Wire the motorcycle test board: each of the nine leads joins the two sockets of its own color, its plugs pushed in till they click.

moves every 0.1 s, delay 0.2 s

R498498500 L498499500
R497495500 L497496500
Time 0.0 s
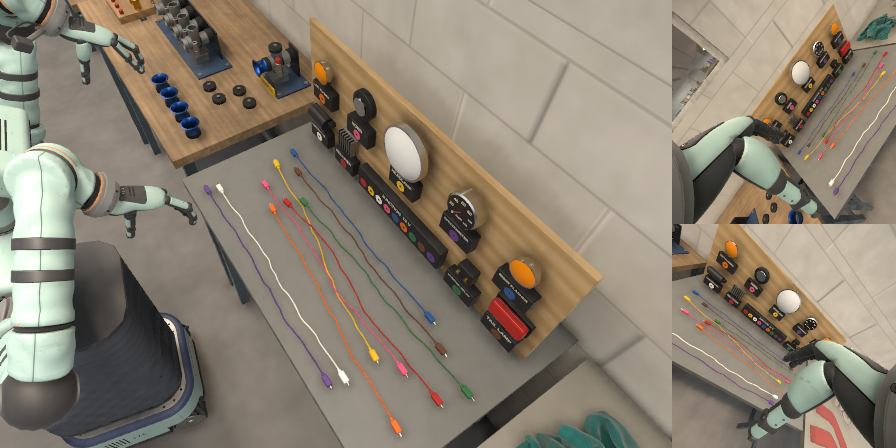C555 R427659362500600500593500536080t513490603i518589604m503590605e402657292 L396638434500600500407500464081t513510603i518411604m503411605e332635472

R496488500500500499500e497490499 L496488499500500499500e493488496
R496480499e494480498 L495480499e488477495
R495474498e492474498 L494473498e489472494
R496472499e493473500 L495472499e494474493
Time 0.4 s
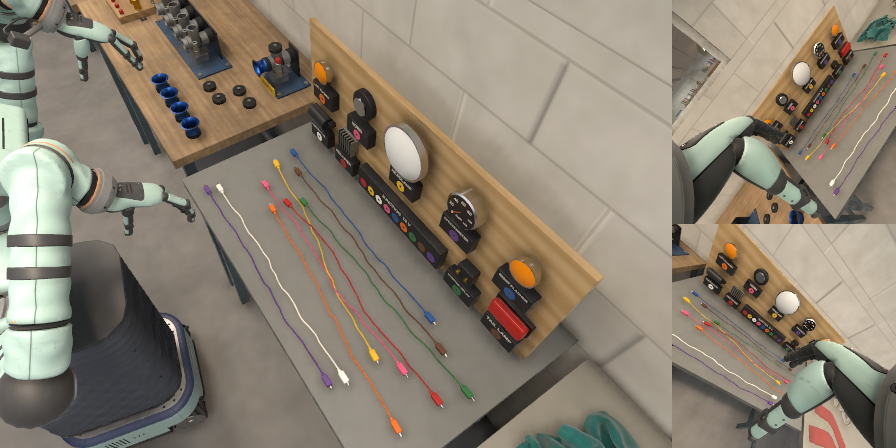C555 R427654362501600500593499536080t513490603i518589604m503590605e400653292 L395633434501600500407500464081t513510603i518411604m503411605e329630470

R499474501e494475501 L499475501e496476494
R501479501e495478500 L501479502e497478497
R502481501e495479499 L502481502e497479498
R501480501e495478499 L501480501e497479498
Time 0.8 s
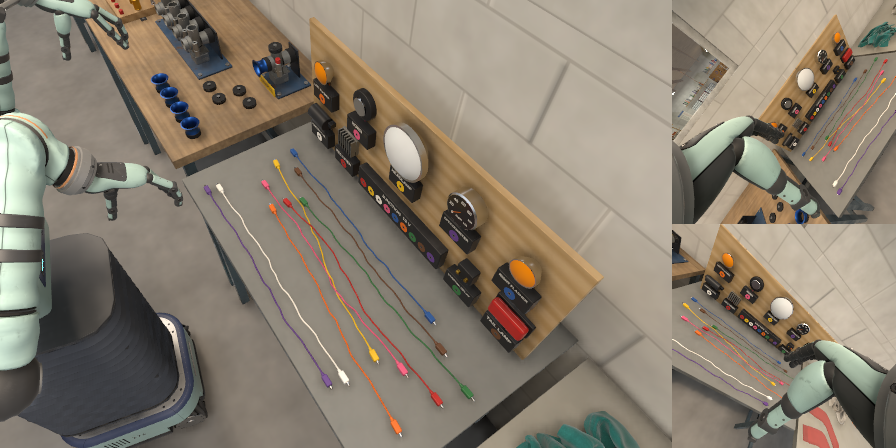C555 R426643361500600500593500536080t513490603i518589604m503590605e397641292 L394622433501600500407500464081t513510603i518411604m503411605e326619468

R499479501e496478499 L499480500e498479498
R499480501e496479500 L499481500e499480498
R500485501e497482499 L501485501500500500500e500482500
R501492501e499488498 L502492502e501487502
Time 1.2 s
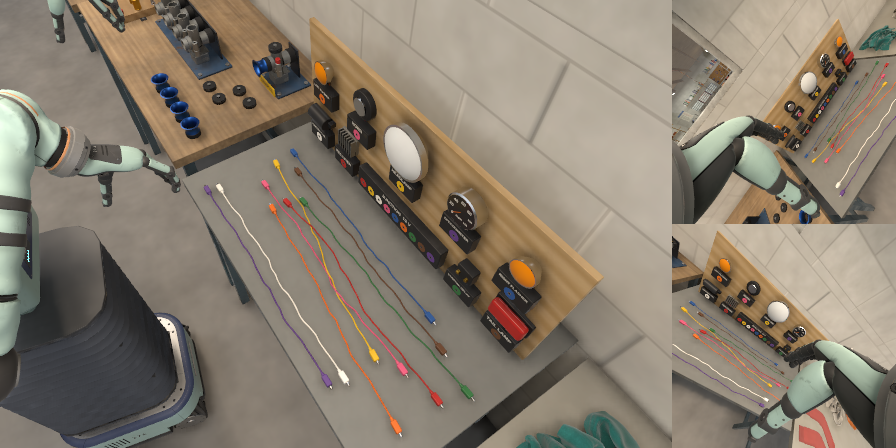C555 R427636362500600500593500536080t513490603i518589604m503590605e395634292 L395615433500600500407500464081t513510603i518411604m503411605e324611467

R501498501500500501500
hold
L499499501
hold
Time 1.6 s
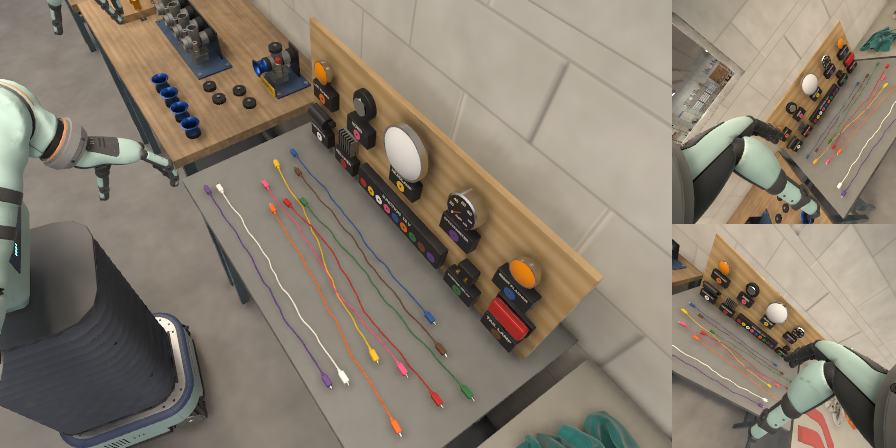C555 R427634362499600500593501536080t513490603i518589604m503590605e394628291 L396612434500600500407500464081t513510603i518411604m503411605e324606467

R497497500 L497497500
L497498500500500500500
L499501500500502501500
L504507502500504502500
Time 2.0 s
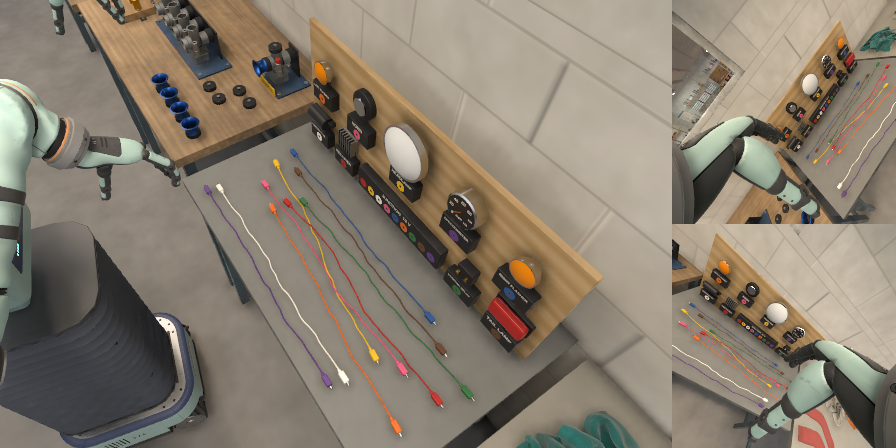C555 R427634362500600500593500536080t513490603i518589604m503590605e394628291 L396612434500600500407500464081t513510603i518411604m503411605e324606467

L508514504500507504500
L510520506499509505500
L511525508498512506500e518517519
L512530509498515507500e521523523
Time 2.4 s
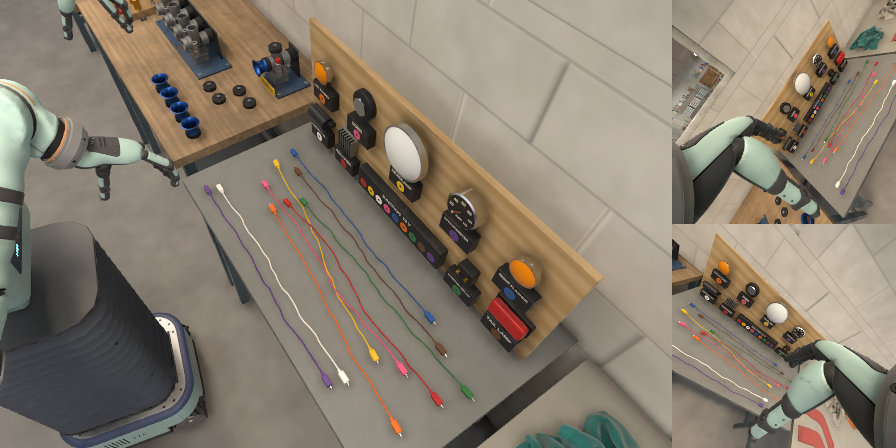C555 R427634362499600500593500536080t513490603i518589604m503590605e394628291 L399619435495600500404495473081t513510603i518411604m503411605e328609471

L512535511498517506500e521527525
L512539513497518505500e519532527
L511542515495519505500e518537529
L509545517494521504500e515542531
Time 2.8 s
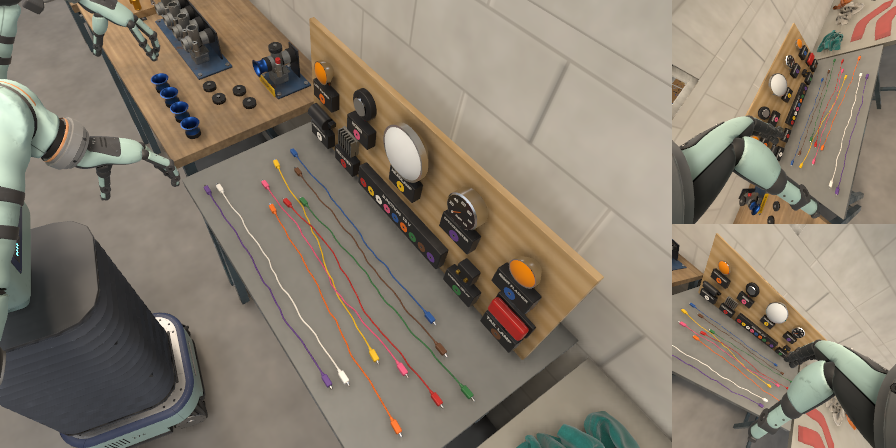C555 R427634362500600500593500536080t513490603i518589604m503590605e394628291 L404632439486599499401486495081t513510603i518411604m503411605e334617479

L506546519494521501500e510545531
L503547521494520499500e505550531
R498498500 L500547523494519497500e499552530
L497546525495518495500e493553528
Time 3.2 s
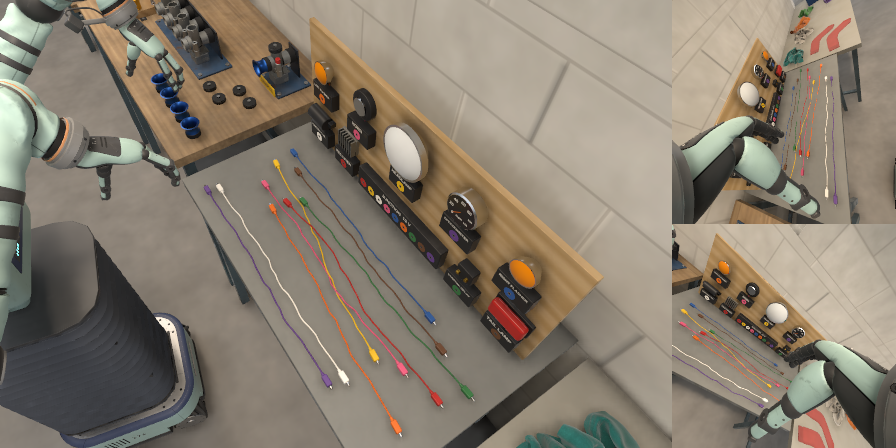C555 R427634362499600500593500536080t513490603i518589604m503590605e394628291 L408655448482598496406484530081t513510603i518411604m503411605e340640496

L494546527496516493500e486551526
L491545528497515492500e479548522
L488543529499513491500e474545519
L485540528501511490500e469542516
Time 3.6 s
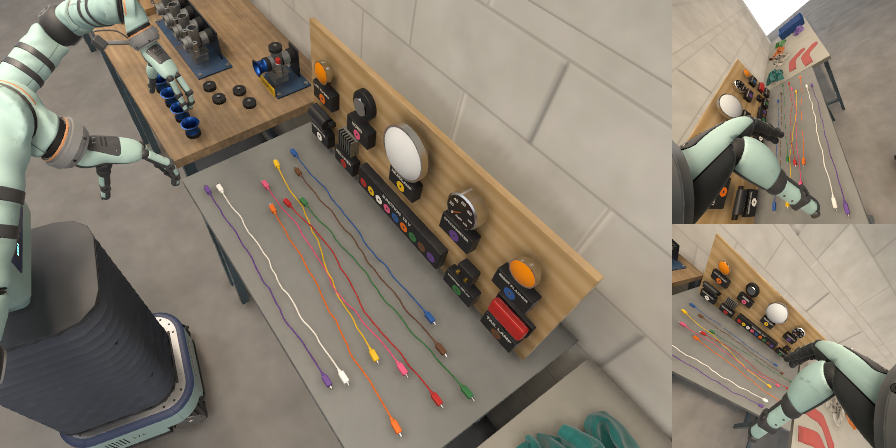C555 R427633362500600500593500536080t513490603i518589604m503590605e394628291 L407676459491599493416496554081t513510603i518411604m503411605e333662507

L483537527503510489500e467536512
L481534525505509489500e465531509
L480531524507508490500e465525506
L480528522509508491500e466519504
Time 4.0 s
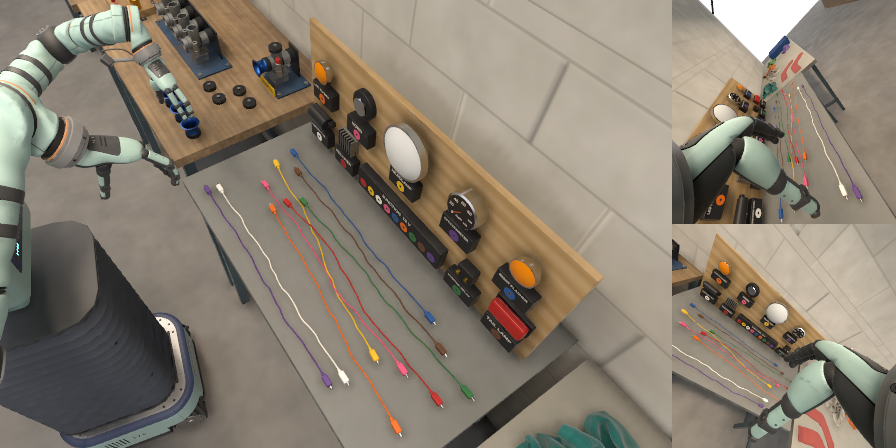C555 R427633362500600500593500536080t513490603i518589604m503590605e394628291 L402691470506600496424507565081t513510603i518411604m503411605e322675512

L480523518510507492500e468514502
L481520515510507493500
L482516513509506494500
L484513511509505495500
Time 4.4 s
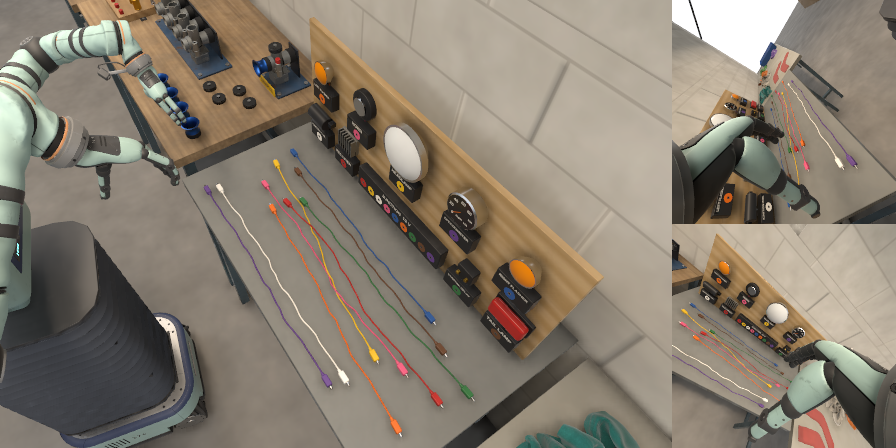C555 R427633362500600500593500536080t513490603i518589604m503590605e394628291 L393704481522597509435507575081t513510603i518411604m503411605e303685514

L486510508508505496500
L489507505507505497500
L491505503505504498500e489498499
L494503502504502499500
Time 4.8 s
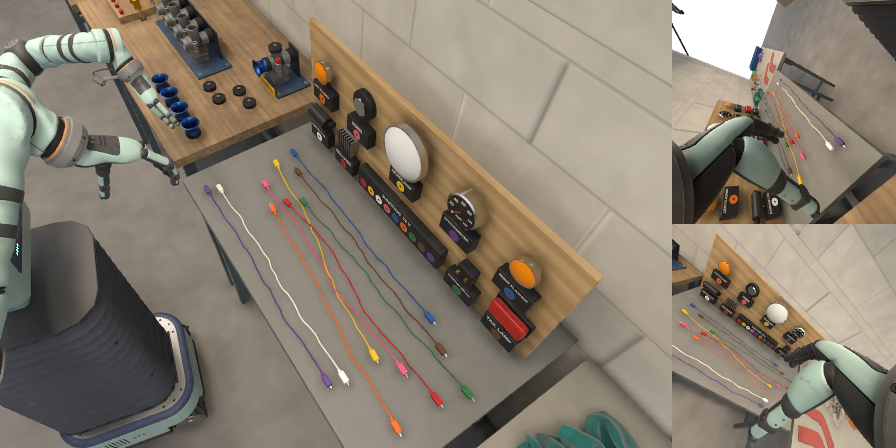C555 R427633362500600500593500536080t513490603i518589604m503590605e394628291 L387709485529594519441502581081t513510603i518411604m503411605e294686513

hold
hold
hold
hold
L498498499
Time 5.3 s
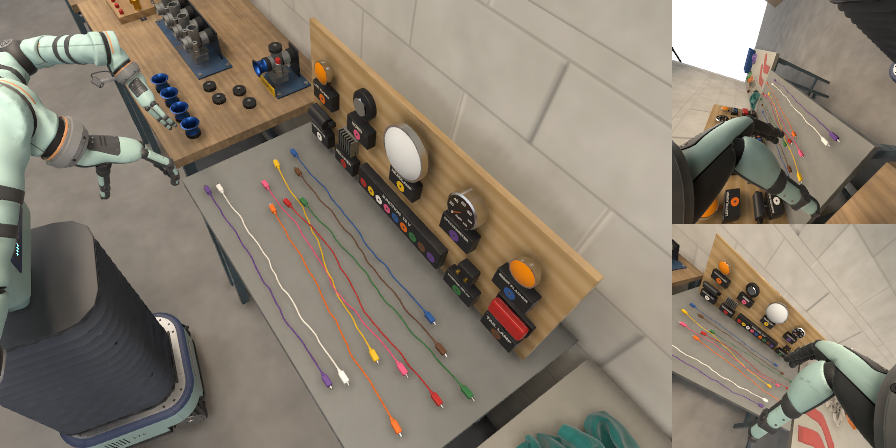C555 R427633362500600500593500536080t513490603i518589604m503590605e394628291 L386710486531593522442500582081t513510603i518411604m503411605e292685513

L497497498
hold
L499498499
hold
hold
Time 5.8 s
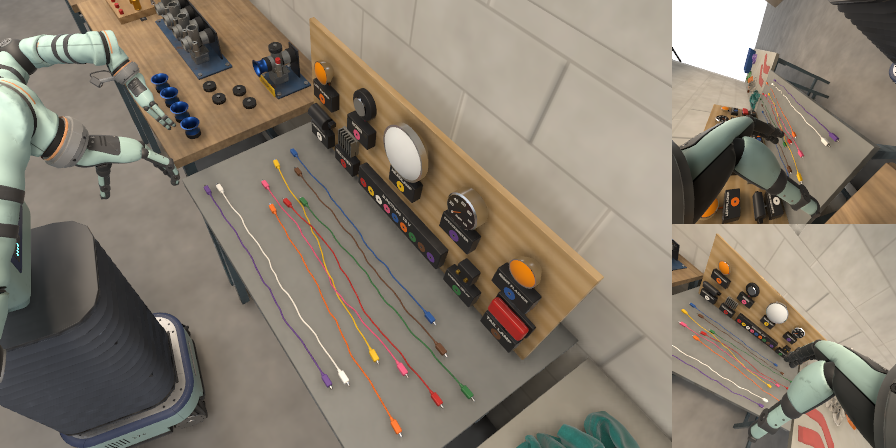C555 R427633362500600500593500536080t513490603i518589604m503590605e394628291 L385710486531593522442500582081t513510603i518411604m503411605e292685513

hold
R498500501501499500500
R497502505502498502500
R496505510505496504500
R494508515507494506500e505505500
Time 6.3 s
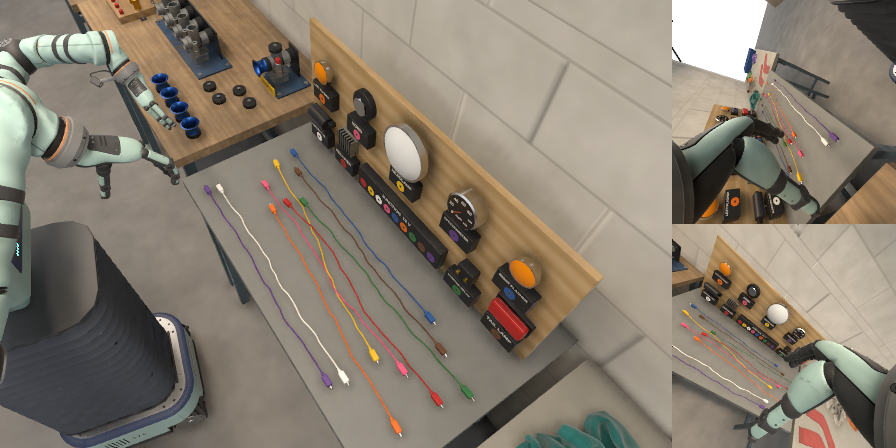C555 R427634364498600501593501537080t513490603i518589604m503590605e395629291 L385710486531593522442500582081t513510603i518411604m503411605e292685513

R491511519510493509500e506506500
R487511523513493512500e508509500
R483511527516492516500e510512501
R478509530519492520500e511514501
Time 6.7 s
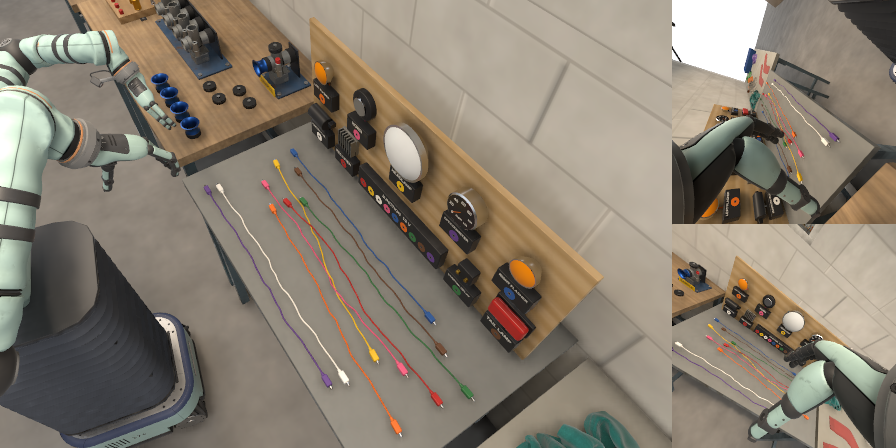C555 R423639373485598515588507547080t513490603i518589604m503590605e398632291 L385710486531593522442500582081t513510603i518411604m503411605e292685513

R474504532523493524500e512517500
R471497532525495530500e512519499
R470489529527497536500e512521498
R472480525529499542500e512524497
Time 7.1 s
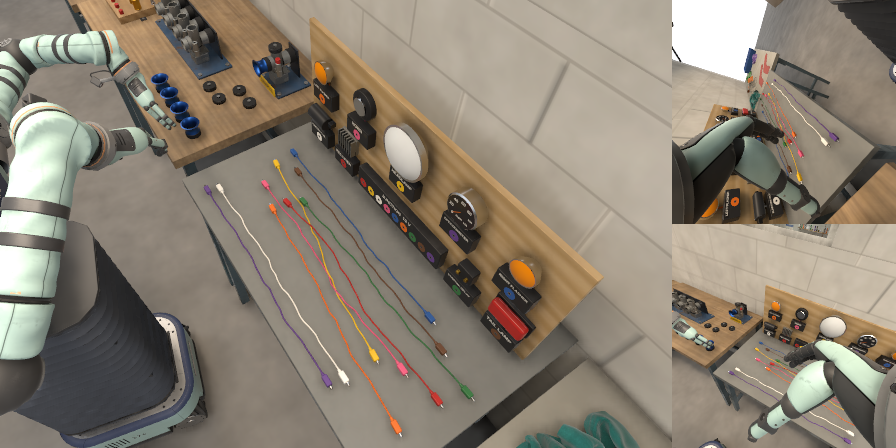C555 R413641386455582536579517558080t513490603i518589604m503590605e401636292 L385710486531593522442500582081t513510603i518411604m503411605e292685513

R478470520529502548500e511525496
R490462513528504554500e511528496
R505458505527506560500e509530494
R524458497524508565500
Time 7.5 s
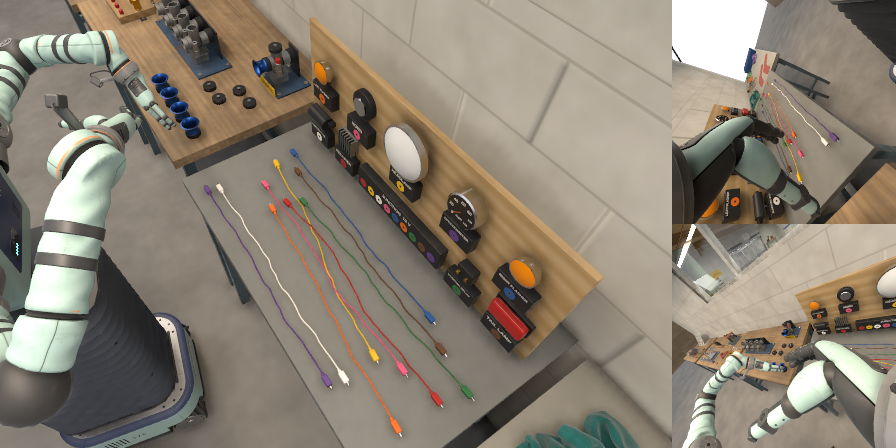C555 R401627398420507560557541571080t513490603i518589604m503590605e407648290 L385710486531593522442500582081t513510603i518411604m503411605e292685513

R542466490521509569500
R558480484519510572500
R569499479517511574500
R574520476514511575500
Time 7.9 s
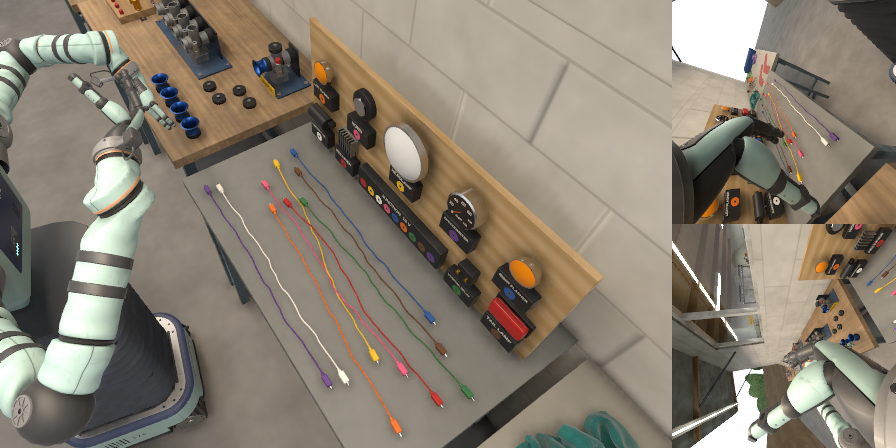C555 R416611396458431559522555580080t513490603i518589604m503590605e409658288 L385710486531593522442500582081t513510603i518411604m503411605e292685513

R572542475511511574500
R563562474509511573500e494528488
R549577473507511571500e494530490
R532587474504511568500e492526489
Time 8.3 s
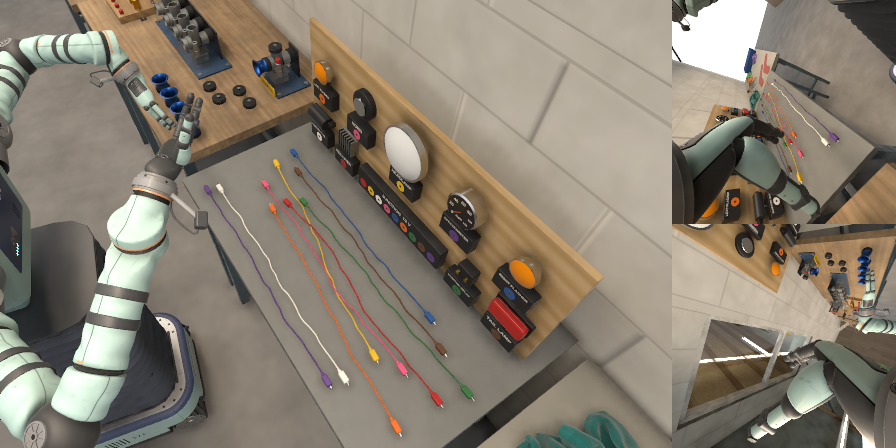C555 R450623386555428543480538590080t513490603i518589604m503590605e408670283 L385710486531593522442500582081t513510603i518411604m503411605e292685513

R514589474501511563500e490522489
R497586474499510558500e489519489
R484579475497509553500e489517490
R475570476496508549500e489515490
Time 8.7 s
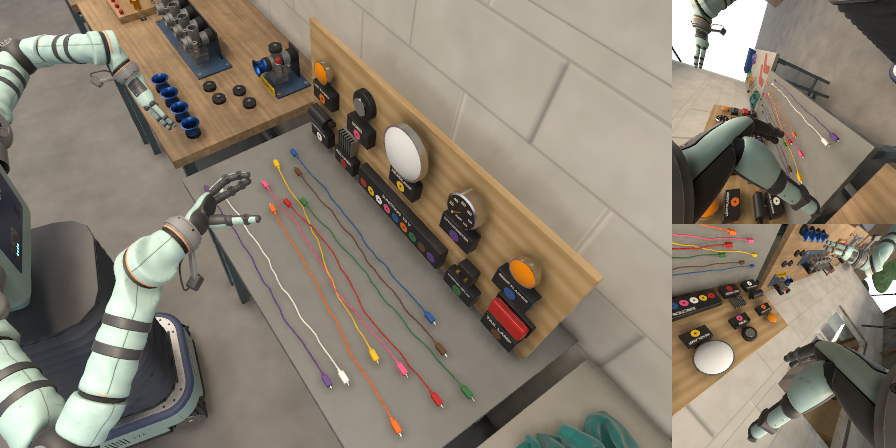C555 R463664374596507528471508596080t513490603i518589604m503590605e404681277 L385710486531593522442500582081t513510603i518411604m503411605e292685513

R469559477495507543500e489512491
R466549479494506537500e490511492
R467538481494505531500e491509493
R470528484494503526500e494507496
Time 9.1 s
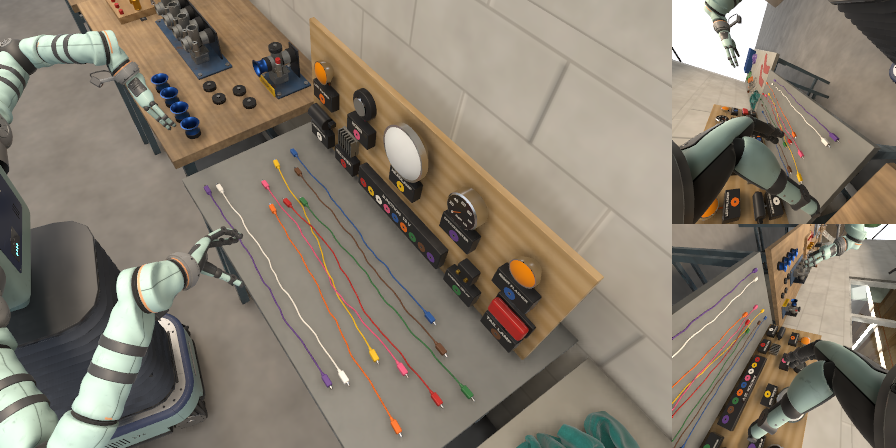C555 R451695363571569516482497598080t513490603i518589604m503590605e398688272 L385710486531593522442500582081t513510603i518411604m503411605e292685513

R474521487495502521500e496505498
R480514490496502515500e496504497
R487507493497501509500e499502500
R493503496499500505500
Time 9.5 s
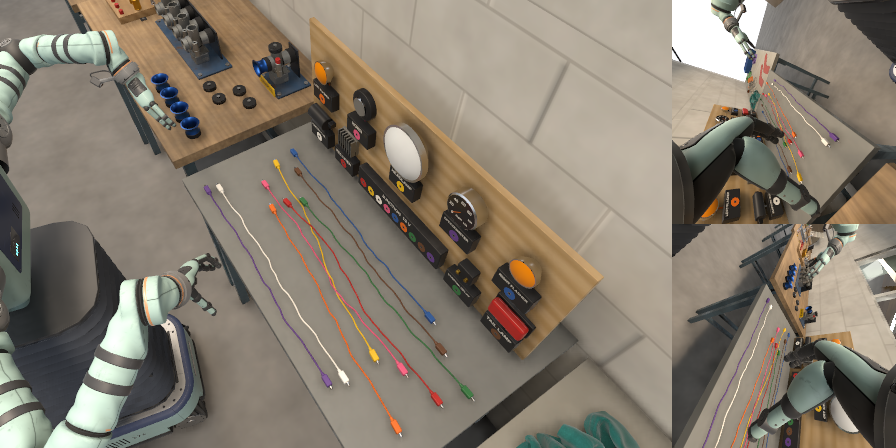C555 R437709356541591506487499599080t513490603i518589604m503590605e394692269 L385710486531593522442500582081t513510603i518411604m503411605e292685513

R498500498500500502500
hold
R499498500
hold
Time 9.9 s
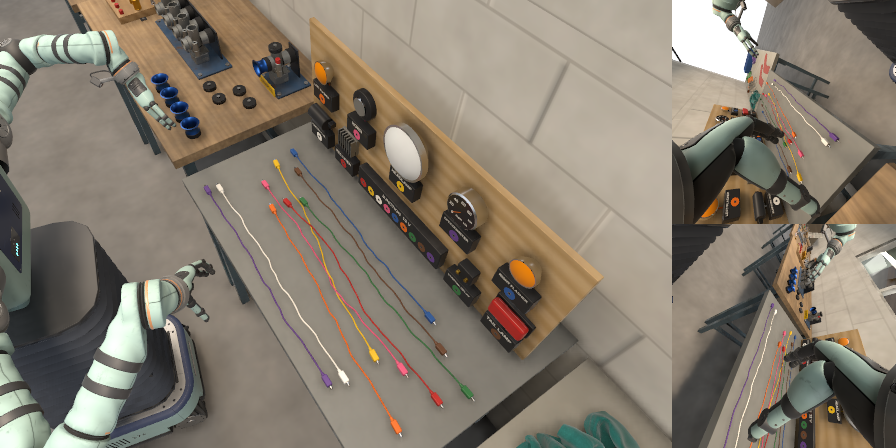C555 R436710355537593505488500599080t513490603i518589604m503590605e394692269 L385710486531593522442500582081t513510603i518411604m503411605e292685513

B501499501
B506494502
B513488505
B520481508
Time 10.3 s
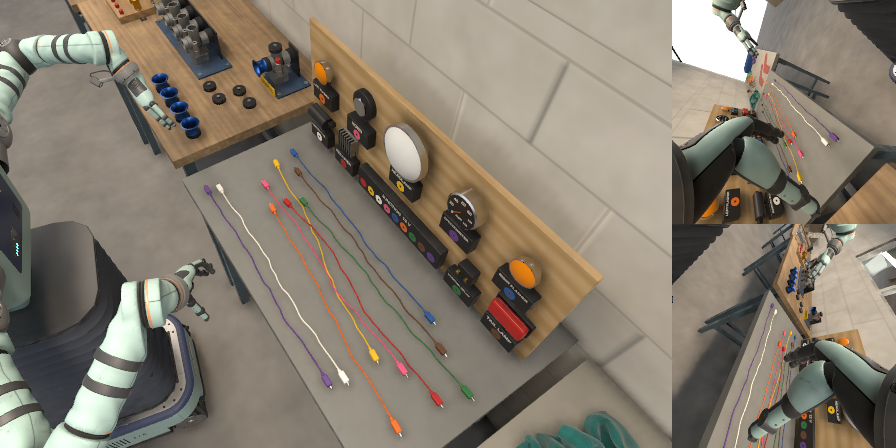C555 R436710355537593505487500599080t513490603i518589604m503590605e394692269 L385710486531593522442500582081t513510603i518411604m503411605e292685513

B526475510
B532469512
B537465514
B542461516
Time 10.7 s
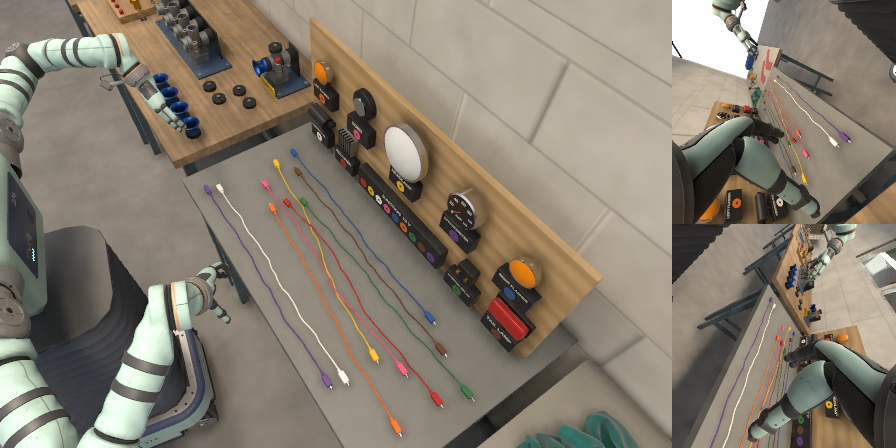C555 R451710353537593506484500599080t513490603i518589604m503590605e412692266 L397710482530593523440500580081t513510603i518411604m503411605e303685506

B545457518
B548455519
B549454519
B549454519
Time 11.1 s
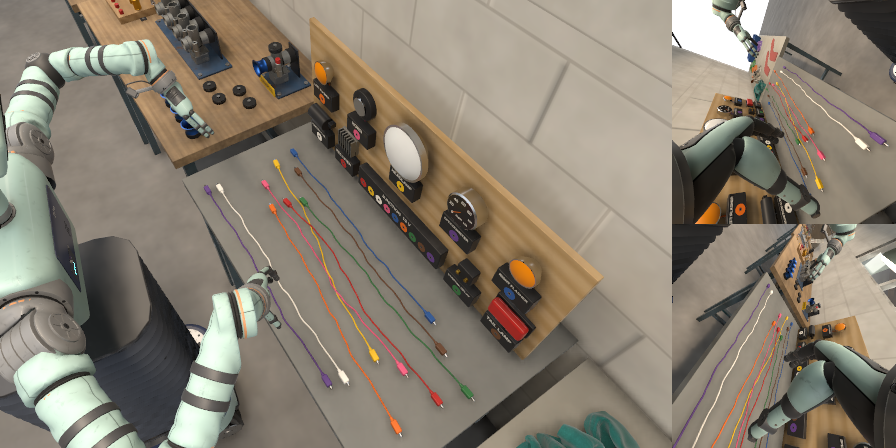C555 R478710351537593508479500598080t513490603i518589604m503590605e443692262 L416710477529593524436500576081t513510603i518411604m503411605e321685495

B549454519
B547456518
B544458517
B540461516
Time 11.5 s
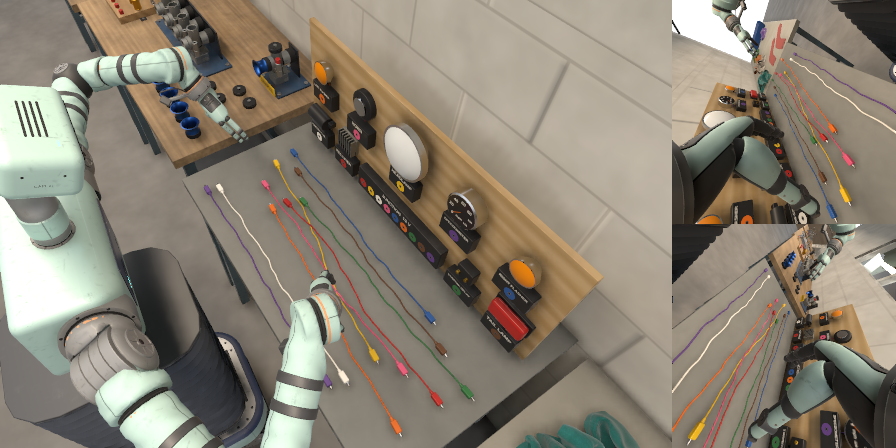C555 R503710349536593510474500597080t513490603i518589604m503590605e469692259 L436710472527593526432500573081t513510603i518411604m503411605e337685487

B536466514
R497498500 B530472512
B524477510
B518483507
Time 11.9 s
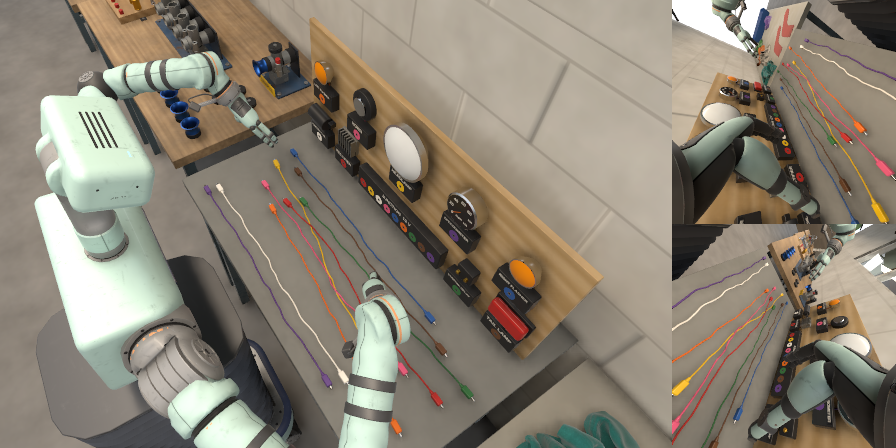C555 R527710349535593512470500595080t513490603i518589604m503590605e497692257 L453710468526593527428500570081t513510603i518411604m503411605e354685479

B511490504
hold
hold
Lm500501500
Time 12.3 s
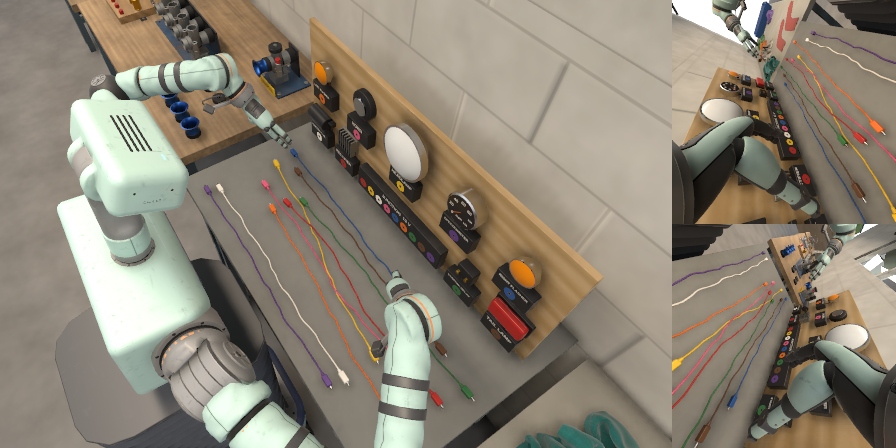C555 R536711350535593512468500595080t513490603i518589604m503590605e511692257 L460710468525593527427500569081t513510603i518411604m503411605e362685476

R500499501500504500500t500506501i500494501m500494500 L499499502500496500500t500494501i500506501m500506500
R505501503500509500500t500511501i500489501m500488500 L503500505500491500500t500489501i500511501m500512500
R508502505500513500500t500511501i500488501m500488500 L504501508500487500500t500488501i500512501m500512500
R508503506500515500500t500512500i500489500m500488500 L504503511500484500500t500488500i500511500m500512500
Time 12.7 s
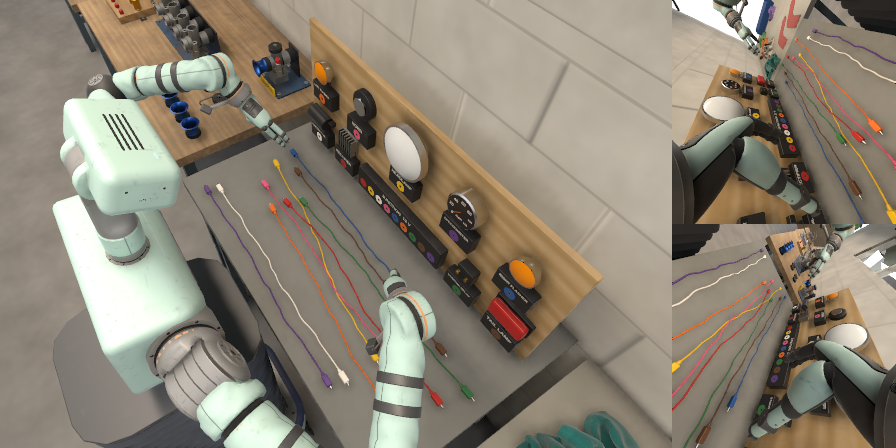C555 R535710351536593510472500596080t513492604i518586605m503587605e511692258 L459710469524593528424500565081t513508604i518414605m503414605e362684476

R509505508500517499500t500512500i500489500m500488500 L503506516500483500500t500489500i500511500m500512500
R511509511501517499500t500512500i500489500m500488500 L503510520500482499500t500488500i500511500m500512500
R513514513501517500500t500513500i500489500m500488500 L504515523501482499500t500487500i500511500m500512500
R516519513500518500500t500505500i500498500m500499500 L506519525501482500500t500495500i500502500m500501500
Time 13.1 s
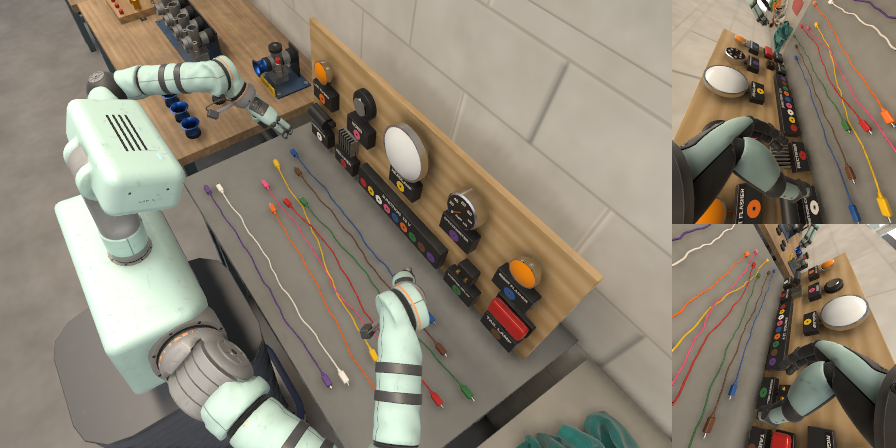C555 R539713354537593501496500600052t513507605i518571606m504571605e513691260 L461712475517593533411500545052t513493605i518429606m504429605e362682476

R517524514500518499500t501521496i500488498m500494499 L507523527500482500500t501480496i500512498m500506499
R517527514500518499500t500501500i500496500m500496500 L506527528500482500500t500499500i500504500m500503500
R517529514500518500500t500505499i500495499m500496499e505528526 L505531527501482500500t500493499i500507499m500504499
R517532514500518500500t502518494i499486496m500490498 L506532526501482500500t502480494i499515496m500510498
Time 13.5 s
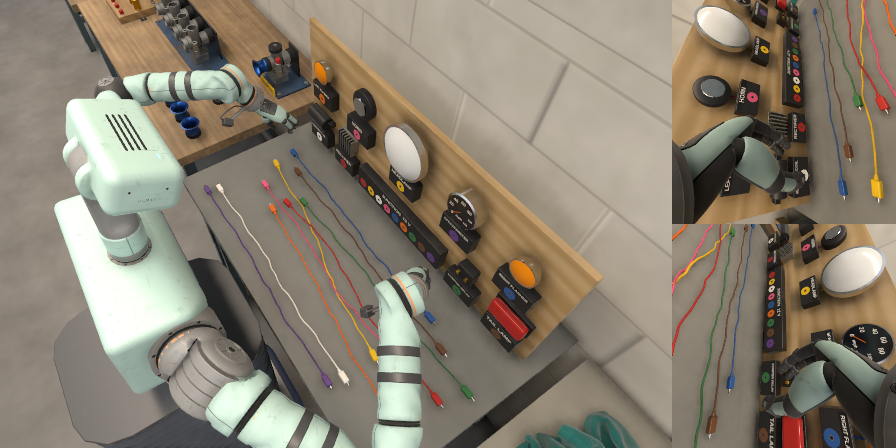C555 R548724361536593490526500597024t513524603i518559605m504562605e518699271 L464724488506593536401500516025t513477603i518441605m504438605e366689477

R515533513500517499500t500497500i500501500m500499500 L506533524501482500500t500503500i500498500m500501500
R513532511500517499500t499494501m500501501 L505533521501482500500t499507501i500495501m500499501e516532495
R511530509500518499500 L504531518501482500500t499514503e516530494
R509528506500518499500 L503528514501481499500
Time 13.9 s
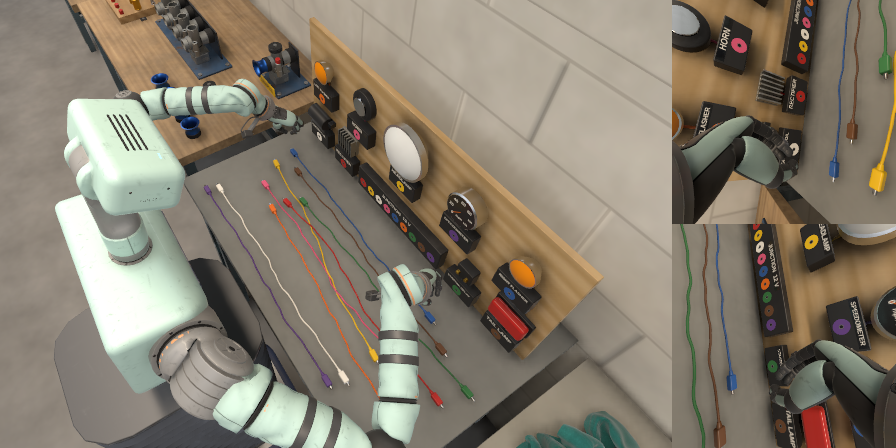C555 R555739366532593481551500586020t513525603i517556604m503559605e518711282 L466739499495593537401500488020t513475603i517443605m504442605e372701476

R506526504500517499500 L502525510501482499500
R504522503500516500500 L502521506500483500500
R503516502500514500500 L501515503500485500500
R501511500500512500500 L500510501501488500500
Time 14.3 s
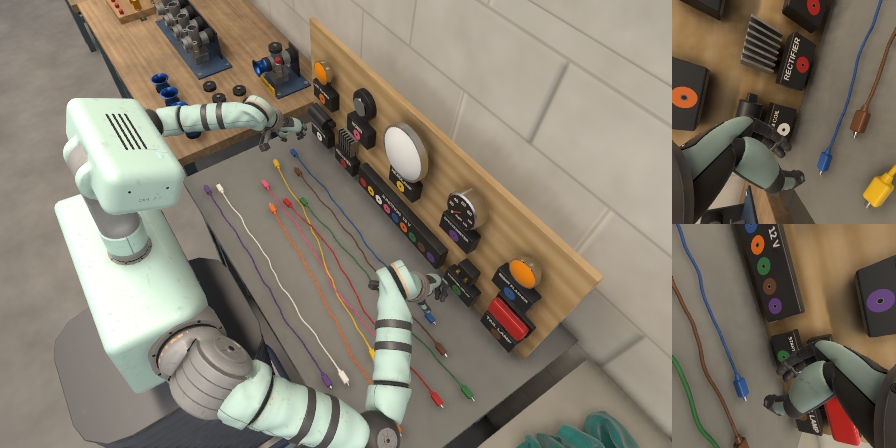C555 R558749369527593474569500572029t512518604i518560605m503561605e517717289 L467750504487593535406500465029t513482604i517440605m504440605e376709474

R500506499500509499500 L500506500501491500500
R499503499500506499500 L500503499500494500500
R499500499500503500500 L499500499500497500500
hold
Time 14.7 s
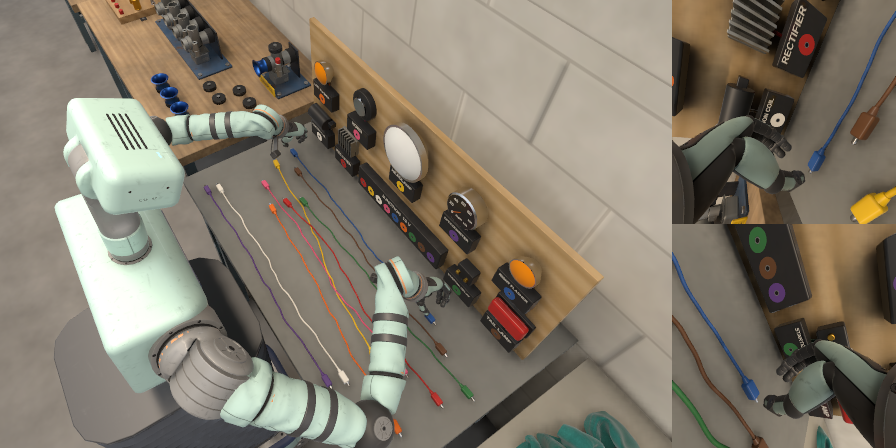C555 R558754369523592470581500559029t512518604i518560605m503561605e515722296 L467755505481593532414500449030t513482604i517440605m504439605e381715472

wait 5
R500498499
hold
hold
R499498499
hold
hold
hold
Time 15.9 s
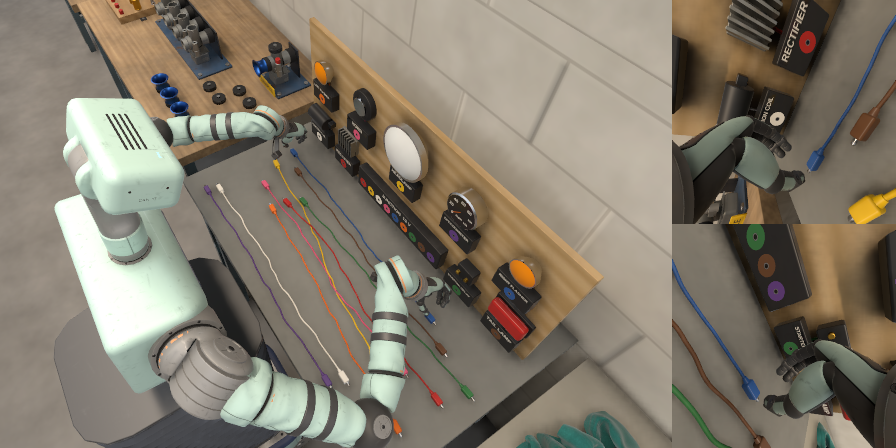C555 R558754369522592469581500559029t512518604i518560605m503561605e515722296 L467755505481593532414500448030t513482604i517440605m504439605e381715472

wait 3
R498510500501502500500 L502509496500497500500
R497521501501504500500 L503520494500494500500
R498523501500504500500 L502521495500495500500
R499519500 L501517497501497500500
R499512499500501500500 L500511498501498500500
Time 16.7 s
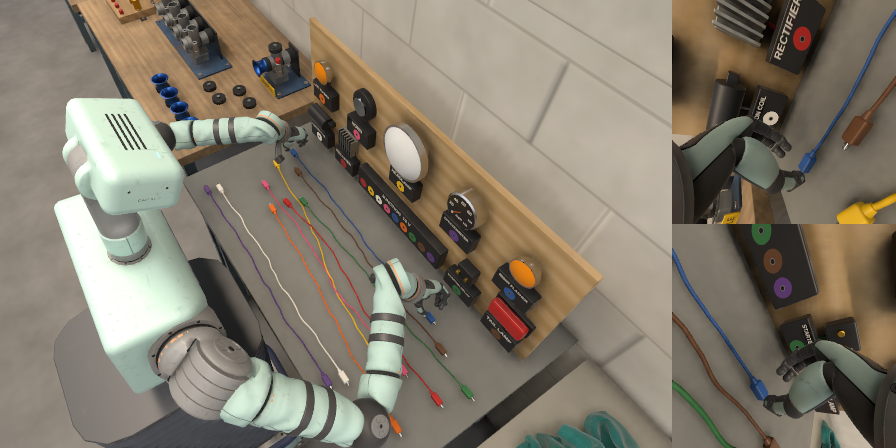C555 R558760370521593469583500556029t512518604i518560605m503561605e513725297 L468761504479593531417500444030t513482604i517440605m504439605e384719470

R499506499 L500505498500499500500
hold
R499502499
R500502500500500501500i501500501
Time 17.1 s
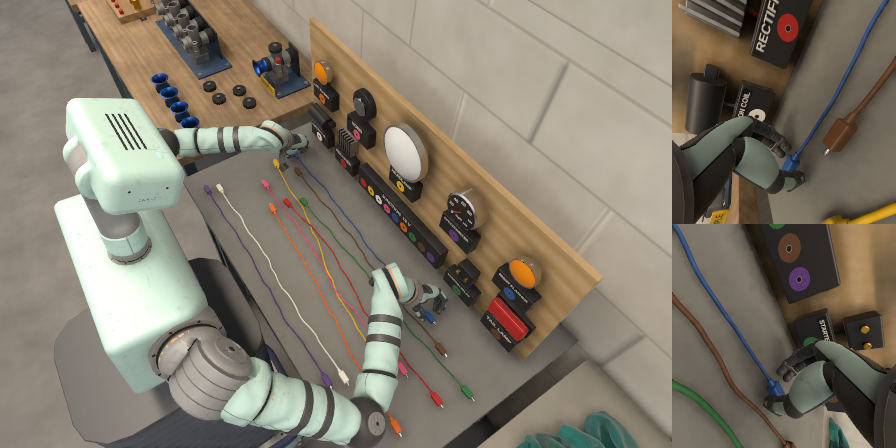C555 R558764370521593469584499554030t512518604i517560605m503561605e512726298 L468765503479593531419501442030t513482604i517439605m504439605e385721468

Li501500500
Rt500503500i501499501m500497500 Lt500497500i501502500m500503500
R499501499t500504500i501496500m500495500 L499500499t500495500i501504500m500505500
R499500499t500504500i501495500m500495500 L499499499m500505500
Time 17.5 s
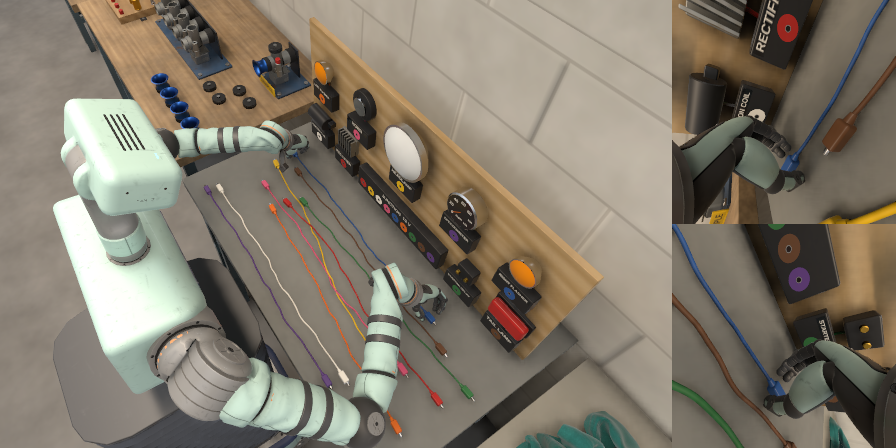C555 R558764370521593469584499554029t512518604i517560605m503561605e512726298 L468765503479593531419501442030t513482604i517439605m504439605e385721468

Rt500504500i501494500m500495500 Lt500496500m500505500
Rt500503500m500495500 Lt500496500i500505500m500505500
Rt500503501i501493500m500495500 Li500505500m500505500
Rt500503500i500492499m500495500 Lt500496500i500505500m500505500
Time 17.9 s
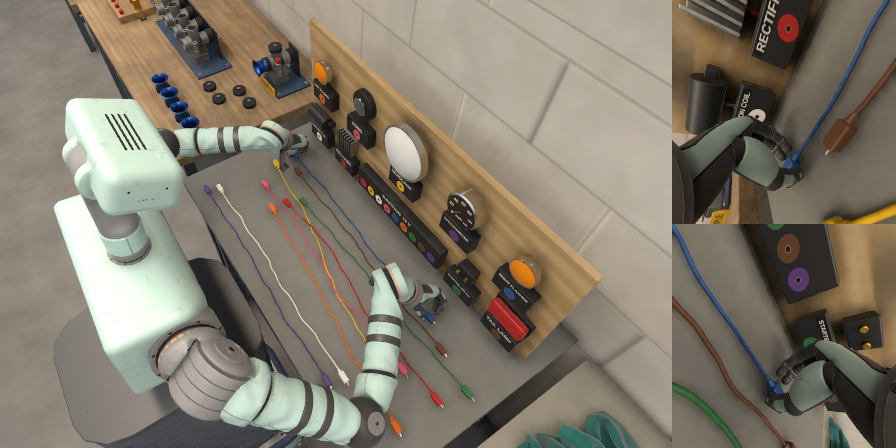C555 R558764370521593469584499554021t512523604i517558606m504555605e512726298 L469765503479593531419501442021t513477604i518441605m504445605e385721469

Rt500504500i500492499m500495500 Lt500496500i500506500m500505500
Rt500505500i500491499m500495500 Lt500496500i500506500m500506500
Rt501500500m500499500 Lt500501500i500506500m500500499
Ri500493499m500500499 Li501507500
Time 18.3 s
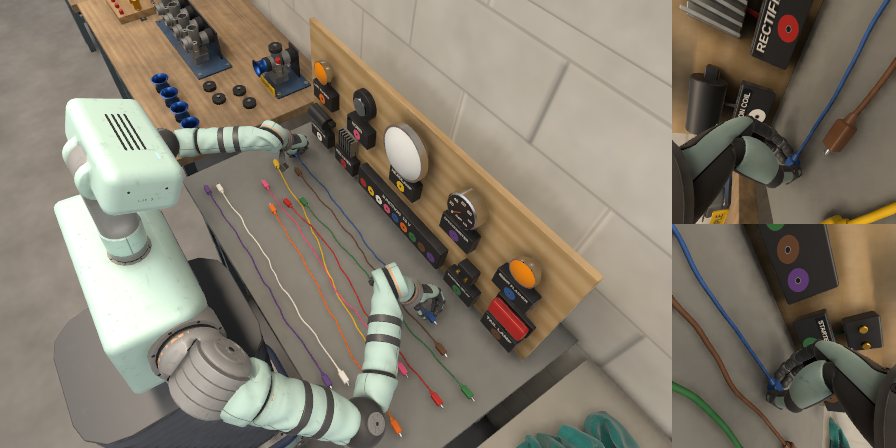C555 R558764370521593469584499554013t512525605i517553606m503550606e512726298 L469764503479593531419501442013t513474605i517445606m503450606e385721469

Rt500500499i500493499 Li501507500
Rt500510497i500495498m500496498 L499500499500501501500i500508499
R498498497500496500500t501517495i500491496m500493498 L499498497500504501500t500497500
R497494496500491500500t502523492i500488494m500492497 L499494494500508500500t500490497i499508497m500503499
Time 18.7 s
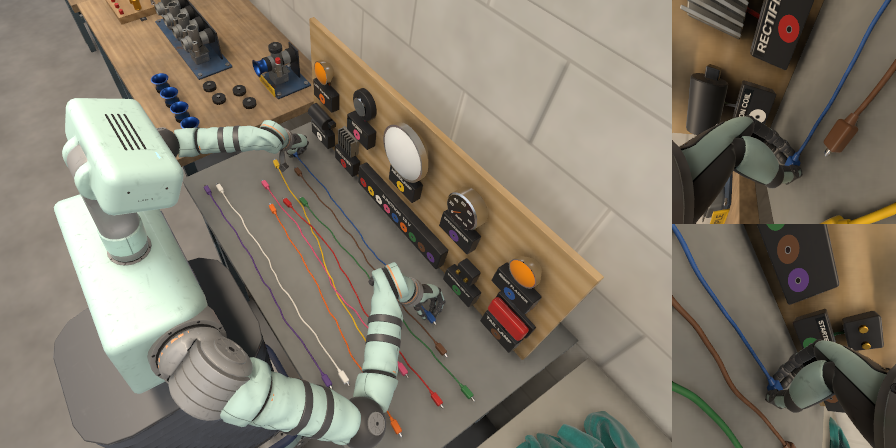C555 R558764370521593469584499554012t513524605i517549606m503549605e512726298 L469764503479593531419501442013t513475605i518449607m503450605e385721469

R497488494500487500500t502518495i500489496 L499488489500513500500t501482494i499510495m500505498
R495482492500484500500t501515496i499492497m501494498 L501484483500516500500t502486496i500507497m500503499
R495478489500483500500 L505482478500518500500t502486496i500508497m500503499
R497476488500482501500t501516495i499491496m501494497 L508481474499518500500t502485495i500510496
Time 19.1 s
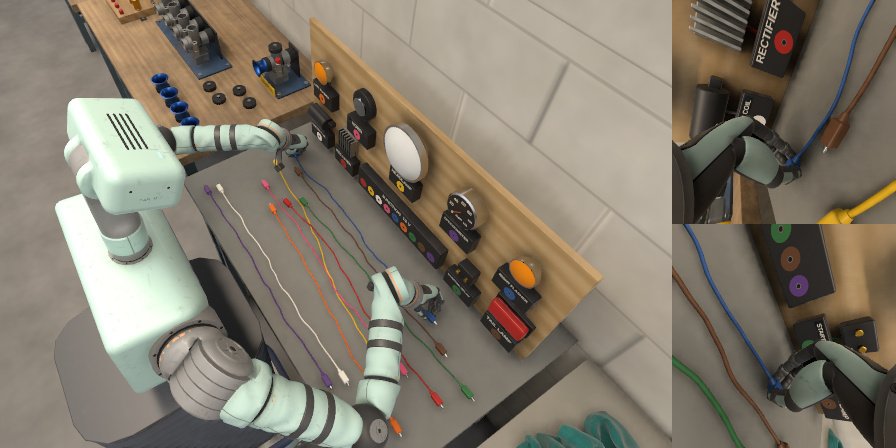C555 R557762369524593472577499564009t513527604i519548605m503548605e513724293 L469762501482593533412500452010t512474604i517453606m503451605e382719470

R498474487500482501500t502518494i499489496m500493497 L512481470499518500500t502483494i499512495m500505498
R500471486500482500500t502519493i499488495m500492496 L517482465500518500500t502482494i499513495
R501470485500482500500t502520492 L520483461500518500500t503481493i499513494m500506497
R502470485500483500500 L523484458499517500500
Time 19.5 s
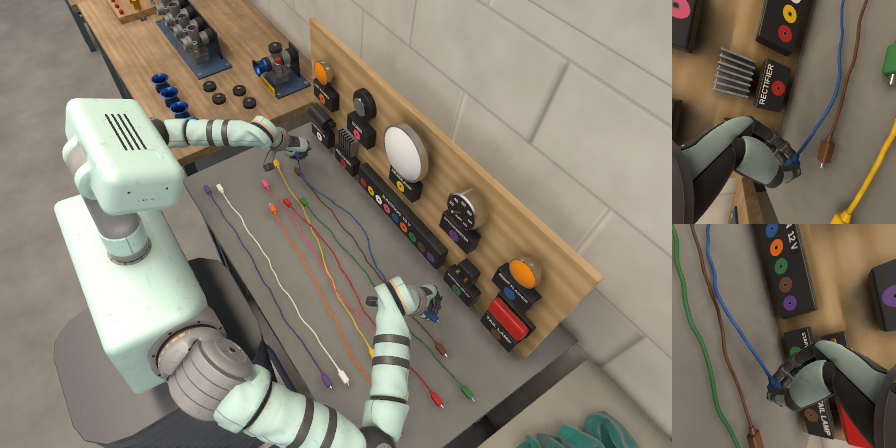C555 R556752364531593479557500582009t513527605i518548605m504548606e515715281 L473755490492593537403500477009t513473604i518452606m503450605e380714472

R504471485500484500500 L526486458499516500500
R506471486500484500500 L527488459500516500500t502483494i498512495m501505498
R507473487500485501500t501517495i500489496 L528490459500516500500t502485495i498510496m501504498
R508474488500486501500t501518493i500488495 L530492459499515500500t502487496i498509497m501504499
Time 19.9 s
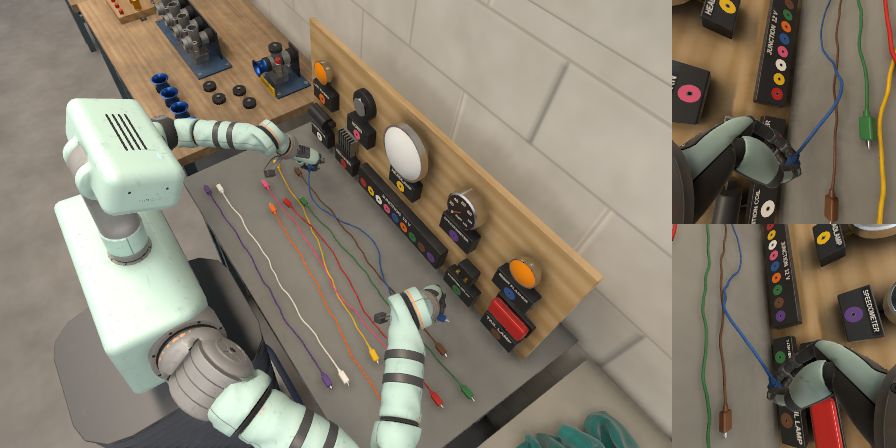C555 R557738357536593489531500595008t513527604i517549605m504548605e516700268 L485748471502593538400500506009t513473604i519452605m503451604e391714472

R509475489500485500500t501517494i500489496 L531493460499515500500t502486495i499510496
R510476489500485500500t501514495i500491497m500494497 L531495461500515500500
R512477490500485500500t501515495m500493497 L532497462500516500500i499510496
R514478492500484500500 L533499463499517499500t502485495i499511496m500505498
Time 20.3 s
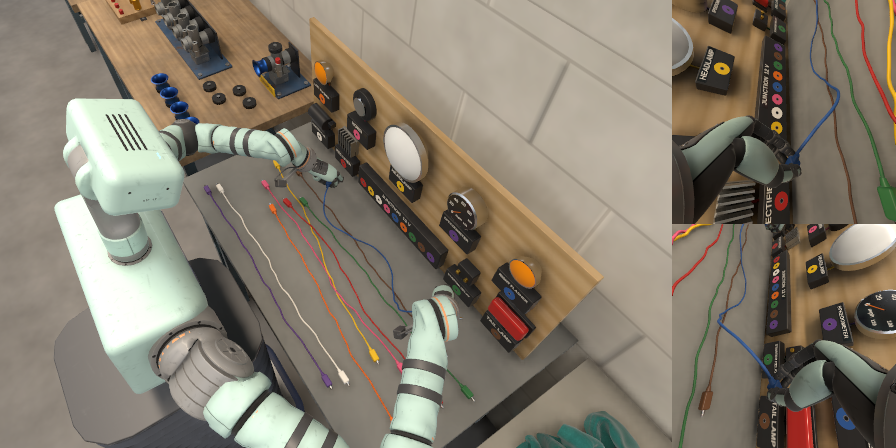C555 R561729353537593496512500599008t513527605i518548605m504548605e516693265 L497745455509593536404500526009t513473604i518452606m504450605e403716470

R516480494500483500500t501517494i499490496 L534501466499517499500t502483494i499512495m500505497
R517482497500482499500t501519493i498488495m501492496 L533503470500518500500t502481493i499513495m500506497
R518485499500482499500t501520493 L530505475500518500500
R517488501500482500500i499488495 L527507480500518499500
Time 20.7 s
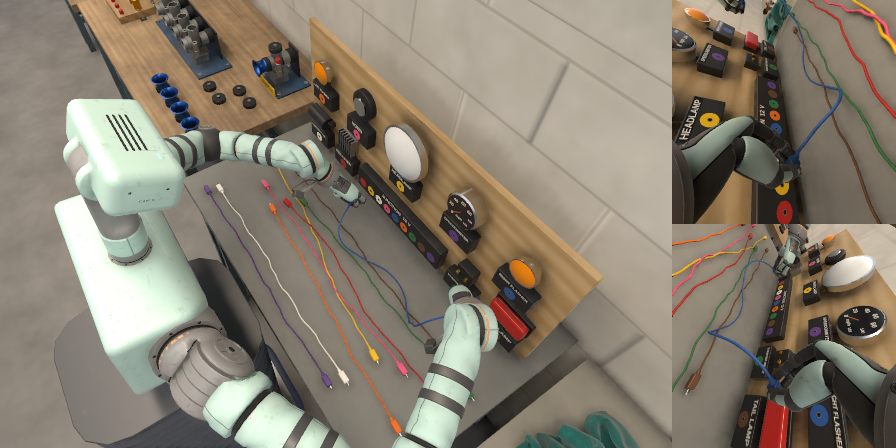C555 R567720350537593505488499599009t513527605i518548606m503548605e517689265 L513745439518593533413500550009t513473604i518452606m504451605e419716465

R516491503499482500500 L523508486499518499500
R514493504499483499500 L519508491499517499500
R511495504500486499500 L514506495500514499500
R508496504500488499500 L509504498500512499500
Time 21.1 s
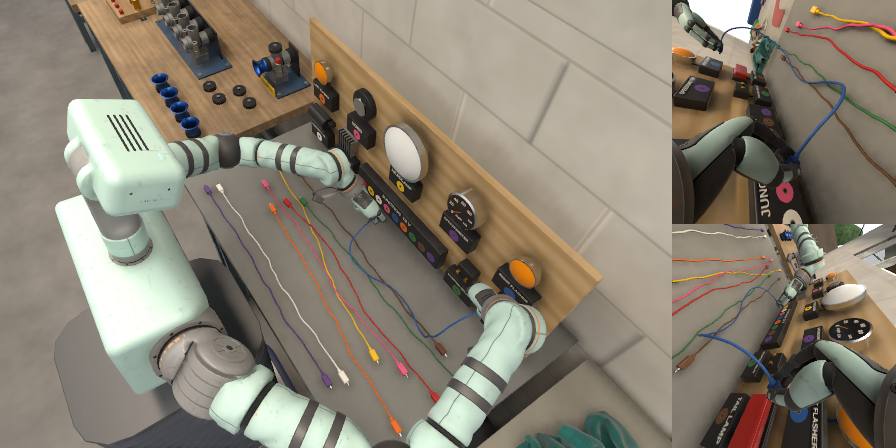C555 R576715350534593515461499592008t513527605i518548605m504548605e522690274 L526749429526593526430499572009t513473604i517452606m504451604e430714458

R505497503500491499500t501517494i499490496 L505502499500509500500
R503498502500494500500t501514496i499492497m500493497 L502501500500506500500t502484495i500512496m500505498
Lt501487496i500510497m500504499
L499499500500501499500
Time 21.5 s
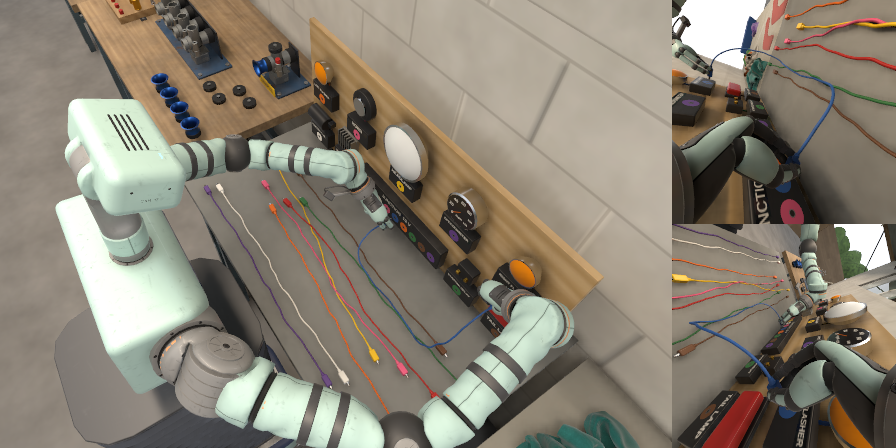C555 R581714352531593522443499582008t513527605i518548605m504548605e526689285 L532752427531593521446500584009t513473604i517452606m504451604e436713454

Rt501515495m500494497 Lm500504498
L498498500500500500500
hold
hold
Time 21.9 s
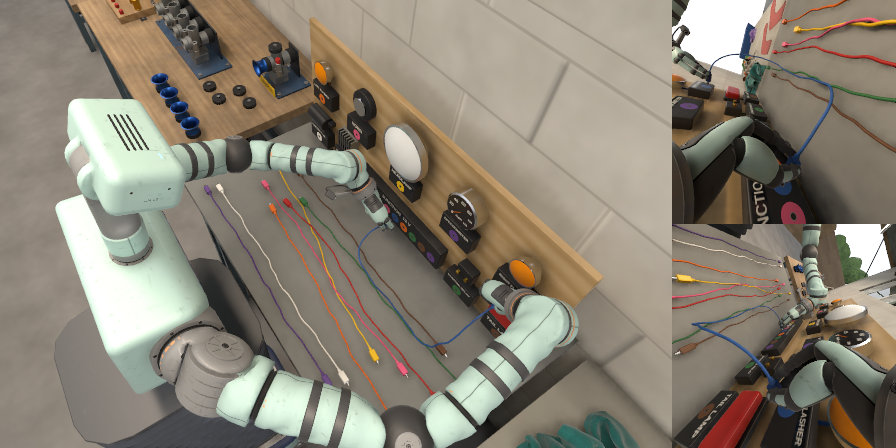C555 R581714353530593523442499581009t513526605i518548605m504548605e526689285 L532752427532593520447500585009t513473604i519452606m504451605e436714454

hold
hold
L498499501
R498498501 L498499502
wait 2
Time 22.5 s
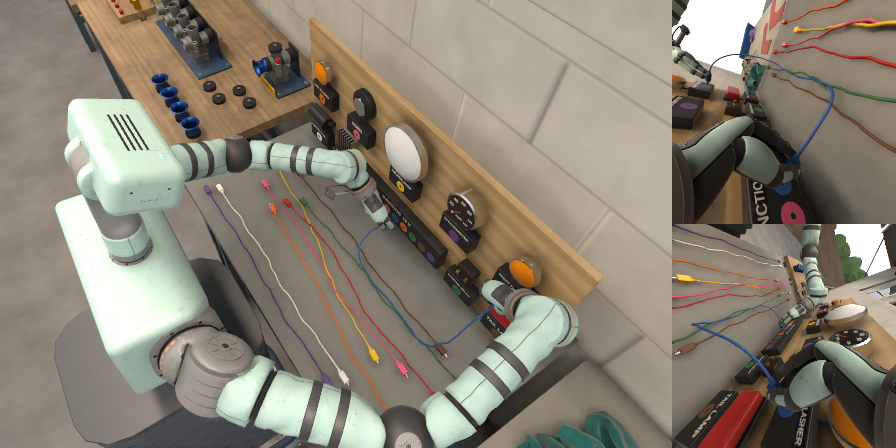C555 R581714353530593523442499581009t513526605i518548605m504548605e526689285 L532752427532593520447500585009t513473604i519452606m503451605e436714454

hold
R499497503499498499500 L500497500500499500500
R500496505499496499500 L501495500500499501500
R501496506 L502496502500499501500
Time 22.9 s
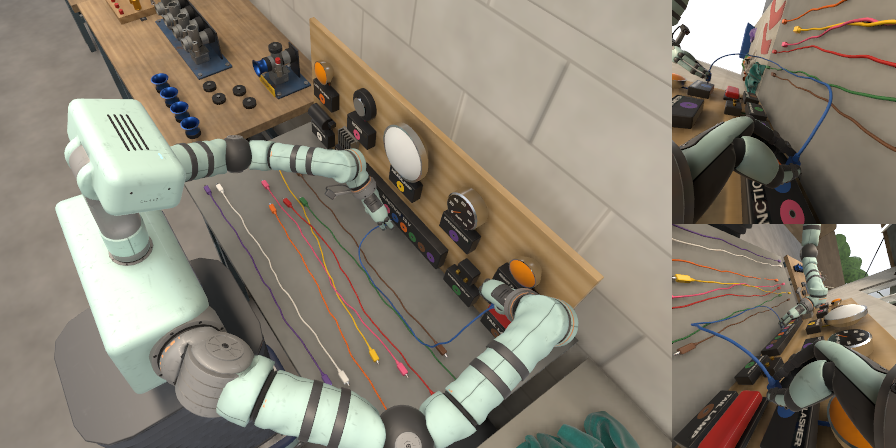C555 R581714353530593522442499581009t513526605i518548605m504548605e526689285 L532752428532593520447500585009t513473604i519452606m503451605e436714454

R502498505500499499500 L503497503
R502498503 L503498503500500499500
R502498502t500516495m500493497 L503498502
R503499503501499499500t500517494i499490496m500492496 L503499503501501498500
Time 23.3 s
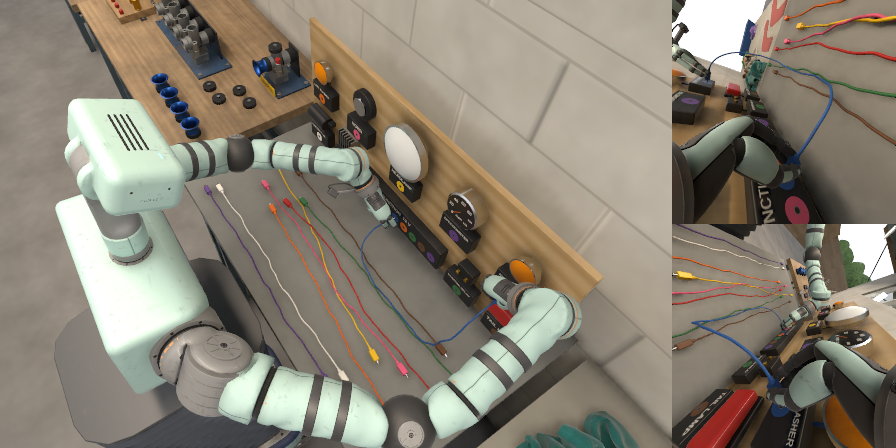C555 R582713355531592523439501579009t514527605i518548605m504548605e527688289 L533751429531593520446499584009t513473604i519452606m503451605e437712453

R504500503501498498500t500519493i499489496 L503499503501502498500t502485495i498510496
R504500503501498498500t499520493m500491496 L502500503t502483494i498511495m500505498
Ri499488495 Lt501482494i498513495
R501499503500500500500 Lt501481493i499514494m500505497
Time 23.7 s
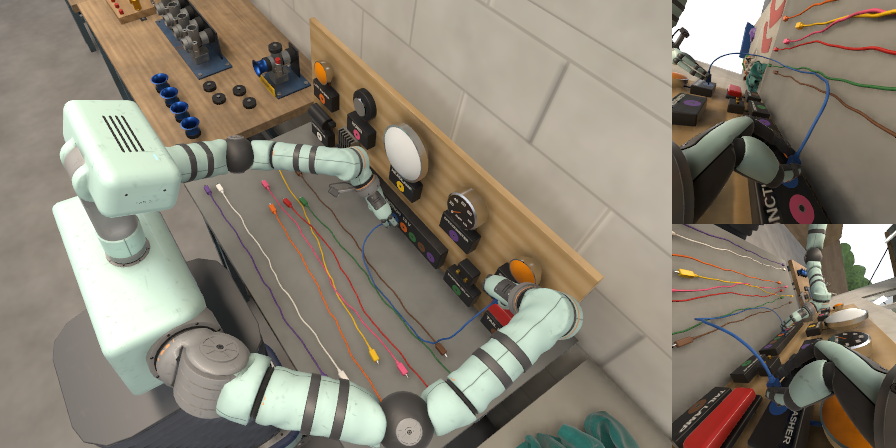C555 R583713355532591525437501578008t515527604i517549606m503547605e527688291 L534751429533592521448500585009t515473604i518452606m503451604e438712453

R500499502 Lt500482493
Rt496519493i500487495
hold
hold
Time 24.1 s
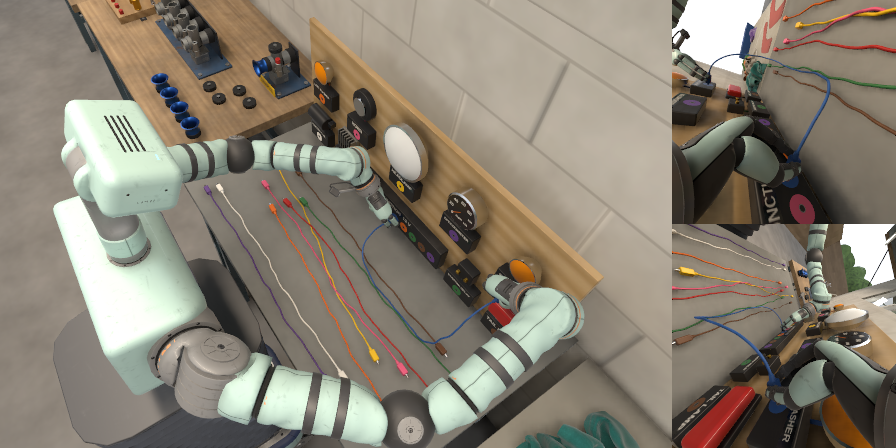C555 R583713355532591525437501577008t516528605i517549606m503547605e527688291 L535751429533592521448500585008t515472604i517451606m503452604e438712453

R502500502501499499500t497527487i499481491m501489494 L501500503501501499500t500474489i499521491m501508497
R503501503501497498500t498532484i499478489m501488493 L502501505501503498500t501470485i499524488m501510496
R504502503501496498500t498532483 L503502506501503498500t501469484
R505502504502496498500t498533483m501488493 L504502507501504498500i498525487m501510495
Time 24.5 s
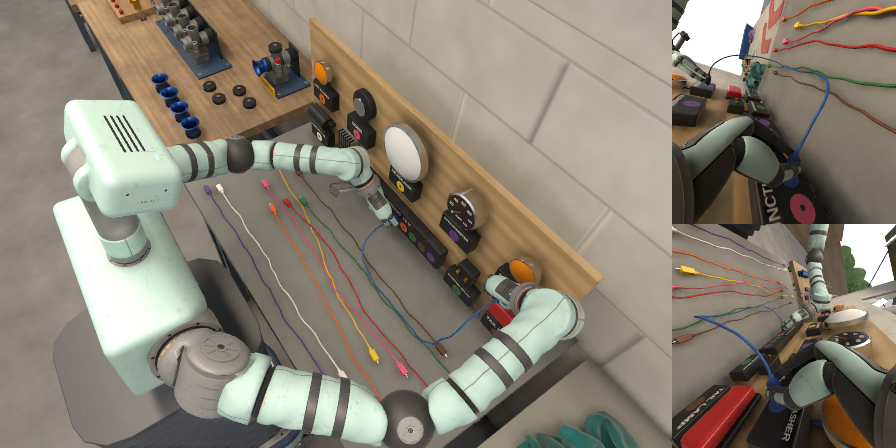C555 R584713355532591526436501577007t516528605i520549605m503547605e527689291 L535751429534592521449500586008t515472604i518451606m503452604e438712453

R507502505502495498500i497478489 L505502508501505497500t500469484
R509502506502495498500 L506503509502505497500
R510502506501495498500t496531484 L507504510501505498500
R511503507500495499500t500532483m499489495 L508504510500504500500
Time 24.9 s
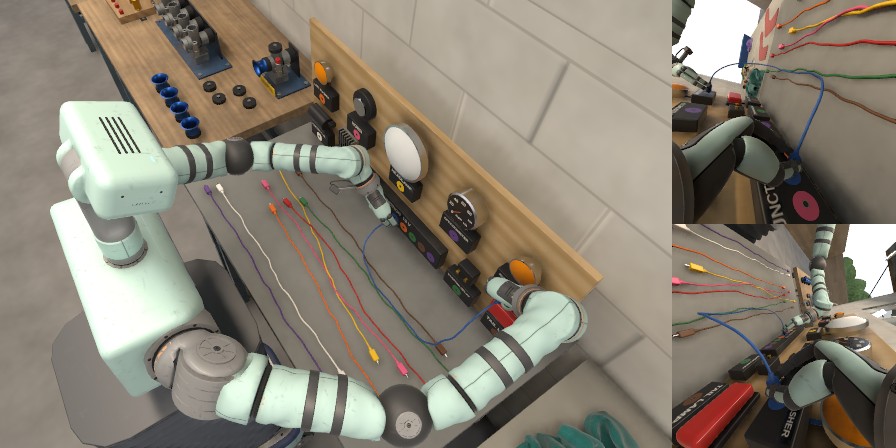C555 R584713355533589531431501572007t517529604i519549606m504547605e528689294 L535751430539590520455500589007t517471604i518451606m505452604e439713452

L506503509500502500500t500469484m499509496
hold
R504503504499503501500 L504502505500496501500
R500502503499507501500 L501502502500493502500
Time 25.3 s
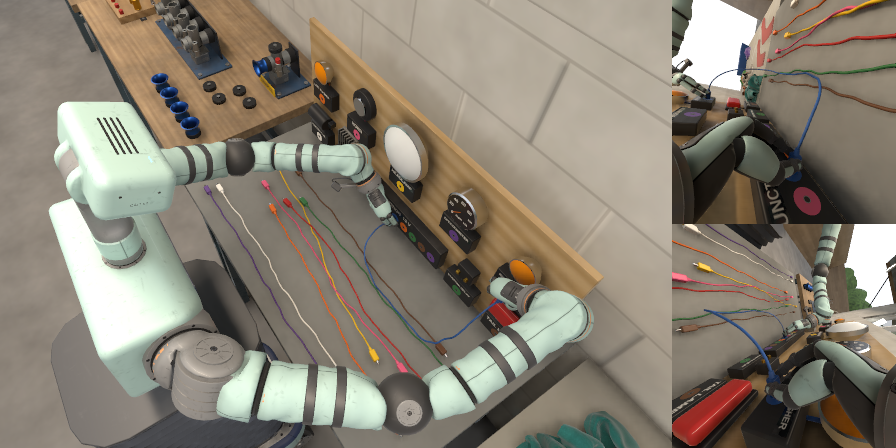C555 R586713356532589533427501568006t519530604i519551606m502547605e528687298 L536751431541589518460500592006t518470603i518450606m504452604e440712451

R500502503
R500502503
L501501504500499500500
hold
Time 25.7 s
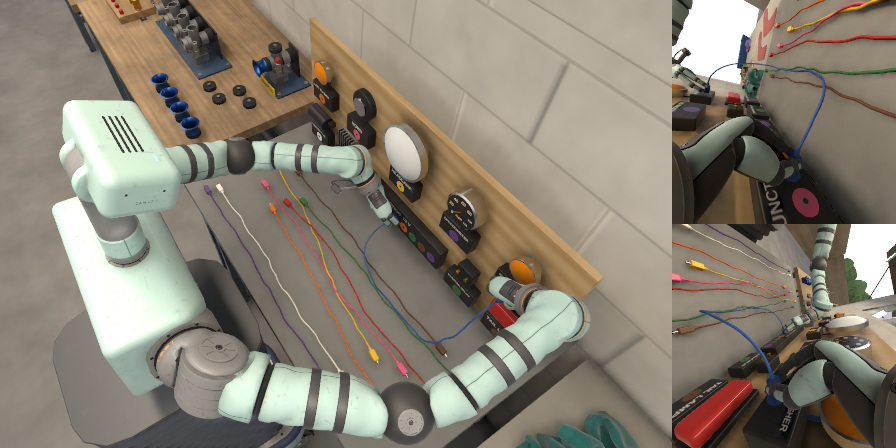C555 R585713356533589531431501572006t518530604i519550606m501547605e528689294 L536751431539590520455500589006t518470604i517450606m503452603e439713452

hold
R499500502t499517493i498487495m502494497
R498498500t500501500i500499500m500499500
R498498500500499500500t500499500i500501500m500501500
R498497500500500500500t500499500i501502500m499502500
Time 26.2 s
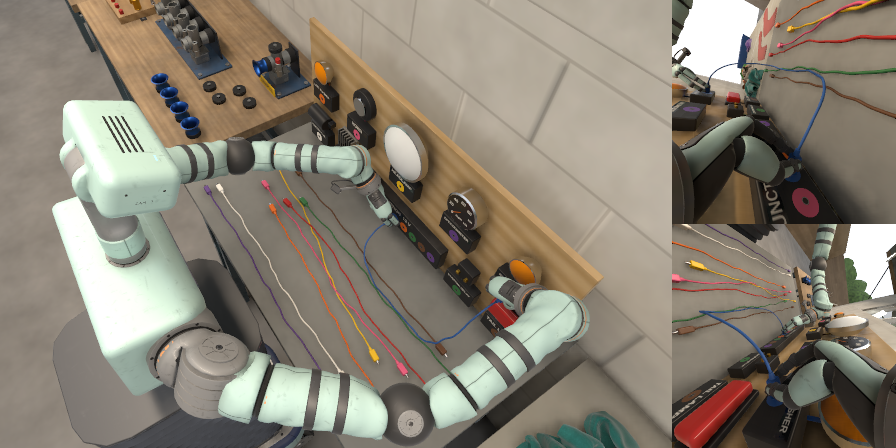C555 R585713356533589530431501572006t518529604i518550606m502547605e528689294 L536751430539590520455500589006t518470604i517450606m503452603e439713452

R495492498499503501500t500499499i500502499m500502499
R492485496498505502500t500499500i500503500m500503500
R492477496498508503500t498492500i500508500m500510500
R493472498498510504500t496491501i500508500m501511501
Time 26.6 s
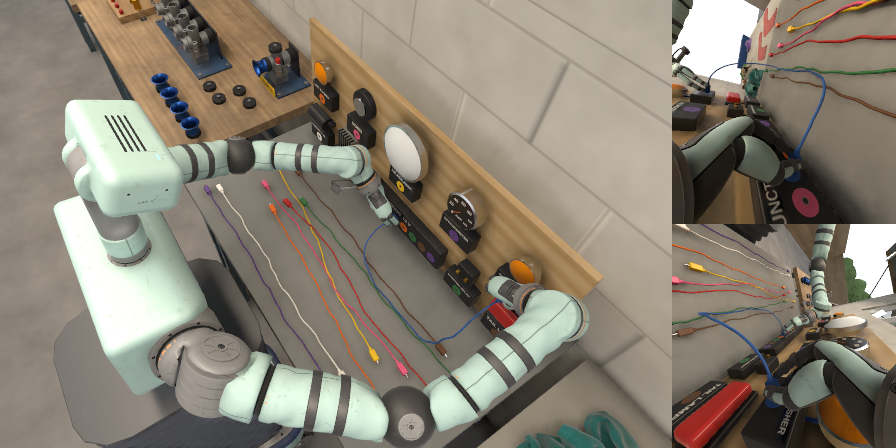C555 R584712355533590530432501573011t518527604i519553606m501549605e527688292 L536751431539590520455500589006t518470604i518450606m503452603e438713452

R496475500498509504500t496493500
R499482502498506503500t496497500i499502499m502504500
R501490502499503501500t498499500
hold
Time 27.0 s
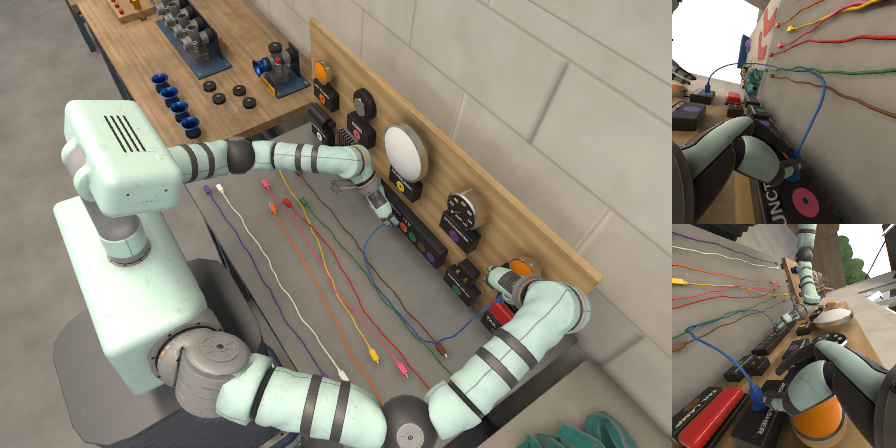C555 R582701353532592522443500582028t515519604i519560606m502560606e527682288 L536751431539590520455500589006t518470604i518450606m503452603e438713452

hold
hold
R499499501t499500500
hold
hold
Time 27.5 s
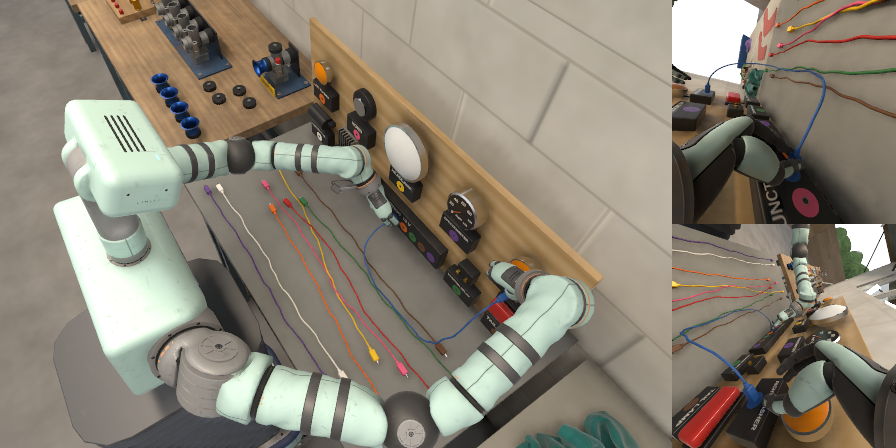C555 R582700354532592521444500583029t513518605i518560605m503560605e527682289 L536751431539590520455500589006t518470604i518450606m503452603e439713452

hold
hold
R500500502 Lt501470484
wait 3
L499500501t500484494i499514495m501505499
R499498501 L498498500500500500500t499500500i500501500m500501500
R499498501 L498498500t500501500i500499500m500499500
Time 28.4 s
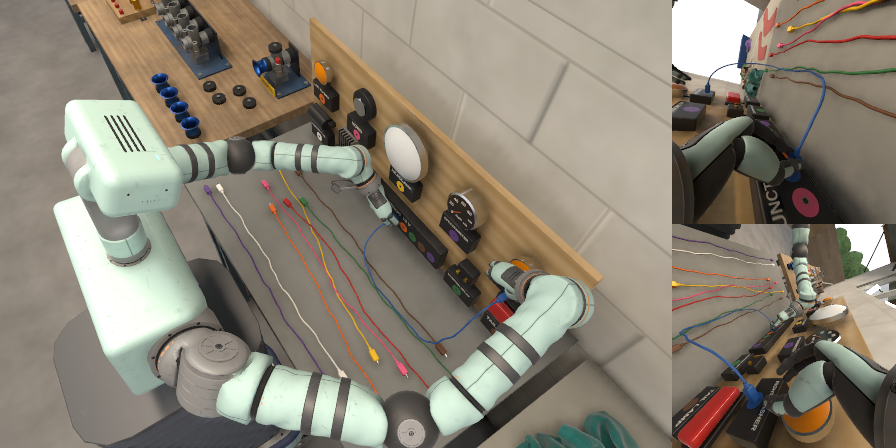C555 R582700354532592521444500583029t513518605i518560605m503560605e527682289 L536751431539590520455500589006t518470604i518450606m503452603e439713452

R497497499500501500500 L497498499t500501500i500498500m500498500
R492492496501502499500 L493492497500498500500t500501500m500497500
R487487493501504498500 L489486494500496500500t500502499i500498499m500496500
R484487490502509497500e492495473 L486484493500491500500t498508500i500490499m500490501
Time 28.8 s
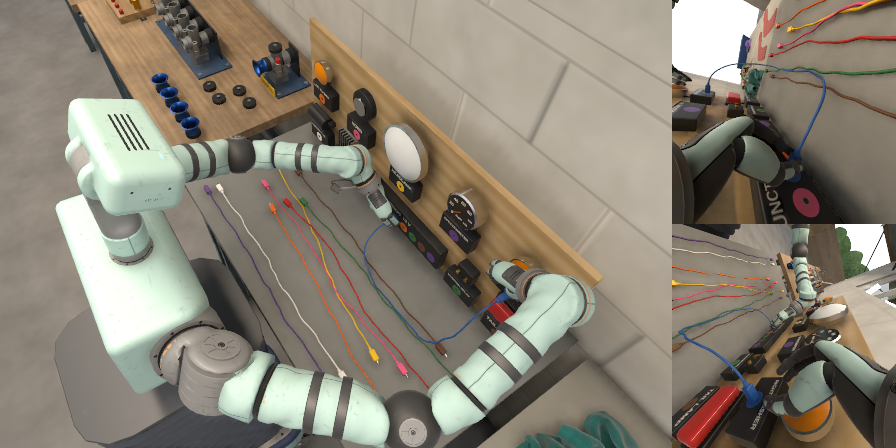C555 R583700354532593521445500583029t513518605i518560605m503560605e527682288 L536751430539590520455500589010t518472604i518448607m503451604e438713453

R482490489503513497500e487497466 L485486494499486500500t496509500m500490501
R481494487504516497500 L483487495499483500500t496508501i500493499m500493501
R481498486504517497500 L481488496499482501500
R482503485504517497500 L478490499499482501500t498502501i500501500
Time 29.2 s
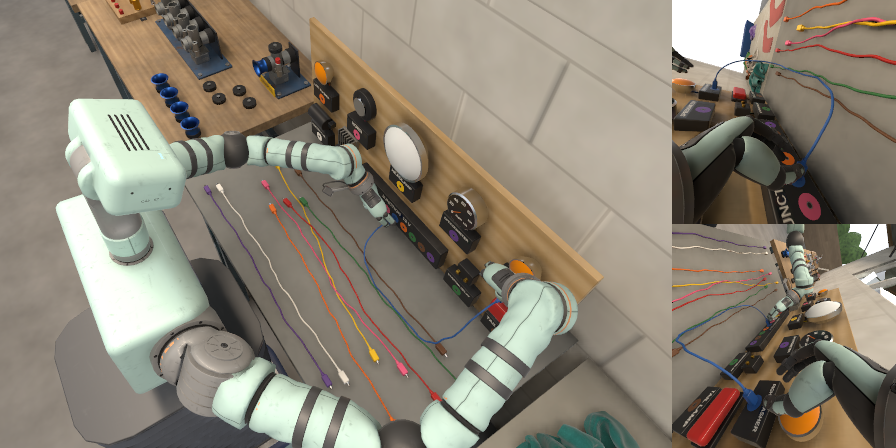C555 R576695349539590518459500591029t513518605i518560605m503560605e521680271 L530745428535590526441500581026t516479604i517439606m503441605e432712458

R482507484504516497500 L475491502499482500500i500501500
R484512483504516498500 L472492505499482500500t499500500
R486517483504516499500 L470494508499482500500
R490523483503517500500 L469496512499482500500
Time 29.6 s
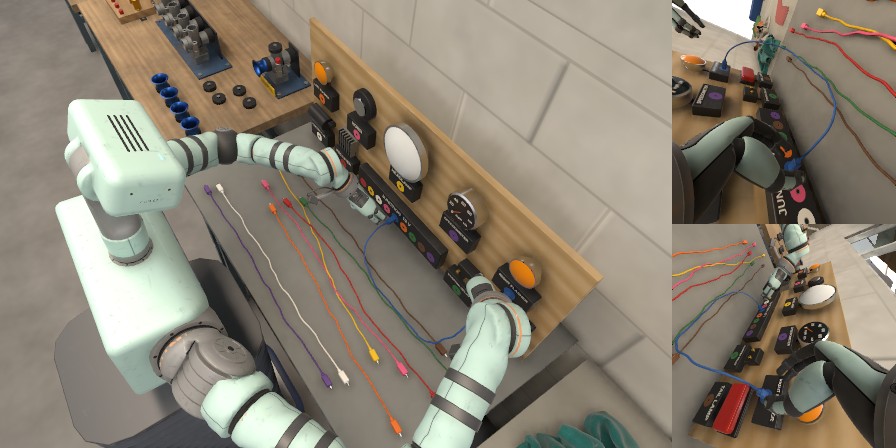C555 R570697343547587513481496598029t513518605i518560605m503560605e513677259 L521741427528590533423500564030t513482605i517439606m503440605e428713461

R493527484503517501500 L468498515499482500500
R497531485502516502500 L467500518499482501500
R500534486501516503500 L467502521499482501500
R503537487501516503500 L468504523499482501500
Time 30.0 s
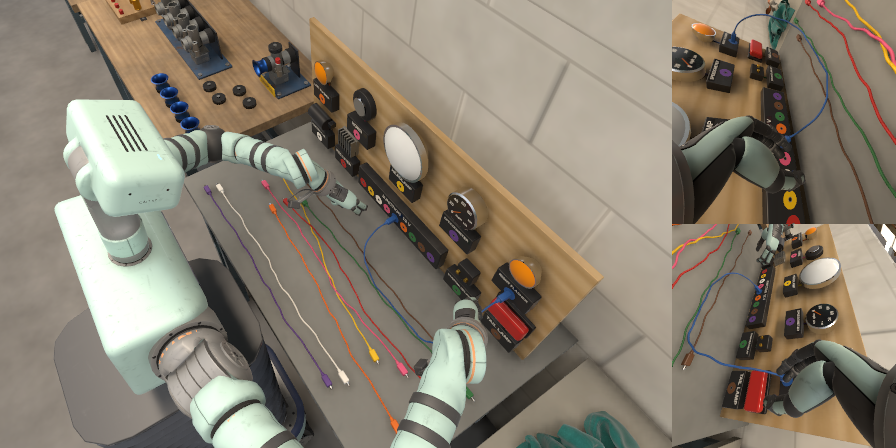C555 R566707335549587505506491599029t513518605i518560605m503560605e504669250 L508740432518591538409502541030t513482605i517439605m503440605e419715465

R505538488501517503500 L469506524499482501500
R507538490500517504500 L470508523499482501500
R508537491499517504500 L472508522499482500500
R509535493498517504500 L476509521499482500500
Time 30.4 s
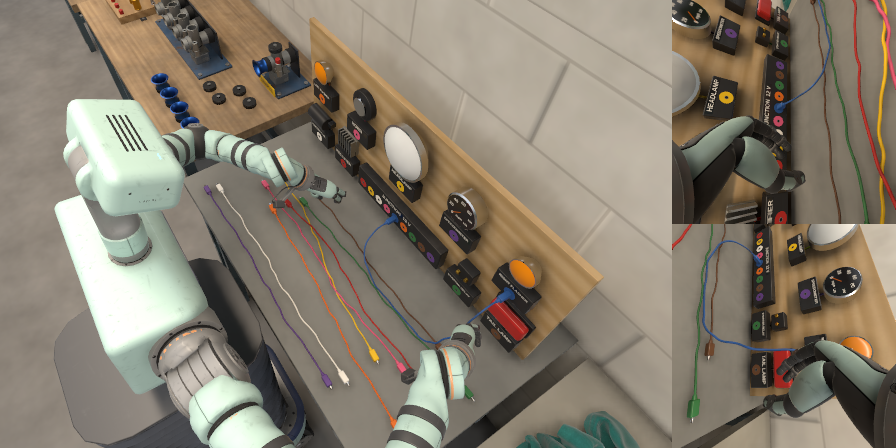C555 R567724329545589495531490595029t512518605i518560605m503560605e503674248 L494742442507592540401501515030t513482605i517439605m503440605e407717469

R509533495498518504500 L480511519500482501500
R508530497498518504500 L484512516500482501500
R507526497498517503500 L487511513499482501500
R506521498498516502500 L490511509499482500500
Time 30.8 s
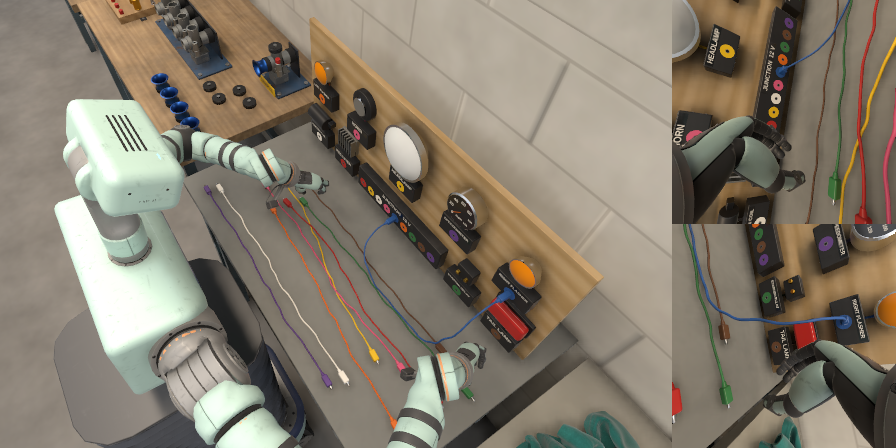C555 R571743325534592481558495581029t512518605i518560605m503560605e506692253 L482747452495592539401501484030t513482605i517439605m503440605e398721468

R504517499499516502500 L493510507500483500500
R502513500499514502500 L496508504500486500500
R501508500499512501500 L498506502500488500500
R499504500500509500500 L499504501500491500500
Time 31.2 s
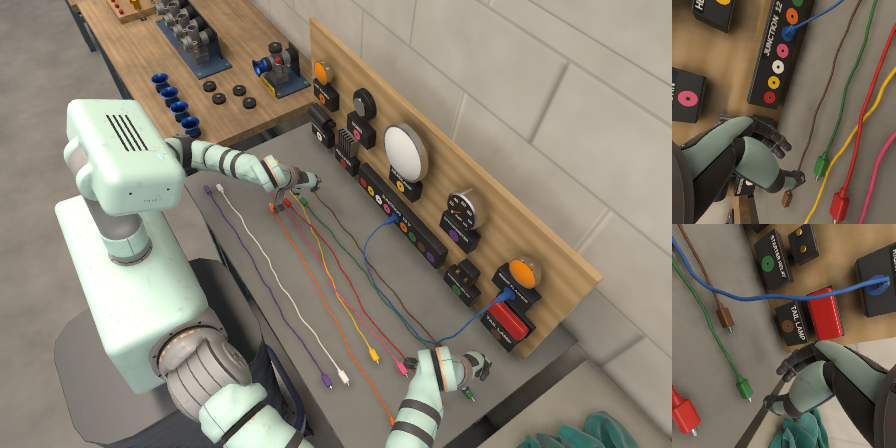C555 R574752324525593473574499567029t512518605i518560605m503560605e508700257 L478752456486593535408500462030t513482605i517439605m503440605e398725465

R499502501500506499500 L499502500500494500500
hold
hold
L499499500500500500500
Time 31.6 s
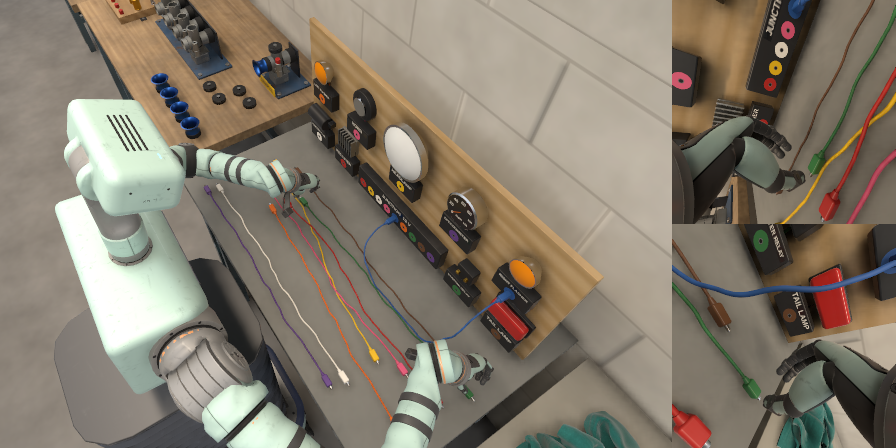C555 R574755324521593469583500555029t512518605i518560605m503560605e509705261 L478754456481593532414500448030t513482605i517439605m503440605e400729462

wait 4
R498498499
R498497498
hold
R499498500
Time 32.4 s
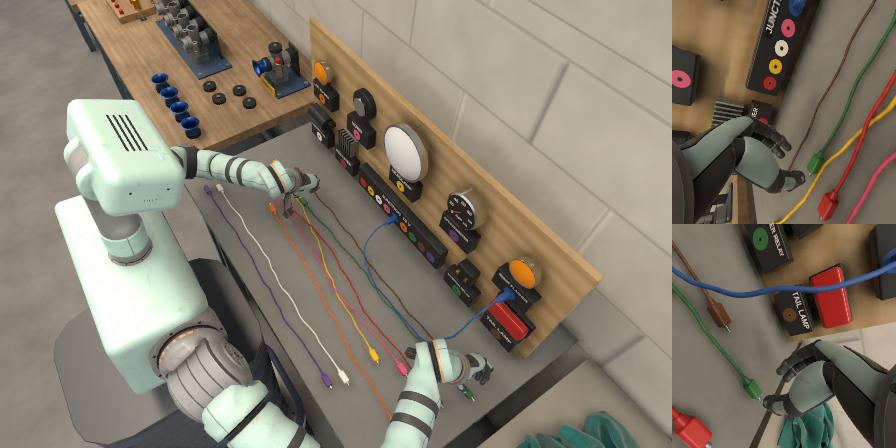C555 R574755324521593469583500555029t512518605i518560605m503560605e509704260 L478755456481593532414500448030t513482605i517439605m503440605e400729462

hold
hold
R497509501t500505500i500496500m500495500 L499509498500496500500t500494500i500505500m501504501
R495520503500499500500 L499520497500492500500
R495521503t500505500m500495500 L499521497500493500500i500505500m500505500
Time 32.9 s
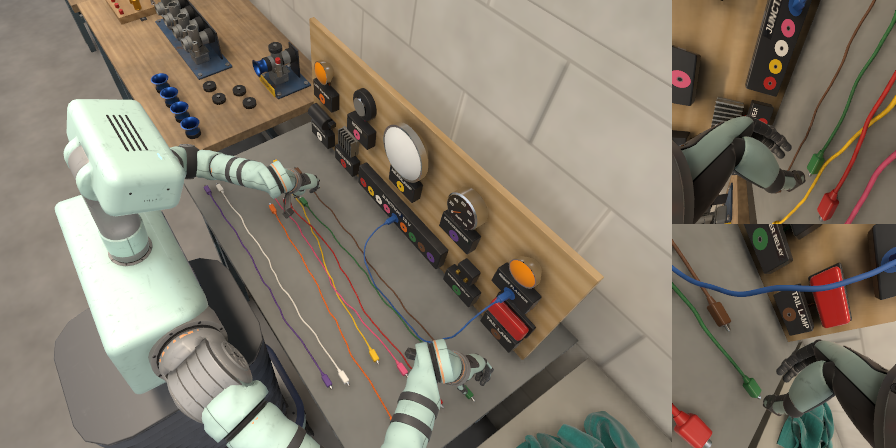C555 R574756324521593469583500555028t513519605i518560605m503559605e509706261 L478756456480593532416500446028t513481605i517440605m503441605e401730461

R497516501t500505500i500496500m500495500 L499517498500495500500t500495500i500505500m500506500
R498510500t500504500m500495500 L499510499t500496500i500505500m500506500
R498504501t500504500i500496500m500495500 L499504500t499495500i500505500m500505500
Rt500505500i500496500m500495500 Lt499495500i500506500m500506500
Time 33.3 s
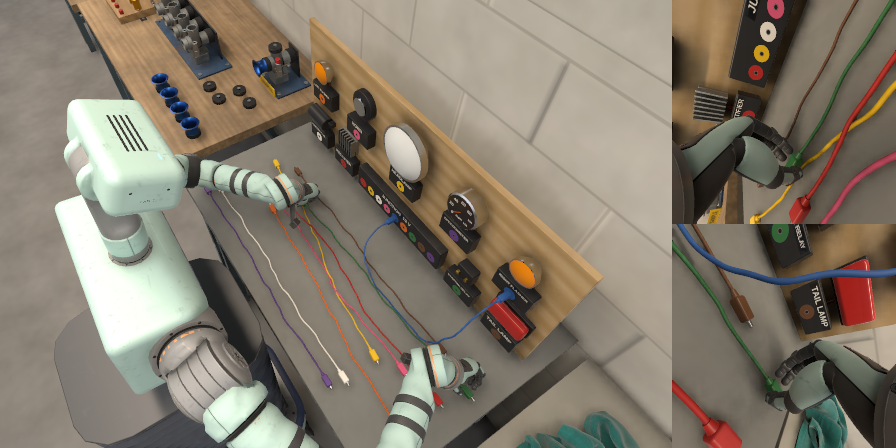C555 R573764325521593469583500556018t513524605i518555605m503554605e508709262 L478764455477593530420499440017t513475605i517446605m503446605e401733458

Rt500505500m500495500 L498500500t500499500i500506500m500501500
Rt500500499i500496500m500500499
Rt500499499i500495500m500500499 Lt501490497i500507498m500505498
Lt501482494i500511495m500508497
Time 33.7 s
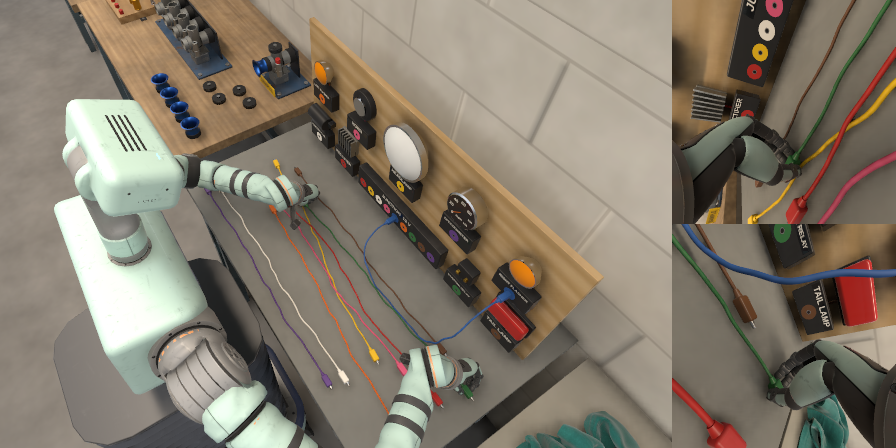C555 R573764325521593469583500556012t513527605i517553605m503550606e507710262 L478764455477593530420500440012t513474605i517449606m503449606e401733457

R497499499499499501500i501494500 Lt502477492i499514494m500509497
R491495500499495501500i501493499 L499497498499504500500m501508496
R483488502499491501500i500497499 L500493496499509500500
R477478503498487500500t501508498i499496498m500498499 L503488494500514500500t502482494i500511496m501507497
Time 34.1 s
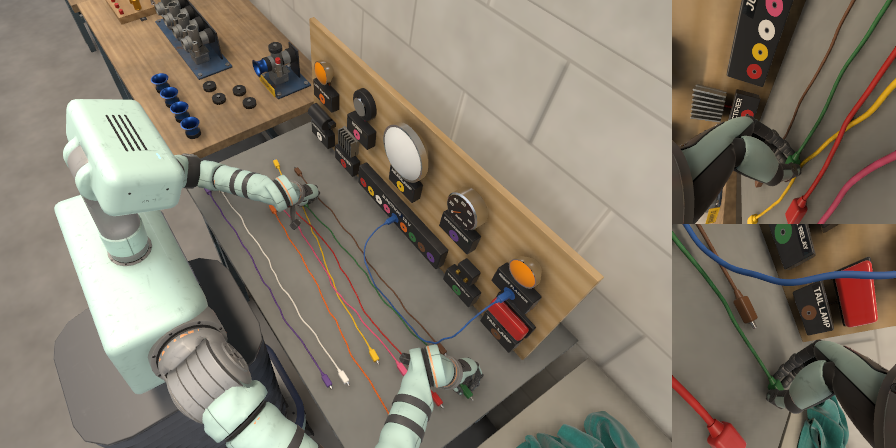C555 R572764325521593469582500557012t513525604i518550606m503551605e507710262 L478764455477593530420500440009t513472605i517451605m503451606e401733457

R473472504497484500500t502514496i499494497m500496498 L505484492500517500500t501484495i501510497m500506498
R474470504497483501500t502518494i499491496m500495498 L508481489500519500500
R476470504498482501500t502518494i499489496m501495498 L512481485500519500500e508483511
R479471506498482501500i499488495m501494498 L516481482500519500500i499510496e514485508
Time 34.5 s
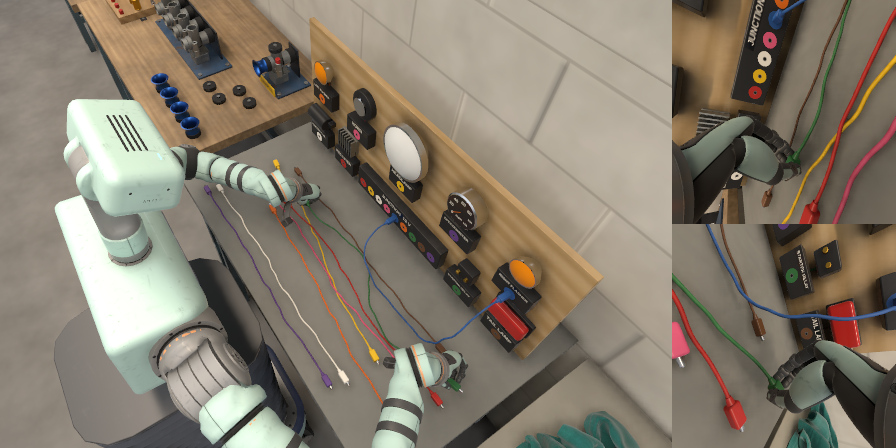C555 R562755327528592471568503573010t513527604i517548605m503550605e506702256 L480759452485593534409500459009t513472605i517450606m504451606e400729462

R482474508497482501500 L520481479500519500500t501483494i499511496m500507497e518488505
R485477511497482501500 L524483476499519500500t501484495i499510496m500506497
R488480514498482501500 L528483474499519500500t501483494
R491484517498482501500 L531485472499519500500t501481493i499512495m500507496
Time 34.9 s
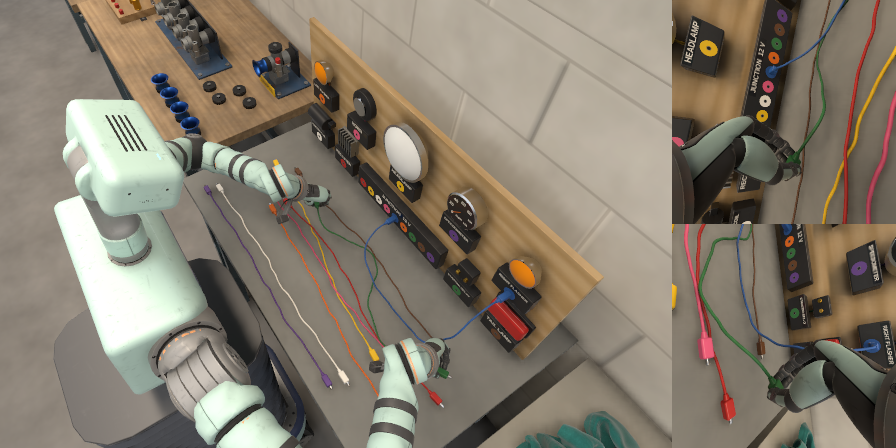C555 R554743330535591476543507590009t513527604i516548605m504549605e506687251 L490751442496593538400499491009t513472605i518451606m503451606e408722465

R493489520498482501500 L533487470499519500500t502479492i499513495
R497495523497482501500t501512496i501492497m500497498 L535490470500519499500m501508497
R500499526497482501500 L536492471500519499500
R503503529498481501500t501513496i500491497 L536495473499519499500
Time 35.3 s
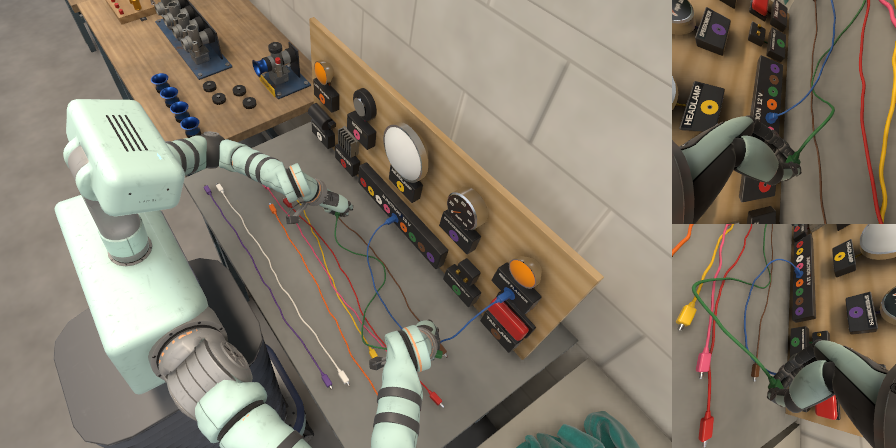C555 R551739338539591482520510597009t513527604i517548605m504549605e508686253 L504746431505593537401499516009t513472605i517451606m503451605e418719463

R506507530498481501500t502515495i499490496m500495498 L536498475499519499500
R509511531498482500500t502516494i499489496 L535501478499519499500
R511513532498482500500t502517494i499488495m500494498 L533503481499519500500
R512515531497482500500 L529505485499519500500
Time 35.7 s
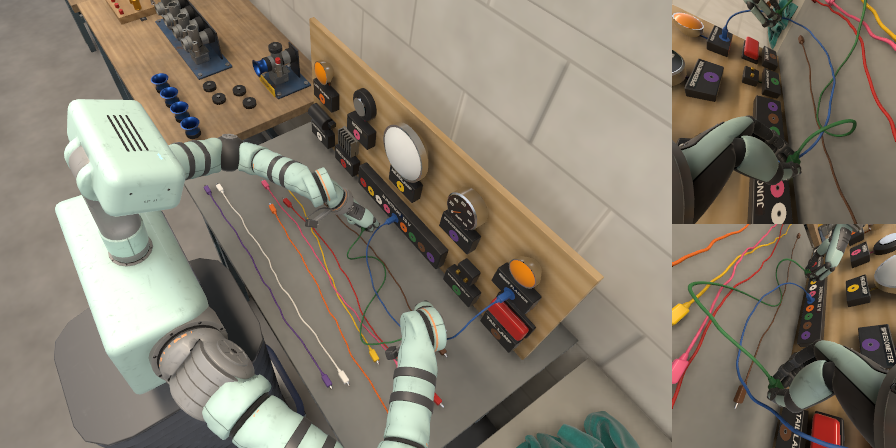C555 R555742353541591491489515598009t513527604i517549605m504550605e516695266 L523745418517593533412499547009t514472605i517451606m504451606e434714455

R513517530497482500500 L526506489500519499500
R513517530498483500500 L522508492500519499500
R513515528498483500500 L518509495499518499500
R510511523498485500500 L514507498499516499500
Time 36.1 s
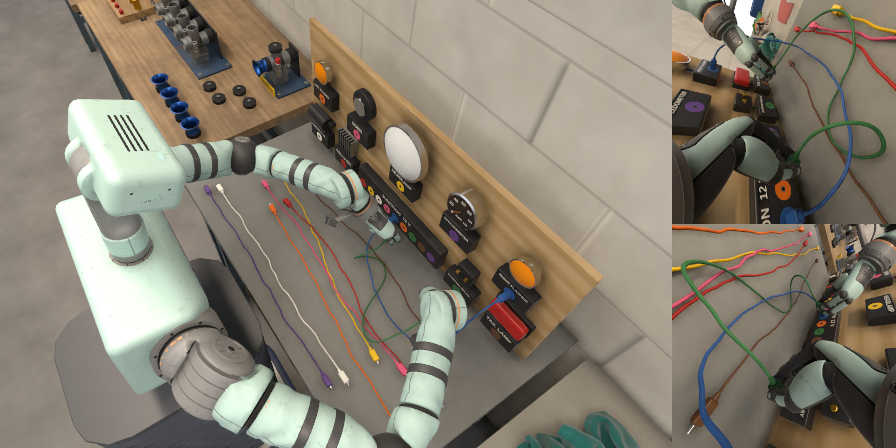C555 R560749365542591498465518592009t513527604i516548605m503549605e520701278 L534748413524593528427499568009t514472605i517451606m504451606e441711451

R506507518499488500500 L509505500500514499500
R503504512499491499500 L505503500500510499500
R501501508499493499500 L502501501500507499500
R499499504t501515495i501490496m500496498 Lt501482493i500512495m500507496
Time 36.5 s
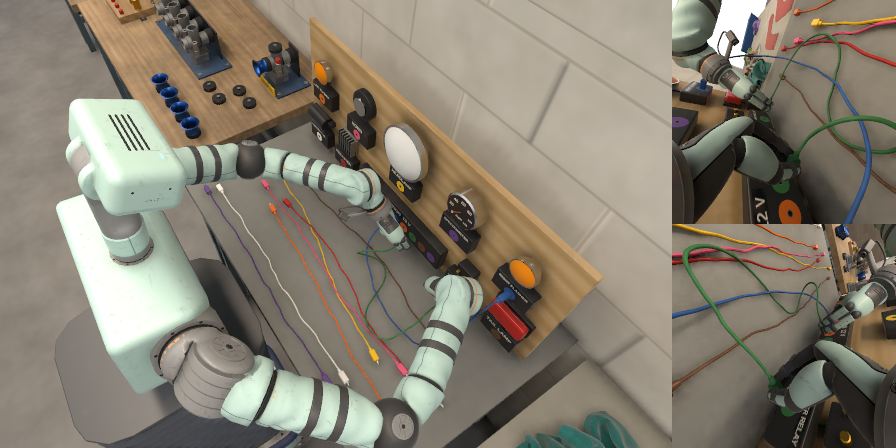C555 R564755375540591504447520582009t513527604i516548605m503549605e523706292 L541752412531593521444500583009t514472605i517451606m504451606e446710446

Rt501512496i501492497m500497498 Lt500484495i500510497m500506497
L498499500
hold
Li500510496
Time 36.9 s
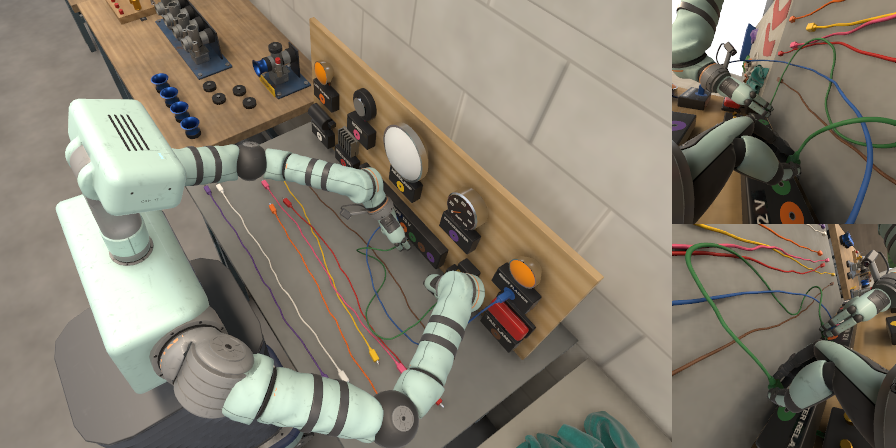C555 R565755376541591506443521580009t513527604i518549605m503550605e523706295 L541752412532593519448500585009t513472605i517451606m504451606e447710445

hold
hold
hold
R501498502500503500500 L501497501500499501500
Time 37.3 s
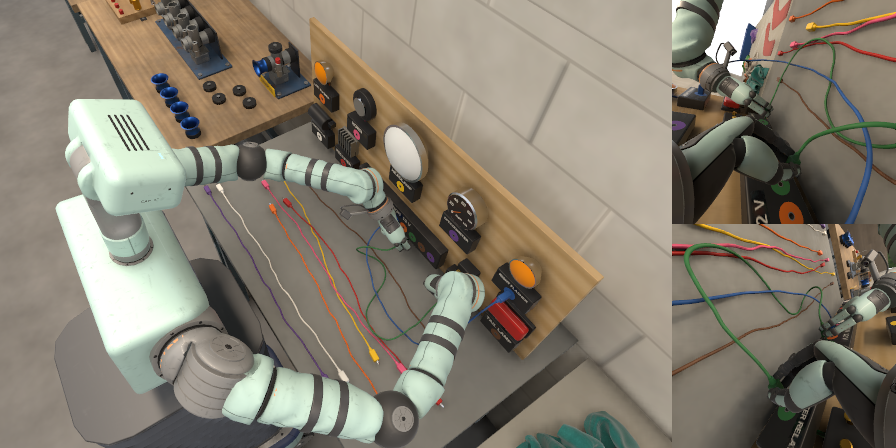C555 R565755376541591506443521580009t513527604i518549605m503550604e523706295 L541752412532593519448500585009t513472605i518451606m504451606e447710445

R504497505499505501500 L504496503
R505497505 L505496503500499500500
R504498504 L504497504
R503498503500500499500 L503498503
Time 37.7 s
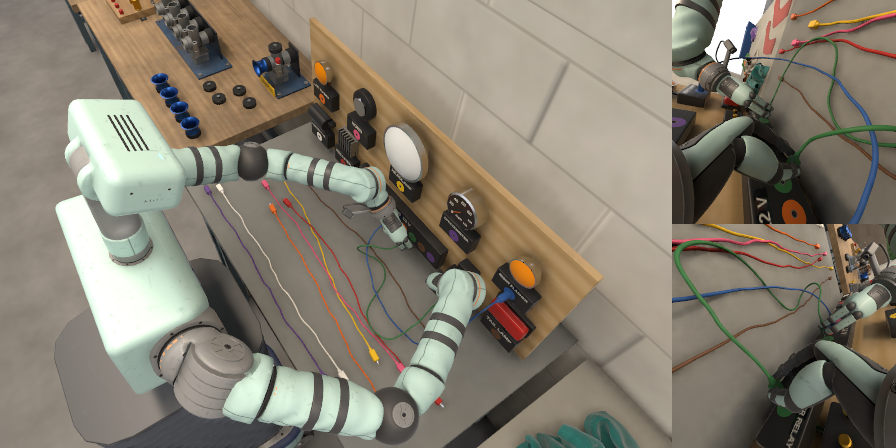C555 R566755377540592503446521582009t513527604i518549605m503550604e524706297 L543752413531593520447500585009t513473605i518451606m504451606e448709444

R502497503501500498500 L502498502501500499500t502483494
R502498503501499498500 L502498503501501498500
R503499502501497499500t501513496i499491497m500495499 L502499503501502498500t501481493i499511496m500507497
Rt501515495i499489496m500495498 Lt501479492i499513495
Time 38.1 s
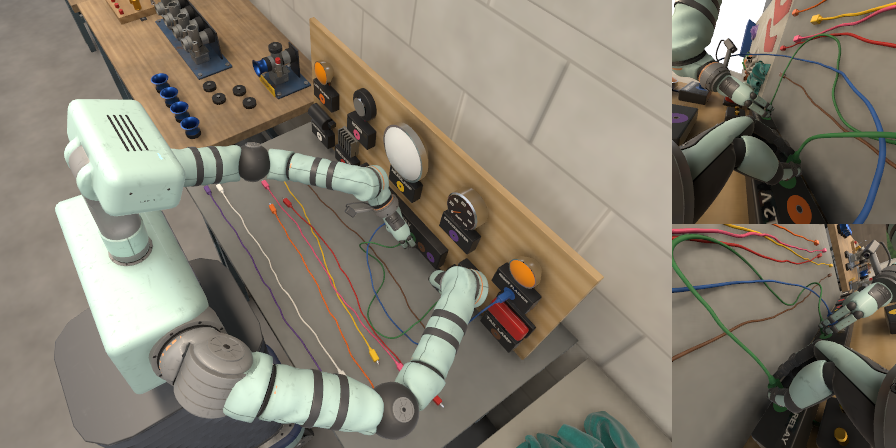C555 R568755378541591504446521582009t514527604i518549605m503550604e524706299 L544751413532592520447500585009t514472605i518451606m504451606e449708442

Rt501517494i499488496m500494498 Lm500508496
R501499502500500499500 Li499514494
Rt500517494i499488495 Lt499479491
hold
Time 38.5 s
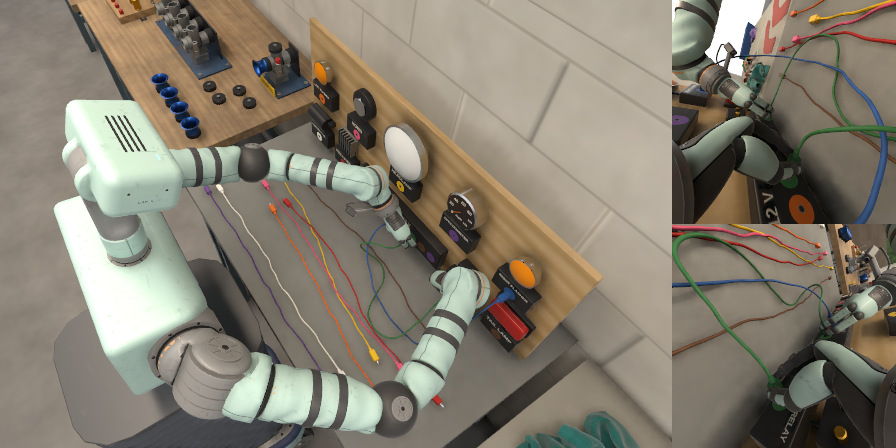C555 R568755378542591505445521581009t514528604i518549606m503549605e524706300 L545751413533592520448500585008t515472605i517450606m503451606e449708442

hold
hold
R502499502500499499500t501525488i498483492m501492496 L501500504501501499500t500472487i500520491m501510495
R503499502501497499500t502530485i498479490m501490495 L502500506501503498500t501467483i500524489m501512494
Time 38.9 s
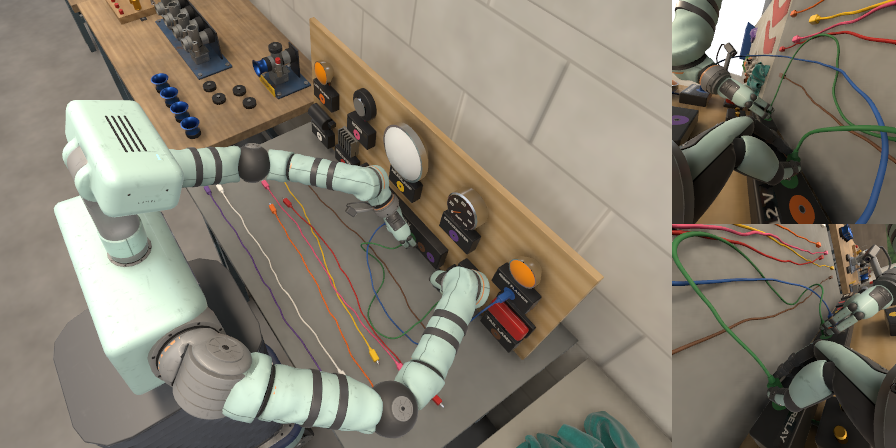C555 R569755378542591505445521581009t514528604i519549605m503549605e524706300 L545751413533592520448500586008t515471605i516450605m503451605e449708442

R504500502501496499500t502531484i497478489m501489495 L502501507501504498500t500467482i499524488
R505501502501495499500t501531484 L503502506502504498500t500466482
R507500503501495498500 L505502507502504497500
R508500503501495498500 L506502509502505497500
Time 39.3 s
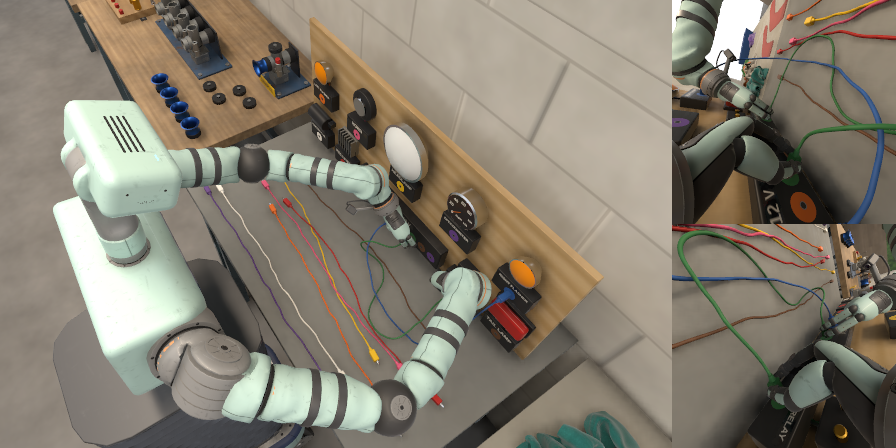C555 R569755379542590508441521578007t515529604i518549605m503549605e524707301 L545751414536591520452500588007t516471604i519450606m504451605e449708442

R509501504501495499500 L506503510501505498500t501467482
R510501504500495500500 L507503510500504499500
R510501504t501529485i498476488 L506502508500503500500
hold
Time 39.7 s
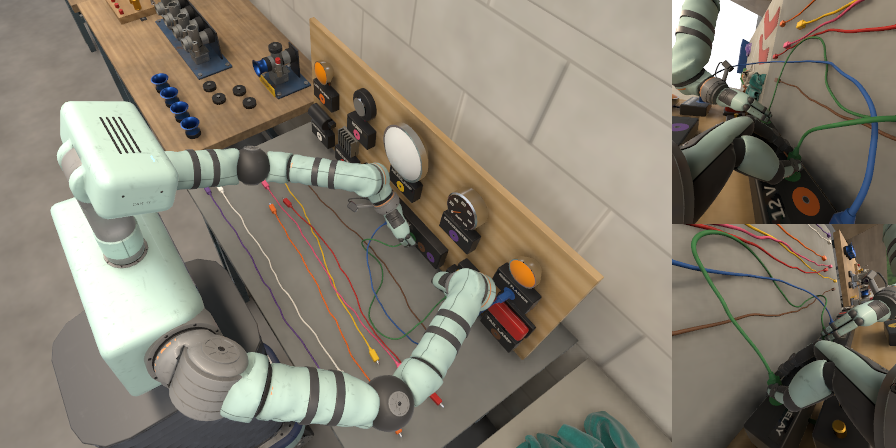C555 R570755379542590513435520573007t517530603i518550606m504549605e524707304 L546751415541590518460500592007t518470604i518449606m504451606e451708440

R505502502500503499500 L503502505500496501500
R501502501500507499500 L501501502500492501500
R501502501 L501501502500494501500
R501501501500502500500
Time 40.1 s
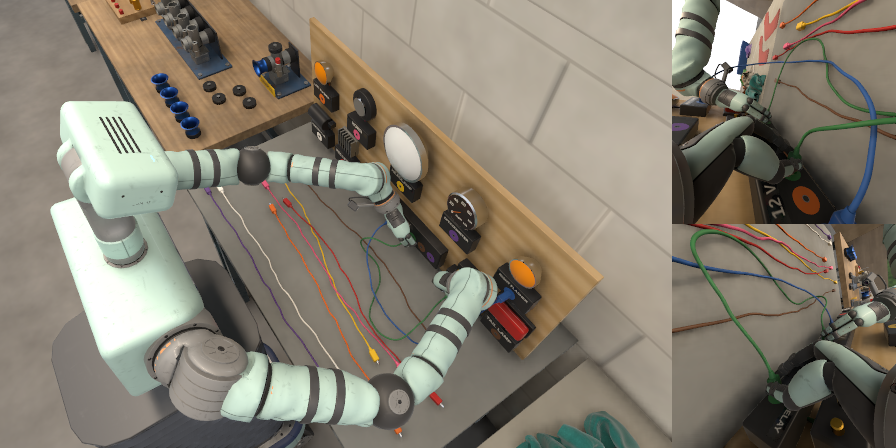C555 R571755379543589512436521574007t518530603i518550606m504550605e524707303 L546751415540590518458500591007t518470604i518449606m504451606e451708440

L501501503
hold
hold
hold
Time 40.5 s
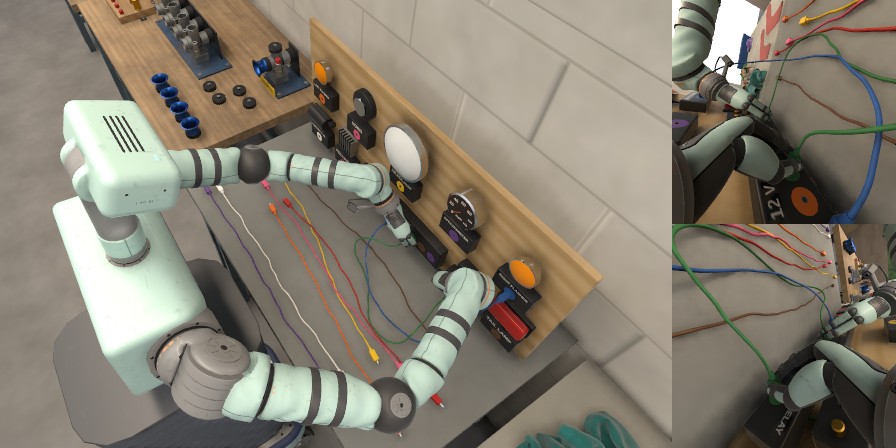C555 R570755379543589511439521576007t517530603i518550606m503549605e524707302 L546751415538590520455500589007t517470604i518450606m504451606e450708441

hold
hold
R500499501t501527487i498478490m500490495 L500499501t501470484i498522490m500512494
R499498500500500500500t500513495i499490496m500495498 L498498500500500501500t500485495i499510497m500505498
Rt501500500i500501500m501500500 Lt501500500i500499500m500499500
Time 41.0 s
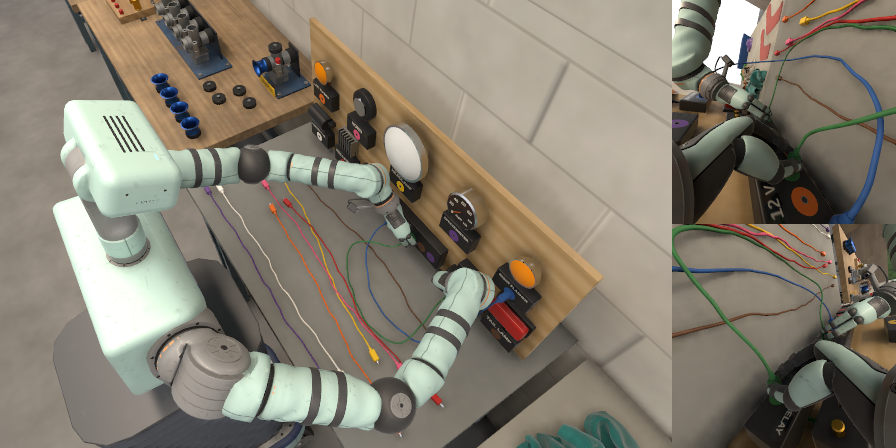C555 R570755379543589511439521576007t517530603i518550606m503550605e524707302 L546751415538590520455500589007t517470604i518450606m504451606e450708441

R498497499t500499500m501501500 L497498500t500501500
R492490498501501499500t500499500i500502500m500502500 L494493498501499499500t500501500i500498500m500498500
R485483496502503498500t500498500i500502500m500502500 L489487495501497498500t500501500i500498500m500498500
R481479494503509497500t500497500i500503500m500504500 L485485494501491497500t500503499i500497499m500496499
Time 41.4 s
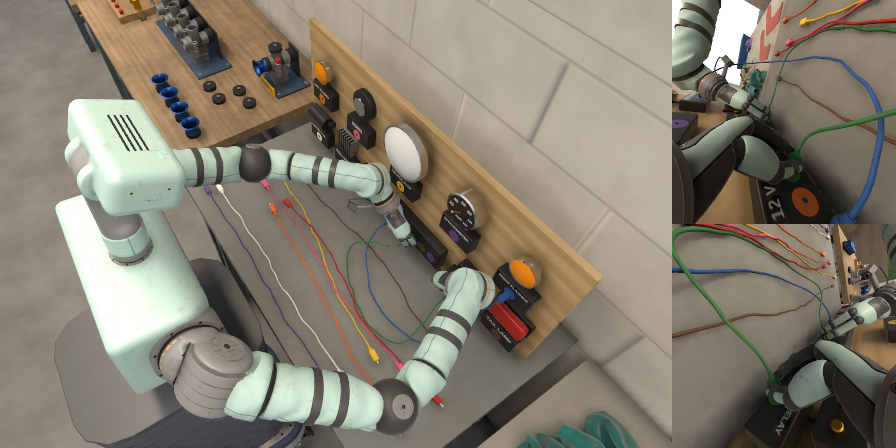C555 R570754379543590511439521576011t518528604i518552606m504551606e524706299 L546751415538591520455499589011t517472605i518447606m504449606e449708443

R480478493504514496500t498491500i500509499m500509500 L483485495502486496500t498509499i500492499m500491499
R481479492506516497500t497492501 L481487498501484496500t497509500
R483481490507517497500t496494501i500505500 L479489501501483496500t496507500
R484482489507517497500 L476490506500482495500i499498500
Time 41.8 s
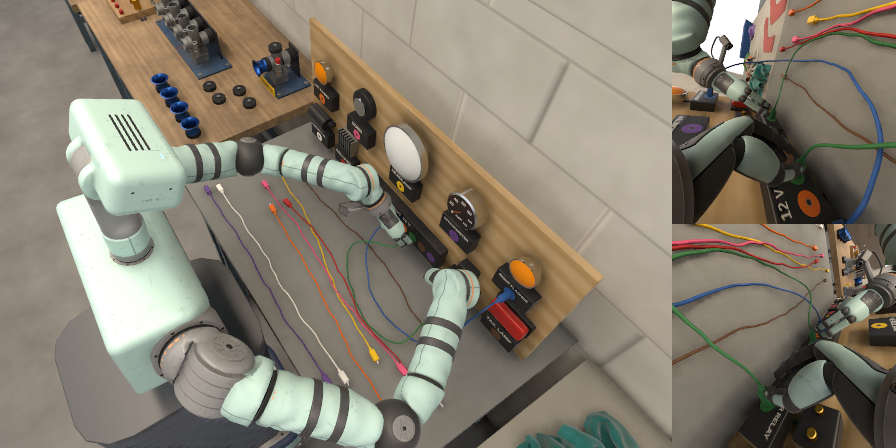C555 R563746376549587508453519586021t517523604i518557606m504557605e523704287 L540745413539588528442500581021t517477604i518443605m504444605e443710450

R485483488506517498500 L472491511500482495500
R486485486506517498500t499499500 L466492518499482496500
R488486484506517499500 L463493524499482496500
R491488484506517500500 L461495530499483497500
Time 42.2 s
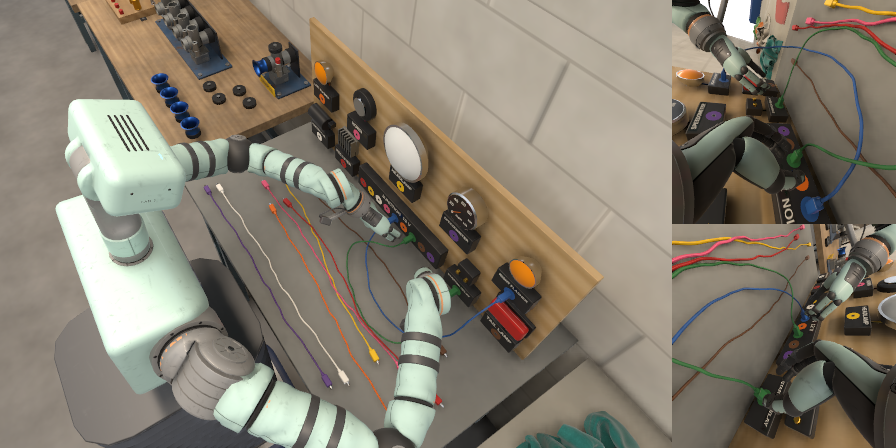C555 R557739370554584503477511597029t513519605i518561606m503561605e520701276 L529742417536585538423504563030t513482604i518439605m504440605e433715456

R494492485505516500500 L461498534498484498500
R496494486504515501500 L462500537497484499500
R499496486504514502500 L463500539497485500500
R500499487503513502500 L464501540498486501500e463497516
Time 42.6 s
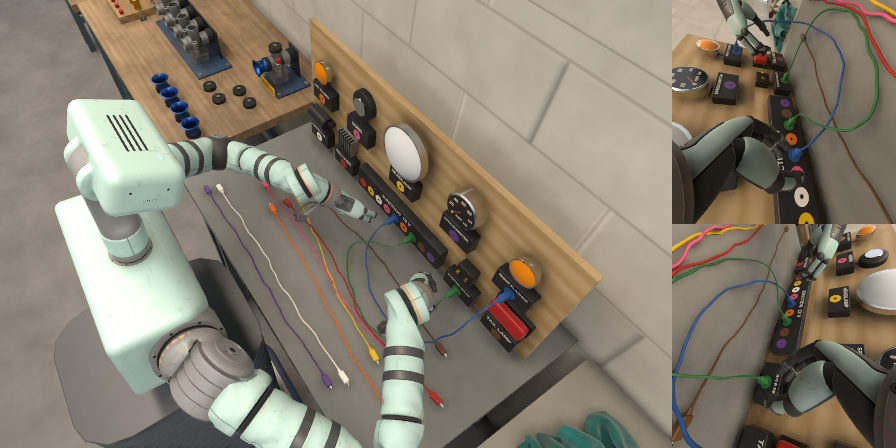C555 R554735364555583497499504600030t513518605i518560606m503561605e517701271 L514740428531584544411509544030t513482604i517439605m504440605e421719461

R502500488502513502500 L465503541497486502500e463494515
R503501488502514503500 L466504541497486502500e464494513
R504503488502514503500 L467505541497486502500
R505506489501514503500 L468505542497485502500
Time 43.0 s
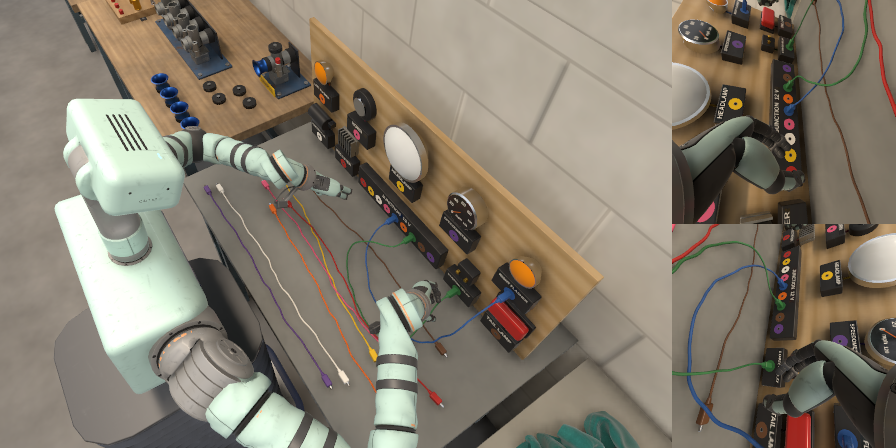C555 R554735357550586490522499597030t513518605i518560606m503561605e515701267 L496741448519587545403511521030t513482604i517439605m504440605e400718470

R507507489501515504500 L469506542496484503500
R508510490501516504500 L471508541496484503500
R508513492501516504500 L474509539497483503500
R508515493501517504500 L478510535497482503500
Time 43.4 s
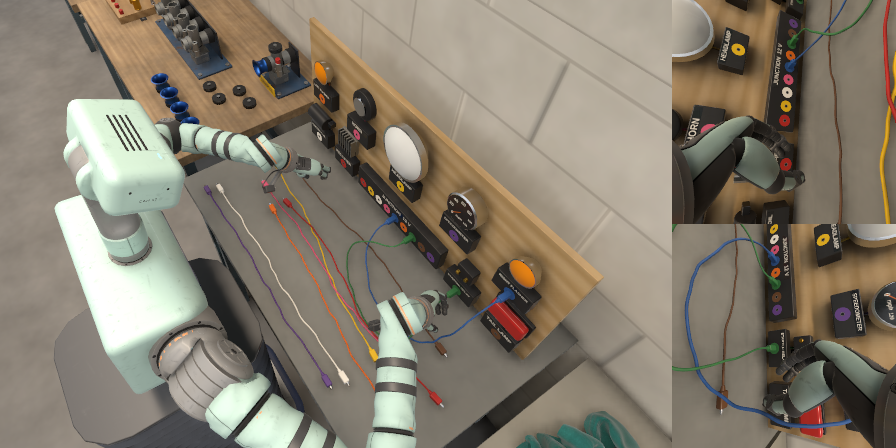C555 R557738352542589481544498590030t513518605i518560606m503561605e514704268 L482744466506590543400508498030t513482604i517439605m504440605e386714473

R508517494501518503500 L483511530497482503500
R507518496501518502500 L488511523497482503500
R506518497501517502500 L492510516498482503500
R504516497501515502500 L496508510499484502500
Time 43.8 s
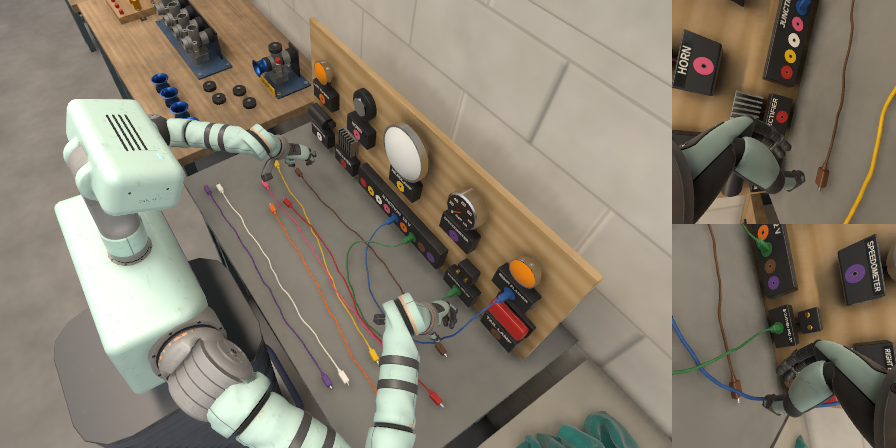C555 R560745350532591474563500577030t513518605i518560606m503561605e514708271 L474749479493592539403504475030t513482604i517439605m504440605e382713473

R502513498501512501500 L499506505500487501500
R501510499501509500500 L500504502500491500500
R500506499501507499500 L500502501500494500500
R499502499 L500500499500497500500
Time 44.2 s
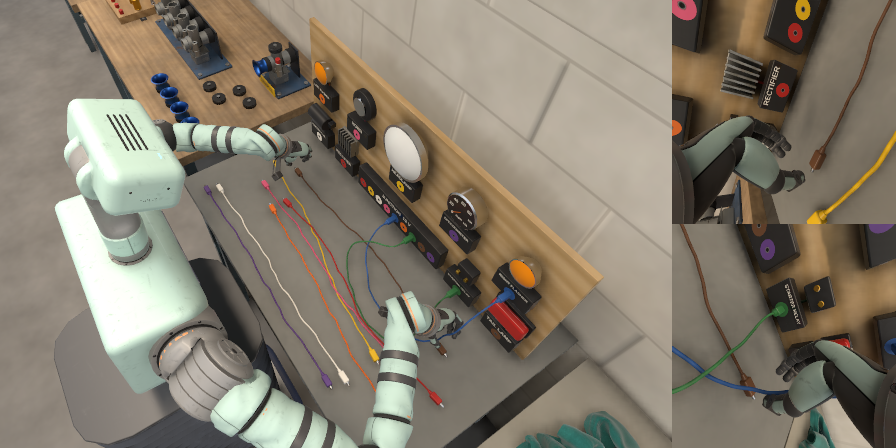C555 R562753348522593469580501560030t513518605i518560606m503561605e514715276 L471754485481593533413500451030t513482604i517439605m504440605e386718471

hold
hold
hold
hold
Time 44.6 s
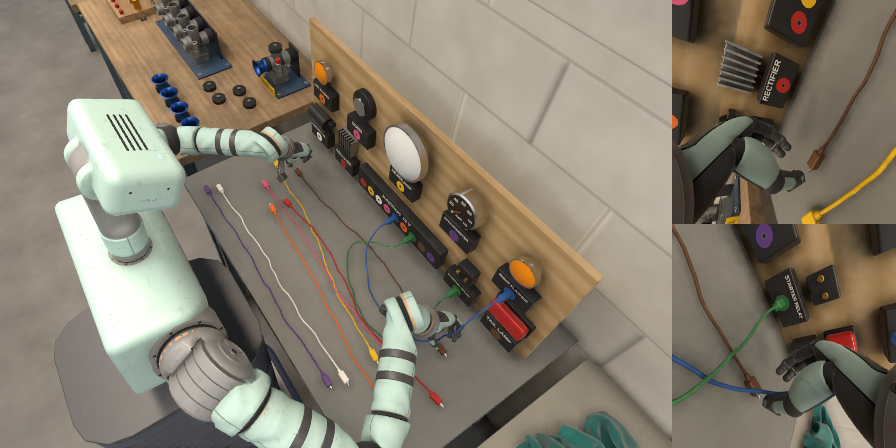C555 R562755348521593469583500556030t513518605i518560606m503561605e513716277 L472754485480593532415500447030t513482604i517439605m504440605e387718470

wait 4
R498500500500495500500 L500500499500499500500
R497501501500489500500 L500501498
R496501501500486500500 L500502497500498500500
R495502501500485500500 L500503498
R495502501500485500500 L501503498500498500500
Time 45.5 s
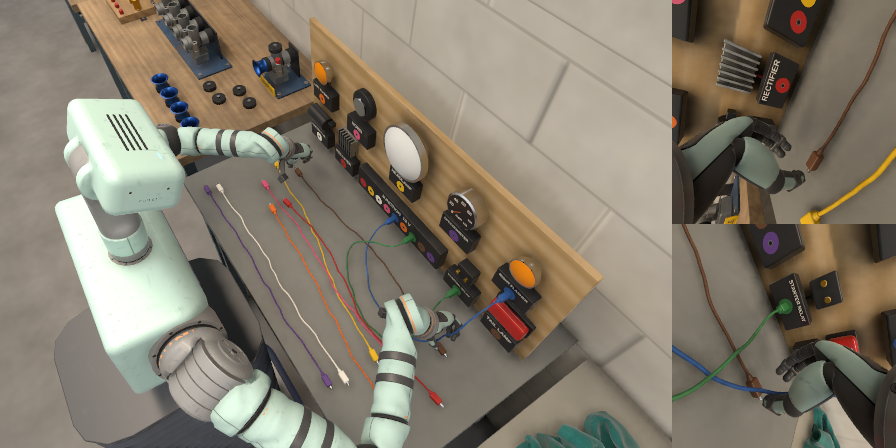C555 R562755349524593471578500562030t513518605i518560606m503561605e513715275 L472755485479593532415500447030t513482604i517439605m504440605e387719470

R496502502500484501500 L500502498
R496502502500485501500 L500502498500498499500
R496502501501486500500 L500503498
R496502500501487500500 L500502498500499500500
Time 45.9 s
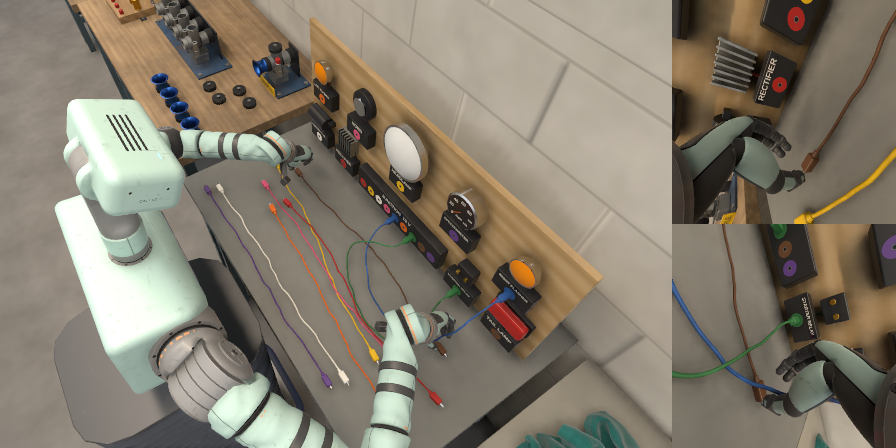C555 R560757350530593477559501581030t513518605i518560606m503561605e512711270 L472757484479593531417500444030t513482604i517439605m504440605e389721469

R497501500500490500500 L500501498500499500500
R498500500500494500500
hold
hold
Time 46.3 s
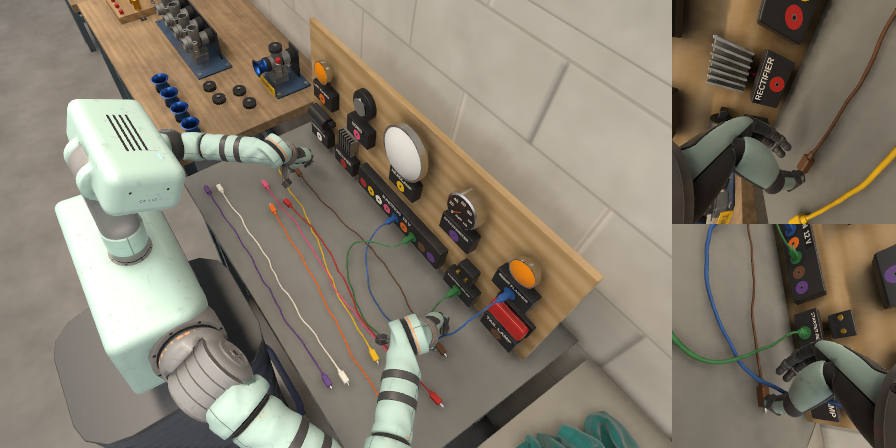C555 R559758350533593483545500589030t513518605i518560606m503561605e512709267 L473758483478593530418500442030t513482604i517439605m504440605e389722468

R499505500t500503500i499495500m500497500 L499505500t500497500i500502500m499502500
R499512500t500506500i499493500m500495500 L499512500t500495500i500504500m499504500
R499513500i500493500m500495500 L499513500i500504500
R499510499t499505500i500492499m500495500 L499510499t499496500i500504500m500504500
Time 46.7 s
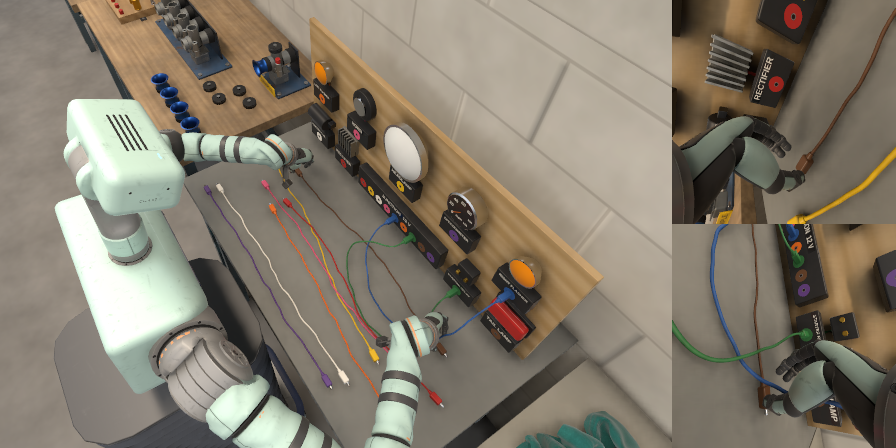C555 R559760351534593484544500590027t513519605i518558606m503559605e511711268 L473760483478593530418500442028t513481604i517440605m504441605e389723468

R499505500t499504500i500493499m500495500 L499506499t499496500i500504500m500504500
R499502500t500504500i500493500m500495500 L499502500i500504500m500504500
Rt500505500i500495500m500495500 Lt500497500i500504500m500504500
Rt500500499i500494500m500495500 Lt500496500i500505500m500504500
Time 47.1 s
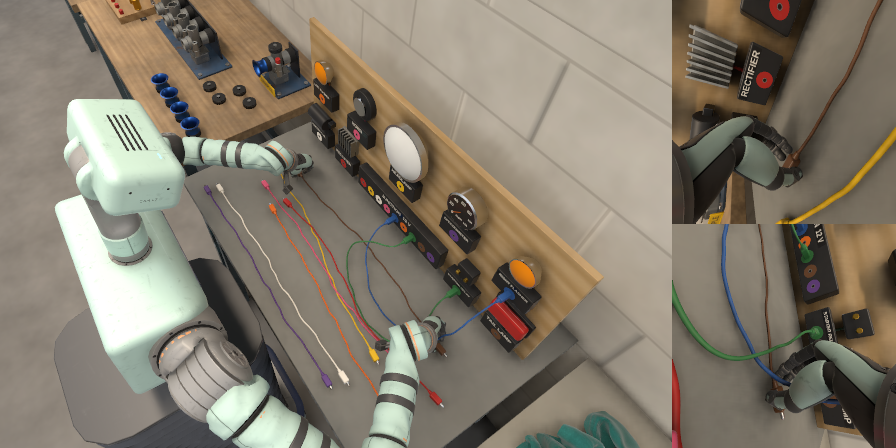C555 R559764351534593484544500590014t513525605i518550605m503553605e510713268 L473765483478593531418500442018t513476604i517445605m503445605e389724467

Rm500495500 Lt500496500i500505500m500504500
Ri500497499m500494500 Lt500496500i500505500m500505500
Rt500502499i500495498m500499499 Lt500501500i501506500m500499500
R499501498t501510498i500492497m500498498 L499499499t501493498i500505498m501502499
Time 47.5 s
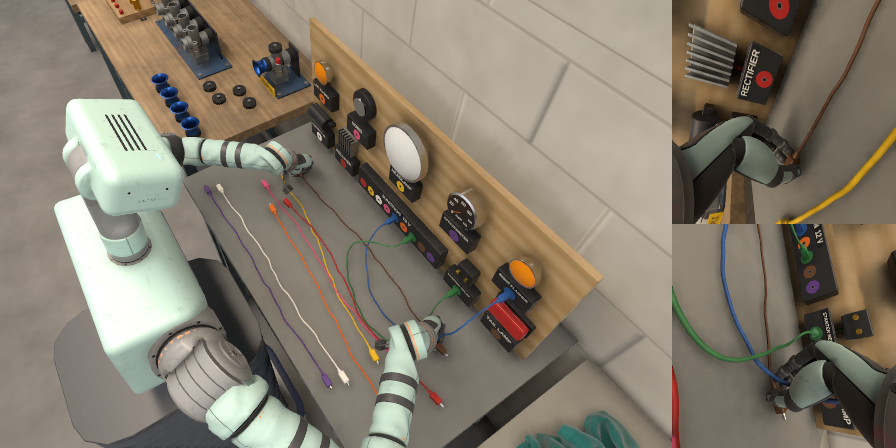C555 R559764351534593484544500590011t513525605i518548607m503549606e510713268 L473764483478593531418500442012t513473605i517448606m503449605e389724467

R498498497499497500500t502517495i499488495m500497497 L500497497500504500500t501486495i500508496m501504498
R497495496499494500500t502521493i499485494m500495497 L501493494500509500500t502479492i499511495m501506497e497491506
R498490495499491500500t501514495i499490496m500496498 L504487490500513500500t502483494i499509497m500505498
R498486495499489500500t501510497i499493497m500497499 L507484485500517500500t501487496i500507498m500504498
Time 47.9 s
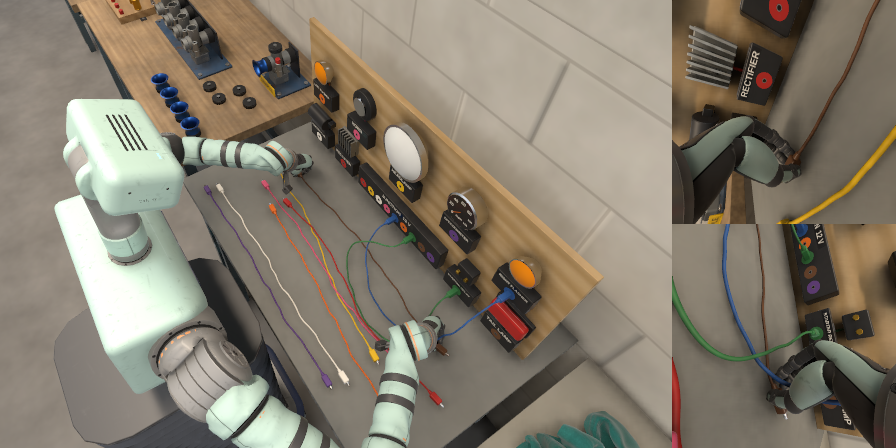C555 R559764351534593484542500591004t513528604i518543605m503547605e510712268 L473764483479593531417500444010t513473605i518450605m504450605e389723467

R499483495499488500500 L510482480500518500500i500508497
R501482495499488500500t501511497i499493497 L514481475500519500500
R503482495499488500500t501506499i500495499 L520480469500519500500
R505483494499488500500t501507498i500493498m500499500 L524481464500518500500t502486495
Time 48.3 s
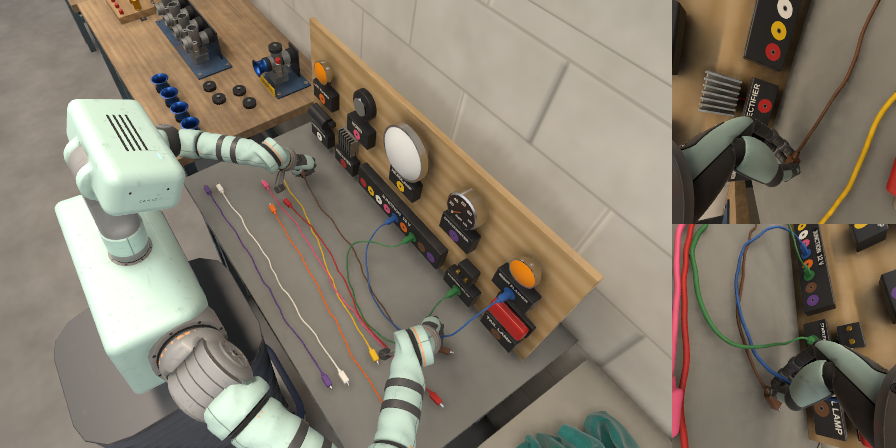C555 R558759349536592488527502596000t513533602i517540604m503544604e512705264 L477758477487593535406500465009t513472604i518450605m504449605e388719470

R507484495499489500500t500499502i501498500m500498502 L527483460499517500500t502487496
R507485496499489500500t500500502i501497499 L529484459499517500500
R507488496499490500500t501502501m500497501 L530487459500516500500
R507491496499491500500t501505500i500501500m500499500 L527490462500513500500
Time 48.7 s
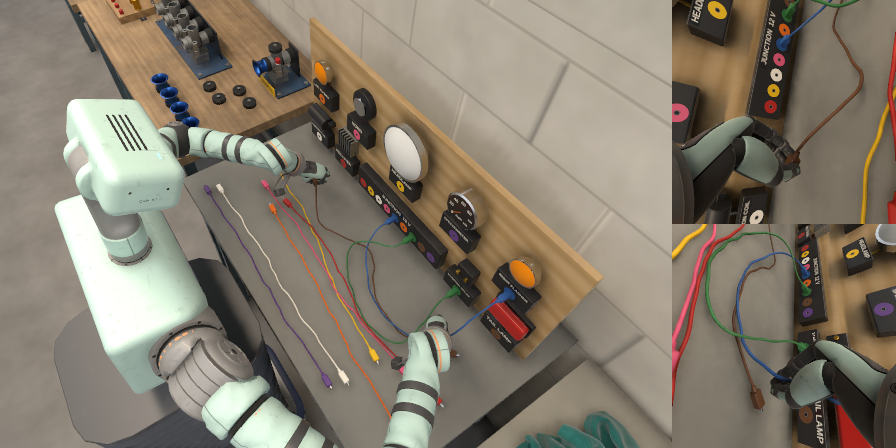C555 R561752347538592493510503599000t512533603i517541605m503543604e513696262 L487751462497593538400500492009t513472604i518450605m504449605e397718470

R504494498t501505498i499499499m500499499 L515493478499508499500
Rt501505498i499498499
hold
L498499501
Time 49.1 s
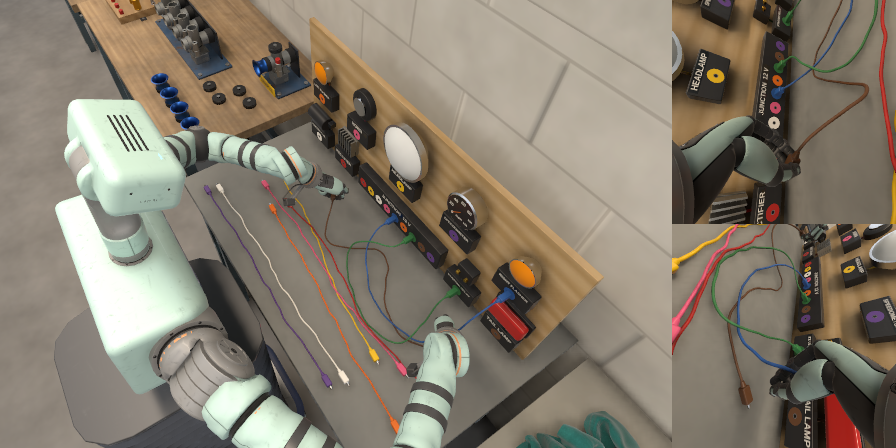C555 R564749346538592497497504600000t512534605i518542605m503541605e514692262 L499747447504593537401500512009t513472604i518450605m504449605e409718467

hold
hold
L499497499500504500500
L500495497500509500500
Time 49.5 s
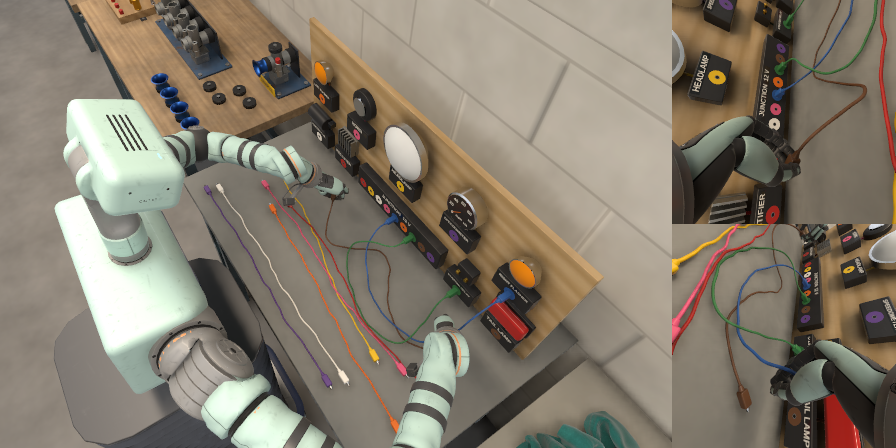C555 R564749346539592497498504600000t512534604i518542605m503541605e514692262 L499747447505593537401500512009t513472604i518450605m504449605e409718467

L505493491500514500500
L511493482500517500500
L519492471500517500500
L526493462500516500500
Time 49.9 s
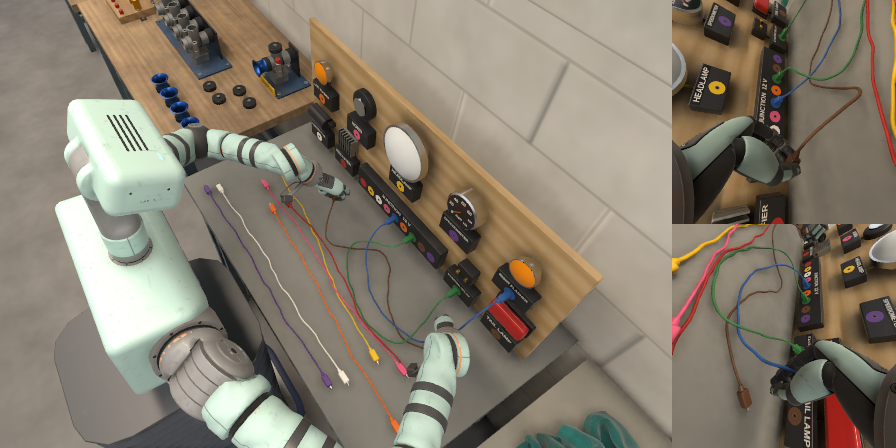C555 R564749346539592497498504600000t512534604i518542605m503541605e514692262 L501745444510593536404500528009t513472604i518450605m504449605e411716468

L531494458500515499500
L532495458499513499500t502486495
L532497460499512500500t502484494i499509497m500505498
L533500461500512500500t502483493i499511496m500506497
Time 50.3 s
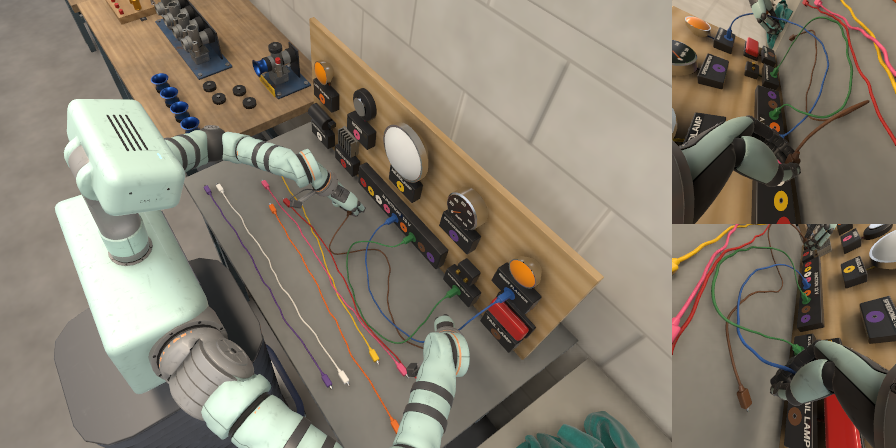C555 R564749346539592497498504600000t512534604i518542605m503541605e514692262 L512743430518593533412500547009t513472604i518450605m504449605e422715464

L535502463500513499500t502482493
L537505466500514499500
L537509472499515499500m500506498
L535512479499516499500
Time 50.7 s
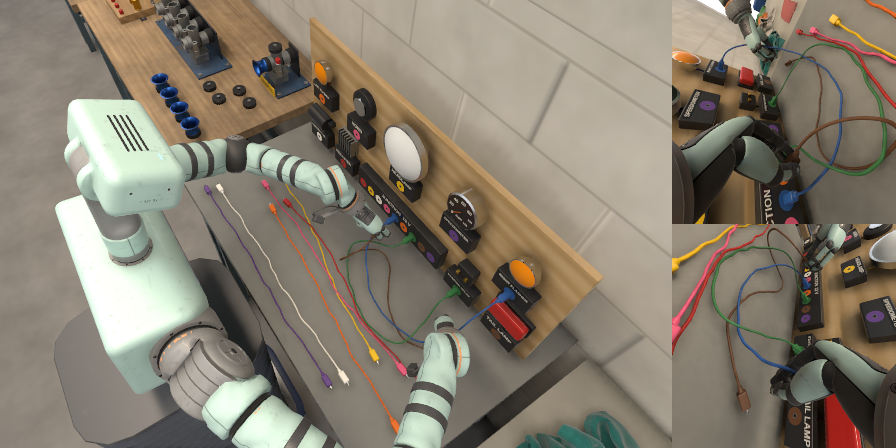C555 R564749346539592497498504600000t512534604i518542605m503541605e514692262 L527744413523593529422499563009t513471604i517450605m504450605e438713453

L527512490500515499500
L518510499500513499500
L510507503500509499500
L504505503500506499500
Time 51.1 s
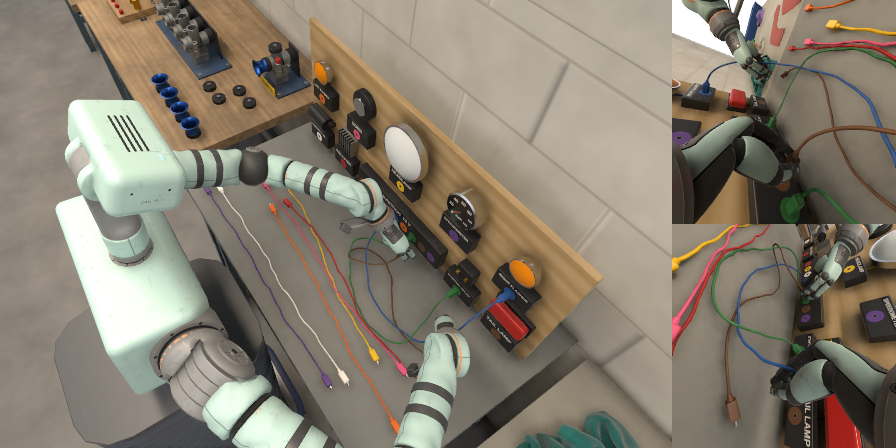C555 R564749346539592497498504600000t512534604i518542605m503541605e514692262 L543749403529593523439499579009t513471604i517450605m503450605e450710440

hold
Lt501488496i500508497m500504498
hold
hold
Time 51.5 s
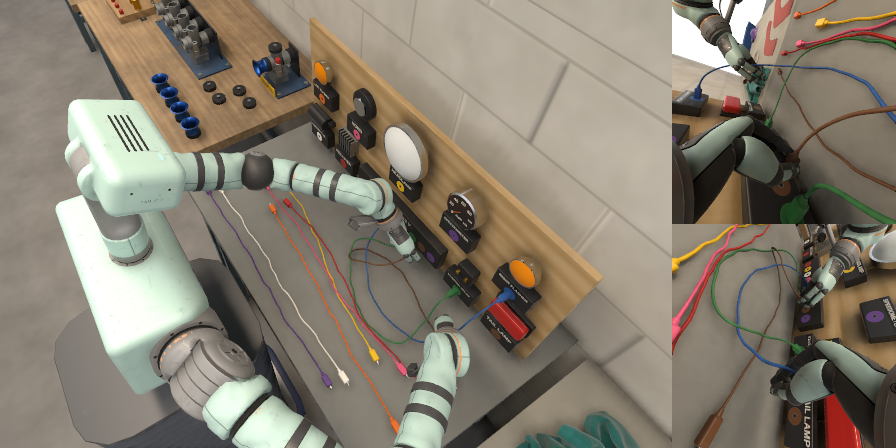C555 R564749346539592497498504600000t512534604i518542605m503541605e514692262 L546752404532593520447500585009t513471604i517450605m503450605e452709437

hold
hold
hold
L498498501500501500500
L497498502
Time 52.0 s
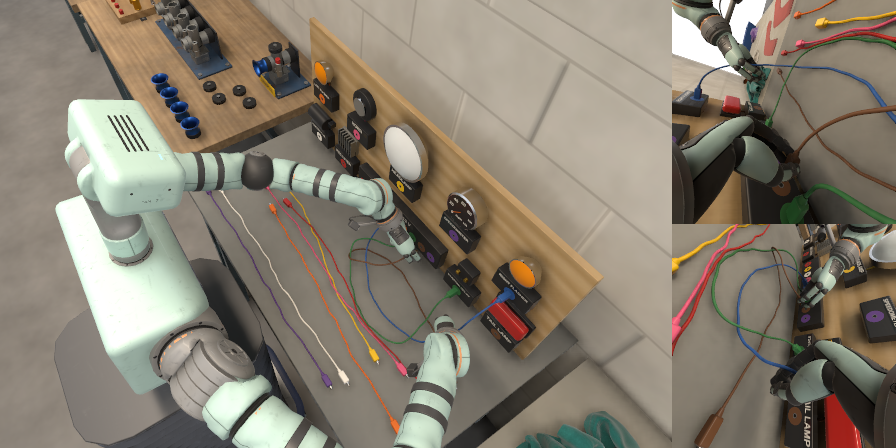C555 R564749346539592497498504600000t512534604i518542605m503541605e514692262 L546752404532593520447500585009t513471604i518450605m503449605e452709437

hold
hold
hold
L502498502499499501500
Ri500497499 L506497504
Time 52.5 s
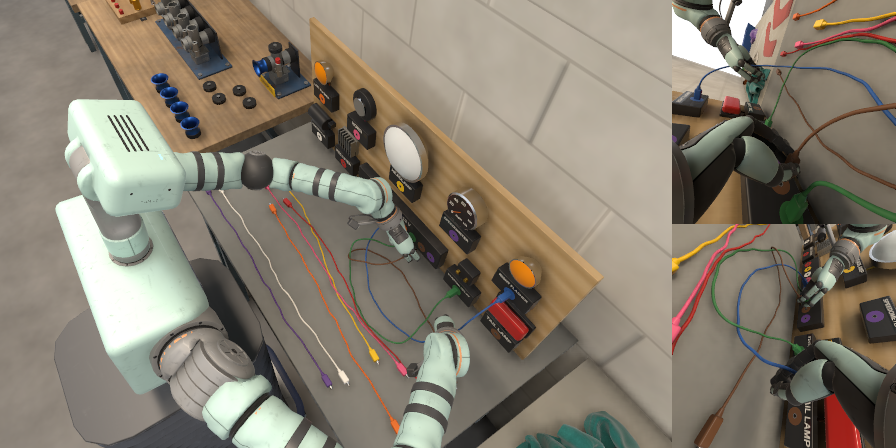C555 R564749346539592497498504600000t512534604i518542605m503541605e514692262 L546752404532593520448500585009t513471604i518450605m503449605e451710437

Rt501503499 L506497504
L504497504
L502498503
Ri499497499 L502498503501500499500
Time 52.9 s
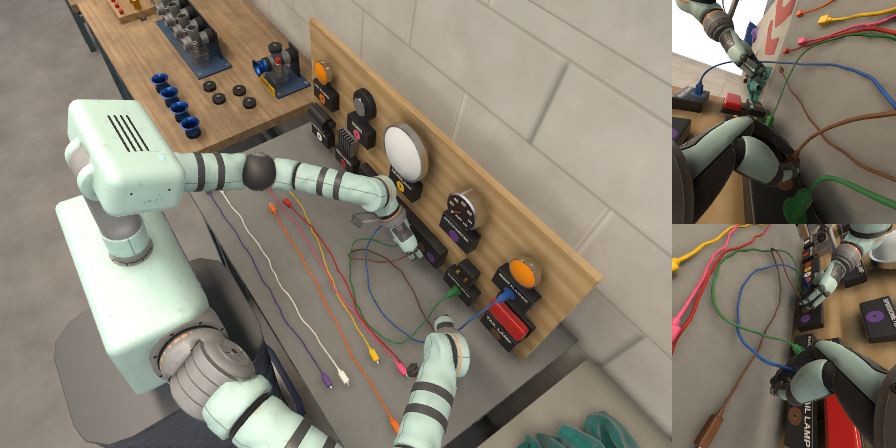C555 R564749346539592497498504600000t512534604i518542605m503541605e514692262 L548752406531593519447500585009t513471604i518450605m503449605e453708435

L502498503501501498500
L501498503501502498500t501486495i499510497m501505498
L501499503t500484494i499511496m501506498
Rt501504499 Lt500483493i499512495
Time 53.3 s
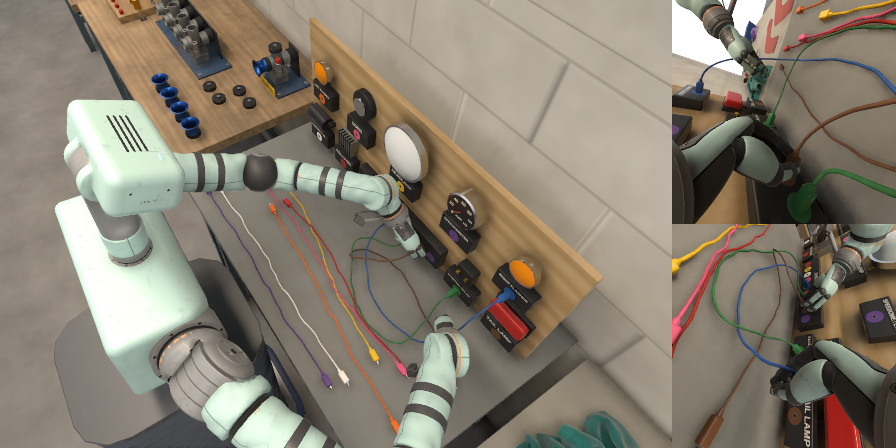C555 R564749345539592497498504600000t512534604i518542605m503541605e514692262 L550751406533593519448500586009t514471604i518449605m503450605e454707434

hold
hold
Rt501503499 Lt498484494
hold
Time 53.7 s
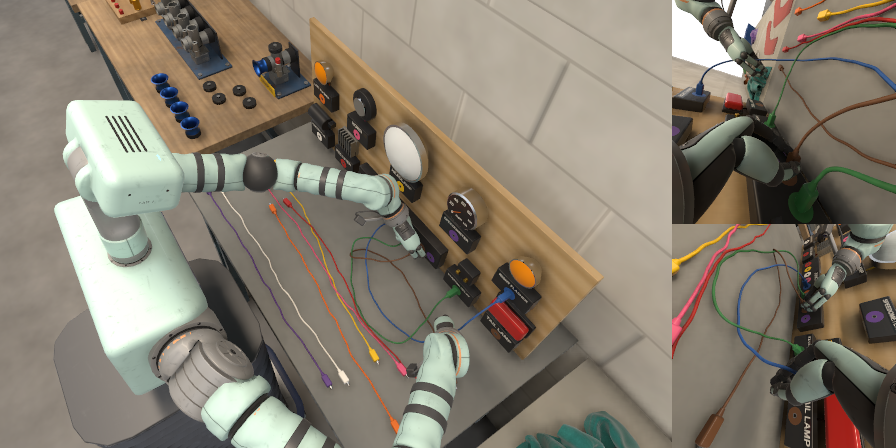C555 R564749345539592497498504600000t512534604i518542605m503541605e514692262 L550751406533592519449500586008t515471604i518449605m504450605e454707433

Ri500498499
hold
Lt499480492i499515495m500507497
L500499504501501499500t500471486i499521491m500511495
L501500505501503498500t500470485i499522490
Rt501504499i499497499 L502500506501504498500m500512494
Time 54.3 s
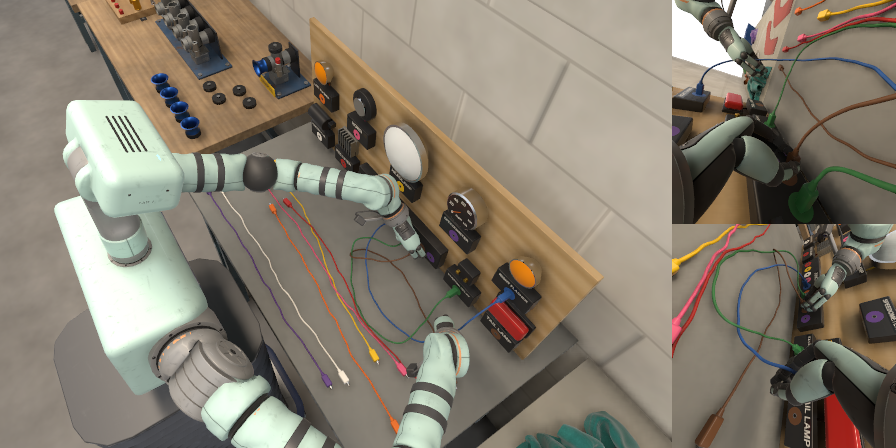C555 R564749345539592497498504600000t512534604i518542605m503541605e514692262 L550751407534592520450500586008t515470604i517449605m504450605e454707434

L503501507502504497500i499523489
L504502508502504497500
L505502509502504497500
L506502510501505498500t501470483i498522489m501511495
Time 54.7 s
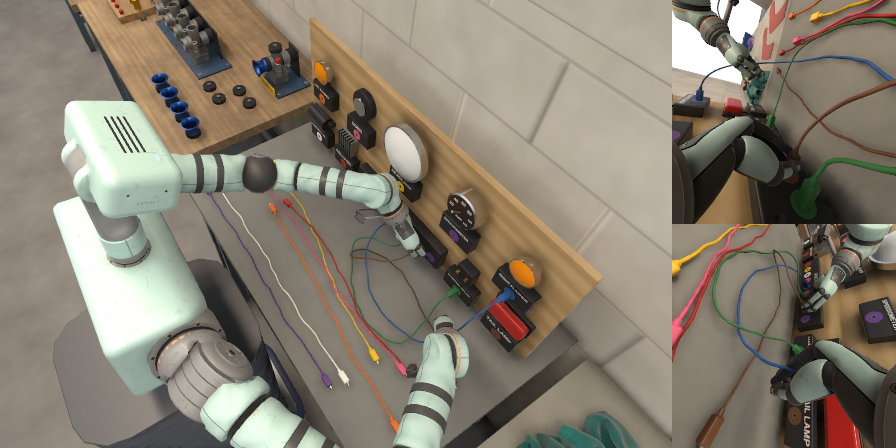C555 R564749345539592497498504600000t512534604i518542605m503541605e514692262 L551751407538591519455500589007t516470604i518449605m503450605e454707433

Rt501503499i500497499 L505502509500505499500
L504502509
L504502507501500500500
L501501504501496501500
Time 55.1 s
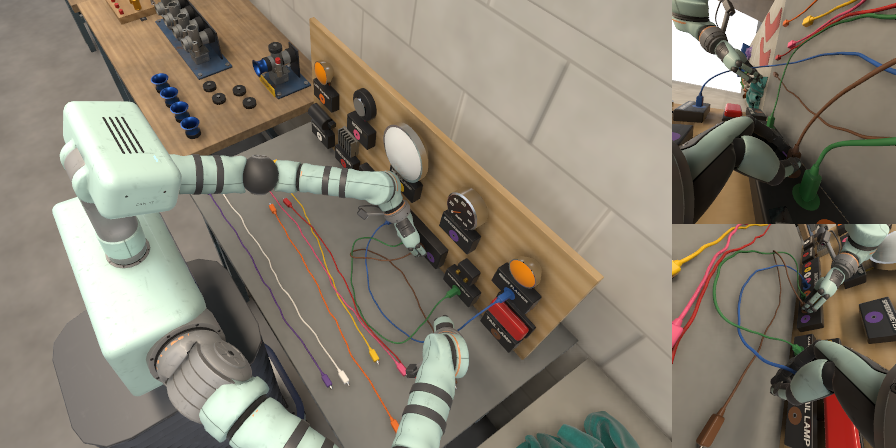C555 R564748345539592497498504600000t512534604i518542605m503541605e514693262 L552752409541590516462501592006t519468603i517448605m504450605e456706431

L499500501500493501500
L499500501499494501500
L499500502
hold
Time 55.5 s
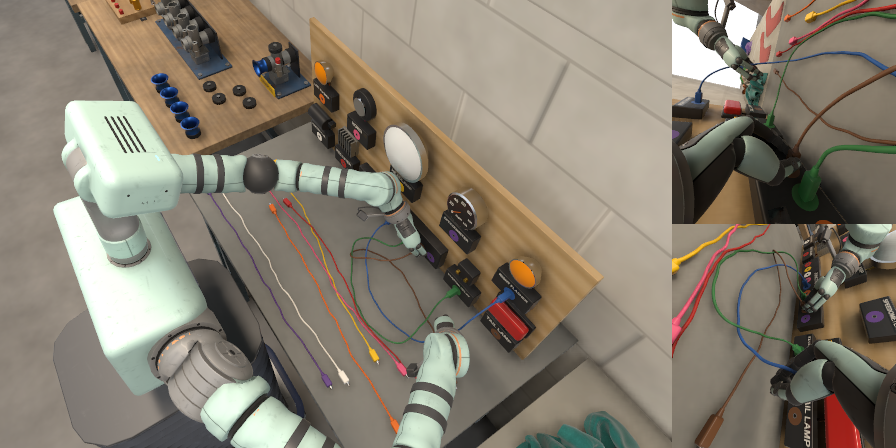C555 R564749346539592497498504600000t512534604i518542605m503541605e514693262 L552752408539590519457500590007t518468603i516448605m504449605e455707432

hold
hold
hold
L499499501t500485494i501512496m500506498
L498498500t500501500i500501500m500501500
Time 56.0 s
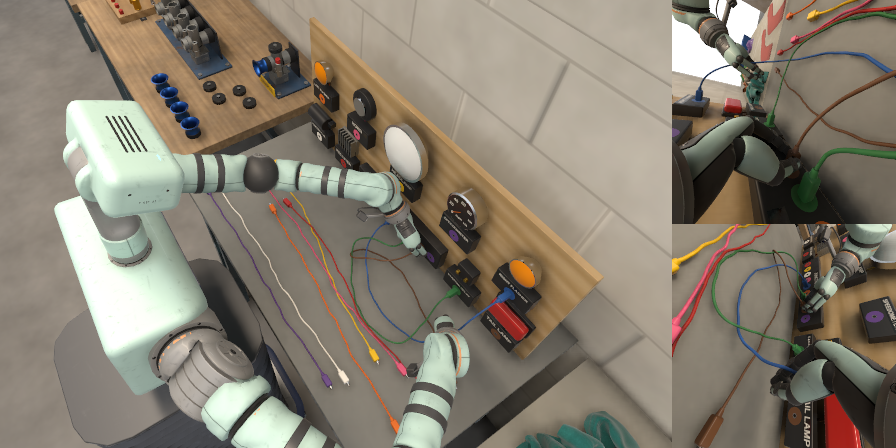C555 R564749346539592497498504600000t512534604i518542605m503541605e514692262 L552752408538590519456500590007t518468603i516448605m503449605e455707432

Li500499500m500499500
L497497499t500501500i499498500m500498500
L492490497499498500500t500501500i499498500m500498500
L485483495499496500500t500502500i499497500m500497500
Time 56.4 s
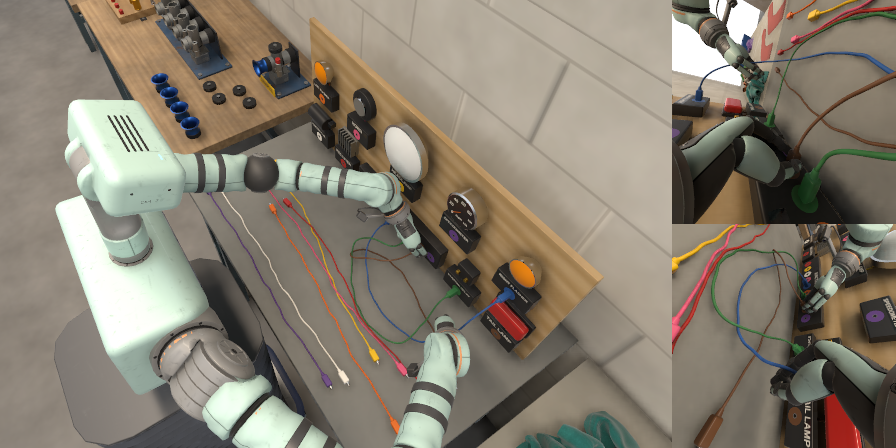C555 R564749346539592497498504600000t512534604i518542605m503541605e514692262 L551751408538590519456500590011t518471603i516446606m503448606e454707433

L473478496500491500500t498510500i500492499m500492499
L464475500499486501500t497510501i501494500m500493500
L457477508499486501500t496508501i502496500
L454479515499487501500t497504501
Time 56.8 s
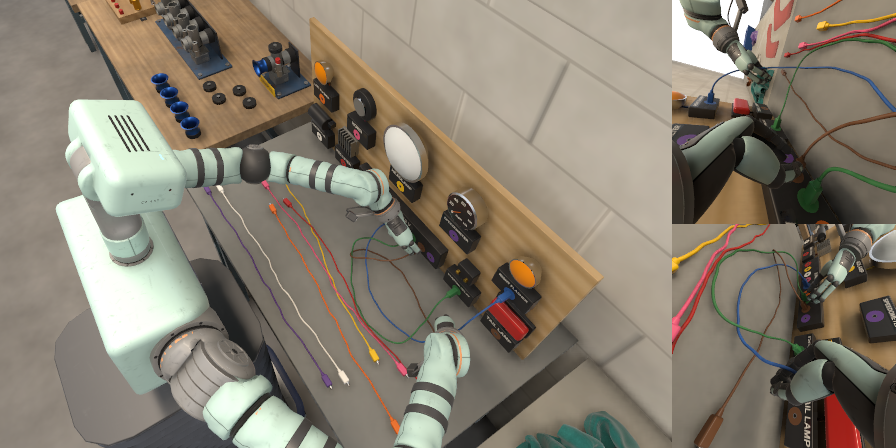C555 R564749346539592497498504600000t512534604i518542605m503541605e514692262 L541743407535591523444501583024t516478604i516440605m503441605e447709445

L454482520499489501500
L455484524499491501500t499501500
L456486527499492501500
L457486529500493501500
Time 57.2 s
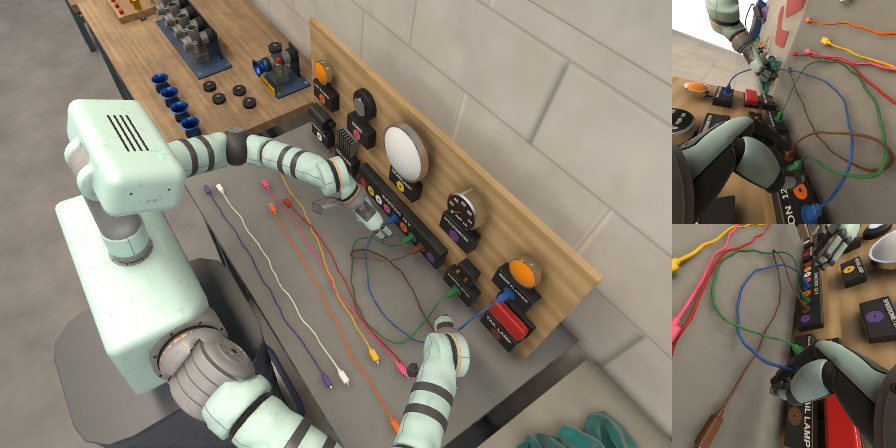C555 R564749346539592497498504600000t512534604i518542605m503541605e514692262 L522735415531591528431501572030t514482605i517439606m503440606e433709460

L457487530500493501500
L457488531500493501500
L458489532500494501500
L459489533500494501500
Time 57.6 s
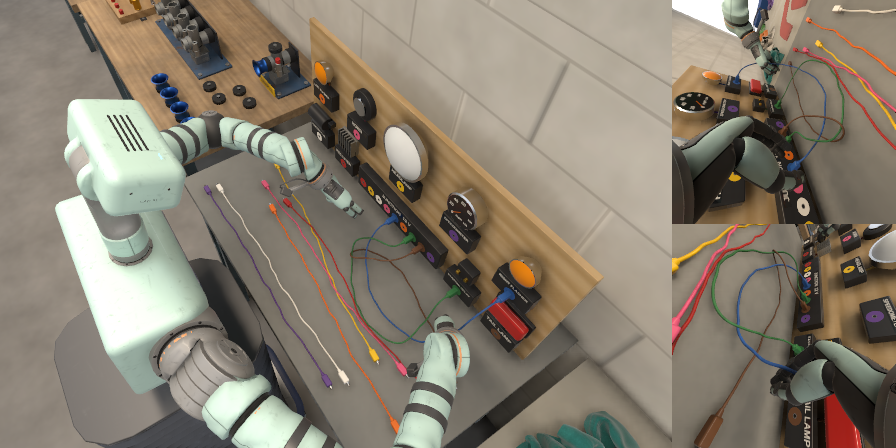C555 R564749346538592497498504600000t512534604i518542605m503541605e514692262 L506731426528591530424502565030t513482604i517439606m503440606e421707469

L459490533499494502500
L459490534499494501500e450483512
L460491535500494501500e449482508
L460492534500493501500
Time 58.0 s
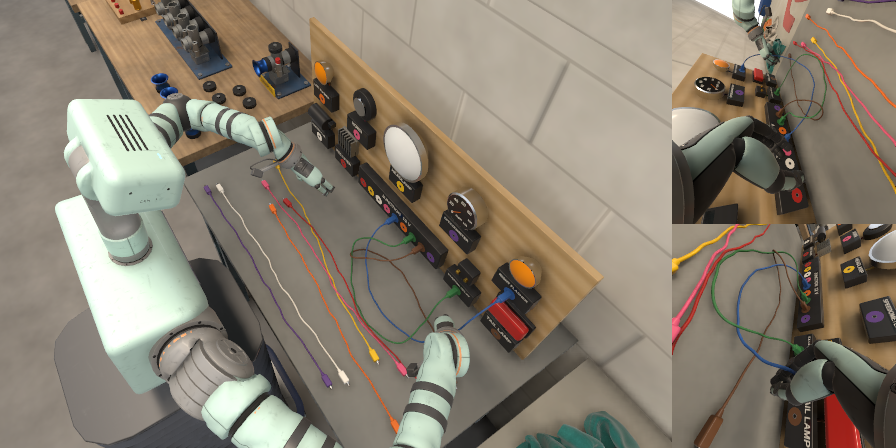C555 R564749346539592497498504600000t512534604i518542605m503541605e514692262 L485726442524592532418502557030t513482604i517439606m503440606e394698478

L460493535500493501500
L460494536500493501500
L461495536500492501500
L461496535500491501500
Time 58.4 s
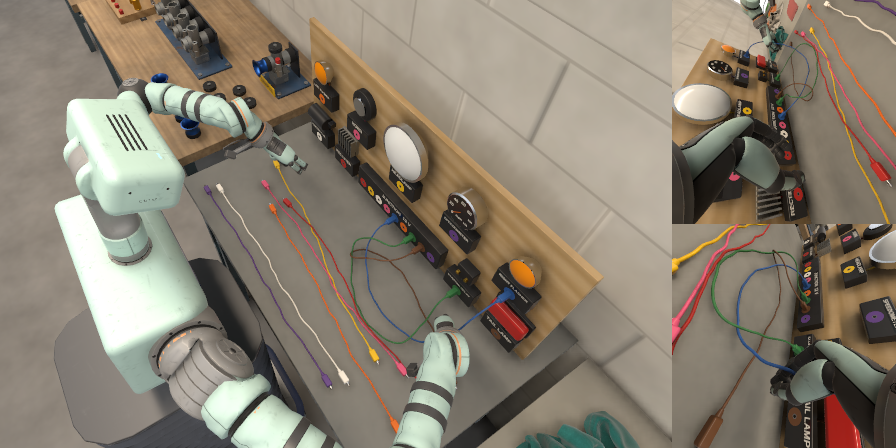C555 R564749346539592497498504600000t512534604i518542605m503541605e514692262 L470724455520592533413501550030t513482604i517439606m503440606e377690479

L462499535499489501500
L466503532500487501500
L475506523500488501500
L485507513500489501500
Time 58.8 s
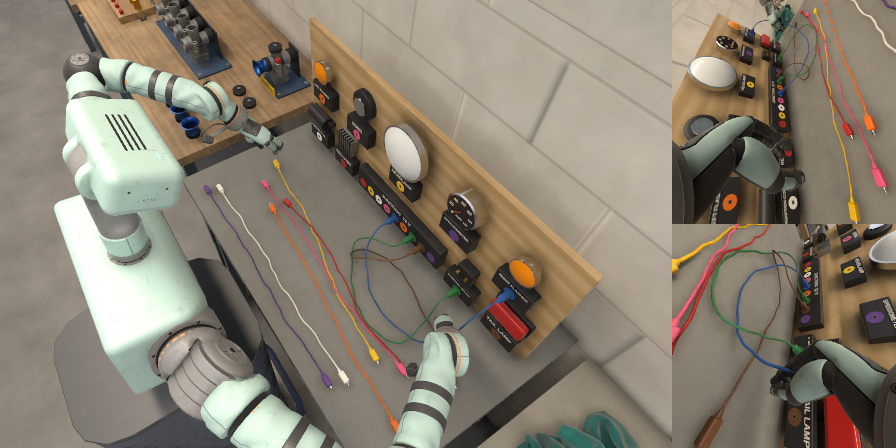C555 R564749346539592497498504600000t512534604i518542605m503541605e514692262 L452724472513593536406501534030t513482604i517439606m503440606e356659470

L492506507500491500500
L496505503500493500500
hold
hold
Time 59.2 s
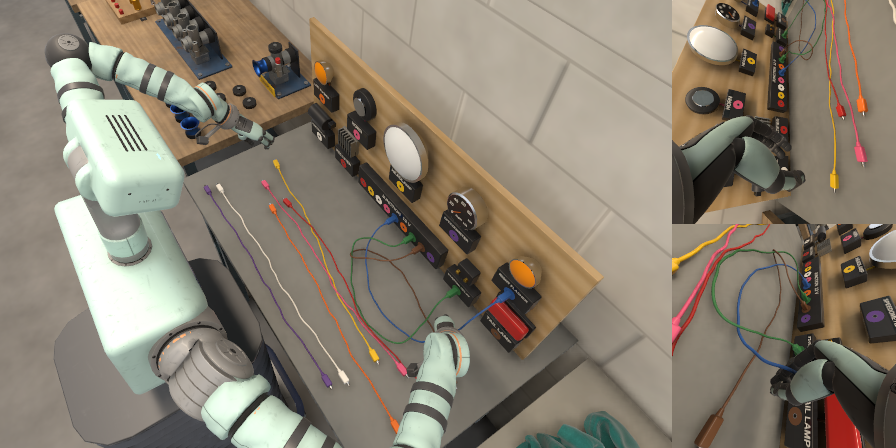C555 R564749346538592497498504600000t512534604i518542605m503541605e514693262 L448727476508593537402500522030t513482604i517439606m503440606e356652467

R499498499 L498498499500500500500
hold
hold
hold
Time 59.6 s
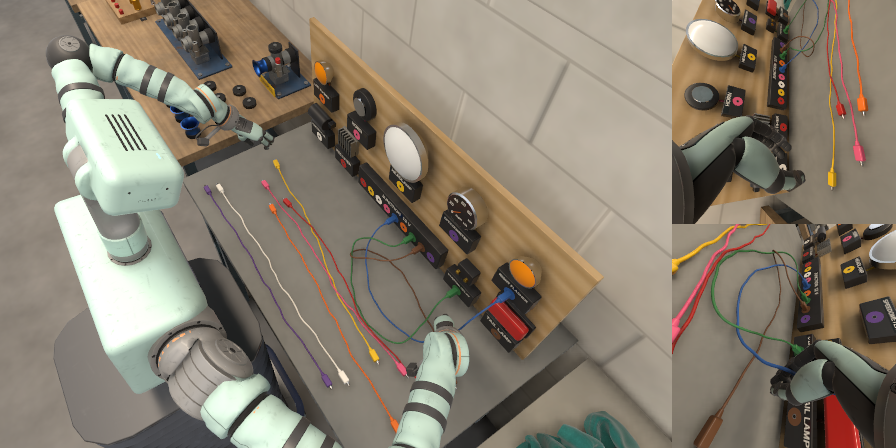C555 R564749346539592497498504600000t512534604i518542605m503541605e514692262 L447727476507593537402500520030t513482604i517439606m503440606e356653468

hold
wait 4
R499498499501504500500t501501499i500499499m500501500
R498498499501509499500t500494500i500507501m500508501
R498498497501513498500t500486501i501516501m500515501
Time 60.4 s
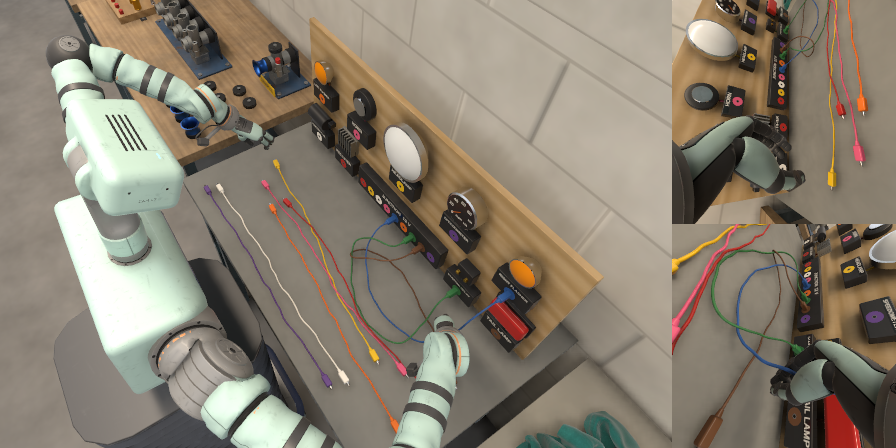C555 R564749346539592497498504600000t512534604i518542605m503541605e514692262 L448727476507593537402500520030t513482604i517439606m503440606e356653468

R498498496503515497500t500485500i500518500m500517500
R499497494504516496500t500488500m500513500
R500497492505517495500
R500498490505517495500
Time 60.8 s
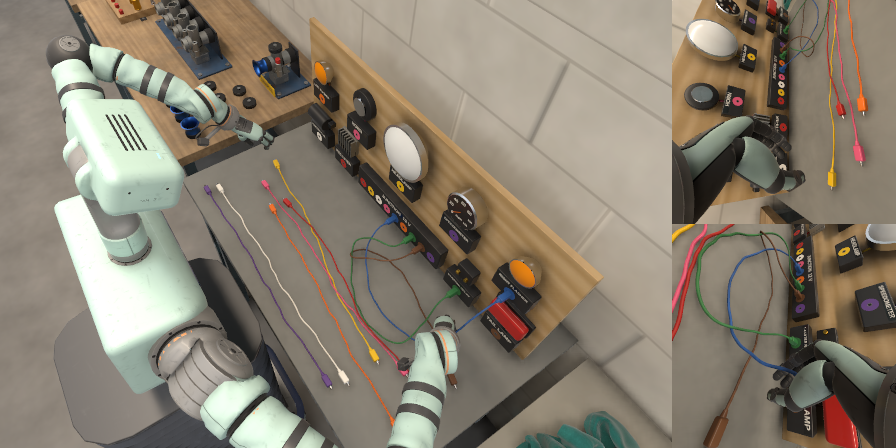C555 R564748344540591492519501598021t512522604i518556606m503556605e512693260 L447727476507593537402500520030t513482604i517439606m503440606e356653468

R500499489505517496500
R501500489505518497500
R502501488505518498500 L499499499
R502502488504518499500
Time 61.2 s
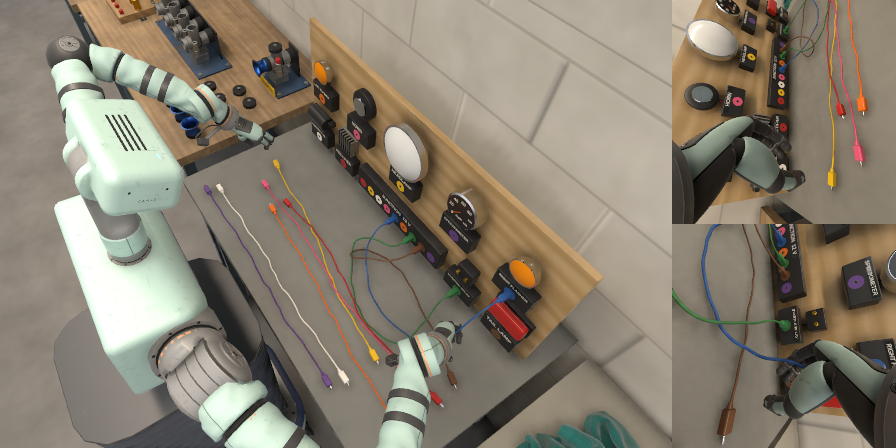C555 R564748340543589487543492590030t512518604i518561605m503560605e508699257 L447727476507593537402500520030t513482604i517439606m503440606e356653468

R502503488502518501500
R502504489501518503500
R502505491500517505500
R502505493499517506500
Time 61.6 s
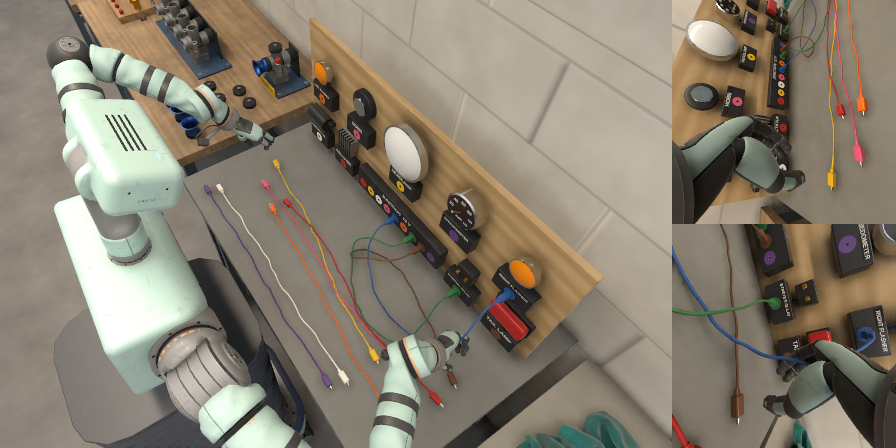C555 R565749335540590482563488576030t512518604i518561605m503561605e507703257 L448727476507593537402500520030t513482604i517439606m503440606e356654468

R502505494498517506500
R502505496498517505500
R501504497498517504500
R500503498498515503500
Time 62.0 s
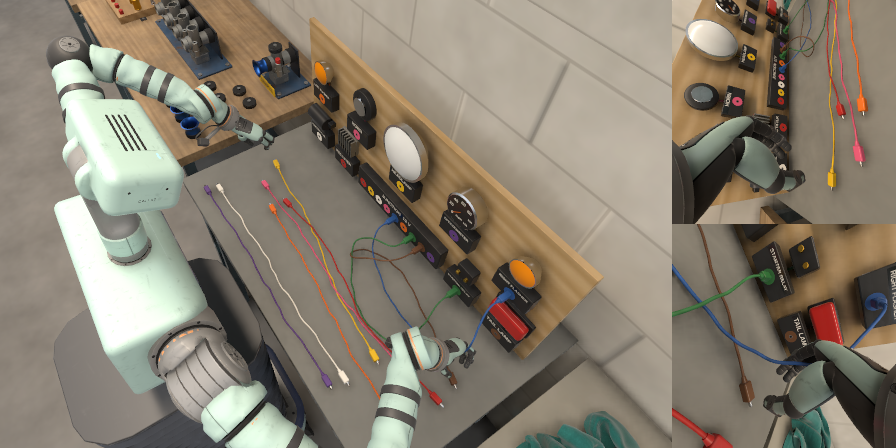C555 R566753332524593471584495554030t512518604i518561605m503561605e509709263 L448727476507593537402500520030t513482604i517439606m503440606e356654468

R500503499499512502500m501500500
R500501499500509501500
R499500499500506500500
R500499499500503500500
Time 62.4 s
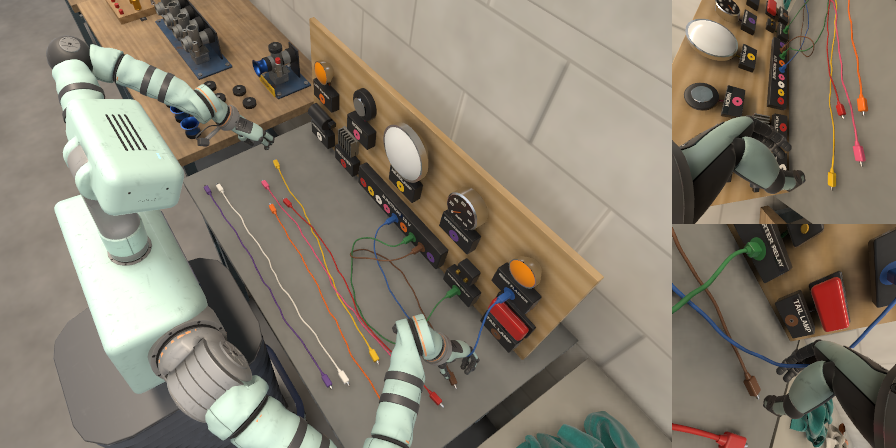C555 R566755331513593465593500536030t512518604i518561605m504561605e510713269 L448728476507593537402500520030t513482604i517439606m503440606e356654468

hold
hold
hold
Rm499500500
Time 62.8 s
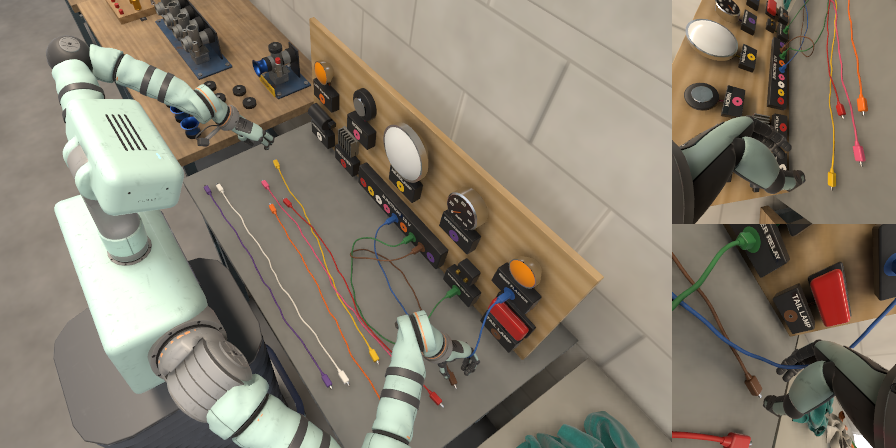C555 R566755331512593465595500532030t512518604i518561605m503561605e511714269 L448728476507593537402500520030t513482604i517439606m503440606e356654468

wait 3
R499499499
hold
R499499499
hold
hold
R499510502500503500500t500504500i500495500m500495500
R499520504500505499500
R499521503500504499500t500504500m500495500
R499517502500503500500t500504500i500495500m500495500
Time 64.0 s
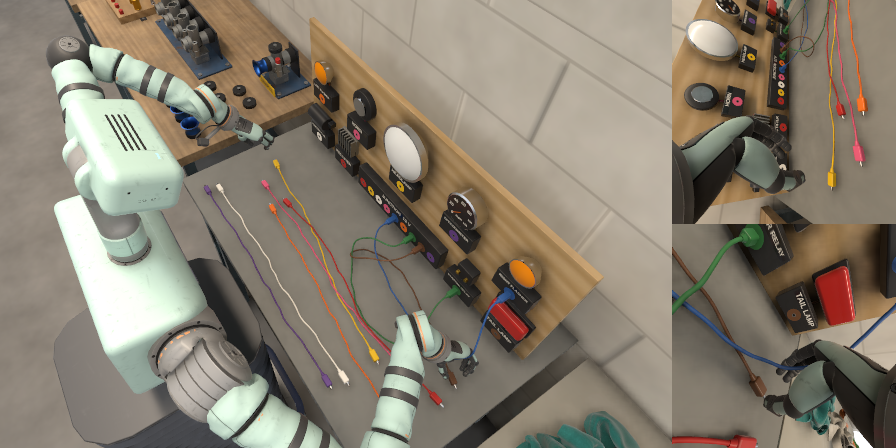C555 R566758332511593464596500529027t512519604i518559605m503559605e510715270 L447727476507593537402500520030t513482604i517439606m503440606e356654468

R499510500i500495500m500495500
R499504499t500503500i500495500m500495500
Rt500503500i500495500m500495500
Rt500504500i500494500m500495500
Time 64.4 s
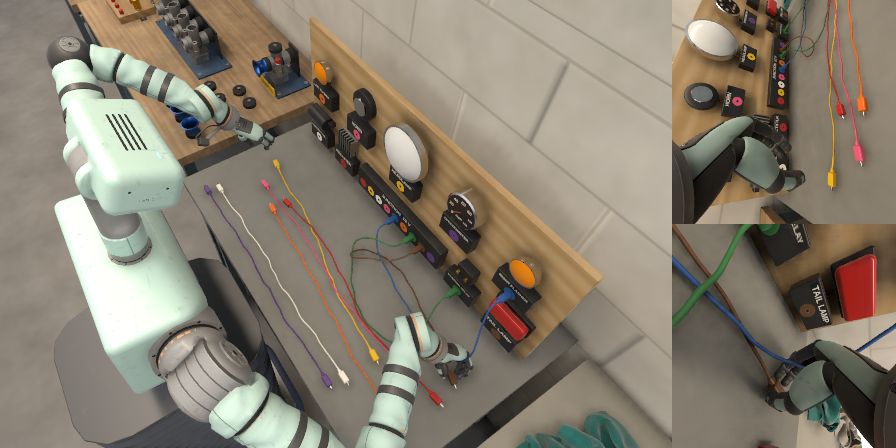C555 R566764332510593463597500526017t512523604i518553605m503552605e509719274 L448728476507593537402500520030t513482604i517439606m503440606e356654468

Ri500494500m500495500
Rt500499500i500493499m500499499
Ri500492499
R498501499t500502500i500495499m500498499
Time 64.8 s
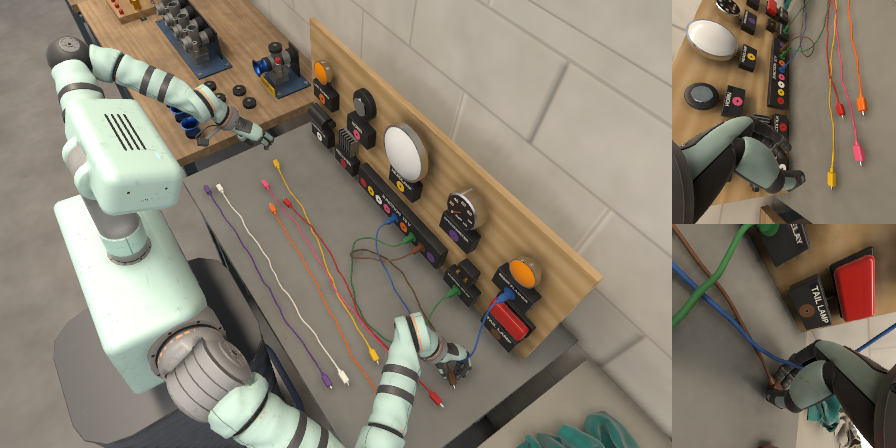C555 R566764333510593464597499526011t513525605i518550606m503548606e509719274 L447728476507593536402500520030t513482604i517439606m503440606e356654468

R498499500500496501500t501510498i500493497m501495499
R497495502500491501500t502518495i499490495m501493498
R497489503499486500500t502522493i499487494m501492497
R498484502499483500500t501516496i499491497m500495498
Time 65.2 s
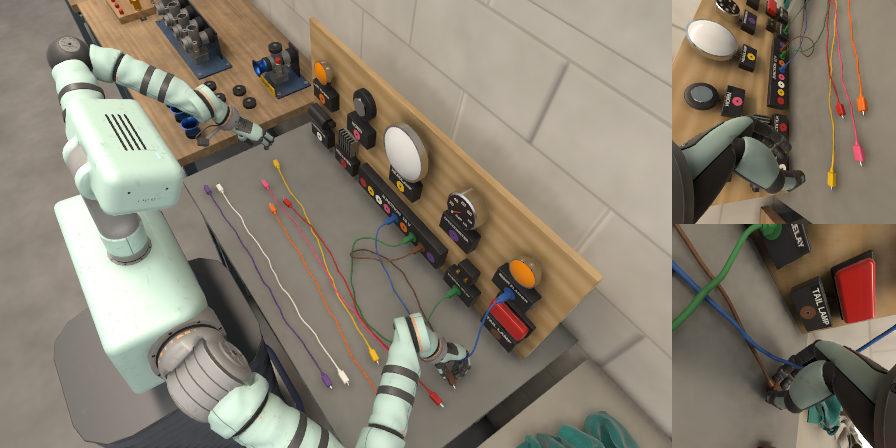C555 R566764333511593464595500530010t512524605i518547606m503547605e509719273 L448728476507593536402500520030t513482604i517439606m503440606e356654468

R498482502499482501500 L498498499
R498481501499482501500t501515495
R499481501499481501500i499490496
R499482501499481500500
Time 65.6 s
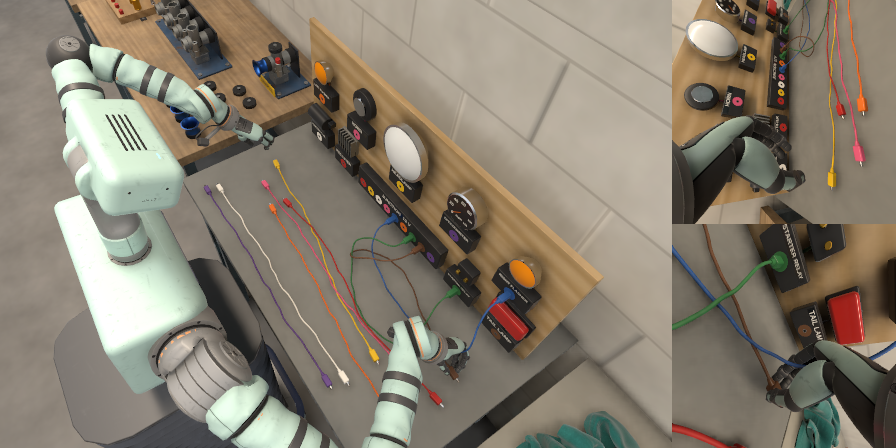C555 R565757334521592467583501556009t513525605i518547606m503547606e510711266 L447727476507593537402500520030t513482604i517439606m503440606e356653468

R500483501499482500500
R500485501499482501500
R501486501499481501500
R501487502499481501500
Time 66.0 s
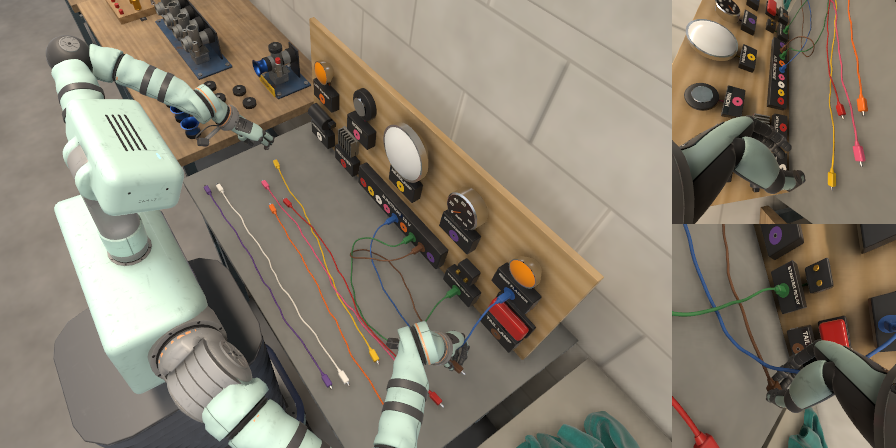C555 R566751335528591471567503575009t512525605i518547606m503547606e511704262 L447727476507593537402500520030t513482604i517439606m503440606e356653468

R501489503499481501500
R502492504500481500500
R503494505500482500500
R504496505499482500500
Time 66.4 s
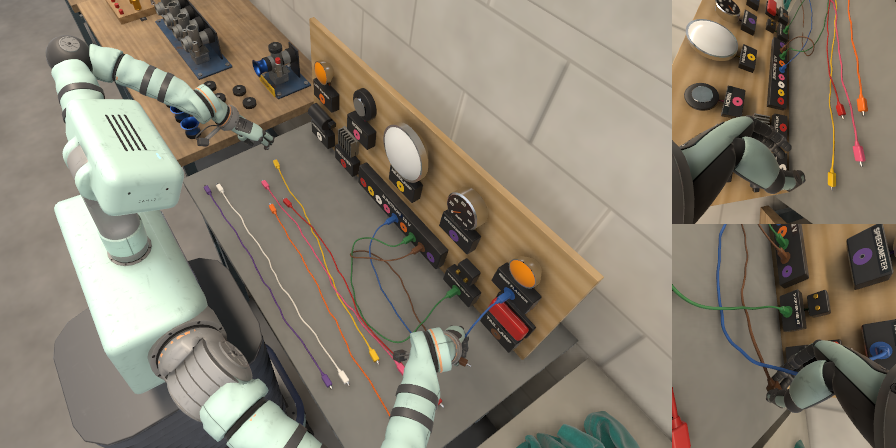C555 R567746337535591480539505592009t513525605i518547606m503547606e511696259 L447727476507593537402500520030t513482604i517439606m503440606e356653468

R504499506498481501500
R505501507499481501500
R506503508499481500500t502516495m500494497
R507504508499481500500t502518494i499489495m500493497
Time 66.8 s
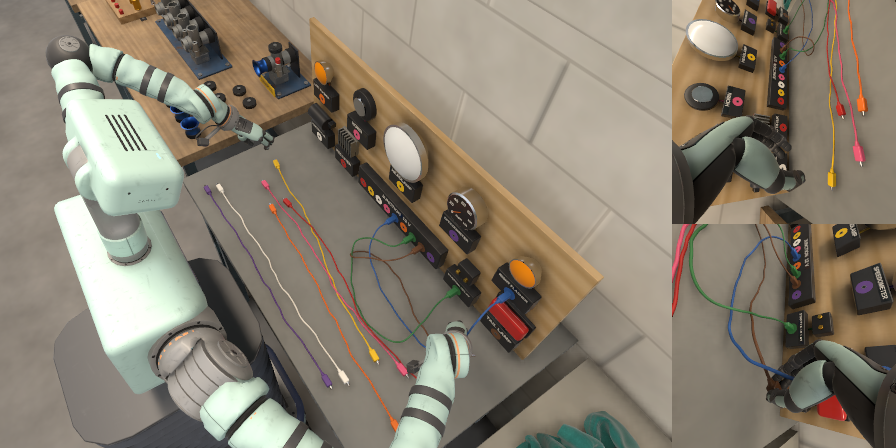C555 R569746340538592488515507599009t512525605i518547606m503547606e512695260 L447727476507593537402500520030t513482604i517439606m503440606e356653468

R507506508499481500500t502520493i499488494
R508507507499481500500t502521493i499487495
R510508507499481500500i499487495m501493497
R512509506498482500500
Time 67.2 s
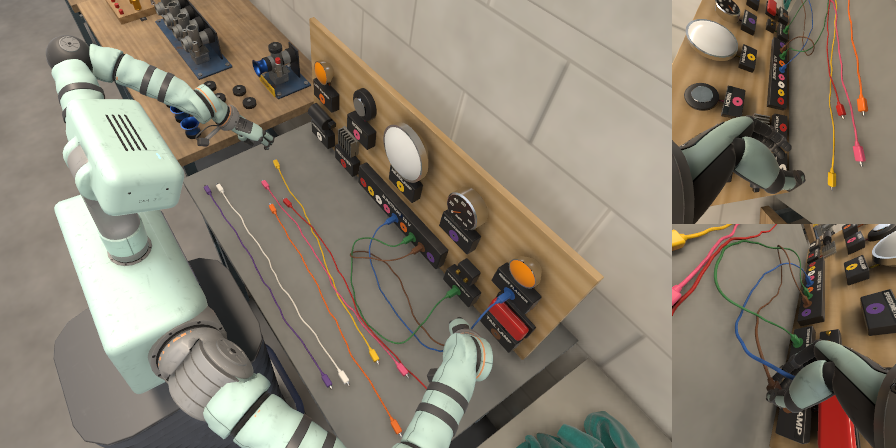C555 R573749345540592499483508598008t513525605i517547605m503547606e516699267 L448727476507593537402500520030t513482604i517439606m503440606e356653468

R513508504498482500500
R514507503499482500500
R513506502499484499500
R511505500499487499500
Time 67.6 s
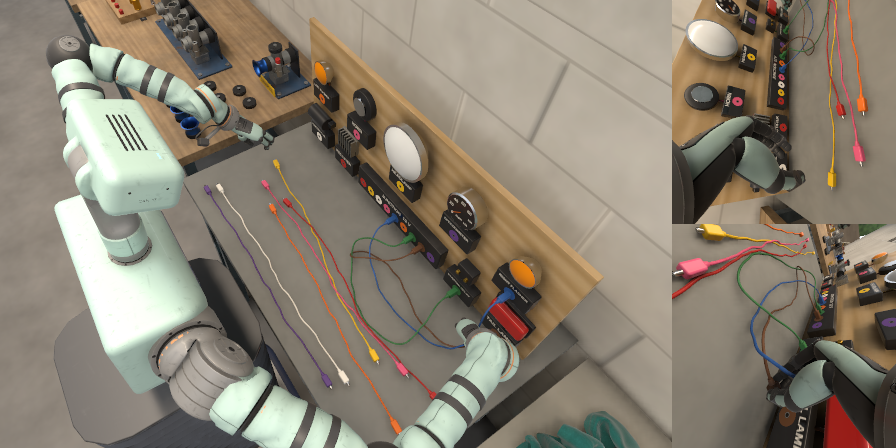C555 R578753347538592507460509591008t513526605i517547606m503547606e518703275 L448727476507593537402500520030t513482604i517439606m503440606e356653468

R508503498499491500500t502518494i500487495
R506501498499494500500t501515495i500489496m500494497
R503499499499497500500
hold
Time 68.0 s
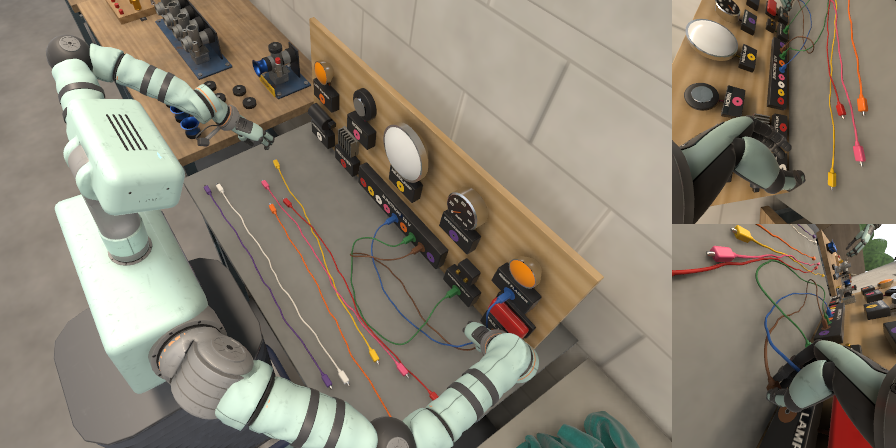C555 R583755347536592514443510582008t513526605i517547606m503547606e522705286 L448727476507593537402500520030t513482604i517439606m503440606e356653468

hold
hold
hold
R502497502500496500500
R504496505499493501500
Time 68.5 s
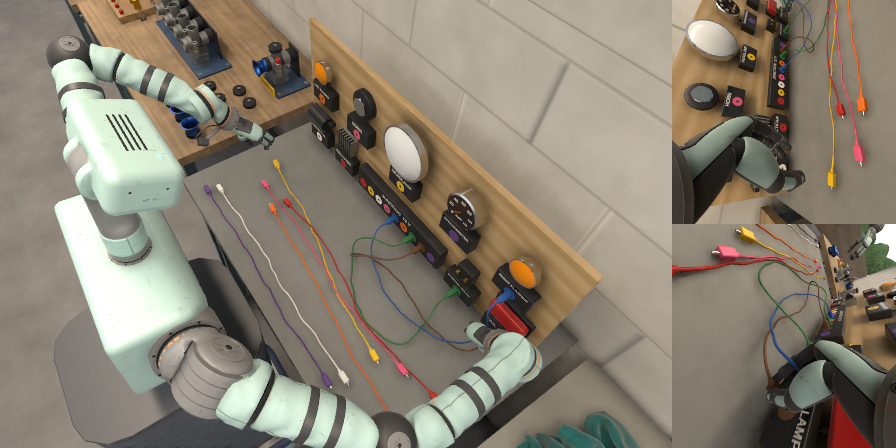C555 R583755347536592513443511581009t513526605i517547606m503547606e522705286 L448727476507593537402500520030t513482604i517439606m503440606e356653468

R504498506499494501500
R504498504
R503498503
R503498502501500499500
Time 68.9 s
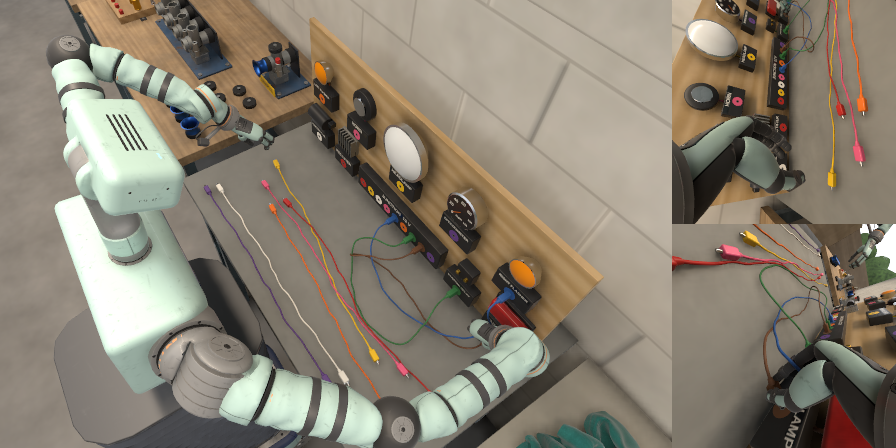C555 R585755350534593516437510577009t513526605i517547606m503546605e524704292 L448727476507593537402500520030t513482604i517439606m503440606e356653468

R503498502501499498500t501517494i500487495m501493497
R503499502501498498500t501519493i500486494
Rt501521493i500485494m501492497
hold
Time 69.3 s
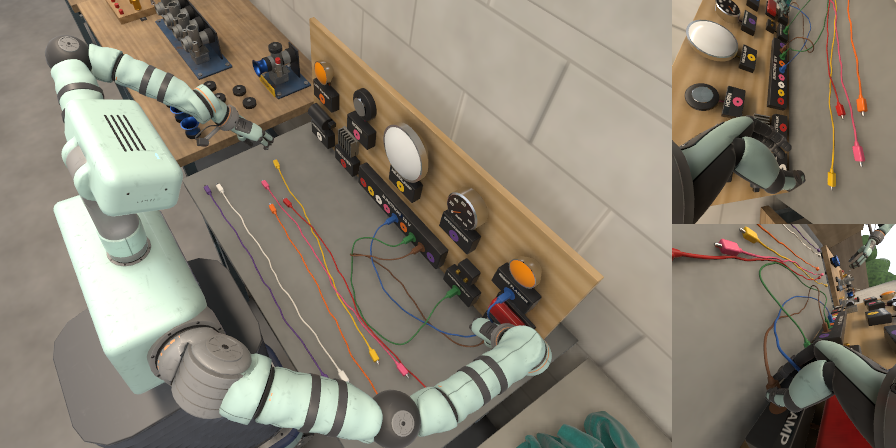C555 R587754350535592517436511576008t515526605i517547606m503546605e524703295 L447727476508593537402500520030t513482604i517439606m503440606e356653468

R501499500
hold
hold
hold
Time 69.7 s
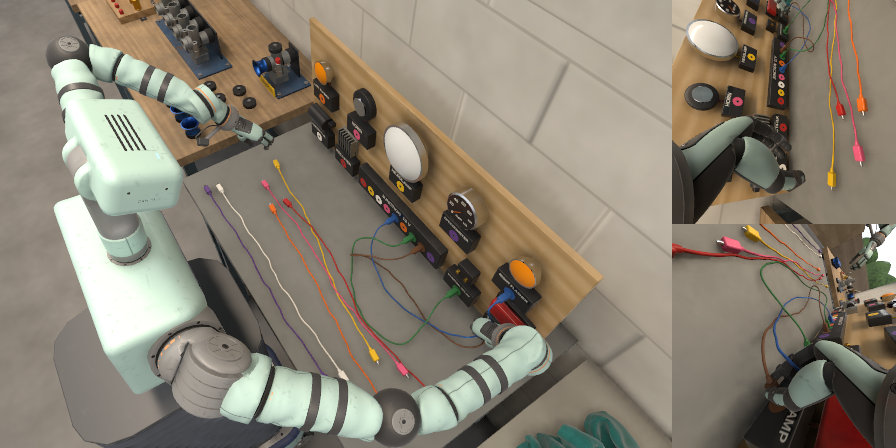C555 R587754351535592517435511575008t516525605i521547606m503546606e524703295 L447727476507593537402500520030t513482604i517439606m503440606e356653468

R502500501500498500500t500526490i495483492m501491495
R503500501501497499500t501534483i495477488m501488493
R504500501501497498500t501536482m501487493
R505501502501496498500
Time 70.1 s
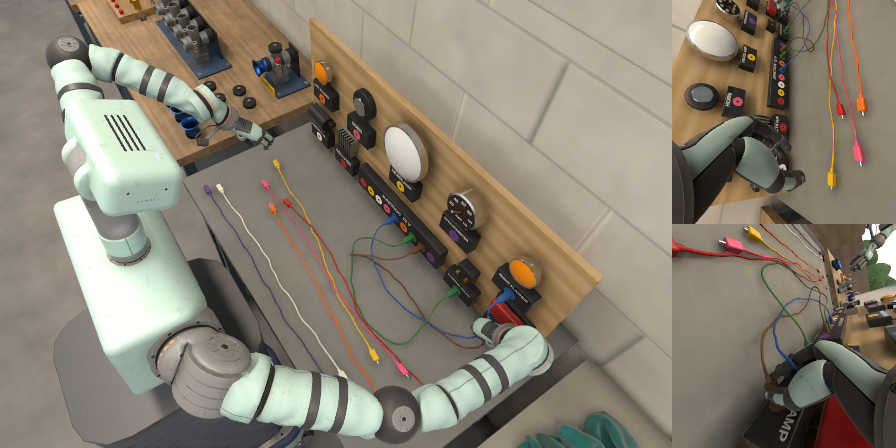C555 R588754351536592519434511574008t517525605i523546606m505545605e525703297 L447727476508593537402500520030t513482604i517439606m503440606e356653468

R507501502502495498500i496476487
R508501502502495498500i497474487
R510502502501495499500
R509503503500495500500
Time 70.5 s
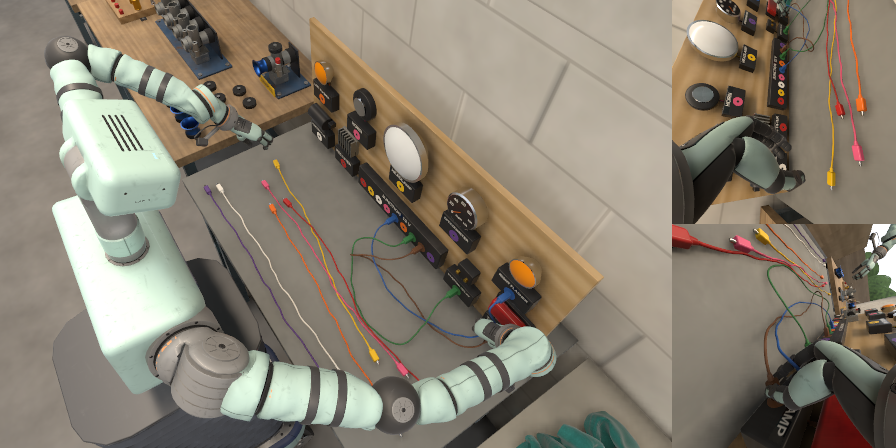C555 R589754351537590523429511569005t519528604i518549606m501545605e525702302 L447727476508593537402500520030t513482604i517439606m503440606e356654468

R508504503
hold
R506504501500504500500
R501503501500507500500
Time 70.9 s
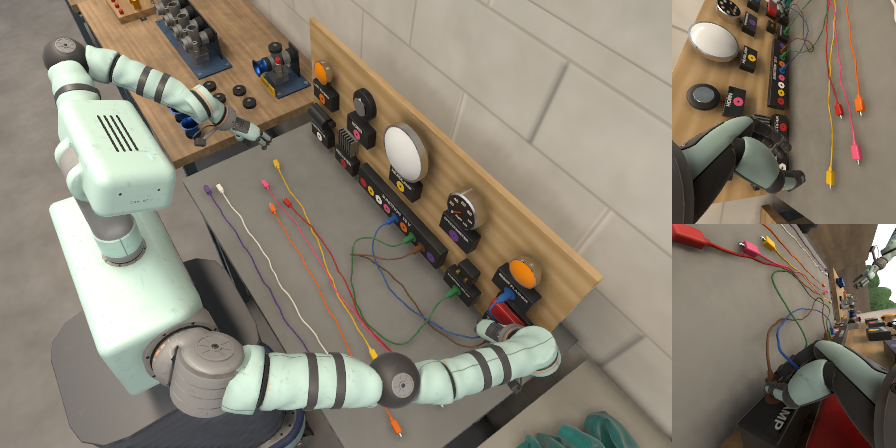C555 R589754351535590525425511565004t520530604i519550607m501545604e526699310 L446727476508593537402501520030t513482604i517439606m503440606e356654468

R500503501500506500500
Rt498532483i497471485
hold
hold
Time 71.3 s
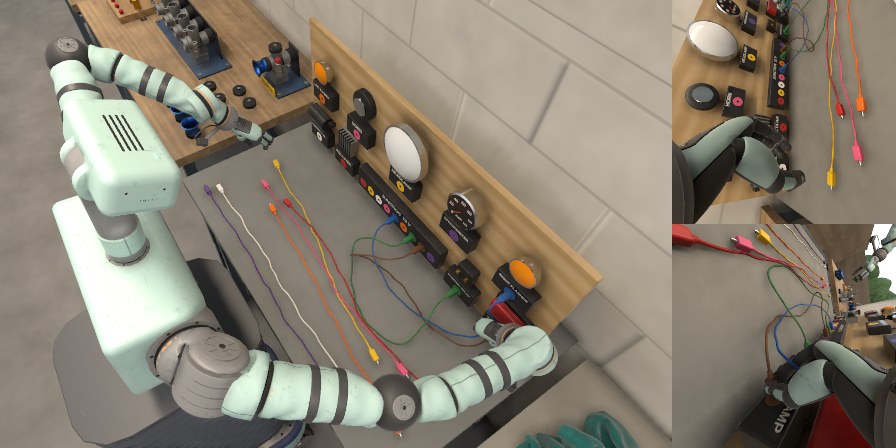C555 R589754351536590523429511570004t520530604i519550607m501544605e526702301 L447727476508593537402500520030t513482604i517439606m503440606e356654468

hold
R502503500
hold
hold
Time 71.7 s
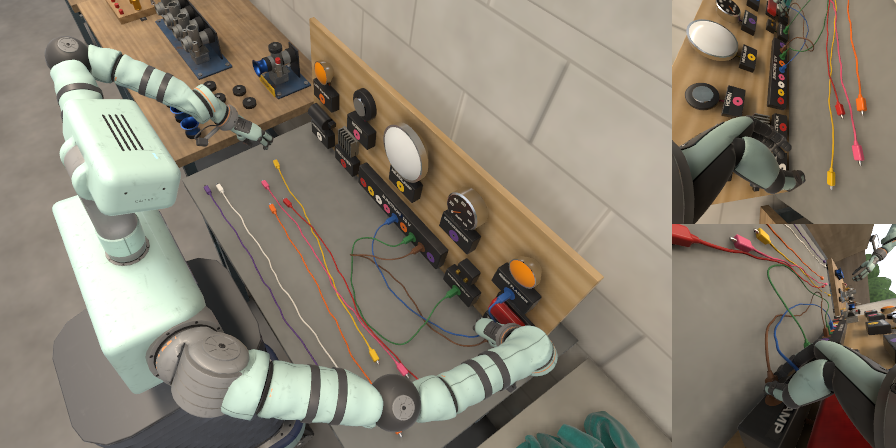C555 R589754351537590523429511570004t520530604i518550607m501544605e525702301 L447727476508593537402500520030t513482604i517439606m503440606e356654468

R500501499t498529485i497474487m503490495
R499499499500500500500t495514494i499488494m503499498 L501498499
R499499499t493496499i499506498m502511500
R498498499t493489501i499511499m501514501 L500498498500499500500
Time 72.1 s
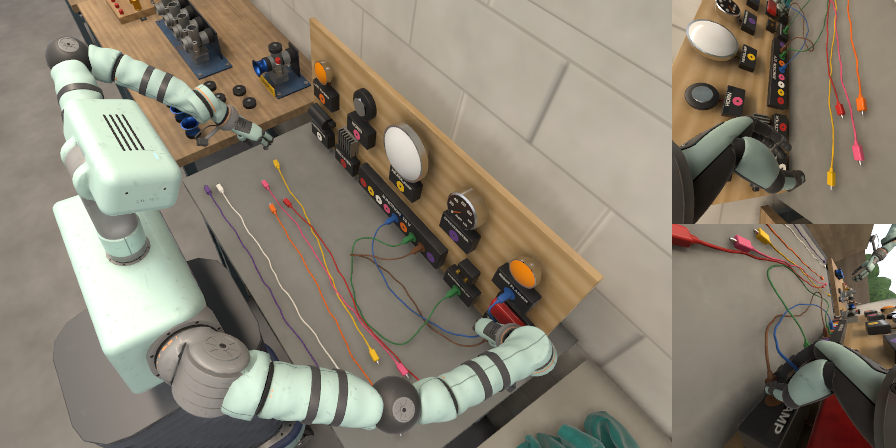C555 R589754351536590523429511570005t520529604i519550607m501544605e525703300 L447727476507593536402500520030t513482604i517439606m503440606e356654468

R493493499501500499500t492487500i499511498m500517501 L500499496500496500500
R488487499501501498500t494488501m501511501 L502500495500492500500
R484485497502507498500t498495500i500503500m501505500 L503500493500490500500
R482486495504513498500t501500500m501500500 L505500492500491500500e501547512
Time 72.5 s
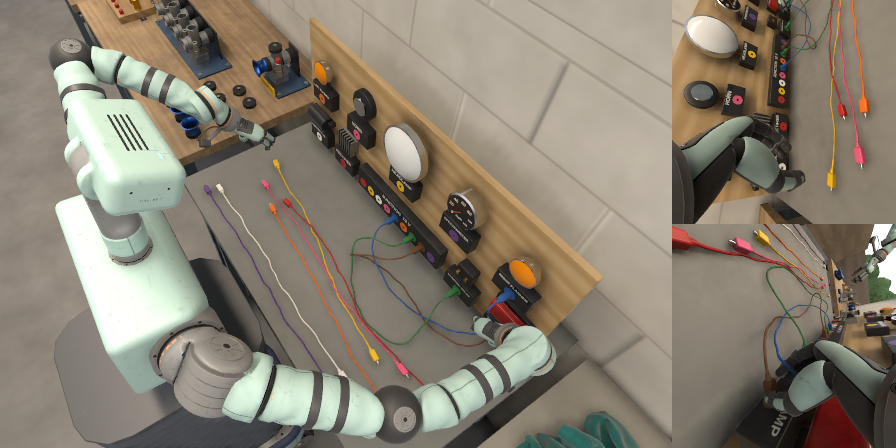C555 R587753351537590523429511570027t513520604i518559605m502559605e525703296 L448728476505593537401500516030t513482604i517439606m503440606e356655469

R481487493505516497500i500499501 L506502491500491500500
R481489491505518497500t501502500 L507504490501492500500
R481491488506518498500 L508505490501492500500
R481491487506517498500e484491463 L509505489500492500500
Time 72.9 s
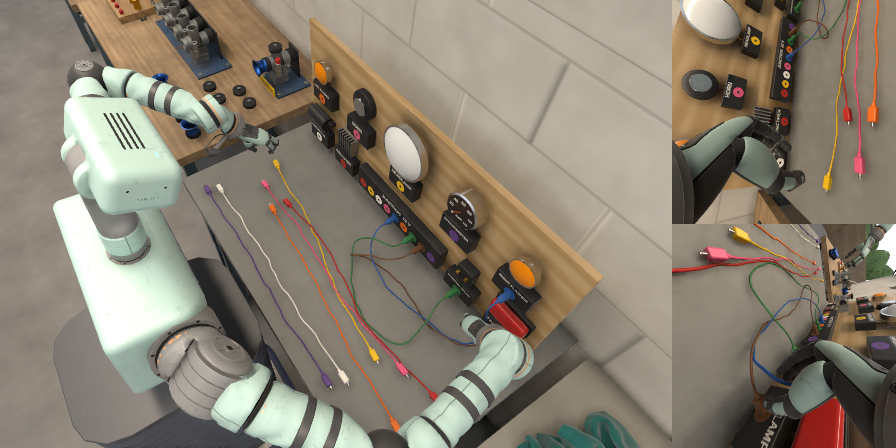C555 R579747348547586518449510585030t513518604i518561606m504561605e518704275 L451729472500593537400500500030t513482604i517439606m503440606e357677474

R481492486506517498500 L509507489500493500500
R480493485506517499500 L509508489500493500500
R481494483505517500500 L509508489501492499500
R481495482505517501500 L509510488501492499500
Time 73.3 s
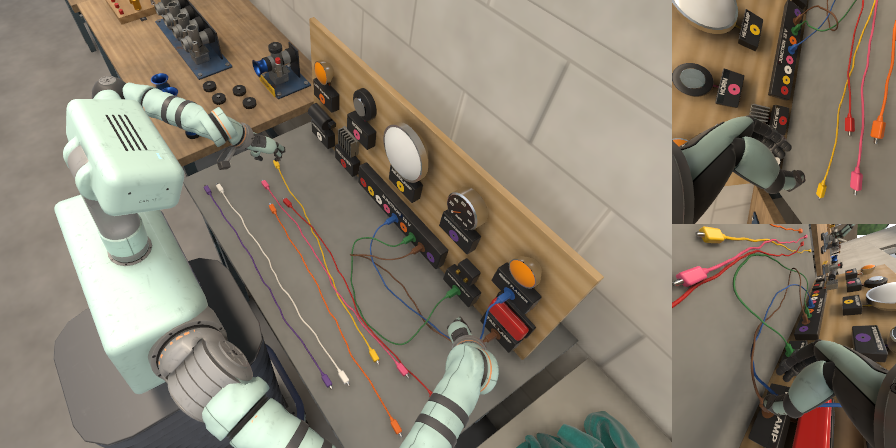C555 R572744343553584513470504595030t513518604i518560606m504561605e512700262 L455732468496593537401499490030t513482604i517439606m503440606e363686476

R482497482505517501500 L509511488500493500500
R484498483504518502500 L509511489500493500500
R485500484503518503500 L508512490500493500500
R486501484503518504500 L507512490500493500500
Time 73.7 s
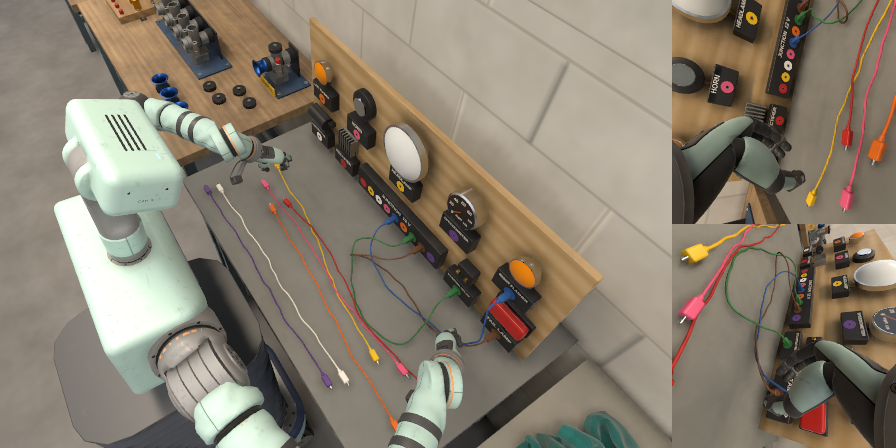C555 R564742334554584503500497600030t513518604i518560606m504561605e503691249 L460738462491593536403500477030t513482604i517439606m503440606e376701477

R489502484502518504500 L507512491500493500500
R491503484502518504500 L506512492500493500500
R492505486501518505500 L506511493500493500500
R493506488501518505500 L505511494500493500500
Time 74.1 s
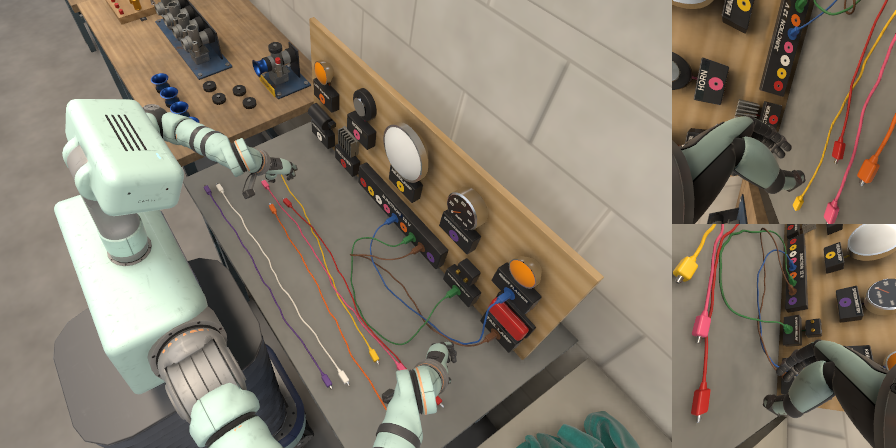C555 R559744328549587493524494597030t513518604i518560606m504561605e499692246 L463743458488593535405500468030t513482604i517439606m503440606e382707475

R495507490500518505500 L504511495500493500500
R497508492500518504500 L503510496500493499500
R498509494500518504500 L502509496500493499500
R499509495500518504500 L501509497500494500500
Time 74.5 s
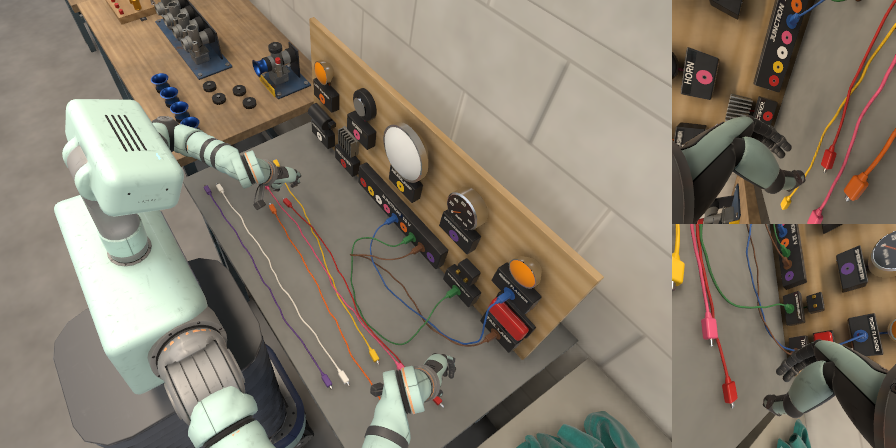C555 R557748322538590481552496585030t513518604i518560606m504561605e496699245 L466749456484593534410500456030t513482604i517439606m503440606e389716472

R500508497500518503500 L501508498500494500500
R500508498500517502500 L500507499500494500500
R500507499500515502500 L499505500500494500500
R500505500500513501500 L499503499500495500500
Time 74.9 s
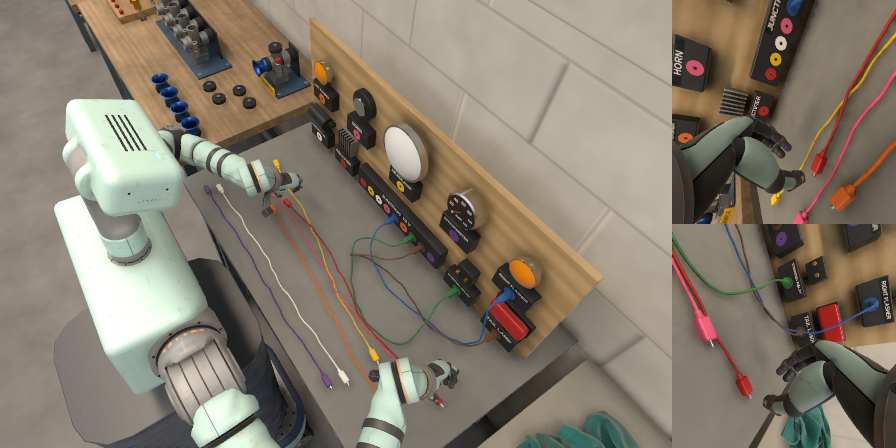C555 R557752320528592473571499570030t513518604i518560606m504561605e496705248 L466753455481593532414500449030t513482604i517439606m503440606e391720469

R499503500500509500500 L499502500500496500500
R499501500501506500500
R499500500 L499499500
R499499500500501500500
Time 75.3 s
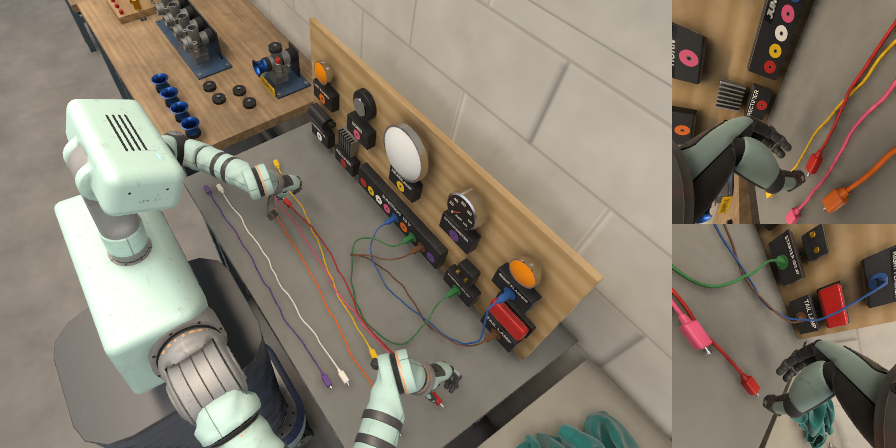C555 R557755320522593469582500557030t513518604i518560606m504561605e497711252 L466755455478593530418499443030t513482604i517439606m503440606e393723467

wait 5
R498498500
hold
hold
hold
R496509503500497500500t500504500i500494500m500495500 L500509499500494500500t499495500i500506500m500506500
R493519505500493500500 L500520498500490500500
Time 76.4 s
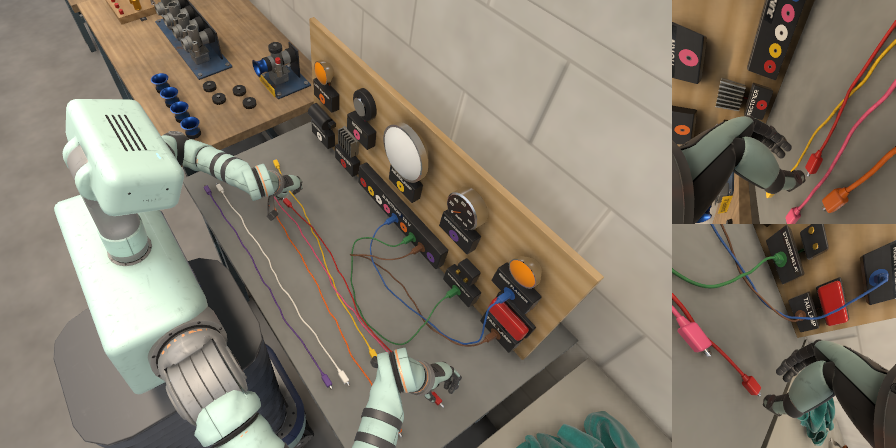C555 R556755320521593469583500555030t513518604i518560606m504561605e497712252 L466755455478593531418500443030t513482604i517439606m503440606e393723467

R494520504500493500500t500504500i500494500m500495500 L500521498500491499500i500506500m500506500
R496517502500495500500t500504500i500494500m500495500 L499516499500494499500t500496500i500507500m500506500
R498510501t500504500i500494500m500495500 L499510500500497500500t500496500i500506500m500506500
R498504500t500504500i500494500m500495500 L499505500t500496500i500507500m500506500
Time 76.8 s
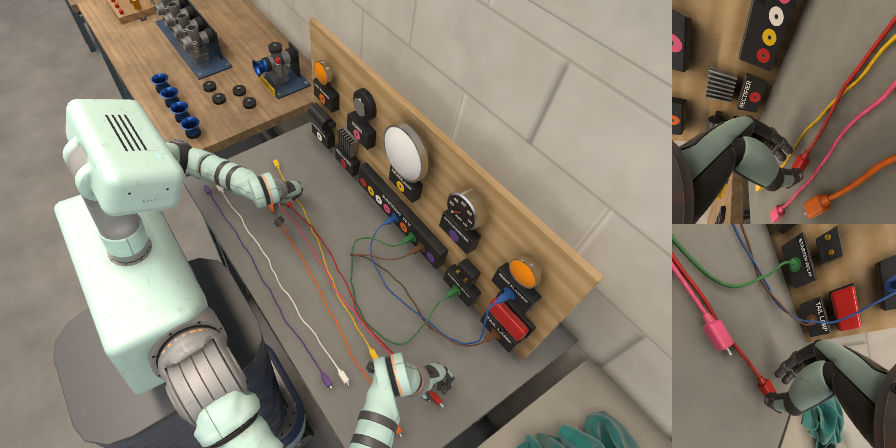C555 R555762321523593470579500561021t513522604i518555606m504556605e495715252 L466762454476593528424500435020t513478604i517445606m503445606e394728464

Rt500504500i500493500m500495500 L499501500t500496500i500507499m500506499
Rt500504500i500492499m500495500 Lt500501500i501507499m500501499
Rt500499500i500491499m500495500 L499500500500500500500t500498499i501504499m500502499
R499501499499500501500t500505499i500493498m500499499 Lt501490497i500506497m500503498
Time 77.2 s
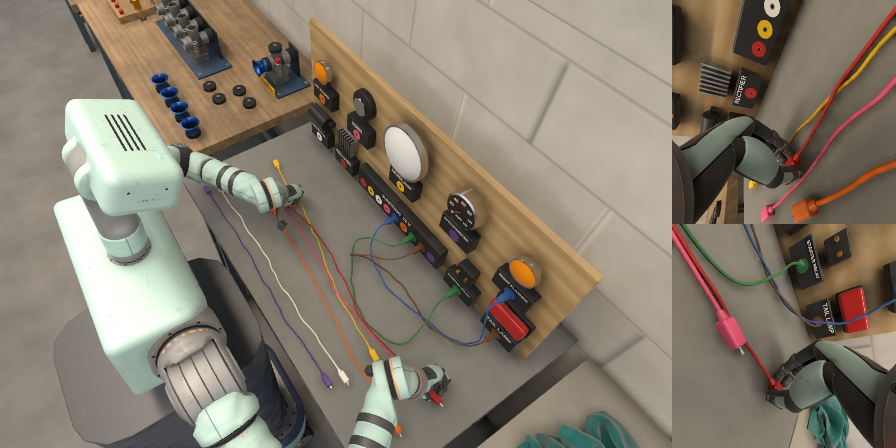C555 R555764322524593471578499563012t513526605i517550607m504550606e495716253 L467764454475593528426500433011t513475605i517451606m503451606e395729462

Rt501513496i500490496m500498498 Lt502482494i499509496m501505498
R498501500t502521493i499487494m500497497 Lt502479493i499512495m501507498
R491497507500497500500t502522492m500496498 L498497499500504500500m501507497
R483492516501493500500t503523492i499486494m500494498 L498494499500509501500i499513495
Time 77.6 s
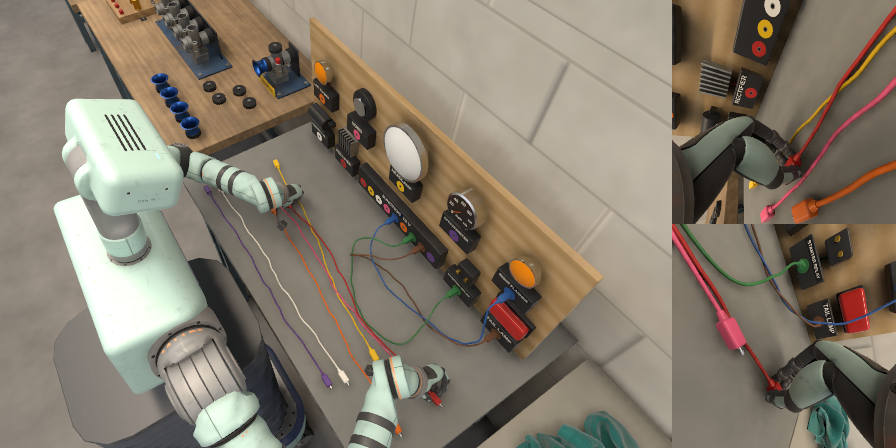C555 R555764322524593471578500563010t513525605i518546607m504548605e495716253 L467764454475593528426500432010t513474604i518452605m503452605e395729462

R479484525502489500500t503519494i500487494 L499490500499513501500t501484495i499511496m500506497e495481515
R476478531502486500500t503515495i500488495m500494498 L499486501498516501500t501487496i499509497m500505498e494476518
R477475534502485500500t503516495i498487495 L500484503498518502500t501485495
R478474536503485500500t503519494i498487495 L502483504497518503500
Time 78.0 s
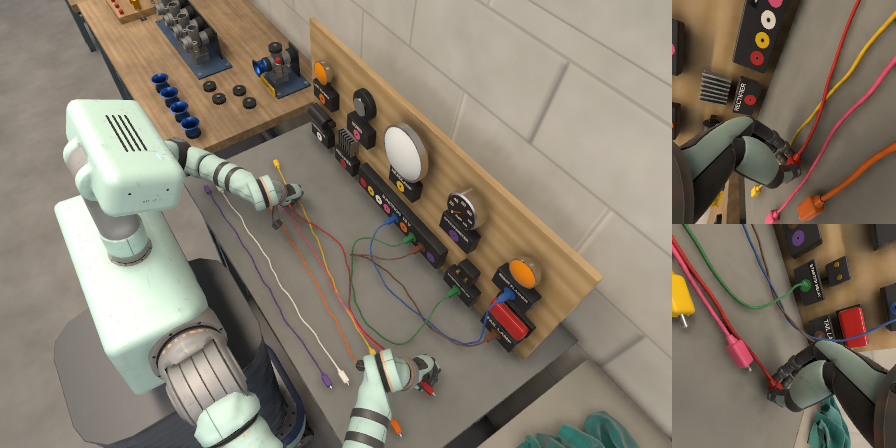C555 R549761328526593475571499570009t512527604i518547606m503549605e495716253 L467763454478593530419499442009t513474604i517452605m504452605e393724466

R480474538503485500500t503521492i498485494m501493497 L503483504497517504500t501486496
R481476540502485500500 L505484505496517503500
R482477543503485500500 L506486506496517503500
R483479545503486500500t503518494i498486495m500494498 L507486507496516502500t501485495i500510496
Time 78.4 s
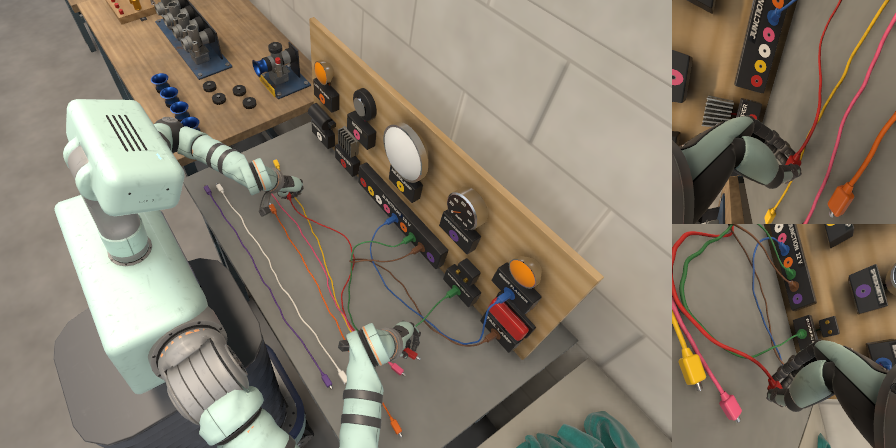C555 R540751344532594484553496585009t513527605i519547606m503548605e501716259 L468756456482593532406494465009t513474604i517452606m504452606e390714473

R483482545502487500500t503520493i498485494m500493497 L507488508496515502500t501486496
R483485546502488500500t503518494i498486494m500494497 L508489509497514502500
R484488547503488500500t503516495i497488495 L509490509497513501500i499509497
R485490547503488500500t503519494i496487495 L509492509497513500500
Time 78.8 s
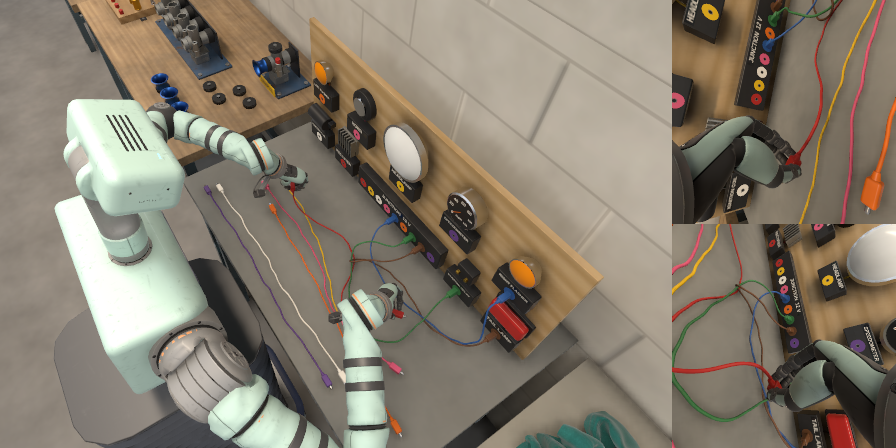C555 R532742364534594494534493594009t513526605i520547607m504549606e510718273 L471751459486594530401488490009t513474604i518452606m504452606e388706476

R484491548502488500500t504521492i497486494m500493497 L509493509498513499500
R484493548502489500500t504522492 L510494509498513498500
R485496548503489500500e501506544 L510496510499513498500t502486495i499509496
R486498549503489500500i497485493e498505543 L510497510499513498500t502485495i499510496
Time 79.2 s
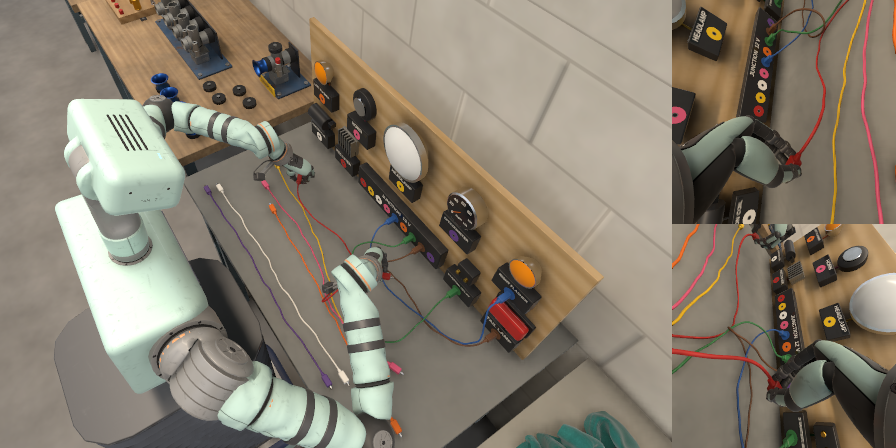C555 R526738386535594503517491598009t513526605i518547606m504548605e515721292 L476748463491595529401488510009t513474605i518452606m504452606e387702478

R486500548502488499500 L511498509499513498500t502483494i499511495m500506497
R486502548503488499500 L512499509500514497500t502481493i499512495
R487504548503488500500 L512501510501514496500i498513495m500507497
R488506547503488500500 L512502510501514496500
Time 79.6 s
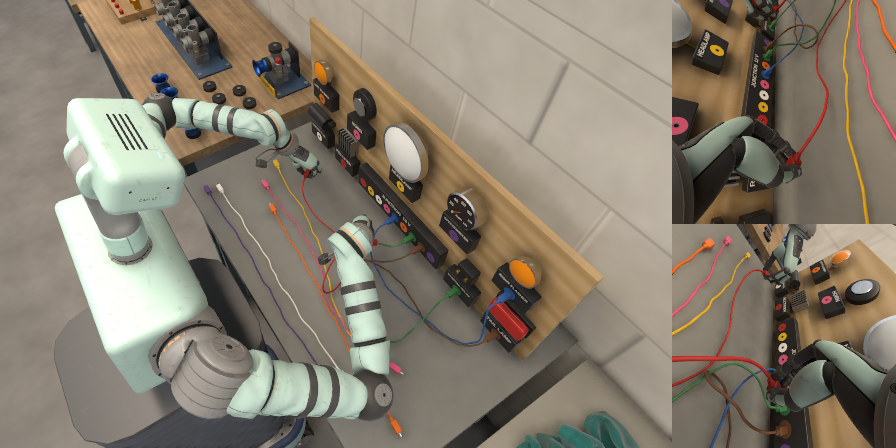C555 R518738411534593512497488599008t513526605i520546606m504548605e515722316 L482747468501596528406492533009t513474604i518452606m504452605e388701478

R489509547503487500500 L512503510501516496500
R490512546503486500500 L512504510502517495500
R492513543503485499500 L512506510502517495500
R494514540504485499500 L512507509502517496500
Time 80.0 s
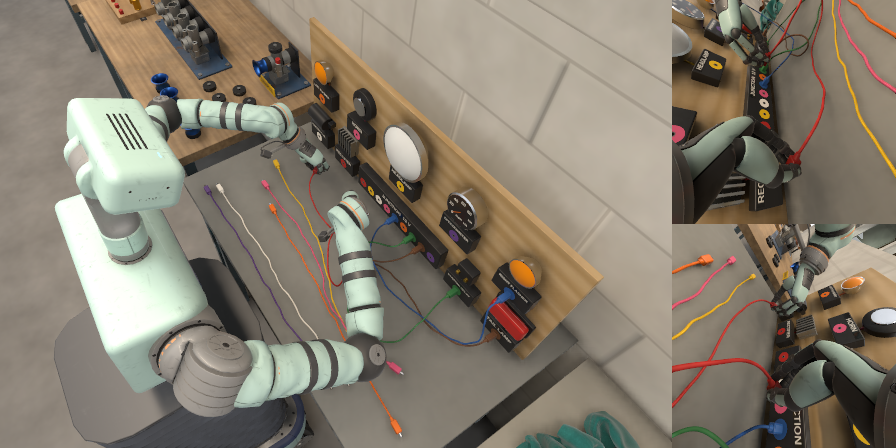C555 R514741430531593520481486597008t513526605i520546606m504548605e513720328 L487748473511596527414496551009t514473604i516452606m504452605e390703477

R497514535504486500500 L511507508502518496500
R499513529503486500500 L509507507502517497500
R500510522503487500500 L507506505502515498500
R501508516503490500500 L505504503502513498500
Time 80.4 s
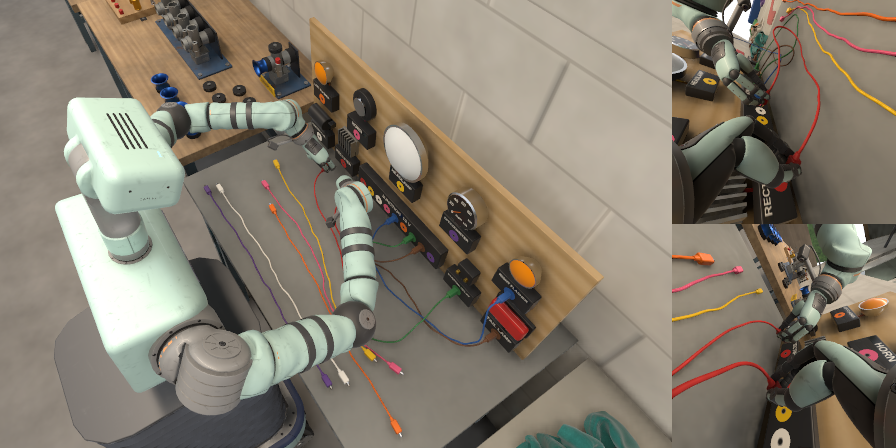C555 R510748451525592531457482588008t513526605i520546606m504548605e507715346 L493752478526594524432500574009t514473604i516452606m504452605e397708475

R502505510502493500500t505522491 L504502501501509499500t500484495i501512495m500505498
R501501506501495500500 L502501501500506500500t500487496i501510496m500504498
R500500502501497500500
Rt503516495i497488495m500495498 L500498499501501500500
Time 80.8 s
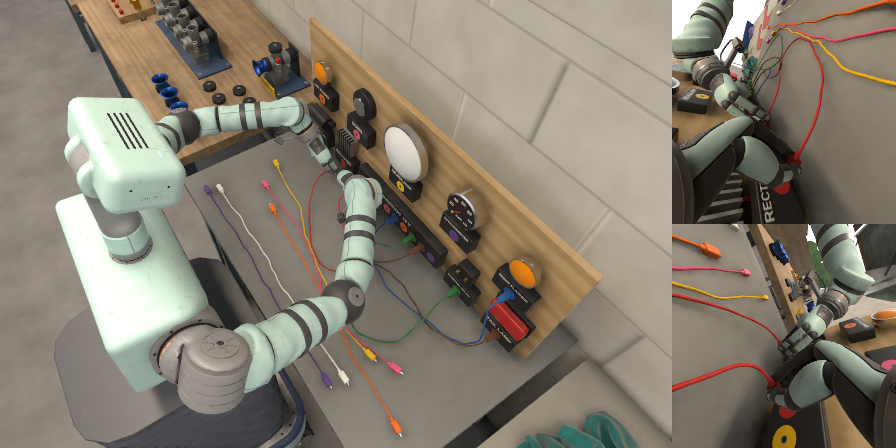C555 R510752458520591537445480581008t514526605i520547606m504548605e502712353 L496755479532593520446500584009t514473604i517452606m503452606e402710474

hold
hold
Rt503517494m500496498
hold
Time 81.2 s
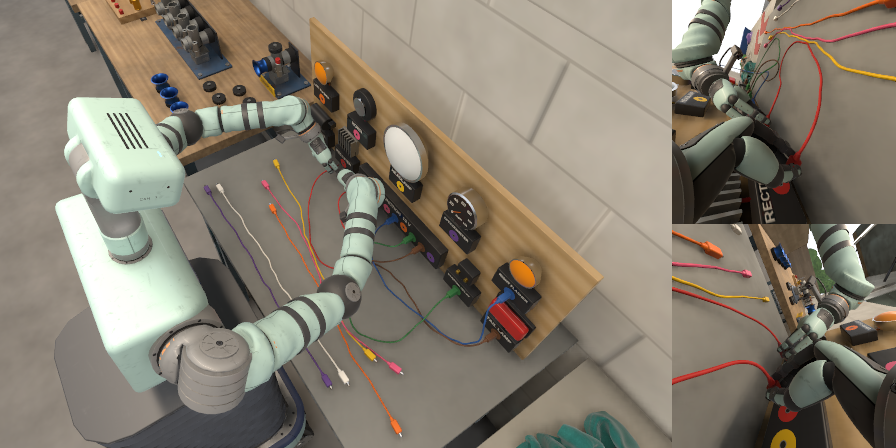C555 R510752459519591538443479580009t514526605i518547606m504548605e502712354 L496755480532593520447500585009t513474605i518452606m503452605e402710474

hold
hold
hold
R500497496 L500498498
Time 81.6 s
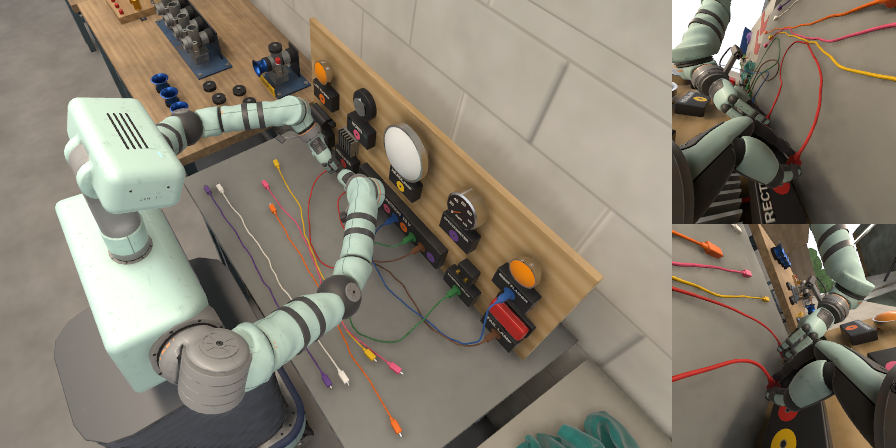C555 R510752459519591538443479580009t515526605i518547606m504547605e502712354 L496755480532593520447500585009t513474605i518452606m503452605e402710474

hold
hold
hold
hold
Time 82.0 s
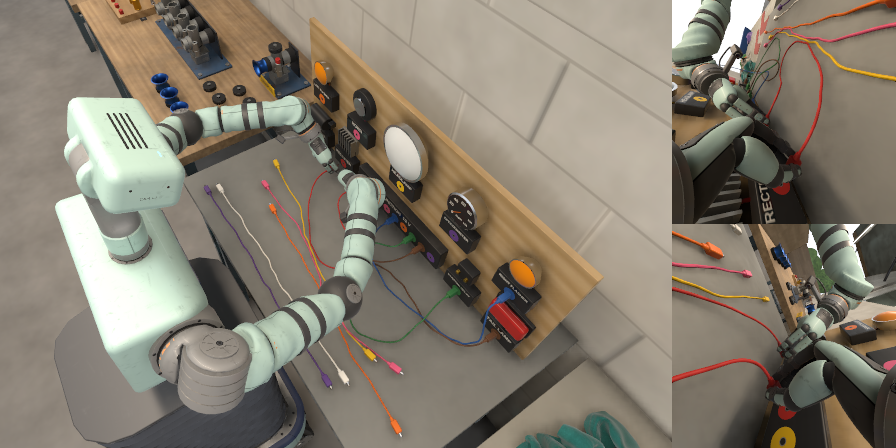C555 R511752458519591538443479580009t515526605i518548606m504548605e502712353 L496755480532593520447500585009t513474605i518452606m503452605e402710474

R499497498t501517495m500497499e501503501 L499497499e502501501
Re505507500 L500496498e501504504
Re509510500 L500497498e501507506
Re510512500 Le501509506
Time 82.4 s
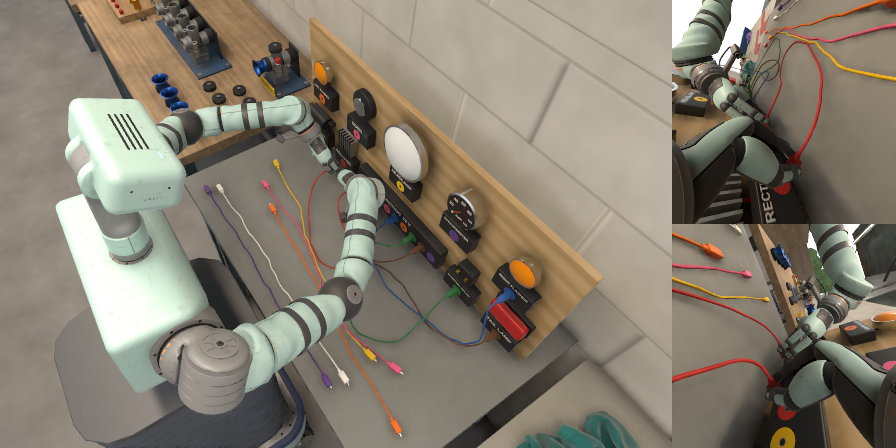C555 R510752458519591538443479580009t514526605i518547606m504548605e503714353 L496755479532593520447500585009t513474605i518452606m503452605e402710474

Re509511500 L500498499e501508506
R499498499e507509501 L499499499e501507504
hold
hold
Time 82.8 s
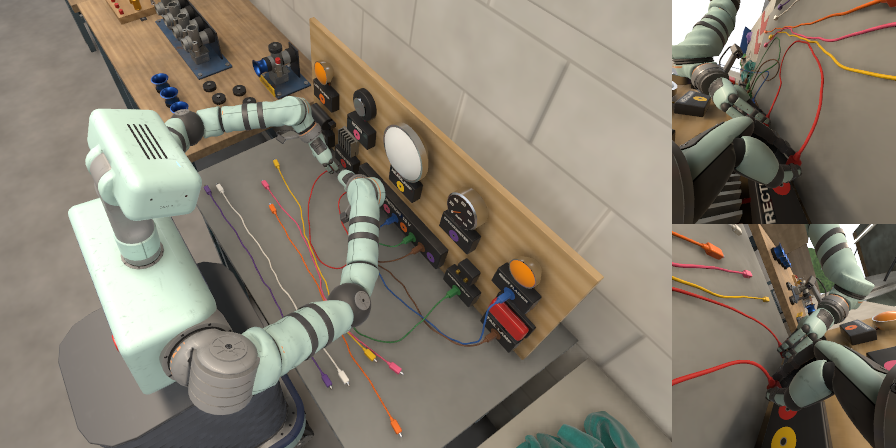C555 R511752458519591537443479580009t514526605i518547606m504548605e507718352 L496755480532593520447500585009t513474605i518452606m503452605e401713477

hold
hold
hold
R502498500500498499500 L504498499499501501500
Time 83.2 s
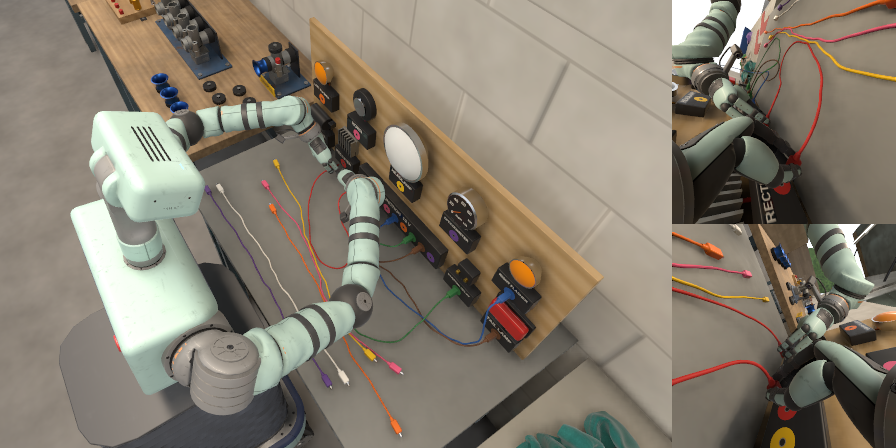C555 R510752458520591538443479580009t514526605i518547606m504548605e508719352 L496755480532593520447500585009t513474605i518452606m503452605e401713477

R503496502500497499500 L508498500499503501500
R504496502 L508498501
R505498502 L505498502
R504498501501500499500 L504498501
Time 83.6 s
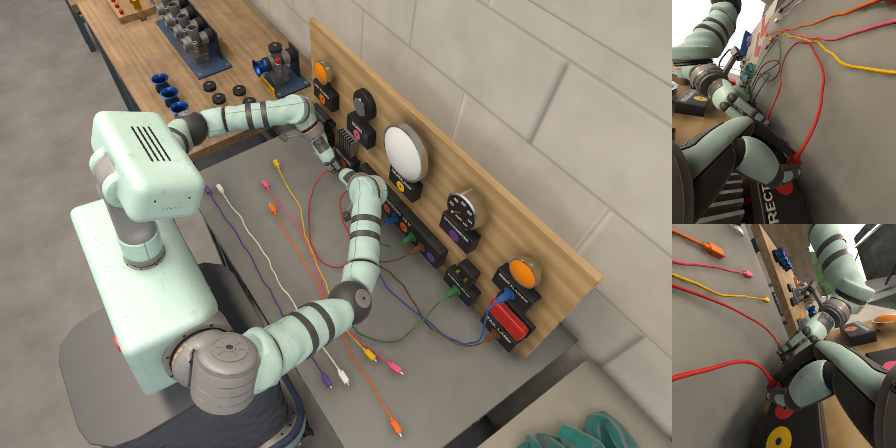C555 R512751460519591538441480578009t514526605i518547606m504548605e507718354 L499755480532593518450500586009t513474605i518452606m503452605e405713477

R503497501 L503498500501500499500
R504498501501499498500t501519493m500495498 L503498501501501498500
R504499501502498498500t500521492i498485494 L503499502501502498500t499486495
Rt499522491i498483493 Lt499484494i499510496
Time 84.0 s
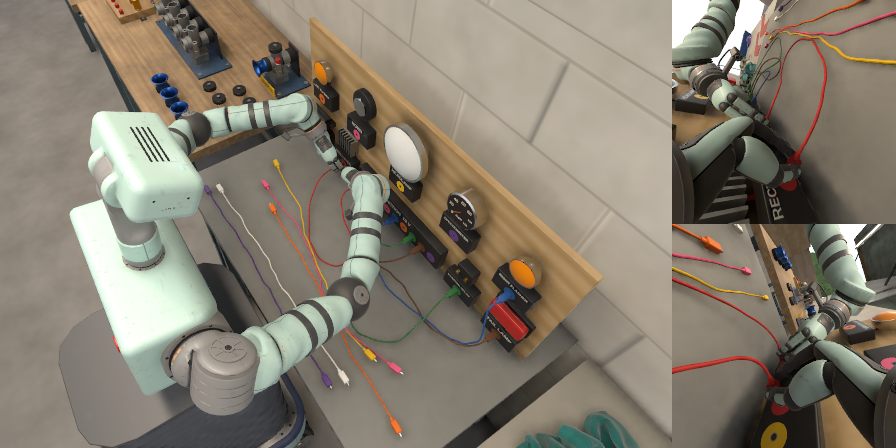C555 R513751460520590539440480578009t516526605i518548606m504548605e506717355 L500755481533593519450500587009t514474605i518452606m503452605e406714476

R504501500500500499500m500495498 Lt499482494i499512496m500505498
Rt498520492 Lt499481493i499513495m500506498
Rm500494497
Li499514494m501506497
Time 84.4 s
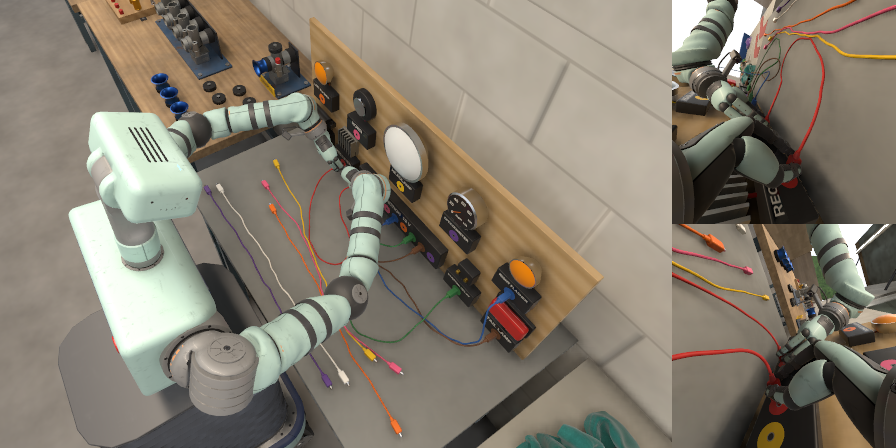C555 R513751461521589540439480576007t517529604i516549607m504548605e506716356 L500755481534592519451500587009t514473604i518451606m503452606e407714476

Rt497519492
hold
hold
R503500499501499499500t498528487i500476489m501491496 L503499501501502499500t500473488i499519491m500509496
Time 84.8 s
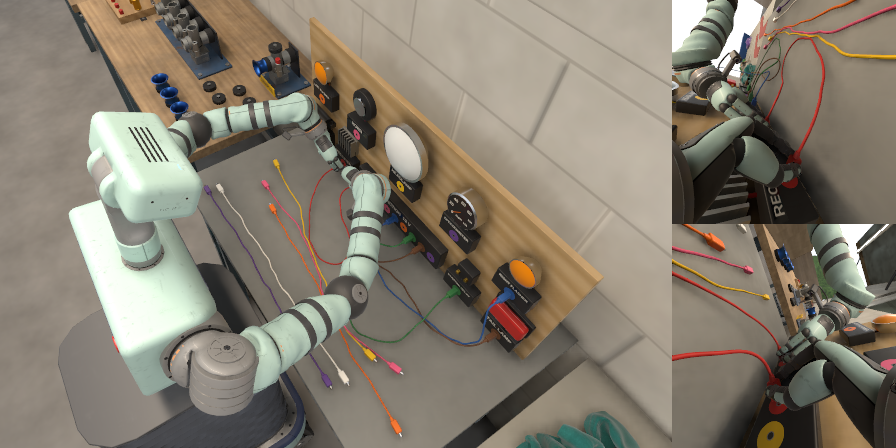C555 R513751461521589540439480576007t516528604i516549607m503547605e506716356 L500755481534592519451500587008t514473604i518452606m504452605e407714476

R505501499502498498500t499532483i500473486m501489495 L503500502501503498500t501468484i498523489m500511495
R506502500502497498500t499533483i499472486 L504500502501503498500t501467483i499524488m500512494
R507502501502497497500t498533483 L505501504502504498500
R509502501502497497500m500490495 L506501505502505497500
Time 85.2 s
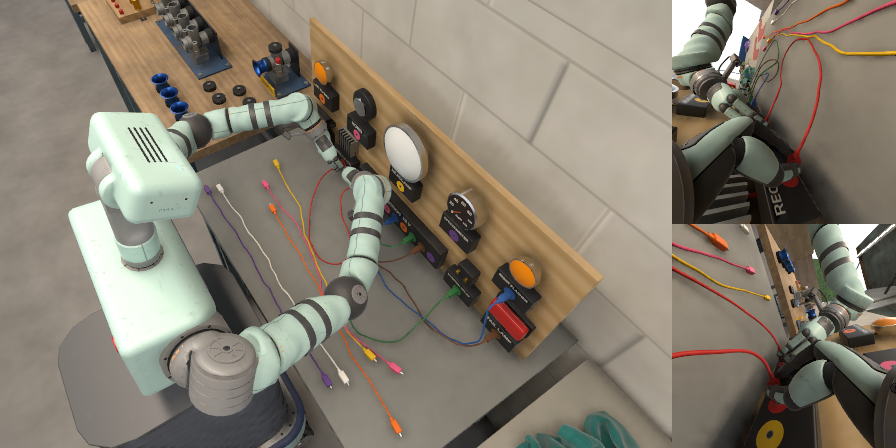C555 R514751461521588542436480574007t516529604i517549607m504547605e506717356 L501755482536591518454500589008t514472604i517452606m503452605e407714476

R510504502502496497500 L507501506502505497500
R509503502502495497500 L507501506501505498500
R510503503501496498500t501532483m500489494 L508502506500505499500
R510504504500498499500 L508502506500503500500t501469484i499525487
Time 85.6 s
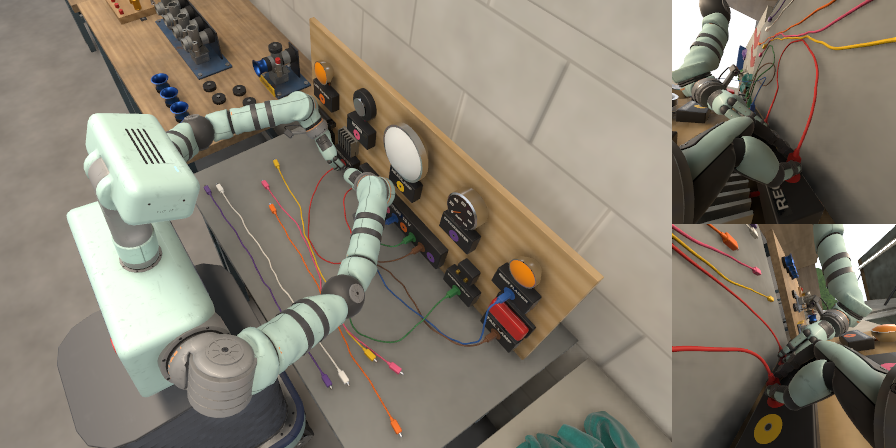C555 R515751461522586546431480570007t517529604i518549607m504548605e505717357 L502755483541590518460500592007t516471604i517451606m502453605e409715475

R509504503
R506503502499503501500 L505502503500496501500
R502502501498506502500 L502502500500493501500
R501502500499505502500 L502502500500495501500
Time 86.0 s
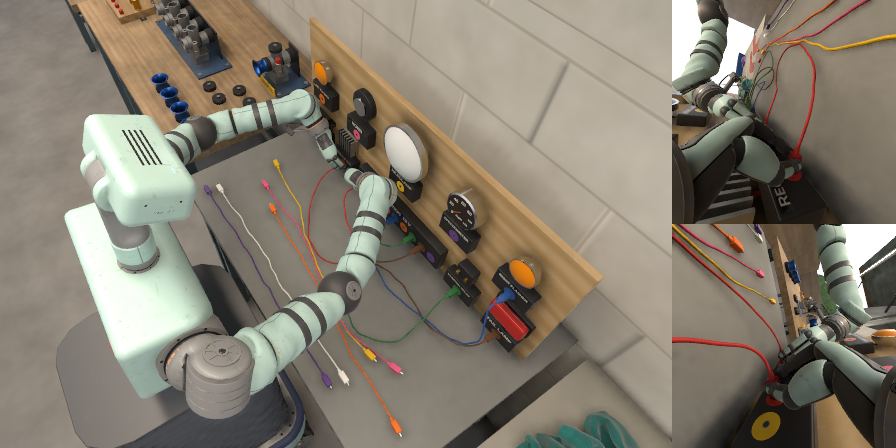C555 R516751461522585547429481568006t519530604i519550607m505548605e504715359 L502755483541590516463500593006t518470603i518450606m502453605e412715474

hold
hold
hold
hold
R501500499t500517493i498485494m499494497 L501500499t500483494i499513495m501506497
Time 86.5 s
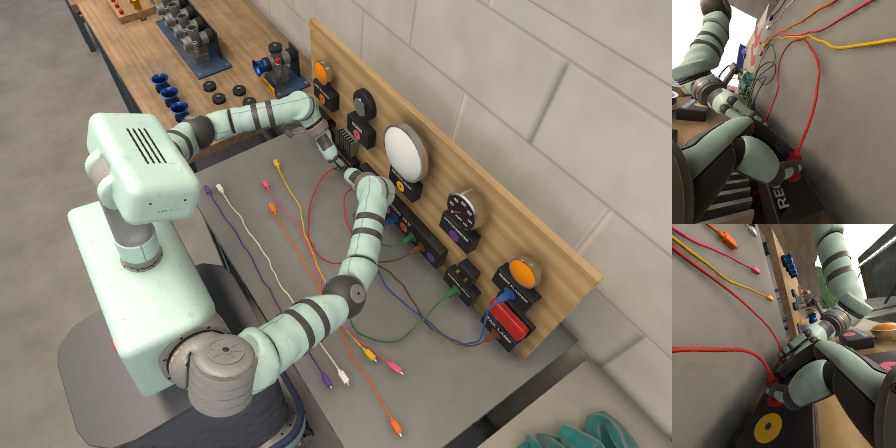C555 R515751461522586545433480571007t518529604i519549607m505548605e505717357 L502755483539590518459500591007t517471604i518451606m502453605e409715475

R499499498t500501500i500499500m500499500 L500499498t501500500i500501500m500501500
Rt500499500i500501500m500501500 L500499499499500500500t500501500i500499500m500499500
R499498497t500499500i501502500m501502500 L499498498t500501500i500498500m500498500
R496492495500501499500t500499500i500502500m501502500 L495493495500498500500t500501500i500498500m500498500
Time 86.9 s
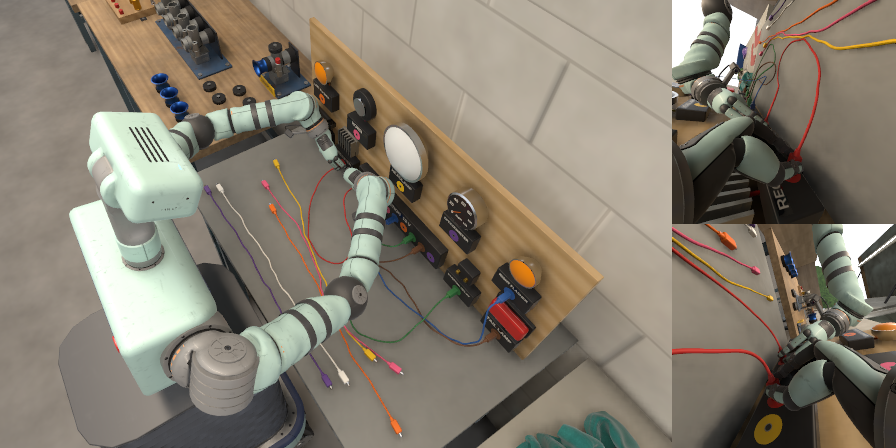C555 R515751461522587545433480571009t517527604i518550607m505548606e505717356 L502755483539590518458500591009t517473604i517450606m502452606e409715475

R492486492500503500500t500498500i500502500m501503500 L491487492500496500500t500501500i500497500m500497500
R489485490499506501500t498492500i499509499m500508500 L490485492500493500500t498507499i500492499m500491499
R491489490499508501500t497490500i499510499m499510500 L490488493500491500500t497510500i500491499m501489500
R494492492499507500500t496493500i500508499m498508500 L493492494500492500500t496507500
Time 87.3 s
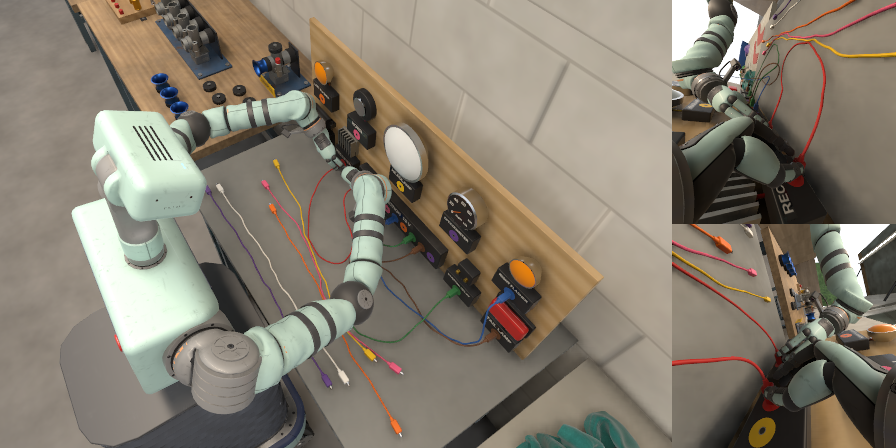C555 R514748460524587544435481574014t517525604i518553607m506552606e508718353 L500752481538590519455500589014t517474604i517447606m502449606e405714476

R496495494499505500500t497497500i500503499 L496495496499494500500
L498497498i500499500
Lm501500500
R499498498m499500500
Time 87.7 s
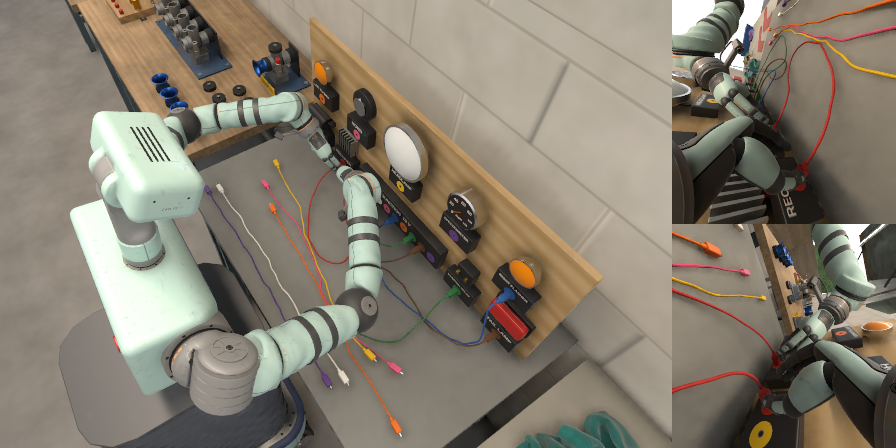C555 R511746457528587540443482580030t514518605i518561606m504560606e510718349 L497749480536591523445501584031t514482604i517439605m503439605e399712478

L499498498
hold
R499499499 L499499499
R500500499e497494501 L500500499e503496498
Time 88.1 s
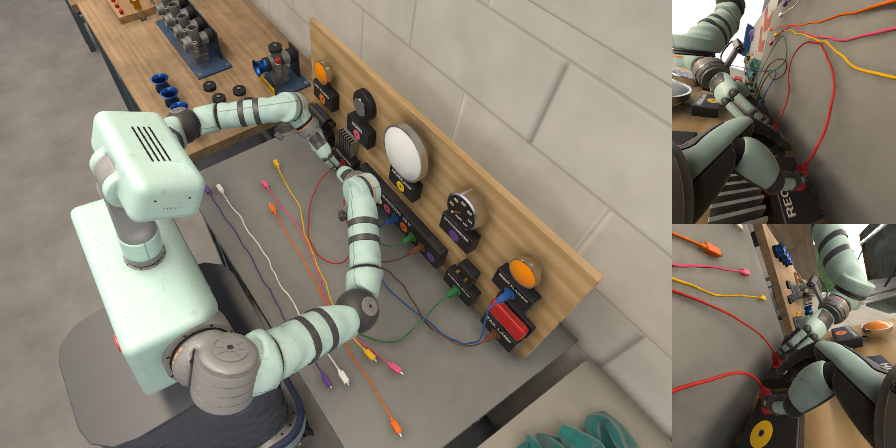C555 R511745457527587540443482580030t513518605i518561606m503561606e511718349 L497749479536591522445501584031t513482604i517439605m504439606e399712478

Re494490501 Le503494496
Re490488501 Le504493493
Re488488502 Le504493492
Re487486502 Le504492491
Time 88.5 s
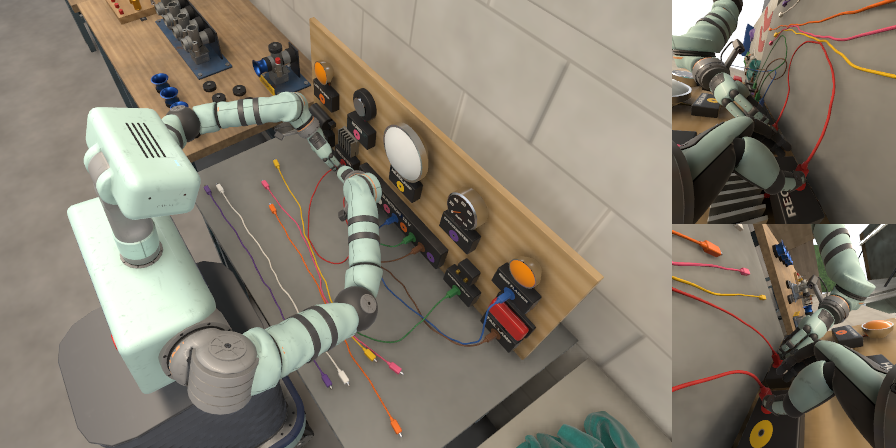C555 R511746457527587540442481580030t513518605i518561606m503561606e509715349 L497749480536591522445501584031t513482604i517439605m504439606e399710477

R499500498e486485503 Le505492490
Re485484504 Le505490490
Re484483505 Le505489490
Re484483506 Le505490490
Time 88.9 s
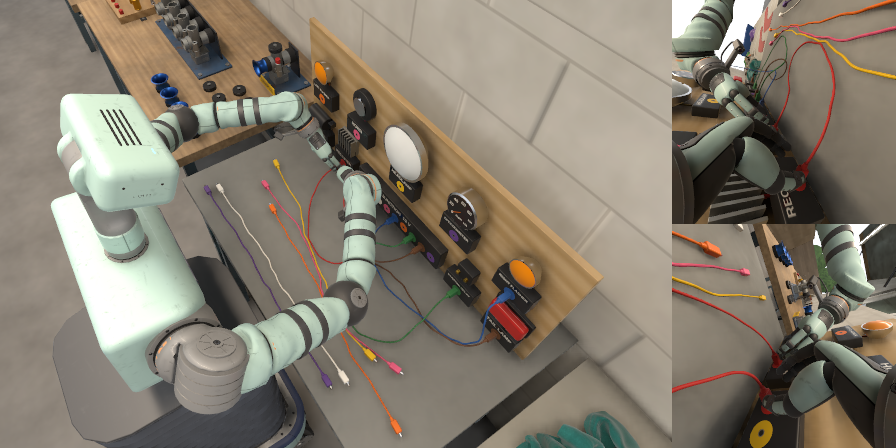C555 R511746457527587540442481580030t513518605i518561606m503561606e505710349 L497749480536591522445501584031t513482604i517439605m504439606e400707474

Re485484506 L499498499e505491490
R499498498e487485506 Le505492492
Re490487506 Le505493494
R499498498e492491505 L500498498e504495495
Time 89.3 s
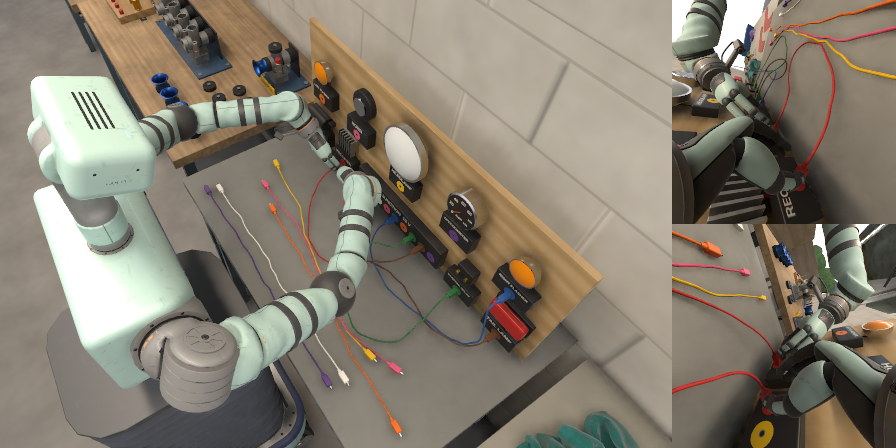C555 R511746457527587540443481580030t513518605i518561606m503561606e498703351 L497749480536591522445501584031t513482604i517439605m504439606e401702470

R499497498e495494504 Le503497497
hold
hold
hold
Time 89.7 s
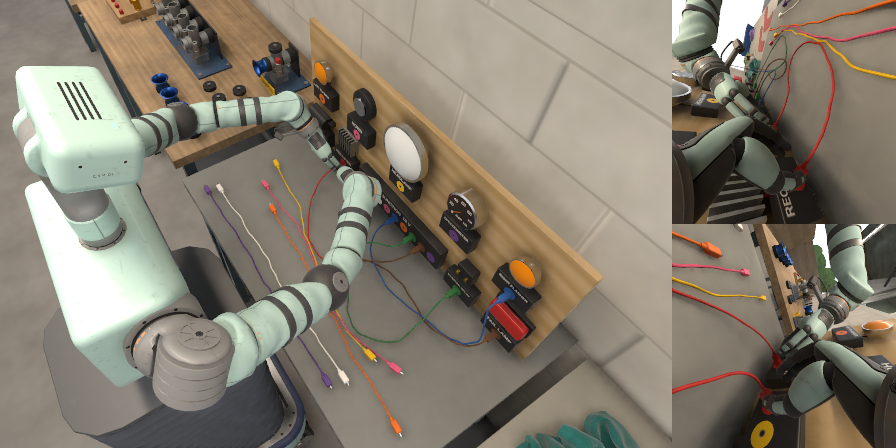C555 R511746457527588540443481580030t513518605i518561606m503561606e495699352 L497749480536591522445501584031t513482604i517439605m504439606e402699468

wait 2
R498495494500503500500 L496494497501496500500
R496493489499507501500 L492492495500492500500
R494491482499510501500 L488491493500489500500
R493490475498512501500 L485490491500486500500
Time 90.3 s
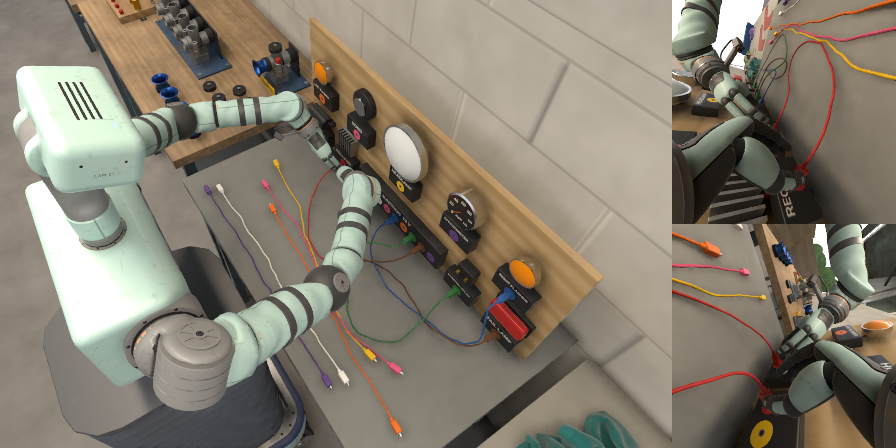C555 R511745456528588539444482581030t513518605i518561606m503561606e496699351 L496749479535591524443501582031t513482604i517439605m504439606e401699468

R495491469498513501500 L482490491499485500500
R497492464499513502500 L480491491499485500500
R500493459499513502500 L479492492499485500500
R502494455498513501500 L478493492499485500500
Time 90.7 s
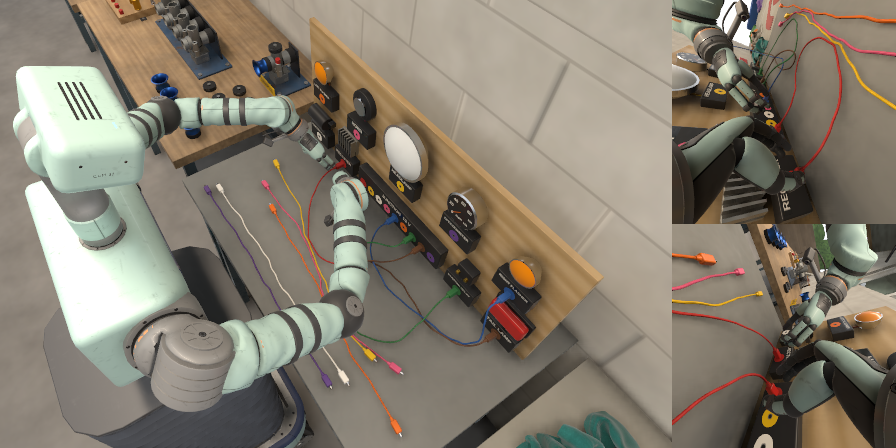C555 R509742444534589531461484591030t513518605i518561606m503561606e504706335 L489745476529591530426501567031t513482604i517439605m504439606e387696472

R505496452498513501500 L478494493499485501500
R507497450498512502500 L479495493500486501500
R509498449498511502500 L480496494500487500500
R510500449497511501500 L480497495499488500500
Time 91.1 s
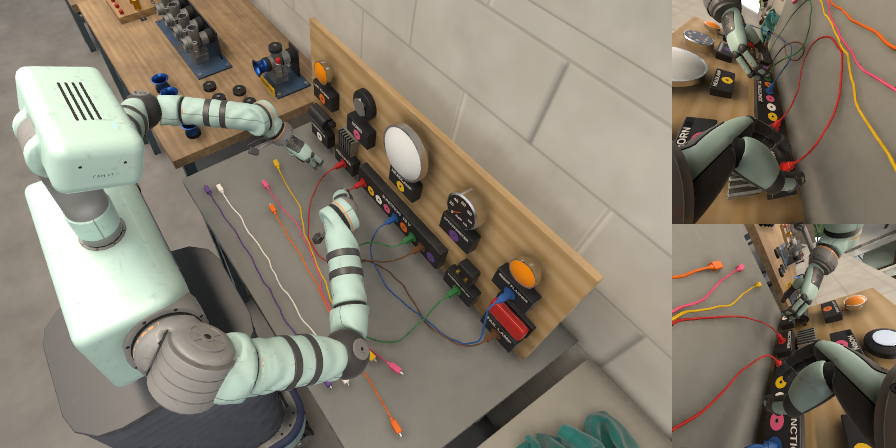C555 R510740427537590523478485596030t513518605i518561606m503561606e505712322 L480743474522591535414501551031t513482604i517439605m504439606e379694472

R510501449497510501500 L480498497499489500500
R511501449498510501500 L481499497500489500500
R512502450498510501500 L482500497500489500500
R513503450498510501500 L482500497500489500500
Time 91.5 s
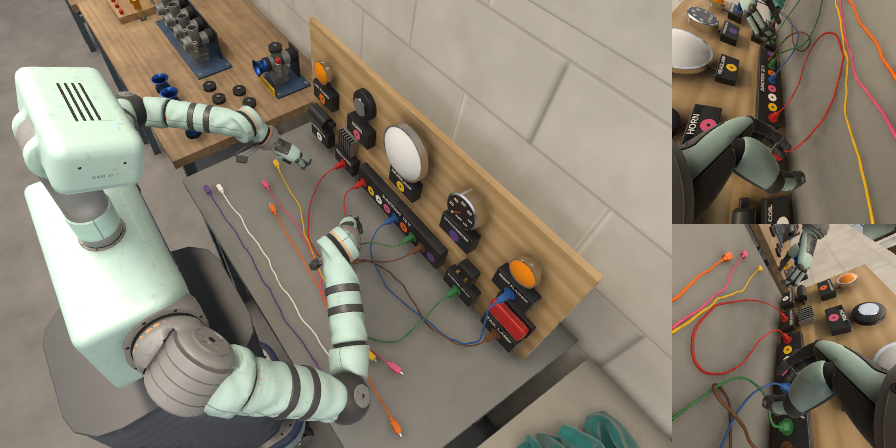C555 R514740405539591515494487599030t513518605i518561606m503561606e505716304 L471742472515591537406502534031t513482604i517439605m504439606e371694471

R513504450498509501500 L483501498500489501500
R514504450498509501500 L483502498500489501500
R514505451498510501500 L483503498499488500500
R514506451498511501500 L484503499499487500500
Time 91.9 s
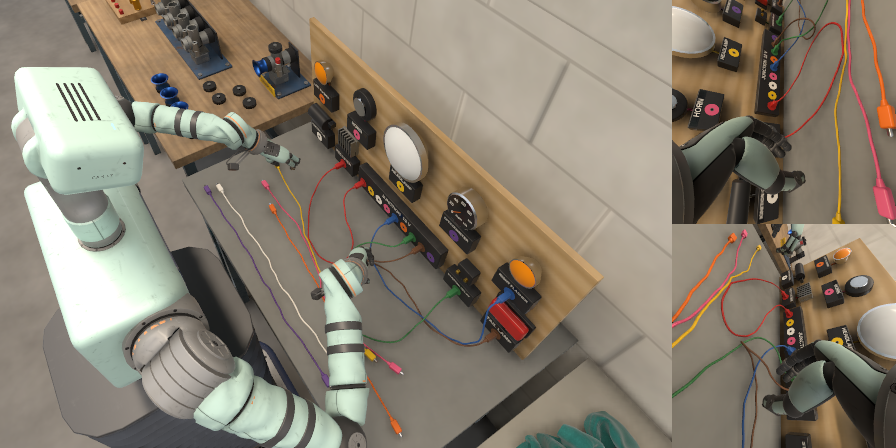C555 R520742383539592507508489599030t513518605i518561606m503561606e502715284 L463743472509592539402501518031t513482604i517439605m504439606e365696469

R514506452498512501500 L484504499500487500500
R514507453497512501500 L485505500500487500500
R513508456497512501500 L486506500500486500500
R512509461498513501500 L488507500500485501500
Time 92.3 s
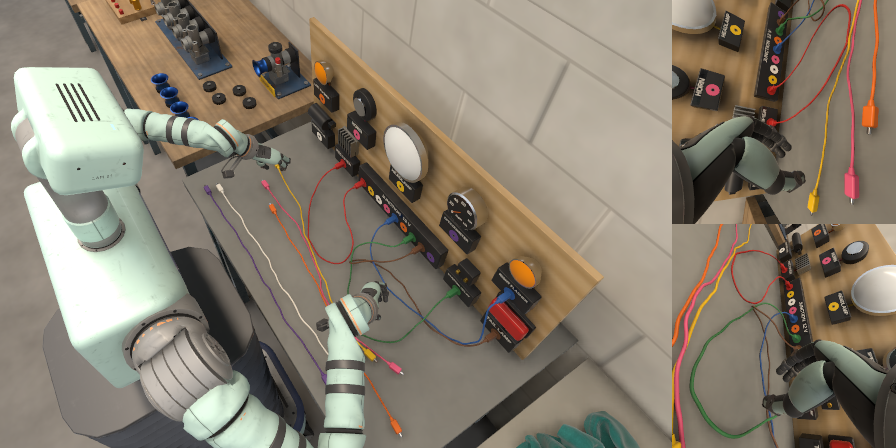C555 R527745359538593498527492596030t513518605i518561606m503561606e496710263 L455746471500592539400502497031t513482604i517439605m504439606e359700465

R510509467498514501500 L490508500500484501500
R508509472497514501500 L491508500500484500500
R506510479497514501500 L493508500500484500500
R504509485498513500500 L495508500500484500500
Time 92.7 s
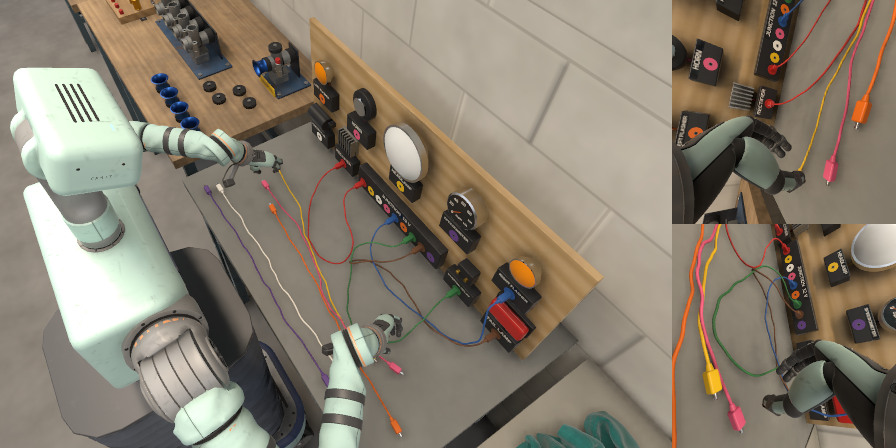C555 R532749344535593489543495590030t513518605i518561606m503561606e491707256 L450749472492592538403501477031t513482604i517439605m504439606e358705461

R502507491498512500500 L497507500499486500500
R500505495498510501500 L499505500500489500500
R500503498499508500500 L499503500500492500500
R499501499499505500500 L499501499500494500500
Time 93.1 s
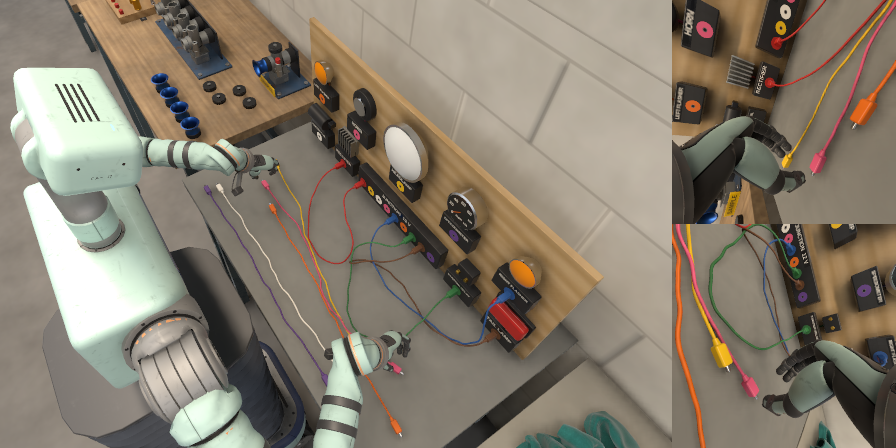C555 R534753336531593479560498580030t513518605i518561606m503561606e487711256 L448753472483593534411501455031t513482604i517439605m504439606e361713456

R499500499499503500500
L500499499500499500500
L500499500
R499498500
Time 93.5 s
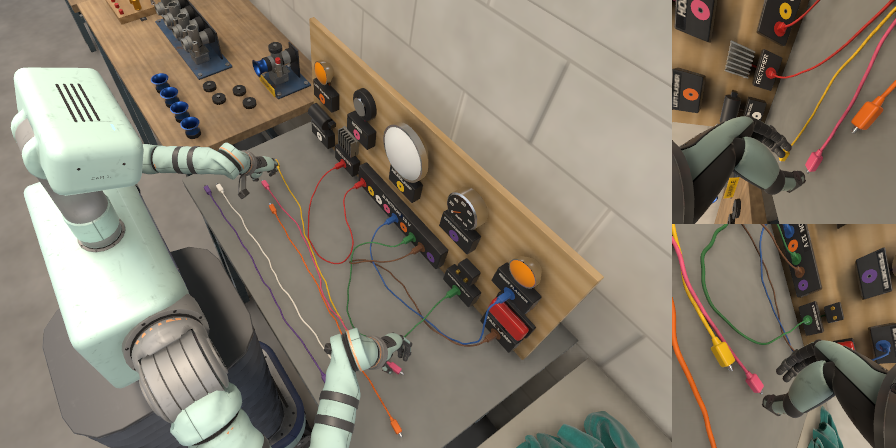C555 R534755336528593475567500575030t513518605i518561606m503561606e486714258 L448754472480593532415500447031t513482604i517439605m504439606e363717453

L499498500
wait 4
R499499500 L499499500
R499500501
hold
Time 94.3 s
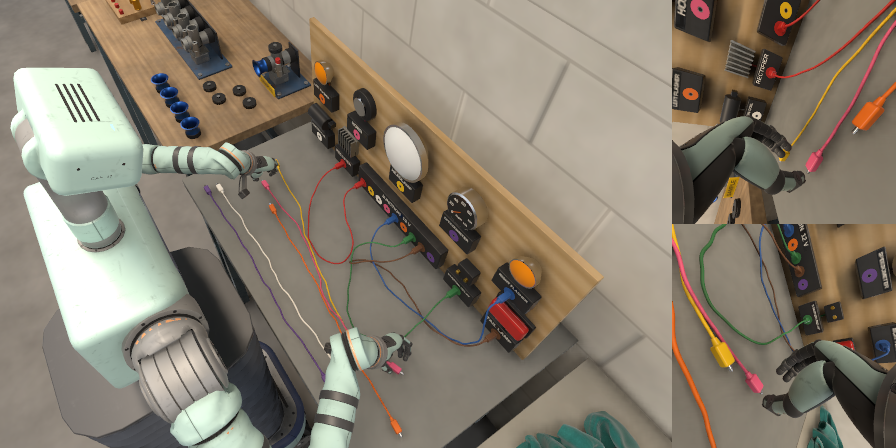C555 R534755336528593475567500575030t513518605i518561606m503561606e486715258 L448754472480593532416500446031t513482604i517439605m504439606e363717453

hold
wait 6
R499508502500498500500t499505500i500494500m500494500 L500509499500499500500t499496500i500505500m500506500
R498518504500497500500 L501520498500498500500
R498520503500497500500t499505500i500494500m500494500 L501521497500498500500t500496500i500506500
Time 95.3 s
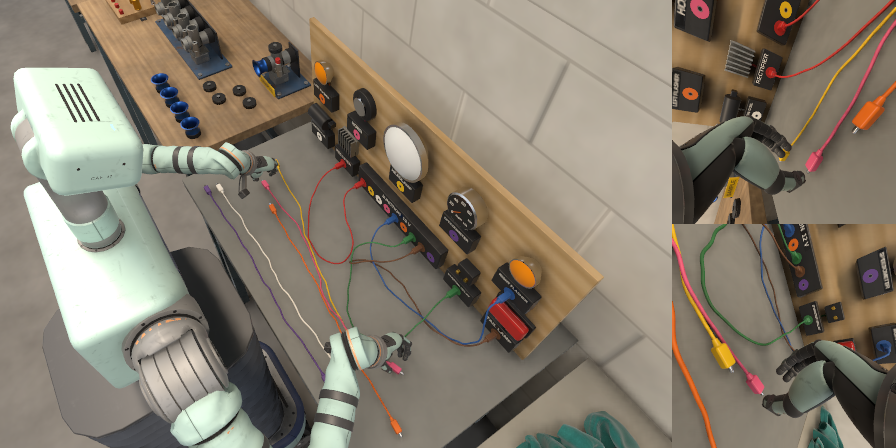C555 R534755336528593475566500575030t513518605i518561606m503561606e485715259 L448755472480593532416500446030t513482604i517439605m504439606e363718453

R498516501501498500500t500505500i500494500m500494500 L501517498t500496500i500506500m500506500
R498510500t500504500i500494500m500494500 L499510499500499500500t500496500i500506500m500506500
R499504500500499500500t500504500i500494500m500494500 L499504499i500506500m500506500
Rt500505500i500494500m500494500 Lt500496500i500506499m500506499
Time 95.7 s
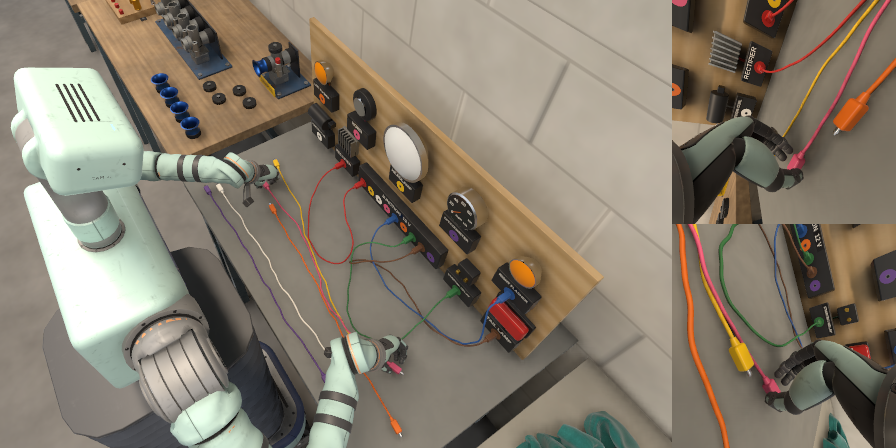C555 R533763338529593476564500577018t513523605i518554606m503554606e484717259 L449763471479593531417500444020t513478604i517445606m504446606e364720451

Rt500503500i500493499m500493499 Lt500496500i500506499m500506499
Rt500500499i500492499m500499499 Lt500501500i500506500m500501500
Rt500506498i500494498m500497498 Lt500496499i500502499m500501499
Rt501514496i499491497m501496498 Lt501488496i500506497m500503498
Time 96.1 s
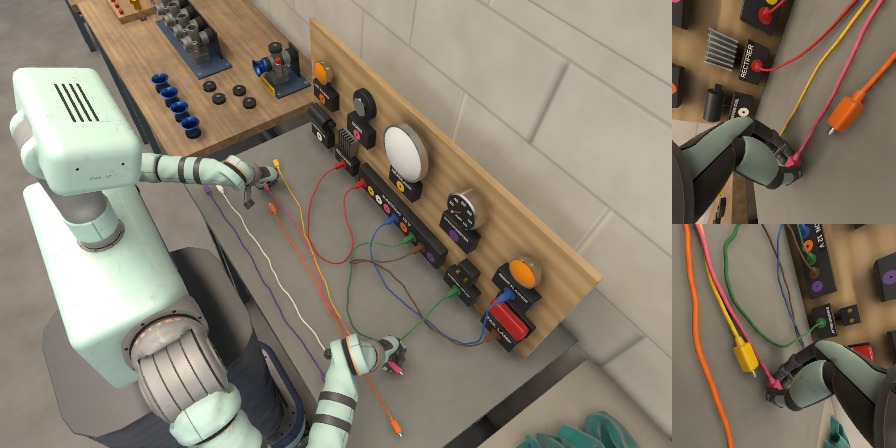C555 R533764338529593477563500578011t513526605i518550606m503548607e484717260 L449765471479593531417500444011t513475605i517451605m504452606e364720450

R498500498t502522493i499488495m501493497 L499500499500501500500t502481494i500510495m500506497
R495498497500497500500t502522492i499487494 L499497498500504500500t502481493i500511495
R491494497500493500500m500492496 L499493497500508500500m500507497
R486488500500490500500t502518494i500488495m500493497 L501487497500513500500t501485495i499510496m500506497e493482516
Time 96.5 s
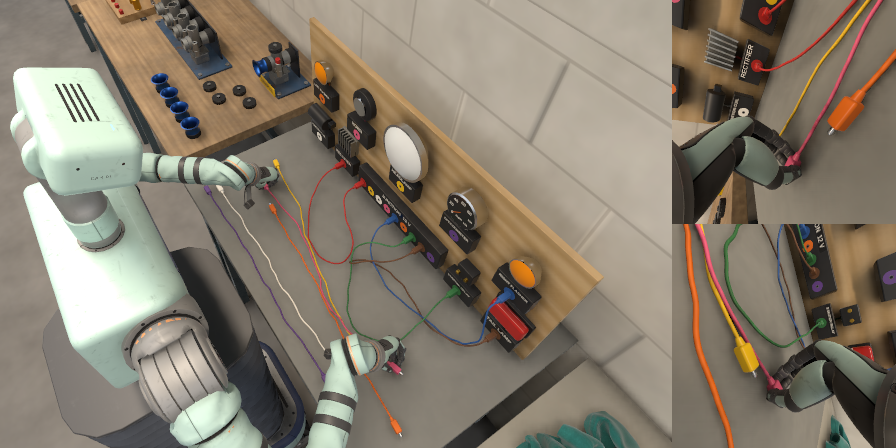C555 R533764338529593477563500578009t513527605i517548606m504548606e484716259 L449765471479593532417500445009t513474604i518452605m503452605e364720451

R483484503500488500500t501514495i500490496 L503482496500516500500t501488497i499508497m500505498
R482483508500486500500 L505479496500517500500t501487496
R482481513500485500500t502516495 L507476495499517500500t501488496
R482481520500486500500 L511474494499518500500t501487496
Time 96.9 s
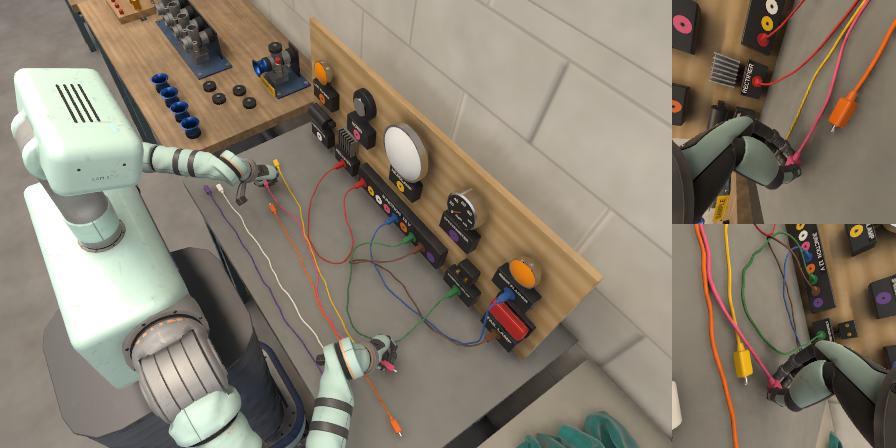C555 R527759339533593482549500587009t513526605i518548606m503548606e486711254 L450759470486592536407500463009t513474604i518452605m503452605e361711458

R483481527500486500500t502518494i499489496 L514472494500518500500t501486496
R483482534500485501500t501516495i499491496m500494497 L517470493500518500500
R484483539500485501500i499490496 L520468493500518500500t501487496
R486485544500486500500 L522469493499517500500t501485496i499509497m501506498
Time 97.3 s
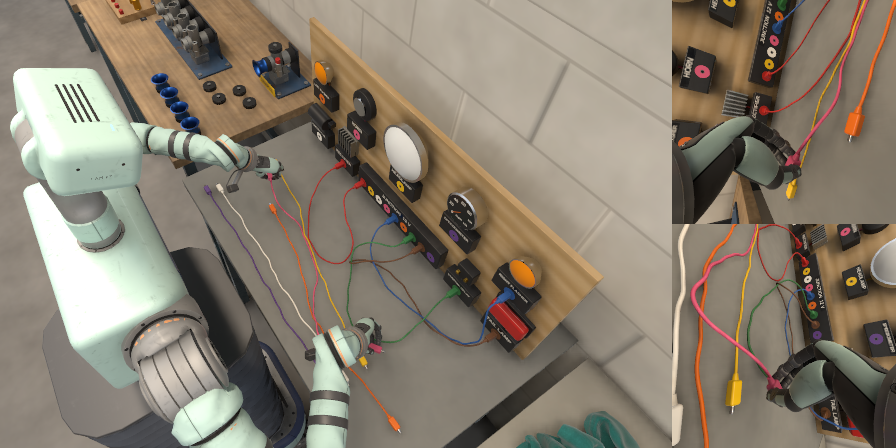C555 R520753347536593488531500595009t513526605i518548606m503548606e490710257 L455749468495593538401500486009t513474604i518452605m503452605e362704463

R488488547500487500500t502519494i498489496m501493497 L524470494499516500500t502484494i499510496m501506497
R490490547501487500500t502517495i498490497m501494498 L524472495500516500500t502482494i499512496m501507497
R491492548501487500500t502519494i499489496m501493497 L525473495500516500500t501487496i499508497m500505497
R493494549501488501500t502520493i499487495m500492496 L526474495500515500500t501488496
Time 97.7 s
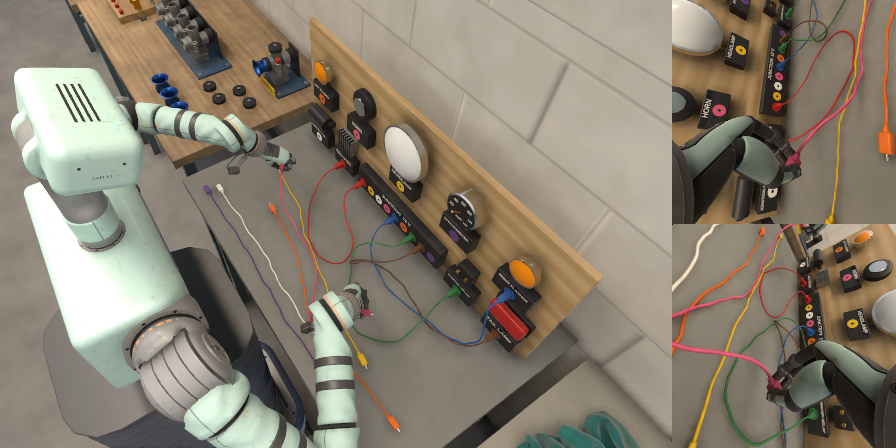C555 R515747366538593495511501599009t513526605i518548605m503548606e499713272 L465736465504593537401500512009t513474604i518452605m504452606e369695470

R496496549500488501500t502520492i499486494 L527475496500515500500
R498498549500488500500 L527477497500515499500m500505498
R500500549501487500500 L527480498499516499500t501486496
R503502548501486500500 L528481500500516500500t501484495i499509496m500505498
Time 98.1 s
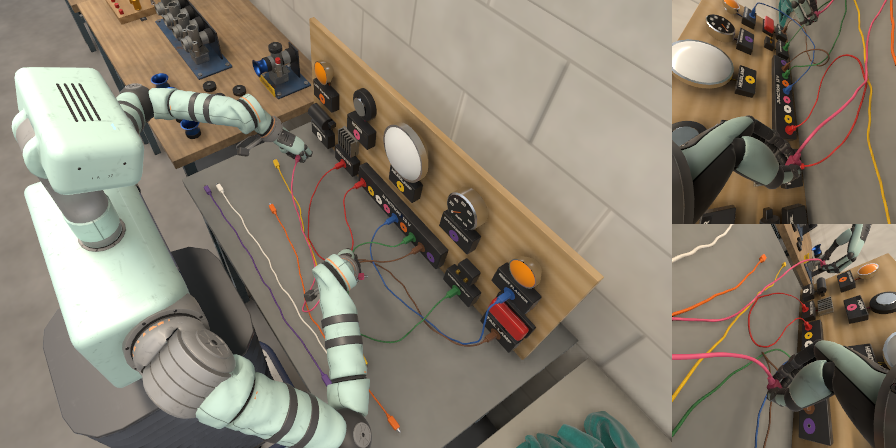C555 R512745391537593503489501599008t513527605i517548606m503548606e506714298 L479724463513593535407499537009t513474604i518452605m503453605e382689475

R506503547501486500500 L528482500500517500500t502482494i499511496m500506498
R509505545501486500500 L527485501500518500500i499511495m501507497
R513507541501486500500 L525488503500518499500
R516507536501486500500 L522491505500517499500
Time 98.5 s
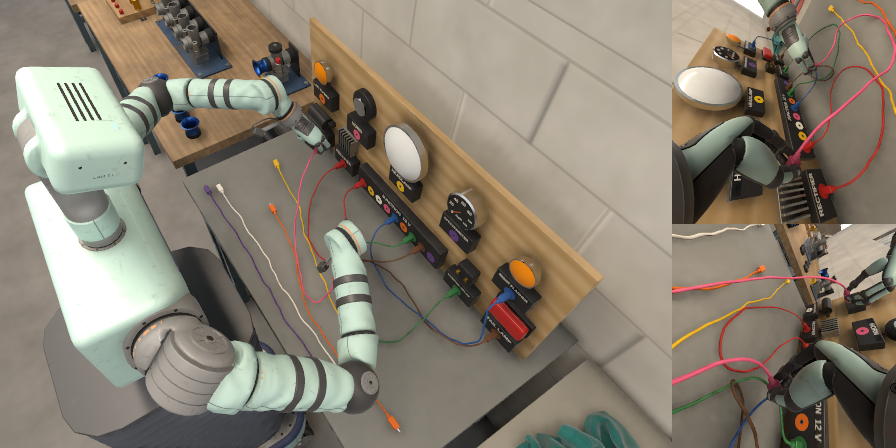C555 R513747413536593511469501595008t513527604i516548606m503547606e509709317 L492717464522593530420500560009t513474604i517452605m503452605e395686475

R518506532501487500500 L519493505500516500500
R517505525501489500500 L515495503501514500500
R516504519501491500500 L511497502501512499500
R513502513501493500500 L506497501501509499500
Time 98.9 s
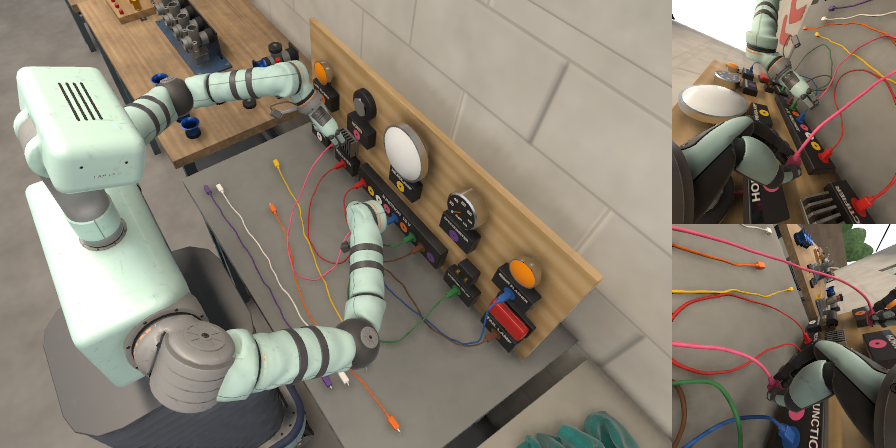C555 R520750430532593518450501586008t513527604i516548606m503547606e508702332 L502714466529593523437500578009t513474604i517452605m504453605e406685473

R508500507501495500500 L503497500500506500500
R504499502 L501498500t501487496i500507498m499504498
Rt501517494i501488495m501494497
R500498498t501515495i501490496m501495498
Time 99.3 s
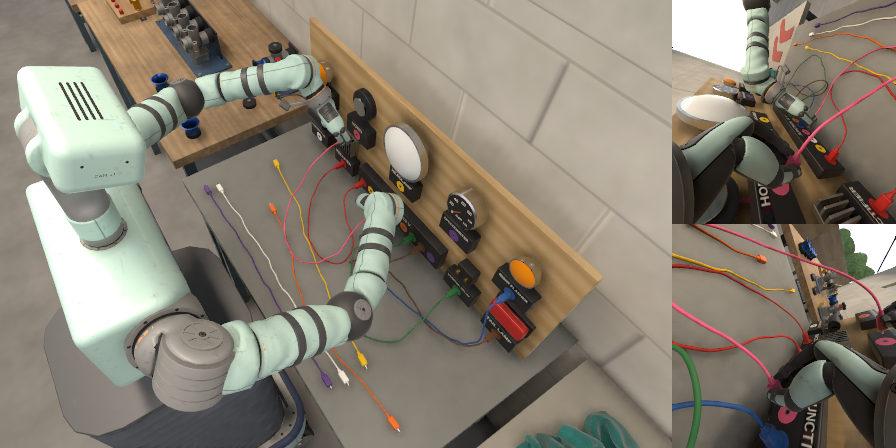C555 R525752436530593522441500581008t513527604i516548606m503547606e505700340 L504714467532593519448500585009t513474604i517452605m504453605e410685472

Li500508497
Ri499491497
Rm500494497
hold
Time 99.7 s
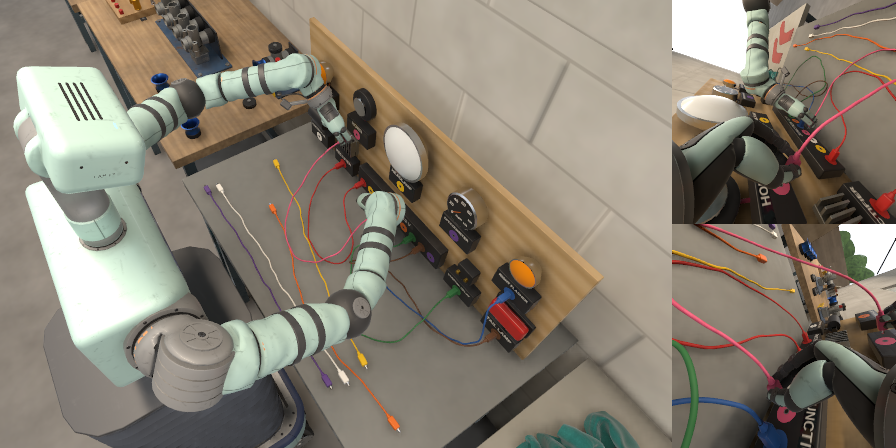C555 R525752436530593522441500581009t513526604i518548606m504548606e505700340 L504714467532593519447500585009t513474604i518452605m503452605e410685472

hold
hold
hold
R499497497 L500498497
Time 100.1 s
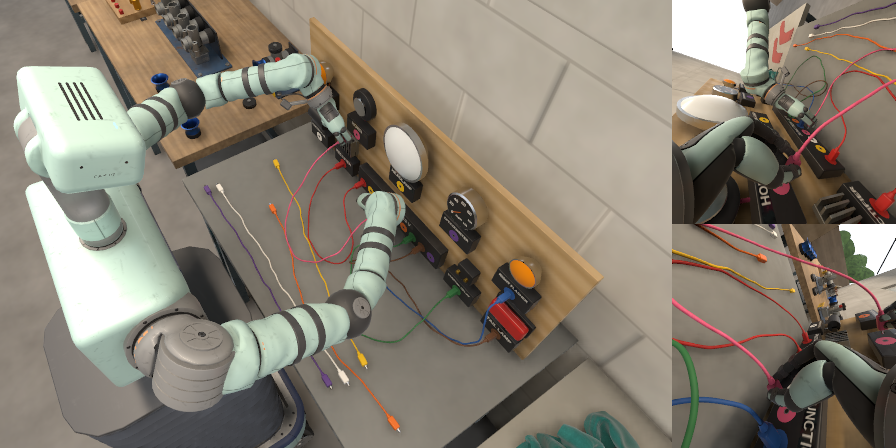C555 R525752436530593522442500581009t513527604i518548606m504548606e505700340 L504714467532593519447500585009t513474604i518452605m503452605e410685472

hold
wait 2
R499497499 L499497499
Re503503500 Le503504500
Re506508498 Le503508502
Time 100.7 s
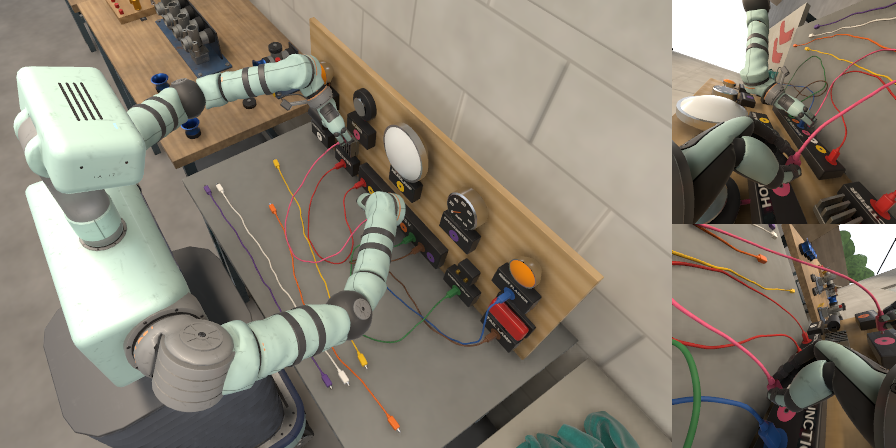C555 R525751435530593522442500581009t513527604i518548606m504548606e506700339 L505714467532593520447500585009t513474604i518452605m503452605e410685472

Re508511498 Le504509504
Re509510498 Le503507504
R500498499e507509499 L500498499e503507504
R499499498e504507500 L499498498e503505502
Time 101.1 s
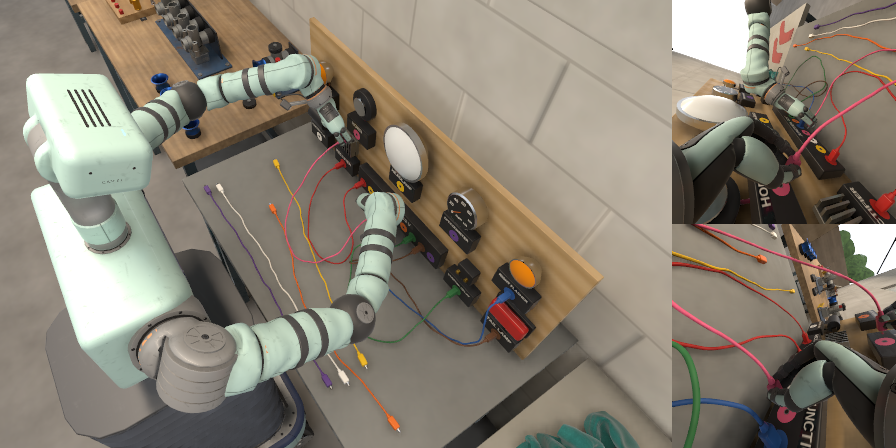C555 R525751435530593522442500581009t513527604i518548606m504548606e509704338 L505714467532593520447500585009t513474604i518452605m503452605e410688474

R499498498
hold
hold
hold
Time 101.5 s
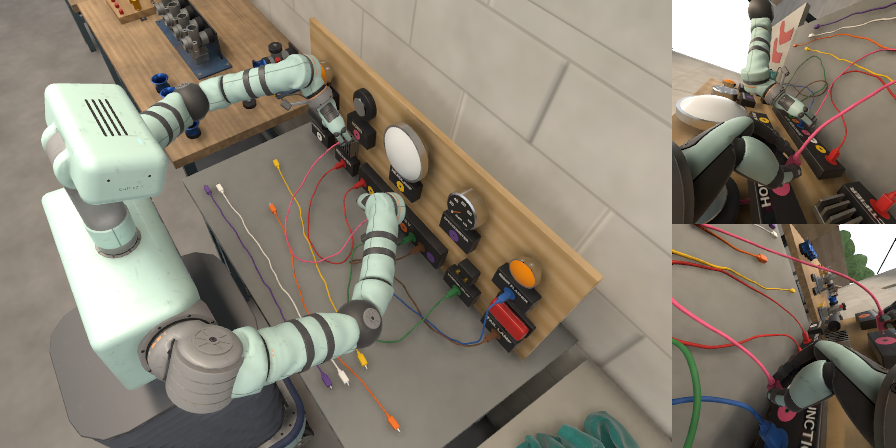C555 R525751435530593522442500581009t513527604i518548606m504548606e511706337 L505714467532593520447500585009t513474604i518452605m503452605e410689474

hold
R504498502499498501500 L503498500501502499500
R507498504499497501500 L506497501502504498500t500487496m501505498
R507498504 L506498502501503498500
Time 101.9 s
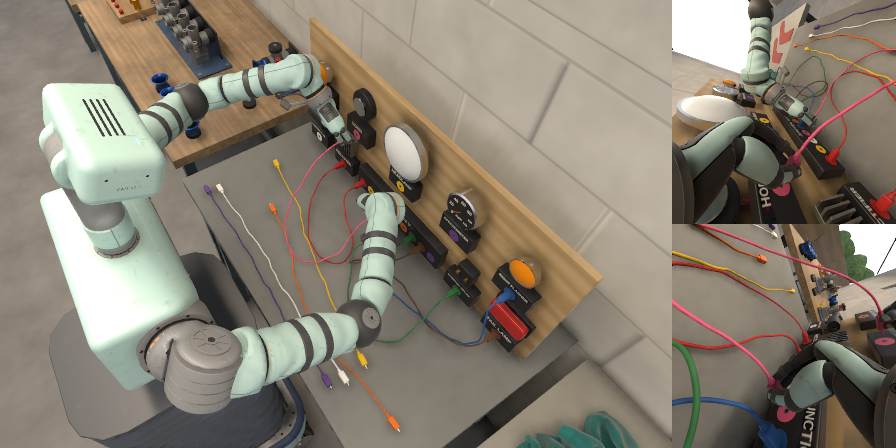C555 R525751435530593522441500581009t513527604i518548606m504548606e510705339 L505714467532593520448500585009t513474604i518452605m503452605e411689474

R505499503500499500500i500490496m500494498 L505498502
R504498501 L504498501
R503497501501500499500 L503498500501500499500
R503498501501499498500t501517494i499489495m500494497 L503498500502501498500
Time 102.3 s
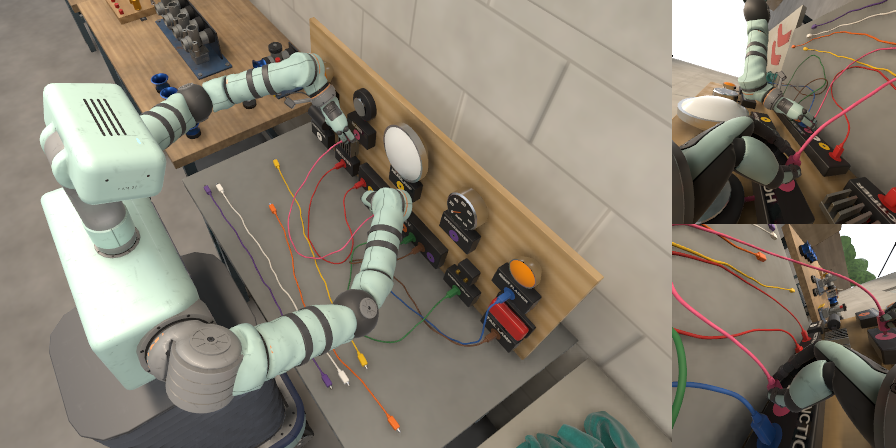C555 R528751438528593522439500579009t513527604i518548606m504548606e509704342 L507714468535592519451500587009t513474604i518452605m504452606e413689473

R503499501501498498500t500519494i498488495m500493497 L503499501502502498500
Rt500521493i498486495 L503500501501502499500i499509496m500506497
Lt500485495i499510496
Rt499520493 Lt500483494i499511496m500507497
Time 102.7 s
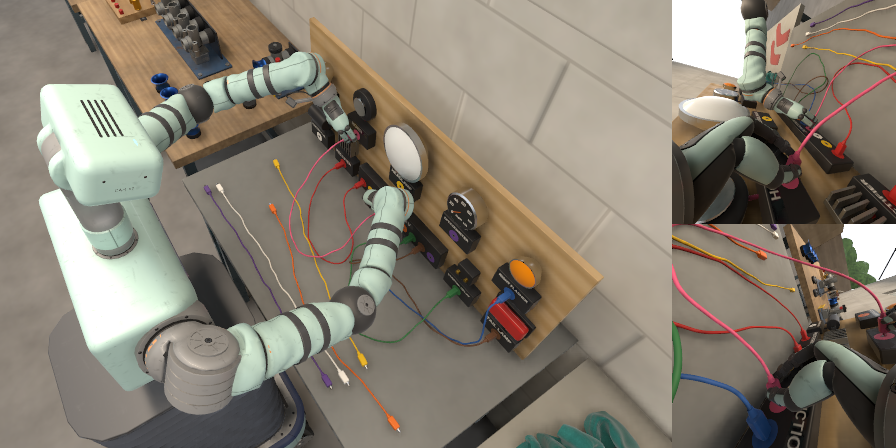C555 R529751438530593523438500578008t515527604i519548606m503547606e508703343 L508713469537591521452500588009t514474604i518452605m504452606e414690473

Ri499485494 Lt500482493i499512495
R502499499
Lt499482494
hold
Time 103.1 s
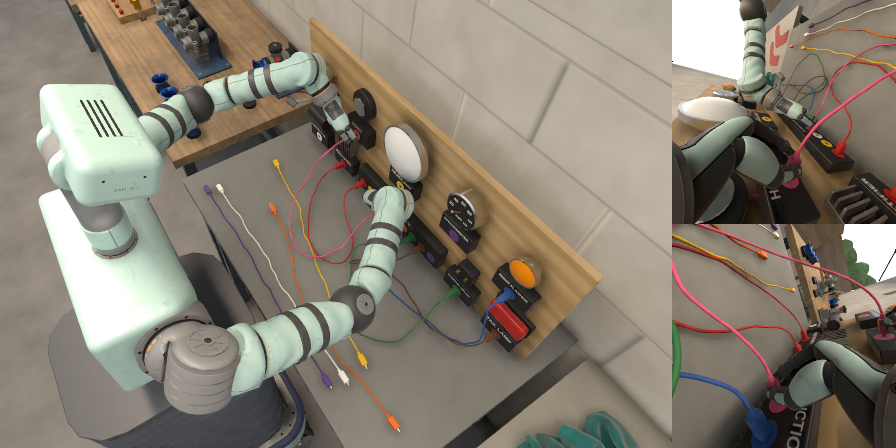C555 R529751438530593523438500578008t515528605i519549606m503547606e508703344 L509713469537591520453500588009t514474604i519452605m504453605e414690473

hold
R503500500501499499500t498523490i497483492m501492495 L502499501500501499500t500478492i498514494m500508496
R504501500502497498500t500532484i496477489m501488494 L503500502501502499500t501470485i498520490m500511494
R505501500502496498500t500533482i495477488 L503501503501504498500t501469484i498521489m500512493
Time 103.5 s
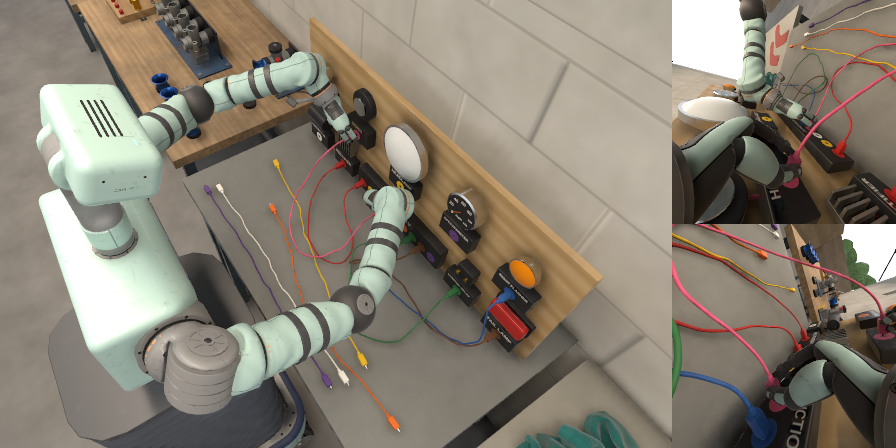C555 R529751438530593523438500578008t515527605i520549606m503547606e508703343 L509713469537591520453500588009t514474604i519452605m504453605e414690473

R506502501501496498500t500535482i493479489 L504501505501504498500t501468484i499523489m501513493
R507502502501495498500i496477488 L506502506502504497500m502514493
R508502502502495498500t499532483i497475487m502488493 L507502507502505497500
R510502502502495498500 L507502507501505498500
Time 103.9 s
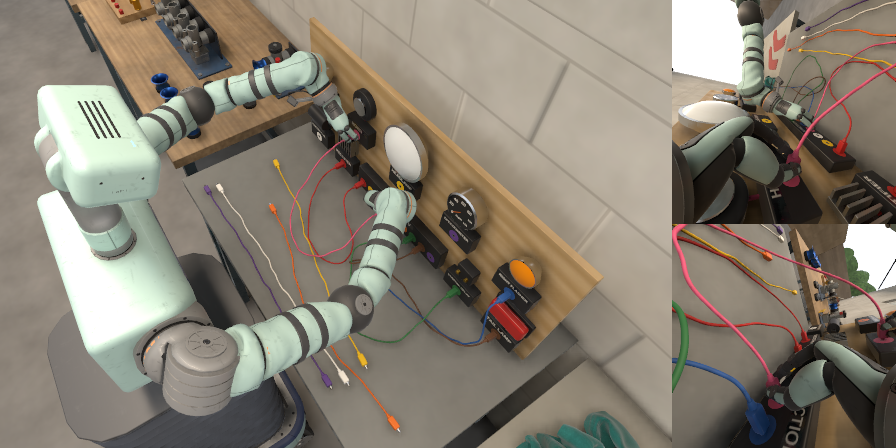C555 R530751439531591527434500575007t516528604i519549606m502547606e507703344 L509713469540590519457500590007t515472604i517452605m502453605e415690472

R511503502501496499500t501532483 L507501507501505500500
R510503503500497500500 L507502507
R509504503499499500500 Lt498471485i500525487
R505503501499504500500 L504501504500496501500t501470484m501513493
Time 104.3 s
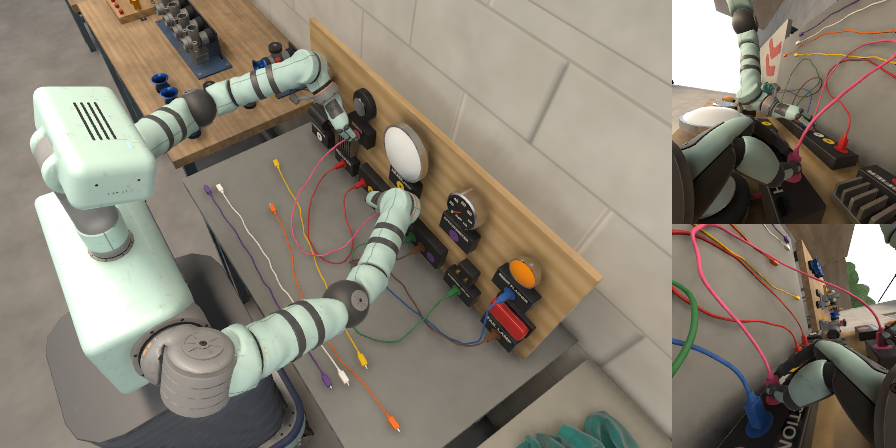C555 R531751439531590532428500569005t518530604i519550606m501546604e506702347 L510714470544588517465499594007t516471604i517451606m503453606e418691471

R502502500499507501500 L502501501499493501500
R501502500499506501500 L502501501499495501500
Li499523488
hold
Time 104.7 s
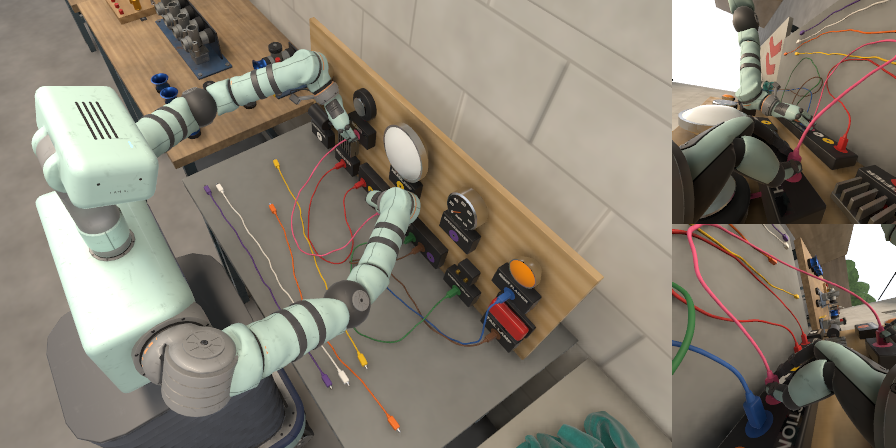C555 R531751439531590530431500572005t519529604i519550606m501545604e507703345 L510714470543589519460500592007t517472604i517451606m507453606e416691472

hold
hold
R501500499t499517494i498487495m502494498 L500500500t499483494i498512496m498508497
R499499498500500500500t499500500i500499500m500499500 L500499499500500500500t499500500i499500500m499500500
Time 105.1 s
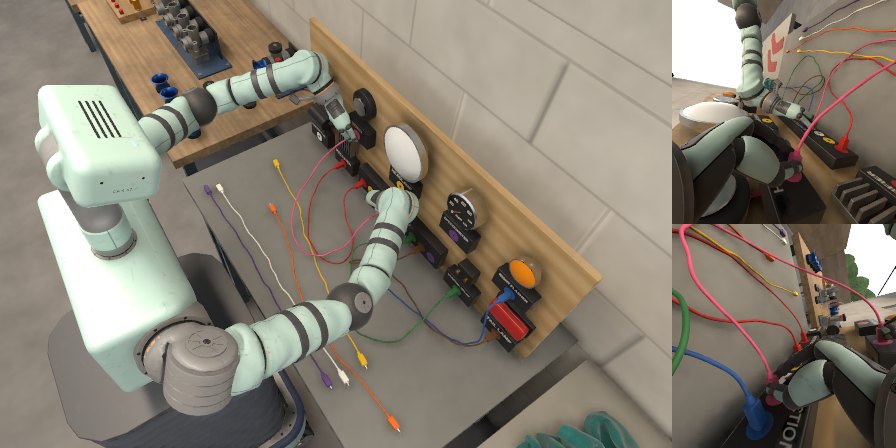C555 R531751439531590529432500573005t519529604i519550606m501545604e507703345 L510713470542589519460500592007t517472604i519451606m507453606e416691472

Rt500499500i500501500m500501500 L500499499t500501500i500499500m500499500
R499498498t500499500i500501500m499502500 L499498498t500501500i500498500m501498500
R495493495501502499500t500499499i500502499m499503500 L494493495500499500500t500501500i500498500m501498500
R491487491502505498500t500498499i500502499m499504500 L488488491500496500500t500502500i500498500m501497500
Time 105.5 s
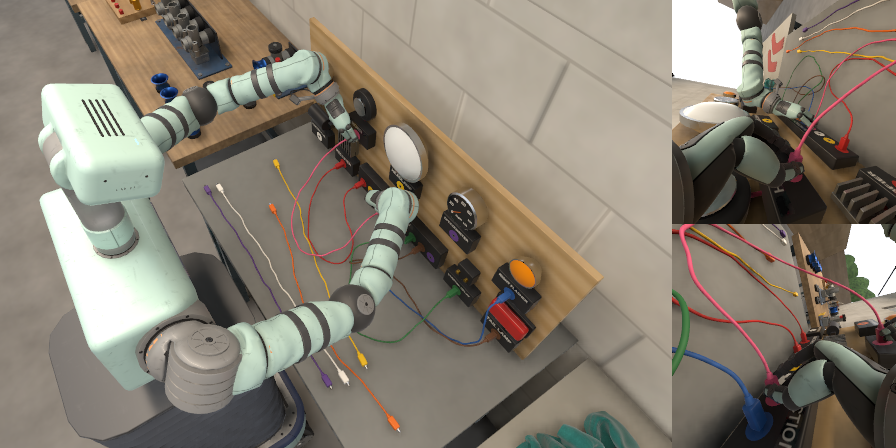C555 R531751439531590529432500573009t519527604i519551607m501546604e508703344 L510713470542589519460500592011t518474604i518450606m507451606e416690472

R488484488502510497500t497492500i500509499m500510501 L484487488500492500500t498508500i500491499m500490499
R488486486503515497500t496490501i499510499m500512501 L483489487499488500500t496509500i500490499m500490499
R489488482504518498500t495493501i499507500m502510501 L482492487499486500500t496506500i499492499m498491499
R490490478504518499500m502506500 L480495487499486501500t497502500i499497500m498496500
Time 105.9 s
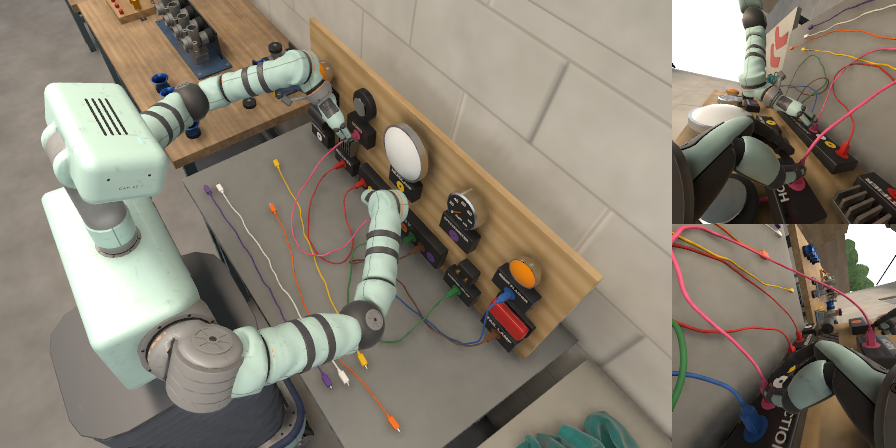C555 R527746435539588527443500582022t517521604i519558606m500555605e513706333 L504709466540589523449500586024t516480604i519443605m507443605e408689475

R491491472504518499500t497499500m503502500 L478499487499486501500
R493491467504519499500i500499500m502501500 L476502486499486500500m498500500
R495492459504519499500t499500500 L474504485498486500500t499500500m498500500
R497494453504518499500 L474507486498486501500
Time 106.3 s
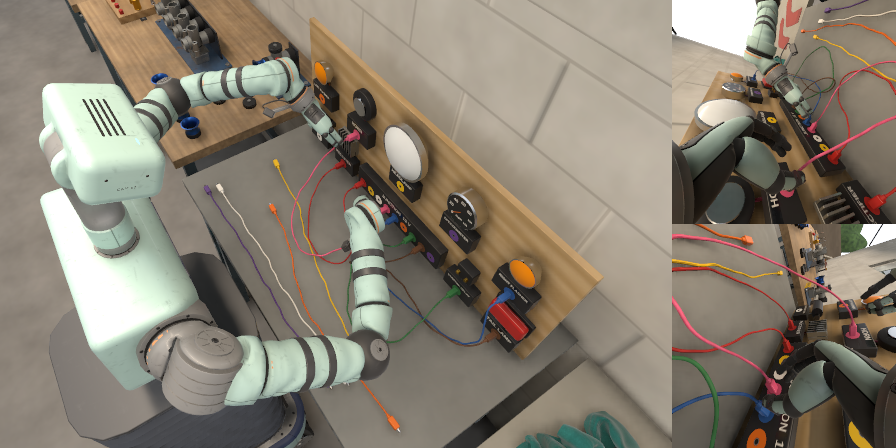C555 R524742425547586521464496593030t514518604i518561606m503560605e514710324 L496709462534589530434501575030t513482604i518439605m505439605e400688477

R499496449503517500500 L475510487499486501500
R502497446502517501500 L476513488499487501500
R504499446502516501500 L477514490499488501500
R505500446502514501500 L479515492499489500500
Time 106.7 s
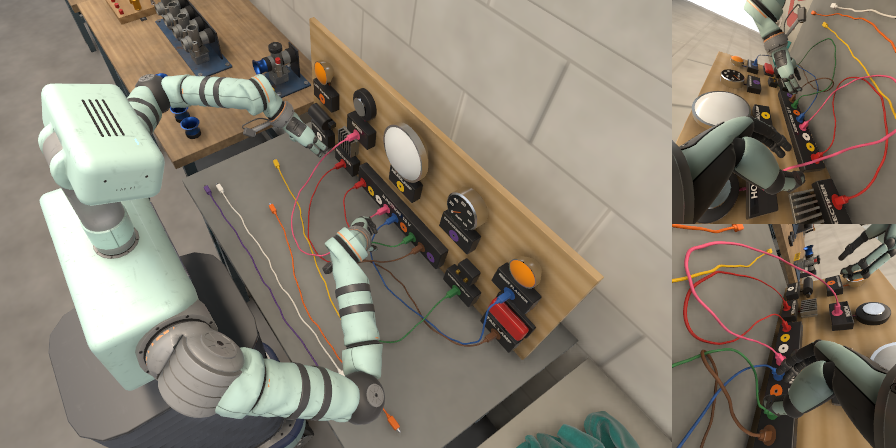C555 R523740401552585512494490599030t513518604i518561606m504560605e510719302 L483714456526590535418502557030t513482604i518440605m504439605e386687478

R505501446501514502500 L481515493499489500500
R506502446500514503500e489497456 L482515493499490501500
R507502447500513503500 L482516494499490501500
R508503447500513503500 L483518495500490500500
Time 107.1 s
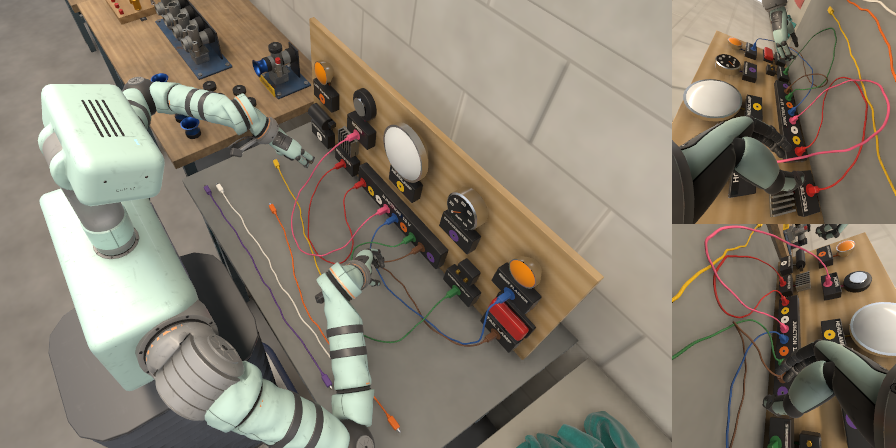C555 R526740378551586503515487598030t513518604i518561606m504560605e505720282 L475721453520591537410502543030t513482604i518440605m504439605e379689477

R508504446500513503500 L484518496500490500500
R508504446499513503500 L485518496499490501500
R508505447499513503500 L486519496499489501500
R508506447499514504500 L486520497500489501500
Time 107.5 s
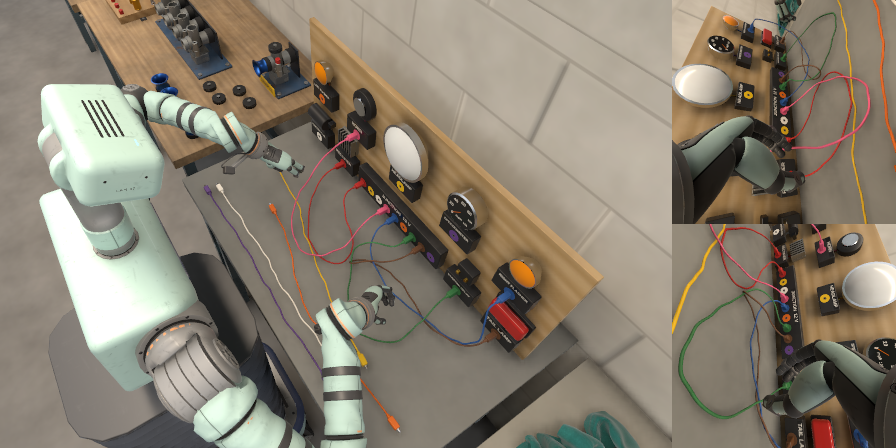C555 R529742354547588495534488593030t513518604i518561606m504560605e498715262 L468729451514591539404502528030t513482604i518440605m504439605e375694476

R508507447499515504500 L487520498500489500500
R508508448499516504500 L487521498499488500500
R507509449499517504500 L488522498499487501500
R506510451498518504500 L489522498499486501500
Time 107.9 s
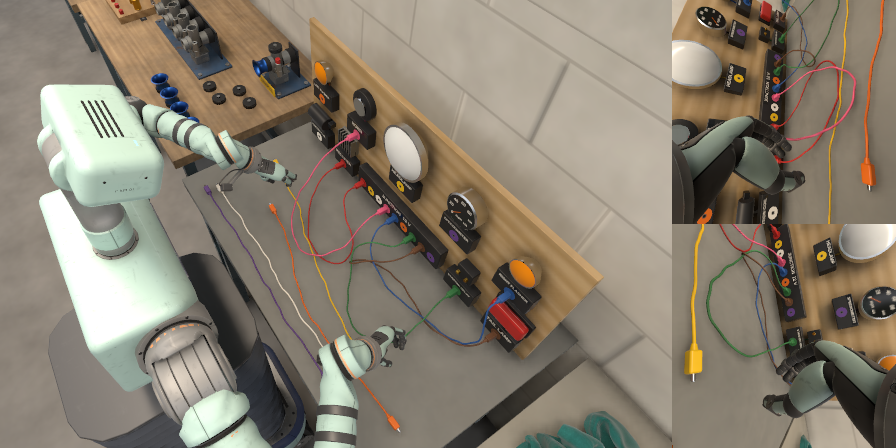C555 R532745331540591485554491584030t513518604i518561606m504560605e488705246 L462739450506592540401502511030t513482604i518440605m504439605e372701472

R504511457498519504500e485489486 L490521499499485500500
R502511464498519504500e488497492 L492519499500485500500
R500510473498519504500 L494516499500486501500
R499510480499518503500 L495513499499486501500
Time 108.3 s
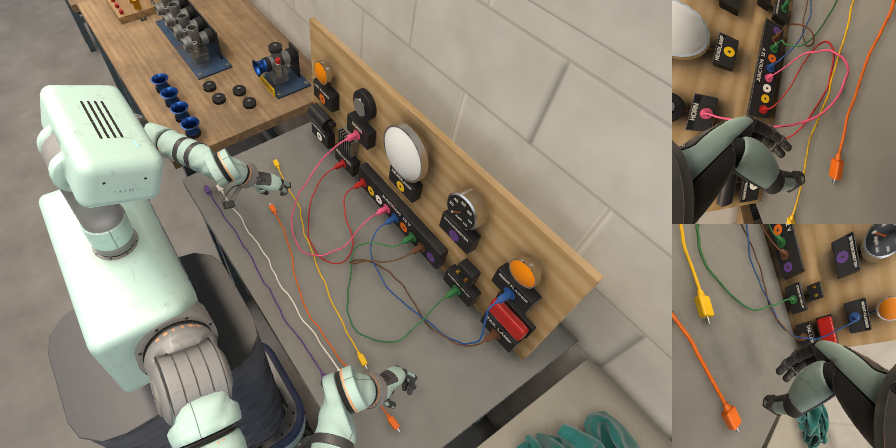C555 R534750314530592475572495569030t513518604i518561606m504560605e482700239 L458748450498592539400502491030t513482604i518440605m504439605e371709468

R498508486499516502500 L497510499499487500500
R497506492499514501500 L498507499500490500500
R497503496499510501500 L498504500500493500500
R498501498500507500500 L498502500500495500500
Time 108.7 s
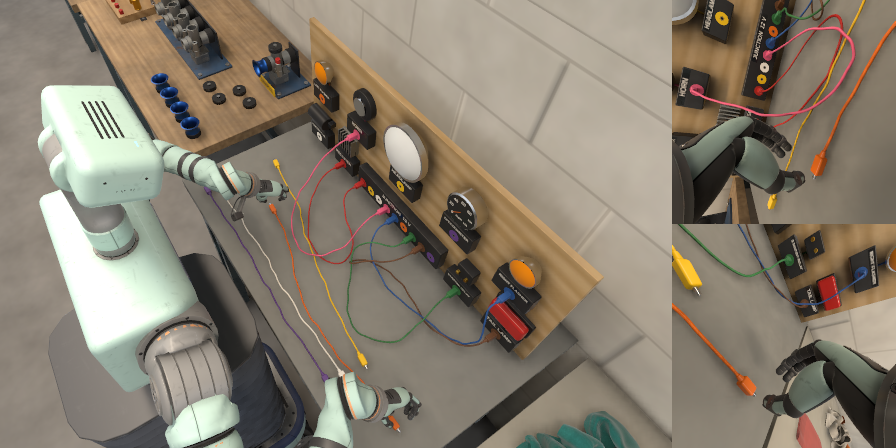C555 R533754306518593467589499546030t513518604i518561606m504560605e477707240 L456754449489593536405500470030t513482604i518440605m504439605e373720462

R498500499 L499501500500497500500
hold
hold
R499499500
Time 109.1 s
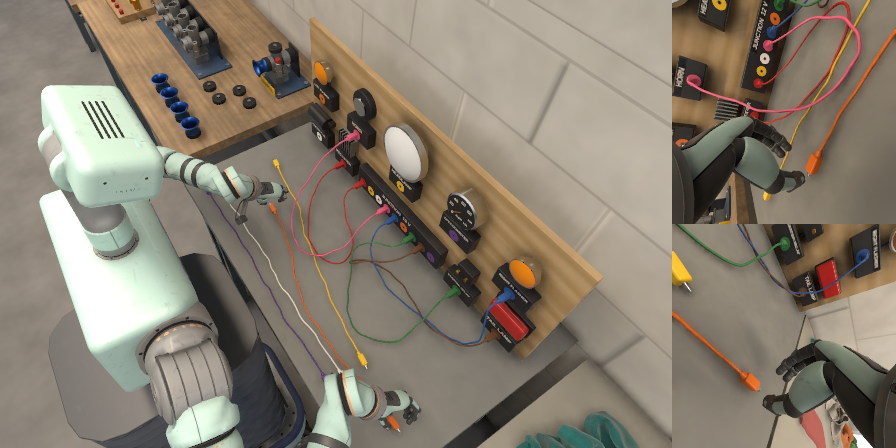C555 R533755305515593466592499540030t513518604i518561606m504560605e477710241 L456755449487593535406500465030t513482604i518440605m504439605e374722460

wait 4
L498498500
R499498501 L498498501
hold
L499499500
hold
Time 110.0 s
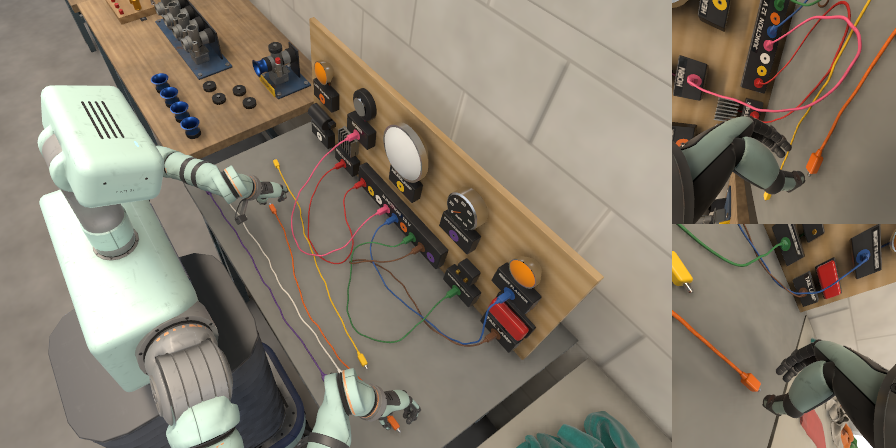C555 R533755306515593466591499540030t513518604i518561606m504560605e477710242 L456755450487593535406500466030t513482604i518440605m504439605e373722460

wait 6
R495509504499493500500t500505500i500493500m500495500 L499509498500494500500t500495500i500505500m500505500
R491519508499486500500 L500519496500488500500
R493520507500486501500i500493500m500495500 L500519496500489500500i500506500m500505500
R496515503500490501500t500504500i500493499m500495500 L499515497500492500500t500496500i500506500m500505500
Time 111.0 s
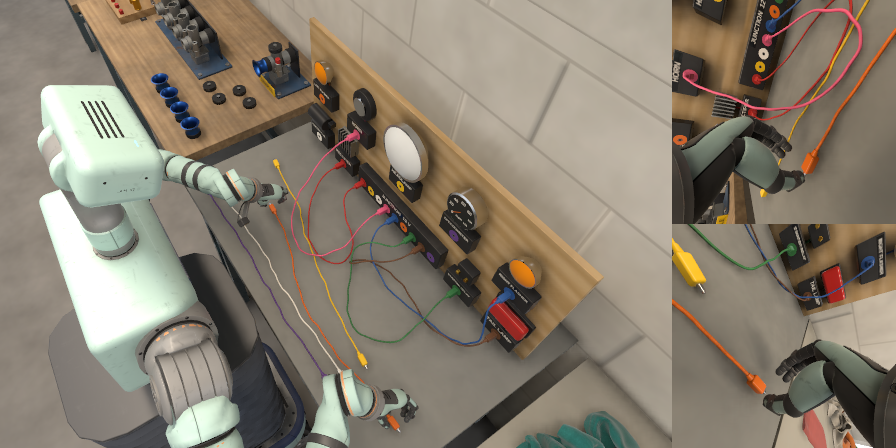C555 R531760307519592467587500550023t513521604i518556606m504557605e476709241 L456760449484593534410500457024t513479604i518443606m504443605e375726456

R498509501500495500500t500504500i500493499m500495500 L499509498t500496500i500506500m500505500
R499504501i500494500m500495500 L499504500500499500500i500506500m500505500
Rt500504500i500495500m500495500 Lt500496500i500506500m500505500
Rt499500500i500501500m500495500 Lt500496500i500506500m500505500
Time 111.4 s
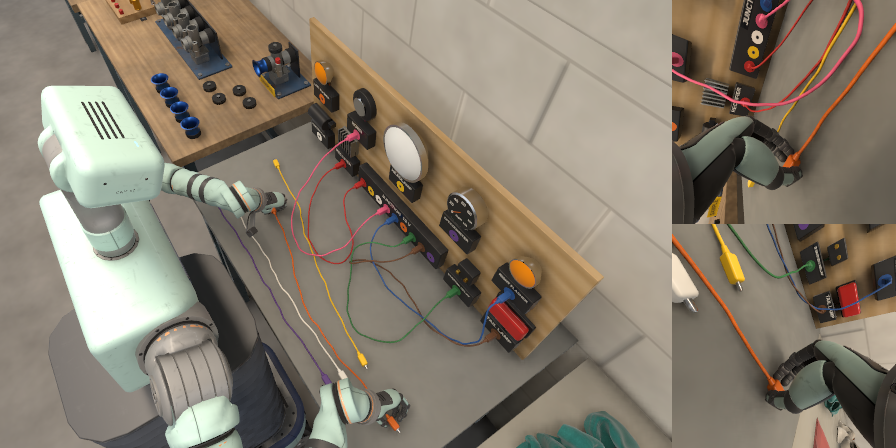C555 R531764308522592469582500557014t513524605i518550605m504552605e476709240 L456764448481593533413500451015t513476604i518449606m504447605e375729453

R498501499m500495500 Lt500501500i500507499m500503500
Rt500505499i500496499m500499500 Lt500493498i500506498m500502499
Rt501513496i500490497m500498498 Lt501486495i499510495m500503497
R498500500t502520493i499486495m500496497 Lt502479492i499512494m500505497
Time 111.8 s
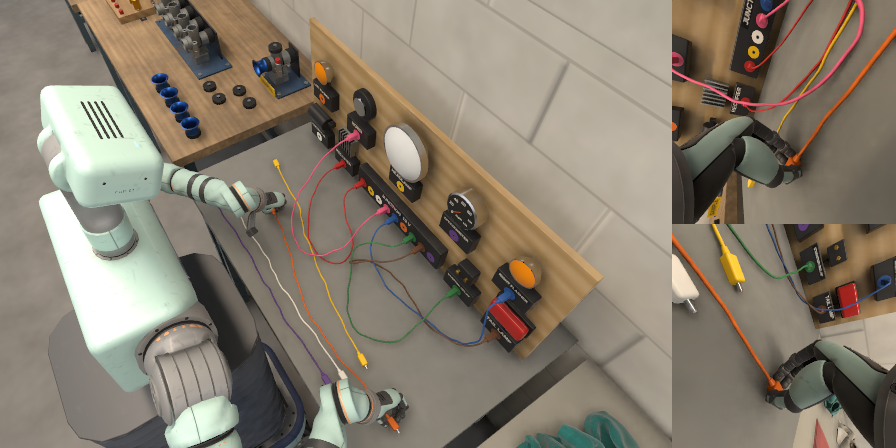C555 R531764309522593469582500558012t513524605i518550605m504548606e476709241 L456764448482593533413500451011t513476605i518452606m504451606e376729453

R499498502500496501500t502520493i499485495m500494497 L499497501500504500500t502480493
R499494506500491501500i499486494m500494497 L499492502500509500500m500506498
R500488512500487500500t502516495i499488496 L499486504500513500500t502484495i500511496m500505498e494477521
R501483518500484500500t502513496i499490496m501496498 L500482507499516500500t501487496i500509497m500504498
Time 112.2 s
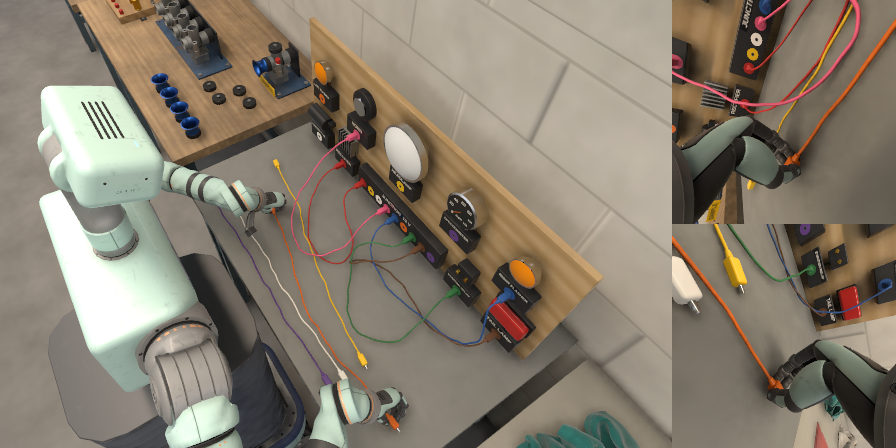C555 R531764309522593470579501561009t513527604i518548606m503549605e476708240 L456764449483593534411500455009t513473604i517452605m503451605e375728454

R501481525500482500500 L501477510499517500500
R501480532501481500500 L501474513500518500500
R501480539501482500500t502515495m500496498 L502472516500518500500
R501480545500482500500t502517494i499489495 L503470518500517500500t502485495i499511496m501505498
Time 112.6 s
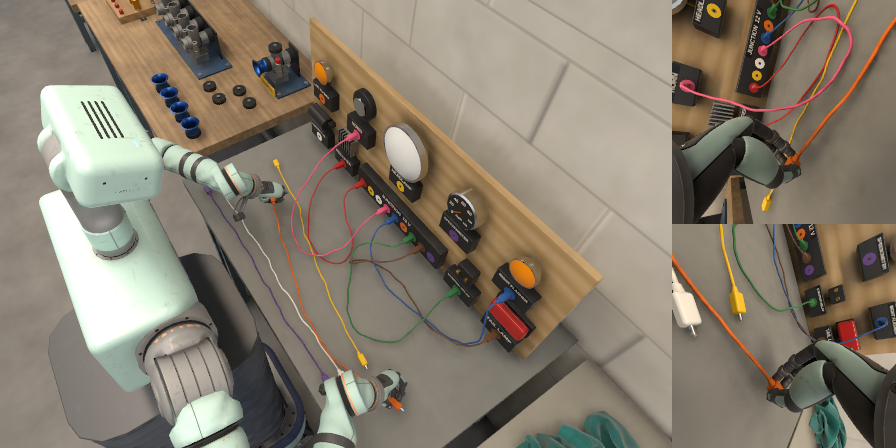C555 R531757319529593476562501579009t513526604i518547606m504548605e483701241 L457756452491593536403500477009t513473604i518452606m503451605e372717464

R500482548500483500500t502518494i499487495m500495498 L504470520500516500500t502483494i499512495
R499485550501484500500t503519493i499487494m500494497 L505472521500515500500t502485495i499511496
R499487550501485500500 L505473522499514500500t501486495i499510496
R499489550501486500500 L506474522499514500500t502484495i499511496
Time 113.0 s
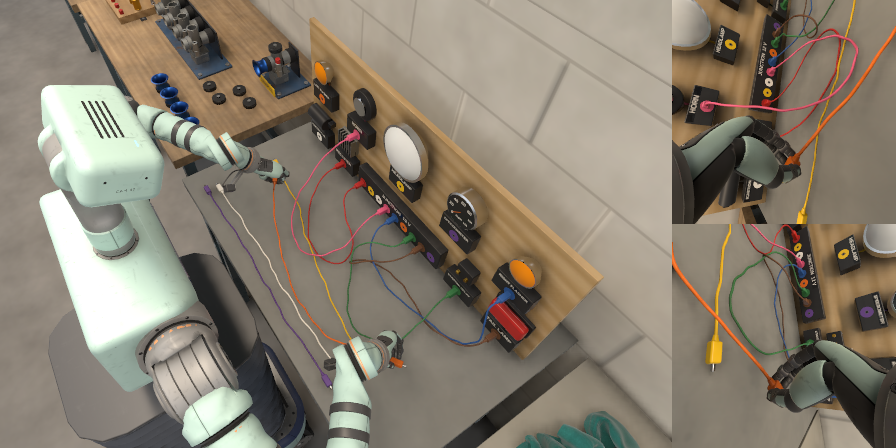C555 R532750339535593484539501592009t513526604i518547606m504549605e495703250 L459743461501593538400499503009t513473604i518452606m504451605e368698473

R499491551500487501500 L507474523500513500500t501487496i500510496m500504498
R499492551500487501500 L507475523500513500500t502485495i500511496m500505498
R500493551501486500500 L508477524500513500500t502483494i499512495
R500495551501486500500 L509478524500513499500t502481493i499513494m500506497
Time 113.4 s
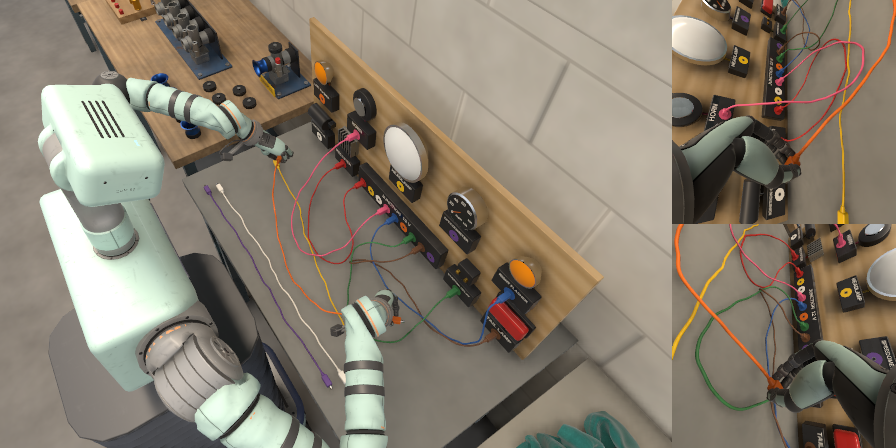C555 R532746362536593492519501598009t513527604i519547605m504548605e507709267 L462732471508593536403499523009t513473604i518452606m504451605e365683476

R500497551501486500500 L510478525500514499500
R500498551501485500500 L510479526501514500500i499513495m500506498
R501500550501484500500 L512480526501515500500
R502503549501484500500 L514481526500517500500
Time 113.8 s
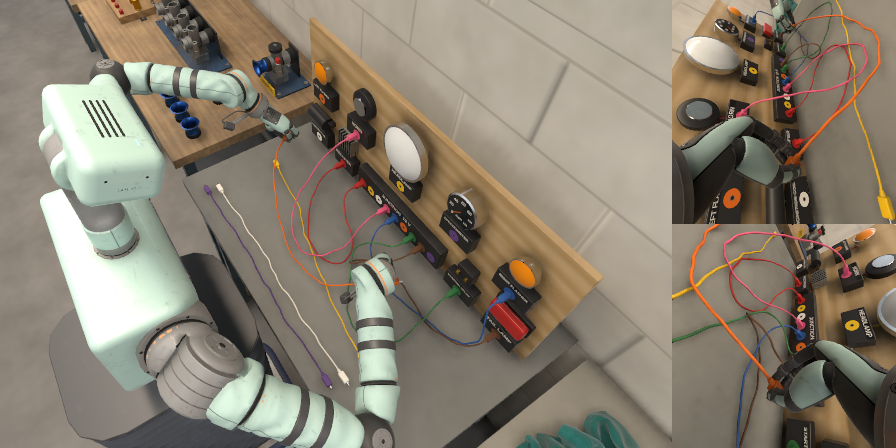C555 R532745388537593501494501600009t513527604i519547605m504548605e515711292 L468722484516593533411500545009t513473604i519453605m504451605e368675477

R503505545501483500500 L515484525500518500500
R504507541501482500500 L515486523500518500500
R505508533501482500500 L515489520501517500500
R504508525501483500500 L514492517501517499500
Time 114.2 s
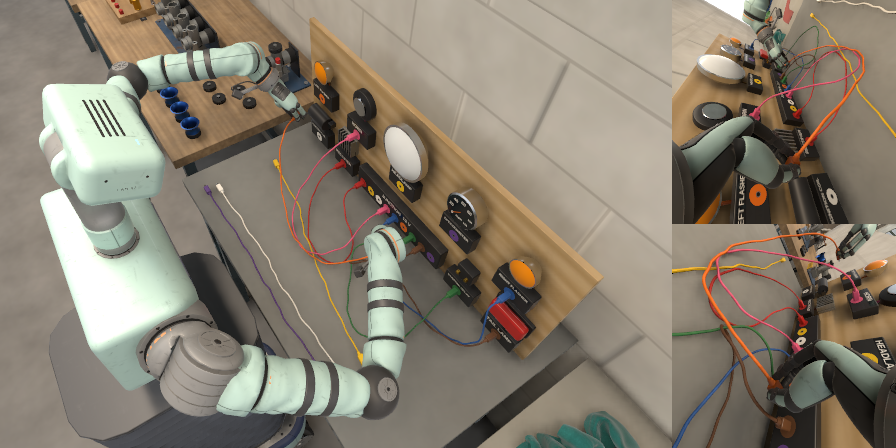C555 R533748410535593511468501595009t513527604i519547605m504548605e517709311 L474716495524593527425500567009t513473604i517452606m504451605e379679479

R504507517501485500500 L511495512501515499500
R503506511501487500500 L508496508501512500500
R502503506501490500500 L505497504500508500500
R501501502501494500500 L503498502500506500500t501487496i500510496m500504498
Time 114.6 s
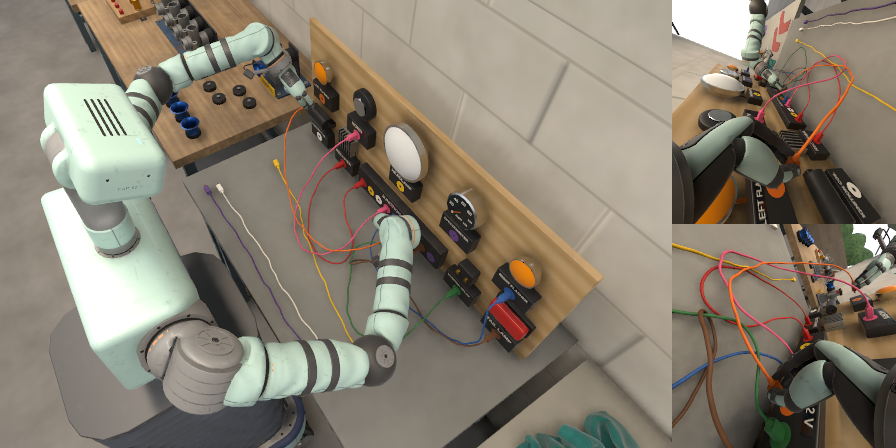C555 R535751419531593519447500585009t513527604i519547605m504548605e516707322 L480714502531593521443500582009t513473604i517452606m504451605e391682479

R500500500t503513496i498490496m500496498
R500499499500499500500
hold
Rm500497499
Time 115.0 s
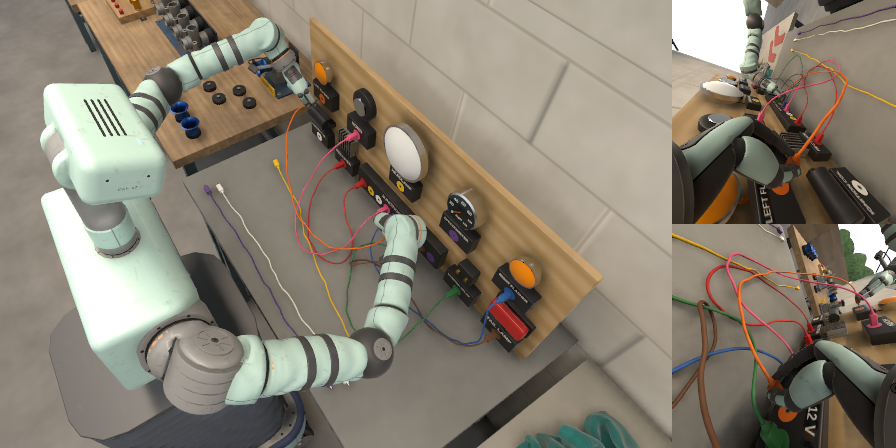C555 R535752420530593522442500582009t513526604i518548605m503548605e515708324 L481714503532593519448501585009t513473604i517452606m504451605e395682479

hold
L500498498
hold
hold
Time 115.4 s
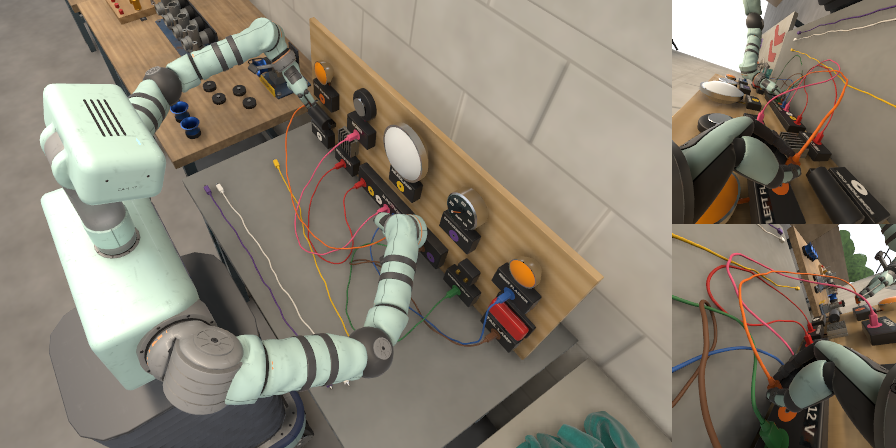C555 R536752420530593521442500581009t514526604i517548605m503548605e515707324 L481714502532593519447500585009t513474604i517452606m504451605e395682479

hold
Rt501514496
R500499498
R500499497
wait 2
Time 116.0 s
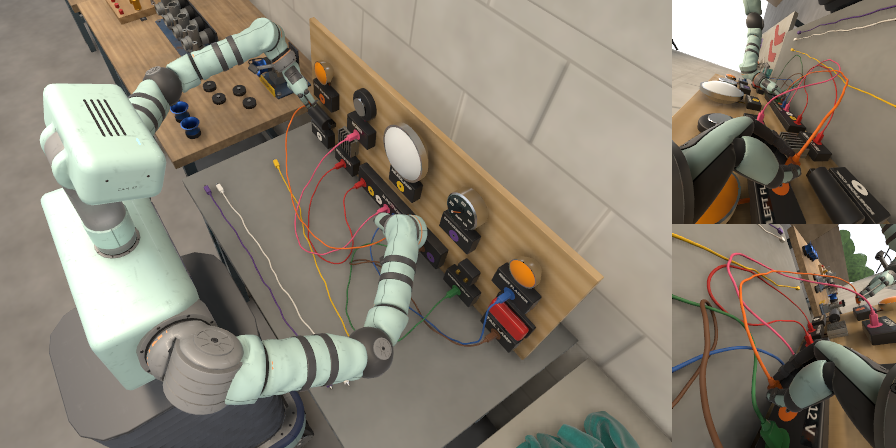C555 R536752420530593521442500581009t513526605i517548605m503548605e515707324 L481714502532593519447500585009t513474604i517452606m504451605e395682479

hold
R502497501 L503497498500498500500
R504495503500499500500 L506496499501496500500
R505496503 L507496500501497500500
R505498502 L506497501
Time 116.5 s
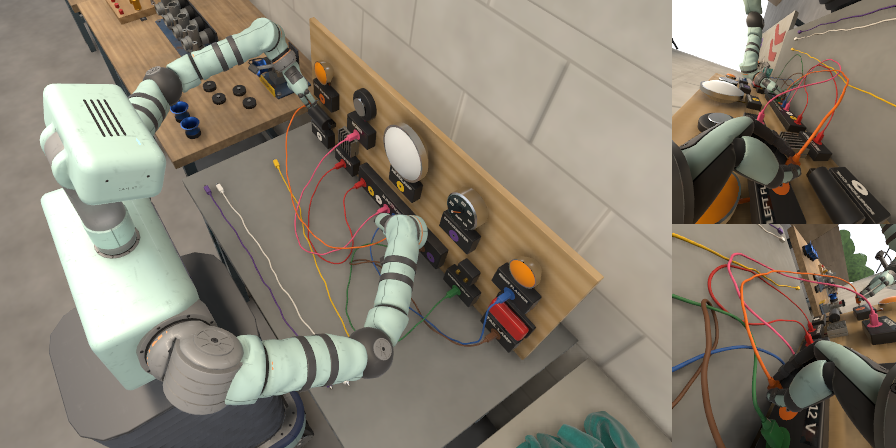C555 R536752420530593521442500582009t513526605i517548605m503548605e515707324 L481714502532593520446500584009t513474604i517452606m504451605e395682479

R504498502 L504497501
R503497502501500499500 L503497500501500499500
R503498501501499498500t500515495 L503498500501501498500
R503499500501498498500t500517494i500488495m500496498 L503499501501502498500t501485495
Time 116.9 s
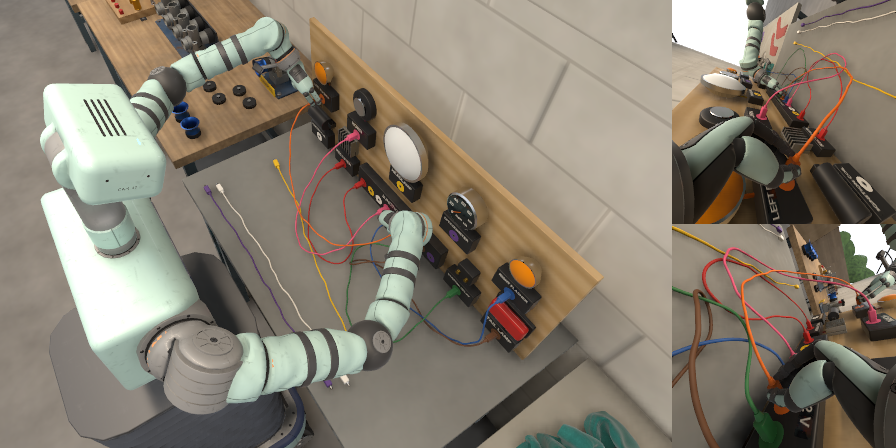C555 R538752422530593522441500581009t514526605i517548605m503548605e515706327 L484713504531593521444500583009t513473604i517452606m504451605e398681479

R503499500t500518493i500487495 Lt501484495i500511496
Rt500519493i500486495m501495498 Lt500482494i500512495m500505498
Lt500481493i499513495
Rt499518493
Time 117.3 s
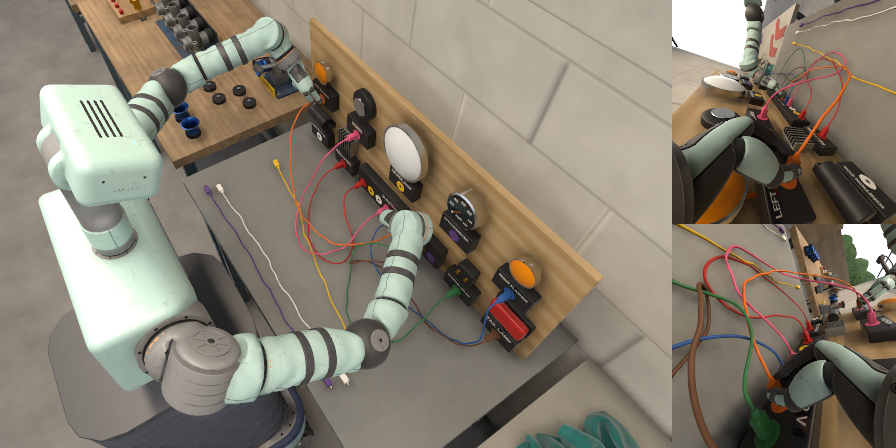C555 R539751422531592523440500580008t514527604i518548606m503548605e515706328 L485713504533592522445500584009t514473604i518452606m504451605e399682478

hold
hold
hold
R502500501501499499500t500527488i497480490m500491495 L502499501501501499500t500474489i500520491m501509496
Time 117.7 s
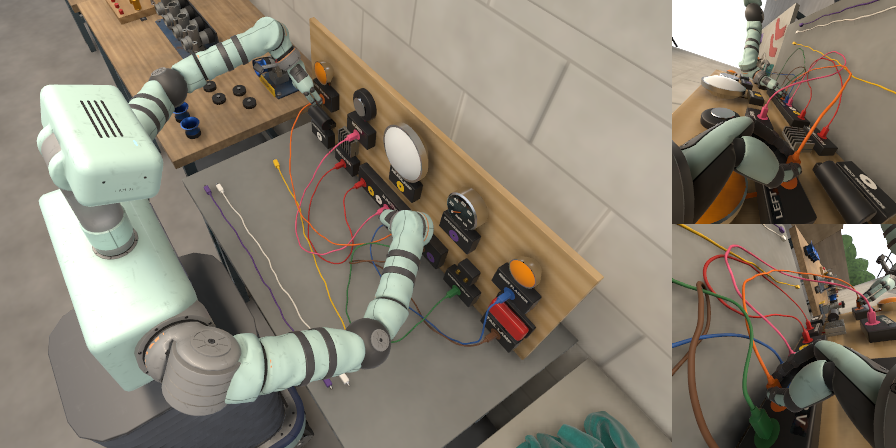C555 R539751422531592523440500580008t514527604i520548606m504548605e515706328 L485713504533592522445500584009t514472604i517451606m503451605e399682478

R504500501501497498500t501531485i496477488m500490495 L503500502501503499500t501469485i499524488m501511495
R506501501501496498500t502532484i497475487m500489494 L504500503501504498500t501468484i499525487
R507502501502496498500 L505501505501504497500m500511494
R508502501502495498500t501532484 L506502505502504497500
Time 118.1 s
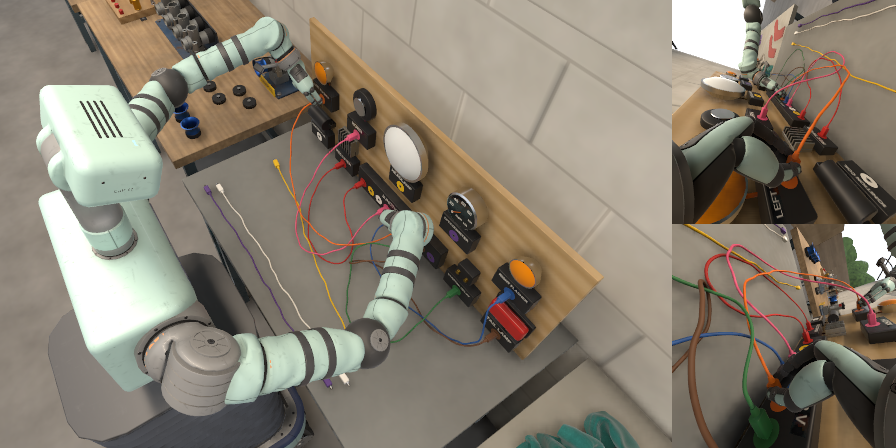C555 R539751423532592524438500579008t514527604i517548606m504548605e515706328 L485713504534591522447500585008t515472604i516451606m504452605e400682478

R509501502502495497500 L507502505502505498500
R510501502501495498500 L508502506501505499500
R511503503501495499500 L510502507501505499500t502468483
R511503503
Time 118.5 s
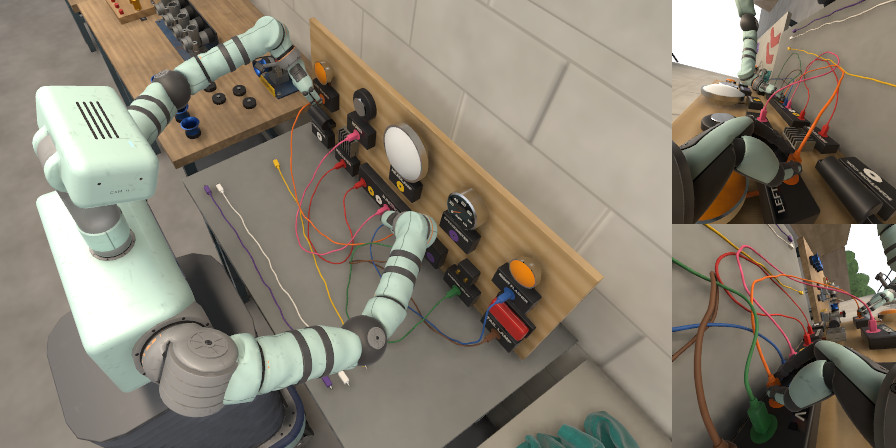C555 R541751423533590530432501573007t516528604i518549606m505548605e514706331 L485713505540590521454500589007t516472604i519452606m504451605e404683477

R509503502500500500500t500531484i498474487
R506502501499504501500 L504501502500497501500
R502502500499507501500 L502501499499494502500
R502502500 L502501499499495501500
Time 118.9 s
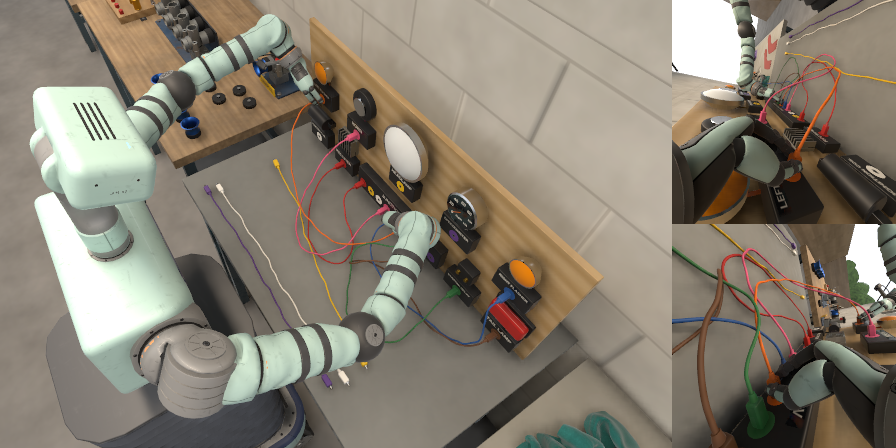C555 R541751423532589531429500571007t518530603i518550607m505549605e513706332 L486713506541589520457500590007t517471604i519451606m504452605e406682477

hold
hold
hold
hold
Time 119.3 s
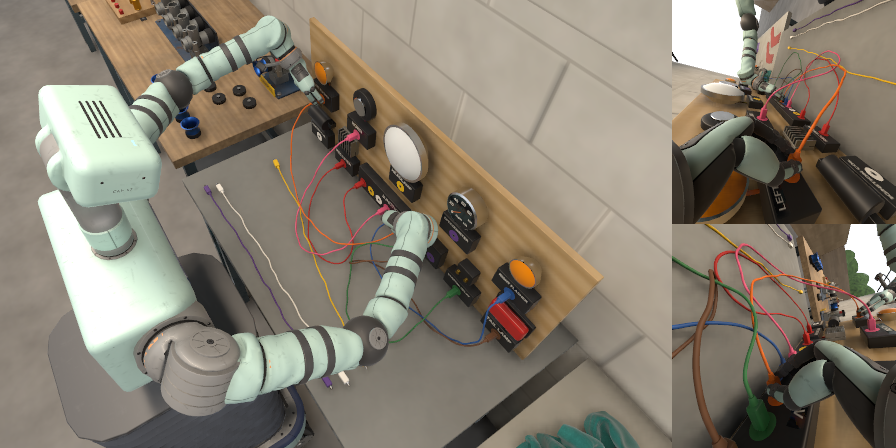C555 R541751423533590529433500575007t517530604i518550607m505549605e514706330 L486714505539590521452500588007t517471604i519451606m504452605e402683478

R501500499t500516494i499486495m499494498 L501499499t500483494i498513495m500506498
R499498498t500501500i500499500m500499500 L499498497t500499500i500501500m500501500
Rt500499500i500501500m500501500 Lt500501500i500499500m500499500
R499498498t500499500i499502500m501502500 L498497497t500501500i500498500m500498500
R495492495500501499500t500499499i500502499m500502499 L493492494500499500500t500501499i500498499m500497499
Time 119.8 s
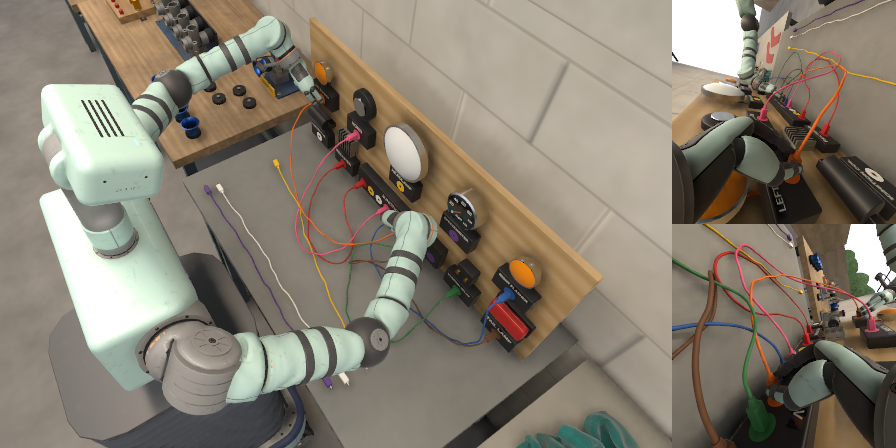C555 R541751423533590529434500575010t517527604i519551607m504550606e514706328 L486713505538590521452500588011t517474605i519450606m504451605e401683478

R491486492500503500500t500498499i500502499m500503499 L489487491500497500500t500501500i500497500m500497500
R489486491501507500500t498492500i500510499m500508500 L488487490500494500500t499507499i500490499m500492500
R490489492501509500500t497491500m500509500 L488491491500491500500t498508500m500491500
R493493493500508501500t497493501i499507500m499507501 L491494493500492500500t497506500i499493499
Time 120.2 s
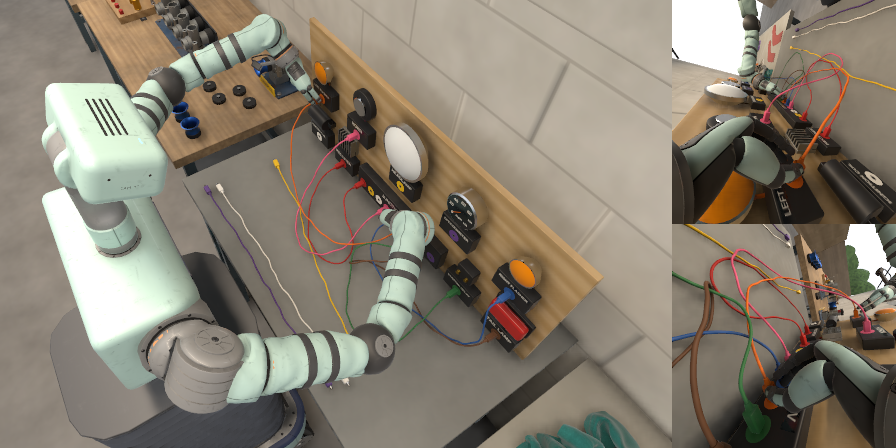C555 R539748421534590527437501577014t517526603i518553606m505552605e516706325 L483710503538590522449500586014t516475604i519448606m504448605e396682479

R496495495500506501500i499502499 L494496495499495500500i499497500m500496500
R498497497t498499500m499501500 L497498497499497500500
R499498499500501500500 L499498498
Rt499500500 Lt499500500
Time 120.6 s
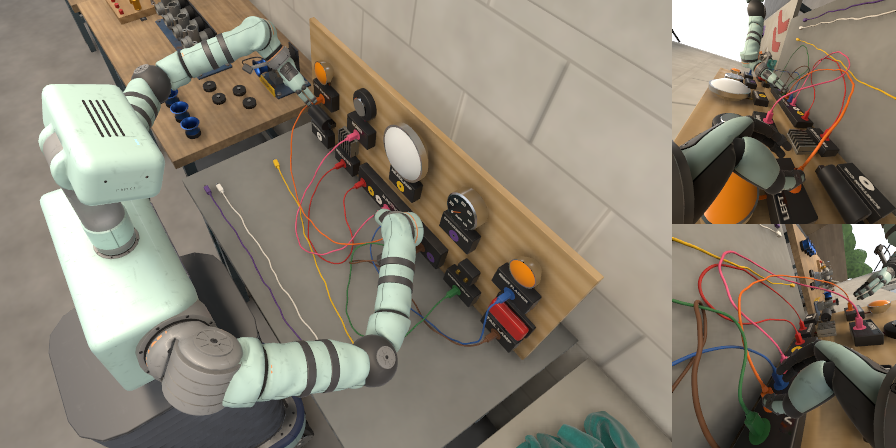C555 R536745419536590524445500584030t514518604i518561605m504560606e517706320 L480709501535590526440500580030t514482604i518439605m504440605e388680479

L499498498
R499499498 L499499498
R500500498e498498502 Le502497499
Re495495503 Le503494498
Re493492504 Le503493497
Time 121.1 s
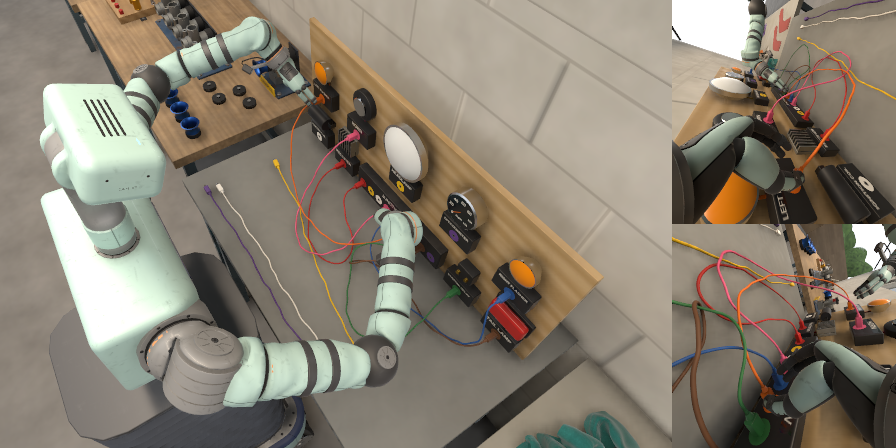C555 R536746419537590523446500584030t513518604i517561605m503560605e517706320 L480709501535590526440500580030t513482604i518439605m504440605e388680479

Re492490504 Le503493497
R499499498e492491504 Le504494497
R499498499e494493504 L500498498e504495497
Re497496503
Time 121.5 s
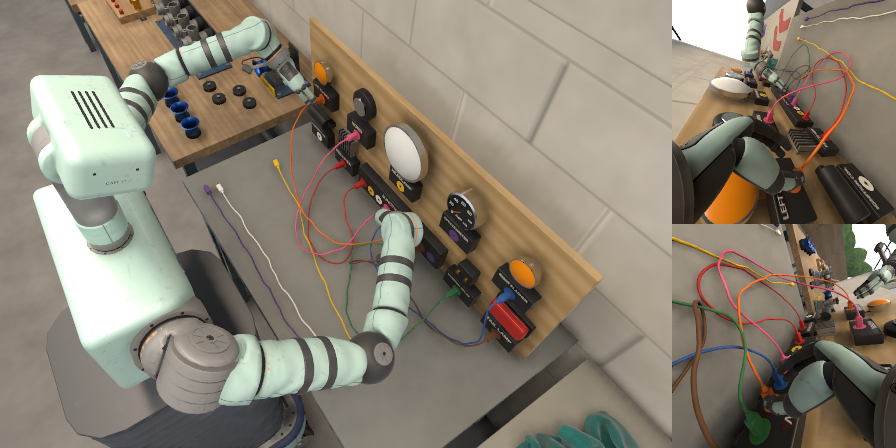C555 R536746419537590523446500584030t513518604i517561605m503560605e514702321 L480709501535590526440500580030t513482604i518439605m504440605e388676478

R500499498
hold
hold
hold
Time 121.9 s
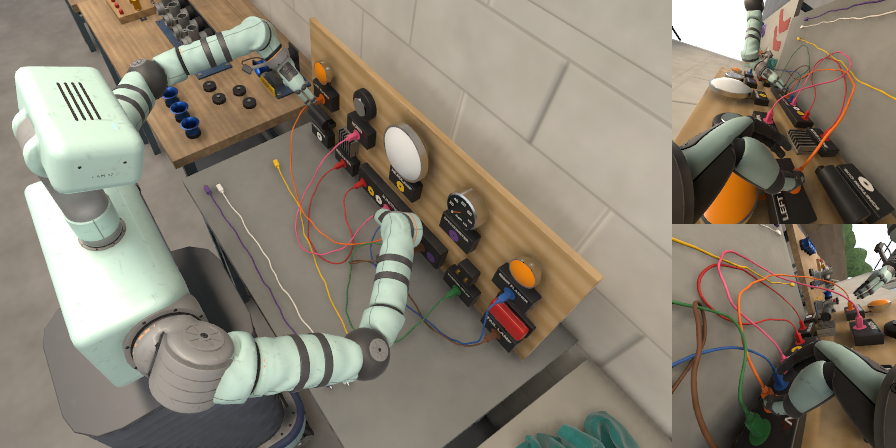C555 R536746419536590523446500584030t513518604i517561605m503560605e513701321 L480709501535590526440500580030t513482604i518439605m504440605e388676478

R496495495500504500500 L494496495500496500500
R493493491500508500500 L488496491500492500500
R489491485500512501500 L482496488500488500500
R487490481501515501500 L478498486500486500500
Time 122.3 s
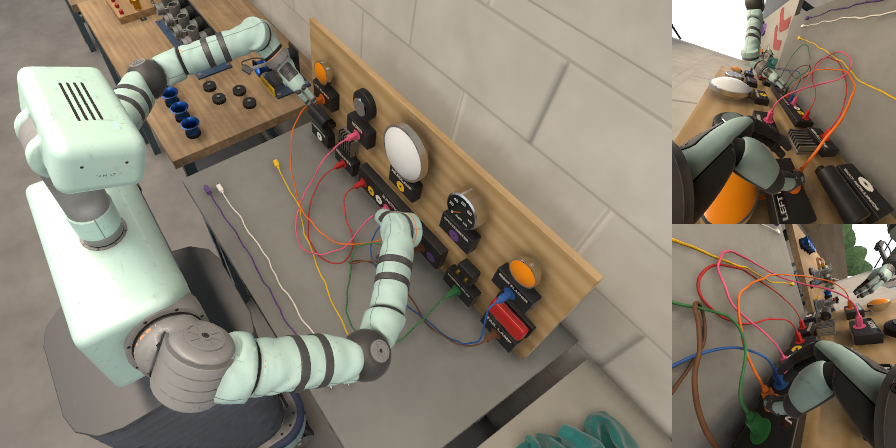C555 R536745418537590522448500585030t513518604i517561605m503560605e514701320 L479709501534590527438500578030t513482604i518439605m504440605e386675478

R486491476501517501500 L474501483499485500500
R486492472500517501500 L472504482499484500500
R486493467500516501500 L471508482499484500500
R486495464500516501500 L470511483499485500500
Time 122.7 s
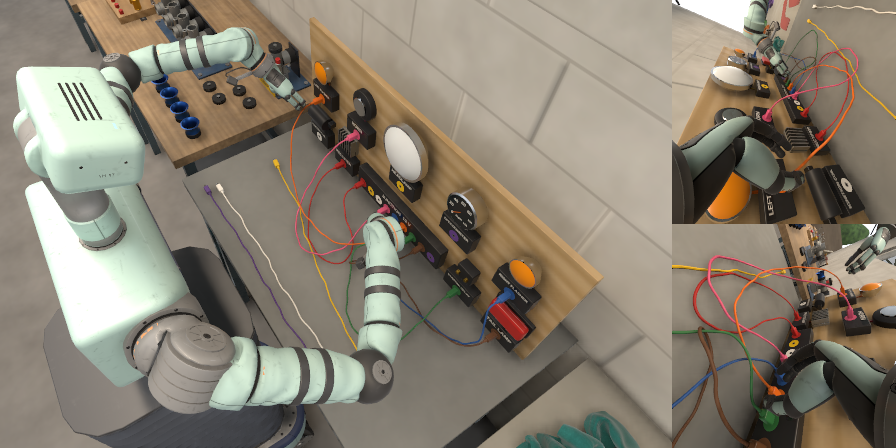C555 R530741409541590513470499595030t513518604i517561605m503560605e514704307 L468709494527590534421501562030t513482604i518439605m504440605e367668476

R487497461500516501500 L469514483499485500500
R487498458500516501500 L469517483499485500500
R488500456500516501500e485512467 L469519484499485501500
R488502454500515501500 L470520484499485501500
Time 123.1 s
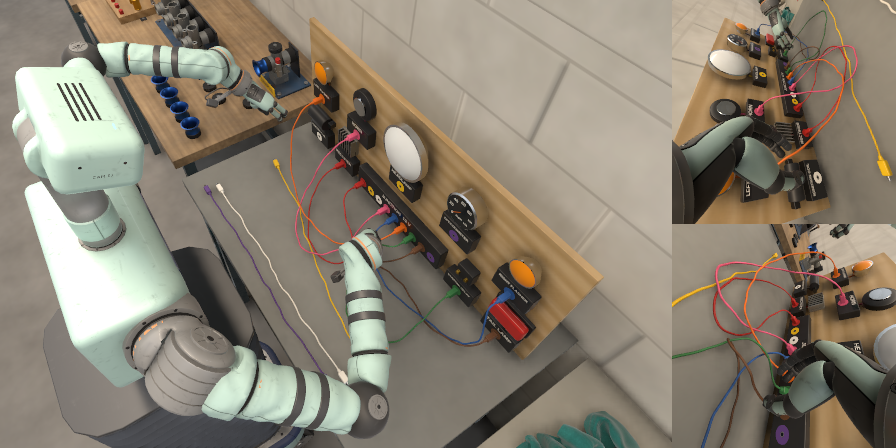C555 R524740393542591504494499600030t513518604i517561605m503560605e510708293 L455715488519591538409501541030t513482604i518439605m504440605e355657472

R489503453500515501500 L471522485499485500500
R489504453499516501500 L471524486499485500500
R489505453499516501500 L472524487499485500500
R489506454499516501500 L473524487499485500500
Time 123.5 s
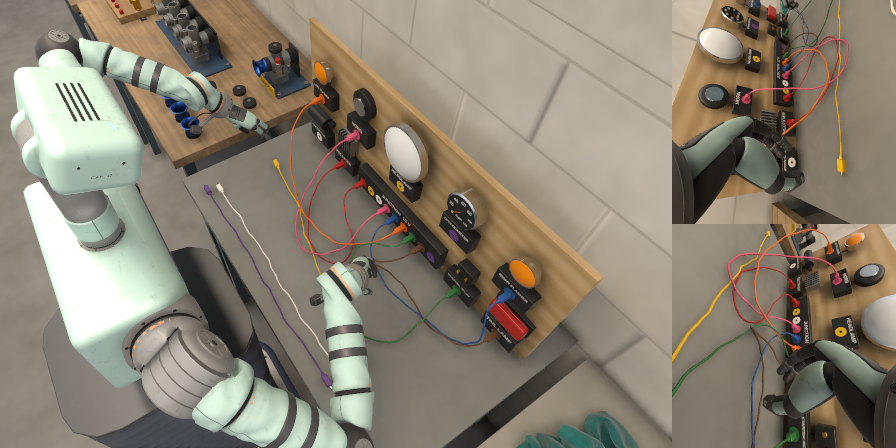C555 R519741372540591495517498598030t513518604i517561605m503560605e502712277 L441725481509591540402501519030t513482604i518439605m504440605e349650468

R489508456500516501500 L475524488499485500500
R490509459500516501500 L477524489500484500500
R490510462499516501500 L478523490500484500500
R490510465499517501500 L479522491499484500500
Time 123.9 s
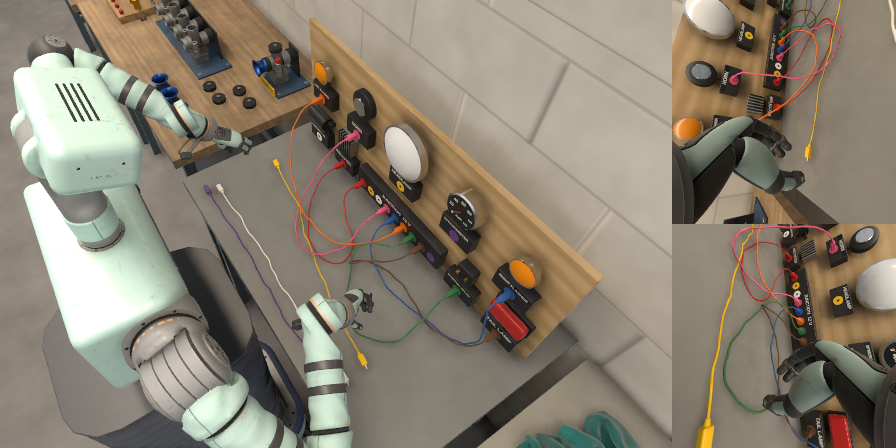C555 R515744355537592487538498593030t513518604i517561605m503560605e494713266 L431735476501592539400501500030t513482604i518439605m504440605e346654467

R490510470499517501500 L481520491499484500500
R490511474499517501500 L483519492500484501500
R491511478500517501500 L486517492500484501500
R491510483500517501500 L488514493499484500500
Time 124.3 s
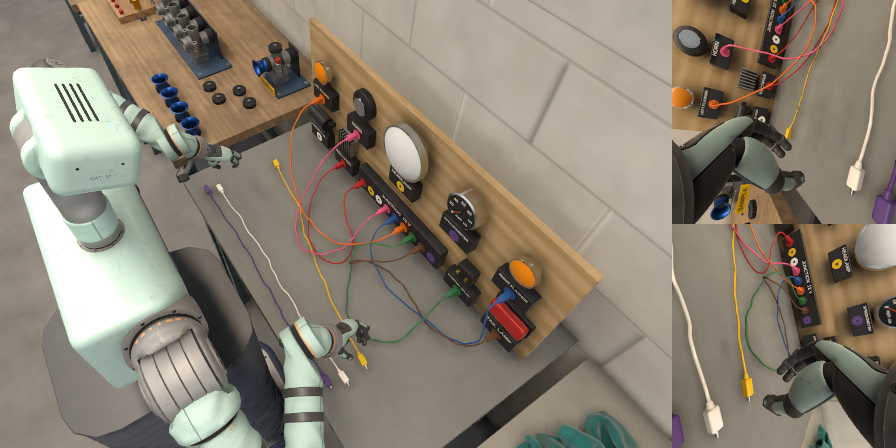C555 R511748340532592478559499580030t513518604i517561605m503560605e483715257 L421746472492592538403502475030t513482604i518439605m504440605e340667464

R492508489499515500500 L490511494499486500500
R494507493499512500500e484513507 L493508495500488501500
R496505496500509500500 L495505497500491501500
R498503497500506501500 L498502498500494500500
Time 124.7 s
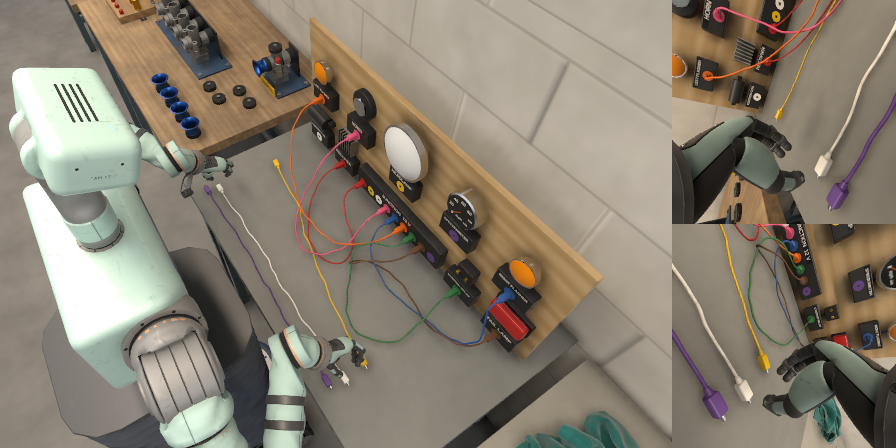C555 R506753332524593471579499562030t513518604i517561605m503560605e470722257 L415753469482593533413501452030t513482604i518439605m504440605e336684459

L499500499500497500500
R499499499500501500500
hold
hold
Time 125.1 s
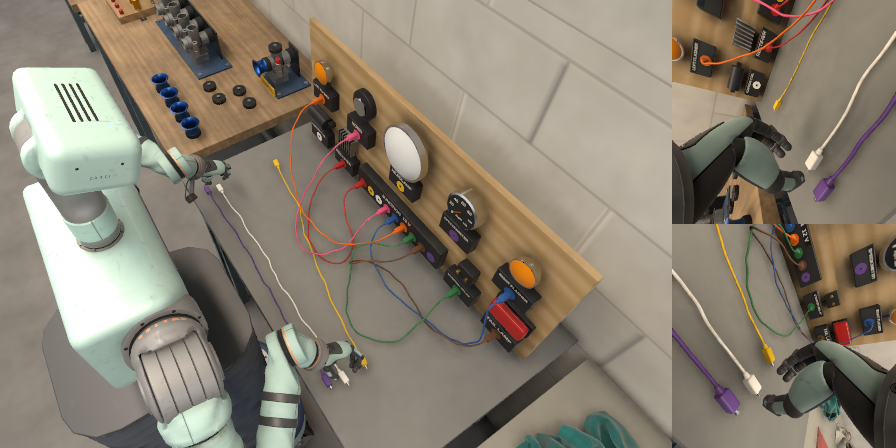C555 R505755331520593469583500556030t513518604i517561605m503560605e468724258 L414755468479593532417500445030t513482604i518439605m504440605e336686458

hold
hold
R501499500
R501499501 L501499500
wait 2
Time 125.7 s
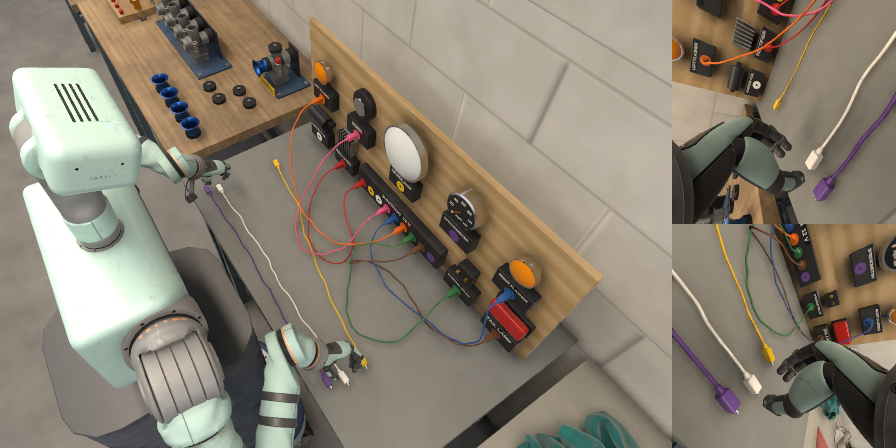C555 R505755331521593469583500555030t513518604i517561605m503560605e468724258 L414755468479593532417500445030t513482604i518439605m504440605e336686458

hold
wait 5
R498510502t500504500i500496500m500495500 L501509497500499500500t500496500i500505500m500504500
R496520504 L503519495
R497521503t500504500 L503520496t500496500i500505500m500504500
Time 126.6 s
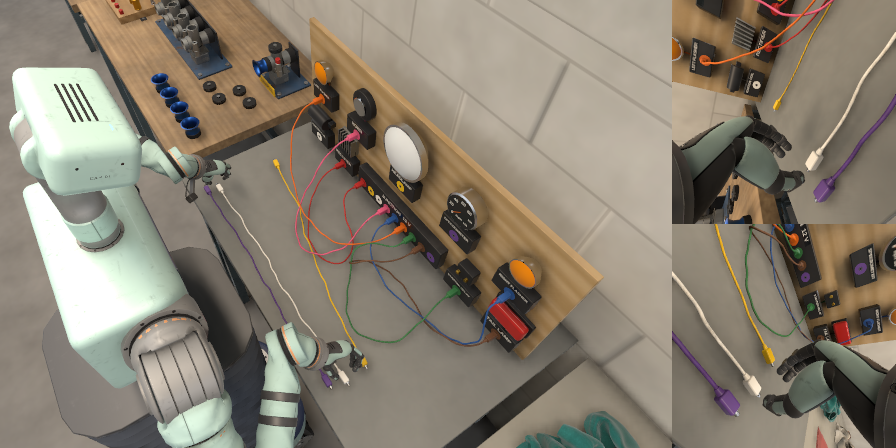C555 R505757332521593469583500555029t513519604i517561605m503560605e468725259 L414757468479593531417500444029t513481604i518440605m504440605e336689457

R498517501t500504500i500496500m500495500 L501516498t500496500i500506500m500504500
R499510500t500504500i500496500m500495500 L500510498i500505500m500504500
R500504500m500495500 L500504499t500497500i500506500m500504500e502501501
Rt499503500i500496500m500495500 Lt500497500i500506500m500504500
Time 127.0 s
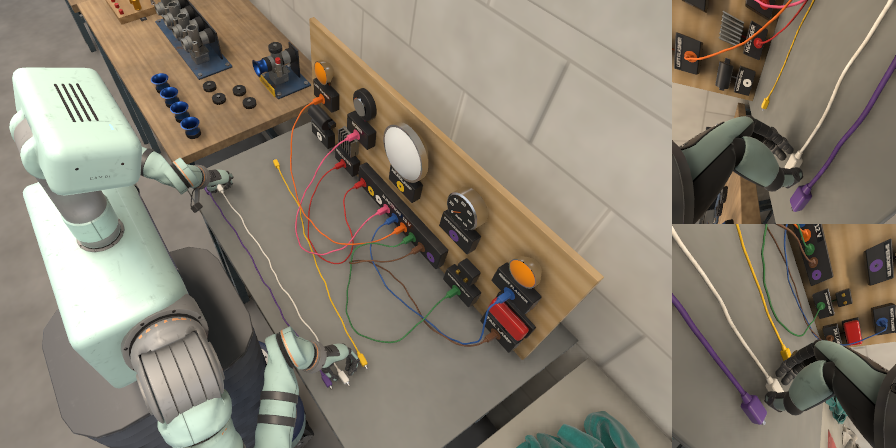C555 R504764333521593469583500555019t513523604i517556605m503554605e467725259 L415764467479593531417500444019t513477604i518446606m504445605e337695454

Rt499504500m500495500 Lt500497500i500506500m500504500
Ri501496500m500495500 Lt500496500i500507499m500504500
Rt500499500i501495500m500500499 Lt500501500i500503499m500505500
Rm500501499 Lt500499500i500504499m500501500
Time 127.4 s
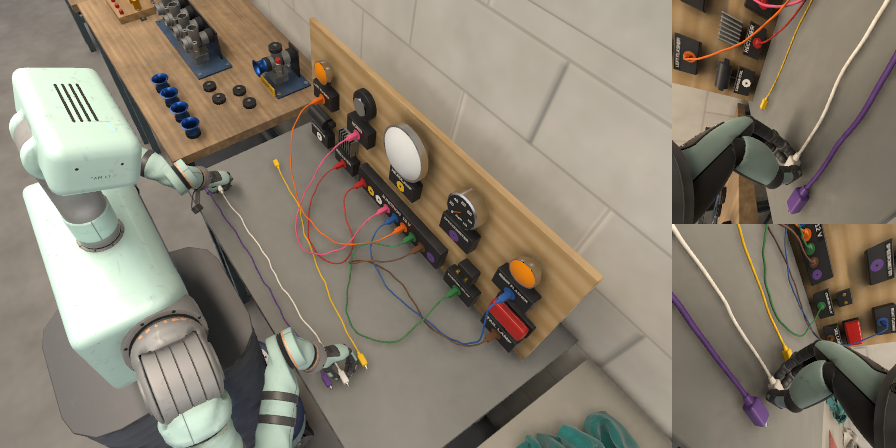C555 R504764333521593469583499555013t513526605i517554605m503549606e467725259 L416764467479593532417501444012t513475604i518450606m504449605e337695455

R499500499499499500500i500494500 L499500499t501492498i499507498m500501499
R500498501499495500500i500493500e510495497 L501497500499504500500t501484495i499511496m500502498
R502494505500491501500i500493499 L504493502499509501500t502479492i499514494m500505497
R504488512500487501500t500503500i500498499 L509487506499513502500t502483494i499512495m500504498
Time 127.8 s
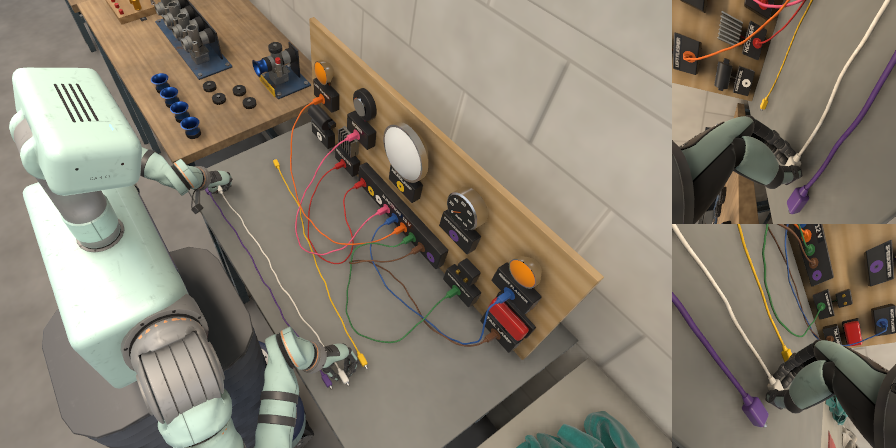C555 R504764333522593469583499556013t513524605i518550606m503550605e467725259 L416764467480593531417500445011t513475605i518452606m504451605e337695455

R506484519500484500500t501511497i500495497m500498499 L513484508498516503500t502487496i499510496
R507483525500482500500t502518494i499492496m500495498 L516483510496518504500
R507482531500482500500t502521493i499488495m500494498 L519482513495518504500
R507481537500482500500t502518494e531496524 L523482515495518505500t502485495i500511496
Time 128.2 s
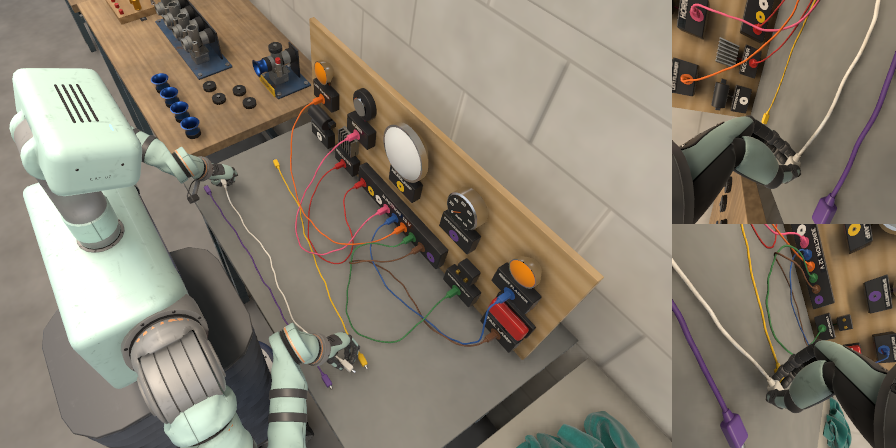C555 R507758341528593475566500575010t513526604i518548605m503550605e479721261 L421758471483593533406495467009t512473604i517452606m504451605e342682463

R506481543501482500500i499487495e532497530 L525483516495518505500t502487496i500510496m500503499
R506483547501483501500m501494497e530498536 L527484517495517504500t502486496
R506485549500484501500e527498540 L527485518495516503500t502484494i498512495m500504498
R505486551500485500500e525496542 L527487518495515502500t502482494i498513495m500505498
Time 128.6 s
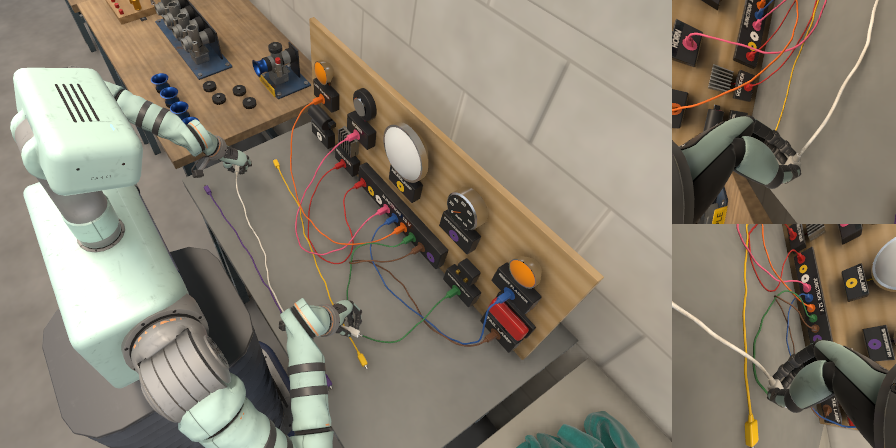C555 R509752357534592482547500588009t512527604i518548605m503549605e489720269 L430753477485594530401487491009t512473604i519452606m504451605e349674469

R505488551501485500500e522494543 L527489517495514501500t503481493
R505490551501485500500 L527491516496514500500m500505498
R504491551501486500500 L527493516497515499500
R504493551501486500500 L527495516498515497500
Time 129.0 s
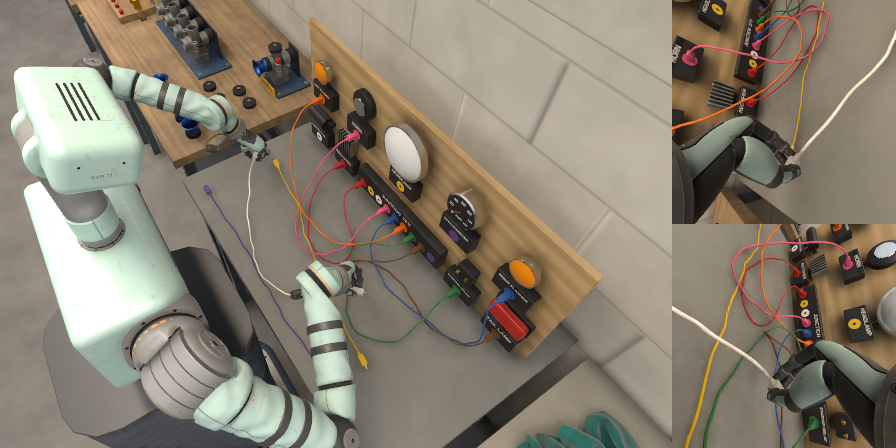C555 R512747381537592490525501597009t512527604i518548605m504549605e500719288 L443748485489596526402484514009t512473604i517452606m503451605e358671473

R505495552501485500500 L527496517499515496500
R505497552501485501500 L526498517500515496500
R505499551501484501500 L526500516501515495500
R505501550501483500500 L527502516502516494500
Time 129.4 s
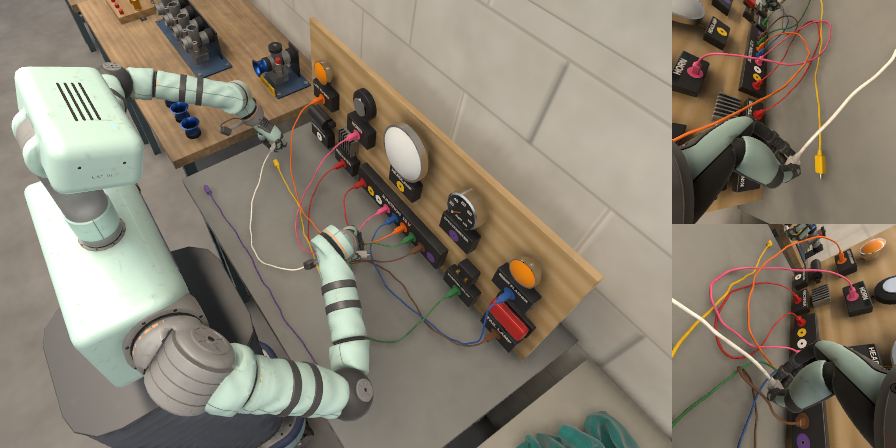C555 R514745407538593499501501600009t512527604i518548605m504549605e507712312 L457747494500597524408490539009t513473604i517452606m503451605e370679476

R506503548501483500500 L526504516502517493500
R506505543501483500500 L523506515503518493500
R506507537501482500500 L520507513504518493500
R506507530501482500500t503518494 L517508511503518494500
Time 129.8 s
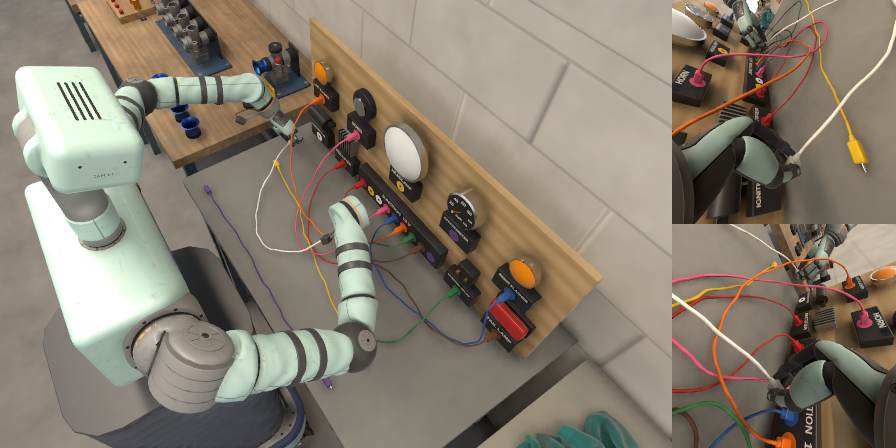C555 R517746427537593507478501598009t512527604i518548605m504549605e508706326 L468749501513596524418497558009t513473604i517452606m503451605e379686475

R506508523501483500500 L514507509503517495500
R505507516501485500500 L511506506503515496500
R504505510501487500500 L508505504502513498500
R502504505501490500500 L504503502502510499500t502485495i500513495
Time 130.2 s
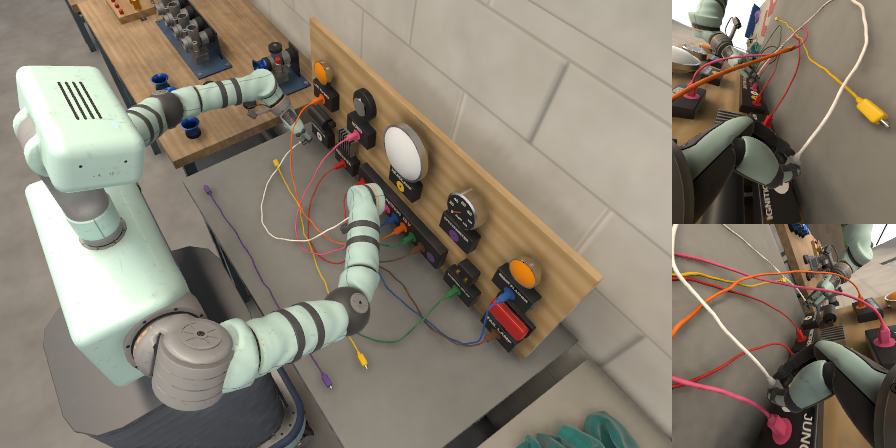C555 R519750440533593517454501589009t513527604i518548605m504549605e505700340 L475753506528593522437501577009t513473604i517452606m503451605e394694472

R501502502500493500500 L502501501501506500500t501487496i500511496m500504499
R500500500 Lt501488496
L499498498501501500500
R499498498501500499500 L499498498m501504498
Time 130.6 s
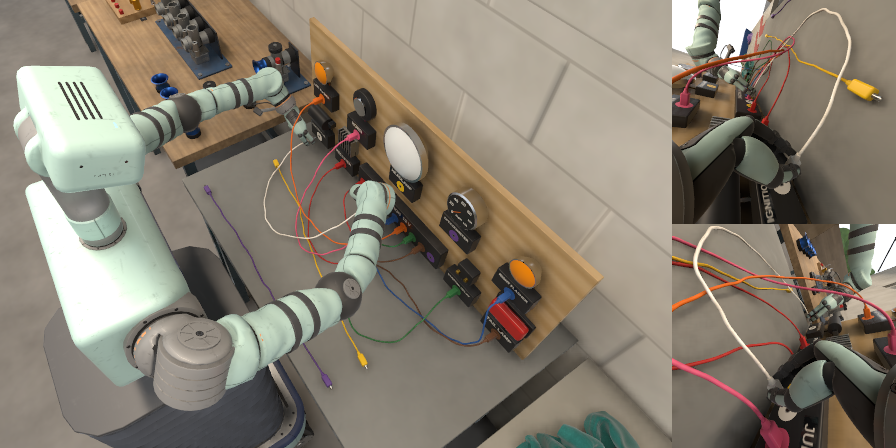C555 R520752443530593521442500581009t513527604i518548605m504549605e501697348 L478755508532593519447501585009t512473604i519452606m503450605e406694469

hold
R499498498500500500500
hold
hold
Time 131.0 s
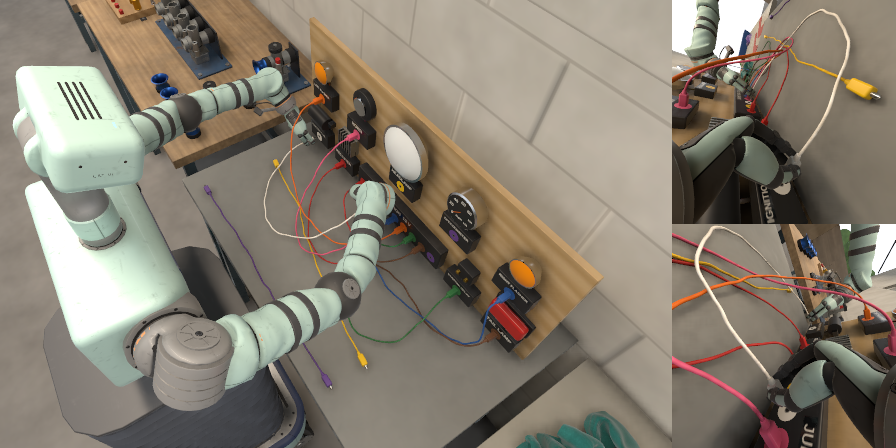C555 R520752443531593522442500581009t513527604i518548605m504549605e501698347 L478755508532593520448500585009t512474604i519452606m504451605e406694469

hold
R498497497 L498497497
L498497496
R499498497
hold
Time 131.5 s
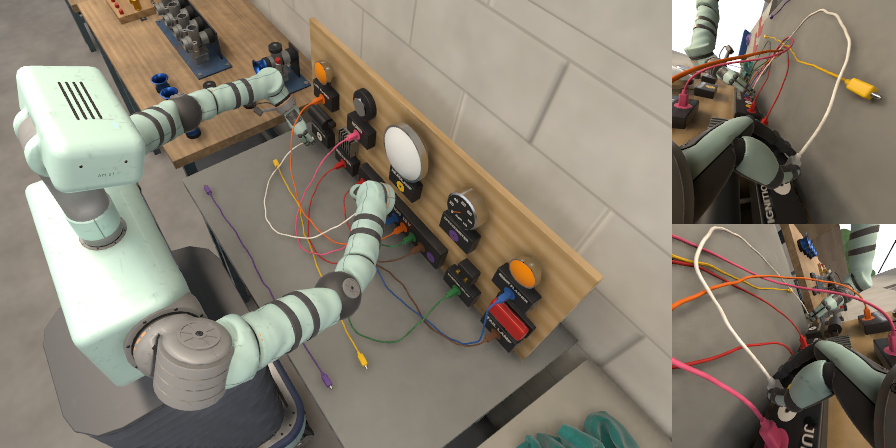C555 R520752443531593522442500581009t513527604i518548605m504549605e501698347 L478755508532593520448500585009t512473604i519452606m504451605e405694470

R499498498
Lt502487496
R499497498 L499497498
Re503502500 L499496498e500501502
Re506506499 Le496505505
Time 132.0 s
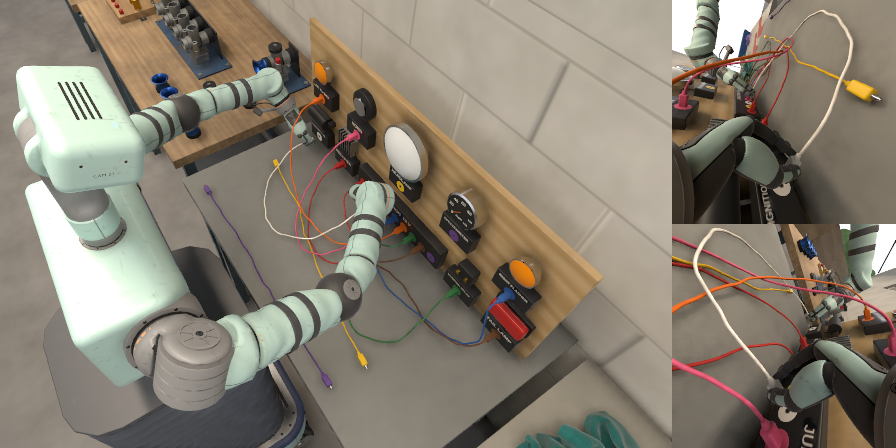C555 R520752443531593522442500581009t513527604i518548605m504549605e501698347 L478755507532593520448500585009t513473604i519452606m504451605e405694470

R500497498e509511498 Le493509507
Re511513497 Le492511508
R500497499e512513497 Le492512508
Re512513498 Le493512508
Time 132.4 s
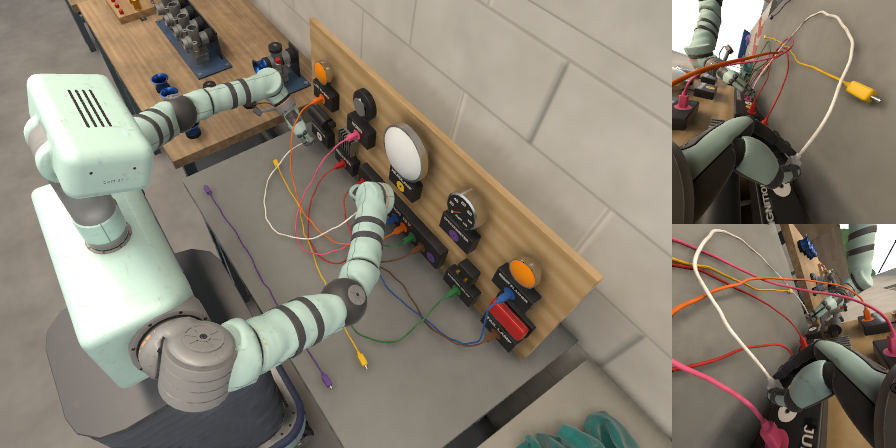C555 R520752443531593521442500581009t513527604i518548605m504549605e505702345 L477755507532593520448500585009t513474604i519452606m504451605e401697473

Re511513499 Le494511507
R499498498e509511500 L499498498e496510506
Re507508500 Le499508504
R500499498
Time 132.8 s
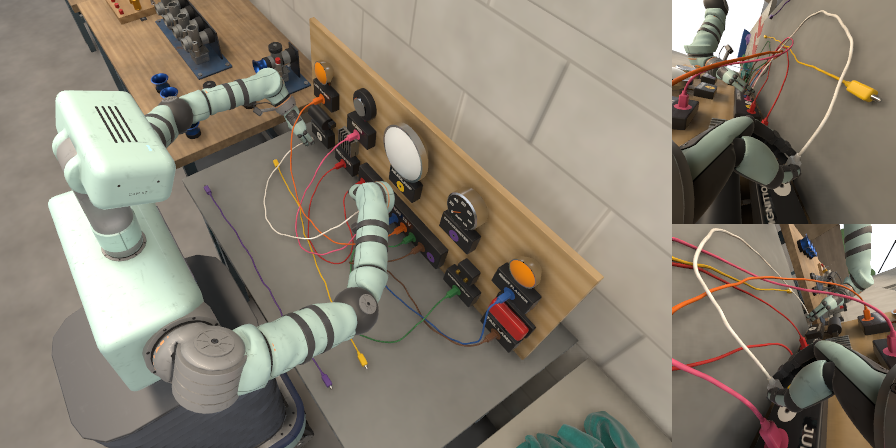C555 R520752443531593521442500582009t513527604i518548605m504549605e509707344 L478755507532593520448500585009t513474604i519452606m504451605e397701475

Re501503502 Lt503487496e503502501
hold
hold
hold
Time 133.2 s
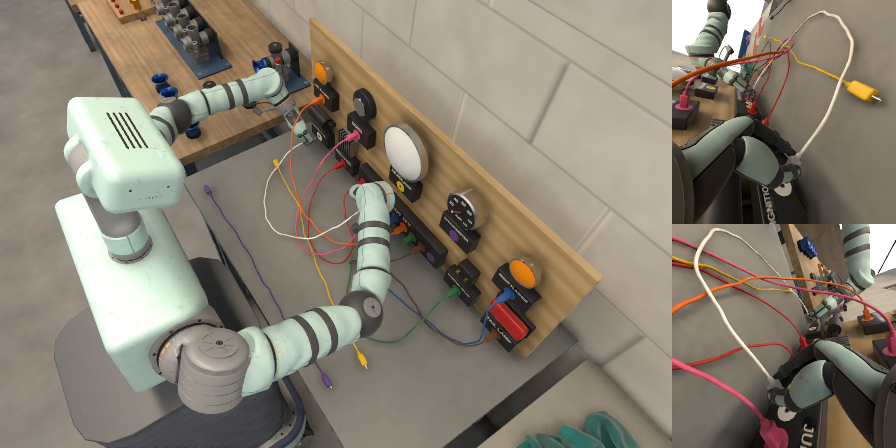C555 R520752443531593522442500581009t513527604i518548605m504549605e512710343 L477755507532593520448500585009t513474604i519452606m504451605e395703477

R499499499
R500498499 L500499499500499501500
R503498502499501502500 L504499500499496501500
R506498505499502503500 L508498501499494501500
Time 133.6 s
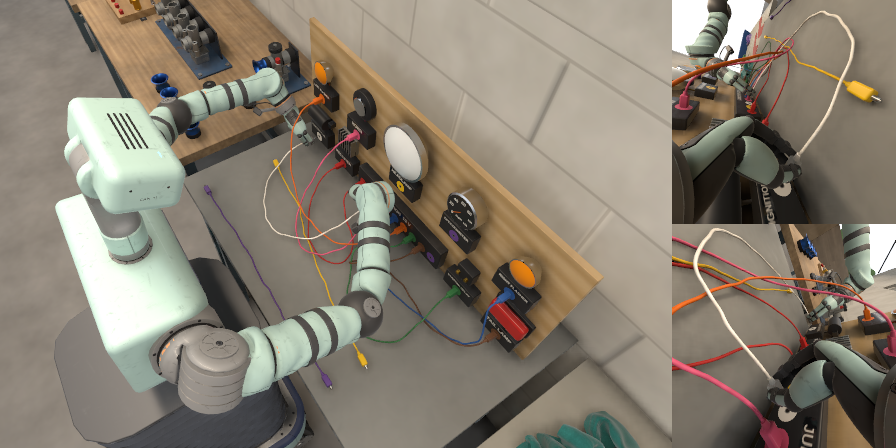C555 R520752443531593522442500581009t513527604i518548605m504549605e512709343 L477755507532593520447500585009t513474604i519452606m504451605e396703477

R506498504499502502500 L508498501500496501500
R505498502 L506498501
R504498501 L504498501501499500500
R503498501501500499500 L503498501501500499500
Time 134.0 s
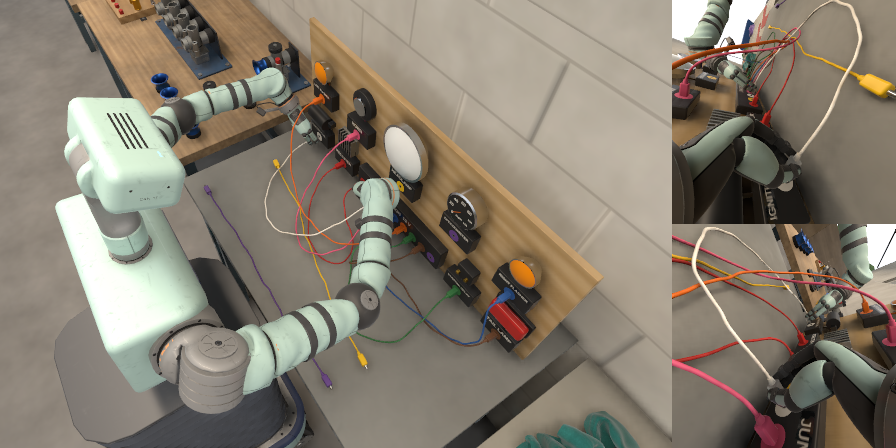C555 R523752445528594519444500583009t513527604i518548605m504549605e510707347 L481755509529593521442500582009t513474604i519452606m504451605e399703477

R503498501502499498500 L503498501501501498500
R504499501502498498500 L503498501501502498500t502485495i498511495m500504498
Lt501483494i498513495m500505498
L502500500t501481493i498514494
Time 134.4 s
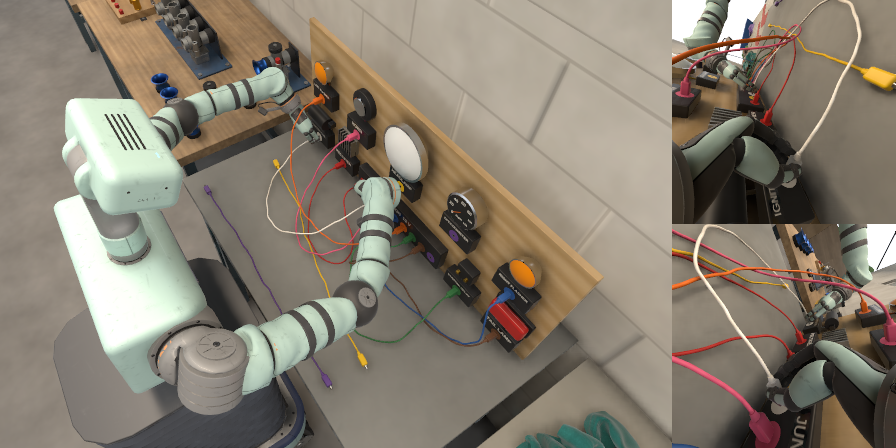C555 R523751446530593521443499582008t515527604i518548605m504548604e510707348 L482754509531593521443500582009t515474604i519452606m504451605e400703476

hold
hold
Rt499518493m500496498 Lt500482494
hold
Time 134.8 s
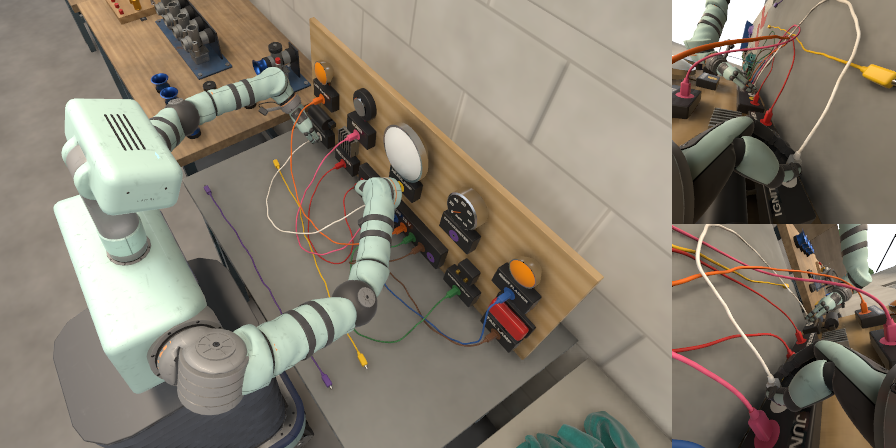C555 R524751446530593522442499582008t516527604i518548606m504548604e510707348 L482755509532592521444500583009t515473604i517452606m504451605e401703476

hold
R503500500500498499500t499526488i499481491m500493497 L502499501501501499500t501474488i499520490m500508496
R504500500501497498500t500531485i498478489m500491496 L503500502501503499500t502469485i499523488m500510495
R505501500502497498500t500532484i498476488m500490495 L504501503501504498500t502468484i498525488m500511495
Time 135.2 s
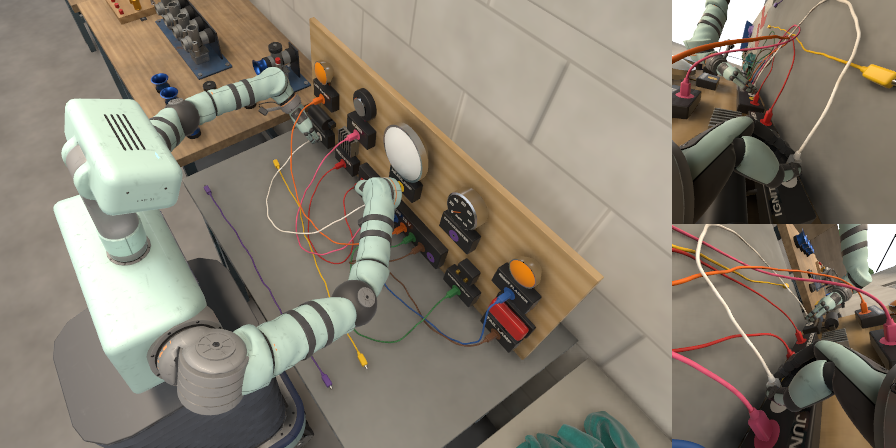C555 R524751446530593522442500581008t516527604i518548606m504548604e509707348 L482755509532592521444500583009t515473604i517452606m504451605e401703476

R507502500502496498500 L505501504502504497500
R509502501502495497500t499531484 L506501505502505497500i498525487
R510503502502495497500 L507502507502505497500
R511503503501495498500 L508503507501505499500
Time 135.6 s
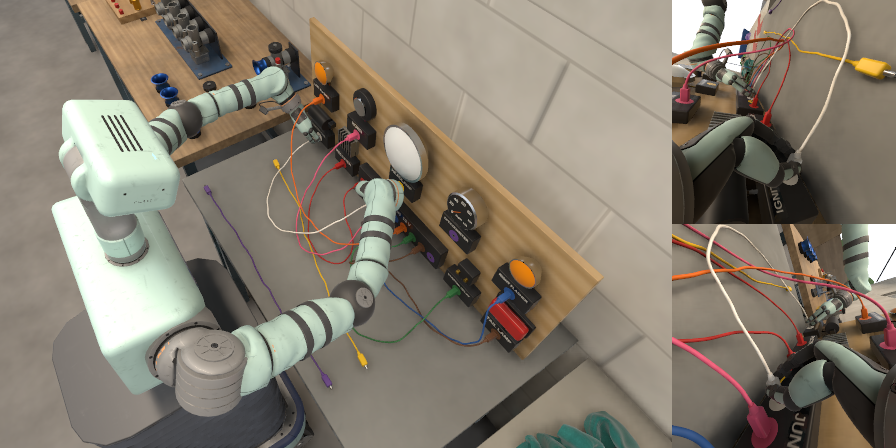C555 R525751446532591527436499577007t517528604i519549606m503547604e509707349 L482755510537590521450500587007t516472604i519452606m503452604e405704475

R510502502500495499500 L507502507501504500500
R509503503t500531484 L508503506500503500500
L507503505500500500500
R506503502499504501500 L504503503500496501500
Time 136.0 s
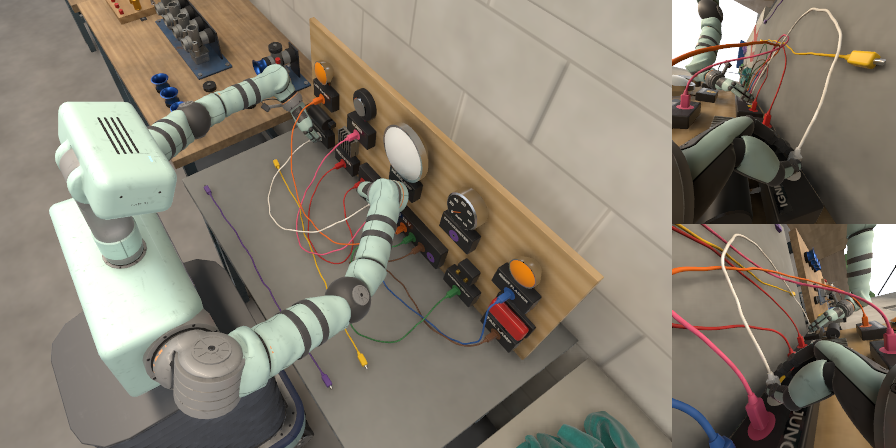C555 R526751447531590530431500573007t518529604i520549606m503547604e507707351 L483754511540590519456500590006t518470603i518450607m503452604e412703474

R502502501499507501500 L501502499499493501500
R501502501 L501502499499495501500
R502502500 L502502500500498501500
R503502500500501500500 L502502500
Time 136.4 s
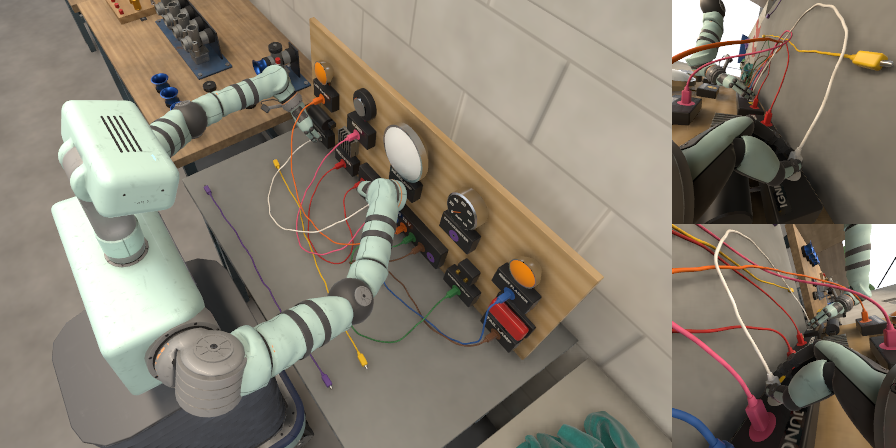C555 R526751447532591527436500576007t518529604i520549606m503547604e508707350 L483754511538590521451501587006t518470604i518450607m503452604e407704475

hold
Lt500470484
hold
hold
R501500499500500500500t500517494i498487495m501495498 L500501499t499484494i499514495m501505498
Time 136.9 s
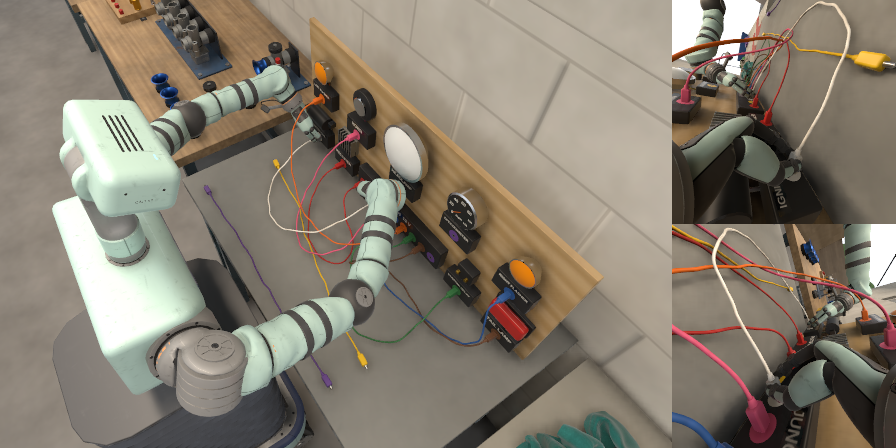C555 R526751447532591527436500577007t517529604i520549606m503547604e509707349 L483754511537590521450500587006t518470604i518450607m503452604e406704475

R499499498t501500500i500499500m500499500 L499499498t499500500i500501500m500501500
R499499498t500499500i500501500m500501500 L499499498t500501500i500499500m500499500
R498498498t500499500i500502500m500502500 L498498498t500501500i500499500m500498500
R495492495500502501500t500499500i500502500m500503500 L494493495500499500500t500501499i500498499m500497500
R491486492499504502500t500499500i500503500m500503500 L490487492500497500500t500502499i500498499m500496500
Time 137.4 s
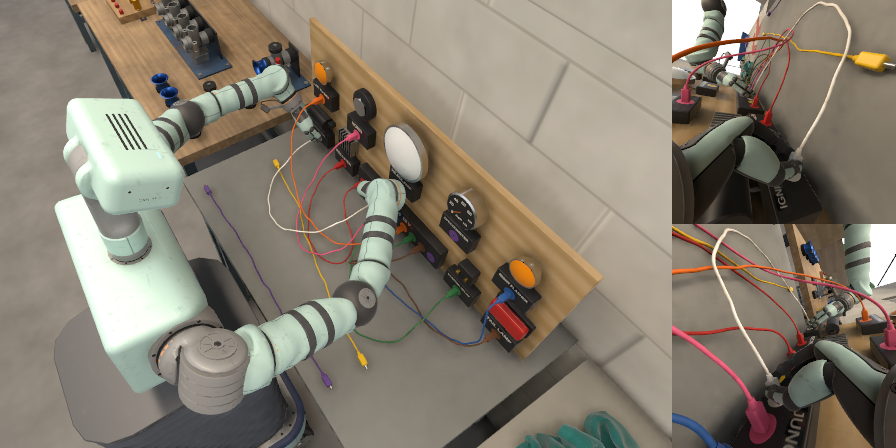C555 R525751447532591527436500577010t518526604i520550606m503548604e509708348 L483754511537590521450500587009t518472604i518449607m503452604e404704476

R489484489498509503500t498493499i499509499m500509500 L488484491500493500500t498509500i500490498m500491500
R488486488498515503500t497492500i499510499m500509501 L488486490499490500500t496510501i500489499m500490501
R489488486497517504500t496494500i498508499m500508501 L489487490499488500500t496507501i500492499
R491489484497518504500 L489488491499487500500i500498500
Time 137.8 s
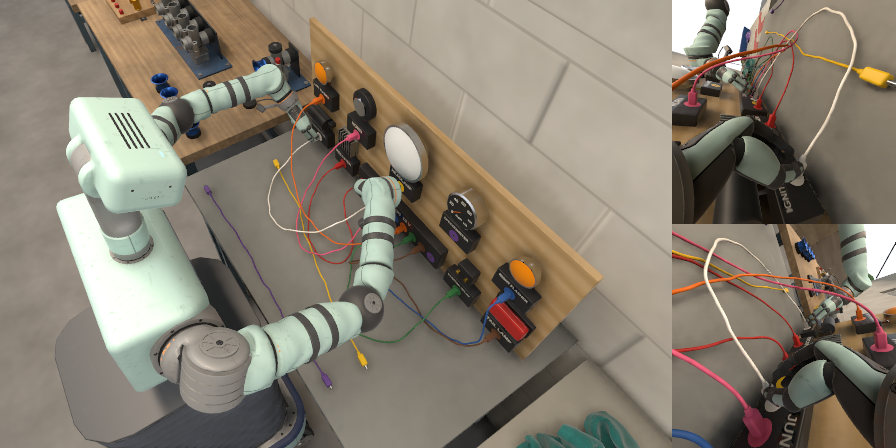C555 R523747444531592523442499581016t517524604i520553606m503552604e512707344 L480751509535591523445500584016t518475603i518446606m503447604e395703477

R491490480497518504500t498499500i499501500 L488490490499487500500t498501500
R491491475496518504500 L487491489500488500500e476485502
R492492469496518503500t499500500 L486491489500488500500i500501500e477483501
R493493465496518502500 L485491489499487500500
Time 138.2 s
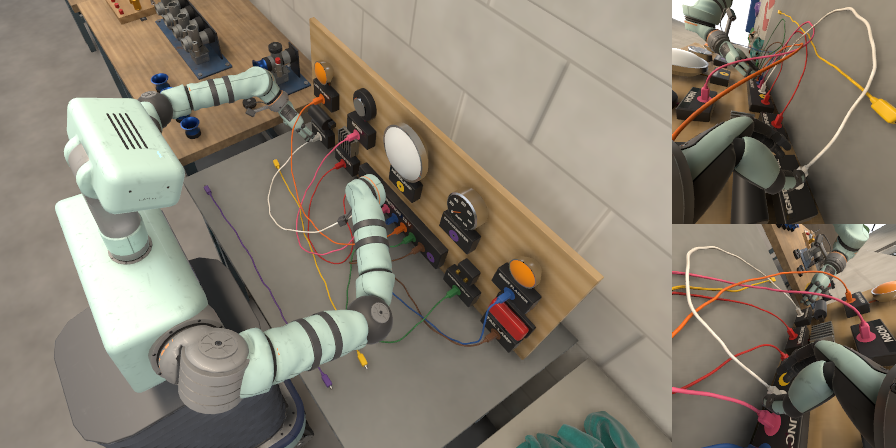C555 R518743436531595509469501595030t514518604i518561605m503560605e517706336 L474746505529591529428500570030t514482604i518439605m503440605e380697479

R494495460496518502500 L485493489499487500500
R495496455497518501500 L486494489499487501500
R497498451497518501500 L487495489499488501500
R499500448497518500500 L487497490499488500500
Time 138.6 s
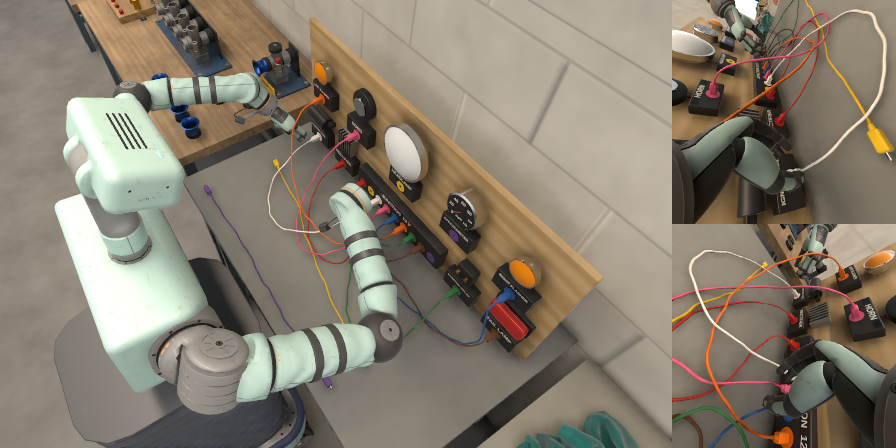C555 R515740419529596496496506600030t513518604i518561605m503560605e522705325 L468743501523591534416501554030t513482604i518439605m503440605e370688478

R500501447497518499500 L488498491500488500500
R501502447497517499500 L489500492500488500500
R502503447498517498500 L490501492499488500500
R502505446498517498500 L491501493499488500500
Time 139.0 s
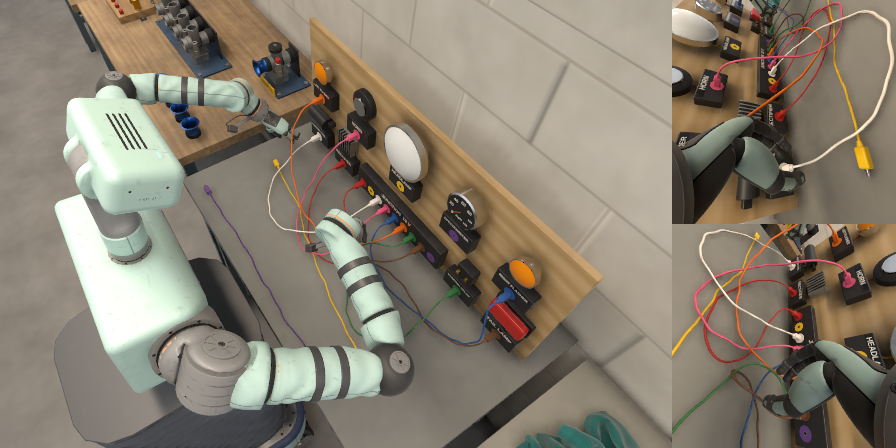C555 R515740400528595487519508598030t513518604i518561605m503560605e524705314 L463742498517592537408501540030t513482604i518439605m503440605e366683477

R502506447499517498500 L492502494499488501500
R503507448499518497500 L493504494499487501500
R503508450499519497500 L493505494500487500500
R503509453500519497500 L494506495500487500500
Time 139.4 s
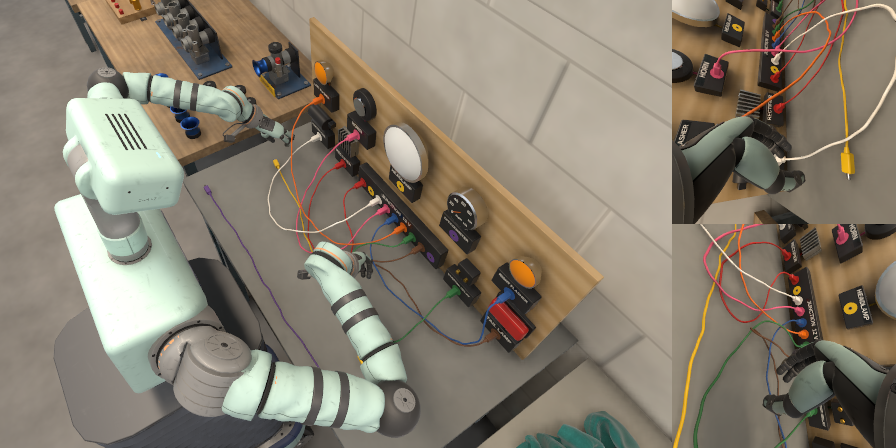C555 R516743377526594479543508590030t513518604i518561605m503560605e524704297 L459744495509592538403501523030t513482604i518439605m503440605e363680476

R502510457500518497500e493497474 L495507496499487500500
R501510462500518497500 L496507497499487500500
R501510469500519497500 L497508497500487500500
R500511474500519498500 L498508498500487500500
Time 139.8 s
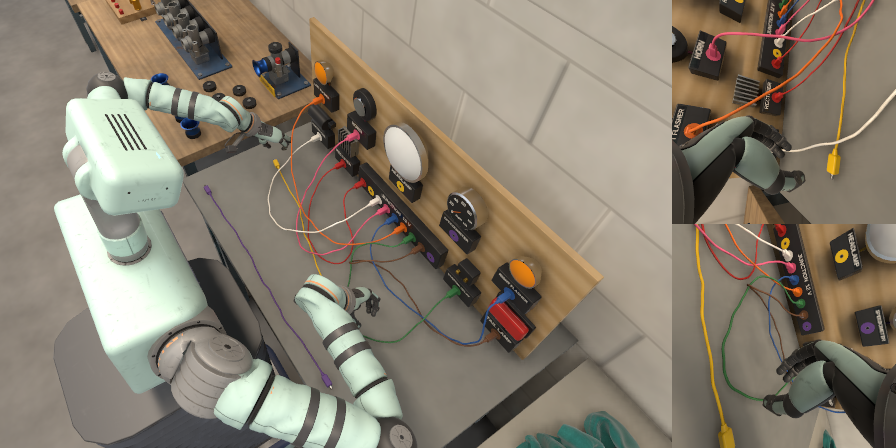C555 R517747354524593473569504572030t513518604i518561605m503560605e521703280 L456748493501592538400500500030t513482604i518439605m503440605e362685476

R499511480500518499500 L499509498500487500500
R498509486500518499500 L499508499500487501500
R498507491500516499500 L499507499500489501500
R498506494500513499500 L499505499500491500500
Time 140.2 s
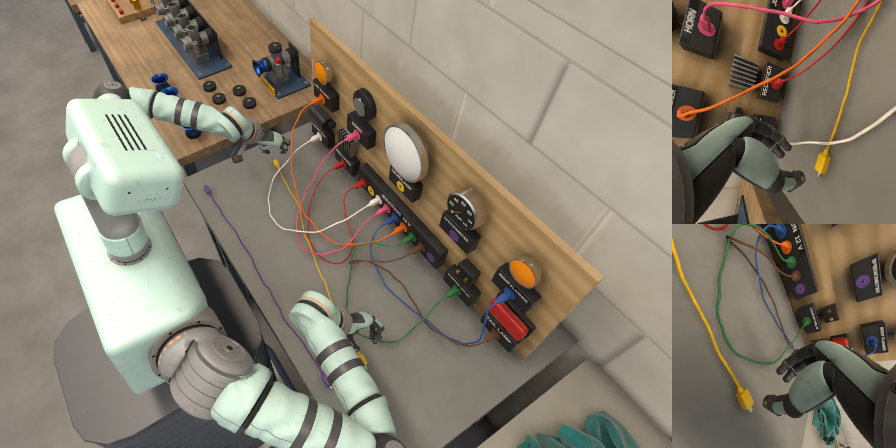C555 R517752344518593467586501550030t513518604i518561605m503560605e519707279 L455752493493593537402500480030t513482604i518439605m503440605e364692476

R498504496500509500500 L499503499500493500500
R498502498500507500500 L500501499500495500500
L500500499
hold
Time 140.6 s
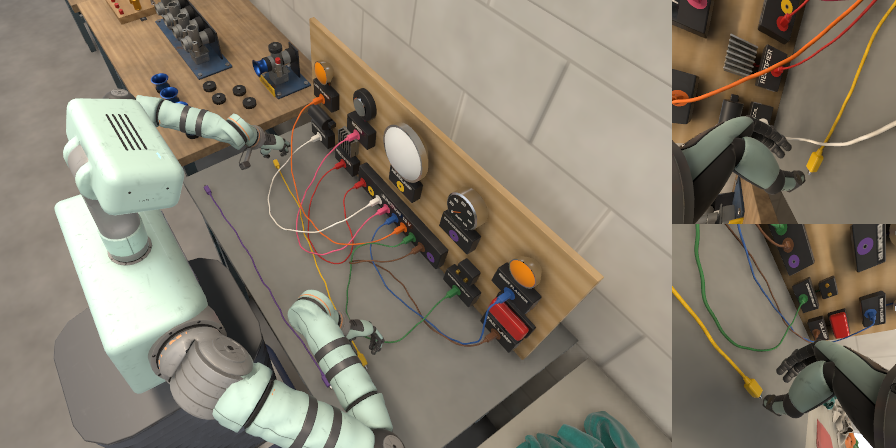C555 R516755342513593465593500535030t513518604i518561605m503560605e518709281 L454754493488593536405500469030t513482604i518439605m503440605e365696475

hold
hold
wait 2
R500499499
L499499500
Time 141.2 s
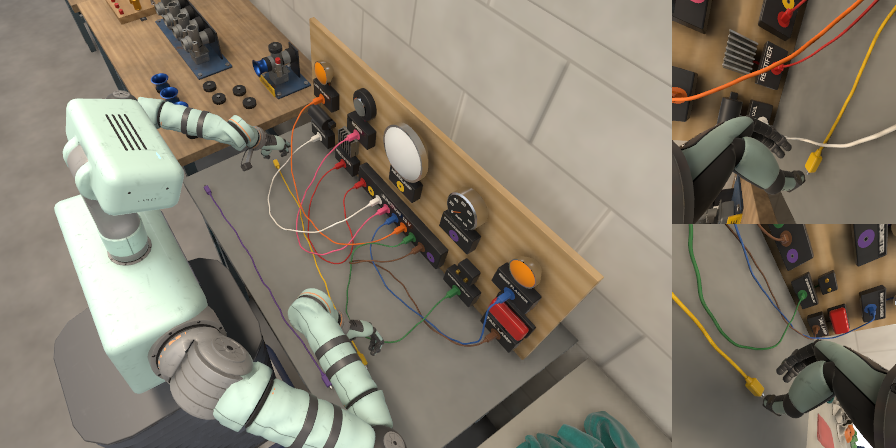C555 R516755342512593465595500532030t513518604i518561605m503560605e519709282 L455755493487593535406500467030t513482604i518439605m503440605e366697475

hold
R499499499
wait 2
R499499500
hold
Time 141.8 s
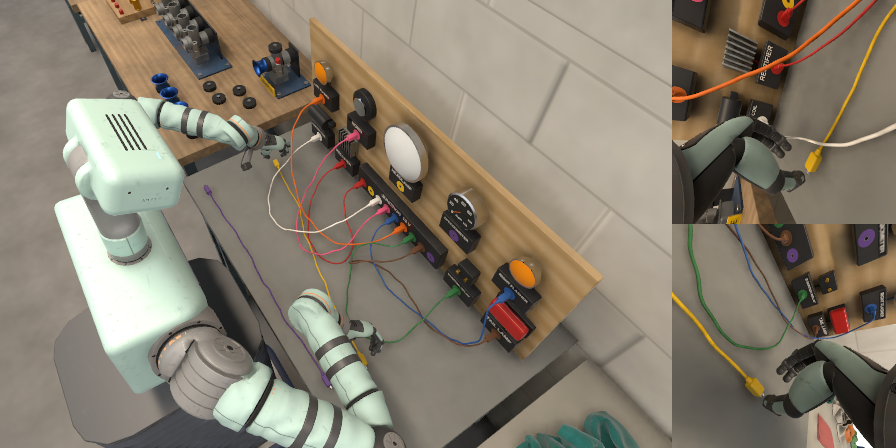C555 R516755342512593464595500532030t513518604i518561605m503560605e519709281 L454755493487593535406500467030t513482604i518439605m503440605e366697475

hold
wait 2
R498509500500496500500t500502500i500498500m500498500 L501509497500497500500t500498500i500502500m500502500
R497519501500491500500t500505500i500495500m500495500 L501519496500494500500t500496500i500505500m500505500
R498520501501491500500 L501519497500494500500
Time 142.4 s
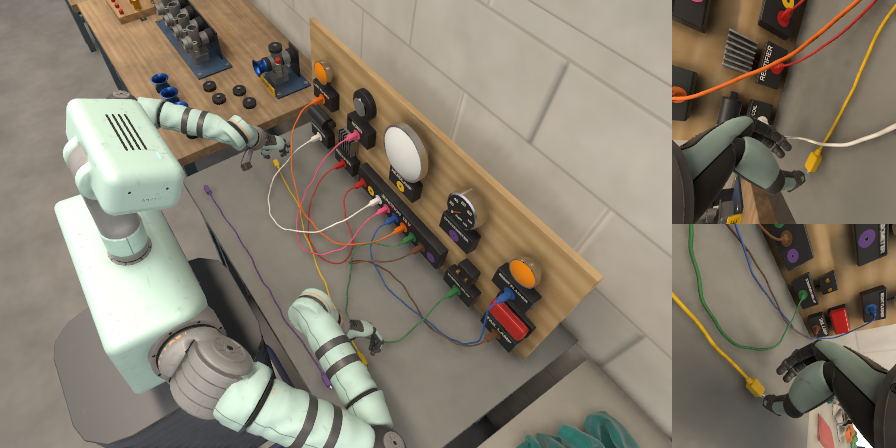C555 R516755342512593465595500532030t513518604i518561605m503560605e519709282 L454755493487593535406500467030t513482604i518439605m503440605e366697475

R498515500501493500500t500504500i500495500m500495500 L500515498500495500500t499496500i500505500m500505500
R499509499t500504500i500495500m500495500 L500510498t499496500i500505500m500505500
R499504499i500495500m500495500 L499504499i500505500m500505500
Rt500504500i500495500m500495500 Lt500497500i500505500m500505500
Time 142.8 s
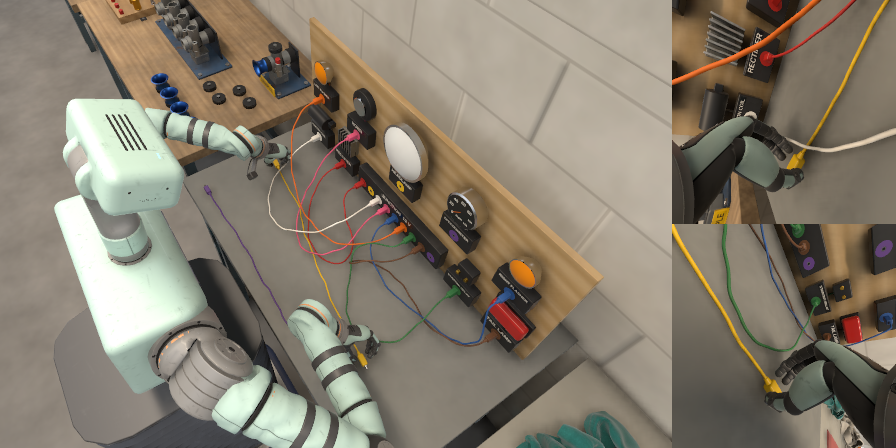C555 R515764343516593466590500544020t513523604i518556605m503555605e515713278 L455764492484593534409499459020t513478604i518445605m503445605e368706474

Rt500504500i500494500m500495500 Lt500496500i500506500m500505500
Rt500504500i500493500m500494500 Lt500496500i500506500m500505500
Rt499499500i500492499m501499499 Lt500498500i500507499m500505500
Ri500491499 Li500504499m501501500
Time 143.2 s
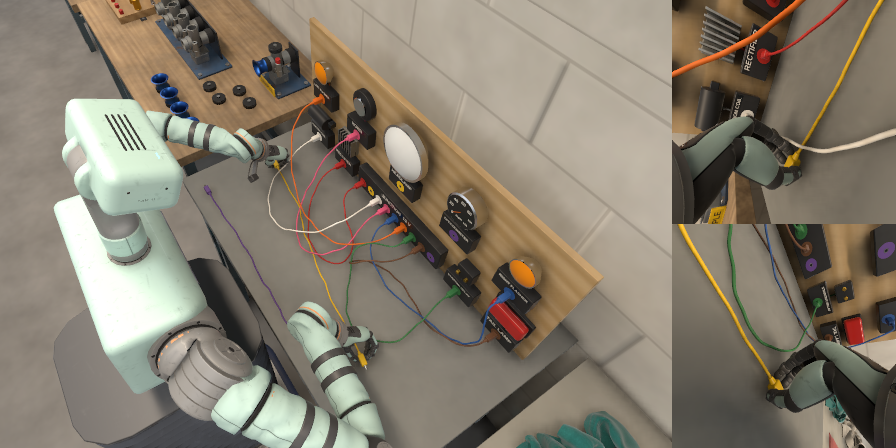C555 R515764343517593467590499544012t513526605i517553606m503550606e515713278 L455764492484593534409500459012t513474604i518449606m503450605e368706474

R498501499500499500500i500491499 L499500499t501490497i500508497m501504498
R499498500500495500500t501510498i500493498m500496499 L498497497500503499500t502483494i499512495m501506497
R499495502500491501500t502518494i500490495m500493498 L497493493500508498500t502479492i499515494m500507496
R500489506501487501500t503521493i499490495m500493498 L495487488500512497500t502482494i499512495m500506497
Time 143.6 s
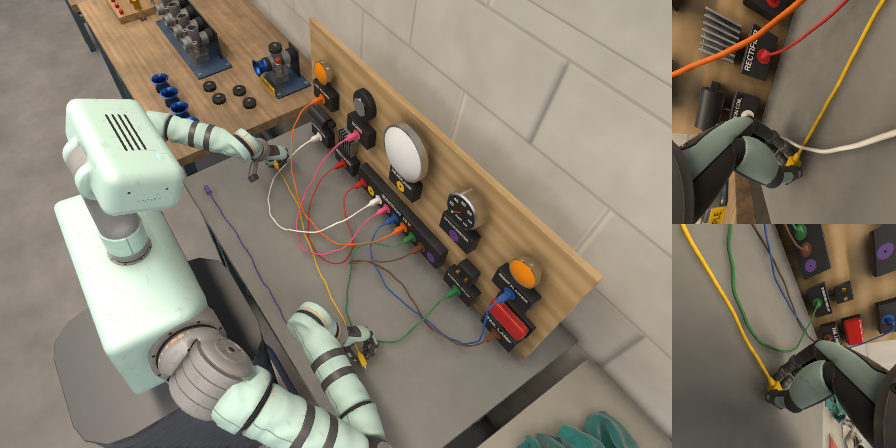C555 R515764343518593467589499545012t513524605i517549607m504549605e515713278 L455764492484593534409500459011t513475605i518451606m503452606e368706474

R500483510501484502500t502517495i499492496 L494483483499514497500t501486496i500510497m500505498
R501479514501482503500 L494479478499515497500t501485495i500511496
R502478518501482503500t502515495i500491496 L495477474499515497500t502483494i500512495m501506497
R502476523501482504500t502516495i500490496 L497476471498515497500t502481493i499514494m501507497
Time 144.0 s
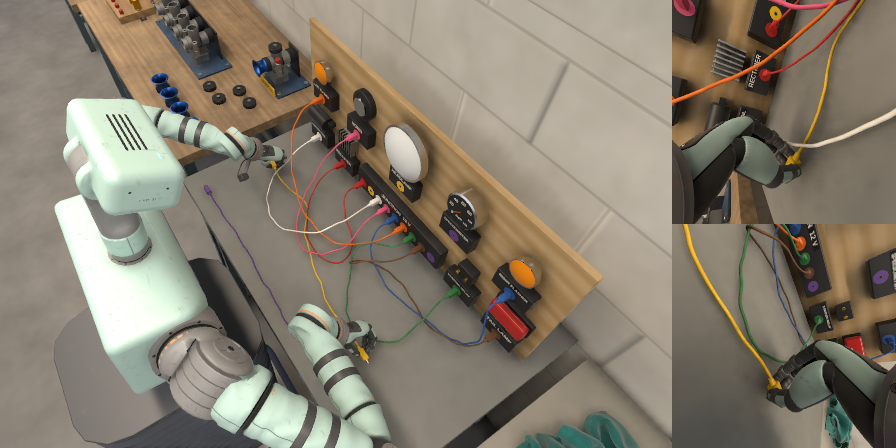C555 R516760346522593471580500560009t513527604i517548606m504548605e518707276 L454760487494593535404503474009t513474604i517452606m503452605e363699474

R502474527501482504500t501515495 L501476468498515496500t502480493
R503472532502482504500t501517494i499489496 L504477467499515496500m500507497
R502472536502482505500t501515495i499491496 L507478466499515497500
R502472539503482504500t501517494i499489496 L512480466499516497500
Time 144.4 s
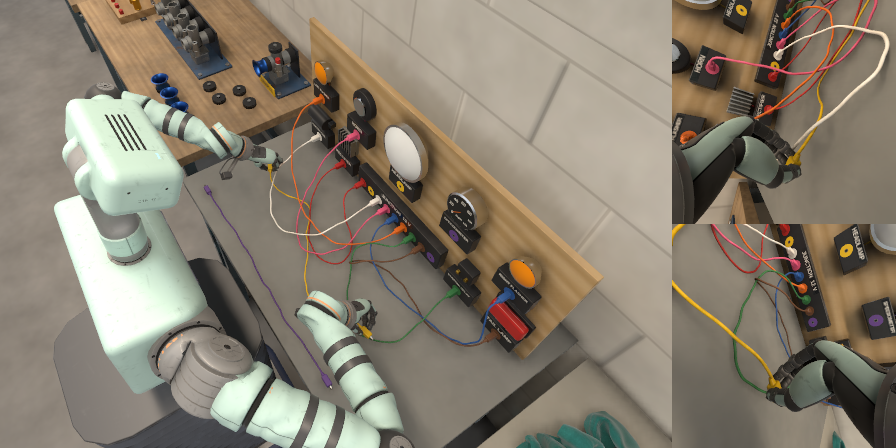C555 R517749358524595480557503582009t513526605i518548606m504548605e523696280 L454749473508594533400509499009t513474604i517452605m504452605e358687474

R503472542504482503500t501519493i500488495m500493497 L517482467498516496500
R504473544504482502500t502520493i500487495m500492497 L521485469498515496500
R504473545505482501500 L524488472499515496500
R505475544506483500500 L527492475499515496500t502482494i500512495m500506497
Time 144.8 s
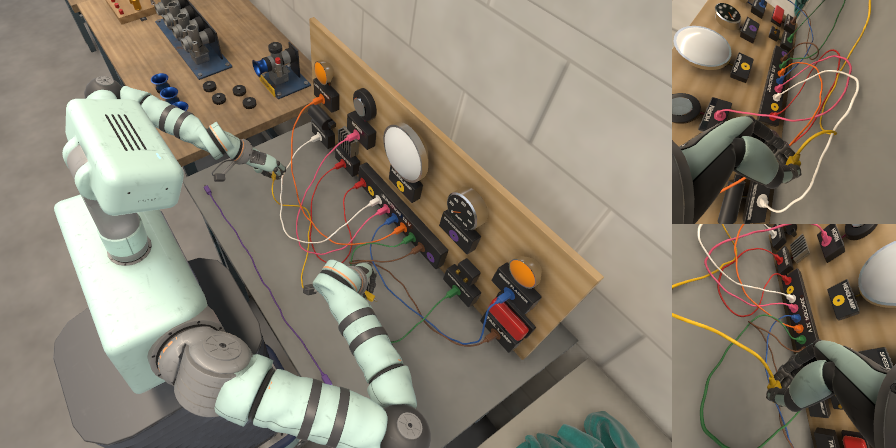C555 R518739374522597488536503593008t513527604i517548606m503548605e526692288 L459742460519594529403513520009t512474604i517452605m504453605e361686475

R506477544506483499500t501520493m501492496 L530494478498515497500t502484495i500511496m500505498
R507480542506482498500 L532498482499515497500t502482494i500512495m500506497
R507482540507482497500 L534501486499515496500t502480493i499513495
R508485537507483497500 L536504491499515496500m501507497
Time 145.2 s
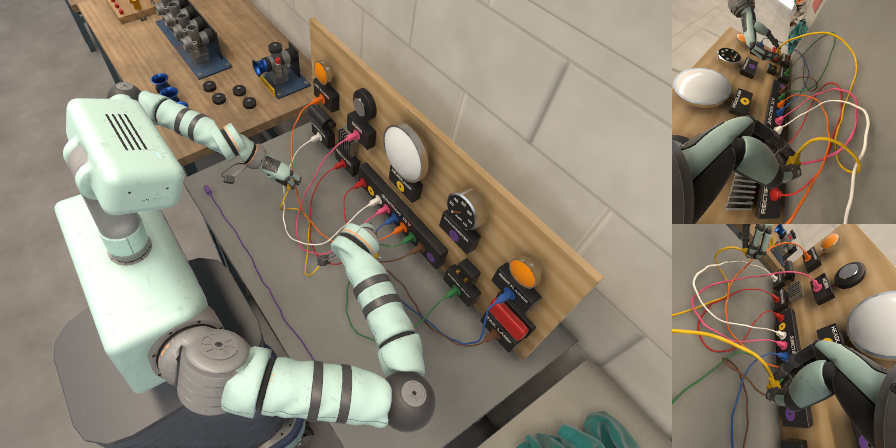C555 R520728395523597501510496599008t514527605i519548606m503547606e528689300 L472739449529593522411519541009t512474604i518452605m503452605e371693478

R509488533507483496500 L536507496499514496500
R510490529507483495500 L537510500499514496500
R510493526507483496500 L538512504499515496500
R510495522506483496500 L538513508499514497500
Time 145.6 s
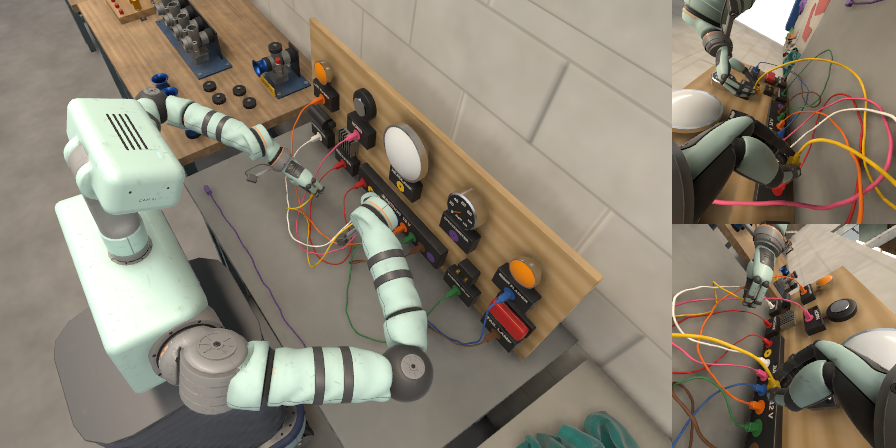C555 R524721412525595517482487598008t514526605i519548606m504547605e529690310 L488741445538591513423524559009t512474604i517452606m504452606e386697479

R510496518505483496500 L537513510500514497500
R509497513504485497500 L533512509500513496500
R507497509503488498500 L527511507499510496500
R504498505502491499500 L519508505500508497500
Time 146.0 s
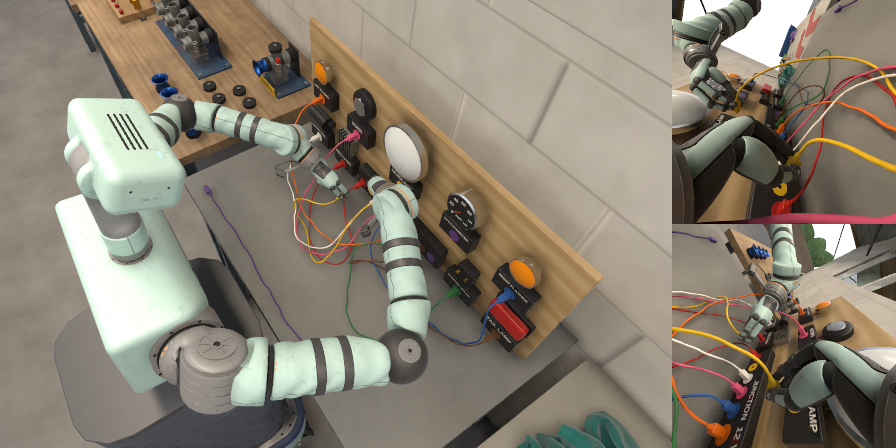C555 R529719424523592533455480587008t514526605i519548606m504547605e527693319 L507748449545589502441528575009t512474604i517452606m504452606e405705475

R502498502502493499500 L512505503500505498500
Rt501517494i498490496 L506501501500502499500
Rt501514496i498492497m500493497 Lt503482494i500512495
Lt502485495i500510496m499505497
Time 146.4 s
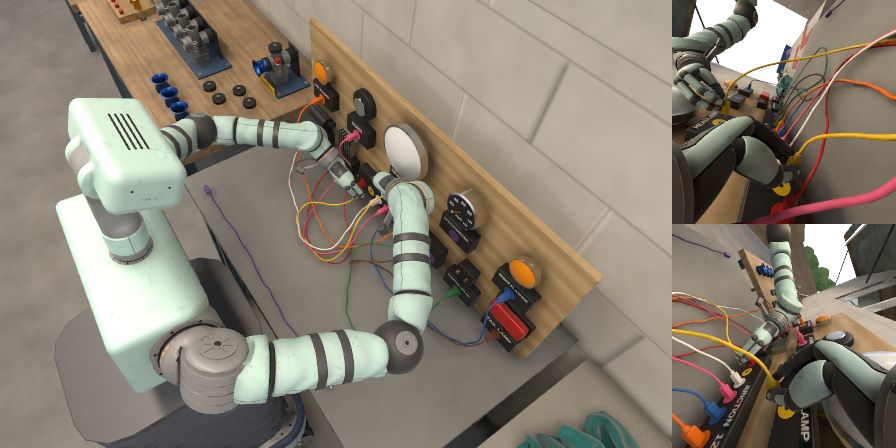C555 R531719427520590538444478580008t514526605i519548606m504547605e526694322 L515752451548588495450532581009t512474604i517452606m504452606e412711470

Rt501515495
Rt500516495
hold
hold
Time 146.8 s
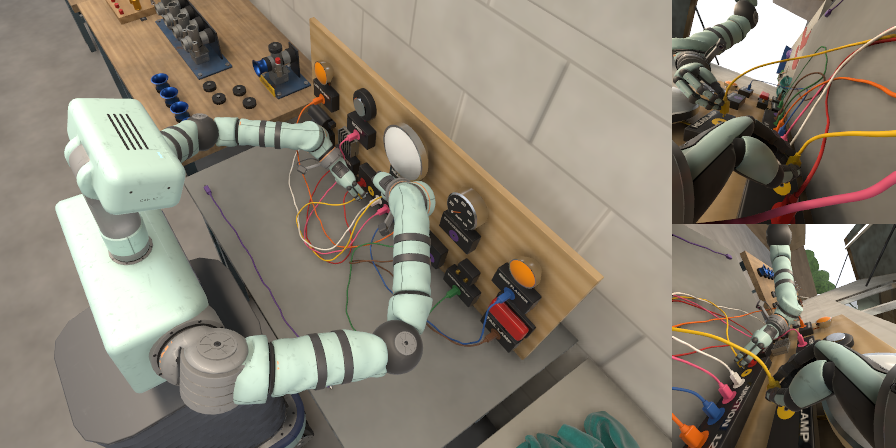C555 R531718427520590538443478580009t514526605i517548606m503546605e526694322 L515752451548588496450531581009t512474604i518452606m503452605e412711470

R501498502501494496500 L502497500501500500500
R503498504503489493500 L505497501
R504498504502492495500t500517494m501494496 L505497502501500500500
R504499503t500519493i500490496m501493496 L504498502
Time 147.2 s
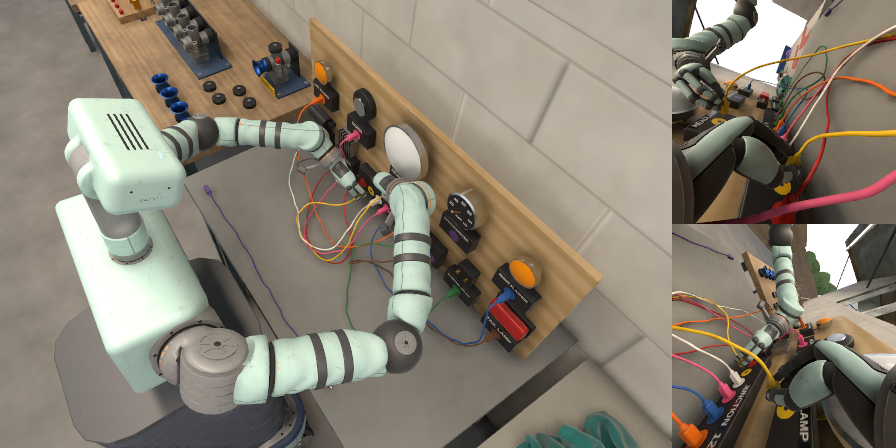C555 R531718428521589540440479577009t514526605i517548606m503547605e526694323 L516752451548588496450531581009t512474604i518452606m503452605e413710470

R503498502t499516495i500492497m500494497 L504498502
R503498501501500499500t499515495m500494497 L503497501501500499500
R504498501502499498500t499517495i499490497m500493497 L503498501501501498500
R504500502502499498500t499519493i499489496m501492496 L503499502501501498500t502484495i499511496m501506498
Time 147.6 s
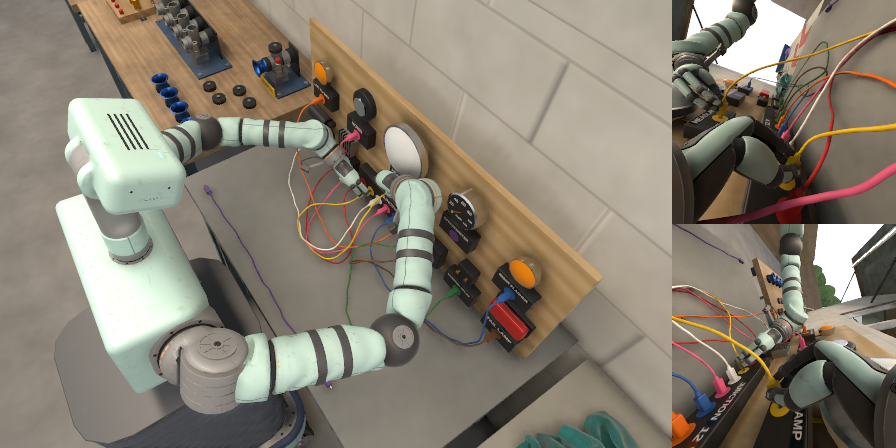C555 R533718429521588543434481572008t515527605i518549606m504547605e525695325 L518751452548588497450530581009t513474604i518452606m503452605e415710469

Rt498520492i499487495 L503500502501501499500t501482494i499513495
R504500501500500499500t497519493 Lt501481493i499514494m501507497
Ri500486494 Lt501480493
Rt496518493
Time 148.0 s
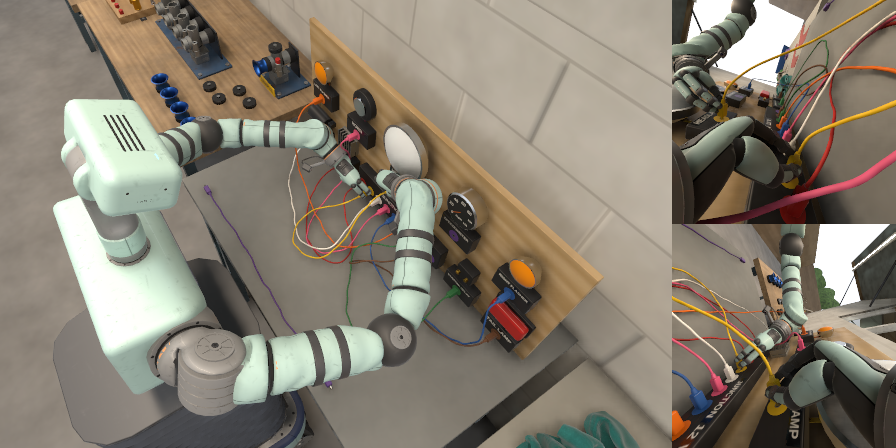C555 R534718430523586545432481571008t516528604i517550606m504547605e525696326 L519751453550586498452530582009t514474604i518452606m503452605e416711469

R502500500 Li498514494
hold
hold
hold
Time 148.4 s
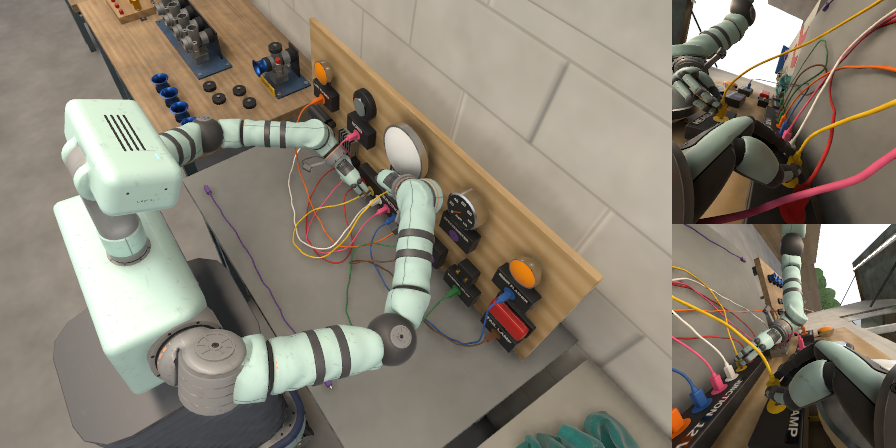C555 R534718430523586545432481571008t516527604i518549606m505547605e525696326 L519751453550586498452530582009t514474605i518453606m504453605e416711469

R503501501501499499500 L501500502501501499500
R504501501501498498500t497527487i498481492m499489494 L502500503501502498500t502471487i500519490m500510495
R506502502501497498500t498532484i498477490m500487493 L504501503501502497500t503467483i499523488m500512494
R507502503502496497500t498532483i498477489 L505502504502503497500t503466483
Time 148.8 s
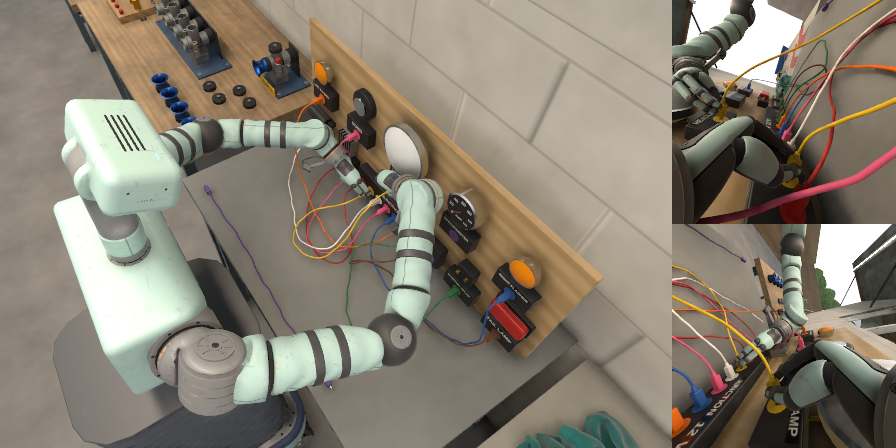C555 R534718430523586546432481570008t516527604i518549606m505547605e525696326 L519751453551586498453530583008t514474605i517452606m504453605e416711468

R508503503503496497500i498475487m502487493 L506503506502504496500
R510504503502496497500t496528485i499472486m504486492 L507503506502504496500i498524487
R511504504501496497500t495526487 L507504506502504497500
R511505504501496498500 L507503507502504499500
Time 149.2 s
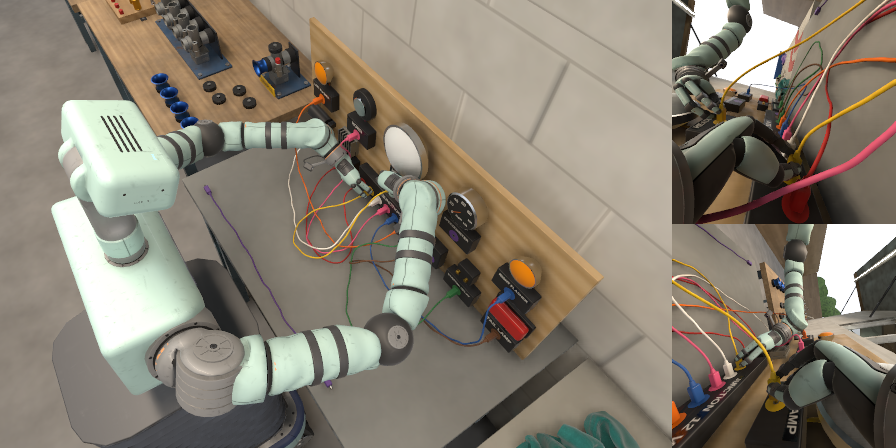C555 R535718430523584550427482566004t518532603i517552607m501546604e524697327 L520751454555583497459530586007t515472604i518452606m501454605e418713467

R511505504t498527486m501489495 L507504507501502500500t499469484i497526486
L507504505t501468483i497526487m503511495
R507504503498504501500 L504503503499497502500
R503503502497507503500 L502502500498494504500
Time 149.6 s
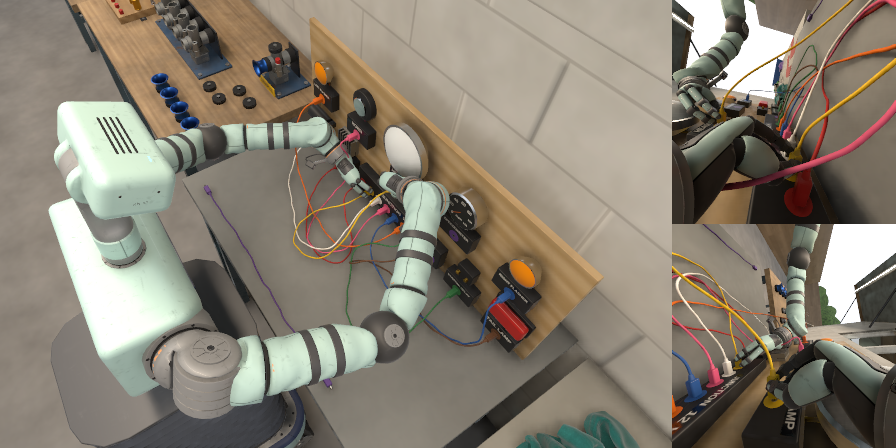C555 R536718430523582553423482561003t520533602i517552607m502546604e523698329 L520751454558582496465529589006t517471604i519450606m501454604e420714465

L501503499
R504503501
L501503500500499501500
hold
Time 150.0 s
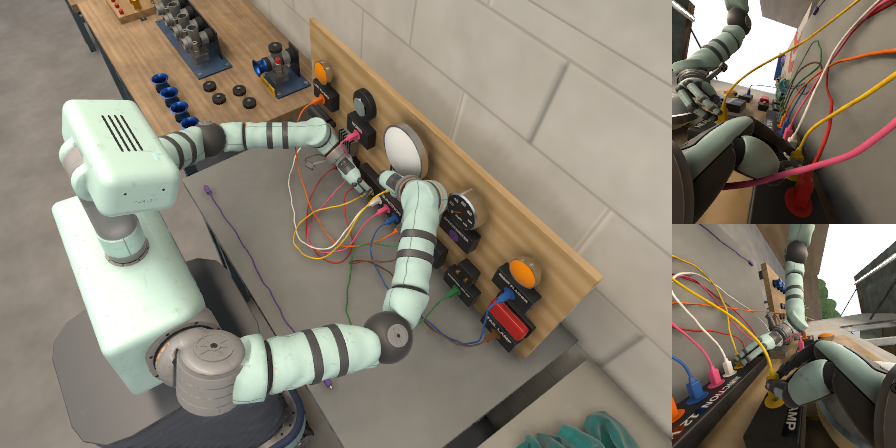C555 R536718431524584550426482565003t521533602i517552607m501545604e524697328 L521751455556583498459530586006t518471604i519451606m504453605e418713467

hold
R502500500t497520490i499478491m503492496
R499499499499500500500t499507498i500492498m501498499
R499499499t500499500i499500500m499500500
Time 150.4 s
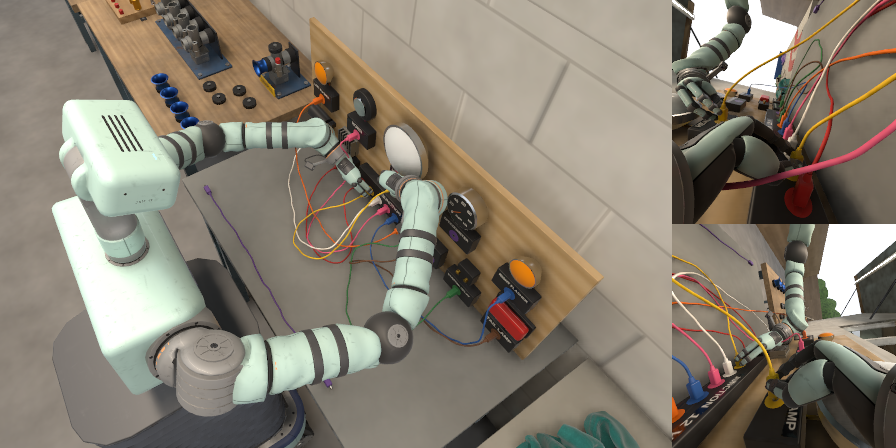C555 R536718431524583550426482565003t521533602i517552607m501545604e524697328 L521751455556583498459530586006t518471604i519451606m504453605e418713467

R498499499500501501500i495502500m498501500
R495500499498506504500t499500500i498502500m499502500
R492502498495512508500t500499500i499502500m500504500e504492494
R490503497494514509500t499495500i499506499m499509500
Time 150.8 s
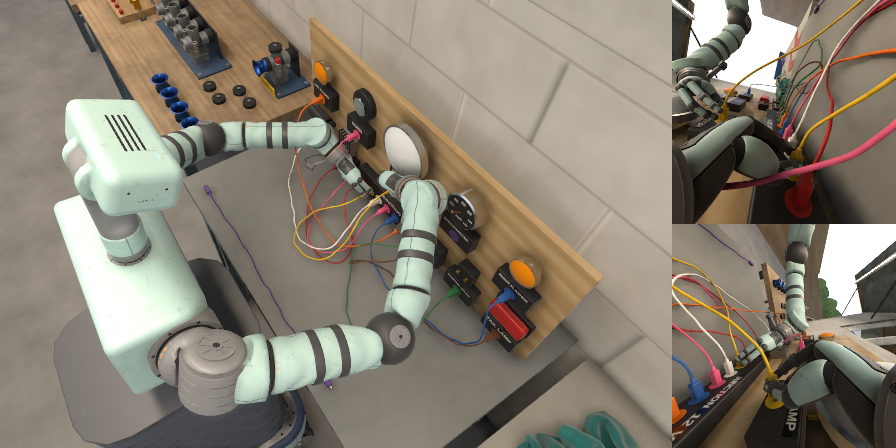C555 R535718430524584548428482567007t521530603i518554607m501546605e524697326 L521751454556583498459530586006t518471604i519451606m504453605e417713467

R491503496495514509500t495492500i499504498m500511500
R495501498497509506500t493492501i500502499m502509501
Rt494496501i501499499m502504501
Rt496499501m503500501
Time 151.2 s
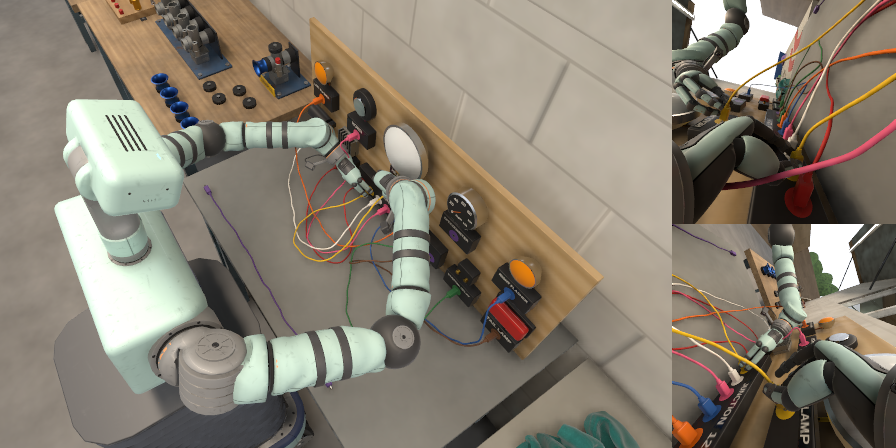C555 R531720429522590538444480580016t520526603i517558606m500553604e526694324 L521751455556583498459530586006t518471604i519451606m504453605e417713467

hold
R500499499i500499500m501499500
Rt499500500
Rt499505500i500495500m500494500
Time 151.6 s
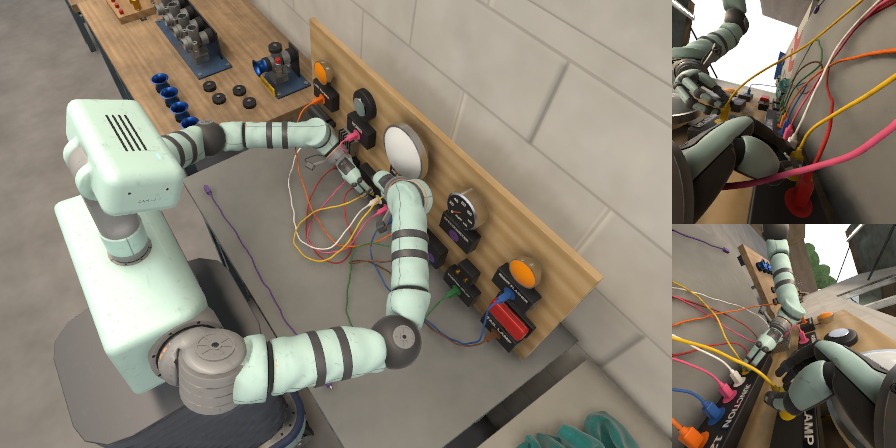C555 R531720429521591536446480582022t514522604i518557605m503557606e526693324 L521751454556583498459530586006t518471604i519451606m504453605e417713467

Ri500495500
Ri500494500m500494500
Rt500504500i500494500m500494500
Rt500505500i500494500m500494500
Rt500499500i500494500m500498500
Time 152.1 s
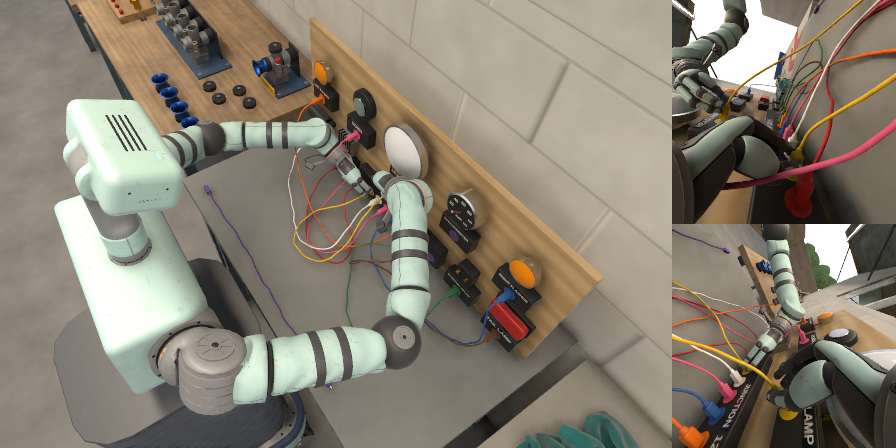C555 R531720429521591536446480582013t513526605i518552606m503551606e526693324 L521751454556583498459530586006t518471604i519451606m504453605e417713467

Rt500499500i500494500m500500499
Rt500504499i500498499m500496498
Rt500510498i499496498m500494498
Rt501515495i499494496m500493497
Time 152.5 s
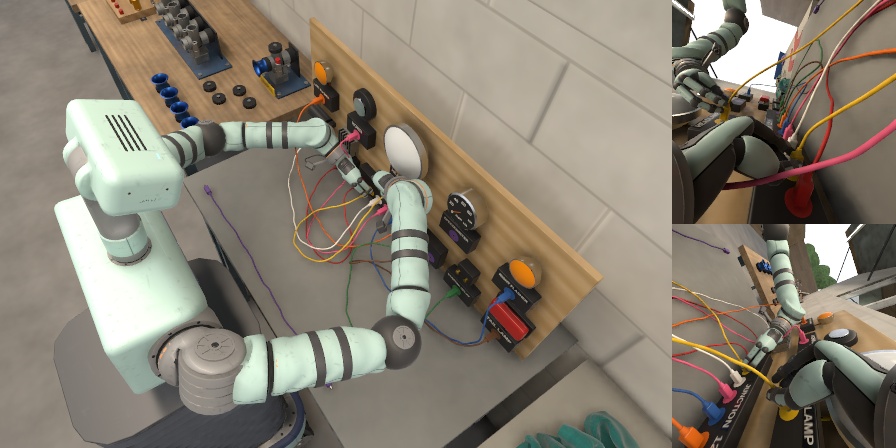C555 R531720429521591536446480582008t513526605i518545606m503549606e526693324 L521751454556583498459530586006t518471604i519451606m504453605e417713467

Rt501515495i499493497m501493497
Rt500511497i500496499m501494498
Rt500510497i500496499
Ri500496498
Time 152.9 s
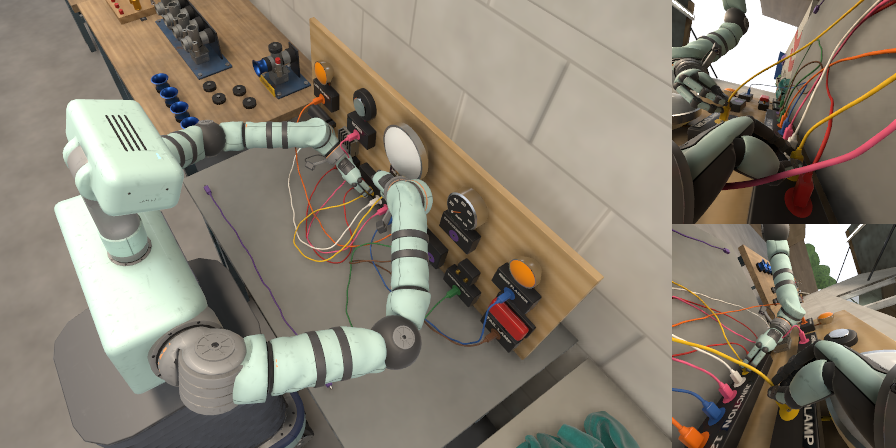C555 R531720429521591536446480582003t514530604i517543604m503548606e526693324 L521751454556583498459530586006t518471604i519451606m504453605e417713467

Ri500495498
hold
R501499499
R503499499
R505499499
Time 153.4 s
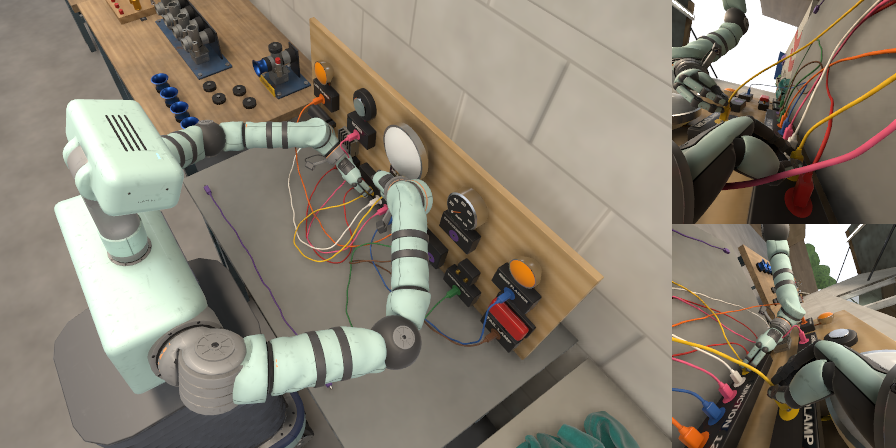C555 R531720429521591536446480582003t514530605i518543605m504548606e526693324 L521751454556583498459530586006t518471604i519451606m504453605e417713467

R506499500
R507500501t499513496i499494498m500492497
R508500502t499514495i499493497
R510499502t498514495
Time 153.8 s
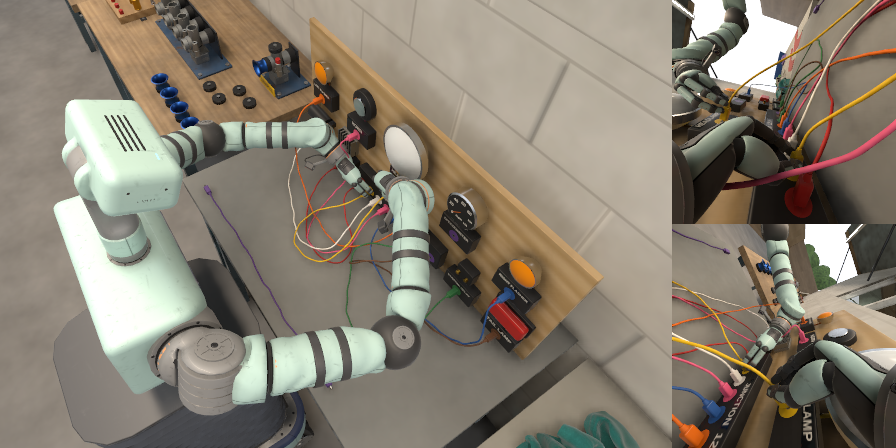C555 R532720429520591536446480581003t516530605i518543605m504548607e526693324 L521751454556583498459530586006t518471604i519451606m504453605e418713467

R511499503t497514495m500491496
R511499504t496514495
R512499504
R512500504
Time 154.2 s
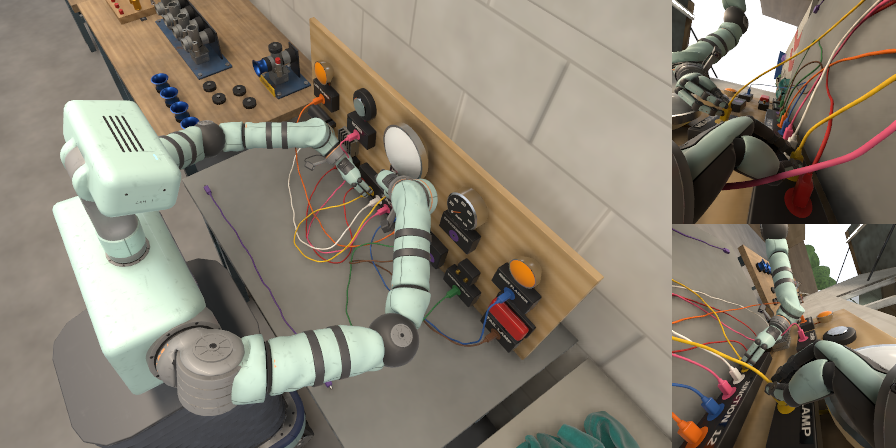C555 R533720429520591536445480581003t519531604i519544605m503549607e526693326 L521751454556583498459530586006t518471604i519451606m504453605e418713467

hold
R510501502
R506501499
R504501498
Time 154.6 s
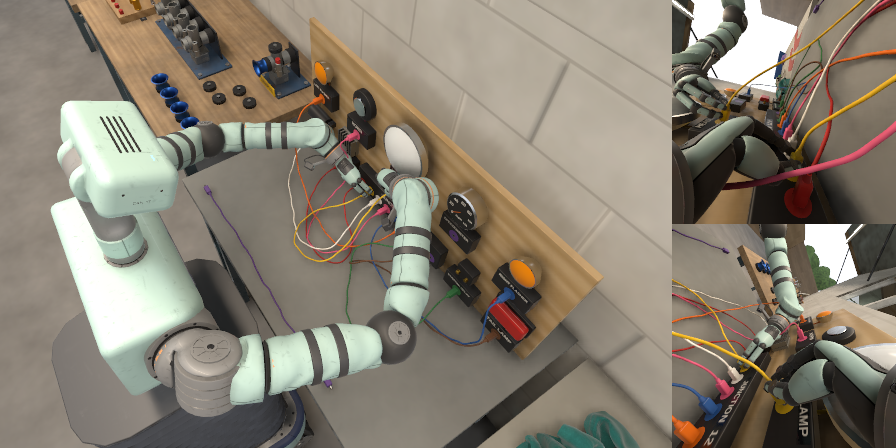C555 R533719430520591536445480581002t521532604i519545605m503549607e525693326 L520751454556583498458530586006t517471604i519451606m504453605e418713467

hold
hold
R502500499500500500500m501491496
R500499499t494506497i499497498m501496497
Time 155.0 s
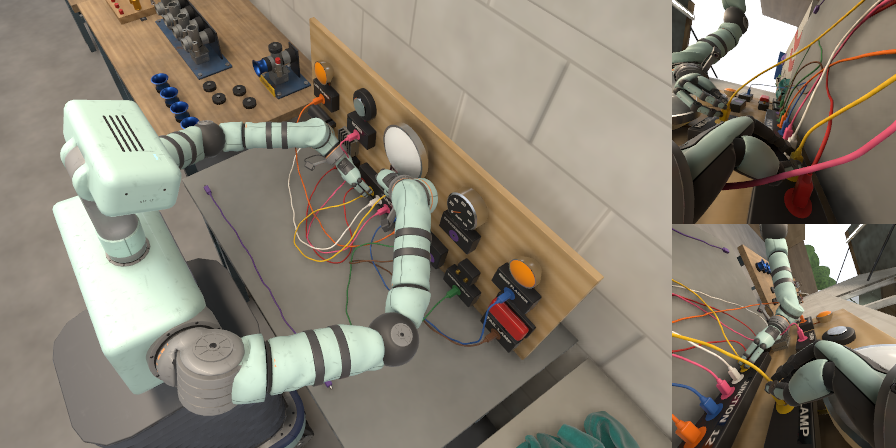C555 R533719429520591537445479581002t519532604i519545605m503549607e526693325 L521751454556583498459530586006t517471604i519451606m504453605e418713467

R500499499t494495500i499507500m501505498
R500498499t494488500i500515500m500512499
R499492496t495487500i500516500m500512499
R497485493t495487500i500512500
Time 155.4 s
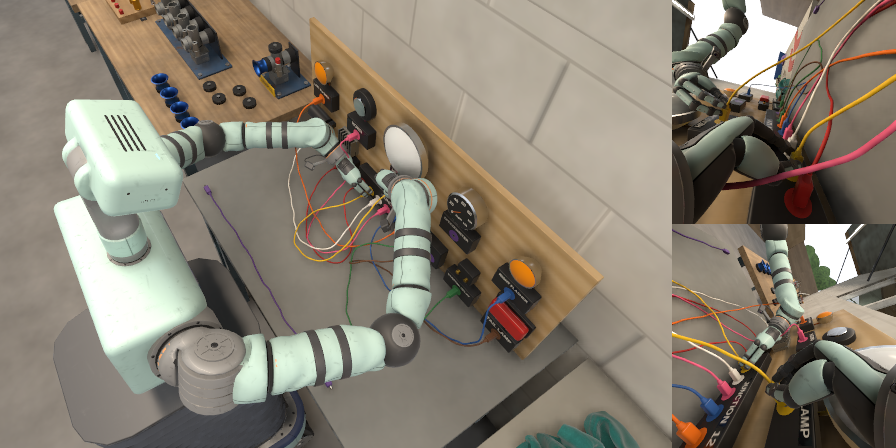C555 R533719429520591536445480581006t517530604i518547605m504551606e526693325 L521751454556583498459530586006t517471604i519451606m504453605e417713467

R497477491t498493500i500505500m500503499
R500471491t499498500
R502474494t500501500
R503481496
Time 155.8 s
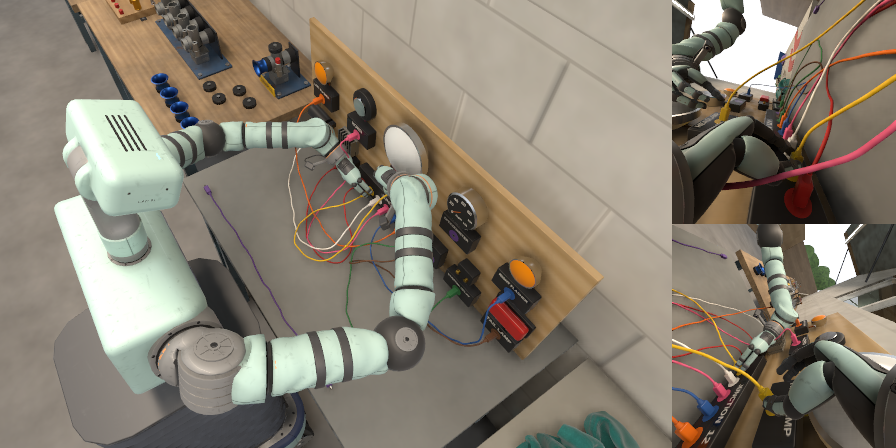C555 R532710426520591537446480581032t512516604i518561605m503561605e528688321 L521751454556583498459530586006t517471604i519451606m504453605e417713467

R503489499
hold
hold
hold
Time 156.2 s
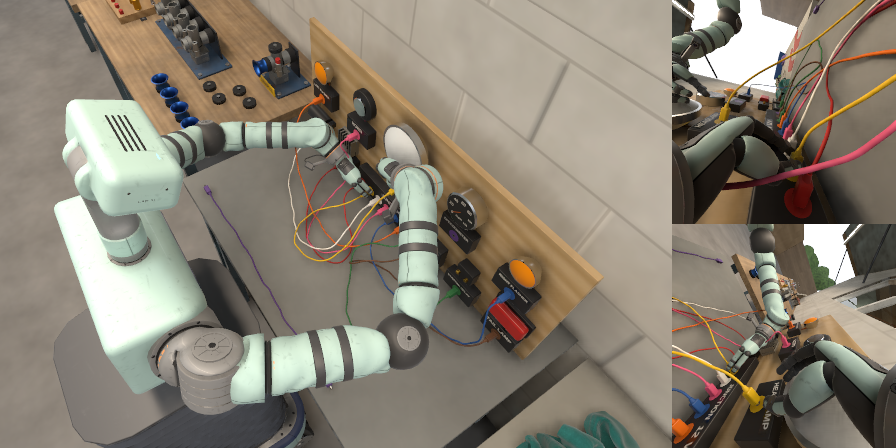C555 R533705425520591536445480581030t512518604i518561605m503561605e528685321 L521751454556583498459530586006t517471604i519451606m504453605e417713467

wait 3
R501500500
hold
R501500500500501500500
hold
R500499499
R500501499t500502500i500498500m500498500
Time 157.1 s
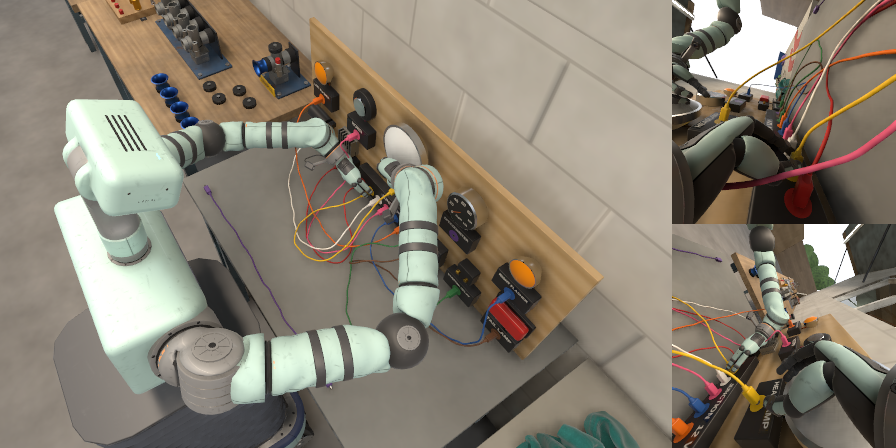C555 R533705425521591536446480582030t513518604i518561605m503561605e528686321 L521751454556583498459530586006t517471604i519451606m504453605e417713467

R499509501t500504500i500496500m500496500
R498519503t500504500
R498525504t500501500i499500500m500501500
R499525504t500505499i500498500m500499500
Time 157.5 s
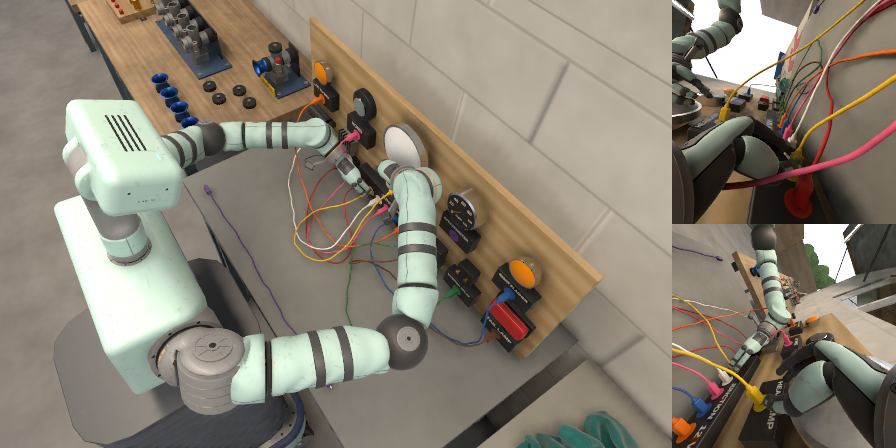C555 R532710426521591536446480582024t513521604i518558605m503558605e527688322 L521751454556583498459530586006t517471604i519451606m504453605e417713467

R499520503t501500500i499500500m500501500
R499514502t500505499i500496499m500498500
R500509501t501509498i500494498m500496499
R500505500t500499500i500501500m500501500
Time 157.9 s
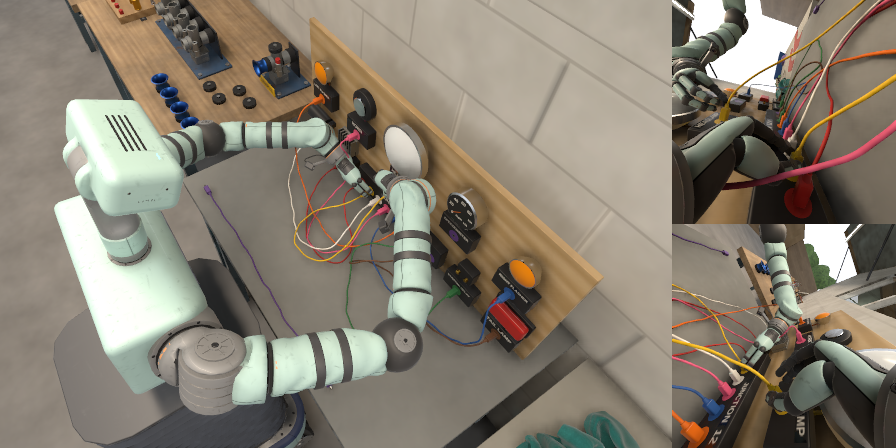C555 R532718427520591536446480582022t513523604i517557605m503558605e527693322 L521751454556583498459530586006t517471604i519451606m504453605e417713467

Rt500502500i500499500m500499500
Rt499495502i500503502m500500501
Rt500501500i500500501m500499500
Rt500497501i500501501m500500501
Rt500502500i500498500m500498500
Rt500503501i500495500m500496501
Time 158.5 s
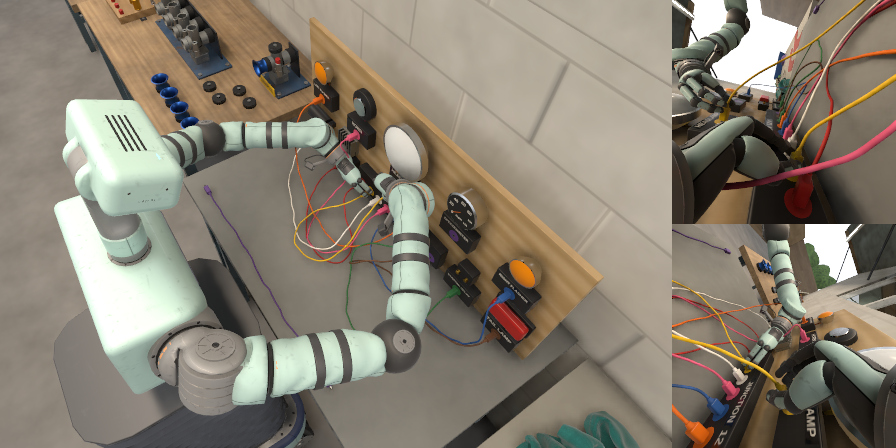C555 R532720427521591536446480582019t513525604i517556605m503556605e526694323 L521751454556583498459530586006t517471604i519451606m504453605e417713467

Rt500504500i500494500m500495500
Rt500504500i500494500m500495500
Rt500505500i500494500
Ri500494500m500500499
Rt500504500i500494500
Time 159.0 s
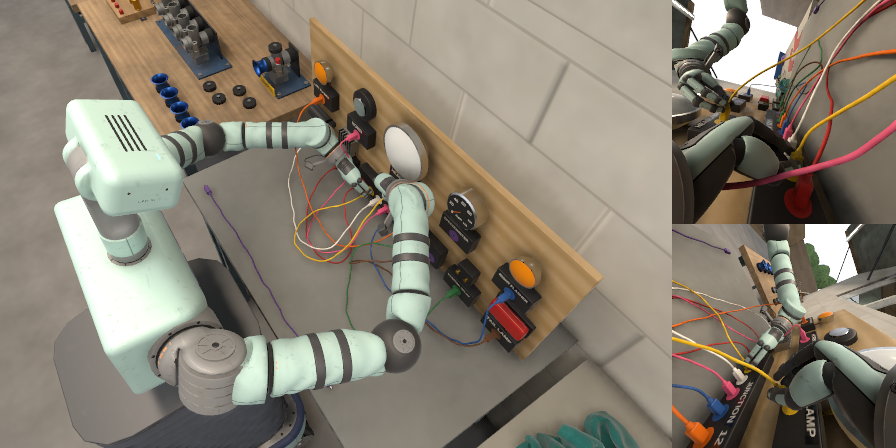C555 R532720427521591536446480582010t513528604i517550606m503552606e526694323 L521751454556583498459530586006t517471604i519451606m504453605e417713467

Rt500501499m500498499
Rt500509497i500494497m500494499
Rt501516494i499490495m500492498
Rt502519492i499489494m500492497
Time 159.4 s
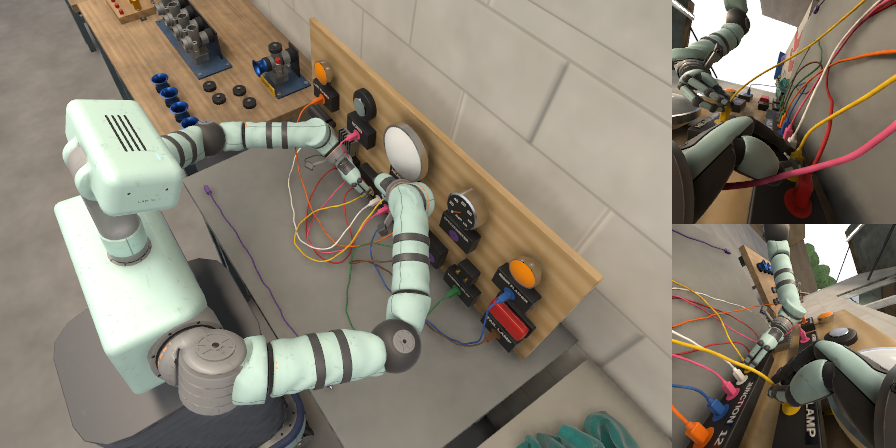C555 R532720427521591536446480582005t513530605i518545606m503552605e526694323 L521751454556583498459530586006t517471604i519451606m504453605e417713467

hold
Rt501514495i499491496m501494498
Rt501515494i499489495m501493497
Rt502517493i499488495m501492497
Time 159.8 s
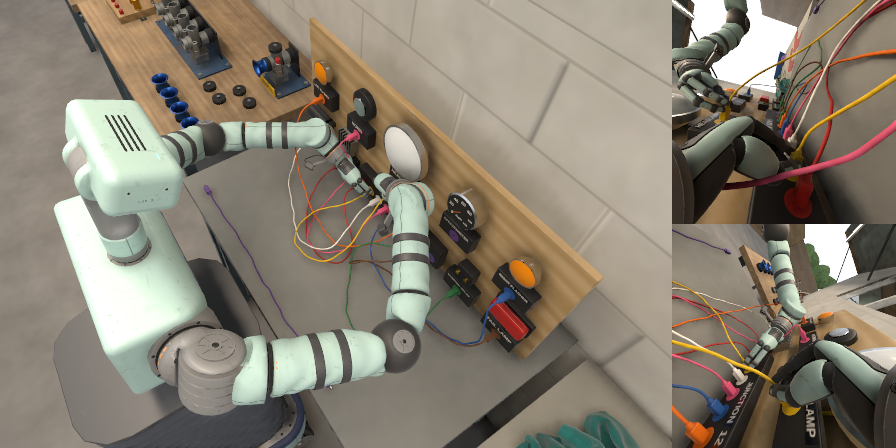C555 R532720427521591536446480582003t513532604i518545605m503551605e526694323 L521751454556583498459530586006t517471604i519451606m504453605e417713467

Rt502516494i500489495m500493497
Rt501514495i500490496m500494498
R502499501
R502498503m500493498
R504497503t501516493i499488495m500492497
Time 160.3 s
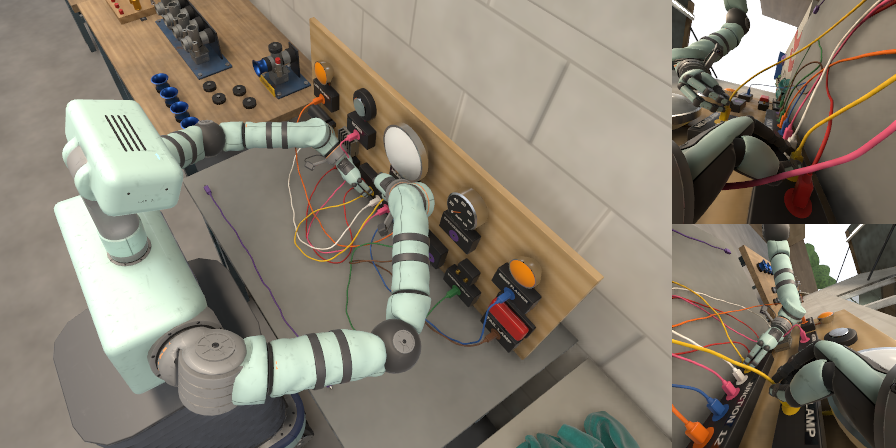C555 R532720427521591536446480582003t513532604i518545605m503551606e526694323 L521751454556583498459530586006t517471604i519451606m504453605e417713467

R506498504t501518492i499487494
R509499504501500499500t501519492i498486494
R511499504
R513499505
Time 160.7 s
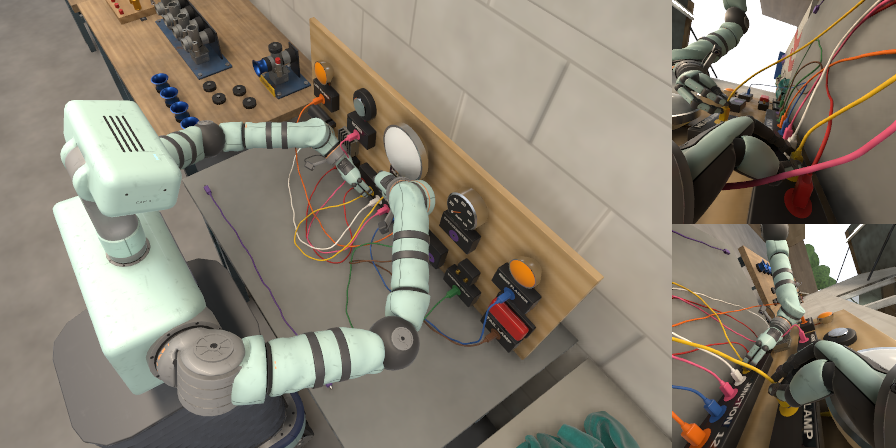C555 R532720428520591537445479581003t515533604i520546606m503550606e526694324 L521751454556583498459530586006t517471604i519451606m504453605e418713467

R513500506
R512501505500501500500
R514501506
R514501506
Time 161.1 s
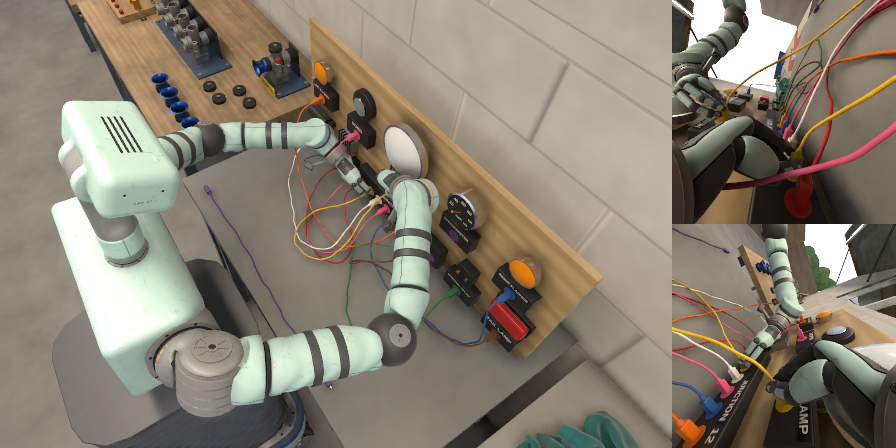C555 R534719429520591537445479581003t519533604i516547606m503549605e525694326 L520751454556583498458530586006t517471604i519451606m504453605e418713467

R513502505
R508503502
R504503499
R503503499
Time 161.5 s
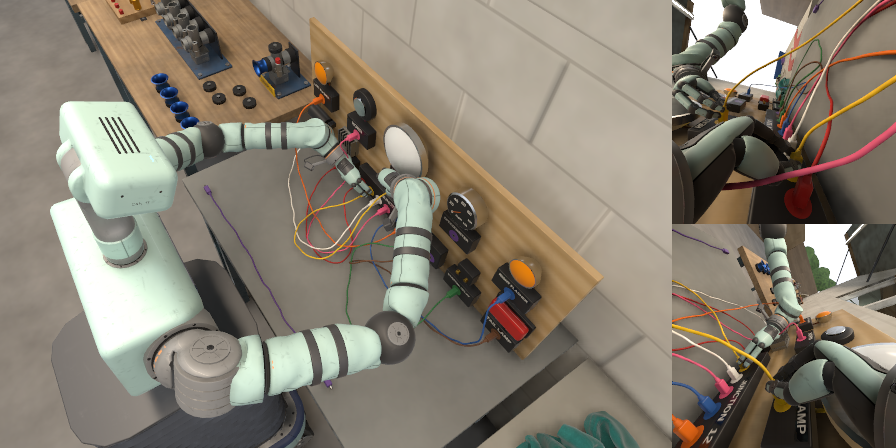C555 R534719429520591537445479581002t520533604i517547606m503549605e525694327 L520751454556583498458530586006t516471604i519451606m504453605e418713467

hold
hold
hold
hold
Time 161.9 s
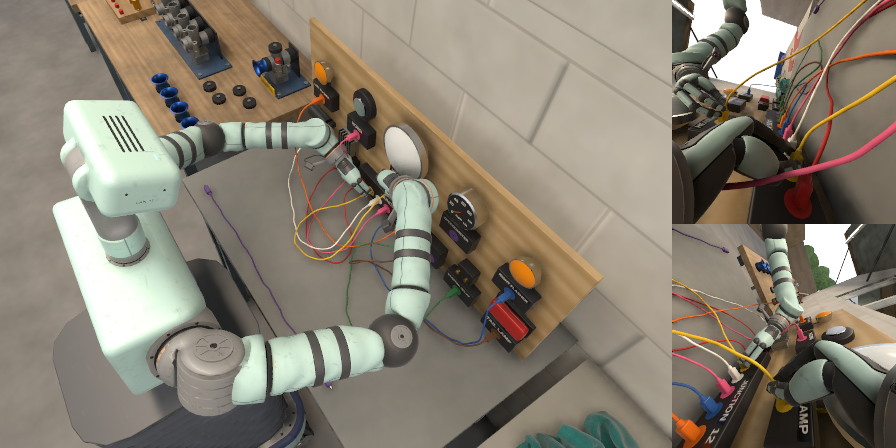C555 R533719429520591537445479581002t518533604i516547606m503550605e526694325 L520751454556583498459530586006t517471604i519451606m504453605e418713467

R502500500500500500500m501493497
R500499499t497511495i501491496m501497498
R500499499t496496499i501504499m500505499
R500498499t496486501i501513500m500510500
R498492496t496485501i502514500m500511500e502493496
R496485493t496485501i501512500e504488493
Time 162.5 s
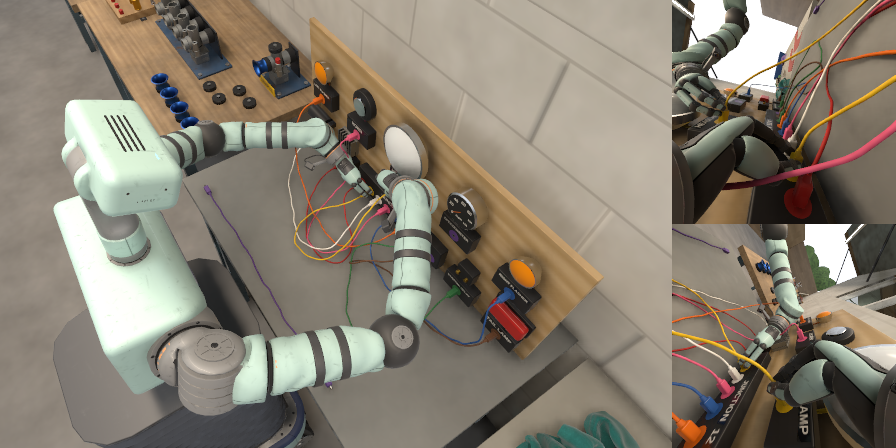C555 R533719429520591537445479581006t516531603i516548605m503552605e526694324 L520751454556583498459530586006t517471604i519451606m504453605e417713467

R496477491t498493500i501505500m501503500
R499472491t499498500i500501500
R502474494t500501500
R503482497
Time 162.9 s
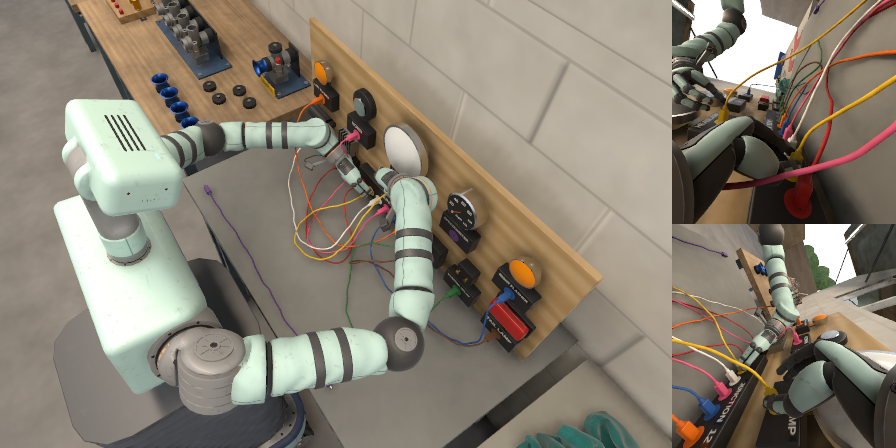C555 R532713426521591537445479581031t512517605i518561605m503561605e527690322 L520751454556583498459530586006t517471604i519451606m504453605e417713467

R502490499
R501496500
hold
hold
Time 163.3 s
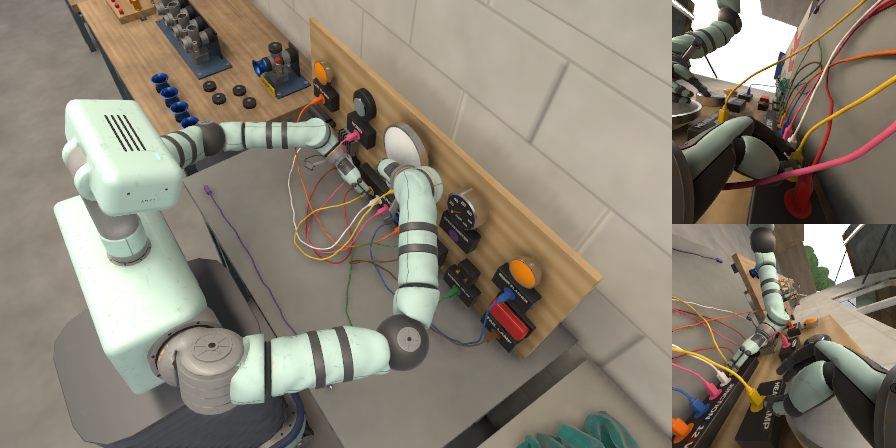C555 R533705425521591537445479581030t512518605i518561605m504561605e528685321 L520751454556583498459530586006t517471604i519451606m504453605e417713467

hold
L500501499t500482493i498514495m500507497
L499499498500501501500t501500500i500501500m500501500
Lt500501500i500499500m500499500
R498498498 L498498497500500500500t500501500i501499500m500498500
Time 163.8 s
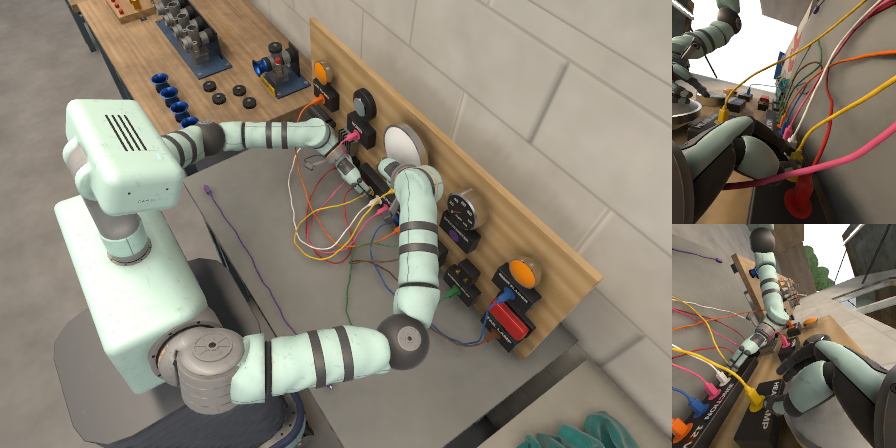C555 R533705425520591537445479581030t512518605i518561605m504561605e528685321 L520751454556583498459530586007t517471604i518450607m504453605e417713467

R494493495500501500500 L492494492500498500500t499501499i500498499m500497500
R489488492500503500500 L487490488500497501500t500502499i500497499m500496500
R487487490499506500500 L486488488500494502500t499507499i500491499m500491500
R488491490499508500500 L488489490500490502500t497510500i499490499m500489500e487485511
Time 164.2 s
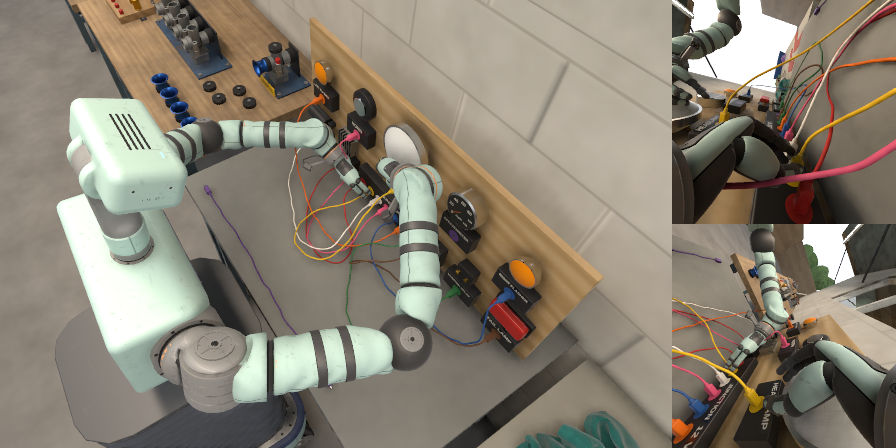C555 R531703424521591536447479582030t512518605i518561605m504561605e529683319 L518749452555584499457529585013t516475604i519448606m504451605e413712470

R491495492499507500500 L491492493500491502500t497507501i499493500
R494496495499505500500 L494494496499494501500
R497498497 L497497498499497501500
Lt499499500
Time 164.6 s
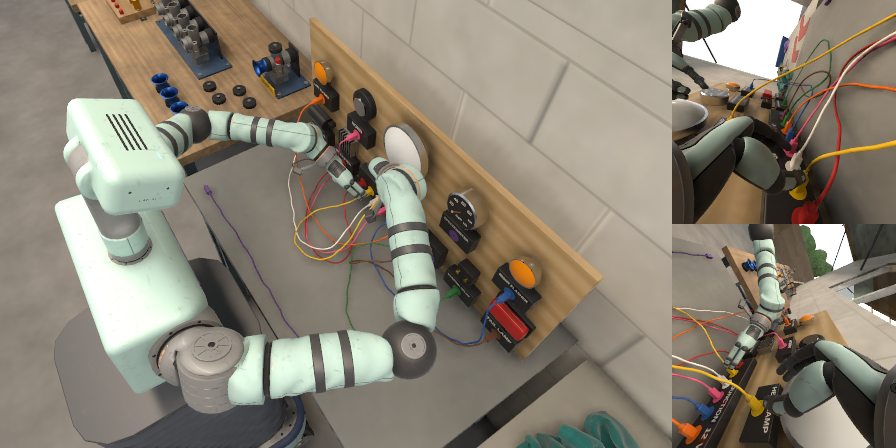C555 R527701420525591533456481588030t512518605i518561605m504561605e529679315 L514746449553585506446528579031t514483604i518439606m504440605e408706474

Li500501500
Lm499500500
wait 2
R498498499
R498498498
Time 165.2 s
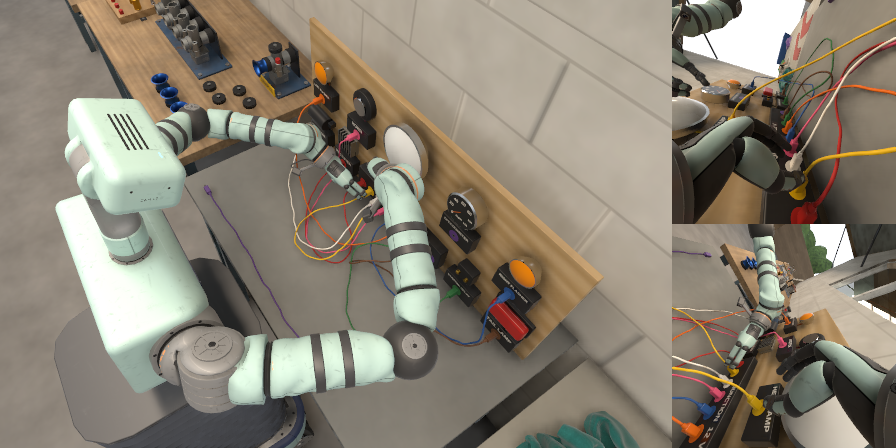C555 R527701420525591532456481588030t512518605i518561605m504561605e529679315 L514746449552585506445528579030t513482604i518440606m503440605e408706474

R498498498
hold
hold
hold
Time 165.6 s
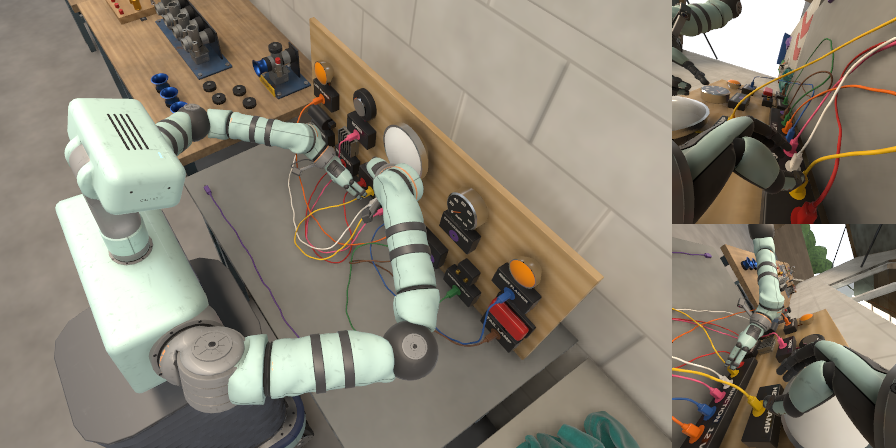C555 R527700420525591532456481588030t512518605i518561605m504561605e529679315 L514746449552585506445528579030t513482604i518440606m503440605e408706474

L499499499
R500500499e498498502 L499500499e502499496
Re497496501 Le502497494
R499499499e495495501 Le502496491
Re495495501 Le502496490
Re494493501 Le503494489
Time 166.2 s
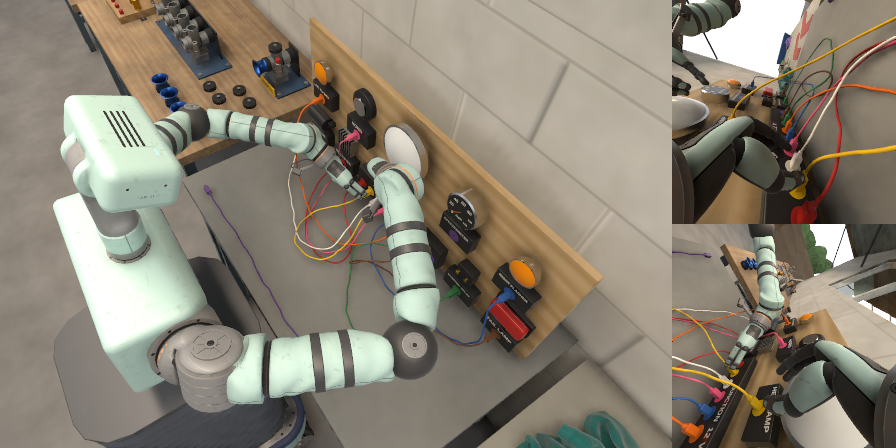C555 R527700420525591532456481588030t512518605i518561605m504561605e529678315 L514746449552585506445528579030t513482604i518440606m503440605e408705473

Re494493501 Le503494487
Re493492501 Le503494486
Re494493501 Le503493487
Re494493501 L499499499e503493487
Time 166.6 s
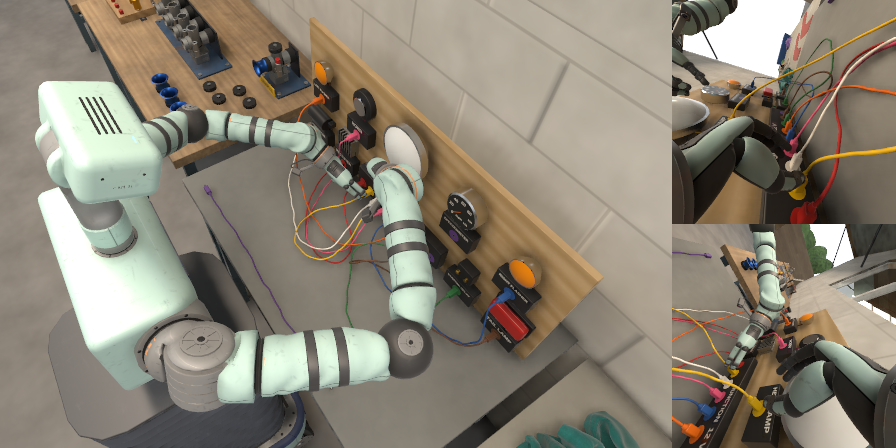C555 R527700420525591532456481588030t512518605i518561605m504561605e526673314 L514746449552585505445529579030t513482604i518440606m503440605e408701467

R499499499e494493501 Le504493488
R499498499e495493501 Le504494489
Re496495501 L499498499e503495491
R499498499 Le503496494
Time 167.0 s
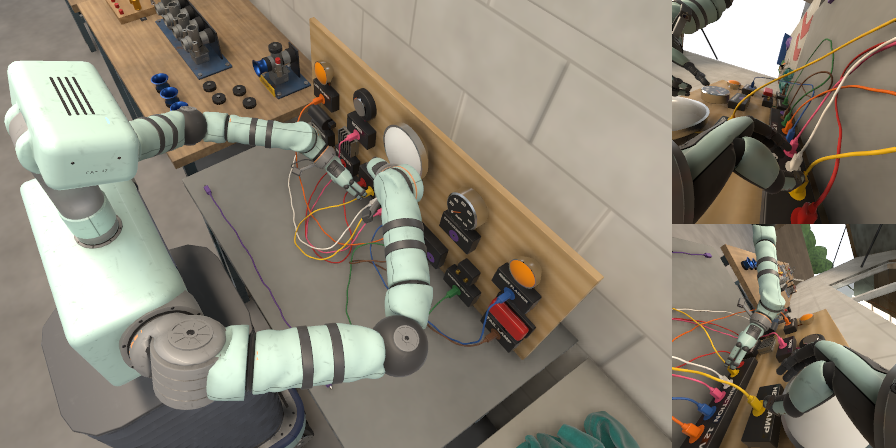C555 R527700420525591532456481588030t512518605i518561605m504561605e523670314 L514746449552585505445529579030t513482604i518440606m503440605e409698462

hold
hold
hold
hold
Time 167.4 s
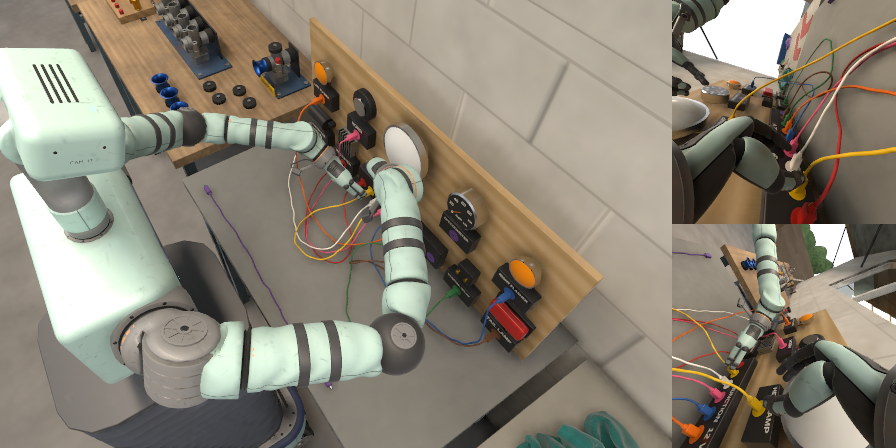C555 R527701420525591532456481588030t512518605i518561605m504561605e523669314 L514746449552585505445528579030t513482604i518440606m503440605e409697461

hold
R495497494499503500500 L495494498500496501500
R490496490499507500500 L491491496500491502500
R485497485499510500500 L485489496501487502500
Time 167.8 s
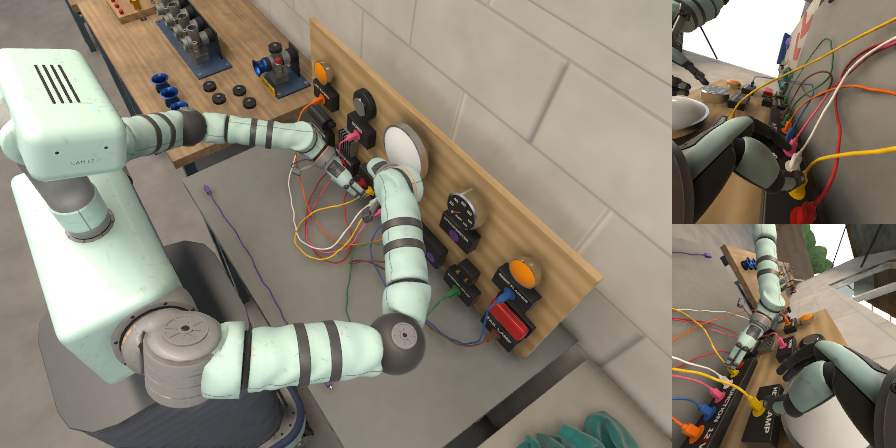C555 R527701420525591532456481588030t512518605i518561605m504561605e523669314 L514746449552585505445528579030t513482604i518440606m503440605e409697461

R482499480498512500500 L480488496500485503500
R482502475498513501500 L475487496499485503500
R482505471498513501500 L472487497498485503500
R482509468498513501500 L469488500499484503500
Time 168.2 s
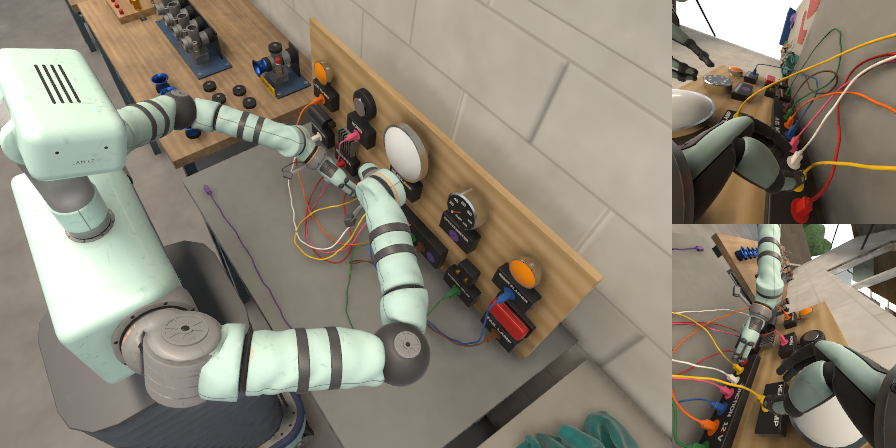C555 R522700414529592526469483594030t512518605i518561605m504561605e524667308 L508743449547587515431526568030t513482604i518440606m503440605e403688469

R483512466498513501500 L466489505500483503500
R484515463498512501500 L463491508500484503500
R485518461497512500500 L461492509499485503500
R487520460497512500500 L458493510499485503500
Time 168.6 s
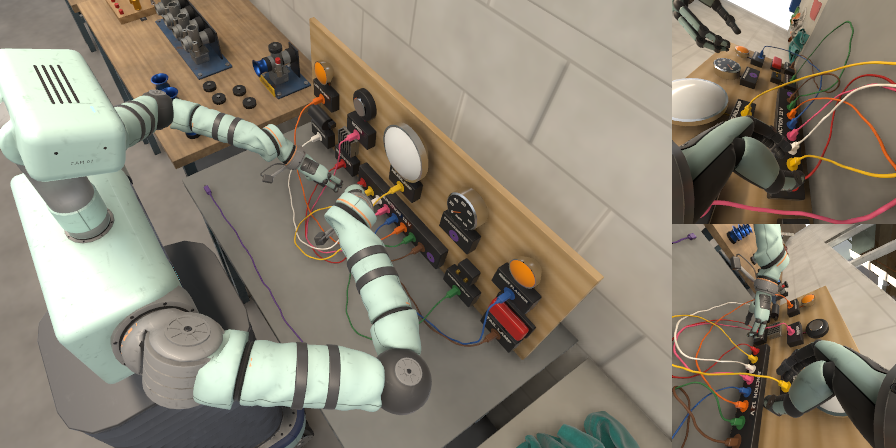C555 R513705398533593517491485598030t512518605i518561605m504561605e523670296 L492738450537589525414523546030t513482604i518440606m503440605e384693469

R488522459497512501500 L456495511500484503500
R489525458497513501500 L455497512500484503500
R490526457498513500500 L454498512499485503500
R491527457498512500500 L453500512499485504500
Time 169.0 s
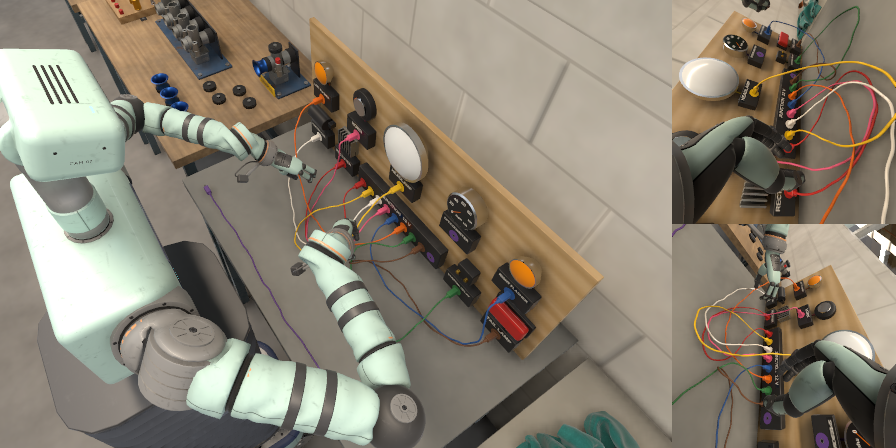C555 R509714382535593509507488599030t512518605i518561605m504561605e520675287 L475736454528591531406520528030t513482604i518440606m503440605e371693467

R492527459497512501500 L454501513500485504500
R493524465497510501500 L460502511500487503500
R493520473498508500500e474528475 L467503509500489503500
R494519475499508500500e446560469 L468504508500489503500
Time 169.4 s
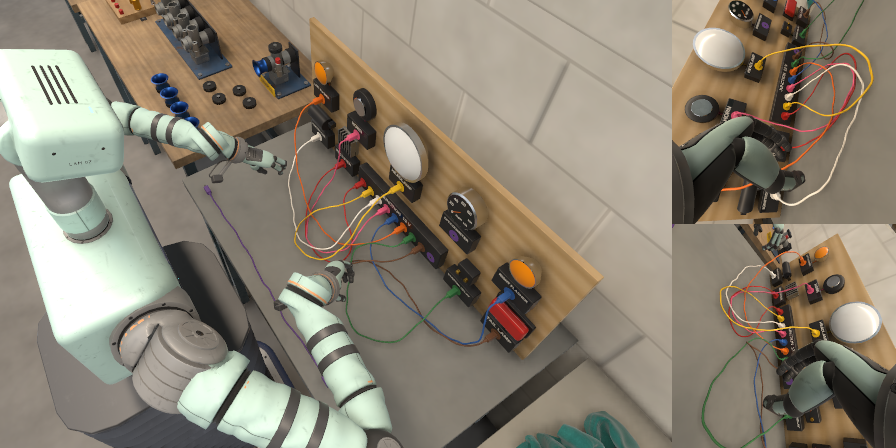C555 R505726364535594499525491596030t512518605i518561605m504561605e514681273 L455735460516592535401515506030t513482604i518440606m503440605e354689464

R494522471498510500500e424570467 L464505508500488503500
R494525465497513499500e432547471 L460507508499486503500
R492524467497514499500e453521478 L460509507500484503500
R491523472498513499500 L462511506500483503500
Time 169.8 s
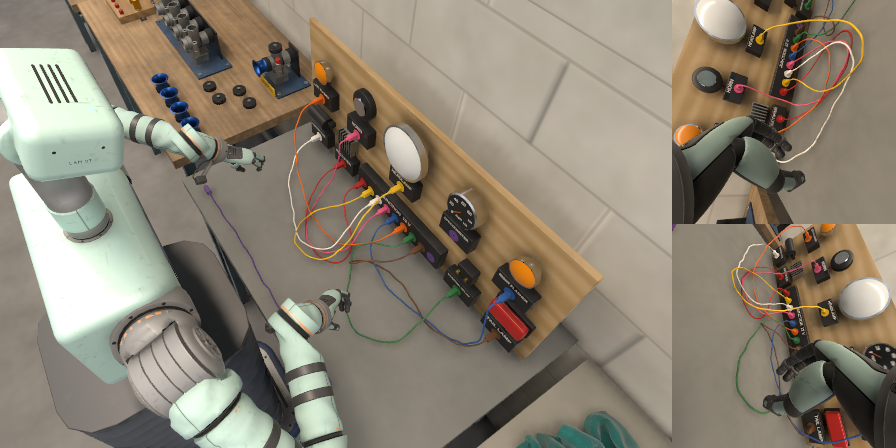C555 R502736352533594493538494592030t512518605i518561605m504561605e493702260 L440738464507593536401511488030t513482604i518440606m503440605e342685460

R492521476498513500500 L465513505500484504500
R492520479498513500500 L468515503499484504500
R491517483498512500500 L471517501499484504500
R491513487498512500500 L473518500500485504500
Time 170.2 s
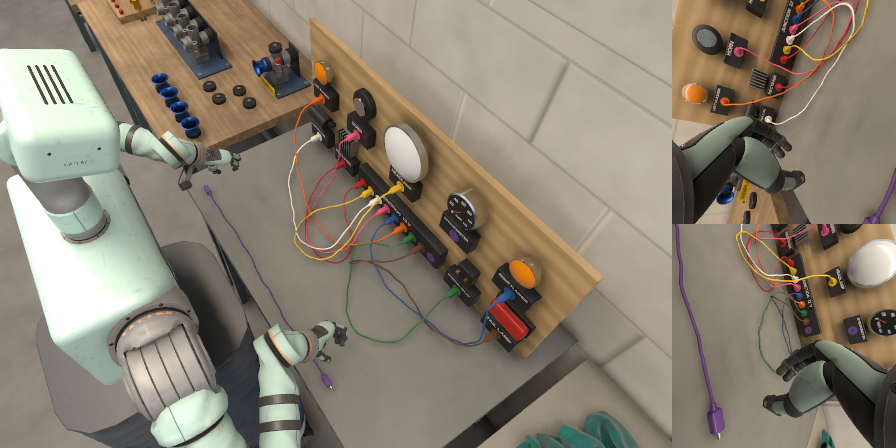C555 R499746338531594483556496583030t512518605i518561605m504561605e476708252 L422743467494593536407507465030t513482604i518440606m503440605e332684452

R492509491498511500500 L477516499500486503500
R494506494498510500500 L482514498500488502500
R496504496498507501500 L488511498500491502500
R497503498499504501500 L492508499500494502500
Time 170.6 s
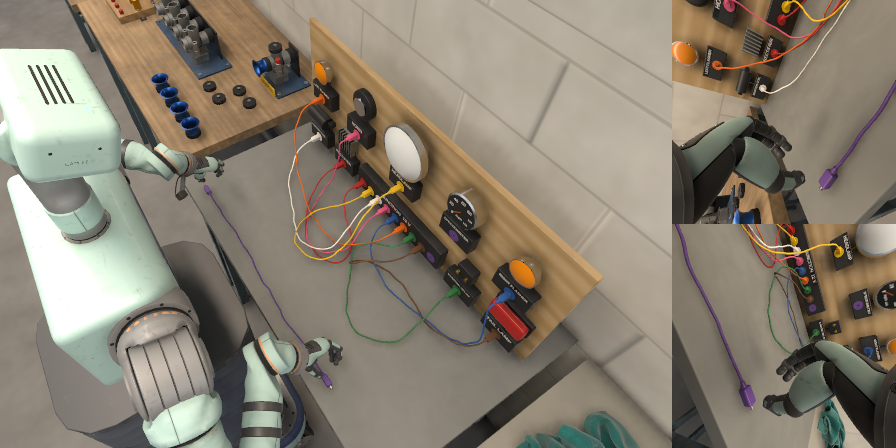C555 R495753332527593475570499572030t512518605i518561605m504561605e465712251 L410750467482593532417502445030t513482604i518440606m503440605e327689444

R499501499500502500500 L496504500
hold
hold
hold
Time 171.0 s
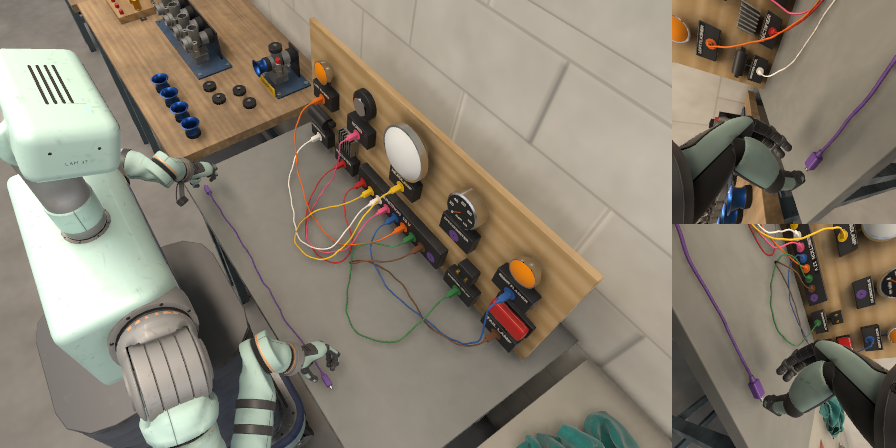C555 R493754331525593472575500566030t512518605i518561605m504561605e461715253 L405755466477593530422501437030t513482604i518440606m503440605e326693439

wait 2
R501499500
R502499501 L501499500
hold
R501499500
hold
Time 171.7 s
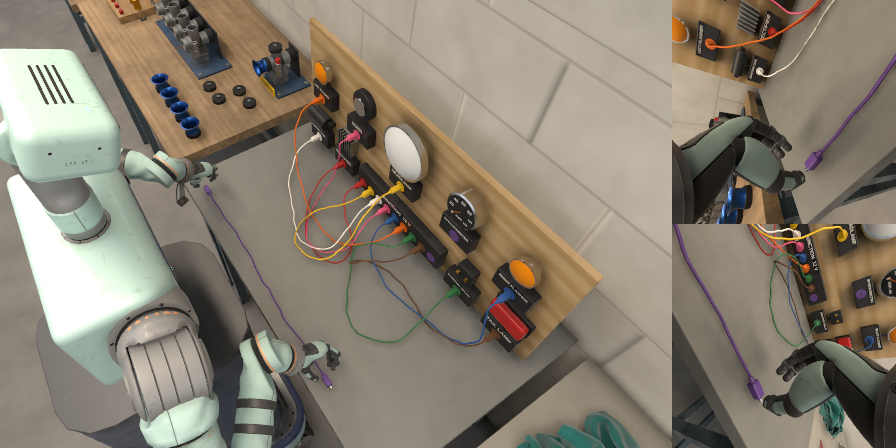C555 R494754331525593472575500566030t512518605i518561605m504561605e461715253 L406755466477593530422501437030t513482604i518440606m503440605e326693439

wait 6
R502510500500508500500t500506500i500495500m500495500e494508508 L502509499500503500500t500495500i500506500m500505500
R503521500500514500500e487515515 L502519498499505500500
R502522501499513500500i500494500e486514515 L502521498499505500500i500507499
R501517501500509500500t500505500i500494500m500495500 L501517499500504500500t500496500i500507499m500505500
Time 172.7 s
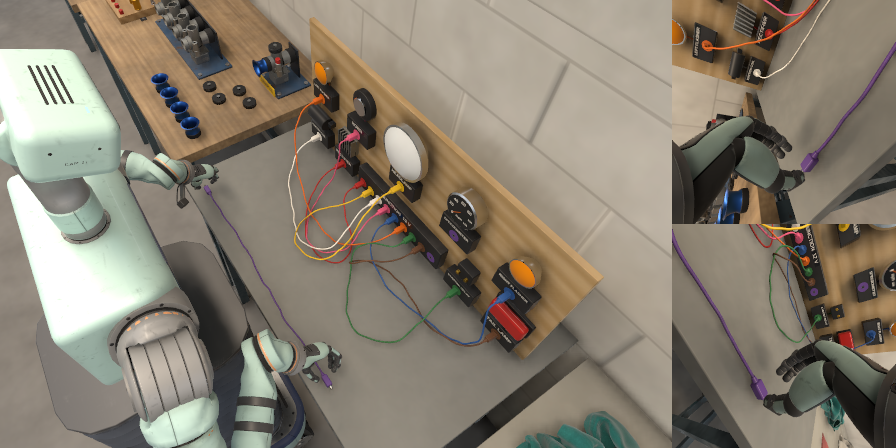C555 R494759331522593470582500558023t512521605i518558606m504557605e458718256 L406759466478593530420500440023t513479604i518443606m503443605e327694440

R501510500500505500500t500504500i500494500m500495500 L501510500t500496500i500506500m500505500
R500505499t500505500i500494500m500495500 L501504499
Rt500505500i500494500m500495500 Lt500496500i500504500m500505500
Rt500505500i500493500m500495500 Lt500501500m500505500
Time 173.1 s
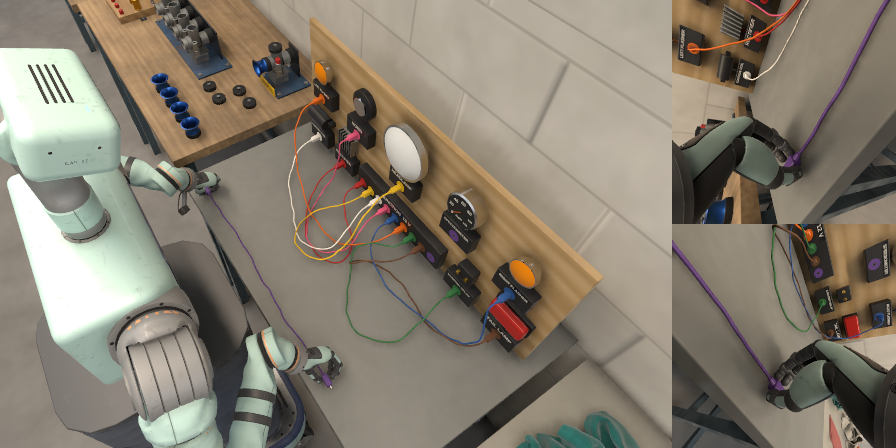C555 R494764331519593467586500550014t513526605i518552606m504553605e456721260 L407764466479593531418500443014t513475605i518450605m503448605e328696439

Rt500500499i500492499m499500500 Lt500501500i500501500m500505500
Rt500506498i500494498m500498499 Lt500495499i500504499m500501500
Rt501514496i500490496m500496498 Lt501486496i500508497m501501498
R500502498500499501500t502521493i499487494m500494497 L501499499500501500500t502479493i500512495m501503497
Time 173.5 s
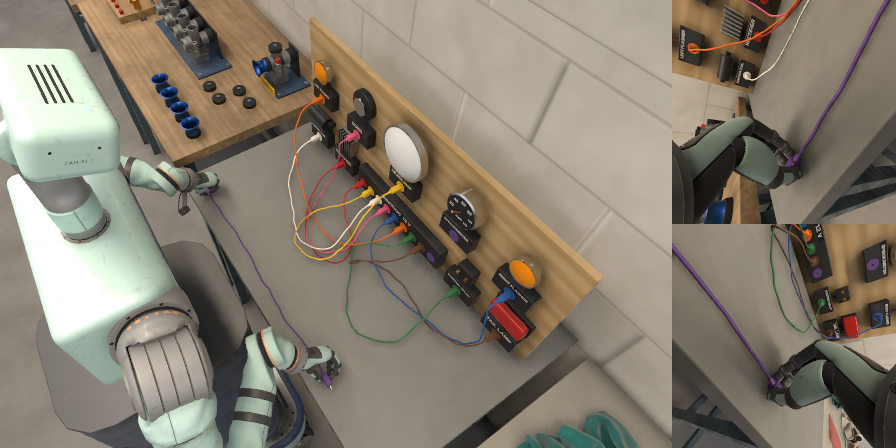C555 R495764331519593468586500550011t512526605i517550607m503551606e456721260 L407764466479593531418500443012t513476605i517451606m503452606e328696439

R502499500500495501500t502520492i499486494m500493497 L509497497500504500500t502480493i499513495m501505497
R505495503499491500500t502520492i499485494m500492497 L519494495500508500500
R510488507500487500500t502517494i500487495m501493497 L530488490500513500500t502484495i499510496m500505498
R514483510500484501500t502514495i500489496m501495498 L538483485499516501500t501487496i500509497m500504499
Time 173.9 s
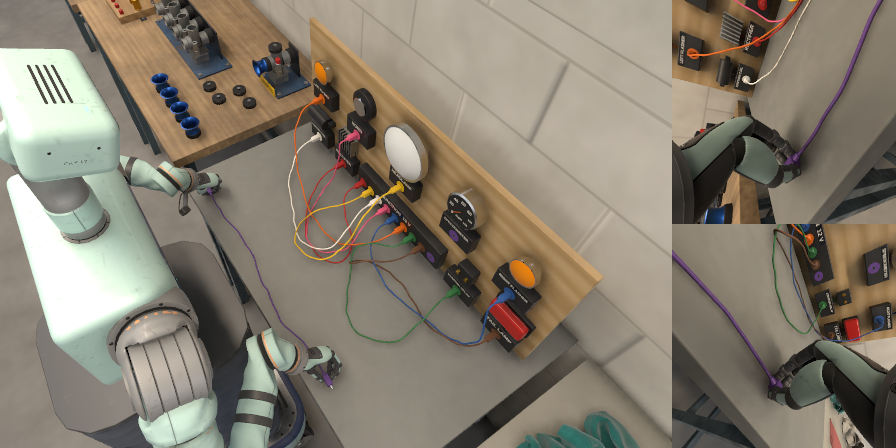C555 R495764332520593469584500554008t512529605i517550606m503550605e457720259 L409764465480593532416501446009t513473604i518452605m504451605e328696440

R517481512500483500500e535485496 L542481480499517501500t501486495i500510496
R518480514500484500500i500489496e536484498 L542480476500516500500t502484495i499511496m500505498
R517479515500485500500t501515495 L541480473500514499500t502482494i499512495m500506497
R517478515500486500500 L541481471500514499500t502481493i499513495
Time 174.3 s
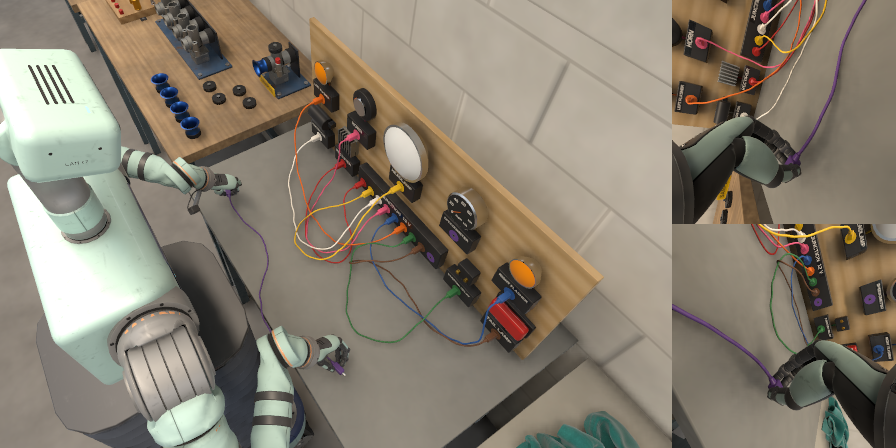C555 R501757337528593474569500572009t513528605i517550606m504550605e469715257 L426757458487593535405499468009t513473604i518452606m504450605e337699447

R518479515500487500500 L540483471500513500500t502483494i499512495e537518508
R518479516500487500500 L540484470499512500500t502485495i499510496m500505498
R518479516501488501500 L540485469499512500500t502483494i499512495
R518479517501489501500 L540485469499512500500t502485495i499510496
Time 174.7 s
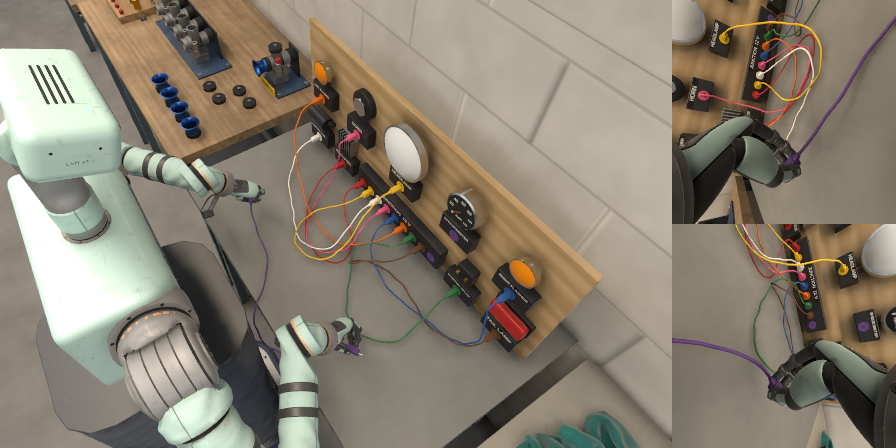C555 R510747345533592480550501587009t513528605i518549606m504550605e485707259 L447749444496593537401500489009t513473604i518452605m503451605e356709450

R518479517500489500500 L540487469500511499500t502486495m500504498
R518480517500489500500 L539488468500511499500t502487496i499509497
R518480517501489500500 L539489468499511500500t502486495i499510496
R518480517501489500500 L540490469499511500500t502484495i499511496m500505498e548505494
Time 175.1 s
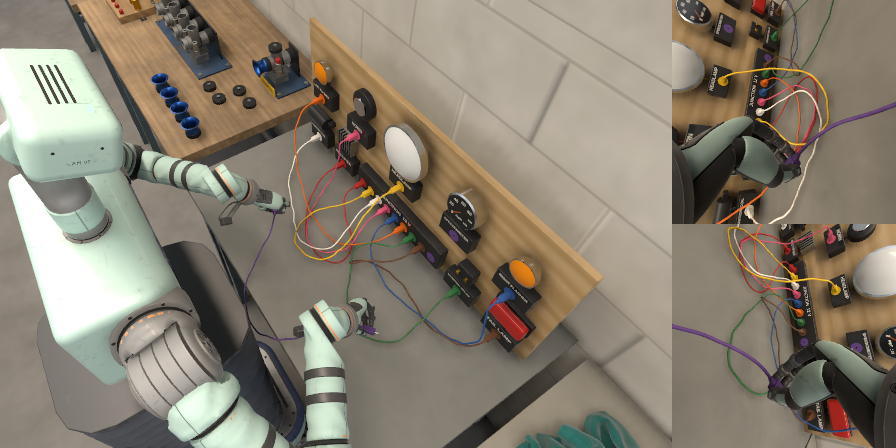C555 R518740352535593486537501593009t513528605i518549606m504550605e494702262 L463745432502593538400500505009t513473604i518452605m503451605e371715449

R519479518500488500500 L540492469500511499500t502482494i499513495e547501493
R519479519500488500500 L541493469500511499500t502481493e546498491
R519480519500488500500 L541494469499512499500
R520481520501488500500t502515495 L541496470499512499500m501506497
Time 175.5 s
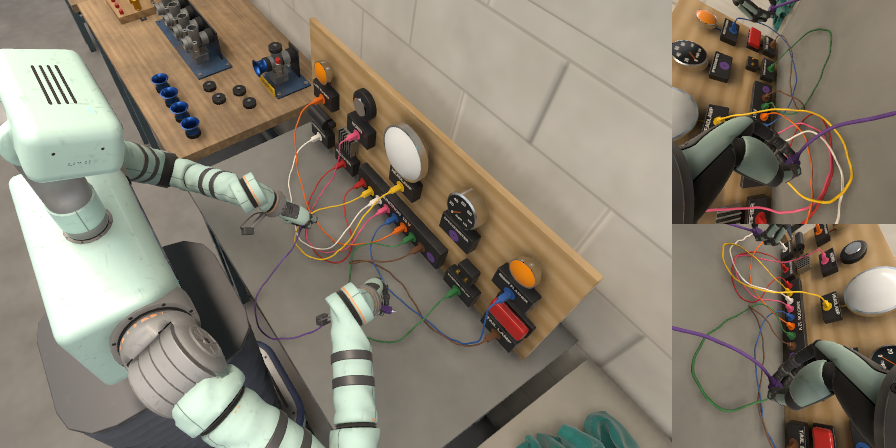C555 R528730361537593493518501598009t513528605i518549606m504550605e505693268 L484741416508593537403499523009t513473604i517452606m503451605e397718444

R521481520501488500500t502517494i499488495m500494497 L542498472500513500500
R521481520500487500500t502519493i499487495m500493497 L543500473499514500500
R521482521500486500500t502520492i499486494 L543502475499514499500
R521484521501485499500m500493497 L542504479499514499500
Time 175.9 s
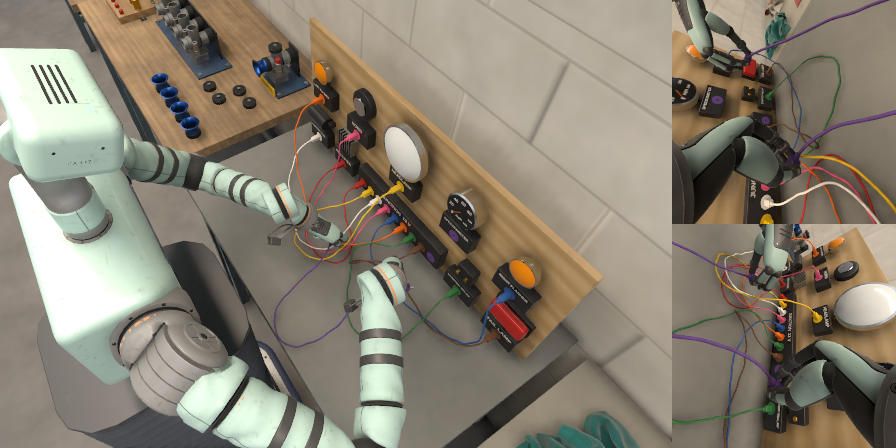C555 R536724369537593499501501600009t513528605i518549606m504550605e511687273 L501740405514593535408499540009t513473604i518452606m503451605e412715441

R519486518500486499500 L537505484499513499500
R516489515500488500500 L531506489499512499500
R511491511500491500500 L523505494499509499500
R506493508501494499500 L515503498499506499500
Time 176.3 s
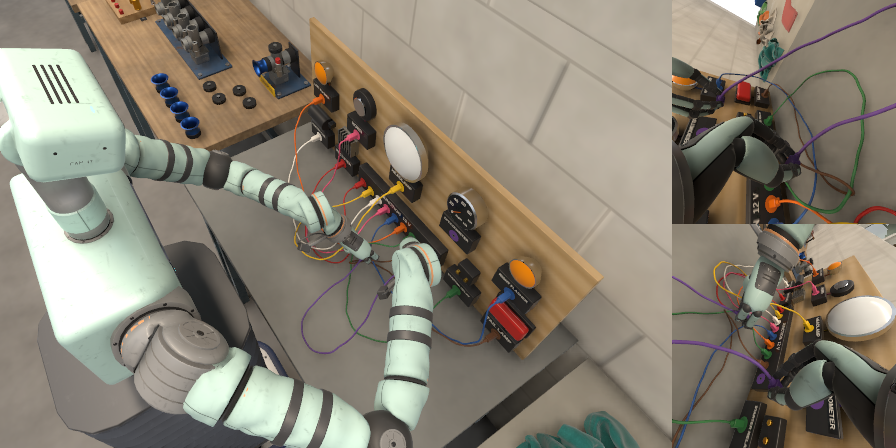C555 R545718378536593507480501598008t513528604i518549606m504550605e516682282 L519743396521593531418499558009t513473604i518452606m504451605e428708436

R502496504501497499500t502517494i499488496 L506501500
Rt502516495i499489497m500494498 L501499500500501499500t502487496i500510496m500504499
R498498500t502515496i499490497
Rt502515495
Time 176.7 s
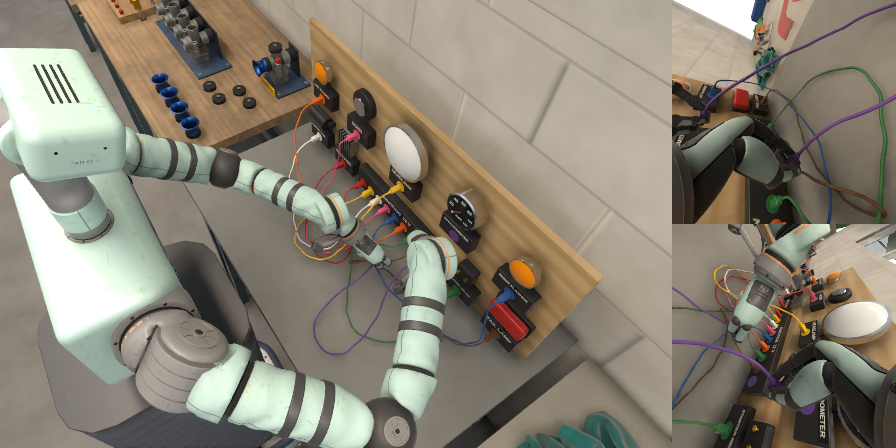C555 R549716381536593511472500596009t513528605i519549606m504550605e518681286 L525745395524593529423500564009t513473604i518452606m504451605e434704433

Lm500504498
hold
R498499500 L497499501
R497499500 L496499501
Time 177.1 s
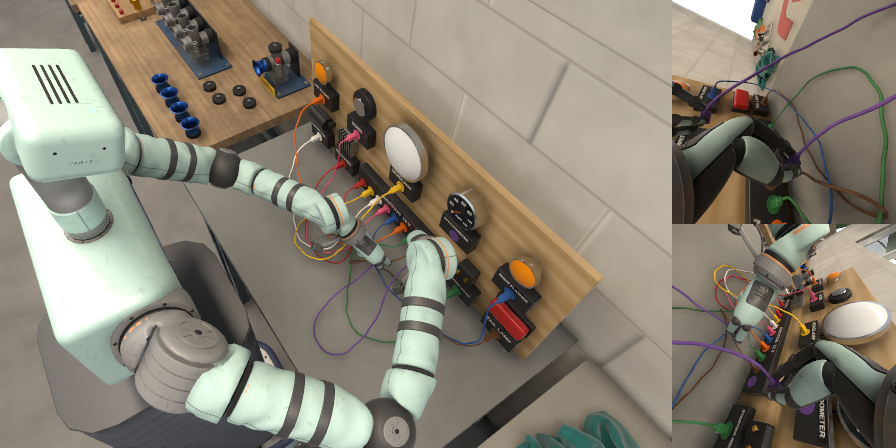C555 R548716381536593511472500596009t513528605i518549606m504550606e518681286 L525745395524593529423500564009t513473605i519452605m503451605e434704433

hold
hold
hold
R499497500 L499497500
Re502501502 Le502501502
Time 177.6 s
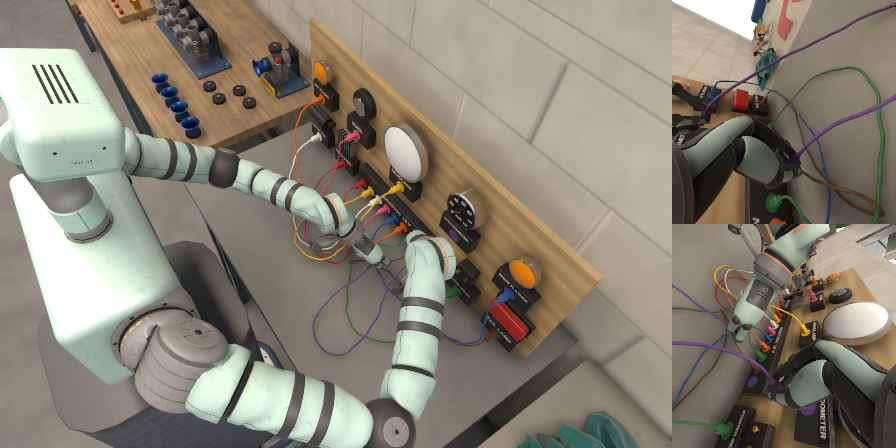C555 R548716381536593511472500596009t513528605i518549606m504550606e518681286 L524745395524593529423500564009t513473605i519452605m503451605e433704434

Re503503502 Le503505503
R498498501e504505502 Le503508504
Re505506502 Le504510505
Re506508501 L499497501e505512506
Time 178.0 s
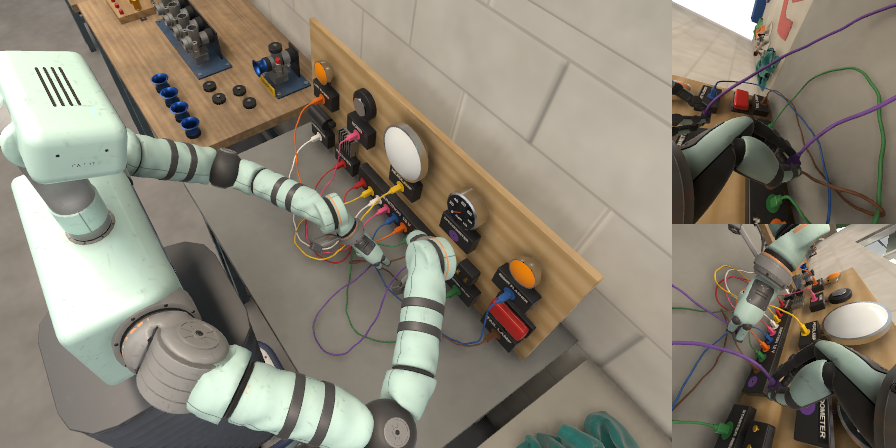C555 R548716380536593510472500596009t513528605i518549606m504550606e518681286 L524745395524593529423500564009t513473605i519452605m503451605e434705434

Re507509501 Le506514506
Re507509501 Le507515506
Re507509501 Le507516506
Re508509502 Le508516506
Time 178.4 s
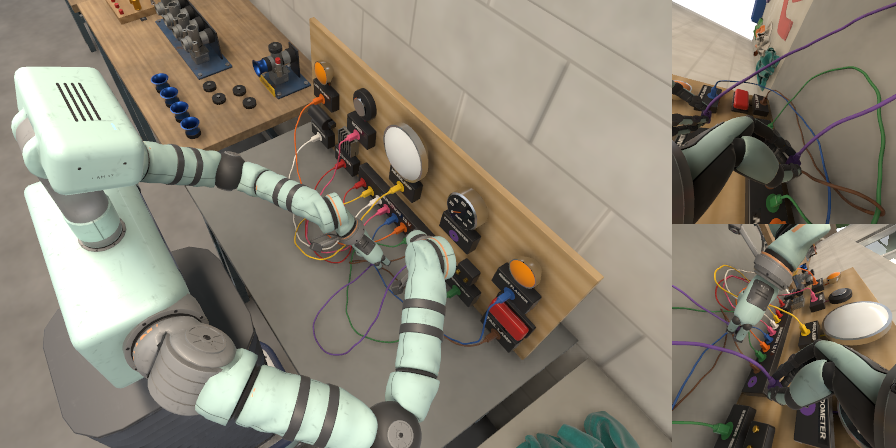C555 R548716381536593510473500596009t513528605i518549606m504550606e521685285 L525745395524593529423500564009t513473605i519452605m503451605e435710437

R498497500e507510502 Le508516506
Re507509502 Le509515505
Re507508502 Le508513505
R499498500e506508503 L498498500e508512504
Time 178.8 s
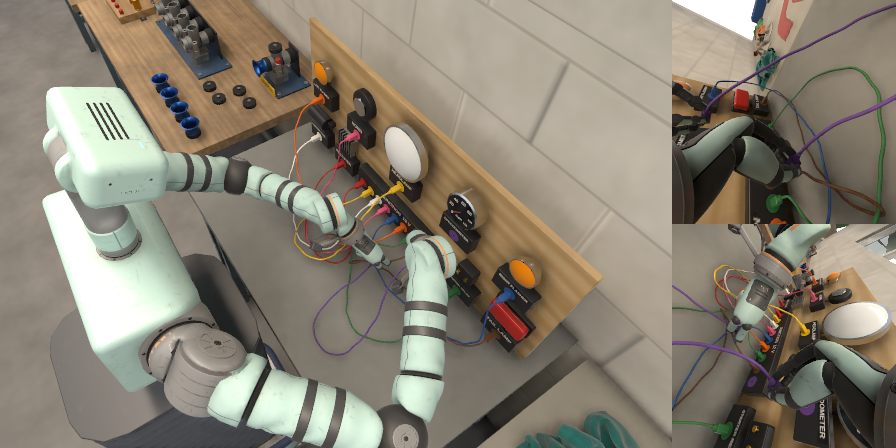C555 R548716381536593510472500596009t513528605i518549606m504550606e524690285 L525745395524593529423500564009t513473605i519452605m503451605e440719440

Re505507503 L498499500e507510503
R498499500e504506503 Le505507502
Re503505503
hold
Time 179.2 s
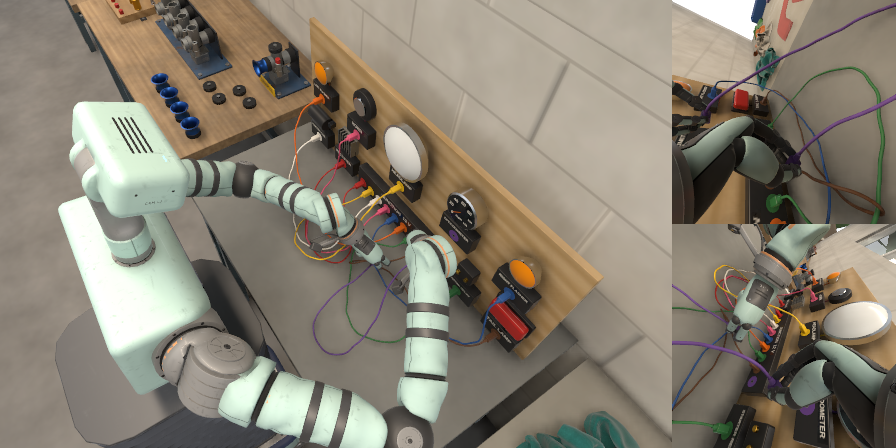C555 R548716381536593510472500596009t513528605i518549606m504550606e526692285 L525745395524593529423500564009t513473605i519452605m503451605e442723441

hold
Lt503486495i498509496
hold
hold
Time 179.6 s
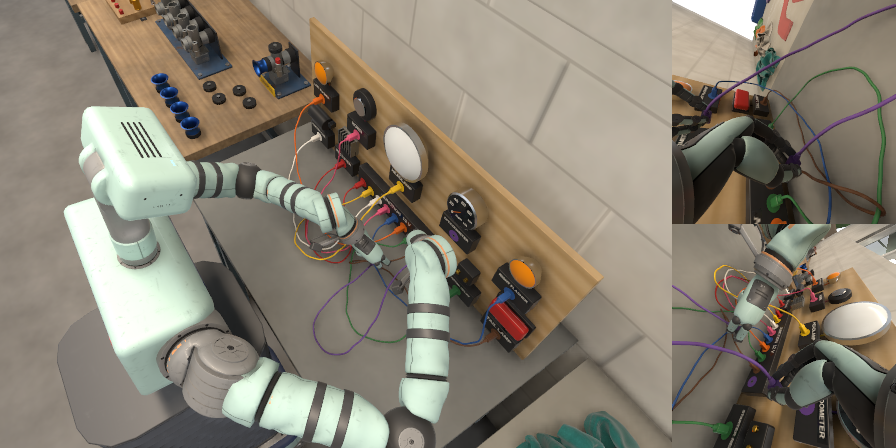C555 R548716381536593510472500596009t513528605i518549606m504550606e527693285 L525744395524593529423500564009t513473605i519452605m503451605e443725442

hold
hold
R501498503500497500500 L505501499500502500500
R504497506500494500500t503515495i498489496 L511503499500505500500
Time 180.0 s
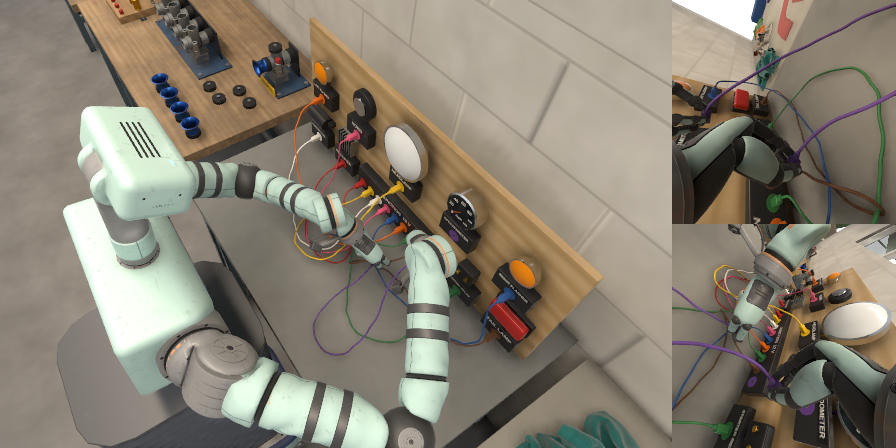C555 R548716381536593510472500596009t513528605i518549606m504550606e527693285 L524744395524593529423500564009t514473604i517451605m503451605e443725442

R507496508500492500500 L517505499499507500500
R509495509500491500500 L522507500499509500500t501487496
R509496508500490500500t502518494i500488495m500494497 L524507501500510499500i500511496
R508496507500490500500t502519493i500487495 L524507502500510499500t501484495i500512496m501504498
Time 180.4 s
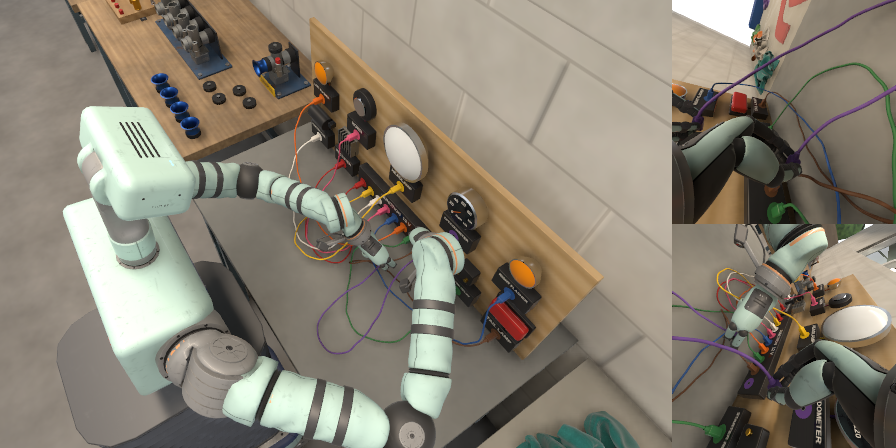C555 R550715383535593513465500594009t513528605i517549606m504549605e528693289 L529746394525593527427500569009t514473604i517451605m503451605e445723440

R506497507500490499500t502521492i500486494m500494497 L524506503500510499500t501482494i500513495m501505498
R505498506500491499500 L524505503500509499500t501481493i499514495
R504498505500492500500 L522504503500508500500
R503498504500494500500t501518493i499488495m501495497 L518502503500506500500
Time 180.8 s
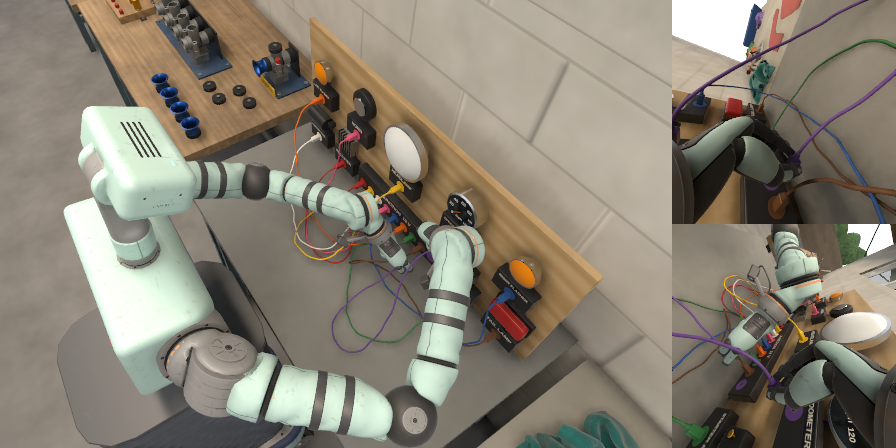C555 R554714386532593518451500587008t514528605i517549606m503549605e529694295 L541750395529593523439500579009t514473604i518451606m504451605e451719436

R502498502500496499500t501515495i499490496m501496498 L513501502500504499500
R500498501499497499500 L509500502500503499500
hold
R498499501500500500500t500515495 Lt501487496i500510496m500504498
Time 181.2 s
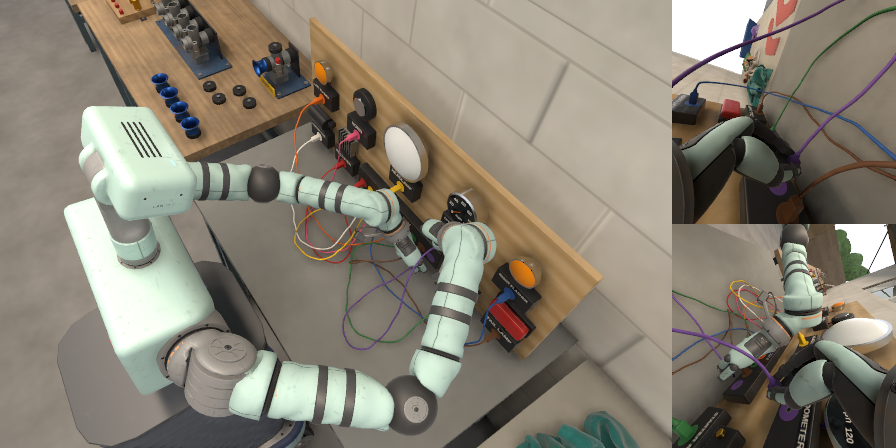C555 R557714388531593522442500582009t514528605i517549606m504549605e529694299 L551752396531593520447500585009t514472604i517451606m504451605e457713429

L498498500
R499498500
hold
hold
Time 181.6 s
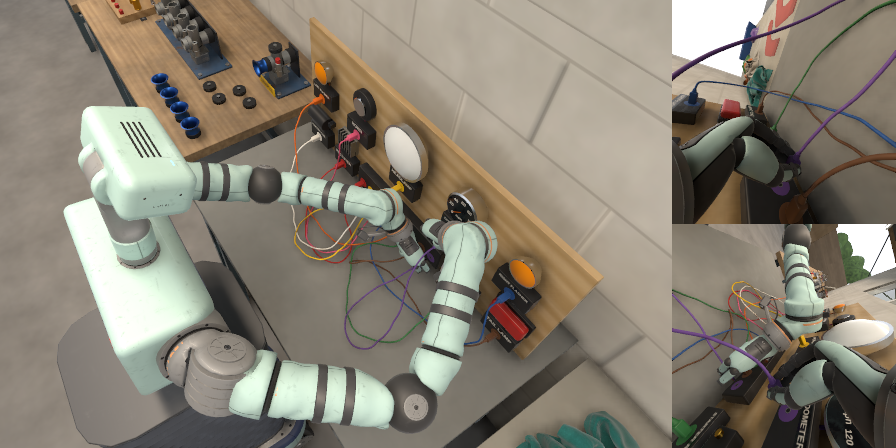C555 R556714388530593522442500581009t513528605i517549606m504550605e529694299 L551752396532593519448500585009t514473604i518452606m504451605e457713429

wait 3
L498498500
hold
hold
R501497502 L501496501500498500500
R503496504 L504495502500496500500
R504497504 L504496503
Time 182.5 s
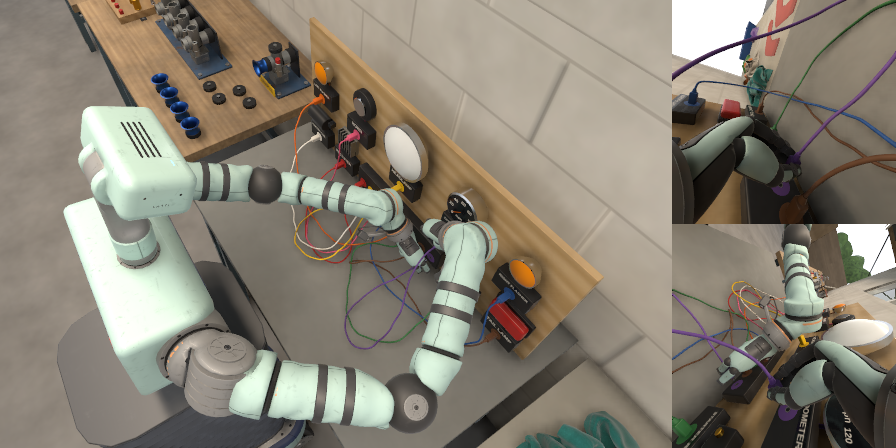C555 R557714388530593521442500581009t513528605i517549606m504550605e529694299 L551752396532593520448500585009t513473605i518452606m504451605e457713429

R504498503 L503498504
R502498503 L503498504
R502498503501500499500 L502498503500500499500
R502498503502499498500t500516494i500489496 L501498502501501498500
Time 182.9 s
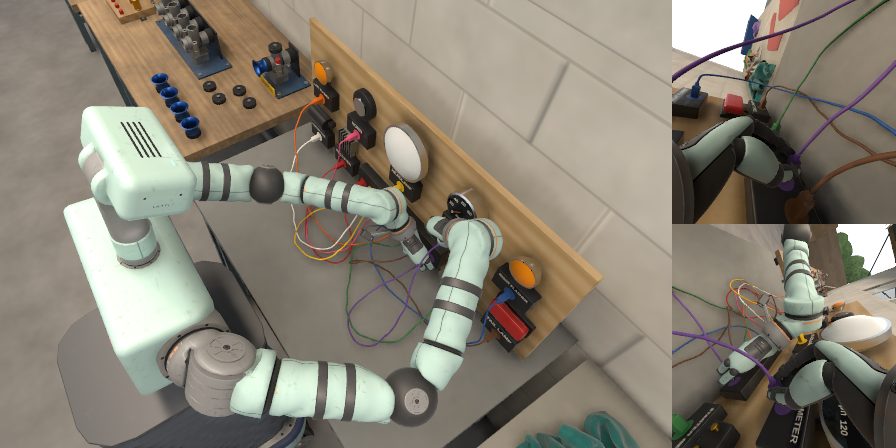C555 R559714390530593521442500581009t513528605i517549606m504550605e530693301 L554751397531593521445500583009t513473605i518452606m504451605e458711427

R503499503501498498500t499518494i500487496m500495498 L502499503501502498500t501484495i499511496
Rt499520493i500486495m500494498 Lt501483493i499512495
Rt499520492i499485494m500494497 Lt500481492i499513494m500505498
Rt498520492 Lt500481493
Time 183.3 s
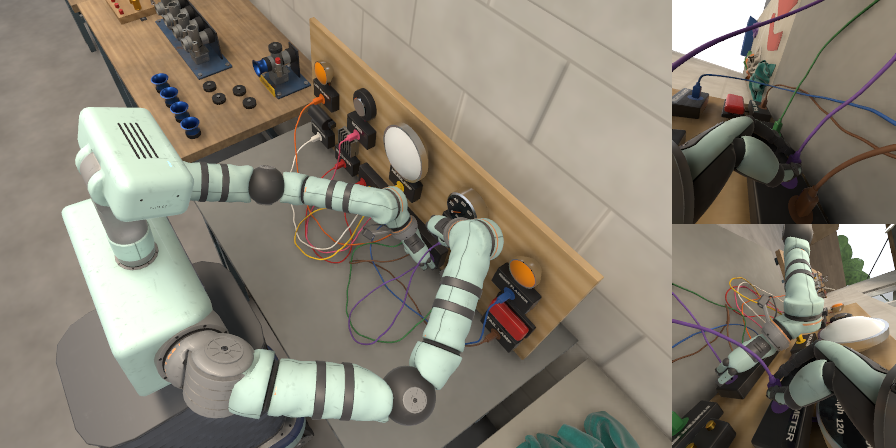C555 R560713390531592523440500580009t514528605i518550606m504550605e530694302 L555751398533592521446500584009t515473605i518452606m504451605e459710426

Li499514494
Lt500482494
hold
hold
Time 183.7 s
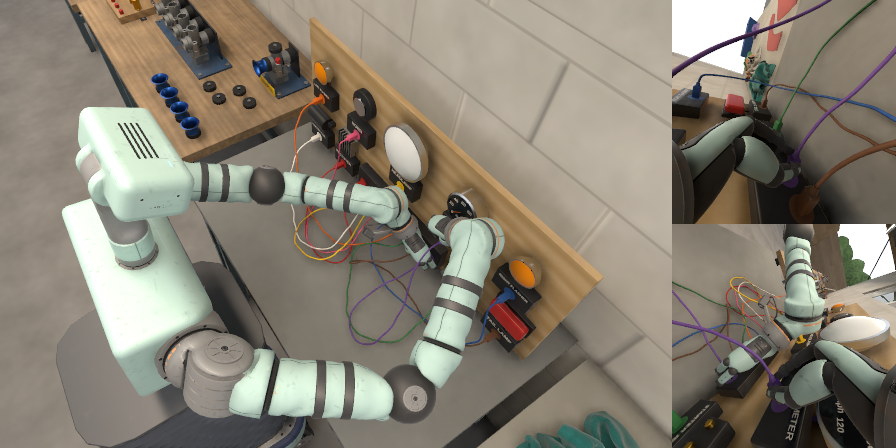C555 R560713390531592523440500580008t515529605i517550606m504549605e530694303 L555751398533592521446500584009t515472604i519451605m504451605e459710426

R503500501501499499500t499528487i499479491m500491496 L500500503501502499500t501473488i497519491m500508496
R504500502501497498500t500533483i499475488m500489495 L501500504501503498500t502468484i497522489m500510496
R505501502501496498500t500533482 L502501505501503498500t502468483i497523488m500511495
R506501503502496498500 L503502506501504498500t502468483i497524488
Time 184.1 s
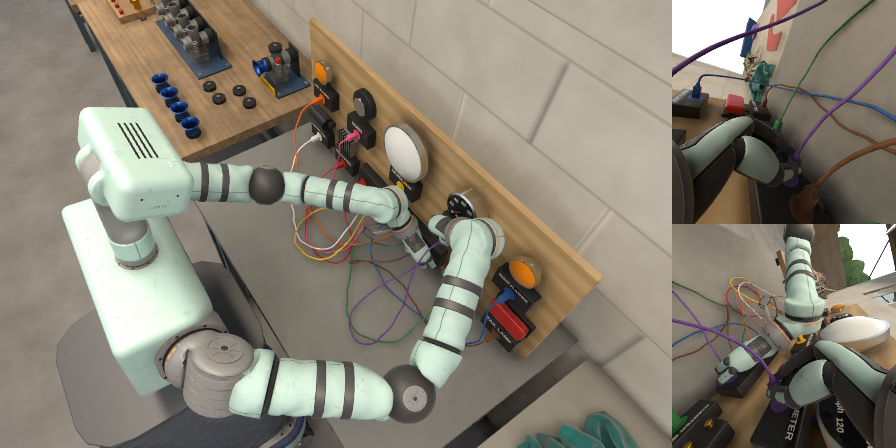C555 R560713390532592525439500579008t515529605i519550606m504549605e530694303 L555751398534591521448500585008t515472604i519452605m504451605e459710426

R508502504502496497500i497475487 L504502507501505497500
R509503505502495497500 L505502508501505497500
R509503506501495498500t502532482 L506502509501505499500
R509502505500495499500 L505502509501504500500t500470484i498526487
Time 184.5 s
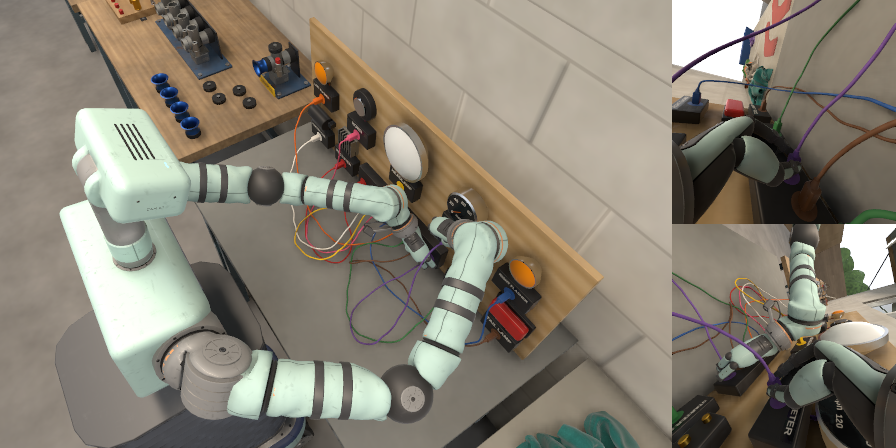C555 R561713390533590528435500576007t515530604i519550606m504550605e529695304 L556751399539590520453501588007t516471604i518451606m504451605e459710425

R509503505 L505502508501503500500
R508503505
R504503504499504500500 L503501505500496500500t500470484i498525488
R501502502499507501500 L500501502499493501500
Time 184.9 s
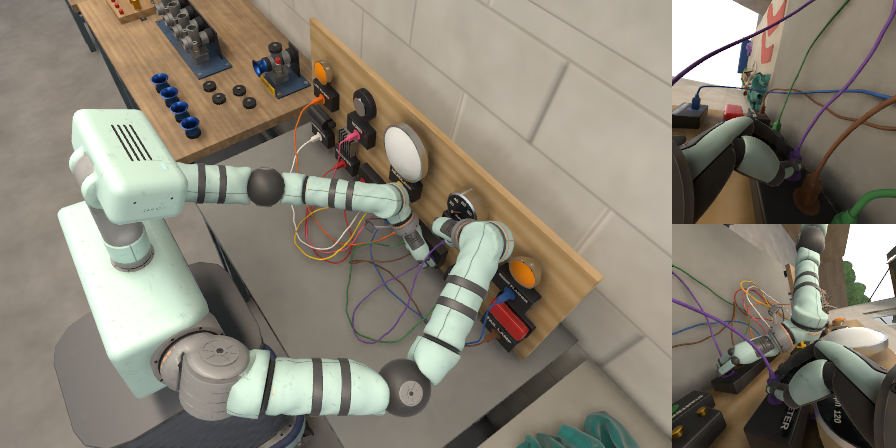C555 R562713391532589532430500571006t518531604i519551606m504550605e530695307 L556751400541589518459500591007t518470604i518450606m504452605e461708423

R500502502 L500501502499495501500
R501502502500502500500
hold
L501500503500499500500
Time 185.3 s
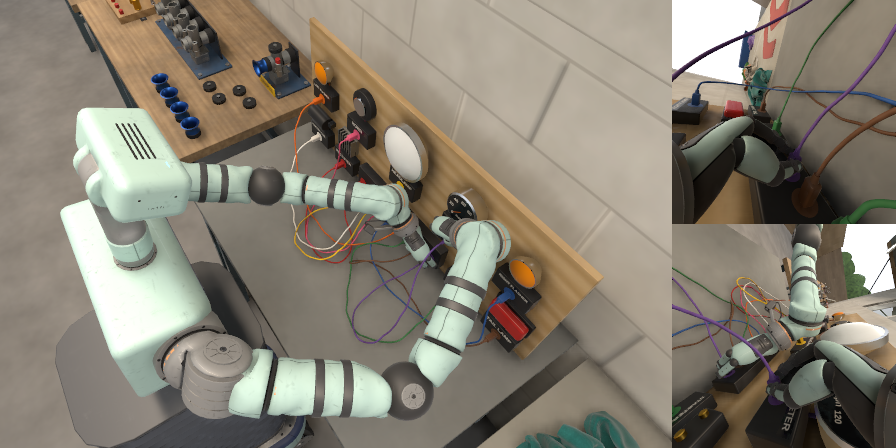C555 R562713391533590529434500575007t517531604i519551606m504550605e530695304 L556751400539590520454500589007t517471604i518451606m504451605e459709425

R502502503
hold
hold
R500500501t500517493i499487495m500494497 L499499501t500483493i499513495m500506497
R498499500500500500500t501500500i500499500m500499500 L497498500500500500500t500501500i500501500m500501500
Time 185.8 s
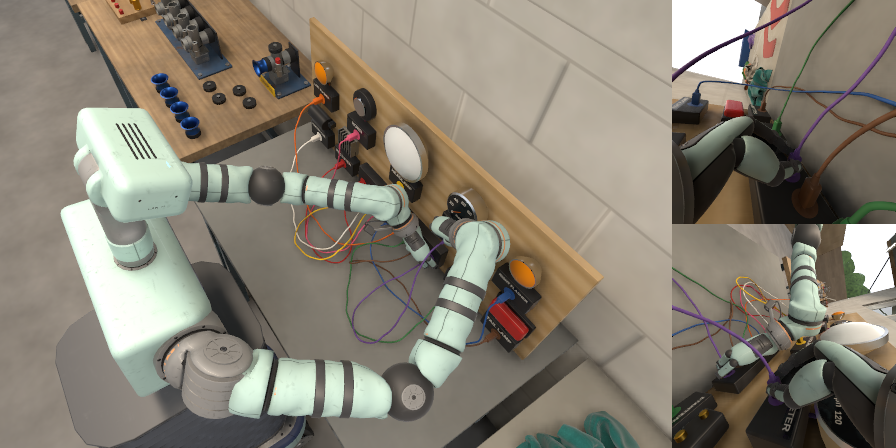C555 R562713391533590529434500575007t517531604i519551606m504550605e530695304 L556751399539590520453500589007t517471604i518451606m504452605e459709425

R498499500t500499500i500501500m500501500 Li500499500m500499500
R497498499t500499500i499502500m500502500 L497496500t500501500i500498500m500498500
R491492495501501499500t500499500i500502500m500502500 L491489497500499500500t500501500i500498500m500498500
R483484490502503497500t500498500i500502500m500503500 L484482494499497500500t500502500i500498500m500497500
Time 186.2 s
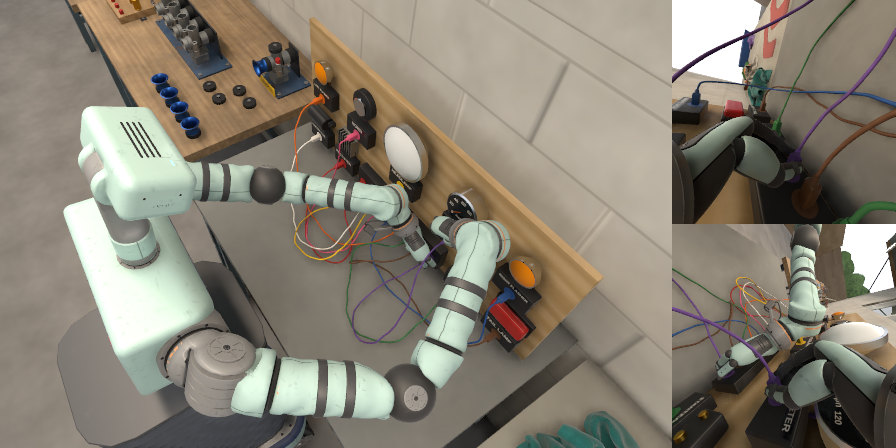C555 R562713391533590529434500575011t517528604i519552607m504551606e530695303 L556751399539590520454500589011t517473604i518449606m503450605e459710426

R473481482503508496500t498492500i500508499m500508500 L473476494499492500500t498508500i500491499m500492500
R466482477504512495500t497490500m500508500 L463473498499489501500t497508500i500491499m500491500
R465486475504512496500t497492500i499506499 L458473504499489501500t497507500i500493499
R468490477504510498500t497496500m499503500 L456474511499490501500t497503500
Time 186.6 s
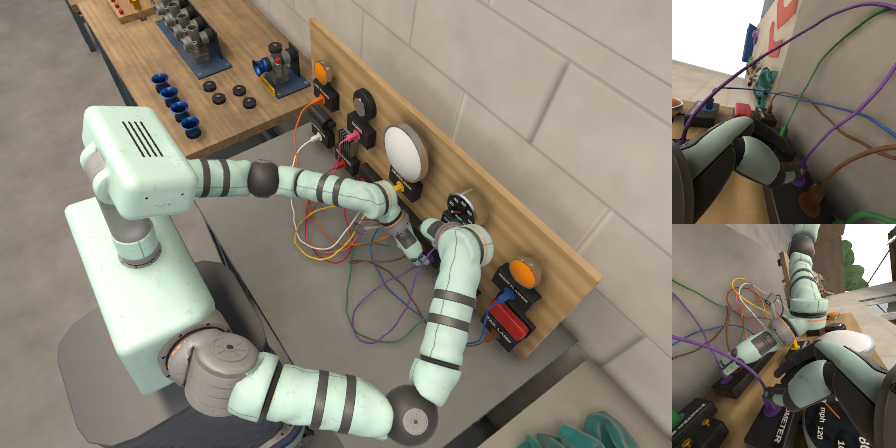C555 R554708385540587529441500581020t516524604i519557606m504556606e529694294 L548744397537590522446501584020t516477604i517444606m503445605e455713433

R473494479503508499500 L456477517499492501500
R477496481502507500500 L457479521499493501500
R480497483501506500500 L457480524500493501500
R483497484500506501500 L457481525500494502500
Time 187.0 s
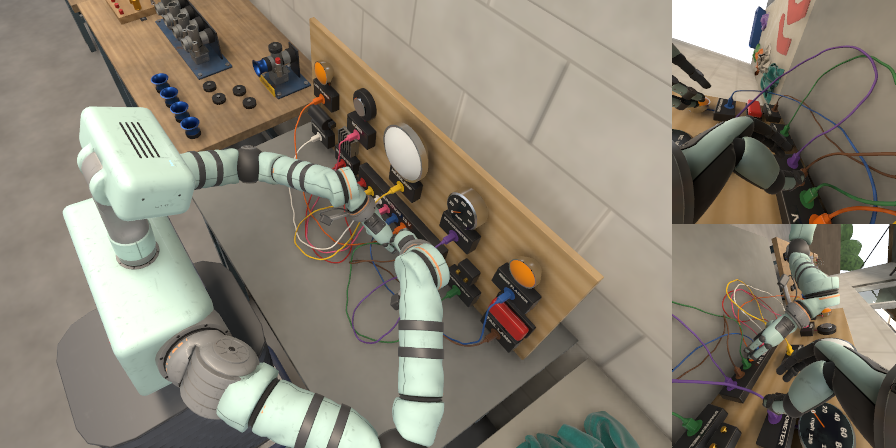C555 R540704374548583527455497589030t513518604i518561605m503561606e523690274 L527732404533591526434502575030t513482604i517439605m503440605e442716451

R485497484500506501500 L457481526499494502500
R486499485500505502500 L458481527499494501500
R487500487500505502500 L459482528500495501500
R488500487500505502500 L459483529500495502500
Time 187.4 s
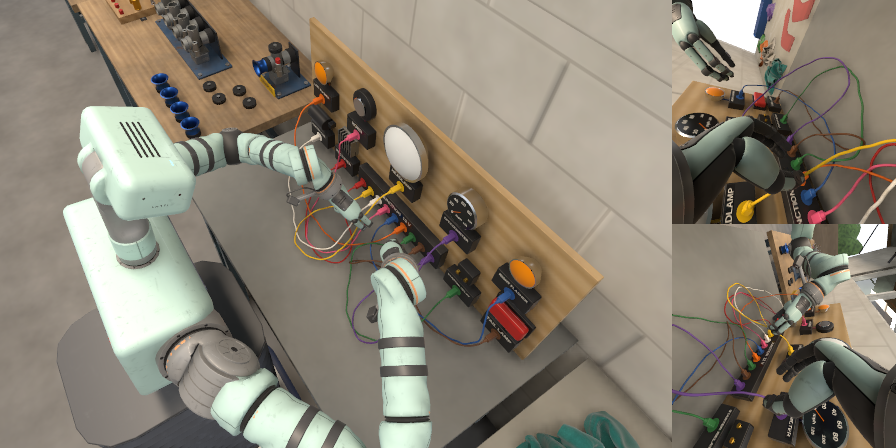C555 R535703367549584524462496592030t513518604i518561605m503561606e520686268 L511725413530591529428502570030t513482604i517439605m503440605e433714461

R490500488499505503500 L459484530500495502500
R491501488499505503500 L460485530500494501500
R492502489499506503500 L460485531499494501500e456486518
R492503489498506504500 L460485532499494501500e452486515
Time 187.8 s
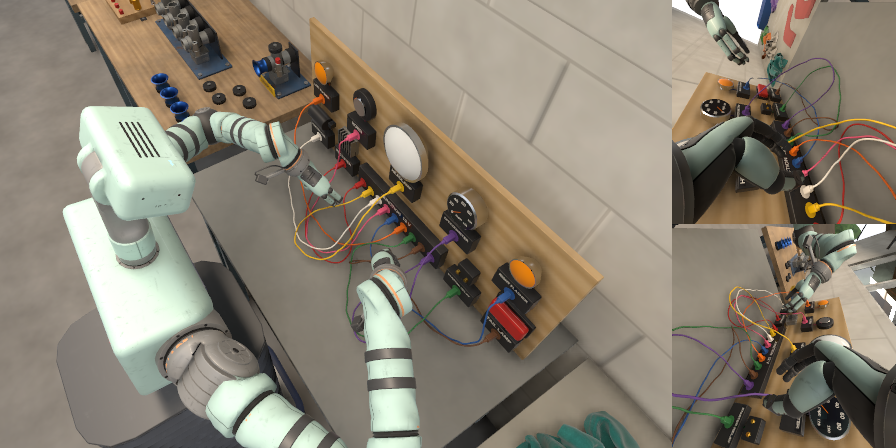C555 R530704361548586519470495595030t513518604i518561605m503561606e514681260 L491718427527591531422501563030t513482604i517439605m503440605e413706475

R493504490498507504500 L460487532500494501500e449483512
R494505490498508504500 L460489533500493502500e446481508
R495508490497509505500 L461492533499491502500e444482503
R496511491497510506500 L464495530499490501500e446483498
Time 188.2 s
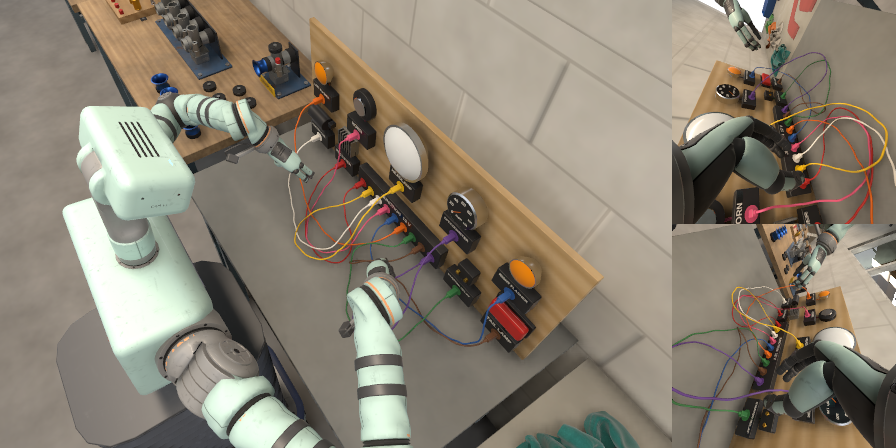C555 R528706357545589513480496598030t513518604i518561605m503561606e512677257 L476713440524592532417501556030t513482604i517439605m503440605e396701480

R498513494497510505500 L472500523500490501500e458488496
R499512496498510503500 L482504516500490501500
R500510498499508502500 L491506509500491501500
R500506499499506502500 L497505503500494501500
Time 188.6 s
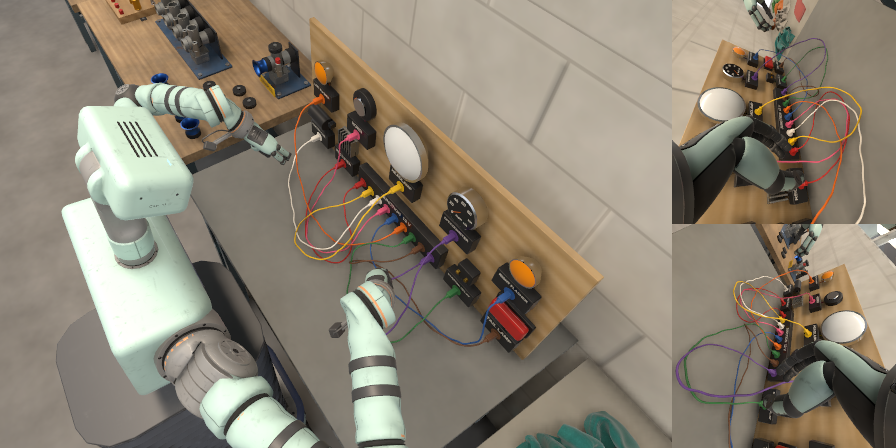C555 R526713353539592502496499600030t513518604i518561605m503561606e511677257 L461713452517592534409501542030t513482604i517439605m503440605e371694479

R499502499 L499502501
R499499499500501500500 L499499500500499500500
hold
R498499499
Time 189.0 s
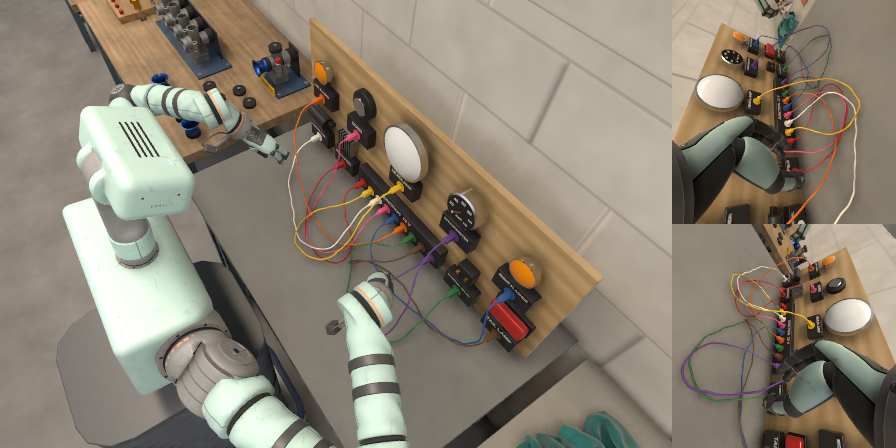C555 R526715353537593499502500600030t513518604i518561605m503561606e512678257 L461715453514593535407500537030t513482604i517439605m503440605e370693478

hold
hold
hold
hold
L499499499
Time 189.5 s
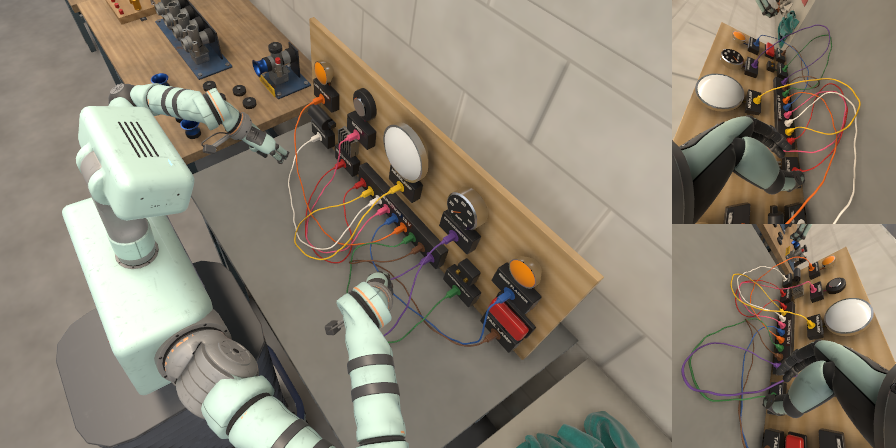C555 R526715353537593499502500600030t513518604i518561605m503561606e512678257 L460715453514593535407500537030t513482604i517439605m503440605e370693478

R499498499
L500499499
hold
R500499499
hold
Rt500498500i500502500m500502500 Lt500503500i500497500m500497500
Rt500492500i500507500m500508500 Lt500509500i500492500m500491500
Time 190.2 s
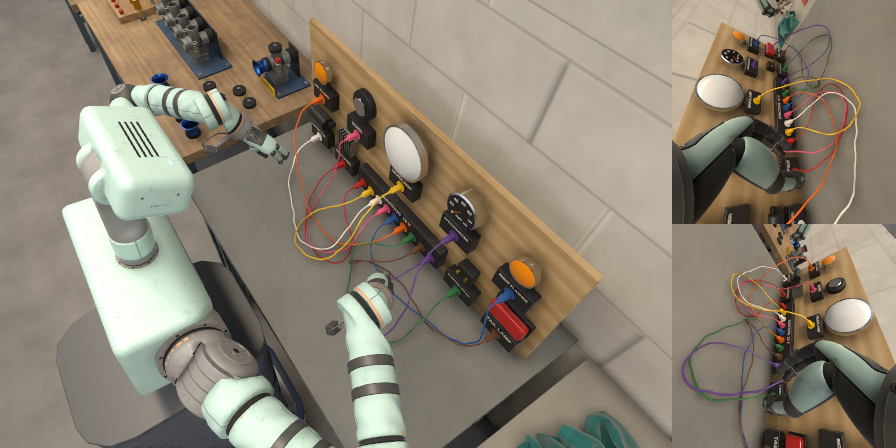C555 R526715353537593499502500600030t513518604i518561605m503561606e512678257 L461715453514593535407500537030t513482604i517439605m503440605e371693479

Rt500487500i500513500m500513500 Lt500514500i500487500m500486500
Rt500484500i500516500m500516500 Lt500516500i500485500m500484500
Lm500489500
hold
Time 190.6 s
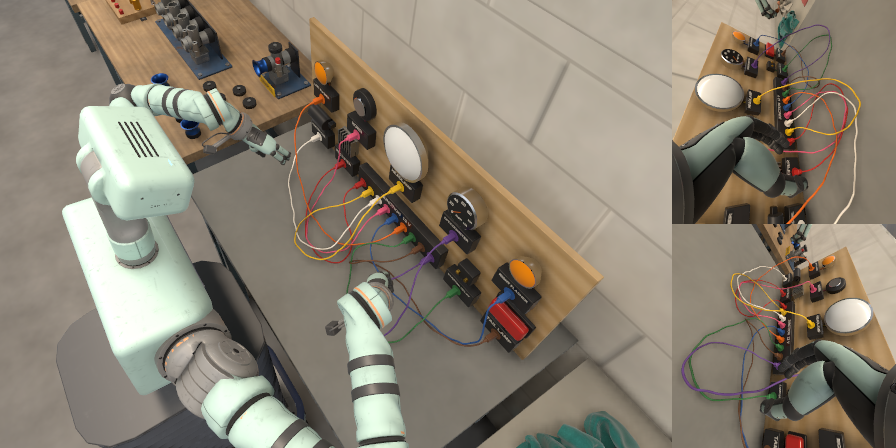C555 R526715353537593499502500600047t513510605i518570606m503570606e512678257 L461715452514593535407500537049t513491604i518430605m503430605e371693479

hold
hold
hold
hold
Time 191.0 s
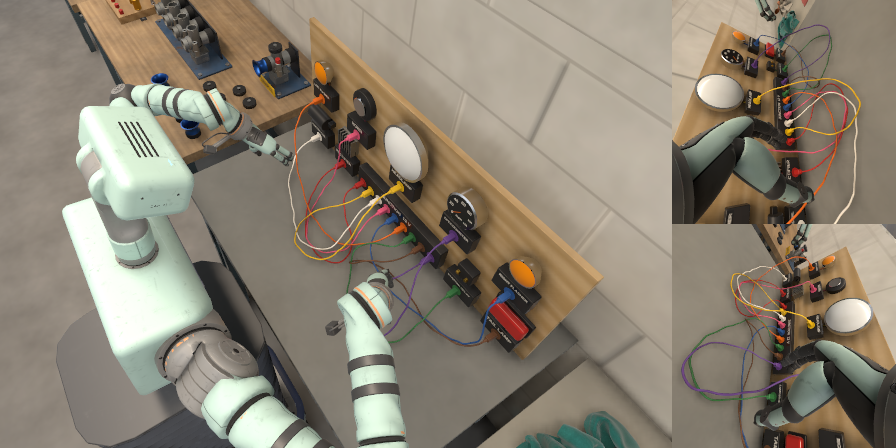C555 R526715353537593499502500600066t513500604i518579606m503579606e512678257 L461715452514593535407500537066t513500604i518422605m503421605e371693479

hold
hold
hold
hold
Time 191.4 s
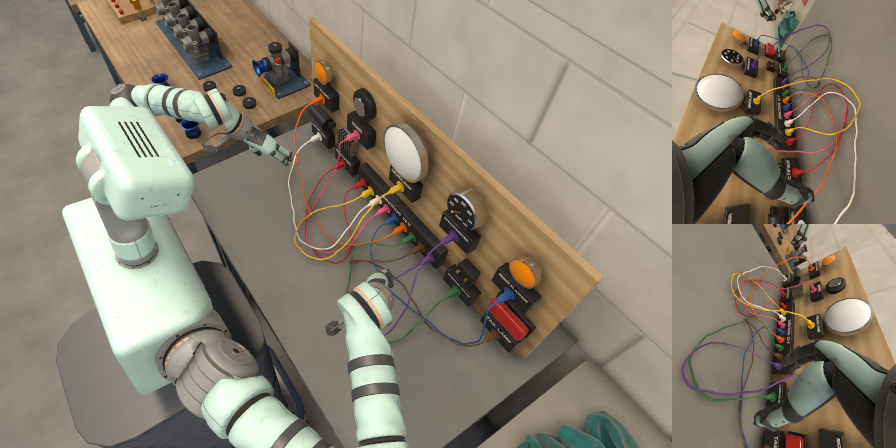C555 R526715353537593499502500600066t513500604i518579606m503579606e512678257 L461715452514593535407500537066t513500604i518422605m503421605e371693479

hold
hold
hold
hold
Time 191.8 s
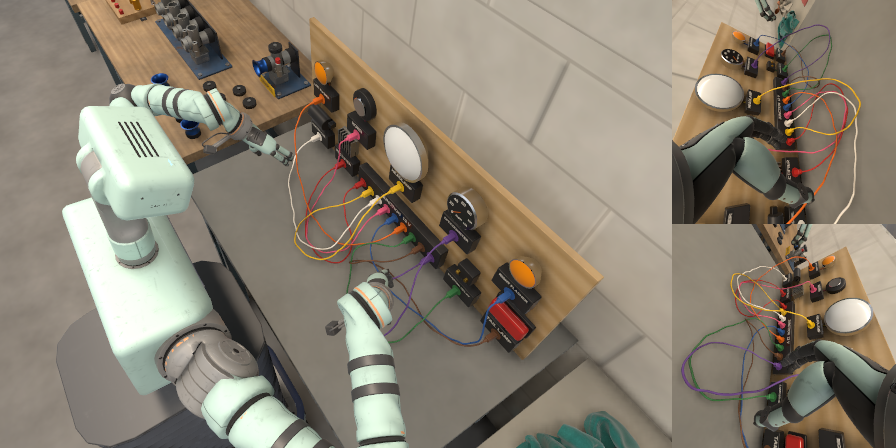C555 R526715353537593499502500600066t513500604i518579606m503579606e512678257 L461715452514593535407500537066t513500604i518422605m503421605e371693479

done
